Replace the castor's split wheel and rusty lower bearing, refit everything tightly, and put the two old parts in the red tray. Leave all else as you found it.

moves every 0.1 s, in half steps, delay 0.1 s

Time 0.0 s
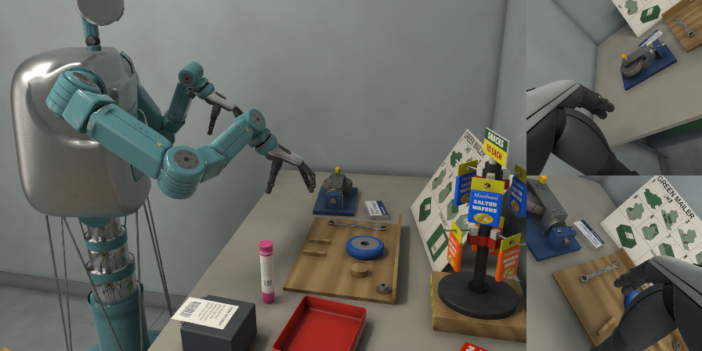C520 R512628566500600500600500508096t515488623i521606624m504606625e450590502 L464607652500600500400500492096t515512623i521394624m504394625e402612679

hold
Lm500502500
Li498500500m500519499
Li496500500m500544485
Li495500500m501554462
Lm502540457
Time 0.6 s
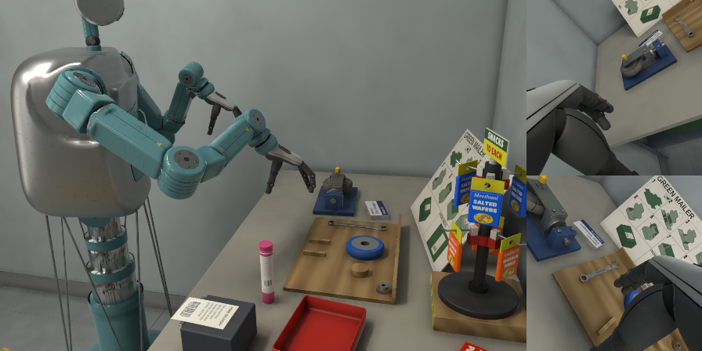C520 R512628566500600500600500508096t515488623i521606624m504606625e450590502 L464607652500600500400500492080t515512623i517394624m505440608e402612679

Li498500500m502517470
Lm501504488
Lm500501494
Lm500500495
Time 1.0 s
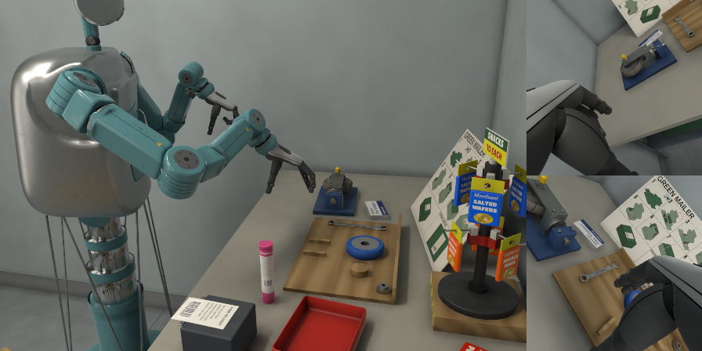C520 R512628566500600500600500508096t515488623i521606624m504606625e450590502 L464607652500600500400500492072t515512623i516395624m506457579e402612679

L501508498e494498508
L505518493e486494520
L508536488e477498516
L511554481
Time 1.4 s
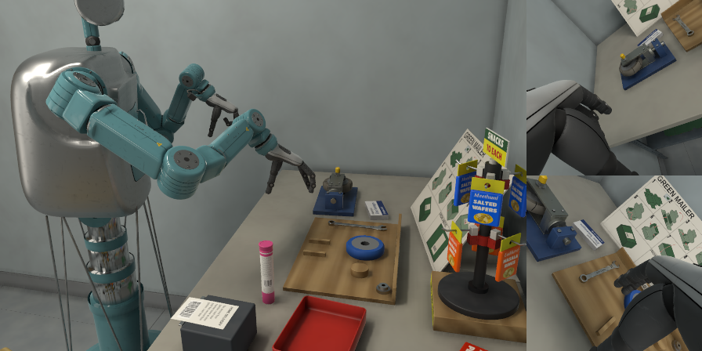C520 R512628566500600500600500508096t515488623i521606624m504606625e450590502 L465610651500600500400500492072t515512623i516394624m506457574e400612682

L511554481
L510542485
L506524492
hold
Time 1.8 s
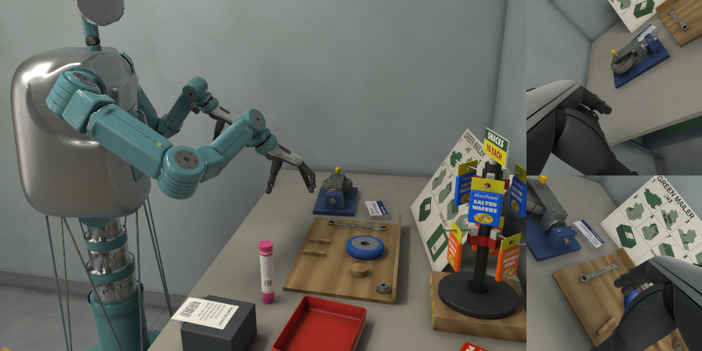C520 R512628566500600500600500508096t515488623i521606624m504606625e450590502 L467619648500600500400500492072t515512623i516394624m506457574e396614680

hold
L500500500
B503497496
B511491487
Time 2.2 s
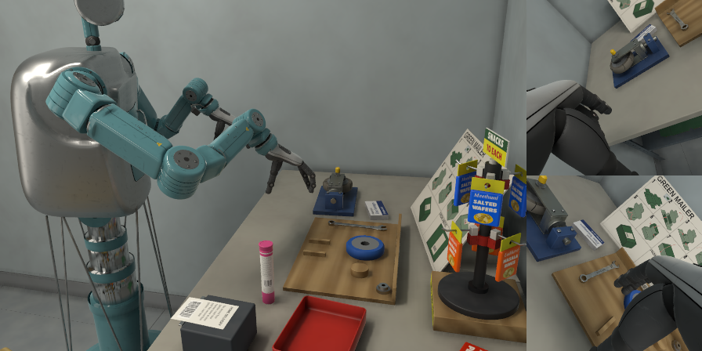C520 R512628566500600500600500508096t515488623i521606624m504606625e450590502 L467620647500600500400500492072t515512623i516394624m506457574e395614680

B521482474
B530473462
B537465453
B541460447
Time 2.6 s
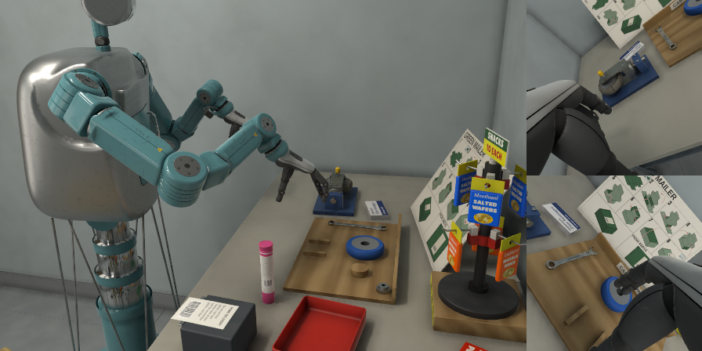C520 R521628545500600500600500499096t515488623i521606624m504606625e453590490 L483620630500600500400500501072t515512623i516394624m506457574e411614672

B543458444
B543459444
B541461447
B536466453
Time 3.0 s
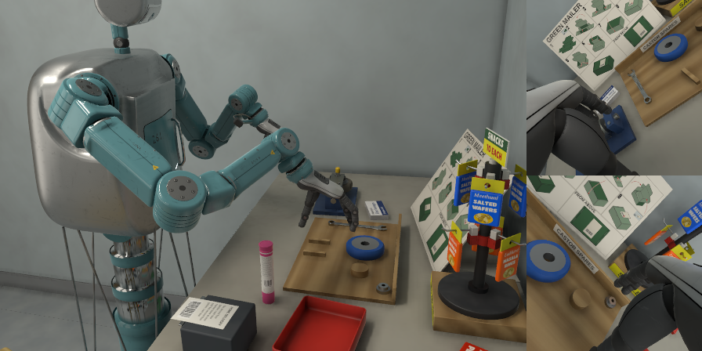C520 R533628498500600500598500480096t515488623i521606624m504606625e455590453 L512620589500600500402500520072t515512623i516394624m506457574e452614640

B529473462
B520482474
B510491487
hold
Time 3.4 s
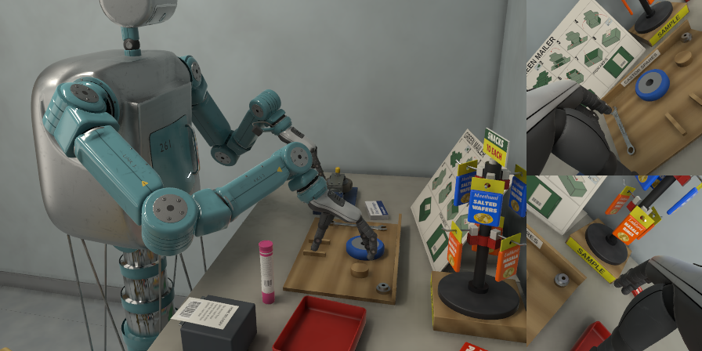C520 R536628476500600500596500472096t515488623i521606624m504606625e454590438 L523620568500600500404500528072t515512623i516394624m506457574e467614624

hold
hold
hold
hold
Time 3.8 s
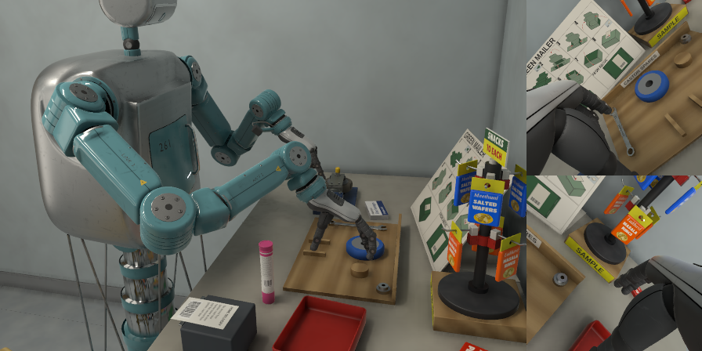C520 R535628477500600500596500472096t515488623i521606624m504606625e454590439 L522620569500600500404500528072t515512623i516394624m506457574e467614625

hold
L502500501500498500500
L513506502500492500500t500494502i500505502
L528514505500482500500t500489502i500511502
L554528510500466500500t500489501i500511501
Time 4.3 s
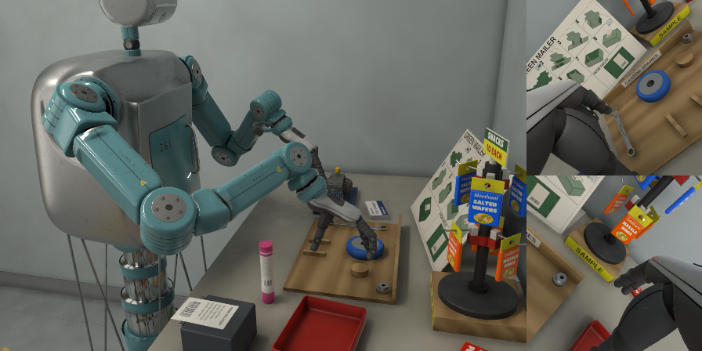C520 R535628477500600500596500472096t515488623i521606624m504606625e454590439 L524620569500600500403500524067t515509624i516398625m506457574e467614624

L575540515500450500500t500490499i500512497
L585548517500440500500t500492495i500510491
L585550517501434498500t500490490i500512484
L581552517501434498500t500488484i500511486
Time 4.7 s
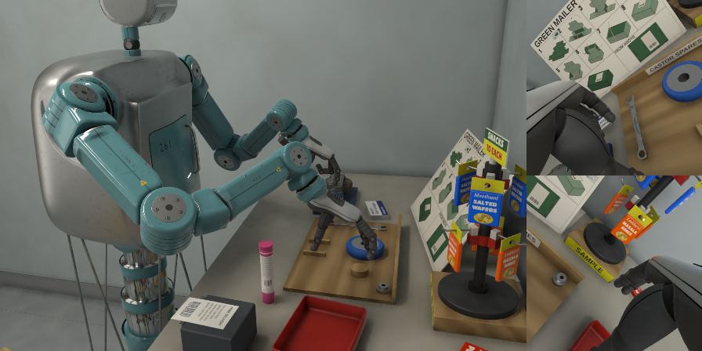C520 R535628477500600500596500472096t515488623i521606624m504606625e454590439 L537628572499600500400499494046t515496623i516413622m506457574e470616617

L573552514501434498500t501490486i501510491
L565552511501432498500t501489491i501510497
L556552507501432498500t501490497i501506499
L549552502499432497500t501492499i501505500
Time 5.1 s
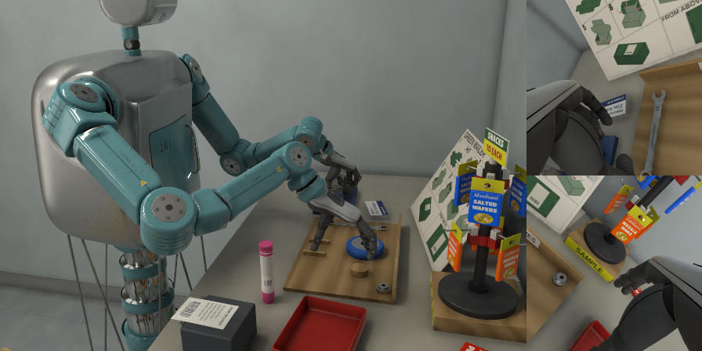C520 R535628477500600500596500472096t515488623i521606624m504606625e454590439 L554640575499600500418499443022t517480607i517429608m506457574e478615599

L544552496499434497500t500497500i500502500
L536550491501436498500t500494498i502510496m500500498
L529546486501442498500t500502500i500502500m500500501
L519534486501456498500t501498500m500500501
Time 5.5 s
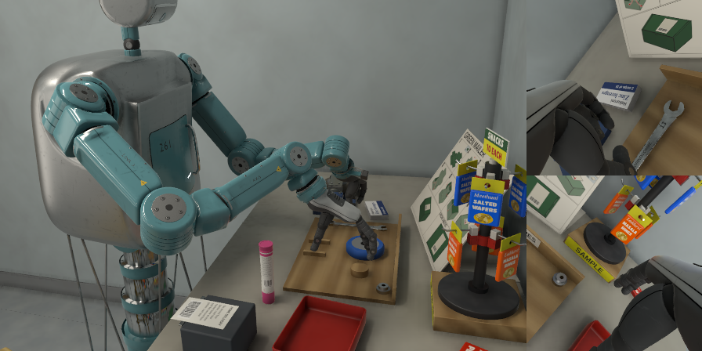C520 R535628477500600500596500472096t515488623i521606624m504606625e454590439 L562651574499600500453500412011t517473605i518437606m506457573e486608583

L510520490501472498500t500496499i500504500m500499500
L503510495t501486495i502513494m500500497
Lt500500501i500500501m500500501
L500500500500500500500t500504502i499493502m500500501
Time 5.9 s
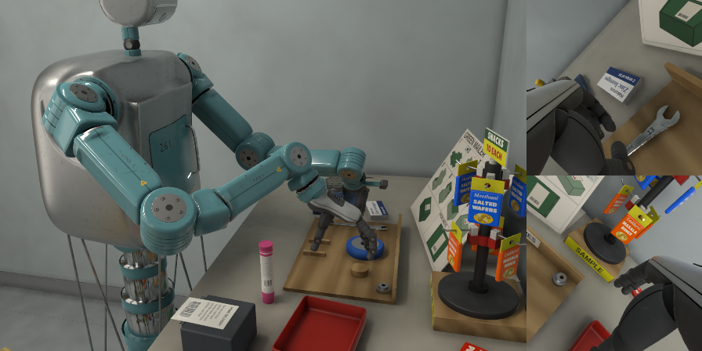C520 R535628477500600500596500472096t515488623i521606624m504606625e454590439 L564655572500600500469500405004t518468604i519441605m506456573e490604579

hold
hold
L498506503i500499501
L495514507
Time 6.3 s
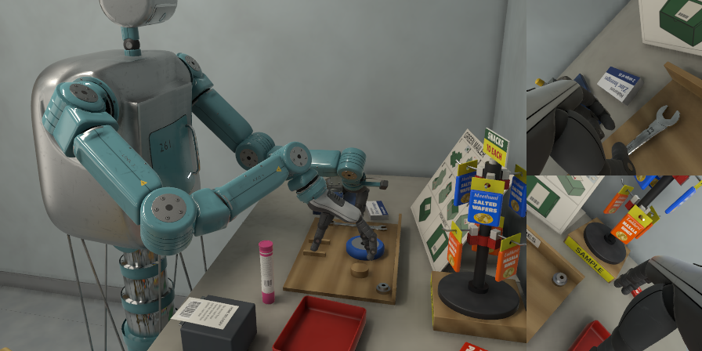C520 R535628477500600500596500472096t515488623i521606624m504606625e454590439 L564655572500600500469500405011t518471606i518434607m506456574e490604579

L493526510
L492536512
L494540508
L499534502
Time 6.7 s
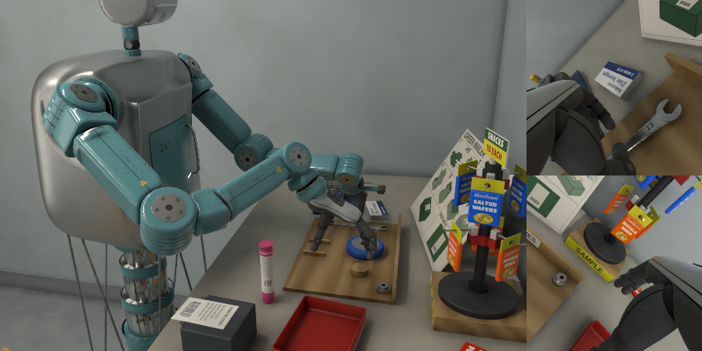C520 R535628477500600500596500472096t515488623i521606624m504606625e454590439 L563661574500600500469500405012t518472606i518434608m506456574e488606580

L501524498
L500514500
hold
hold
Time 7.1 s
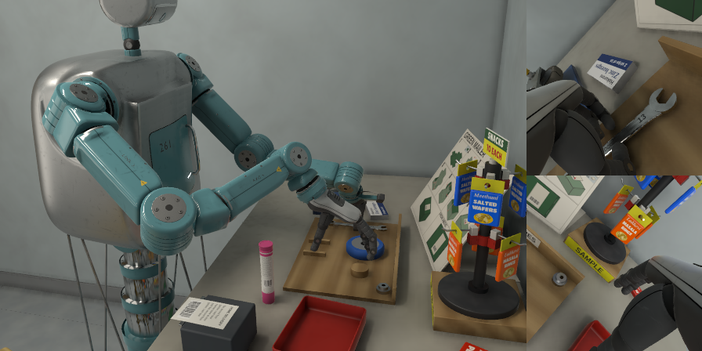C520 R535628477500600500596500472096t515488623i521606624m504606625e454590439 L563665574500600500469500405011t518472606i518434608m506456574e488605579

L500502500
L500504500
L500506500i499500500
L500508500
L500500500
hold
Li499499501
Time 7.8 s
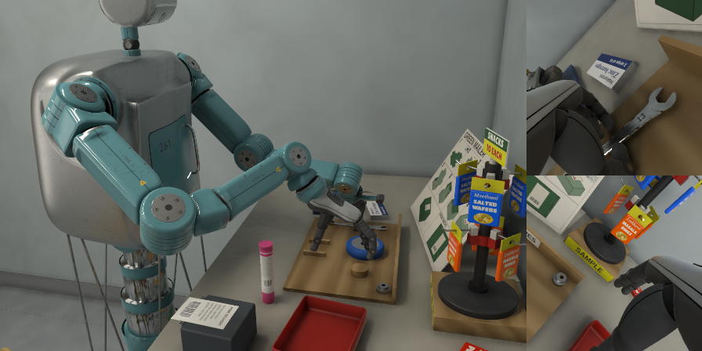C520 R535628477500600500596500472096t515488623i521606624m504606625e454590439 L563665574500600500469500405011t517472606i517435607m506456574e488605579

hold
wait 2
Lt500497500i500503500
Lt500495500i500505500
hold
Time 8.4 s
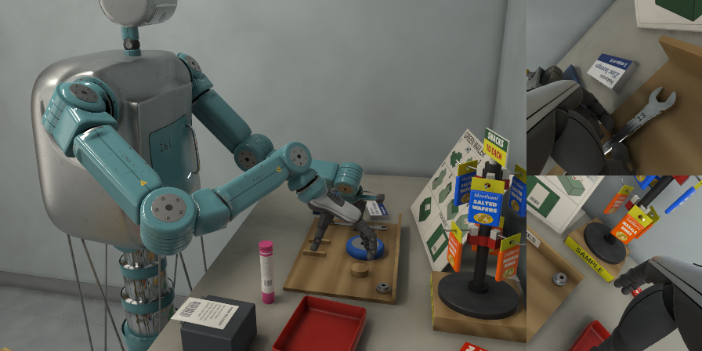C520 R535628477500600500596500472096t515488623i521606624m504606625e454590439 L563665575500600500469500405008t517470606i518437608m506456574e488605579

Li500505500
Lt500498500i500505500
hold
Lt500501500i500500501
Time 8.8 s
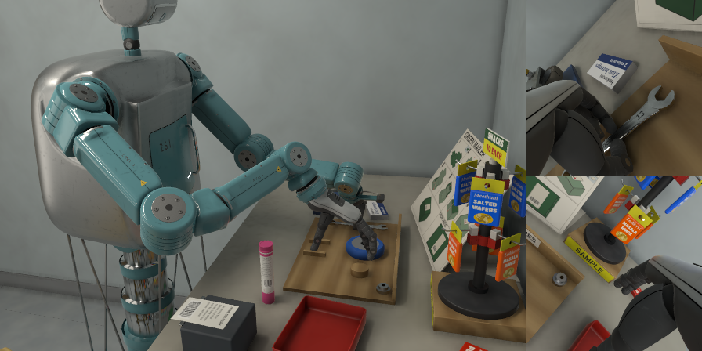C520 R535628477500600500596500472096t515488623i521606624m504606625e454590439 L563665575500600500469500405003t517467606i518441608m506456574e488605580

L498502499t500500499i500501499m500500499
Lt501498498i501502498m500500497
hold
L500502500t500497499i500503499m500500497
Lm500500497
Lm500500497
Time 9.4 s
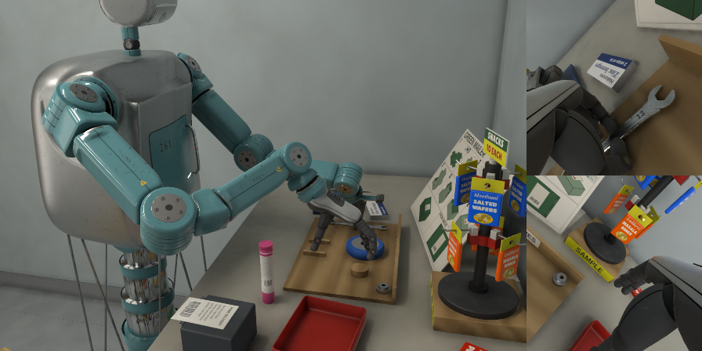C520 R535628477500600500596500472096t515488623i521606624m504606625e454590439 L563665574500600500469500405002t518466605i518442607m506456570e488605579

Lm500500497
L500504500m500500497
hold
Lm500499498
hold
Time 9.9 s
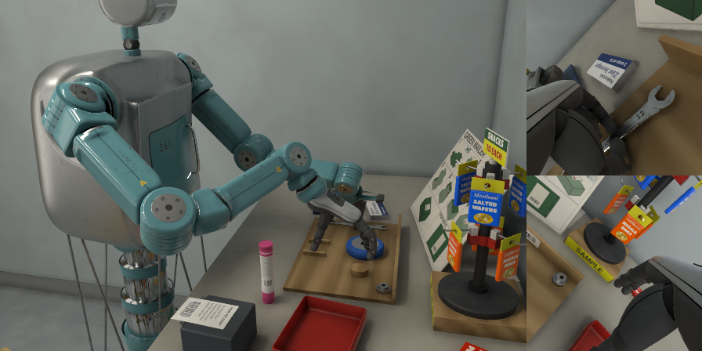C520 R535628477500600500596500472096t515488623i521606624m504606625e454590439 L563665574500600500469500405002t518466605i518442607m506456566e488605579

hold
L499502502
L499498502
L500492500
L500486500i501504499
L500480500
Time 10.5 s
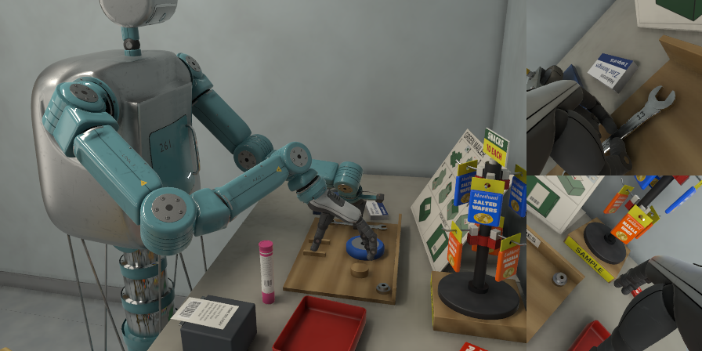C520 R535628477500600500596500472096t515488623i521606624m504606625e454590439 L563664574500600500469500405002t518466606i518442607m506455565e488606580

L500476500
L500468500500502500500
L498464499500508500500
L496462492500518500500
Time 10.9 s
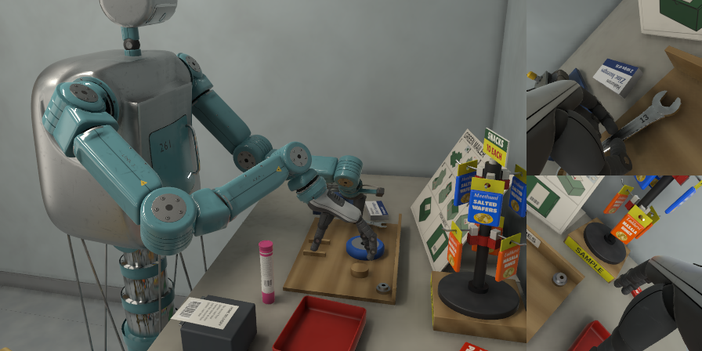C520 R536628477500600500596500472096t515488623i521606624m504606625e454590439 L563658574500600500468500405002t518466606i519443608m506455565e487607581

L492464487500526500500
L489468485500532500500
L485476483500536500500
L485482480501538498500
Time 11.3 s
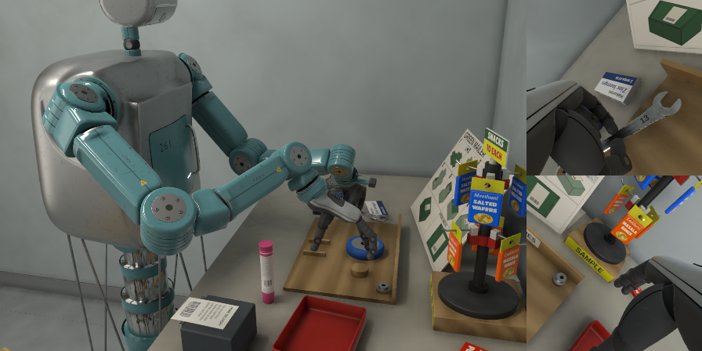C520 R535628477500600500596500472096t515488623i521606624m504606625e454590439 L561652572500600500453500412002t517466606i519443608m506455565e484610584

L484486477501538498500
L481488478503538499500
L480490476500538500500
L480492476500538500500e485512536
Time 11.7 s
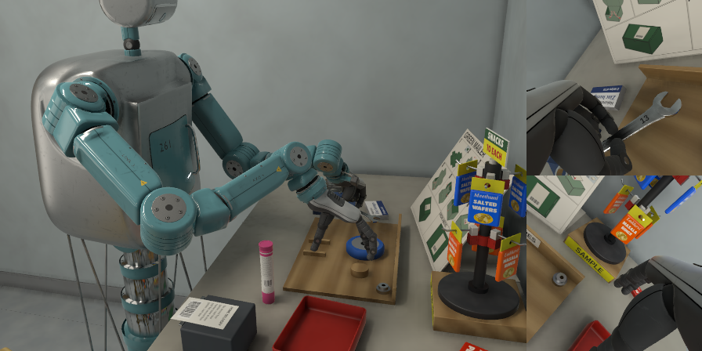C520 R535628477500600500596500472096t515488623i521606624m504606625e454590439 L557648567501600501428502431002t517466606i519443608m506455565e477615590

L478494475500538500500e496504548
L475496473501538498500e500502553
L473498472500538500500e492504543
L470500472500538500500e485506533
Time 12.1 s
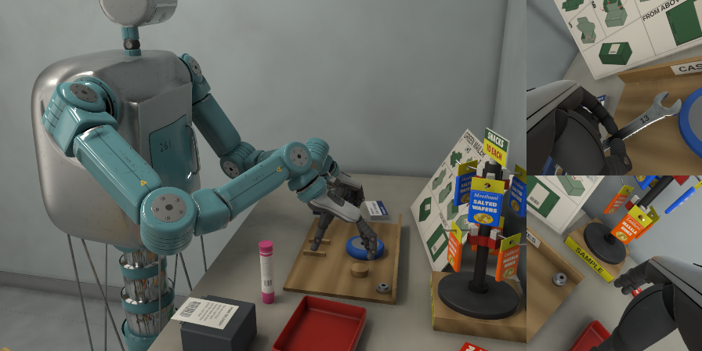C520 R535628477500600500596500472096t515488623i521606624m504606625e454590439 L552647561503600501411503454002t517466606i519443608m506455565e476616599

L469502471498538499500
L466504472498538499500
L463506472500538500500
L463508472501538498500t501497499
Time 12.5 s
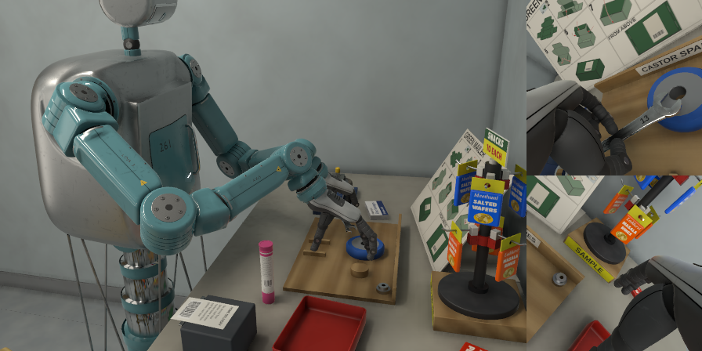C520 R535628477500600500596500472096t515488623i521606624m504606625e454590439 L545648555503600500402503480002t517466606i519443608m506455565e472617605

L459510472498538499500
L458512473498538499500
L455516474500538500500
L454522475500536500500
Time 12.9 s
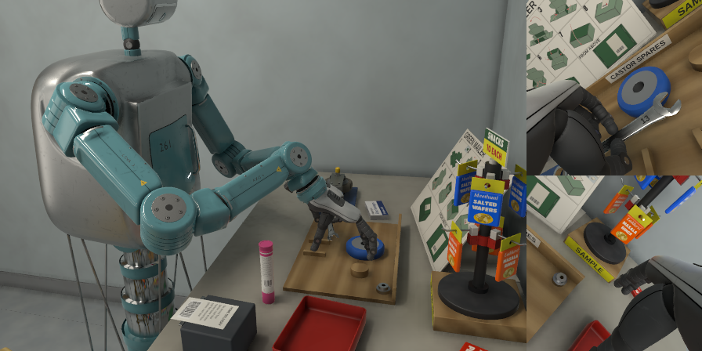C520 R535628477500600500596500472096t515488623i521606624m504606625e454590439 L537650549504600499400504508002t518466607i519443607m506455565e468618611

L457524478498532499500t501496498i500503499
L467520485498524499500
L480514491500516500500
L491508496
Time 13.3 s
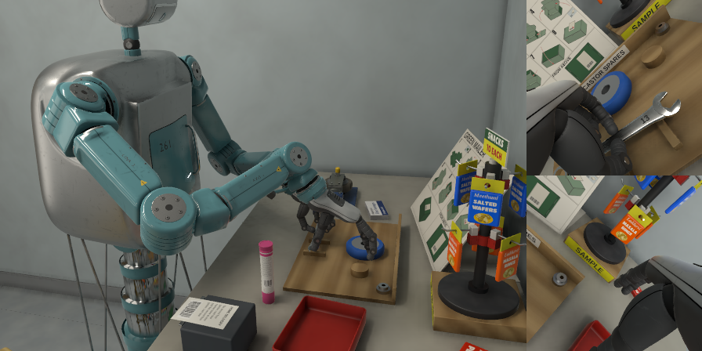C520 R535628477500600500596500472096t515488623i521606624m504606625e454590439 L529654546505600498404505527002t518466607i519444607m506455565e465618615

hold
hold
hold
L501510496e504500501
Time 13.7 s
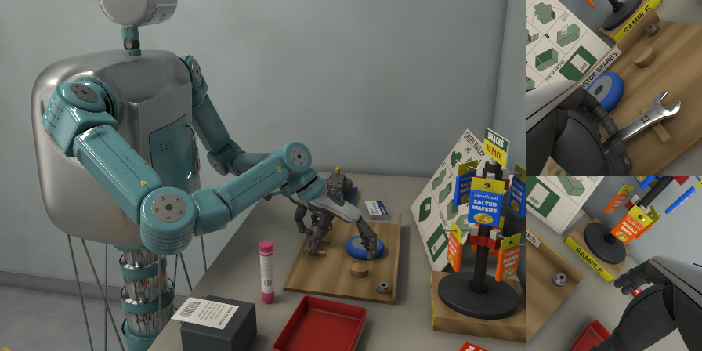C520 R535628477500600500596500472096t515488623i521606624m504606625e454590439 L528655545505600498405505530002t518466607i519444607m506455565e465618616

L500520493500498500500
L500526493500496500500
L500528493
L501524496
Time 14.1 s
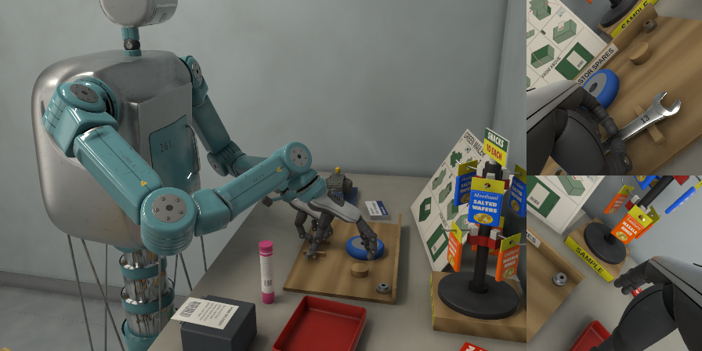C520 R535628477500600500596500472096t515488623i521606624m504606625e454590439 L528660543505600498404505529002t518466607i519444607m506455565e464619614

L501514498
L498506499
hold
hold
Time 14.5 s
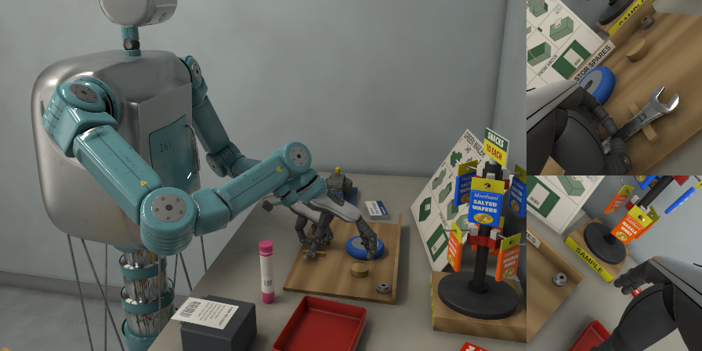C520 R535628477500600500596500472096t515488623i521606624m504606625e454590439 L528662543505600498404505529002t518466606i519444607m506455565e464619614

L500500500500500500500
hold
hold
hold
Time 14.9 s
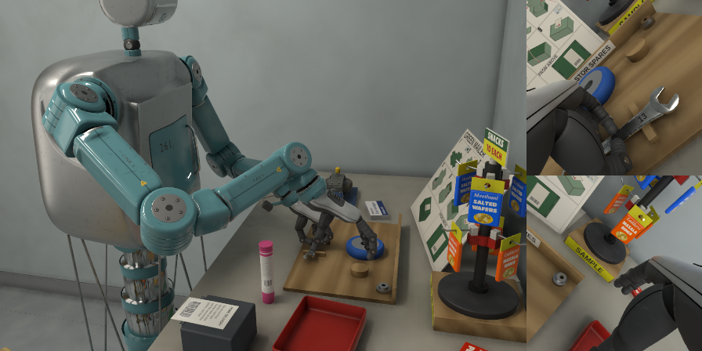C520 R535628477500600500596500472096t515488623i521606624m504606625e454590439 L528662543505600498404505529002t518466606i519444607m506455565e464619614

hold
Lt500499500i500501500
Lt500501500i500499500
hold
Lt500502500i500498500
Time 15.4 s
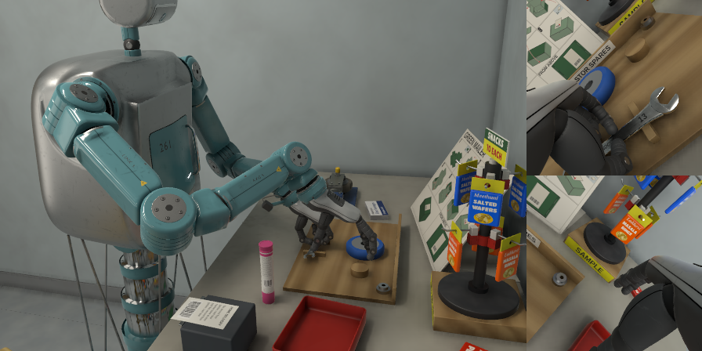C520 R535628477500600500596500472096t515488623i521606624m504606625e454590439 L528662543505600498404505529003t518467607i518443608m506455565e464619614

Lt500503500i500498500
Lt500505500i499495499
Lt500503500i499494500m500501504
Lm500500506
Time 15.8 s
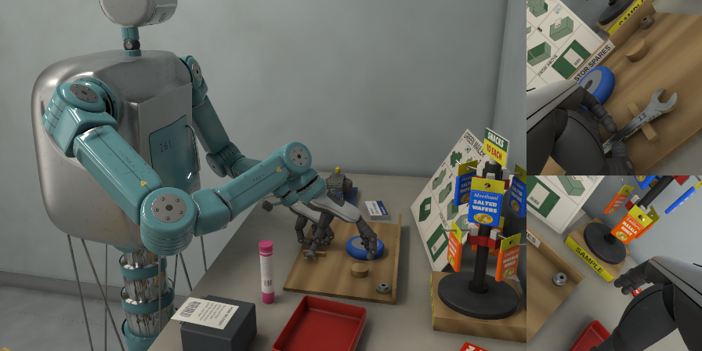C520 R535628477500600500596500472096t515488623i521606624m504606625e454590439 L528662543505600498404505529009t518471606i518439607m506455565e464619614

Lm500500506
Lm500501505
L500504500
L500510500m500500502
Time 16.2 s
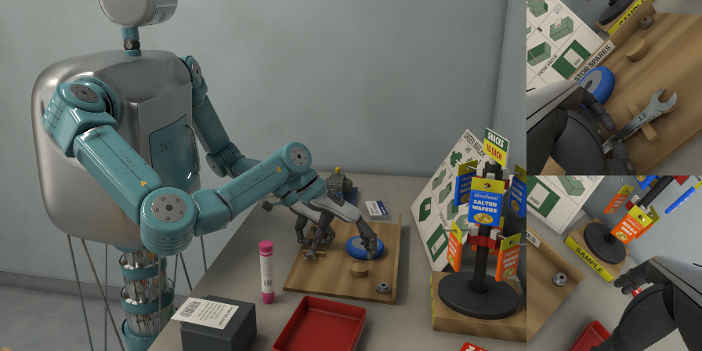C520 R535628477500600500596500472096t515488623i521606624m504606625e454590439 L528662543505600498404505529010t518471606i518435608m506457573e464619614

L500510500
hold
Lm500500501
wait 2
L497500498500504500500
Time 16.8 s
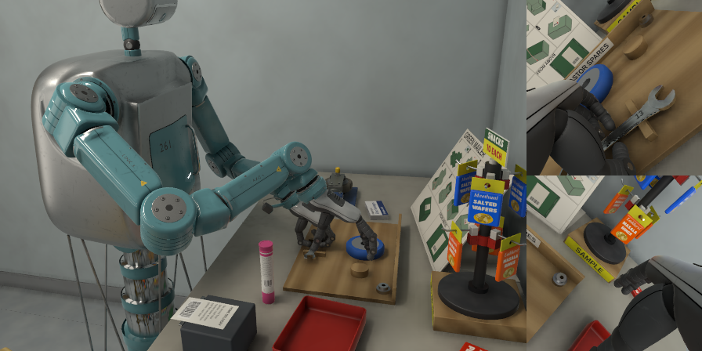C520 R535628477500600500596500472096t515488623i521606624m504606625e454590439 L528663543505600498404505529011t518471606i518435608m506457574e463620614

L495500497500508500500
L497500498500508500500
hold
hold
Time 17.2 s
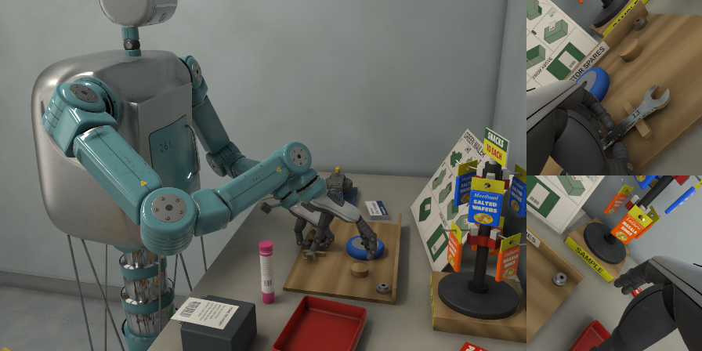C520 R535628477500600500596500472096t515488623i521606624m504606625e454590439 L527663543505600498406505533011t518471606i518435608m506457574e464619614

Lt500497500i501503500
Lt500495500i501505500
hold
Lt500497500i500505500
Li500505500
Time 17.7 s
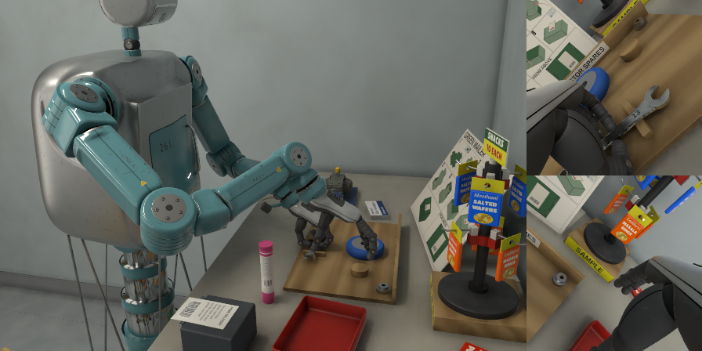C520 R535628477500600500596500472096t515488623i521606624m504606625e454590439 L528663543505600498406505533004t518467607i518440608m506457574e464619615

Lt500502500i500501500
Lt500499498i501502498m500500499
Lt500495497i501504497m500500497
Lt501493496i501506496
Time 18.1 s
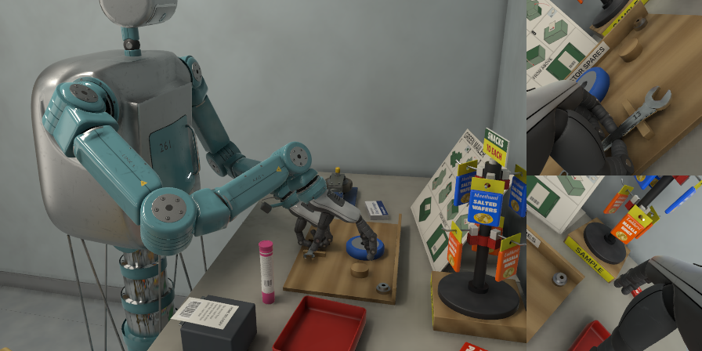C520 R535628477500600500596500472096t515488623i521606624m504606625e454590439 L528663543505600498406505533004t518468606i519442608m507456574e464619615

Lm500500497
Lt501493497i501507497m500500497
L500494500t500494498m500500497
L500490500m500500497
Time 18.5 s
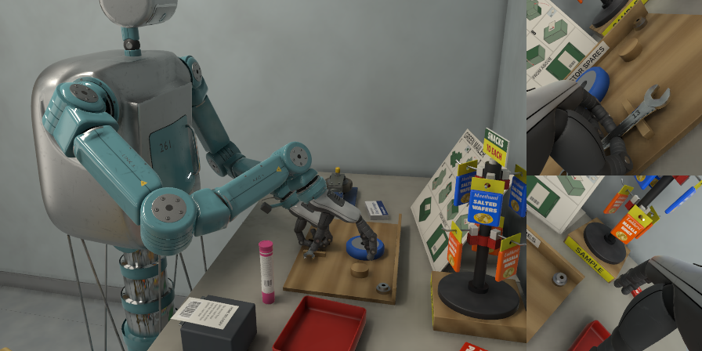C520 R535628477500600500596500472096t515488623i521606624m504606625e454590439 L528664543505600498406505533001t518466605i519442607m507456570e464619615

L500484500m500500497
L500480500
L501474498m500500497
L500476500
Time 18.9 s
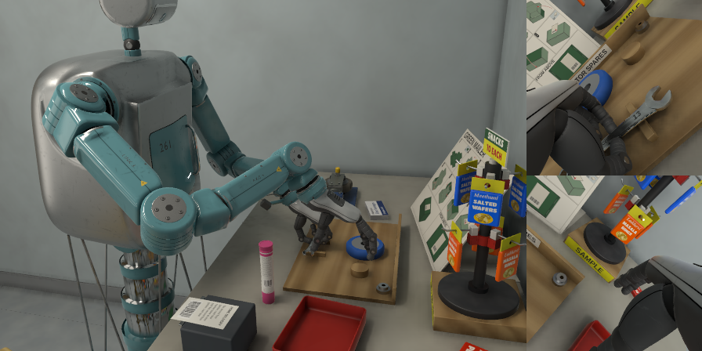C520 R535628477500600500596500472096t515488623i521606624m504606625e454590439 L528660543505600498406505533001t518466606i518442607m507456566e465619615

L500484500
Lm500499498
hold
hold
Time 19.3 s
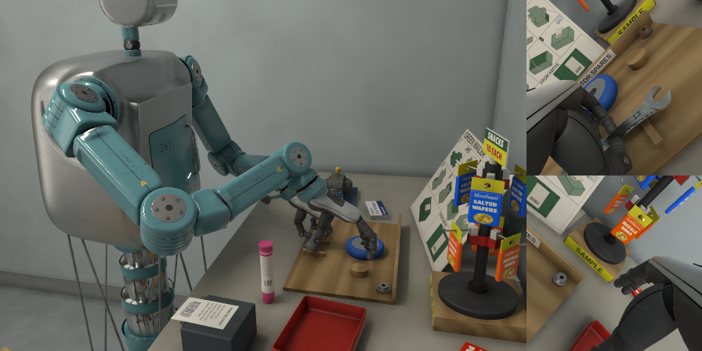C520 R535628477500600500596500472096t515488623i521606624m504606625e454590439 L528657543505600498406505533002t518466606i518442607m507456564e465619615

Rm500499500
Ri498500500m500485500
Ri496500500m500453485
Ri495500500m501446465
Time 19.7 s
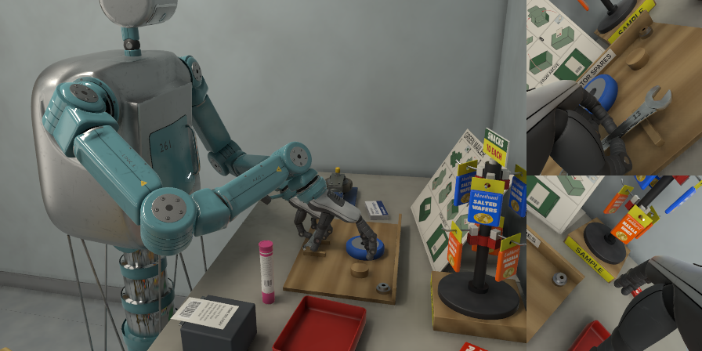C520 R535628477500600500596500472096t515488623i520606624m504595625e454590439 L528657543505600498406505533002t518466606i518442607m507455563e465619615

Rm502460454
Ri498500500m502483465
hold
hold
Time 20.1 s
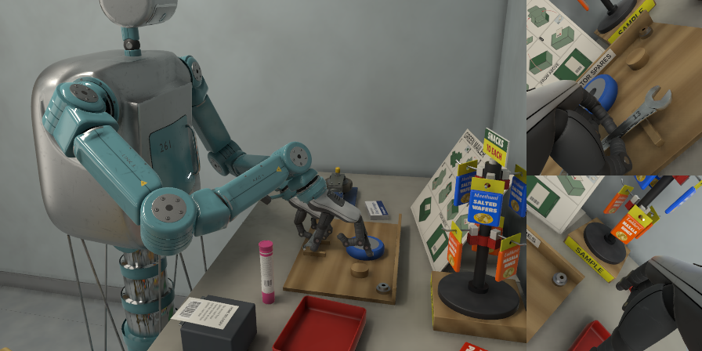C520 R535628477500600500596500472072t515488623i516604624m506545580e454590439 L528657543505600498406505533002t518466606i518442607m507455563e465619615

hold
L511490505
L523480513500502500500
L542464524500506500500
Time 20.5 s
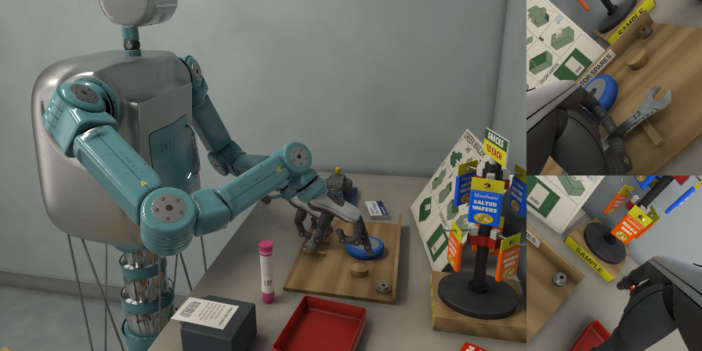C520 R535628477500600500596500472072t515488623i516606624m506543574e454590439 L529656544505600498406505533002t518466606i518442607m507455563e467618616

L559448534500508500500
L572436540500510500500
L577434543500510500500
L575436542500510500500
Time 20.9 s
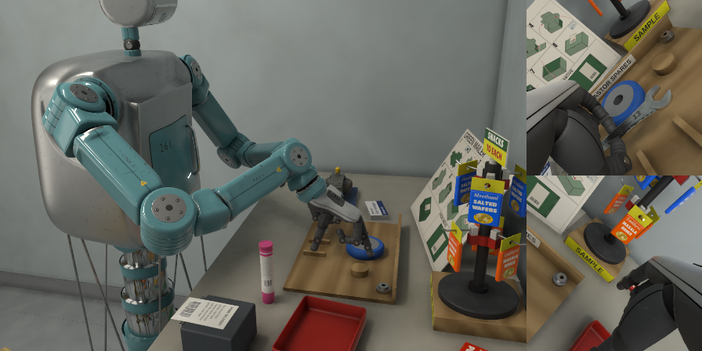C520 R535628477500600500596500472072t515488623i516606624m506543574e454590439 L540647550505600498408505538002t518466606i518442607m507455563e474613619

L568440539500508500500
L550456530500506500500
L532472517500504500500
L514488507
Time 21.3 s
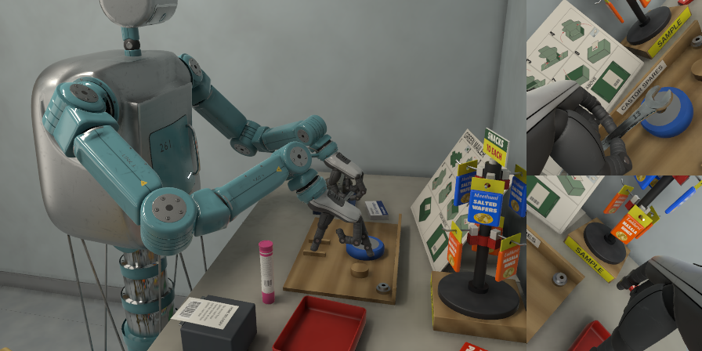C520 R536628477500600500596500472072t515488623i516606624m506543574e454590439 L554634558504600497410505544002t518466606i518442607m507455563e484605623

hold
L500500500
hold
hold
B500502504
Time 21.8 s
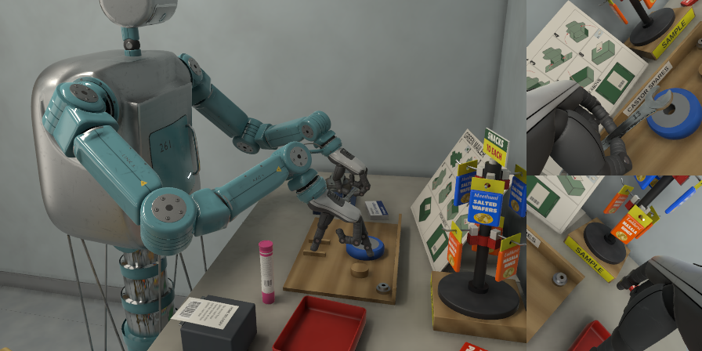C520 R535628477500600500596500472072t515488623i516606624m506543574e454590439 L555633558504600497410505544002t518466606i518442607m507455563e485604623

B501506516
B501512533
B501518549
B501522560
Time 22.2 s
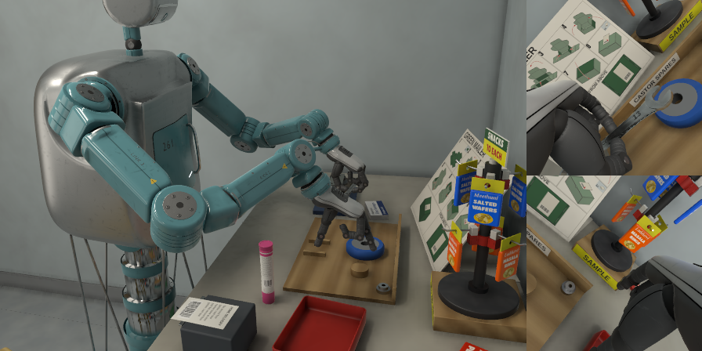C520 R541628489500600500598500479072t515488623i515606624m506543574e465590448 L555633571505600498408505538002t518466606i518442607m507455563e479604634

B501523564
B501523563
B501521558
B501517547
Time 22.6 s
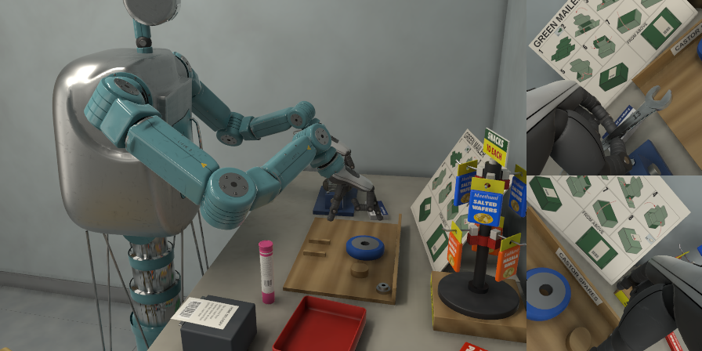C520 R552628525500600500600500498072t515488623i515606624m506543574e485590470 L550633609505600498402505519002t518466606i518442607m507455563e463604655

B500511532
B500505515
B501503510
B504506520
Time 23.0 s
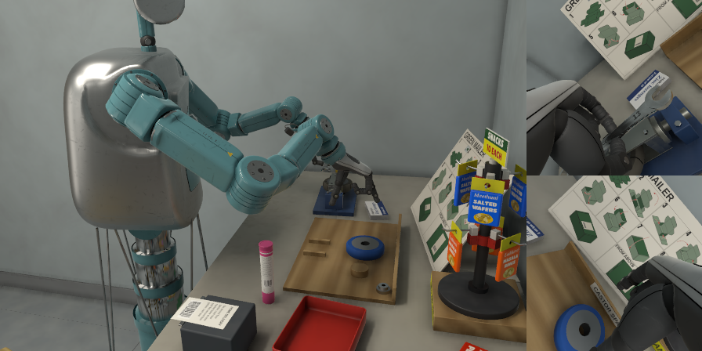C520 R554628541500600500600500506072t515488623i515606624m506543574e490590477 L545633624505600499401505511002t518466606i518442607m507455563e456604661

B506512538
B508518553
B509521561
L499500502 B509522564
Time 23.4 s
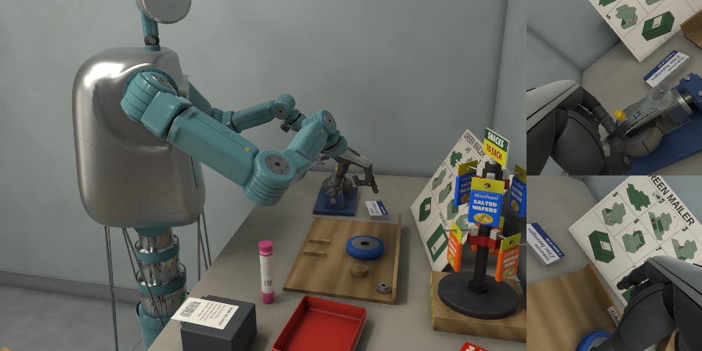C520 R557628565500600500598500519072t515488623i515606624m506543574e505590497 L538633647505600500400505498002t518466606i518442607m507455563e443604674

B508521562
B507518553
B506513540
B504508524
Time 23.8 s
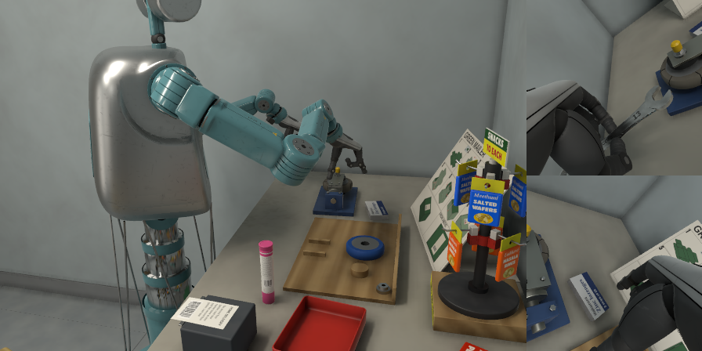C520 R557628596500600500594500534072t515488623i515606624m506543574e514590517 L525633674505600500402505482002t518466606i518442607m507455563e429604684

hold
hold
hold
hold
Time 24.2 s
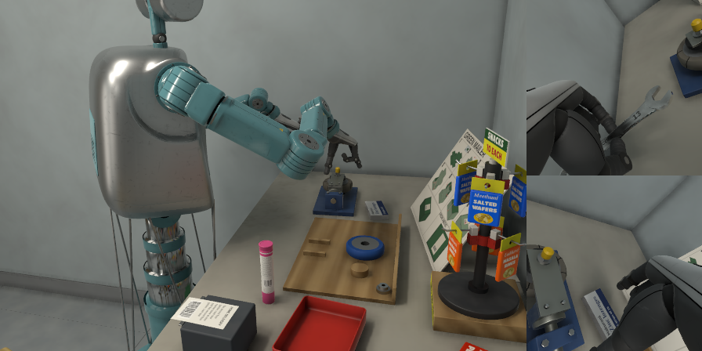C520 R556628604500600500592500538072t515488623i515606624m506543574e517590523 L521633680505600501402505478002t518466606i518442607m507455563e425604686

hold
hold
hold
R501502516500498500500t500504501i500496501
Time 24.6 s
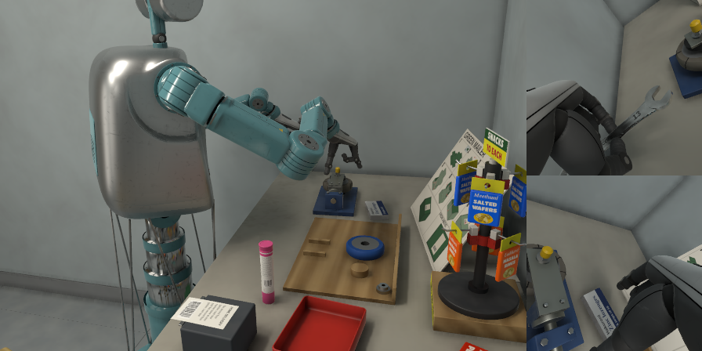C520 R556628604500600500592500538072t515488623i515606624m506543574e517590523 L521633680505600501402505478002t518466606i518442607m507455563e425604686

R501506537500496500500t500510501i500491501
R503510570500492500500t500512501i500488501
R505512595500490500500t500511500i500487496
R504514607500488500500t500510495i500487489
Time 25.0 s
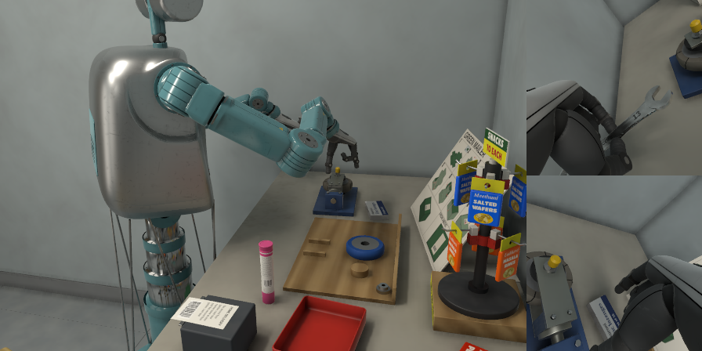C520 R557629614500600500591500542054t515499624i516594625m506543574e516590536 L521633680505600501403505478002t518466606i518442607m507455563e425604686

R503514604501488498500t500512487i501487483
R503510580501490498500t501511483i501490487
R503506553501494498500t501509487i501490494
R502504526t501510494i501491499
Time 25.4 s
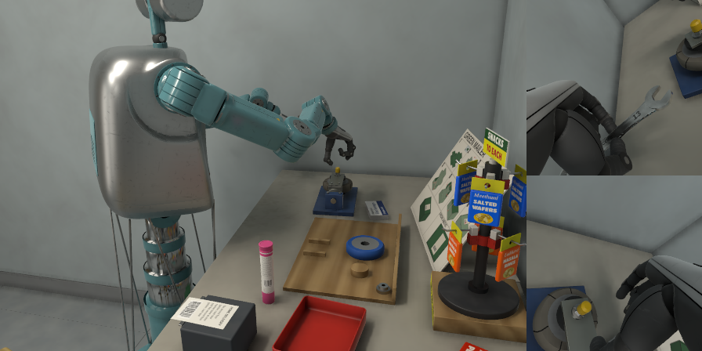C520 R558632633500600500587500548031t517514610i517576608m506543574e514586552 L521633680505600501403505478002t518466606i518442607m507455563e425604686

Rt500510498i500495500
Rt500504499i500498499
Rt500510497i501491496m500500498
Rt500499500i500499500m500501500
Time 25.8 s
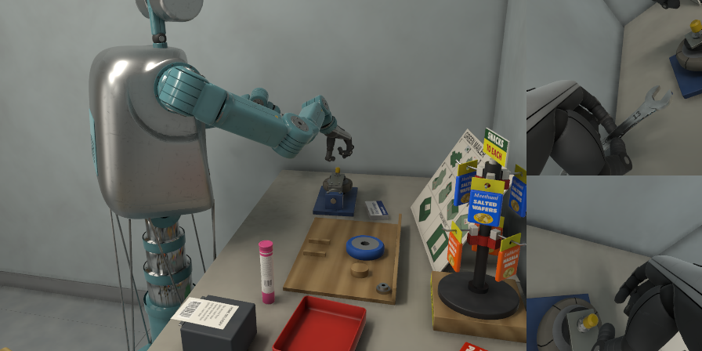C520 R558632635500600500587500549018t517524606i517569607m506543574e513586553 L521633680505600501402505478002t518466606i518442607m507455563e425604686

Rt501500500
R500504500t500498501m500500501
R499510502
R498522503
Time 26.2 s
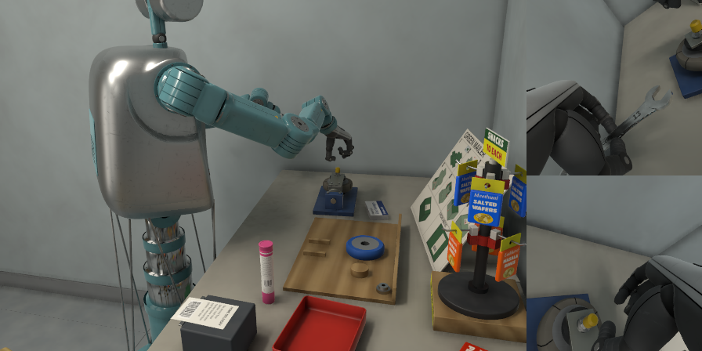C520 R558633635500600500587500549016t517525606i517568608m506544574e513587553 L521633680505600501402505478002t518466606i518442607m507455563e425604686

R498538503
R498546503
R499542502
R499530502500498500500e496502502
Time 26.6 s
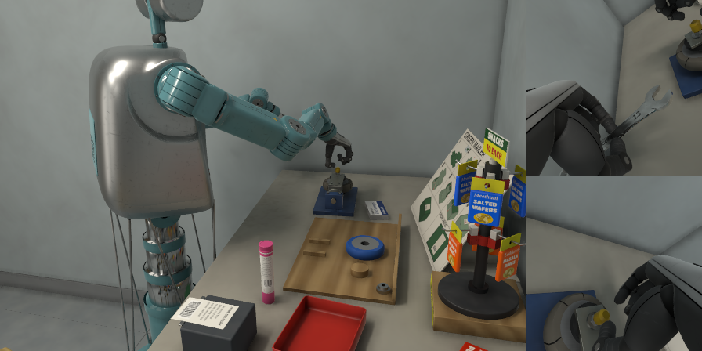C520 R557640636500600500587500549016t517525606i517568608m506543574e511589555 L521633680505600501402505478002t518466606i518442607m507455563e425604686

R500520500
R501510498
R500504500
hold
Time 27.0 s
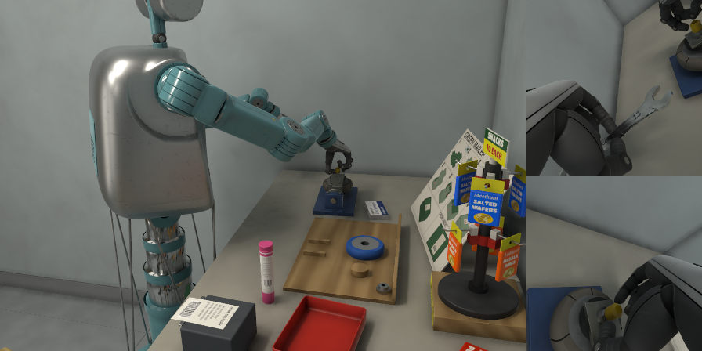C520 R557644636500600500587500550016t517525606i517568608m506543574e510589555 L521633680505600501402505478002t518466606i518442607m507455563e425604686

hold
Rt500503500i500497500
Rt501505500i501495500
Ri501495500
Ri501495500
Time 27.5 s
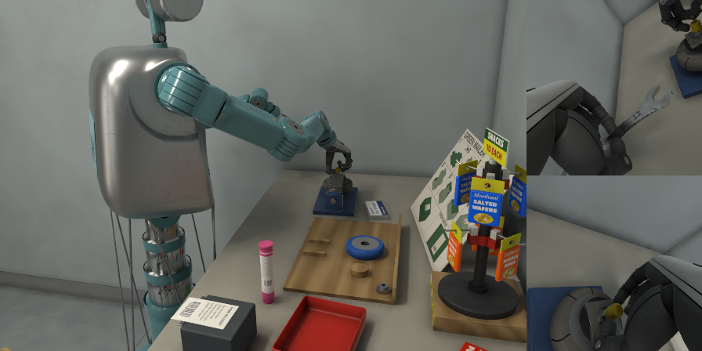C520 R557644636500600500587500550010t518529606i518564608m506543574e510589555 L521633680505600501402505478002t518466606i518442607m507455563e425604686

Rt500502500i500495500
Ri500495500
Rt500503500i500495500
Rt500499500i500499500
Rt501509495i502491494m500500498
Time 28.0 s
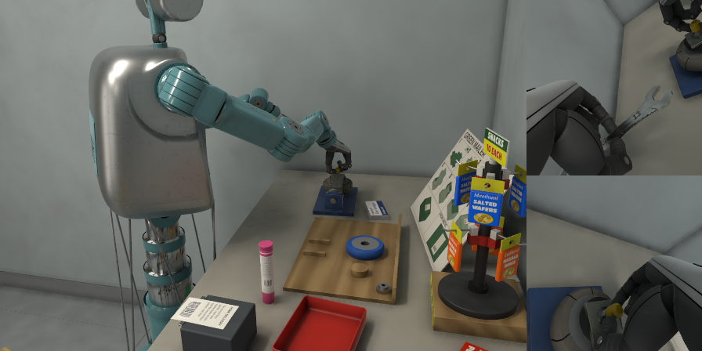C520 R557644636500600500587500550005t518531607i518559608m506543574e510589555 L521633680505600501402505478002t518466606i518442607m507455563e425604686

Rt502519489i504482487m500500497
Rt503525484i505477482m500500497
Rt503523486i505479485m500500497
Rt504524486i505478485m500500497
R497492505m500500497
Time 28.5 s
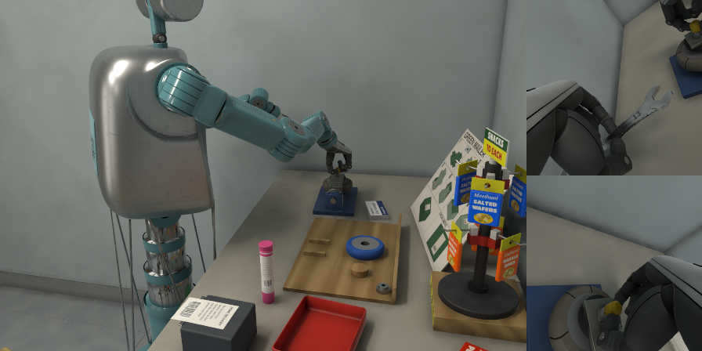C520 R558645635500600500587500549000t517535605i519556606m507543570e510589555 L521633680505600501402505478002t518466606i518442607m507455563e425604686

R497488505t504524485m500500497 Lt502494498i502508496
R497482505t504524484i505477484m500500497
R497478505
R498472506t504524483i506477482m500500497
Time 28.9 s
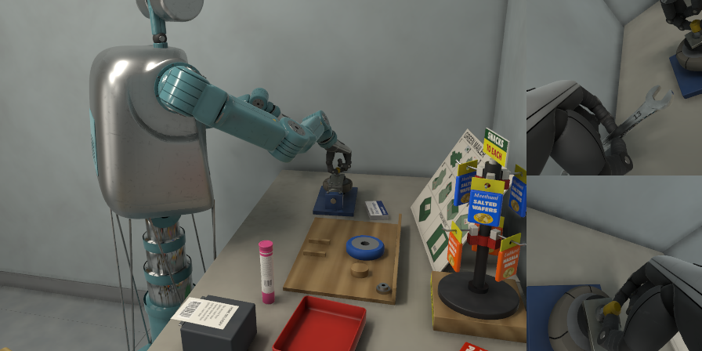C520 R558643635500600499587500549000t517537605i519555607m507543566e511589554 L521633680505600501402505478002t519466606i520443607m507455563e425604686

R490478510t505519487i505479484
R499476502i505480485m500501498
R500478500t505520486i505480484
R500486500t505522485i505479483m500501499
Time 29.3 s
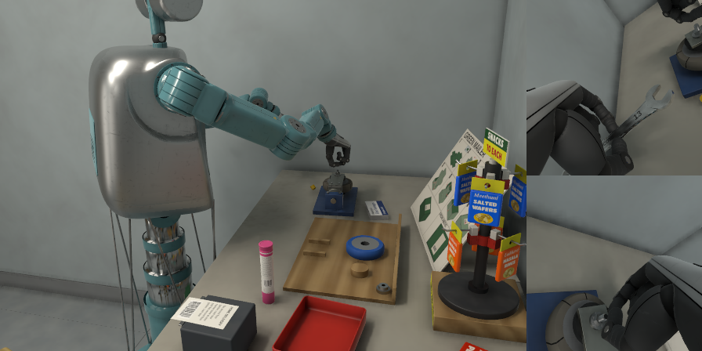C520 R557639636500600500587500550000t517542603i520550606m507544564e512588554 L521633680505600501403505478002t519466607i520443607m507455563e425604686

Rt505522484i505479482
hold
Ri505480482m500501499
Rt504517487i504483486m500501498
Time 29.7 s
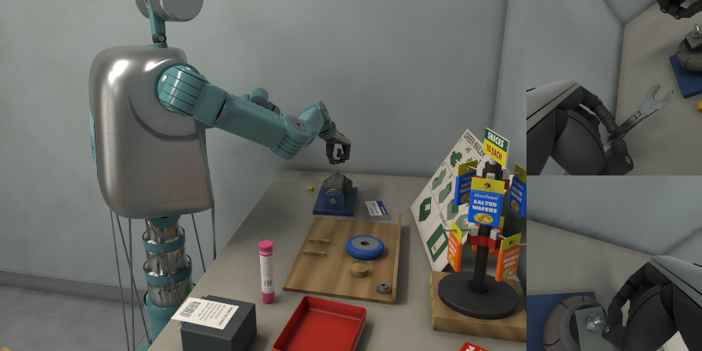C520 R557637636500600500587500550000t516543604i520550606m507545563e512587554 L521633680505600501402505478002t519466607i520443607m507455563e425604686

Rt504515489i504486488m500500498
Rt502504496i502497495m500498503
Rt500488501i499514501m500498509
Rt500480502i498522502m500499511
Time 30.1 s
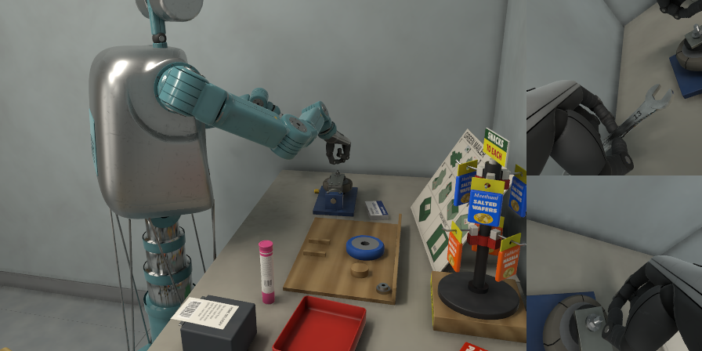C520 R557637636500600500587500550000t517542603i521550606m507545562e512587554 L521633680505600501402505478002t519466607i520443607m507455563e425604686

Rt500482503m500500509
hold
Ri498502500
Ri499499500
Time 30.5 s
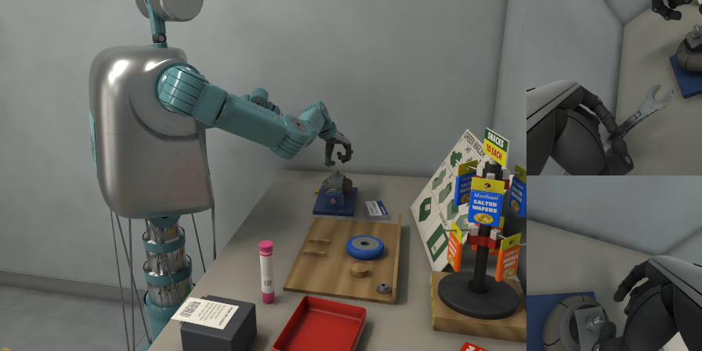C520 R557637636500600500587500550019t517523606i519572608m507543574e512587554 L521633680505600501402505478002t519466607i520443607m507455563e425604686

Rt500501500
Ri500499500
Ri500499500
hold
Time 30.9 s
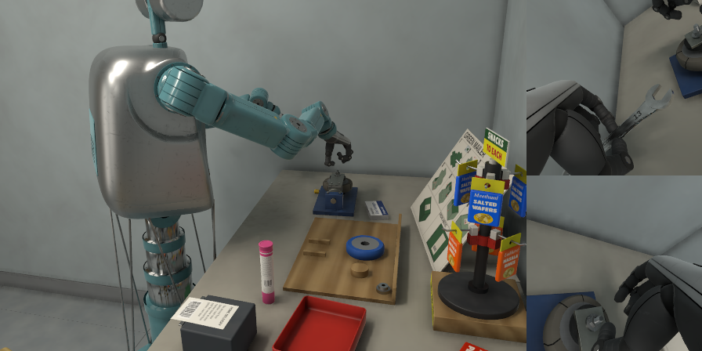C520 R557637636500600500587500550018t517524606i518570608m507543574e512587554 L521633680505600501402505478002t519466607i520443607m507455563e425604686

Rt500501501
Ri499499500
hold
R500502500t500501500
hold
R500504500
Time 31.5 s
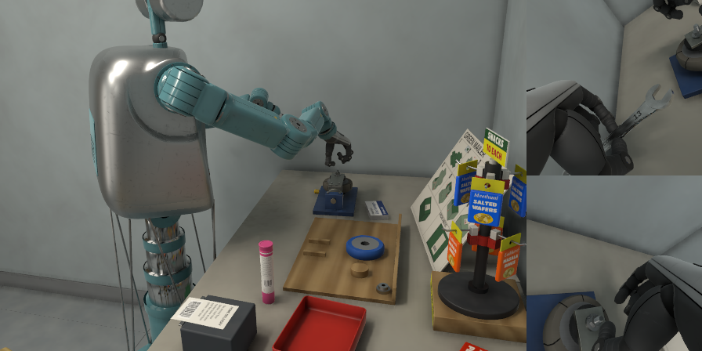C520 R557637636500600500587500549016t517525607i517569608m507543574e512587554 L521633680505600501402505478002t519466607i520443607m507455563e425604686

hold
Lt501493496i500506497
hold
hold
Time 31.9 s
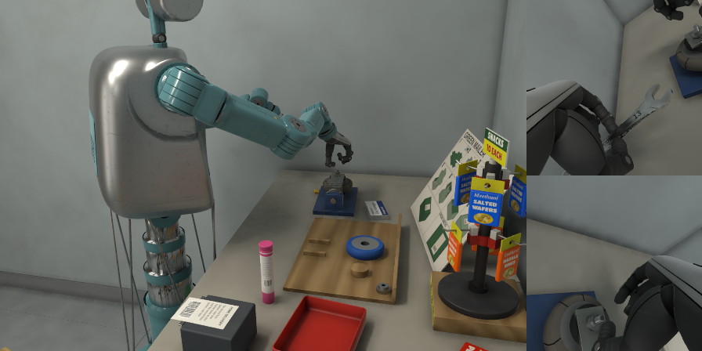C520 R557638636500600500587500550016t517525606i517569608m507543574e512587554 L521633680505600501402505478002t519466606i519443607m507455563e425604686

R499508502500502500500
R500518500
R498528499
R498532499
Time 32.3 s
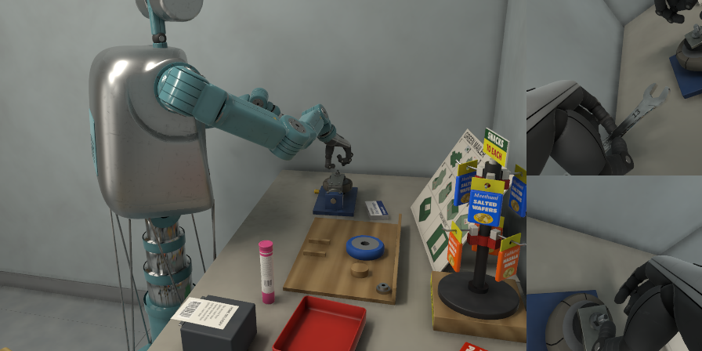C520 R557640636500600500587500549016t517525606i517569608m507543574e511588555 L521633680505600501402505478002t519466606i519443607m507455563e425604686

R500524500
R501514498
R500506500
hold
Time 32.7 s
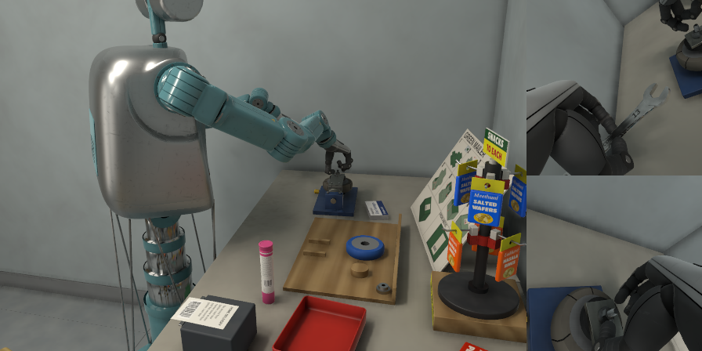C520 R557645636500600500587500549016t517525606i517569608m507543574e510590555 L521633680505600501402505478002t519466606i519443607m507455563e425604686

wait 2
Rt501504500i501495500
hold
Ri501495500
Rt500502500i500495500
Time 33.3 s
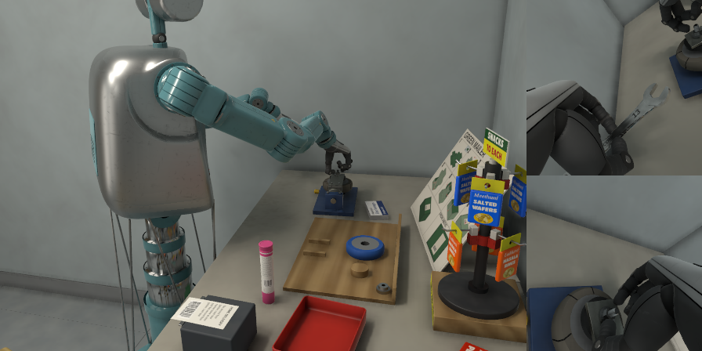C520 R557645636500600500587500549011t518528607i518565608m507543574e510590555 L521633680505600501402505478002t519466606i519443607m507455563e425604686

Rt500502500i500495500
Rt500502500i501495500
Rt500503500i501495500
Rt500504500i501495500
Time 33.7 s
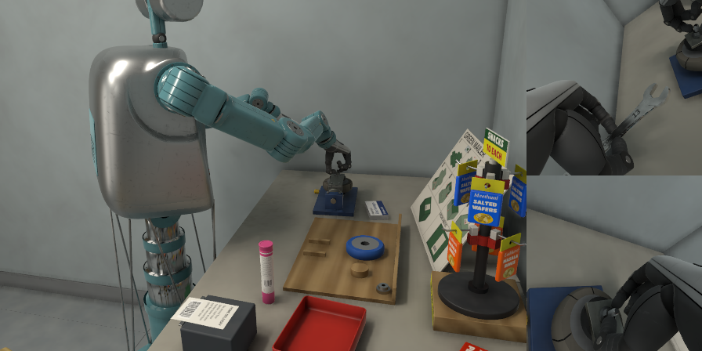C520 R557645636500600500587500549006t518531607i518559608m507543574e510590555 L521633680505600501402505478002t519466606i519443607m507455563e425604686

Rt500504500i500499500
Rt500504500i500500499
Rt501504497i501494496
Rt502513492i503483490m500500497
Rt503522484i505476482
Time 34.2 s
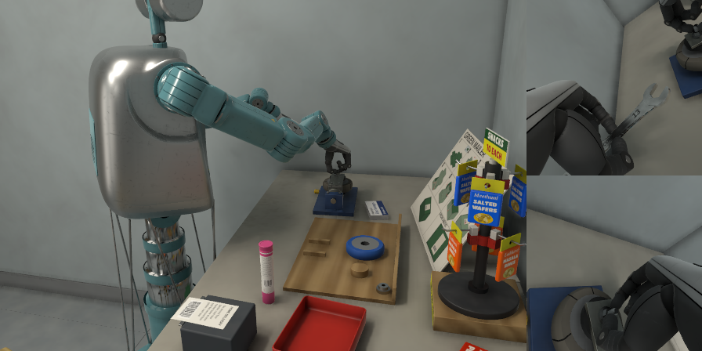C520 R557644636500600500587500549002t518534607i519558609m507543574e510589555 L521633680505600501402505478002t519466606i519443607m507455563e425604686

Rt504525482i506475480m500500497 Lt499493497
Rt503524484i506474479m500500497
Rm500500497
Rm500500497
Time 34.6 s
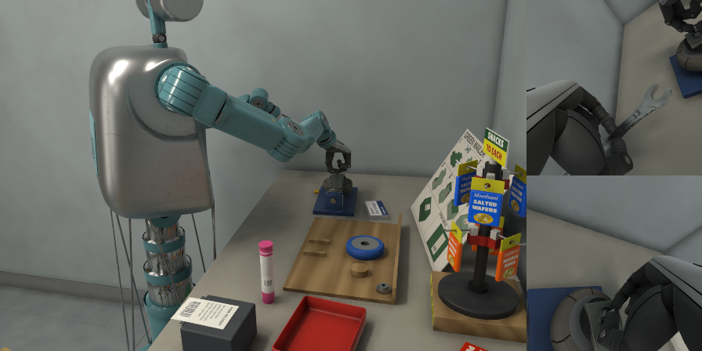C520 R557644636500600500587500549000t518536605i518557609m507543570e510589556 L521633680505600501402505478002t518466606i518443607m507455563e425604686

Rt504523483i507474478m500500497
Rm500500497
R500500500500500500500m500500497
Rm500500497
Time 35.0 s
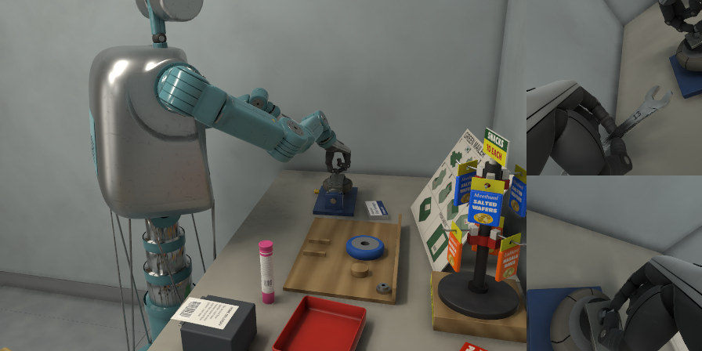C520 R557644636501600500587499548000t518537606i518557609m507544566e510590555 L521633680505600501402505478002t518466606i518443608m507455563e425604686

Ri507474477m500501498
hold
Rm500501499
hold
R498502499499498502500
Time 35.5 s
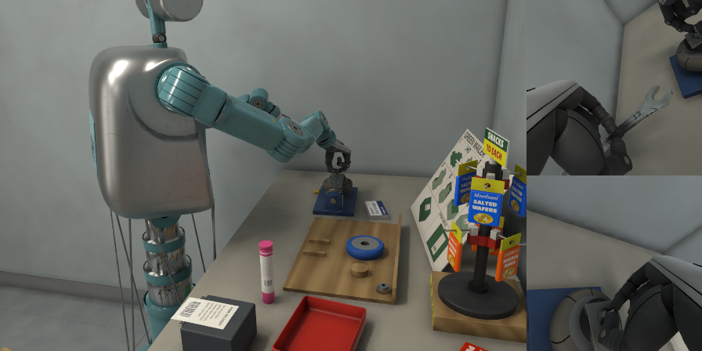C520 R558644636501600500588499548000t518536606i518556609m507545563e510590555 L521633680505600501402505478002t518466606i518443608m507455563e425604686

hold
R498498499
R498492499
R498486499
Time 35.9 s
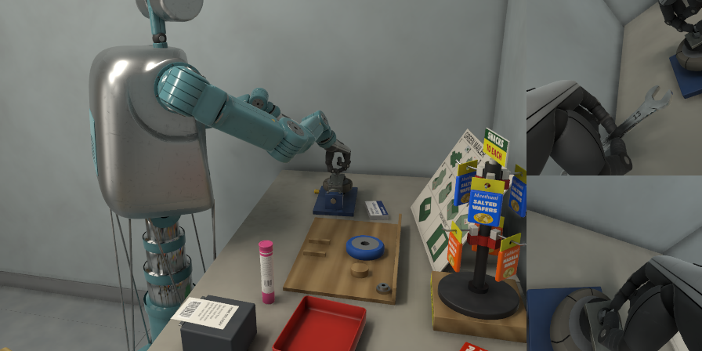C520 R557644636500600500587500549000t518537606i518557609m507545563e510590555 L521634680505600501402505478002t518466606i518443608m507455563e425604686

R498480499
R498472499i507474476
R497464501t504525481i507474477
R499458502i506474478
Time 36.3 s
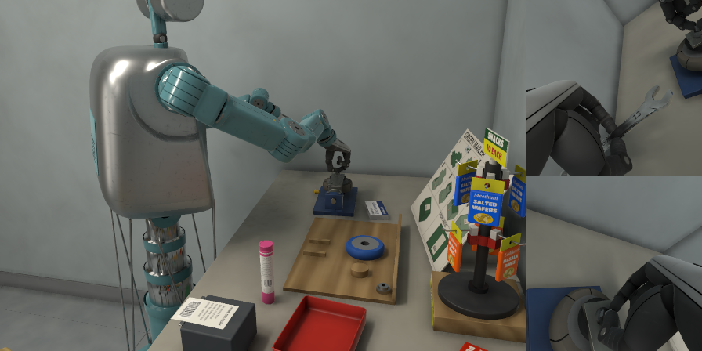C520 R557643636500600499587500549000t519538606i519554609m507545563e510589555 L521634680505600501402505478002t518466606i518443608m507455563e425604686

R498462503502498501500t503525480
R497476501t503523482i506478480
hold
hold
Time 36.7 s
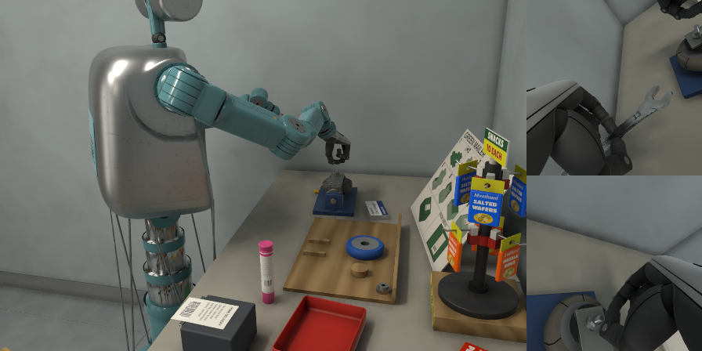C520 R557637636499600500587501550000t519542605i519551607m507545563e512587554 L521633680505600501403505478002t518466606i518443608m507455563e425604686

hold
hold
Rt502518486i504482485m500500502
Rt500504496i501498495m500500504
Rt498488500i498515500m499500506
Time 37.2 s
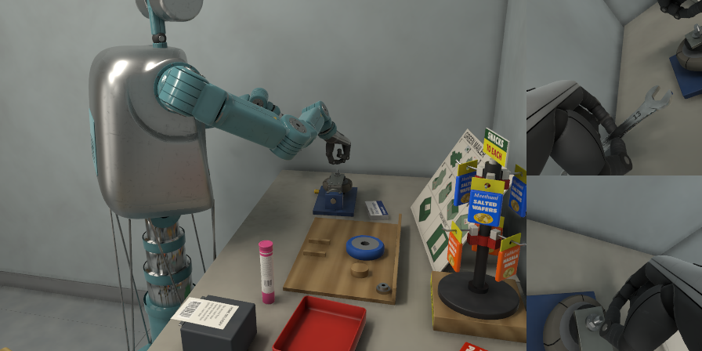C520 R557637636499600500587501550000t519542605i519551607m507545564e512587554 L521633680505600501402505478002t518466606i518443608m507455563e425604686

Rt498482502i498519501m499499509
Rt499483504i498516502
Rt500491502i499507501m500499504
Rt500497500m500500502
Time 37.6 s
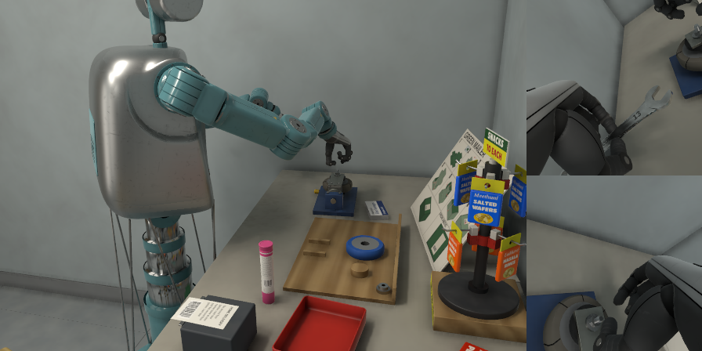C520 R557637636499600500587501550016t517526607i517569608m506544573e512587554 L521633680505600501402505478002t518466606i518443608m507455563e425604686

hold
R500502500
Rt500501500i500499500
R499504502
R499504502
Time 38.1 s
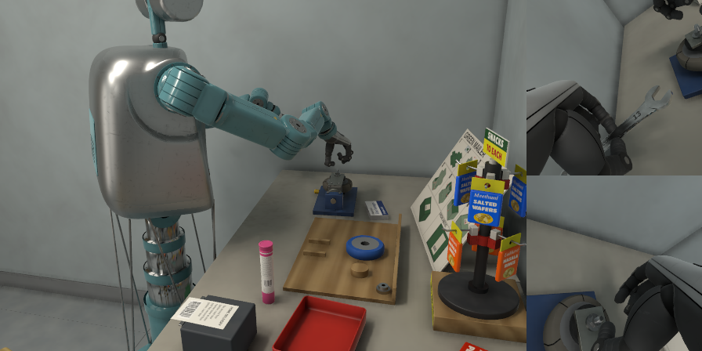C520 R557637636499600500587501550017t517525606i517569608m506544574e512588554 L521633680505600501402505478002t518466606i518443608m507455563e425604686

hold
hold
R500510500
R498520499
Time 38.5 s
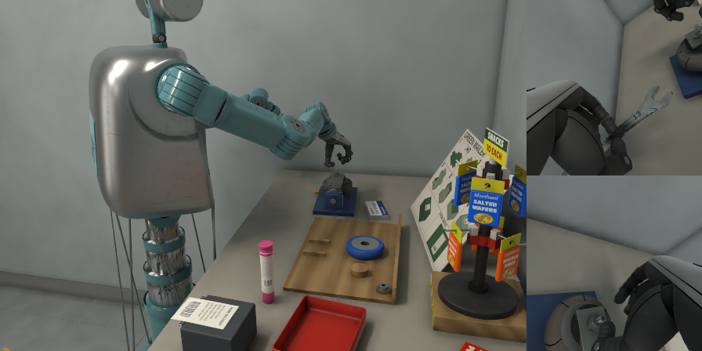C520 R557638636499600500587501550016t517525606i517569608m506544574e511588555 L521633680505600501402505478002t518466606i518443608m507455563e425604686

R498528499
R499530497
R501524498
R501514498
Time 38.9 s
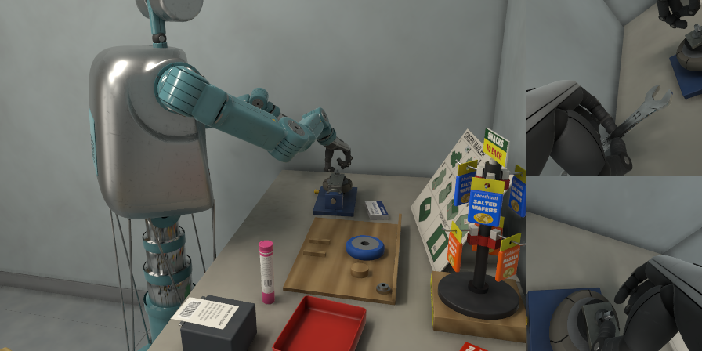C520 R557644636499600500587501550016t517525606i517569608m506544574e510590555 L521633680505600501402505478002t518466606i518443608m507455563e425604686

R500506500
hold
hold
hold
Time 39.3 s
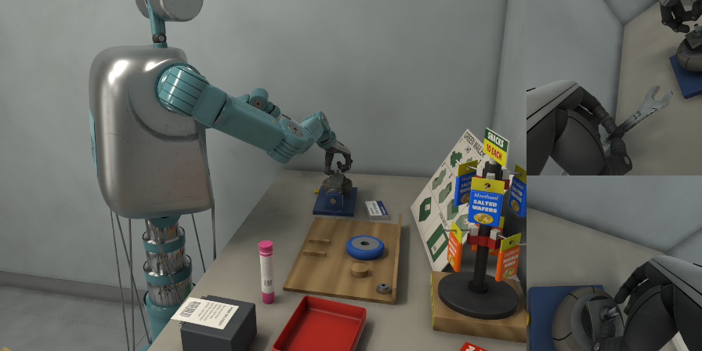C520 R557645636499600500587501550016t517525606i517569608m506544574e510590555 L521633680505600501402505478002t518466606i518443608m507455563e425604686

Rt500504500i500495500
hold
Rt500504500i501495500
Ri501495500
Rt500502500i501495500
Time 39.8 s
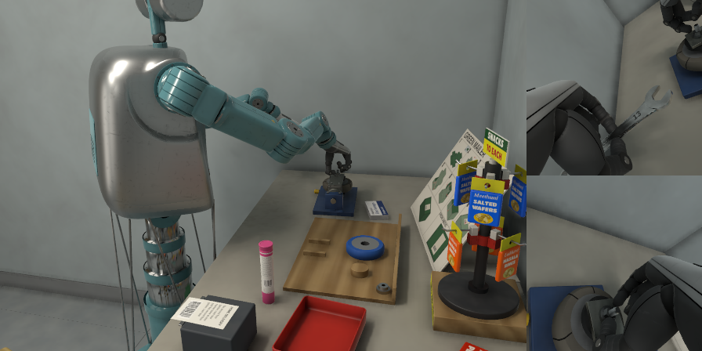C520 R557645636499600500587501550010t518529606i518564608m506544574e510590555 L521633680505600501402505478002t518466606i518443608m507455563e425604686

Rt500502500i500494500
Rt500503500i500494500
Rt500503500i500494500
Rt500504500i500500499
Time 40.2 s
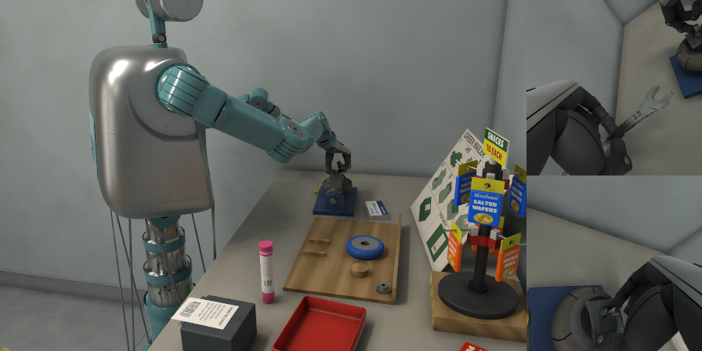C520 R557645636500600500587500550003t517533607i518558609m506544574e510590555 L521633680505600501402505478002t518466606i518443608m507455563e425604686

Rt500504500
Rt501504497i502493496
Rt502513492i504483491m500500497
Rt503522485i505475483
Rt504525482i506474480m500500497
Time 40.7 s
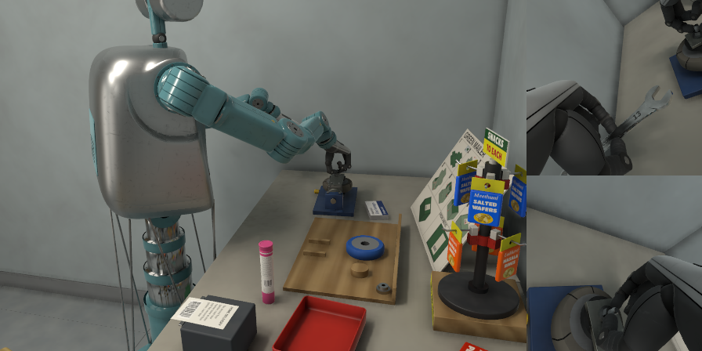C520 R557645636499600500587500549002t518534607i518558608m506544573e510590555 L521633680505600501402505478002t518466606i518443608m507455563e425604686

Rt504527480m500500497
R497502501500500500500m500500497
R497500501i507474479m500500497
R497494501m500500497
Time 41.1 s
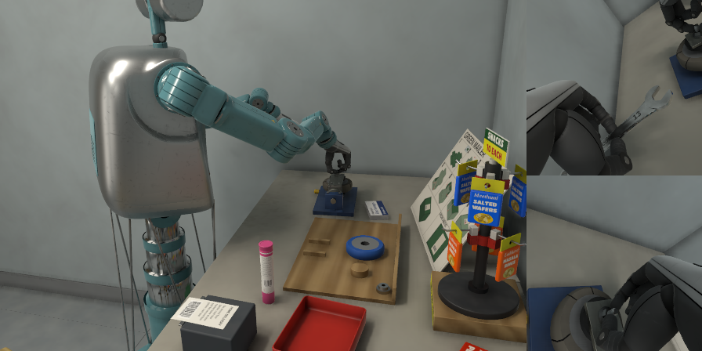C520 R557645636500600500587500549002t517534607i518557609m506544569e510590555 L521633680505600501402505478002t518466606i518443608m507455563e425604686

R497490501500500500500
R497484501m500500497
R497478501
R497470501t504526478i507473477m500500497
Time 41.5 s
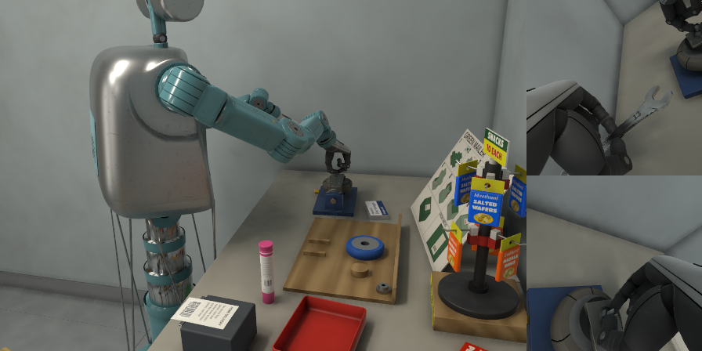C520 R557644636499600499587501549001t517535608i518557610m506544565e510590555 L521634680505600501402505478002t518466606i518443608m507455563e425604686

R497466501t504523482m500501498
R501460503t503524482i507472476
R499460504t503524481
Rt503522483i505478481
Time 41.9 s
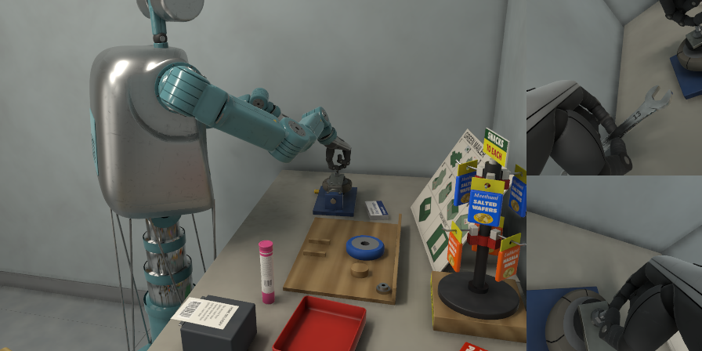C520 R557638636500600500587500549000t519542604i520550607m506545563e511588554 L521633680505600501402505478002t518466606i518443608m507455563e425604686

hold
hold
hold
Ri505478481
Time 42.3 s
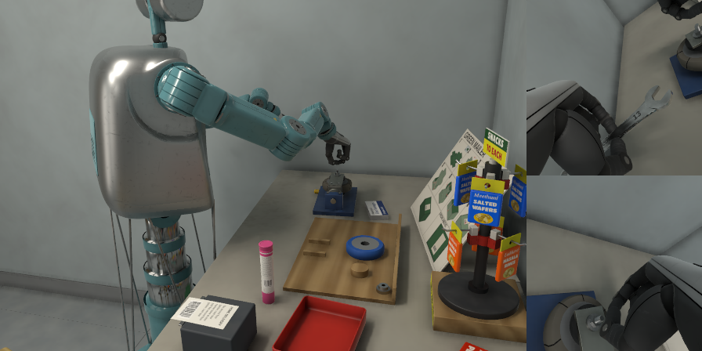C520 R557637636500600500587500549000t519542604i520550607m506545563e511588554 L521634680505600501402505478002t518466606i518443608m507455563e425604686

Rt503521484i505479482
Rt501511492i502490491m500500502
Rt499494500i499509499m500499504
Rt498485500i497520501m500500507
Rt499482504i498519502m500499505
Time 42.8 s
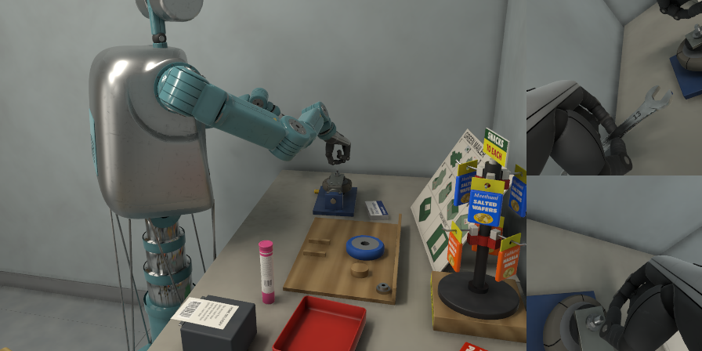C520 R557637636500600500587500549000t518537604i519559606m506544567e511588554 L521633680505600501402505478002t518466606i518443608m507455563e425604686

Rt499487503m500500503
Rt500494501i500503500m500500505
hold
R499498502498498499500t500500499
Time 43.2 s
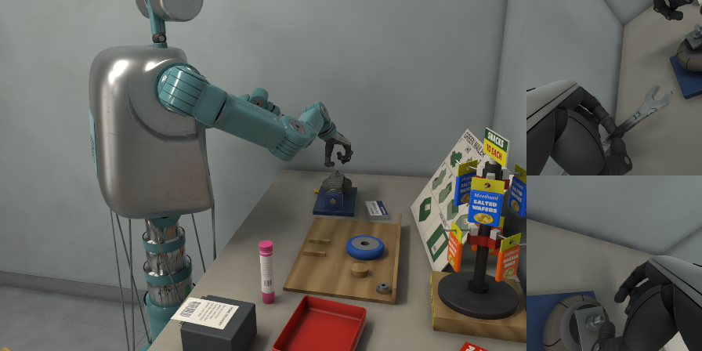C520 R557637636500600500587500549018t517524606i518570608m506544572e511588554 L521633680505600501402505478002t518466606i518443608m507455563e425604686

R495494504495494497500t500501500m500500501 L500498500
R485488511490488493500 L500494500
R469482524482476488500i500499500 L500490500
R455488534473464479500 L499486502
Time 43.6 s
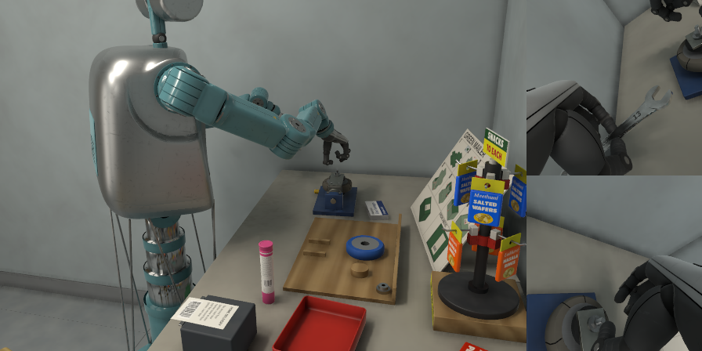C520 R554635638505600493582500557017t517525606i518570608m506544574e511587557 L521632680505600501402505478002t518466606i518443608m507455563e425604686

R448516540470456472500e495476535 L499484502
R451546536470452470500e492478536 L500482500
R462570527471452465500e480498532 L501482498
R466584521475452466500e466528525 L501484498
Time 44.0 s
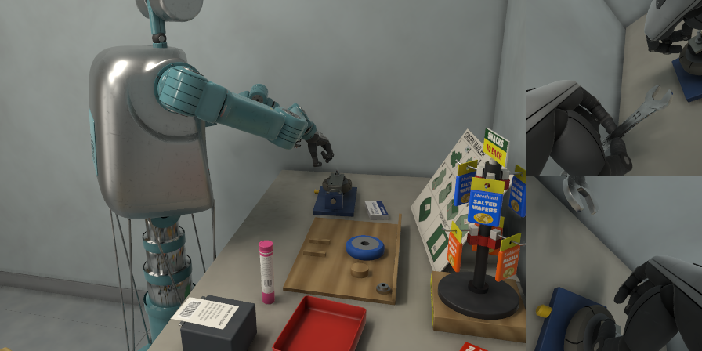C520 R545643645533592478558499581017t517525606i518569608m506544574e508584564 L521629680505600501403505478002t518466606i518443608m507455563e426603687

R473588515479454464500 L500484500
R479578510484460467500e460544509 L500486500
R484558506490470476500e466538503 L500490500
R491536503495482487500 L500494500
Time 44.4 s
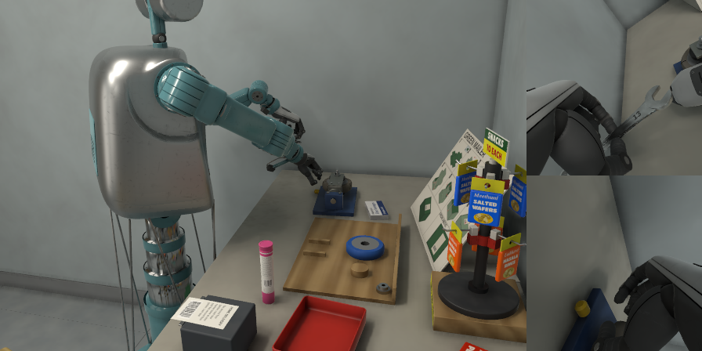C520 R542658647558579480533500594017t517525606i518569608m506544574e500592567 L521626680505600501402505478002t518466606i518443608m507455563e427602688

R497516501497492493500 L500496500
hold
hold
R501508498i500499500
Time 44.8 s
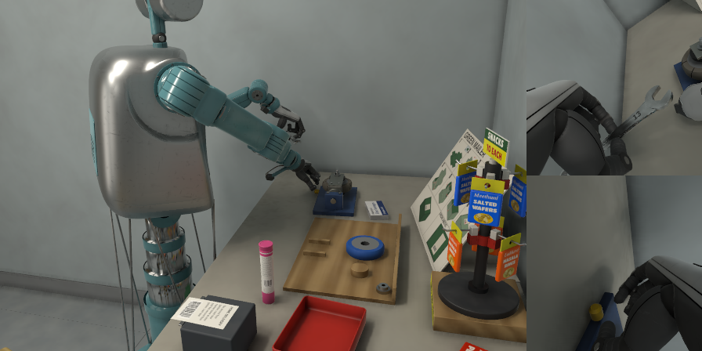C520 R541660648561577481529500596017t517525606i518569608m506544574e499593567 L521626680505600501402505478002t518466606i518443608m507455563e427602688

R504518498t500501500i500498499
R504524498t500504499i500496498m500500498
R504524498t500501500i499500500m500499500
R501520498i500501501m500500501
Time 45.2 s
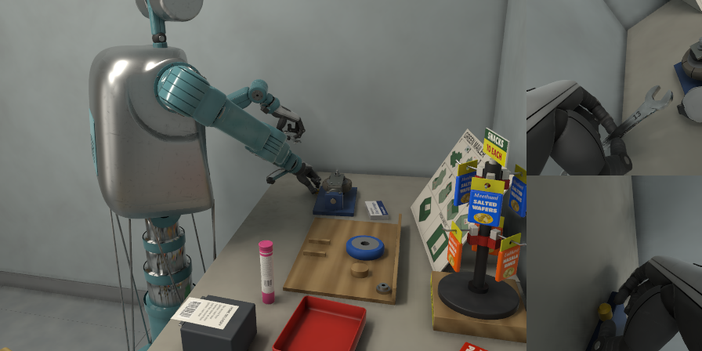C520 R542665647561577481529500596013t517527606i517566607m506543573e496594568 L521626680505600501403505478002t518466606i518443608m507455563e427602688

R500512500m500500501
hold
R500502500
hold
hold
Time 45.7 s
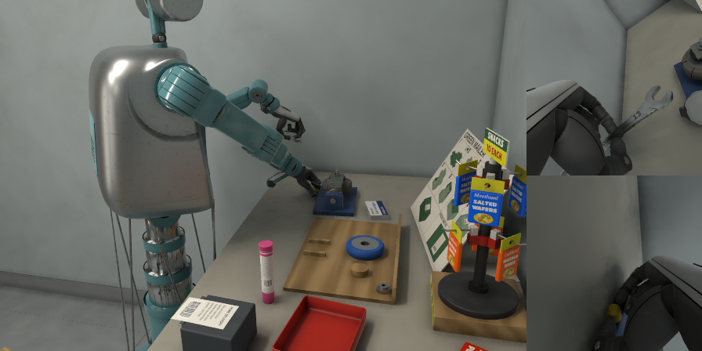C520 R542666647561577481529500596014t517526606i517568608m506543574e495595569 L521626680505600501402505478002t518466606i518443608m507455563e427602688

Rt500505500i500495500
hold
Ri500495500
Ri500495500
Rt500501500i500495500
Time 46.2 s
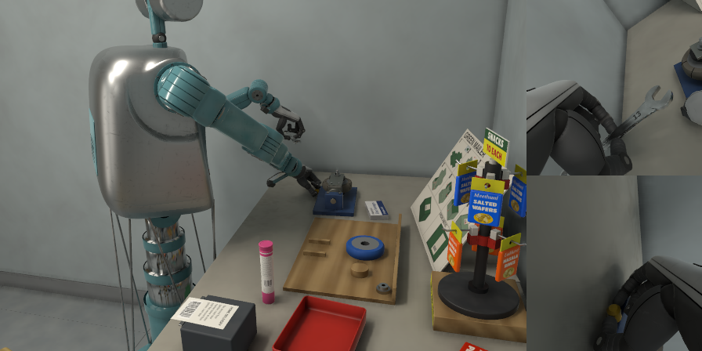C520 R542666647561577481529500596007t517531606i518562608m506543574e495595569 L521626680505600501402505478002t518466606i518443608m507455563e427602688

Rt500502500i500495500 Lt502494497
Rt500503500i500495500
Rt500500499i500499499
R501502498t501502498i501497498m500500498
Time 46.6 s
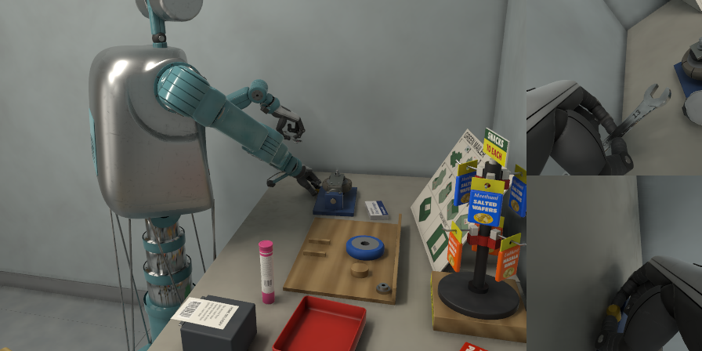C520 R542666647561577481529500596005t517532607i518560608m506543574e495595569 L521626680505600501402505478002t519466606i518443607m507455563e427602688

Rt501504497i501495497m500500497
Rt500502499i500497499m500500497
Rt500502499m500500497
Rt499500500i500498499m500500497
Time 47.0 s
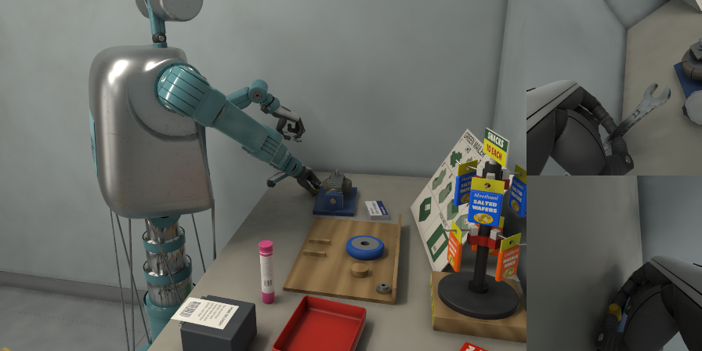C520 R542666647561577481530500596004t518533605i518560607m506543571e495595569 L521626680505600501402505478002t519466606i518443607m507455563e427602688

Rm500500497
Rt500501499i501497498m500500497
Rt500500499i500498500m500500497
R500498500m500501498
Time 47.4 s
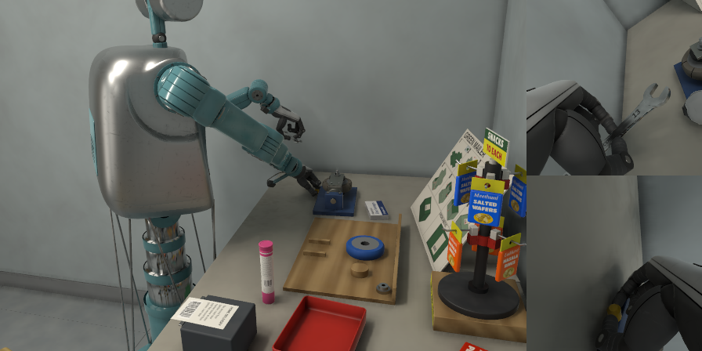C520 R542666647561577481530500596004t518533606i518560607m506544567e495595569 L521626680505600501402505478002t519466606i518443607m507455563e427602688

R499494502m500501500
R497486501t500502500i500497499
R493478503500502500500
R489472502504506505500
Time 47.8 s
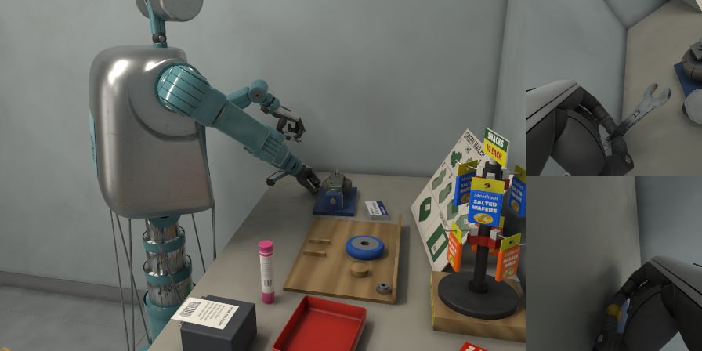C520 R542664647561577481530500595005t518532606i518559608m506544566e496595569 L521626680505600501402505478002t519466606i518443607m507455563e427602688

R486472500505510513500
R482478495509518526500
R481486492516526537500
R482492488521532544500e519500472
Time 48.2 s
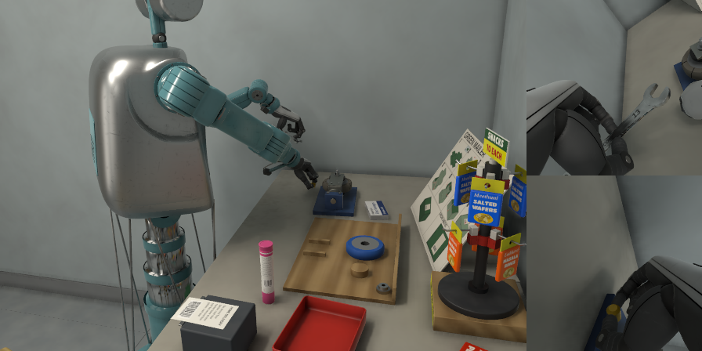C520 R537659646544587480542500591005t518533606i518560608m506545566e500594565 L521626680505600501402505478002t519466606i518443607m507455563e427602688

R482494483527534545500e527498468 Lt499494497i501507496
R482496483530536545500e530498460
R482498480531536543500e527502453
R479500481535534541500e519516445
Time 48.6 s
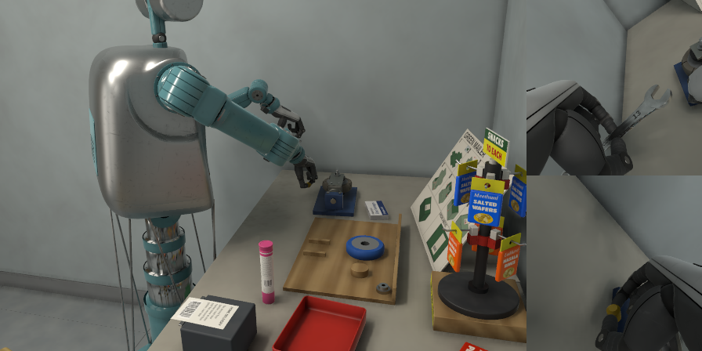C520 R532659643510599493564499577005t518533606i518560608m506545566e506594557 L521626680505600501402505478002t518466606i518443607m507455563e427602688

R479500481539534539500e507528437
R479502478540536537500
R479502478542536534500
R477502477544534531500
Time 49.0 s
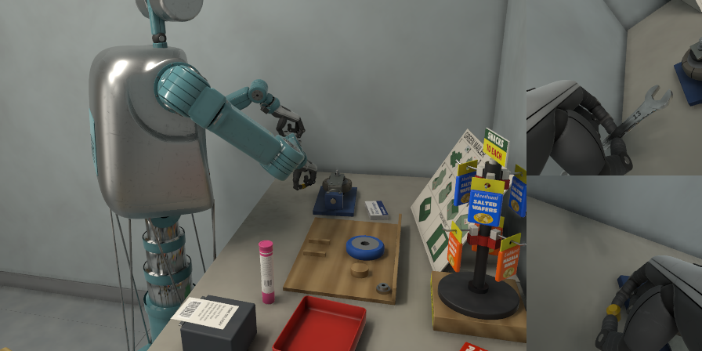C520 R526659640485596523582499558005t518533606i518560608m506545566e505601543 L521626680505600501402505478002t518466606i518443607m507455563e427602688

R474504477545534526500
R474504477546536525500
R473506479549536521500t500502499i501496498
R476510481545532516500
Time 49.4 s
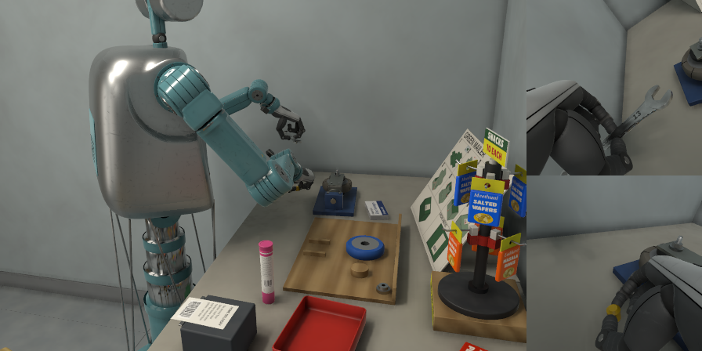C520 R522659637478582553593500538005t518533606i518559608m506545566e498610532 L521626680505600501402505478002t518466606i518443607m507455563e427602688

R479516485538526512500m500500499
R484522491524516507500t500503499i501495498
R491528496512508504500t500502499i500496498m500500498
R498524499t500501499i500497498m500500499
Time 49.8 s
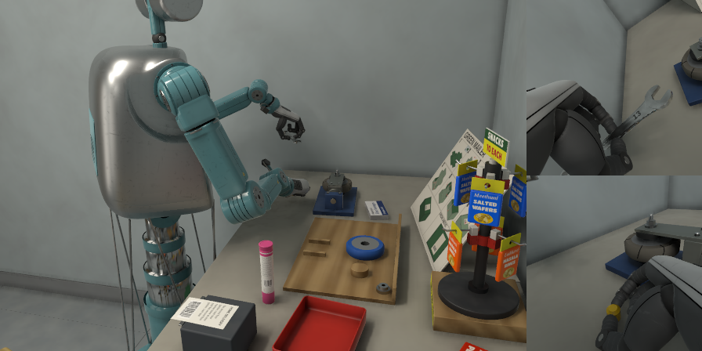C520 R518662635483565574597500522004t518533606i518559608m506545565e480620525 L521626680505600501402505478002t518466606i518443607m507455563e427602688

R500518500m500500501
hold
hold
hold
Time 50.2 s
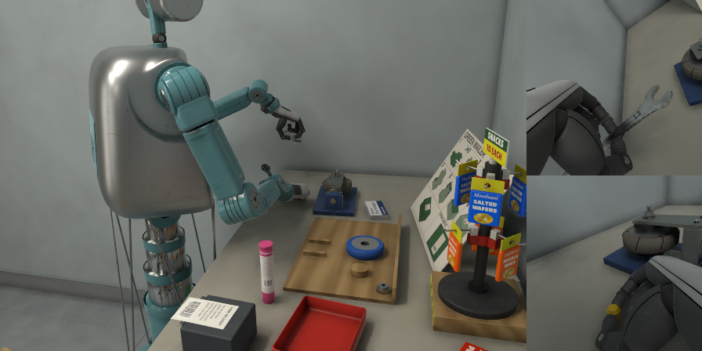C520 R518665635483565575598500522004t518533606i518559608m506544566e479621526 L521626680505600501402505478002t518466606i518443607m507455563e427602688

R500502500498500496500
R501506498494500488500
R499510497490500483500
R500510500494500488500
R499510502e498500503
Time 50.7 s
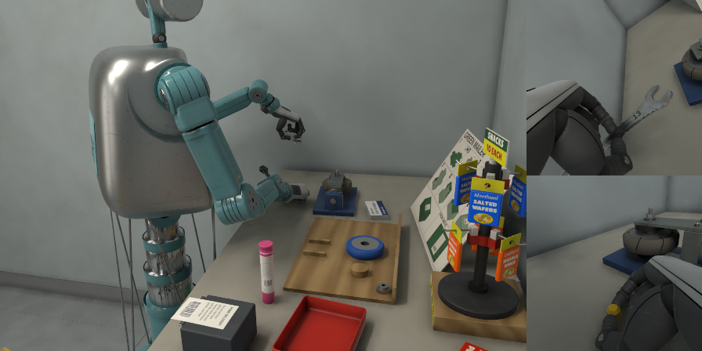C520 R518666635488568572597494522004t518533606i518559608m506545566e477621527 L521626680505600501402505478002t518466606i518443607m507455563e427602688

R500506500
hold
R500500500t499502499i501496498
Rm500500499
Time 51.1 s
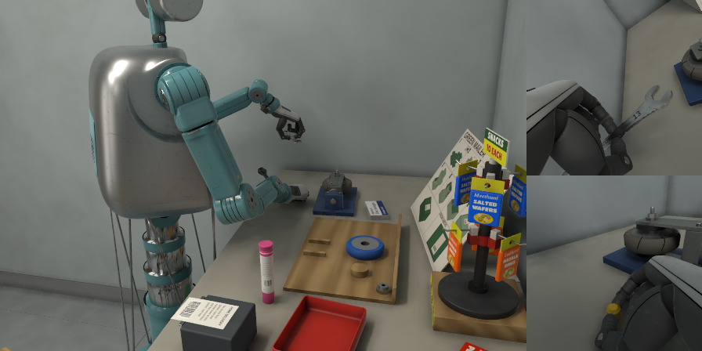C520 R518667635489569571597493522004t518533606i518559607m506545566e477621527 L521626680505600501402505478002t518466606i518443607m507455563e427602688

hold
Rm500500498
hold
hold
Rt500501499i500498499
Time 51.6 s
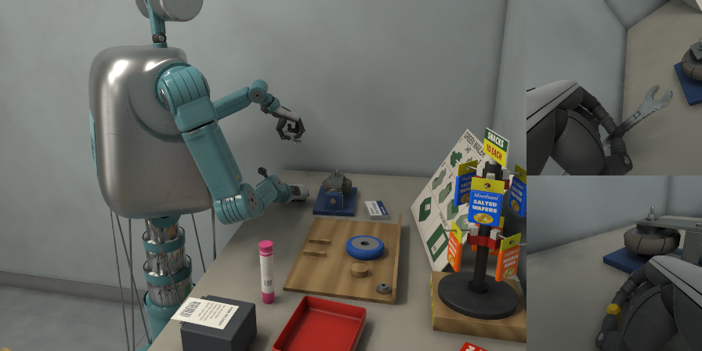C520 R518667635489569571597493522004t518533606i518559607m506545564e477621527 L521626680505600501402505478002t518466606i518443607m507455563e427602688

Rt500499500i500499500m500500501
Ri500501500
Rt500498500i500502500
Rt500497500i500502499
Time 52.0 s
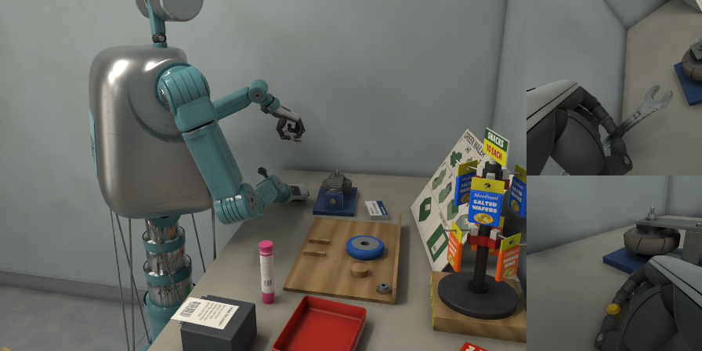C520 R518667635489569571597493522006t518532606i518561608m506545565e477621527 L521626680505600501402505478002t518466606i518443607m507455563e427602688

Rt500497501i500503500
Rt499492502i499507500m500499503
Rt498492501m500499506
Rt498493501m500500506
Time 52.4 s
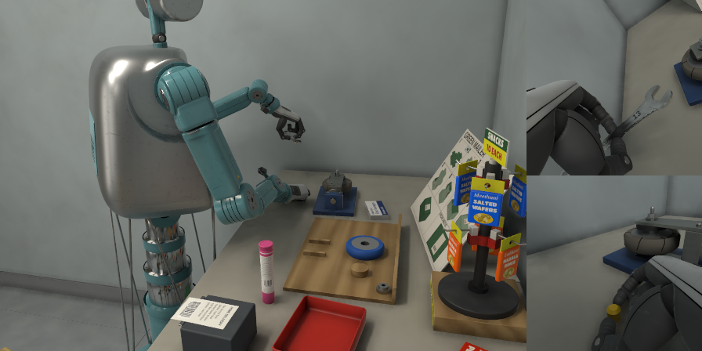C520 R518667635489569571597493522013t519527607i518566608m506544567e477621527 L521626680505600501402505478002t518466606i518443607m507455563e427602688

Rt498495500m500500505
R498502499t498497500m500500503 L505502496
R498500499m500500502 L517506490500502500500
R498496499t498499500 L536514479500504500500
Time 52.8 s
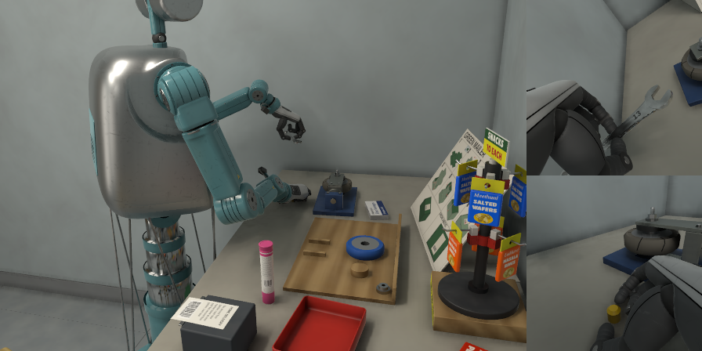C520 R518666635489569571597493522019t517522606i517569608m506544573e477621527 L522626679505600501402505479002t518466606i518443607m507455563e428602687

R500492500t498500500m500500501 L557526466500508500500
R500488500t499501500 L575534455500510500500
R500482500t501503500 L584538449500510500500
R500480500t501503500 L588538446501510498500
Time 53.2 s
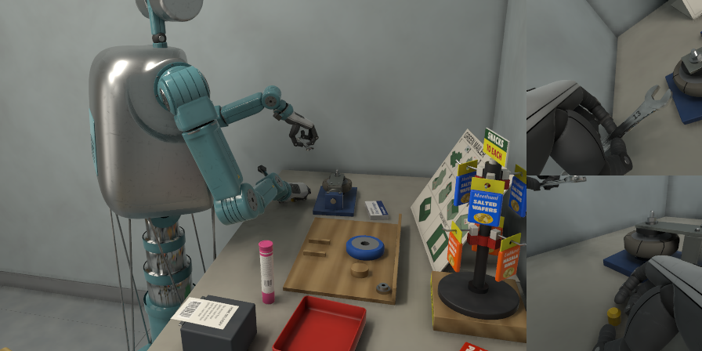C520 R518664635489569571597493522018t516523606i517569608m506544574e478621526 L537633671505600500401505485002t518466606i518443607m507455563e441603679

R500480500 L585538447501512498500
R500482500 L572536455501510498500
R502484501 L553534466499506497500
R502488501 L531528480
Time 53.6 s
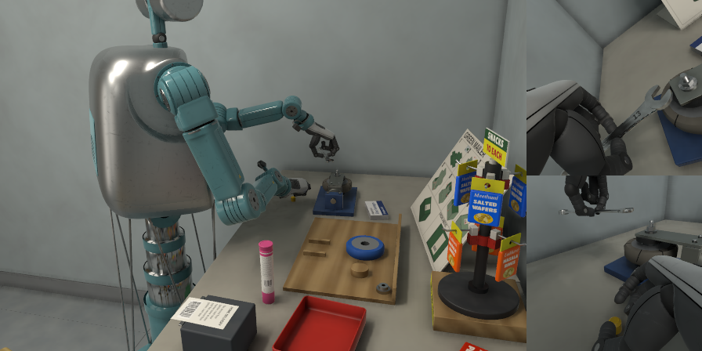C520 R518660635489569571597493522016t517525606i517569608m506544574e479621526 L552641661505600500400505492002t518466606i518443607m507455563e454600669

R500494500 L513518492500502500500
R498496499 L504508498
hold
R500500500
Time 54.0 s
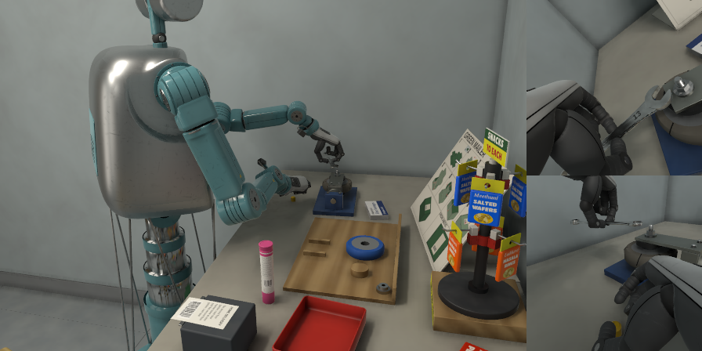C520 R518659635489569571597493522016t517525606i517569608m506544574e479621525 L554643660505600500400505493002t518466606i518443607m507455563e455599667

hold
hold
L501506496500504500500
L501510491500508500500
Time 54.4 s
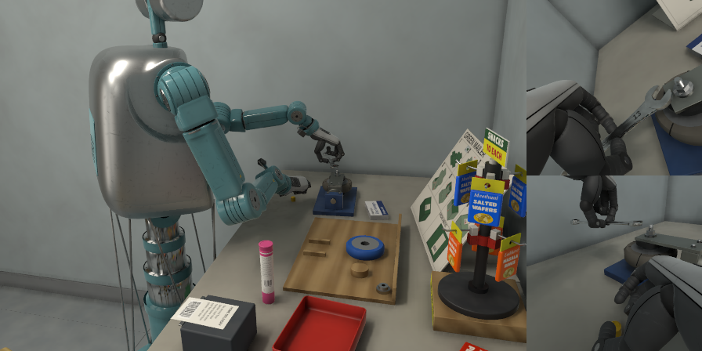C520 R518659635489569571597493522016t517525606i517569608m506544574e479621525 L554644660505600500400505494002t518466606i518443607m507455563e455600667

L502514489
L502512489500504500500
L501512491
L501510496
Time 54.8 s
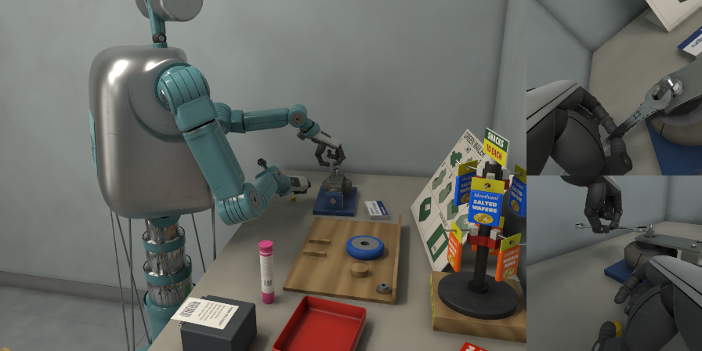C520 R518659635489569571597493522016t517525606i517569608m506544574e479621525 L554646658505600500400505497002t518466606i518443607m507455563e456600666

hold
hold
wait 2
L502500497
L503500495
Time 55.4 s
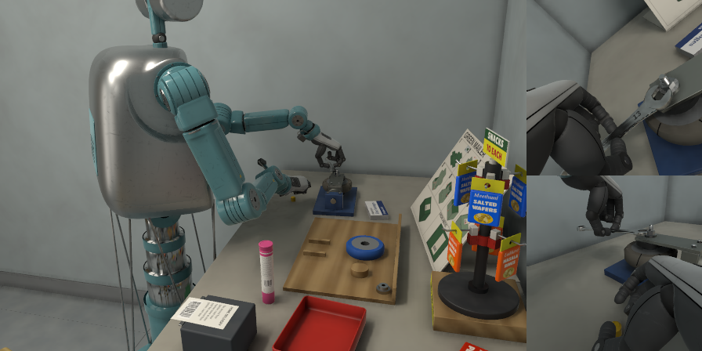C520 R518659635489569571597493522016t517525606i517569608m506544574e479621525 L554647658505600500400505497002t518466606i518443607m507455563e456600666

L503498492
hold
hold
hold
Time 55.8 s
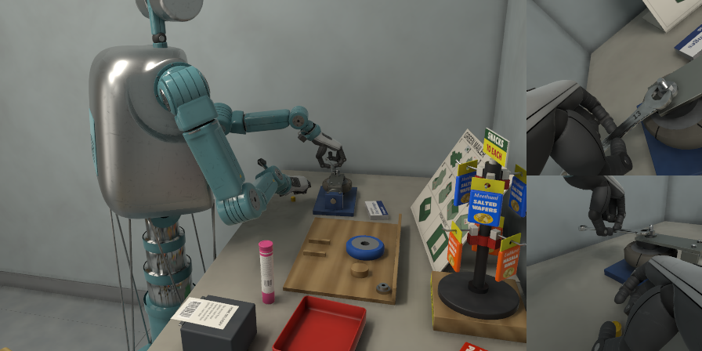C520 R518659635489569571597493522016t517525606i517569608m506544574e479621525 L555647656505600500400505497002t518466606i518443607m507455563e456600665

L501500498
L502500494
L503500492
L501500491
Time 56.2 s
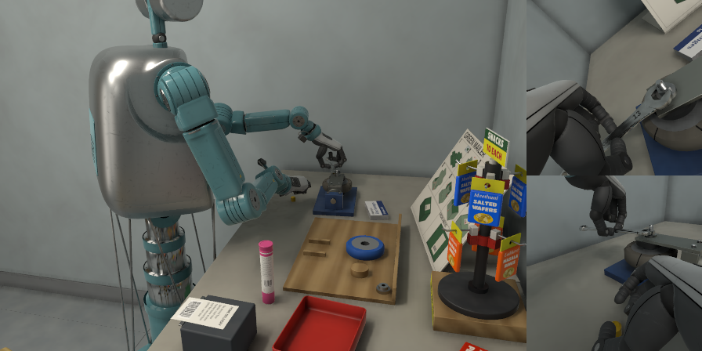C520 R518659635489569571597493522016t517525606i517569608m506544574e479621525 L555647656505600500400505497002t518466606i518443607m507455563e457600665

L503500492
L503500492
L502498494
hold
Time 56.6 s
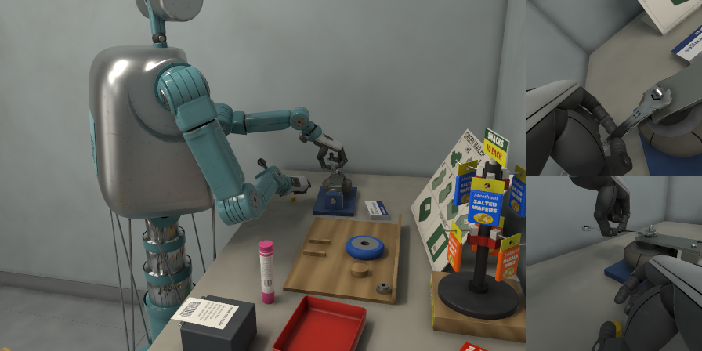C520 R518659635489569571597493522016t517525606i517569608m506544574e479621525 L556647654505600500400505497002t518466606i518443607m507455563e457600664

L501500498498502499500
hold
L500500500500500500500
hold
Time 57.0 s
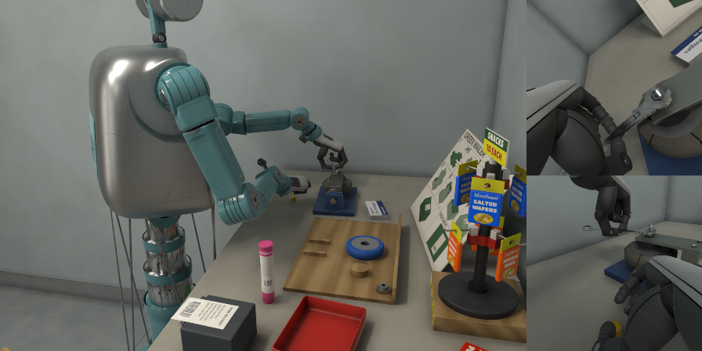C520 R518659635489569571597493522016t517525606i517569608m506544574e479621525 L556647654505600499400505498002t518466606i518443607m507455563e457600664

hold
L494500498500488500500
L487500498500478500500
L481500496500470500500
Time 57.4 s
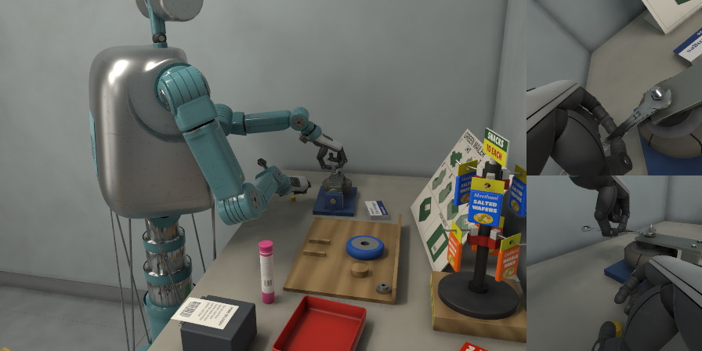C520 R518659635489569571597493522016t517525606i517569608m506544574e479621525 L555647654506600500401505490002t518466606i518442608m507455563e456601663

L477500494500466500500
L471502492500464500500i502509495
L470502491500462500500t501497499
L470504491502462501500t501498500i502511494
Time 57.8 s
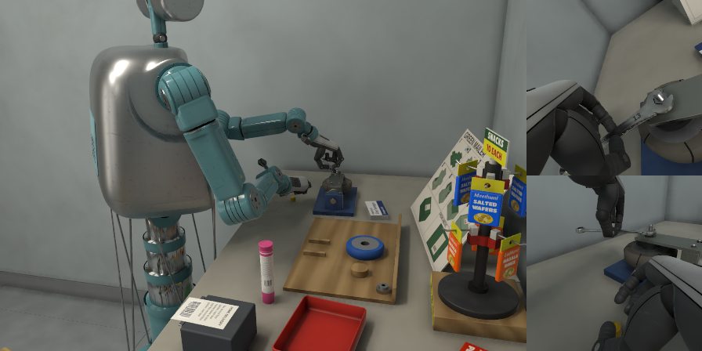C520 R518659635489569571597493522016t517525606i517569608m506544574e479621525 L551647653506600501407506465001t518463605i518440609m507455563e453605659

L472502488502462501500
L475502487500464500500
L477502487500464500500
L482502488500466500500
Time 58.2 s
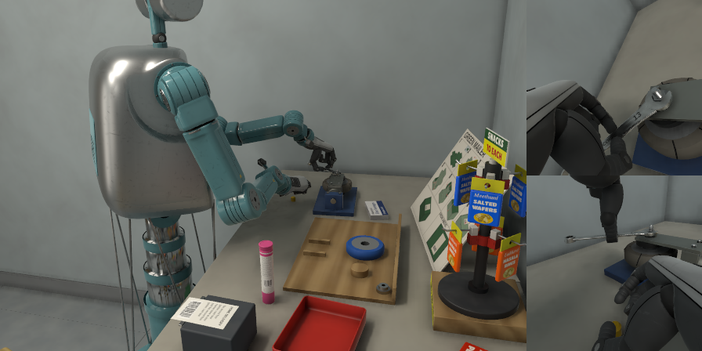C520 R518659635489569571597493522016t517525606i517569608m506544574e479621525 L546647650505600502419506442002t518466606i518443607m507455563e452608653

L485500490500472500500i501507496e505500482
L492500494502484501500t500498500i501504498m500500502e506498492
Lm500501503
hold
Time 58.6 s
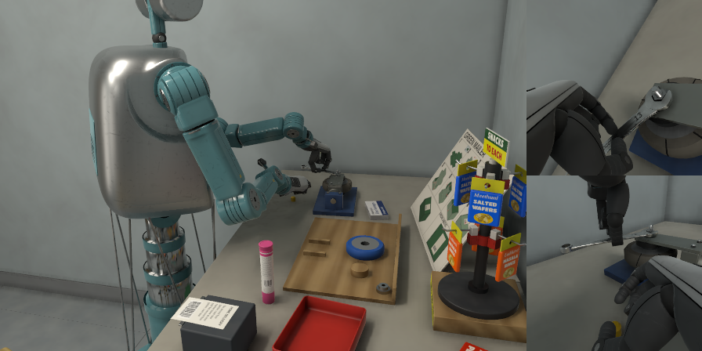C520 R518659635489569571597493522016t517525606i517569608m506544574e479621525 L544647649505600503428506431002t518466607i519443608m507456565e453608650

Lt500497499i501505497m500500503
hold
R500496493496500499500 L497500501
R502488480489496498500 L495500504
R505474455481492496500 L492500509500502500500
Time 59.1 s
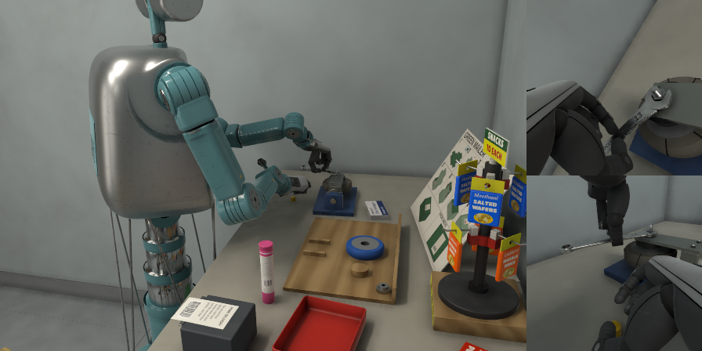C520 R518659634489571570597493523016t517525606i517569608m506544574e481620524 L544647649505600503427506432002t518466607i519443608m507456567e453609650

R508460425467488495500 L486502513500504500500
R509448406458484491500 L483498515500504500500
R507444398454480490500e573444433 L484490513500504500500
R507442395452480489500e569438438 L486478510
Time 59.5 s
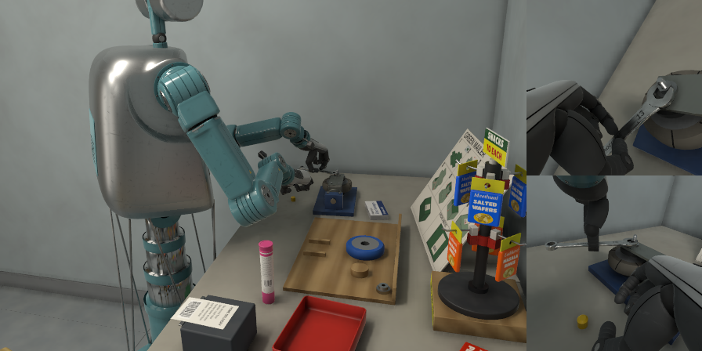C520 R520650617488586550594494533016t517525606i517569608m506544574e493612510 L541647651505600503426506433002t519467607i519443608m507456567e450610653

R508442394451480486500e557438445 L488466504
R507444395453480484500e547440450 L486456485e504490519
R505448397454482483500e539442454 L482450459t499494497i501505497e510490510
R504456413463486484500 L483456447
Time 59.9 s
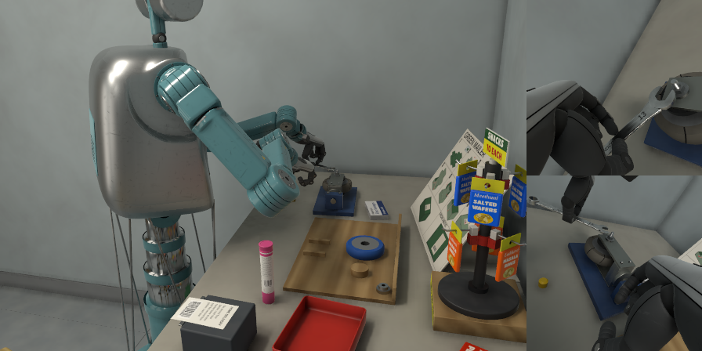C520 R521639594493598517588498547016t517525606i517569608m506544574e503599499 L538639650505600504425506434002t519467607i519443607m507456567e450609656

R503470439474490489500 L488468450499502502500t499493497i501506497m500500499
R504482466485494494500 L493482468
L496492488t500492496i501507496m500500497
R501498498
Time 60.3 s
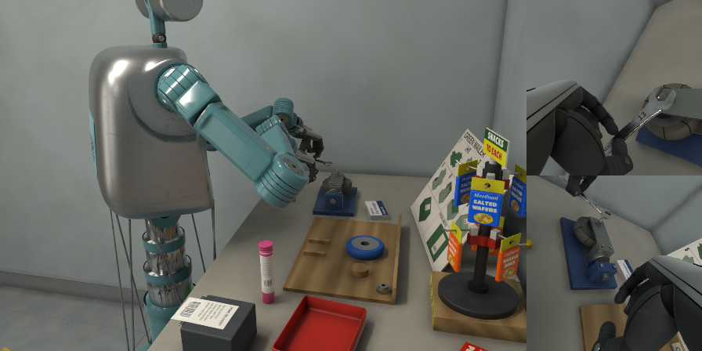C520 R522633582500600501585499553016t517525606i517569608m506544574e505595495 L536634642504600503425505434002t518467608i519443608m507456567e451609653

Lt500491495i501509495m500499497
hold
B500499499
B498495490
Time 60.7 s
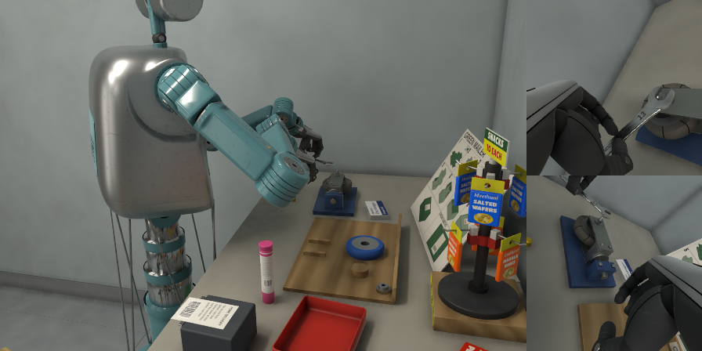C520 R522633582500600501585500553016t517525606i517569608m506544574e505595495 L536633642504600503425505434002t518467608i518444608m507455563e451609653

B494486475
L501498496 B490477458
R500500493500500500500 B487470445
B485467438
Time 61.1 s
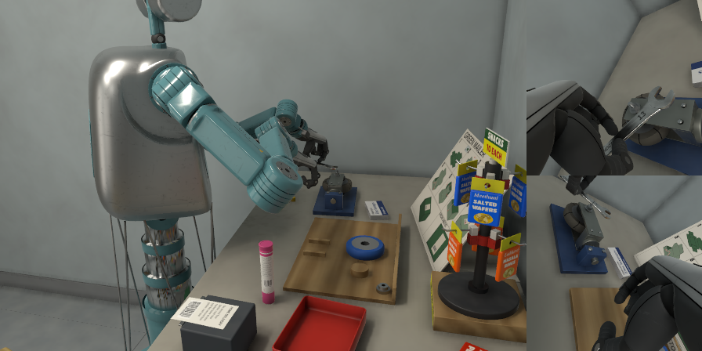C520 R522633565500600500589500545016t517525606i517569608m506544574e495595476 L541633623504600502419505442003t518467608i518444608m507455563e460609639

B485467437
B486470443
B489476455
B493484471
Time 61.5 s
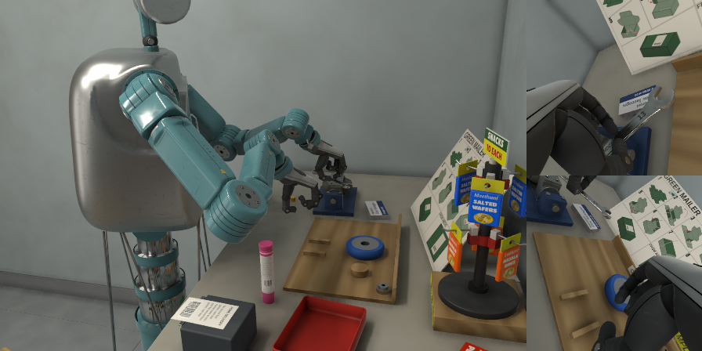C520 R517633530500600500596500528016t517525606i517569608m506544574e476595450 L546633584505600502410505457003t518467608i518444608m507455563e469609616

B497494488
hold
hold
hold
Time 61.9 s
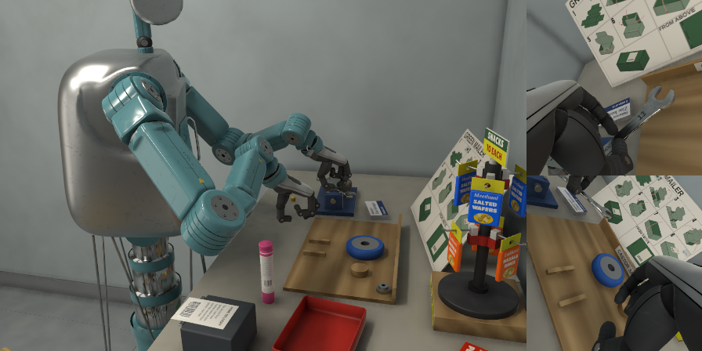C520 R515633524500600500597500524016t517525606i517569608m506544574e473595447 L546633577505600502408505460002t518467608i518444608m507455563e469609613

hold
Li502508496
hold
hold
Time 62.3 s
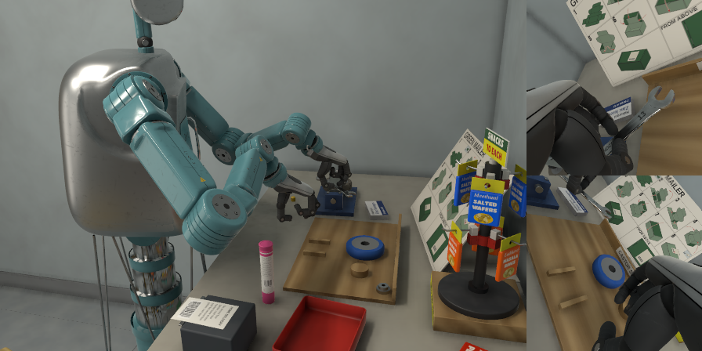C520 R515633524500600500597500525016t517525606i517569608m506544574e473595447 L546633577505600502408505460002t518467608i519444608m507455563e469609613

hold
L494508488500508500500
L485518473500516500500
L472534449500530500500
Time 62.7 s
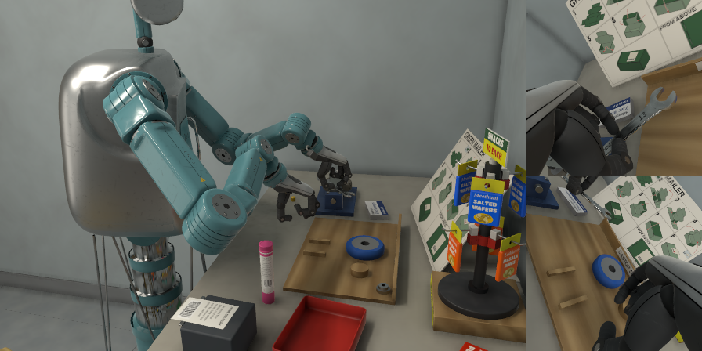C520 R515633524500600500597500525016t517525606i517569608m506544574e473595447 L545635575505600501407505464002t518466607i520443608m507455563e468610613

L462548428500542500500
L454558415500550500500
L453560409500552500500
L452560411500552500500
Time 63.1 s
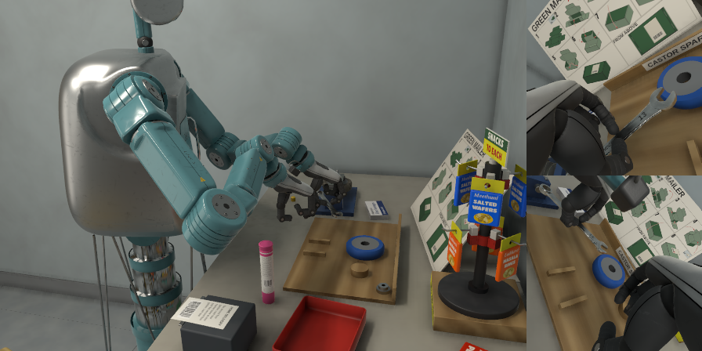C520 R515633524500600500597500525016t517525606i517569608m506544574e473595447 L537645560505600500400505494002t518466607i520443608m507455563e463614612

L455554418500548500500e489506495
L467540438499536502500
L481526460497524501500
L492512480
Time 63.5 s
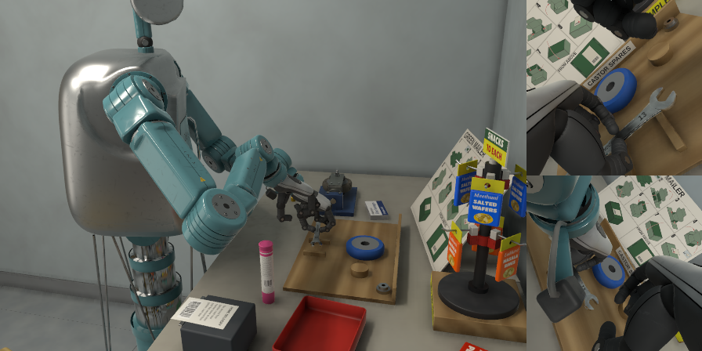C520 R515633524500600500597500525016t517525606i517569608m506544574e473595447 L529655545505600499403505524002t518466607i520443608m507455563e461615611

L497504493500504500500
hold
hold
L499498502
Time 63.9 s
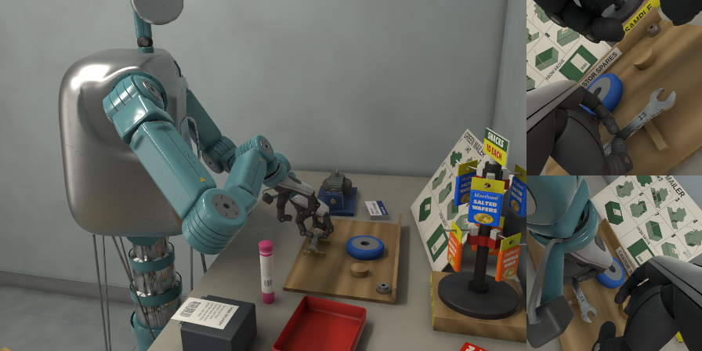C520 R515633524500600500597500525016t517525606i517569608m506544574e473595447 L529656543505600499404505528002t518466607i520443608m507455563e461615611

hold
hold
L500510500
L500520500500502500500
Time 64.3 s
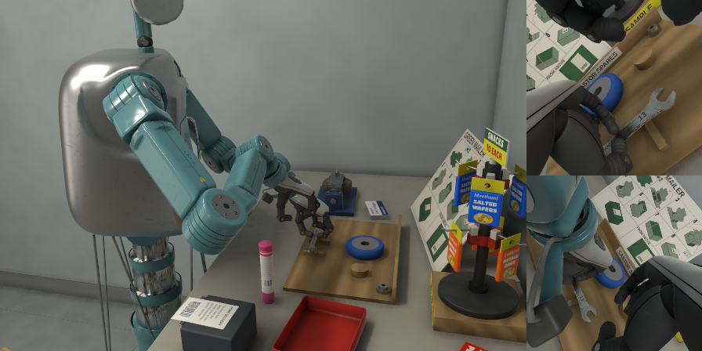C520 R515633524500600500597500525016t517525606i517569608m506544574e473595447 L529656543505600499404505527002t518466607i520443608m507455563e461615611

L499528502500504500500
L499528502500504500500
L499522502
L500512500
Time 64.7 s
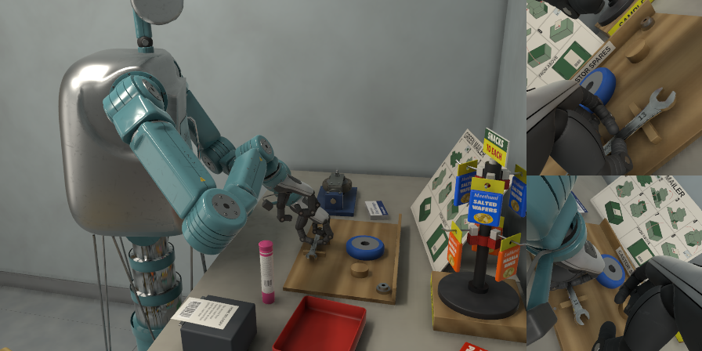C520 R515633524500600500597500525016t517525606i517569608m506544574e473595447 L528662543505600499405505530002t518466607i520443608m507455563e460615611

L500508500
hold
hold
L500500500500500500500
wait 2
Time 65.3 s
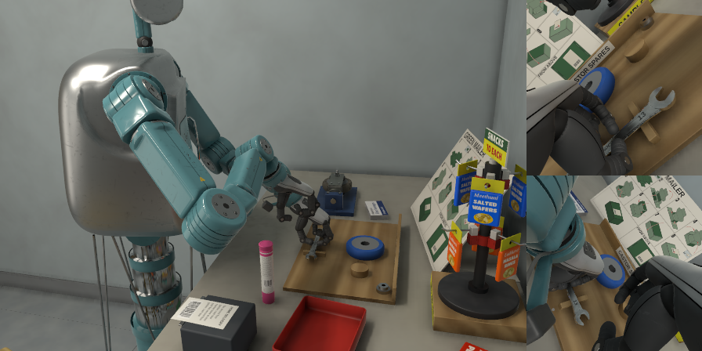C520 R515633524500600500597500524016t517525606i517569608m506544574e473595447 L528662543505600498405505530002t518467607i520443608m507455563e460616611

hold
Lt500494497i500505497
Lt500499500i500501500
Lt500501500i500499500
Lt500502500i500498500
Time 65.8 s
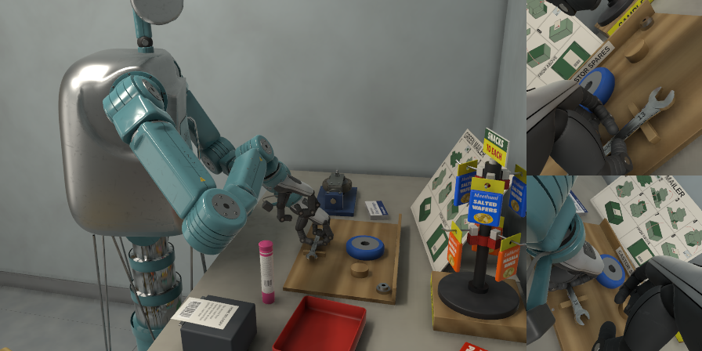C520 R515633524500600500597500525016t517525606i517569608m506544574e473595447 L528662543505600498405505530003t518467607i519443608m507455563e460616611

Lt500503500i500497500
Lt500503500i500497500
Lt500505501i500493500m500501503
Lt500503500i499494500m500501506
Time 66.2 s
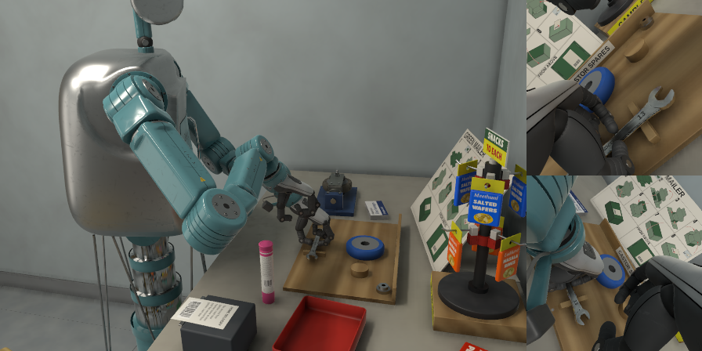C520 R515633524500600500597500525016t517525606i517569608m506544574e473595447 L528662543505600498405505530008t518470607i519440608m507455563e460616611

Li498496500m500500506
Lt499499499m500500506
Lm500501505
L500496500
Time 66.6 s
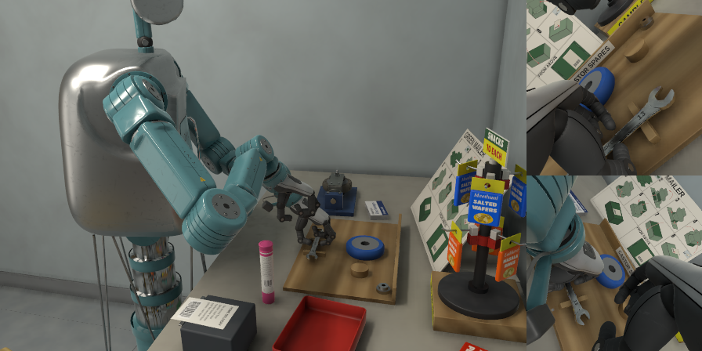C520 R515633524500600500597500525016t517525606i517569608m506544574e473595447 L528662543505600498405505530012t518472607i518435608m507456570e460616611

L499488502m499500502
L499474502
L500466500m500500501
L500472500
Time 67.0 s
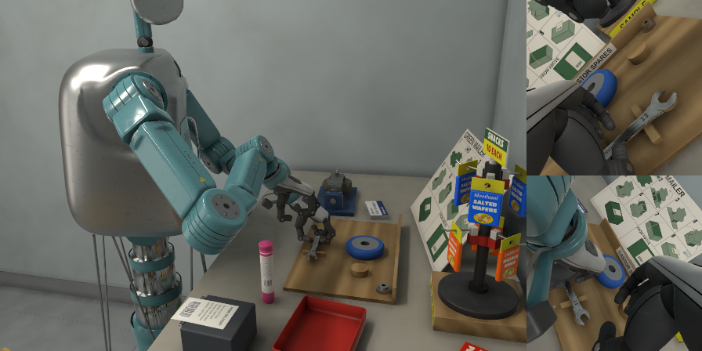C520 R515633524500600500597500525016t517525606i517569608m506544574e473595447 L528659543505600498405506530011t517472606i517435608m506456574e460615611

L500482500
hold
hold
L500500500
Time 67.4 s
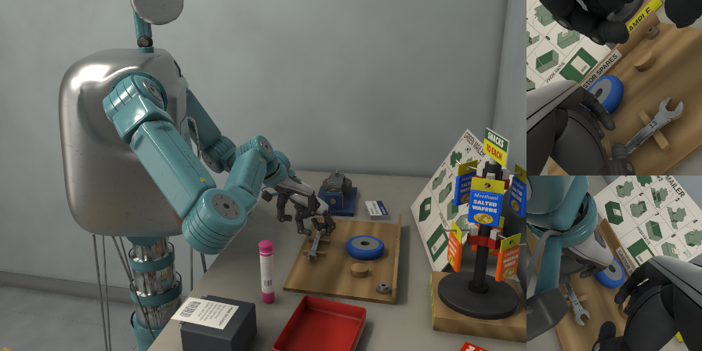C520 R515633524500600500597500525016t517525606i517569608m506544574e473595447 L528655543505600498405505530011t517471606i517435608m506457574e461615611

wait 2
Lt501502503i500497504m500500503
Lt501510512i498487513m499497518
Lt501525517i501472516m498478540
Lt499533513i503470511m499455544
Lt498529504i507476502m501447530
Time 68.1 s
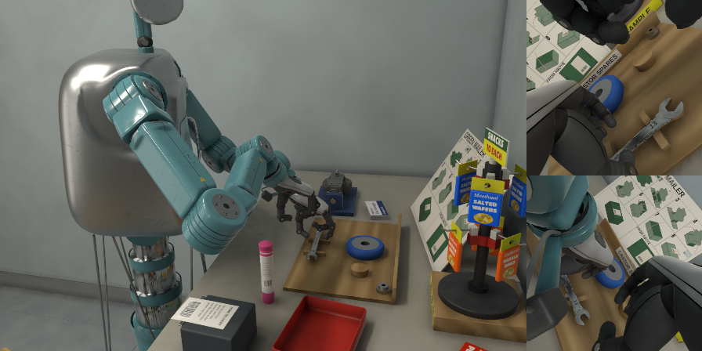C520 R515633524500600500597500525016t517525606i517569608m506544574e473595447 L528655543505600498405505530032t518483619i516419622m505453596e461615612

Lt497516499i506489499m502462509
Lt498507499i504495499m501478501
hold
hold
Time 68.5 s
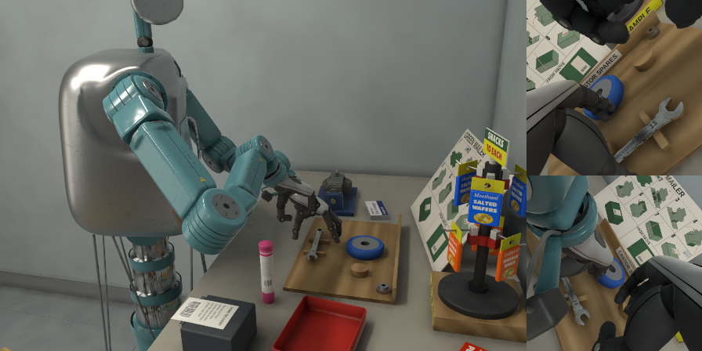C520 R515633524500600500597500525016t517525606i517569608m506544574e473595447 L528655543505600498405505530096t515512623i524394624m506396625e461615612

hold
L498492513t500494502i500502501m500501500
L497482529t500488502i500508501m500507500
L499468558t500485501i500512501m500512500
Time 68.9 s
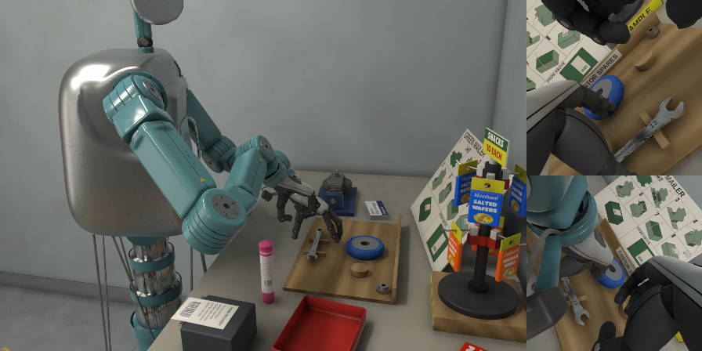C520 R515633524500600500597500525016t517525606i517569608m506544574e473595447 L528654545505600498405506530096t515509624i524396625m506395626e461615614

L502458582501500503500i500511500m500511500
L512452598t500492499i500510499m500511499e506484579
L522452605501500503500t500490500i500510500m500511500
L531456606t500486500i500511500m500512500
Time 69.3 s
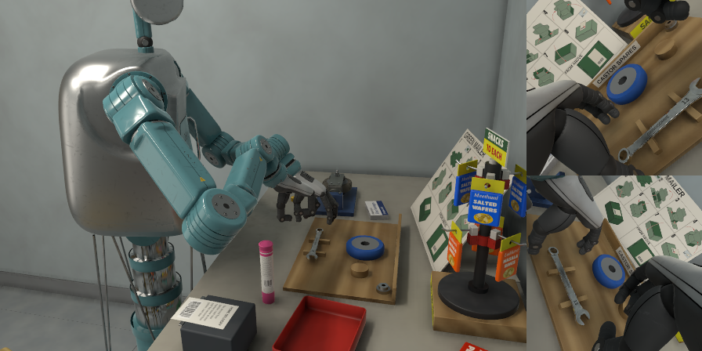C520 R515633524500600500597500525016t517525606i517569608m506544574e473595447 L530645563504600498405505529068t515494624i524412625m506410625e461612630

L536460607501500503500i500512500m500512500
L540466608t500499500i500501500m500501500
L542468609502498501500t501487497i500507499m500507498
L543476610t500498500i500503500m500505500
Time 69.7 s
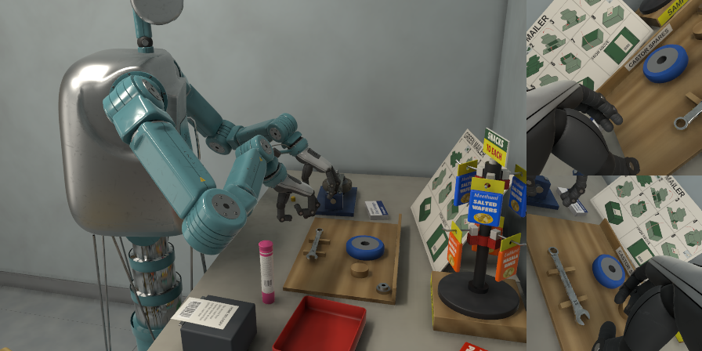C520 R515633524500600500597500525016t517525606i517569608m506544574e473595447 L537637585503600499405503530048t515484625i524421626m506420625e461606644

L544480613501500503500t500492499i500507499m500506499
L542486612501500503500t501480495i499513498m500511498
L544488613t500503500i500499500m500500501
L544496613502498501500
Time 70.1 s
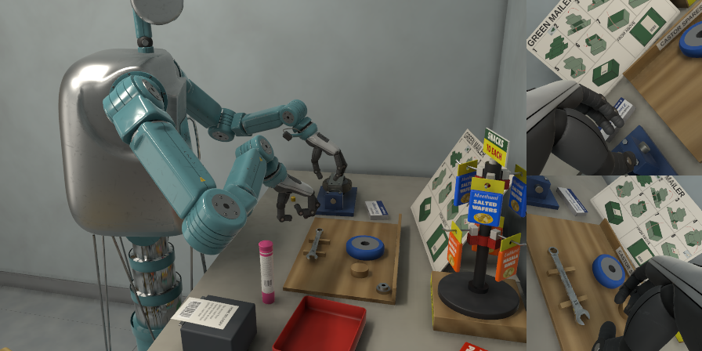C520 R515633524500600500597500525016t517525606i517569608m506544574e473595447 L545633606501600499404502529027t516472623i523431624m506428624e461600652

L545500611
L545506604501500503500
L544510596
L534510570
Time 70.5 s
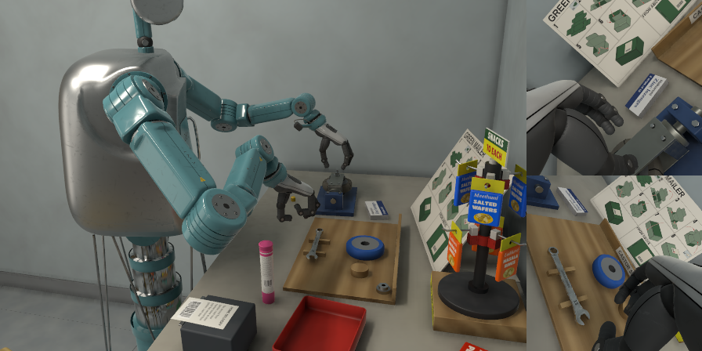C520 R515633524500600500597500525016t517525606i517569608m506544574e473595447 L555633632500600499404500529040t515480624i524426625m506426626e464593658

L524508543
L512504518
hold
hold
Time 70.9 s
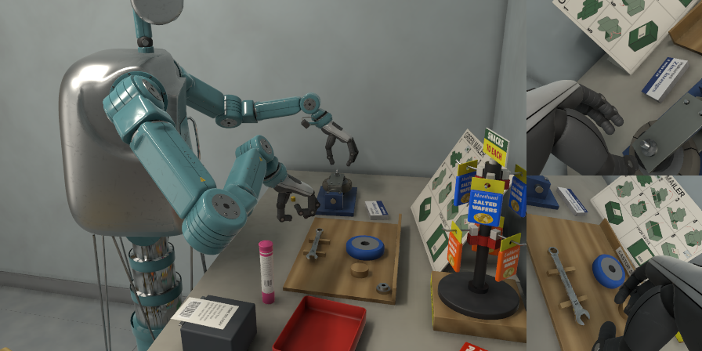C520 R515633524500600500597500525016t517525606i517569608m506544574e473595447 L560635640500600499404500529040t515481624i524426625m506426626e466591657

L499508497
L499518494
L499528494
L501532496
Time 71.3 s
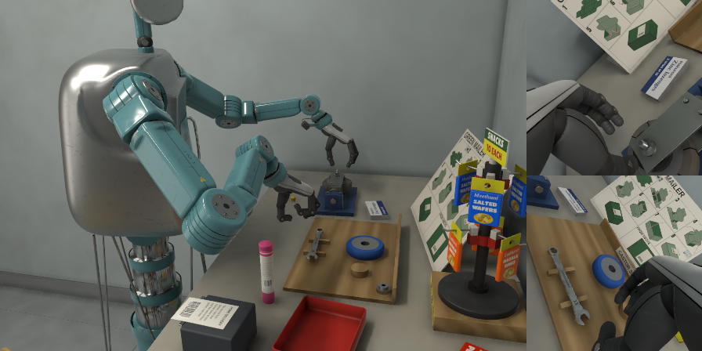C520 R515633524500600500597500525016t517525606i517569608m506544574e473595447 L560637639500600500404500529040t515481624i524426625m506426626e466592656

L499526497
L498516499
hold
L500502500
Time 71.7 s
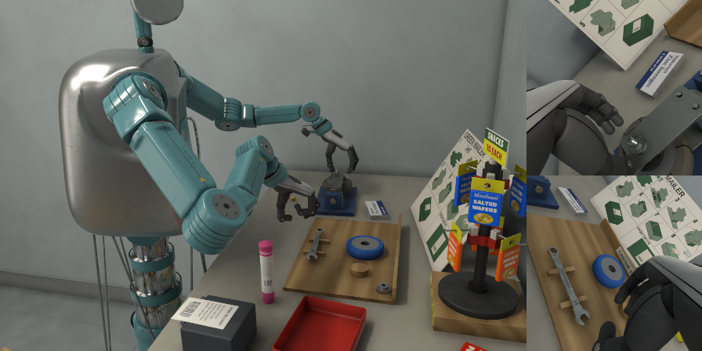C520 R515633524500600500597500525016t517525606i517569608m506544574e473595447 L559642639500600500404500529040t515481624i524426625m506426626e466594655

hold
hold
hold
L518500495
L531500490
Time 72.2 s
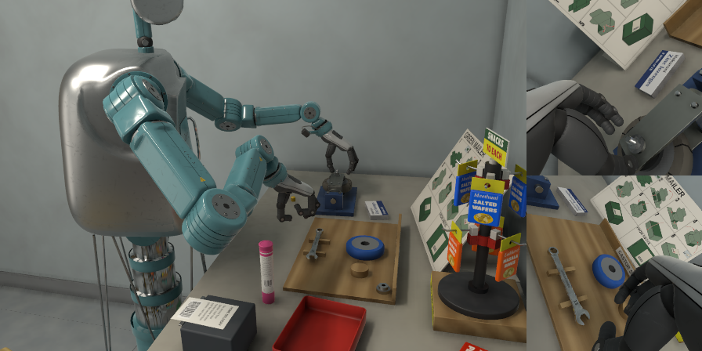C520 R515633524500600500597500525016t517525606i517569608m506544574e473595447 L561642638500600500404500529040t515481624i524426625m506426626e467593655

L517500482
L492502480
L484502477
L491502474500498500500t504499501
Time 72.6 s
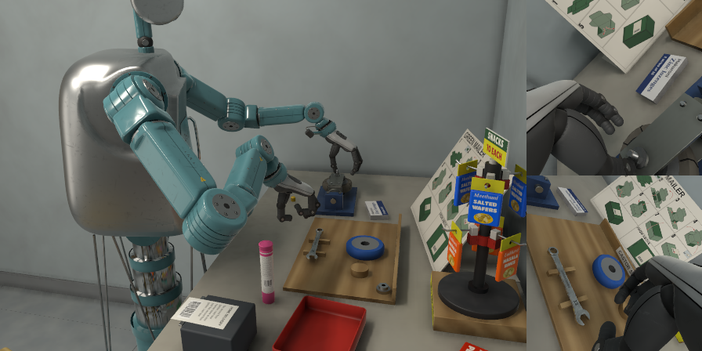C520 R515633524500600500597500525016t517525606i517569608m506544574e473595447 L561642635500600500404500529043t511483624i524426625m506426626e468594653

L505500472t505497501
L509502472500500500500t506494501
L491500489t506491500
L472500510t503492499
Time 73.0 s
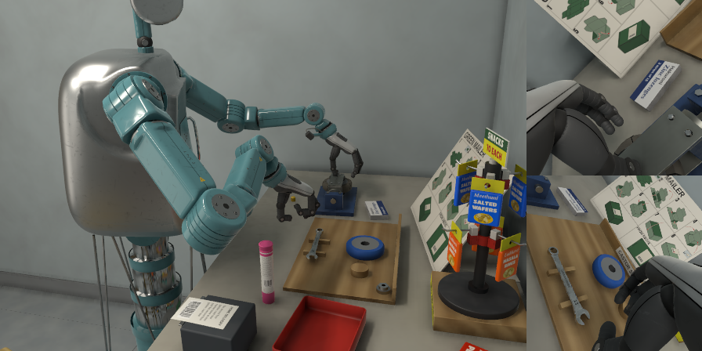C520 R515633524500600500597500524016t517525606i517569608m506544574e473595447 L562642631500600500404500528042t516483625i524426625m506426626e469594651

L478500536t499498499
L503500546t498501500
L527500528t497503500
L534500504
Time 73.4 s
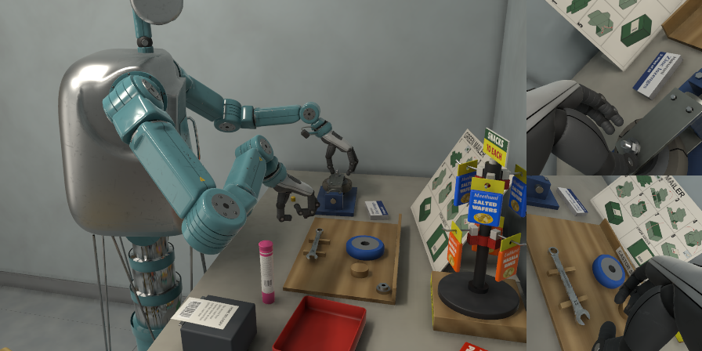C520 R515633524500600500597500525016t517525606i517569608m506544574e473595447 L560642638500600500404500528039t516479624i524426625m506426626e466594655

L515500486t499501500
L491500482
L486500478t502499500
L494500474
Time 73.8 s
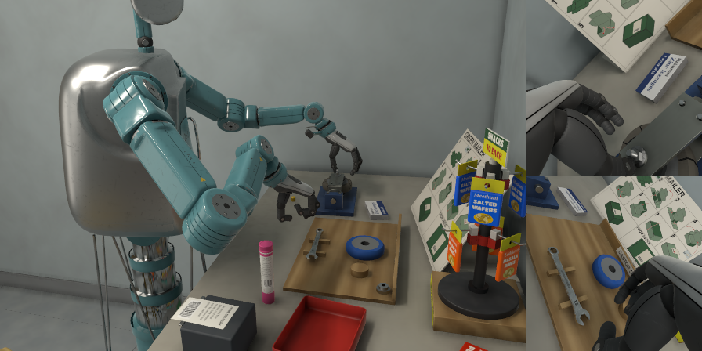C520 R515633524500600500597500525016t517525606i517569608m506544574e473595447 L561642636500600501404500528041t510482624i524426625m506426626e468594653

L504500469t506498500
L508500471t508495500
L492500487t507491500
L472500510t503493500e472502527
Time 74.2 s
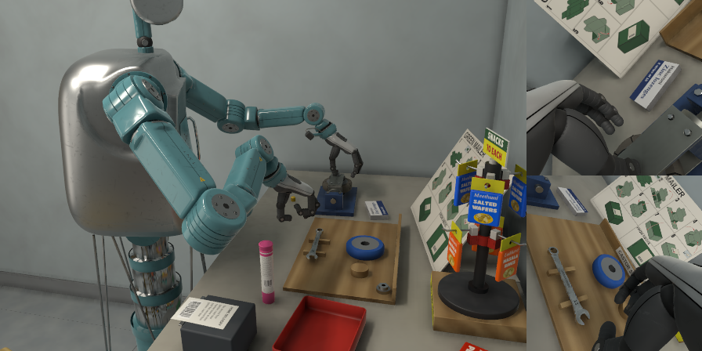C520 R515633524500600500597500524016t517525606i517569608m506544574e473595447 L562642631500600500404500529042t517483624i524426625m506426626e469594651

L478500536t499499500
L502500547t497501500
L528500529
L537500503
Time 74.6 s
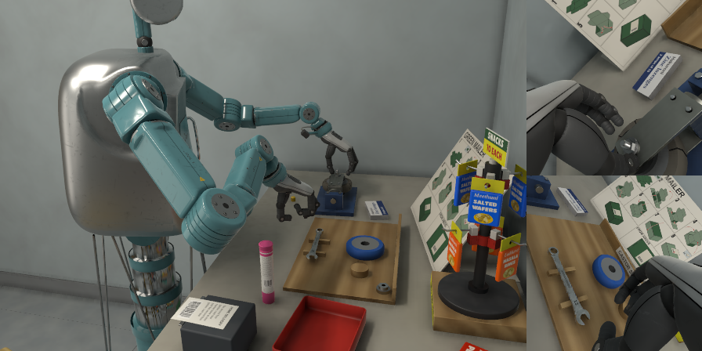C520 R515633524500600500597500524016t517525606i517569608m506544574e473595447 L561642638500600500404500528039t516480624i524426625m506426626e467593655

L515500486
L491500482
L486500478
L491500474t505500500
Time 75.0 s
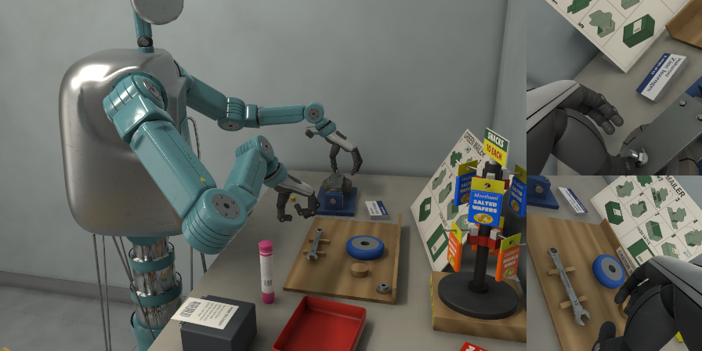C520 R515633524500600500597500525016t517525606i517569608m506544574e473595447 L562642636500600500404500528040t510481624i524426625m506426626e469593653

L502502470t507499500
L509500470t508496500
L493500485t507492500
L472500510t503493500
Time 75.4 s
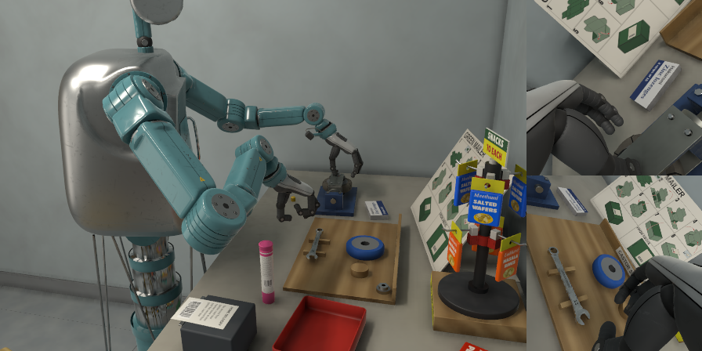C520 R515633524500600500597500524016t517525606i517569608m506544574e473595447 L561642631500600500404500528041t517482624i524426625m506426626e468594652

L478500536t499498500
L502500547t497501500
L527500528
L535500505
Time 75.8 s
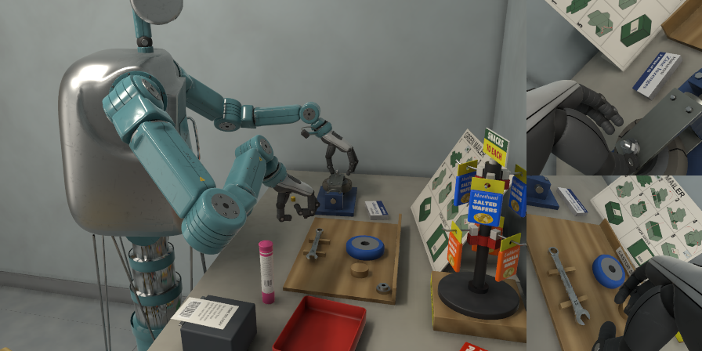C520 R515633524500600500597500525016t517525606i517569608m506544574e473595447 L560642638500600500404500528039t516480624i524426625m506426626e466594655

L516500487
L491500482
L484500477
L492500473t504499500
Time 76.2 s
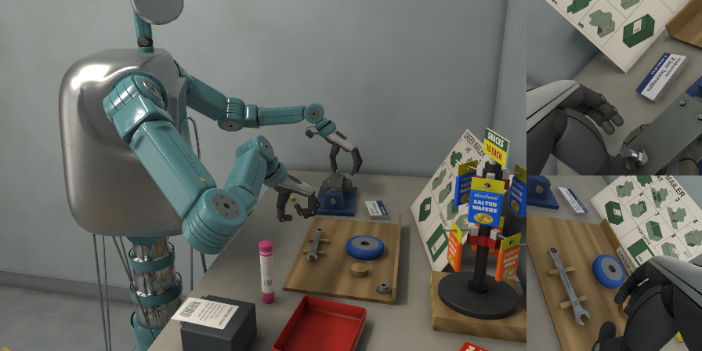C520 R515633524500600500597500525016t517525606i517569608m506544574e473595447 L561642636500600501404500528042t510482624i524426625m506426626e468593653

L504500469t506498500
L509500472t508495500
L492498487t506492500
L472500510t503493500
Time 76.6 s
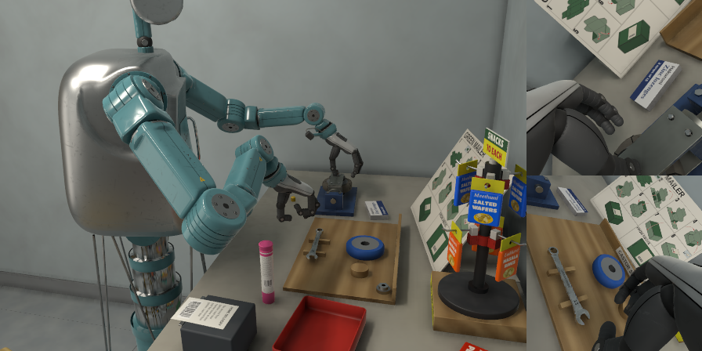C520 R515633524500600500597500524016t517525606i517569608m506544574e473595447 L561642631500600500404500528041t517481624i524426625m506426626e468594652

L478500536t499498500
L502500547t498501500
L527500528t497502500
L534500504
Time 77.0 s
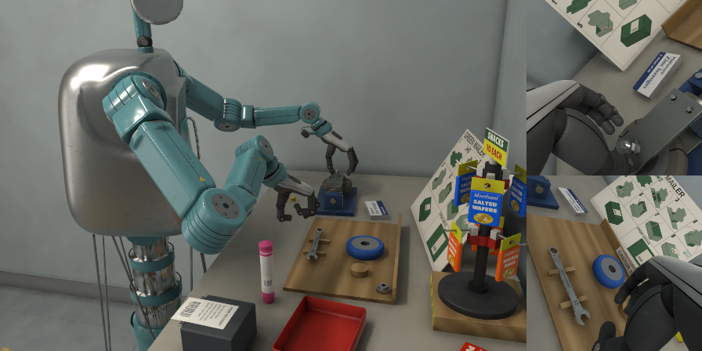C520 R515633524500600500597500525016t517525606i517569608m506544574e473595447 L561642638500600500404500528039t516480624i524426625m506426626e467593655

L516500487
L492498483
L486500478
L492500473t504499500
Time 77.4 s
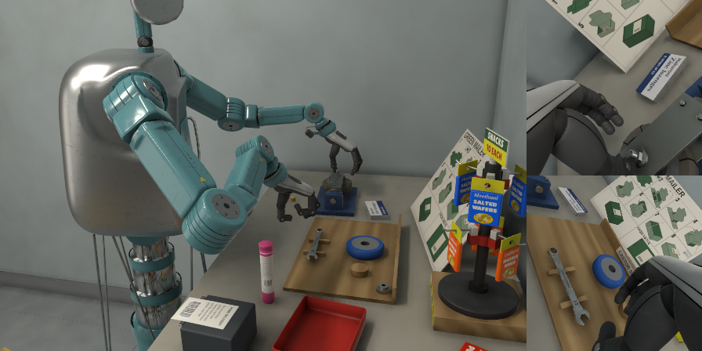C520 R515633524500600500597500525016t517525606i517569608m506544574e473595447 L562642636500600501404500528042t510482624i524426625m506426626e468593653

L504500469t506498500
L508498471t508495500
L492498487t506491500
L472500510t503493499
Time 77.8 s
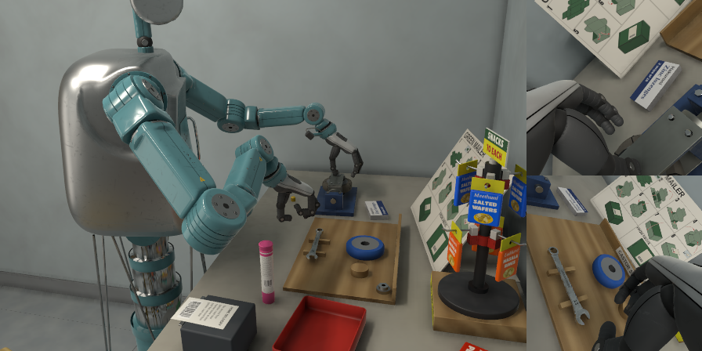C520 R515633524500600500597500524016t517525606i517569608m506544574e473595447 L562641631500600500404500528042t517483625i524426625m506426626e469594652

L478502536t499499500
L502500547t497501500
L528500529t497502500
L535500505
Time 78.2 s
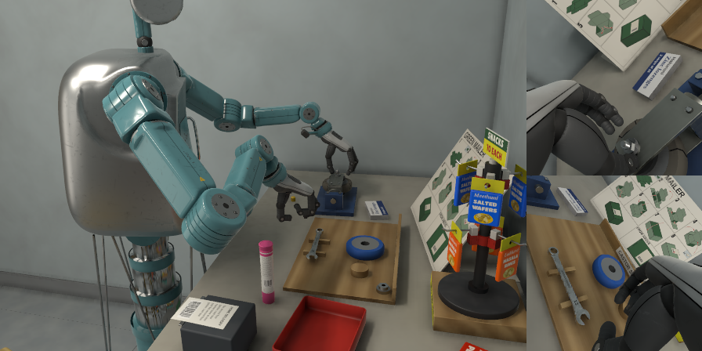C520 R515633524500600500597500525016t517525606i517569608m506544574e473595447 L561642638500600500404500528039t516480624i524426625m506426626e467593654

L515500486
L491498482
L486500478
L494500474t505500501
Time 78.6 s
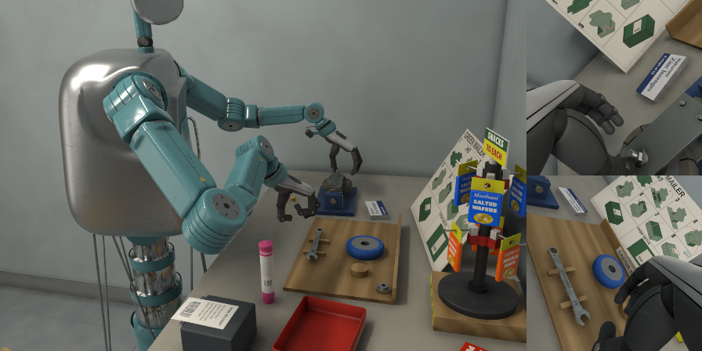C520 R515633524500600500597500525016t517525606i517569608m506544574e473595447 L562642636500600501404500528041t510482624i524426625m506426626e468593653

L504500469
L508500471t508495500
L490498486t506491500
L472500510t503492499
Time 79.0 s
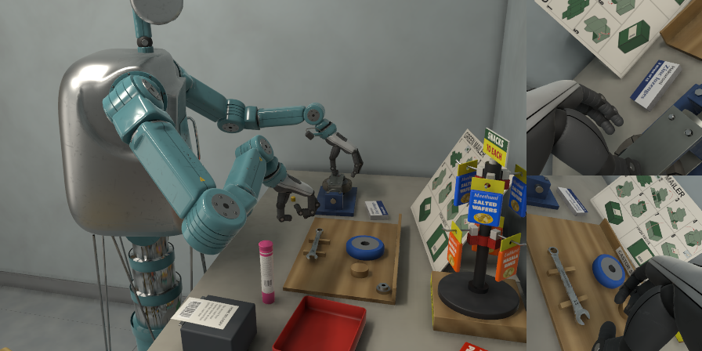C520 R515633524500600500597500524016t517525606i517569608m506544574e473595447 L561642631500600500404500528041t517481625i524426625m506426626e468594652

L478500536t499498500
L499500548t498501500
L509500533t497502500
L505500513
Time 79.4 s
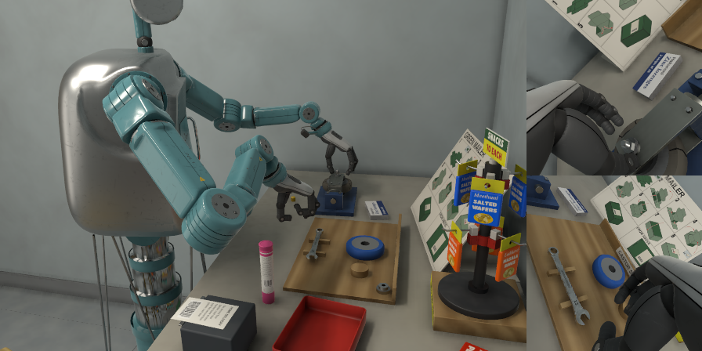C520 R515633524500600500597500525016t517525606i517569608m506544574e473595447 L559642638500600500404500528039t516480625i524426625m506426626e465594655

hold
hold
hold
L518500495
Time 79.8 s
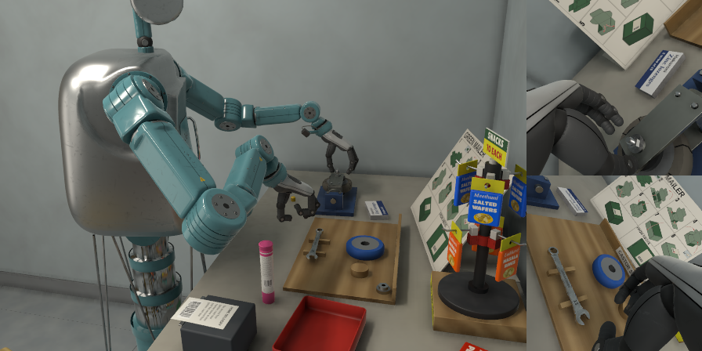C520 R515633524500600500597500525016t517525606i517569608m506544574e473595447 L559641638500600500404500528040t515481624i524426625m506426626e466594655

L531500490
L516500484
L492500483e493502507
L486500478t502499500e489504509
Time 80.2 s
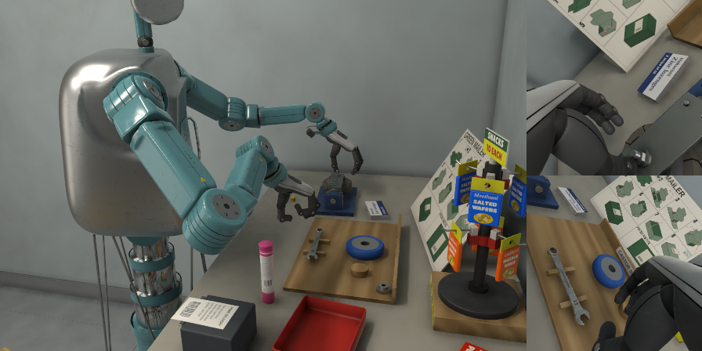C520 R515633524500600500597500525016t517525606i517569608m506544574e473595447 L562641636500600500404500528041t511481624i524426625m506426626e469593653

L494500474
L504500469t506498500
L508500471t508495500
L492500487t507491500
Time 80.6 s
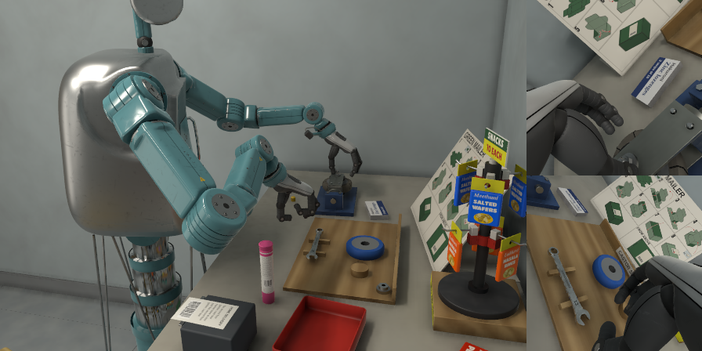C520 R515633524500600500597500525016t517525606i517569608m506544574e473595447 L562641631500600500404500528045t516485625i524426625m506426626e469593652

L472500510t503492499
L478500536t499498500
L502500547t497501500
L527500528
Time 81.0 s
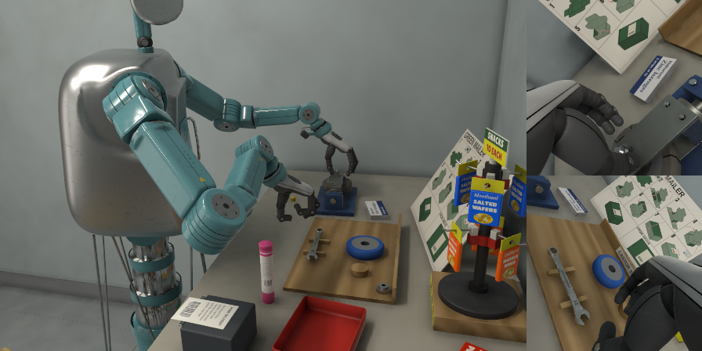C520 R515633524500600500597500525016t517525606i517569608m506544574e473595447 L559642637500600500404500528039t517479624i524426625m506426626e466593656

L535500502
L516498487
L491498482
L486500478t502499500
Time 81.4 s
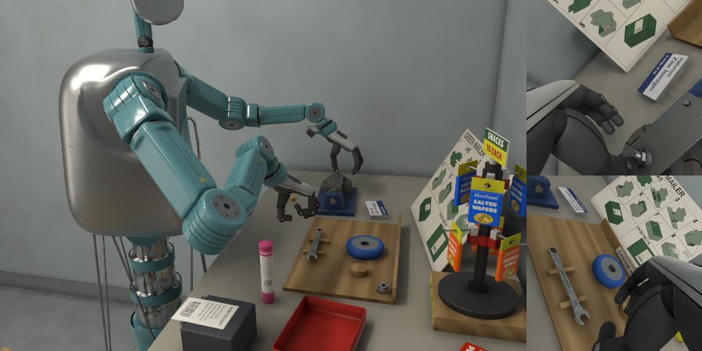C520 R515633524500600500597500525016t517525606i517569608m506544574e473595447 L562641636500600500404500528041t511481624i524426625m506426626e469593654

L494500474
L504500469t506498500
L508500471t508495500
L490498486t507491500
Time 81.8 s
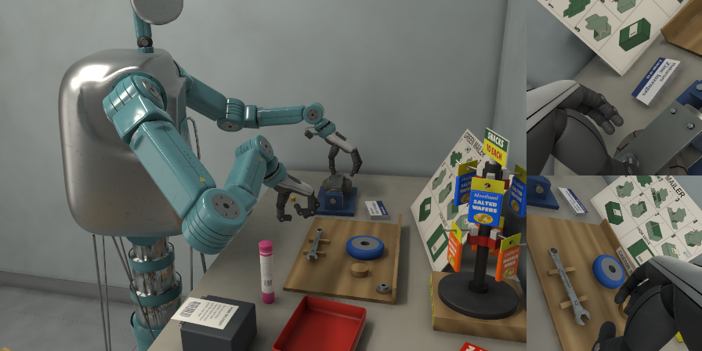C520 R515633524500600500597500525016t517525606i517569608m506544574e473595447 L562641631500600500404500528045t516486625i524426625m506426626e469594652

L472500510t503492500
L478502536t499498500
L503500546t497501500
L527500528
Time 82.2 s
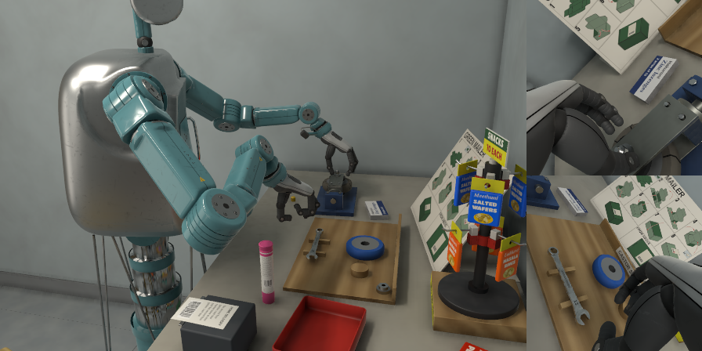C520 R515633524500600500597500525016t517525606i517569608m506544574e473595447 L558642636500600500404500528038t517479625i524426625m506426626e465594655

L535500502
L516498487
L491498482
L486500478
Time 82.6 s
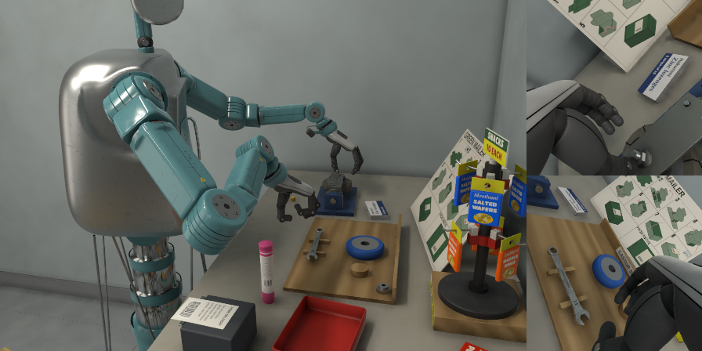C520 R515633524500600500597500525016t517525606i517569608m506544574e473595447 L562641636500600500404500528041t511482624i524426625m506426626e469593654

L493500475t505499500
L503500471
L508500471t507495500
L490498486t506491499
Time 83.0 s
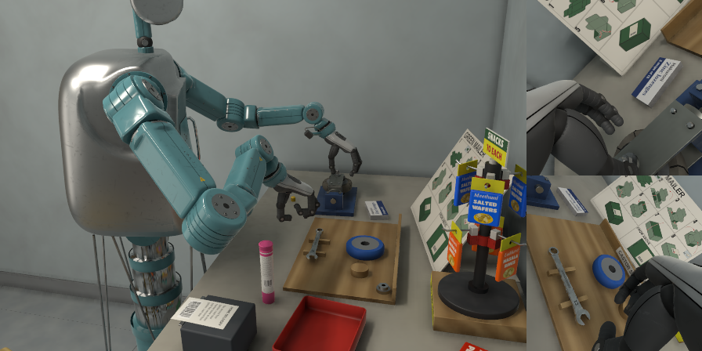C520 R515633524500600500597500525016t517525606i517569608m506544574e473595447 L562641631500600500404500528045t516486625i524426625m506426626e469594652

L472500510t503492499
L479502534t499498500
L503500546t498501500
L528498529
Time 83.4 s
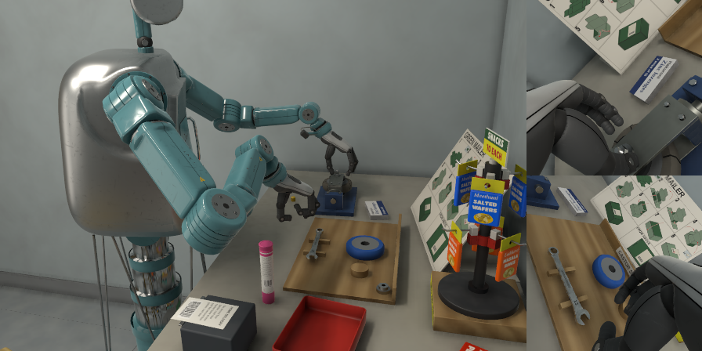C520 R515633524500600500597500525016t517525606i517569608m506544574e473595447 L559641637500600500404500528039t517479624i524426625m506426626e466594656

L535500505
L515500486t499501500
L491500482
L486500478
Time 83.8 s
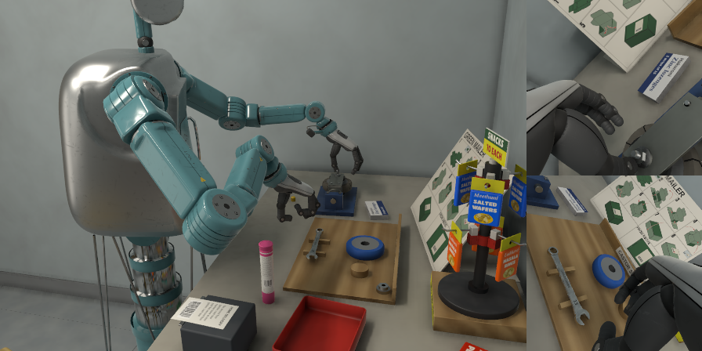C520 R515633524500600500597500525016t517525606i517569608m506544574e473595447 L562641636500600500404500528041t511481624i524426625m506426626e469593653

L492500473t504499501
L503500468t506499501
L508500471t508495501
L492500487t507491500
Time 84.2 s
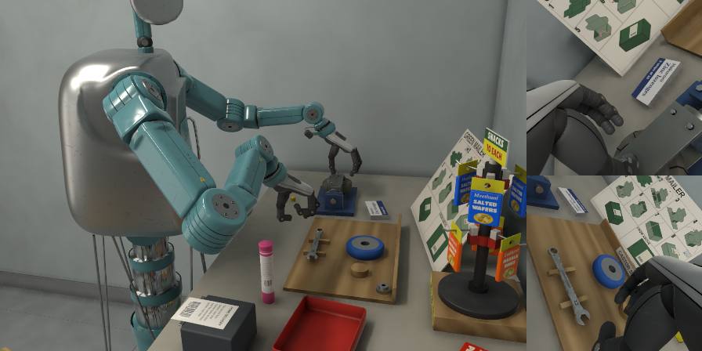C520 R515633524500600500597500525016t517525606i517569608m506544574e473595447 L562641631500600500404500528045t516486625i524426625m506426626e469594652

L472500510t503492499
L478500536t499498499
L502500547t497501500
L527500528
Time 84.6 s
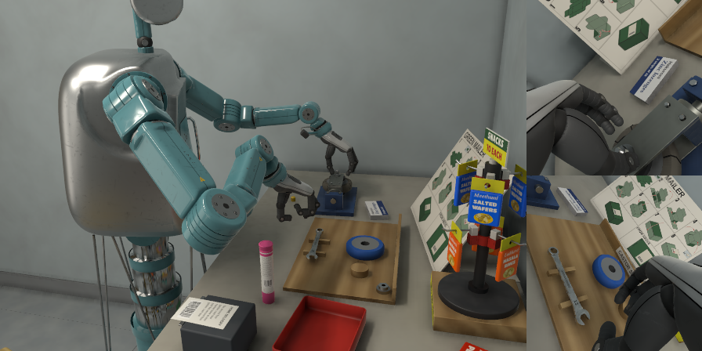C520 R515633524500600500597500525016t517525606i517569608m506544574e473595447 L559641637500600500404500528038t517479624i524426625m506426626e466594656

L535500502
L516498487
L491498482
L486500478
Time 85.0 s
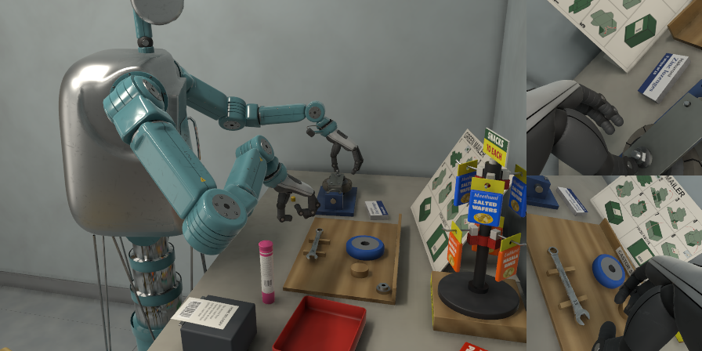C520 R515633524500600500597500525016t517525606i517569608m506544574e473595447 L562641636500600500404500528041t511481625i524426625m506426626e469593653

L494500474t505499500
L504500469
L508500471t508495499
L490500486t507491499
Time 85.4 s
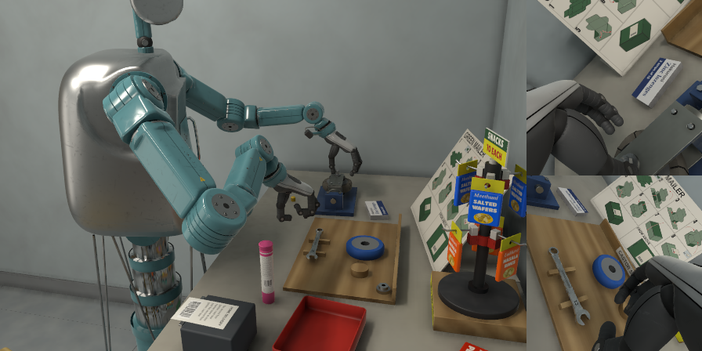C520 R515633524500600500597500525016t517525606i517569608m506544574e473595447 L562641632500600500404500528047t514488625i524426625m506426626e468594653

L470500508t503492499
L478500536t499498500
L503500548t497501500
L528500529
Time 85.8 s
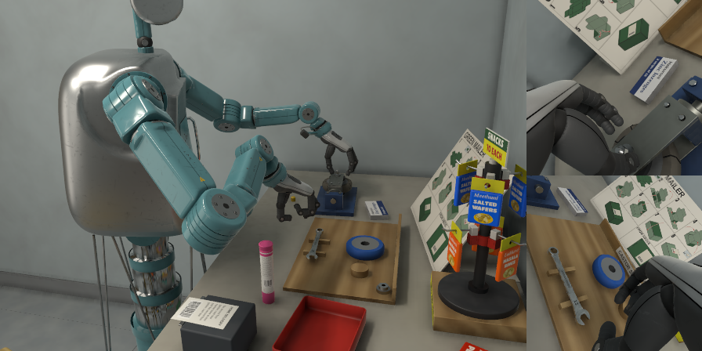C520 R515633524500600500597500525016t517525606i517569608m506544574e473595447 L558641636500600500404500528038t517479624i524426625m506426626e465594655

L535500502
L515498486
L491498482t500500501e493500507
L486500478
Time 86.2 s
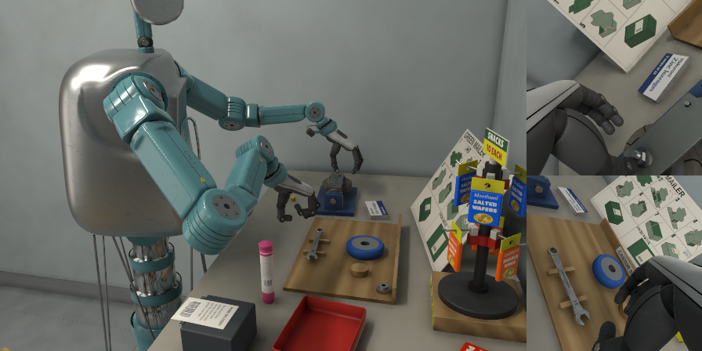C520 R515633524500600500597500525016t517525606i517569608m506544574e473595447 L562641636500600500404500528041t511482624i524426625m506426626e469592654

L494502474t504499501
L504502469t506498500
L508500471t507495500
L490498486t507491499
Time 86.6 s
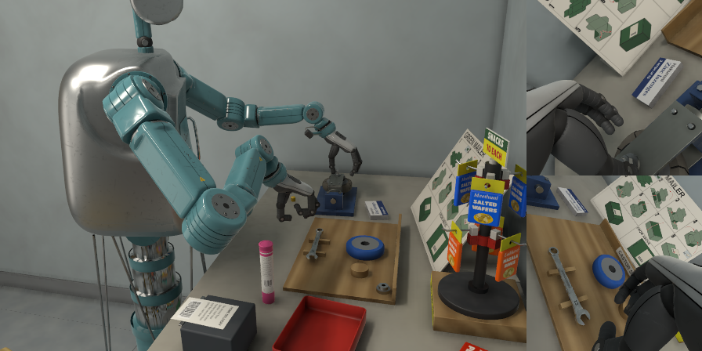C520 R515633524500600500597500524016t517525606i517569608m506544574e473595447 L562641631500600500404500528045t515485625i524426625m506426626e469593653

L470500508t503492499
L478502536t499498500
L502500547t498501500
L511500534
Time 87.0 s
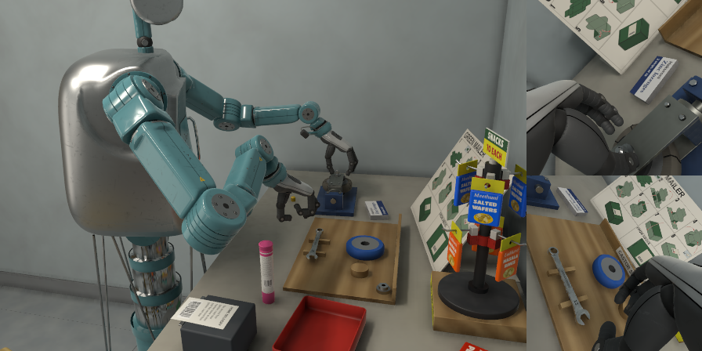C520 R515633524500600500597500525016t517525606i517569608m506544574e473595447 L559641637500600500404500528039t517479624i524426625m506426626e466593656

Lt499502500
Lt499501500
hold
hold
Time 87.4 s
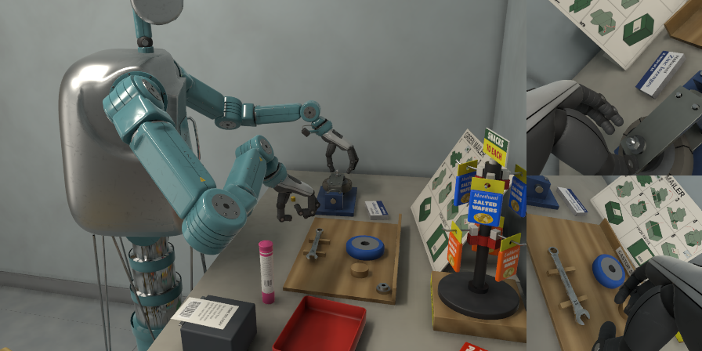C520 R515633524500600500597500525016t517525606i517569608m506544574e473595447 L559641638500600500404500528040t515481624i524426625m506426626e466592656

L500492500t500506500i500494500m500494499
L497484498t500508500i500492500m500492499
L492474487499498497500m500494500
L483474476
L477496470499496497500
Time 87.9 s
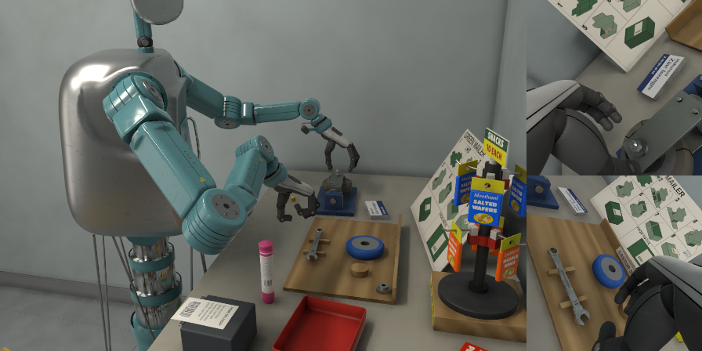C520 R515633524500600500597500525016t517525606i517569608m506544574e473595447 L558637637501600500404501528054t515488624i524418625m506418625e464592658

L479524471499496497500
L486540481
L494540491498500499500
L499530497
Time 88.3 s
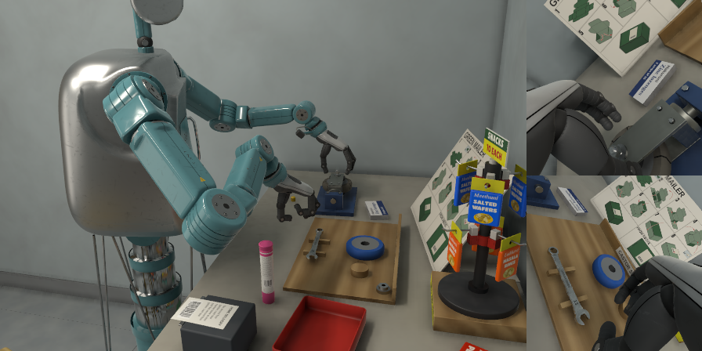C520 R515633524500600500597500525016t517525606i517569608m506544574e473595447 L555642632502600500403502526055t515488624i524418625m506418625e461596657

L500516500
L500508500
hold
L500500500
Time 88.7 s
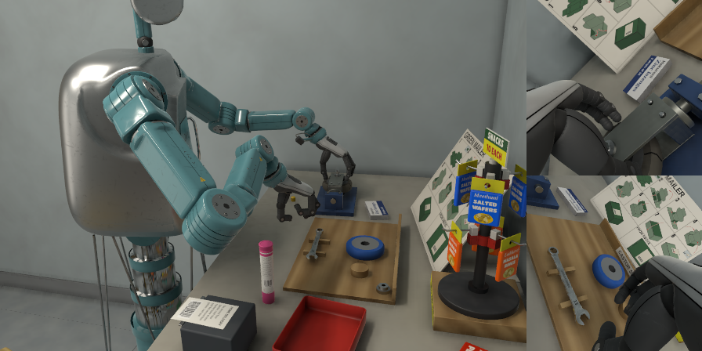C520 R515633524500600500597500525016t517525606i517569608m506544574e473595447 L555645632503600499403503526055t515488624i524418625m506418625e461597657

hold
hold
L502500501500496500500
L501500503500494500500
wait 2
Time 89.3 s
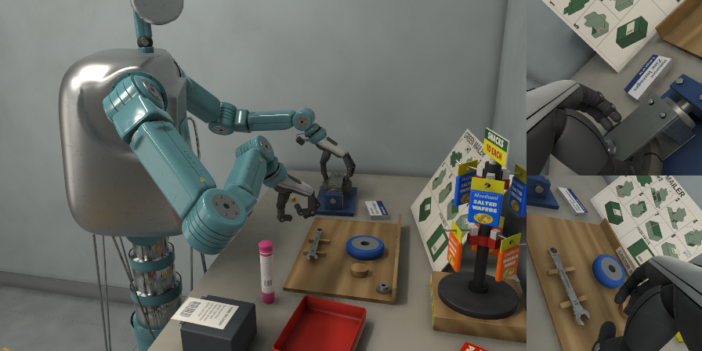C520 R515633524500600500597500525016t517525606i517569608m506544574e473595447 L555645632503600499403503524055t515488624i524418625m506418625e461597657

hold
Lt500494500i500505500m500505500
hold
Li500505500m500505500
Lt500496500i500505500m500505500
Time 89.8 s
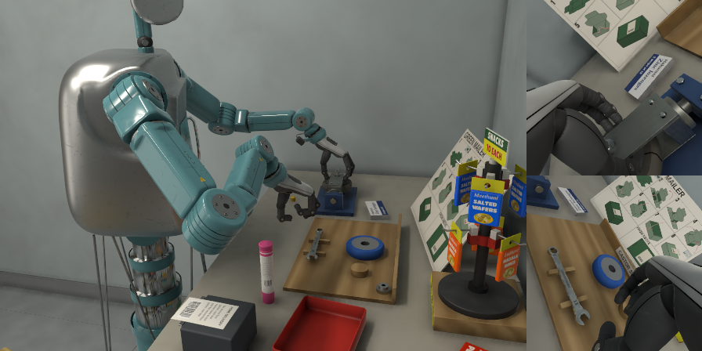C520 R515633524500600500597500525016t517525606i517569608m506544574e473595447 L555645632503600499403503523046t515483624i524423625m506423625e461597657

Lt500496500m500505500
L500500500i500499500m501500500
L500500500i500501500m500502499
Lt500490498i500505499m500506498
Lt501483496i499510498m499511497
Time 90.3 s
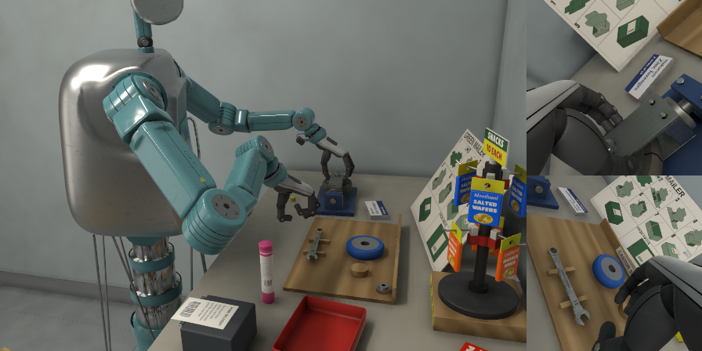C520 R515633524500600500597500525016t517525606i517569608m506544574e473595447 L555645632503600499403503523040t515480624i524425625m506425625e461597657

Lt501481495i499511498m500511497
Lt502481496m500512497
Li499511499
hold
Lt501484497i499509499m499509498
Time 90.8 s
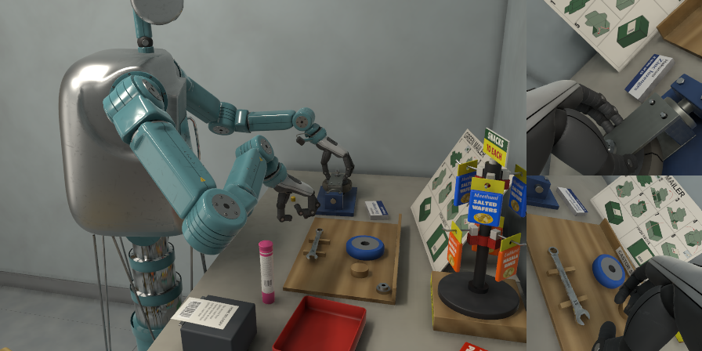C520 R515633524500600500597500525016t517525606i517569608m506544574e473595447 L555645632503600499403503523039t515480624i524426625m507426625e461597657

Lt501486497i499507498m499507498
hold
L499498502i499507499
L499494502
L500490500
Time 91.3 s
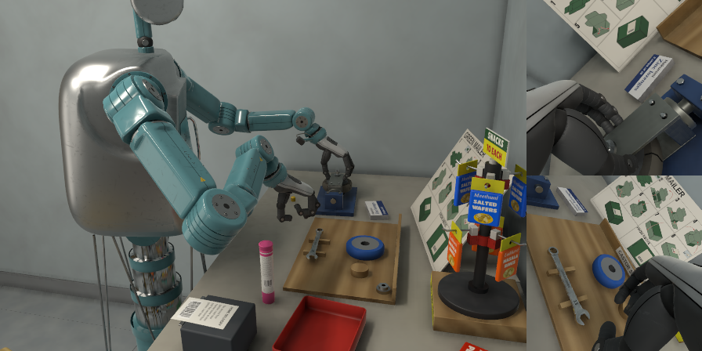C520 R515633524500600500597500525016t517525606i517569608m506544574e473595447 L555645632503600499403503523039t515480624i523425625m506426625e461597657

L500486500
L500482500
L500480500
L500478500t501484497i500509498m500509498
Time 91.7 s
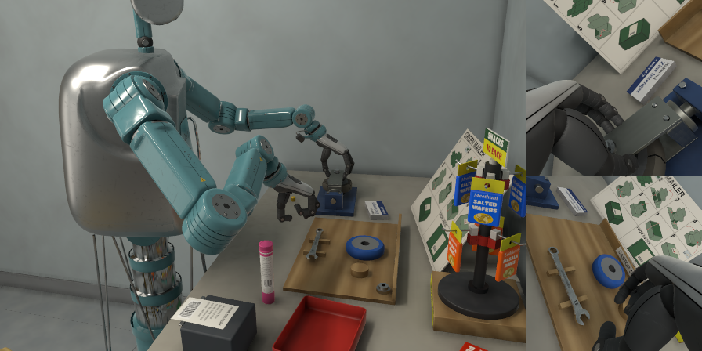C520 R515633524500600500597500525016t517525606i517569608m506544574e473595447 L555642632503600499403503523039t515480624i523425626m506426625e461596657

L500474500t501482496i499510498
L500470500500498500500t502480496i499510498m500511497
L501472498500496500500t501487497i500502500m500503499
L494474498500490500500t500491498i500506500m500507499
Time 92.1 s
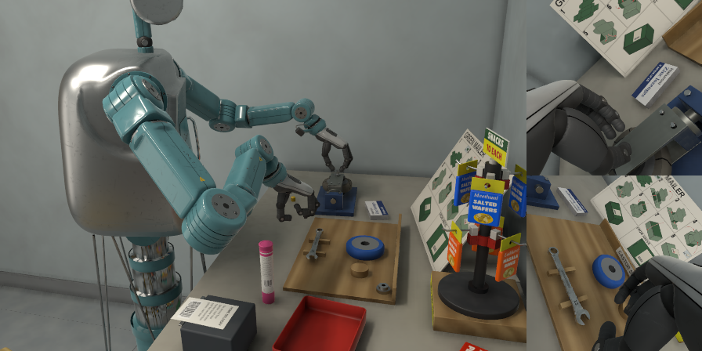C520 R515633524500600500597500525016t517525606i517569608m506544574e473595447 L555636632503600500402503522011t517462621i523435624m506435623e461595658

L492482502500490500500t498510504i501498502m500499503
Lt498508504i501500501m500500502
L500500500t499505503i501502501m500501502
Lt500498501m500504500
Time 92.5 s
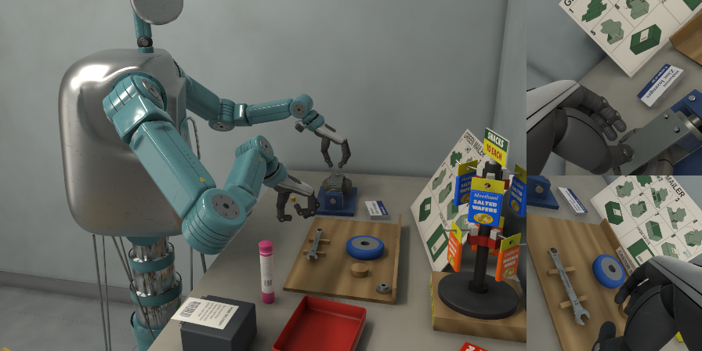C520 R515633524500600500597500525016t517525606i517569608m506544574e473595447 L554634632503600500402503518016t515468624i524437625m506437625e461595659

L500500500t500496500i500504500m500504500
Lt500496500i500505500m500505500
Lt500496500i500505500m500504500
Lt500496500i500505500m500505500
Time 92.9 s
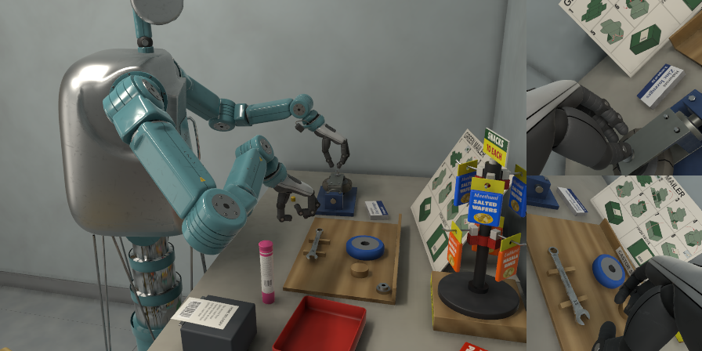C520 R515633524500600500597500525016t517525606i517569608m506544574e473595447 L554634632503600500402503518005t515463624i524442626m506443625e461595659

Lt500496500i500506500m500505500
Lt500498500i500504500m500502500
L502500504500502500500t500508500i500492500m500492500
L508502510500504500500t500514500i500485500m500485500
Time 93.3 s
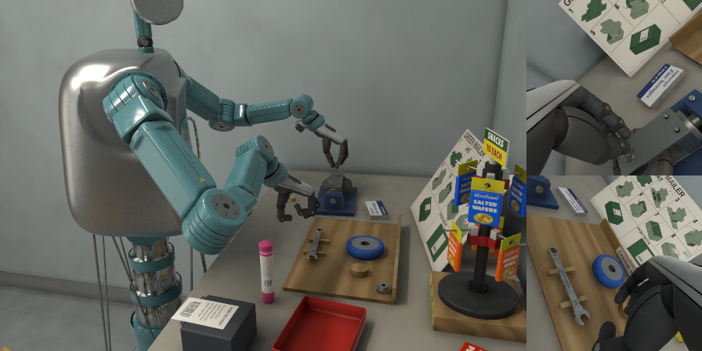C520 R515633524500600500597500525016t517525606i517569608m506544574e473595447 L554634632503600500402503518001t516461624i524446626m506444625e461594659

L515504517501508503500t500518500i500481500m500482500
L522506525501512503500t500514500i500486500m500487500
L523510526501512503500
L520514524501510503500
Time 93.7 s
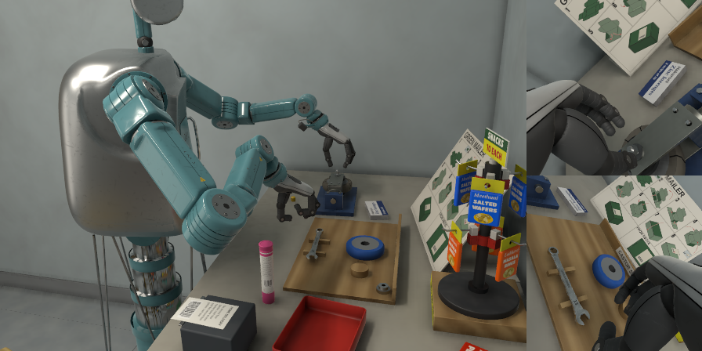C520 R515633524500600500597500525016t517525606i517569608m506544574e473595447 L557635636501600500403501524036t515478624i524427626m506427625e463593659

L514518515501508503500
L505524506
L502524501
L500518500
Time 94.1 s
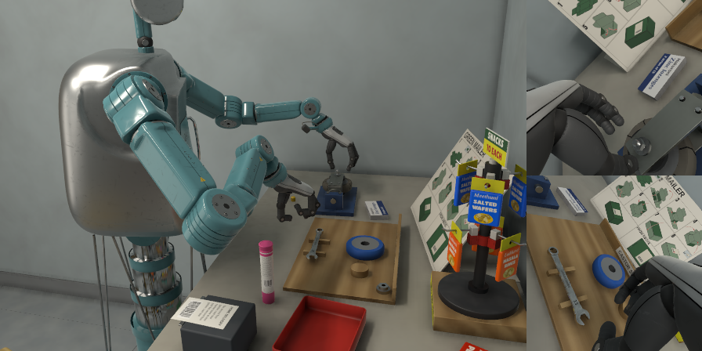C520 R515633524500600500597500525016t517525606i517569608m506544574e473595447 L560639639500600500404500529040t515480624i524425626m506426625e466592657

L500510500
hold
hold
L503500499
L518500495
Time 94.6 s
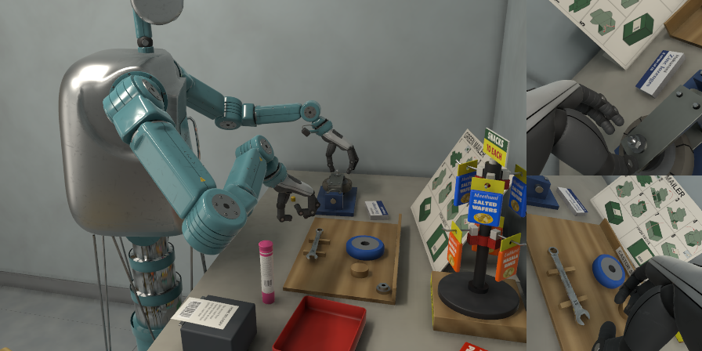C520 R515633524500600500597500525016t517525606i517569608m506544574e473595447 L560641639500600500404500529040t515481624i524425626m506426625e466593656

L530498489
L514498483
L491500482
L486502478
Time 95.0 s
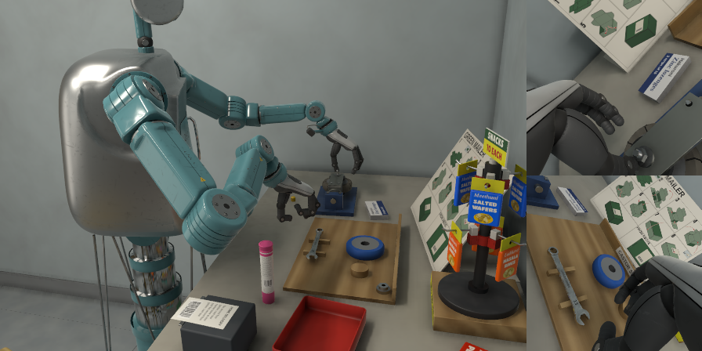C520 R515633524500600500597500525016t517525606i517569608m506544574e473595447 L563641637500600500404500529041t513482624i524425626m506426625e470592653

L494500474
L503500471t505497500
L508500471t507494500
L490498483t509490500
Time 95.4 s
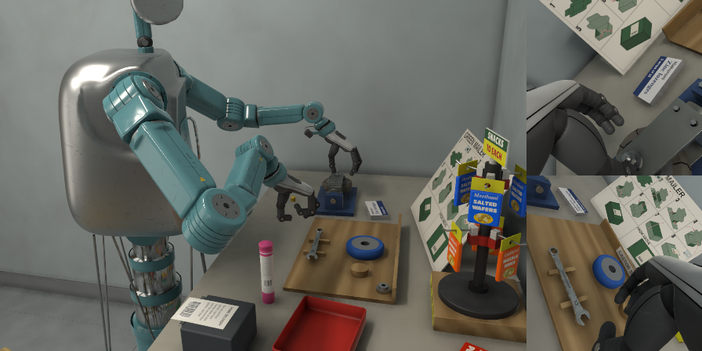C520 R515633524500600500597500525016t517525606i517569608m506544574e473595447 L561641634499600501404499529047t509488624i524425626m506426625e468593653

L473498508t504489499
L478502536t500498500
L503500548t498501500
L527500528t497503500
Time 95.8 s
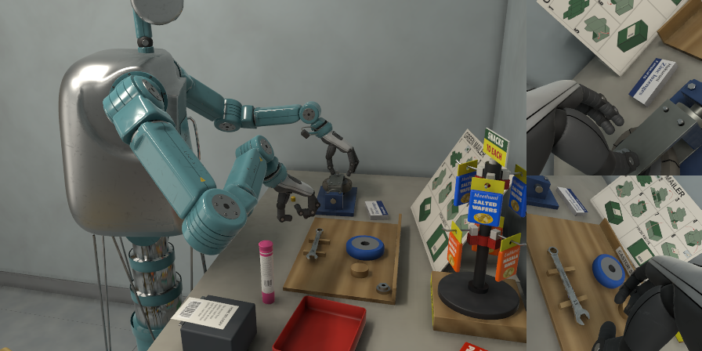C520 R515633524500600500597500525016t517525606i517569608m506544574e473595447 L558641636500600500404500529038t518479624i524425626m506426625e466593656

L535500502t498502500
L516498487
L491498482
L484500477
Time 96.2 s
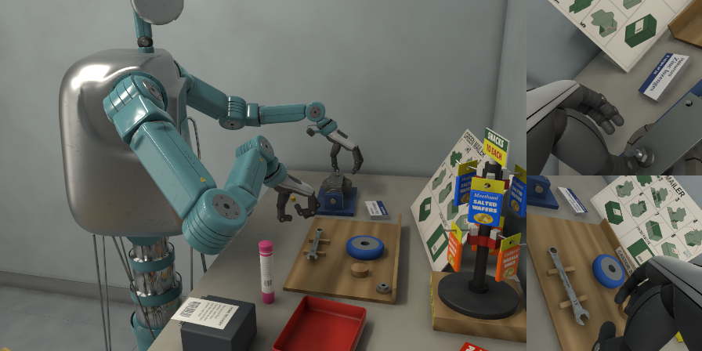C520 R515633524500600500597500525016t517525606i517569608m506544574e473595447 L563641637500600500404500529041t512482624i524425626m506426625e469592654

L492502473
L505500472t505497500
L508500471t507494500
L492500487t507490500
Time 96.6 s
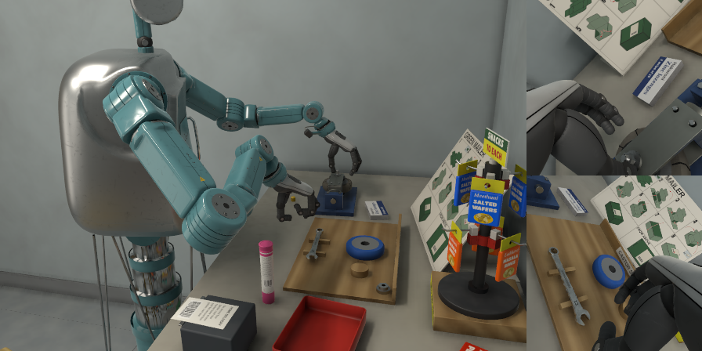C520 R515633524500600500597500525016t517525606i517569608m506544574e473595447 L562641632499600500404499529047t514488625i524425626m506426625e469593652

L472500510t503490500
L478502536t499498500
L500500546t497502500
L509500533
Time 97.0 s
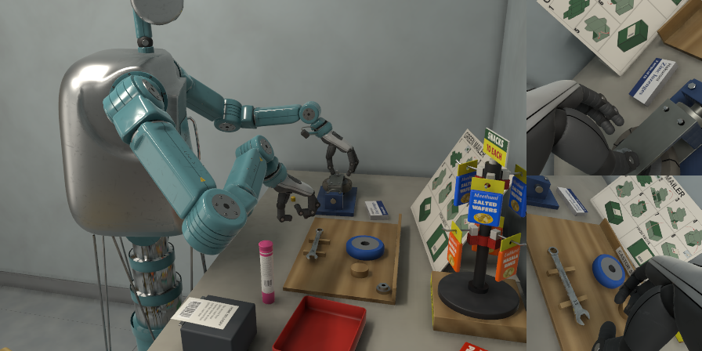C520 R515633524500600500597500525016t517525606i517569608m506544574e473595447 L558641636500600500404500529038t517478625i524425626m506426625e466593656

L505500513
hold
hold
hold
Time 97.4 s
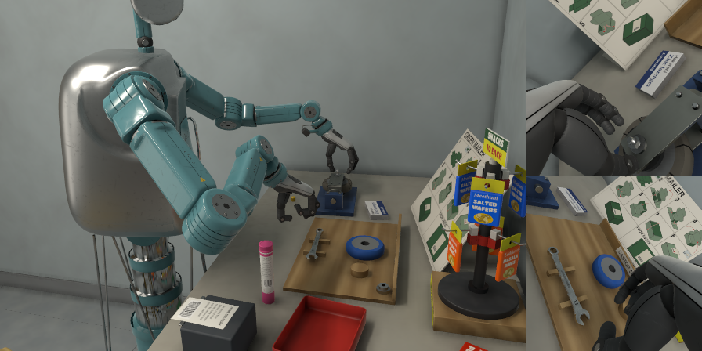C520 R515633524500600500597500525016t517525606i517569608m506544574e473595447 L559641639500600500404500529040t515480625i524425626m506426625e466593656

L499492497t500505500i500495500m500495500
L498484496t500508500i500492500m500492500
L492474487499496497500
L484474474498494496500
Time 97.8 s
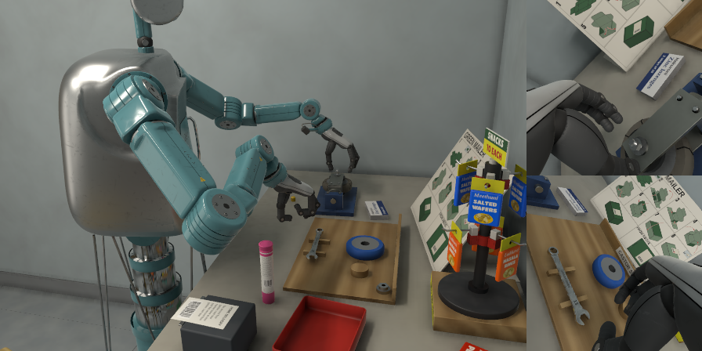C520 R515633524500600500597500525016t517525606i517569608m506544574e473595447 L559638637500600500404500528053t515487625i524419626m506419625e465593657

L478496468498494496500
L478524468499494497500
L486542478
L495542489500498500500
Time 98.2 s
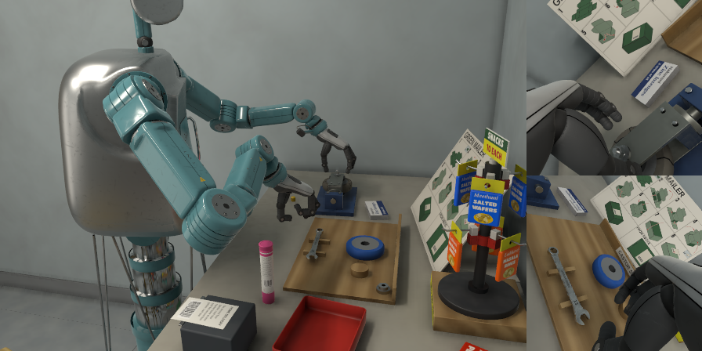C520 R515633524500600500597500525016t517525606i517569608m506544574e473595447 L555641631503600499403503524055t515488625i524418626m506418625e461596657

L498530499
L500516500
L500506500
hold
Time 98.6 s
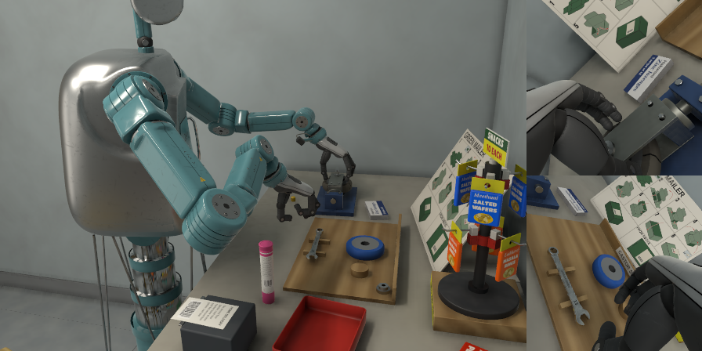C520 R515633524500600500597500525016t517525606i517569608m506544574e473595447 L555645631502600500403502523055t515488625i524418626m506418625e461598656

hold
Lt500493500i499505500m500505500
hold
Lt500494500i500505500m500505500
Lt500496500i500506500m500505500
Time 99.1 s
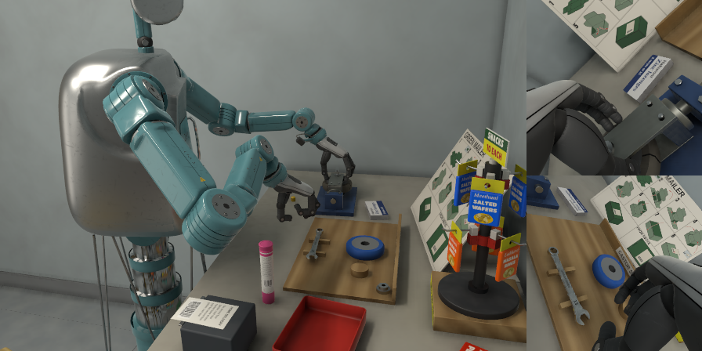C520 R515633524500600500597500525016t517525606i517569608m506544574e473595447 L555645631502600500403503523047t515484625i524421626m506421625e461598656

Lt500496500i500506500m500505500
Lt500501500i500503500m501500500
Lt501490498i500505499m500504499
Lt502479495i499510498m500509497
Lt502471492i498514497m499513496
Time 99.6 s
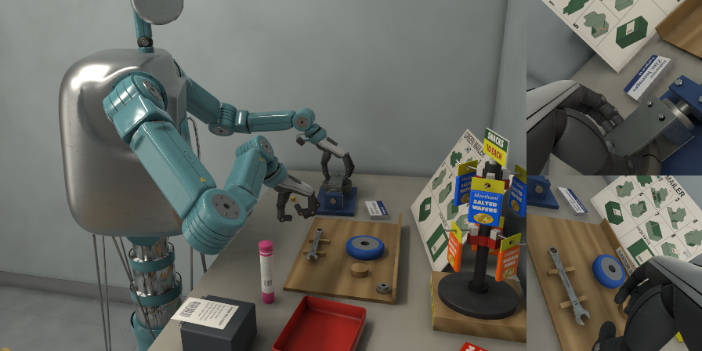C520 R515633524500600500597500525016t517525606i517569608m506544574e473595447 L555645631502600500403503523039t515480624i524426626m506425625e461598656

hold
Lt502472492i499516496m499515496
hold
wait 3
L500494500
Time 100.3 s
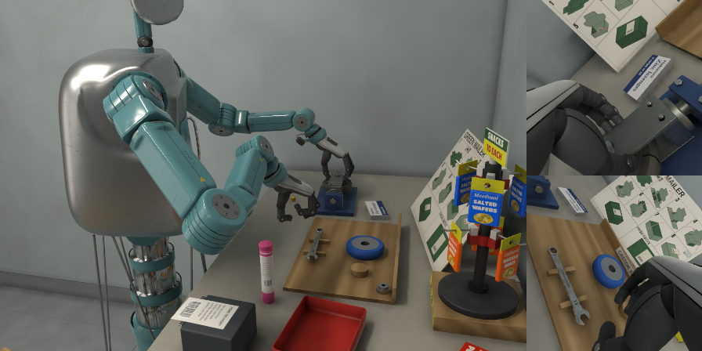C520 R515633524500600500597500525016t517525606i517569608m506544574e473595447 L555645631502600500403503523038t515479624i524427625m506426625e461598656

L500490500
L499488502
L499488502
L500486500
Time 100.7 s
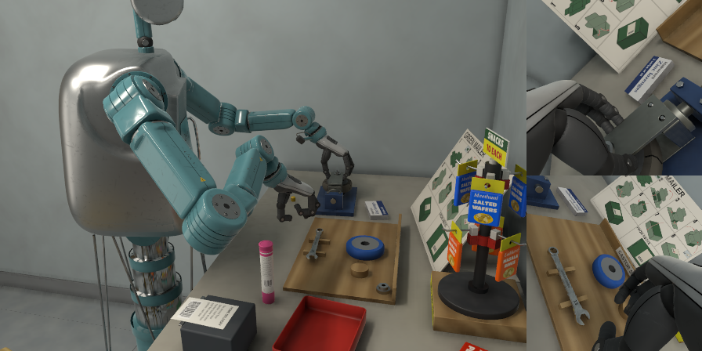C520 R515633524500600500597500525016t517525606i517569608m506544574e473595447 L555644631502600500403502523038t515479624i524426625m506426625e461597656

L500500500
hold
Lt503471491
hold
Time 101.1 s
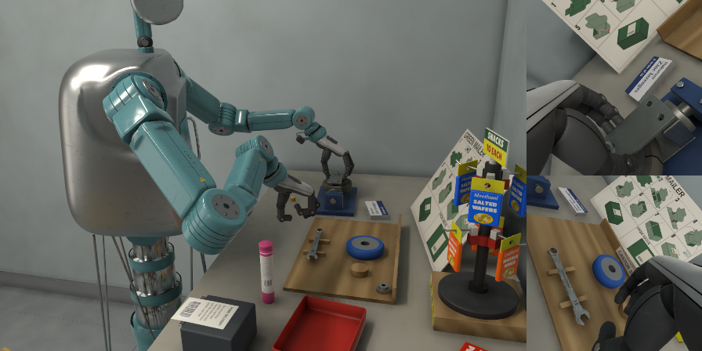C520 R515633524500600500597500525016t517525606i517569608m506544574e473595447 L555644631503600499403503523038t515480624i524427625m506426626e461597656

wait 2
L500502500
L500504500
L498506499
L498506499
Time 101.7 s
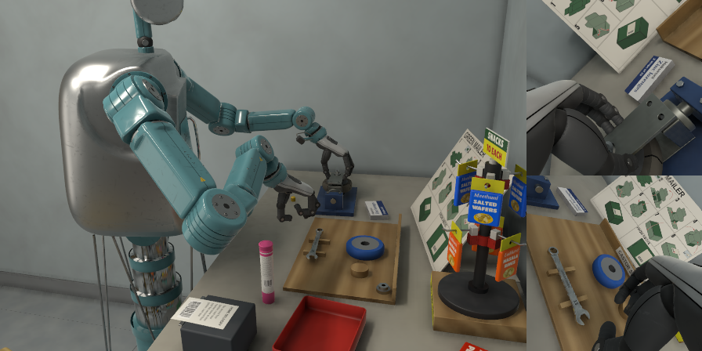C520 R515633524500600500597500525016t517525606i517569608m506544574e473595447 L555644631503600500403503523038t516479624i524427625m506426625e461598656

hold
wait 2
Lt501485497i499508499m500507498
Lt501500500i500501500m500501500
Lt500501500i500499500m500499500
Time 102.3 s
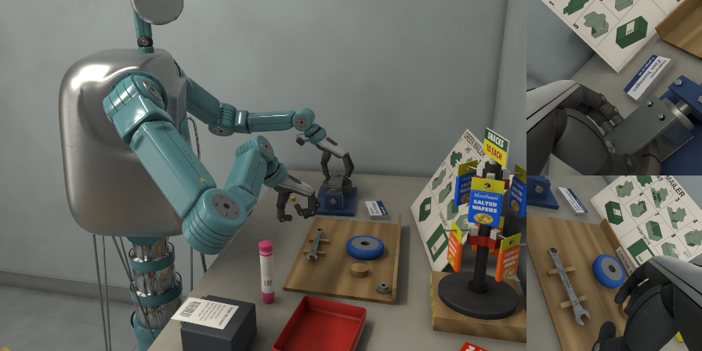C520 R515633524500600500597500525016t517525606i517569608m506544574e473595447 L555645631503600500403503523040t516480624i524426626m506426626e461598656

Lt500501500i500499500m500499500
Lt500501500i500498500m500498500
Lt500502500i500498500m500498500
Lt500508500i500492500m500493500
Lt500506500i499494500m500495500
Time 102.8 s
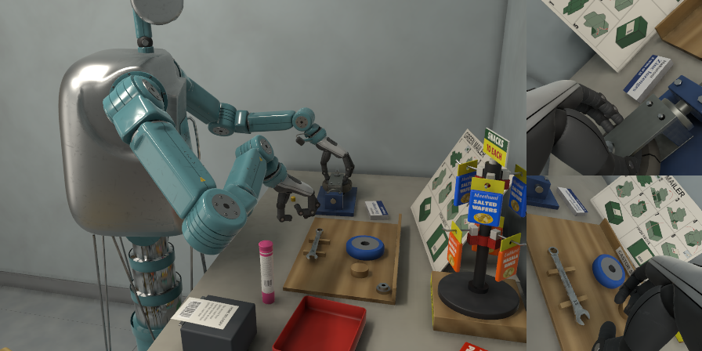C520 R515633524500600500597500525016t517525606i517569608m506544574e473595447 L555645631503600500403503523045t516483624i525423626m506423626e461598656

Li499498500
hold
L500496500
L500492500
L502484504
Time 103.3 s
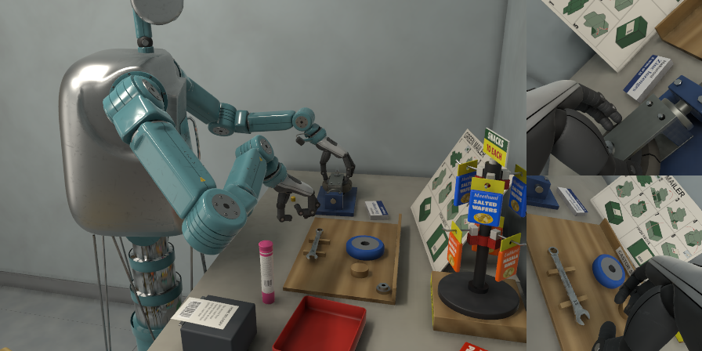C520 R515633524500600500597500525016t517525606i517569608m506544574e473595447 L555645631502600500403503523054t516488624i524419626m506418626e461598656

L503480507
L506480512500502500500
L512488518499504502500
L516496526501506503500
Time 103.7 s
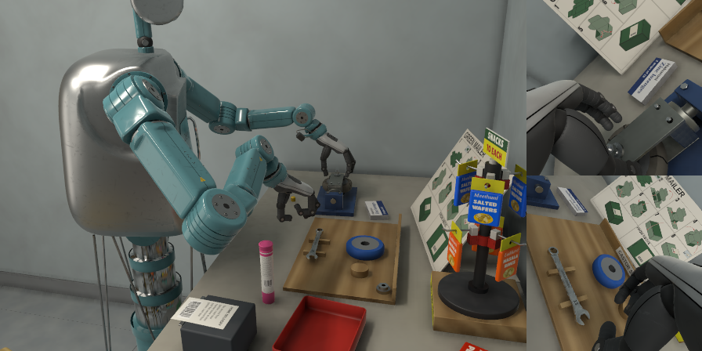C520 R515633524500600500597500525016t517525606i517569608m506544574e473595447 L556641633502600499403503524054t516488624i524419626m506418626e462596657

L516500526501506503500
L512500521501504503500
L509500516
L506500509500502500500
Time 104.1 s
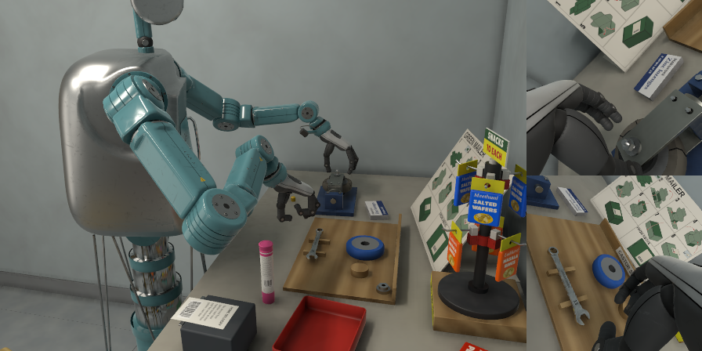C520 R515633524500600500597500525016t517525606i517569608m506544574e473595447 L559641638500600500404500528054t516488624i524419626m506418626e465593656

hold
hold
hold
L500502500t500494500i500505500m500505500
L500504500502500501500
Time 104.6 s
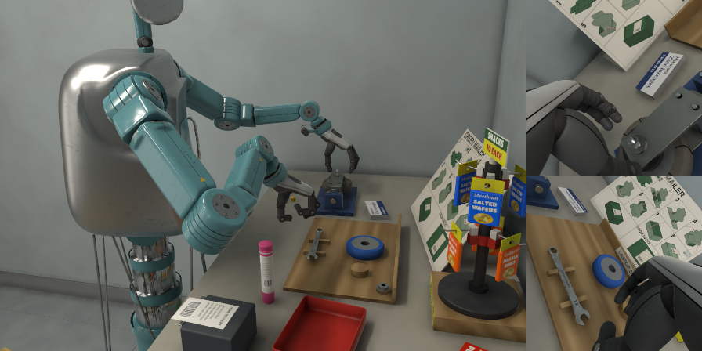C520 R515633524500600500597500525016t517525606i517569608m506544574e473595447 L559641639500600499404501528052t516487625i524420626m506419626e465593656

Li500505500m500506500
Lt500497499i500503499m500502499
L511500502t500487498i500508499m500507498
L520500502t499499500i500501500m500501500
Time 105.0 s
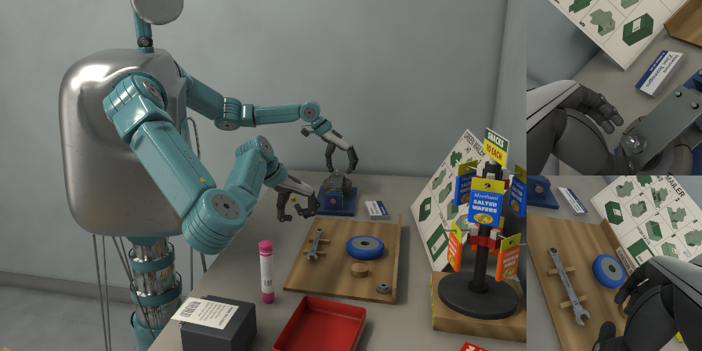C520 R515633524500600500597500525016t517525606i517569608m506544574e473595447 L559641639500600500404500528041t516481624i524426625m506425625e466593656

L522500496t500492499i500504499m500505499
L515500489t500505501i500497500m500498501
L500500483
L488500482
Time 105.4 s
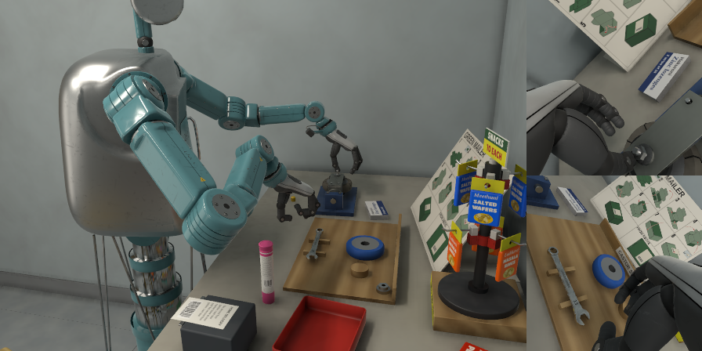C520 R515633524500600500597500525016t517525606i517569608m506544574e473595447 L563641637500600500404500528035t515477624i524428625m506427625e469592653

L486500478t502504500
L491500474t505505501
L497502469t509506501
L505502467t511501501
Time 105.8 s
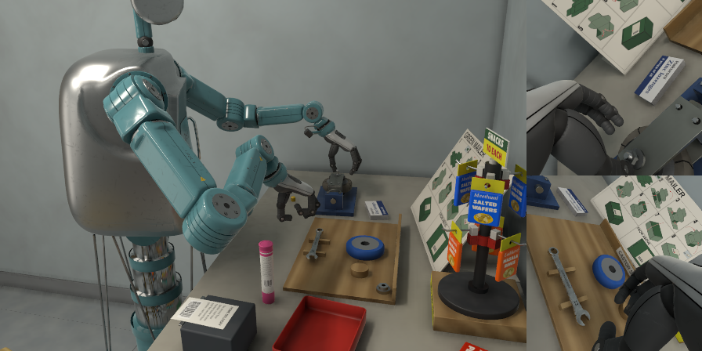C520 R515633524500600500597500525016t517525606i517569608m506544574e473595447 L561641633500600500404500529046t511487624i524426625m506426625e468594653

L507500473t509495500
L497500486t503495500
L478502500t498497500
L470500516t497498500
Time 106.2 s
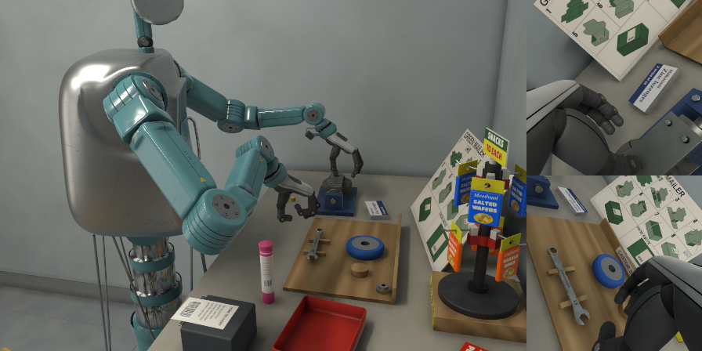C520 R515633524500600500597500524016t517525606i517569608m506544574e473595447 L560641630500600500404500528041t518482625i524426625m506426625e468595653

L481500535t497499500
L500500549
L518500541
L529500522
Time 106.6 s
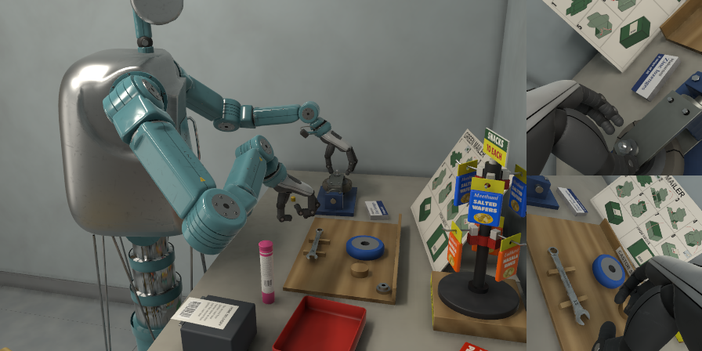C520 R515633524500600500597500525016t517525606i517569608m506544574e473595447 L559641638500600500404500528040t516481625i524426625m506426625e466593656

L525500503
L516500491
L501500484
L489500480
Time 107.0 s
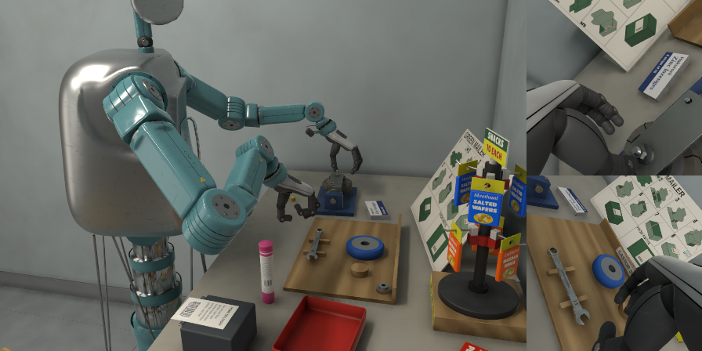C520 R515633524500600500597500525016t517525606i517569608m506544574e473595447 L563641637500600500404500528041t514482625i524426625m506426625e469592653

L487500477
L494500474
L504498473t504497500
L508498471t506494499
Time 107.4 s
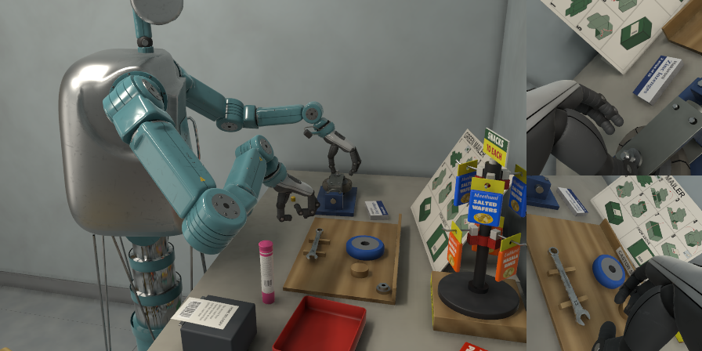C520 R515633524500600500597500525016t517525606i517569608m506544574e473595447 L561641634500600500404500528045t512486625i524426625m506426625e468594654

L506498477t504492499
L497500486t501494499
L481502499t499499500
L470500516t498501500
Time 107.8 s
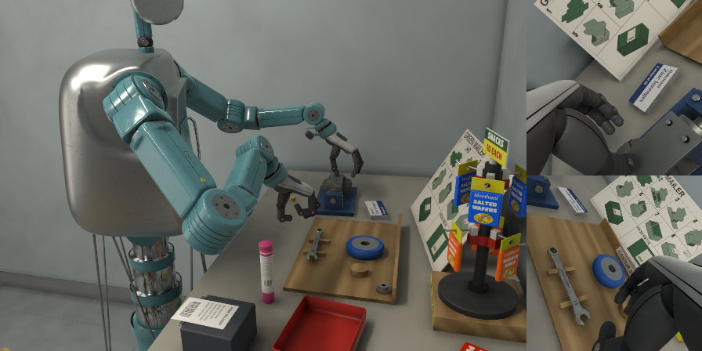C520 R515633524500600500597500524016t517525606i517569608m506544574e473595447 L561641629500600500404500528038t517479624i524426625m506426625e469594652

L481500535t498502501
L500500549
L519500540
L529500522
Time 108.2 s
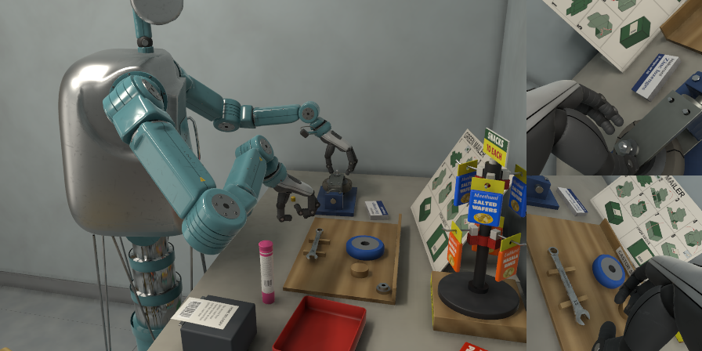C520 R515633524500600500597500525016t517525606i517569608m506544574e473595447 L559641637500600500404500528040t515481625i524426625m506426625e465594656

L525500503
L516500491
L500500483
L489500480
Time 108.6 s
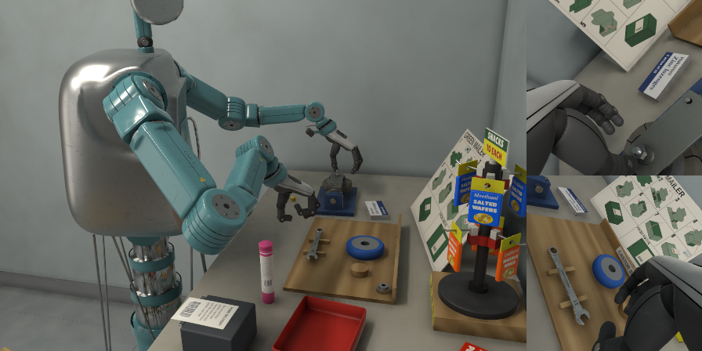C520 R515633524500600500597500524016t517525606i517569608m506544574e473595447 L563641638500600500404500528040t514481625i524426625m506426625e469592653

L487500477t502499499
L494500474
L504498473t505497499
L509498472t506494500
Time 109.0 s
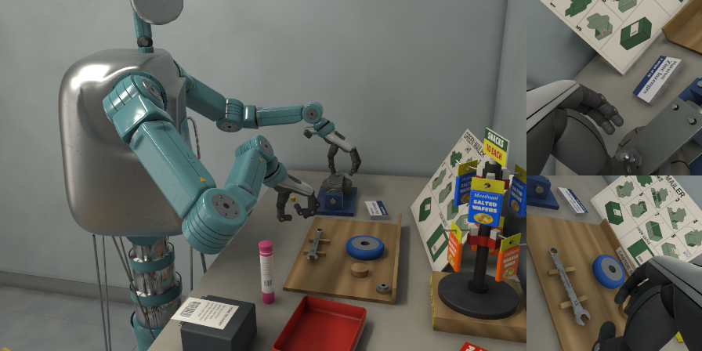C520 R515633524500600500597500525016t517525606i517569608m506544574e473595447 L561641633500600500404500529045t514486624i524426625m506426625e468594653

L506498480t504493500
L496500485t501495500
L478502500t499499500
L471500517t498501500
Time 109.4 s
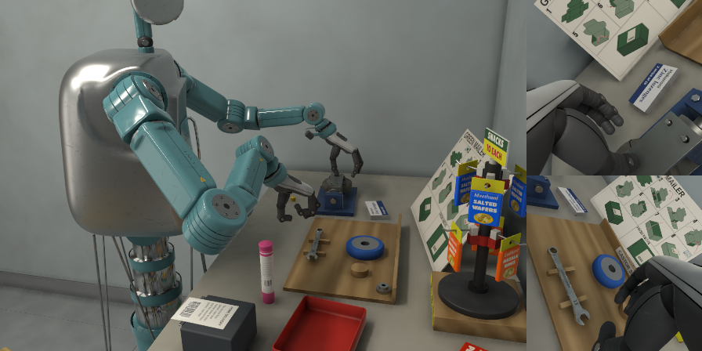C520 R515633524500600500597500525016t517525606i517569608m506544574e473595447 L560641630500600500404500528038t517479624i524426625m506426625e467595653

L484500540
L501500554
L506500541
L503500517
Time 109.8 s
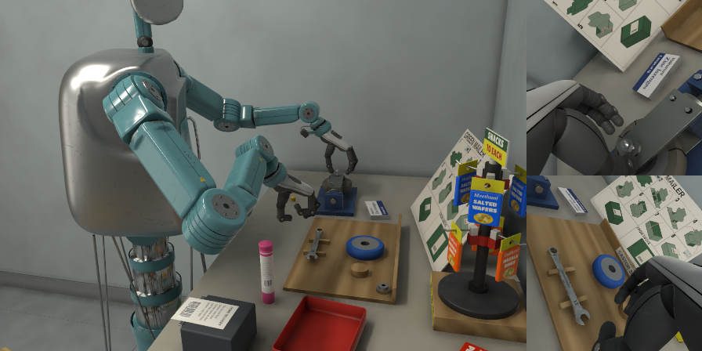C520 R515633524500600500597500525016t517525606i517569608m506544574e473595447 L559641638500600500404500528039t516480624i524426625m506426625e465594656

hold
hold
hold
L498494499
L498486499500496500500
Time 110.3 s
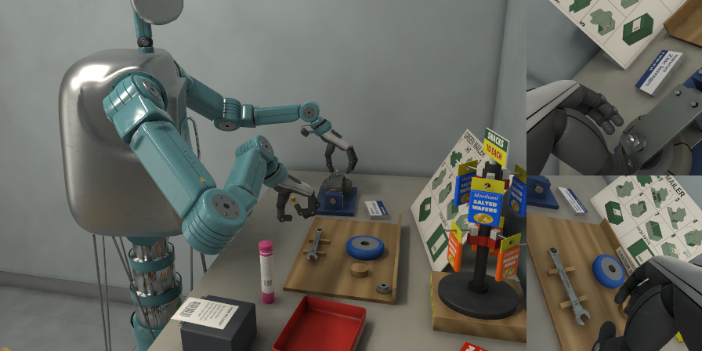C520 R515633524500600500597500525016t517525606i517569608m506544574e473595447 L559641639500600500404500528039t516480624i524426625m506426625e465593656

L498480499500490500500
L497478498500482500500
L493480495500472500500
L490482493500466500500e491502506
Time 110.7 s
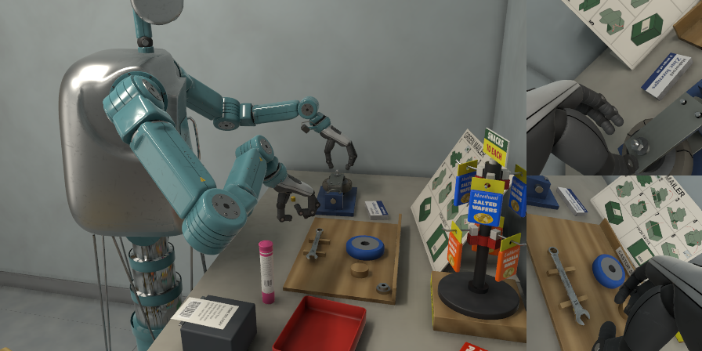C520 R515633524500600500597500525016t517525606i517569608m506544574e473595447 L558637638500600500402500519039t516480624i524426625m506426625e464593657

L490484493500464500500
L491486496500466500500
L495490497500476500500
L497494498500484500500
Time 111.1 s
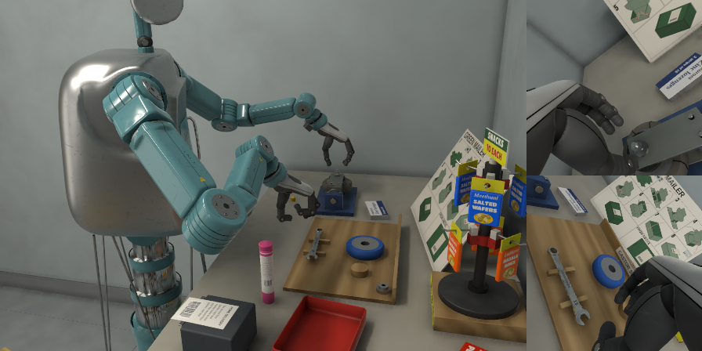C520 R515633524500600500597500525016t517525606i517569608m506544574e473595447 L556634637500600500400500494039t516480624i524426625m506426625e463594657

hold
hold
L500500500
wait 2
Lt499501501i500498501
Lt499508501i498491502m500510495
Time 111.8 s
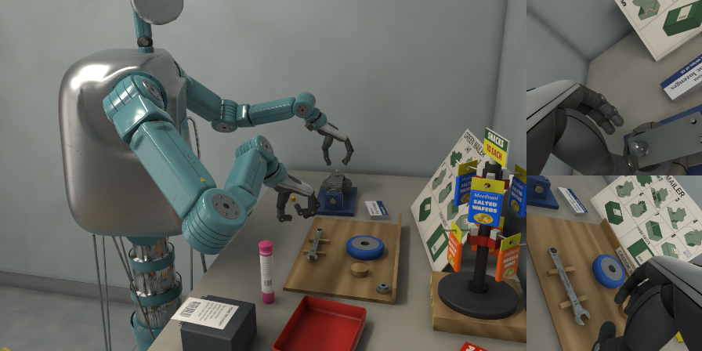C520 R515633524500600500597500525016t517525606i517569608m506544574e473595447 L556633637500600500401500490040t516480624i524426625m506426625e463595657

Lt499519501i495480501m499522479
Lt500526499i493478499m500528461
Lt500523497i494479496m501518458
Li496488497m501506474
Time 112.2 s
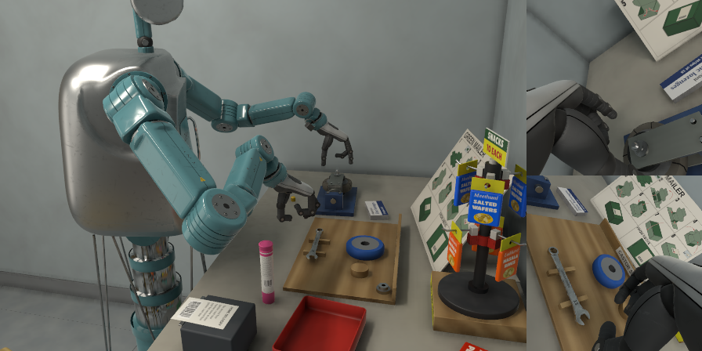C520 R515633524500600500597500525016t517525606i517569608m506544574e473595447 L556633637500600500401500490063t515506625i517400625m506455586e463595657

Lm500501489
Lt501503500m500501496
hold
Lm500500499
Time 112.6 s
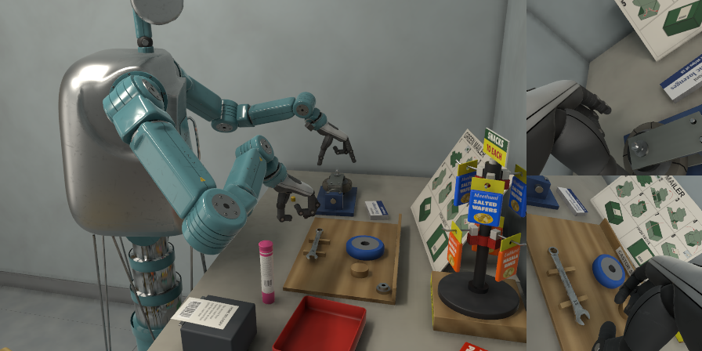C520 R515633524500600500597500525016t517525606i517569608m506544574e473595447 L556633637500600500401500490072t515512623i515394624m506457575e463595657

L500502500t500492502i500503501
L500510500t500486502i500508502
L500520500t500485500i500511502
L500524500t500488495i500513499
L500522500t500490489i500511494
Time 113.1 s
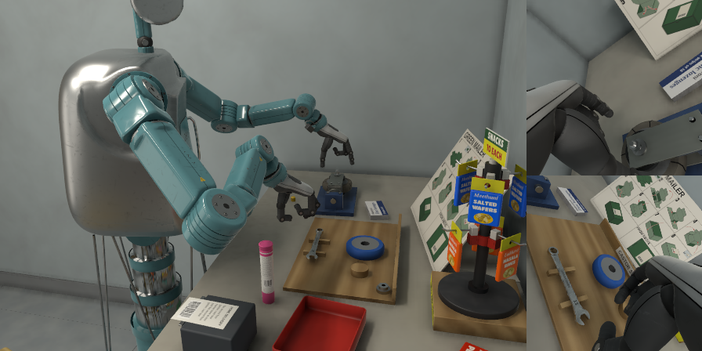C520 R515633524500600500597500525016t517525606i517569608m506544574e473595447 L556635637500600500401500490055t516500625i515403626m506456574e463596656

L498514499t500489484i500510489
Lt501490487i501511484
Lt501489492i501510488
Lt501490497i501510494
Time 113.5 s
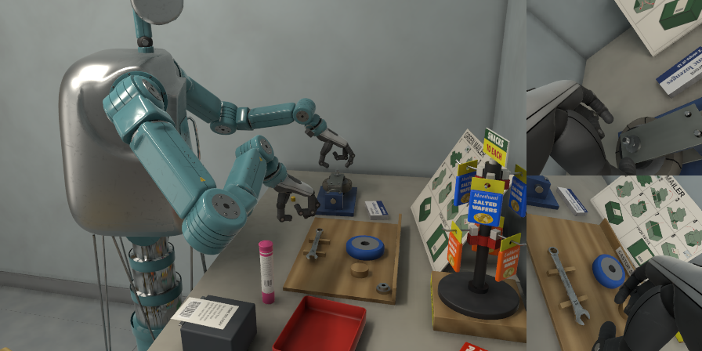C520 R515633524500600500597500525016t517525606i517569608m506544574e473595447 L556638637500600500401500490029t517483608i516422611m506456574e462597656

Lt500495499i501509499
Li501505500
Li501504500
hold
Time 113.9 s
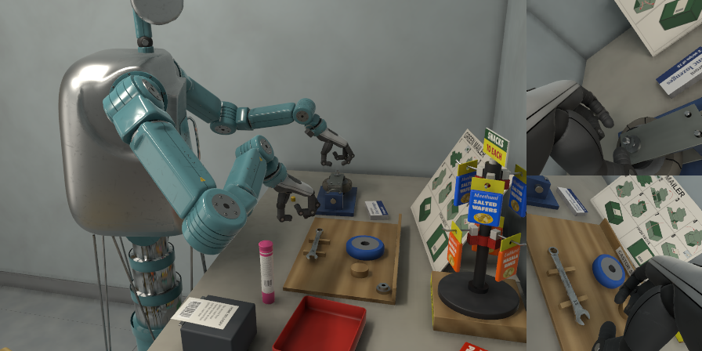C520 R515633524500600500597500525016t517525606i517569608m506544574e473595447 L556638637500600500401500490018t517477606i517431608m506456574e462597656

Lt501497500
Lt500500499i500502499
Lt500495499i500506498m500500498
Lt500499500i500501499m501500500
L503506499t500496500i500503499m500500499
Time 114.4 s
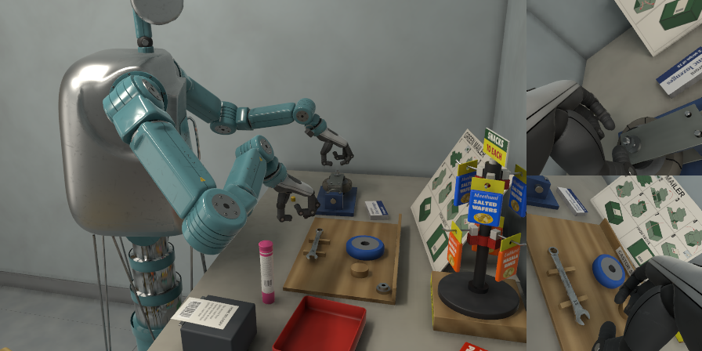C520 R515633524500600500597500525016t517525606i517569608m506544574e473595447 L556638637500600500401500490012t517474606i518436607m506456573e462597656

L503516499t500500501i499497501m500500501
L501526498
L500534500
L500530500i500499500
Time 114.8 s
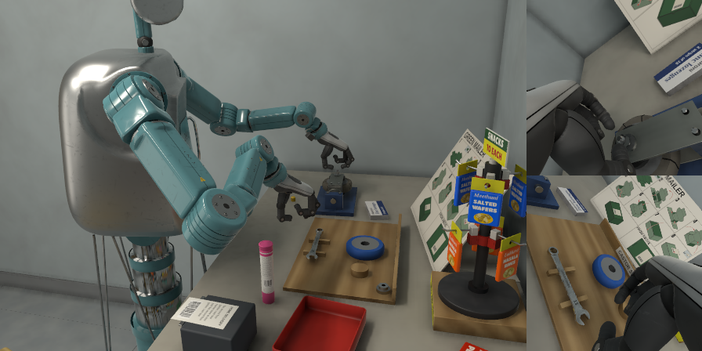C520 R515633524500600500597500525016t517525606i517569608m506544574e473595447 L556643637500600500401500490013t517473607i517433608m506457574e462598654

L500520500
L500510500
hold
hold
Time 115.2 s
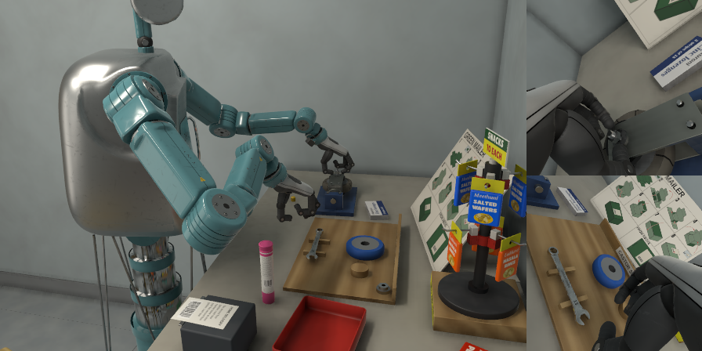C520 R515633524500600500597500525016t517525606i517569608m506544574e473595447 L556646637500600500401500490013t517473607i517433608m506457574e462599654

Lt500499500
Lt501495500i501505500
hold
Li500505500
Lt500498500i500505500
Li500505500
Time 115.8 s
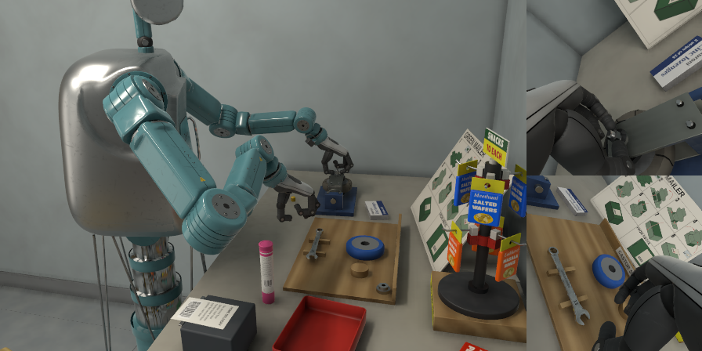C520 R515633524500600500597500525016t517525606i517569608m506544574e473595447 L556646637500600500401500490006t518469607i518438608m506457574e462599654

Lt500498500i501505500
Lt500497500i500499500
Lt500497500i500499500
Lt500498498i501505498
Lt501492495i502512494m500500497
Lt502486491i503517490
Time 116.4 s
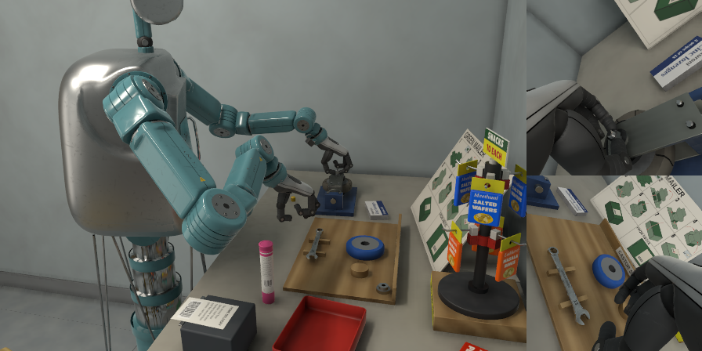C520 R515633524500600500597500525016t517525606i517569608m506544574e473595447 L556646637500600500401500490001t518465606i519441608m506457574e462599654

Lt502485491i503516490m500500497
Lt502484491i503516490m500500497
Lm500500497
Lm500500497
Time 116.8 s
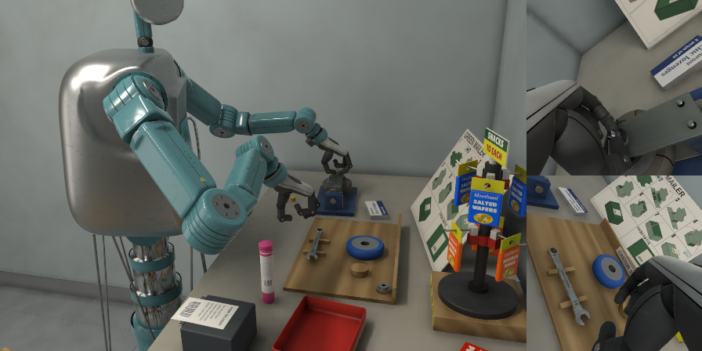C520 R515633524500600500597500525016t517525606i517569608m506544574e473595447 L556646637500600500401500490000t518464605i519443607m506456570e462599654

Lm500500497
hold
L500498500500496500500t502485491m500500497
L500498500500482500500
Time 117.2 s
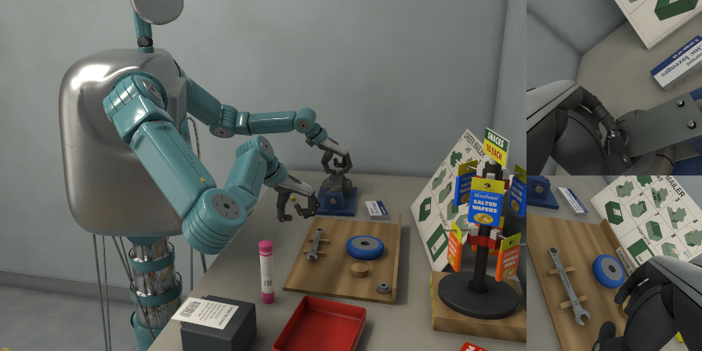C520 R515633524500600500597500525016t517525606i517569608m506544574e473595447 L556646637500600500401500490000t518464606i519443607m506456566e462599654

L498498499500470500500
L498498499500464500500m500499498
L498498499500462500500
L498498499500462500500
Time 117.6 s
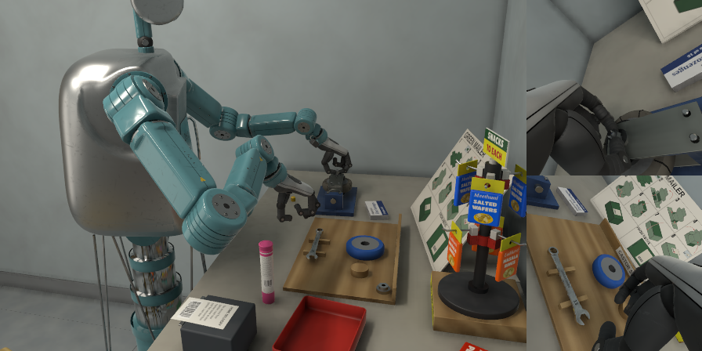C520 R515633524500600500597500524016t517525606i517569608m506544574e473595447 L556646637500600500405500469000t517464606i519443607m506456563e463601650

L497500501500462500500
L499498502500460500500
L497498501502460501500
L497498501502462501500
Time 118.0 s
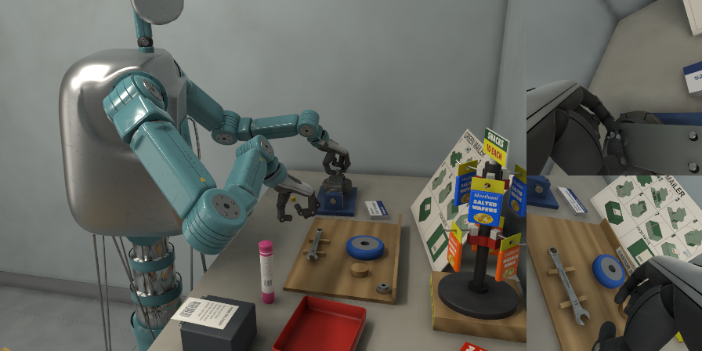C520 R515633524500600500597500524016t517525606i517569608m506544574e473595447 L556646637500600499417500443000t514464606i520443607m506455563e466603644

L497500501500464500500
L496500502500472500500
L497500501500482500500
L498500499502486501500
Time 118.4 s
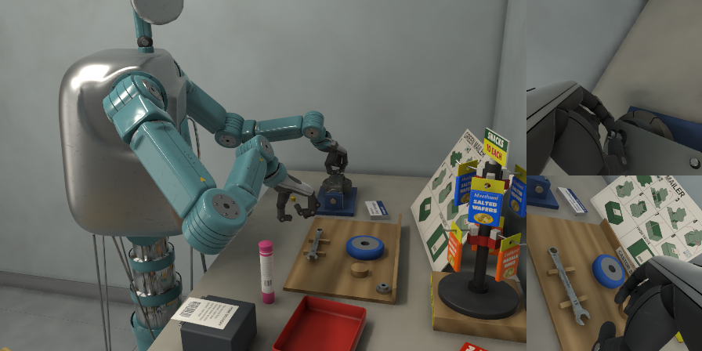C520 R515633524500600500597500525016t517525606i517569608m506544574e473595447 L556646637500600500432500426000t517464606i519443607m506455563e468603639

L498500499502486501500
L498500499500488500500
L498500499500486500500
L498500499500476500500
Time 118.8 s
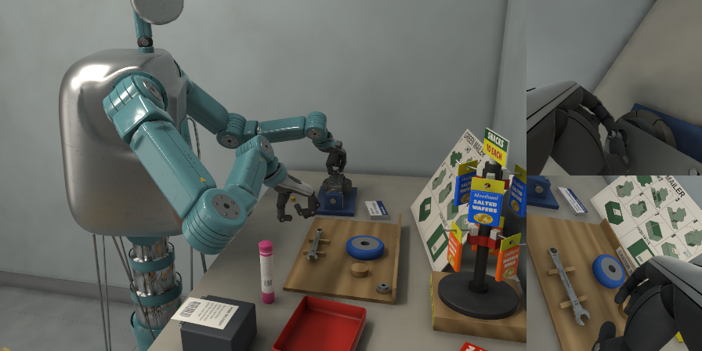C520 R515633524500600500597500525016t517525606i517569608m506544574e473595447 L556646637500600500440500420000t517465605i519443607m506455563e470603637

L498500499500468500500t504484491
L499500497500464500500e524488475
L499500497500462500500
L499500497500462500500
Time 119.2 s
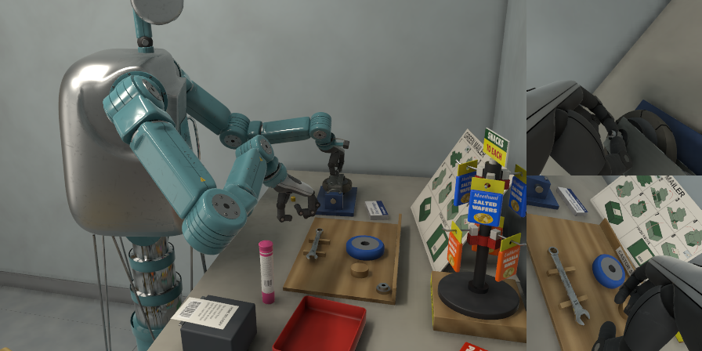C520 R515633524500600500597500525016t517525606i517569608m506544574e473595447 L556646637500600500460500408000t519465606i519443607m506455563e475601631

L499500497500462500500
L499500497500462500500
L501500498500466500500
L501498498500478500500
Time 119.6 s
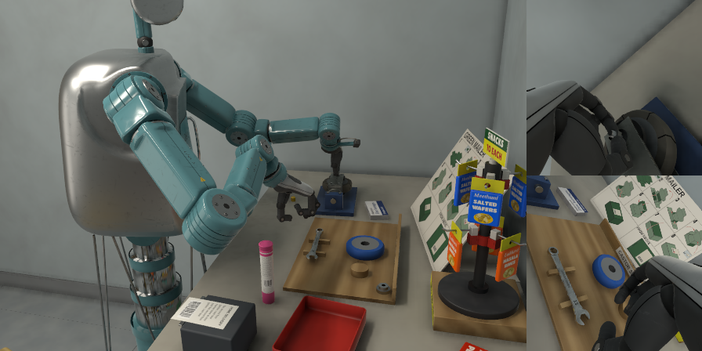C520 R515633524500600500597500525016t517525606i517569608m506544574e473595447 L555646636500600500484500401000t519465606i519443607m506455563e479598626

hold
L500500500
hold
hold
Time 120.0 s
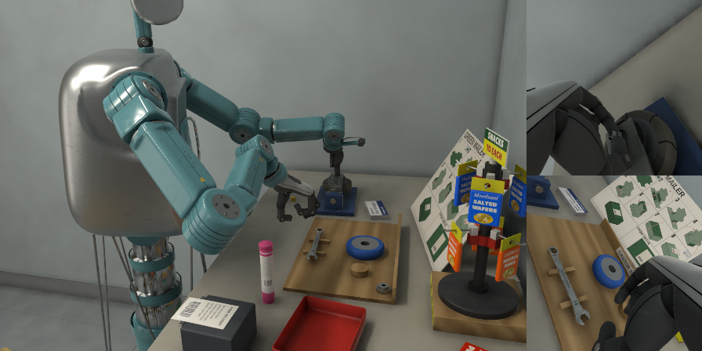C520 R515633524500600500597500525016t517525606i517569608m506544574e473595447 L555646636500600500493500400000t519465605i519443607m506455563e481596624

L500498500t501487493i502513492
L500494500t501489495i502511494
L500490500t501491496i501510495
L500488500t501492496
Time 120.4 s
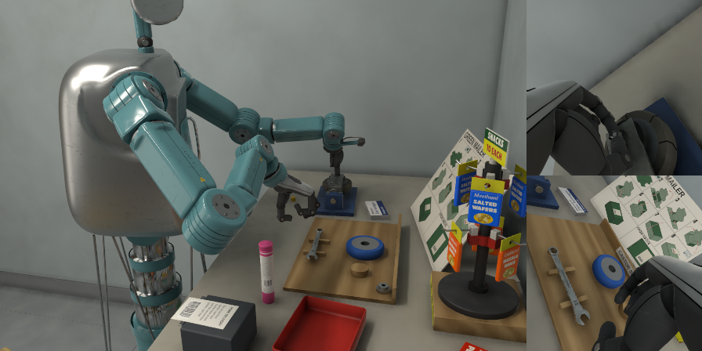C520 R515633524500600500597500525016t517525606i517569608m506544574e473595447 L555645636500600500493500400000t519465606i521443608m506455563e481596624

L501488498i498509494
L500490500t501494498i501506497
L500490500
L500490500
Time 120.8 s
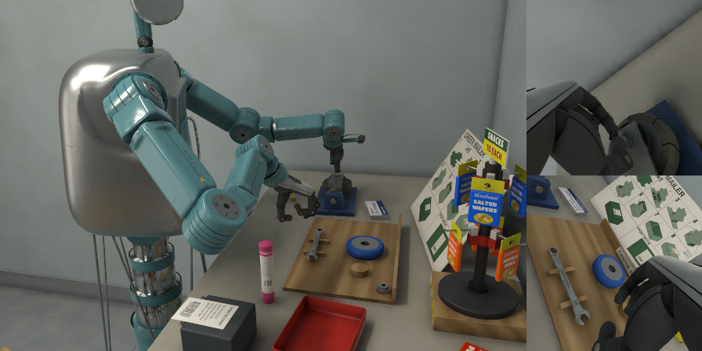C520 R515633524500600500597500525016t517525606i517569608m506544574e473595447 L555643636500600500493500400001t519466606i518443608m506455563e481596624

L500490500
L500490500
L500492500
hold
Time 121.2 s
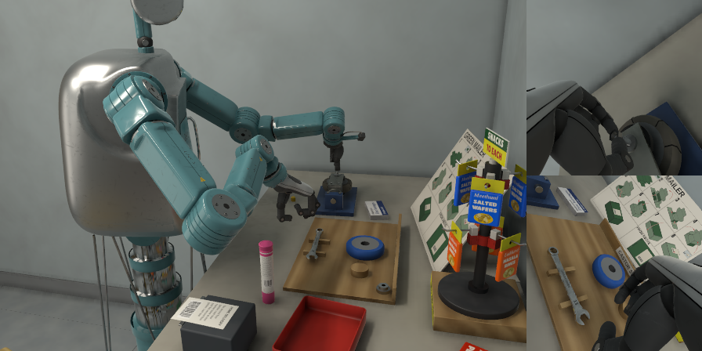C520 R515633524500600500597500525016t517525606i517569608m506544574e473595447 L555641636500600500493500400002t519466606i518443608m506455563e481596624

hold
L500498500
L497494498500502500500
L493488493500504500500
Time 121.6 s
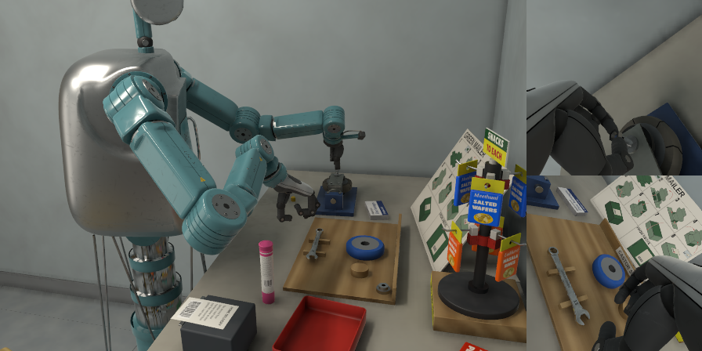C520 R515633524500600500597500525016t517525606i517569608m506544574e473595447 L555640636500600500493500400002t519466606i518443608m506455563e481596625

L473484479500514500500
L453484463502524501500
L429498448502534501500
L414514438500542500500e423558534
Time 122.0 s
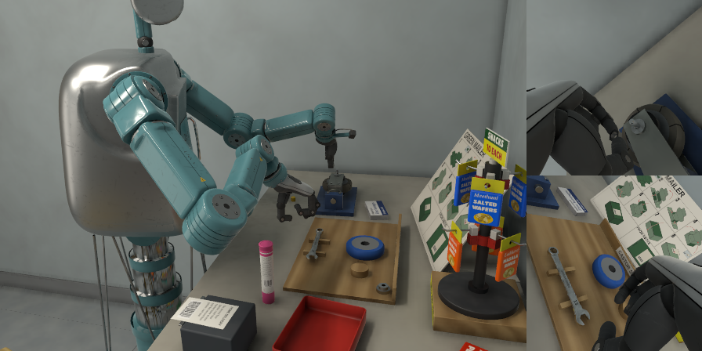C520 R515633524500600500597500525016t517525606i517569608m506544574e473595447 L546637629500600500477501403002t519466606i518443608m506455563e472604628

L405534440499546502500
L405546444499546502500
L407560448499544502500
L410568455499540502500
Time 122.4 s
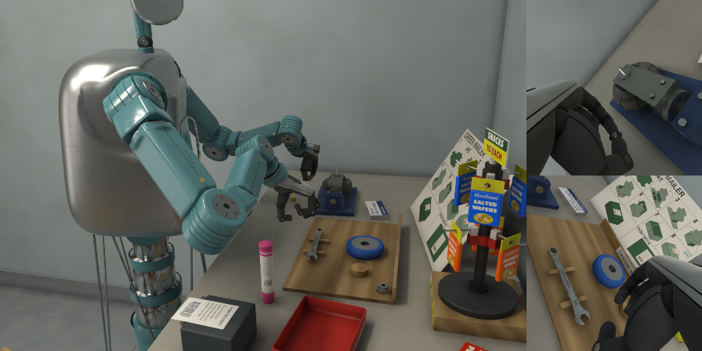C520 R515633524500600500597500525016t517525606i517569608m506544574e473595447 L529644618501600500450500414002t519466606i518443608m506455563e458612634

L421574463499534502500e421518530
L434574472500528500500e435510528
L456568482500520500500
L475556490
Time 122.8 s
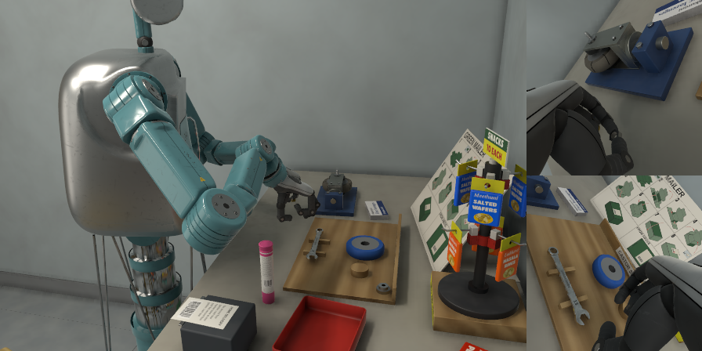C520 R515633524500600500597500525016t517525606i517569608m506544574e473595447 L512661611500600500430500429002t519466606i518443608m506455563e439618641

L491536496500504500500
L497520498
L500508500t499494497i501507496
hold
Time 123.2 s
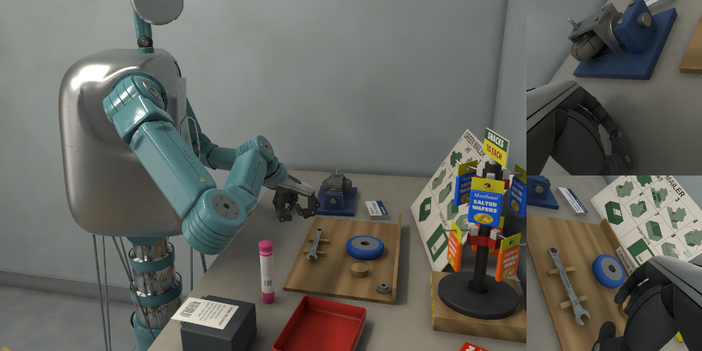C520 R515633524500600500597500525016t517525606i517569608m506544574e473595447 L511666610500600500428500430002t519466606i518443608m506455563e437618641

hold
hold
L500502500
L500506500
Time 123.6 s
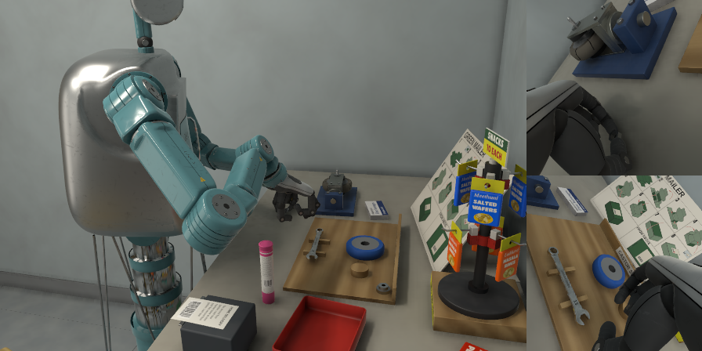C520 R515633524500600500597500525016t517525606i517569608m506544574e473595447 L511667610500600500429500430002t518466606i518443608m506455563e437618641

L500508500
L500508500
L500506500
L500500500
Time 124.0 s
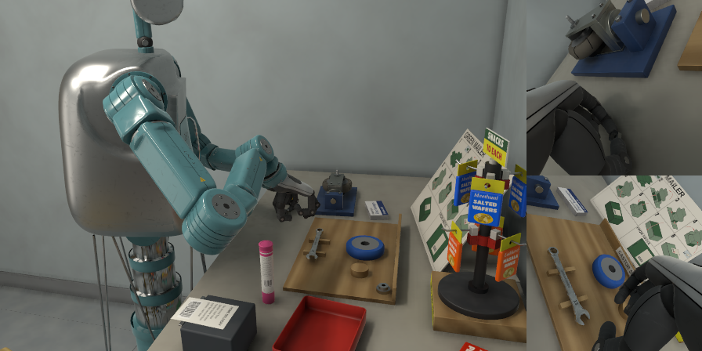C520 R515633524500600500597500525016t517525606i517569608m506544574e473595447 L511668610501600500429501430001t518466606i519443607m506455563e437618640

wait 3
L500500500
hold
Lt501496498i501504498
Lt500499500i500501500
Lt500501500i500499500
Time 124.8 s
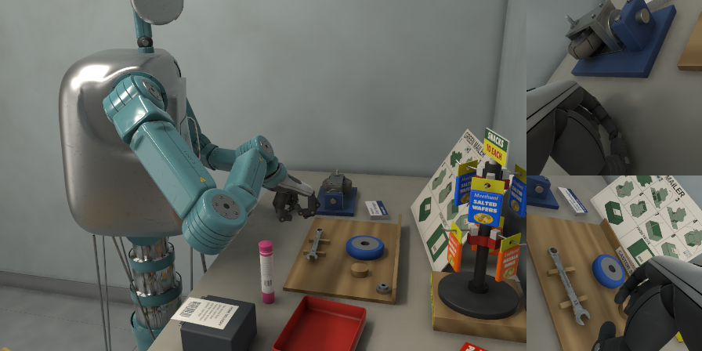C520 R515633524500600500597500525016t517525606i517569608m506544574e473595447 L511668610500600500429500430002t518466606i519443608m506455563e437618640

Lt500502500i500499500
Lt500502500i500498500
Lt500503500i500498500
Lt499507500i499492500m500501503
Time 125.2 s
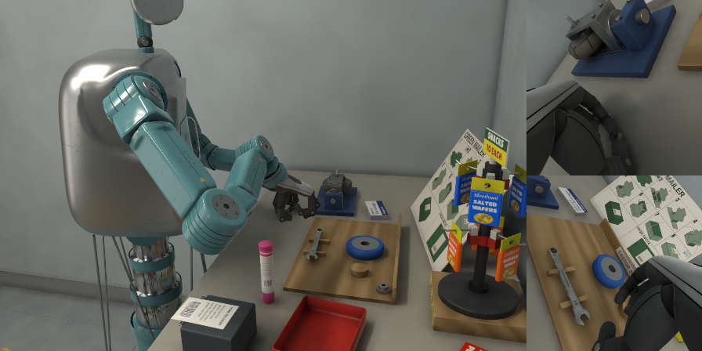C520 R515633524500600500597500525016t517525606i517569608m506544574e473595447 L511668610500600500429500430005t518468606i518441608m506455563e437618640

Lt499505500i498490500m500500506
Lt499502500i498491499m500500506
Li499494500m500500506
L500498500i500498500m500501505
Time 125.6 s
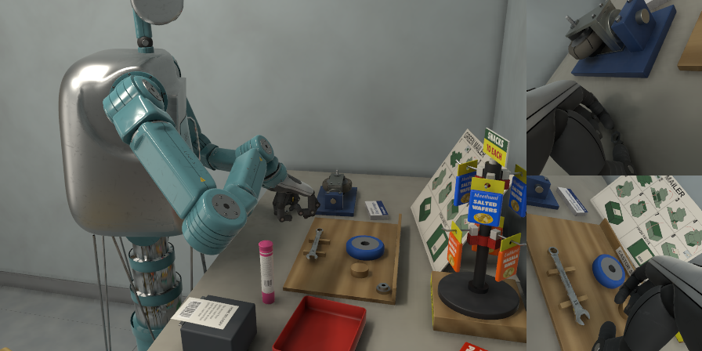C520 R515633524500600500597500525016t517525606i517569608m506544574e473595447 L511668610500600500429500430015t517474607i517431607m506456569e437618640

L500494500m500500505
L500486500t501496499i501504499m500500502
L500476500t501500500i500500501
L500466500t500500499i500501500
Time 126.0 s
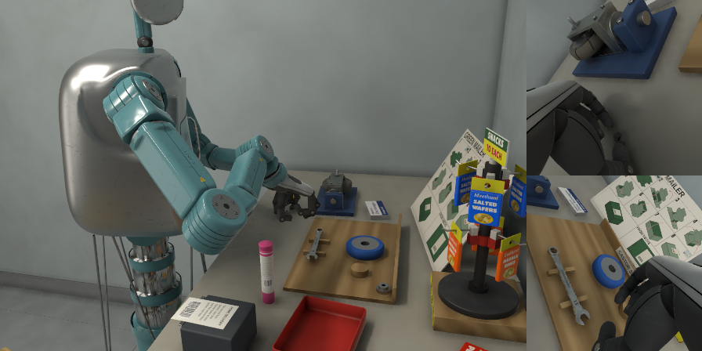C520 R515633524500600500597500525016t517525606i517569608m506544574e473595447 L511666610500600500429500430014t517472606i517431607m506456574e437618640

L500458500t500496499i500504499m500500498
L500458500t500502500i500501500m500500499
L502468501i500500501m500500501
L502480501t500503501i500500501
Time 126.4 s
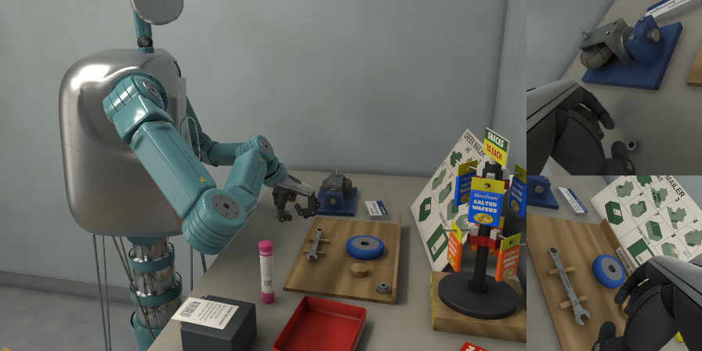C520 R515633524500600500597500525016t517525606i517569608m506544574e473595447 L511658610500600500429500430010t518470605i517433607m506456573e438618641

hold
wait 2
Li500499500
Lt500504506i499494508m499500507
Lt501515515i501481516m499495525
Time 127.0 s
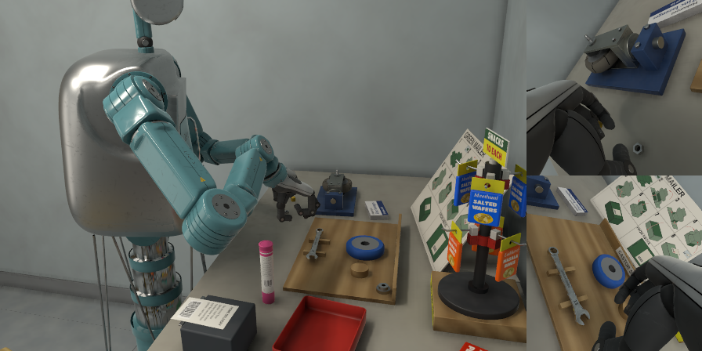C520 R515633524500600500597500525016t517525606i517569608m506544574e473595447 L511656610500600500429500430014t518473607i517433608m506456574e439617641

Lt500528517i502469515m499471544
Lt500531510i506473508m497448541
Lt498522502m499450524
Lt497511499i504493499m503468505
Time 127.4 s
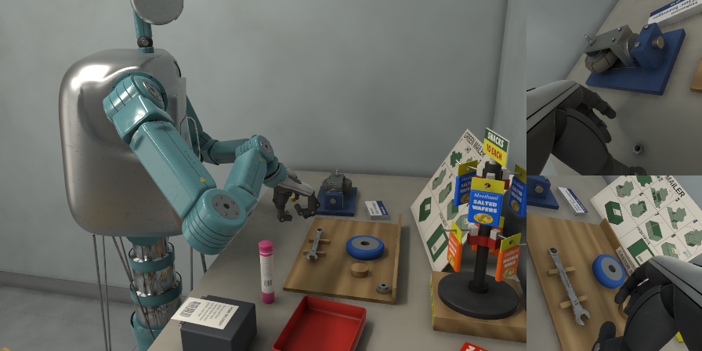C520 R515633524500600500597500525016t517525606i517569608m506544574e473595447 L511656610500600500429500430070t518500625i519401626m503430620e439617641

Lt498505498i502496499m503483499
hold
hold
hold
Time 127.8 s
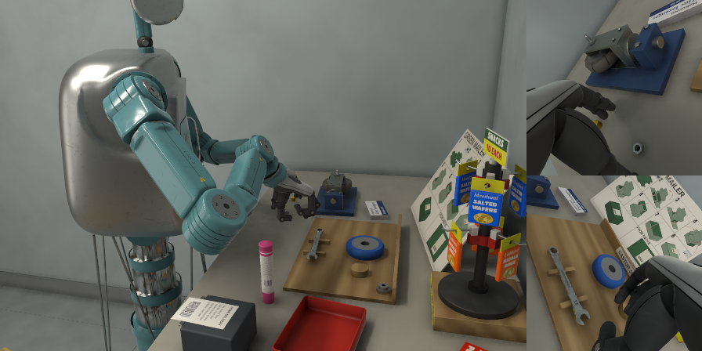C520 R515633524500600500597500525016t517525606i517569608m506544574e473595447 L511656610500600500429500430096t516512623i524394624m506394625e439617641

hold
L507486500500502500500t500489502i500505501m500505500
L516466501500508500500t500483502i500510501m500511500
L537442503500516500500t500483501i500511500m500513500e539480517
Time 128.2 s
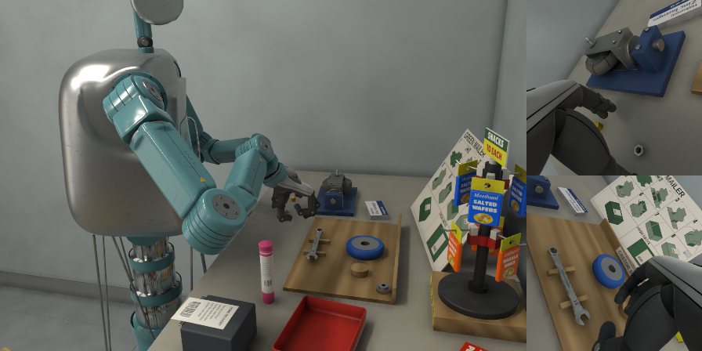C520 R515633524500600500597500525016t517525606i517569608m506544574e473595447 L513653610500600500427500432088t516503624i523401626m506399625e441617642

L558422508500526500500t499487500i500508499m500513500
L576416513500536500500t499495500i500508499m500513500
L585418517500544500500t500496500i500501500m500502500
L594430526501550498500t501486499i500505500m500503500
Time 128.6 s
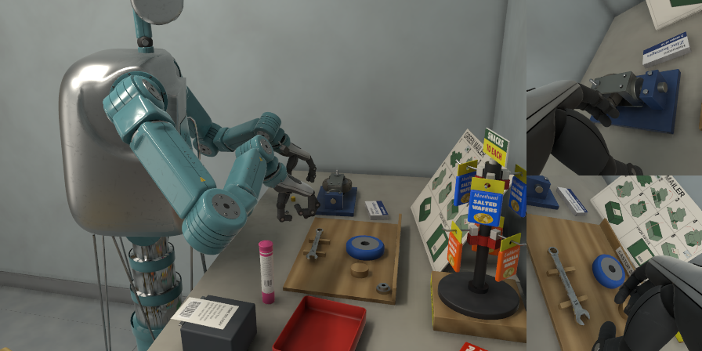C520 R515633524500600500597500524016t517525606i517569608m506544574e473595447 L527636613500600500412500452064t515492624i523411625m506414625e453609647

L598444534499556497500t500498500i501503500m500502500
L594466547498562499500t500501500i500505500m500505500
L585490556498566499500t499500500i500502500m500502500
L570520560499562497500t500502500i500504500m500502500
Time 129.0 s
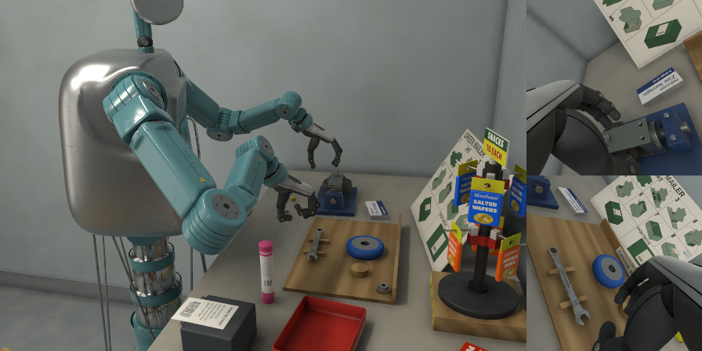C520 R515633524500600500597500525016t517525606i517569608m506544574e473595447 L547628622500600500400500494056t515487624i524415625m506416625e461599655

L554544559498554496500
L531550546498536496500i500502500
L516542530499520497500
L504526512
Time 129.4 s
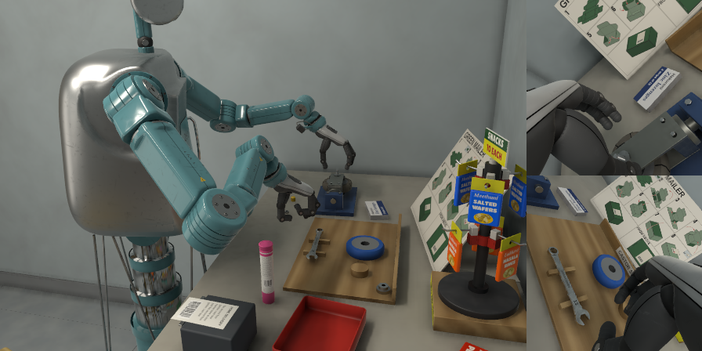C520 R515633524500600500597500525016t517525606i517569608m506544574e473595447 L555637631502600499402502522056t515489624i524418625m506417625e462595658

hold
hold
hold
L500510500
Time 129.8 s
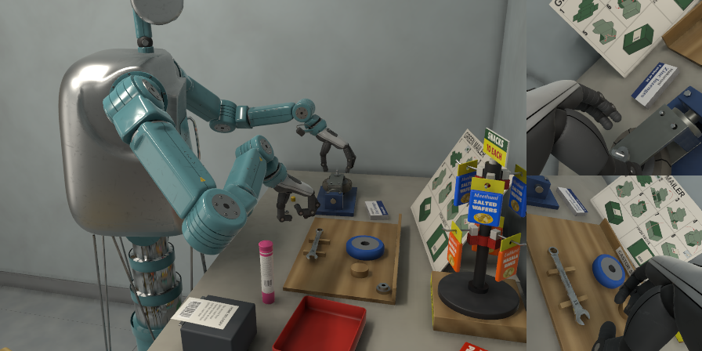C520 R515633524500600500597500525016t517525606i517569608m506544574e473595447 L555638632502600499403503523056t515489624i524418625m506417625e461595658

L500520500
L501530498
L501534498
L500526500
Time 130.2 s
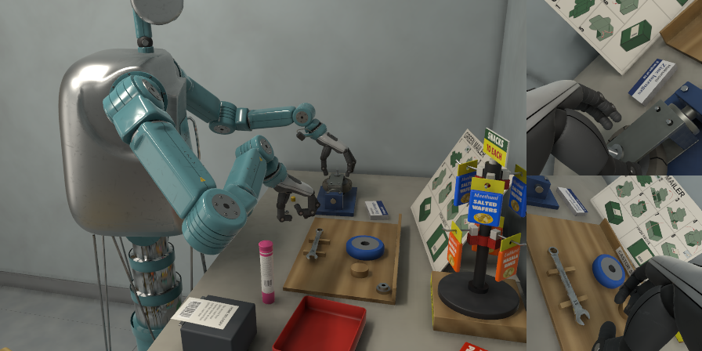C520 R515633524500600500597500525016t517525606i517569608m506544574e473595447 L555643631502600499403502523056t515489624i524418625m506417625e461597656

L500516500
hold
hold
hold
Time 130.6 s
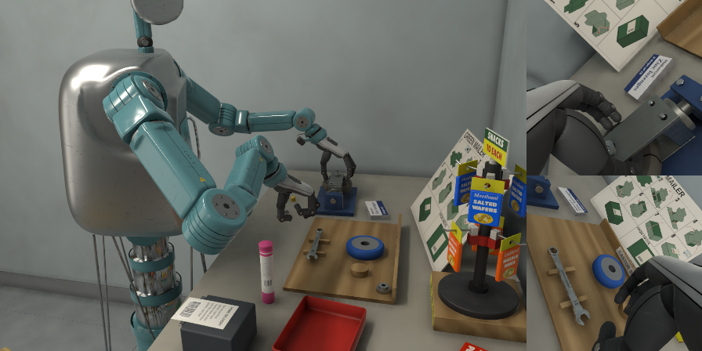C520 R515633524500600500597500525016t517525606i517569608m506544574e473595447 L555645631502600499403502523056t515489624i524418625m506417625e461598656

Lt500495500i500505500m500505500
hold
Lt500495500i500505500m500505500
Lt500496500i500505500m500505500
Lt500496500i500505500m500505500
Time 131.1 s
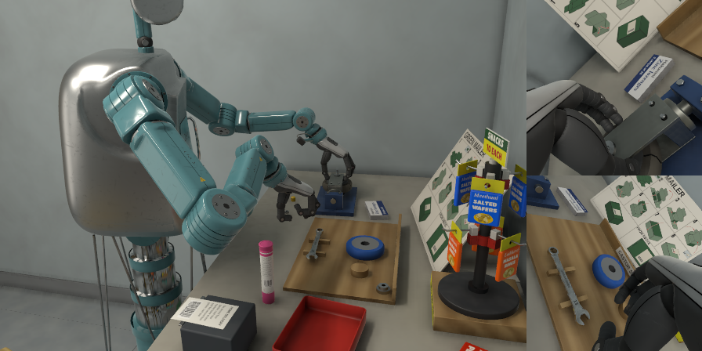C520 R515633524500600500597500525016t517525606i517569608m506544574e473595447 L555645631502600499403502523046t515484624i524423625m506423625e461598656

Lt500496500i500505500m500505500
Lt500499500i500501500m501500500
Lt500492499i500503499m500503499
L499500502500502500500t501484497i499507499m500507498
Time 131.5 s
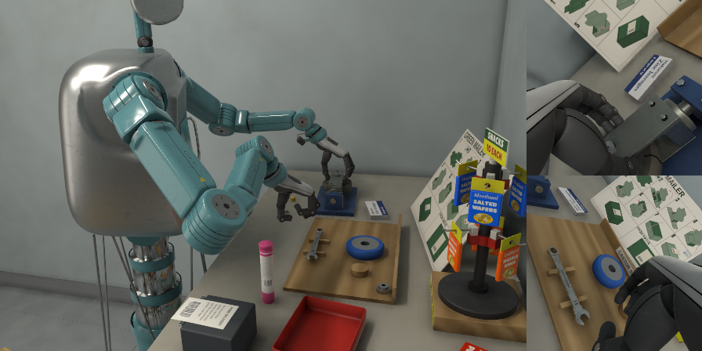C520 R515633524500600500597500525016t517525606i517569608m506544574e473595447 L555645631502600499403503523042t515483625i524426626m507425625e461598656

Lt502479495i499510498m499510497
L500500500
Lt501480496i499513498m499511497
hold
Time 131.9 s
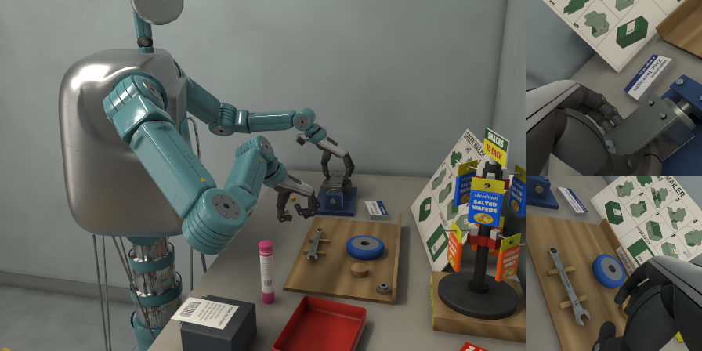C520 R515633524500600500597500525016t517525606i517569608m506544574e473595447 L555645631502600499403503524039t515480624i524427626m506427625e461598656

Lm500511497
Lt502479495i499512497
hold
L500498500
L500496500
L500490500
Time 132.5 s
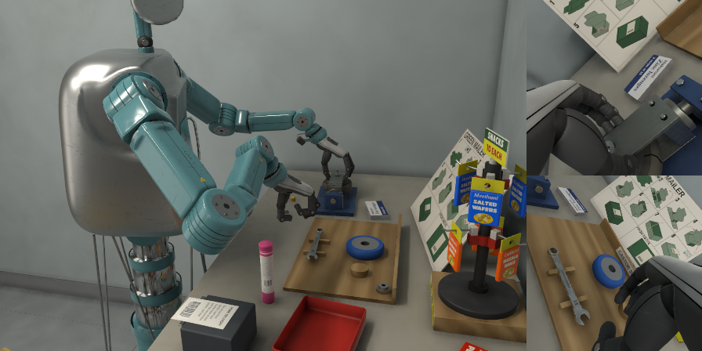C520 R515633524500600500597500525016t517525606i517569608m506544574e473595447 L555645631502600499403502523038t515480624i524427625m506427625e461598656

L499484502t501482496i499510498m500509498
L500480500t501485497i499508498m500507498
L498480499
L500480500t501483496i499509498m499508498
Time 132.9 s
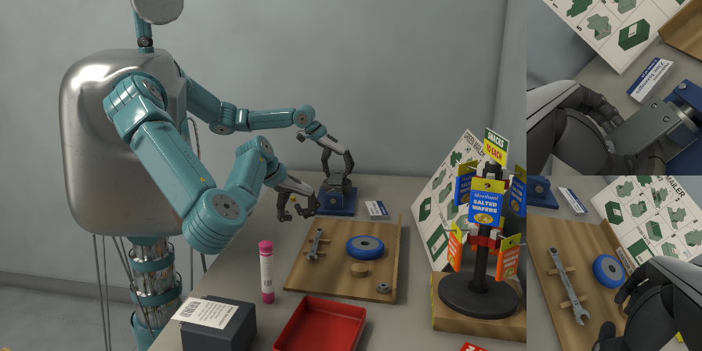C520 R515633524500600500597500525016t517525606i517569608m506544574e473595447 L555642631502600499403502523039t515481624i524427625m507427625e461597657

L500478500t501485497i499508499m499507498
L499474502500498500500
L497472501500496500500
L491468499500488500500
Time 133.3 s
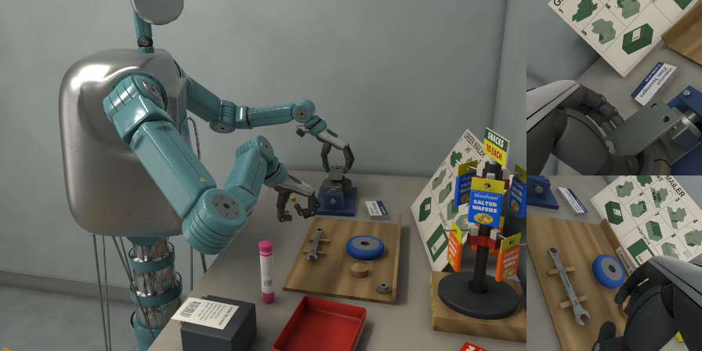C520 R515633524500600500597500525016t517525606i517569608m506544574e473595447 L555637632502600499403503523039t515481624i524427626m506427625e461596657

L485466497500480500500t501483497i499509498m500508498
L472470498500474500500t502481496i499510498m500509498
L462476498500468500500t502478495i499512497m500510497
L456486497500464500500
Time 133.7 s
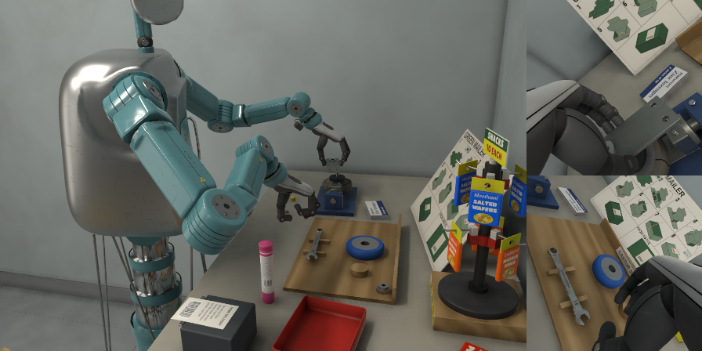C520 R515633524500600500597500525016t517525606i517569608m506544574e473595447 L550631631503600500400503504039t516481624i524427625m506427625e458596660

L453492494500462500500e475512507
L452500496499464502500i499511498
L451506498499464502500
L452514496499464502500
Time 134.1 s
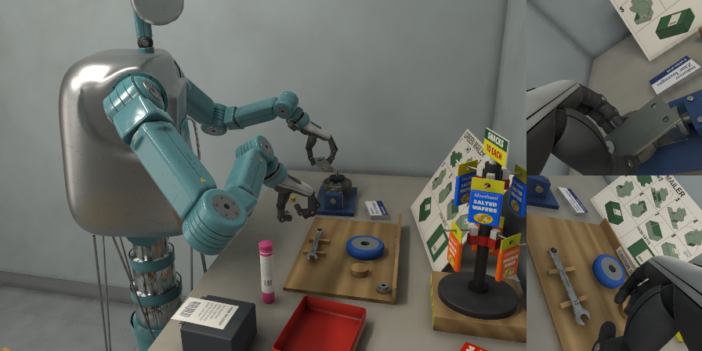C520 R515633524500600500597500525016t517525606i517569608m506544574e473595447 L541630630503600500402503481038t516481624i524427625m506427625e454598661

L455518495500464500500
L459524496500462500500
L461528497500462500500
L463534497502464501500
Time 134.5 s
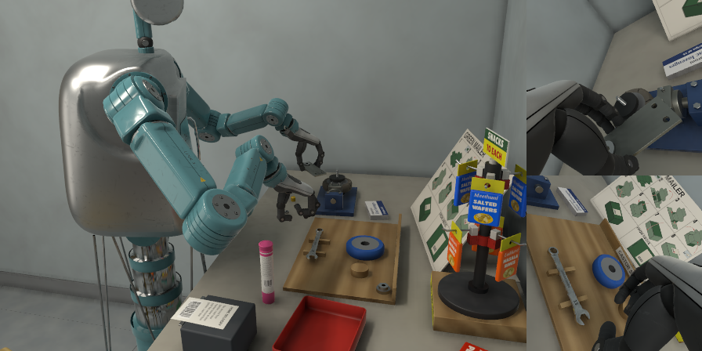C520 R515633524500600500597500525016t517525606i517569608m506544574e473595447 L530635630503600501412503452038t516481624i524427626m506427625e448605657

L469538496502464501500
L476542496499464502500
L481546499499464502500
L486544500500466500500
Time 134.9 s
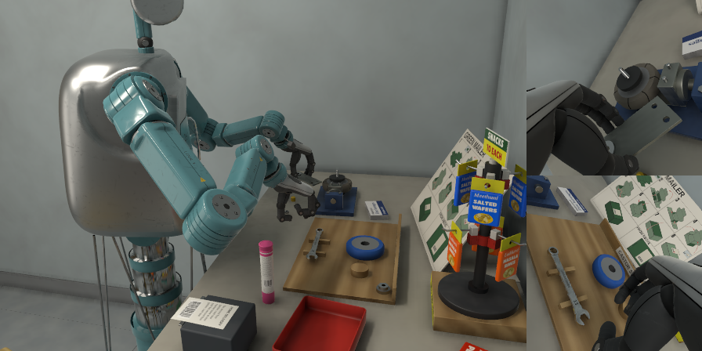C520 R515633524500600500597500524016t517525606i517569608m506544574e473595447 L525644629502600501428502430038t516481624i524427626m506427625e445611651

L491542499500468500500
L496532499500476500500
L498520499500486500500
L498508499500494500500
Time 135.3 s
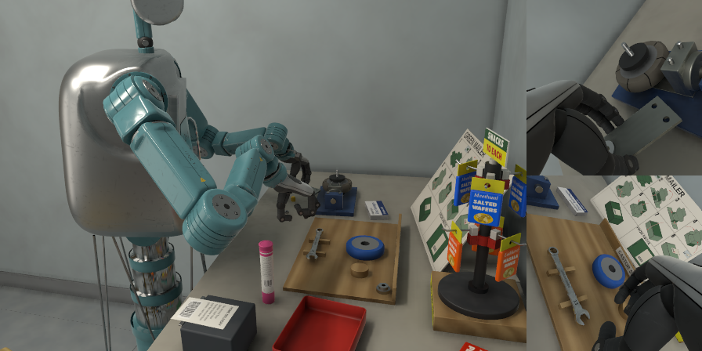C520 R515633524500600500597500525016t517525606i517569608m506544574e473595447 L524651629502600501442502419038t516481624i524427626m506427625e445614645

hold
hold
L500504500501500498500
L500510500499500497500
L500518500498500496500
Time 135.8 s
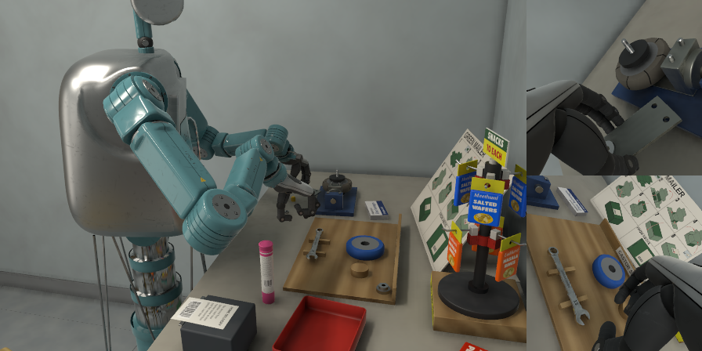C520 R515633524500600500597500525016t517525606i517569608m506544574e473595447 L524652629502600502443503418038t516481624i524427626m506427625e445614645

L500522500499500494500e491500503
L500524500499498494500
L500522500497498493500
L501520498497500493500
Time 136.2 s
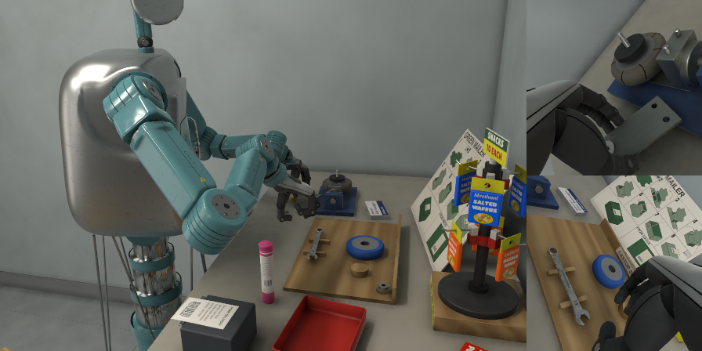C520 R515633524500600500597500525016t517525606i517569608m506544574e473595447 L524657629506600501443504418038t516481624i524427626m506427625e442615645

L500518500
L500512500
L500506500
L500504500
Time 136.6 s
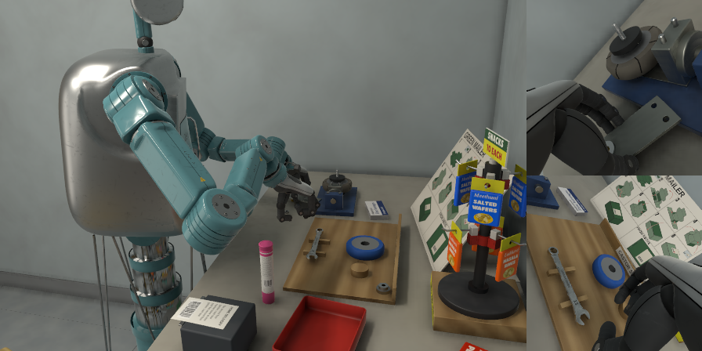C520 R515633524500600500597500525016t517525606i517569608m506544574e473595447 L524660629508600500443504418038t515481624i524427626m506427625e441615644

hold
hold
L500500500
hold
hold
hold
L500500500
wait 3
Lt502479496m500509498
Lt501490498i499505499m500504499
Lt500501500i500499500m499500500
Lm500499500
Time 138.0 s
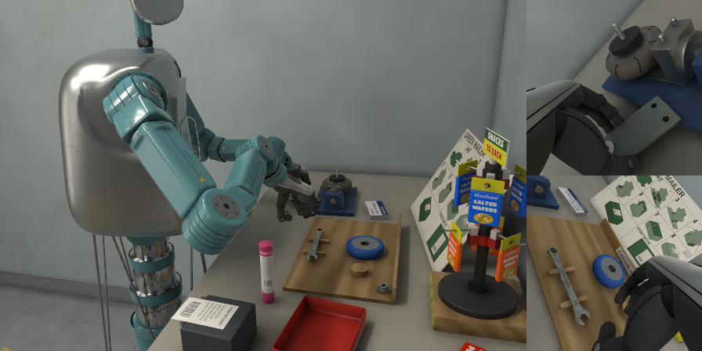C520 R515633524500600500597500525016t517525606i517569608m506544574e473595447 L524660629508600500443504418040t516481624i524427626m507427625e441615644

Lt500501500i500498500m500498500
Lt500501500i500498500m500498500
Lt500503500i500497500m500497500
Lt500508500i500492500m500493500
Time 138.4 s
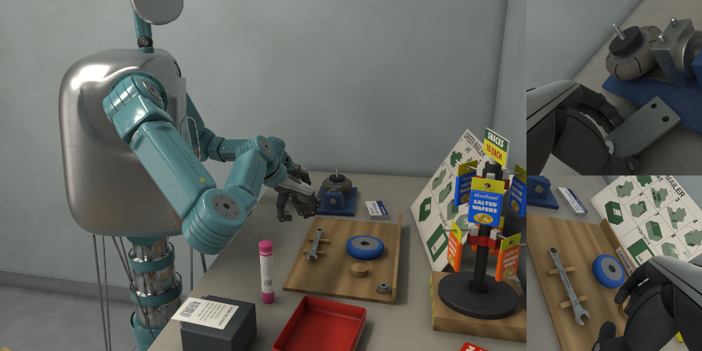C520 R515633524500600500597500525016t517525606i517569608m506544574e473595447 L524660629508600500443504418045t515484624i524424626m506424625e441615644

Lt500506500
Lt500503500
Li500499500m500498500
L500498500
L500494500
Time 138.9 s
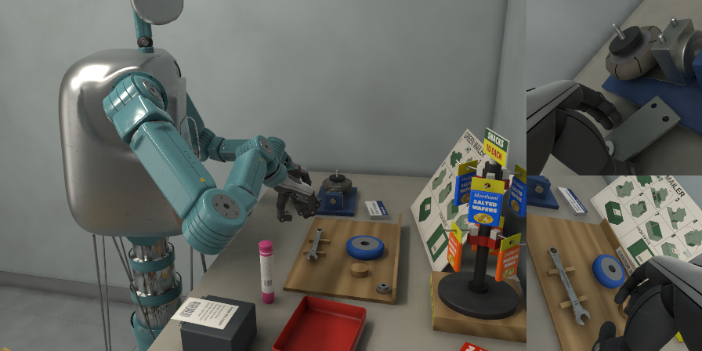C520 R515633524500600500597500525016t517525606i517569608m506544574e473595447 L524660629508600500443504418057t515489624i524417626m506418625e441615644

L500484500
L500470500
L504450501500506500500
L511432502501512503500
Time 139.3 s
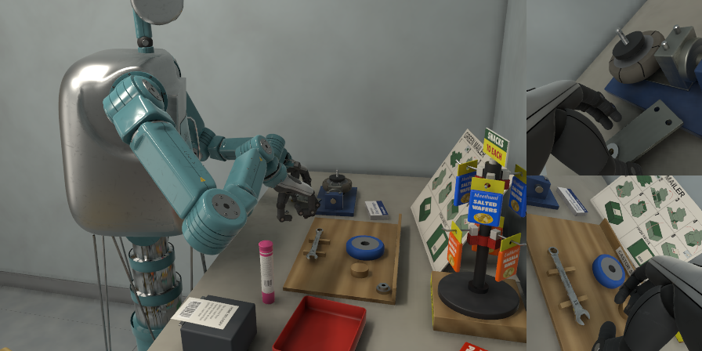C520 R515633524500600500597500525016t517525606i517569608m506544574e473595447 L524656629508600500443504418057t515489624i524417626m506417625e442615645

L527416507502520504500
L546408510501528506500
L572418515501532506500e563456524
L591436519501534506500
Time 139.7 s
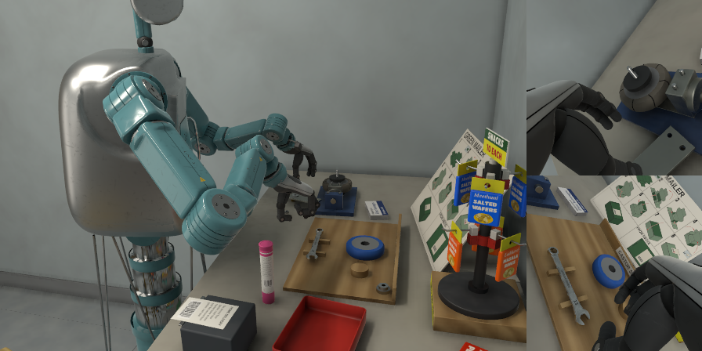C520 R515633524500600500597500525016t517525606i517569608m506544574e473595447 L529641630506600500432504427057t515489624i524417626m506417625e448610649

L600468520501532506500
L599498522501530506500
L578518517501526503500
L551524511500518500500
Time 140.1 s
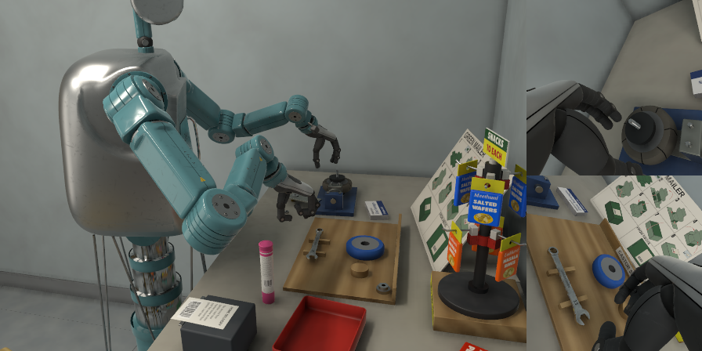C520 R515633524500600500597500524016t517525606i517569608m506544574e473595447 L551633635500600500416500446057t515489624i524417626m506417625e464600649

L524520504500510500500
L509510501
hold
hold
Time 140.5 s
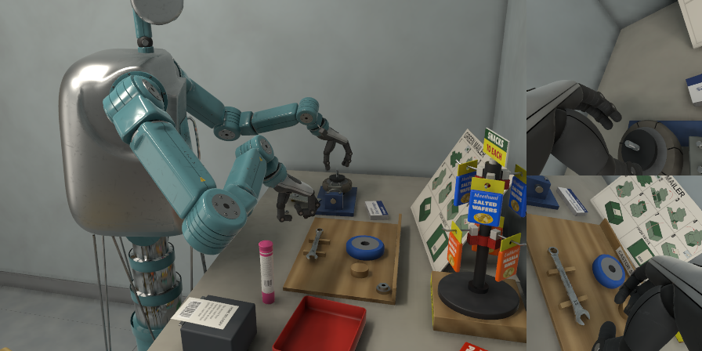C520 R515633524500600500597500525016t517525606i517569608m506544574e473595447 L556636636500600500412500452057t515489624i524417626m506417625e466600648

L498504499
L500514500t500504500i500495500m500495500
L502528501
L502542504
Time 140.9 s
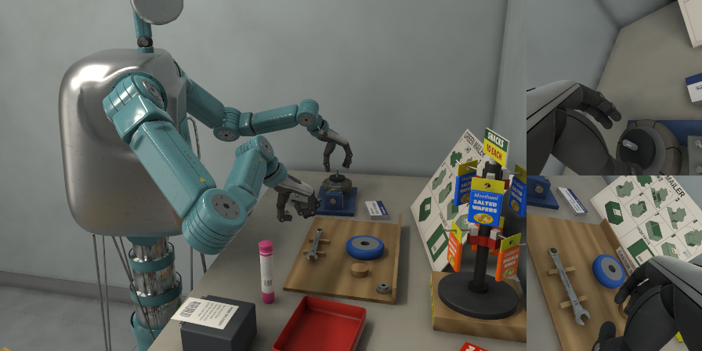C520 R515633524500600500597500525016t517525606i517569608m506544574e473595447 L556639636500600500412500452063t515492624i524414626m506414625e465601648

L501546503m500499500
L501536503t500501500
L502522501
hold
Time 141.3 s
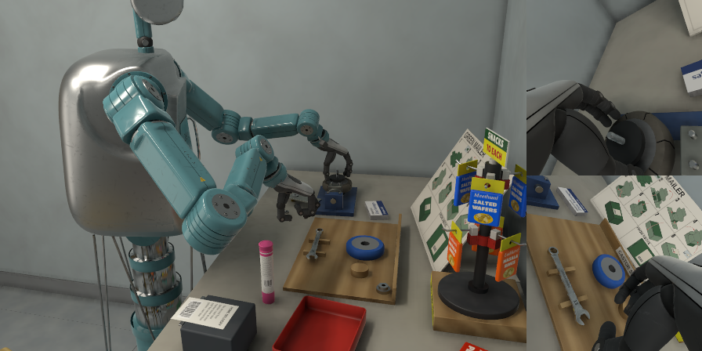C520 R515633524500600500597500525016t517525606i517569608m506544574e473595447 L556646637500600500412500452066t515493624i524412626m506413625e464602646

hold
hold
Lt500495500i500504500m500505500
hold
Lt500495500i500504500m500505500
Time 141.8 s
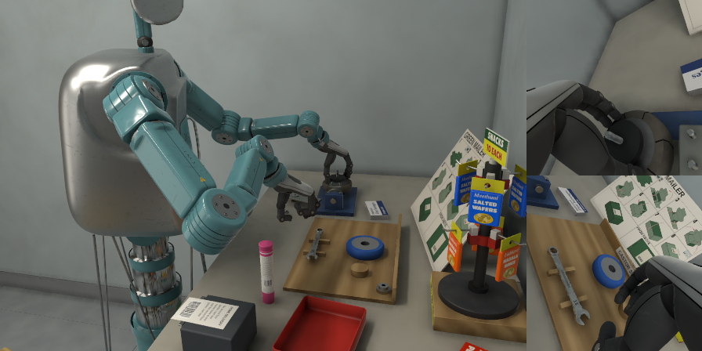C520 R515633524500600500597500525016t517525606i517569608m506544574e473595447 L556647637500600500412500452059t515490624i524415626m506416625e464602646

Lt500496500i500504500m500505500
Lt500496500i500505500m500505500
Lt500496500i500505500m500505500
Lt500501500i500505500m500505500
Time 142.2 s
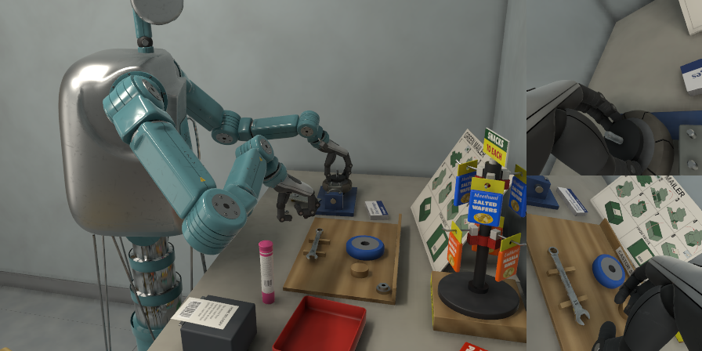C520 R515633524500600500597500525016t517525606i517569608m506544574e473595447 L556647636500600500412500452050t515487624i524421626m506422625e464602646

L500500500i500505500m500505500
Li500506500m500500499
Lt500499500i500501500m500501500
Lt500494500i500502500m500502500
Lt500490499i499504499m500505499
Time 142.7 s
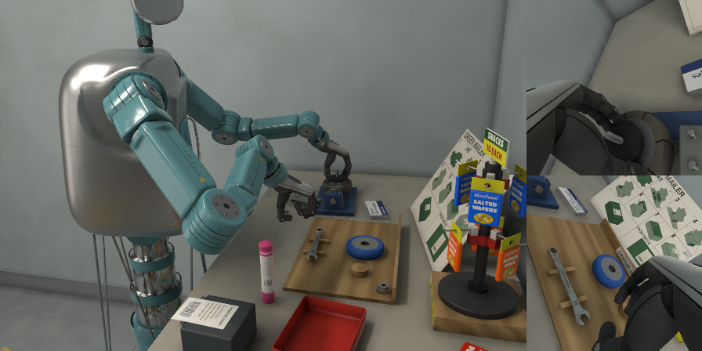C520 R515633524500600500597500525016t517525606i517569608m506544574e473595447 L556647637500600500412500452049t515488625i524424626m506424625e464602646

Lt501488499i499506499m500505499
hold
Lt501488499i499507499m500506499
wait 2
L500498500
L500494500
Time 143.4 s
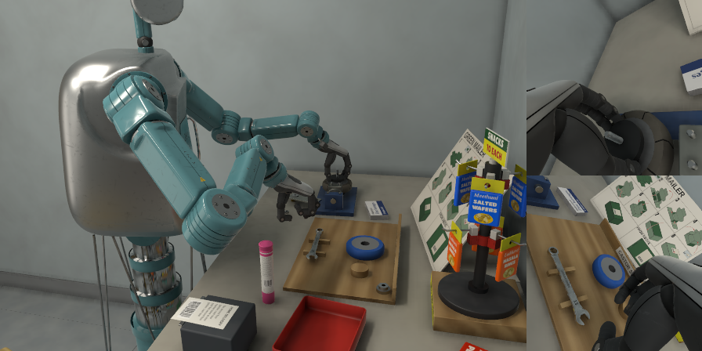C520 R515633524500600500597500525016t517525606i517569608m506544574e473595447 L556647636500600500412500452046t515487625i524425626m506426625e464602646

L500486500
L500478500
L500468500
L500458500
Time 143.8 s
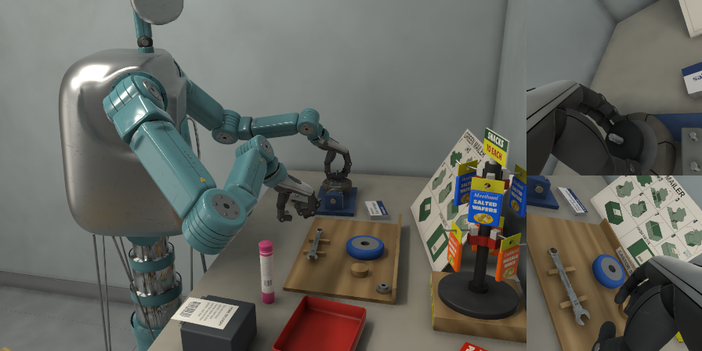C520 R515633524500600500597500525016t517525606i517569608m506544574e473595447 L556643636500600500412500452046t515487625i524425626m506426625e465601647

L504454505
L514454512
L532456532e529468508
L548460550500498500500e537458506
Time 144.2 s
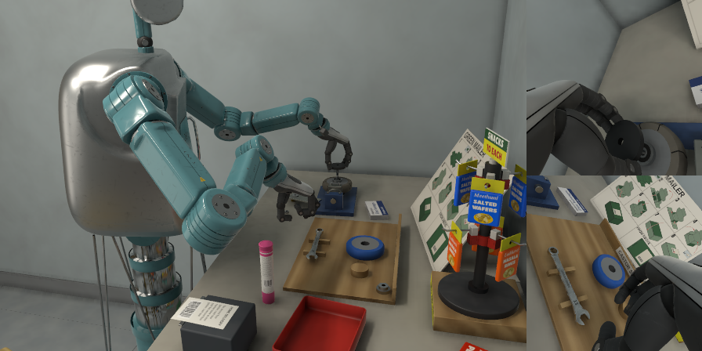C520 R515633524500600500597500525016t517525606i517569608m506544574e473595447 L558634638500600500412500452046t515487625i524425626m506426625e469597648

L551470574500496500500
L542484587
L509510582500498500500
L475536565
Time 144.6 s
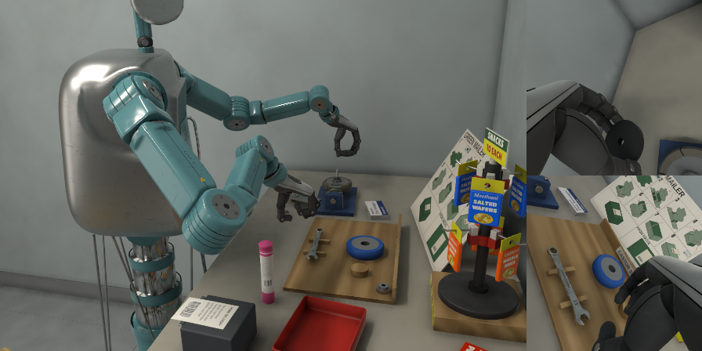C520 R515633524500600500597500525016t517525606i517569608m506544574e473595447 L567629654500600500413499450046t515487625i524425626m506426625e474590650

L443562536501498498500
L428576506501496498500
L425582482
L433574471500498500500
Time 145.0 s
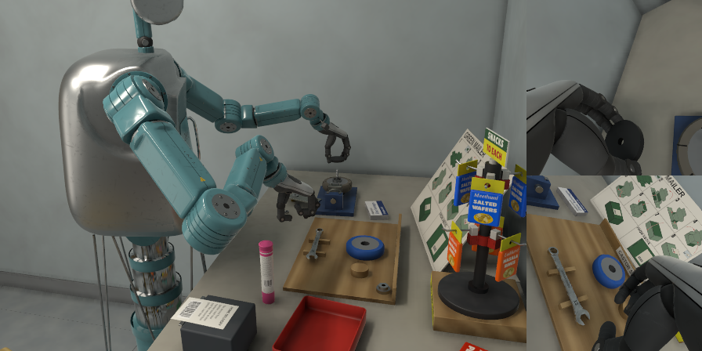C520 R515633524500600500597500525016t517525606i517569608m506544574e473595447 L557640660500600500414500449046t515487625i524425626m506426625e464596655

L452556474
L469536481500498500500
L485518490
hold
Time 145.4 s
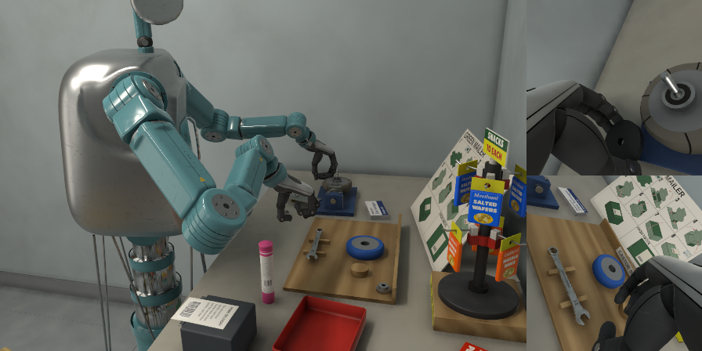C520 R515633524500600500597500525016t517525606i517569608m506544574e473595447 L547652655501600500415501448046t515487625i524425626m506426625e453603656

L501500498499500502500
hold
hold
L502508501
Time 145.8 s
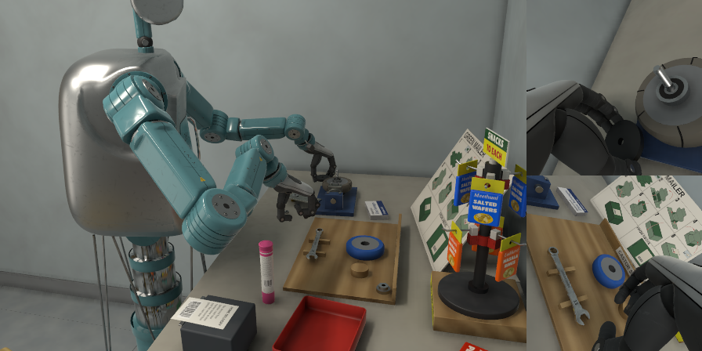C520 R515633524500600500597500525016t517525606i517569608m506544574e473595447 L546653655500600500415500447046t515487625i524425626m506426625e453603655

L502520501
L500530500
L500534500501500498500
L500526500
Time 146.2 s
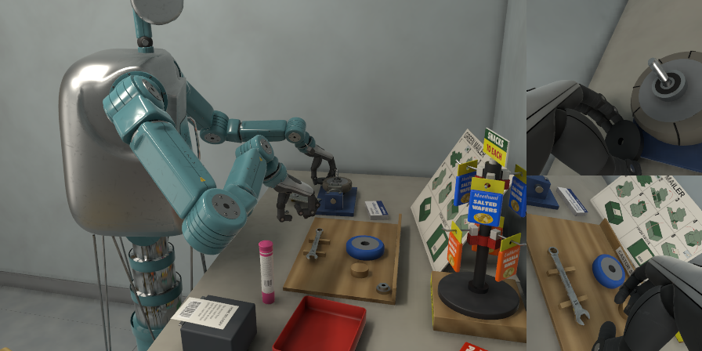C520 R515633524500600500597500525016t517525606i517569608m506544574e473595447 L546658655500600500415500447046t515487625i524425626m506426625e453605654

L500514500
L500506500
hold
hold
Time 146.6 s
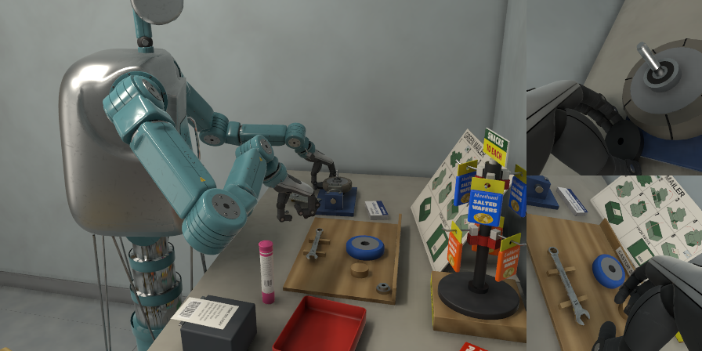C520 R515633524500600500597500525016t517525606i517569608m506544574e473595447 L546660655500600500415500447046t515487625i524425626m506426625e453605653

Lt500494499i500503499m500503499
Lt501500500i500500501m500501500
Lt500501500i500499500m500499500
Lt500501500i500498500m500498500
Lt500502500i500498500m500497500
Lt500503500i500497500m500497500
Lt500507500i500491500m500490500
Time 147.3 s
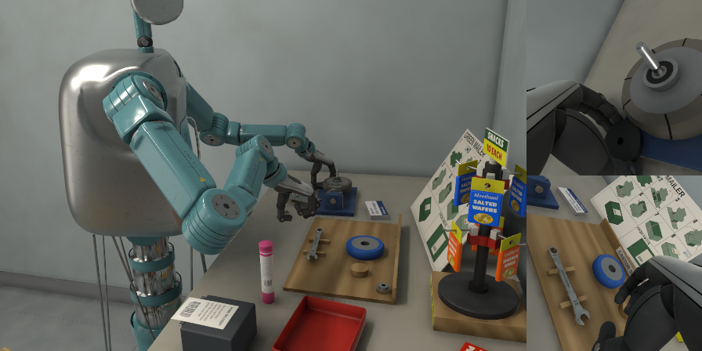C520 R515633524500600500597500525016t517525606i517569608m506544574e473595447 L546660655500600500415500447053t515490624i524422626m506422625e453605653

Li500490500m500490500
Lt500503500
hold
L500496500
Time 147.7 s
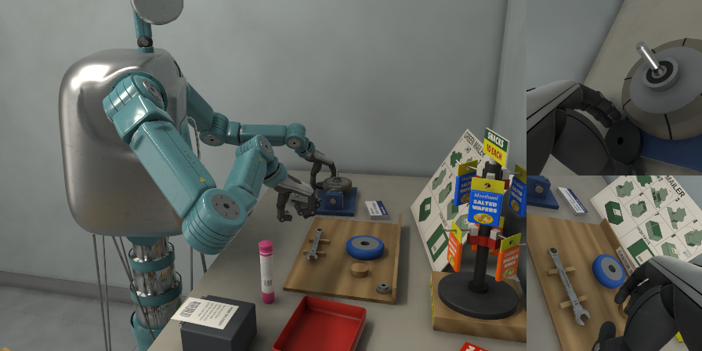C520 R515633524500600500597500525016t517525606i517569608m506544574e473595447 L546660655500600500415500447067t515495624i524412626m506413625e453605653

L500490500t500499500
L500480500e501490513
L500470500
L500468500
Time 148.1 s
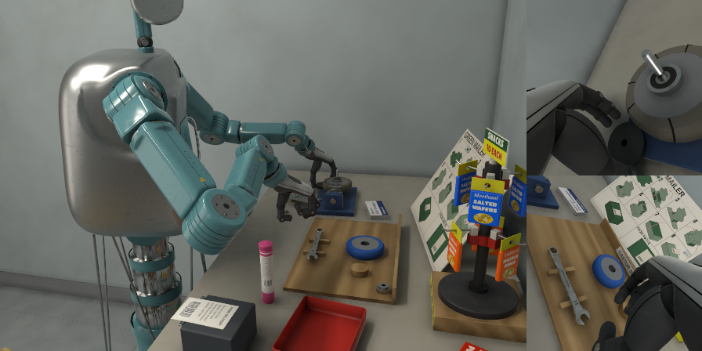C520 R515633524500600500597500525016t517525606i517569608m506544574e473595447 L546657654500600500415501447067t515494624i524412626m506413625e453604655

L500474500
L500484500
hold
hold
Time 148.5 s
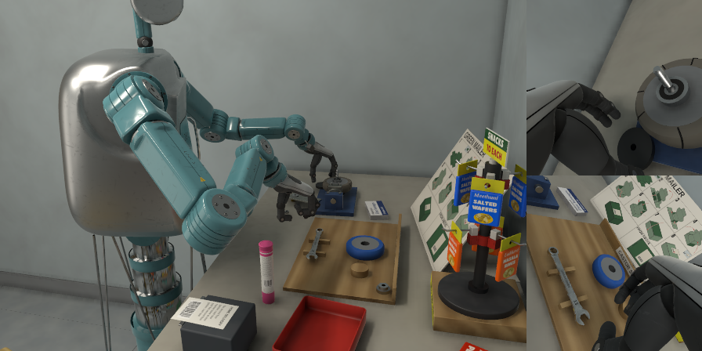C520 R515633524500600500597500525016t517525606i517569608m506544574e473595447 L546653655500600500415501447067t515494624i524412626m506413625e453603656

hold
Lt504498501i500497499m500499500
Lt531481499i501483496m500490501
Lt552456486i501469490m500467498
Lt549434468i502458480m499447486
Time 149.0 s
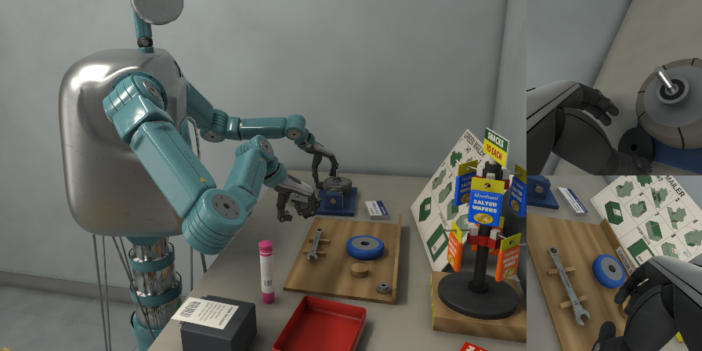C520 R515633524500600500597500525016t517525606i517569608m506544574e473595447 L546653655500600500415500447065t547476623i525394622m507398627e453603656

Lt516426454i501467481m498454481
Lt500434454i501482487
Lt490466470i500493493m499490491
Lt495491492i500498498m499497497
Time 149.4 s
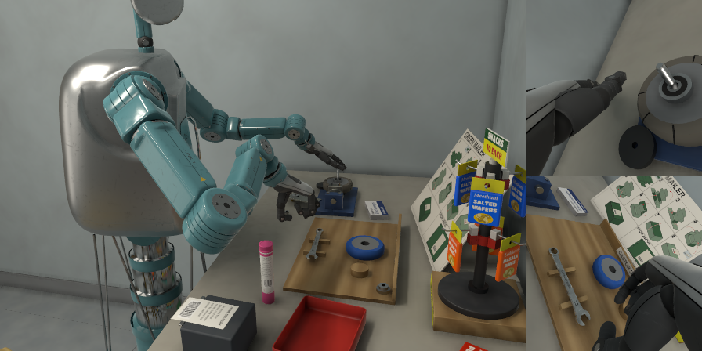C520 R516633524500600500597500524016t517525606i517569608m506544574e473595447 L547653654500600500415500448030t563403579i526362603m505353609e453603656

Lt496503506i501506505m500519512
Lt493512514i502518514m500575516
Lt484517516i502522515m501603479
Lt478519514i502516510m501578443
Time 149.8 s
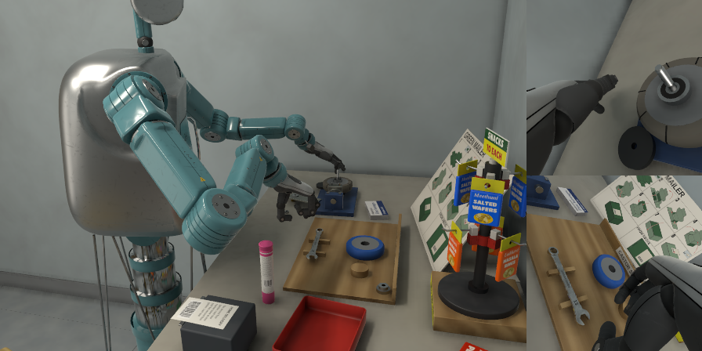C520 R515633524500600500597500524016t517525606i517569608m506544574e473595447 L546653655500600500415500447001t553406586i528373612m504405626e453603656

Lt483513507i501508505m501532448
Lt490505501i500507504m500504477
Lt498502499i500506503m500500493
Lt500502499m500499495
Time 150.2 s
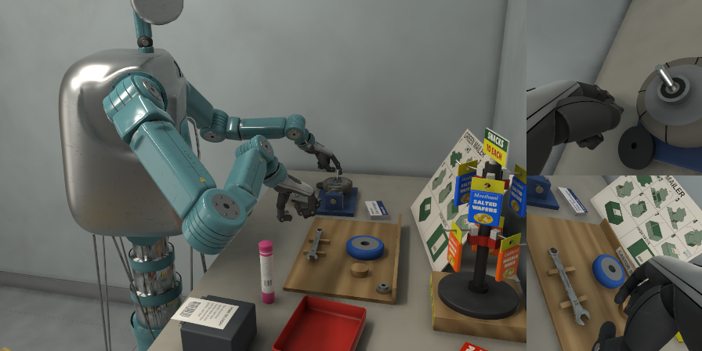C520 R515633524500600500597500525016t517525606i517569608m506544574e473595447 L546653655500600500415500447000t533420595i529388621m505461568e453603656

L501494498500502500500
L503482492500506500500
L506462480498512499500m500500499
L510442468498520496500
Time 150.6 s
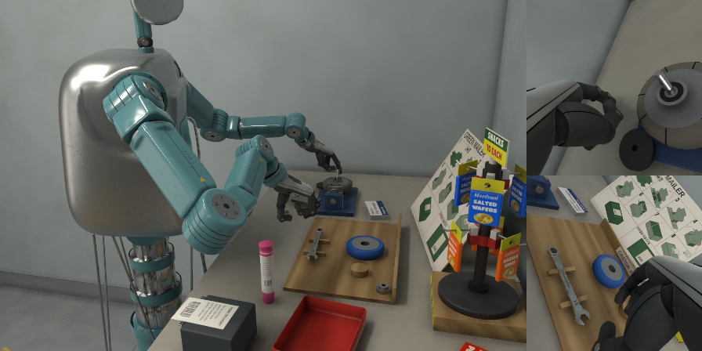C520 R515633524500600500597500525016t517525606i517569608m506544574e473595447 L547649653501600500413501451000t533422594i529390621m505460564e453602657

L513426453498530496500
L513420439498538496500
L511424427496544495500
L507430420496548495500
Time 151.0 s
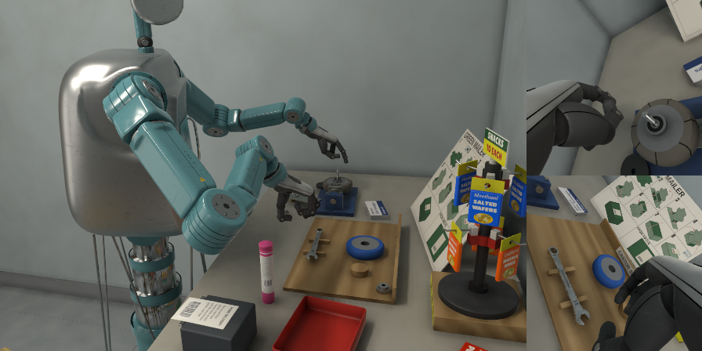C520 R515633524500600500597500525016t517525606i517569608m506544574e473595447 L550633640504600498403503475000t533422595i529390621m505460564e456598659

L502444416496550495500
L496462417495550494500
L494480431493542495500
L494494452495528497500
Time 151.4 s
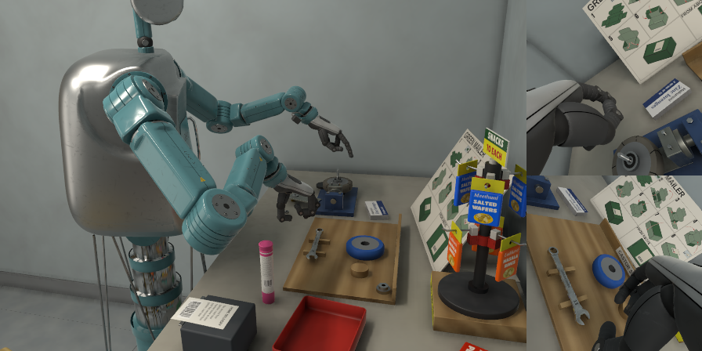C520 R515633524500600500597500525016t517525606i517569608m506544574e473595447 L549624624506600493401507509000t533422595i529390621m505460564e458596659

L497502473498516499500
hold
hold
L500500500
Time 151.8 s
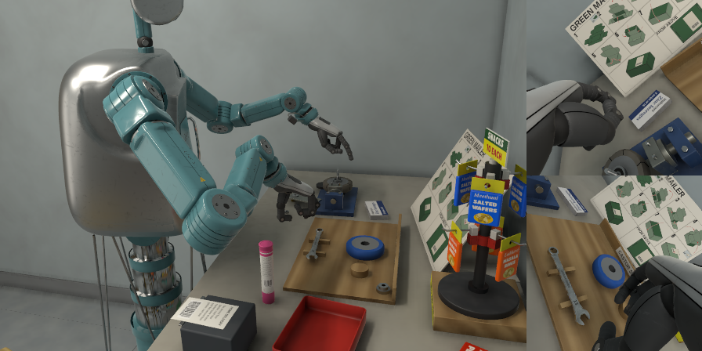C520 R515633524500600500597500525016t517525606i517569608m506544574e473595447 L549625620506599492402508516000t533422595i529390621m505460564e459596659

hold
B500501501
B503506509
B508515525
B513525542
B517534555
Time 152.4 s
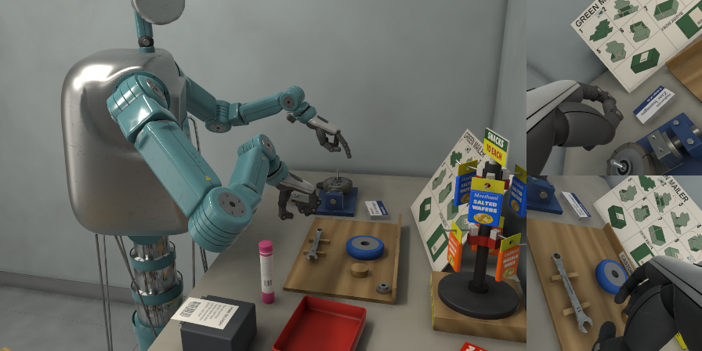C520 R517633530500600501596500528016t517525606i517569608m506544574e478595452 L548624627507599493401508513000t533422595i529390621m505460564e456596663

B519539562
B519540564
B518537561
B516532552
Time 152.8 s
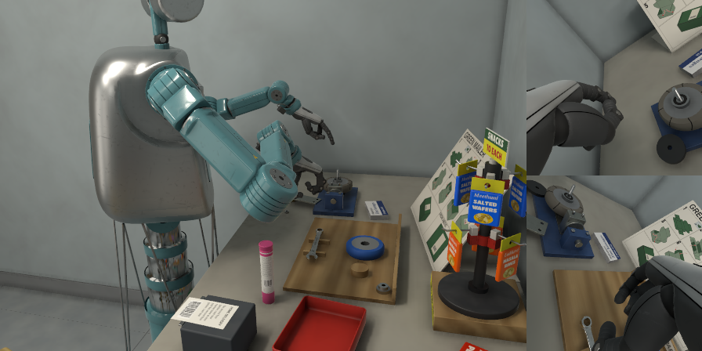C520 R526633571500600500588500547016t517525606i517569608m506544574e505595490 L536625673508599494401508492000t533422595i529390621m505460564e437596691

B512523538
L499498497500500500500 B506513522
hold
hold
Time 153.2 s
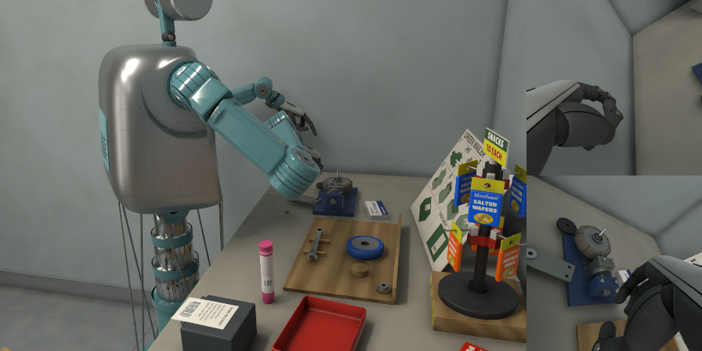C520 R527633592500600500583500555016t517525606i517569608m506544574e513595505 L526625694509599494402508482000t533422595i529390621m505460564e428596700

hold
hold
hold
hold
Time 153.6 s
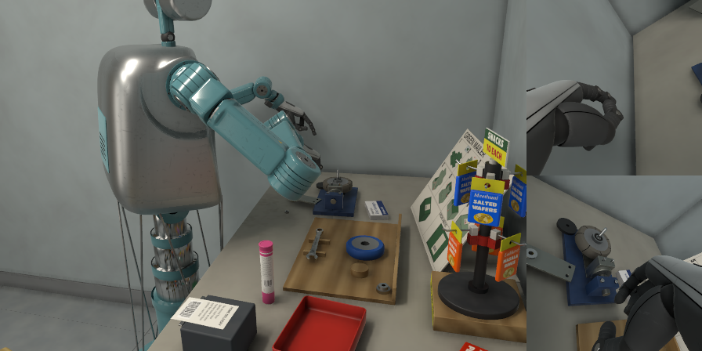C520 R527633591500600500583500555016t517525606i517569608m506544574e512595504 L527625693509599494402508483000t533422595i529390621m505460564e429596699

hold
hold
R508500513500502500500t500497500i500503500 L503504492500504500500
R520498528501506498500t499494500i499506500 L508510481498512499500
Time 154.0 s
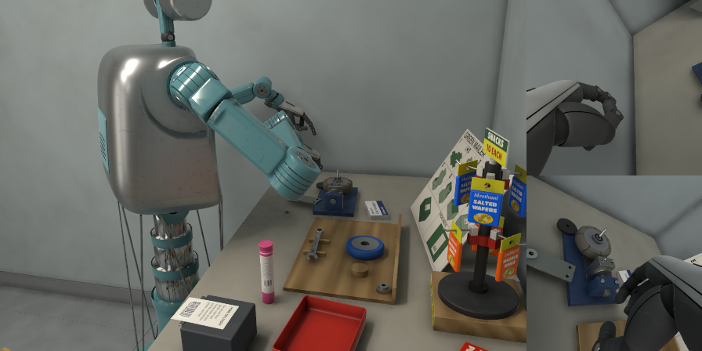C520 R527633591500600500583500555017t517525606i517569608m506544574e513595505 L527625693509599494402508483000t533422595i529390621m505460564e429596699

R536498554501512498500 L517518465497522498500
R550498576501516498500 L523526453498530496500
R560500590502518497500t500499500 L529534437496540495500
R565504596502520497500 L533538428493546495500
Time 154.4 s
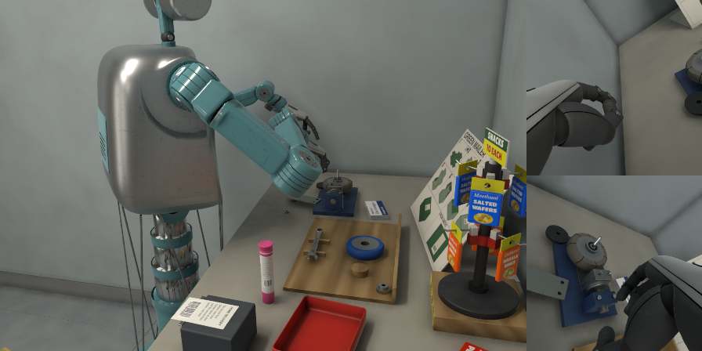C520 R534633601501600501587499549025t516519606i516574608m506544574e515598516 L530628686509599492400509497000t533422595i529390621m505460564e431598698

R564510597501520496500e512496610 L536540423493548495500
R564516597501520496500e506490608 L535540425493546495500
R561522591502520494500e496488604 L532534432495542497500
R555526582503518495500e490488595 L526530440495538497500
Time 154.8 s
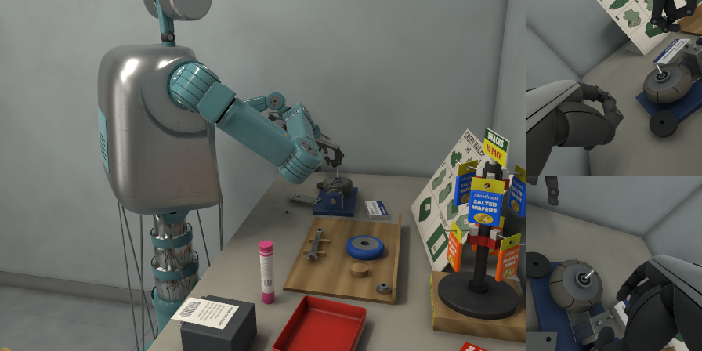C520 R549636624503600501594497534025t516519606i516575608m506544574e517597545 L538637668508598483406513533000t533422595i529390621m505460564e442599690

R540522562502512497500 L519520458497528498500
R524516539502508497500 L513512475498516499500
R512508518 L505506489
R504504505 L501502496500502500500
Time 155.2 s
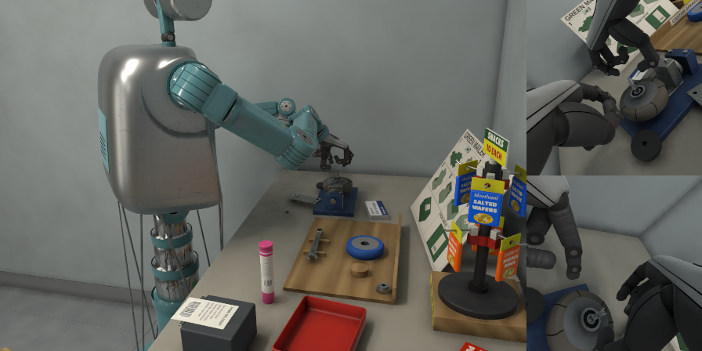C520 R556640635505600501597495526025t516519606i516575608m506544574e515595556 L541641660506598480414515549000t533422595i529390621m505460564e448599686

hold
hold
L499500502
R500504500 L498504499
R503510499 L502510494
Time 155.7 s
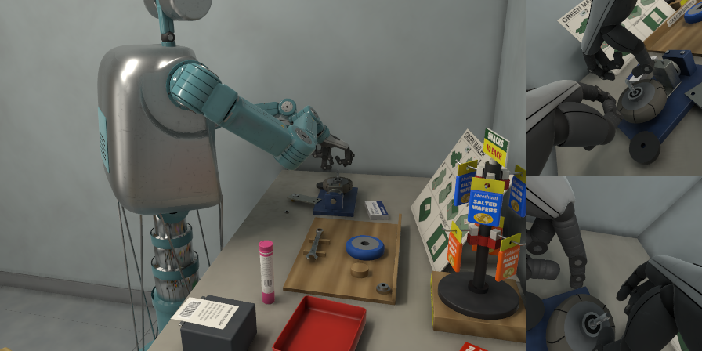C520 R557640636506600502596494526025t516519606i516575608m506544574e515595556 L541641660506598480414515549000t533422595i529390621m505460564e448599686

R503522499 L505520486
R503534499 L506530477
R502540501 L504534476
R502540501 L504532481
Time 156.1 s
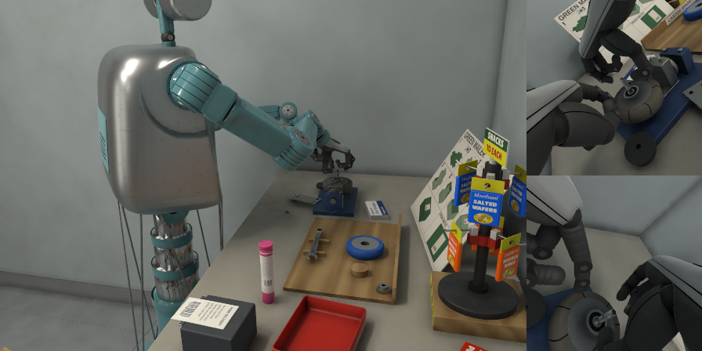C520 R557645635506600502596494526025t516519606i516575608m506544574e513597557 L542646657505598480414515549000t533422595i529390621m505460564e449601683

R500534500 L505528486
R500524500 L502522494
R500516500 L501516498
R500510500 L500510500
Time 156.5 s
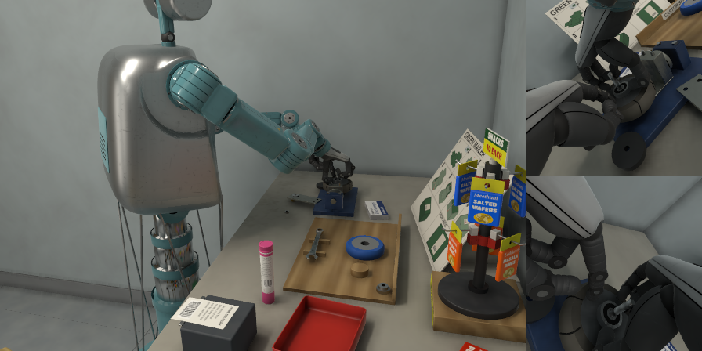C520 R557652636506600502596494526025t516519606i516575608m506544574e512598557 L543651655505598480414515549000t533422595i529390621m505460564e450602681

R500506500 L500506500
L500504500499500502500
Li499501500
Rt501499501
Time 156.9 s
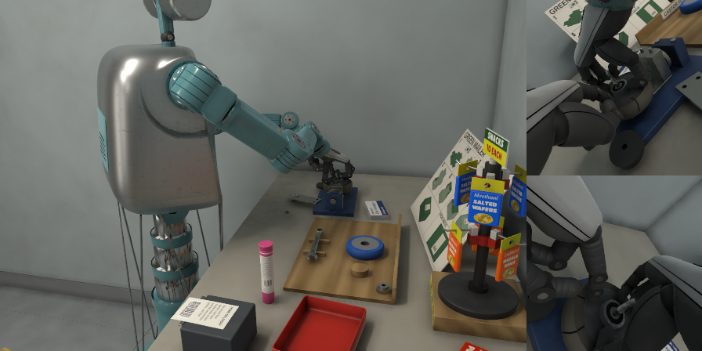C520 R557652636506600502596494526025t516519606i516575608m506544574e511598558 L543652654505598480414515549000t533422595i529389621m505460564e450602680

hold
Rt501502501i500497500
Rt501504500i501495500
Ri501495500
Ri501495500 Li500502501
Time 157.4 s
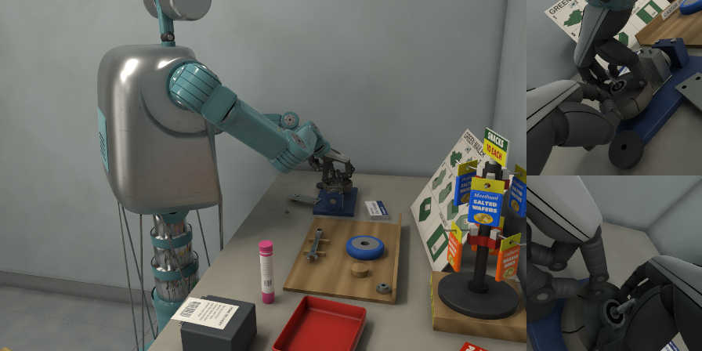C520 R557652636505600502596494526022t516520606i517571608m506544574e511598557 L543652654505598480414515549000t533422595i528389621m505460564e450602680

Ri500495500 L502502501500500500500
Rt501503501i499500500
Rt501504501i500501500
Rt501504501 L500502500i500502501
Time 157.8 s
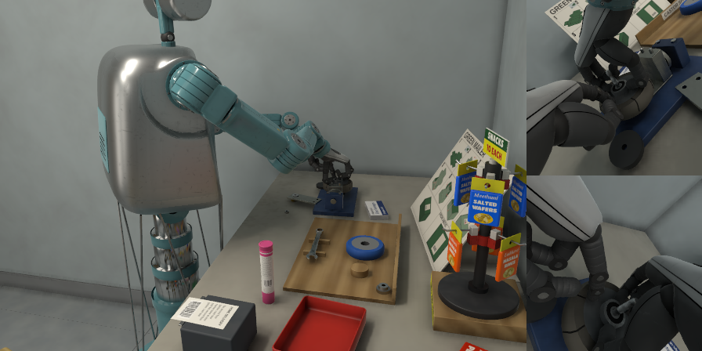C520 R557652636506600502596494526018t516523606i517569608m506544574e511598558 L543652654506598479414515549000t533422595i529390621m505460564e450602680

Rt501505500
Rt501505500
Li500503501
Rt501509498i501490496m500500499
Rt502519493i503481490m500500497
Rt503526488i505475485
Rm500500497
Rt504527487m500500497 Li500502500
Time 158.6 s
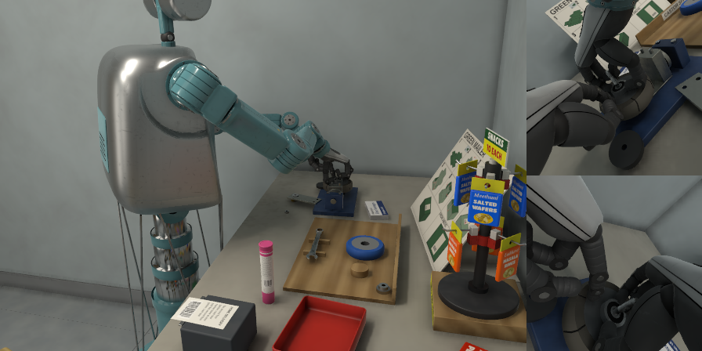C520 R557652636505600502596494526015t517526606i518568608m506544571e511598557 L543652654506598479414515549000t533422595i529390621m505460564e450602680

R503504499i505475485m500500497
R503500499m500500497
R503492499 Li500503501
R503484499t503527486m500500497
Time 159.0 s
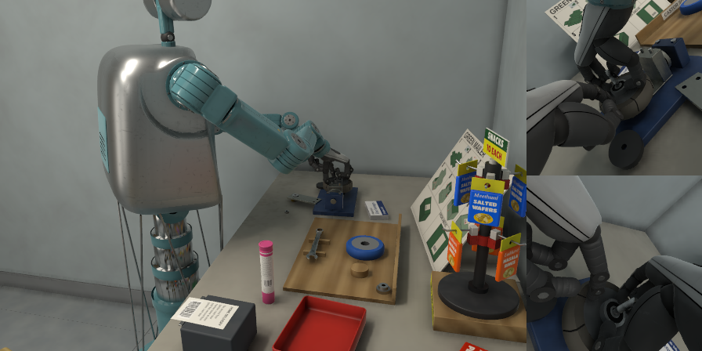C520 R557652636505600502596494526015t517526607i517568608m506544568e512598557 L543652654506598479414515549000t533422595i529390621m505460564e450602680

R503476499
R502464501t502527484i506475483m500500497 Li500504502
R501454503
R499450504t502527484m500501498e517480500
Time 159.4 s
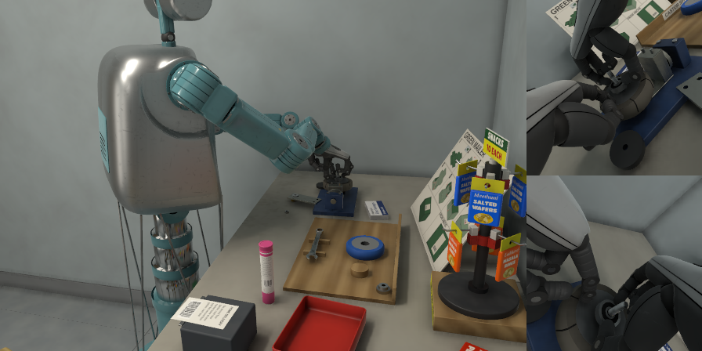C520 R557646635506600502597494525014t517527607i517566608m506544564e513597556 L543652654506598479414515549000t533422595i529391622m505460564e450602680

R501456503500500500500 Li500501501
R501462503
R501468503 Li499501500
R501482503 Li499500500
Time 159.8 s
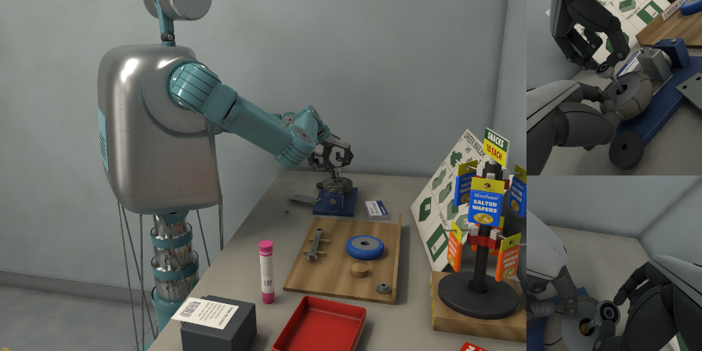C520 R557638635506600502597494525014t517527608i517566608m506545563e516594556 L543652654506598479414515549000t533422595i529391622m505460564e450602680

hold
Li500501500
hold
R500500500
R499500497 Li499501500
R499500494502500501500t502527483i505476485m500500499
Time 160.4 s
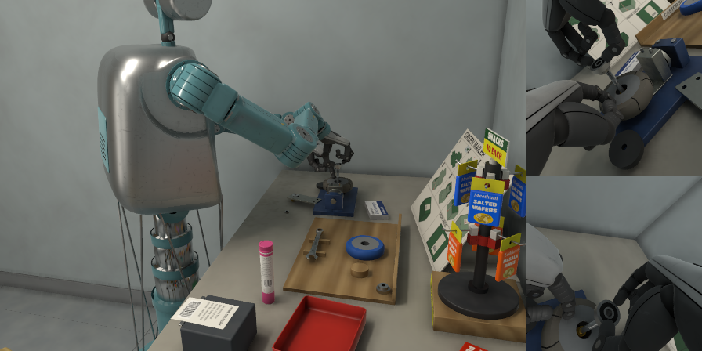C520 R557637636506600502596494526014t517527608i517566608m506545563e516594556 L543652654506598479414515549000t533422595i529390621m505460564e450602680

R499502487505500503500
R498502482509500504500
R496500478509500504500
R495502475509500504500
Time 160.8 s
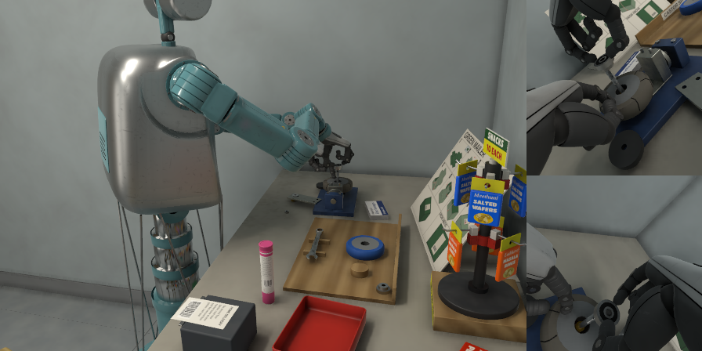C520 R557637632503600507597495525014t517527608i518566608m506545563e516596550 L543652654506598479414515549000t533422595i529390621m505460564e450602680

R497506476509500504500 Li500502501
R498512482508500503500
R498518492506500502500
R499526497 Li499501501
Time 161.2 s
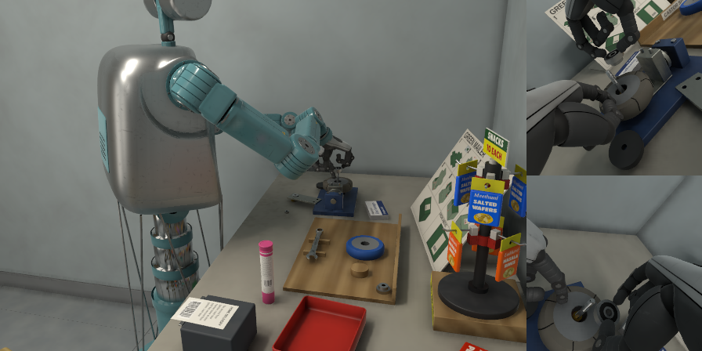C520 R556639629501599513597496525013t517527608i518566609m506545563e515599545 L543652654506598479414515549000t533422595i529391621m505460564e450602680

R500528500
R500526500
R500524500
R500522500 Li500501500
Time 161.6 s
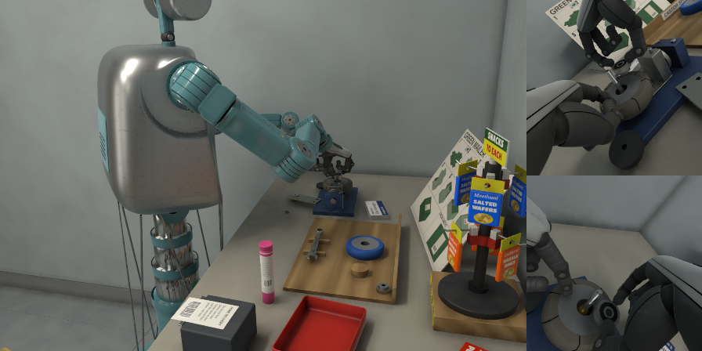C520 R556645629501599513597496525013t517527608i518566609m506545563e514600544 L543652654506598479414515549000t533422595i529390622m505460564e450602680

R500518500
R500512500
hold
R500502500
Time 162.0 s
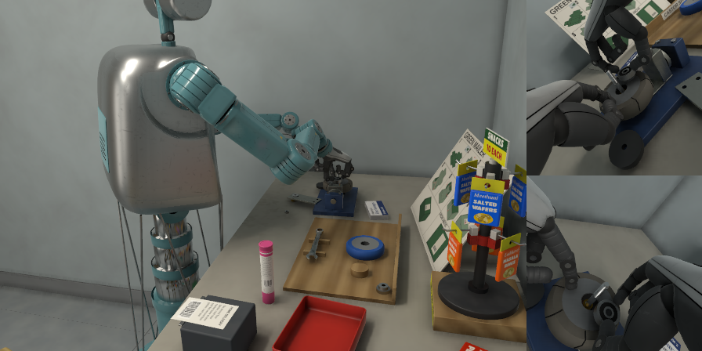C520 R556648629501599513597496525013t517527608i518566609m506545563e513601545 L543652654506598479414515549000t533422595i529390621m505460564e450602680

hold
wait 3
R500504500
R500508500
R500508500
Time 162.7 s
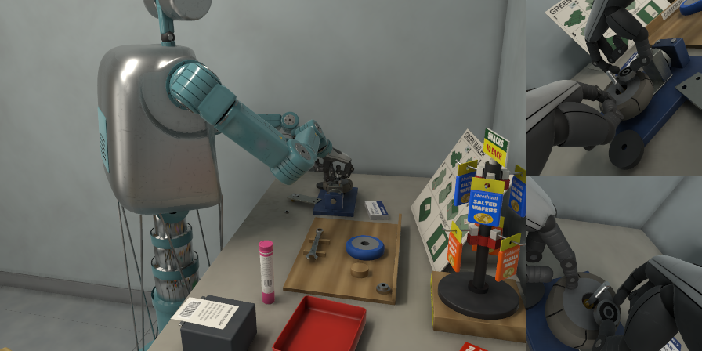C520 R556648629501599513597496525013t517527608i518566609m506545563e513601545 L543652654506598479414515549000t533422595i529390621m505460564e450602680

R500508500 Li499501500
R500500500 L500500500500500500500
hold
hold
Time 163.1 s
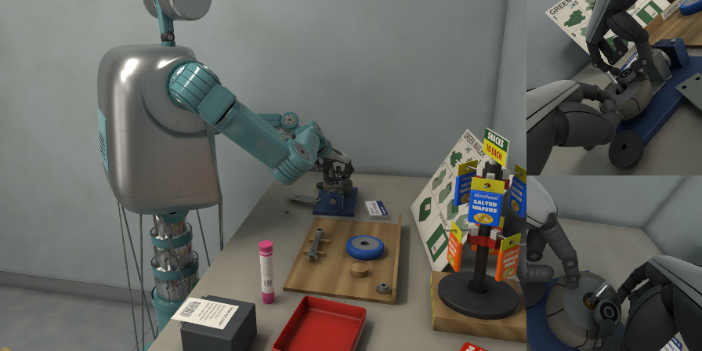C520 R556648629501599513597496525013t517528608i518567609m506545563e513601545 L543652654506598479414515549000t533422595i528390621m505460564e450602680

Li500501501
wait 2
Rt501516492i502485492
Rt500502499i500498499
Rt500499500i500501500
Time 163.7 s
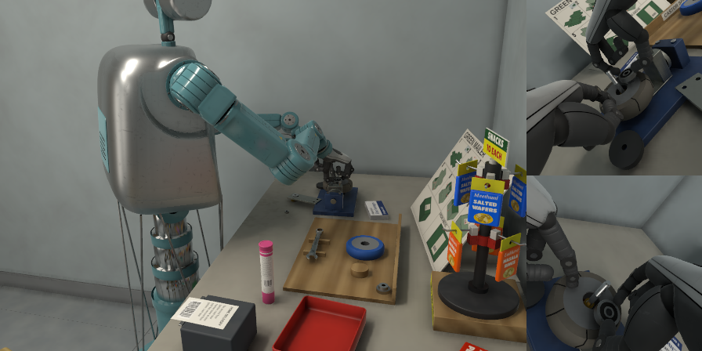C520 R556648629501599513597496525013t517527608i517567609m506545563e513601545 L543652654506598479414516549000t533422595i529390622m505460564e450602680

Rt500498500i501502500
Rt500497500i500503500
Rt499494500i499506500m500499504
Rt499492500i498507499m500498507
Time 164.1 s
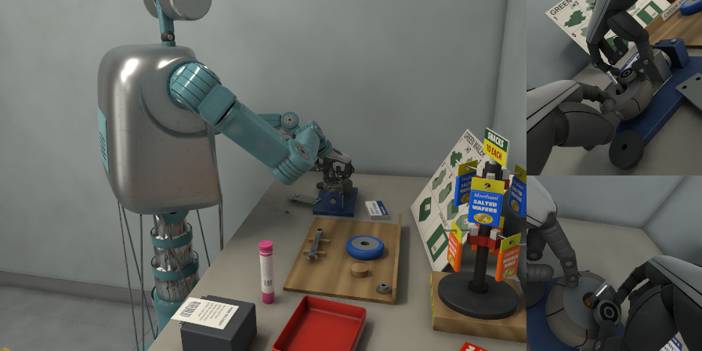C520 R556648629501599513597496525017t517525607i518569609m506545563e513601545 L543652654506598479414516549000t533422595i529390622m505460564e450602680

Rt499495499i499505499m500499508
Rm500500506
Rm500501504
Rm500500503 Li501500500
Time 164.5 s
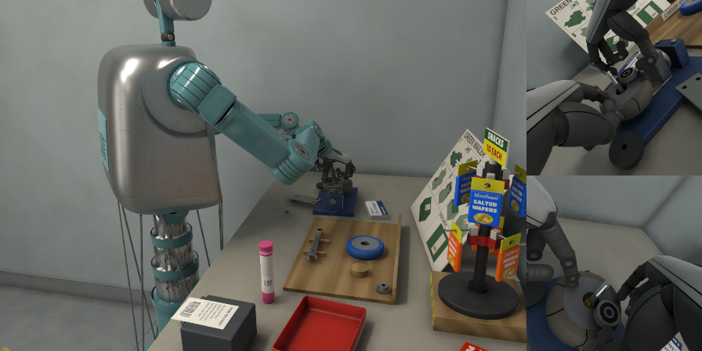C520 R556648629501599513597496525025t516519607i516575608m506543571e513601545 L543652654506598479414516549000t533422595i529390622m505460564e450602680

hold
hold
R502506501494500498500
R501510503486500495500
R500510507485500494500
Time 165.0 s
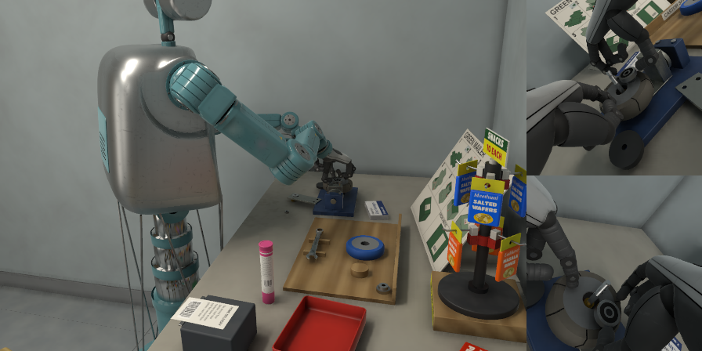C520 R556649629502599510597495525025t516519606i516575608m506543574e513601547 L543652654506598479414515549000t533422595i529390622m505460564e450602680

R500510507485500494500 Li499500500
hold
hold
hold
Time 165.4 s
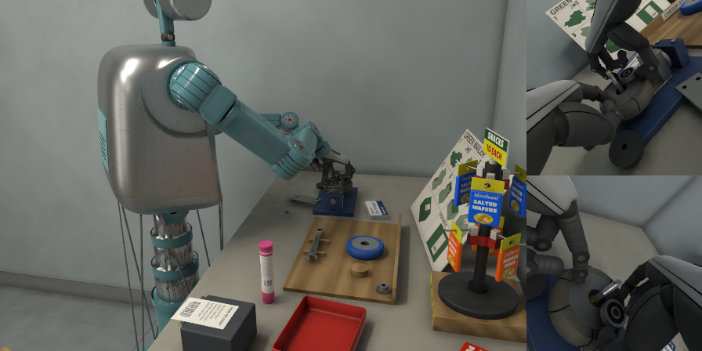C520 R556651629505600502597495525025t516519606i516575608m506543574e512600550 L543652654506598479414515549000t533422595i529390621m505460564e450602680

Rt500502500i500497500
Rt501504500i501495500 Li500501499
Rt501504500i501495500
R500500500498500499500i501495500
Ri500495500 Li500499500
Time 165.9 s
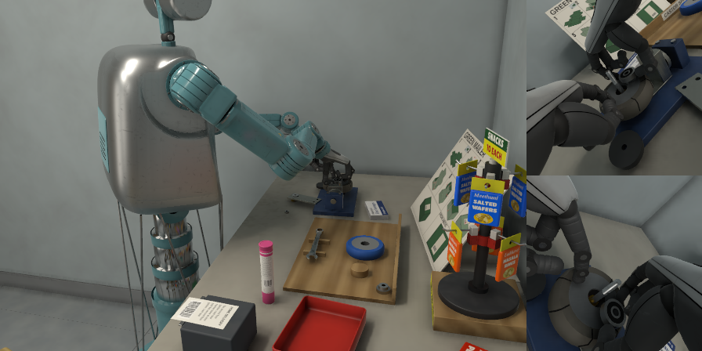C520 R556651629505600502597495525019t517523606i517570608m506543574e512600551 L543652654506598479414515549000t533422595i529391620m505460564e450602680

Rt500502500i500495500
R500500500t500503500i500495500 Li500500501
Rt500503499i501495498
Rt501514495i503486493m500500498 Li500501501
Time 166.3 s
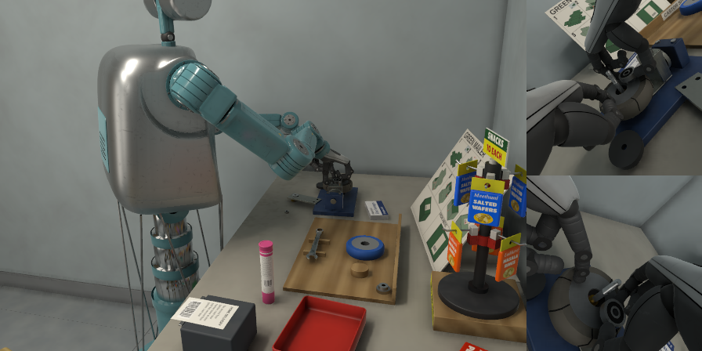C520 R556651629506600501597494525016t517524607i517566608m506543574e512600551 L543652654506598479414515549000t533422595i529390621m505460564e450602680

Rt503524489i505479486m500500497
Rt503526487i505477484m500500497
Rt503526487i505475484m500500497
Rt503527487i505475485m500500497
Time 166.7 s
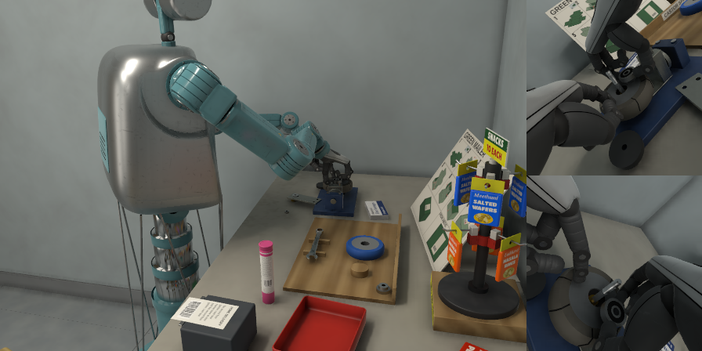C520 R556651629506600501597494525012t517527606i518564606m506543571e512600551 L543652654506598479414516549000t533422595i529390622m505460564e450602680

Rm500500497
Rm500500497
hold
R500496500t504526486m500500497
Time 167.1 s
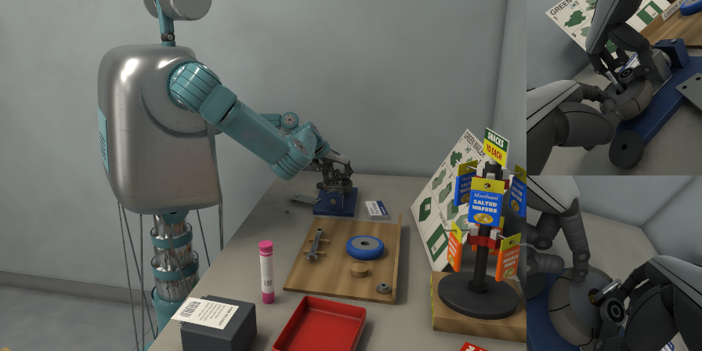C520 R556651629506600501597494525012t516528606i518565608m507543567e512600551 L543652654506598479414516549000t533422595i529390622m505460564e450602680

R500492500
R500482500
R500470500m500501498
R500458500 Li500501500
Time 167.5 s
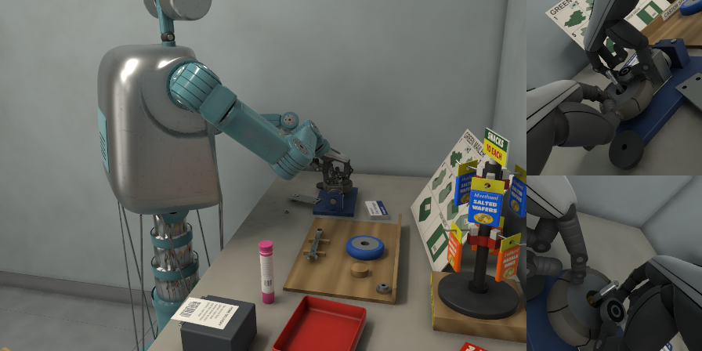C520 R556648629506600501597494526012t517528606i518565608m507543564e513600550 L543652654506598479414516549000t533422595i529390622m505460564e450602680

R500450500
R500452500
R500464500
R500478500
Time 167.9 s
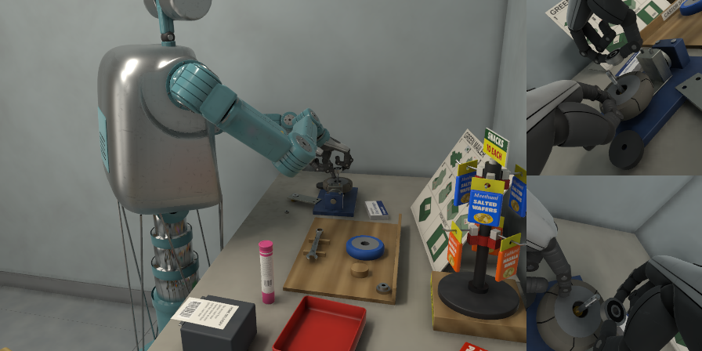C520 R556639629506600501597494526012t517528606i518565608m507544563e515597550 L543652654506598479414516549000t533422595i529390621m505460564e450602680

hold
hold
hold
R500498500 L501494503
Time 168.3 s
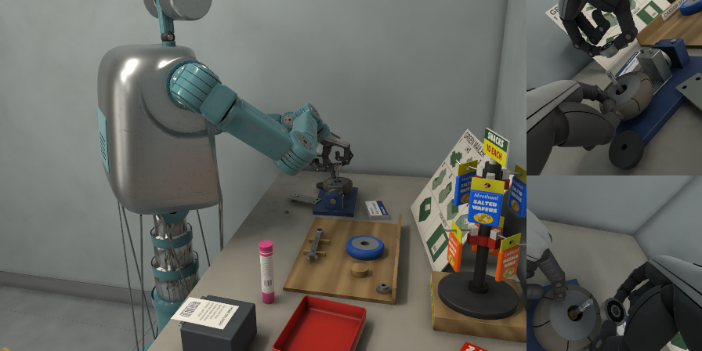C520 R556637629506600501597494525012t517528606i518565608m507544563e515597550 L543652654506598479414515549000t533422595i529390621m505460564e450602680

R500496500 L500484507
R502492501 L497468515i501500500
R500492500 L494456520i500499500
R500490500 L494450523
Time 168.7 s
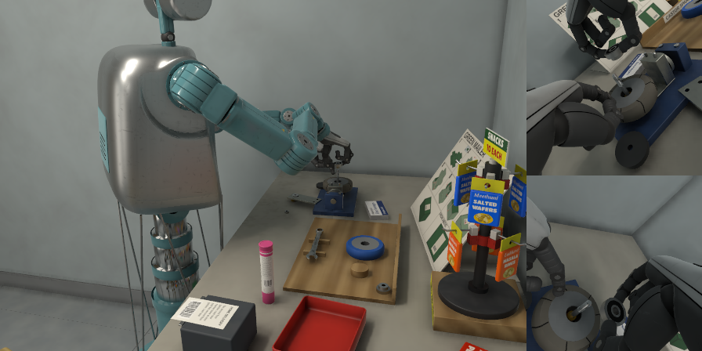C520 R556636629506600501597494526012t517528606i518565608m507544563e516597550 L542646657506598479414515549000t533422595i529390621m505460564e449601683

R500490500 L495452521
R500492500 L497462515
R500494500e507494497 L499476509
Re507494497 L499488504
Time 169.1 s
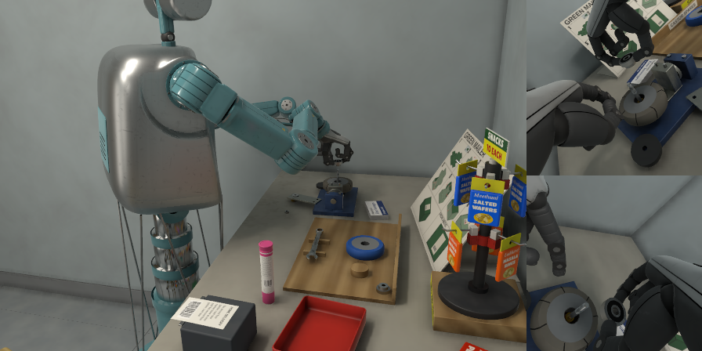C520 R556634629506600501597494526012t517528606i518565608m507544563e516596550 L541638660506598479414515549000t533422595i529390621m505460564e448598687

hold
R500500500502500501500
hold
hold
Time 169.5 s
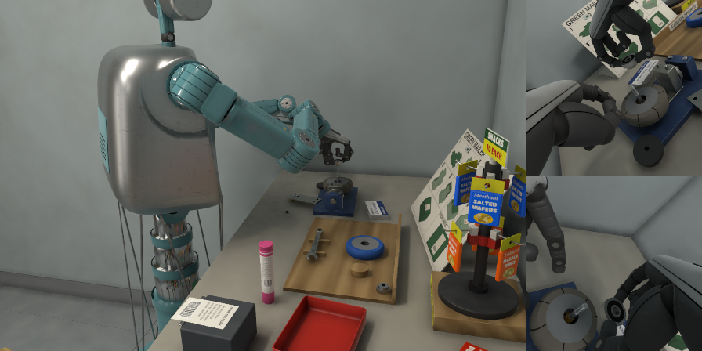C520 R556634629505600502597494525012t517528606i518565608m507544563e517596550 L541638661506598479414515549000t533422595i529390621m505460564e448598687

Lt500502503i500499499m500500501
Lt500519519i498494496m500499514
Lt496559532i495487491m499480540
Lt486593517i494483488m499440548
Lt484590494i495487489m499420529
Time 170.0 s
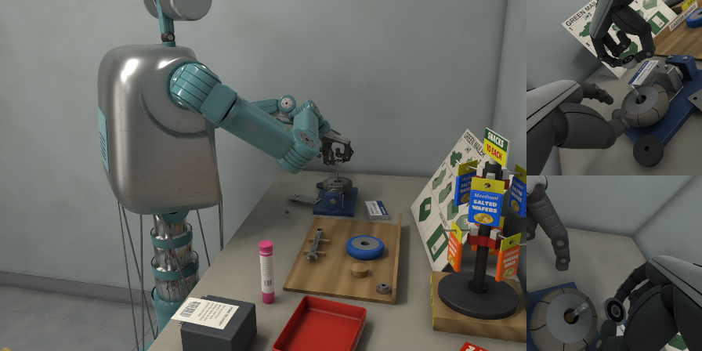C520 R556634629505600502597494525012t517528606i518565608m507544563e517596550 L541638661506598479414515549008t533443615i526384617m505458583e448598687

Rt505526485i505474484m500501500 Lt487559482i497493494m500432503
Lt494527485
Lt498509492m500486494
hold
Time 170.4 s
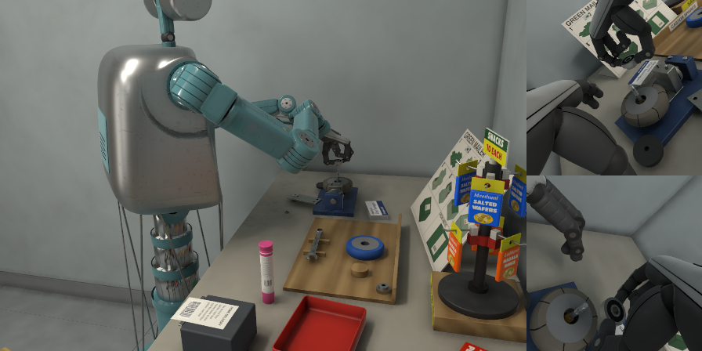C520 R556634629505600502597494525012t520528606i517565608m506545563e517596550 L541638661506598479414515549096t516535609i521371607m504373610e448598687

Lt499501497
Lt496500498
Rt501525487i506474483 L501500498499496502500t499494505i500505505m500506505
R501500496500498500500 L505502493495490504500t501488509i500511509m500512509
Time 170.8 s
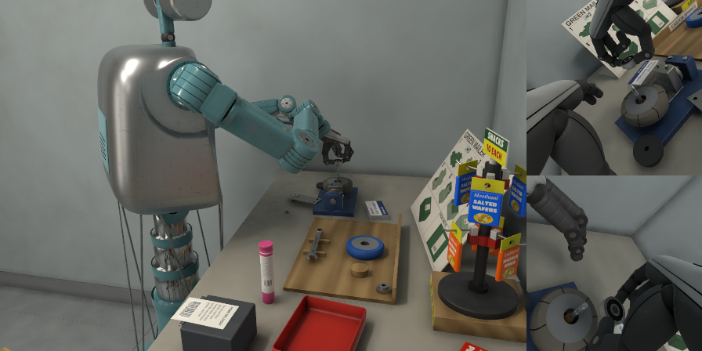C520 R556634629505600502597494525012t521528606i517565608m506545563e517596550 L541638661506598479414515548096t514536607i521371607m504370609e448598687

R502500487500496500500 L511502484491482506500t502489509i500512510m500512510
R503500478500492500500 L518504474486468510500t501491506i500512508m500511508
R504498469500488500500 L524506465481458514500t500494504i500506504m500505504
R506498460500484500500 L527506460475452515500t500496502i500504502m500504502
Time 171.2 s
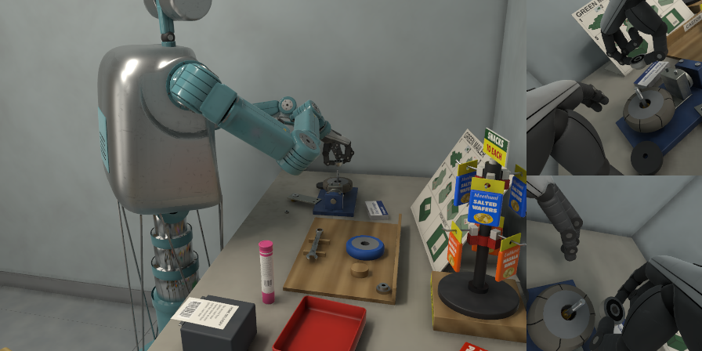C520 R557634627505600502596494528012t521528606i517565608m506545563e517596547 L543638657504596474407514535096t515524616i521383618m504383619e449600685

R507500451500480500500 L527506460472450512500t500499501i500501500m500501500
R506500446500478500500t500525486 L527506460472448510500t500500499i500507503m500505501
R507498444500478500500 L526508459473448508500t500505497i500500501m500501501
R506498449500480500500 L524508458472448502500t500499500i500499500
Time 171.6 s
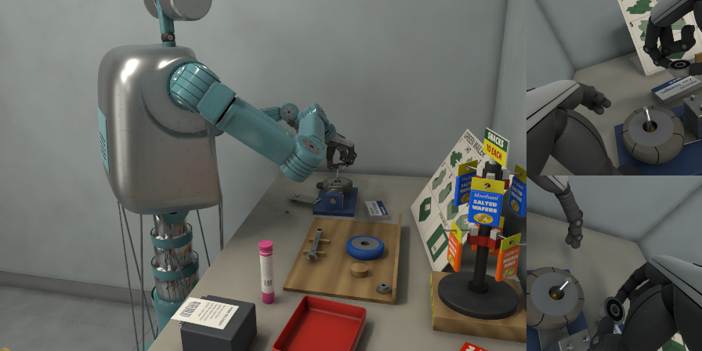C520 R558634616506600503590494543012t520528606i517565608m506545563e519596530 L550640647509589456400507494096t515521618i521390621m504388621e450605675

R505498457499482502500 L523508460473450501500t500488504i500504501m500503501e491528453
R504498466499486502500 L522508461474454499500t500499501i500499500m500499500e494522459
R505498475500490500500 L519506469478462497500t500499501i500501501m500501500e496518461
R504500483500494500500 L512504479484474499500t500491502i500507502m500503500
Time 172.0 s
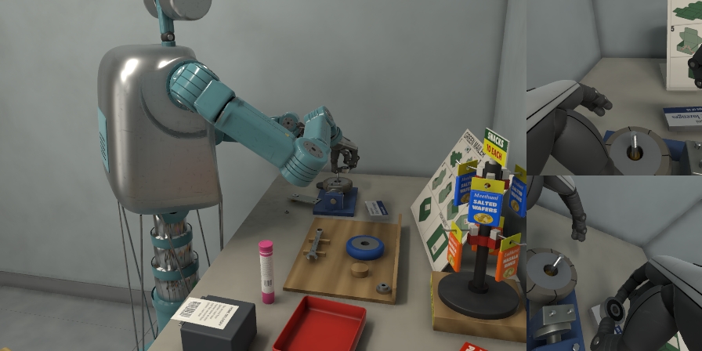C520 R559633607505600503584495554012t520528606i517565608m506545563e519594521 L555641639526580446409502459096t515517620i521389621m504388622e449611666

R501500491 L506502487491484499500t500501499i500499499m500499499
hold
Lt500507498
hold
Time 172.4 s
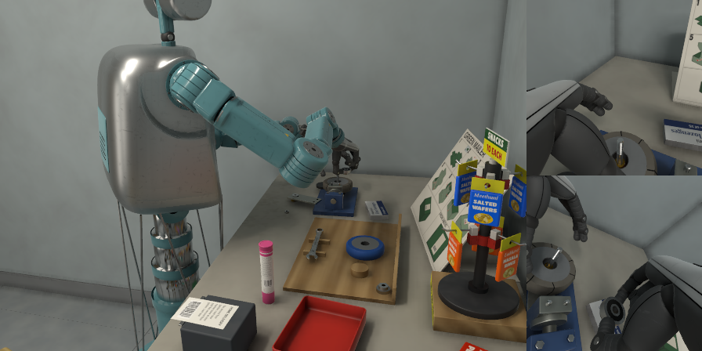C520 R559633605505600503583494555012t520528606i517565608m506545563e519594519 L557641636532576444413500450096t515518619i521389621m504388621e448612663

Rt499524487i506473482
hold
R500500500500498500500 L500508500
L500520500
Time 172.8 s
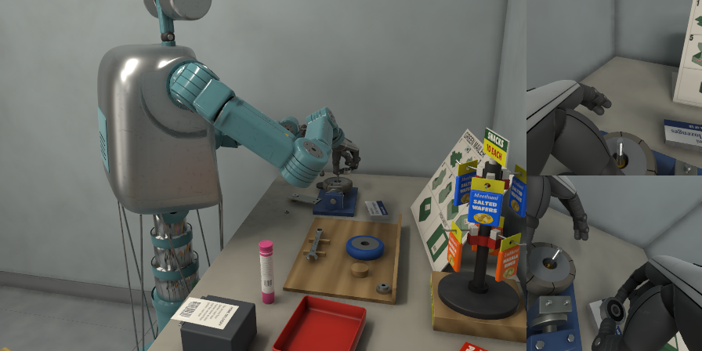C520 R559633606505600503583495555012t518528606i518565608m506545563e519594519 L557641636532576444413500450096t515519619i521388620m504387621e448612663

L500536500
L499546502
L499544502
L497538501
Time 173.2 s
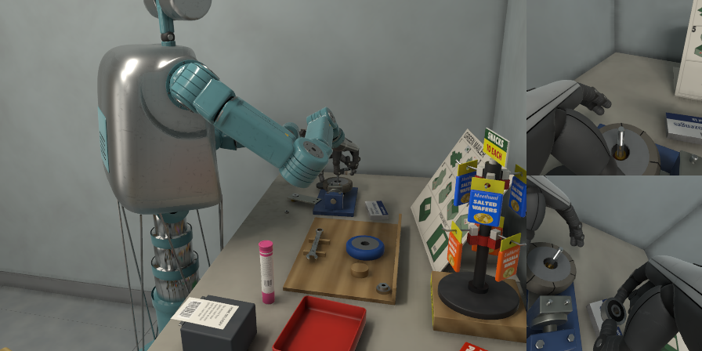C520 R559633606505600503583495556012t517528606i518565608m506545563e519594519 L557649637532576444413500450096t515519619i521388620m504387621e448613661

L498526499
L500514500
hold
hold
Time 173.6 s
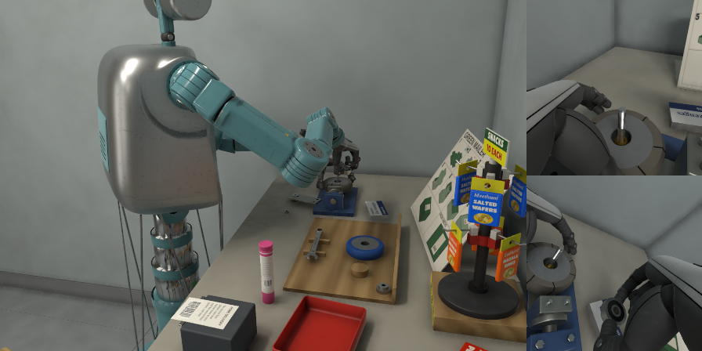C520 R559633605505600503583495556012t517528606i518565608m506545563e519594519 L557654637532576444413500450096t515519619i521388620m504387621e448613661

L500500500
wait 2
Lt500495503i500504503m500503503
hold
Lt500495503i500506503m500504503
Lt500495502i500507503m500506502
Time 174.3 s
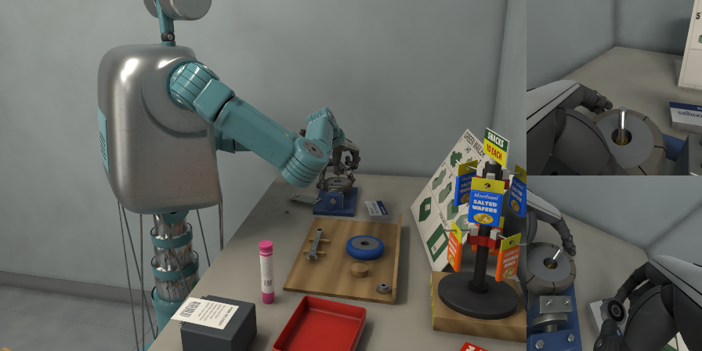C520 R559633605505600503583495556012t517528606i518565608m506545563e519594519 L557654637532576444413500450096t515516622i521391623m504390624e448613661

Lt500499500m500506501
Lt500499500i500499500m500505501
Lm500506500
Lm500505500
Lm500505500
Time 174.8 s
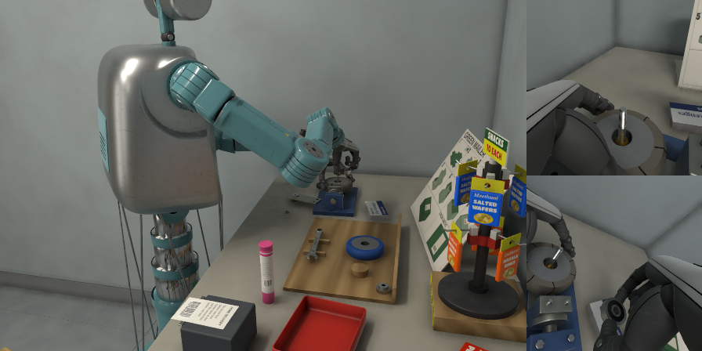C520 R559633605505600503583495556012t517528606i518565608m506545563e519594519 L557654637532576444413500450096t515515622i521393624m505399625e448613661

Li500501500m500501500
Lt500481505i499513504m500507501
Lt501459504i499526505m500514500
Lt502443499i499536504m500519499
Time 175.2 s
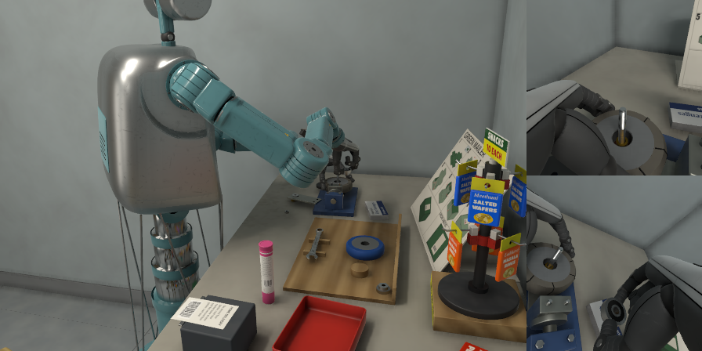C520 R559633606505600503583494556012t517528606i518565608m506545563e519594519 L557653637532576444413500450096t515512623i522397625m504402626e448613661

hold
Lm501519499
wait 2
L500496500
L500486500
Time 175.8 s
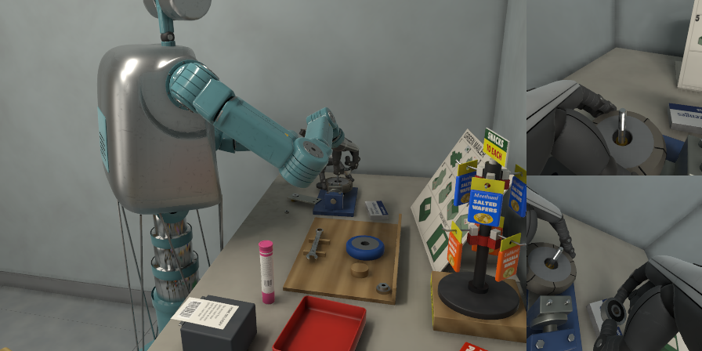C520 R559633605505600503583494556012t517528606i518565608m506545563e519594519 L557653637532576444413500450094t515509623i523398625m504402626e448613661

L500464500
L500444500
L500434500e505490521
L502436501e509484533
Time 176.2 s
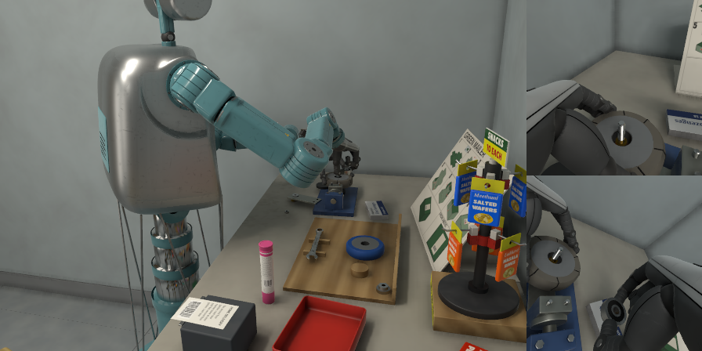C520 R559633606505600503583495556012t517528606i518565608m506545563e519594519 L557645637532576444413500450094t514509623i523398625m503401626e448612663

L502450501e508486527
L499466502t504448498i496534503m502520498e504492515
L500474500
L500480500
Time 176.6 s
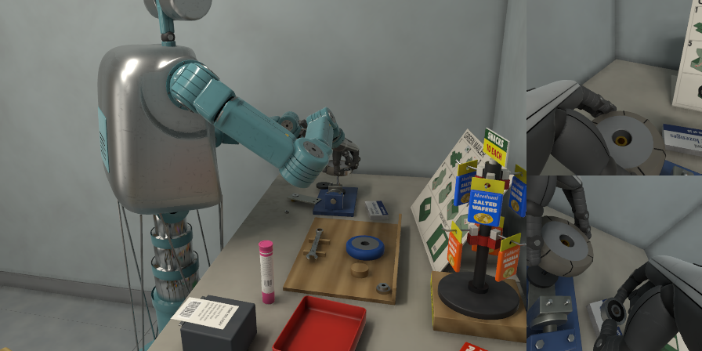C520 R559633606505600503583495556012t517528606i518565608m506545563e519594519 L557637637532576444413500450094t514509623i523398625m503402626e449610666

L500478500
L499478502e504490515
L500484500e504490515
hold
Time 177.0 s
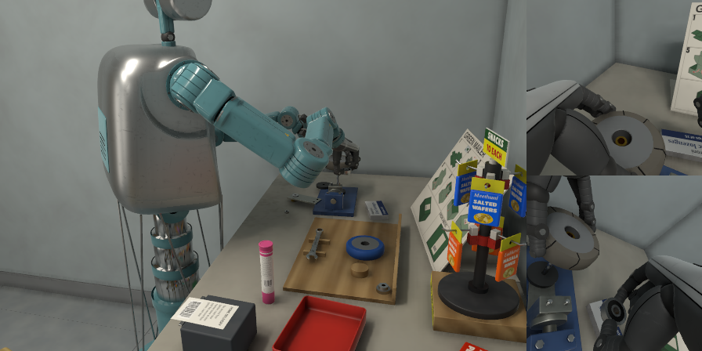C520 R559633605505600503583494556012t517528606i518565608m506545563e519593519 L557632637532577444413500450094t515509623i522398625m503402626e450609669

hold
hold
R501502488500494500500
R502506472500484500500
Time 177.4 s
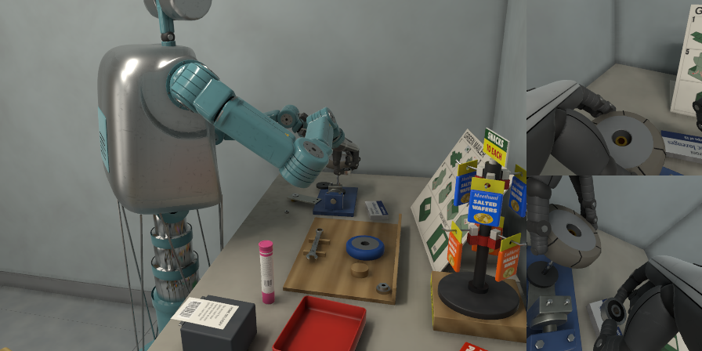C520 R559634605505600503582495557012t517528606i518565608m506545563e519593518 L557632637532576444413500450094t515509623i522398625m503402626e450609669

R502514448500466500500 Lt505448498
R503520425500452500500
R503524407501444503500
R502524402501440503500
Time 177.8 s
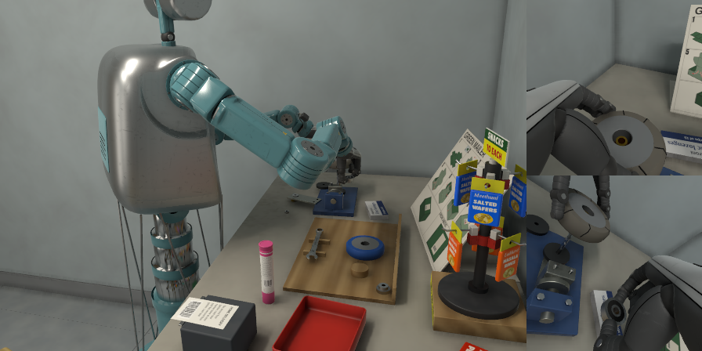C520 R560637593504600504565495576012t517528606i518565608m506545563e518590507 L557632637532576444413500450094t516509623i522398625m503402626e450609669

R504524403500438500500
R505524404500440500500
R506524402499440502500
R505524401499438502500
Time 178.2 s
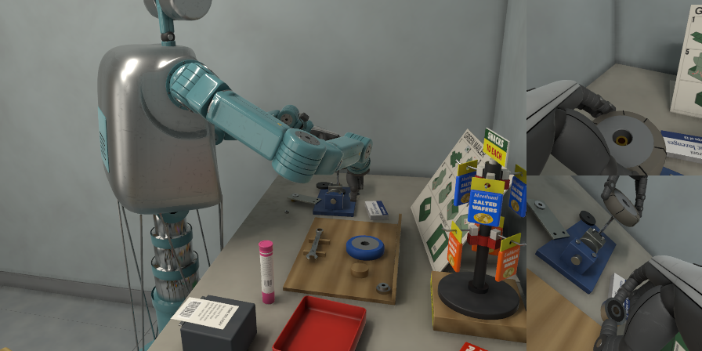C520 R561643570501600504522496598012t517528606i518565608m506545563e514579490 L557632637532576444413500450094t517509623i522398625m503402626e450609669

R504524403500436500500 Lt502448498i497533503m503520499
R503524405502436501500
R504524406500436500500
R504526410500440500500
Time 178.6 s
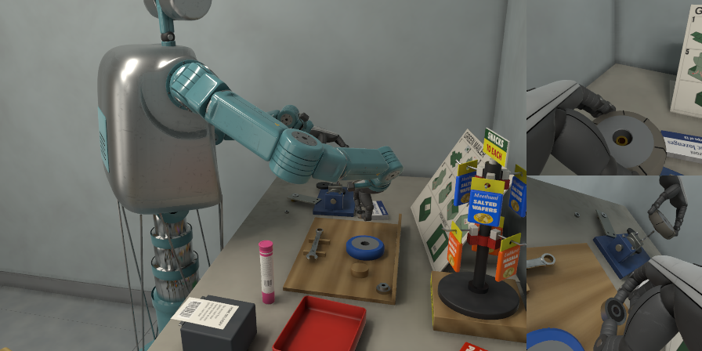C520 R562648549499600505477495597012t517528606i518565608m506545563e513580490 L557632637532576444413500450094t516509623i522398625m504402626e450609669

R502526426499450502500
R500526447499464502500
R499522470497478501500t503524487 Lt501448498
R498514489
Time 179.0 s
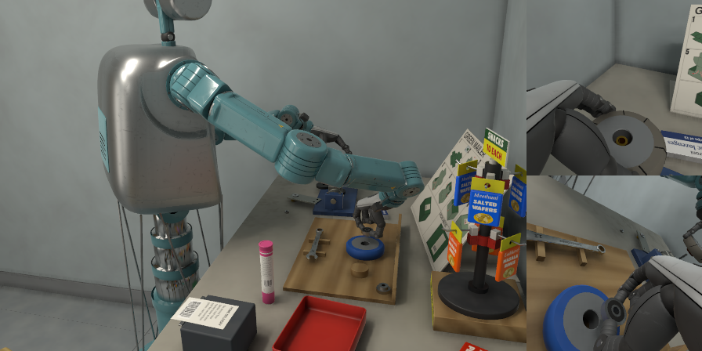C520 R562653537497600504452495587012t517528606i518565608m506545563e516582496 L557632637532576444413500450094t516509623i522398625m504402626e450609669

R500506500
R500502500
hold
hold
R496506499509500487500
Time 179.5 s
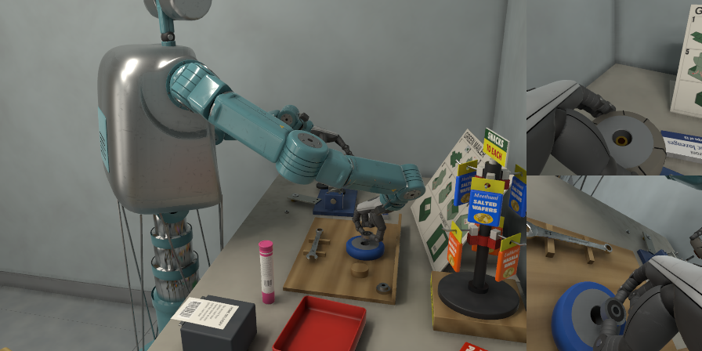C520 R562654537497600504451495587012t517528606i518565608m506545563e516583496 L557632637532576444413500450094t515509623i522398625m504402626e450609669

R494512498518498478500e472498459
R492514497516498480500e476498464
R495512497512500486500
R494508498
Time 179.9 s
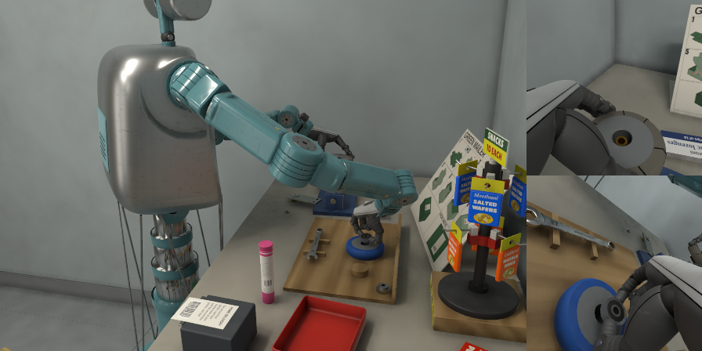C520 R561656537509599513449494586012t517528606i518565608m506545563e512583490 L557632636532576444413500450094t515509623i522398625m504402626e450609669

R494504498
R495502497499500504500
R497502498496500509500
R500502500489500519500
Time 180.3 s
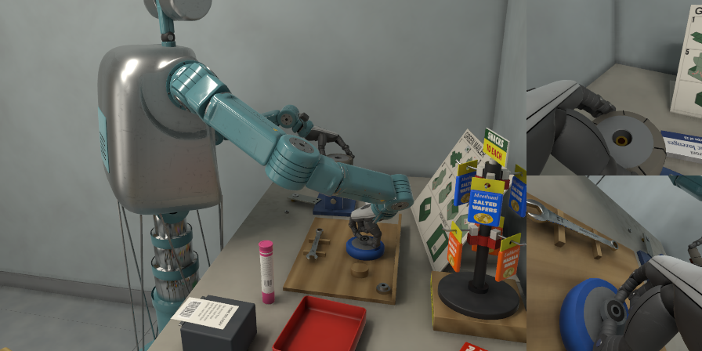C520 R561657536509599514450492586012t517528606i518565608m506545563e512583490 L557632637532576444413500450094t515509623i522398625m504402626e450609669

R502502501486500524500
R502502501490500518500
R500500500495500507500
hold
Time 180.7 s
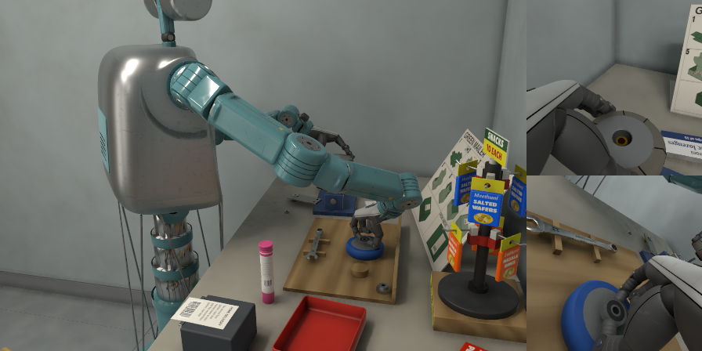C520 R560658536496600507451492587012t517528606i518565608m506545563e516584497 L557632637532576444413500450094t515509623i522398625m504402626e450609669

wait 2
R500502500
R500504500
R500506500
R500508500
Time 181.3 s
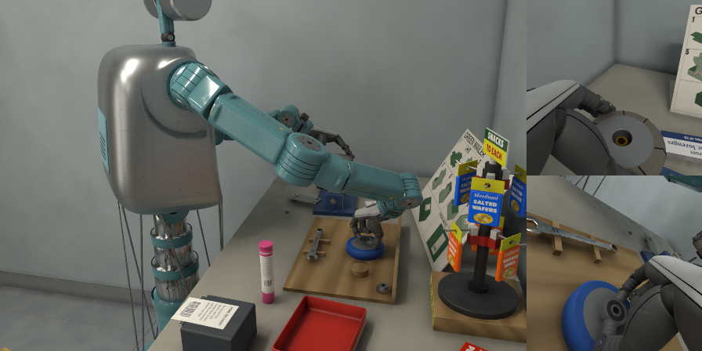C520 R560658536496600507450492587012t517528606i518565608m506545563e516584497 L557632637532576444413500450094t515509623i522398625m504402626e450609669

R500500500
hold
hold
Lt501449498i496533503m504521498
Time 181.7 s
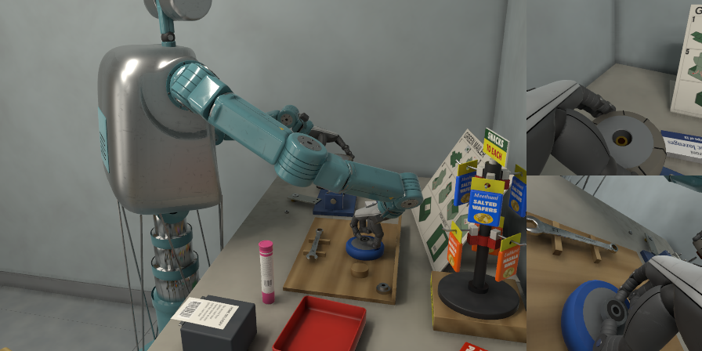C520 R560658536496600507450492587012t517528606i518565608m506545563e516584497 L557632637532576444413500450094t515509623i522398625m504402626e450609669

hold
hold
hold
R500504500
R501508498
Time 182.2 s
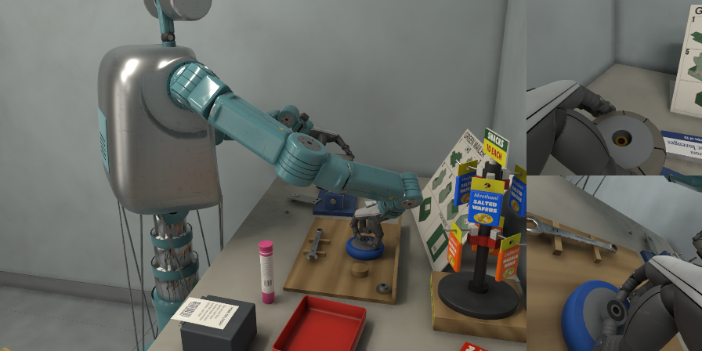C520 R560658536496600507450492587012t517528606i518565608m506545563e516584497 L557632637532576444413500450094t514509623i521398625m504402626e450609669

R499512497
R499516497
R501520496t503524489i506473481
R501522496499500502500
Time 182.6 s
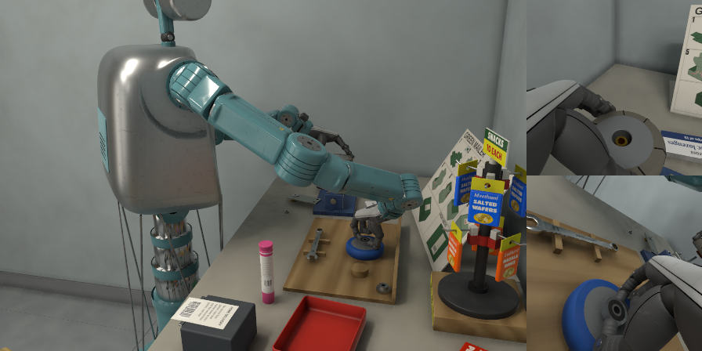C520 R561659536497600507451492587012t517529605i518565608m506545563e516585498 L557632637532576444413500450094t514509623i521398625m504402626e450609669

R502526494t503524489i506473483
R500530493 Lt503449498
R500534493
R504502498500500500500
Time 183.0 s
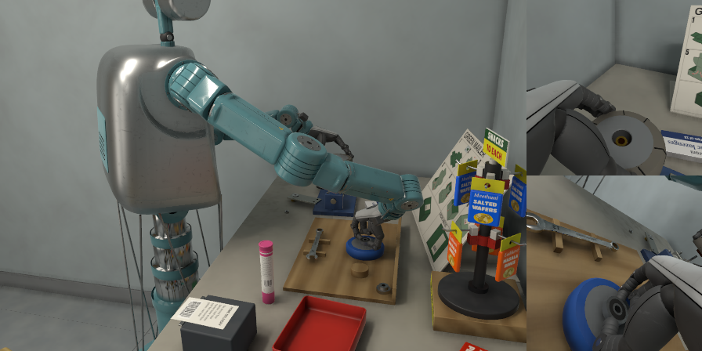C520 R561659536497600507451492587012t517529603i517566607m506545563e516585499 L556631637532576444413500450094t514509623i521398625m504402626e450609669

R503502499
hold
hold
hold
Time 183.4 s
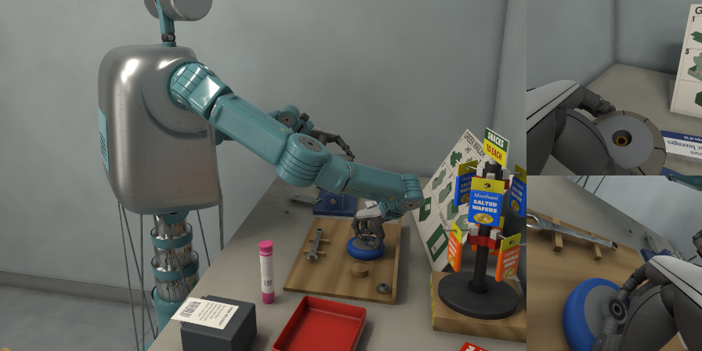C520 R561659536497600507451493587012t518529605i517566608m506545563e516585498 L557632637532576444413500450094t514509623i521398625m504402626e450609669

hold
L500500500
R500500500 Lt504449499m503521499
hold
hold
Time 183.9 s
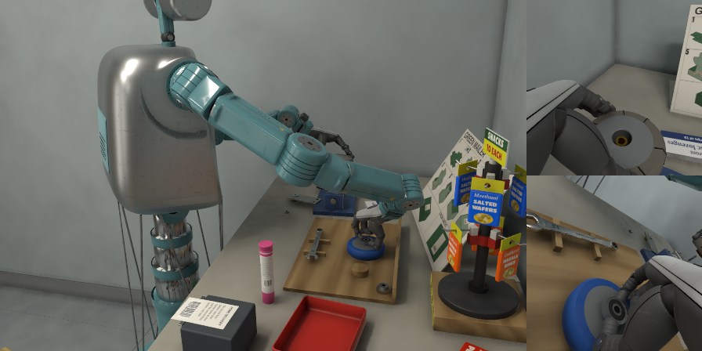C520 R561658536497600507450492587012t518529605i517566608m506545563e516585498 L557632637532576444413500450094t515509623i521398625m504402626e450609669

hold
hold
R500500500
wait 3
Rt502517492i504481490
Rt500504499i501495499
Rt500499500i500500501
Rt500498500i500500499
Rt500498500i500500499
Rt500497500i500501499
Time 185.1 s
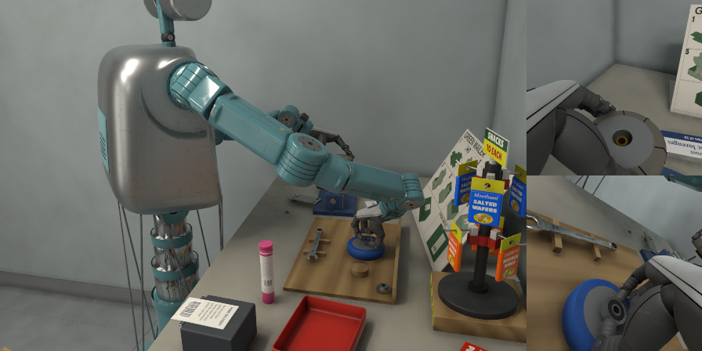C520 R561658536497600507451492587015t518527605i517568608m506545563e516585498 L557632637532576444413500450094t516509623i521398625m504402626e450609669

Rt499493501i499506499m500499503
Rt498490501i499509499m500498507
Rt497489501i499506500m500498507
Rt498491501i500502500m500500506
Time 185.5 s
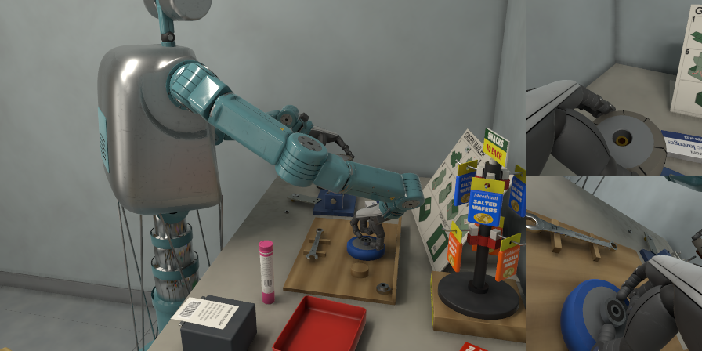C520 R561658537497600507451492587026t516519606i516576608m507543569e516584498 L557632637532576444413500450094t516509623i521398625m504402626e450609669

Rm500500504
R499502497m500500503
R499498497
R499488497t500496499m500500501
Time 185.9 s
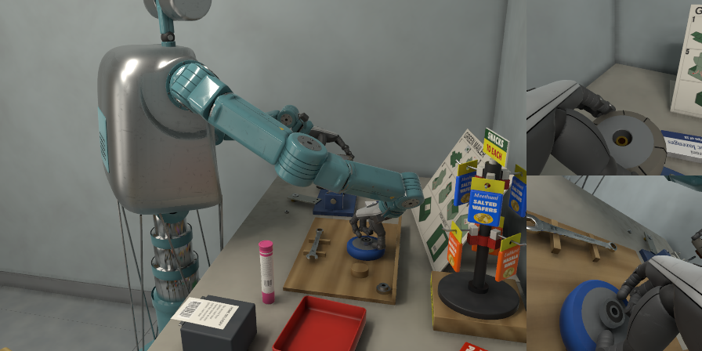C520 R561658536497600507451493587030t515515607i516576608m506543573e516584497 L557632637532576444413500450094t516509623i521398625m504402626e450609669

R498480499t501498499
R500480500t501503499
R500486500t501504499
hold
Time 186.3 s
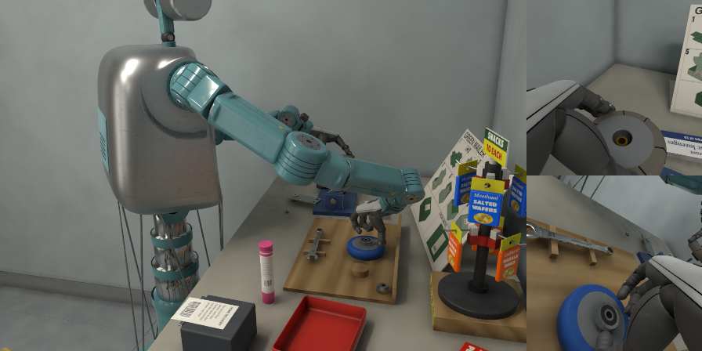C520 R561654536497600507451493587029t516516607i516576608m506543574e516583495 L557632637532576444413500450094t516509623i521398625m504402626e450609669

R500498500
Rt500501500
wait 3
R499500502497500498500
R499502502494500498500
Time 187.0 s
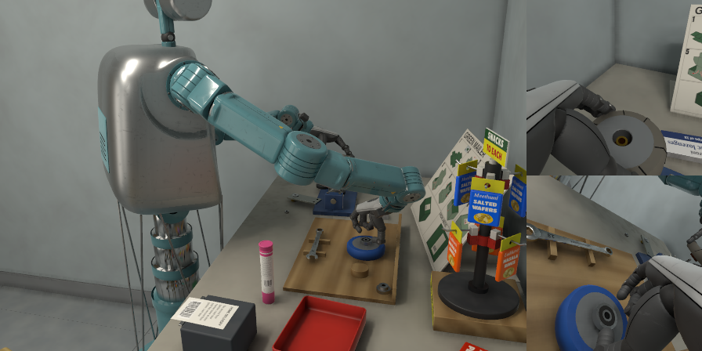C520 R561654536497600506451493587026t516518607i516576608m506543574e516582495 L557632637532576444413500450094t516509623i521398625m504402626e450609669

R500502500492500497500
R500502500493500495500
R500502500493500495500
hold
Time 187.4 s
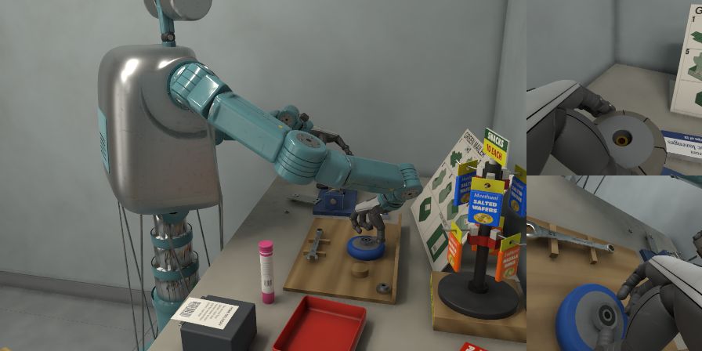C520 R561654536500600501450499587026t516518607i516576608m506543574e515582494 L557632637532576444413500450094t516509623i521398625m504402626e450609669

hold
Rt501501500i500499500
Rt501505500i500495500
hold
Ri501495500
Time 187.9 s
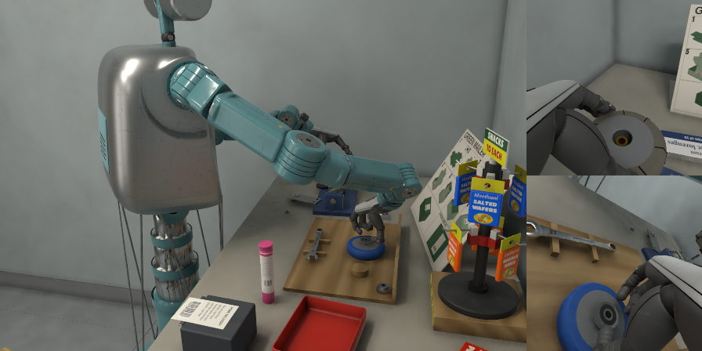C520 R561654536500600500450500587021t517522607i517572608m506543574e515582494 L557632637532576444413500450094t516509623i521398625m504402626e450609669

Ri501495500
Ri500495500
Rt500503500i500495500
Ri500495500
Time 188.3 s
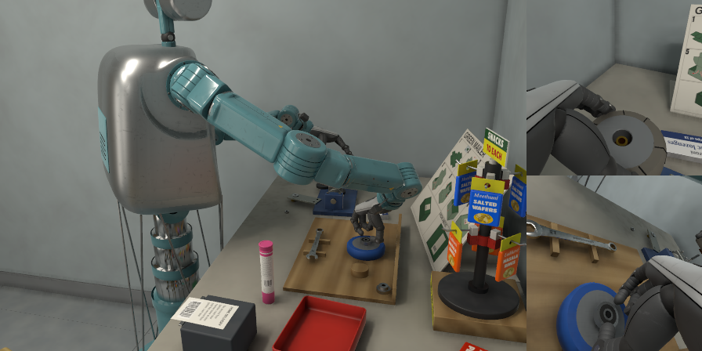C520 R561654536500600500450500587016t517524607i517566608m506543574e515582494 L557632637532576444413500450094t516509623i521398625m504402626e450609669

Rt501504500i501495500
Rt501504500i501495500
Rt501504500i501495500
Rt500504500i500495500
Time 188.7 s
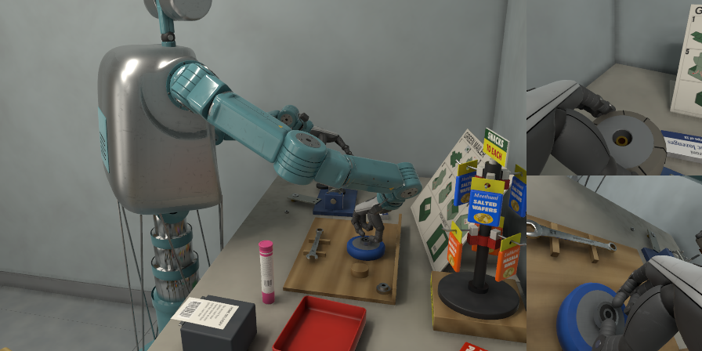C520 R561654536500600500450500587008t518529607i518560608m507543574e515582494 L557632637532576444413500450094t516509623i521398625m504402626e450609669

Rt500504500i500495500
Rt500504500i500495500
Rt500504500i501495500
Rt500504500i501496500
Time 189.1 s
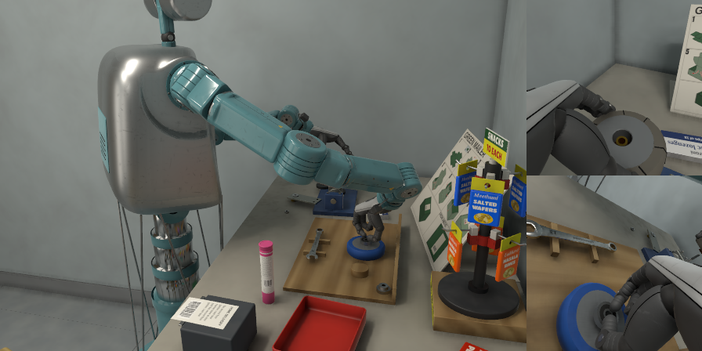C520 R561654536500600500450500587001t517533607i519555608m507543574e515582494 L557632637532576444413500450094t516509623i521398625m504402626e450609669

Rt500504500
Rt500504499
Rt500504499
R499500502t500504500
R498502503t500504500
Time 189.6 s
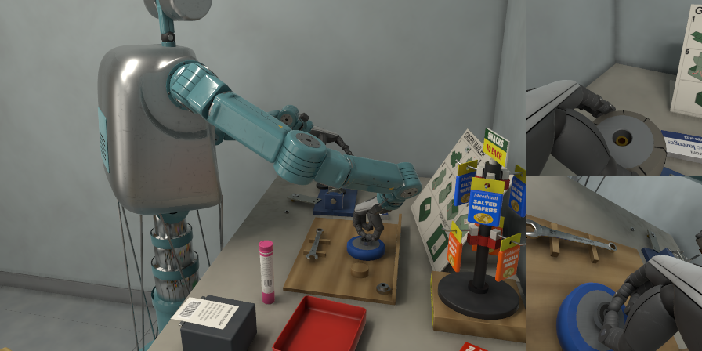C520 R561654536500600500450500587000t518539606i520552608m507543574e515582494 L557632637532576444413500450094t516509623i521398625m504402626e450609669

R498504503t500500499i500498499
R498504503t500502498i500497498m500500499
R499504502m500500497
Lt502449498i496532503
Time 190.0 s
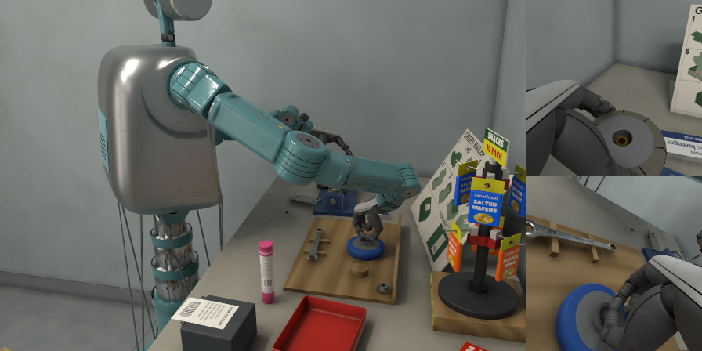C520 R561655537500600500450500587000t517540606i519551608m507543573e515582494 L557632637532576444413500450094t516509623i521398625m504402626e450609669

Rm500500497
Rm500500497
hold
hold
R501504498
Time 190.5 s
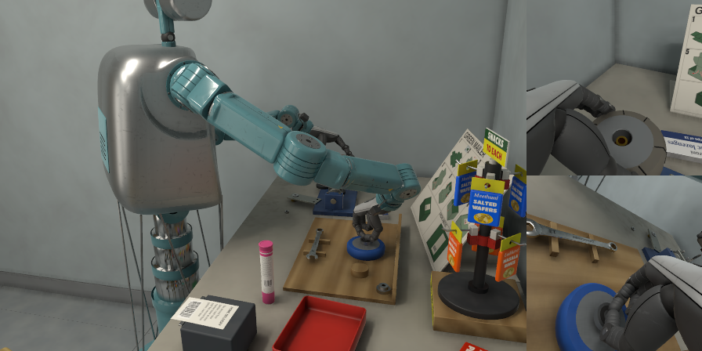C520 R561655537500600500450500587000t517540606i519551608m507543569e515582494 L557632637532576444413500450094t516509623i521398625m504402626e450609669

R501510498
R501512498
R502514497t501506497i501494497
R501518496t502512493i502489493m500501499
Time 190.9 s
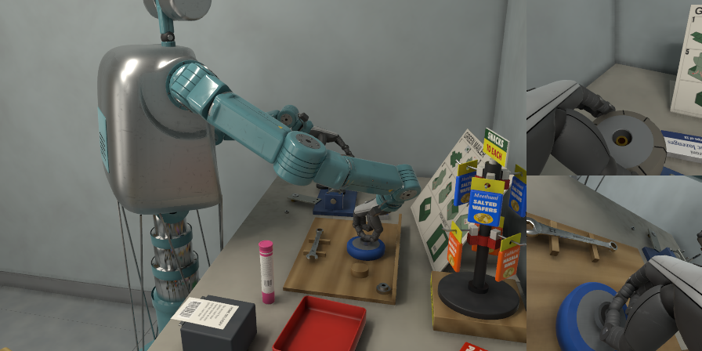C520 R561656537500600501451499587000t517540606i519551607m507543569e515583495 L557632637532576444413500450094t516509623i521398625m504402626e450609669

R501522496t503517490i503485490m500501498
R501526496m500500497
R500528493m500500497
R500530493m500500497
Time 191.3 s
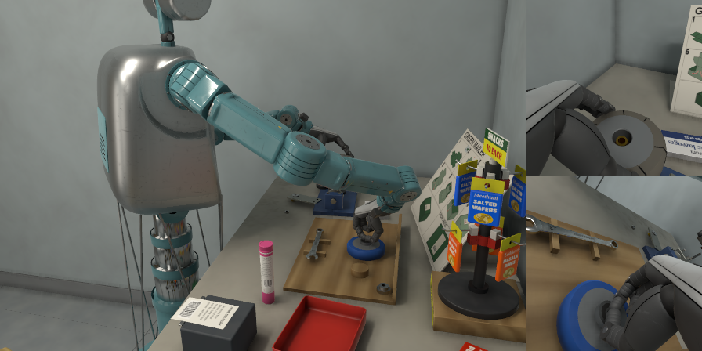C520 R561657537500600501451499587000t518541605i520551606m507544567e516583496 L556632637532576444413500450094t516509623i521398625m504402626e450609669

R500534493m500501498
R500538493m500501498
R501542491
R504504498500500500500
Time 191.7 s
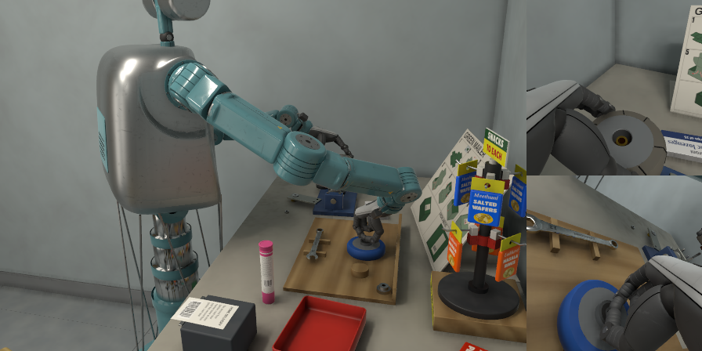C520 R562657537500600502451498587000t518541604i520551605m507545563e516584497 L556632637532576444413500450094t516509623i521398625m504402626e450609669

hold
hold
hold
hold
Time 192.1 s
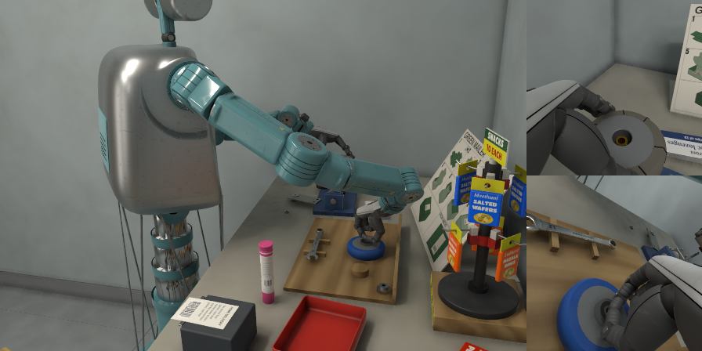C520 R562657536500600502451498587000t518541605i520550607m507545563e516584496 L557632637532576444413500450094t516509623i521398625m504402626e450609669

Lt501449498
R501502498500500500500
hold
R500502500 L500500500
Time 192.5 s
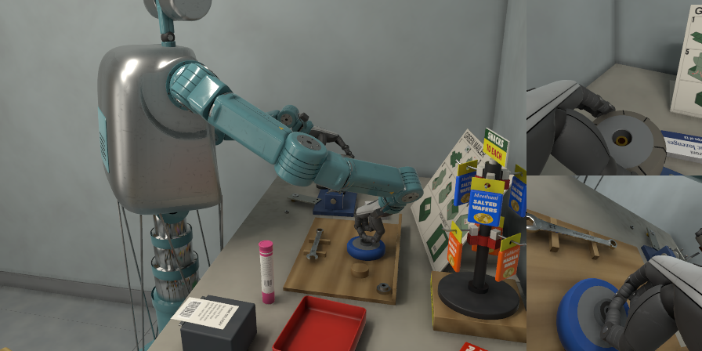C520 R562657536499600502451498587000t517541606i520550607m507545563e516584496 L557632637532576444413500450094t515509623i521398625m504402626e450609669

hold
R500500500
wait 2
Rt502515489
Ri503486489
R498502499t501507495i501494494m500499502
R497504501t499490500i499512500m500499506
R496502502t497477501i498525501m499499510
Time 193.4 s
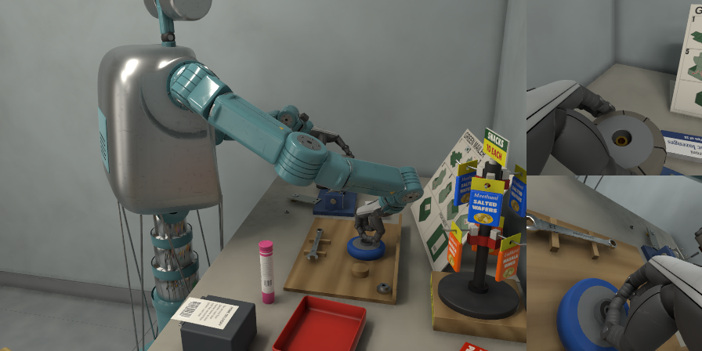C520 R562657536500600502451498587000t518541605i521551606m507544564e516584496 L557632637532576444413500450094t515509623i521398625m504402626e450609669

R497496501t498476502i497526502m499499509
R498494499497500501500t498481501i496518501
R497490501t501491500i498506500m500500502
R496488502t501499500i499500500
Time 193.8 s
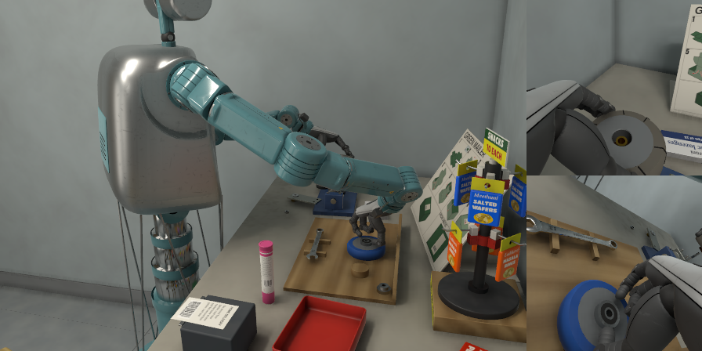C520 R562656536499600501451499587029t515516607i517578608m506543574e515583495 L557632637532576444413500450094t515509623i521398625m504402626e450609669

R497488501
R497488501500498500500t500502499i500498500
R497488501498498499500
R497490501t500501500
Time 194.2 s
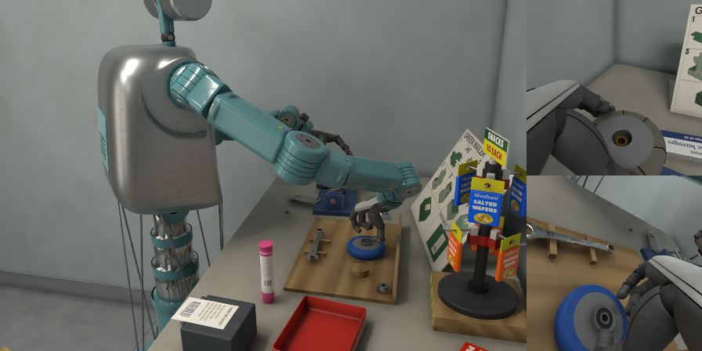C520 R561653537500600501450499587028t516517606i517577608m506543574e515582493 L557632637532576444413500450094t515509623i521398625m504402626e450609669

R497492501t500501500i500499500
R500494500
hold
R500498500
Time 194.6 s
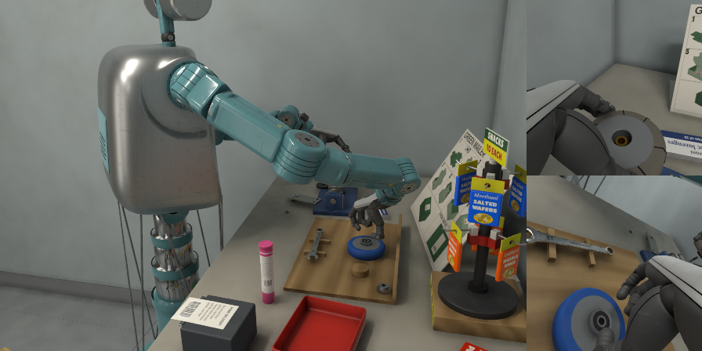C520 R561652537500600500450500587026t516518606i517576608m506543574e515581493 L557632637532576444413500450094t515509623i521398625m504402626e450609669

hold
hold
hold
R500500483500508500500 Lt503449498m502521498
R503500461500520500500
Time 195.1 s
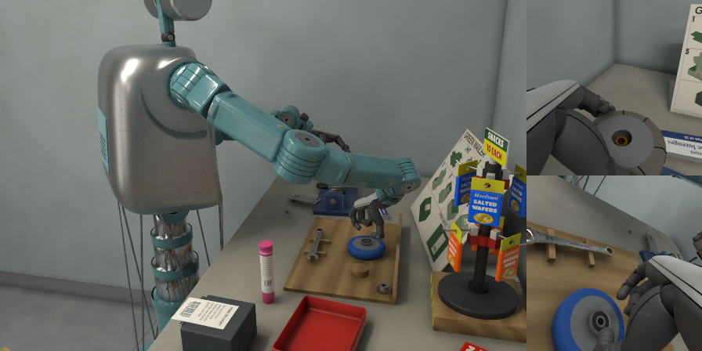C520 R561652537500600500451500587026t516518606i517575608m506543574e515581493 L557632637532576444413500450094t515509623i521398625m504402626e450609669

R505498426500536500500
R504500399500548500500
R505502380500556500500
R506506375500560500500
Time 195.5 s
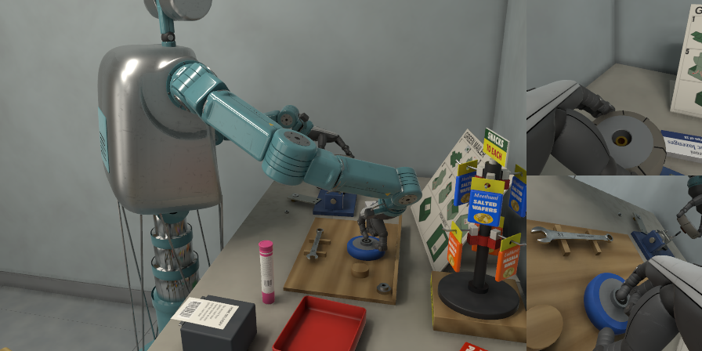C520 R562652516500600500482500598026t516518606i517575608m506543574e507576481 L557632637532576444413500450094t515509623i520398625m504402626e450609669

R507512376500560500500
R505516387500556500500
R505516416498542499500e484486481
R503512446498526499500
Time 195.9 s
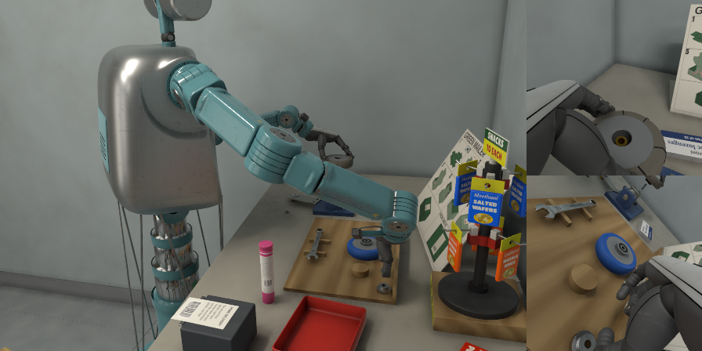C520 R563655493499600500521500598026t516518606i517575608m506543574e500573474 L557632637532576444413500450094t515509623i520398625m504402626e450609669

R503506475498512499500
R498502492500504500500
R498500499
R500500500
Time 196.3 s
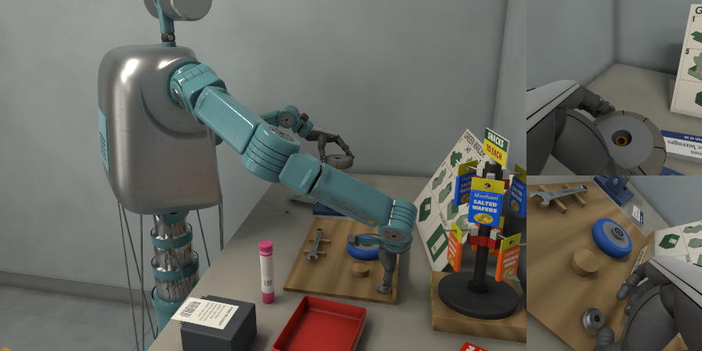C520 R563655490500600500527500596026t516518606i517575608m506543574e500572473 L557632637532576444413500450094t515509623i520398625m504402626e450609669

hold
hold
R497506501
R494514501
R493526500
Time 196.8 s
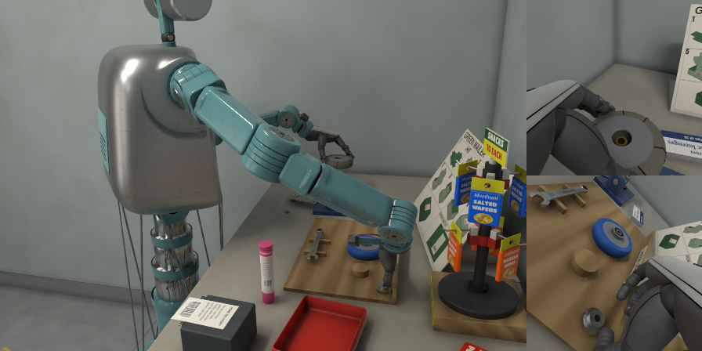C520 R563656490500600500526500596026t516518606i517575608m506543574e500573474 L557632637532576444413500450094t515509623i520398625m504402626e450609669

R494536498
R496536499
R499530502
R500520500
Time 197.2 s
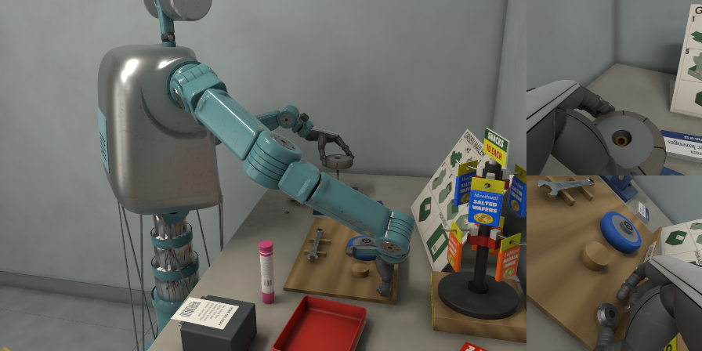C520 R562663490500600500526500596026t516518606i517575608m506543574e501578477 L557632637532576444413500450094t515509623i520398625m504402626e450609669

R500512500
R500506500
hold
hold
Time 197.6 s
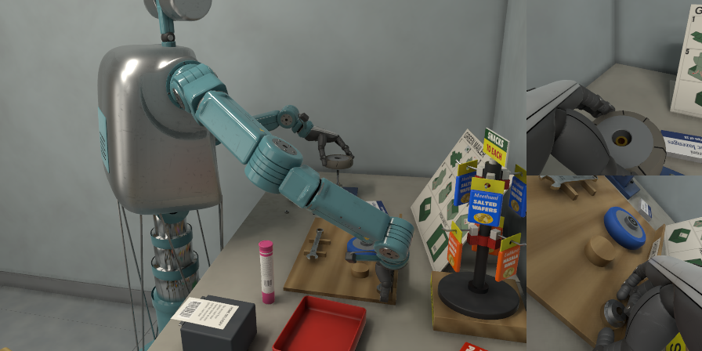C520 R562665490500600500526500596026t516518606i517575607m506543574e501580478 L557632637532576444413500450094t515509623i520398625m504402626e450609669

Rt501503500i500498501
Rt501505500i500495501
hold
Ri500495500
Ri501495500
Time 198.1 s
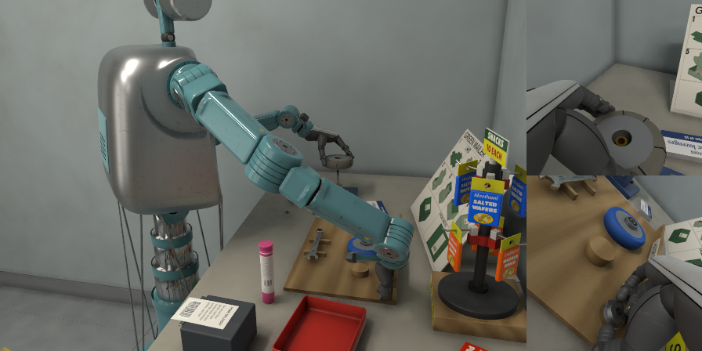C520 R562665490500600500526500596019t517523606i517571607m506543574e501580478 L557632637532576444413500450094t515509623i520398625m504402626e450609669

Ri501495500
Rt500503500i500496501
Rt500504500i499500500
Rt500501500i500499500
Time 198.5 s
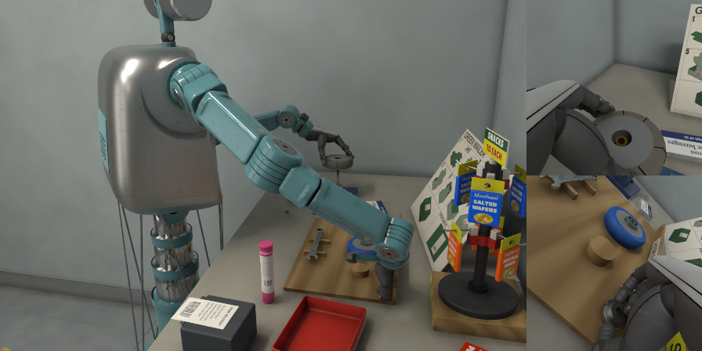C520 R562665490500600500526500596015t517525607i517566607m506543574e501580478 L557632637532576444413500450094t515509623i520398625m504402626e450609669

Rt500504498i501496498m500500497
Rt500506498i501492497
Rm500500497
Rt501508498i502491498m500500497
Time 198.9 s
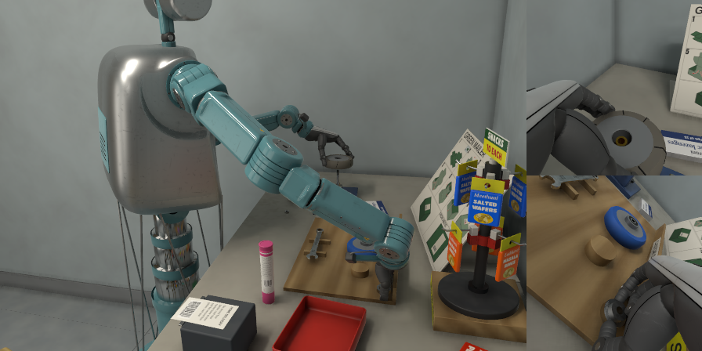C520 R562665490500600500526500596014t517526606i517566607m506543571e501580478 L557632637532576444413500450094t515509623i520398625m504402626e450609669

Ri502491497m500500497
Rm500500497
Rm500500497 Lt502450498i498532503
hold
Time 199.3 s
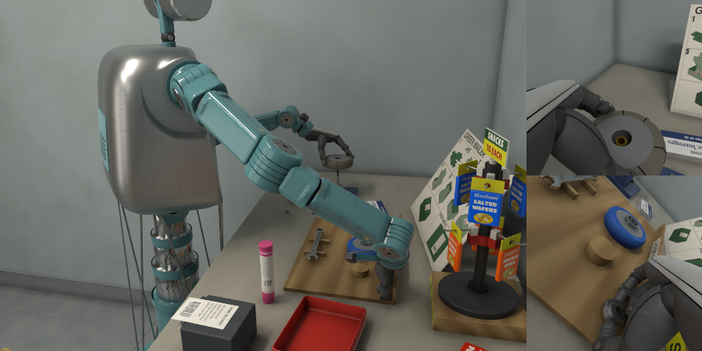C520 R562665490500600500526500596014t517526607i518566607m506543567e501580478 L557632637532576444413500450094t515509623i521398625m504402626e450609669

Rm500500497
hold
L495498507500502500500
R500502500m500501498 L488498518500504500500
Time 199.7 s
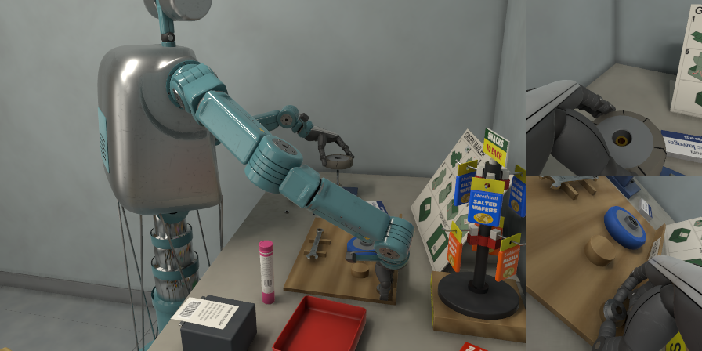C520 R562665490500600500526500596014t517526607i518566607m506543565e501580478 L557632637532576444413500451094t515509623i521398625m504402626e450609669

R500498500 L471498538500508500500
R500494500 L452498562500514500500
R498486499 L439500582500520500500
R499478502 L432502592500522500500
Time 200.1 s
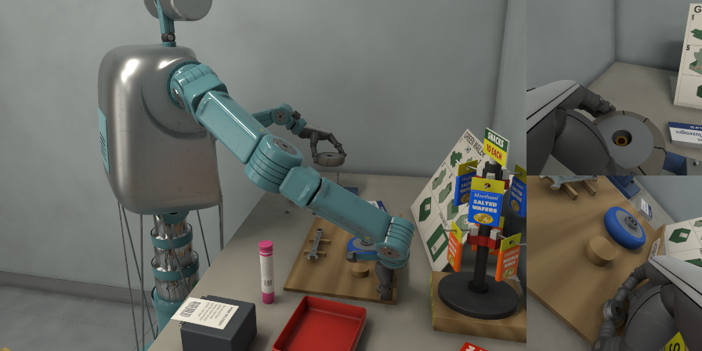C520 R562664490500600500526500596014t517526607i518566607m506544563e501579477 L549632646528577442410500457094t515509623i521398625m504402626e444609676

R499476502 L431504593500522500500
R500474500 L434506588500522500500
R501478498 L446508575500518500500
R501486498 L464506553499512502500
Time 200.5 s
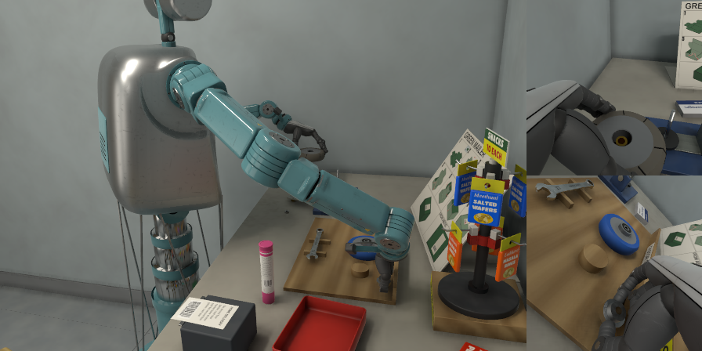C520 R562659490500600500526500596014t517526607i518566607m506544563e500575474 L535633665518577439404500472094t515509623i521398625m504402626e432604692

R500494500 L481504528499506502500
L492500512
R498498499
hold
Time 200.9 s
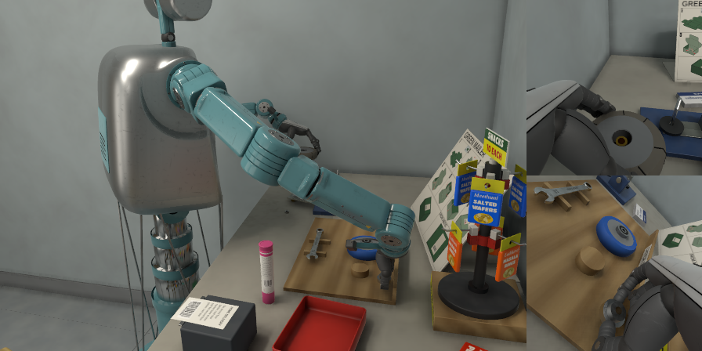C520 R562658490500600500526500596014t517526607i518566607m506544563e499574474 L531634670515576437403500476094t515509623i521398625m504402626e427602695

hold
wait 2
Re494510501
Re490518500
R500500500e489522502
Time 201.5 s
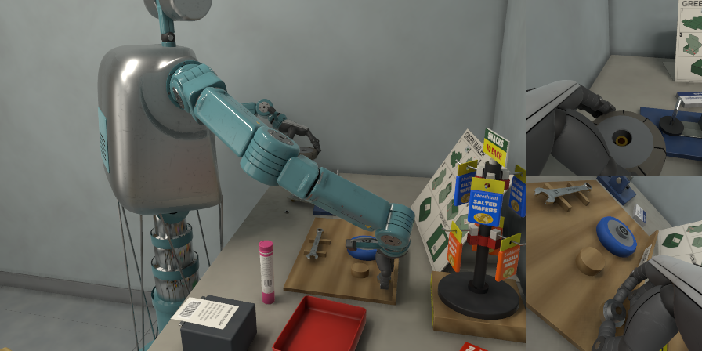C520 R562658490500600500526500596014t517526607i518566607m506544563e499574474 L531634670515576437403500476094t515509623i521398625m504402626e427602695

Re491522503
Re489522505
Re489524505
hold
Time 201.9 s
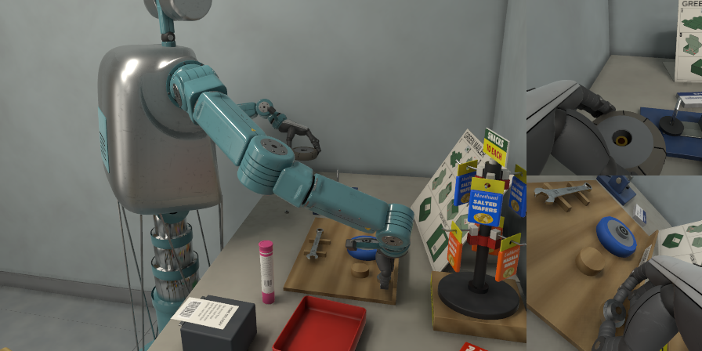C520 R562658490500600500526500596014t517526607i518566607m506544563e497579474 L531634670515577437403500476094t515509623i521398625m504402626e427601695

hold
hold
R501494516500502500500
R505486535500506500500
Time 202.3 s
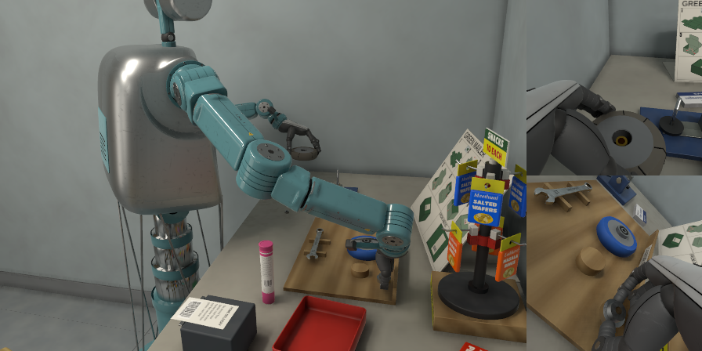C520 R562658490500600500527500596014t517526607i518566607m506544563e496581474 L531634670515576437403500476094t515509623i521398625m504402626e427602695

R512476564500510500500 Li496533503m503522498
R518468587500514500500
R524466606500516500500
R529464612501520498500
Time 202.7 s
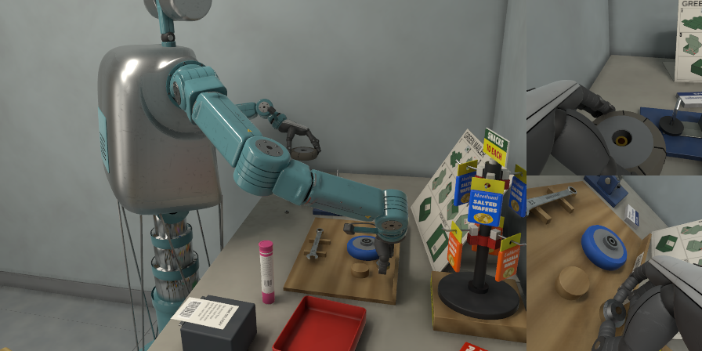C520 R565653505499600499534501594014t517526607i518566607m506544563e496577473 L531634670515577437403500476094t515509623i521398625m504402626e427602695

R532466616501522498500
R530468615503522499500
R527468616503522499500
R523470618502524501500
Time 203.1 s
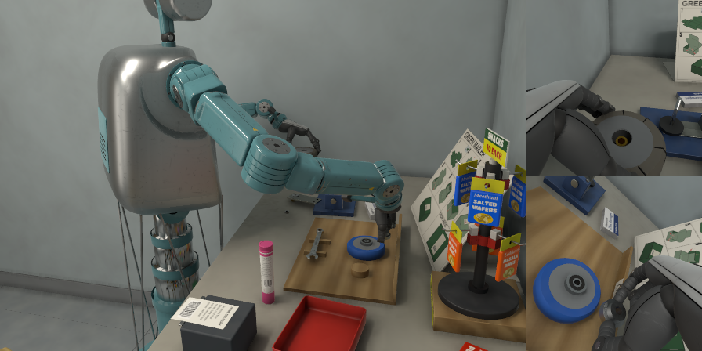C520 R571646529500600500548500588014t517526607i518566607m506544563e501580478 L531634670515577438403500476094t515509623i521398625m504402626e427602695

R519472620500526500500
R518472619500526500500
R512472620501526498500
R507474621501526498500
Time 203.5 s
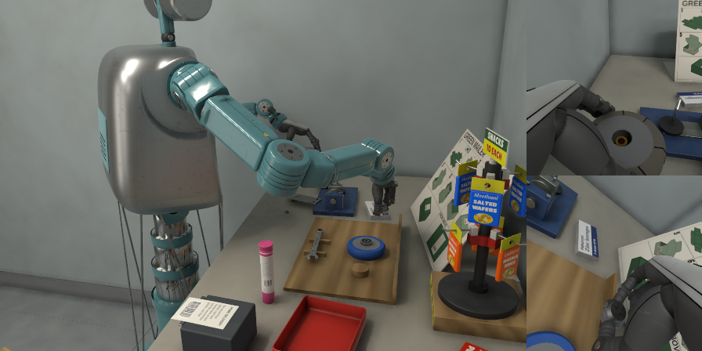C520 R575640554500600500563500578014t517526607i518566607m506544563e509587490 L531634670515577438403500476094t515509623i520398625m504402626e427602695

R499478621500528500500
R495478620500528500500
R488480620501528498500
R480482620501528498500
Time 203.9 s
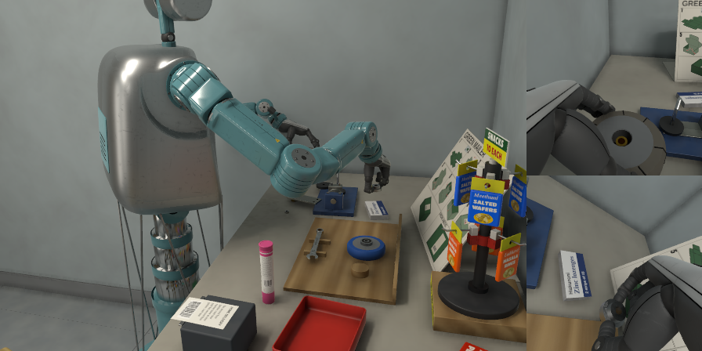C520 R575635580500600500577500564014t517526607i518566607m506544563e515594508 L531634670515577438403500476094t515509623i520398625m504402626e427602695

R473484617500528500500
R467488618500528500500
R461490616501528498500
R455494615501528498500
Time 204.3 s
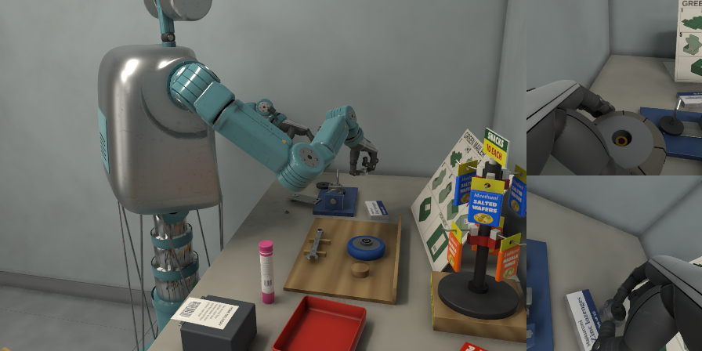C520 R570632602500600500587500549014t517526607i518566607m506544563e517598526 L531634670515577438403500476094t515509623i520398625m504402626e427602695

R453498614500526500500
R454506609500524500500
R464512592501518498500
R472518568501514498500
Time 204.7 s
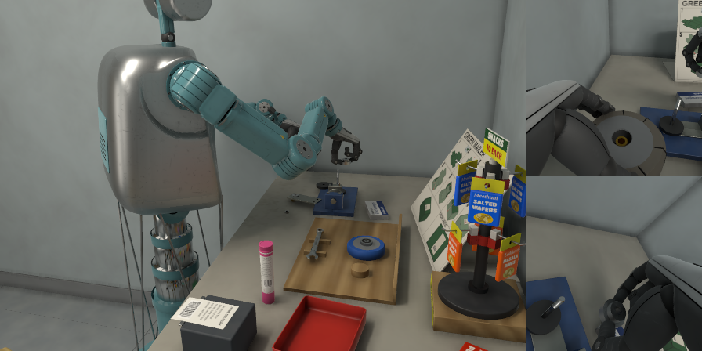C520 R559633629500600500595500530014t517526607i518566607m506544563e512599555 L531634670515577437403500476094t515509623i520398625m504402626e427602695

R486516539
R496514517500502500500
hold
R500502500
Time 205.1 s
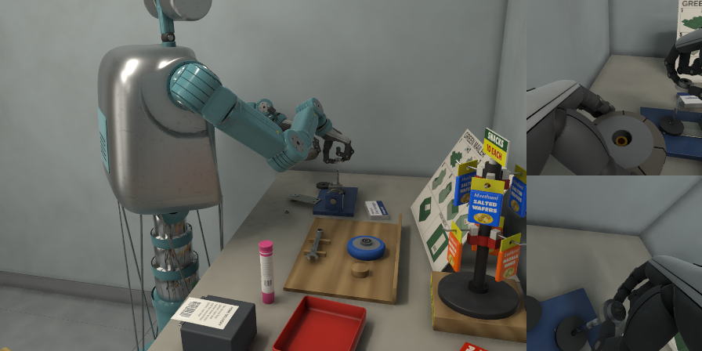C520 R557636636500600500597500525014t517526607i518566607m506544563e510598560 L531634670515577437403500476094t515509623i520398625m504402626e427602695

hold
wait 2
R501502498
R498506499
R498510499
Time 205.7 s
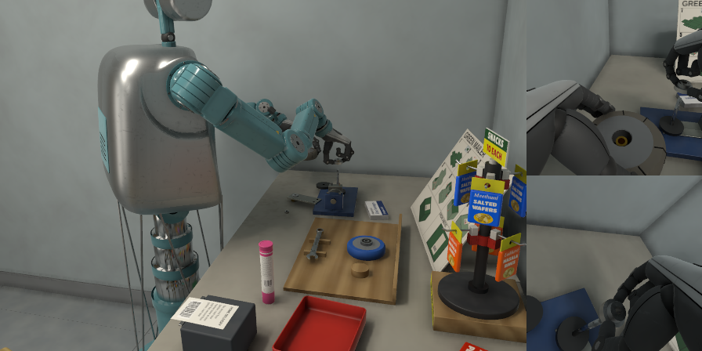C520 R557636636500600500597500526014t517526607i518566607m506544563e510599560 L531634670515576437403500476094t515509623i520398625m504402626e427602695

R500510500499500502500
R500510500
R500510500
R501510498t501508496i500492497m500501500
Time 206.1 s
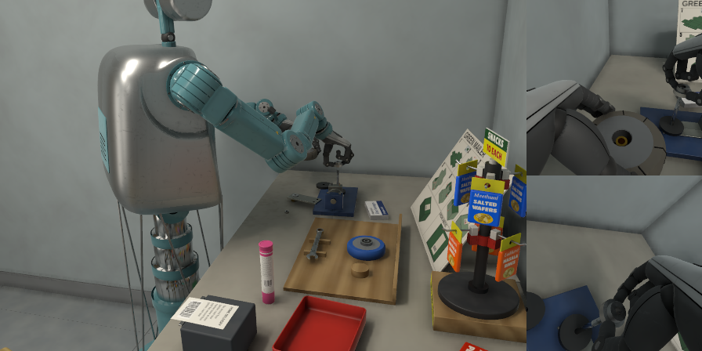C520 R557639636499600500597501526014t517526607i518566607m506544563e510599560 L531634670515576437403500476094t515509623i520398625m504402626e427602695

R501510498
R501510498499500502500
R498510499
R500510500
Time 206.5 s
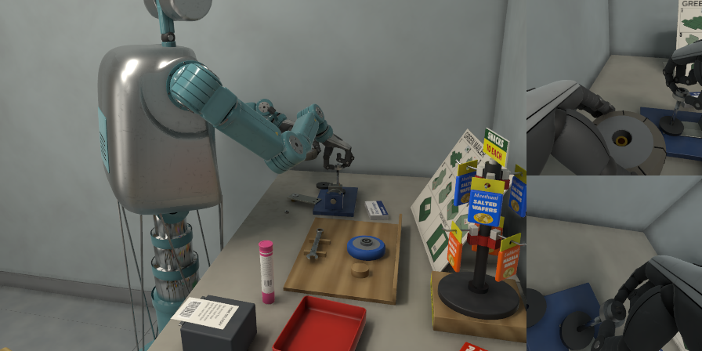C520 R557641636499600499597501526015t518526607i517566608m506545563e509599560 L531634670515576437403500476094t515509623i520398625m504402626e427602695

R500512500
R500510500
R498510499
R498508499
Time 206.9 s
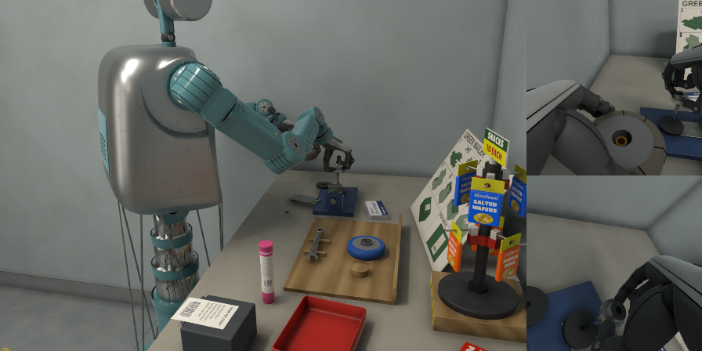C520 R557643636499600499597501526015t518526607i517566608m506545563e509600560 L531634670515576437403500476094t515509623i520398625m504402626e427602695

R500504500
hold
hold
hold
R500514500
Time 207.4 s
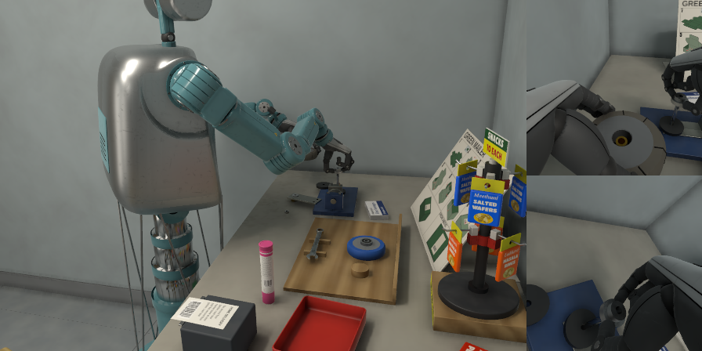C520 R557644636499600499597501526015t518526607i517566608m506545563e508600560 L531634670515576437403500476094t515509623i520398625m504402626e427602695

R500530500
R498544499e494504501
R497550501e493504503
R500554500
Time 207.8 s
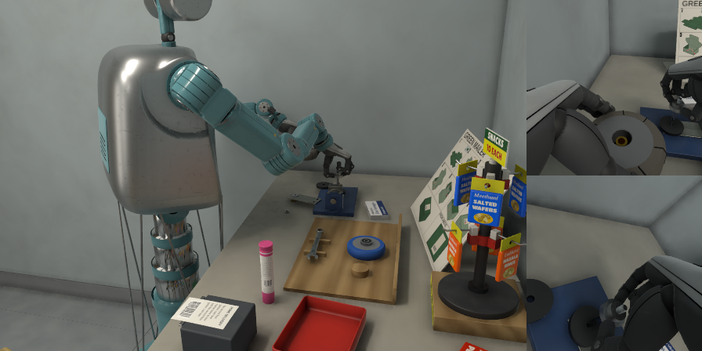C520 R557651635499600499597501526015t518526607i517566608m506545563e507601561 L531634670515577437403500476094t515509623i520398625m504402626e427601695

R500552500
R500536500
R500520500
R500508500
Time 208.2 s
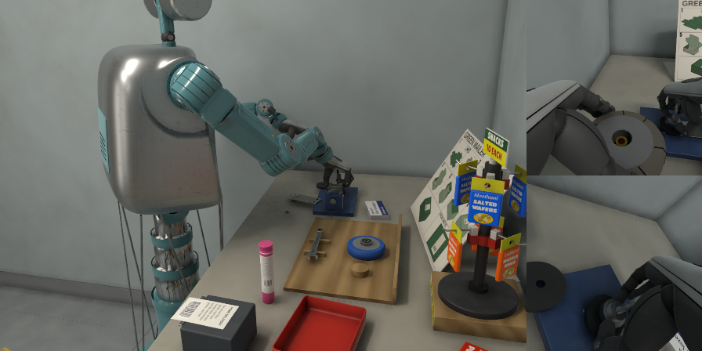C520 R557660635499600499597502526015t518526607i517566608m506545563e505602562 L531634670515576437403500476094t515509623i520398625m504402626e427601695

hold
hold
hold
Rt499506497i501493498
Rt500502499i501498499
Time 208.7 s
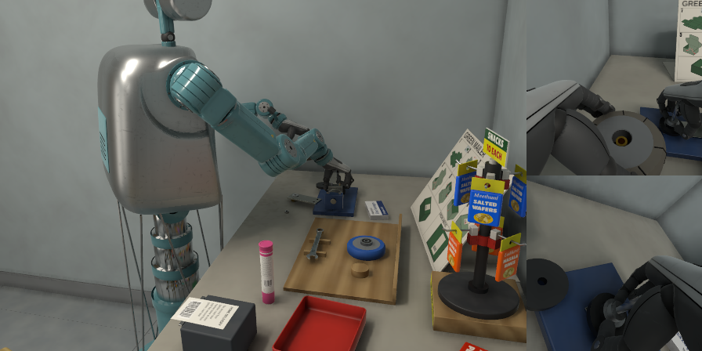C520 R557661635499600499597501526015t518526607i517566608m506545563e505602562 L531634670515576437403500476094t515509623i520398625m504402626e427601695

Rt500499500i500501500
Rt500498500
Rt500497500i500502500
Rt500497500i500503500
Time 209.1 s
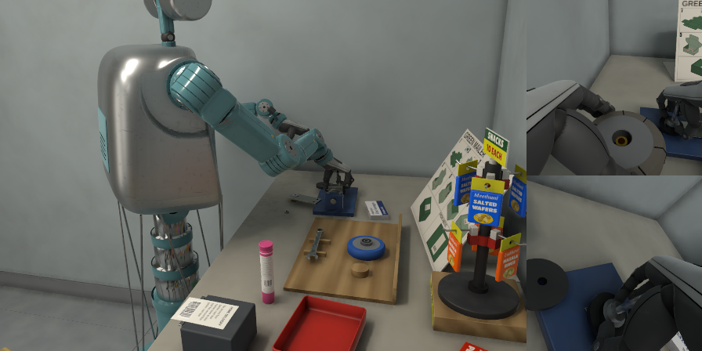C520 R557660635499600499597501526018t518524607i517568608m506545563e505602562 L531634670515576437403500476094t515509623i520398625m504402626e427601695

Rt499495500i499507500m500500502
Rt499495500i499509500m500499506
Ri499508500
Rt499499500i499505500m500500506
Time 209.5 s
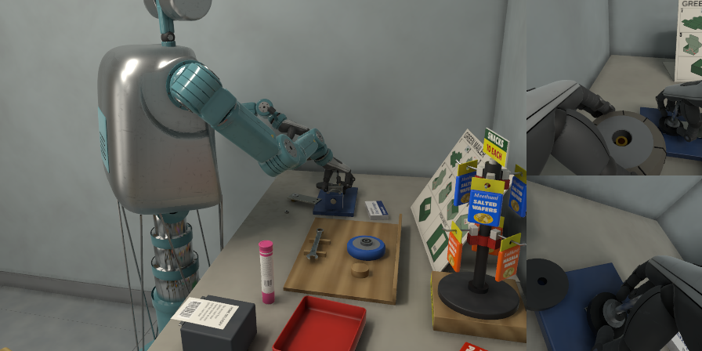C520 R557660635499600499597501526027t517518607i517576607m506544568e505602562 L531634670515576437403500476094t515509623i520398625m504402626e427601695

R500498500i499502500m500499505
R500488500i500498500m500499505
R500474500
R500452500
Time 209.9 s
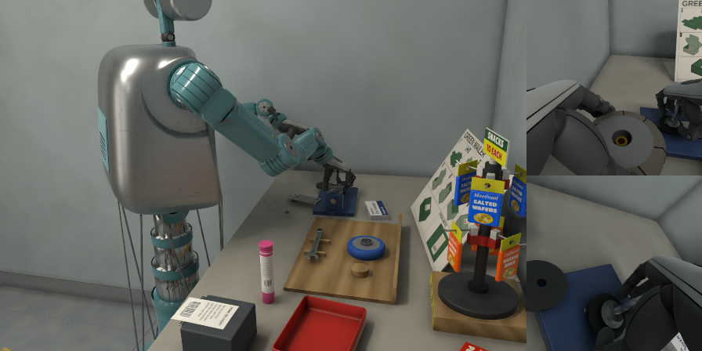C520 R557659636499600499597501526027t516518607i516577607m506543573e505602562 L531634670515576437403500476094t515509623i520398625m504402626e427601695

R500432500i500499500
R500422500
R500424500
R500442500
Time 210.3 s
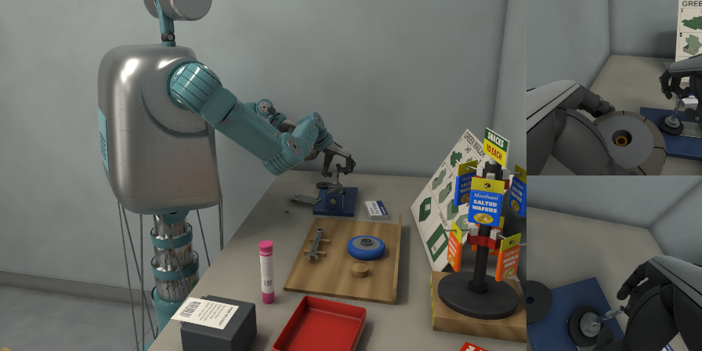C520 R557643636499600500597501526026t516519607i516576608m506543574e509600560 L531634670515576437403500476094t515509623i520398625m504402626e427601695

R498464499
R500484500
R500494500
hold
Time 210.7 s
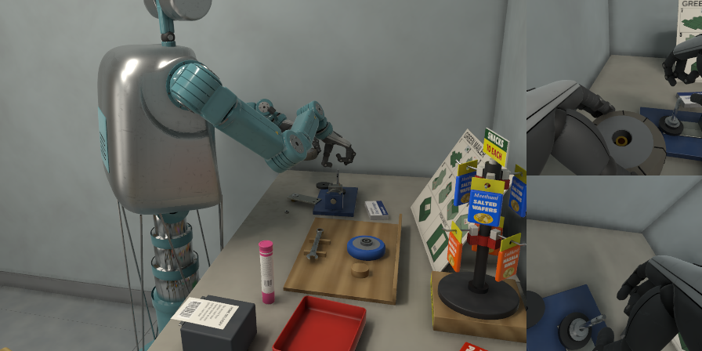C520 R557638636499600499597501526026t516519607i516576608m506543574e510599560 L531634670515576437403500476094t515509623i520398625m504402626e427601695

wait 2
Rt504502501i500503502m500500501
Rt526515503i500519507m500499515
Rt545535497i502539506m498529545
Rt546553482i508555492m497581543
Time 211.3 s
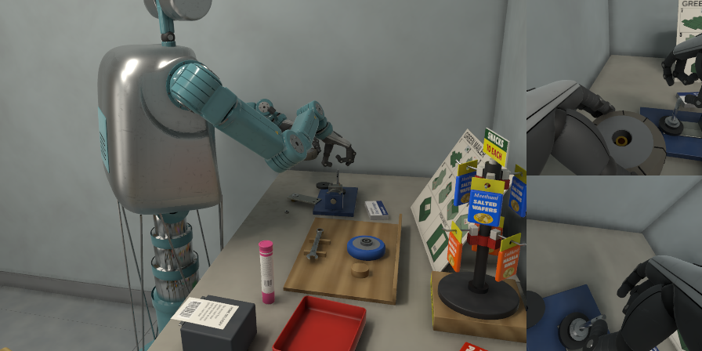C520 R557638635499600499597501526024t533527610i516589614m506542585e510599560 L531634670515576437403500476094t515509623i520398625m504402626e427601695

Rt523561469i508545483m499601512
Rt496553469i508525484m501574485
Rt486532480i505509491
Rt491512492i503502498m500507495
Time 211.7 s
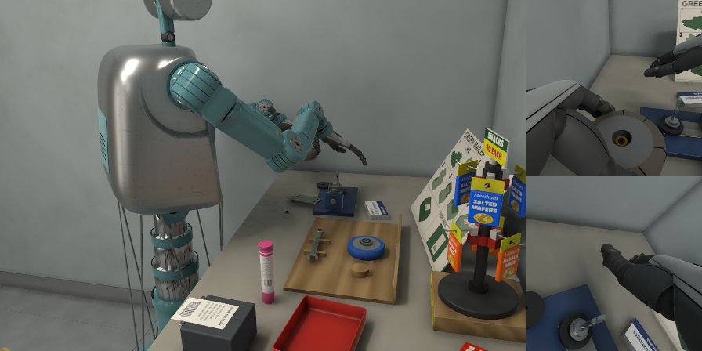C520 R557638636499600499597501526032t567596577i525642599m504644610e510599560 L531634670515576437403500476094t515509623i520398625m504402626e427601695

Rt497497506i502493507m500476514
Rt492489514i502483515m500420512
Rt484483517i502478517m501398472 Lt501450498
Rt477483513i501477515m501427444
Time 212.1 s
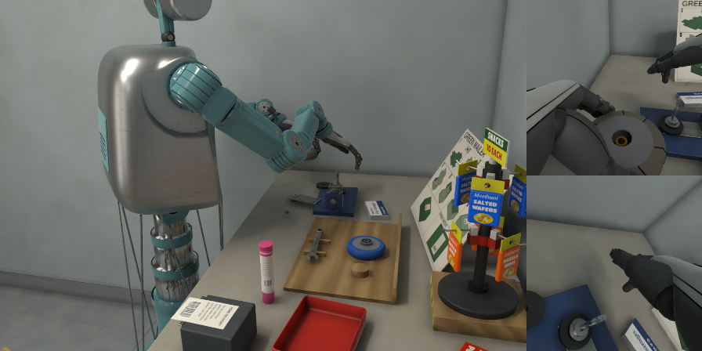C520 R557638636499600499597501526000t552591589i529627612m505566617e510599560 L531634670515576437403500476094t515509623i520398625m504402626e427601695

Rt481488506m501473451
hold
Rt497497500i500496502m500500493
Rt499497501m500501495
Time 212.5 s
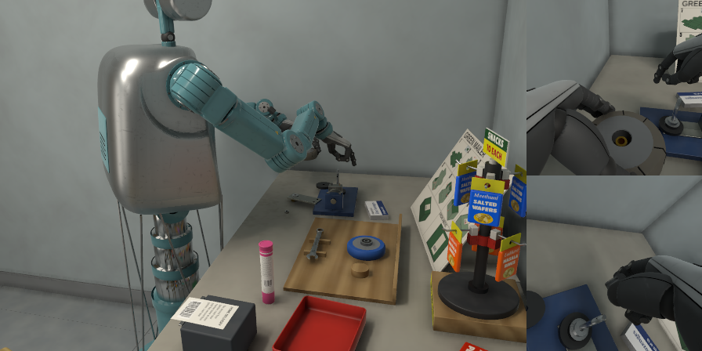C520 R557638636499600499597501526000t533580594i529612621m506539569e510599560 L531634670515576437403500476094t514509623i520398625m504402626e427601695

R494496501500496500500t500498500 L500496500
R485488504500488500500e508498491 L500492500
R469474510500474500500 L500486500
R450456516500458500500 L500480500
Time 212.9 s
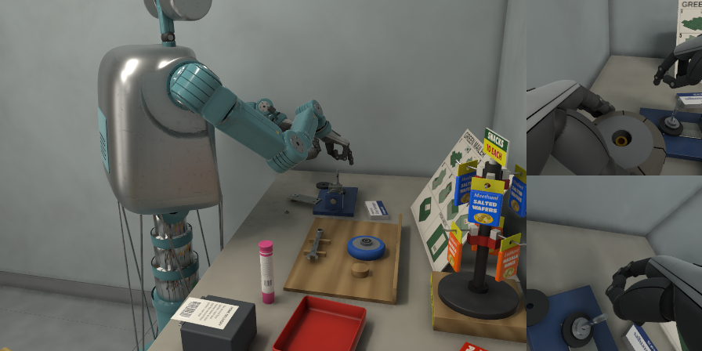C520 R555636636499600499595501531000t533578594i529610621m505540564e510599559 L531633670515576437403500476094t514509623i520398625m504402626e427601696

R436446519500446500500 L499476502
R431444518500442500500 L499474502
R440452517500450500500 L500476500
R458466512500464500500 L500482500
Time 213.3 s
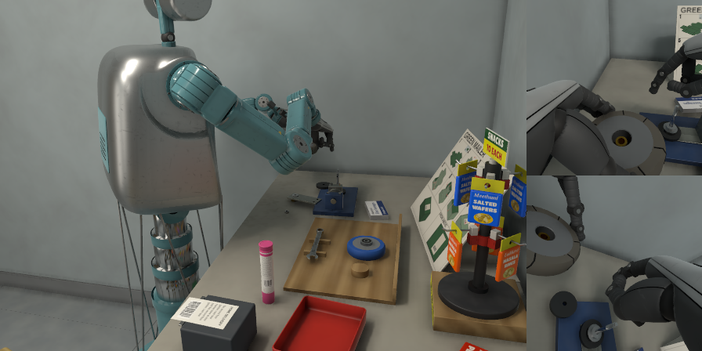C520 R542625640500600499577501564000t533578594i529610621m505540564e512598555 L531628670516576437403500476094t514509623i520398625m504402626e428600697

R477480509500480500500 L500488500
R491492503 L500494500
R497498501
Lt503451498
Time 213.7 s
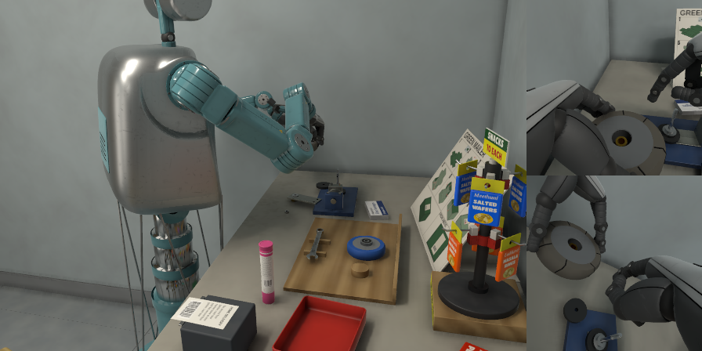C520 R537622641500600499568501574000t533578594i529610621m505540564e513597555 L531627670515576437403500476094t514509623i520398625m504402626e428599697

hold
L500500500
R500510500e496514502 L500510500e499510502
R500528500e490540508 L500526500e500530500
R500546500499500502500e486562510 L500544500e501548498
R502554501e485568511 L502552501e501556496
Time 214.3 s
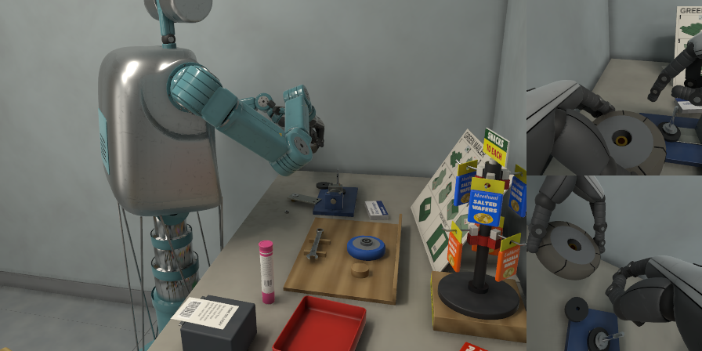C520 R537626641500600499568501573000t533578594i529610621m505540564e512605556 L531631670515577438403500476094t515509623i520398625m504402626e428605697

R502552501e487566508 L499550502e502556497
R500548500e490564508 L498546499e501552498
R498542499e492560509 L500540500e502550501
R498538499e490558510 L500538500e502548504
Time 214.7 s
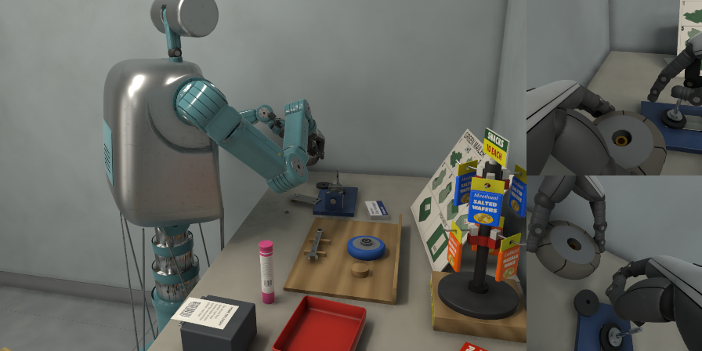C520 R537637641499600499568501573000t533578594i529610621m505540564e509618558 L531642670515577438403500476094t515508623i520398625m504402626e428617697

R500528500e493556514 L500528500e503544507
Re493540514 Le502532504
R500502500501500498500
hold
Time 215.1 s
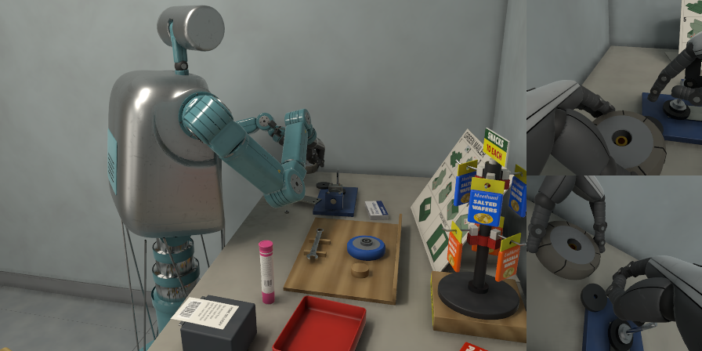C520 R538642641500600499568501573000t533578594i529610621m505540564e508626560 L531646670515576437403500476094t515508623i520398625m504402626e428623697

hold
hold
R500502500
hold
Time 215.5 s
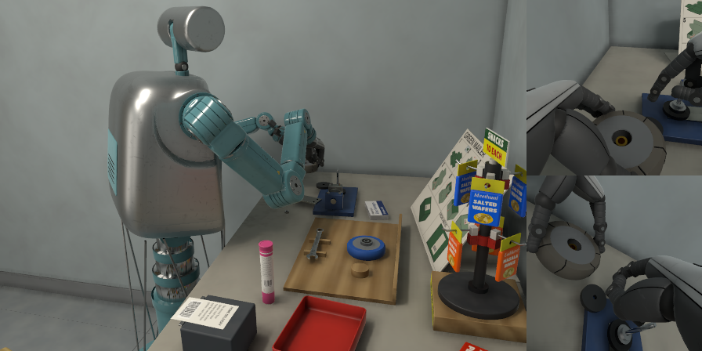C520 R537642641500600499568500573000t533578594i529610621m505540564e508626560 L531646670515576437403500476094t515508623i520398625m504402626e428623697

R496500499500496500500 L494502498500504500500
R488500504500488500500e513494492 L486508493500510500500
R473500508500476500500e527486482 L471520485500516500500
R452500510500462500500e533482474 L453534473498526499500
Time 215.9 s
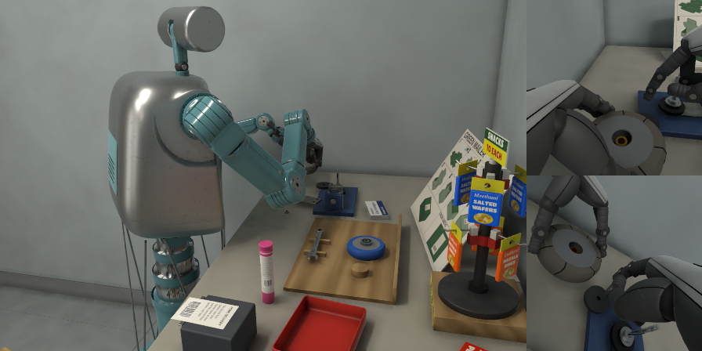C520 R535642642500600499561501579000t533578594i529610621m505540564e510625558 L528648668511576437402500482094t515508623i520398625m504402626e427623698

R438506513502448501500e522488479 L447542468499532497500
R434514515501442503500 L457542475499526497500
R440518512501448503500 L476534486500516500500
R457516509502462501500 L490522493
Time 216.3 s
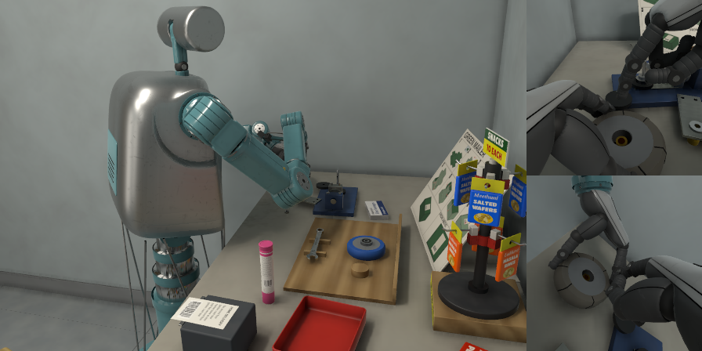C520 R523643645500600499531501595000t533578594i529610621m505540564e513624556 L519656663502576435400501499094t515508623i520398625m504402626e423624697

R475512505502478501500 L497512498
R491506503500490500500
hold
R500500500
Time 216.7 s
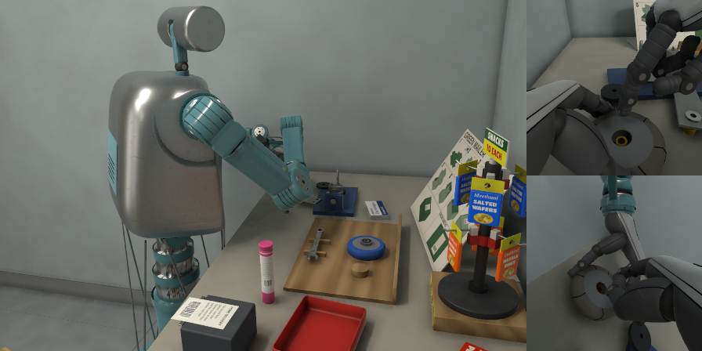C520 R519645646500600500517500599000t533578594i529610621m505540564e513624555 L518659663500576435400501500094t515508623i520398625m504402626e422625696

hold
hold
R500508500 L500500500
R500516500 L502504501503500499500
R500522500 L502506501504500498500
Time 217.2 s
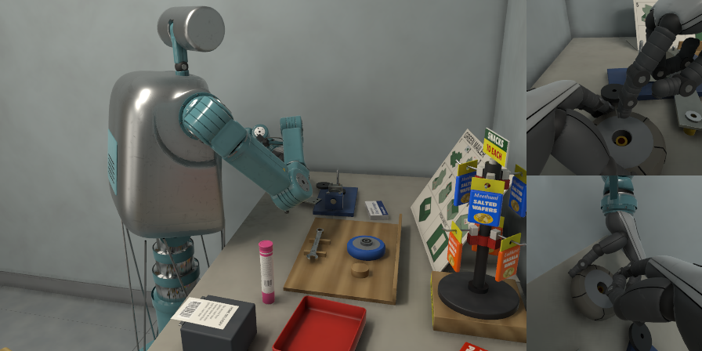C520 R518647646500600500517500598000t533578594i529610621m505540564e513624555 L518659663500576435400501500094t515508623i520398625m504402626e422625696

R500524500 L500506500504500498500
R500518500 L500504500
hold
Lt501451498i497533503
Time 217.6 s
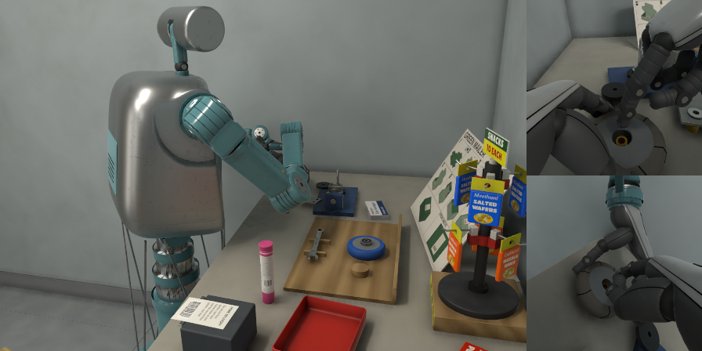C520 R518651646500600500517500598000t533578594i529610621m505540564e511626554 L519660663501578437400502500094t515509623i521398625m504402626e422625696

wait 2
R501508498
R501516498
R500522500
R500524500
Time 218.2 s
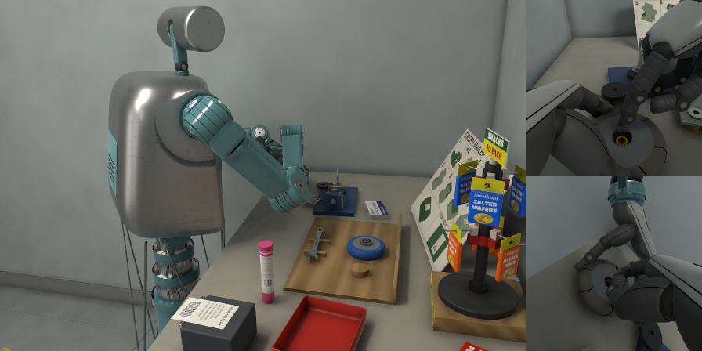C520 R519653645500600500517500598000t533578594i529610621m505540564e511626553 L519660663501578437400502500094t515509623i521398625m504402626e422625696

R501522498
R500516500
R500514500
R500514500 Lt500451498
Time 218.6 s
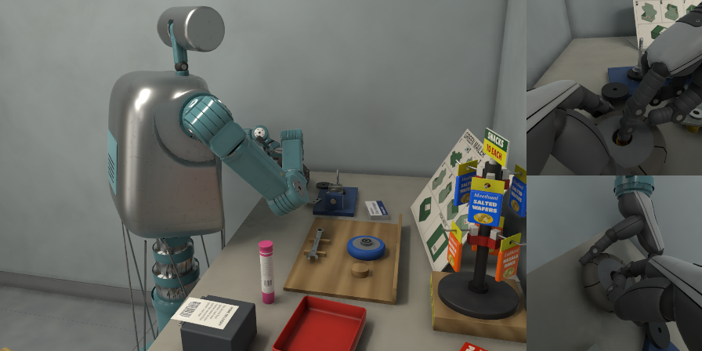C520 R519657645500600500517500598000t533578594i529610621m505540564e510628552 L519660663501578437400502500094t515508623i521398625m504402626e422625696

R500512500
R500510500
R500510500
hold
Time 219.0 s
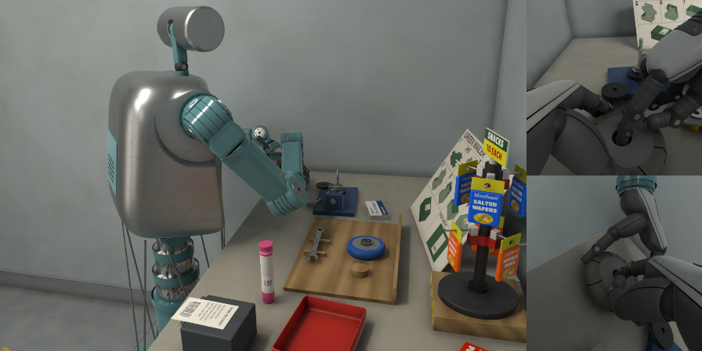C520 R519658646500600501517499598000t533578594i529612621m505540564e509628552 L519660663501578437400502500094t515508623i521398625m504402626e422625696

L500502500
hold
Ri500497501
hold
Ri499496501 L500500500
Ri499495501 L500494500
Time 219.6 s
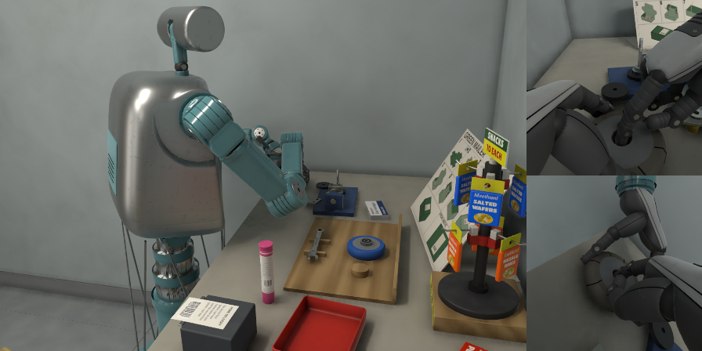C520 R519658646500600502517498598000t533578594i529612620m505540564e509628552 L519660663502578437400502500094t514508623i521398625m504402626e422626696

L500488500
Ri499495502 L500480500
Ri499495502 L502478501
hold
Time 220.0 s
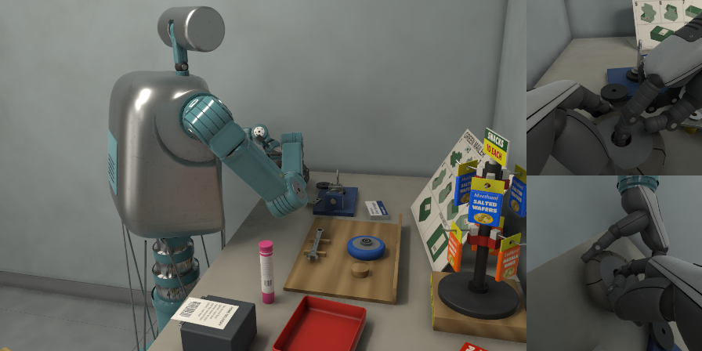C520 R519658646500600502517498598000t533578594i529612620m505540564e509628552 L518658663501578437400502500094t512508623i521398625m504401626e422625696

Ri499495502 L501494503t504452499
hold
Ri499494502 L500500500
hold
hold
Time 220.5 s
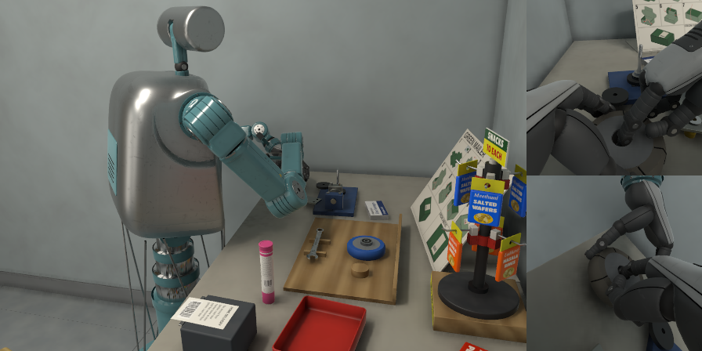C520 R519658646500600502517498598000t533578594i529610621m505540564e509628552 L518657663501578437400502500094t514509623i521398625m504402626e422625697

R499494497i499494502
R499476497 L500498500
R501458498i499495502 L500494500
R501442498i499499501 L501490503
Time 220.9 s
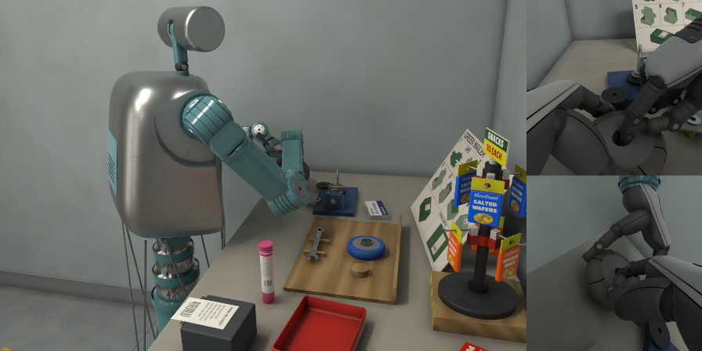C520 R519654645500600500517500598000t533578594i528606622m505540564e510627553 L519656663501578437400502501094t515509623i521398625m504402626e422625697

R498432492i499499501 L501486503
R496426481i500503499 L500480500
R495424472i501504498 L500472500
R495422468e533470494 L500468500
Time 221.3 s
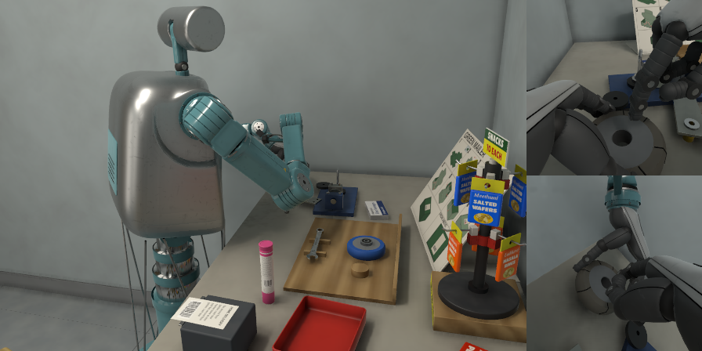C520 R518639642500600500517500598000t533578594i528607622m505540564e515623554 L519652663501578437400502500094t515509623i521398625m504402626e422623698

R494430469i501502499e541460490 L500472500
R495446475e541458487 L500478500
R496470488e525474493 L500486500
hold
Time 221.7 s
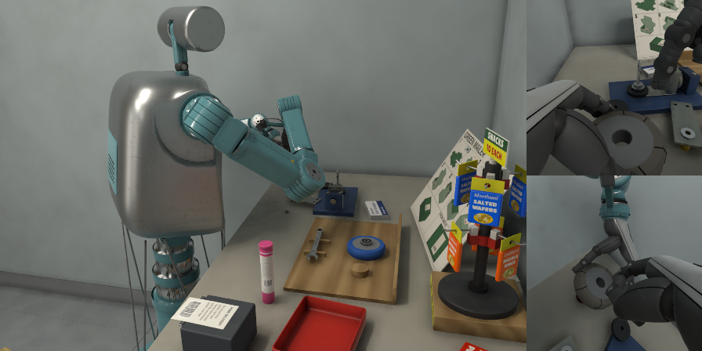C520 R517627637500600500518500598000t533578594i529609621m505540564e522616551 L519648663501578437400502500094t515509623i521398625m504402626e423622699

R500500500 Lt503451499
hold
hold
Rt499498503i499500501
Rt498485516i496500501m500501501
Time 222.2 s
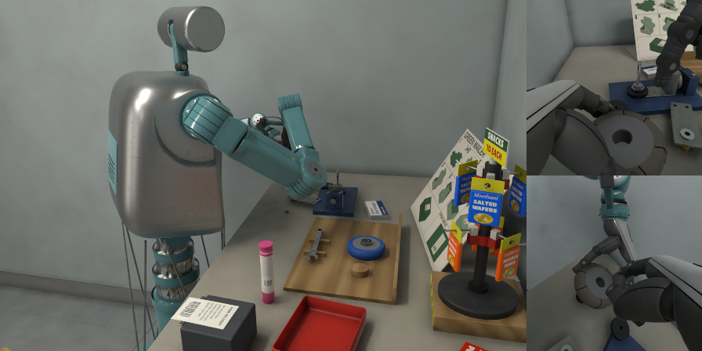C520 R517627637500600500517500598000t533578595i529610621m505540564e522616551 L519648663501578437400502500094t515509623i521398625m504402626e423622699

Rt493455530i491498502m500502505
Rt488429527i490496502m501501506
Rt485429512i491496501m501502508
Rt488451500
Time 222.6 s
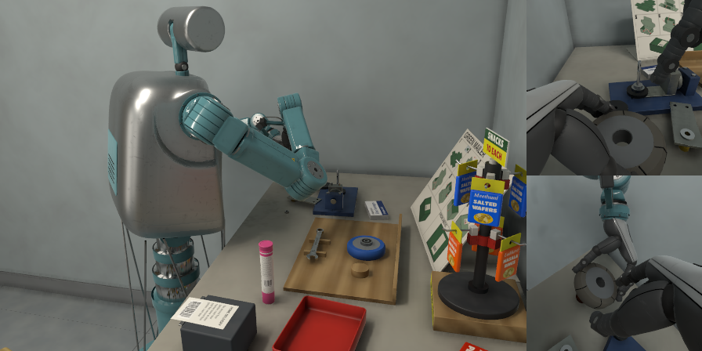C520 R517627637500600500517500598036t524523627i519607623m506541570e522616551 L519648663501578437400502500094t515509623i521398625m504402626e423622699

Rt494476496m500502503
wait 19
Lt501451499i497533503
hold
Rt499506501i500492502 L500498500
Rt499512501i500486502 L508490506
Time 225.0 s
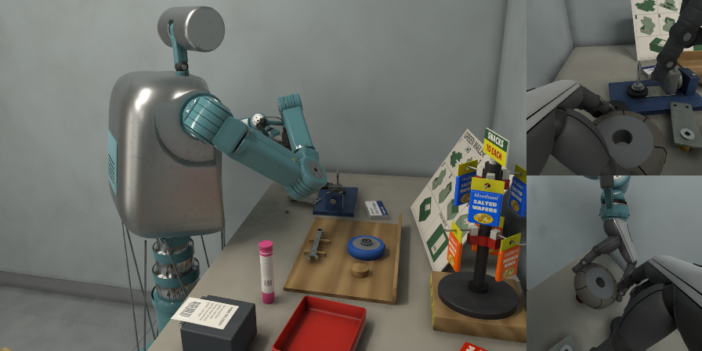C520 R517627637500600500517500598071t516488623i515605624m506543574e522616551 L519648663501578437400502500094t515509623i521398625m504402626e423622699

Rt500514500i500483496 L518480512500498500500
Rt500512496i500487492 L531458522500496500500
Rt500511490i500489485 L541434528500492500500
Rt500512484i501489487 L538410529501490498500
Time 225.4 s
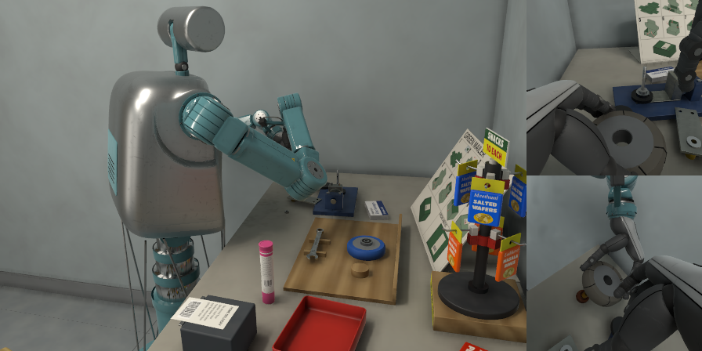C520 R517627637500600500517500598046t515503623i515586621m506543574e522616551 L522643665502578437400502499094t515509623i521398625m504402626e426621700

Rt501510487i502490492 L530396523501488498500
R499504504500502500500t501511492i501490497 L516388516500486500500
R499512512500506500500t501510497i501494499 L504386508500486500500
R501530527500516500500t500506499i500495500 L489386498500488500500
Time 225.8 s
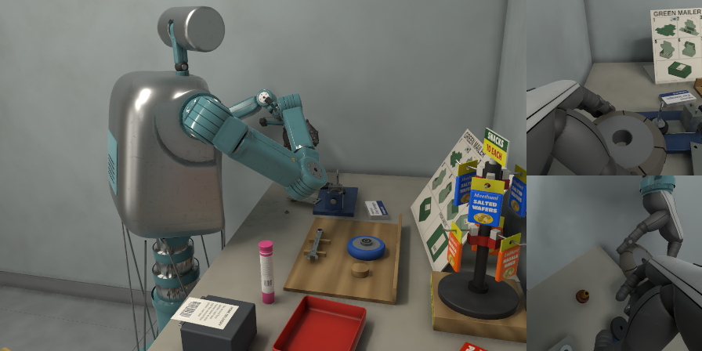C520 R517628637500600500519500598023t517519607i517571608m506543574e521616552 L529620671508578438401502489094t515509623i521398625m504402626e435611705

R503550546500524500500t500502499 L475386490500488500500
R503570563500532500500i500498500 L462394481500488500500
R503580573500538500500t500501500 L452404474500488500500
R503582573500538500500 L449422472500492500500
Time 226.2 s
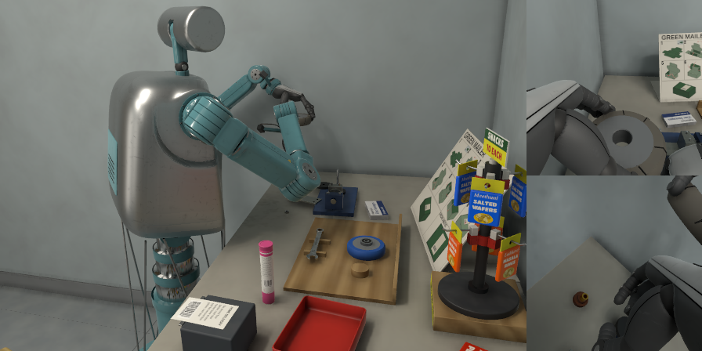C520 R518637646499600499533501594017t517523606i517567608m506543574e517619558 L524599669513578439402502481094t515509623i521398625m504402626e436605709

R504576568501536498500t500502499i500496498m500500499e470500550 L452442474500494500500
R504558551501528498500t501501500i500499500m500500501e491484538 L469466481
R503536534501518498500t500502499i500498499m500500501e503480524 L485484490
R503518517503510499500t501501501i500502501e504488512
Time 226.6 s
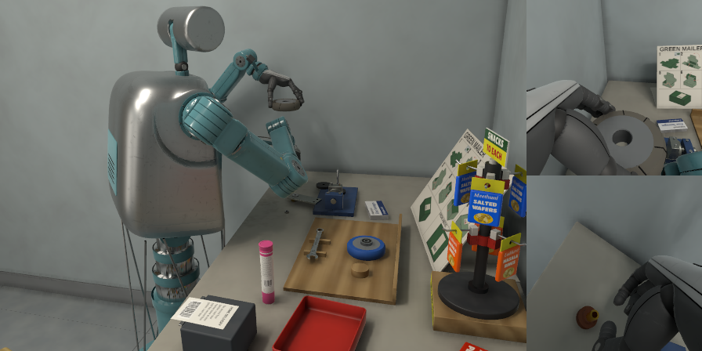C520 R518653660499600499557501582014t517526606i517565607m506543574e511618569 L515586663517578440403502476094t515509623i521398625m504402626e436599712

L500498500497500501500
L500500500
R500500500
hold
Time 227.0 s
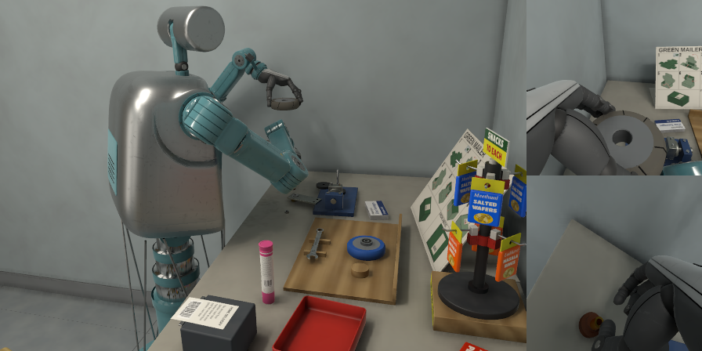C520 R519655662499600500559500581014t518527607i518567608m506543575e511618570 L515586663516578439403502476094t515509623i521398625m504402626e435599712

R498504499
R499514497e505500496
R499526494e510496492
R501536496e510494492
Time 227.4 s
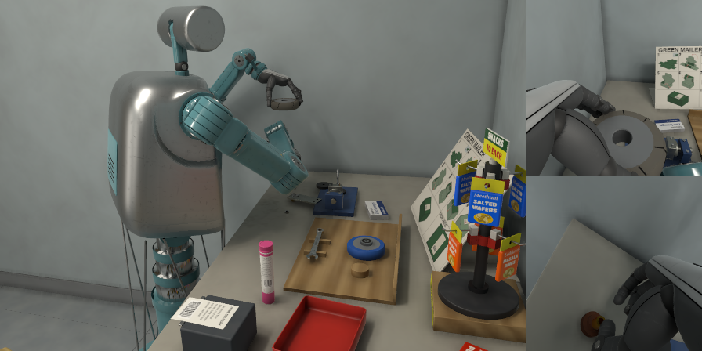C520 R519657661499600500559500581014t518527607i518567608m506543575e512618569 L515586663516578439403502476094t515509623i521398625m504402626e435599712

R498538496e509494494
R498528499e507494497
R500514500e506496499
R500504500e504498501
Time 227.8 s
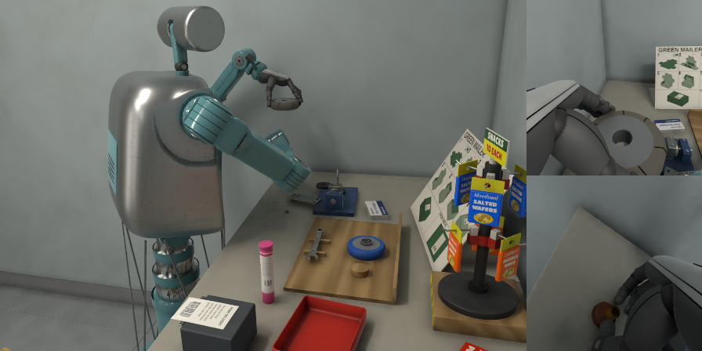C520 R518663661499600500559500581014t518527607i518567608m506543575e514616568 L515586663516578439403502476094t515509623i521398625m504402626e435599712

hold
R500500500
hold
Rt500503500i500498500
Rt500505500i500495500
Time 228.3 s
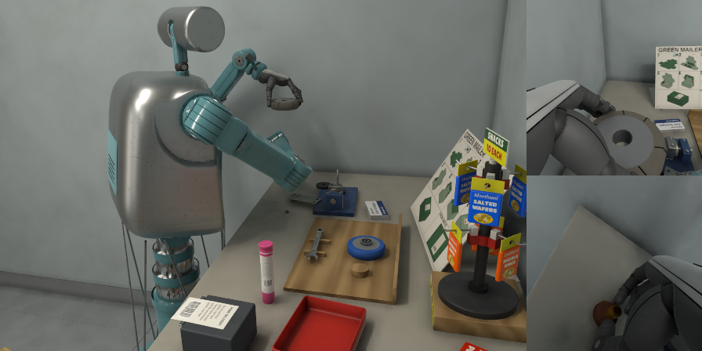C520 R518664661499600500559500581014t518527607i518567608m506543575e514616568 L515586663516578439403502476094t515509623i521398625m504402626e435599712

Ri500495500
Ri501495500
Rt500502500i501495500
Rt500498499i500499499
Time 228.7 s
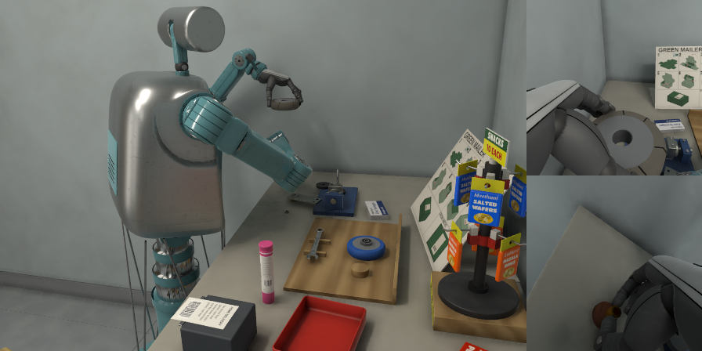C520 R518664661499600500559500581007t518531607i518562609m506543575e514616568 L515586663516578439403502476094t515509623i521398625m504402626e435599712

Rt500500498i500498498m500500499
Rt500502498i500497498m500500497
hold
Rt500503499i500497499m500500497
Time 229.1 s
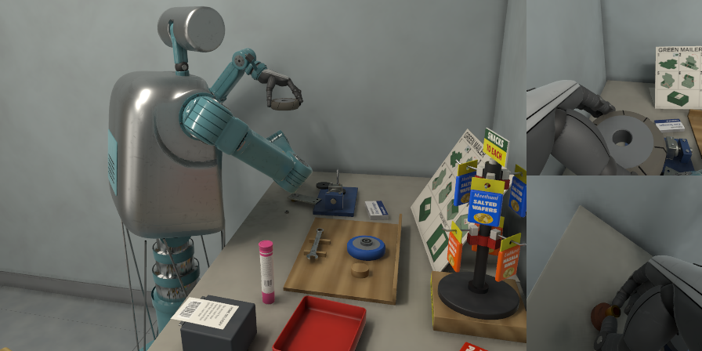C520 R518664661499600500559500581005t518532605i518559607m506543572e514616568 L515586663516578439403502476094t515509623i521398625m504402626e435599712

Ri500497500m500500497
Rt500502500m500500497
Rt500502500i500497499m500500497
Rt500502500m500500497
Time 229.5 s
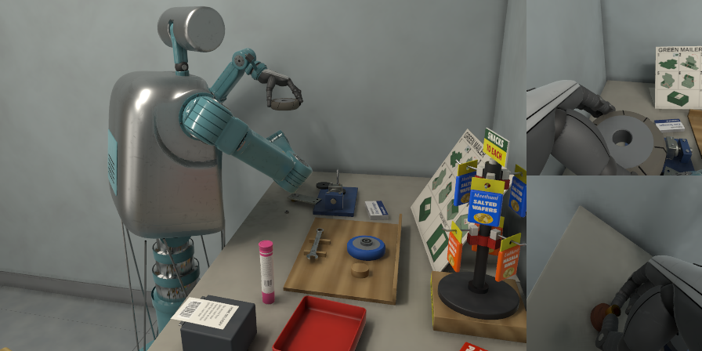C520 R518664661499600500559500581002t518533606i518558607m506543568e514616568 L515586663516578439403502476094t515509623i521398625m504402626e435599712

R500500500t500503499i500496499m500500497
R500498500e506492502
R500492500i501496499m500501498e511486502
R500484500e513482502
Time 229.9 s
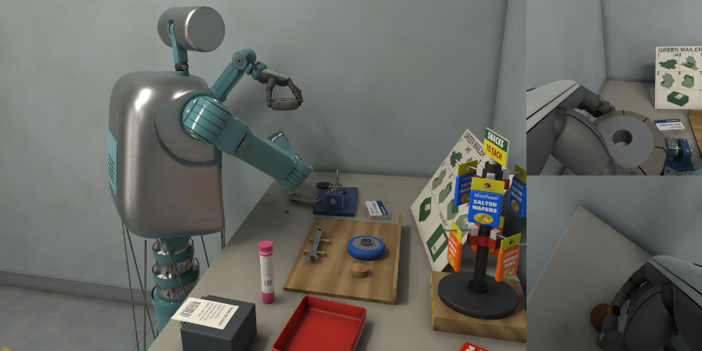C520 R518663661499600500559500581002t518534606i518558608m506544565e515615568 L515586663516578439403502476094t515509623i521398625m504402626e435599712

R503472499e516480501 Lt500451499m503522499
R508458496500502500500e517478500
R521444490500506500500
R538432480500512500500
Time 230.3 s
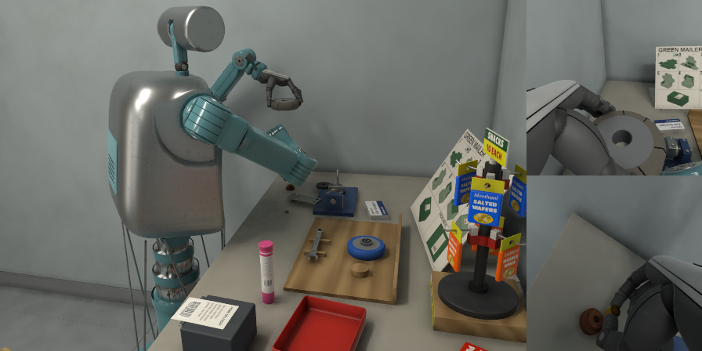C520 R520655660500600500561500580002t518534606i519558608m506544565e519611568 L515586663516578439403502476094t514509623i521398625m504402627e435599712

R556428471500516500500
R572430462500520500500
R581438453498524499500
R585446447498526499500
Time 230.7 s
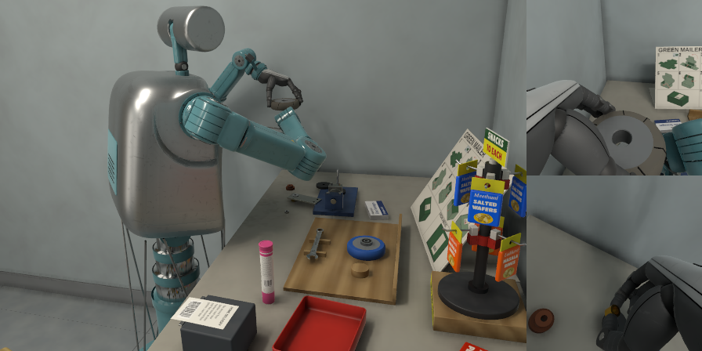C520 R532642654500600501570500572002t518534606i519558608m506544565e523606564 L515586663516578439403502476094t514509623i521398625m504402627e435599712

R586460442500528500500e530474460
R585476437499528502500 Lt503451499m503522498
R575492440499526502500 L500498500
R558510450500520500500e503514468
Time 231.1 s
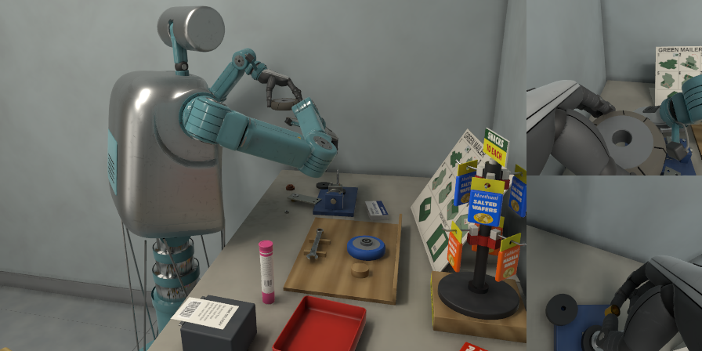C520 R552635640499600500584501555002t518534606i519558608m506544565e530601554 L515586663516578439403502476094t514509623i521398625m504402627e435599712

R537520467500512500500
R517518485498506499500
R505512496
R500506500
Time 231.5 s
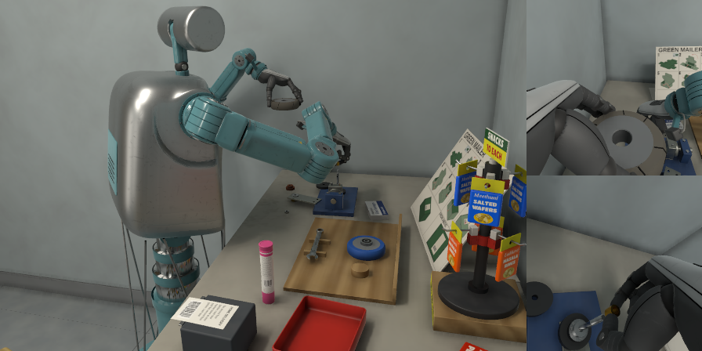C520 R557638635499600500587501550002t518534606i519558608m506544565e530604551 L515586663516578439403502476094t514509623i521398625m504402627e435599712

hold
hold
hold
R500502500501500498500 Lt504451499
R500504500502500497500
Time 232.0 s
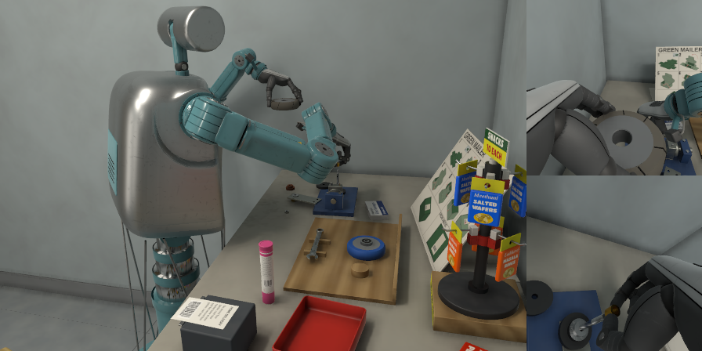C520 R557638635500600500587501550002t518534606i519558608m506544565e530604551 L515586663516578439403502476094t514509623i521398625m504402627e435599712

R500508500503500495500
R501510498503500495500
R501510498503500495500
R501510498
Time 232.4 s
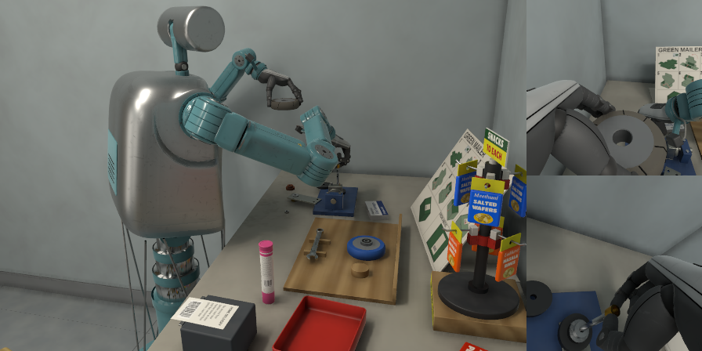C520 R557640635503600502587496550002t518534606i519558608m506544565e529606550 L515586663516578439403502476094t515509623i521398625m504402627e435599712

R502510501502500497500
R500510500
R501510498
R501510498t501502499i500496497
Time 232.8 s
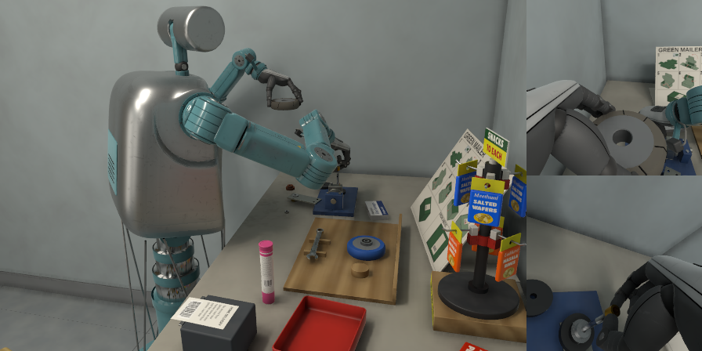C520 R557642635505600503587494550002t518534606i519558608m506544565e529607549 L515586663516578439403502476094t515509623i521398625m504402627e435599712

R500508500
hold
hold
hold
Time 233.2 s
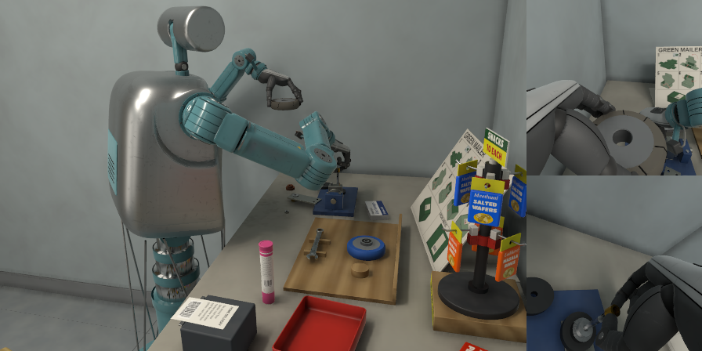C520 R558643635505600503587494550002t518534606i518557607m506544565e528607549 L515586663516578439403502476094t515509623i521398625m504402627e435599712

R500512500
R500524500
R500538500
R500544500
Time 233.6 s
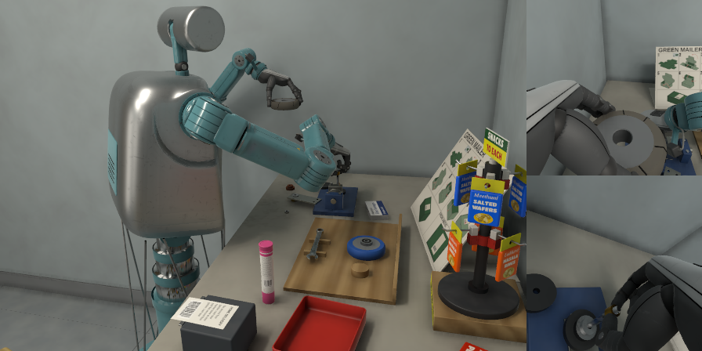C520 R558647635505600503587494550002t518534606i518557607m506544565e528608549 L515586663516578439403502476094t515509623i521398625m504402627e435599712

R500546500
R500540500
R498526499
R498514499
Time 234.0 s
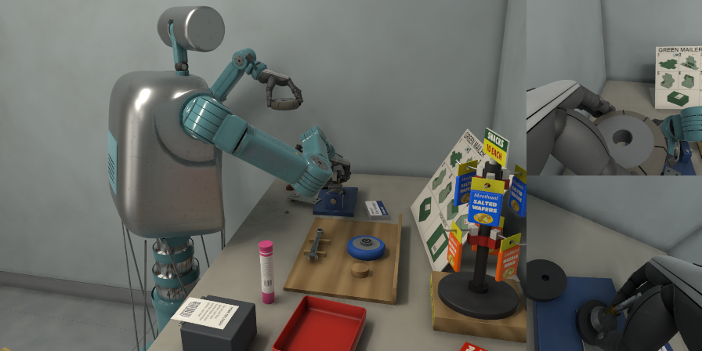C520 R558656635505600503587495550002t518534606i518557607m506544565e525612548 L515586663516578439403502476094t515509623i521398625m504402627e435599712

R500506500
hold
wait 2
Rt500501499i500498499
Rt499500500i500499500
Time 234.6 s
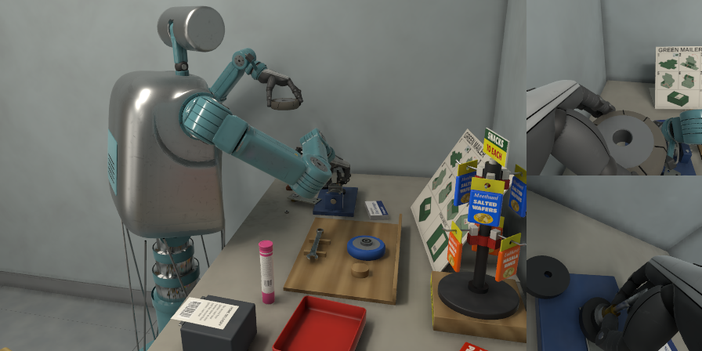C520 R558657635505600503587494550002t518534606i518557607m506544565e525613548 L515586663516578439403502476094t516509623i521398625m504402627e435599712

Rt500499500i500501500
Rt500498500i500502500 Lt501451499i497533503
Rt501497500i500502499
Rt500497500i499503500
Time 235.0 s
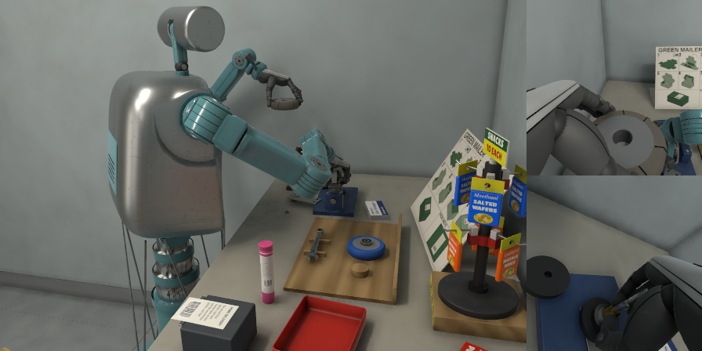C520 R558657635505600503587494550004t518532606i518559608m506544565e525613548 L515586663516578439403502476094t515509623i521398625m504402627e435599712

Rt499494501i499507500m500499504
Rt499496500i499507500m500500506
Rm500500506
Rm500500505
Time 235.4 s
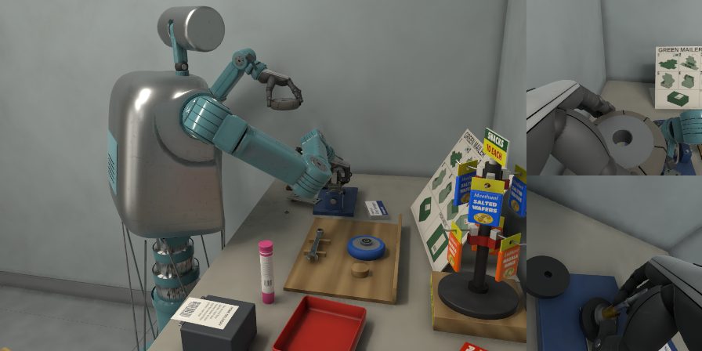C520 R558657635505600503587494550013t518527607i517566607m506544568e525613548 L515586663516578439403502476094t515509623i521398625m504402627e435599712

R500494500m500499504
R500482500e510488500
R500462500m500500501
R500442500
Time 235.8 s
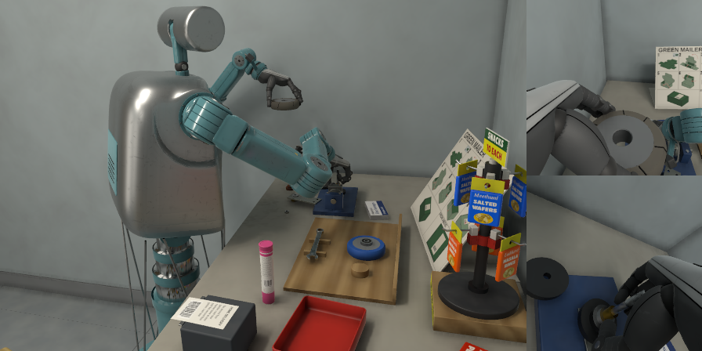C520 R558655635505600503587494550014t518526606i517567607m506543574e525612548 L515586663516578439403502476094t515509623i521398625m504402627e435599712

R495430504
R482428512499498502500
R459442528499494502500
R435466545498490503500
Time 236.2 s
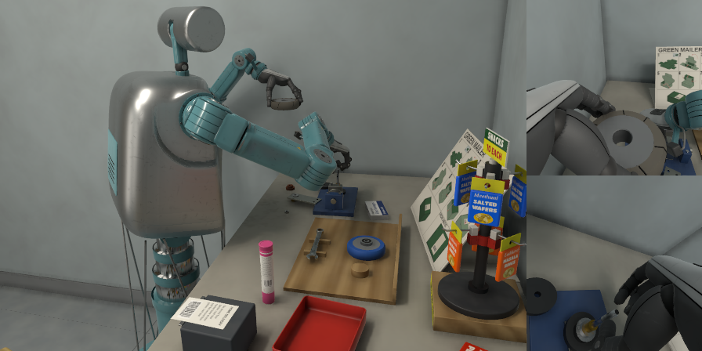C520 R556642636504600503586495550014t518526606i517567607m506543574e528607550 L515586663516578439403502476094t515509623i521398625m504402627e436599712

R417490557498486503500e485494553
R408510563498484503500e478502557
R408530563499484502500e469512556
R413550559498486503500e462522552
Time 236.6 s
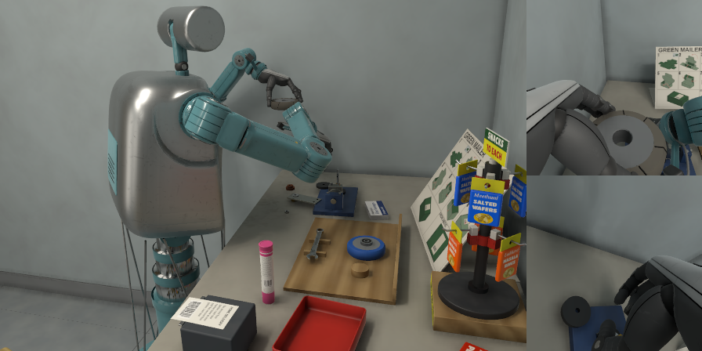C520 R537639649502600502581497559014t518526606i517568607m506543574e524607563 L515586663516578439403502476094t515509623i521398625m504402627e435599712

R422562553498486503500e462520544
R432572546499486502500e475506536
R449564535500488500500e490490529
R467548523499490502500e498484520
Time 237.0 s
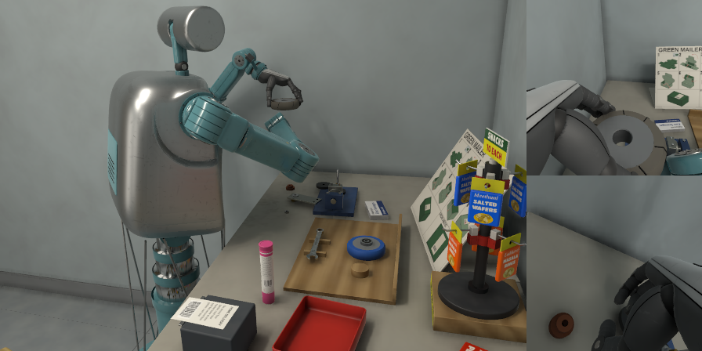C520 R522653660501600500574499567014t518526606i517568607m506543574e518608571 L515586663516578439403502476094t515509623i521398625m504402627e435599712

R482528512e502488511
Re502494504
hold
hold
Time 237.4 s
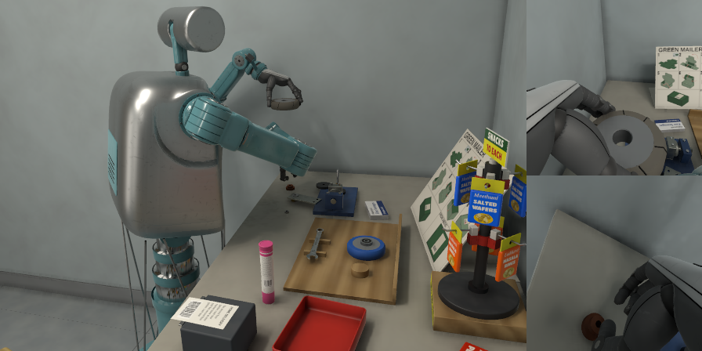C520 R518658662500600500572500569014t518526606i517568607m506543574e518607573 L515586663516578439403502476094t515509623i521398625m504402627e436599712

hold
R499506497t499497500i499503500
R498514496t499492501i499507500
R496526495
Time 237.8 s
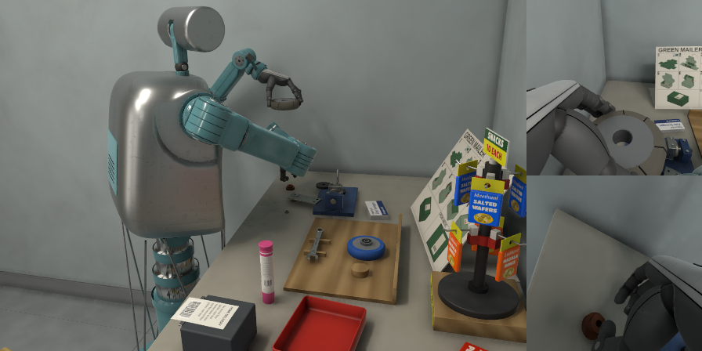C520 R518659662500600500572500569019t517523607i517571607m506543574e518607573 L515586663516578439403502476094t515509623i521398625m504402627e435599712

R495536494t499496500
R496538495
R498532499
R500520500
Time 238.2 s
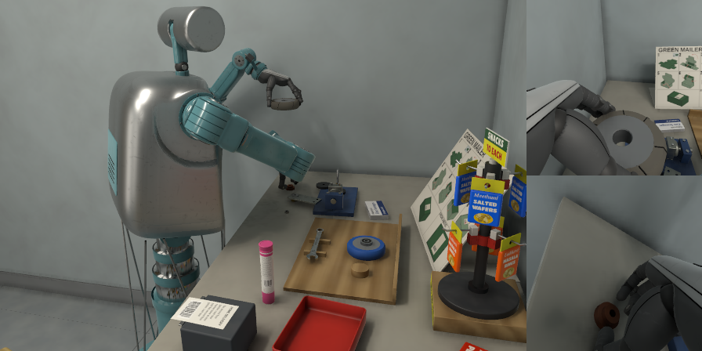C520 R518666661500600500572500569025t516519607i516574607m506543574e517610572 L515586663516578439403502476094t515509623i521398625m504402627e435599712

R500512500
hold
hold
Ri500501501
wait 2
Rt501505500i500496501
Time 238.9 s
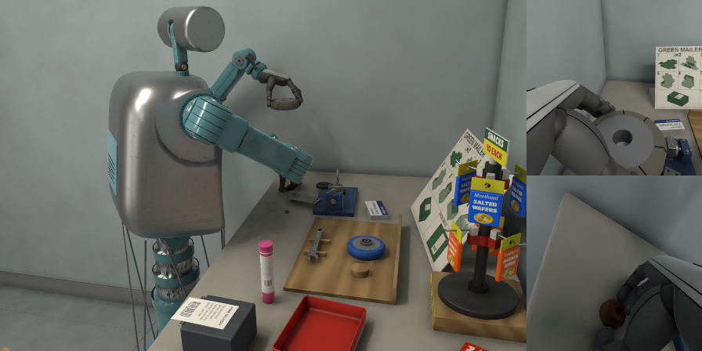C520 R518667661500600500572500569025t516519606i516574607m506543574e516611572 L515586663516578439403502476094t515509623i521398625m504402627e435599712

hold
Ri501495500
Rt500501500i500495500
Rt500502500i500495500
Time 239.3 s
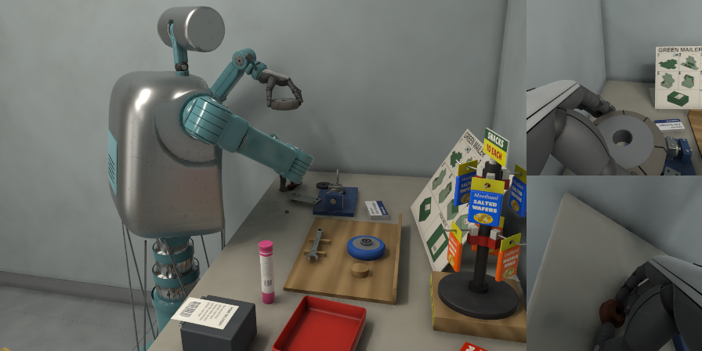C520 R518667661500600500572500569018t517524606i517569607m506543574e516611572 L515586663516578439403502476094t515509623i521398625m504402627e435599712

Rt500502500i500496501
Rt500503500
Rt500500499i500499499
Rt501502498i501496498m500500498
Rt501505498i501494497m500500497
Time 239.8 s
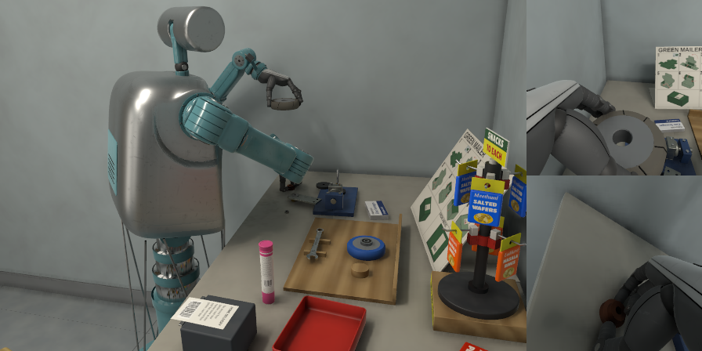C520 R518668661500600500572500569015t517525606i517566607m506543573e516611572 L515586663516578439403502476094t515509623i521398625m504402627e435599712

Ri501494498m500500497
Rt500506498i501493498m500500497
Rm500500497
Rm500500497
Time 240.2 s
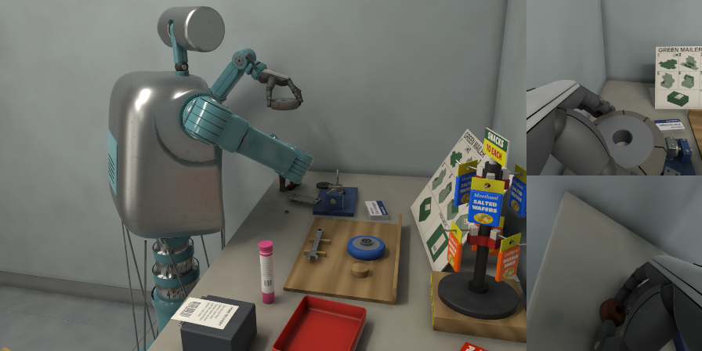C520 R518668661500600500572500569014t518526606i517567607m506544569e516611572 L515586663516578439403502476094t515509623i521398625m504402627e435599712

Rm500500497
hold
R500500500m500500497
R500496500
R500486500
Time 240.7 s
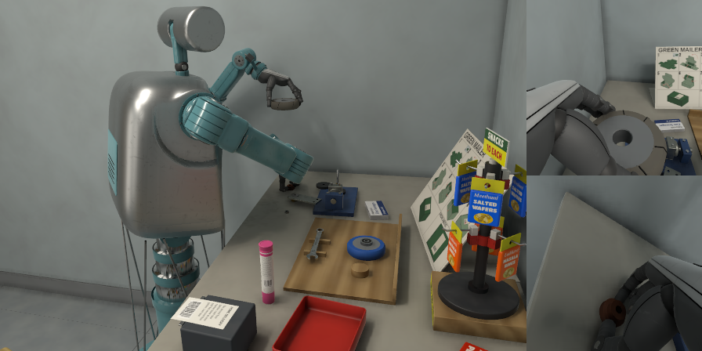C520 R517667661500600500572500569014t518526606i517567607m507544566e516611572 L515586663516578439403502476094t515509623i521398625m504402627e435599712

R501476498t499505498i501492497m500501498
R505464489
R511454476500502500500e526480479
R520446453500506500500e537478460
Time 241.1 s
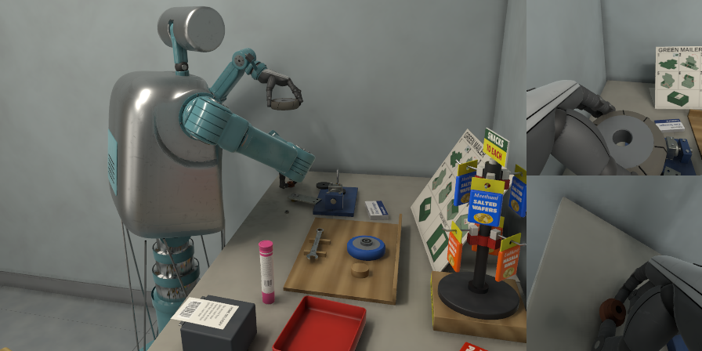C520 R518662659500600500572500569014t517526606i517567608m507545563e519609569 L515586663516578439403502476094t515509623i521398625m504402627e435599712

R529444430500508500500e544482440
R536442413500510500500e544482426
R539442405500512500500e541480419
R538440402500512500500e538476417
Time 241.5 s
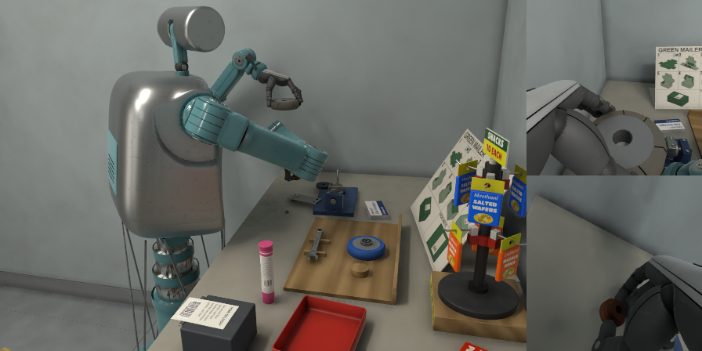C520 R524650644500600501576500565014t517526606i517567608m507545563e528605555 L515586663516578439403502476094t515509623i521398625m504402627e435599712

R537442404497510501500e532474418
R537444407497510501500e526472420
R535448415499510502500e518472425
R527462436499508502500
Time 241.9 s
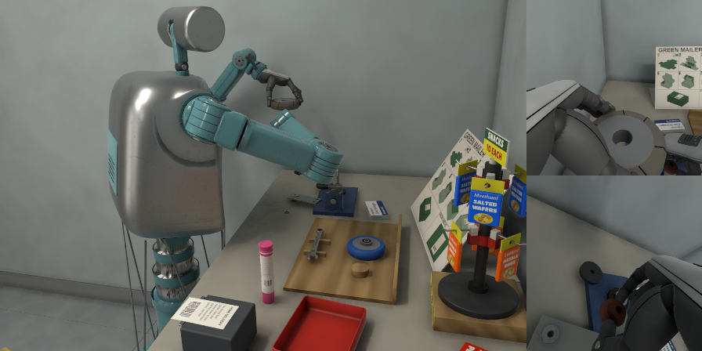C520 R532638624500600500581500559014t517526606i517567608m507545563e534600538 L515586663516578439403502476094t515509623i521398625m504402627e435599712

R517476461
R507488483498502499500
R502496494
hold
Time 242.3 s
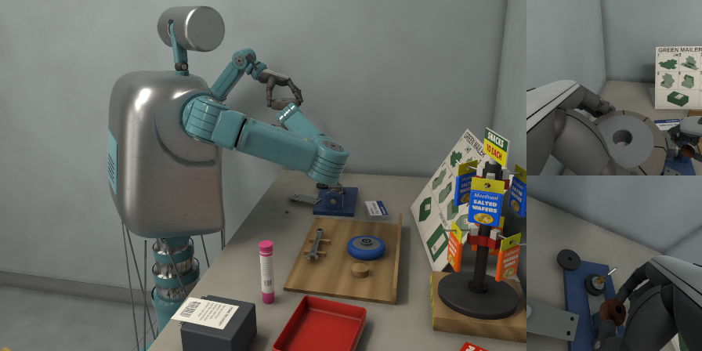C520 R535633617500600500583500556014t517526606i517567608m507545563e534598533 L515586663516578439403502476094t515509623i521398625m504402627e435599712

hold
R500500500 B500499497
B498495487
B496489472
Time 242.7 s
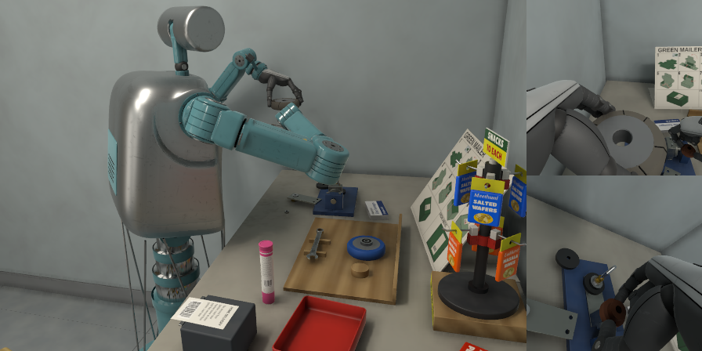C520 R536634615500600500584500555014t517526606i517567608m507545563e533598530 L516586661515578439403502478094t515509623i521398625m504402627e437599711

B495483457
B493478446
B491475437
B490473431
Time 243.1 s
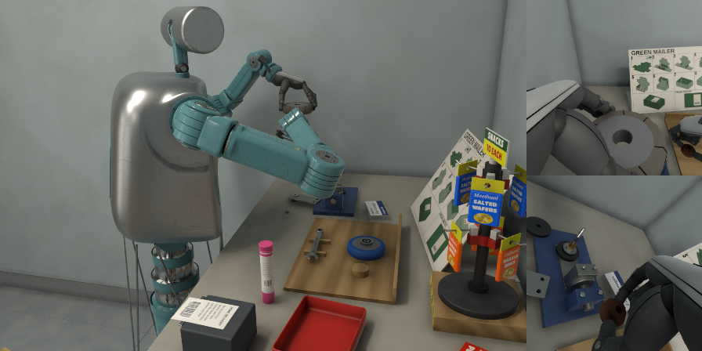C520 R540634587500600500591500541014t517526606i517567608m507545563e525598504 L528586636505578437400502493094t515509623i521398625m504402627e458599697

B490472428
B490472429
B491473432
B492476439
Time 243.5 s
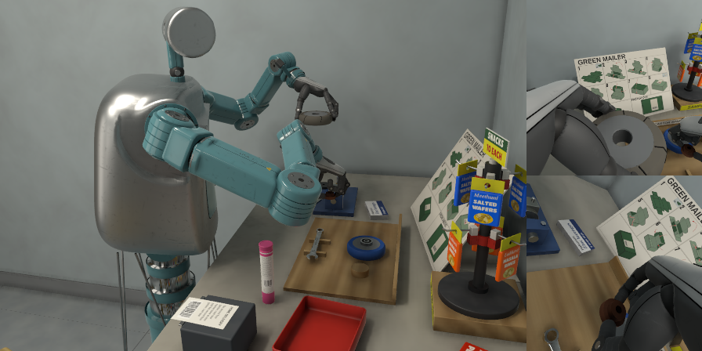C520 R539634552500600500597500523014t517526606i517567608m507545563e511598478 L537586603493578437401502513094t515509623i521398625m504402627e477599680

B493480448
B494485460
Ri502491496 B496490473
B499495488
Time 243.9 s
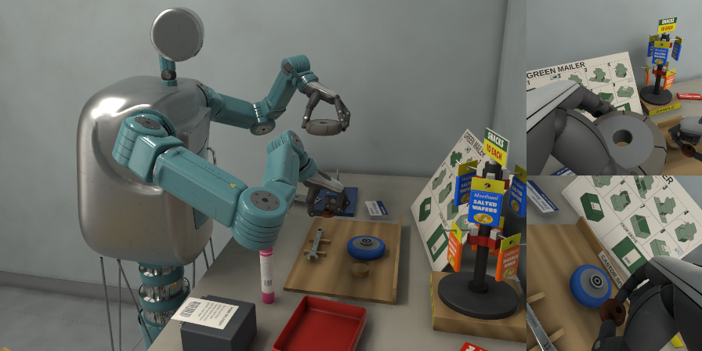C520 R533633525500600500600500508014t517526606i517567608m507545563e491598453 L539586575484578439404502528094t515509623i521398625m504402627e494599658

B501497492
B502493484
B503487469
B504481454
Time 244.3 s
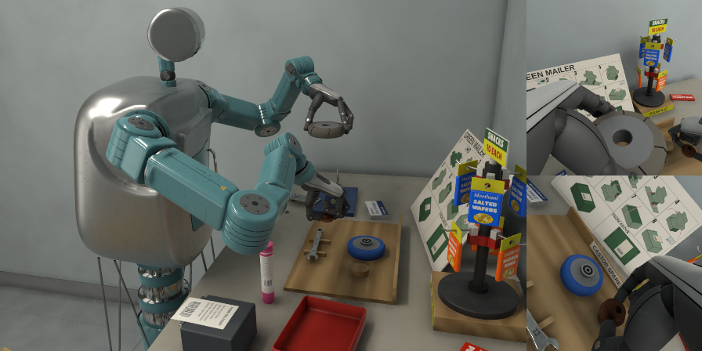C520 R532633517500600499600500502014t517526606i518567608m507545563e486598447 L540586567481578440406502533094t515509623i521398625m504402627e500599650

B504477443
B505474435
B505471430
B505470428
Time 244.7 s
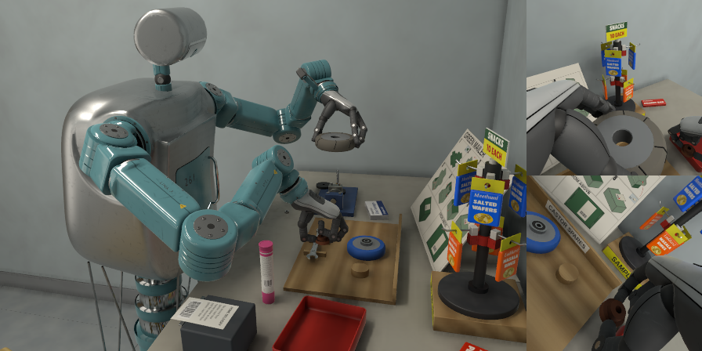C520 R524633484500600500599500483014t517526606i518567608m507545563e465598424 L541586531469578445414502550094t515509623i521398625m504402627e518599621

B505471429
B505473433
B504476440
B504480450
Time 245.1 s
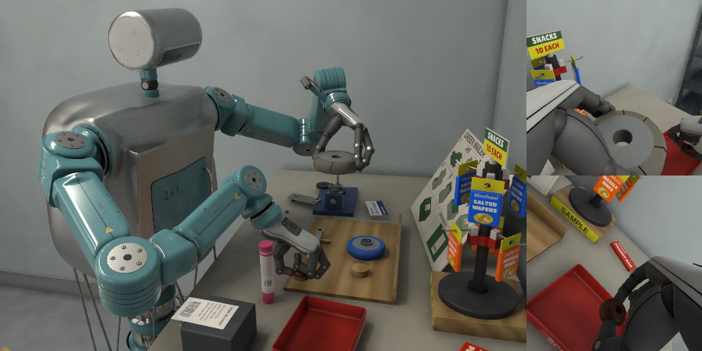C520 R508634451500600500593500463014t517526606i518567608m507545563e438598405 L535586494459578453426502567094t515509623i521398625m504402627e530599587

B503485463
B502491477
B501497491
hold
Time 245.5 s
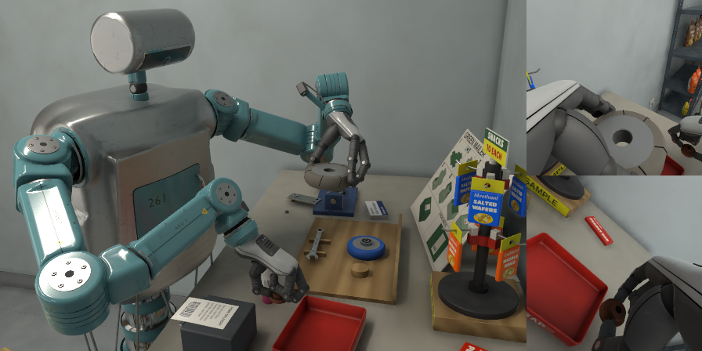C520 R500634440500600500590500456014t517526606i518567608m507545563e427598399 L530586480455578456431502573094t515509623i521398625m504402627e533599574

hold
hold
hold
hold
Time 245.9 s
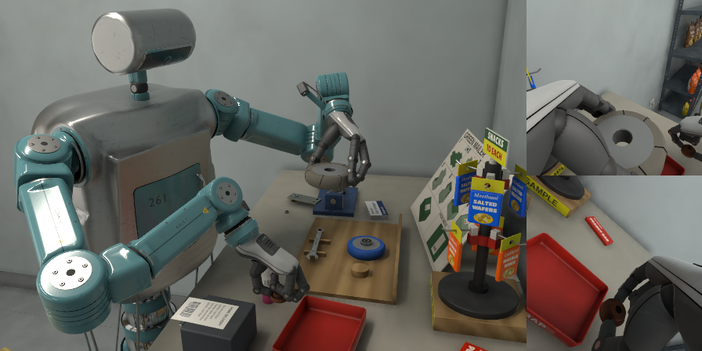C520 R501634440500600500590500456014t517526606i518567608m507545563e427598399 L530586481455578456431502572094t515509623i521398625m504402627e533599574

hold
R510506510
R522516520500498500500
R543532539500494500500
R562546555500492500500
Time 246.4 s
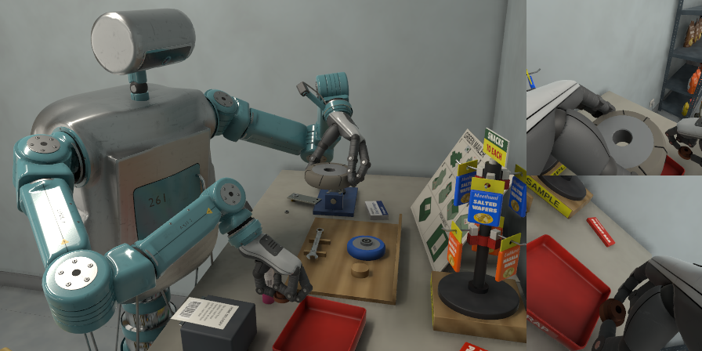C520 R504636443500600500590500457014t517526606i518567608m507545563e432600403 L530586481455578456431502572094t515509623i521398625m504402627e533599574

R575554564500492500500
R577556568501492498500e562518565 Lt500451499i498534503m502521498
R576554567501490498500
R570548560499492497500
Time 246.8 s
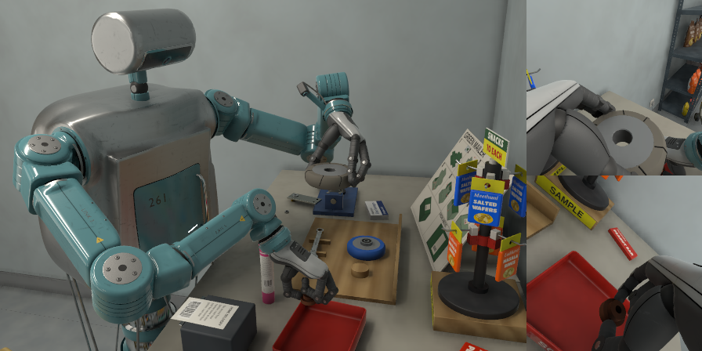C520 R519647456499600500593501462014t517526606i518567608m507545563e445604416 L530586481455578456431502572094t514509623i521398625m504402627e533599574

R553538546499494497500
R533524530501496498500
R514512515t499505499 Lt503451499
hold
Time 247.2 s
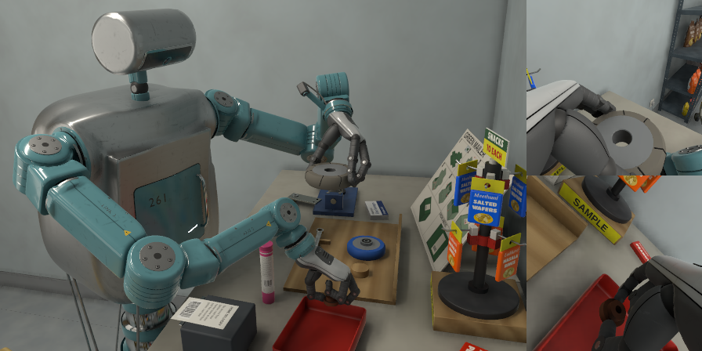C520 R529654465499600500594501466014t517526606i518567608m507545563e450606425 L530586481455578456431502572094t513509623i522398625m504402627e533599574

hold
hold
R500508500500498500500 Lt504451499
R500518500500496500500
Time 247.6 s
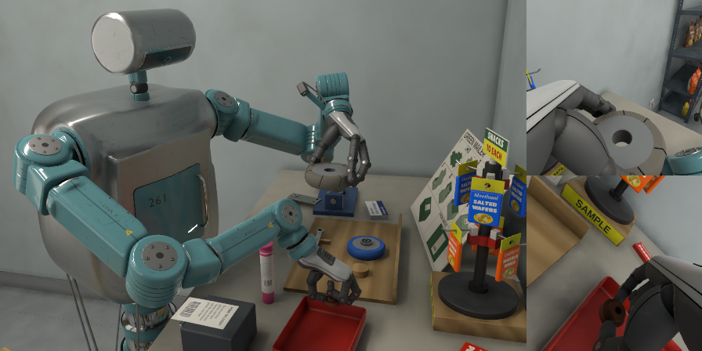C520 R529655465500600500594500466015t517526607i518566608m507545563e450606425 L530586481455578456431502572094t513509623i522398625m504402627e533599574

R497532501500494500500
R496542499498494499500
R496544499498494499500
R497536501e494508501
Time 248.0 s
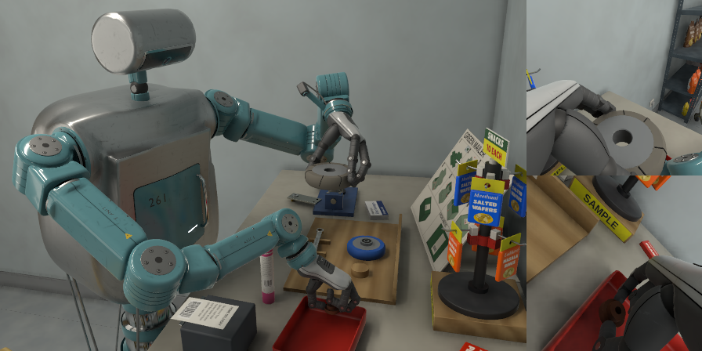C520 R529661465500600500595500470015t517526607i518566608m507545563e449609426 L530586481455578456431502572094t514509623i522398625m504402627e533599574

R499522502
R500512500
Lt504451499i496534503
hold
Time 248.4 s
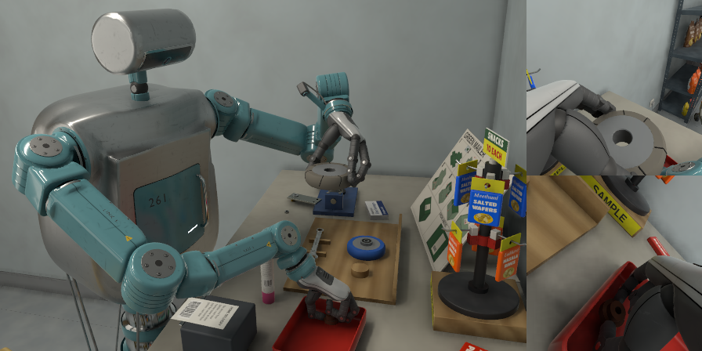C520 R528666465500600499596500471015t517526607i518566608m507545563e448610426 L530586481455578456431502572094t514509623i522398625m504402627e533599574

hold
Rt500503499i500496498
Rt500501500i500499500
Rt500499500i500501500
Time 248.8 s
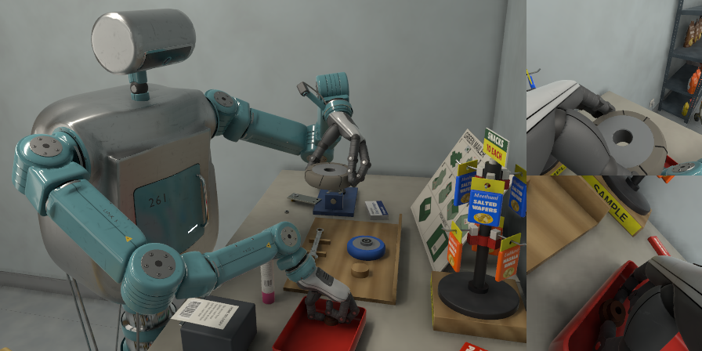C520 R528666465500600500596500471015t517526607i518567608m507545563e448610426 L530586481455578456431502572094t516509623i521398625m504402627e533599574

Rt499498500i500502500
Rt500497500i500502500
Rt500497500i500503500
Rt499494500i499507500m500499504
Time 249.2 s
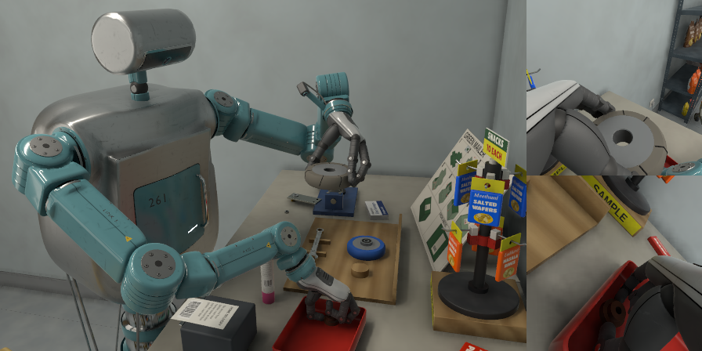C520 R528666465500600500596500471018t516524607i518569608m507545563e448610426 L530586481455578456431502572094t516509623i521398625m504402627e533599574

Rt500496500m500499507
Ri499505499m500499507
Rm500500506 Lt501450499
R500494500t500500499m500500504
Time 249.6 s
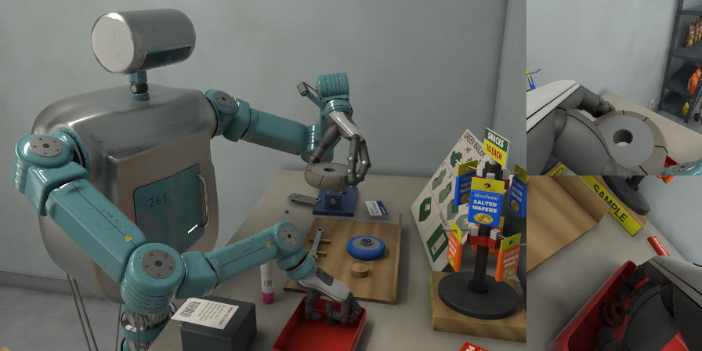C520 R528666465500600500596500471025t516519607i517575608m507543569e448610426 L530586481455578456431502572094t516509623i521398625m504402627e533599574

R500484500i500499500m500500503
R500468500
R497448498
R487434486
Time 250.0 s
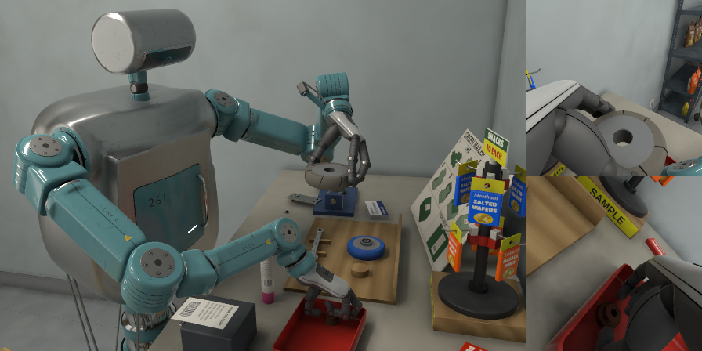C520 R528662465500600500596500471025t516519606i516575607m507543574e448608424 L530586481455578456431502572094t516509623i521398625m504402627e533599574

R469432471502504501500 Lt500450499i498534503
R450436453502510501500e469474442 L498506496500502500500
R431440438500512500500e454474432 L498516489500506500500
R422442430500514500500 L494540477500516500500
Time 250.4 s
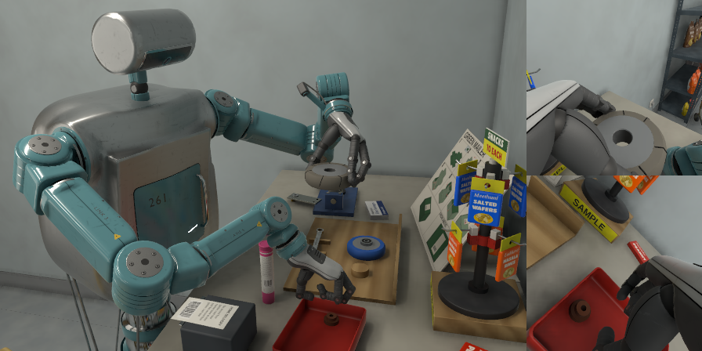C520 R521648458500600500594500467025t516519606i516575607m507543574e442603413 L530587480455578456432502573094t515509623i521398625m504402627e533600574

R418444424500514500500 L491570460500528500500
R426450432501514503500 L486590447500536500500
R438458442501512503500 L485602441500540500500
R457470461501508503500 L484606438501542498500
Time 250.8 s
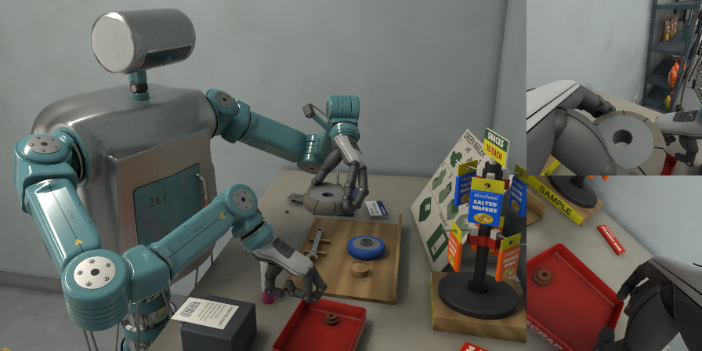C520 R505636444501600500591500458025t516519606i516575607m507543574e429599401 L528602472446578467449502586094t514509623i521398625m504402627e530609567

R478486480499504502500 L485606437501542498500
R493496493e496490492 L484606435498542499500
L483606437498542499500
L484604438499542497500
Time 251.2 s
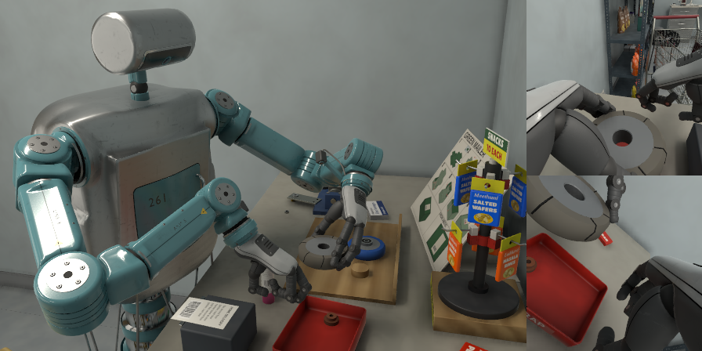C520 R500633440500600500590500456025t516519606i516575607m507543574e427597399 L524626459439578485478502597094t514509623i521398625m504402627e526615551

L485600441501540498500
L485584451501532498500
L489558466498522499500
L497532483498512499500
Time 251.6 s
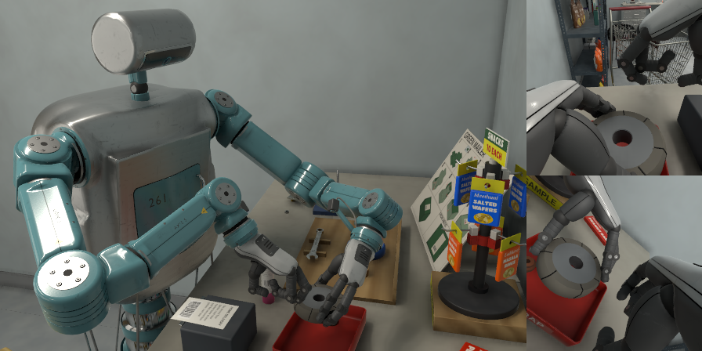C520 R500633440500600500590500456025t516519606i516575607m507543574e427597399 L521643449437578501502501600094t514509623i521398625m504402627e522615537

L500514493
hold
hold
hold
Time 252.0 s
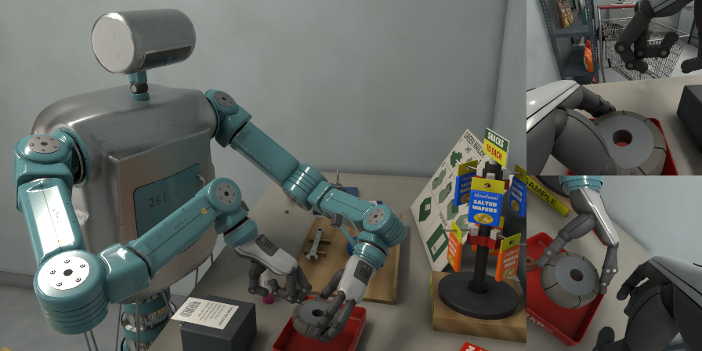C520 R500633440500600500590500456025t516519606i516575607m507543574e427597399 L520648447437578503508502600094t514509623i521398625m504402627e521614532

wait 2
L500508500t503450499i497534503
L500518500
L501534498
L501544498
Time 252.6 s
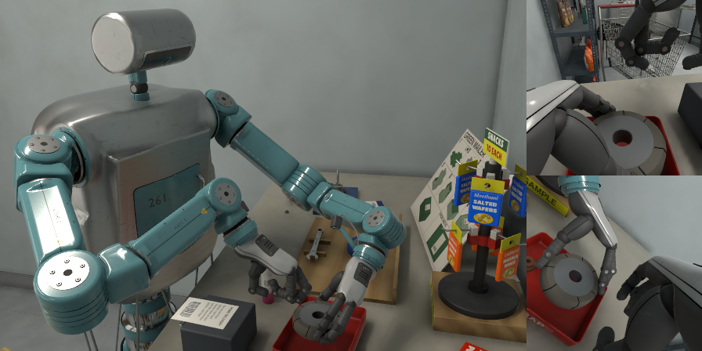C520 R500633440500600500590500456025t516519606i516575607m507543574e427598399 L520649447437578503508502600094t514509623i521398625m504402627e521614531

L499544497
L499536497
L500524500
L500512500
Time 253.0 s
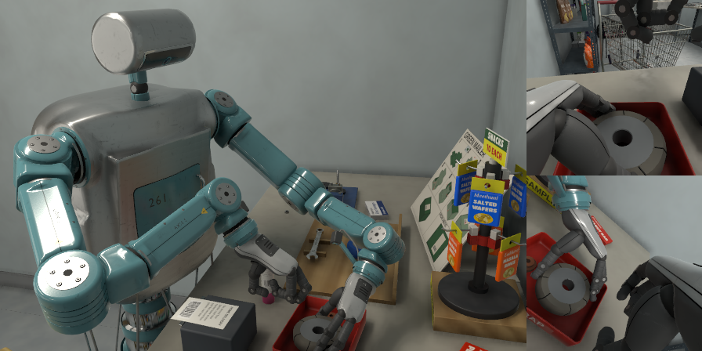C520 R500633440500600500590500456025t516519606i516575607m507543574e427598399 L520659446437578503508502600094t515509623i521398625m504402627e518616529

hold
hold
hold
L500500500t501475503i498517504m502511500
Lt499500500i500499500m500501500
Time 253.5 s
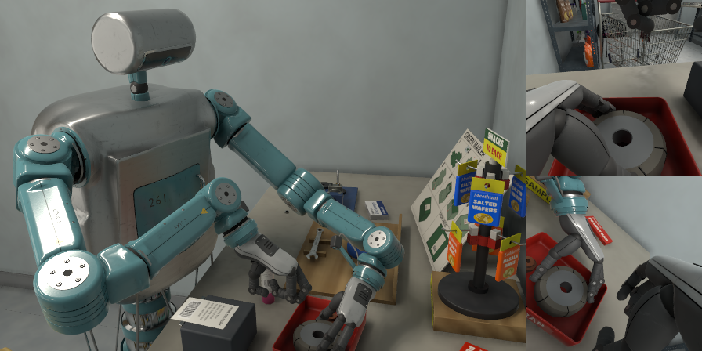C520 R500633440500600500590500456025t516519606i516575607m507543574e427597399 L520660446437578503508502600094t515509623i521398625m504402627e518616529

Lt500501500m500499500
Lt500501500i500498499m500498500
Lt501501500i500498499m500498500
Lt501501500i500496499m500497500
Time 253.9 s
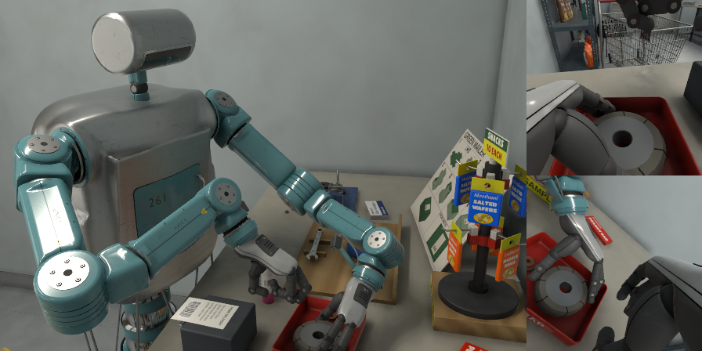C520 R500633440500600500590500456025t516519606i516575607m507543574e427597399 L520660446437578503508502600096t514513622i521397625m504400627e518616529

Lt501507497i500487494m500491497
Lt501506497i500484492m500491497
Lt501503498i500492496m501493497
Li500499499
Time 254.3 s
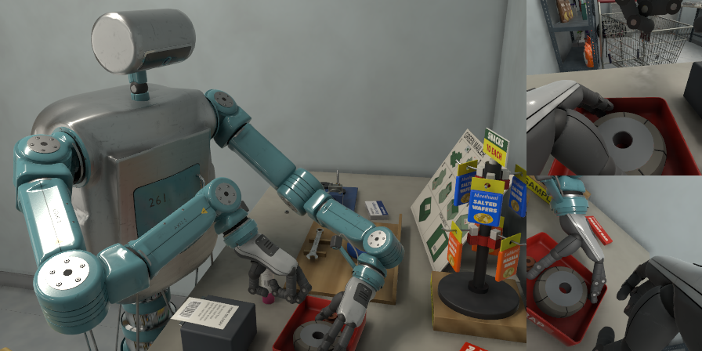C520 R500633440500600500590500456025t516519606i516575607m507543574e427598399 L520660446437578503508502600096t515519620i521388622m504391624e518616528

Lt500499501i500501500
hold
Lt500499500
hold
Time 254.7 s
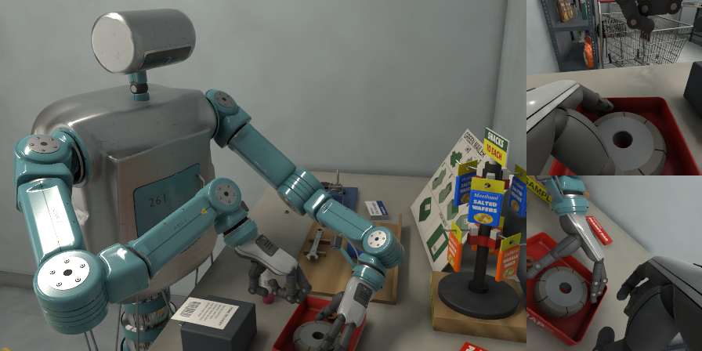C520 R500633440500600500590500456025t516519606i516575607m507543574e427598399 L520660446437578503508502600096t515518621i521393624m504389623e518616529

hold
hold
L500494500
L500484500
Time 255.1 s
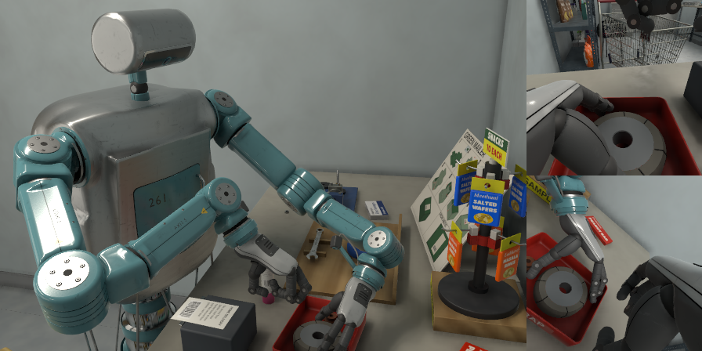C520 R500633440500600500590500456025t516519606i516575607m507543574e427598399 L520660446437578503508502600096t516517620i521393624m504389623e518616529

L502468501
L502448501499500497500
L509436511500500490500
L524434529500500478500
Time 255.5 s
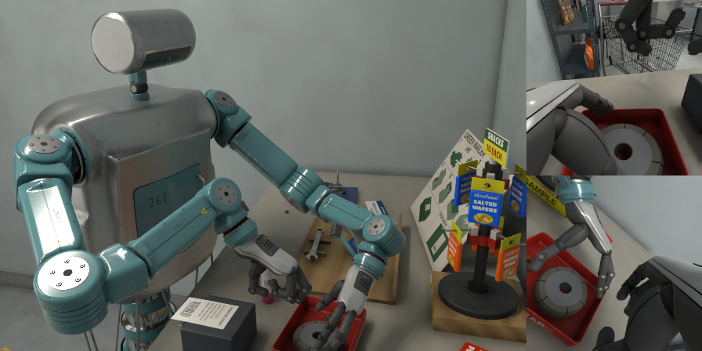C520 R500633440500600500590500456025t516519606i516575607m507543574e427598399 L521652447439579503507502600096t516517620i521393624m504389623e519615530

L542440548499500463500
L560446565497500447500
L568452574496500439500
L567456575496500439500e532470588
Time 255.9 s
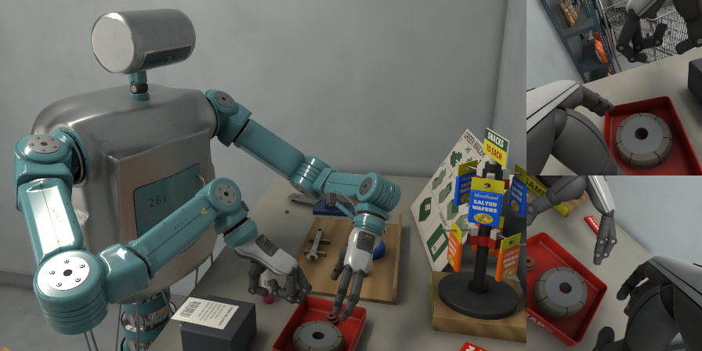C520 R500633440500600500590500456025t516519606i516575607m507543574e427598399 L532640458466594502507501600096t516517620i521393624m504389623e526612543

L555464562496500449500
L538474543498500464500
L520488524499500480500
L509494508501500491500
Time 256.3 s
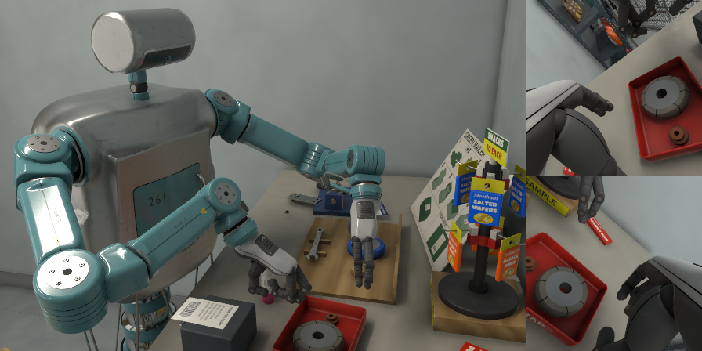C520 R500633440500600500590500456025t516519606i516575607m507543574e427597399 L544633469499600499507501600096t516517620i521393624m504389623e531607559

hold
hold
hold
B500501502
B499505509
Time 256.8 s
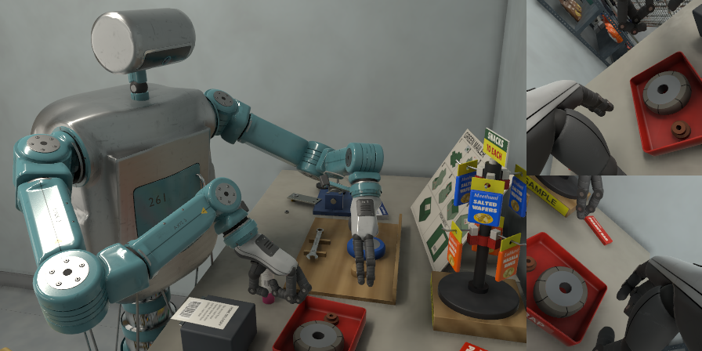C520 R500633440500600500590500456025t516519606i516575607m507543574e427597399 L544633470500600500507500600096t516517620i521393624m504389623e531607559

B498509519
B497514529
B495518537
B494523546
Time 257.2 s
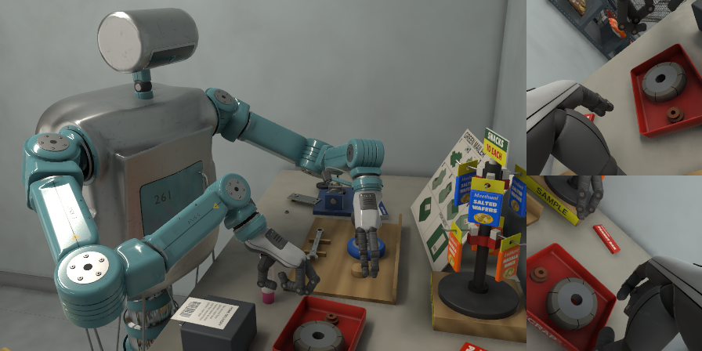C520 R508633450500600500593500462025t516519606i516575607m507543574e439597406 L549633483500600500500500600096t516517620i521393624m504389623e530607574

B493526554
B492529561
B491532566
L499500502 B491535571
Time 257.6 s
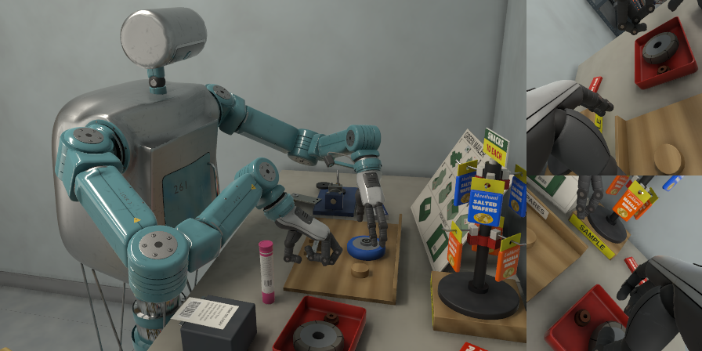C520 R522634478500600500598500478025t516519606i516575607m507543574e464597425 L558633518500600500483500599096t516517620i521393624m504389623e523607607

B490537575
B489538578
B489538580
B489538580
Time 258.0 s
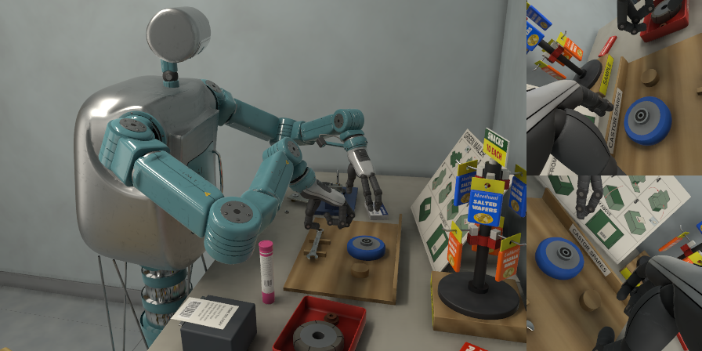C520 R534634515500600500600500499025t516519606i516575607m507543574e484597447 L560633561500600500464500593096t516517620i521393624m504389623e510607637

B489538579
B489537576
B490535573
B491532568
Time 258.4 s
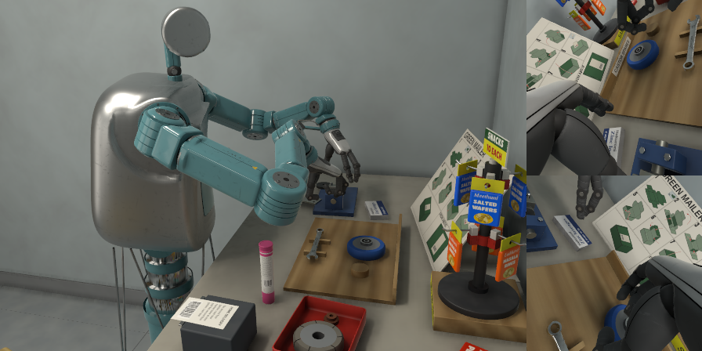C520 R536633566500600500597500525025t516519606i516575607m507543574e509597491 L550633617500600500440500580096t516517620i521393624m504389623e478607680

B492530563
B493527556
B494524549
B495520540
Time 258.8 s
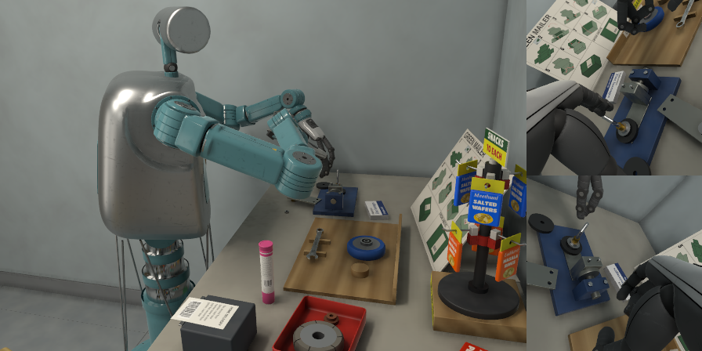C520 R531633597500600500591500541025t516519606i516575607m507543574e516597514 L536633650500600500428500569096t516517620i521393623m504389623e459607697

B496515531
B497510522
B499506513
hold
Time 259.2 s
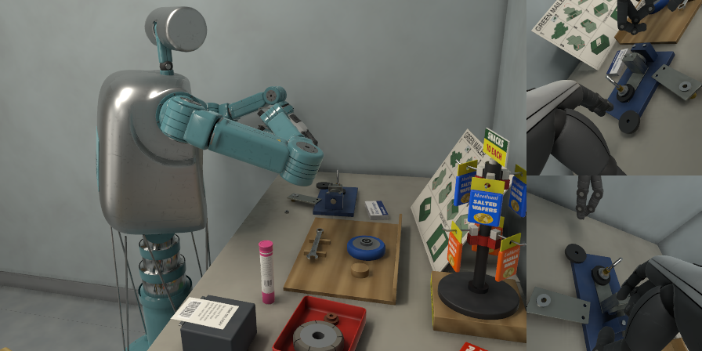C520 R525633616500600500586500551025t516519606i516575607m507543574e519597533 L524633669500600500421500561096t516517620i521393623m504389623e442607708

hold
hold
hold
hold
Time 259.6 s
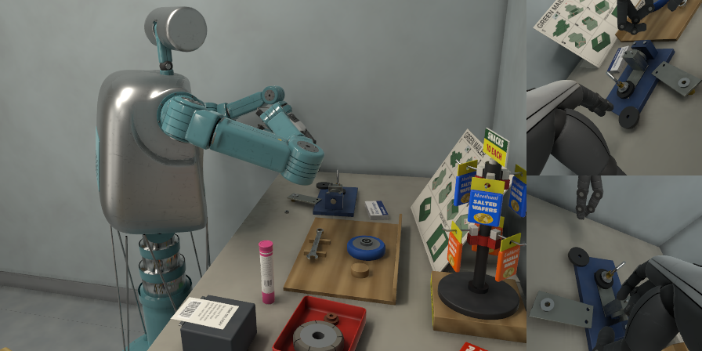C520 R525633616500600500586500551025t516519606i516575607m507543574e519597532 L524633669500600500421500561096t516517620i521392623m504389623e442607708

hold
hold
R506502487500494500500
R513506470500486500500
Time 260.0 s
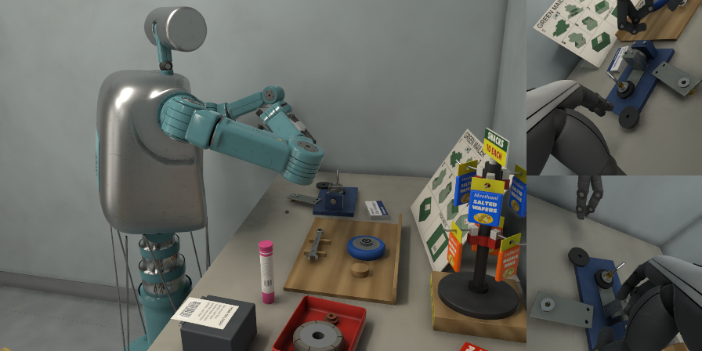C520 R525633616500600500586500551025t516519606i516575607m507543574e519597533 L524633669500600500421500561096t516517620i521392623m504389623e442607708

R524510444500476500500
R533514421500466500500
R539518405500458500500
R541520397499452502500
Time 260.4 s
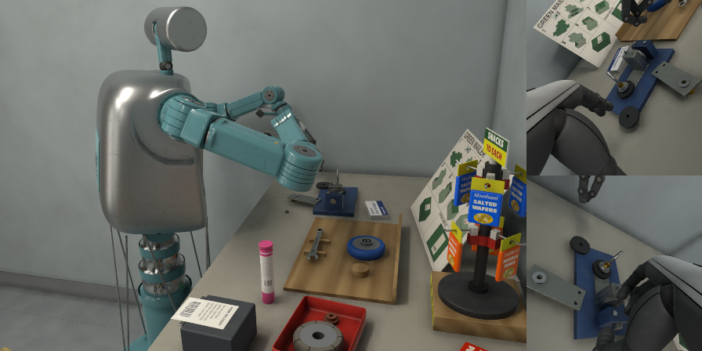C520 R532637601500600500571500570025t516519606i516575607m507543574e514594510 L524633669500600500421500561096t516517620i521392623m504389623e442607708

R544520397499452502500
R545520395502452501500
R545520395502452501500
R545520395500452500500
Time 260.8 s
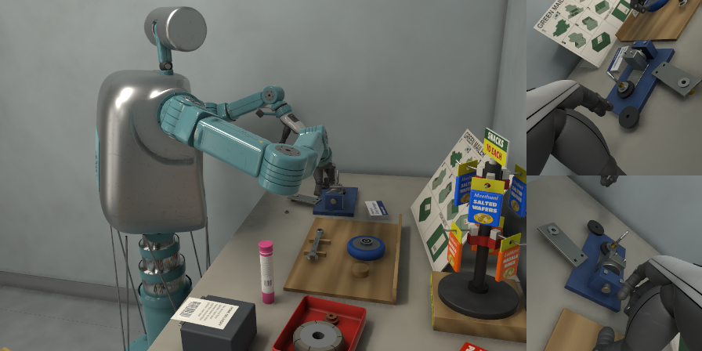C520 R541641578499600500543501590025t516519606i516575607m507543574e504586490 L524633669500600500421500561096t516517620i521392623m504389623e442607708

R546520398500452500500
R546518398500452500500
R544518397500450500500
R541520397500450500500e504500505
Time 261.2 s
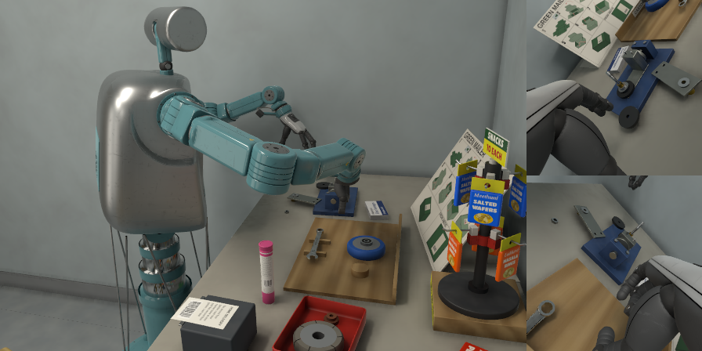C520 R551645556499600500510500599025t516519606i516575607m507543574e500584486 L524633669500600500421500561096t516517620i521392623m504389623e442607708

R539518405501454498500
R537516414501458498500
R528514434500468500500
R518508459498480499500
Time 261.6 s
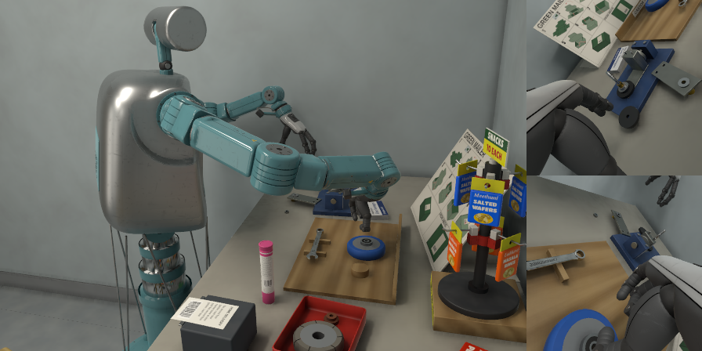C520 R558648540500600501483499599025t516519606i516575607m507543574e502585488 L524633669500600500421500561096t516517620i521392623m504389623e442607708

R508504481498490499500
Li500497498
hold
hold
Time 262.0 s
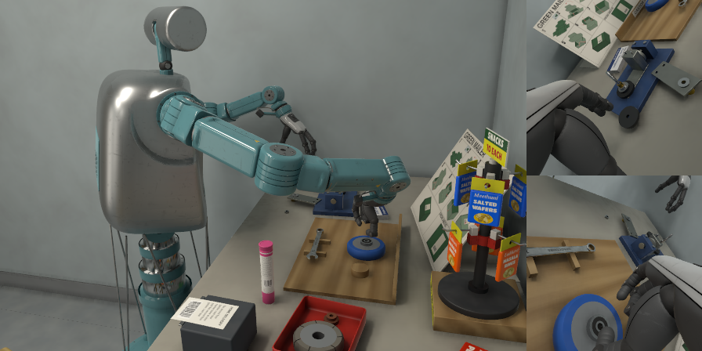C520 R560649536500600501476499597025t516519606i516575607m507543574e504587491 L524633669500600500421500561096t516517620i521392623m504389623e442607708

R503506499
R506512499
R508526498497500501500
R511536498
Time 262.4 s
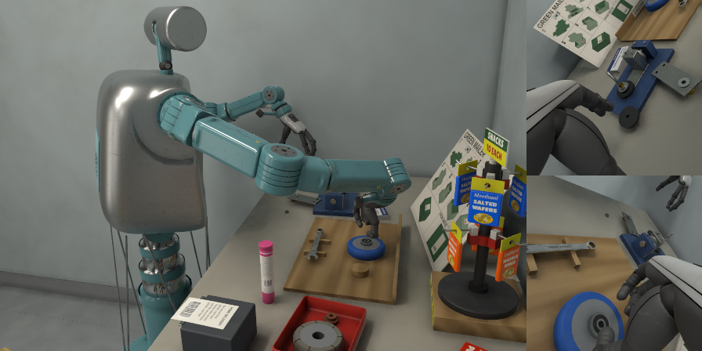C520 R561651536500600500477500597025t516519606i516575607m507543574e505588492 L524633669500600500421500561096t516517620i521393624m504389623e442607708

R507538500
R503532499
R500522500
R500512500
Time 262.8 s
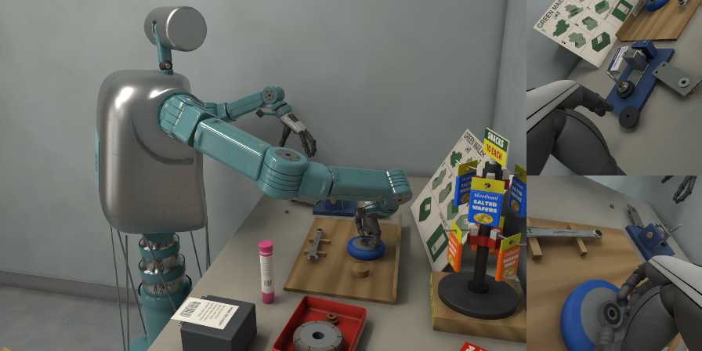C520 R561658536500600499477500597025t516519606i516575607m507543574e506591495 L524633669500600500421500561096t516517620i521393624m504389623e442607708

R500504500
Ri500500501
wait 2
Rt500504500i500496501
Ri500496501
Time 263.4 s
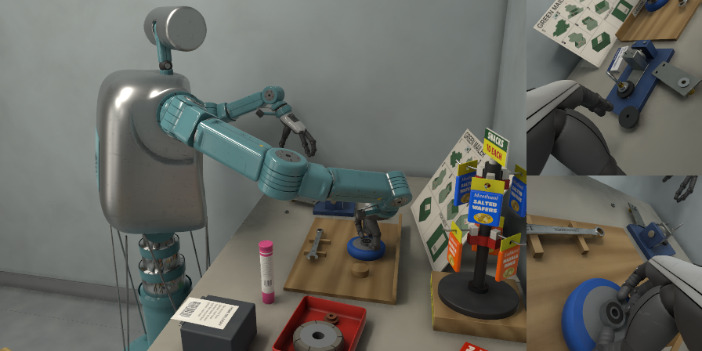C520 R561658536500600500477500597024t516520606i517574607m507543574e506591495 L524633669500600500421500561096t516517620i521393624m504389623e442607708

Rt501504500i501495500
Ri501495500
Rt500497500i500495500
Ri500496500
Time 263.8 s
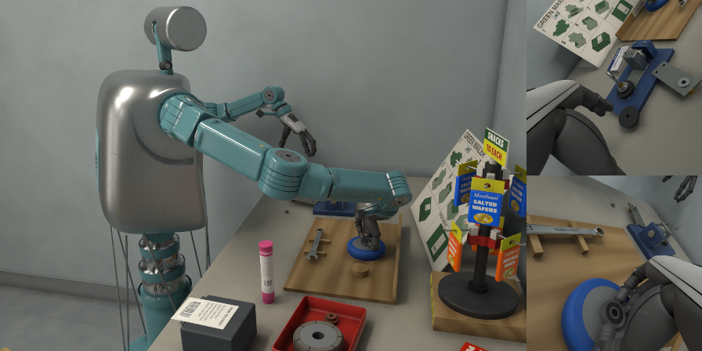C520 R562658536500600500477500597019t517522606i517568607m507543574e506591495 L524633669500600500421500561096t516517620i521393624m504389623e442607708

Ri500496500
Rt500504499i500497499
Rt501510498i501494497m500500497
Rt501513497i502491496
Rm500500497
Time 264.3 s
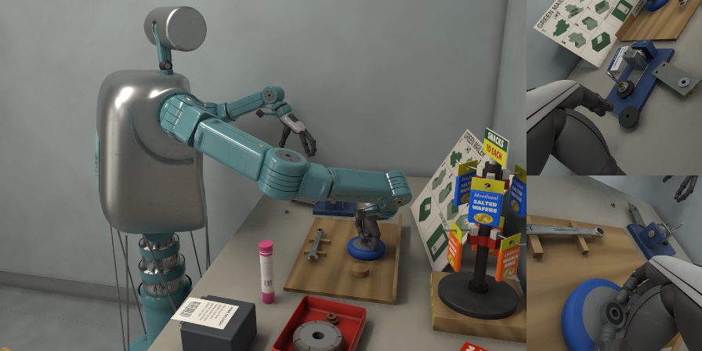C520 R561659536500600499476501597016t516524606i517566607m507543572e506591495 L524633670500600500421500561096t516517620i521393624m504389623e442607708

Rt501511497i502489496m500500497
Rm500500497
Rm500500497
Ri502488495m500500497
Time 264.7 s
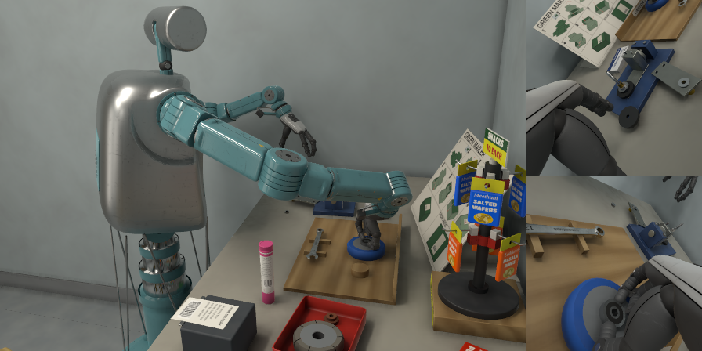C520 R562658536500600499477501597015t516525606i518567607m507543568e506591495 L524633669500600500421500561096t516517620i521393624m504389623e442607708

hold
Rm500500497
hold
R500500500
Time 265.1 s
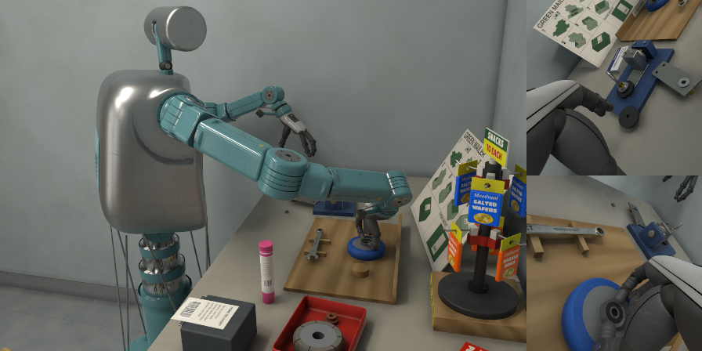C520 R562658536500600499477501597015t517525606i518567608m507543564e506591495 L524633669500600500421500561096t516517620i521393624m504389623e442607708

R500496500m500501499
R499486502
R499474502
R499460512501506498500
R500454524500512500500
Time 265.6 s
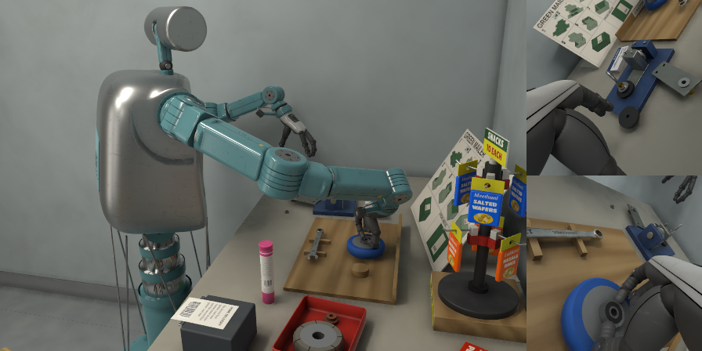C520 R561655536500600499477501597015t517525607i518567608m507544563e505589493 L524633669500600500421500561096t516517620i521393624m504389623e442607708

R499458558500526500500e496478485
R500464588500540500500
R498468608502550501500
R499468618502556501500
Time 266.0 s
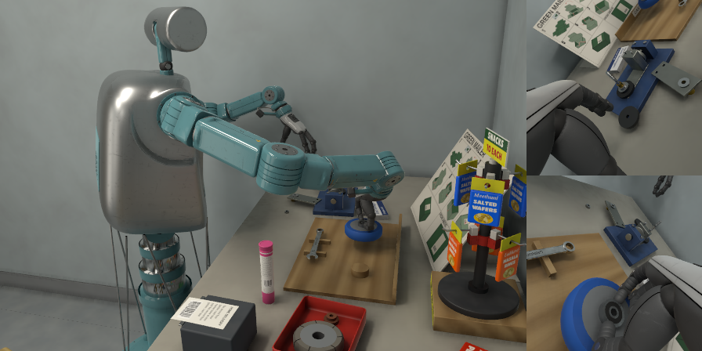C520 R561647550500600499499501600015t517525607i518567608m507544563e505586492 L524633669500600500421500561096t516517620i521393624m504389623e442607708

R498470623501558498500
R499470625501558498500
R499470625503558499500
R499470625503558499500e542496566
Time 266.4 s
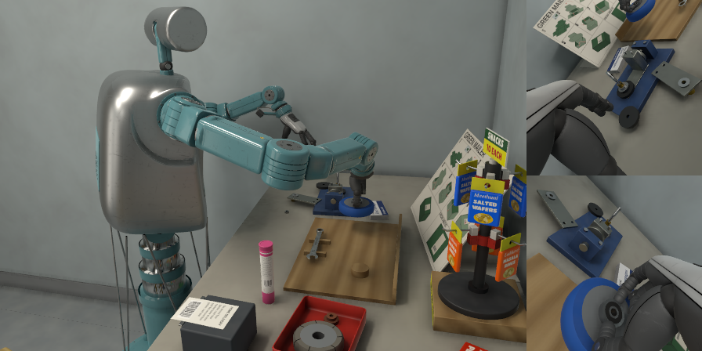C520 R561641575500600499539501592015t517525607i518567608m507544563e510585499 L524633669500600500421500561096t516517620i521393624m504389623e442607708

R497470624500558500500e547498583
R497470624500558500500e546504599
R499472618500556500500e541506610
R500474609501552498500e531502614
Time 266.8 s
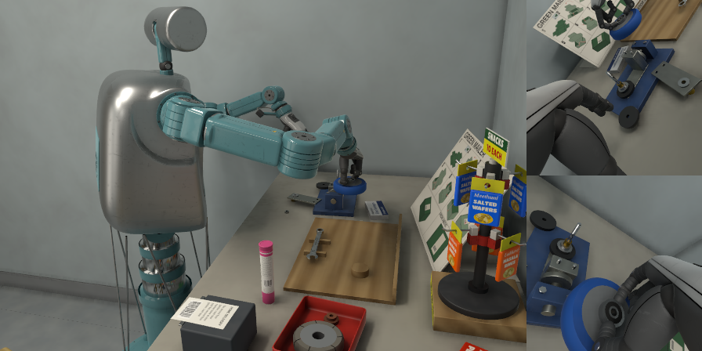C520 R560636598499600499569501572015t517525607i518567608m507544563e518585513 L524633669500600500421500561096t516517620i521393623m504389623e442607708

R499480582501540498500
R498486552500526500500
R500492524500514500500
hold
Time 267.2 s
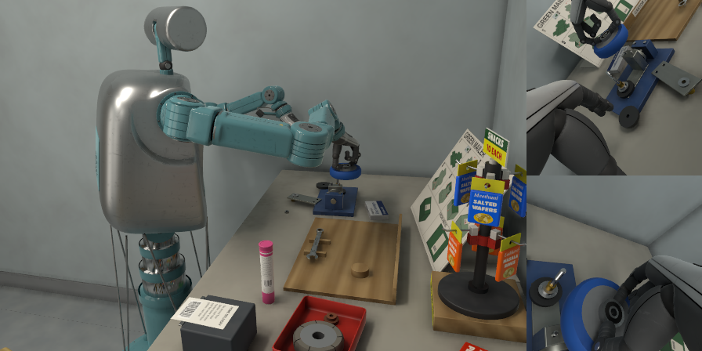C520 R560632616499600500588501548015t517525607i518567608m507544563e522586533 L524633670500600500421500561096t516517620i521393623m504389623e442607708

hold
hold
hold
R499500509
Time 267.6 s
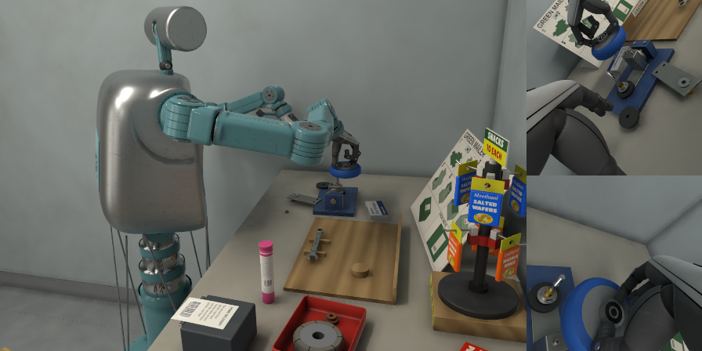C520 R560632617500600500588500547015t517525607i518567608m507544563e522586533 L524633669500600500421500561096t516517620i521392623m504389623e442607708

R496500519
R492500536
R492500548498498499500
R491500552
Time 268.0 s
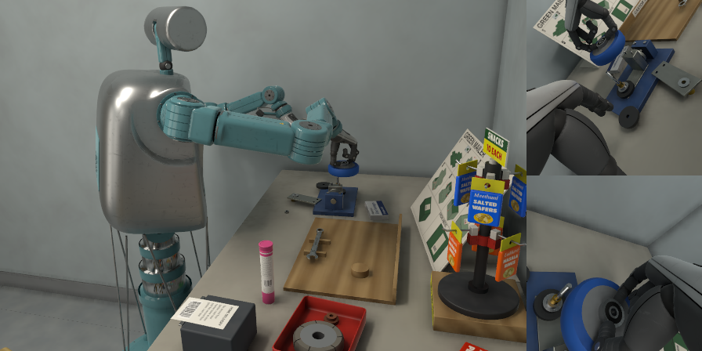C520 R559632624500600499588501548015t517525607i518567608m507544563e522586540 L524633669500600500421500561096t516517620i521392623m504389623e442607708

R492502550497500501500
R492504548
R492508543498500499500
R495516528
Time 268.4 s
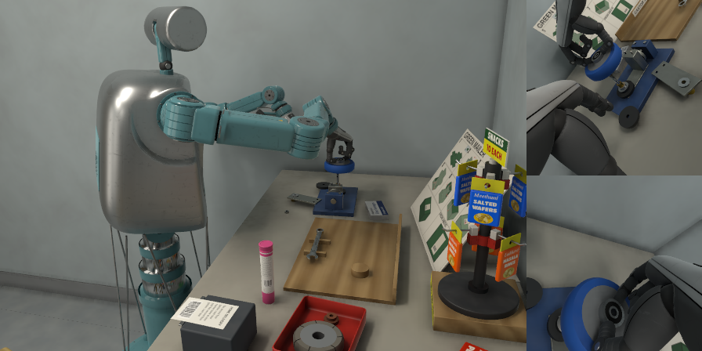C520 R558633633500600497588501548015t517525607i518567608m507544563e522587551 L524633670500600500421500561096t516517620i521392623m504389623e442607708

R498524513e498506513
R499524504e499506504
R499516502
hold
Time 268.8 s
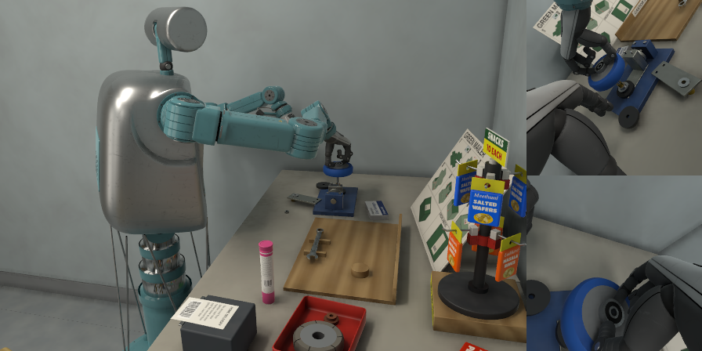C520 R557638635500600497588501548015t517525607i518567608m507544563e521588552 L524633669500600500421500561096t516517620i521392623m504389623e442607708

hold
R501500498
hold
hold
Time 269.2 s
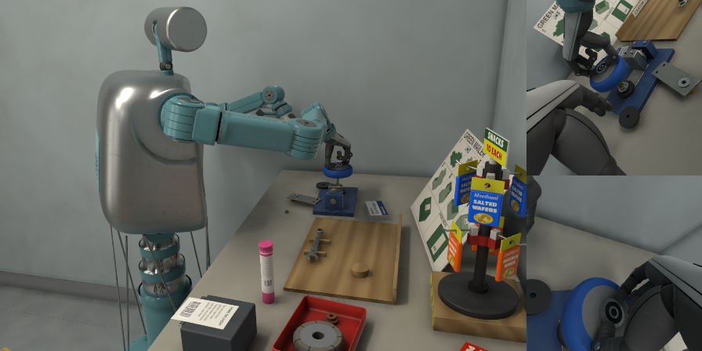C520 R557639635500600497588501548015t517525607i518567608m507544563e521588552 L524633669500600500421500561096t516517620i521392623m504389623e442607708

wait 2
R500502500
R500506500
R497508501
R497510501
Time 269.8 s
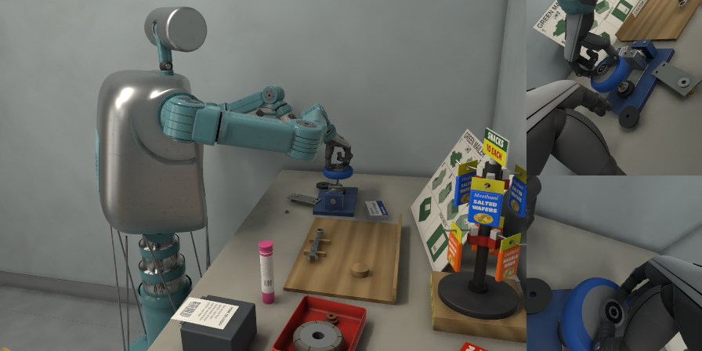C520 R557640635500600497588501548015t517525607i518567608m507544563e521589552 L524633669500600500421500561096t516517620i521392623m504389623e442607708

R500510500
R500508500
R500504500
hold
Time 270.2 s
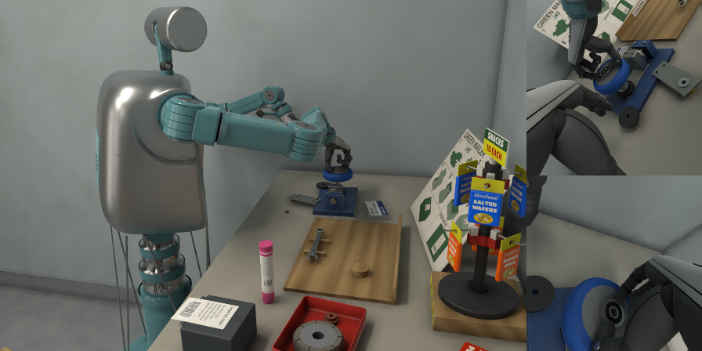C520 R557642635500600498588501548015t517525607i518567608m507544563e521590552 L524633669500600500421500561096t516517620i521392623m504389623e442607708

hold
hold
R500506500
R500514500
R500520500
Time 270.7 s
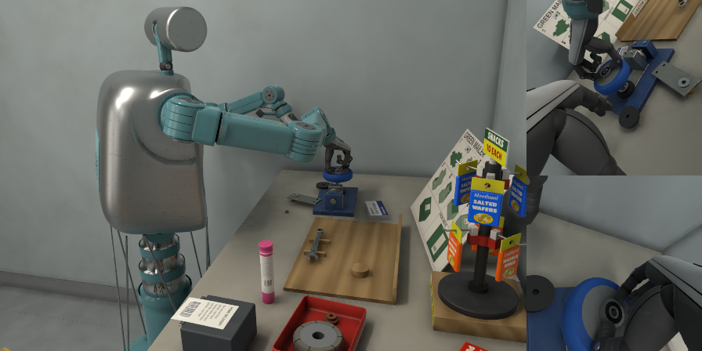C520 R557643635500600498588501548015t517525607i518567608m507544563e520591553 L524633669500600500421500561096t516517620i521392623m504389623e442607708

R500518500
hold
R500502500
hold
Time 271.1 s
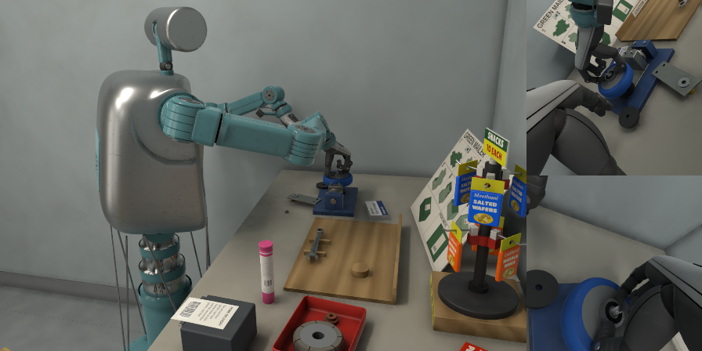C520 R557646635500600497588501548015t517525607i518567608m507544563e520592553 L524633669500600500421500561096t516517620i521392623m504389623e442607708

hold
hold
R498500499
R498504499
R500510500
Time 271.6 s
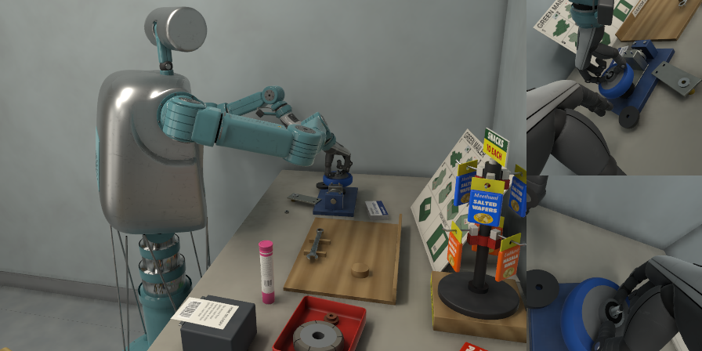C520 R557647635500600498588501548015t517525607i518567608m507544563e520593553 L524633670500600500421500561096t516517620i521391623m504389623e442607708

R500512500
R500510500
R500508500
R500510500
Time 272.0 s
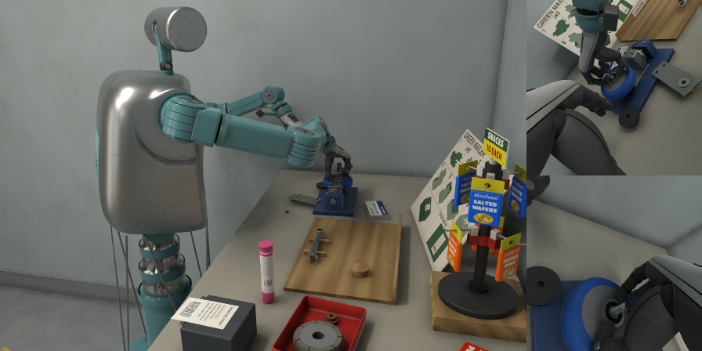C520 R557649635500600497588501548015t517525607i518567608m507544563e519594553 L524633669500600500421500561096t516517620i521391623m504389623e442607708

R500510500
R498510499
R498510499
R500498500
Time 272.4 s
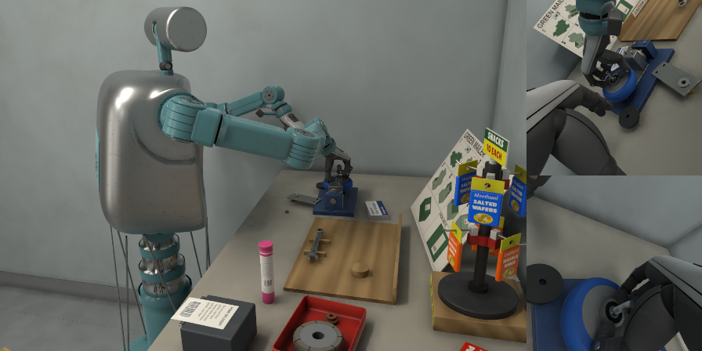C520 R557651635500600498588501548015t517525607i518567608m507544563e519595553 L524633669500600500421500561096t516517620i521391623m504389623e442607708

R500496500
hold
hold
hold
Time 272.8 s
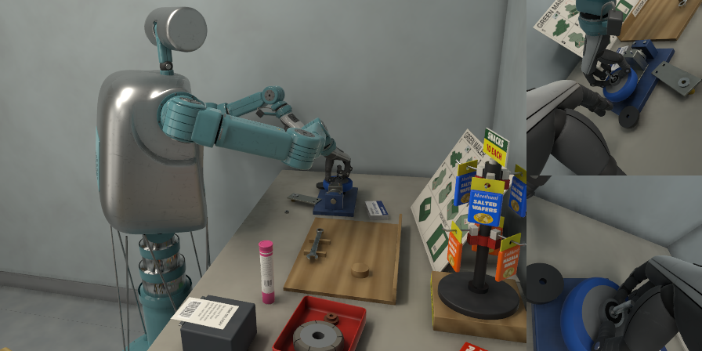C520 R557651635500600497588501548015t517525607i518567608m507544563e519595553 L524633669500600500421500561096t516517620i521391623m504389623e442607708

hold
Rt499509497m500501499
R500498500t500504498i501494497
Rt500500499i500500501m500499500
Rt500499500i500501500m500499501
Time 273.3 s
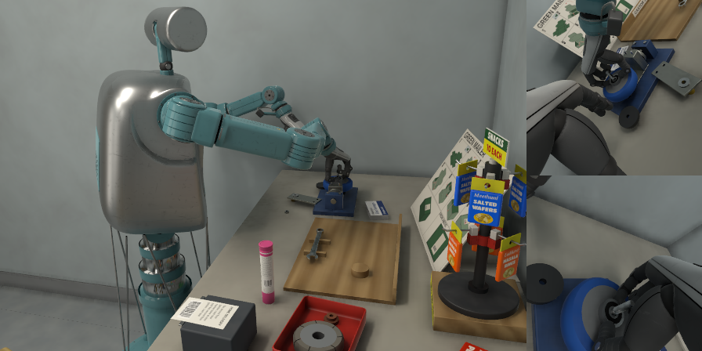C520 R557651635500600498588501548016t517525607i518567608m507545563e519595553 L524633669500600500421500561096t516517620i521391623m504389623e442607708

Rt500498500i500502500
Rt500497500i500502499
Rt500496500i500503499
Rt499495500i499506500m500499504
Rt499497500i499505500m500500506
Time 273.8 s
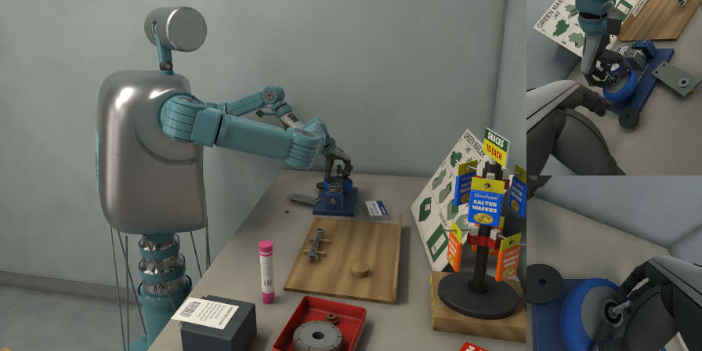C520 R557651635500600498588501548021t517521607i518571608m507544564e519595553 L524633669500600500421500561096t516517620i521391623m504389623e442607708

Rm500500506
Rm500500506
R498498499501500498500
R498492499506500495500m500500503
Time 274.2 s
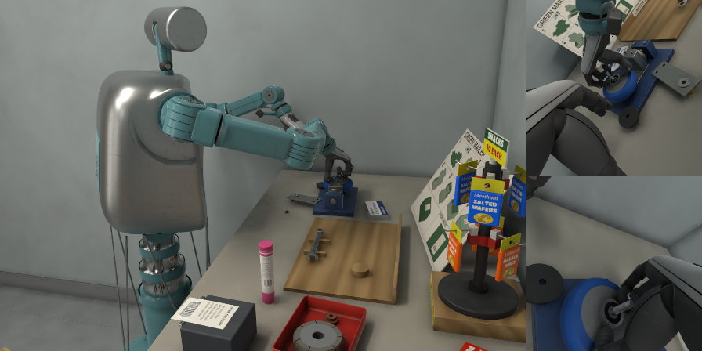C520 R557651635500600498588501548025t516519607i517575608m507543572e519595553 L524633669500600500421500561096t516517620i521391623m504389623e442607708

R498488499507500493500
R498486499508500491500
R499490502
R500496500
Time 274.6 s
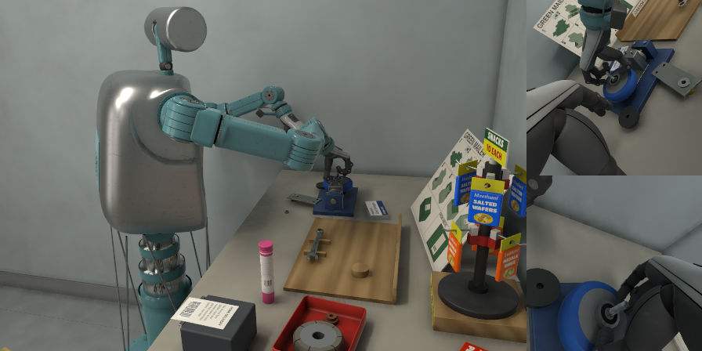C520 R557648635506600503588494548025t516519607i517575608m507543574e519595550 L524633669500600500421500561096t516517620i521390623m504389623e442607708

hold
hold
Ri499499500
Rt501506500i500493500
Rt501511500i501488500
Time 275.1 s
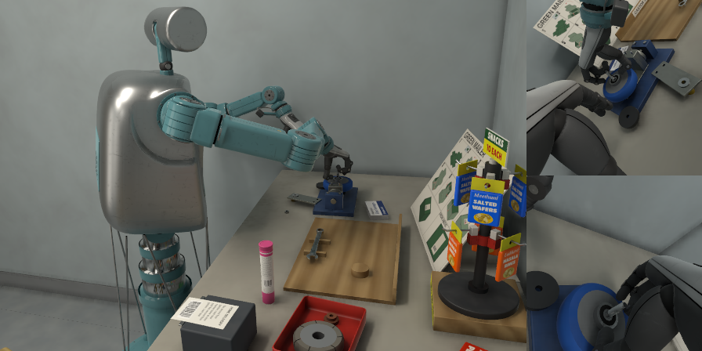C520 R557648635506600503588494548023t516520607i516573608m507543574e519595550 L524633669500600500421500561096t516517620i521390623m504389623e442607708

Rt501510500i502488500
R500500500501500498500i501494500
Rt500505500i500495500
Rt500505500
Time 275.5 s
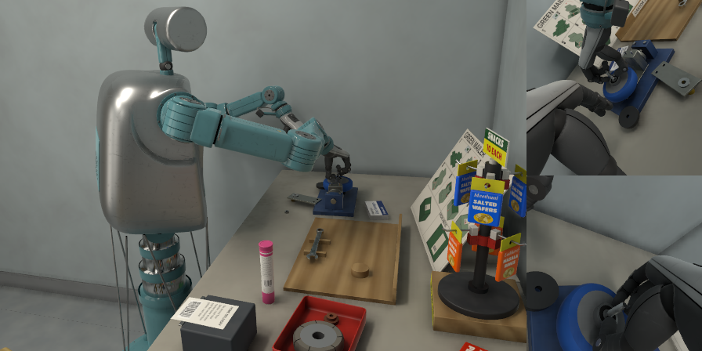C520 R557648635506600504588493548007t517531607i518562608m507543574e519595549 L524633669500600500421500561096t516517620i521390623m504389623e442607708

Rt500499499i501496499
Rt501504496i502490495m500500498
Rt500501500i500499500m500500501
Rt500501500i500499500
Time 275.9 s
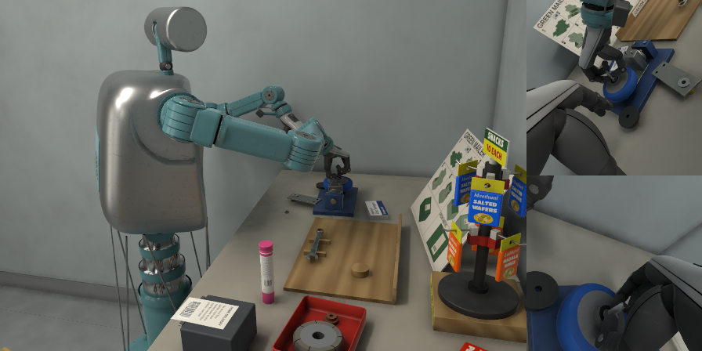C520 R557648635506600504588493548000t518535605i519556607m507543573e519595549 L524633670500600500421500561096t516517620i521390623m504389623e442607708

Rt501504498i501494497m500500499
Rt500501501i500502501m499500500
Rt500500501
Ri499504501m500500501
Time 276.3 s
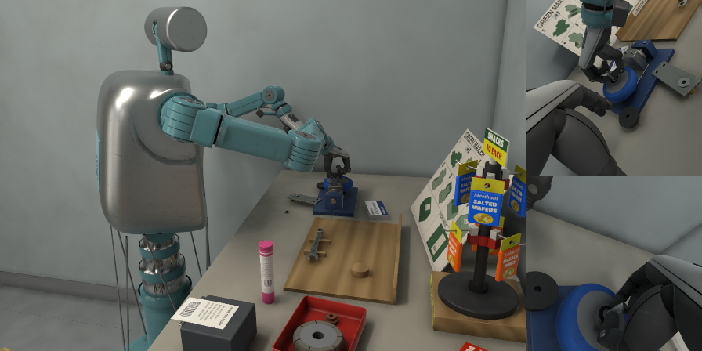C520 R557648635506600503588493548000t518536606i519558608m506543574e519595550 L524633669500600500421500561096t516517620i521390623m504389623e442607708

Ri499502500
Ri500500499
hold
Ri500499500
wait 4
R500504500
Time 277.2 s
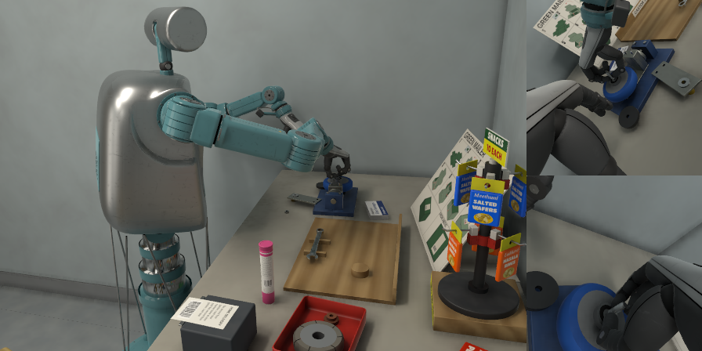C520 R557648635506600504588493548001t518535606i518559608m506543574e519595549 L524633669500600500421500561096t516517620i521390623m504389623e442607708

R500510500
R500512500
R500512500
R498514499
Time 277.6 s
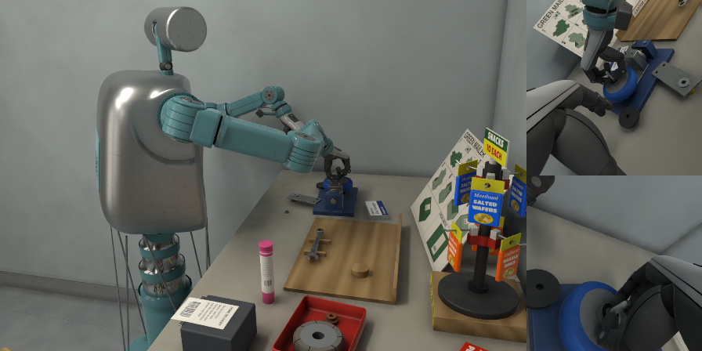C520 R557649635507600504587492548001t518536605i518559608m506543574e519596550 L524633669500600500421500561096t516517620i521390623m504389623e442607708

R498518499
R500522500t500499501
R498524499
R499524497t500501500i500498499m500500499
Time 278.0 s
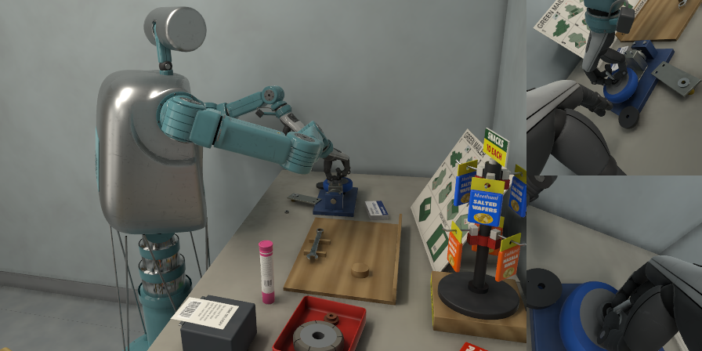C520 R557650636507600504587492548000t517536605i518559607m506543574e519597550 L524633669500600500421500561096t516517620i521390623m504389623e442607708

R499528497t501504499i501496498m500500497
R499532497t501505499i501494498
R498536496t501505500i501494499m500500497
R498540496i501494499m500500497
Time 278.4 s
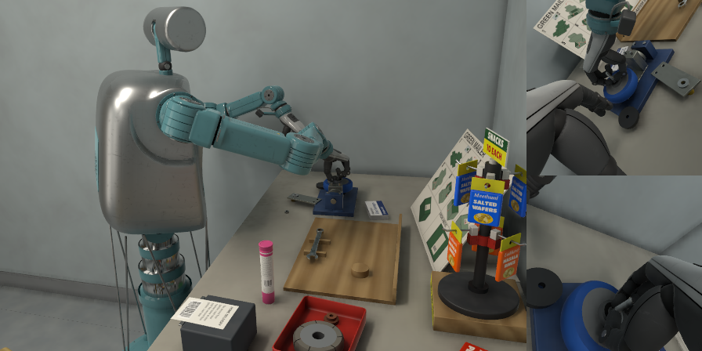C520 R557651636508600505587491548000t517537603i519557605m506543571e518598550 L523633669500600500421500561096t516517620i521390623m504389623e442607708

R498544496m500500497
R503504502500500500500m500500497
hold
Rm500500497
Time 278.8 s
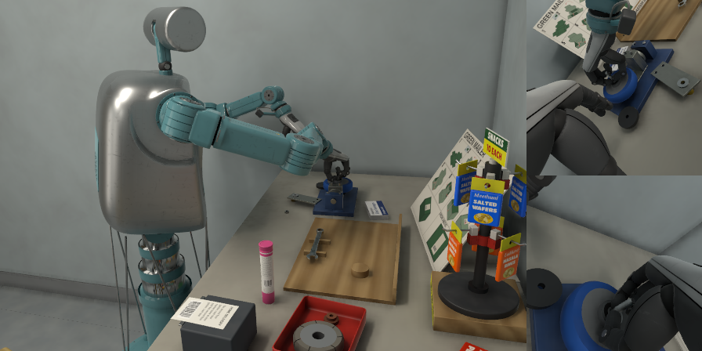C520 R557651636508600505587491548000t517536604i519555606m507543567e518598549 L524634669500600500421500561096t516517620i521390623m504389623e442607708

Rt502507498m500500497
Rm500500497
Rm500501498 L502502501
Rt502506498
R503504499499500502500t501503499i500498499
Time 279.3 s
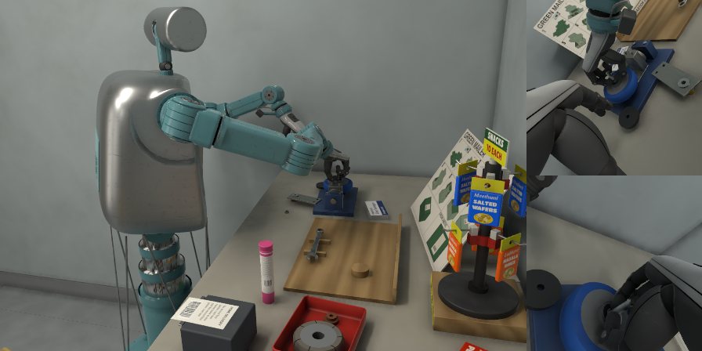C520 R557651636508600505587490548000t517537604i519556607m507544563e518598549 L524633669500600500421500561096t516517620i521390623m504389623e442607708

R503498499498500503500t500499500i500501500m500499501
R501482498496500502500
R501462498496500502500t500498500i500502500
R500450500t500497500i500503500
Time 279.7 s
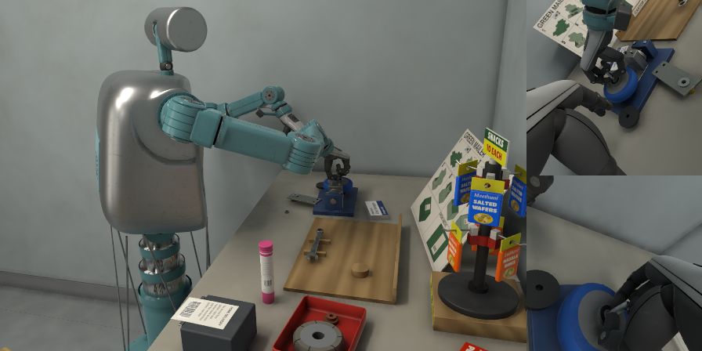C520 R557647636506600503587493548000t517535604i519557607m507543564e519596550 L524633670500600500421500561096t516517620i521390623m504389623e442607708

R500448500t500496501i500504500
R500458500t499490501i498510500m500500505
R500470500t499486502i498515501m500500506
R500486500t500488503i498513501m500500506e504486501
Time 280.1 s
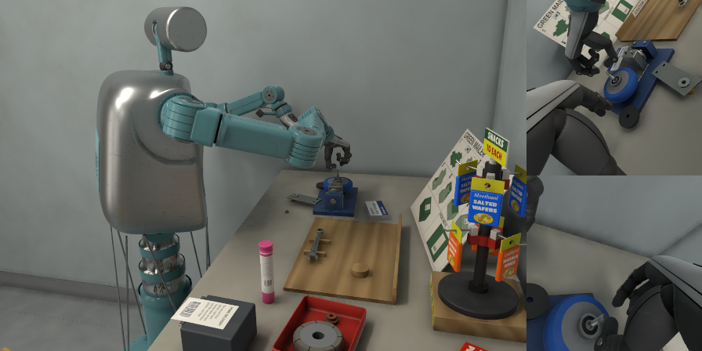C520 R557638635506600503587493548016t516525606i518568607m507543568e520592549 L524633669500600500421500561096t516517620i521390623m504389623e442607708

Rt500494501m500500505
R500500500
hold
Rm500501501
Ri500501501
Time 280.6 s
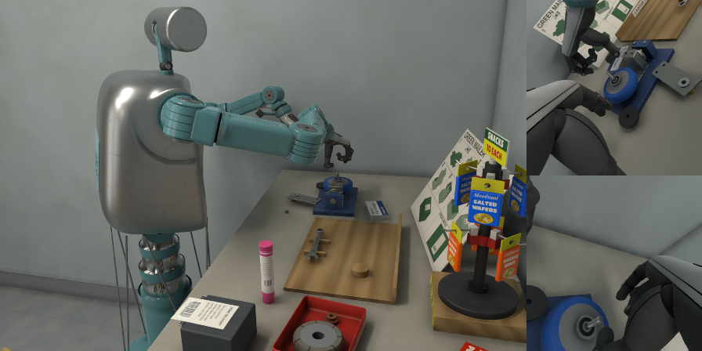C520 R557637635506600503587493548026t516519607i517575608m507544574e521591549 L524633669500600500421500561096t516517620i521390623m504389623e442607708

Rt501497505i500505507m499500507
Rt502488514i501515515m498508528
Rt501478516i504524515m499535546
Rt501474510i504521508m500558540
Rt499482503i506510502m501547521
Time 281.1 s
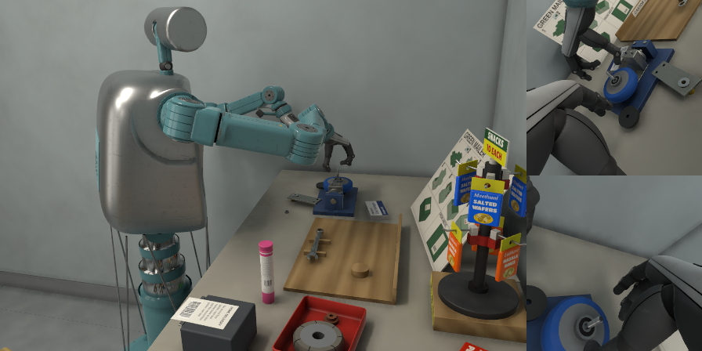C520 R557637635506600503587493548077t518497624i520601625m504576621e521591549 L524633669500600500421500561096t516517620i521390623m504389623e442607708

Rt497492499i504505499m502527503
Rt497497499m501512500
hold
hold
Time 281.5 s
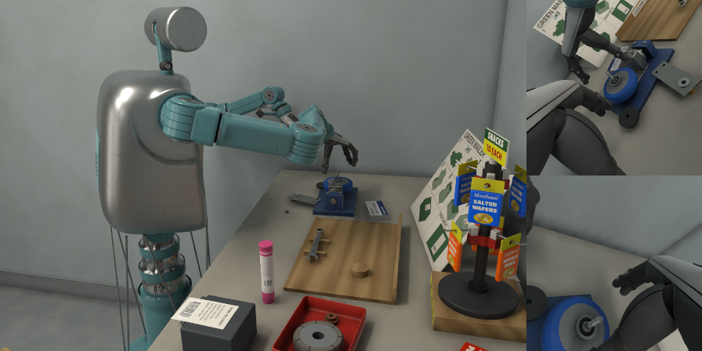C520 R557637635506600503587493548096t515488623i523604625m506606626e521591549 L524633669500600500421500561096t516517620i521390623m504389623e442607708

hold
R494498513499500502500t500509502i500496501m500497500 L488500506
R485500529t500514502i500491501m500491500 L473500518
R472510551498498503500t500515501i501490500m500489500 L448500533
R463526567497496505500t500511500m500489500 L428502545
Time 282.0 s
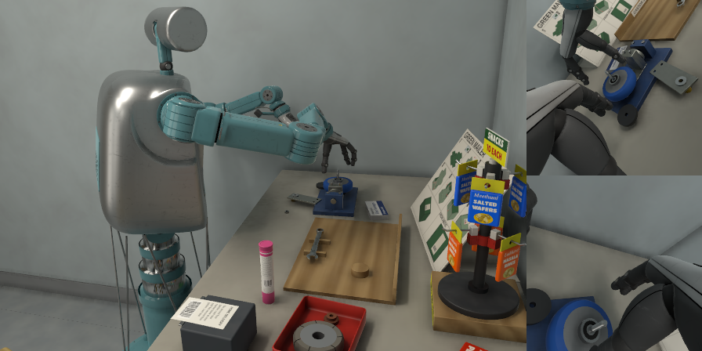C520 R555637639505600503587495548084t515498625i523595628m506600626e520591555 L520633672500600500421500561096t516517620i521390623m504389623e436607711

R462548569497494505500t500502500m500490500 L419502551
R466562559497496505500t500502500i500501499m500495500 L420500549
R478556539499496504500i500497500m500496500 L441500537
R488538521501498503500i500496500 L462500523
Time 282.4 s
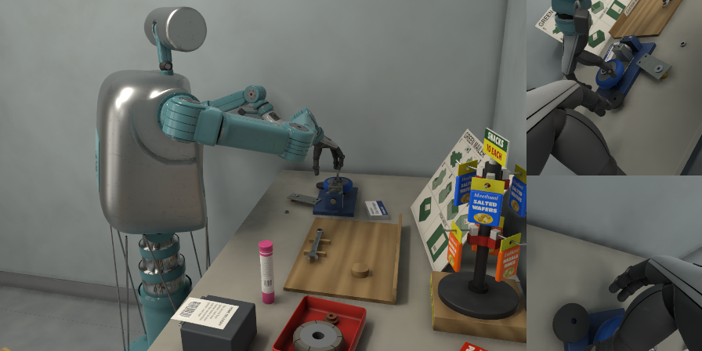C520 R549646651501600500586499551072t515504625i524592626m506589626e515594566 L505633681501600500420500561096t516517620i521390623m504389623e422605718

R496520509 L483500510
R498506503500500500500t500503500i499500500m500498500 L495500504
Rt500511500i499497500m500494499
Rt500501500i500499500m500499500
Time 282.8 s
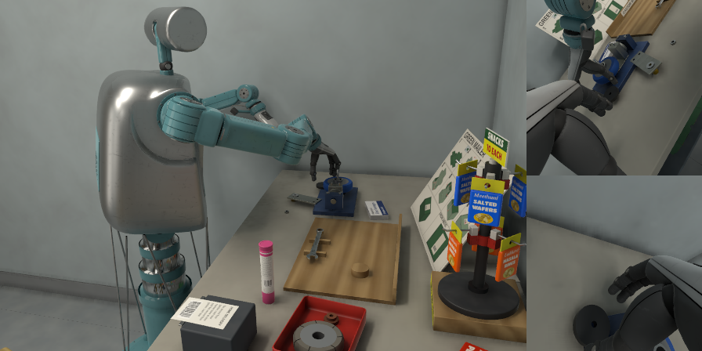C520 R547651654500600500586500552065t515507625i523588626m506586626e513597569 L500633684500600500421500561096t516517620i521390623m504389623e416603720

Rt500497500m500502500
R500506500
R500518500e499500502
R500532500
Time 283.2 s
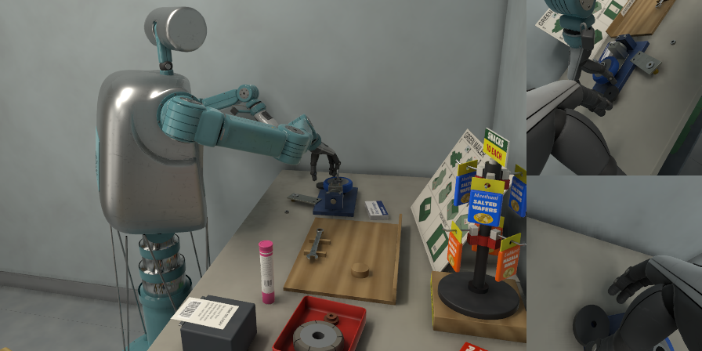C520 R547652654500600500586500552065t515507625i524587626m506587625e513597569 L500633684500600500421500561096t516517620i521390623m504389623e417603720

R501538498
R501536498
R501524498
R500514500
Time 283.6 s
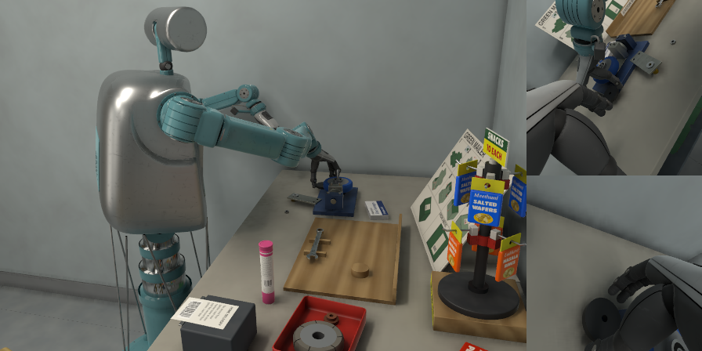C520 R547659654500600500586500552065t515507625i524587626m506587625e511600570 L500633684500600500421500561096t516517620i521390623m504389623e417603720

hold
hold
hold
Rt500503500i500496500m500495500
hold
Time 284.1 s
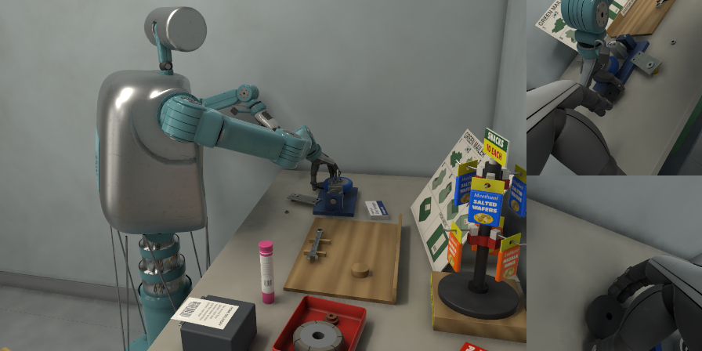C520 R547660654500600500586500552064t515507625i524586626m506586625e511600570 L500633684500600500421500561096t516517620i521390623m504389623e417603720

Ri500496500m500495500
Rt500503500i500496500m500495500
Ri500495500m500495500
Rt500503500i500495500m500495500
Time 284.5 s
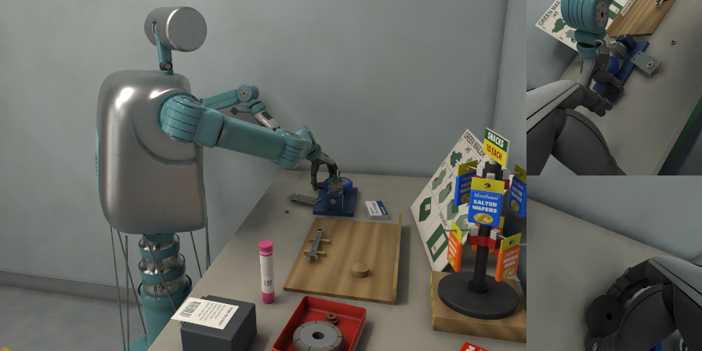C520 R547660654500600500586500552055t515510625i524581626m506580625e511600570 L500633684500600500421500561096t516517620i521390623m504389623e417603720

Rt500503500i500495500m500495500
Rt500504500i500495500m500495500
Ri500494500m501500500
Rt500501499i500499499m500499499
Rt500505499i500498499m500497499
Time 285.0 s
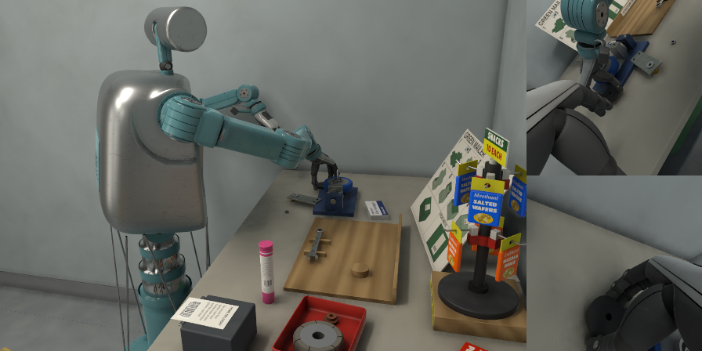C520 R547660654500600500586500552049t515512625i524575626m507576626e511600570 L500633684500600500421500561096t516517620i521390623m504389623e417603720

Rt501510499i499496499m500494499
Rt501511499i499495500m500494499
hold
Rt501511499i500493499m500493498
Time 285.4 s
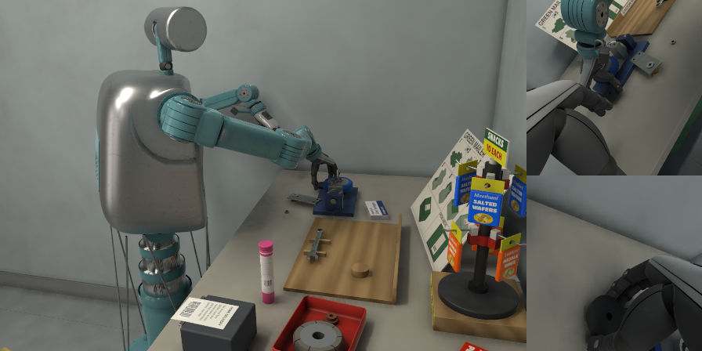C520 R547660654500600500586500552047t515514624i524576625m507575625e511600570 L500633684500600500421500561096t516517620i521390623m504389623e417603720

hold
hold
R500496500
R500492500
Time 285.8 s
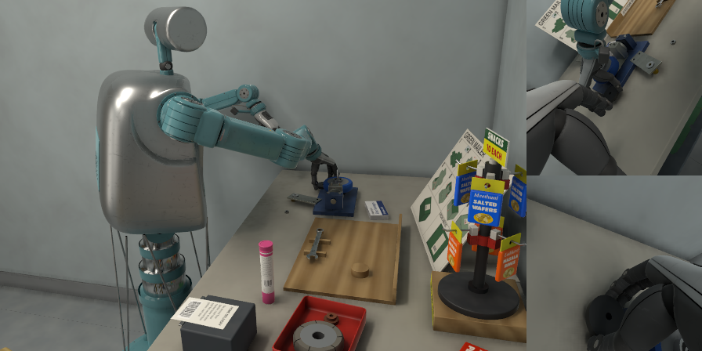C520 R547660654500600500586500552046t515514624i524575625m507575625e511600570 L500633684500600500421500561096t516517620i521390623m504389623e417603720

R500482500
R498472499
R488456492
R473442486
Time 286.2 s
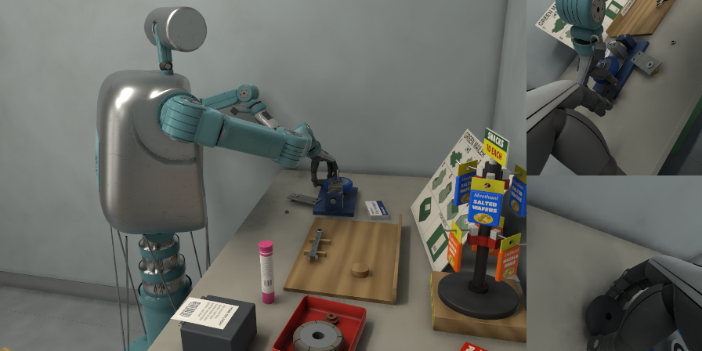C520 R547656654500600500586500552046t516514624i524575625m507574625e513598569 L500633684500600500421500561096t516517620i521390623m504389623e417603720

R455426474500502500500e525474464
R440420461e528470456
R443418446499502502500
R458422434499502502500
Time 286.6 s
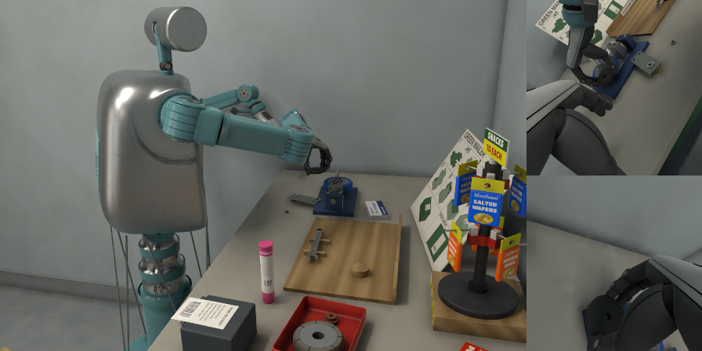C520 R538642649500600500586499551046t516514624i524575625m507574625e517594562 L500633684500600500421500561096t516517620i521390623m504389623e417603720

R498436433499504502500
R538460438
R577490463499502502500
R597514486499502502500
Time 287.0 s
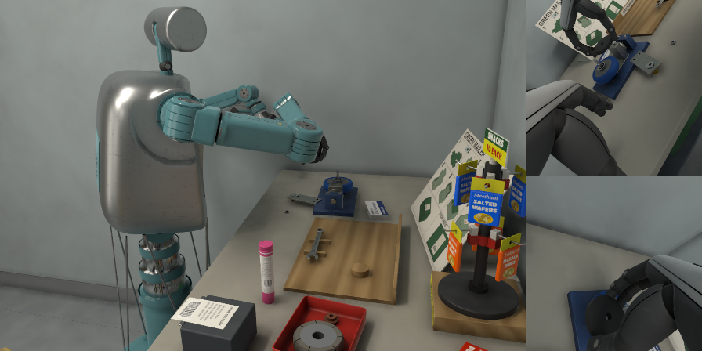C520 R537629636500600500587500549046t516514624i524575625m507574625e521589550 L500633684500600500421500561096t516517620i521390623m504389623e417603720

R591528505e499496512
R571532513500502500500
R541526511
R517518504
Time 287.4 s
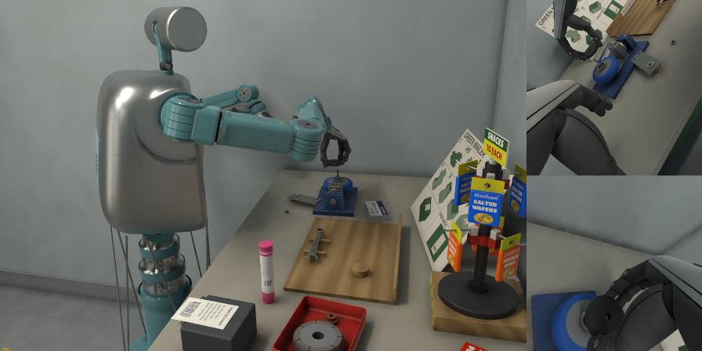C520 R556634635499600500588501548046t516514624i524575625m507574625e521589552 L500633684500600500421500561096t516517620i521390623m504389623e417603720

R503508502
hold
hold
hold
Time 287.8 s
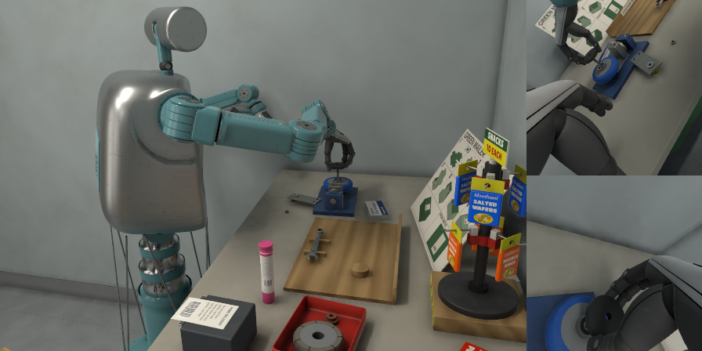C520 R557636636499600500588501548046t516514624i524575625m507574625e521590552 L500633684500600500421500561096t516517620i521390623m504389623e417603720

R500502500
R502506501t501511499i499494499m499495499
R503510502501500498500
R502510501
R502510501
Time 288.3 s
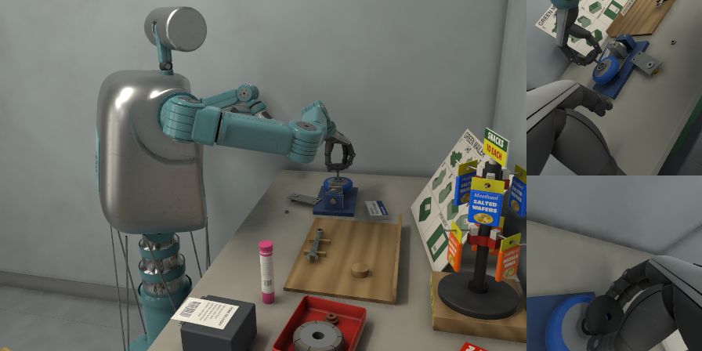C520 R557637636500600500588500548046t516514624i524575625m506574625e520591552 L500633684500600500421500561096t516517620i521390623m504389623e417603720

R500510500
R500512500
R500512500
R500510500
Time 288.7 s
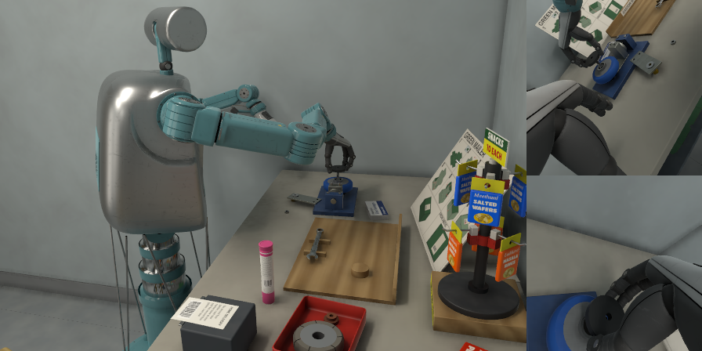C520 R557640636500600500588500548046t516513624i524574625m506574625e520592552 L500633684500600500421500561096t516517620i521390623m504389623e417603720

hold
hold
hold
R500510500
R500518500
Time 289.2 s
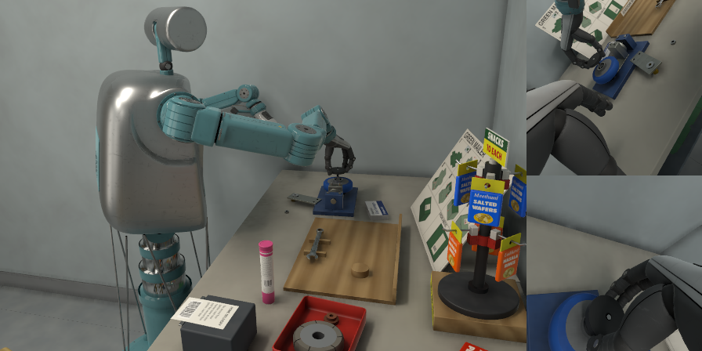C520 R557640636500600500588500548046t516513624i524574625m506574625e520592552 L500633684500600500421500561096t516517620i521390623m504389623e417603720

R500526500
R500530500
R500524500
R500512500
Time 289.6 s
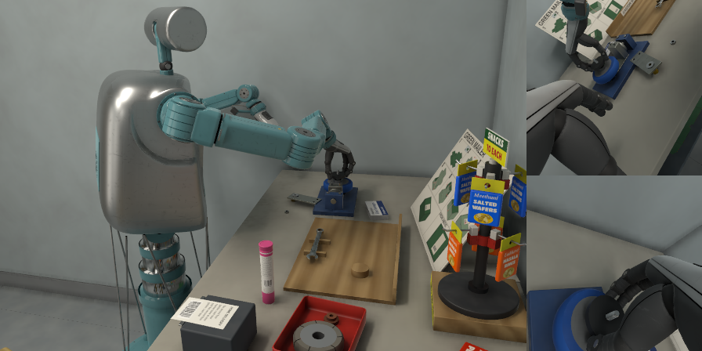C520 R557646636500600500588500548046t516513624i524574625m506574625e519595552 L500633684500600500421500561096t516517620i521390623m504389623e417603720

R500504500
hold
hold
hold
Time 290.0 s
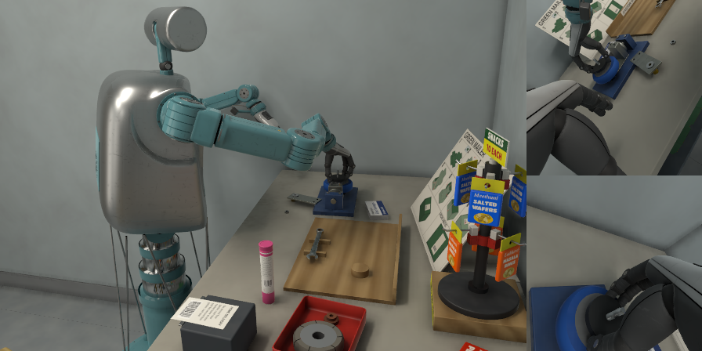C520 R557647636500600500588500548047t516513624i524575625m506574625e519595552 L500633684500600500421500561096t516517620i521390623m504389623e417603720

Rt500506500i499497500m500498500
Rt500499500i500499500m500499500
Ri500501500m500501500
Rt500499500i500502500m500502500
Rt500499500i500503500m500503500
Rt500498500i500503500m500503500
Rt500493500i500510500m500510500
Ri500510500m500510500
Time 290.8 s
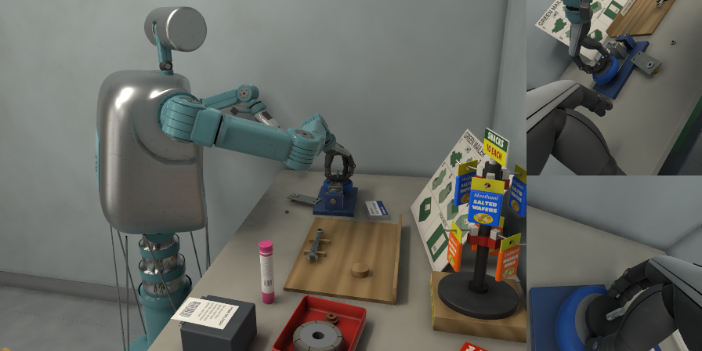C520 R557647636500600500588500548054t516510625i524579626m506578625e519595552 L500633684500600500421500561096t516517620i521390623m504389623e417603720

Rt500497500
hold
R500494500m501501500
R500484500
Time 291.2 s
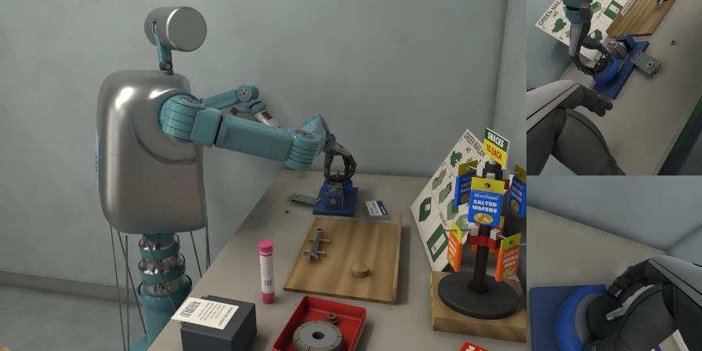C520 R557647636500600500588500548067t516505625i524588626m506587625e519595552 L500633684500600500421500561096t516517620i521390623m504389623e417603720

R500466500
R497446501e511470495
R483434496500494500500e514464487
R464434489500488500500
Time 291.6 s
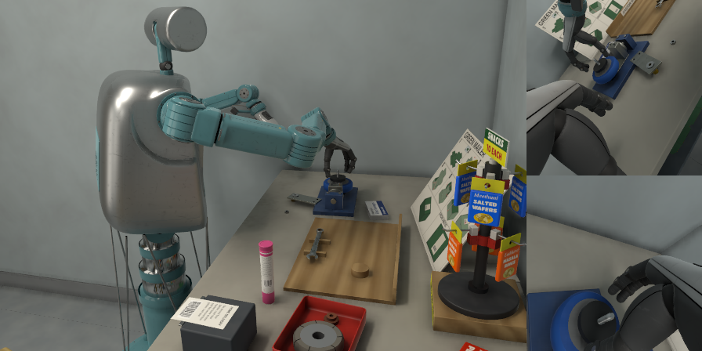C520 R557640636500600501588500548067t516506625i524588625m507587625e520592552 L500633684500600500421500561096t516517620i521390623m504389623e417603720

R439452482500480500500
R418480478500474500500
R412516476501470498500
R418550478501470498500
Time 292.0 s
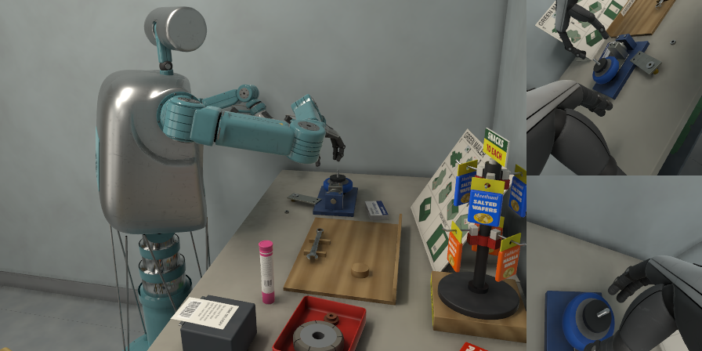C520 R543631632501600501579499561067t516506625i524588625m507587625e522590542 L500633684500600500421500561096t516517620i521390623m504389623e417603720

R430574481502470501500e488536460
R445584484502472501500e485536465
R460576487502476501500t499500500e487532474
R476554493500484500500
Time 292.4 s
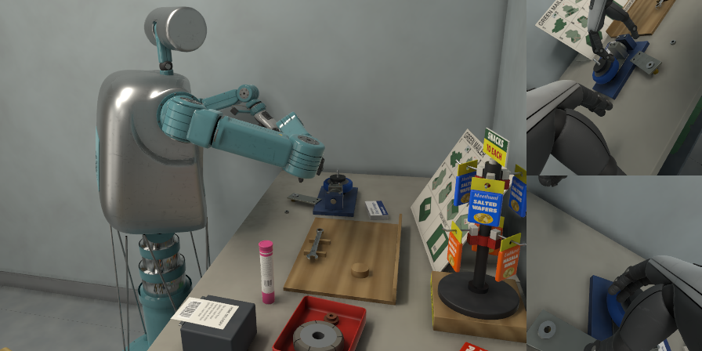C520 R530644629501600502566497575067t516506625i524588625m507587625e520596536 L500633684500600500421500561096t516517620i521390623m504389623e416603720

R488530496500492500500
R496512499500496500500
hold
hold
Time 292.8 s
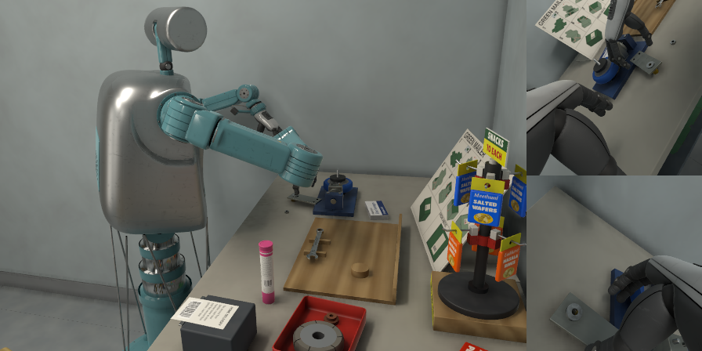C520 R527651628501600503560497580067t515506624i524588625m507587625e518600533 L500633684500600500421500561096t516517620i521390623m504389623e417603720

R500510500500496500500t500502500i500498500m500497500
R497522498500494500500t500504500i500495500m500495500
R497534498500494500500t500504500
R498540499502494501500t500501500i499500500m499500500
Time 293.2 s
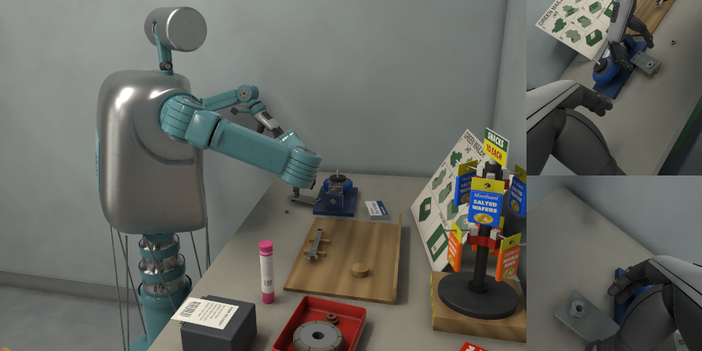C520 R526655627501600503557497582060t515509625i524584625m507583625e517601533 L500633684500600500421500561096t516517620i521390623m504389623e417603720

R498534499t500509500i499496500m500496500
R499520497t500501500i500499500m500499500
R500508500t500505500i500497500m500496500
Rt500498500i500501500m500501500
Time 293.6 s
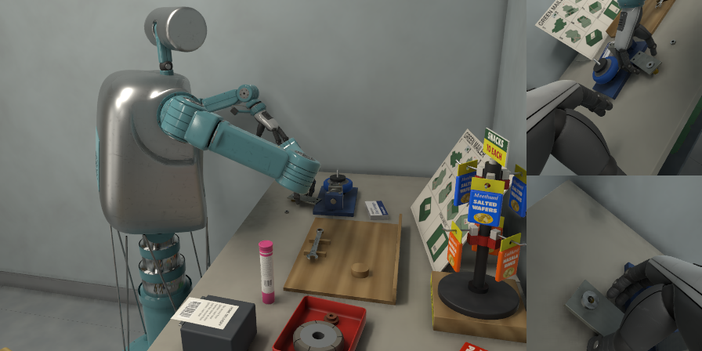C520 R526660627501600503555497583054t515513625i524582626m506581625e516604532 L500633684500600500421500561096t516517620i521390623m504389623e417603720

hold
hold
Rt500505500i500495500m500495500
Rt500505500i500495500
Rt500505500i500495500m500495500
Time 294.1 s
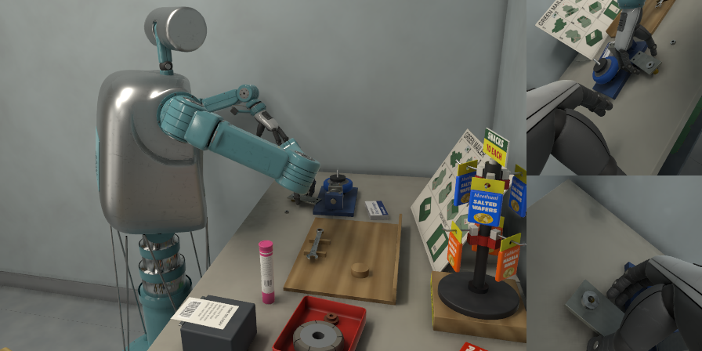C520 R526660627500600503555497583049t515515625i523579626m506578625e516604533 L500633684500600500421500561096t516517620i521390623m504389623e417603720

Rt500504500i500495500m500495500
Rt500504500i500495500m500495500
Rt500504500i500495500m500495500
Rt500501500i500499500m500499500
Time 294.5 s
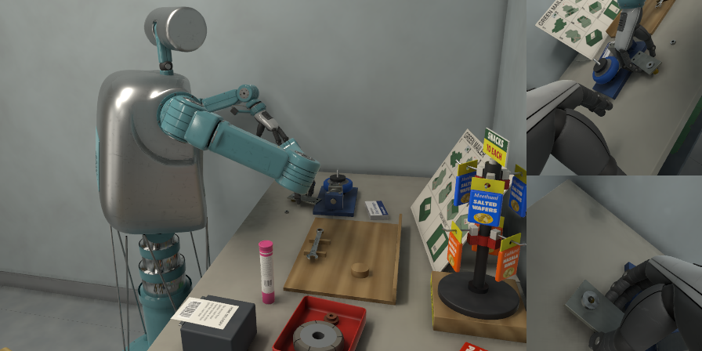C520 R526660627501600503555497583042t515517625i523574626m506574626e516604533 L500633684500600500421500561096t516517620i521390623m504389623e417603720

Rt501508498i500497499m500497498
Rt501515497i500494499m500494498
Rt501519496i499491498m500491497
hold
Rt501519496i499490498m499490497
hold
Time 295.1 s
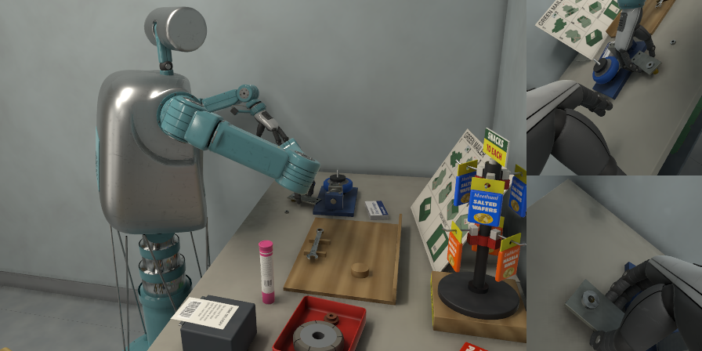C520 R526660627500600503556497583039t515519624i524573625m506573625e516604533 L500633684500600500421500561096t516517620i521390623m504389623e417603720

hold
R500498500
R500494500
R500488500
R500482500
R500476500
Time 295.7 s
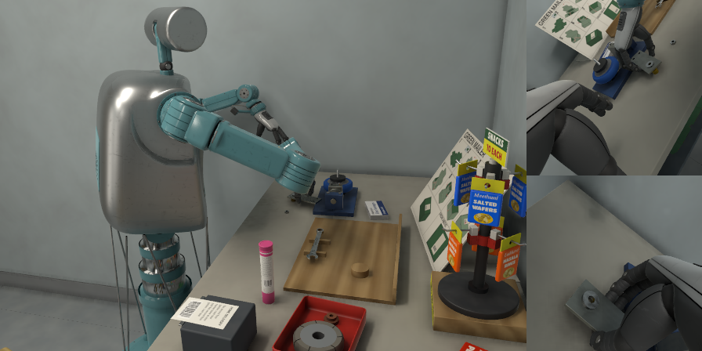C520 R526659627500600503555497583039t515519624i524573625m506573625e516603532 L500633684500600500421500561096t516517620i521390623m504389623e417603720

R500470500498500499500
R500466500
R500466500
R502466501500506500500
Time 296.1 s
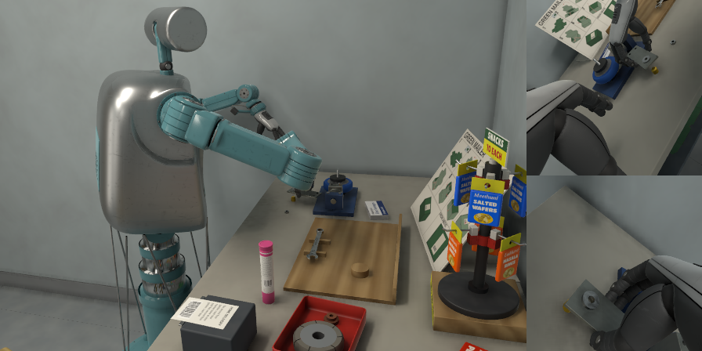C520 R526653627501600503555497583039t515519624i524573625m506573625e518600532 L500633684500600500421500561096t516517620i521390623m504389623e417603720

R502464501500514500500
R504462501500524500500e507486515
R509460501500532500500e506486519
R513462502498536499500e505490525
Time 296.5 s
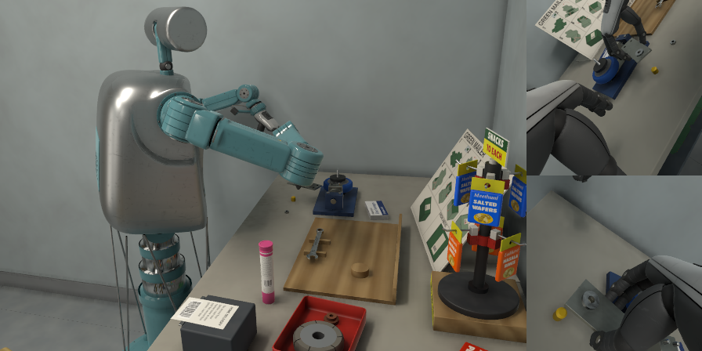C520 R527645627501600503566497575039t515519624i524573625m506573625e519597535 L500633684500600500421500561096t516517620i521390623m504389623e417603720

R519464501498538499500e505490528
R523468501500538500500
R526470501500536500500
R530474502500536500500
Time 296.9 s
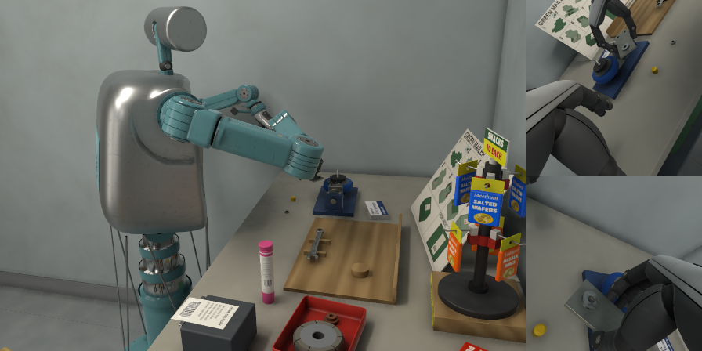C520 R531639628502600502582497558039t515519624i524573625m506573625e520596539 L500634684500600500421500561096t516517620i521390623m504389623e417603720

R533476501498538499500
R535480502498538499500
R537482503500536500500
R538488502500536500500
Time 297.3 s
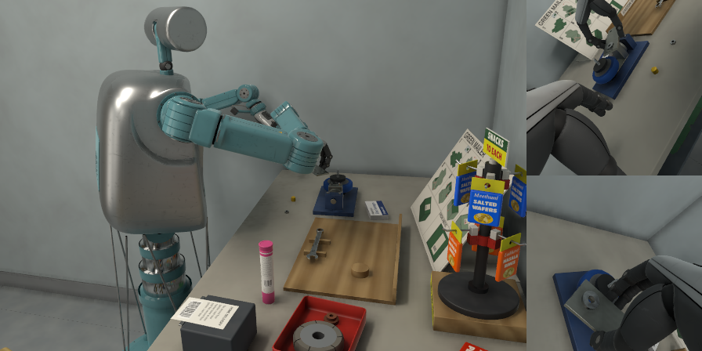C520 R539634628502600501595498530039t515519624i524573625m506573625e520594548 L500633684500600500421500561096t516517620i521390623m504389623e417603720

R538490502501536498500
R539492503499536497500e498488535
R540494501498536499500e497486537
R539498500500538500500e496490538
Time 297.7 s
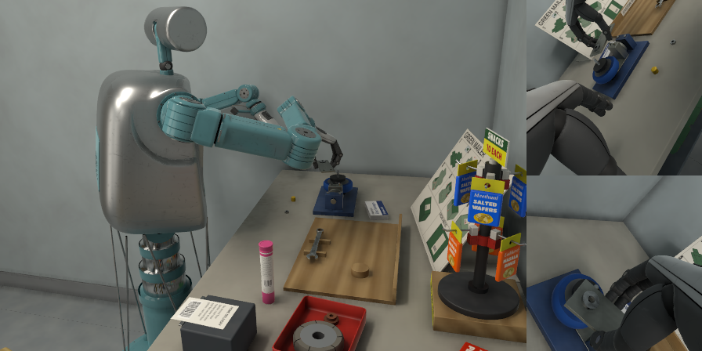C520 R547632628503600500600497504039t515519624i524573625m506573625e519592555 L500633684500600500421500561096t516517620i521390623m504389623e417603720

R536502501500536500500
R530510502500530500500
R522514503501522498500
R512514501499512497500
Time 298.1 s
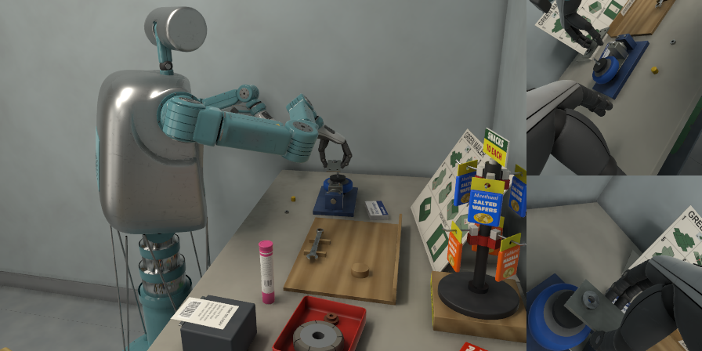C520 R554633629502600500598498480039t515519624i524573625m506573625e518592562 L500633684500600500421500561096t516517620i521390623m504389623e417603720

R504510501
R502506501500500500500
R500502500
hold
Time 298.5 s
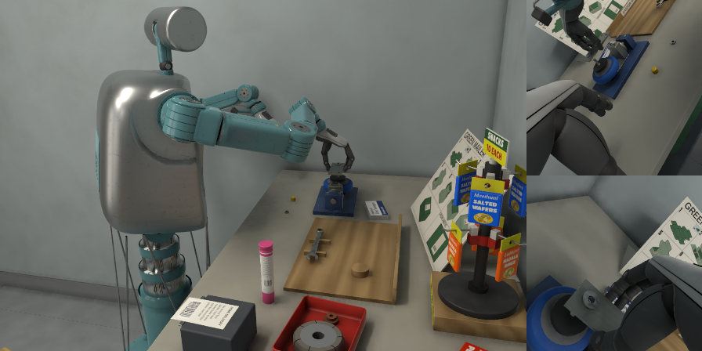C520 R555635629503600499597497477039t515519624i524573625m506573625e517593562 L500633684500600500421500561096t516517620i521390623m504389623e417603720

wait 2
R500502500
R500506500
R500508500498500499500
R500510500
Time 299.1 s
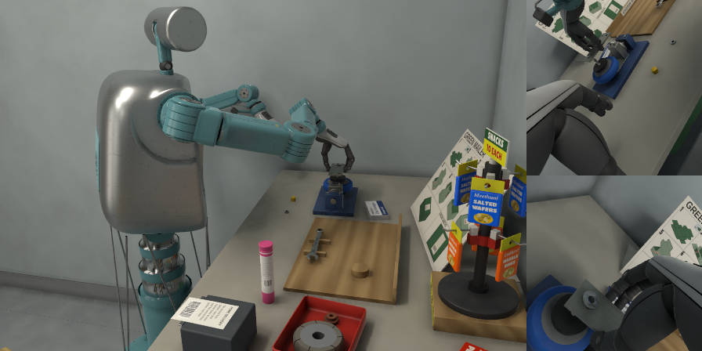C520 R555636629503600499597497477039t515519624i524573625m506573625e517594562 L500633684500600500421500561096t516517620i521390623m504389623e417603720

R500510500
R500510500
R500510500
R500510500
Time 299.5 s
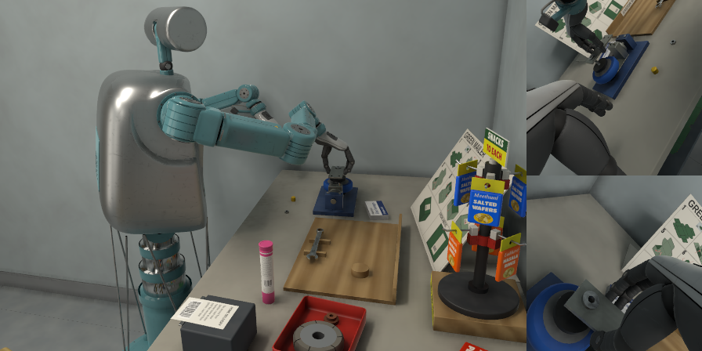C520 R555639629503600499597496477039t515519624i524573625m506573625e516595563 L500633684500600500421500561096t516517620i521390623m504389623e417603720

R500510500
R500510500
R500510500t500519496i499490498m500491498
R500510500
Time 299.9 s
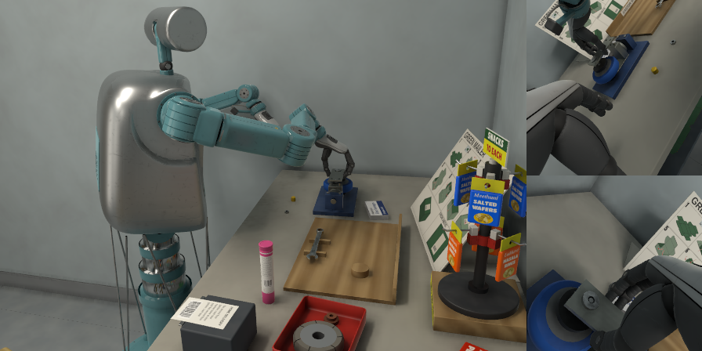C520 R555641629503600499597496477039t515519624i524573625m506573625e516596563 L500633684500600500421500561096t516517620i521390623m504389623e417603720

R500510500
R500510500
R500510500
R500510500
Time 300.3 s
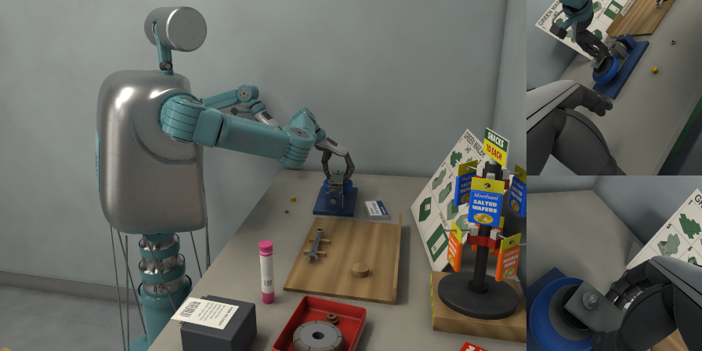C520 R555644629503600499597496477039t514519624i523573625m506573625e515597563 L500633684500600500421500561096t516517620i521390623m504389623e417603720

R500508500
R500504500
hold
hold
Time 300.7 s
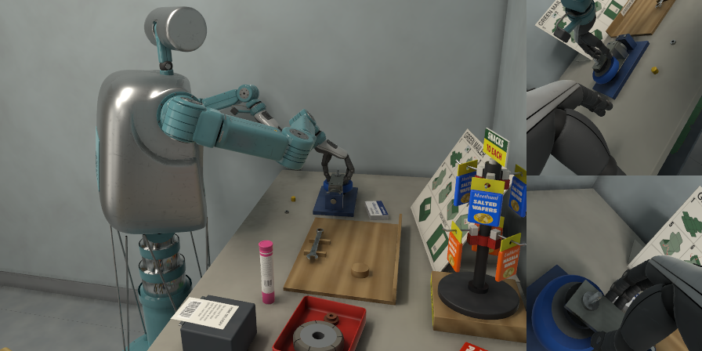C520 R555645629503600499597496477041t514517624i523573625m506573626e515598563 L500633684500600500421500561096t516517620i521390623m504389623e417603720

Rt501510499i499495499m500495499
Rt500499500i500499500m500499500
Ri500501500m500501500
Rt500499500i500502500m500502500
Rt500499500i500503500m500502500
Rt500498500i500503500m500503500
Rt500493500i500507500m500508500
Rt501494500
Rt501497500
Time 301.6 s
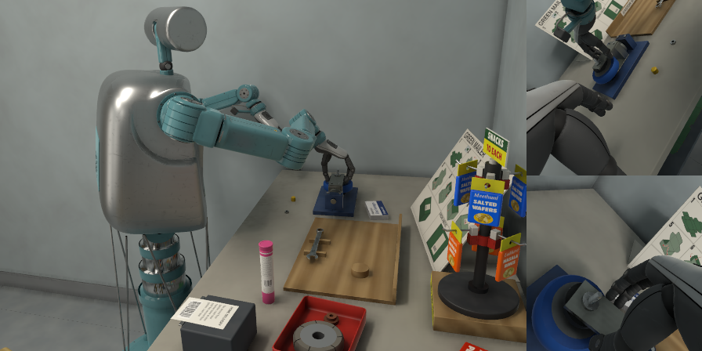C520 R555645629503600499597496477049t514514624i523578625m506578626e515598563 L500633684500600500421500561096t516517620i521390623m504389623e417603720

Ri500502500
R500496500
R500486500
R500470500
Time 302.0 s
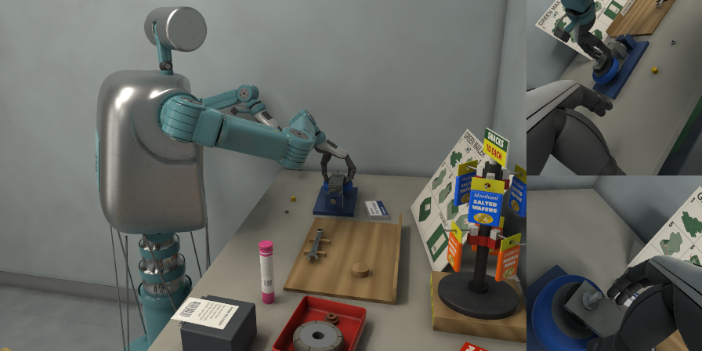C520 R555645629503600499597496477057t515511624i523582625m506583626e515597563 L500633684500600500421500561096t516517620i521390623m504389623e417603720

R500454500
R500450500e512470501
R500462500
R500478500
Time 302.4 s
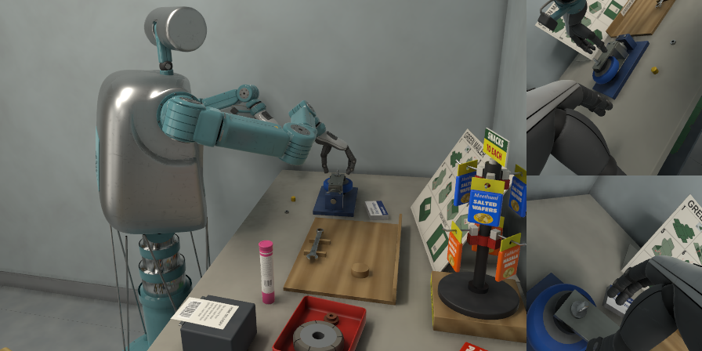C520 R555635629504600499597496477057t515511624i523583625m506583626e517592562 L500633684500600500421500561096t516517620i521390623m504389623e417603720

R500490500
hold
hold
hold
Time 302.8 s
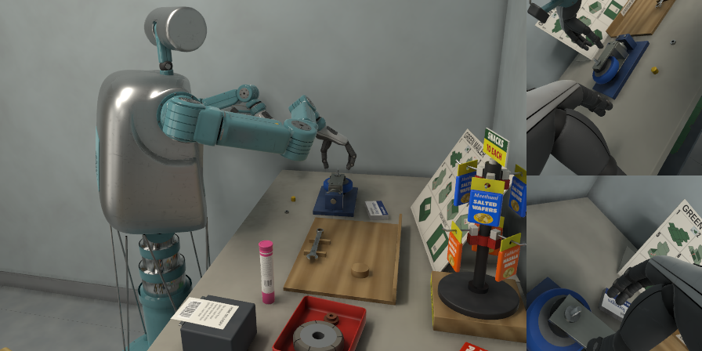C520 R555634629503600499597496477057t515511624i523583625m506583626e517592562 L500633684500600500421500561096t516517620i521390623m504389623e417603720

Rt500499500i500501500m500499499
Rt500494501i498507501m499489496
Rt500486501i495515501m498470480
Rt500481499i494519499m499465462
Rt500484497i494514497m501475460
hold
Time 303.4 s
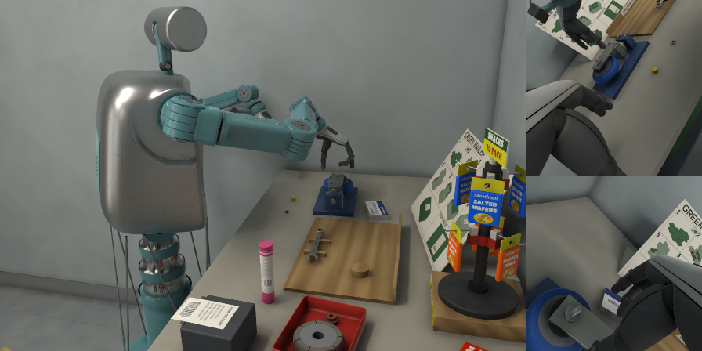C520 R555634629503600499597496477065t515494625i518601625m505548595e517592563 L500633684500600500421500561096t516517620i521390623m504389623e417603720

Ri498503499
Rm501500494
hold
Rm500501497
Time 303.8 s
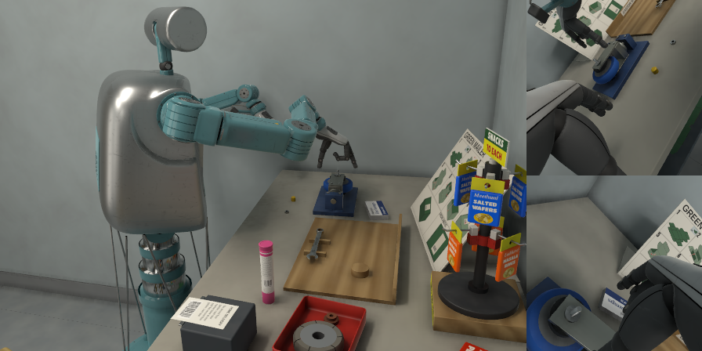C520 R555634629503600499597496477071t515488623i515606624m506543576e517592563 L500633684500600500421500561096t516517620i521390623m504389623e417603720

hold
R497500498501500498500t500511502i500496501
R484500491507498493500t501516502i500491502
R465502481517494485500t501516496i500488501
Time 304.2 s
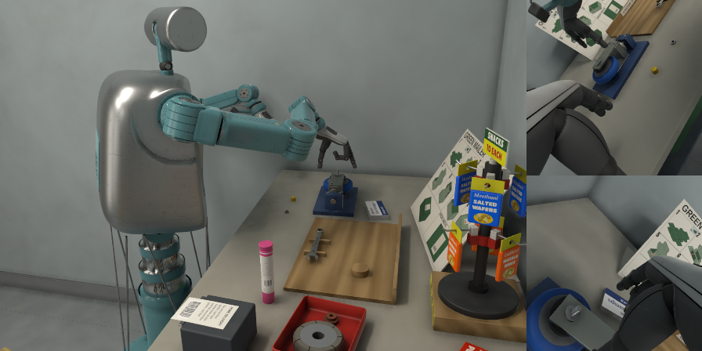C520 R555634628504600500597496477065t515494624i515603625m506544575e518592562 L500633684500600500421500561096t516517620i521390623m504389623e417603720

R435506465526490479500t500513491i500487496
R410516455529486479500t500512484i500489492
R396532450523482484500t500510487i500489485e488546412
R396548450511480491500t501511491i501489486e484540428
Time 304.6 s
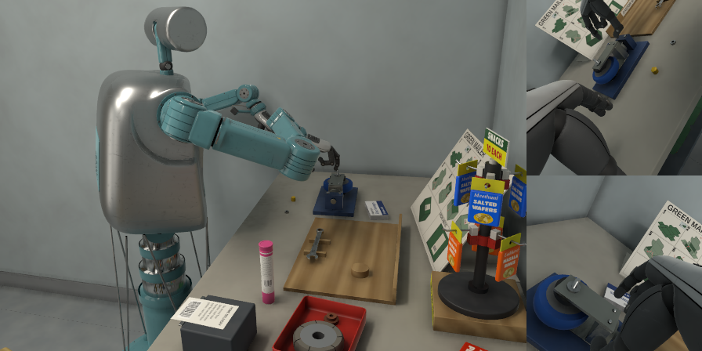C520 R537637620518596521598484485034t516515610i515583616m506544575e517602542 L500633684500600500421500561096t516517620i521390623m504389623e416603720

R401564454499480502500t501511496i501490491e481536450
R412574459485482511500t501506499i501490497e480532472
R428580467472482520500t500502500i500495500e485526494
R445574477467486523500t500499500i501495500e489520509
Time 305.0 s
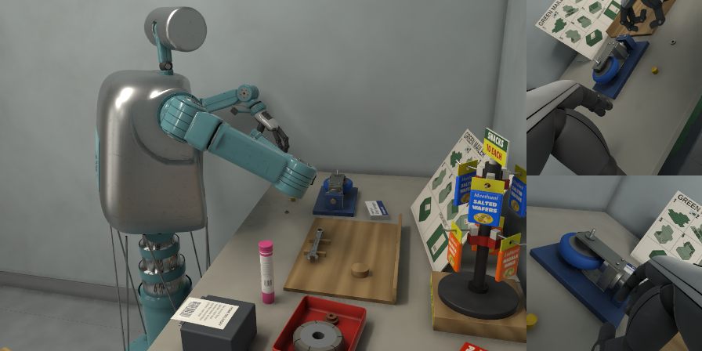C520 R519651611510598514599490500019t517524607i517570608m506544575e513609535 L500633684500600500421500561096t516517620i521390623m504389623e417603720

R466556486472490520500i500497500
R482532495481494514500t500502500
hold
Rt500503499i500496498m500500499
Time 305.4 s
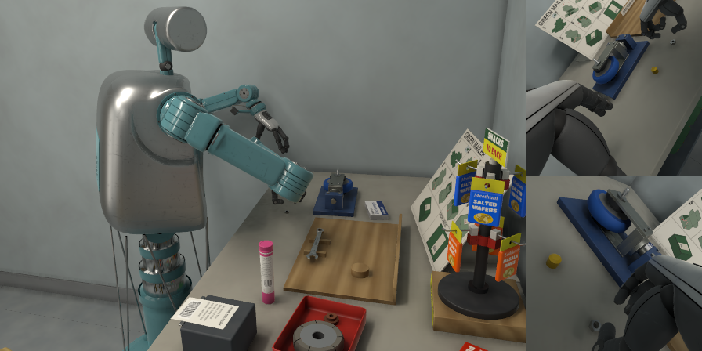C520 R513660609500600500600500506016t517525607i517568608m506544575e512611538 L500633684500600500421500561096t516517620i521390623m504389623e417603720

R500500500t501500500i500499500
Rt500501499i500498499
Rt500500501i500501500
R500500500500494500500t500501500i500501500m500500501
R500500500500488500500
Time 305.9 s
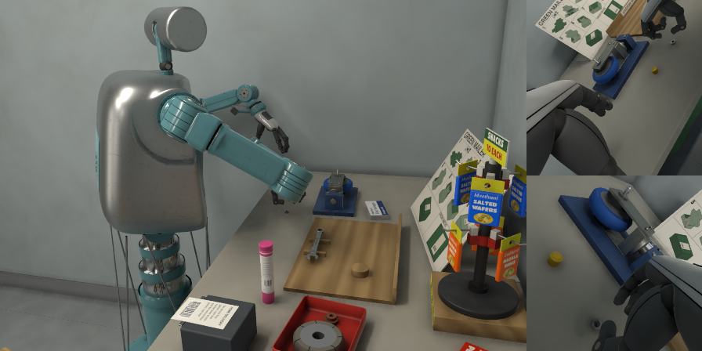C520 R513660609500600500600500507014t517526606i517567607m506544574e512611538 L500633684500600500421500561096t516517620i521390623m504389623e417603720

R500500500500474500500
R498500499500458500500
R497500501500448500500e515468457
R497500501500442500500
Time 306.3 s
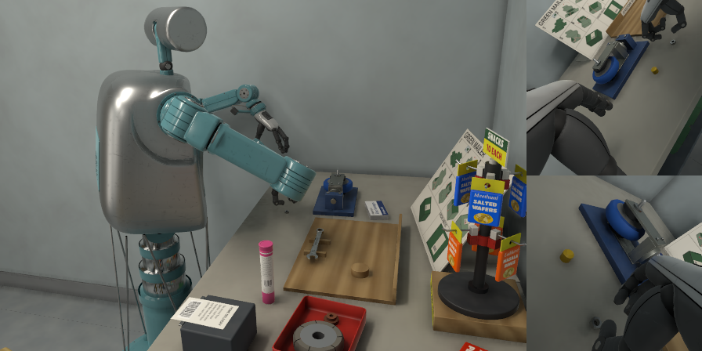C520 R513660609500600500594500533014t517527606i517567607m506544575e514607531 L500633684500600500421500561096t516517620i521390623m504389623e417603720

R497498501500442500500
R496498499500448500500
R497500501500460500500
R500500500502474501500
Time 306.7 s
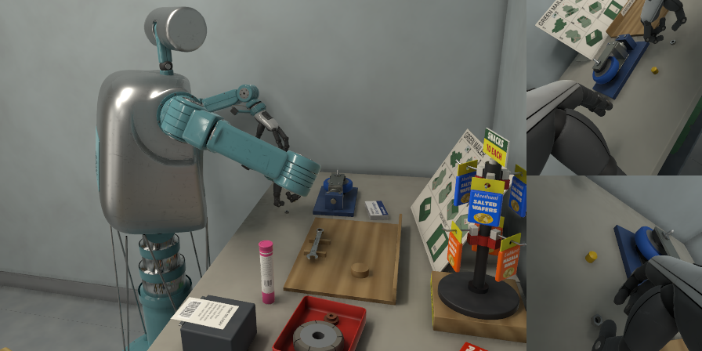C520 R512659609501600499577500563014t517527606i517567607m506544575e515602525 L500633684500600500421500561096t516517620i521390623m504389623e417603720

R500500500502488501500
hold
hold
R500510500500500500500
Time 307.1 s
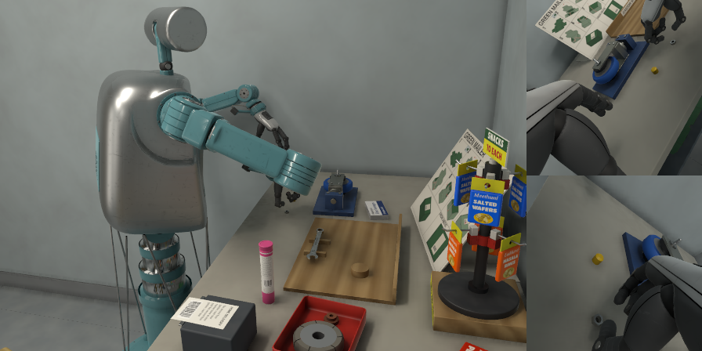C520 R512659609500600500572500570014t517527606i517567607m506544575e516600522 L500633684500600500421500561096t516517620i521390623m504389623e417603720

R500522500e499504504
R497534501
R499536502
R500528500
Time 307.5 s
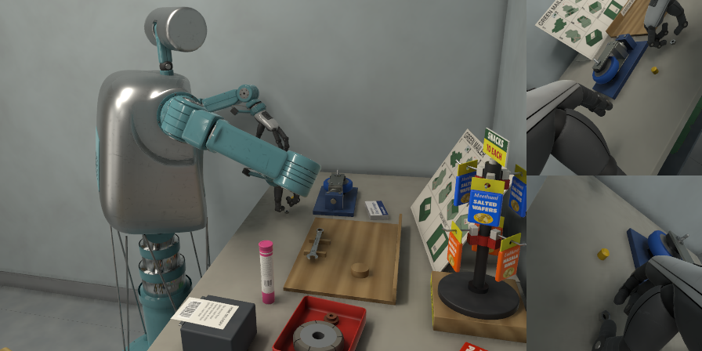C520 R512666609500600500572500570014t517527606i517567607m506544575e515603522 L500633684500600500421500561096t516517620i521390623m504389623e417603720

R501516498
hold
R498502499
hold
hold
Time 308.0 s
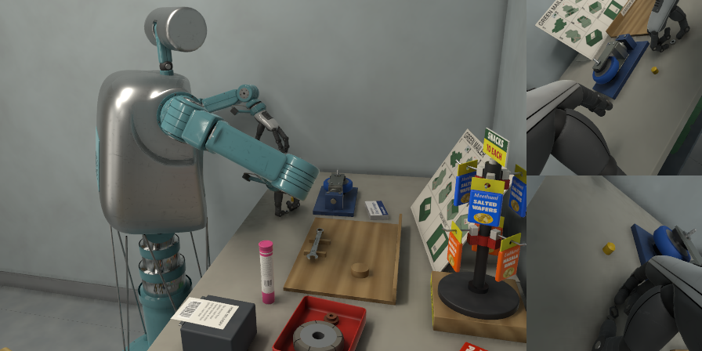C520 R512667609500600500572500570014t517527606i517567607m506544575e514604522 L500633684500600500421500561096t516517620i521390623m504389623e417603720

hold
Rt500505500i500496500
hold
Ri500496500
Ri500496500
Rt500501500i500496500
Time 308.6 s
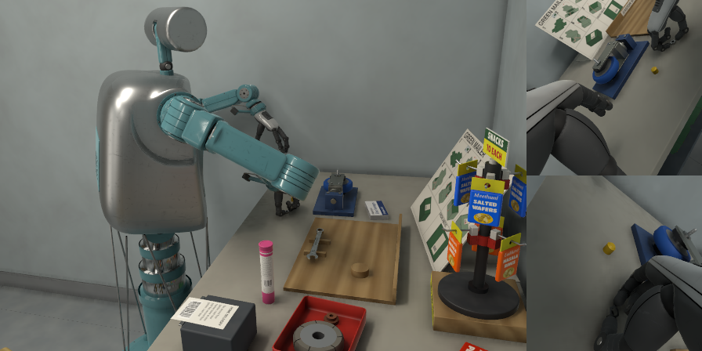C520 R512668609500600500572500570007t517531606i518563607m506544575e514604522 L500633684500600500421500561096t516517620i521390623m504389623e417603720

Rt500502500i500496500
Rt501503500i501496500
Rt501503500i501496500
Rt500501500i500500501
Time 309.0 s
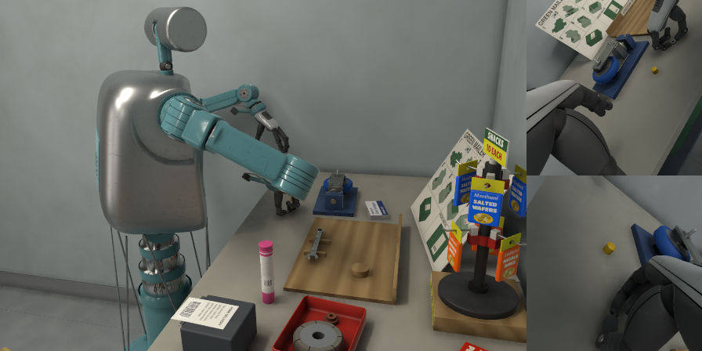C520 R512667609500600500572500570003t517533606i518559608m506544575e514604522 L500633684500600500421500561096t516517620i521390623m504389623e417603720

Rt500500499i500499499m500500499
R500502500t500502498i500497498m500500497
hold
Rt501504499i501496499m500500497
Rm500500497
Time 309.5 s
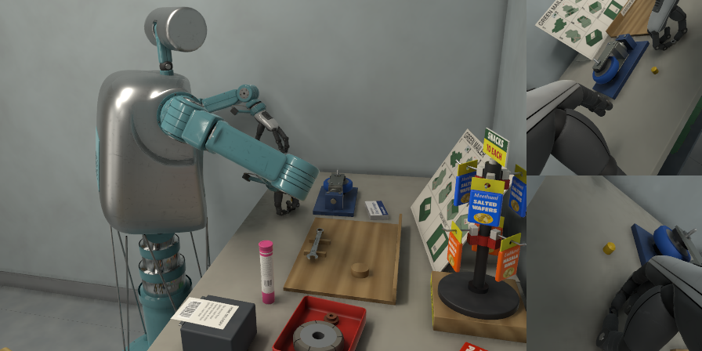C520 R512668609500600500572500570002t518534606i518558607m506544572e514604522 L500633684500600500421500561096t516517620i521390623m504389623e417603720

Rm500500497
Rm500500497
Rt500504498m500500497
hold
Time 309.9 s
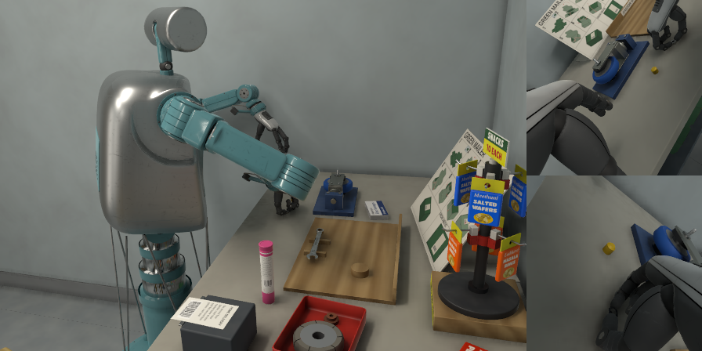C520 R512667609500600500572500570002t518534606i519558608m506544568e514604522 L500633684500600500421500561096t516517620i521390623m504389623e417603720

R500500500m500500497
R500496500
R500486500i500496498m500500497
R502474501
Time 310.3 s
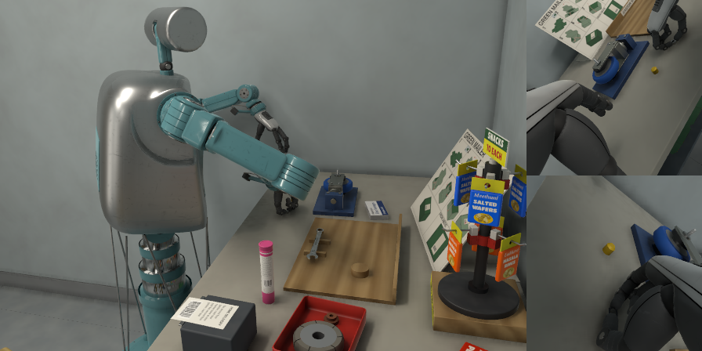C520 R512666609500600500572500570002t518534606i519558608m506544564e514603522 L500633684500600500421500561096t516517620i521390623m504389623e417603720

R508458506
R520442514500502500500m500501499
R538432526499506502500e523458523
R557426537499510502500e525452534
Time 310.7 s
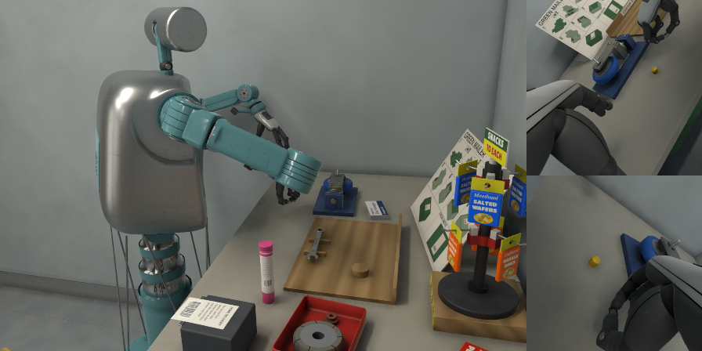C520 R516655612500600500573500568002t518534606i518558608m506545563e518597524 L500633684500600500421500561096t516517620i521390623m504389623e417603720

R575426547500514500500e524454543
R583432552500516500500e520460548
R591442555500516500500e516464555
R595450556501516498500e512468560
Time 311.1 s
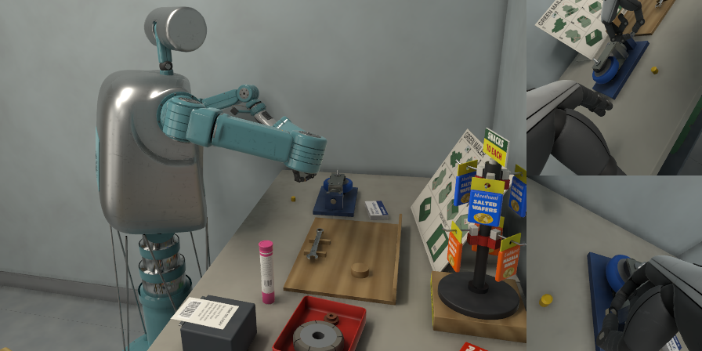C520 R533641622499600499580501560003t518534606i518558608m506545562e522588534 L500633684500600500421500561096t516517620i521390623m504389623e417603720

R600464556501516498500
R598480555501516498500
R583498545499514497500
R561514532499512497500
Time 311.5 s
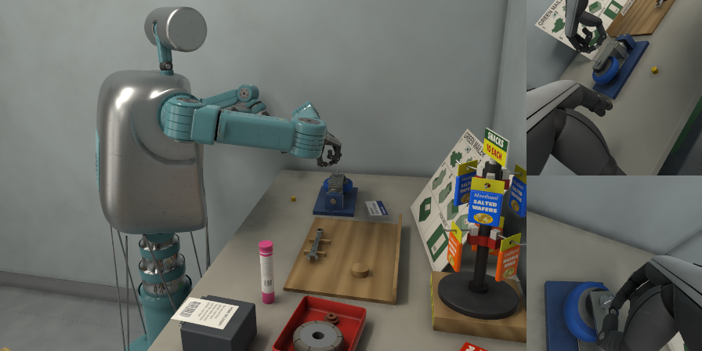C520 R551636632499600500586501552003t518534606i518558608m506545562e523585545 L500633684500600500421500561096t516517620i521390623m504389623e417603720

R535520517
R514518507
hold
hold
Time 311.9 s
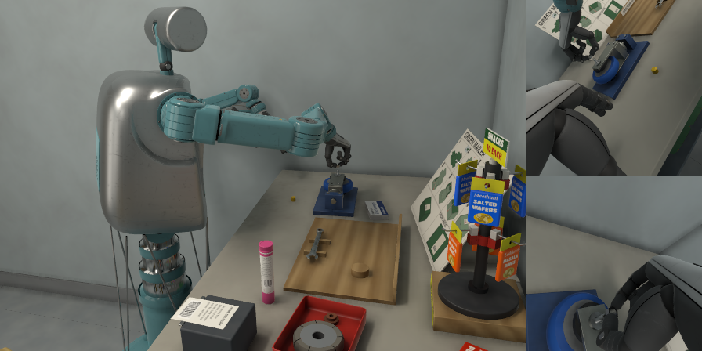C520 R557639636500600499588500548003t518534606i518558608m506545562e522587552 L500633684500600500421500561096t516517620i521390623m504389623e417603720

hold
R500504500
R501506498502500501500
R503510499501500503500
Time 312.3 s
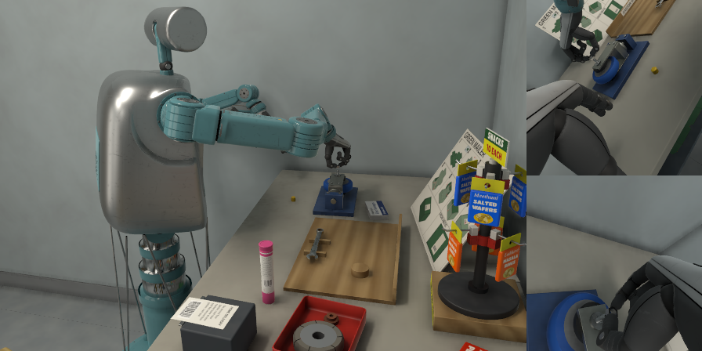C520 R557640636500600500588500548003t518534606i518558608m506545562e521587552 L500633684500600500421500561096t516517620i521390623m504389623e417603720

R503510499
R502510501
R500510500
R500512500
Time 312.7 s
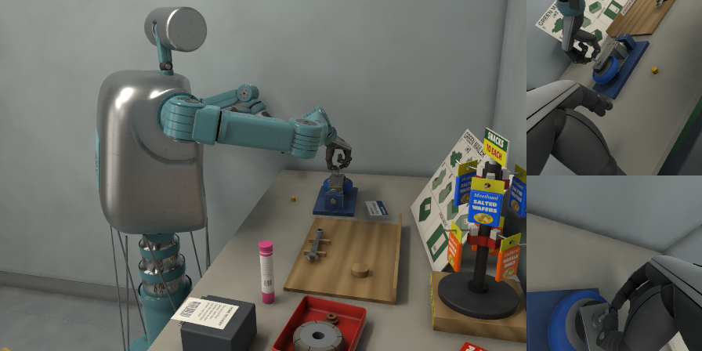C520 R558642636499600500588501548003t518534606i518558608m506545562e521588552 L500633684500600500421500561096t516517620i521390623m504389623e417603720

R500514500
R500508500
R500500500
hold
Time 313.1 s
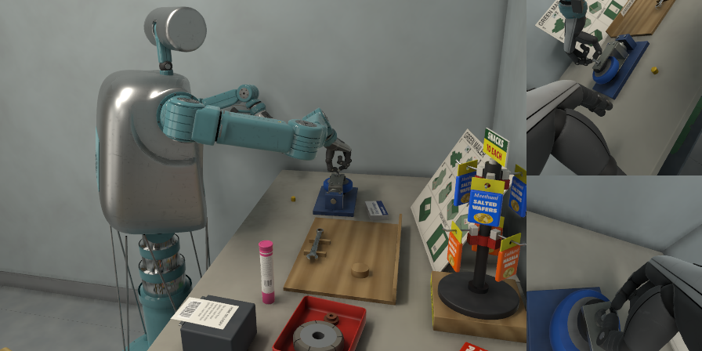C520 R558643636499600500588501548002t518534605i519557607m506545562e521589552 L500633684500600500421500561096t516517620i521390623m504389623e417603720

hold
hold
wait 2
R500494500
R500490500
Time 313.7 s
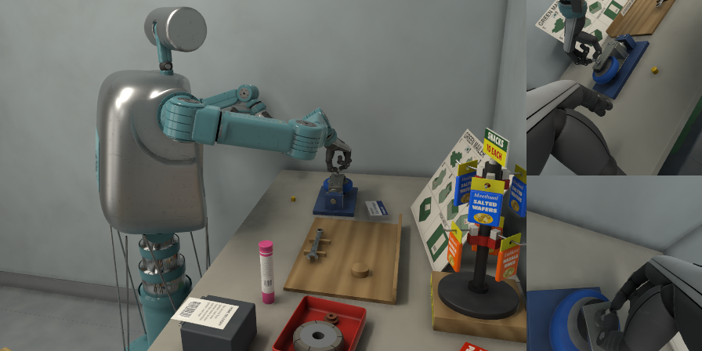C520 R558643636499600500588501548002t518534606i518558607m506545562e521589552 L500633684500600500421500561096t516517620i521390623m504389623e417603720

R500490500t500503500i501495498
hold
hold
hold
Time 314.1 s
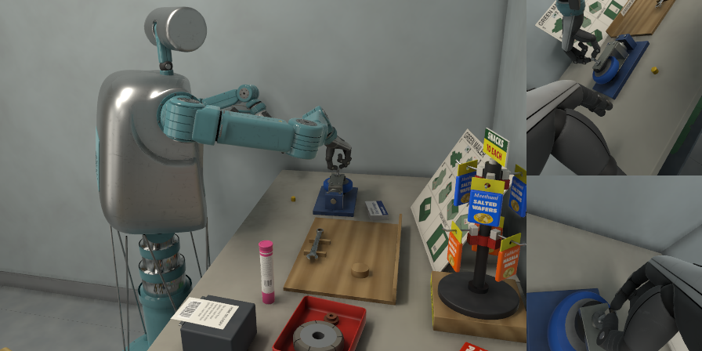C520 R558641636499600500588501548002t518535606i519557608m506545562e521588552 L500633684500600500421500561096t516517620i521390623m504389623e417603720

R498500499501500491500
R498500499504500481500
R498500499505500475500
R498498499505500472500
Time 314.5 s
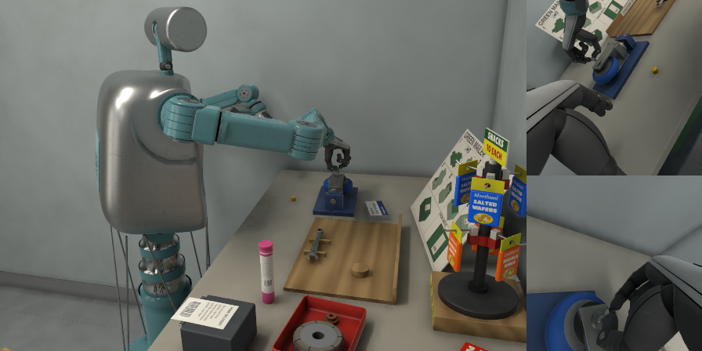C520 R558641636508600501587492548002t518534607i519557608m506545562e521589551 L500633684500600500421500561096t516517620i521390623m504389623e417603720

R498498499504500473500
R497500501504500476500
R497500501503500485500
hold
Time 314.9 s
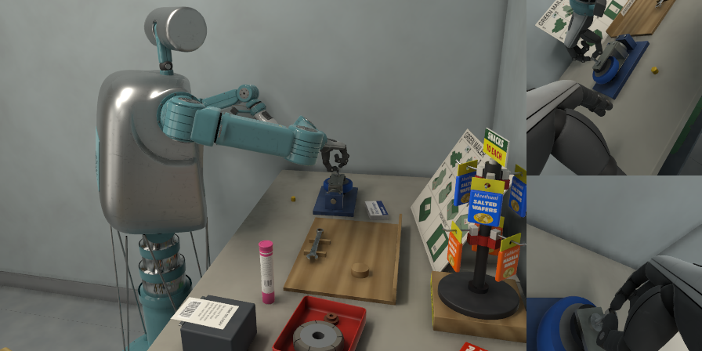C520 R558641636526596505584475547002t518534607i519557608m506545562e521592548 L500633684500600500421500561096t516517620i521390623m504389623e417603720

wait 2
R500502500
R500506500
R500508500
R500508500
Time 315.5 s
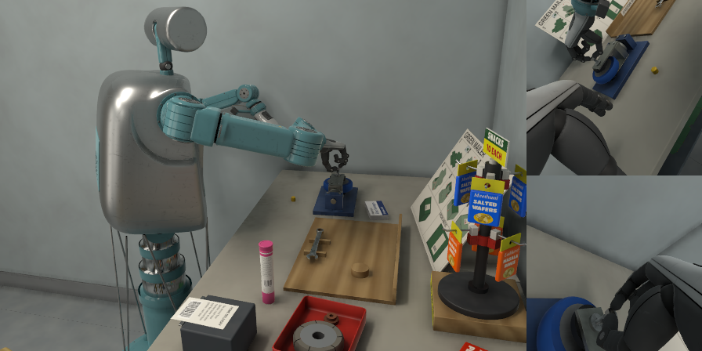C520 R558641636527596505584474547002t518534607i519557608m506545562e520592548 L500633684500600500421500561096t516517620i521390623m504389623e417603720

R500508500
R500508500
R500506500
hold
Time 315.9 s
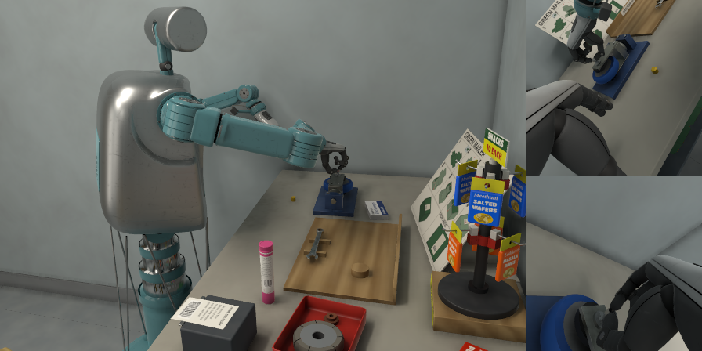C520 R558643636527596505584474547002t518534607i519557608m506545562e520593549 L500633684500600500421500561096t516517620i521390623m504389623e417603720

hold
hold
R500502500501502498500
R500504500
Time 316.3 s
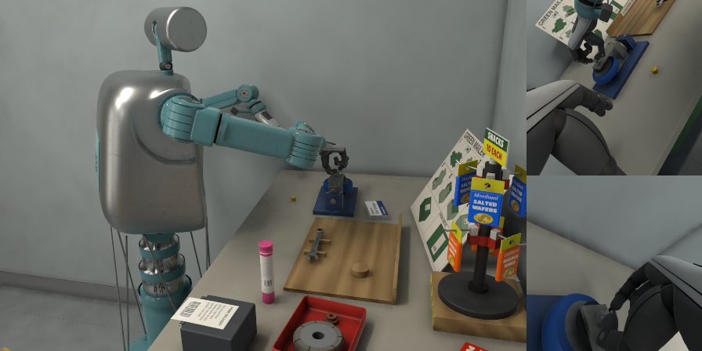C520 R558643636527596505584474547002t518534607i519557608m506545562e520593549 L500633684500600500421500561096t516517620i521390623m504389623e417603720

R500506500
R502506501
R502506501
hold
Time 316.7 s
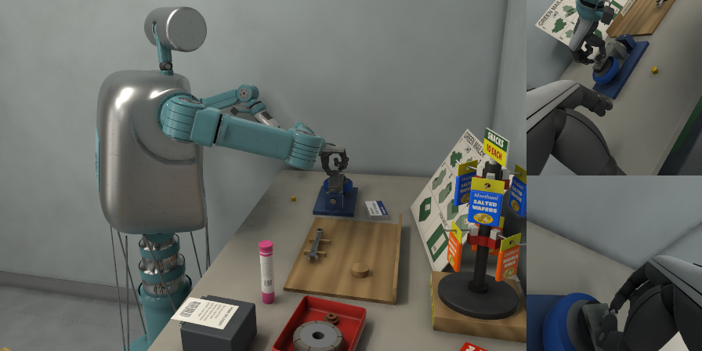C520 R558644636527596505584473546002t518533607i519557607m506545562e520594549 L500633684500600500421500561096t516517620i521390623m504389623e417603720

R500504500
R500500500
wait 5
Rt500502499i500498499
Rt500499500i500499500
Ri500501500
Rt500498500i500502500
Rt500498500i500503500
Rt500497500i500503500
Rt500493501i499508500m500499504
Rt500496499m500499506
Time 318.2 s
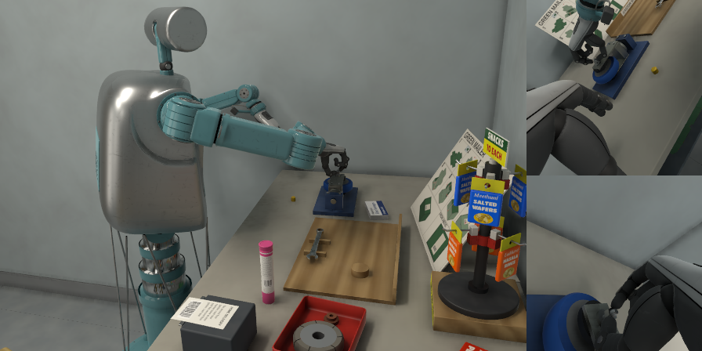C520 R558644636527596505584474547007t518530607i519559607m506545562e520594549 L500633684500600500421500561096t516517620i521390623m504389623e417603720

Rm500500506
Rm500500506
R500496500m500500506
R500490500i500501500
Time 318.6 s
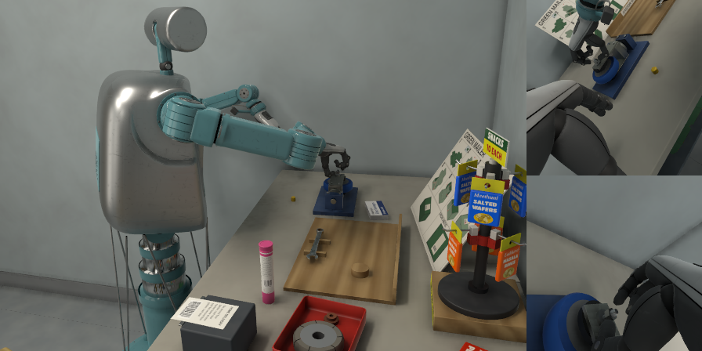C520 R558644636527596505584474547014t518526606i518566608m506544570e520594549 L500633684500600500421500561096t516517620i521390623m504389623e417603720

R500482500
R500474500m500500501
R501472498
R501478498
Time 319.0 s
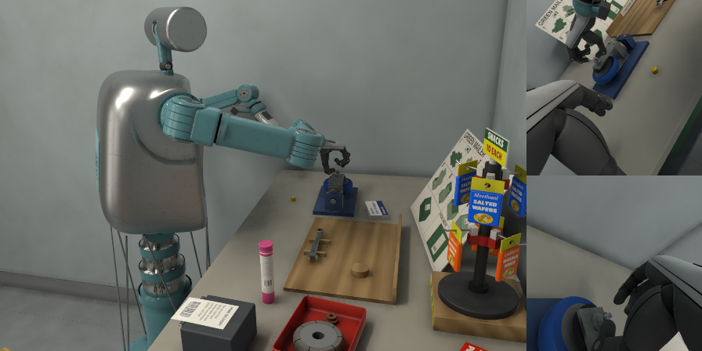C520 R558641636527596505584474547015t518526606i518567608m506544574e520593548 L500633684500600500421500561096t516517620i521390623m504389623e417603720

R500486500
hold
hold
hold
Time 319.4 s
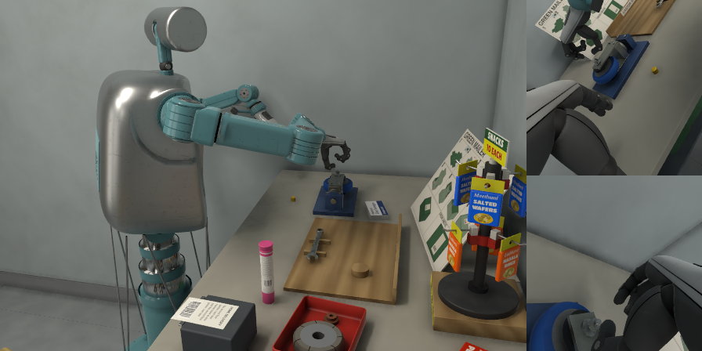C520 R558637636527596505584474547015t518526606i518567608m506544574e521591548 L500633684500600500421500561096t516517620i521390623m504389623e417603720

Rt500500501i499501502m500500501
Rt500494509i499509511m499501512
Rt500481517i501523517m498513534
Rt499469515i503532513m499544546
Rt500469506i506526504m501557535
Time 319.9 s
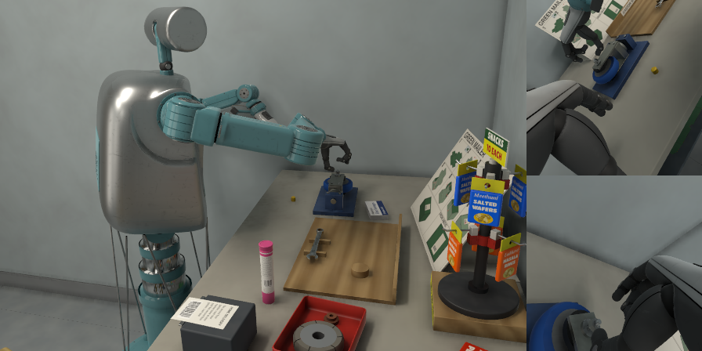C520 R558637636527596505584474547039t518513620i517586624m505549600e521591548 L500633684500600500421500561096t516517620i521390623m504389623e417603720

Rt498481500i506512499m502540515
Ri504504499m502524502
Rt498497500
hold
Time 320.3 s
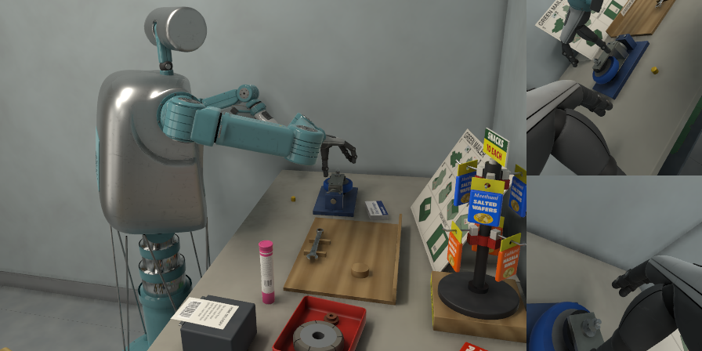C520 R558637636527596505584474547096t516488623i523605625m507604626e521591548 L500633684500600500421500561096t516517620i521390623m504389623e417603720

hold
R504496498498500506500t500510501i500493501m500495499
R507492497497498515500t500514501i500488501m500489499
R512486496495498528500t500514501i500488500m500488500
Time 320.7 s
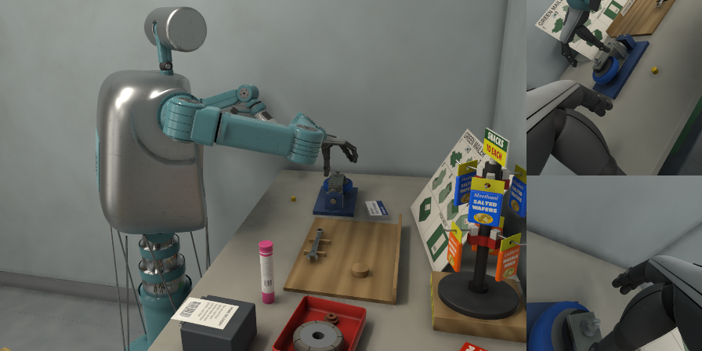C520 R559637635523597504585478547089t515495624i523598626m507600625e521590548 L500633684500600500421500561096t516517620i521390623m504389623e417603720

R517484497492500536500i500489500m500487501
R514486497494500530500i500488500m500488500
R508490498497500522500t500502498i500488500m500488500
Rt500508500i500488500m500488500
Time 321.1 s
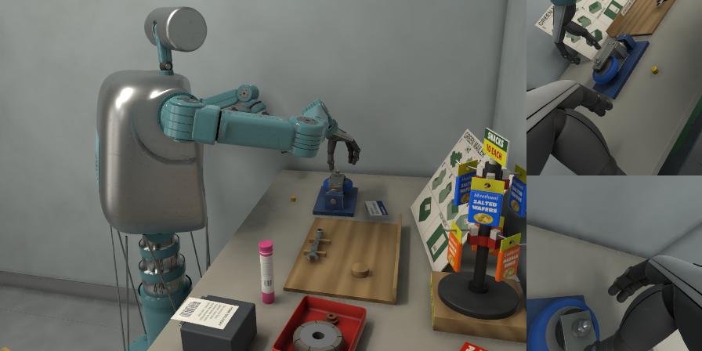C520 R560634635503600500588497548066t515504625i523584625m506586625e522586550 L500633684500600500421500561096t516517620i521390623m504389623e417603720

Rt500512500i500495500m500495500
R500500500t500511500i500495500m500495500
Rt500501500i500498500
Rt501512498i500490499m500490498
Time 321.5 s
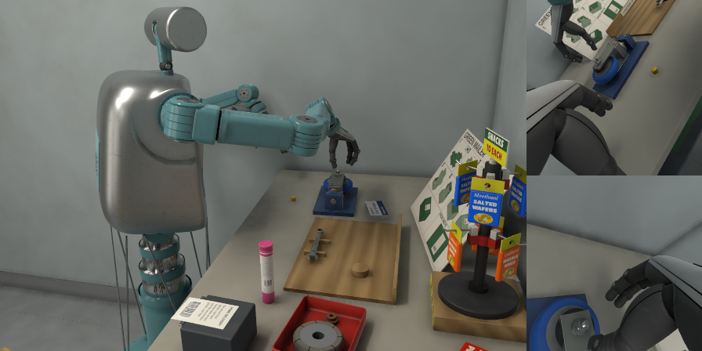C520 R560634635500600500588500548045t515515625i523575625m506576625e522586551 L500633684500600500421500561096t516517620i521390623m504389623e417603720

Rt500504500i500499500m500498500
R500502500t500510499i500496499m500496499
R500512500t499498501i500504501m500503501
R500522500i500503500e500502500
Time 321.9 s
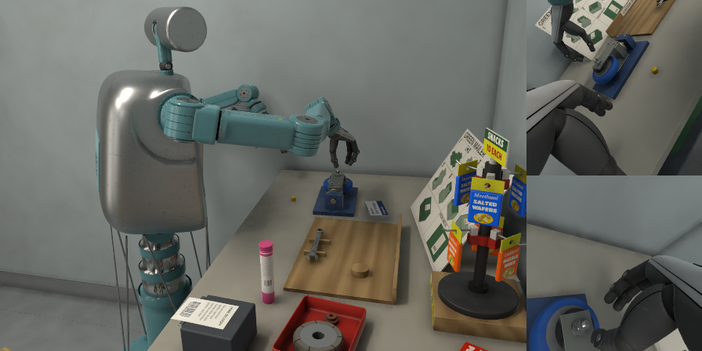C520 R561635635500600500588500548034t515523624i524571625m506572625e522586551 L500633684500600500421500561096t516517620i521390623m504389623e417603720

R500528500
R501528498
R498522499
R498512499
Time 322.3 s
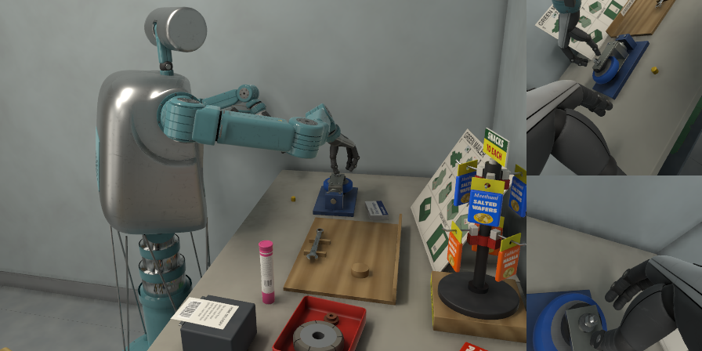C520 R561640634500600500588500548040t515520625i524574625m506574625e521588551 L500633684500600500421500561096t516517620i521390623m504389623e417603720

hold
hold
hold
R518500510
R530500516
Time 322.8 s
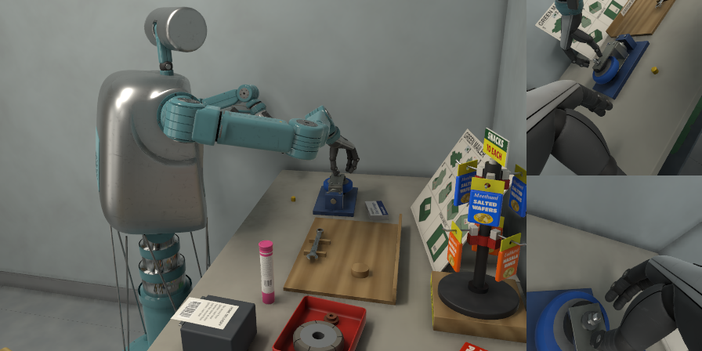C520 R560641634500600500588500548040t515520625i524574625m506574625e521588551 L500633684500600500421500561096t516517620i521390623m504389623e417603720

R512500518
R487500515
R480500518
R486500524t504501500
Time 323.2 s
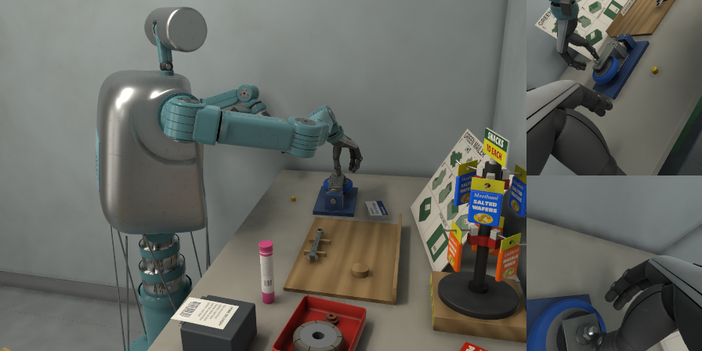C520 R562641637500600500588500548041t511518625i524574625m506574625e521588555 L500633684500600500421500561096t516517620i521390623m504389623e417603720

R497500529t507502500
R498498530t509505499
R488498511t509511499
R474500485500500500500t504510499
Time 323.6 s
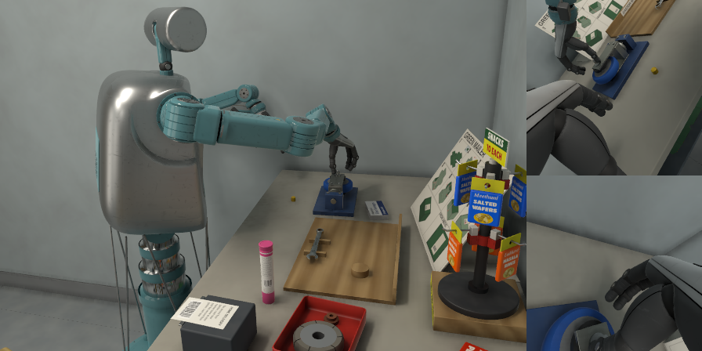C520 R561640642500600500588500548043t516516624i524574625m506574625e520588559 L500633684500600500421500561096t516517620i521390623m504389623e417603720

R488500460t499502500
R513500456t497499501
R533502477
R534502504t498499500e500490514
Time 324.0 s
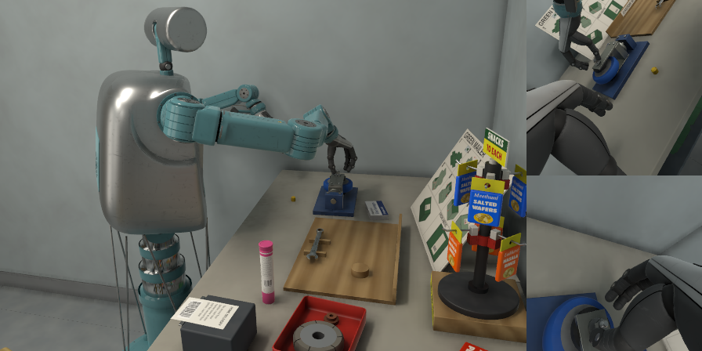C520 R560640636500600500588500548039t517521624i524574625m506574625e521589553 L500633684500600500421500561096t516517620i521390623m504389623e417603720

R510500517
R487500515
R480500518t502500500
R486500524
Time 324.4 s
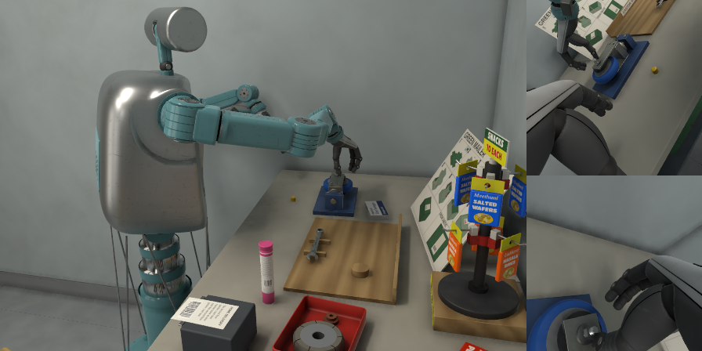C520 R563641637500600499588500548040t511520624i524574625m506574625e521588555 L500633684500600500421500561096t516517620i521390623m504389623e417603720

R494500530t507500501
R498500530t510504500
R486498513t511509500
R475498487t506511499
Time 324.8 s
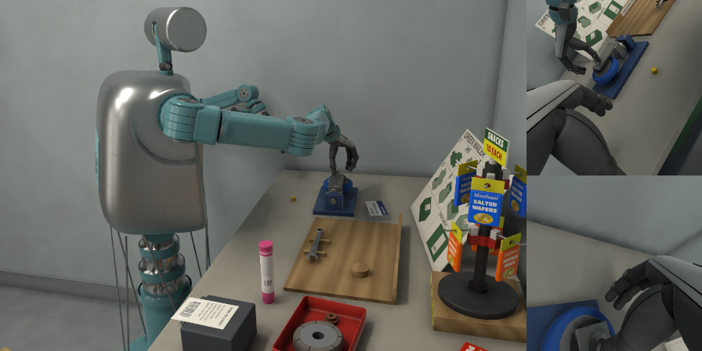C520 R561641642500600500587500548048t514512625i524574625m506574625e520588559 L500633684500600500421500561096t516517620i521390623m504389623e417603720

R487500462t500503500
R513500456t497500500
R533502477t496498500
R535502502
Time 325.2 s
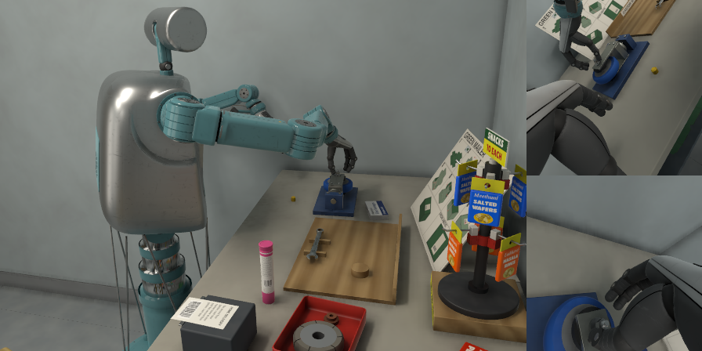C520 R561641635500600500588500548039t517520624i524574625m506574625e521589552 L500633684500600500421500561096t516517620i521390623m504389623e417603720

R511500515
R487498515e498494513
R482500519e498494513
R486500524
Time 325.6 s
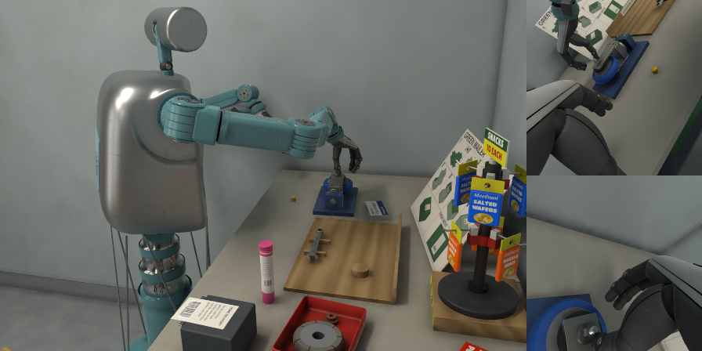C520 R563641637500600499588500548040t511519624i524574625m506574625e521588555 L501633684500600500421500561096t516517620i521390623m504389623e417603720

R493500532t506501501
R497498532t509504501
R486498513t511509500
R476500486t507511499
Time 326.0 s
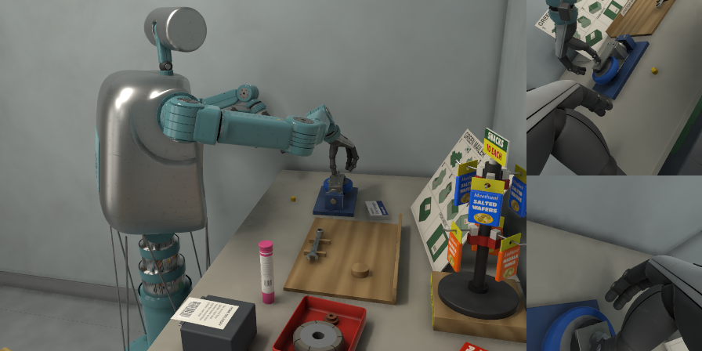C520 R561641642500600500587500548045t515515625i524574625m506574625e520588559 L500633684500600500421500561096t516517620i521390623m504389623e417603720

R488502460t500504500
R513500456t497500500
R533500477
R534500504t498498500
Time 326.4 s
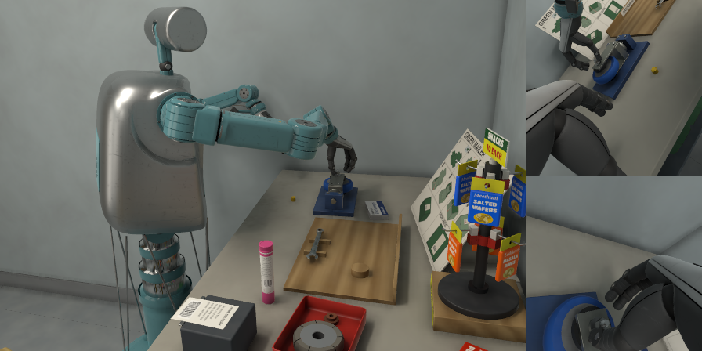C520 R561641635500600500588500548039t517521624i524574625m506574625e521589552 L500633684500600500421500561096t516517620i521390623m504389623e417603720

R510500517t499499500
R486500517
R480500518
R486500524t504500500
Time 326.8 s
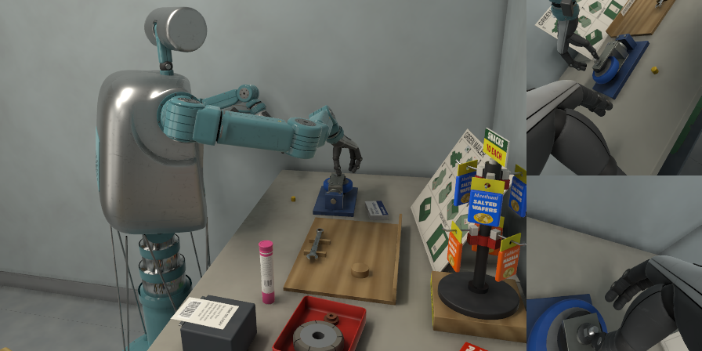C520 R563641637500600500588500548040t510519624i524574625m506574625e520589555 L500633684500600500421500561096t516517620i521390623m504389623e417603720

R494500530t507501500
R498498530t509504500
R488498511t510510500e501492506
R476500486t505510500
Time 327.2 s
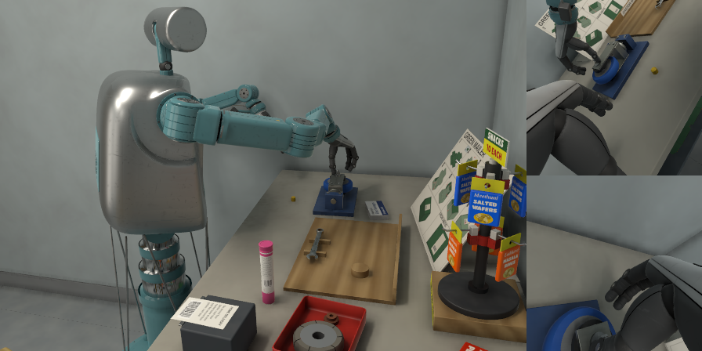C520 R561641642500600500588500548044t516516624i524574625m506574625e520588559 L500633684500600500421500561096t516517620i521390623m504389623e416603720

R487500462t500503500
R512500455t497499500
R533502477
R535502502
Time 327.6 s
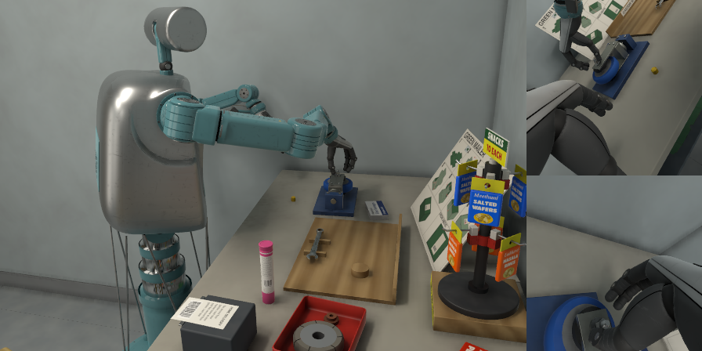C520 R560641636500600500588500548038t517521624i524574625m506574625e521588553 L500633684500600500421500561096t516517620i521390623m504389623e417603720

R510500517t499499500
R488498518
R482500519
R486500524
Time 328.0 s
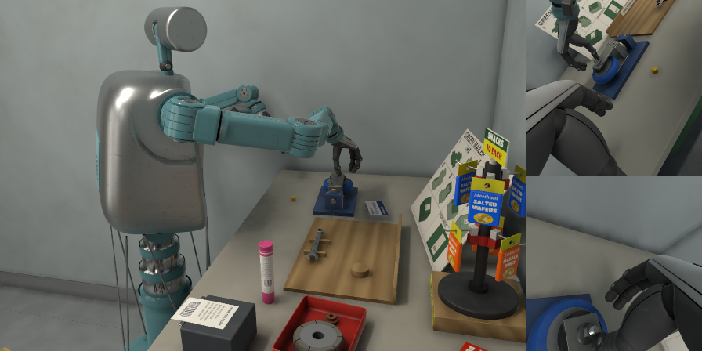C520 R563641637500600499588500548040t512519624i524574625m506574625e521588555 L500633684500600500421500561096t516517620i521390623m504389623e417603720

R494500530t507501501
R497498532t509504501
R486498513t511510500
R476498486t506511499
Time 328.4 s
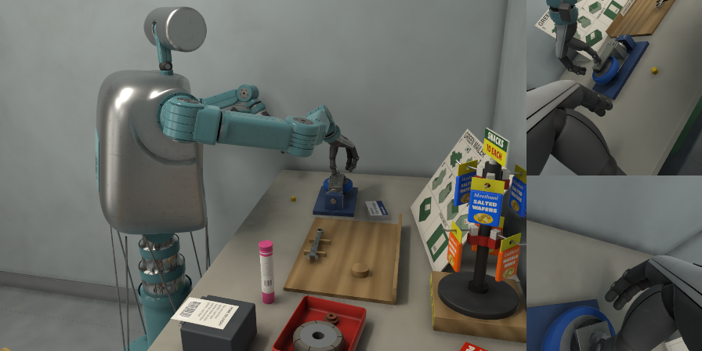C520 R561641642500600500587500549045t515515625i524574625m506574625e519588559 L500633684500600500421500561096t516517620i521390623m504389623e416603720

R488500460t500503499e511498456
R513500456t497499500e509494458
R532500478
R534502504
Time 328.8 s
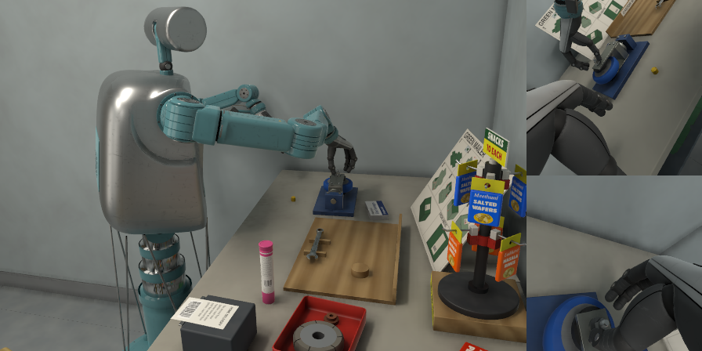C520 R561641635500600500588500548039t516520624i524574625m506574625e521588552 L500633684500600500421500561096t516517620i521390623m504389623e417603720

R510500517
R487500515
R480500518
R486500524
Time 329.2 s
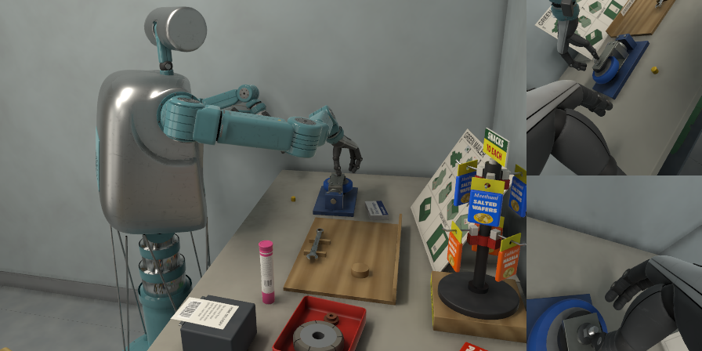C520 R563641637500600499588500548040t511519624i524574625m506574625e520588555 L500633684500600500421500561096t516517620i521390623m504389623e417603720

R494500530t506501500
R498498530t509504500
R486498513t510510500
R475498487t506511499
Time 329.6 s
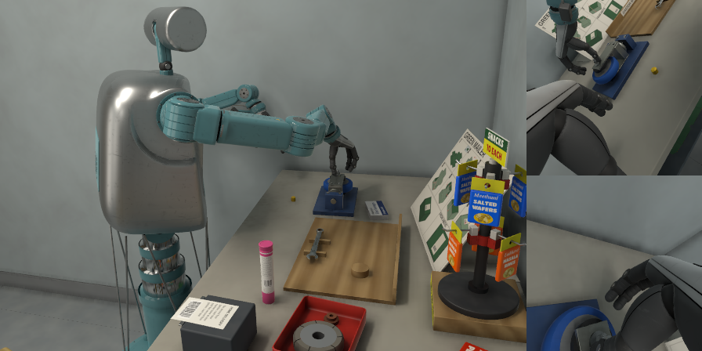C520 R561641642500600500587500548045t516514625i524574625m506574625e520588559 L500633684500600500421500561096t516517620i521390623m504389623e416603720

R487502462t501504500
R512500455t498500500
R516500470t497498500
R505500489e504492491
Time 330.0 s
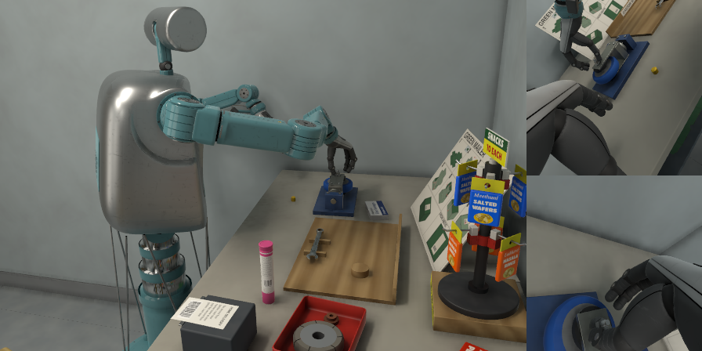C520 R560641636500600500588500548038t518521624i524574625m506574625e521589553 L500633684500600500421500561096t516517620i521390623m504389623e417603720

hold
hold
Rt499500500
R509502504
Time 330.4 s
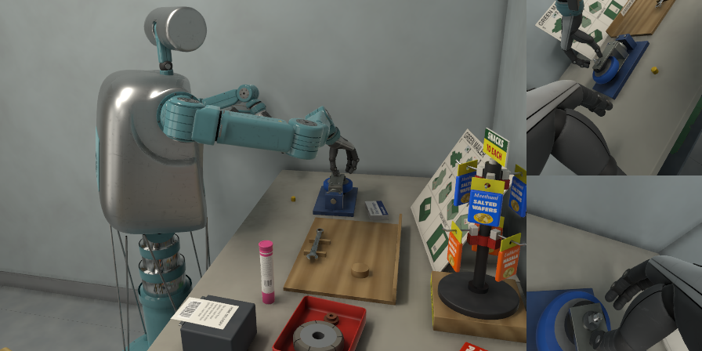C520 R560641634500600500588500548040t516519624i524574625m506574625e521588551 L500633684500600500421500561096t516517620i521390623m504389623e417603720

R526502511
R523502516
R499502516
R481500516
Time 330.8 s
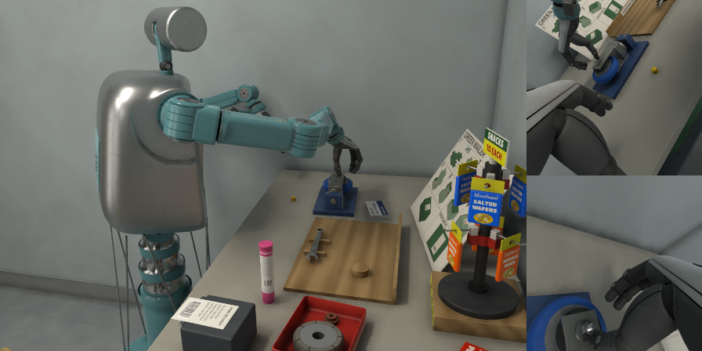C520 R564642637500600500588500548041t514519624i524574625m506574625e521588555 L500633684500600500421500561096t516517620i521390623m504389623e417603720

R482500522
R491500528t505500501
R497500532t508502501
R491498523t511506501
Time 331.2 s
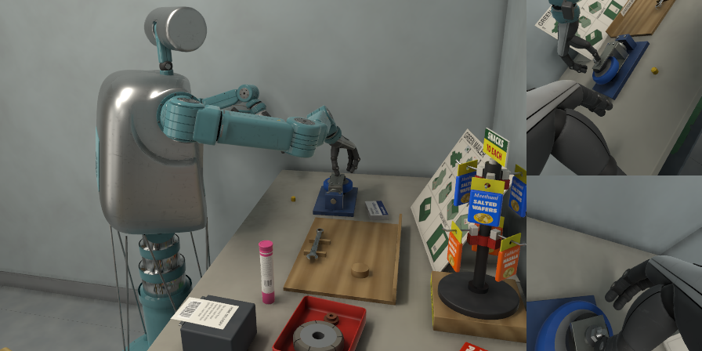C520 R562642640500600499588501548048t507512624i524574625m506574625e520588559 L500633684500600500421500561096t516517620i521390623m504389623e417603720

R477498501t511512500
R479500474t505509499
R502500455t499502500
R525500464t496499500
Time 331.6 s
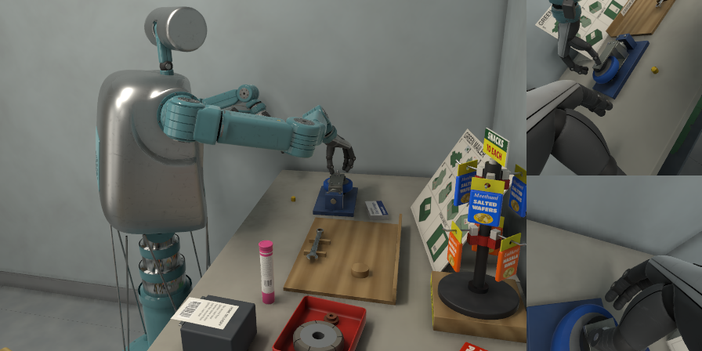C520 R558642638500600500588500548038t519521624i524574625m506574625e521589554 L500633684500600500421500561096t516517620i521390623m504389623e417603720

R536502491
R524502511
R498500518e499492516
R483500518
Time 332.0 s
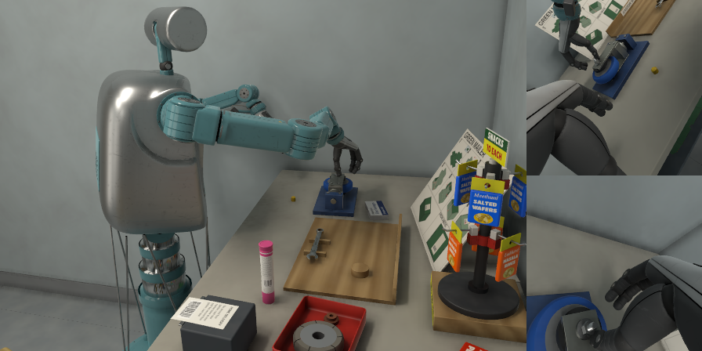C520 R564642636500600500588500548040t515520625i524574625m506574625e521589554 L500633684500600500421500561096t516517620i521390623m504389623e417603720

R484500520t503500500
R489500526t506499500
R497498532t509501500
R490498525t511505500
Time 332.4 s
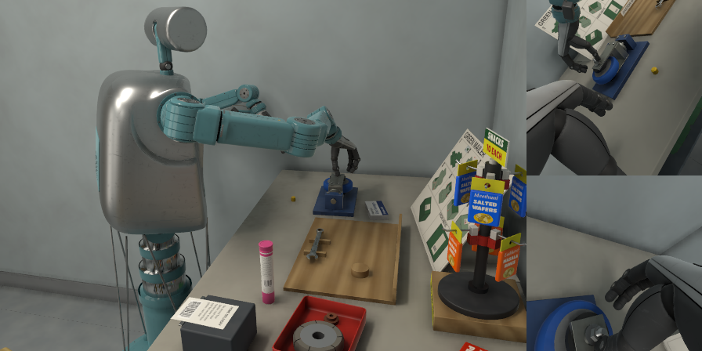C520 R562642639500600499588500548044t508515624i524574625m506574625e520588557 L500633684500600500421500561096t516517620i521390623m504389623e417603720

R476498503t511511500
R478502475t505509500
R502500455t499502500
R525500464t496499500
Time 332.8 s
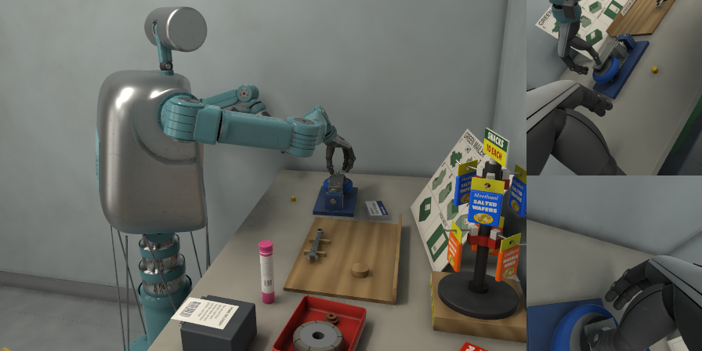C520 R558642640500600500588500548039t519520624i524574625m506574625e520589556 L500633684500600500421500561096t516517620i521390623m504389623e416603720

R536502491
R524502511
R498498518
R483498518
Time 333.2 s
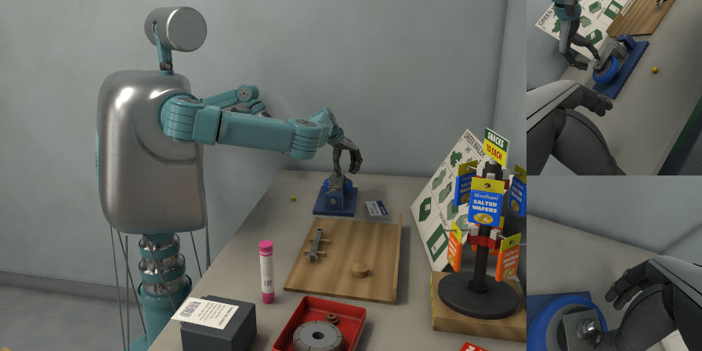C520 R564642637500600500588500548041t514519624i524574625m506574625e521589555 L500633684500600500421500561096t516517620i521390623m504389623e417603720

R484500520
R491500528t505501501
R499498533t508502501
R493498524t511506500e496492519
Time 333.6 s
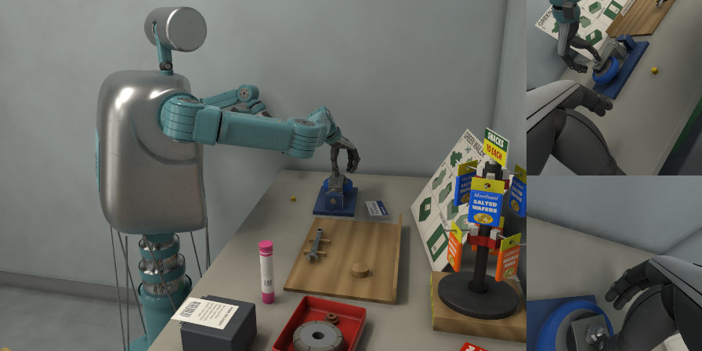C520 R562642640500600499588501548047t508512624i524574625m506574625e519589559 L500633684500600500421500561096t516517620i521390623m504389623e417603720

R477498501t511512500
R479502474t505510499
R500502454t499502500
R525500464t496499500
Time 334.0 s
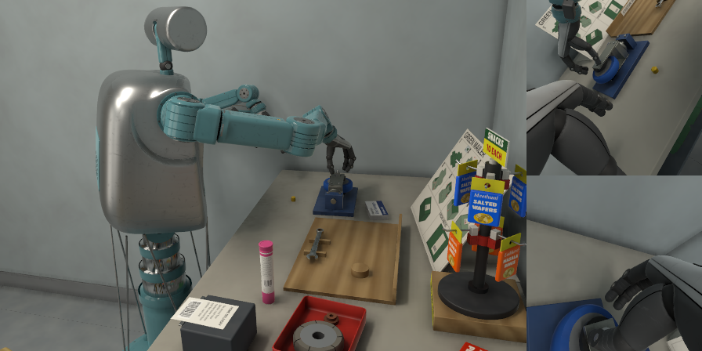C520 R558642640500600500588500548039t519521624i524574625m506574625e520588556 L500633684500600500421500561096t516517620i521390623m504389623e416603720

R536500491
R524500511t498498500
R498500518
R483500518
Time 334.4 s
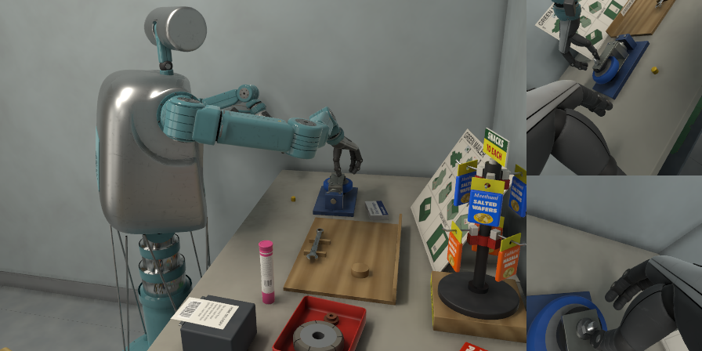C520 R564642637500600500588500548040t514519624i524574625m506574625e521588555 L500633684500600500421500561096t516517620i521390623m504389623e417603720

R482500522
R489500526t505500500
R497500532t508502500
R493498524t511506500
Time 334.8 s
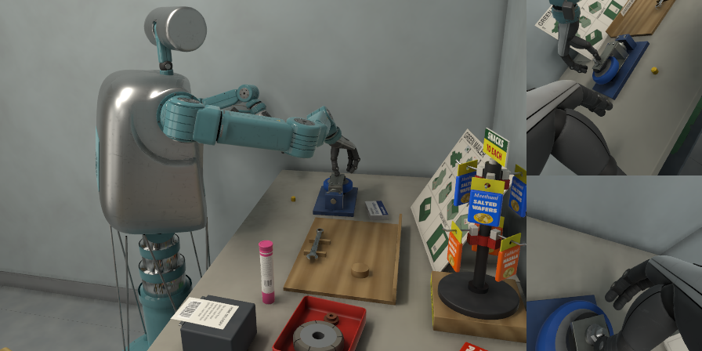C520 R562642639500600499588500548045t508514624i524574625m506574625e520588557 L500633684500600500421500561096t516517620i521390623m504389623e417603720

R478498504t511512500
R479500474t506510500e509498465
R500500454t499502500e513496453
R525500464t496499500e509496470
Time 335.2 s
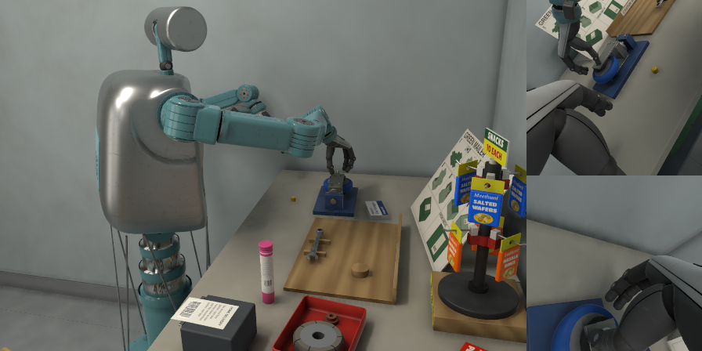C520 R558642640500600500588500548038t519521624i524574625m506574625e520589556 L500633684500600500421500561096t516517620i521390623m504389623e416603720

R537502492t496498500e501496503
R524500511t498498500
R496500517t499499500
R481502516
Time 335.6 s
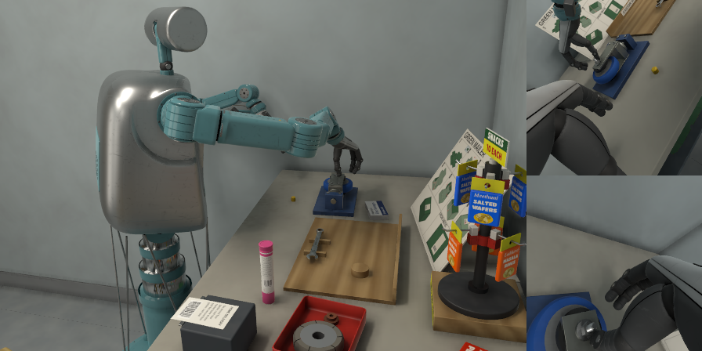C520 R564642637500600500588500548040t514519624i524574625m506574625e521588555 L500633684500600500421500561096t516517620i521390623m504389623e417603720

R484500520
R491500528t505500501
R497500532t508501501
R490500525t511506500
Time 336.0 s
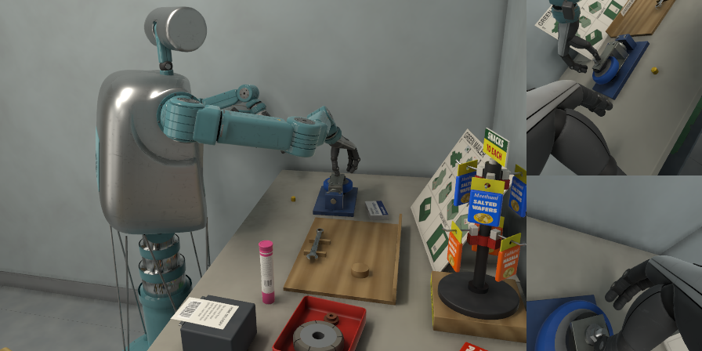C520 R562642640500600499588500548047t507512624i524574625m506574625e520588559 L500633684500600500421500561096t516517620i521390623m504389623e417603720

R476500503t512512500
R480502476t507511499
R502500455t499502500
R523498463t496499500
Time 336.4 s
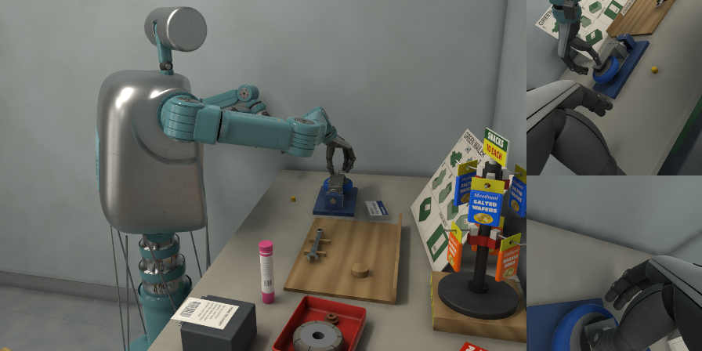C520 R559642639500600500588500548038t520522624i524574625m506574625e521589554 L500633684500600500421500561096t516517620i521390623m504389623e417603720

R536500491t496498500
R526500511
R499500516t499499500
R481500516
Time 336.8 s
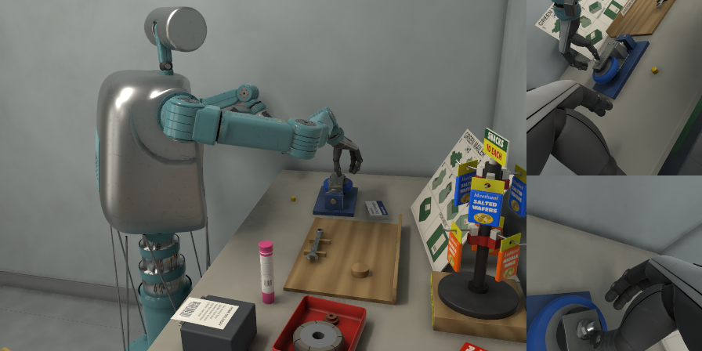C520 R564642637500600500588500548040t514519624i524574625m506574625e521588555 L500633684500600500421500561096t516517620i521390623m504389623e417603720

R482500522
R491500528t505499501
R497500532t508501501e495492533
R490498525t512505501
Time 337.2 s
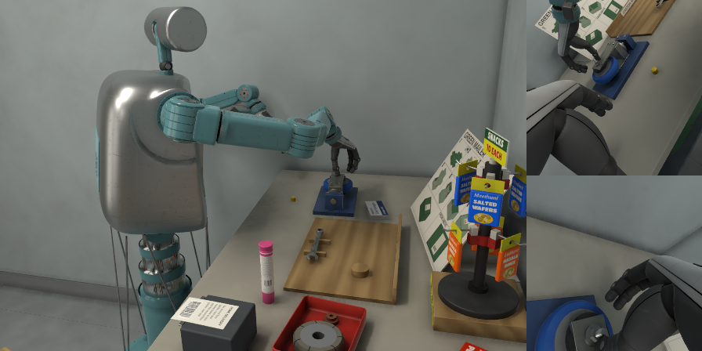C520 R562642639500600499588500548047t506513624i524574625m506574625e520588558 L500633684500600500421500561096t516517620i521390623m504389623e417603720

R474498506t514511500
R479502478t509513499
R502502455t500503499
R515500457t496499500
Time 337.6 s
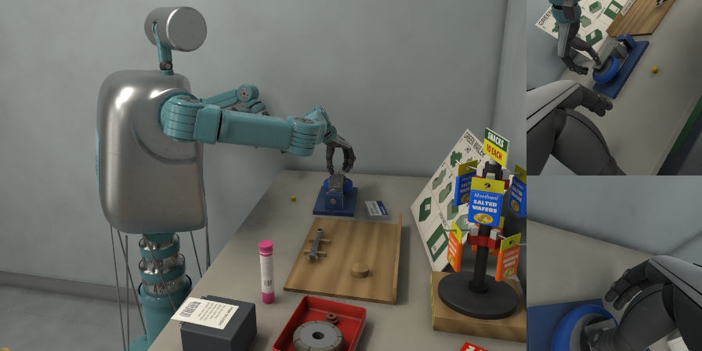C520 R558642640500600500587500548039t519520624i524574625m506574625e520588556 L500634684500600500421500561096t516517620i521390623m504389623e416603720

R510500478
hold
Rt499499500
hold
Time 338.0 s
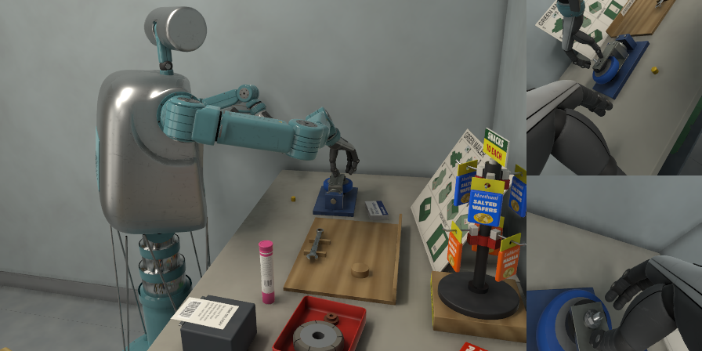C520 R560642634500600500588500548040t516520624i524574625m506574625e521588551 L500633684500600500421500561096t516517620i521390623m504389623e416603720

R504500501
R519500508
R527500516
R509500518
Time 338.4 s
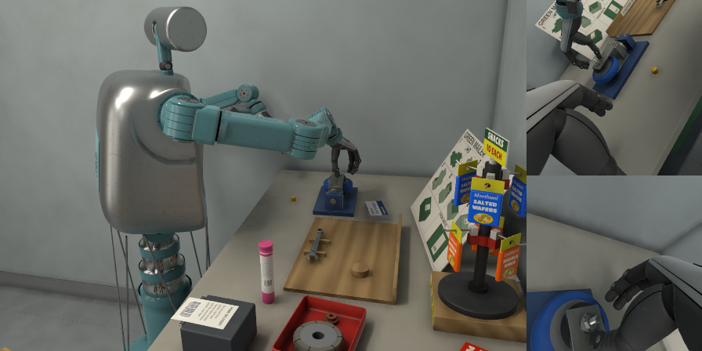C520 R564642636500600500588500548040t515519624i524574625m506574625e521588554 L500633684500600500421500561096t516517620i521390623m504389623e417603720

R487500515
R480500518
R486500524t504500500
R494500530t507500501
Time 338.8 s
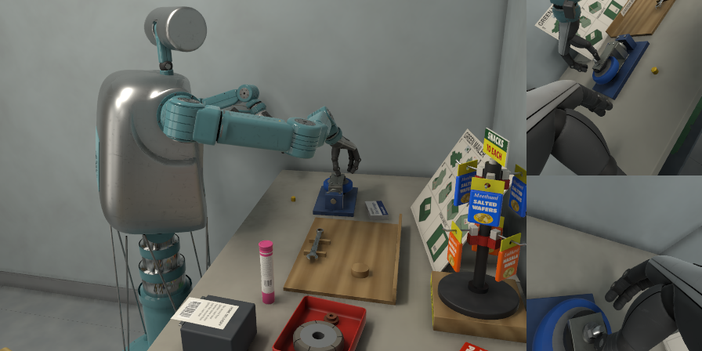C520 R562642638500600499588500548040t508519624i524574625m506574625e520588555 L501633684500600500421500561096t516517620i521390623m504389623e417603720

R495498533t511501501
R479498517t515504501e500494507
R464498499t519507501
R476500481t522508501
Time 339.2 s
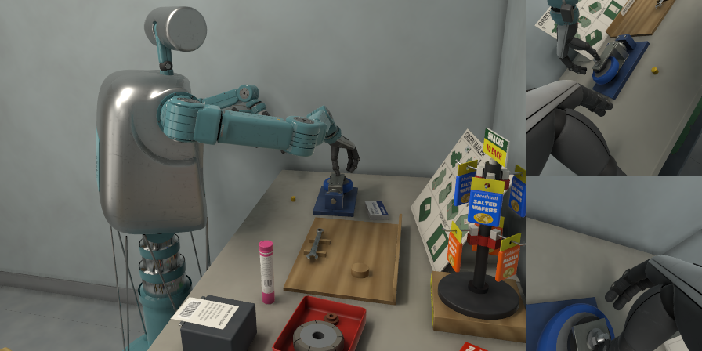C520 R559642640500600500587500549043t514516625i524574625m506574625e520588557 L500633684500600500421500561096t516517620i521390623m504389623e417603720

R509502458t507505500
R517500465t496500500
Rt493498500
hold
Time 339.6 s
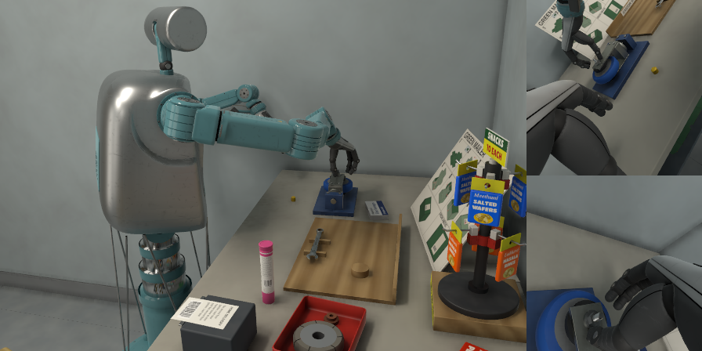C520 R561642634500600500588500548039t519521625i524574625m506574625e521588551 L500633684500600500421500561096t516517620i521390623m504389623e416603720

hold
hold
hold
R517500507
R529500515
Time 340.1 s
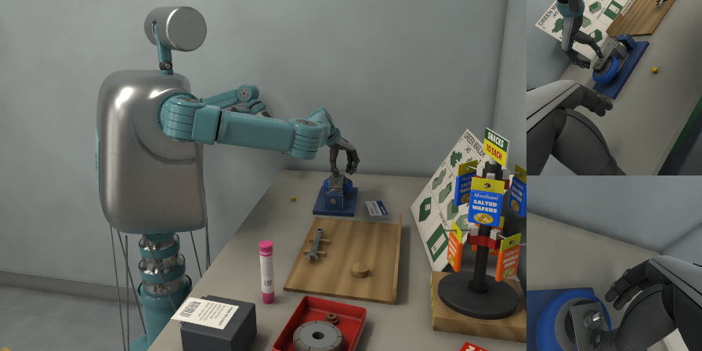C520 R562642635500600500588500548040t516519625i524574625m506574625e521588552 L500633684500600500421500561096t516517620i521390623m504389623e416603720

R512500518
R487500515
R480500518
R486500524
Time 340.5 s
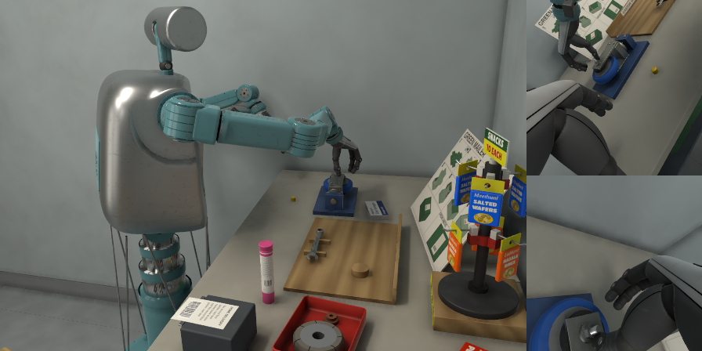C520 R562642637500600499588500548040t510520624i524574625m506574625e520588556 L501633684500600500421500561096t516517620i521390623m504389623e417603720

R494500530t507500500
R495500533t511500500
R478498519t515503501
R461498500t519506501
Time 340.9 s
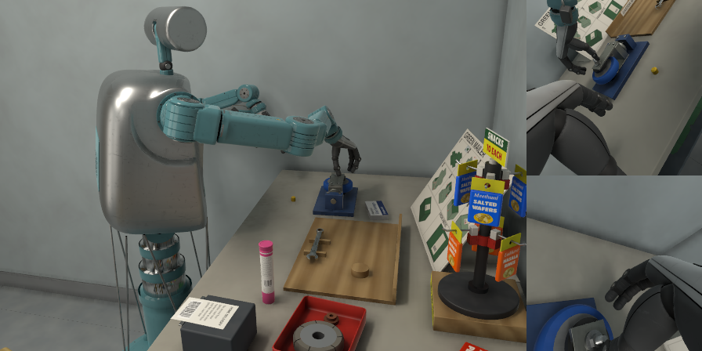C520 R563642640500600499588500548045t502514623i524574625m506574625e520588559 L501633684500600500421500561096t516517620i521390623m504389623e417603720

R476500479t521506501e509498465
R511502456t508505500
R517500465t497500500
Rt494499500
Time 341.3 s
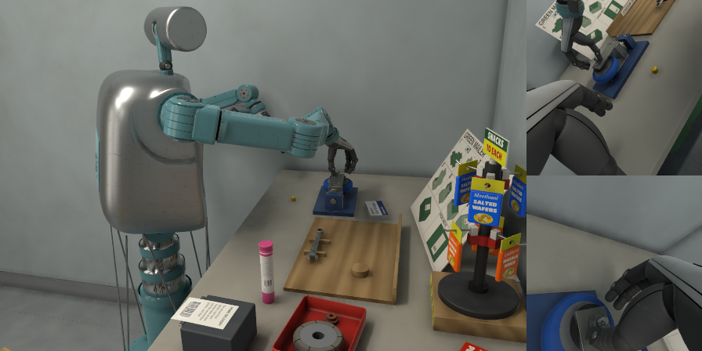C520 R561642634500600500588500548039t521521624i524574625m506574625e521588551 L500633684500600500421500561096t516517620i521390623m504389623e416603720

hold
Rt497499500
hold
R500498500
R500490500
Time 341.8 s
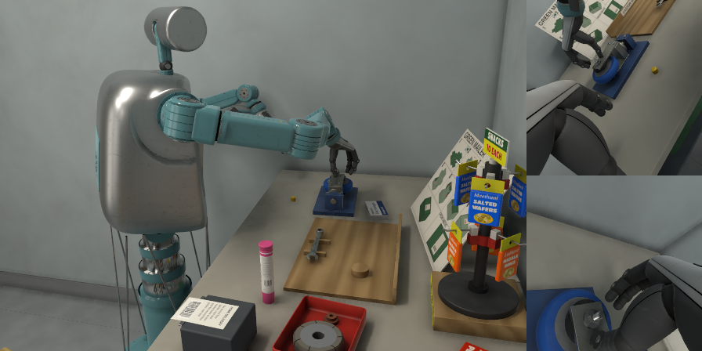C520 R560642634500600500588500548040t515519624i524574625m506574625e521588551 L500633684500600500421500561096t516517620i521390623m504389623e416603720

R502480501
R500472500
R500472500
R500476500
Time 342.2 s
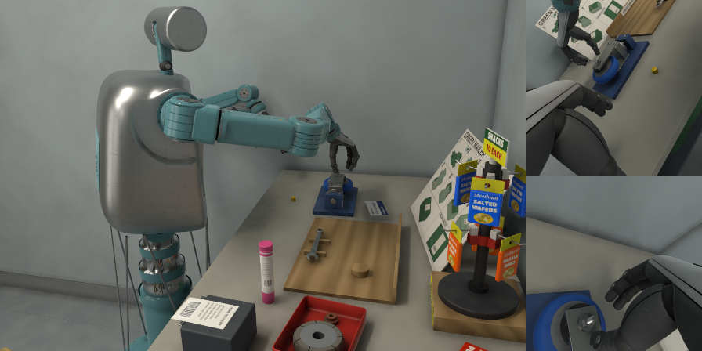C520 R560637634500600500588500548040t515519624i524574625m506574625e522586551 L500633684500600500421500561096t516517620i521390623m504389623e417603720

R500486500
R500494500
hold
hold
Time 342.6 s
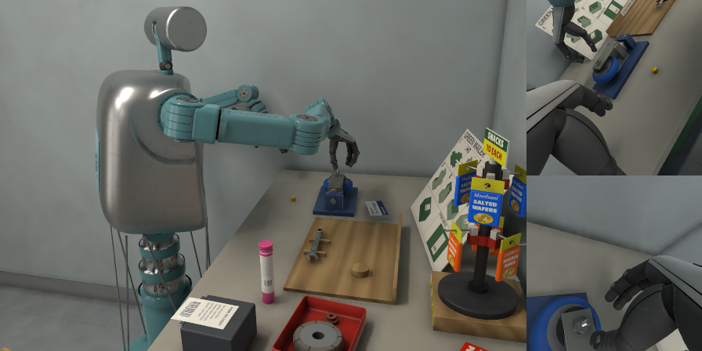C520 R561635634500600500588500548040t515519624i524574625m506574625e522585551 L500633684500600500421500561096t516517620i521390623m504389623e417603720

hold
Li500499499m500501500
Lt500499501i499500500m499517500
Lt500497502i497502500m500548488
Lt500496502i496502500m501560465
Lt500496502i496502501m502542457
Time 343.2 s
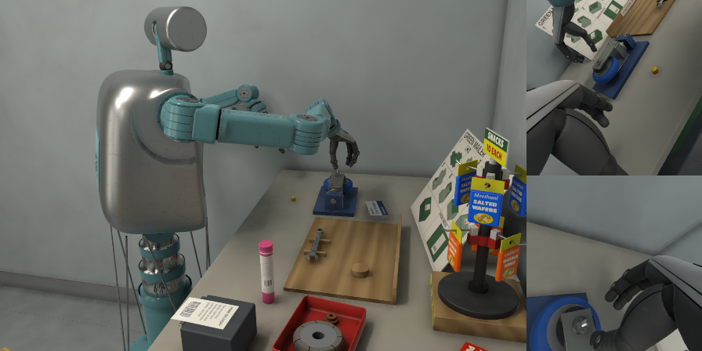C520 R561635634500600500588500548040t515519624i524574625m506574625e522585551 L500633684500600500421500561084t515515622i518393623m505438609e417603720

Lm501518469
Lm501505487
Lm501502493
hold
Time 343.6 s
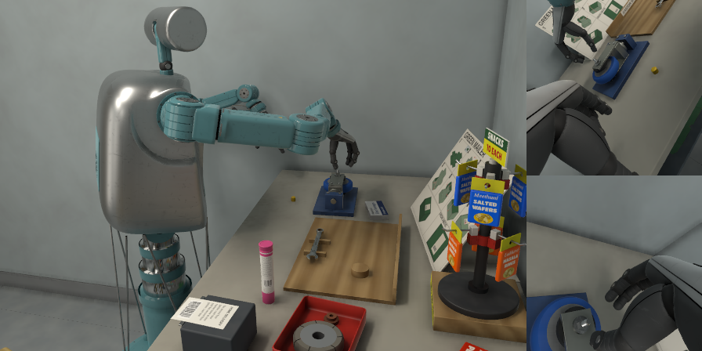C520 R561635634500600500588500548040t515519624i524574625m506574625e522585551 L500633684500600500421500561072t515513623i516396624m506456578e417603720

R499494494
R494484484
R486464464
R479440442
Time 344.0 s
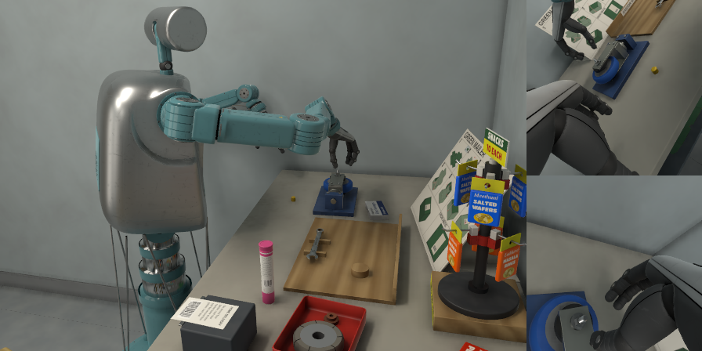C520 R560633632500600500588500548040t515519624i524574625m506574625e522584549 L500633684500600500421500561071t515513623i516396624m507456575e417603720

R473424426e508460421
R470416416499502502500
R470416416
R471418419
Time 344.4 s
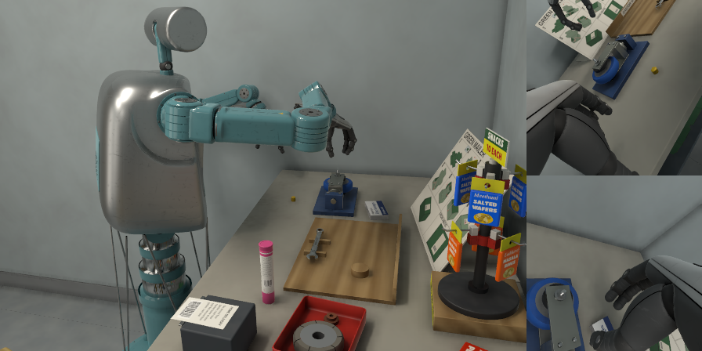C520 R554617616500600500588500547040t515519624i524574625m506574625e524577534 L500633684500600500421500561071t515513623i516396624m507456575e417603720

R475430434
R481450453
R491472474
hold
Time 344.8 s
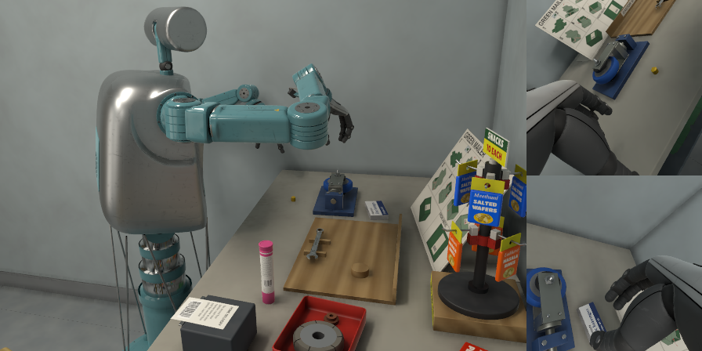C520 R549604604500600500588500547040t515519624i524574625m506574625e522571520 L500633684500600500421500561071t515513623i516396624m507456575e417603720

R499498497
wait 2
B500499499
B499493490
B497481474
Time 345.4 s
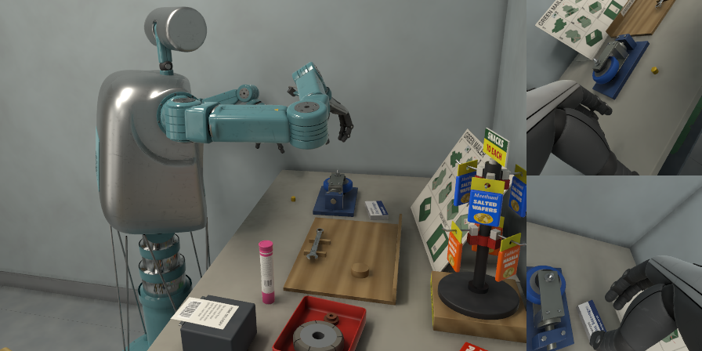C520 R549603603500600499588501547040t515519624i524574625m506574625e521571518 L501633683500600500421500561071t515513623i516396624m507456575e418603719

B495467457
B494457444
B493452438
B492453438
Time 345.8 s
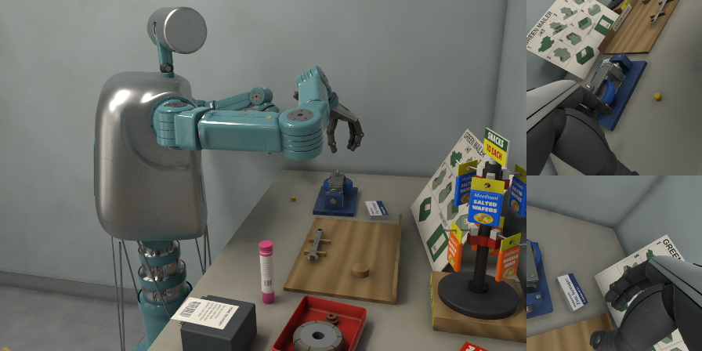C520 R553604568500600499594501534040t515519624i524574625m506574625e512571484 L516633655500600500430500572071t515513623i516396624m507456575e442603699

B493458444
B495467455
B497479471
hold
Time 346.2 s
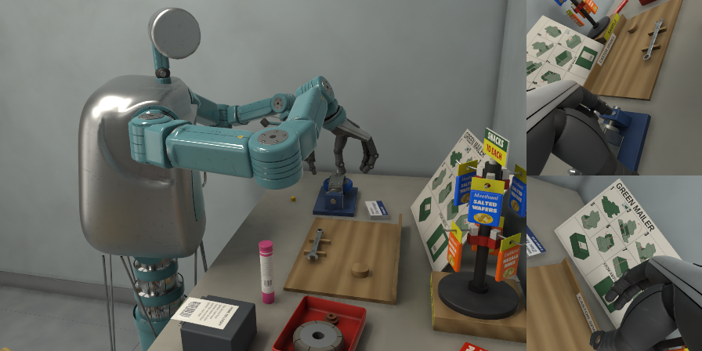C520 R551604528500600500598500519040t515519624i524574625m506574625e499571456 L528633620500600501442499582071t515513623i516396624m507456575e459603678

hold
hold
R501500498500500500500
R501500496
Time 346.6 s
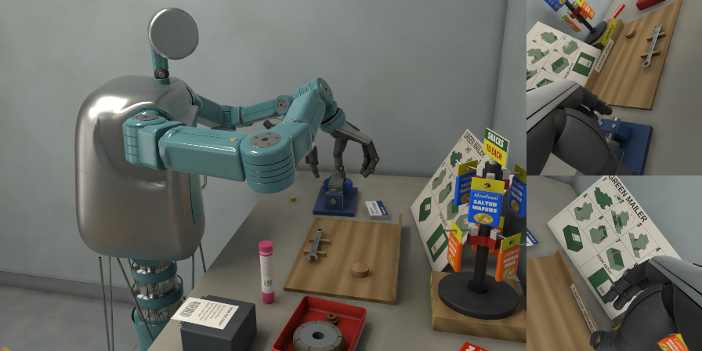C520 R550603528499600500598501519040t515519624i524574625m506574625e499571456 L528633619500600500443500582071t515513623i516396624m507456575e459603678

hold
hold
hold
hold
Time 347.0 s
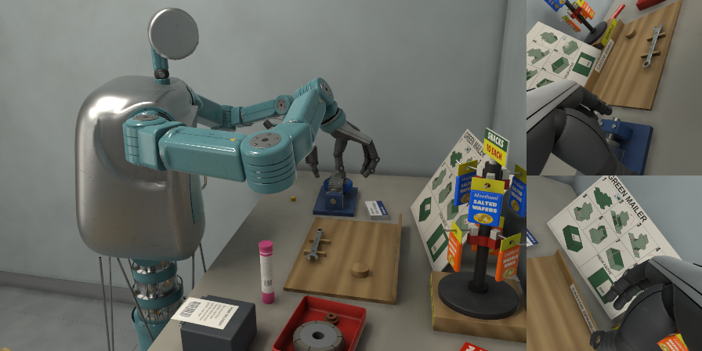C520 R550603527500600500598500518040t515519624i524574625m506574625e499571456 L528633619500600500443500582071t515513623i516396624m507456575e459603678

hold
L499500497t500499500i500502500
L500504486500496500500t500494501i500507501
L500508468500492500500t500489501i500511500
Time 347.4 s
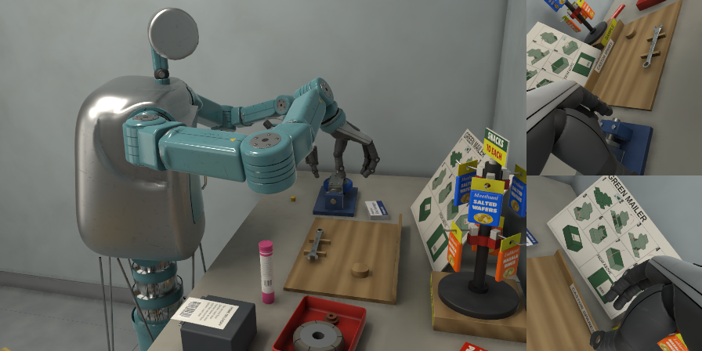C520 R550603527500600500598500518040t515519624i524574625m506574625e499571456 L528634618500600500442500581066t516510623i516402626m507456575e459603678

L499516441498486499500t500486500i500508499
L500524415498480499500t500487496i500505497
L500530398498474499500t500488489i500507489
L500530391498472499500t500488484i500512483
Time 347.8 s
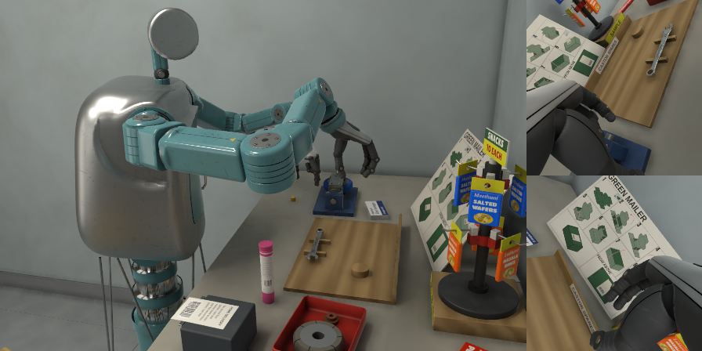C520 R550603527500600500598501518040t515519624i524574625m506574625e499571456 L528638602500600500431501573042t516492620i516413622m507456575e465611670

L499530388498472496500t500490487i500510485
L501530386498472496500t501489492i501510492
L499532388497472498500t501490497i501510498
L501532389498472499500t501494499
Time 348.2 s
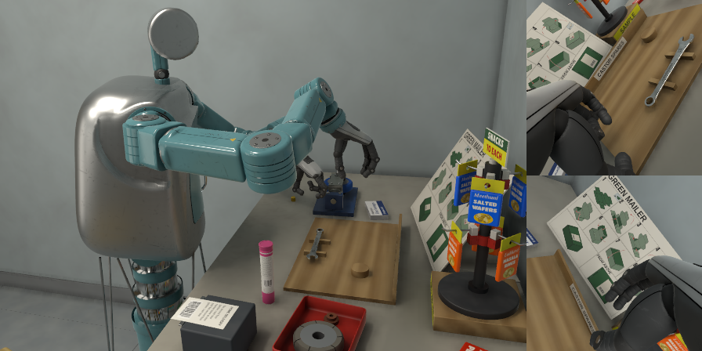C520 R550603527500600500598501518040t515519624i524574625m506574625e499571456 L528644581502600499420502559024t516480607i516426608m507456575e471619657

L499530388499472497500t501493500i501505500
L499530388499472497500t500501500i500501499
L500530393498474496500t500497498i501507497m500500498
L500528405498476496500t499500500i500502501m499500500
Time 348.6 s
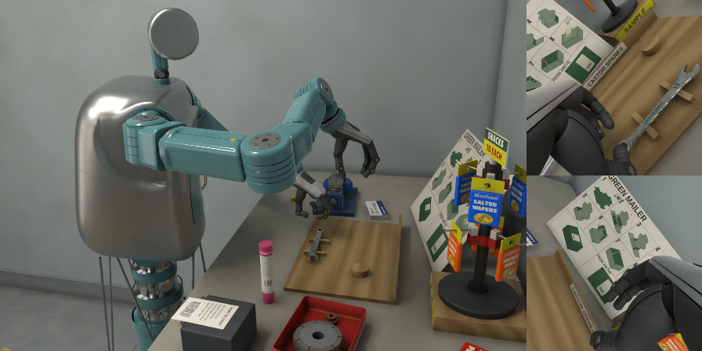C520 R550603527500600500598501518040t515519624i524574625m506574625e499571456 L528651557503600498409503542015t517475606i517433607m507456574e475627634

L500520430499482497500t500497500
L499512456501490498500t501495499i501504499m500500499
L500506478t501499500i500499500m501500500
L500502493498498499500m500500501
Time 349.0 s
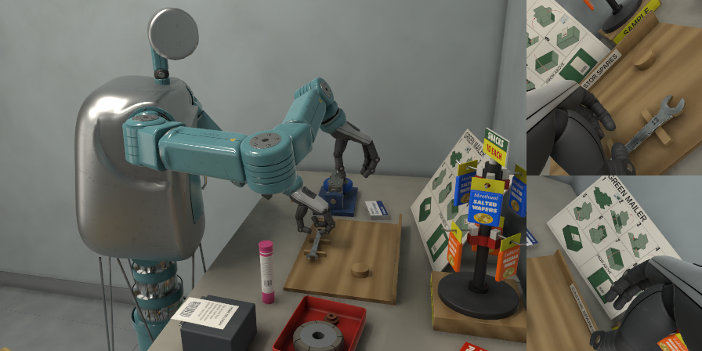C520 R550603527500600500598500518040t515519624i524574625m506574625e499571456 L528654543505600499405505531009t518470605i518437607m506456573e475630616

Lm500500501
hold
hold
L500510500500496500500
L499522497500494500500
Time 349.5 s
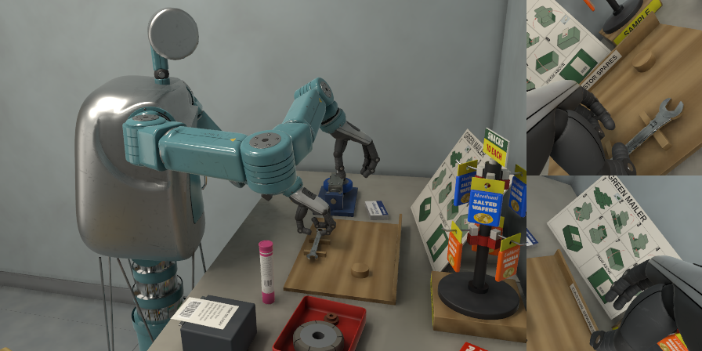C520 R550603527500600500598500518040t515519624i524574625m506574625e499571456 L529655543505600498405506530012t518472606i518434608m506456574e475630616

L499536494500492500500
L499540497500494500500
L498532499
L500520500
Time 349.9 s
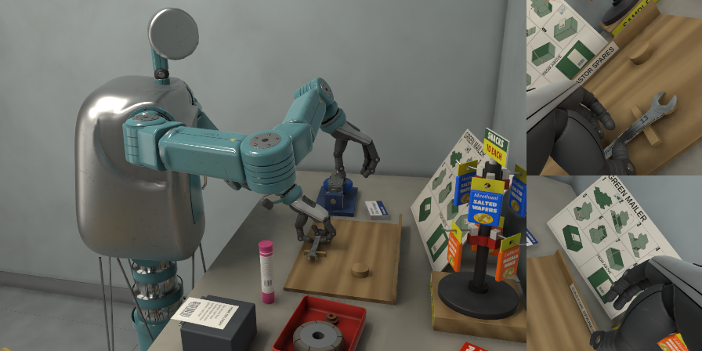C520 R550603527500600500598501518040t515519624i524574625m506574625e499571456 L528661543505600498404505526012t518472606i518434608m506456574e473632615

L500510500
hold
L500500500
hold
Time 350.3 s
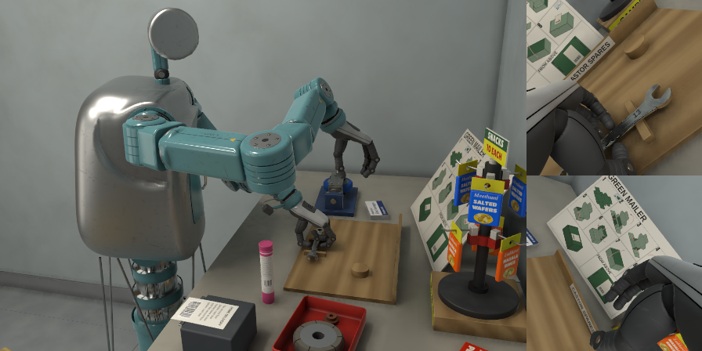C520 R550603527500600500598500518040t515519624i524574625m506574625e499571456 L528664543505600498404505526012t518472606i518434608m506456574e472632615

hold
Lt500495500i500505500
hold
Li501505500
Li501505500
Lt500499500i501505500
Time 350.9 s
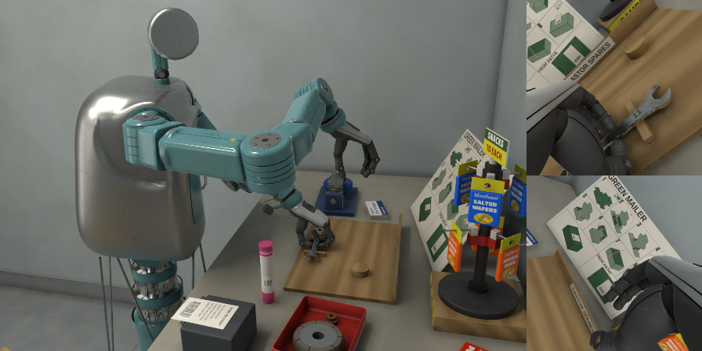C520 R550603527500600500598500518040t515519624i524574625m506574625e499571456 L528664543505600498404505526005t518468606i518439608m506456574e472632615

Li499500500
Lt500500499i500502498m500500499
Lt501496498i501505497m500500497
Lt501494497i502507496
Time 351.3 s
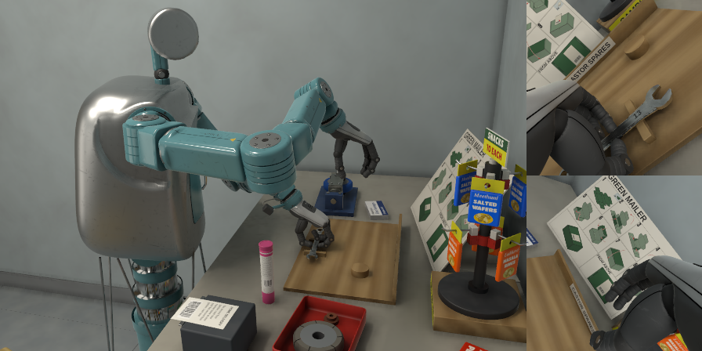C520 R550603527500600500598500518040t515519624i524574625m506574625e499571456 L528664543505600498404505526004t518468606i518441607m506456574e472632615

Li501506497m500500497
Lt500493497i501507497m500500497
Lm500500497
L500496500t500493497m500500497
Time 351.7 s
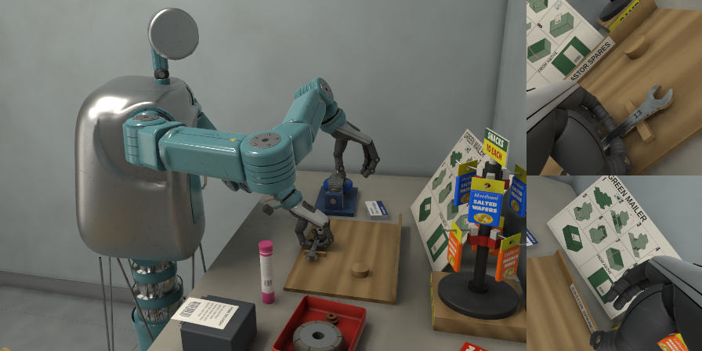C520 R550603527500600500598500518040t515519624i524574625m506574625e499571456 L528664543505600498404505526002t518466606i519443607m506456570e472632615

L500492500m500500497
L500486500e510494500
L500482500m500500497e512492501
L500478500
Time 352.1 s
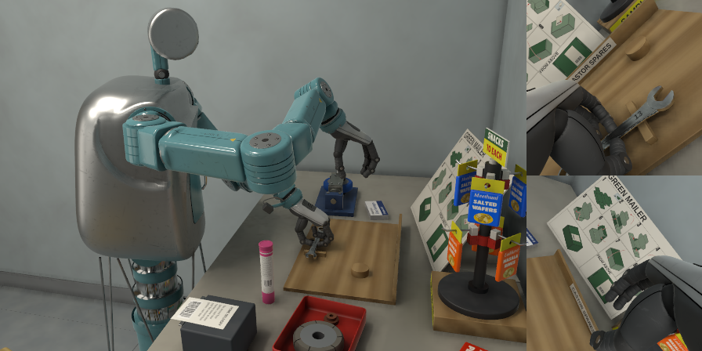C520 R550603527500600500598500518040t515519624i524574625m506574625e499571456 L528662543505600498404505526001t518466606i519443608m506456566e473632615

L500476500
L500478500m500499498
hold
hold
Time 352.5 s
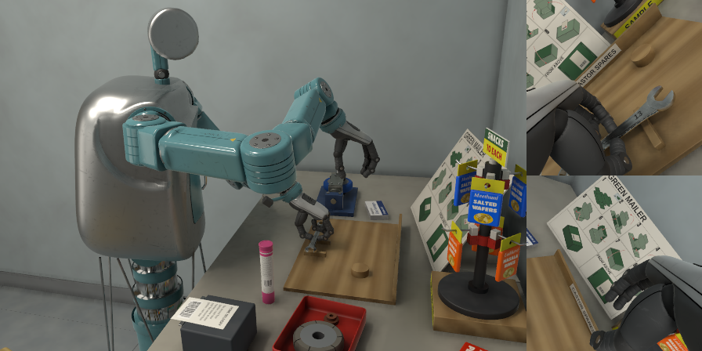C520 R550603527500600500598500518040t515519624i524574625m506574625e499571456 L528657543505600498404505526002t518466606i519443608m507456563e474631615

hold
L498494513500498500500
L496486531500494500500
L495476560500490500500
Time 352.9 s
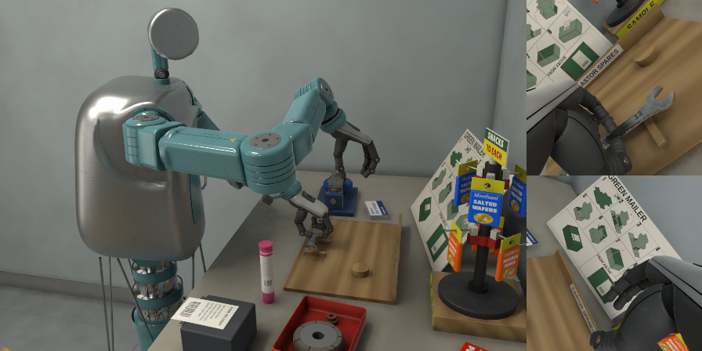C520 R550603527500600500598501518040t515519624i524574625m506574625e499571456 L528656545505600498403505525002t518466606i519443608m507455563e474631616

L500468585502486501500
L503466602502482501500
L504466610500478500500e491494569
L507466614500476500500e490492571
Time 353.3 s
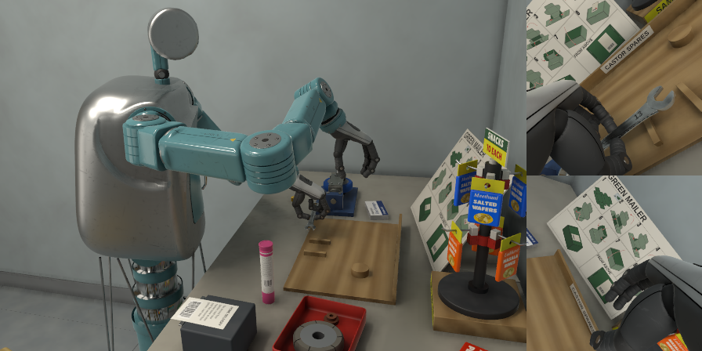C520 R550603527500600500598500518040t515519624i524574625m506574625e499571456 L528649566505600499401505512002t517466606i519443608m507455563e472631630

L511466614500474500500e489490565
L511470614502472501500e486488563
L511474614502472501500e484486562
L511476614502472501500
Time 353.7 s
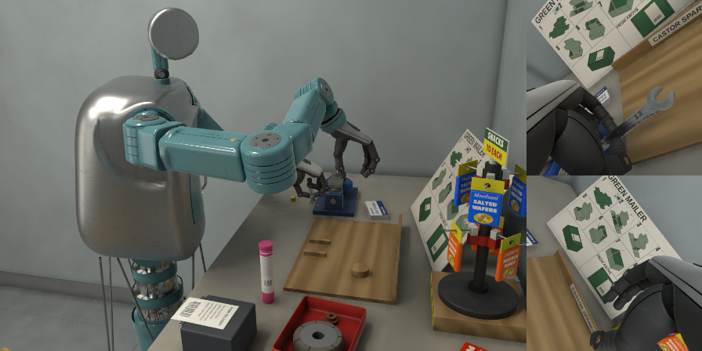C520 R550603527500600500598500518040t515519624i524574625m506574625e499571456 L530643590505600500400505492002t517466606i519443608m507455563e468629644

L510478616500472500500
L510482616500470500500
L510486616503470499500
L510488616503470499500
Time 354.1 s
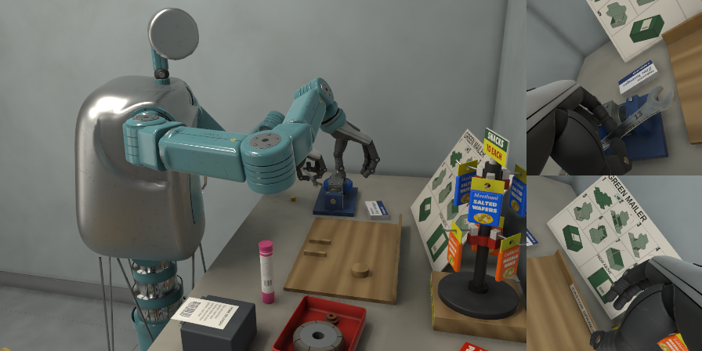C520 R550603527500600500598500518040t515519624i524574625m506574625e499571456 L532639614505600501404505471002t517466606i519443608m507455563e463626656

L512492617500470500500e470476554
L513496618500472500500
L515502615500472500500
L521508607502474501500
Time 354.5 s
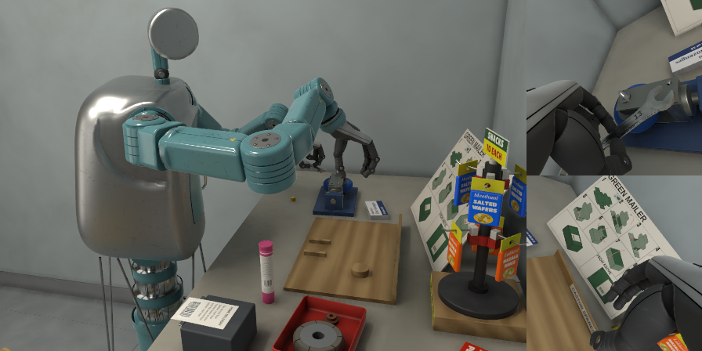C520 R550603527500600500598500518040t515519624i524574625m506574625e499571456 L535638639505600502412505452002t517466606i519443608m507455563e457621666

L525512597502478501500
L523512572501486498500
L518510544501492498500
L509504518
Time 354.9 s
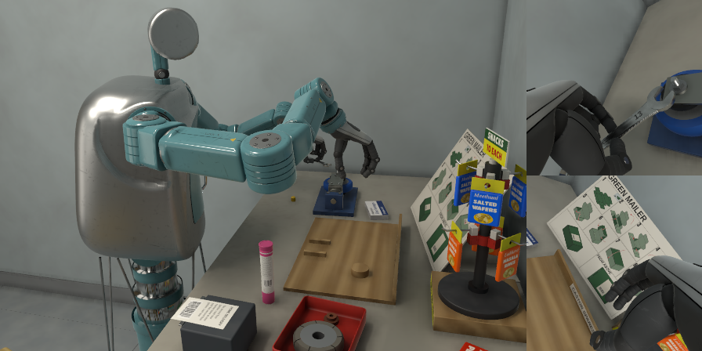C520 R550603527500600500598500518040t515519624i524574625m506574625e499571456 L540640655504600503418505442002t517466606i519443608m507455563e455619669

hold
hold
hold
L504506498
L508512498
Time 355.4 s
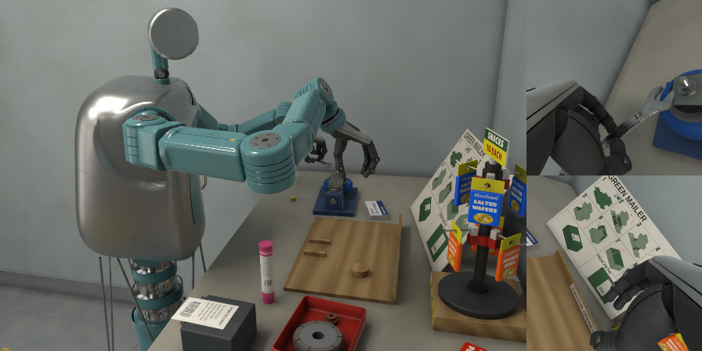C520 R550603527500600500598500518040t515519624i524574625m506574625e499571456 L540641656504600503419505442002t517466606i519443608m507455563e455619669

L510514500
L510512500
L506508499
hold
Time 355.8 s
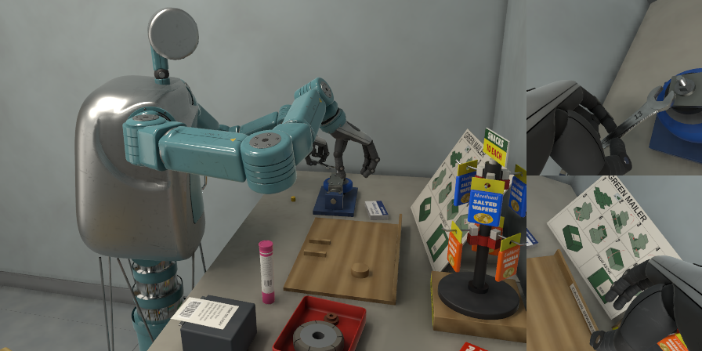C520 R550603527500600500598500518040t515519624i524574625m506574625e499571456 L542643656504600503419505442002t517466606i519443608m507455563e456620668

hold
hold
L504504498t502493497
L506510495
L507514493
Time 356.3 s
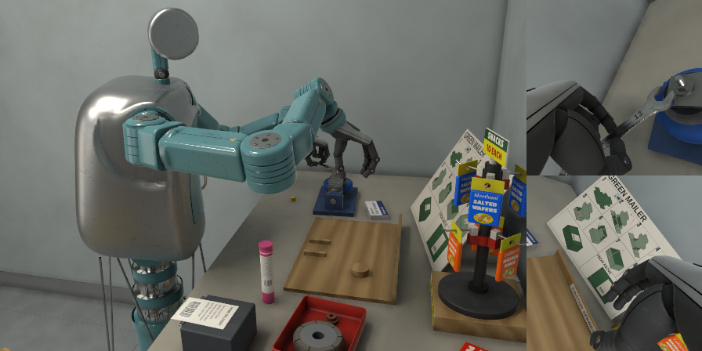C520 R550603527500600500598500518040t515519624i524574625m506574625e499571456 L542644655504600503419505442002t518466606i519443608m507455563e456620667

L507514493
L505512496
L501508498
L500504500
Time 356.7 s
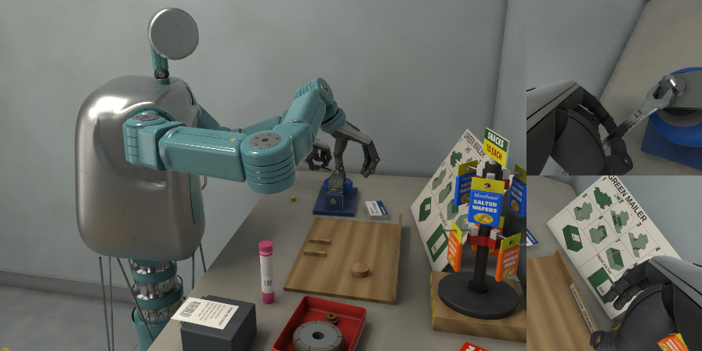C520 R550603527500600500598500518040t515519624i524574625m506574625e499571456 L544647654504600503419505442002t518466606i519443608m507455563e456621666

hold
hold
L500496500500504500500
L502494501500508500500
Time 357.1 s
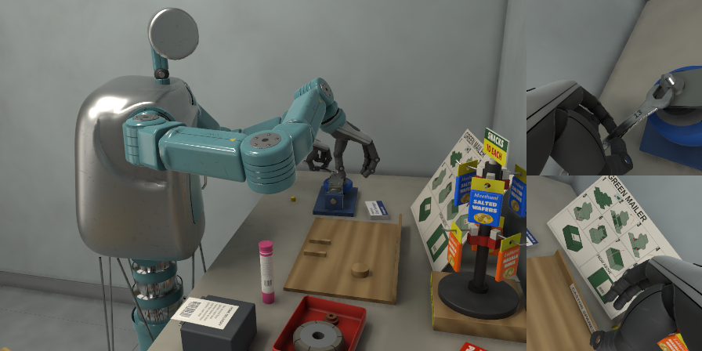C520 R550603527500600500598500518040t515519624i524574625m506574625e499571456 L544647654504600503419505442002t518466606i519443608m507455563e456621666

L502498501500510500500
L502504501500508500500
hold
hold
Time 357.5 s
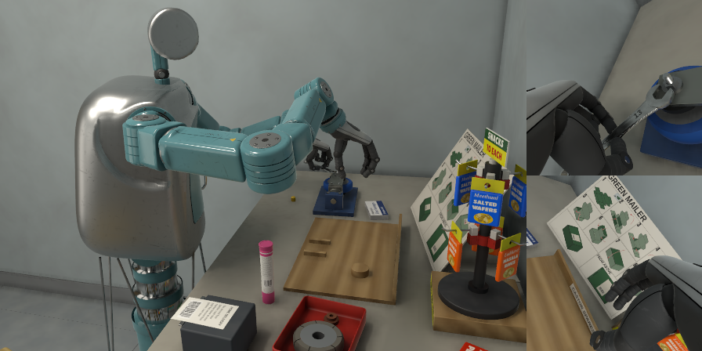C520 R550603527500600500598500518040t515519624i524574625m506574625e499571456 L544647654505600503415505447002t518466606i519443608m507455563e455620667

hold
L499500497
L501500496
L505500493500498500500
L505498493498496499500
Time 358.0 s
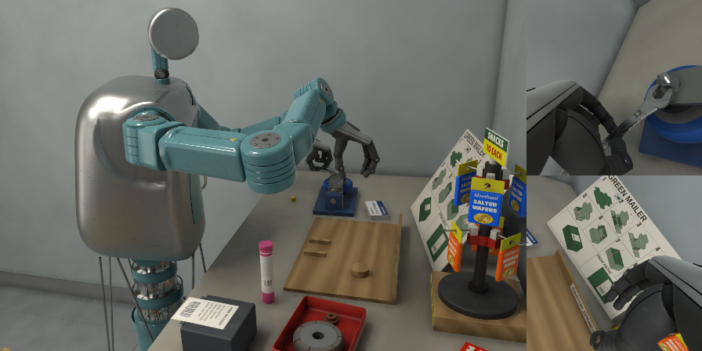C520 R550603527500600500598500518040t515519624i524574625m506574625e499571456 L544647654505600503415505447002t518466606i519443608m507455563e456621666

hold
L501500498500498500500
hold
hold
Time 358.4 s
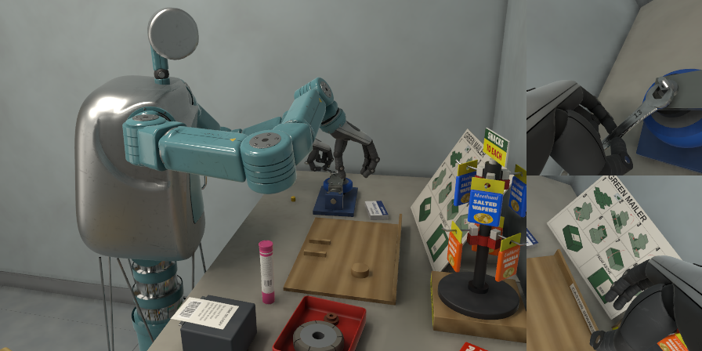C520 R550603527500600500598500518040t515519624i524574625m506574625e499571456 L545647653505600502416505446002t518466606i519443608m507455563e456621666

hold
L501498498
L502498497
L506500495
L506500495
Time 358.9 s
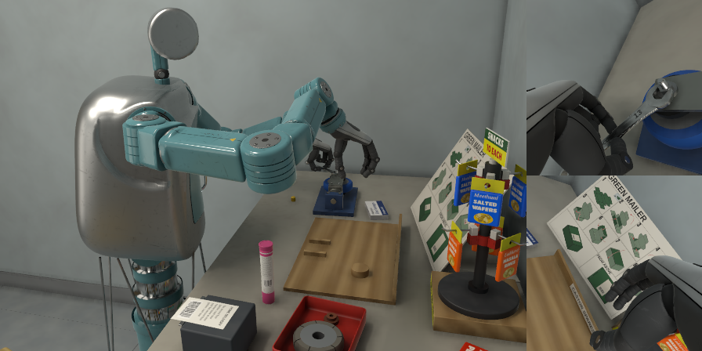C520 R550603527500600500598500518040t515519624i524574625m506574625e499571456 L545647652505600503416505445002t518466606i519443608m507455563e457621665

L506500495
L506500495
L505500493
hold
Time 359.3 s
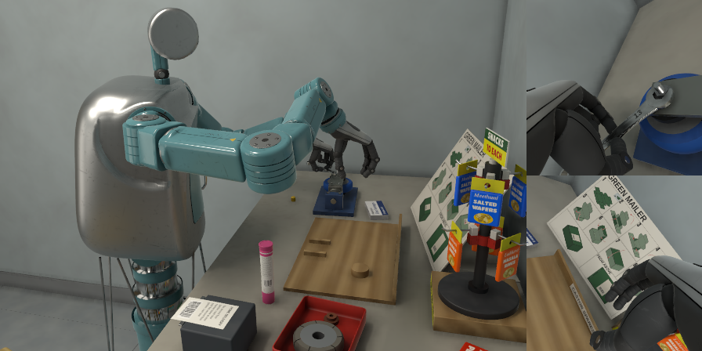C520 R550603527500600500598500518040t515519624i524574625m506574625e499571456 L547647651505600502416505446002t518466606i519443608m507455563e459621664

hold
hold
L507498505500512500500
L513498506500524500500
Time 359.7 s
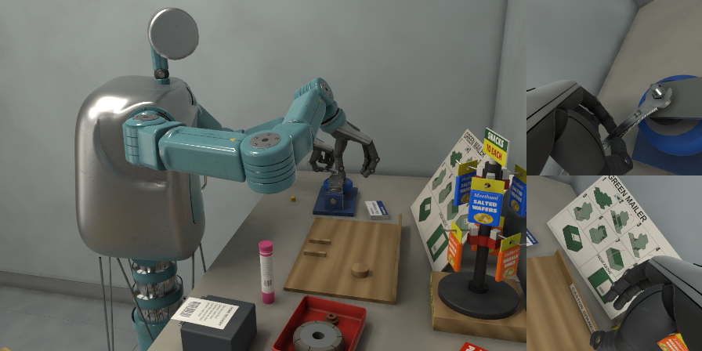C520 R550603527500600500598500518040t515519624i524574625m506574625e499571456 L547647651505600502416505446002t518466606i519443608m507455563e459621664

L518500510501532498500e495480525
L520500509501534498500
L523498509500536500500
L524498507500538500500
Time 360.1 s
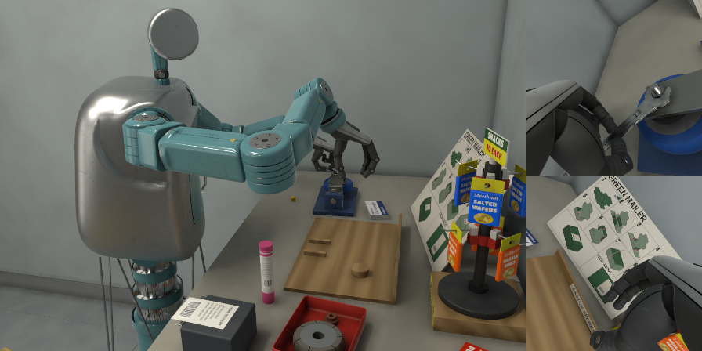C520 R550603527500600500598500518040t515519624i524574625m506574625e499571456 L551647653505600502405506470002t519466606i519443607m507455563e458617669

L525498505500538500500
L527500504500536500500
L527498504498532499500
L523498501498528499500
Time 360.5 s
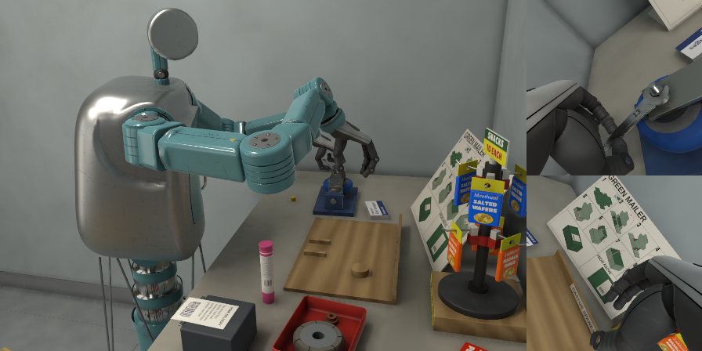C520 R550603527500600500598500518040t515519624i524574625m506574625e499571456 L555647654505600500400505496003t519467607i519444607m507455563e459614671

L517498500498518499500
hold
hold
Lt499491495i501505498
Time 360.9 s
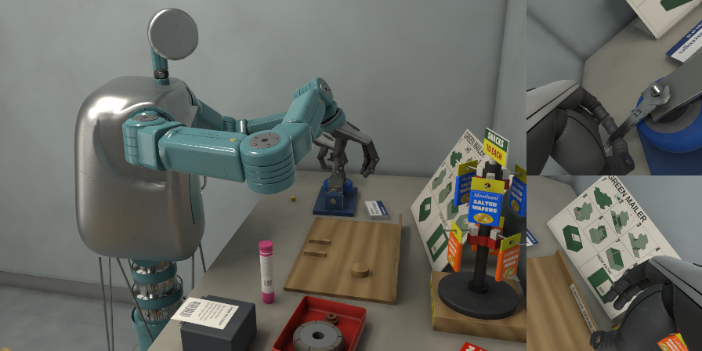C520 R550603527500600500598500518040t515519624i524574625m506574625e499571456 L556647654506600499400506504003t519467607i519444607m507455563e460613672

hold
L508498498500502500500
L511498498500506500500
L511498498500506500500
hold
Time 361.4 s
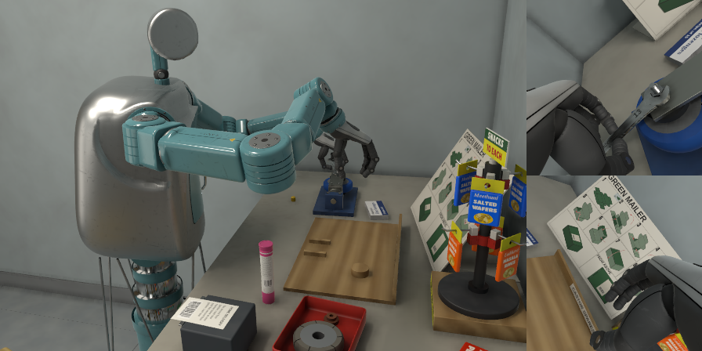C520 R550603527500600500598500518040t515519624i524574625m506574625e499571456 L557647654506600499400506507003t519467607i519444608m507455563e460612672

hold
L504498498500492500500
L498498499500482500500
L494500498500478500500
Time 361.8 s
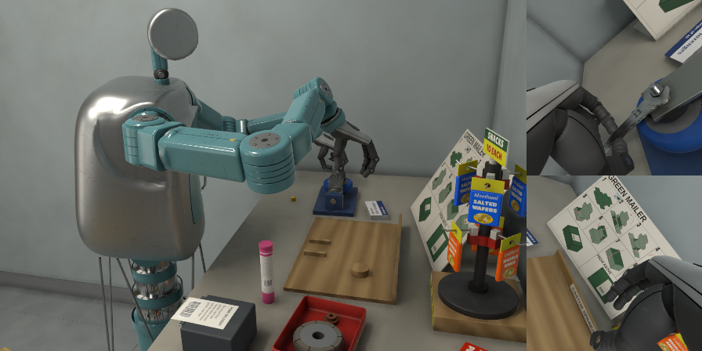C520 R550603527500600500598500518040t515519624i524574625m506574625e499571456 L556647654506600499400506504002t519467607i519444608m507455563e460612672

L491500499500478500500
L492500497
hold
hold
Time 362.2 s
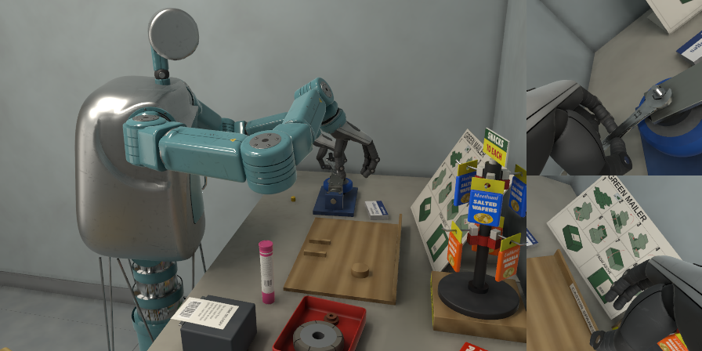C520 R550603527500600500598500518040t515519624i524574625m506574625e499571456 L555647654506600500401506492002t518466606i519443608m507455563e459614671

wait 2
L500500500
L498500503
L497500508
L496498509501498503500
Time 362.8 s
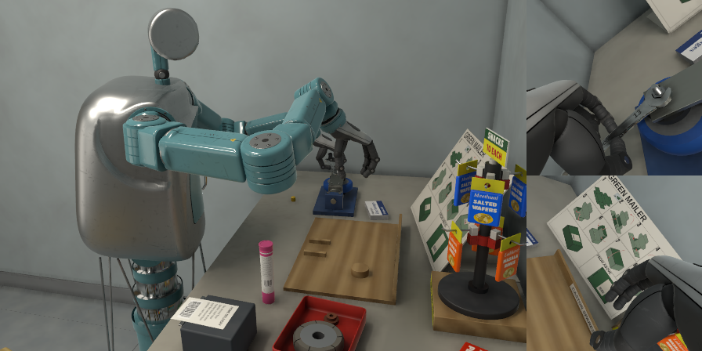C520 R550603527500600500598500518040t515519624i524574625m506574625e499571456 L555647654506600500401506492002t518466606i519442608m507455563e458614671

L498498511
L498500511500500500500
L498500511
L497500508
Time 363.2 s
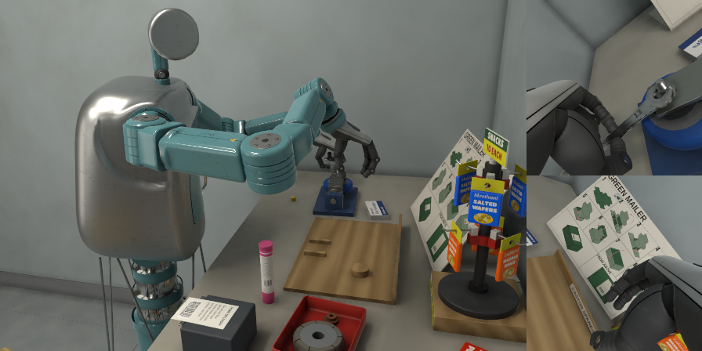C520 R550603527500600500598500518040t515519624i524574625m506574625e499571456 L554647656506600500401506491002t518466606i519443608m507455563e458613672

hold
Li501507496
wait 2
L498498503
L498496506
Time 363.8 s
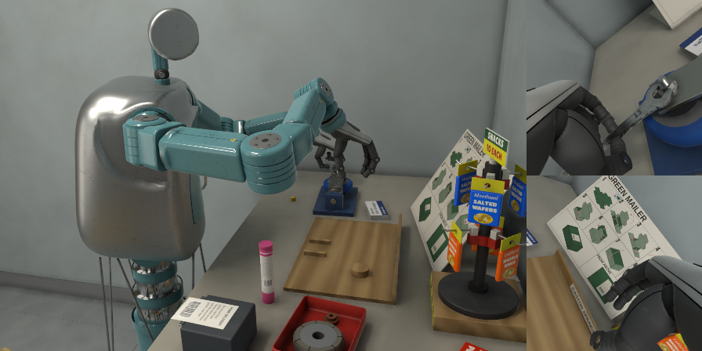C520 R550603527500600500598500518040t515519624i524574625m506574625e499571456 L554647657506600500401506491002t518466606i519443608m507455563e457613672

L496490509
L495480511
L497466505500498500500
L500456490500494500500
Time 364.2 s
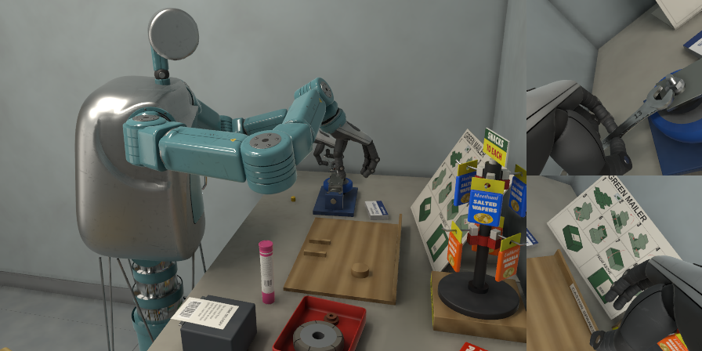C520 R550603527500600500598500518040t515519624i524574625m506574625e499571456 L553643659506600500401506491002t518466606i519443608m507455563e457611674

L503456456500486500500
L508462421500478500500
L513472393499474502500
L517484380500470500500
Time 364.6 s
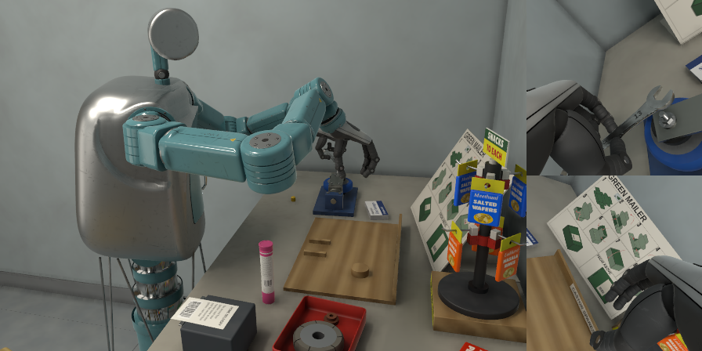C520 R550603527500600500598501518040t515519624i524574625m506574625e499571456 L554635644505600501403505477002t518466606i519442608m507455563e466614667

L517494373502470501500
L517500373502470501500
L517506373500470500500
L517514373500470500500e555504392
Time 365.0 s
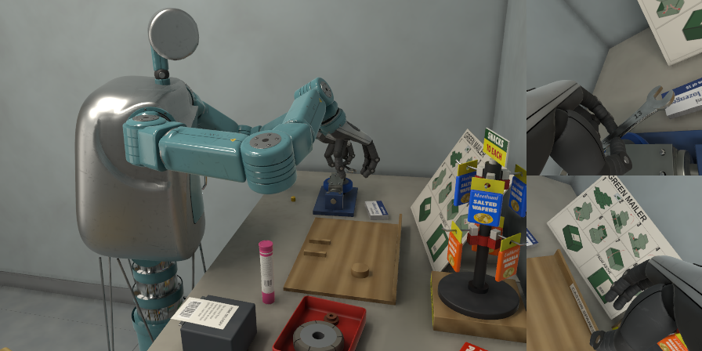C520 R550603527500600500598501518040t515519624i524574625m506574625e499571456 L558635618505600502410505456002t518465606i519442608m507455563e480618646

L516520375500470500500e547496389
L515526377500470500500e539492384
L515536379500470500500
L514546384500470500500
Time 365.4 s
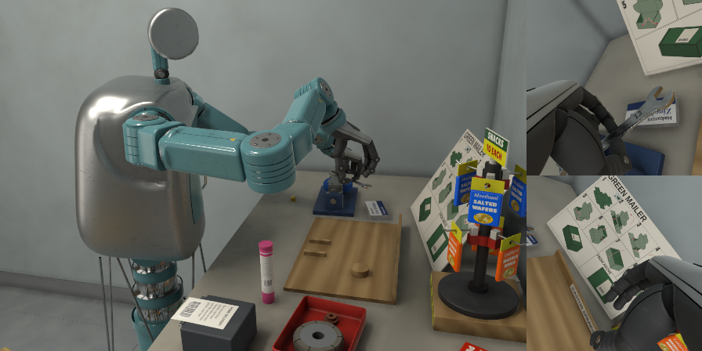C520 R550603527500600500598501518040t515519624i524574625m506574625e499571456 L562641592504600503422505437002t518465606i519442608m507455563e489616622

L511560399500472500500t501494497i501508495e519472399
L510570419500474500500e518462420
L508560450498480499500e513468446
L504544473498488499500e505480467
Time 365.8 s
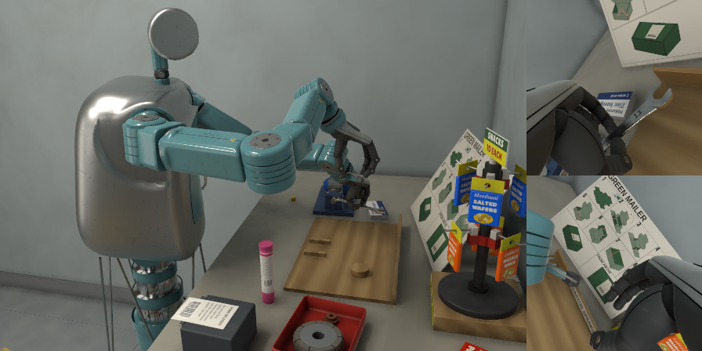C520 R550604527499600500598501518040t515519624i524574625m506574625e499571456 L564654575503600505436505424002t518466606i518443608m507455563e492610603

L501522491498494499500e504490488
hold
hold
hold
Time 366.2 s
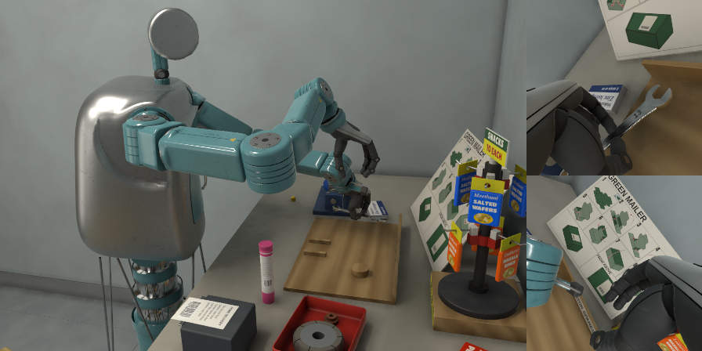C520 R550603527500600500598500518040t515519624i524574625m506574625e499571456 L564657573503600504438505422002t518466606i518443608m507455563e492608602

hold
L500508500500498500500
L500514500500494500500
L500524500500490500500e504488488
L500530500500488500500e506482485
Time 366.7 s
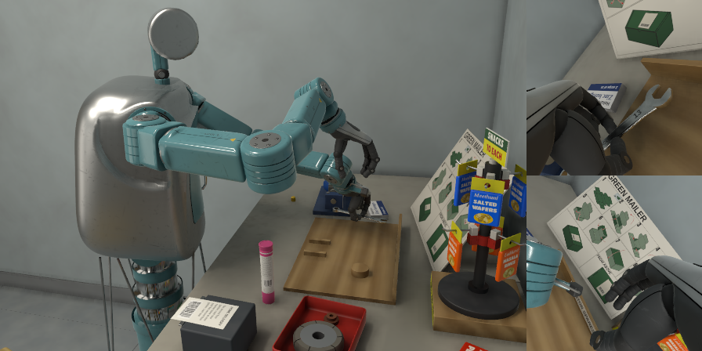C520 R550603527500600500598501518040t515519624i524574625m506574625e499571456 L564659573503600504440505420002t518466606i518443608m507455563e493607600

L500530500500490500500e502486482
L500524500500494500500e499492484
L500514500e501494491
L500508500e502496497
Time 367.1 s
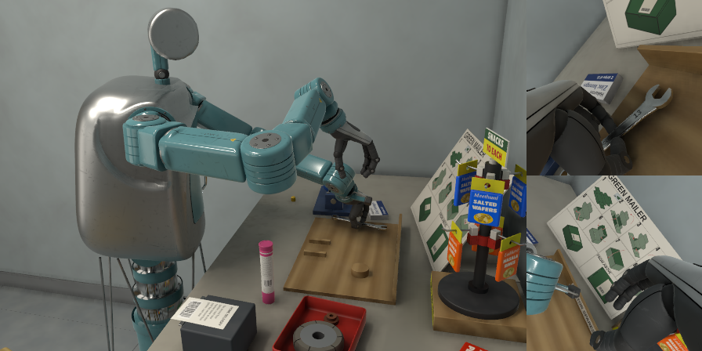C520 R550603527500600500598501518040t515519624i524574625m506574625e499571456 L564664574503600504445505417002t518466606i518443608m507455563e493606597

hold
hold
hold
Lt500497499i501504498
Lt500501500i500501500
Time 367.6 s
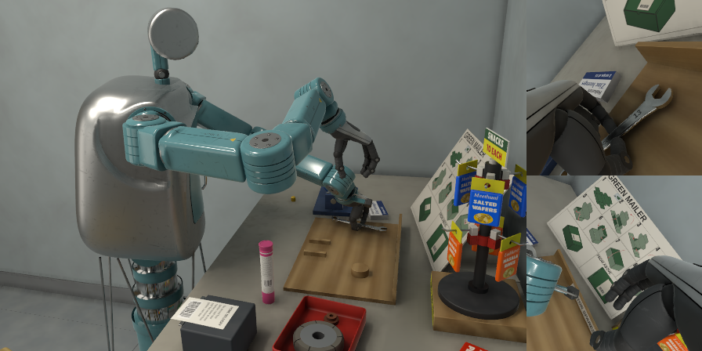C520 R550603527500600500598500518040t515519624i524574625m506574625e499571456 L564665574503600504445505417002t518466606i518443608m507455563e493605597

Li500499500
Lt500502500i500499500
Lt500502500i500498500
Lt500503500i500497500
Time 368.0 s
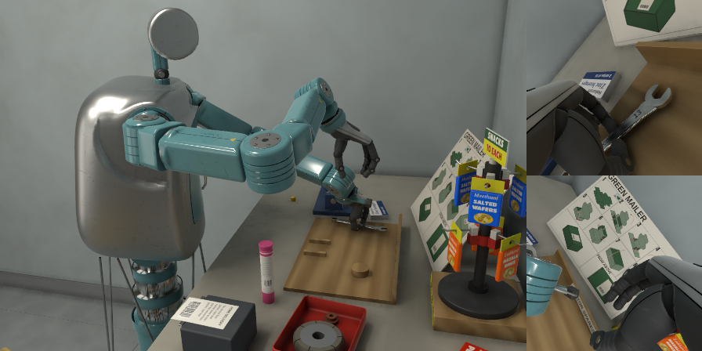C520 R550603527500600500598500518040t515519624i524574625m506574625e499571456 L564665574503600504445505417005t518468606i518441608m507455563e493605597

Lt499508501i498490499m500501504
Lt499507501i499492499m500501506
Lm500500506
L500502500t499503500i500499500m500500506
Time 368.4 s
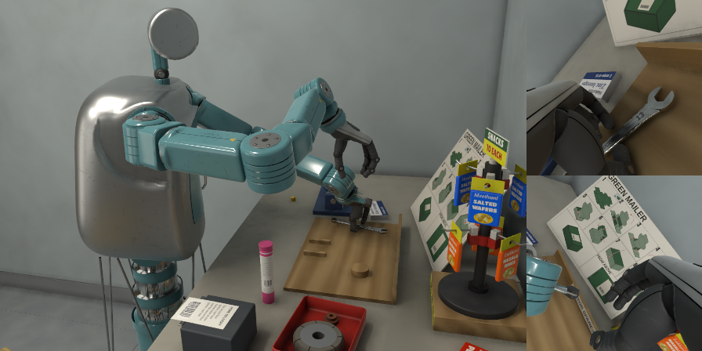C520 R550603527500600500598500518040t515519624i524574625m506574625e499571456 L564665574503600504445505417015t517475606i517432607m506456568e493605597

L500498500m500500505
L500492500m500500504
L499476502t500500501e509492518
L499460504498500496500t501498500e516488537
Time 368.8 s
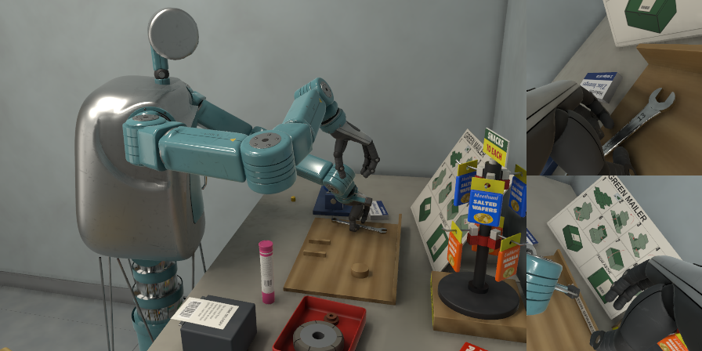C520 R550603527500600500598501518040t515519624i524574625m506574625e499571456 L564664574503600504445505417017t517476606i517432607m506456573e493605597

L495450518496500492500e518494569
L484450537493502485500t500498500e511508600
L476452556491504482500
L466454578490508476500
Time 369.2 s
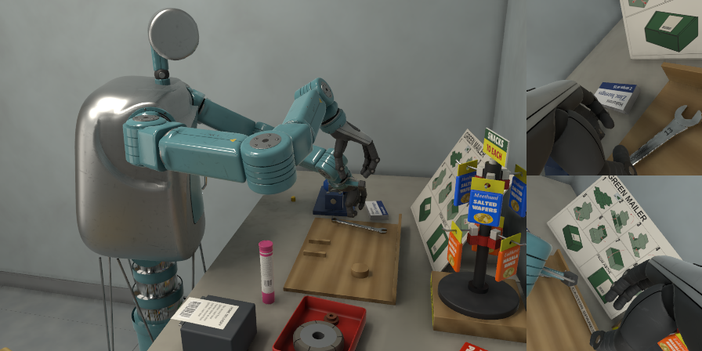C520 R550603527500600500598500518040t515519624i524574625m506574625e499571456 L561652580513599500444507417015t517474607i517432607m506456574e496606618

L456456596491508474500
L447462605495508479500
L443468604499508484500e449498630
L438476601504510488500e443488621
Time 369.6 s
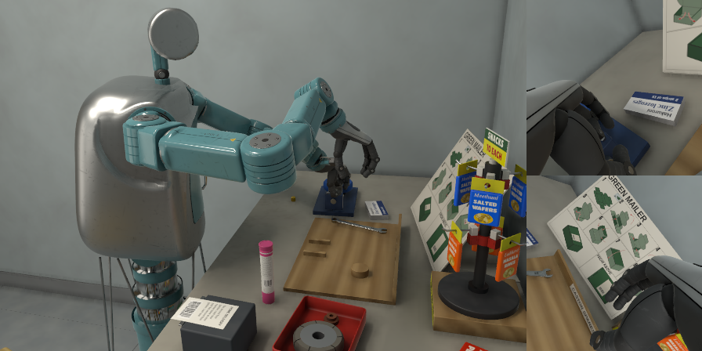C520 R550603527500600500598500518040t515519624i524574625m506574625e499571456 L551644601528596494440513421015t517474607i517432607m506456574e487608647

L431484596505510493500e437484609
L428498591507510500500e430482598
L424510586510510507500e428478587
L421526576511510515500e432476574
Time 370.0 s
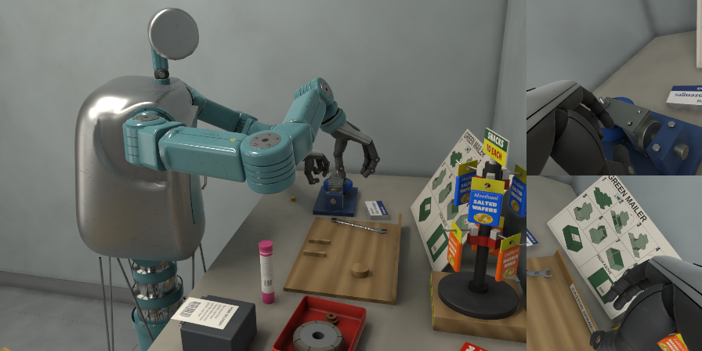C520 R550603527500600500598500518040t515519624i524574625m506574625e499571456 L536643620529596496435517426015t517474607i517432607m506456574e473604668

L422542568510510524500
L433556556506510531500
L443562544503508534500
L462552530502506528500
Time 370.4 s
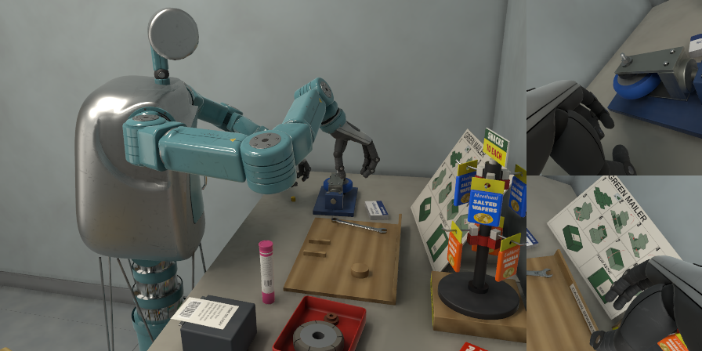C520 R550603527499600500598500518040t515519624i524574625m506574625e499571456 L522652631513599500428509432015t517474607i517432607m506456574e463601677

L480536515501504520500
L492518504499502512500
hold
hold
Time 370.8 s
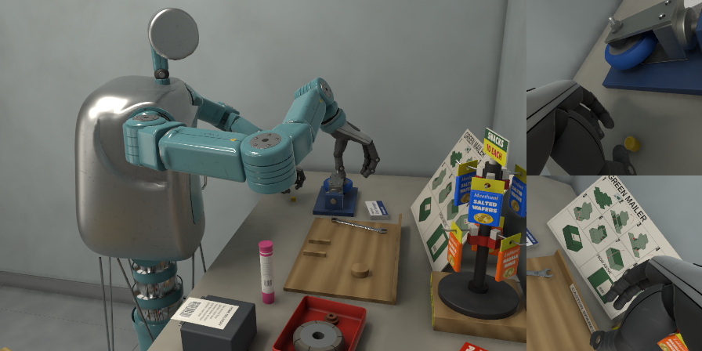C520 R550603527500600500598500518040t515519624i524574625m506574625e499571456 L518659634500600500425500433015t517474607i517432607m506456574e460601679

hold
hold
L500512500
L500524500
L500536500
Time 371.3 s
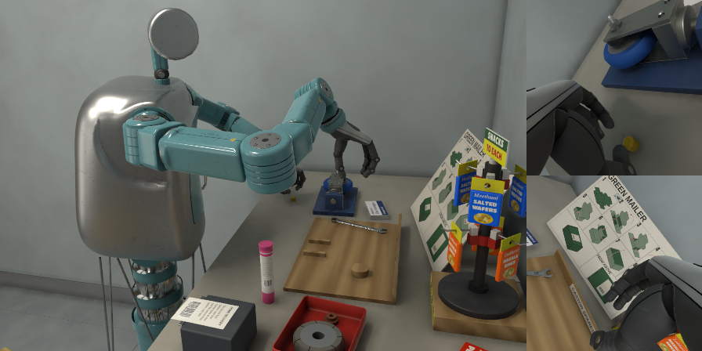C520 R550603527500600500598500518040t515519624i524574625m506574625e499571456 L518660634500600500425500433015t517474607i517432607m506456574e460601679

L502540501
L500532500
L500518500
hold
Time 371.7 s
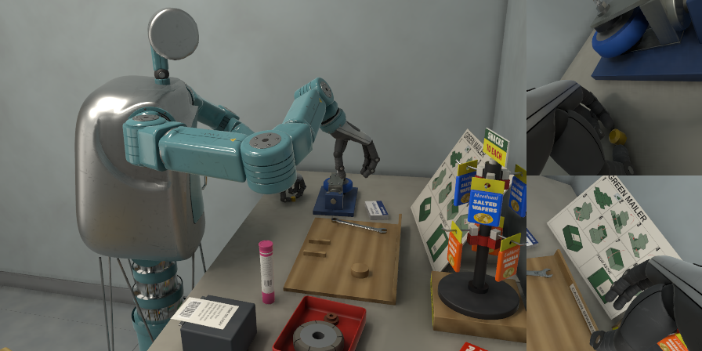C520 R550603527500600500598500518040t515519624i524574625m506574625e499571456 L518667634500600500425500433015t517474607i517432607m506456574e459604678

hold
hold
Lt501496500i501505501
hold
Li500505500
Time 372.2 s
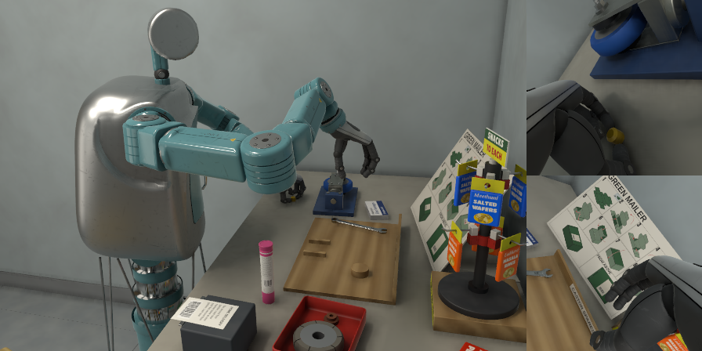C520 R550603527500600500598500518040t515519624i524574625m506574625e499571456 L518667634500600500425500433010t518471607i518436608m506456574e459604677

Lt500498500i500505500
Lt500498500i500505500
Lt500498500i501505500
hold
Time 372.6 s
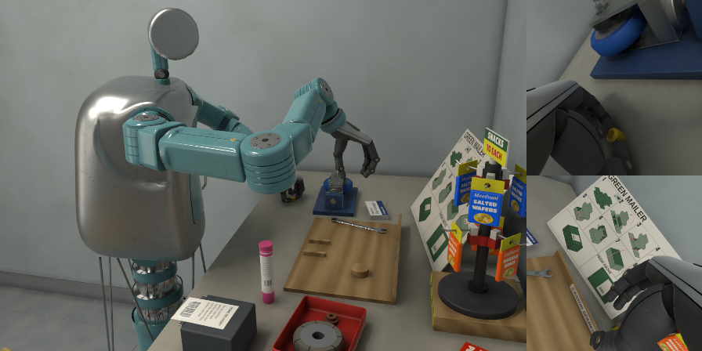C520 R550603527500600500598500518040t515519624i524574625m506574625e499571456 L518667634500600500425500433005t518469607i518441608m507456574e459604677

Lt500499499i500502499
Lt500497497i500503497m500500497
Lt501495497i501505497
Lm500500497
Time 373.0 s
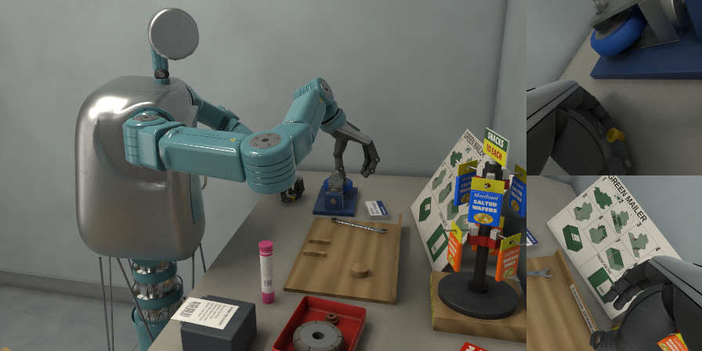C520 R550603527500600500598500518040t515519624i524574625m506574625e499571456 L518667634500600500425500433004t518468606i518442607m507456572e459604677

Lt500495499i501506498m500500497
Lt500496498m500500497
Lm500500497
Lm500500497
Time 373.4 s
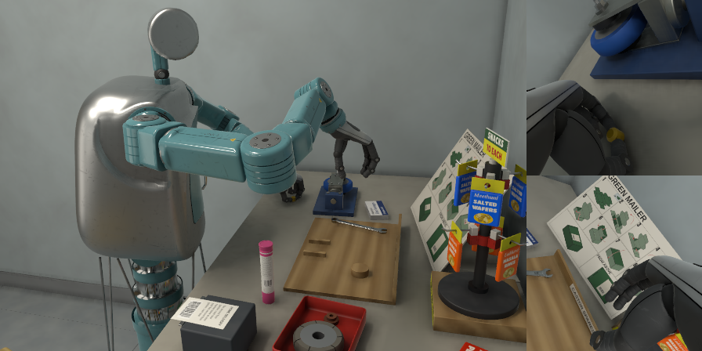C520 R550603527500600500598500518040t515519624i524574625m506574625e499571456 L518667634500600500425500433003t518467606i518442608m507456568e459604677

hold
L500498500m500500497
L500494500
L502484501
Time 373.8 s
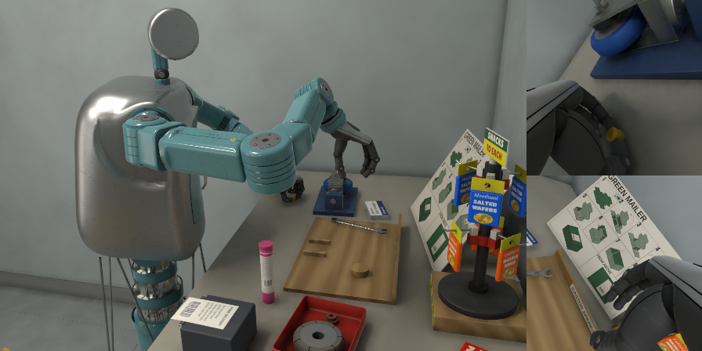C520 R550603527500600500598500518040t515519624i524574625m506574625e499571456 L518667634500600500425500433003t518467606i518442608m507456565e459604678

L502474501m500499498
L510456500e512480504
L523438501e520474502
L545424502e531472497
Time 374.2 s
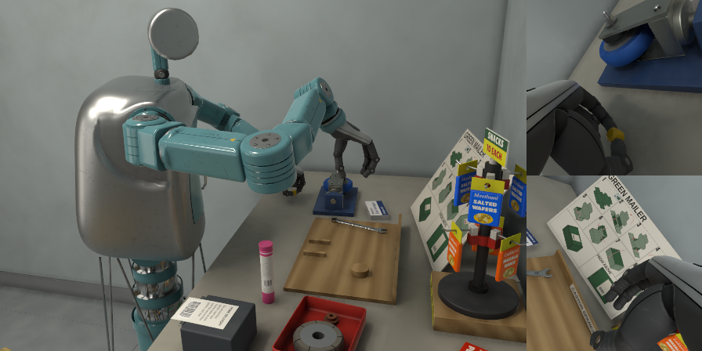C520 R550603527500600500598500518040t515519624i524574625m506574625e499571456 L520658634500600500425500433004t518467606i518442608m507455563e461600678

L564416505
L581416505
L591424505500498500500
L598440506
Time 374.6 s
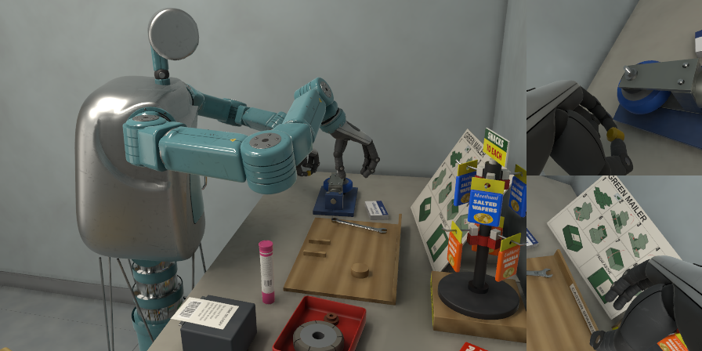C520 R550603527500600500598500518040t515519624i524574625m506574625e499571456 L534643635500600500426500433004t518467606i518442608m507455563e468596677

L602458507
L588484507e545488466
L567504505
L537514503
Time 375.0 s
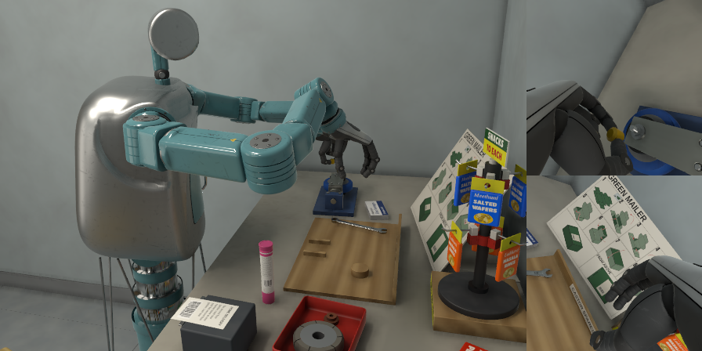C520 R550603527500600500598500518040t515519624i524574625m506574625e499571456 L554636637499600500426499433004t518467606i518442608m507455563e480593668

L513514502
L502510501
hold
hold
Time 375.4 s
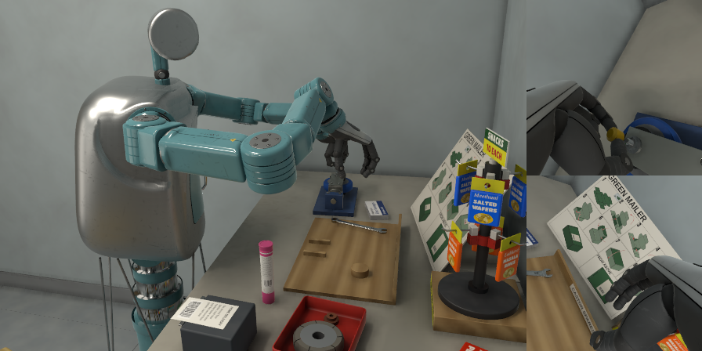C520 R550603527500600500598500518040t515519624i524574625m506574625e499571456 L556638637500600500426500433004t518467606i518442608m507455563e481594667

L500500500
hold
L500502500501500498500
L500506500504500498500
L500510500505500496500
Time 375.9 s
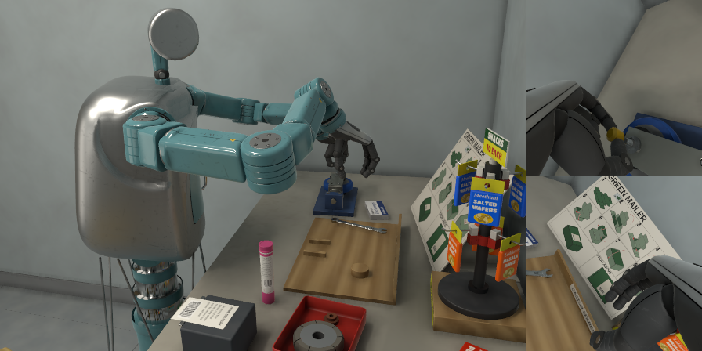C520 R550603527500600500598500518040t515519624i524574625m506574625e499571456 L556639637501600500426501433004t518467606i518442608m507455563e481594667

L502510501505500496500
L500510500504500498500
L500510500504500498500
L500510500
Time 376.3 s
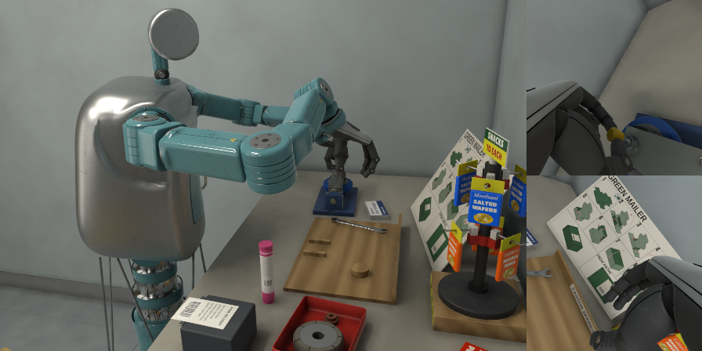C520 R550603527500600500598500518040t515519624i524574625m506574625e499571456 L556641637503600504426505433004t518467606i518442608m507455563e481595667

L500510500
L500510500
L500510500
L500508500
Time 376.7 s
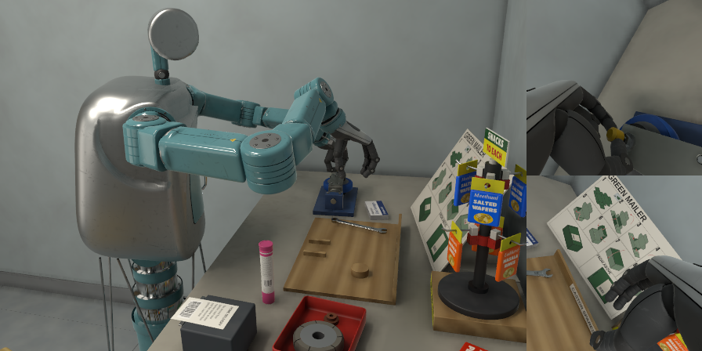C520 R550603527500600500598500518040t515519624i524574625m506574625e499571456 L556643637503600505426505433004t518467606i518442608m507455563e480596666

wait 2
L502500501
hold
Lt500498499i501505497
Lt500499500i500502499
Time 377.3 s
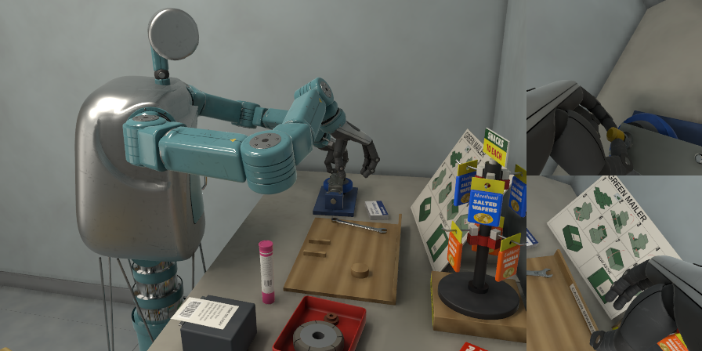C520 R550603527500600500598500518040t515519624i524574625m506574625e499571456 L556644637503600505426505433004t518467606i518442608m507455563e480597666

Lt500501500i500499500
Lt500501500
Lt500502500i500498500
Lt500503500i500498500
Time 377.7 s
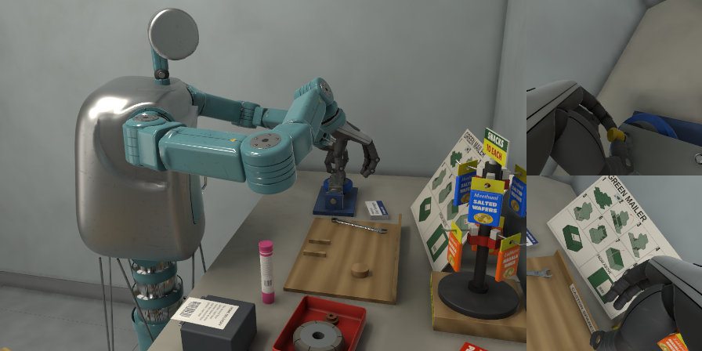C520 R550603527500600500598500518040t515519624i524574625m506574625e499571456 L556644637503600505426505433006t518468607i518440608m507455563e480597666

Lt500506500i499493499m500501502
Lt499507500i499493500m500501505
Lt499503500m500502507
Li500498500m500501507
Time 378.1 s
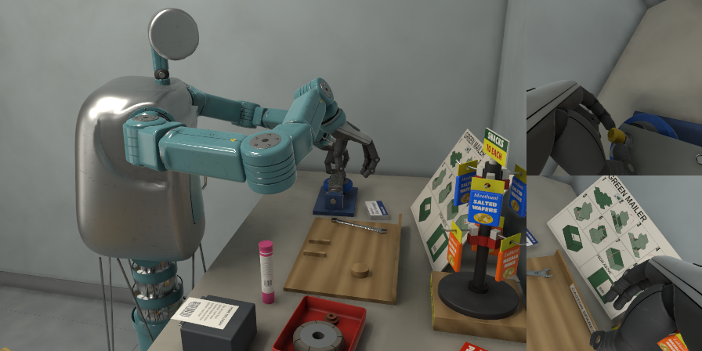C520 R550603527500600500598500518040t515519624i524574625m506574625e499571456 L556644637503600505426505433015t517475607i517433608m507456566e480597666

Lm500500506
L500496500
L500490500499500502500
L500480500496500502500m500500501
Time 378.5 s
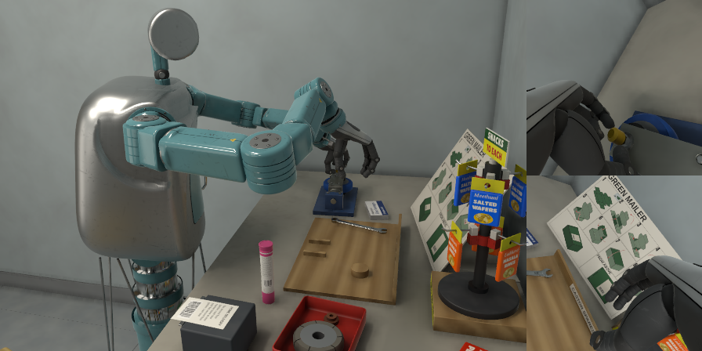C520 R550603527500600500598500518040t515519624i524574625m506574625e499571456 L556643637503600504426505433015t517475607i517432608m507457573e480596666

L500474500495502504500
L500478500495502504500
L502484501495500504500
hold
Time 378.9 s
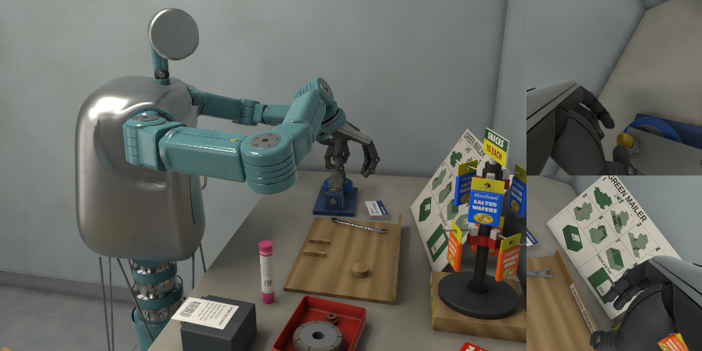C520 R550603527500600500598500518040t515519624i524574625m506574625e499571456 L556639637501600501425501433015t517475607i517432608m507457574e481594667

hold
hold
Lt500495500i500505500
hold
Lt501496500i501505500
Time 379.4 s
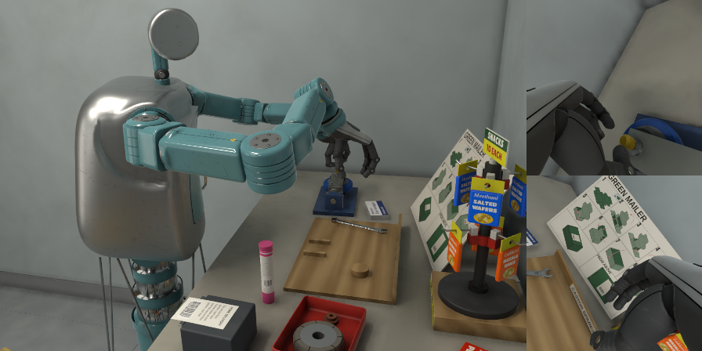C520 R550603527500600500598500518040t515519624i524574625m506574625e499571456 L556638637500600500426500433012t517472607i517435608m507457574e481594667

Lt501498500i501505500
Lt500498500i500505500
Lt500498500i500505500
Lt500497500i501505500
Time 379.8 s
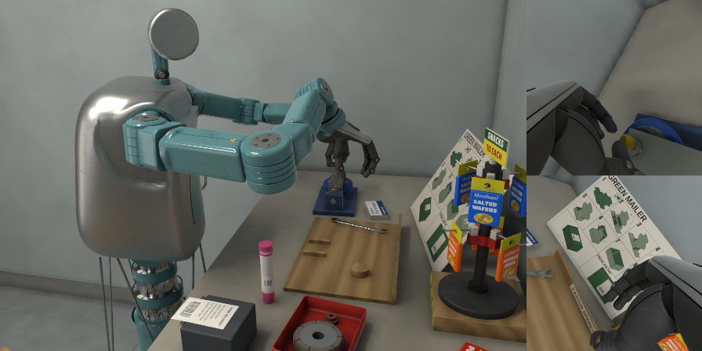C520 R550603527500600500598500518040t515519624i524574625m506574625e499571456 L556638637500600500426500433006t518469607i518440608m507457574e481594667

Lt500496500i501505500
Lt500496500i501505500
Li500504500
Lt500497500
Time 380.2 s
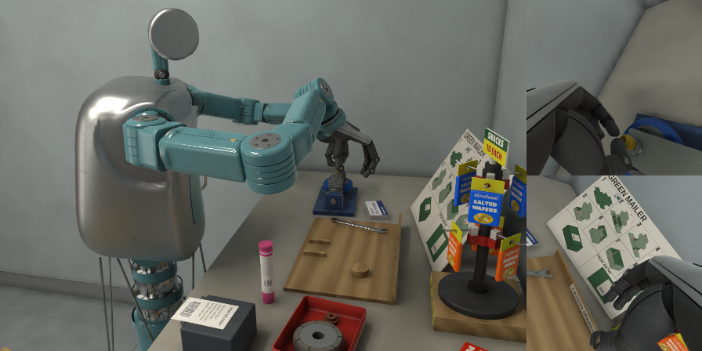C520 R550603527500600500598500518040t515519624i524574625m506574625e499571456 L556638637500600500426500433000t518464607i519447608m507457574e481594667

Lt500497499
Lt500496499
L500502500t500495500
L500504500
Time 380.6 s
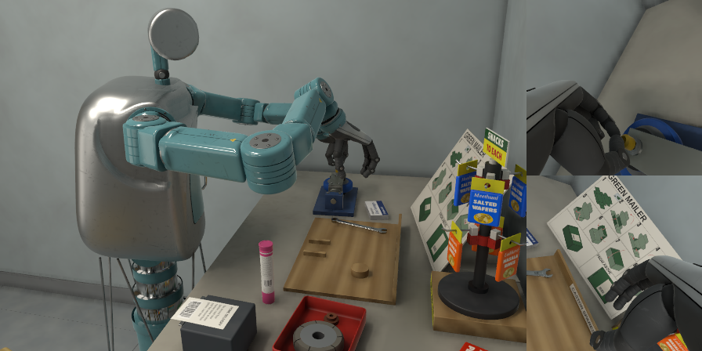C520 R550603527500600500598500518040t515519624i524574625m506574625e499571456 L556638637500600500426500433000t518460607i519448608m507457574e481594667

L502506501t500499499i500503499
Lt501499498i501504498m500500498
L500502500m500500497
Lt500498499m500500497
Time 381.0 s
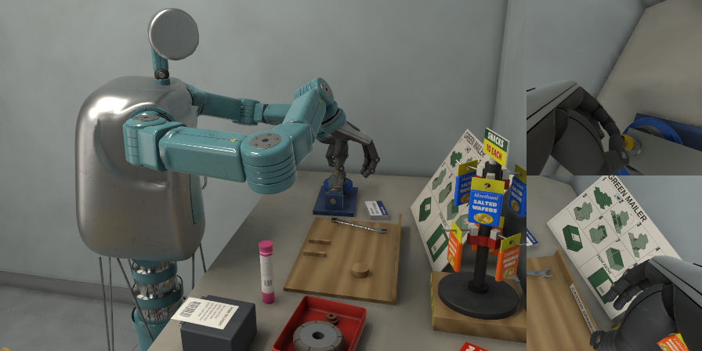C520 R550603527500600500598500518040t515519624i524574625m506574625e499571456 L557639637500600500426500433000t518460606i519449608m507457572e481595667

Lm500500497
hold
Lm500500498
L500504500
L498508499i500502499
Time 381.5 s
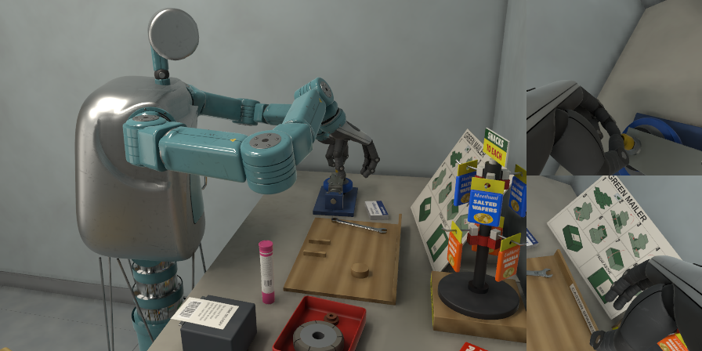C520 R550603527500600500598500518040t515519624i524574625m506574625e499571456 L557639637500600500426500433000t517460606i520449608m507457569e481595667

L498510499
L498512499t500498499i500501499
L498516499t501492495i501507495
L497518498t502486491i503513491m500499499
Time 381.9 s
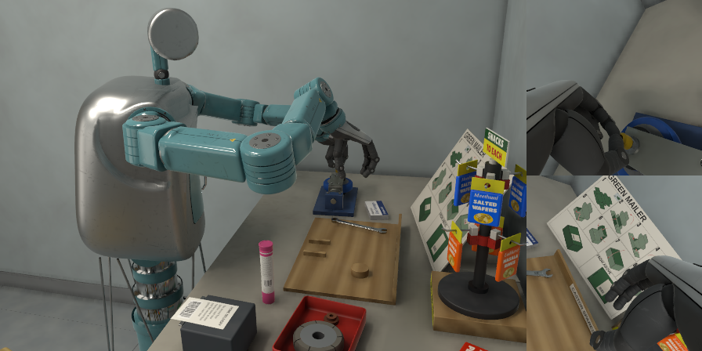C520 R550603527500600500598500518040t515519624i524574625m506574625e499571456 L557640637501600500426501433000t517460605i521450607m507457568e480595667

L497520498t503483490i502515490m500500497
L495524497
L494528498m500500497
L494530498
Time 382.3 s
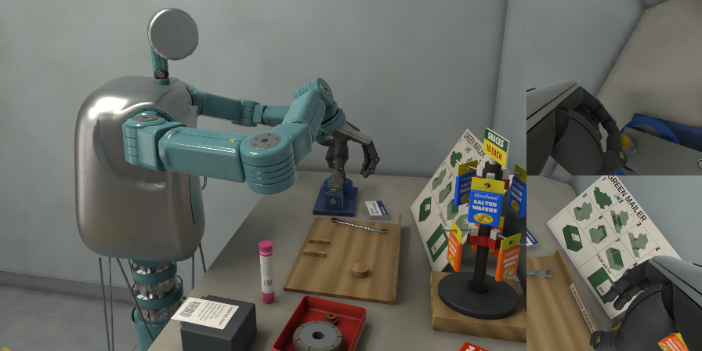C520 R550603527500600500598500518040t515519624i524574625m506574625e499571456 L557641637502600500426501433000t516459605i520450606m507456565e480596667

L493534500m500499498
L491538499
L503502502500500500500
hold
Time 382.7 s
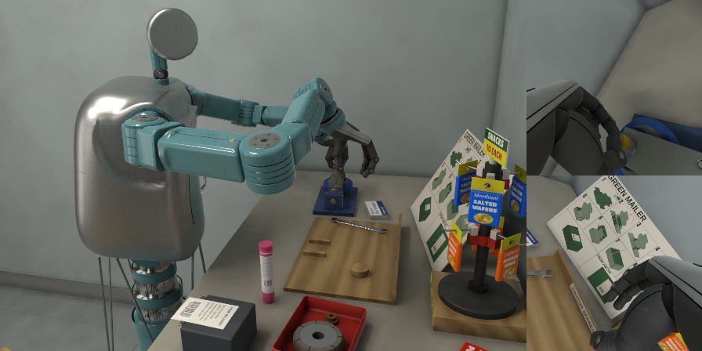C520 R550604527500600500598500518040t515519624i524574625m506574625e499571456 L557640637502600500426502433000t516459605i520450606m507455563e480596667

hold
L498504499
R500500500
hold
hold
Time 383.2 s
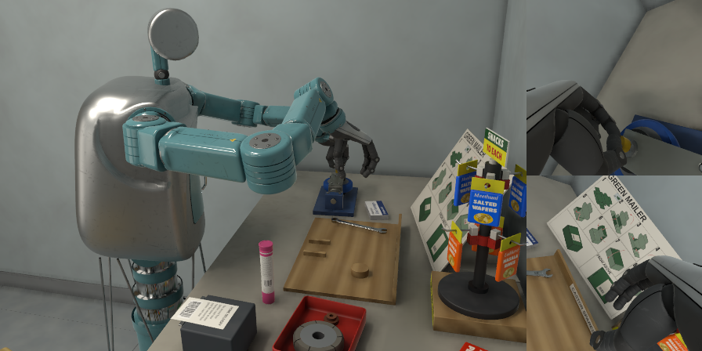C520 R550603527500600500598500518040t515519624i524574625m506574625e499571456 L557640637503600500426502433000t516459606i520450607m507455563e480596667

L498500499t503488494i502510493
L497494501501500503500t501504504i499493504m500502503
L496476502499500504500t498524510i496473509m499501509
L497452501499500504500t498528509i496467509m499500508
L499438502501500503500i497475504m500500506
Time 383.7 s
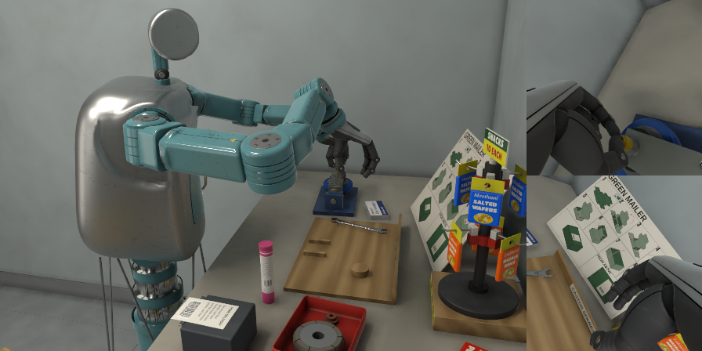C520 R550604527499600500598501518040t515519624i524574625m506574625e499571456 L557638637501600500426500433001t516465611i518441612m507457567e481595667

L500434500t499513501m500500504
L500444500
L500460500t501504500
L500478500t501501500
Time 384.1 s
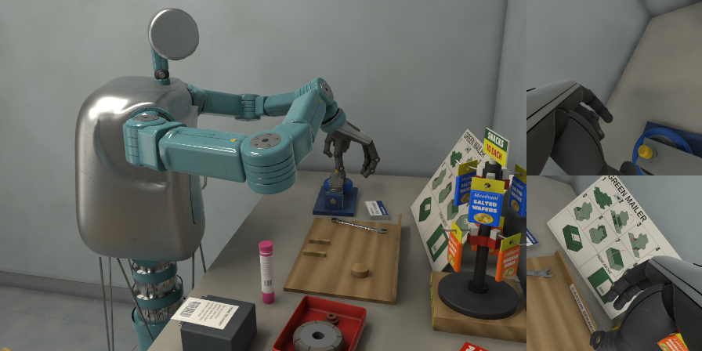C520 R550603527500600500598500518040t515519624i524574625m506574625e499571456 L557626637500600500426500433038t514489616i515416616m506457574e482590667

hold
hold
hold
hold
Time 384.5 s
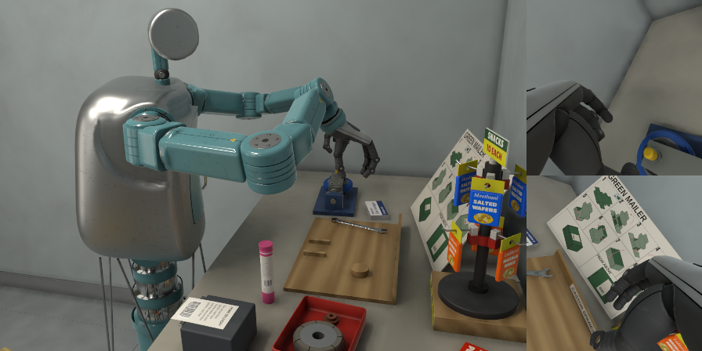C520 R550603527500600500598500518040t515519624i524574625m506574625e499571456 L556623637500600500426500433039t515490616i515416616m506457575e483589667

hold
hold
hold
hold
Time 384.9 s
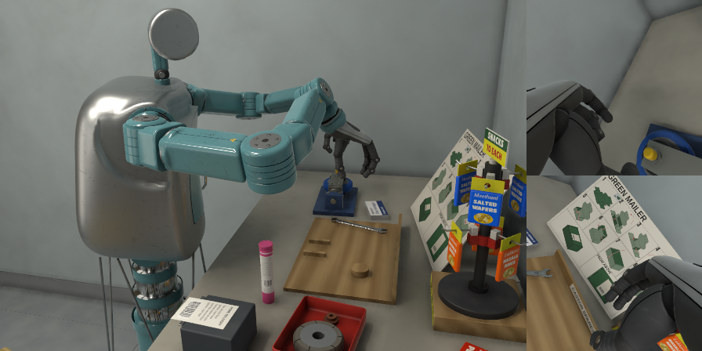C520 R550603527500600500598500518040t515519624i524574625m506574625e499571456 L556623637500600500426500433039t515490616i515416616m506457575e483589667

hold
hold
hold
hold
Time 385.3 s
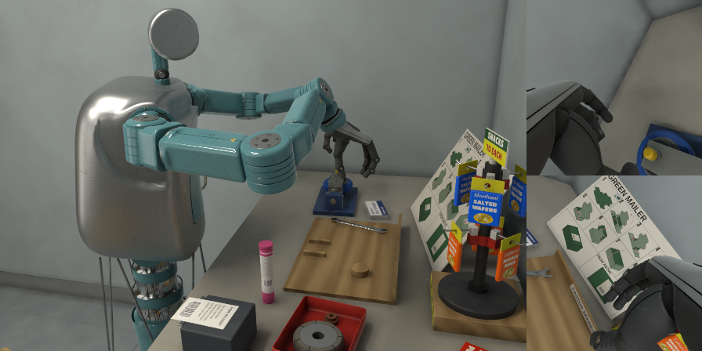C520 R550603527500600500598500518040t515519624i524574625m506574625e499571456 L556623637500600500426500433039t515490616i515416616m506457575e483589667

done
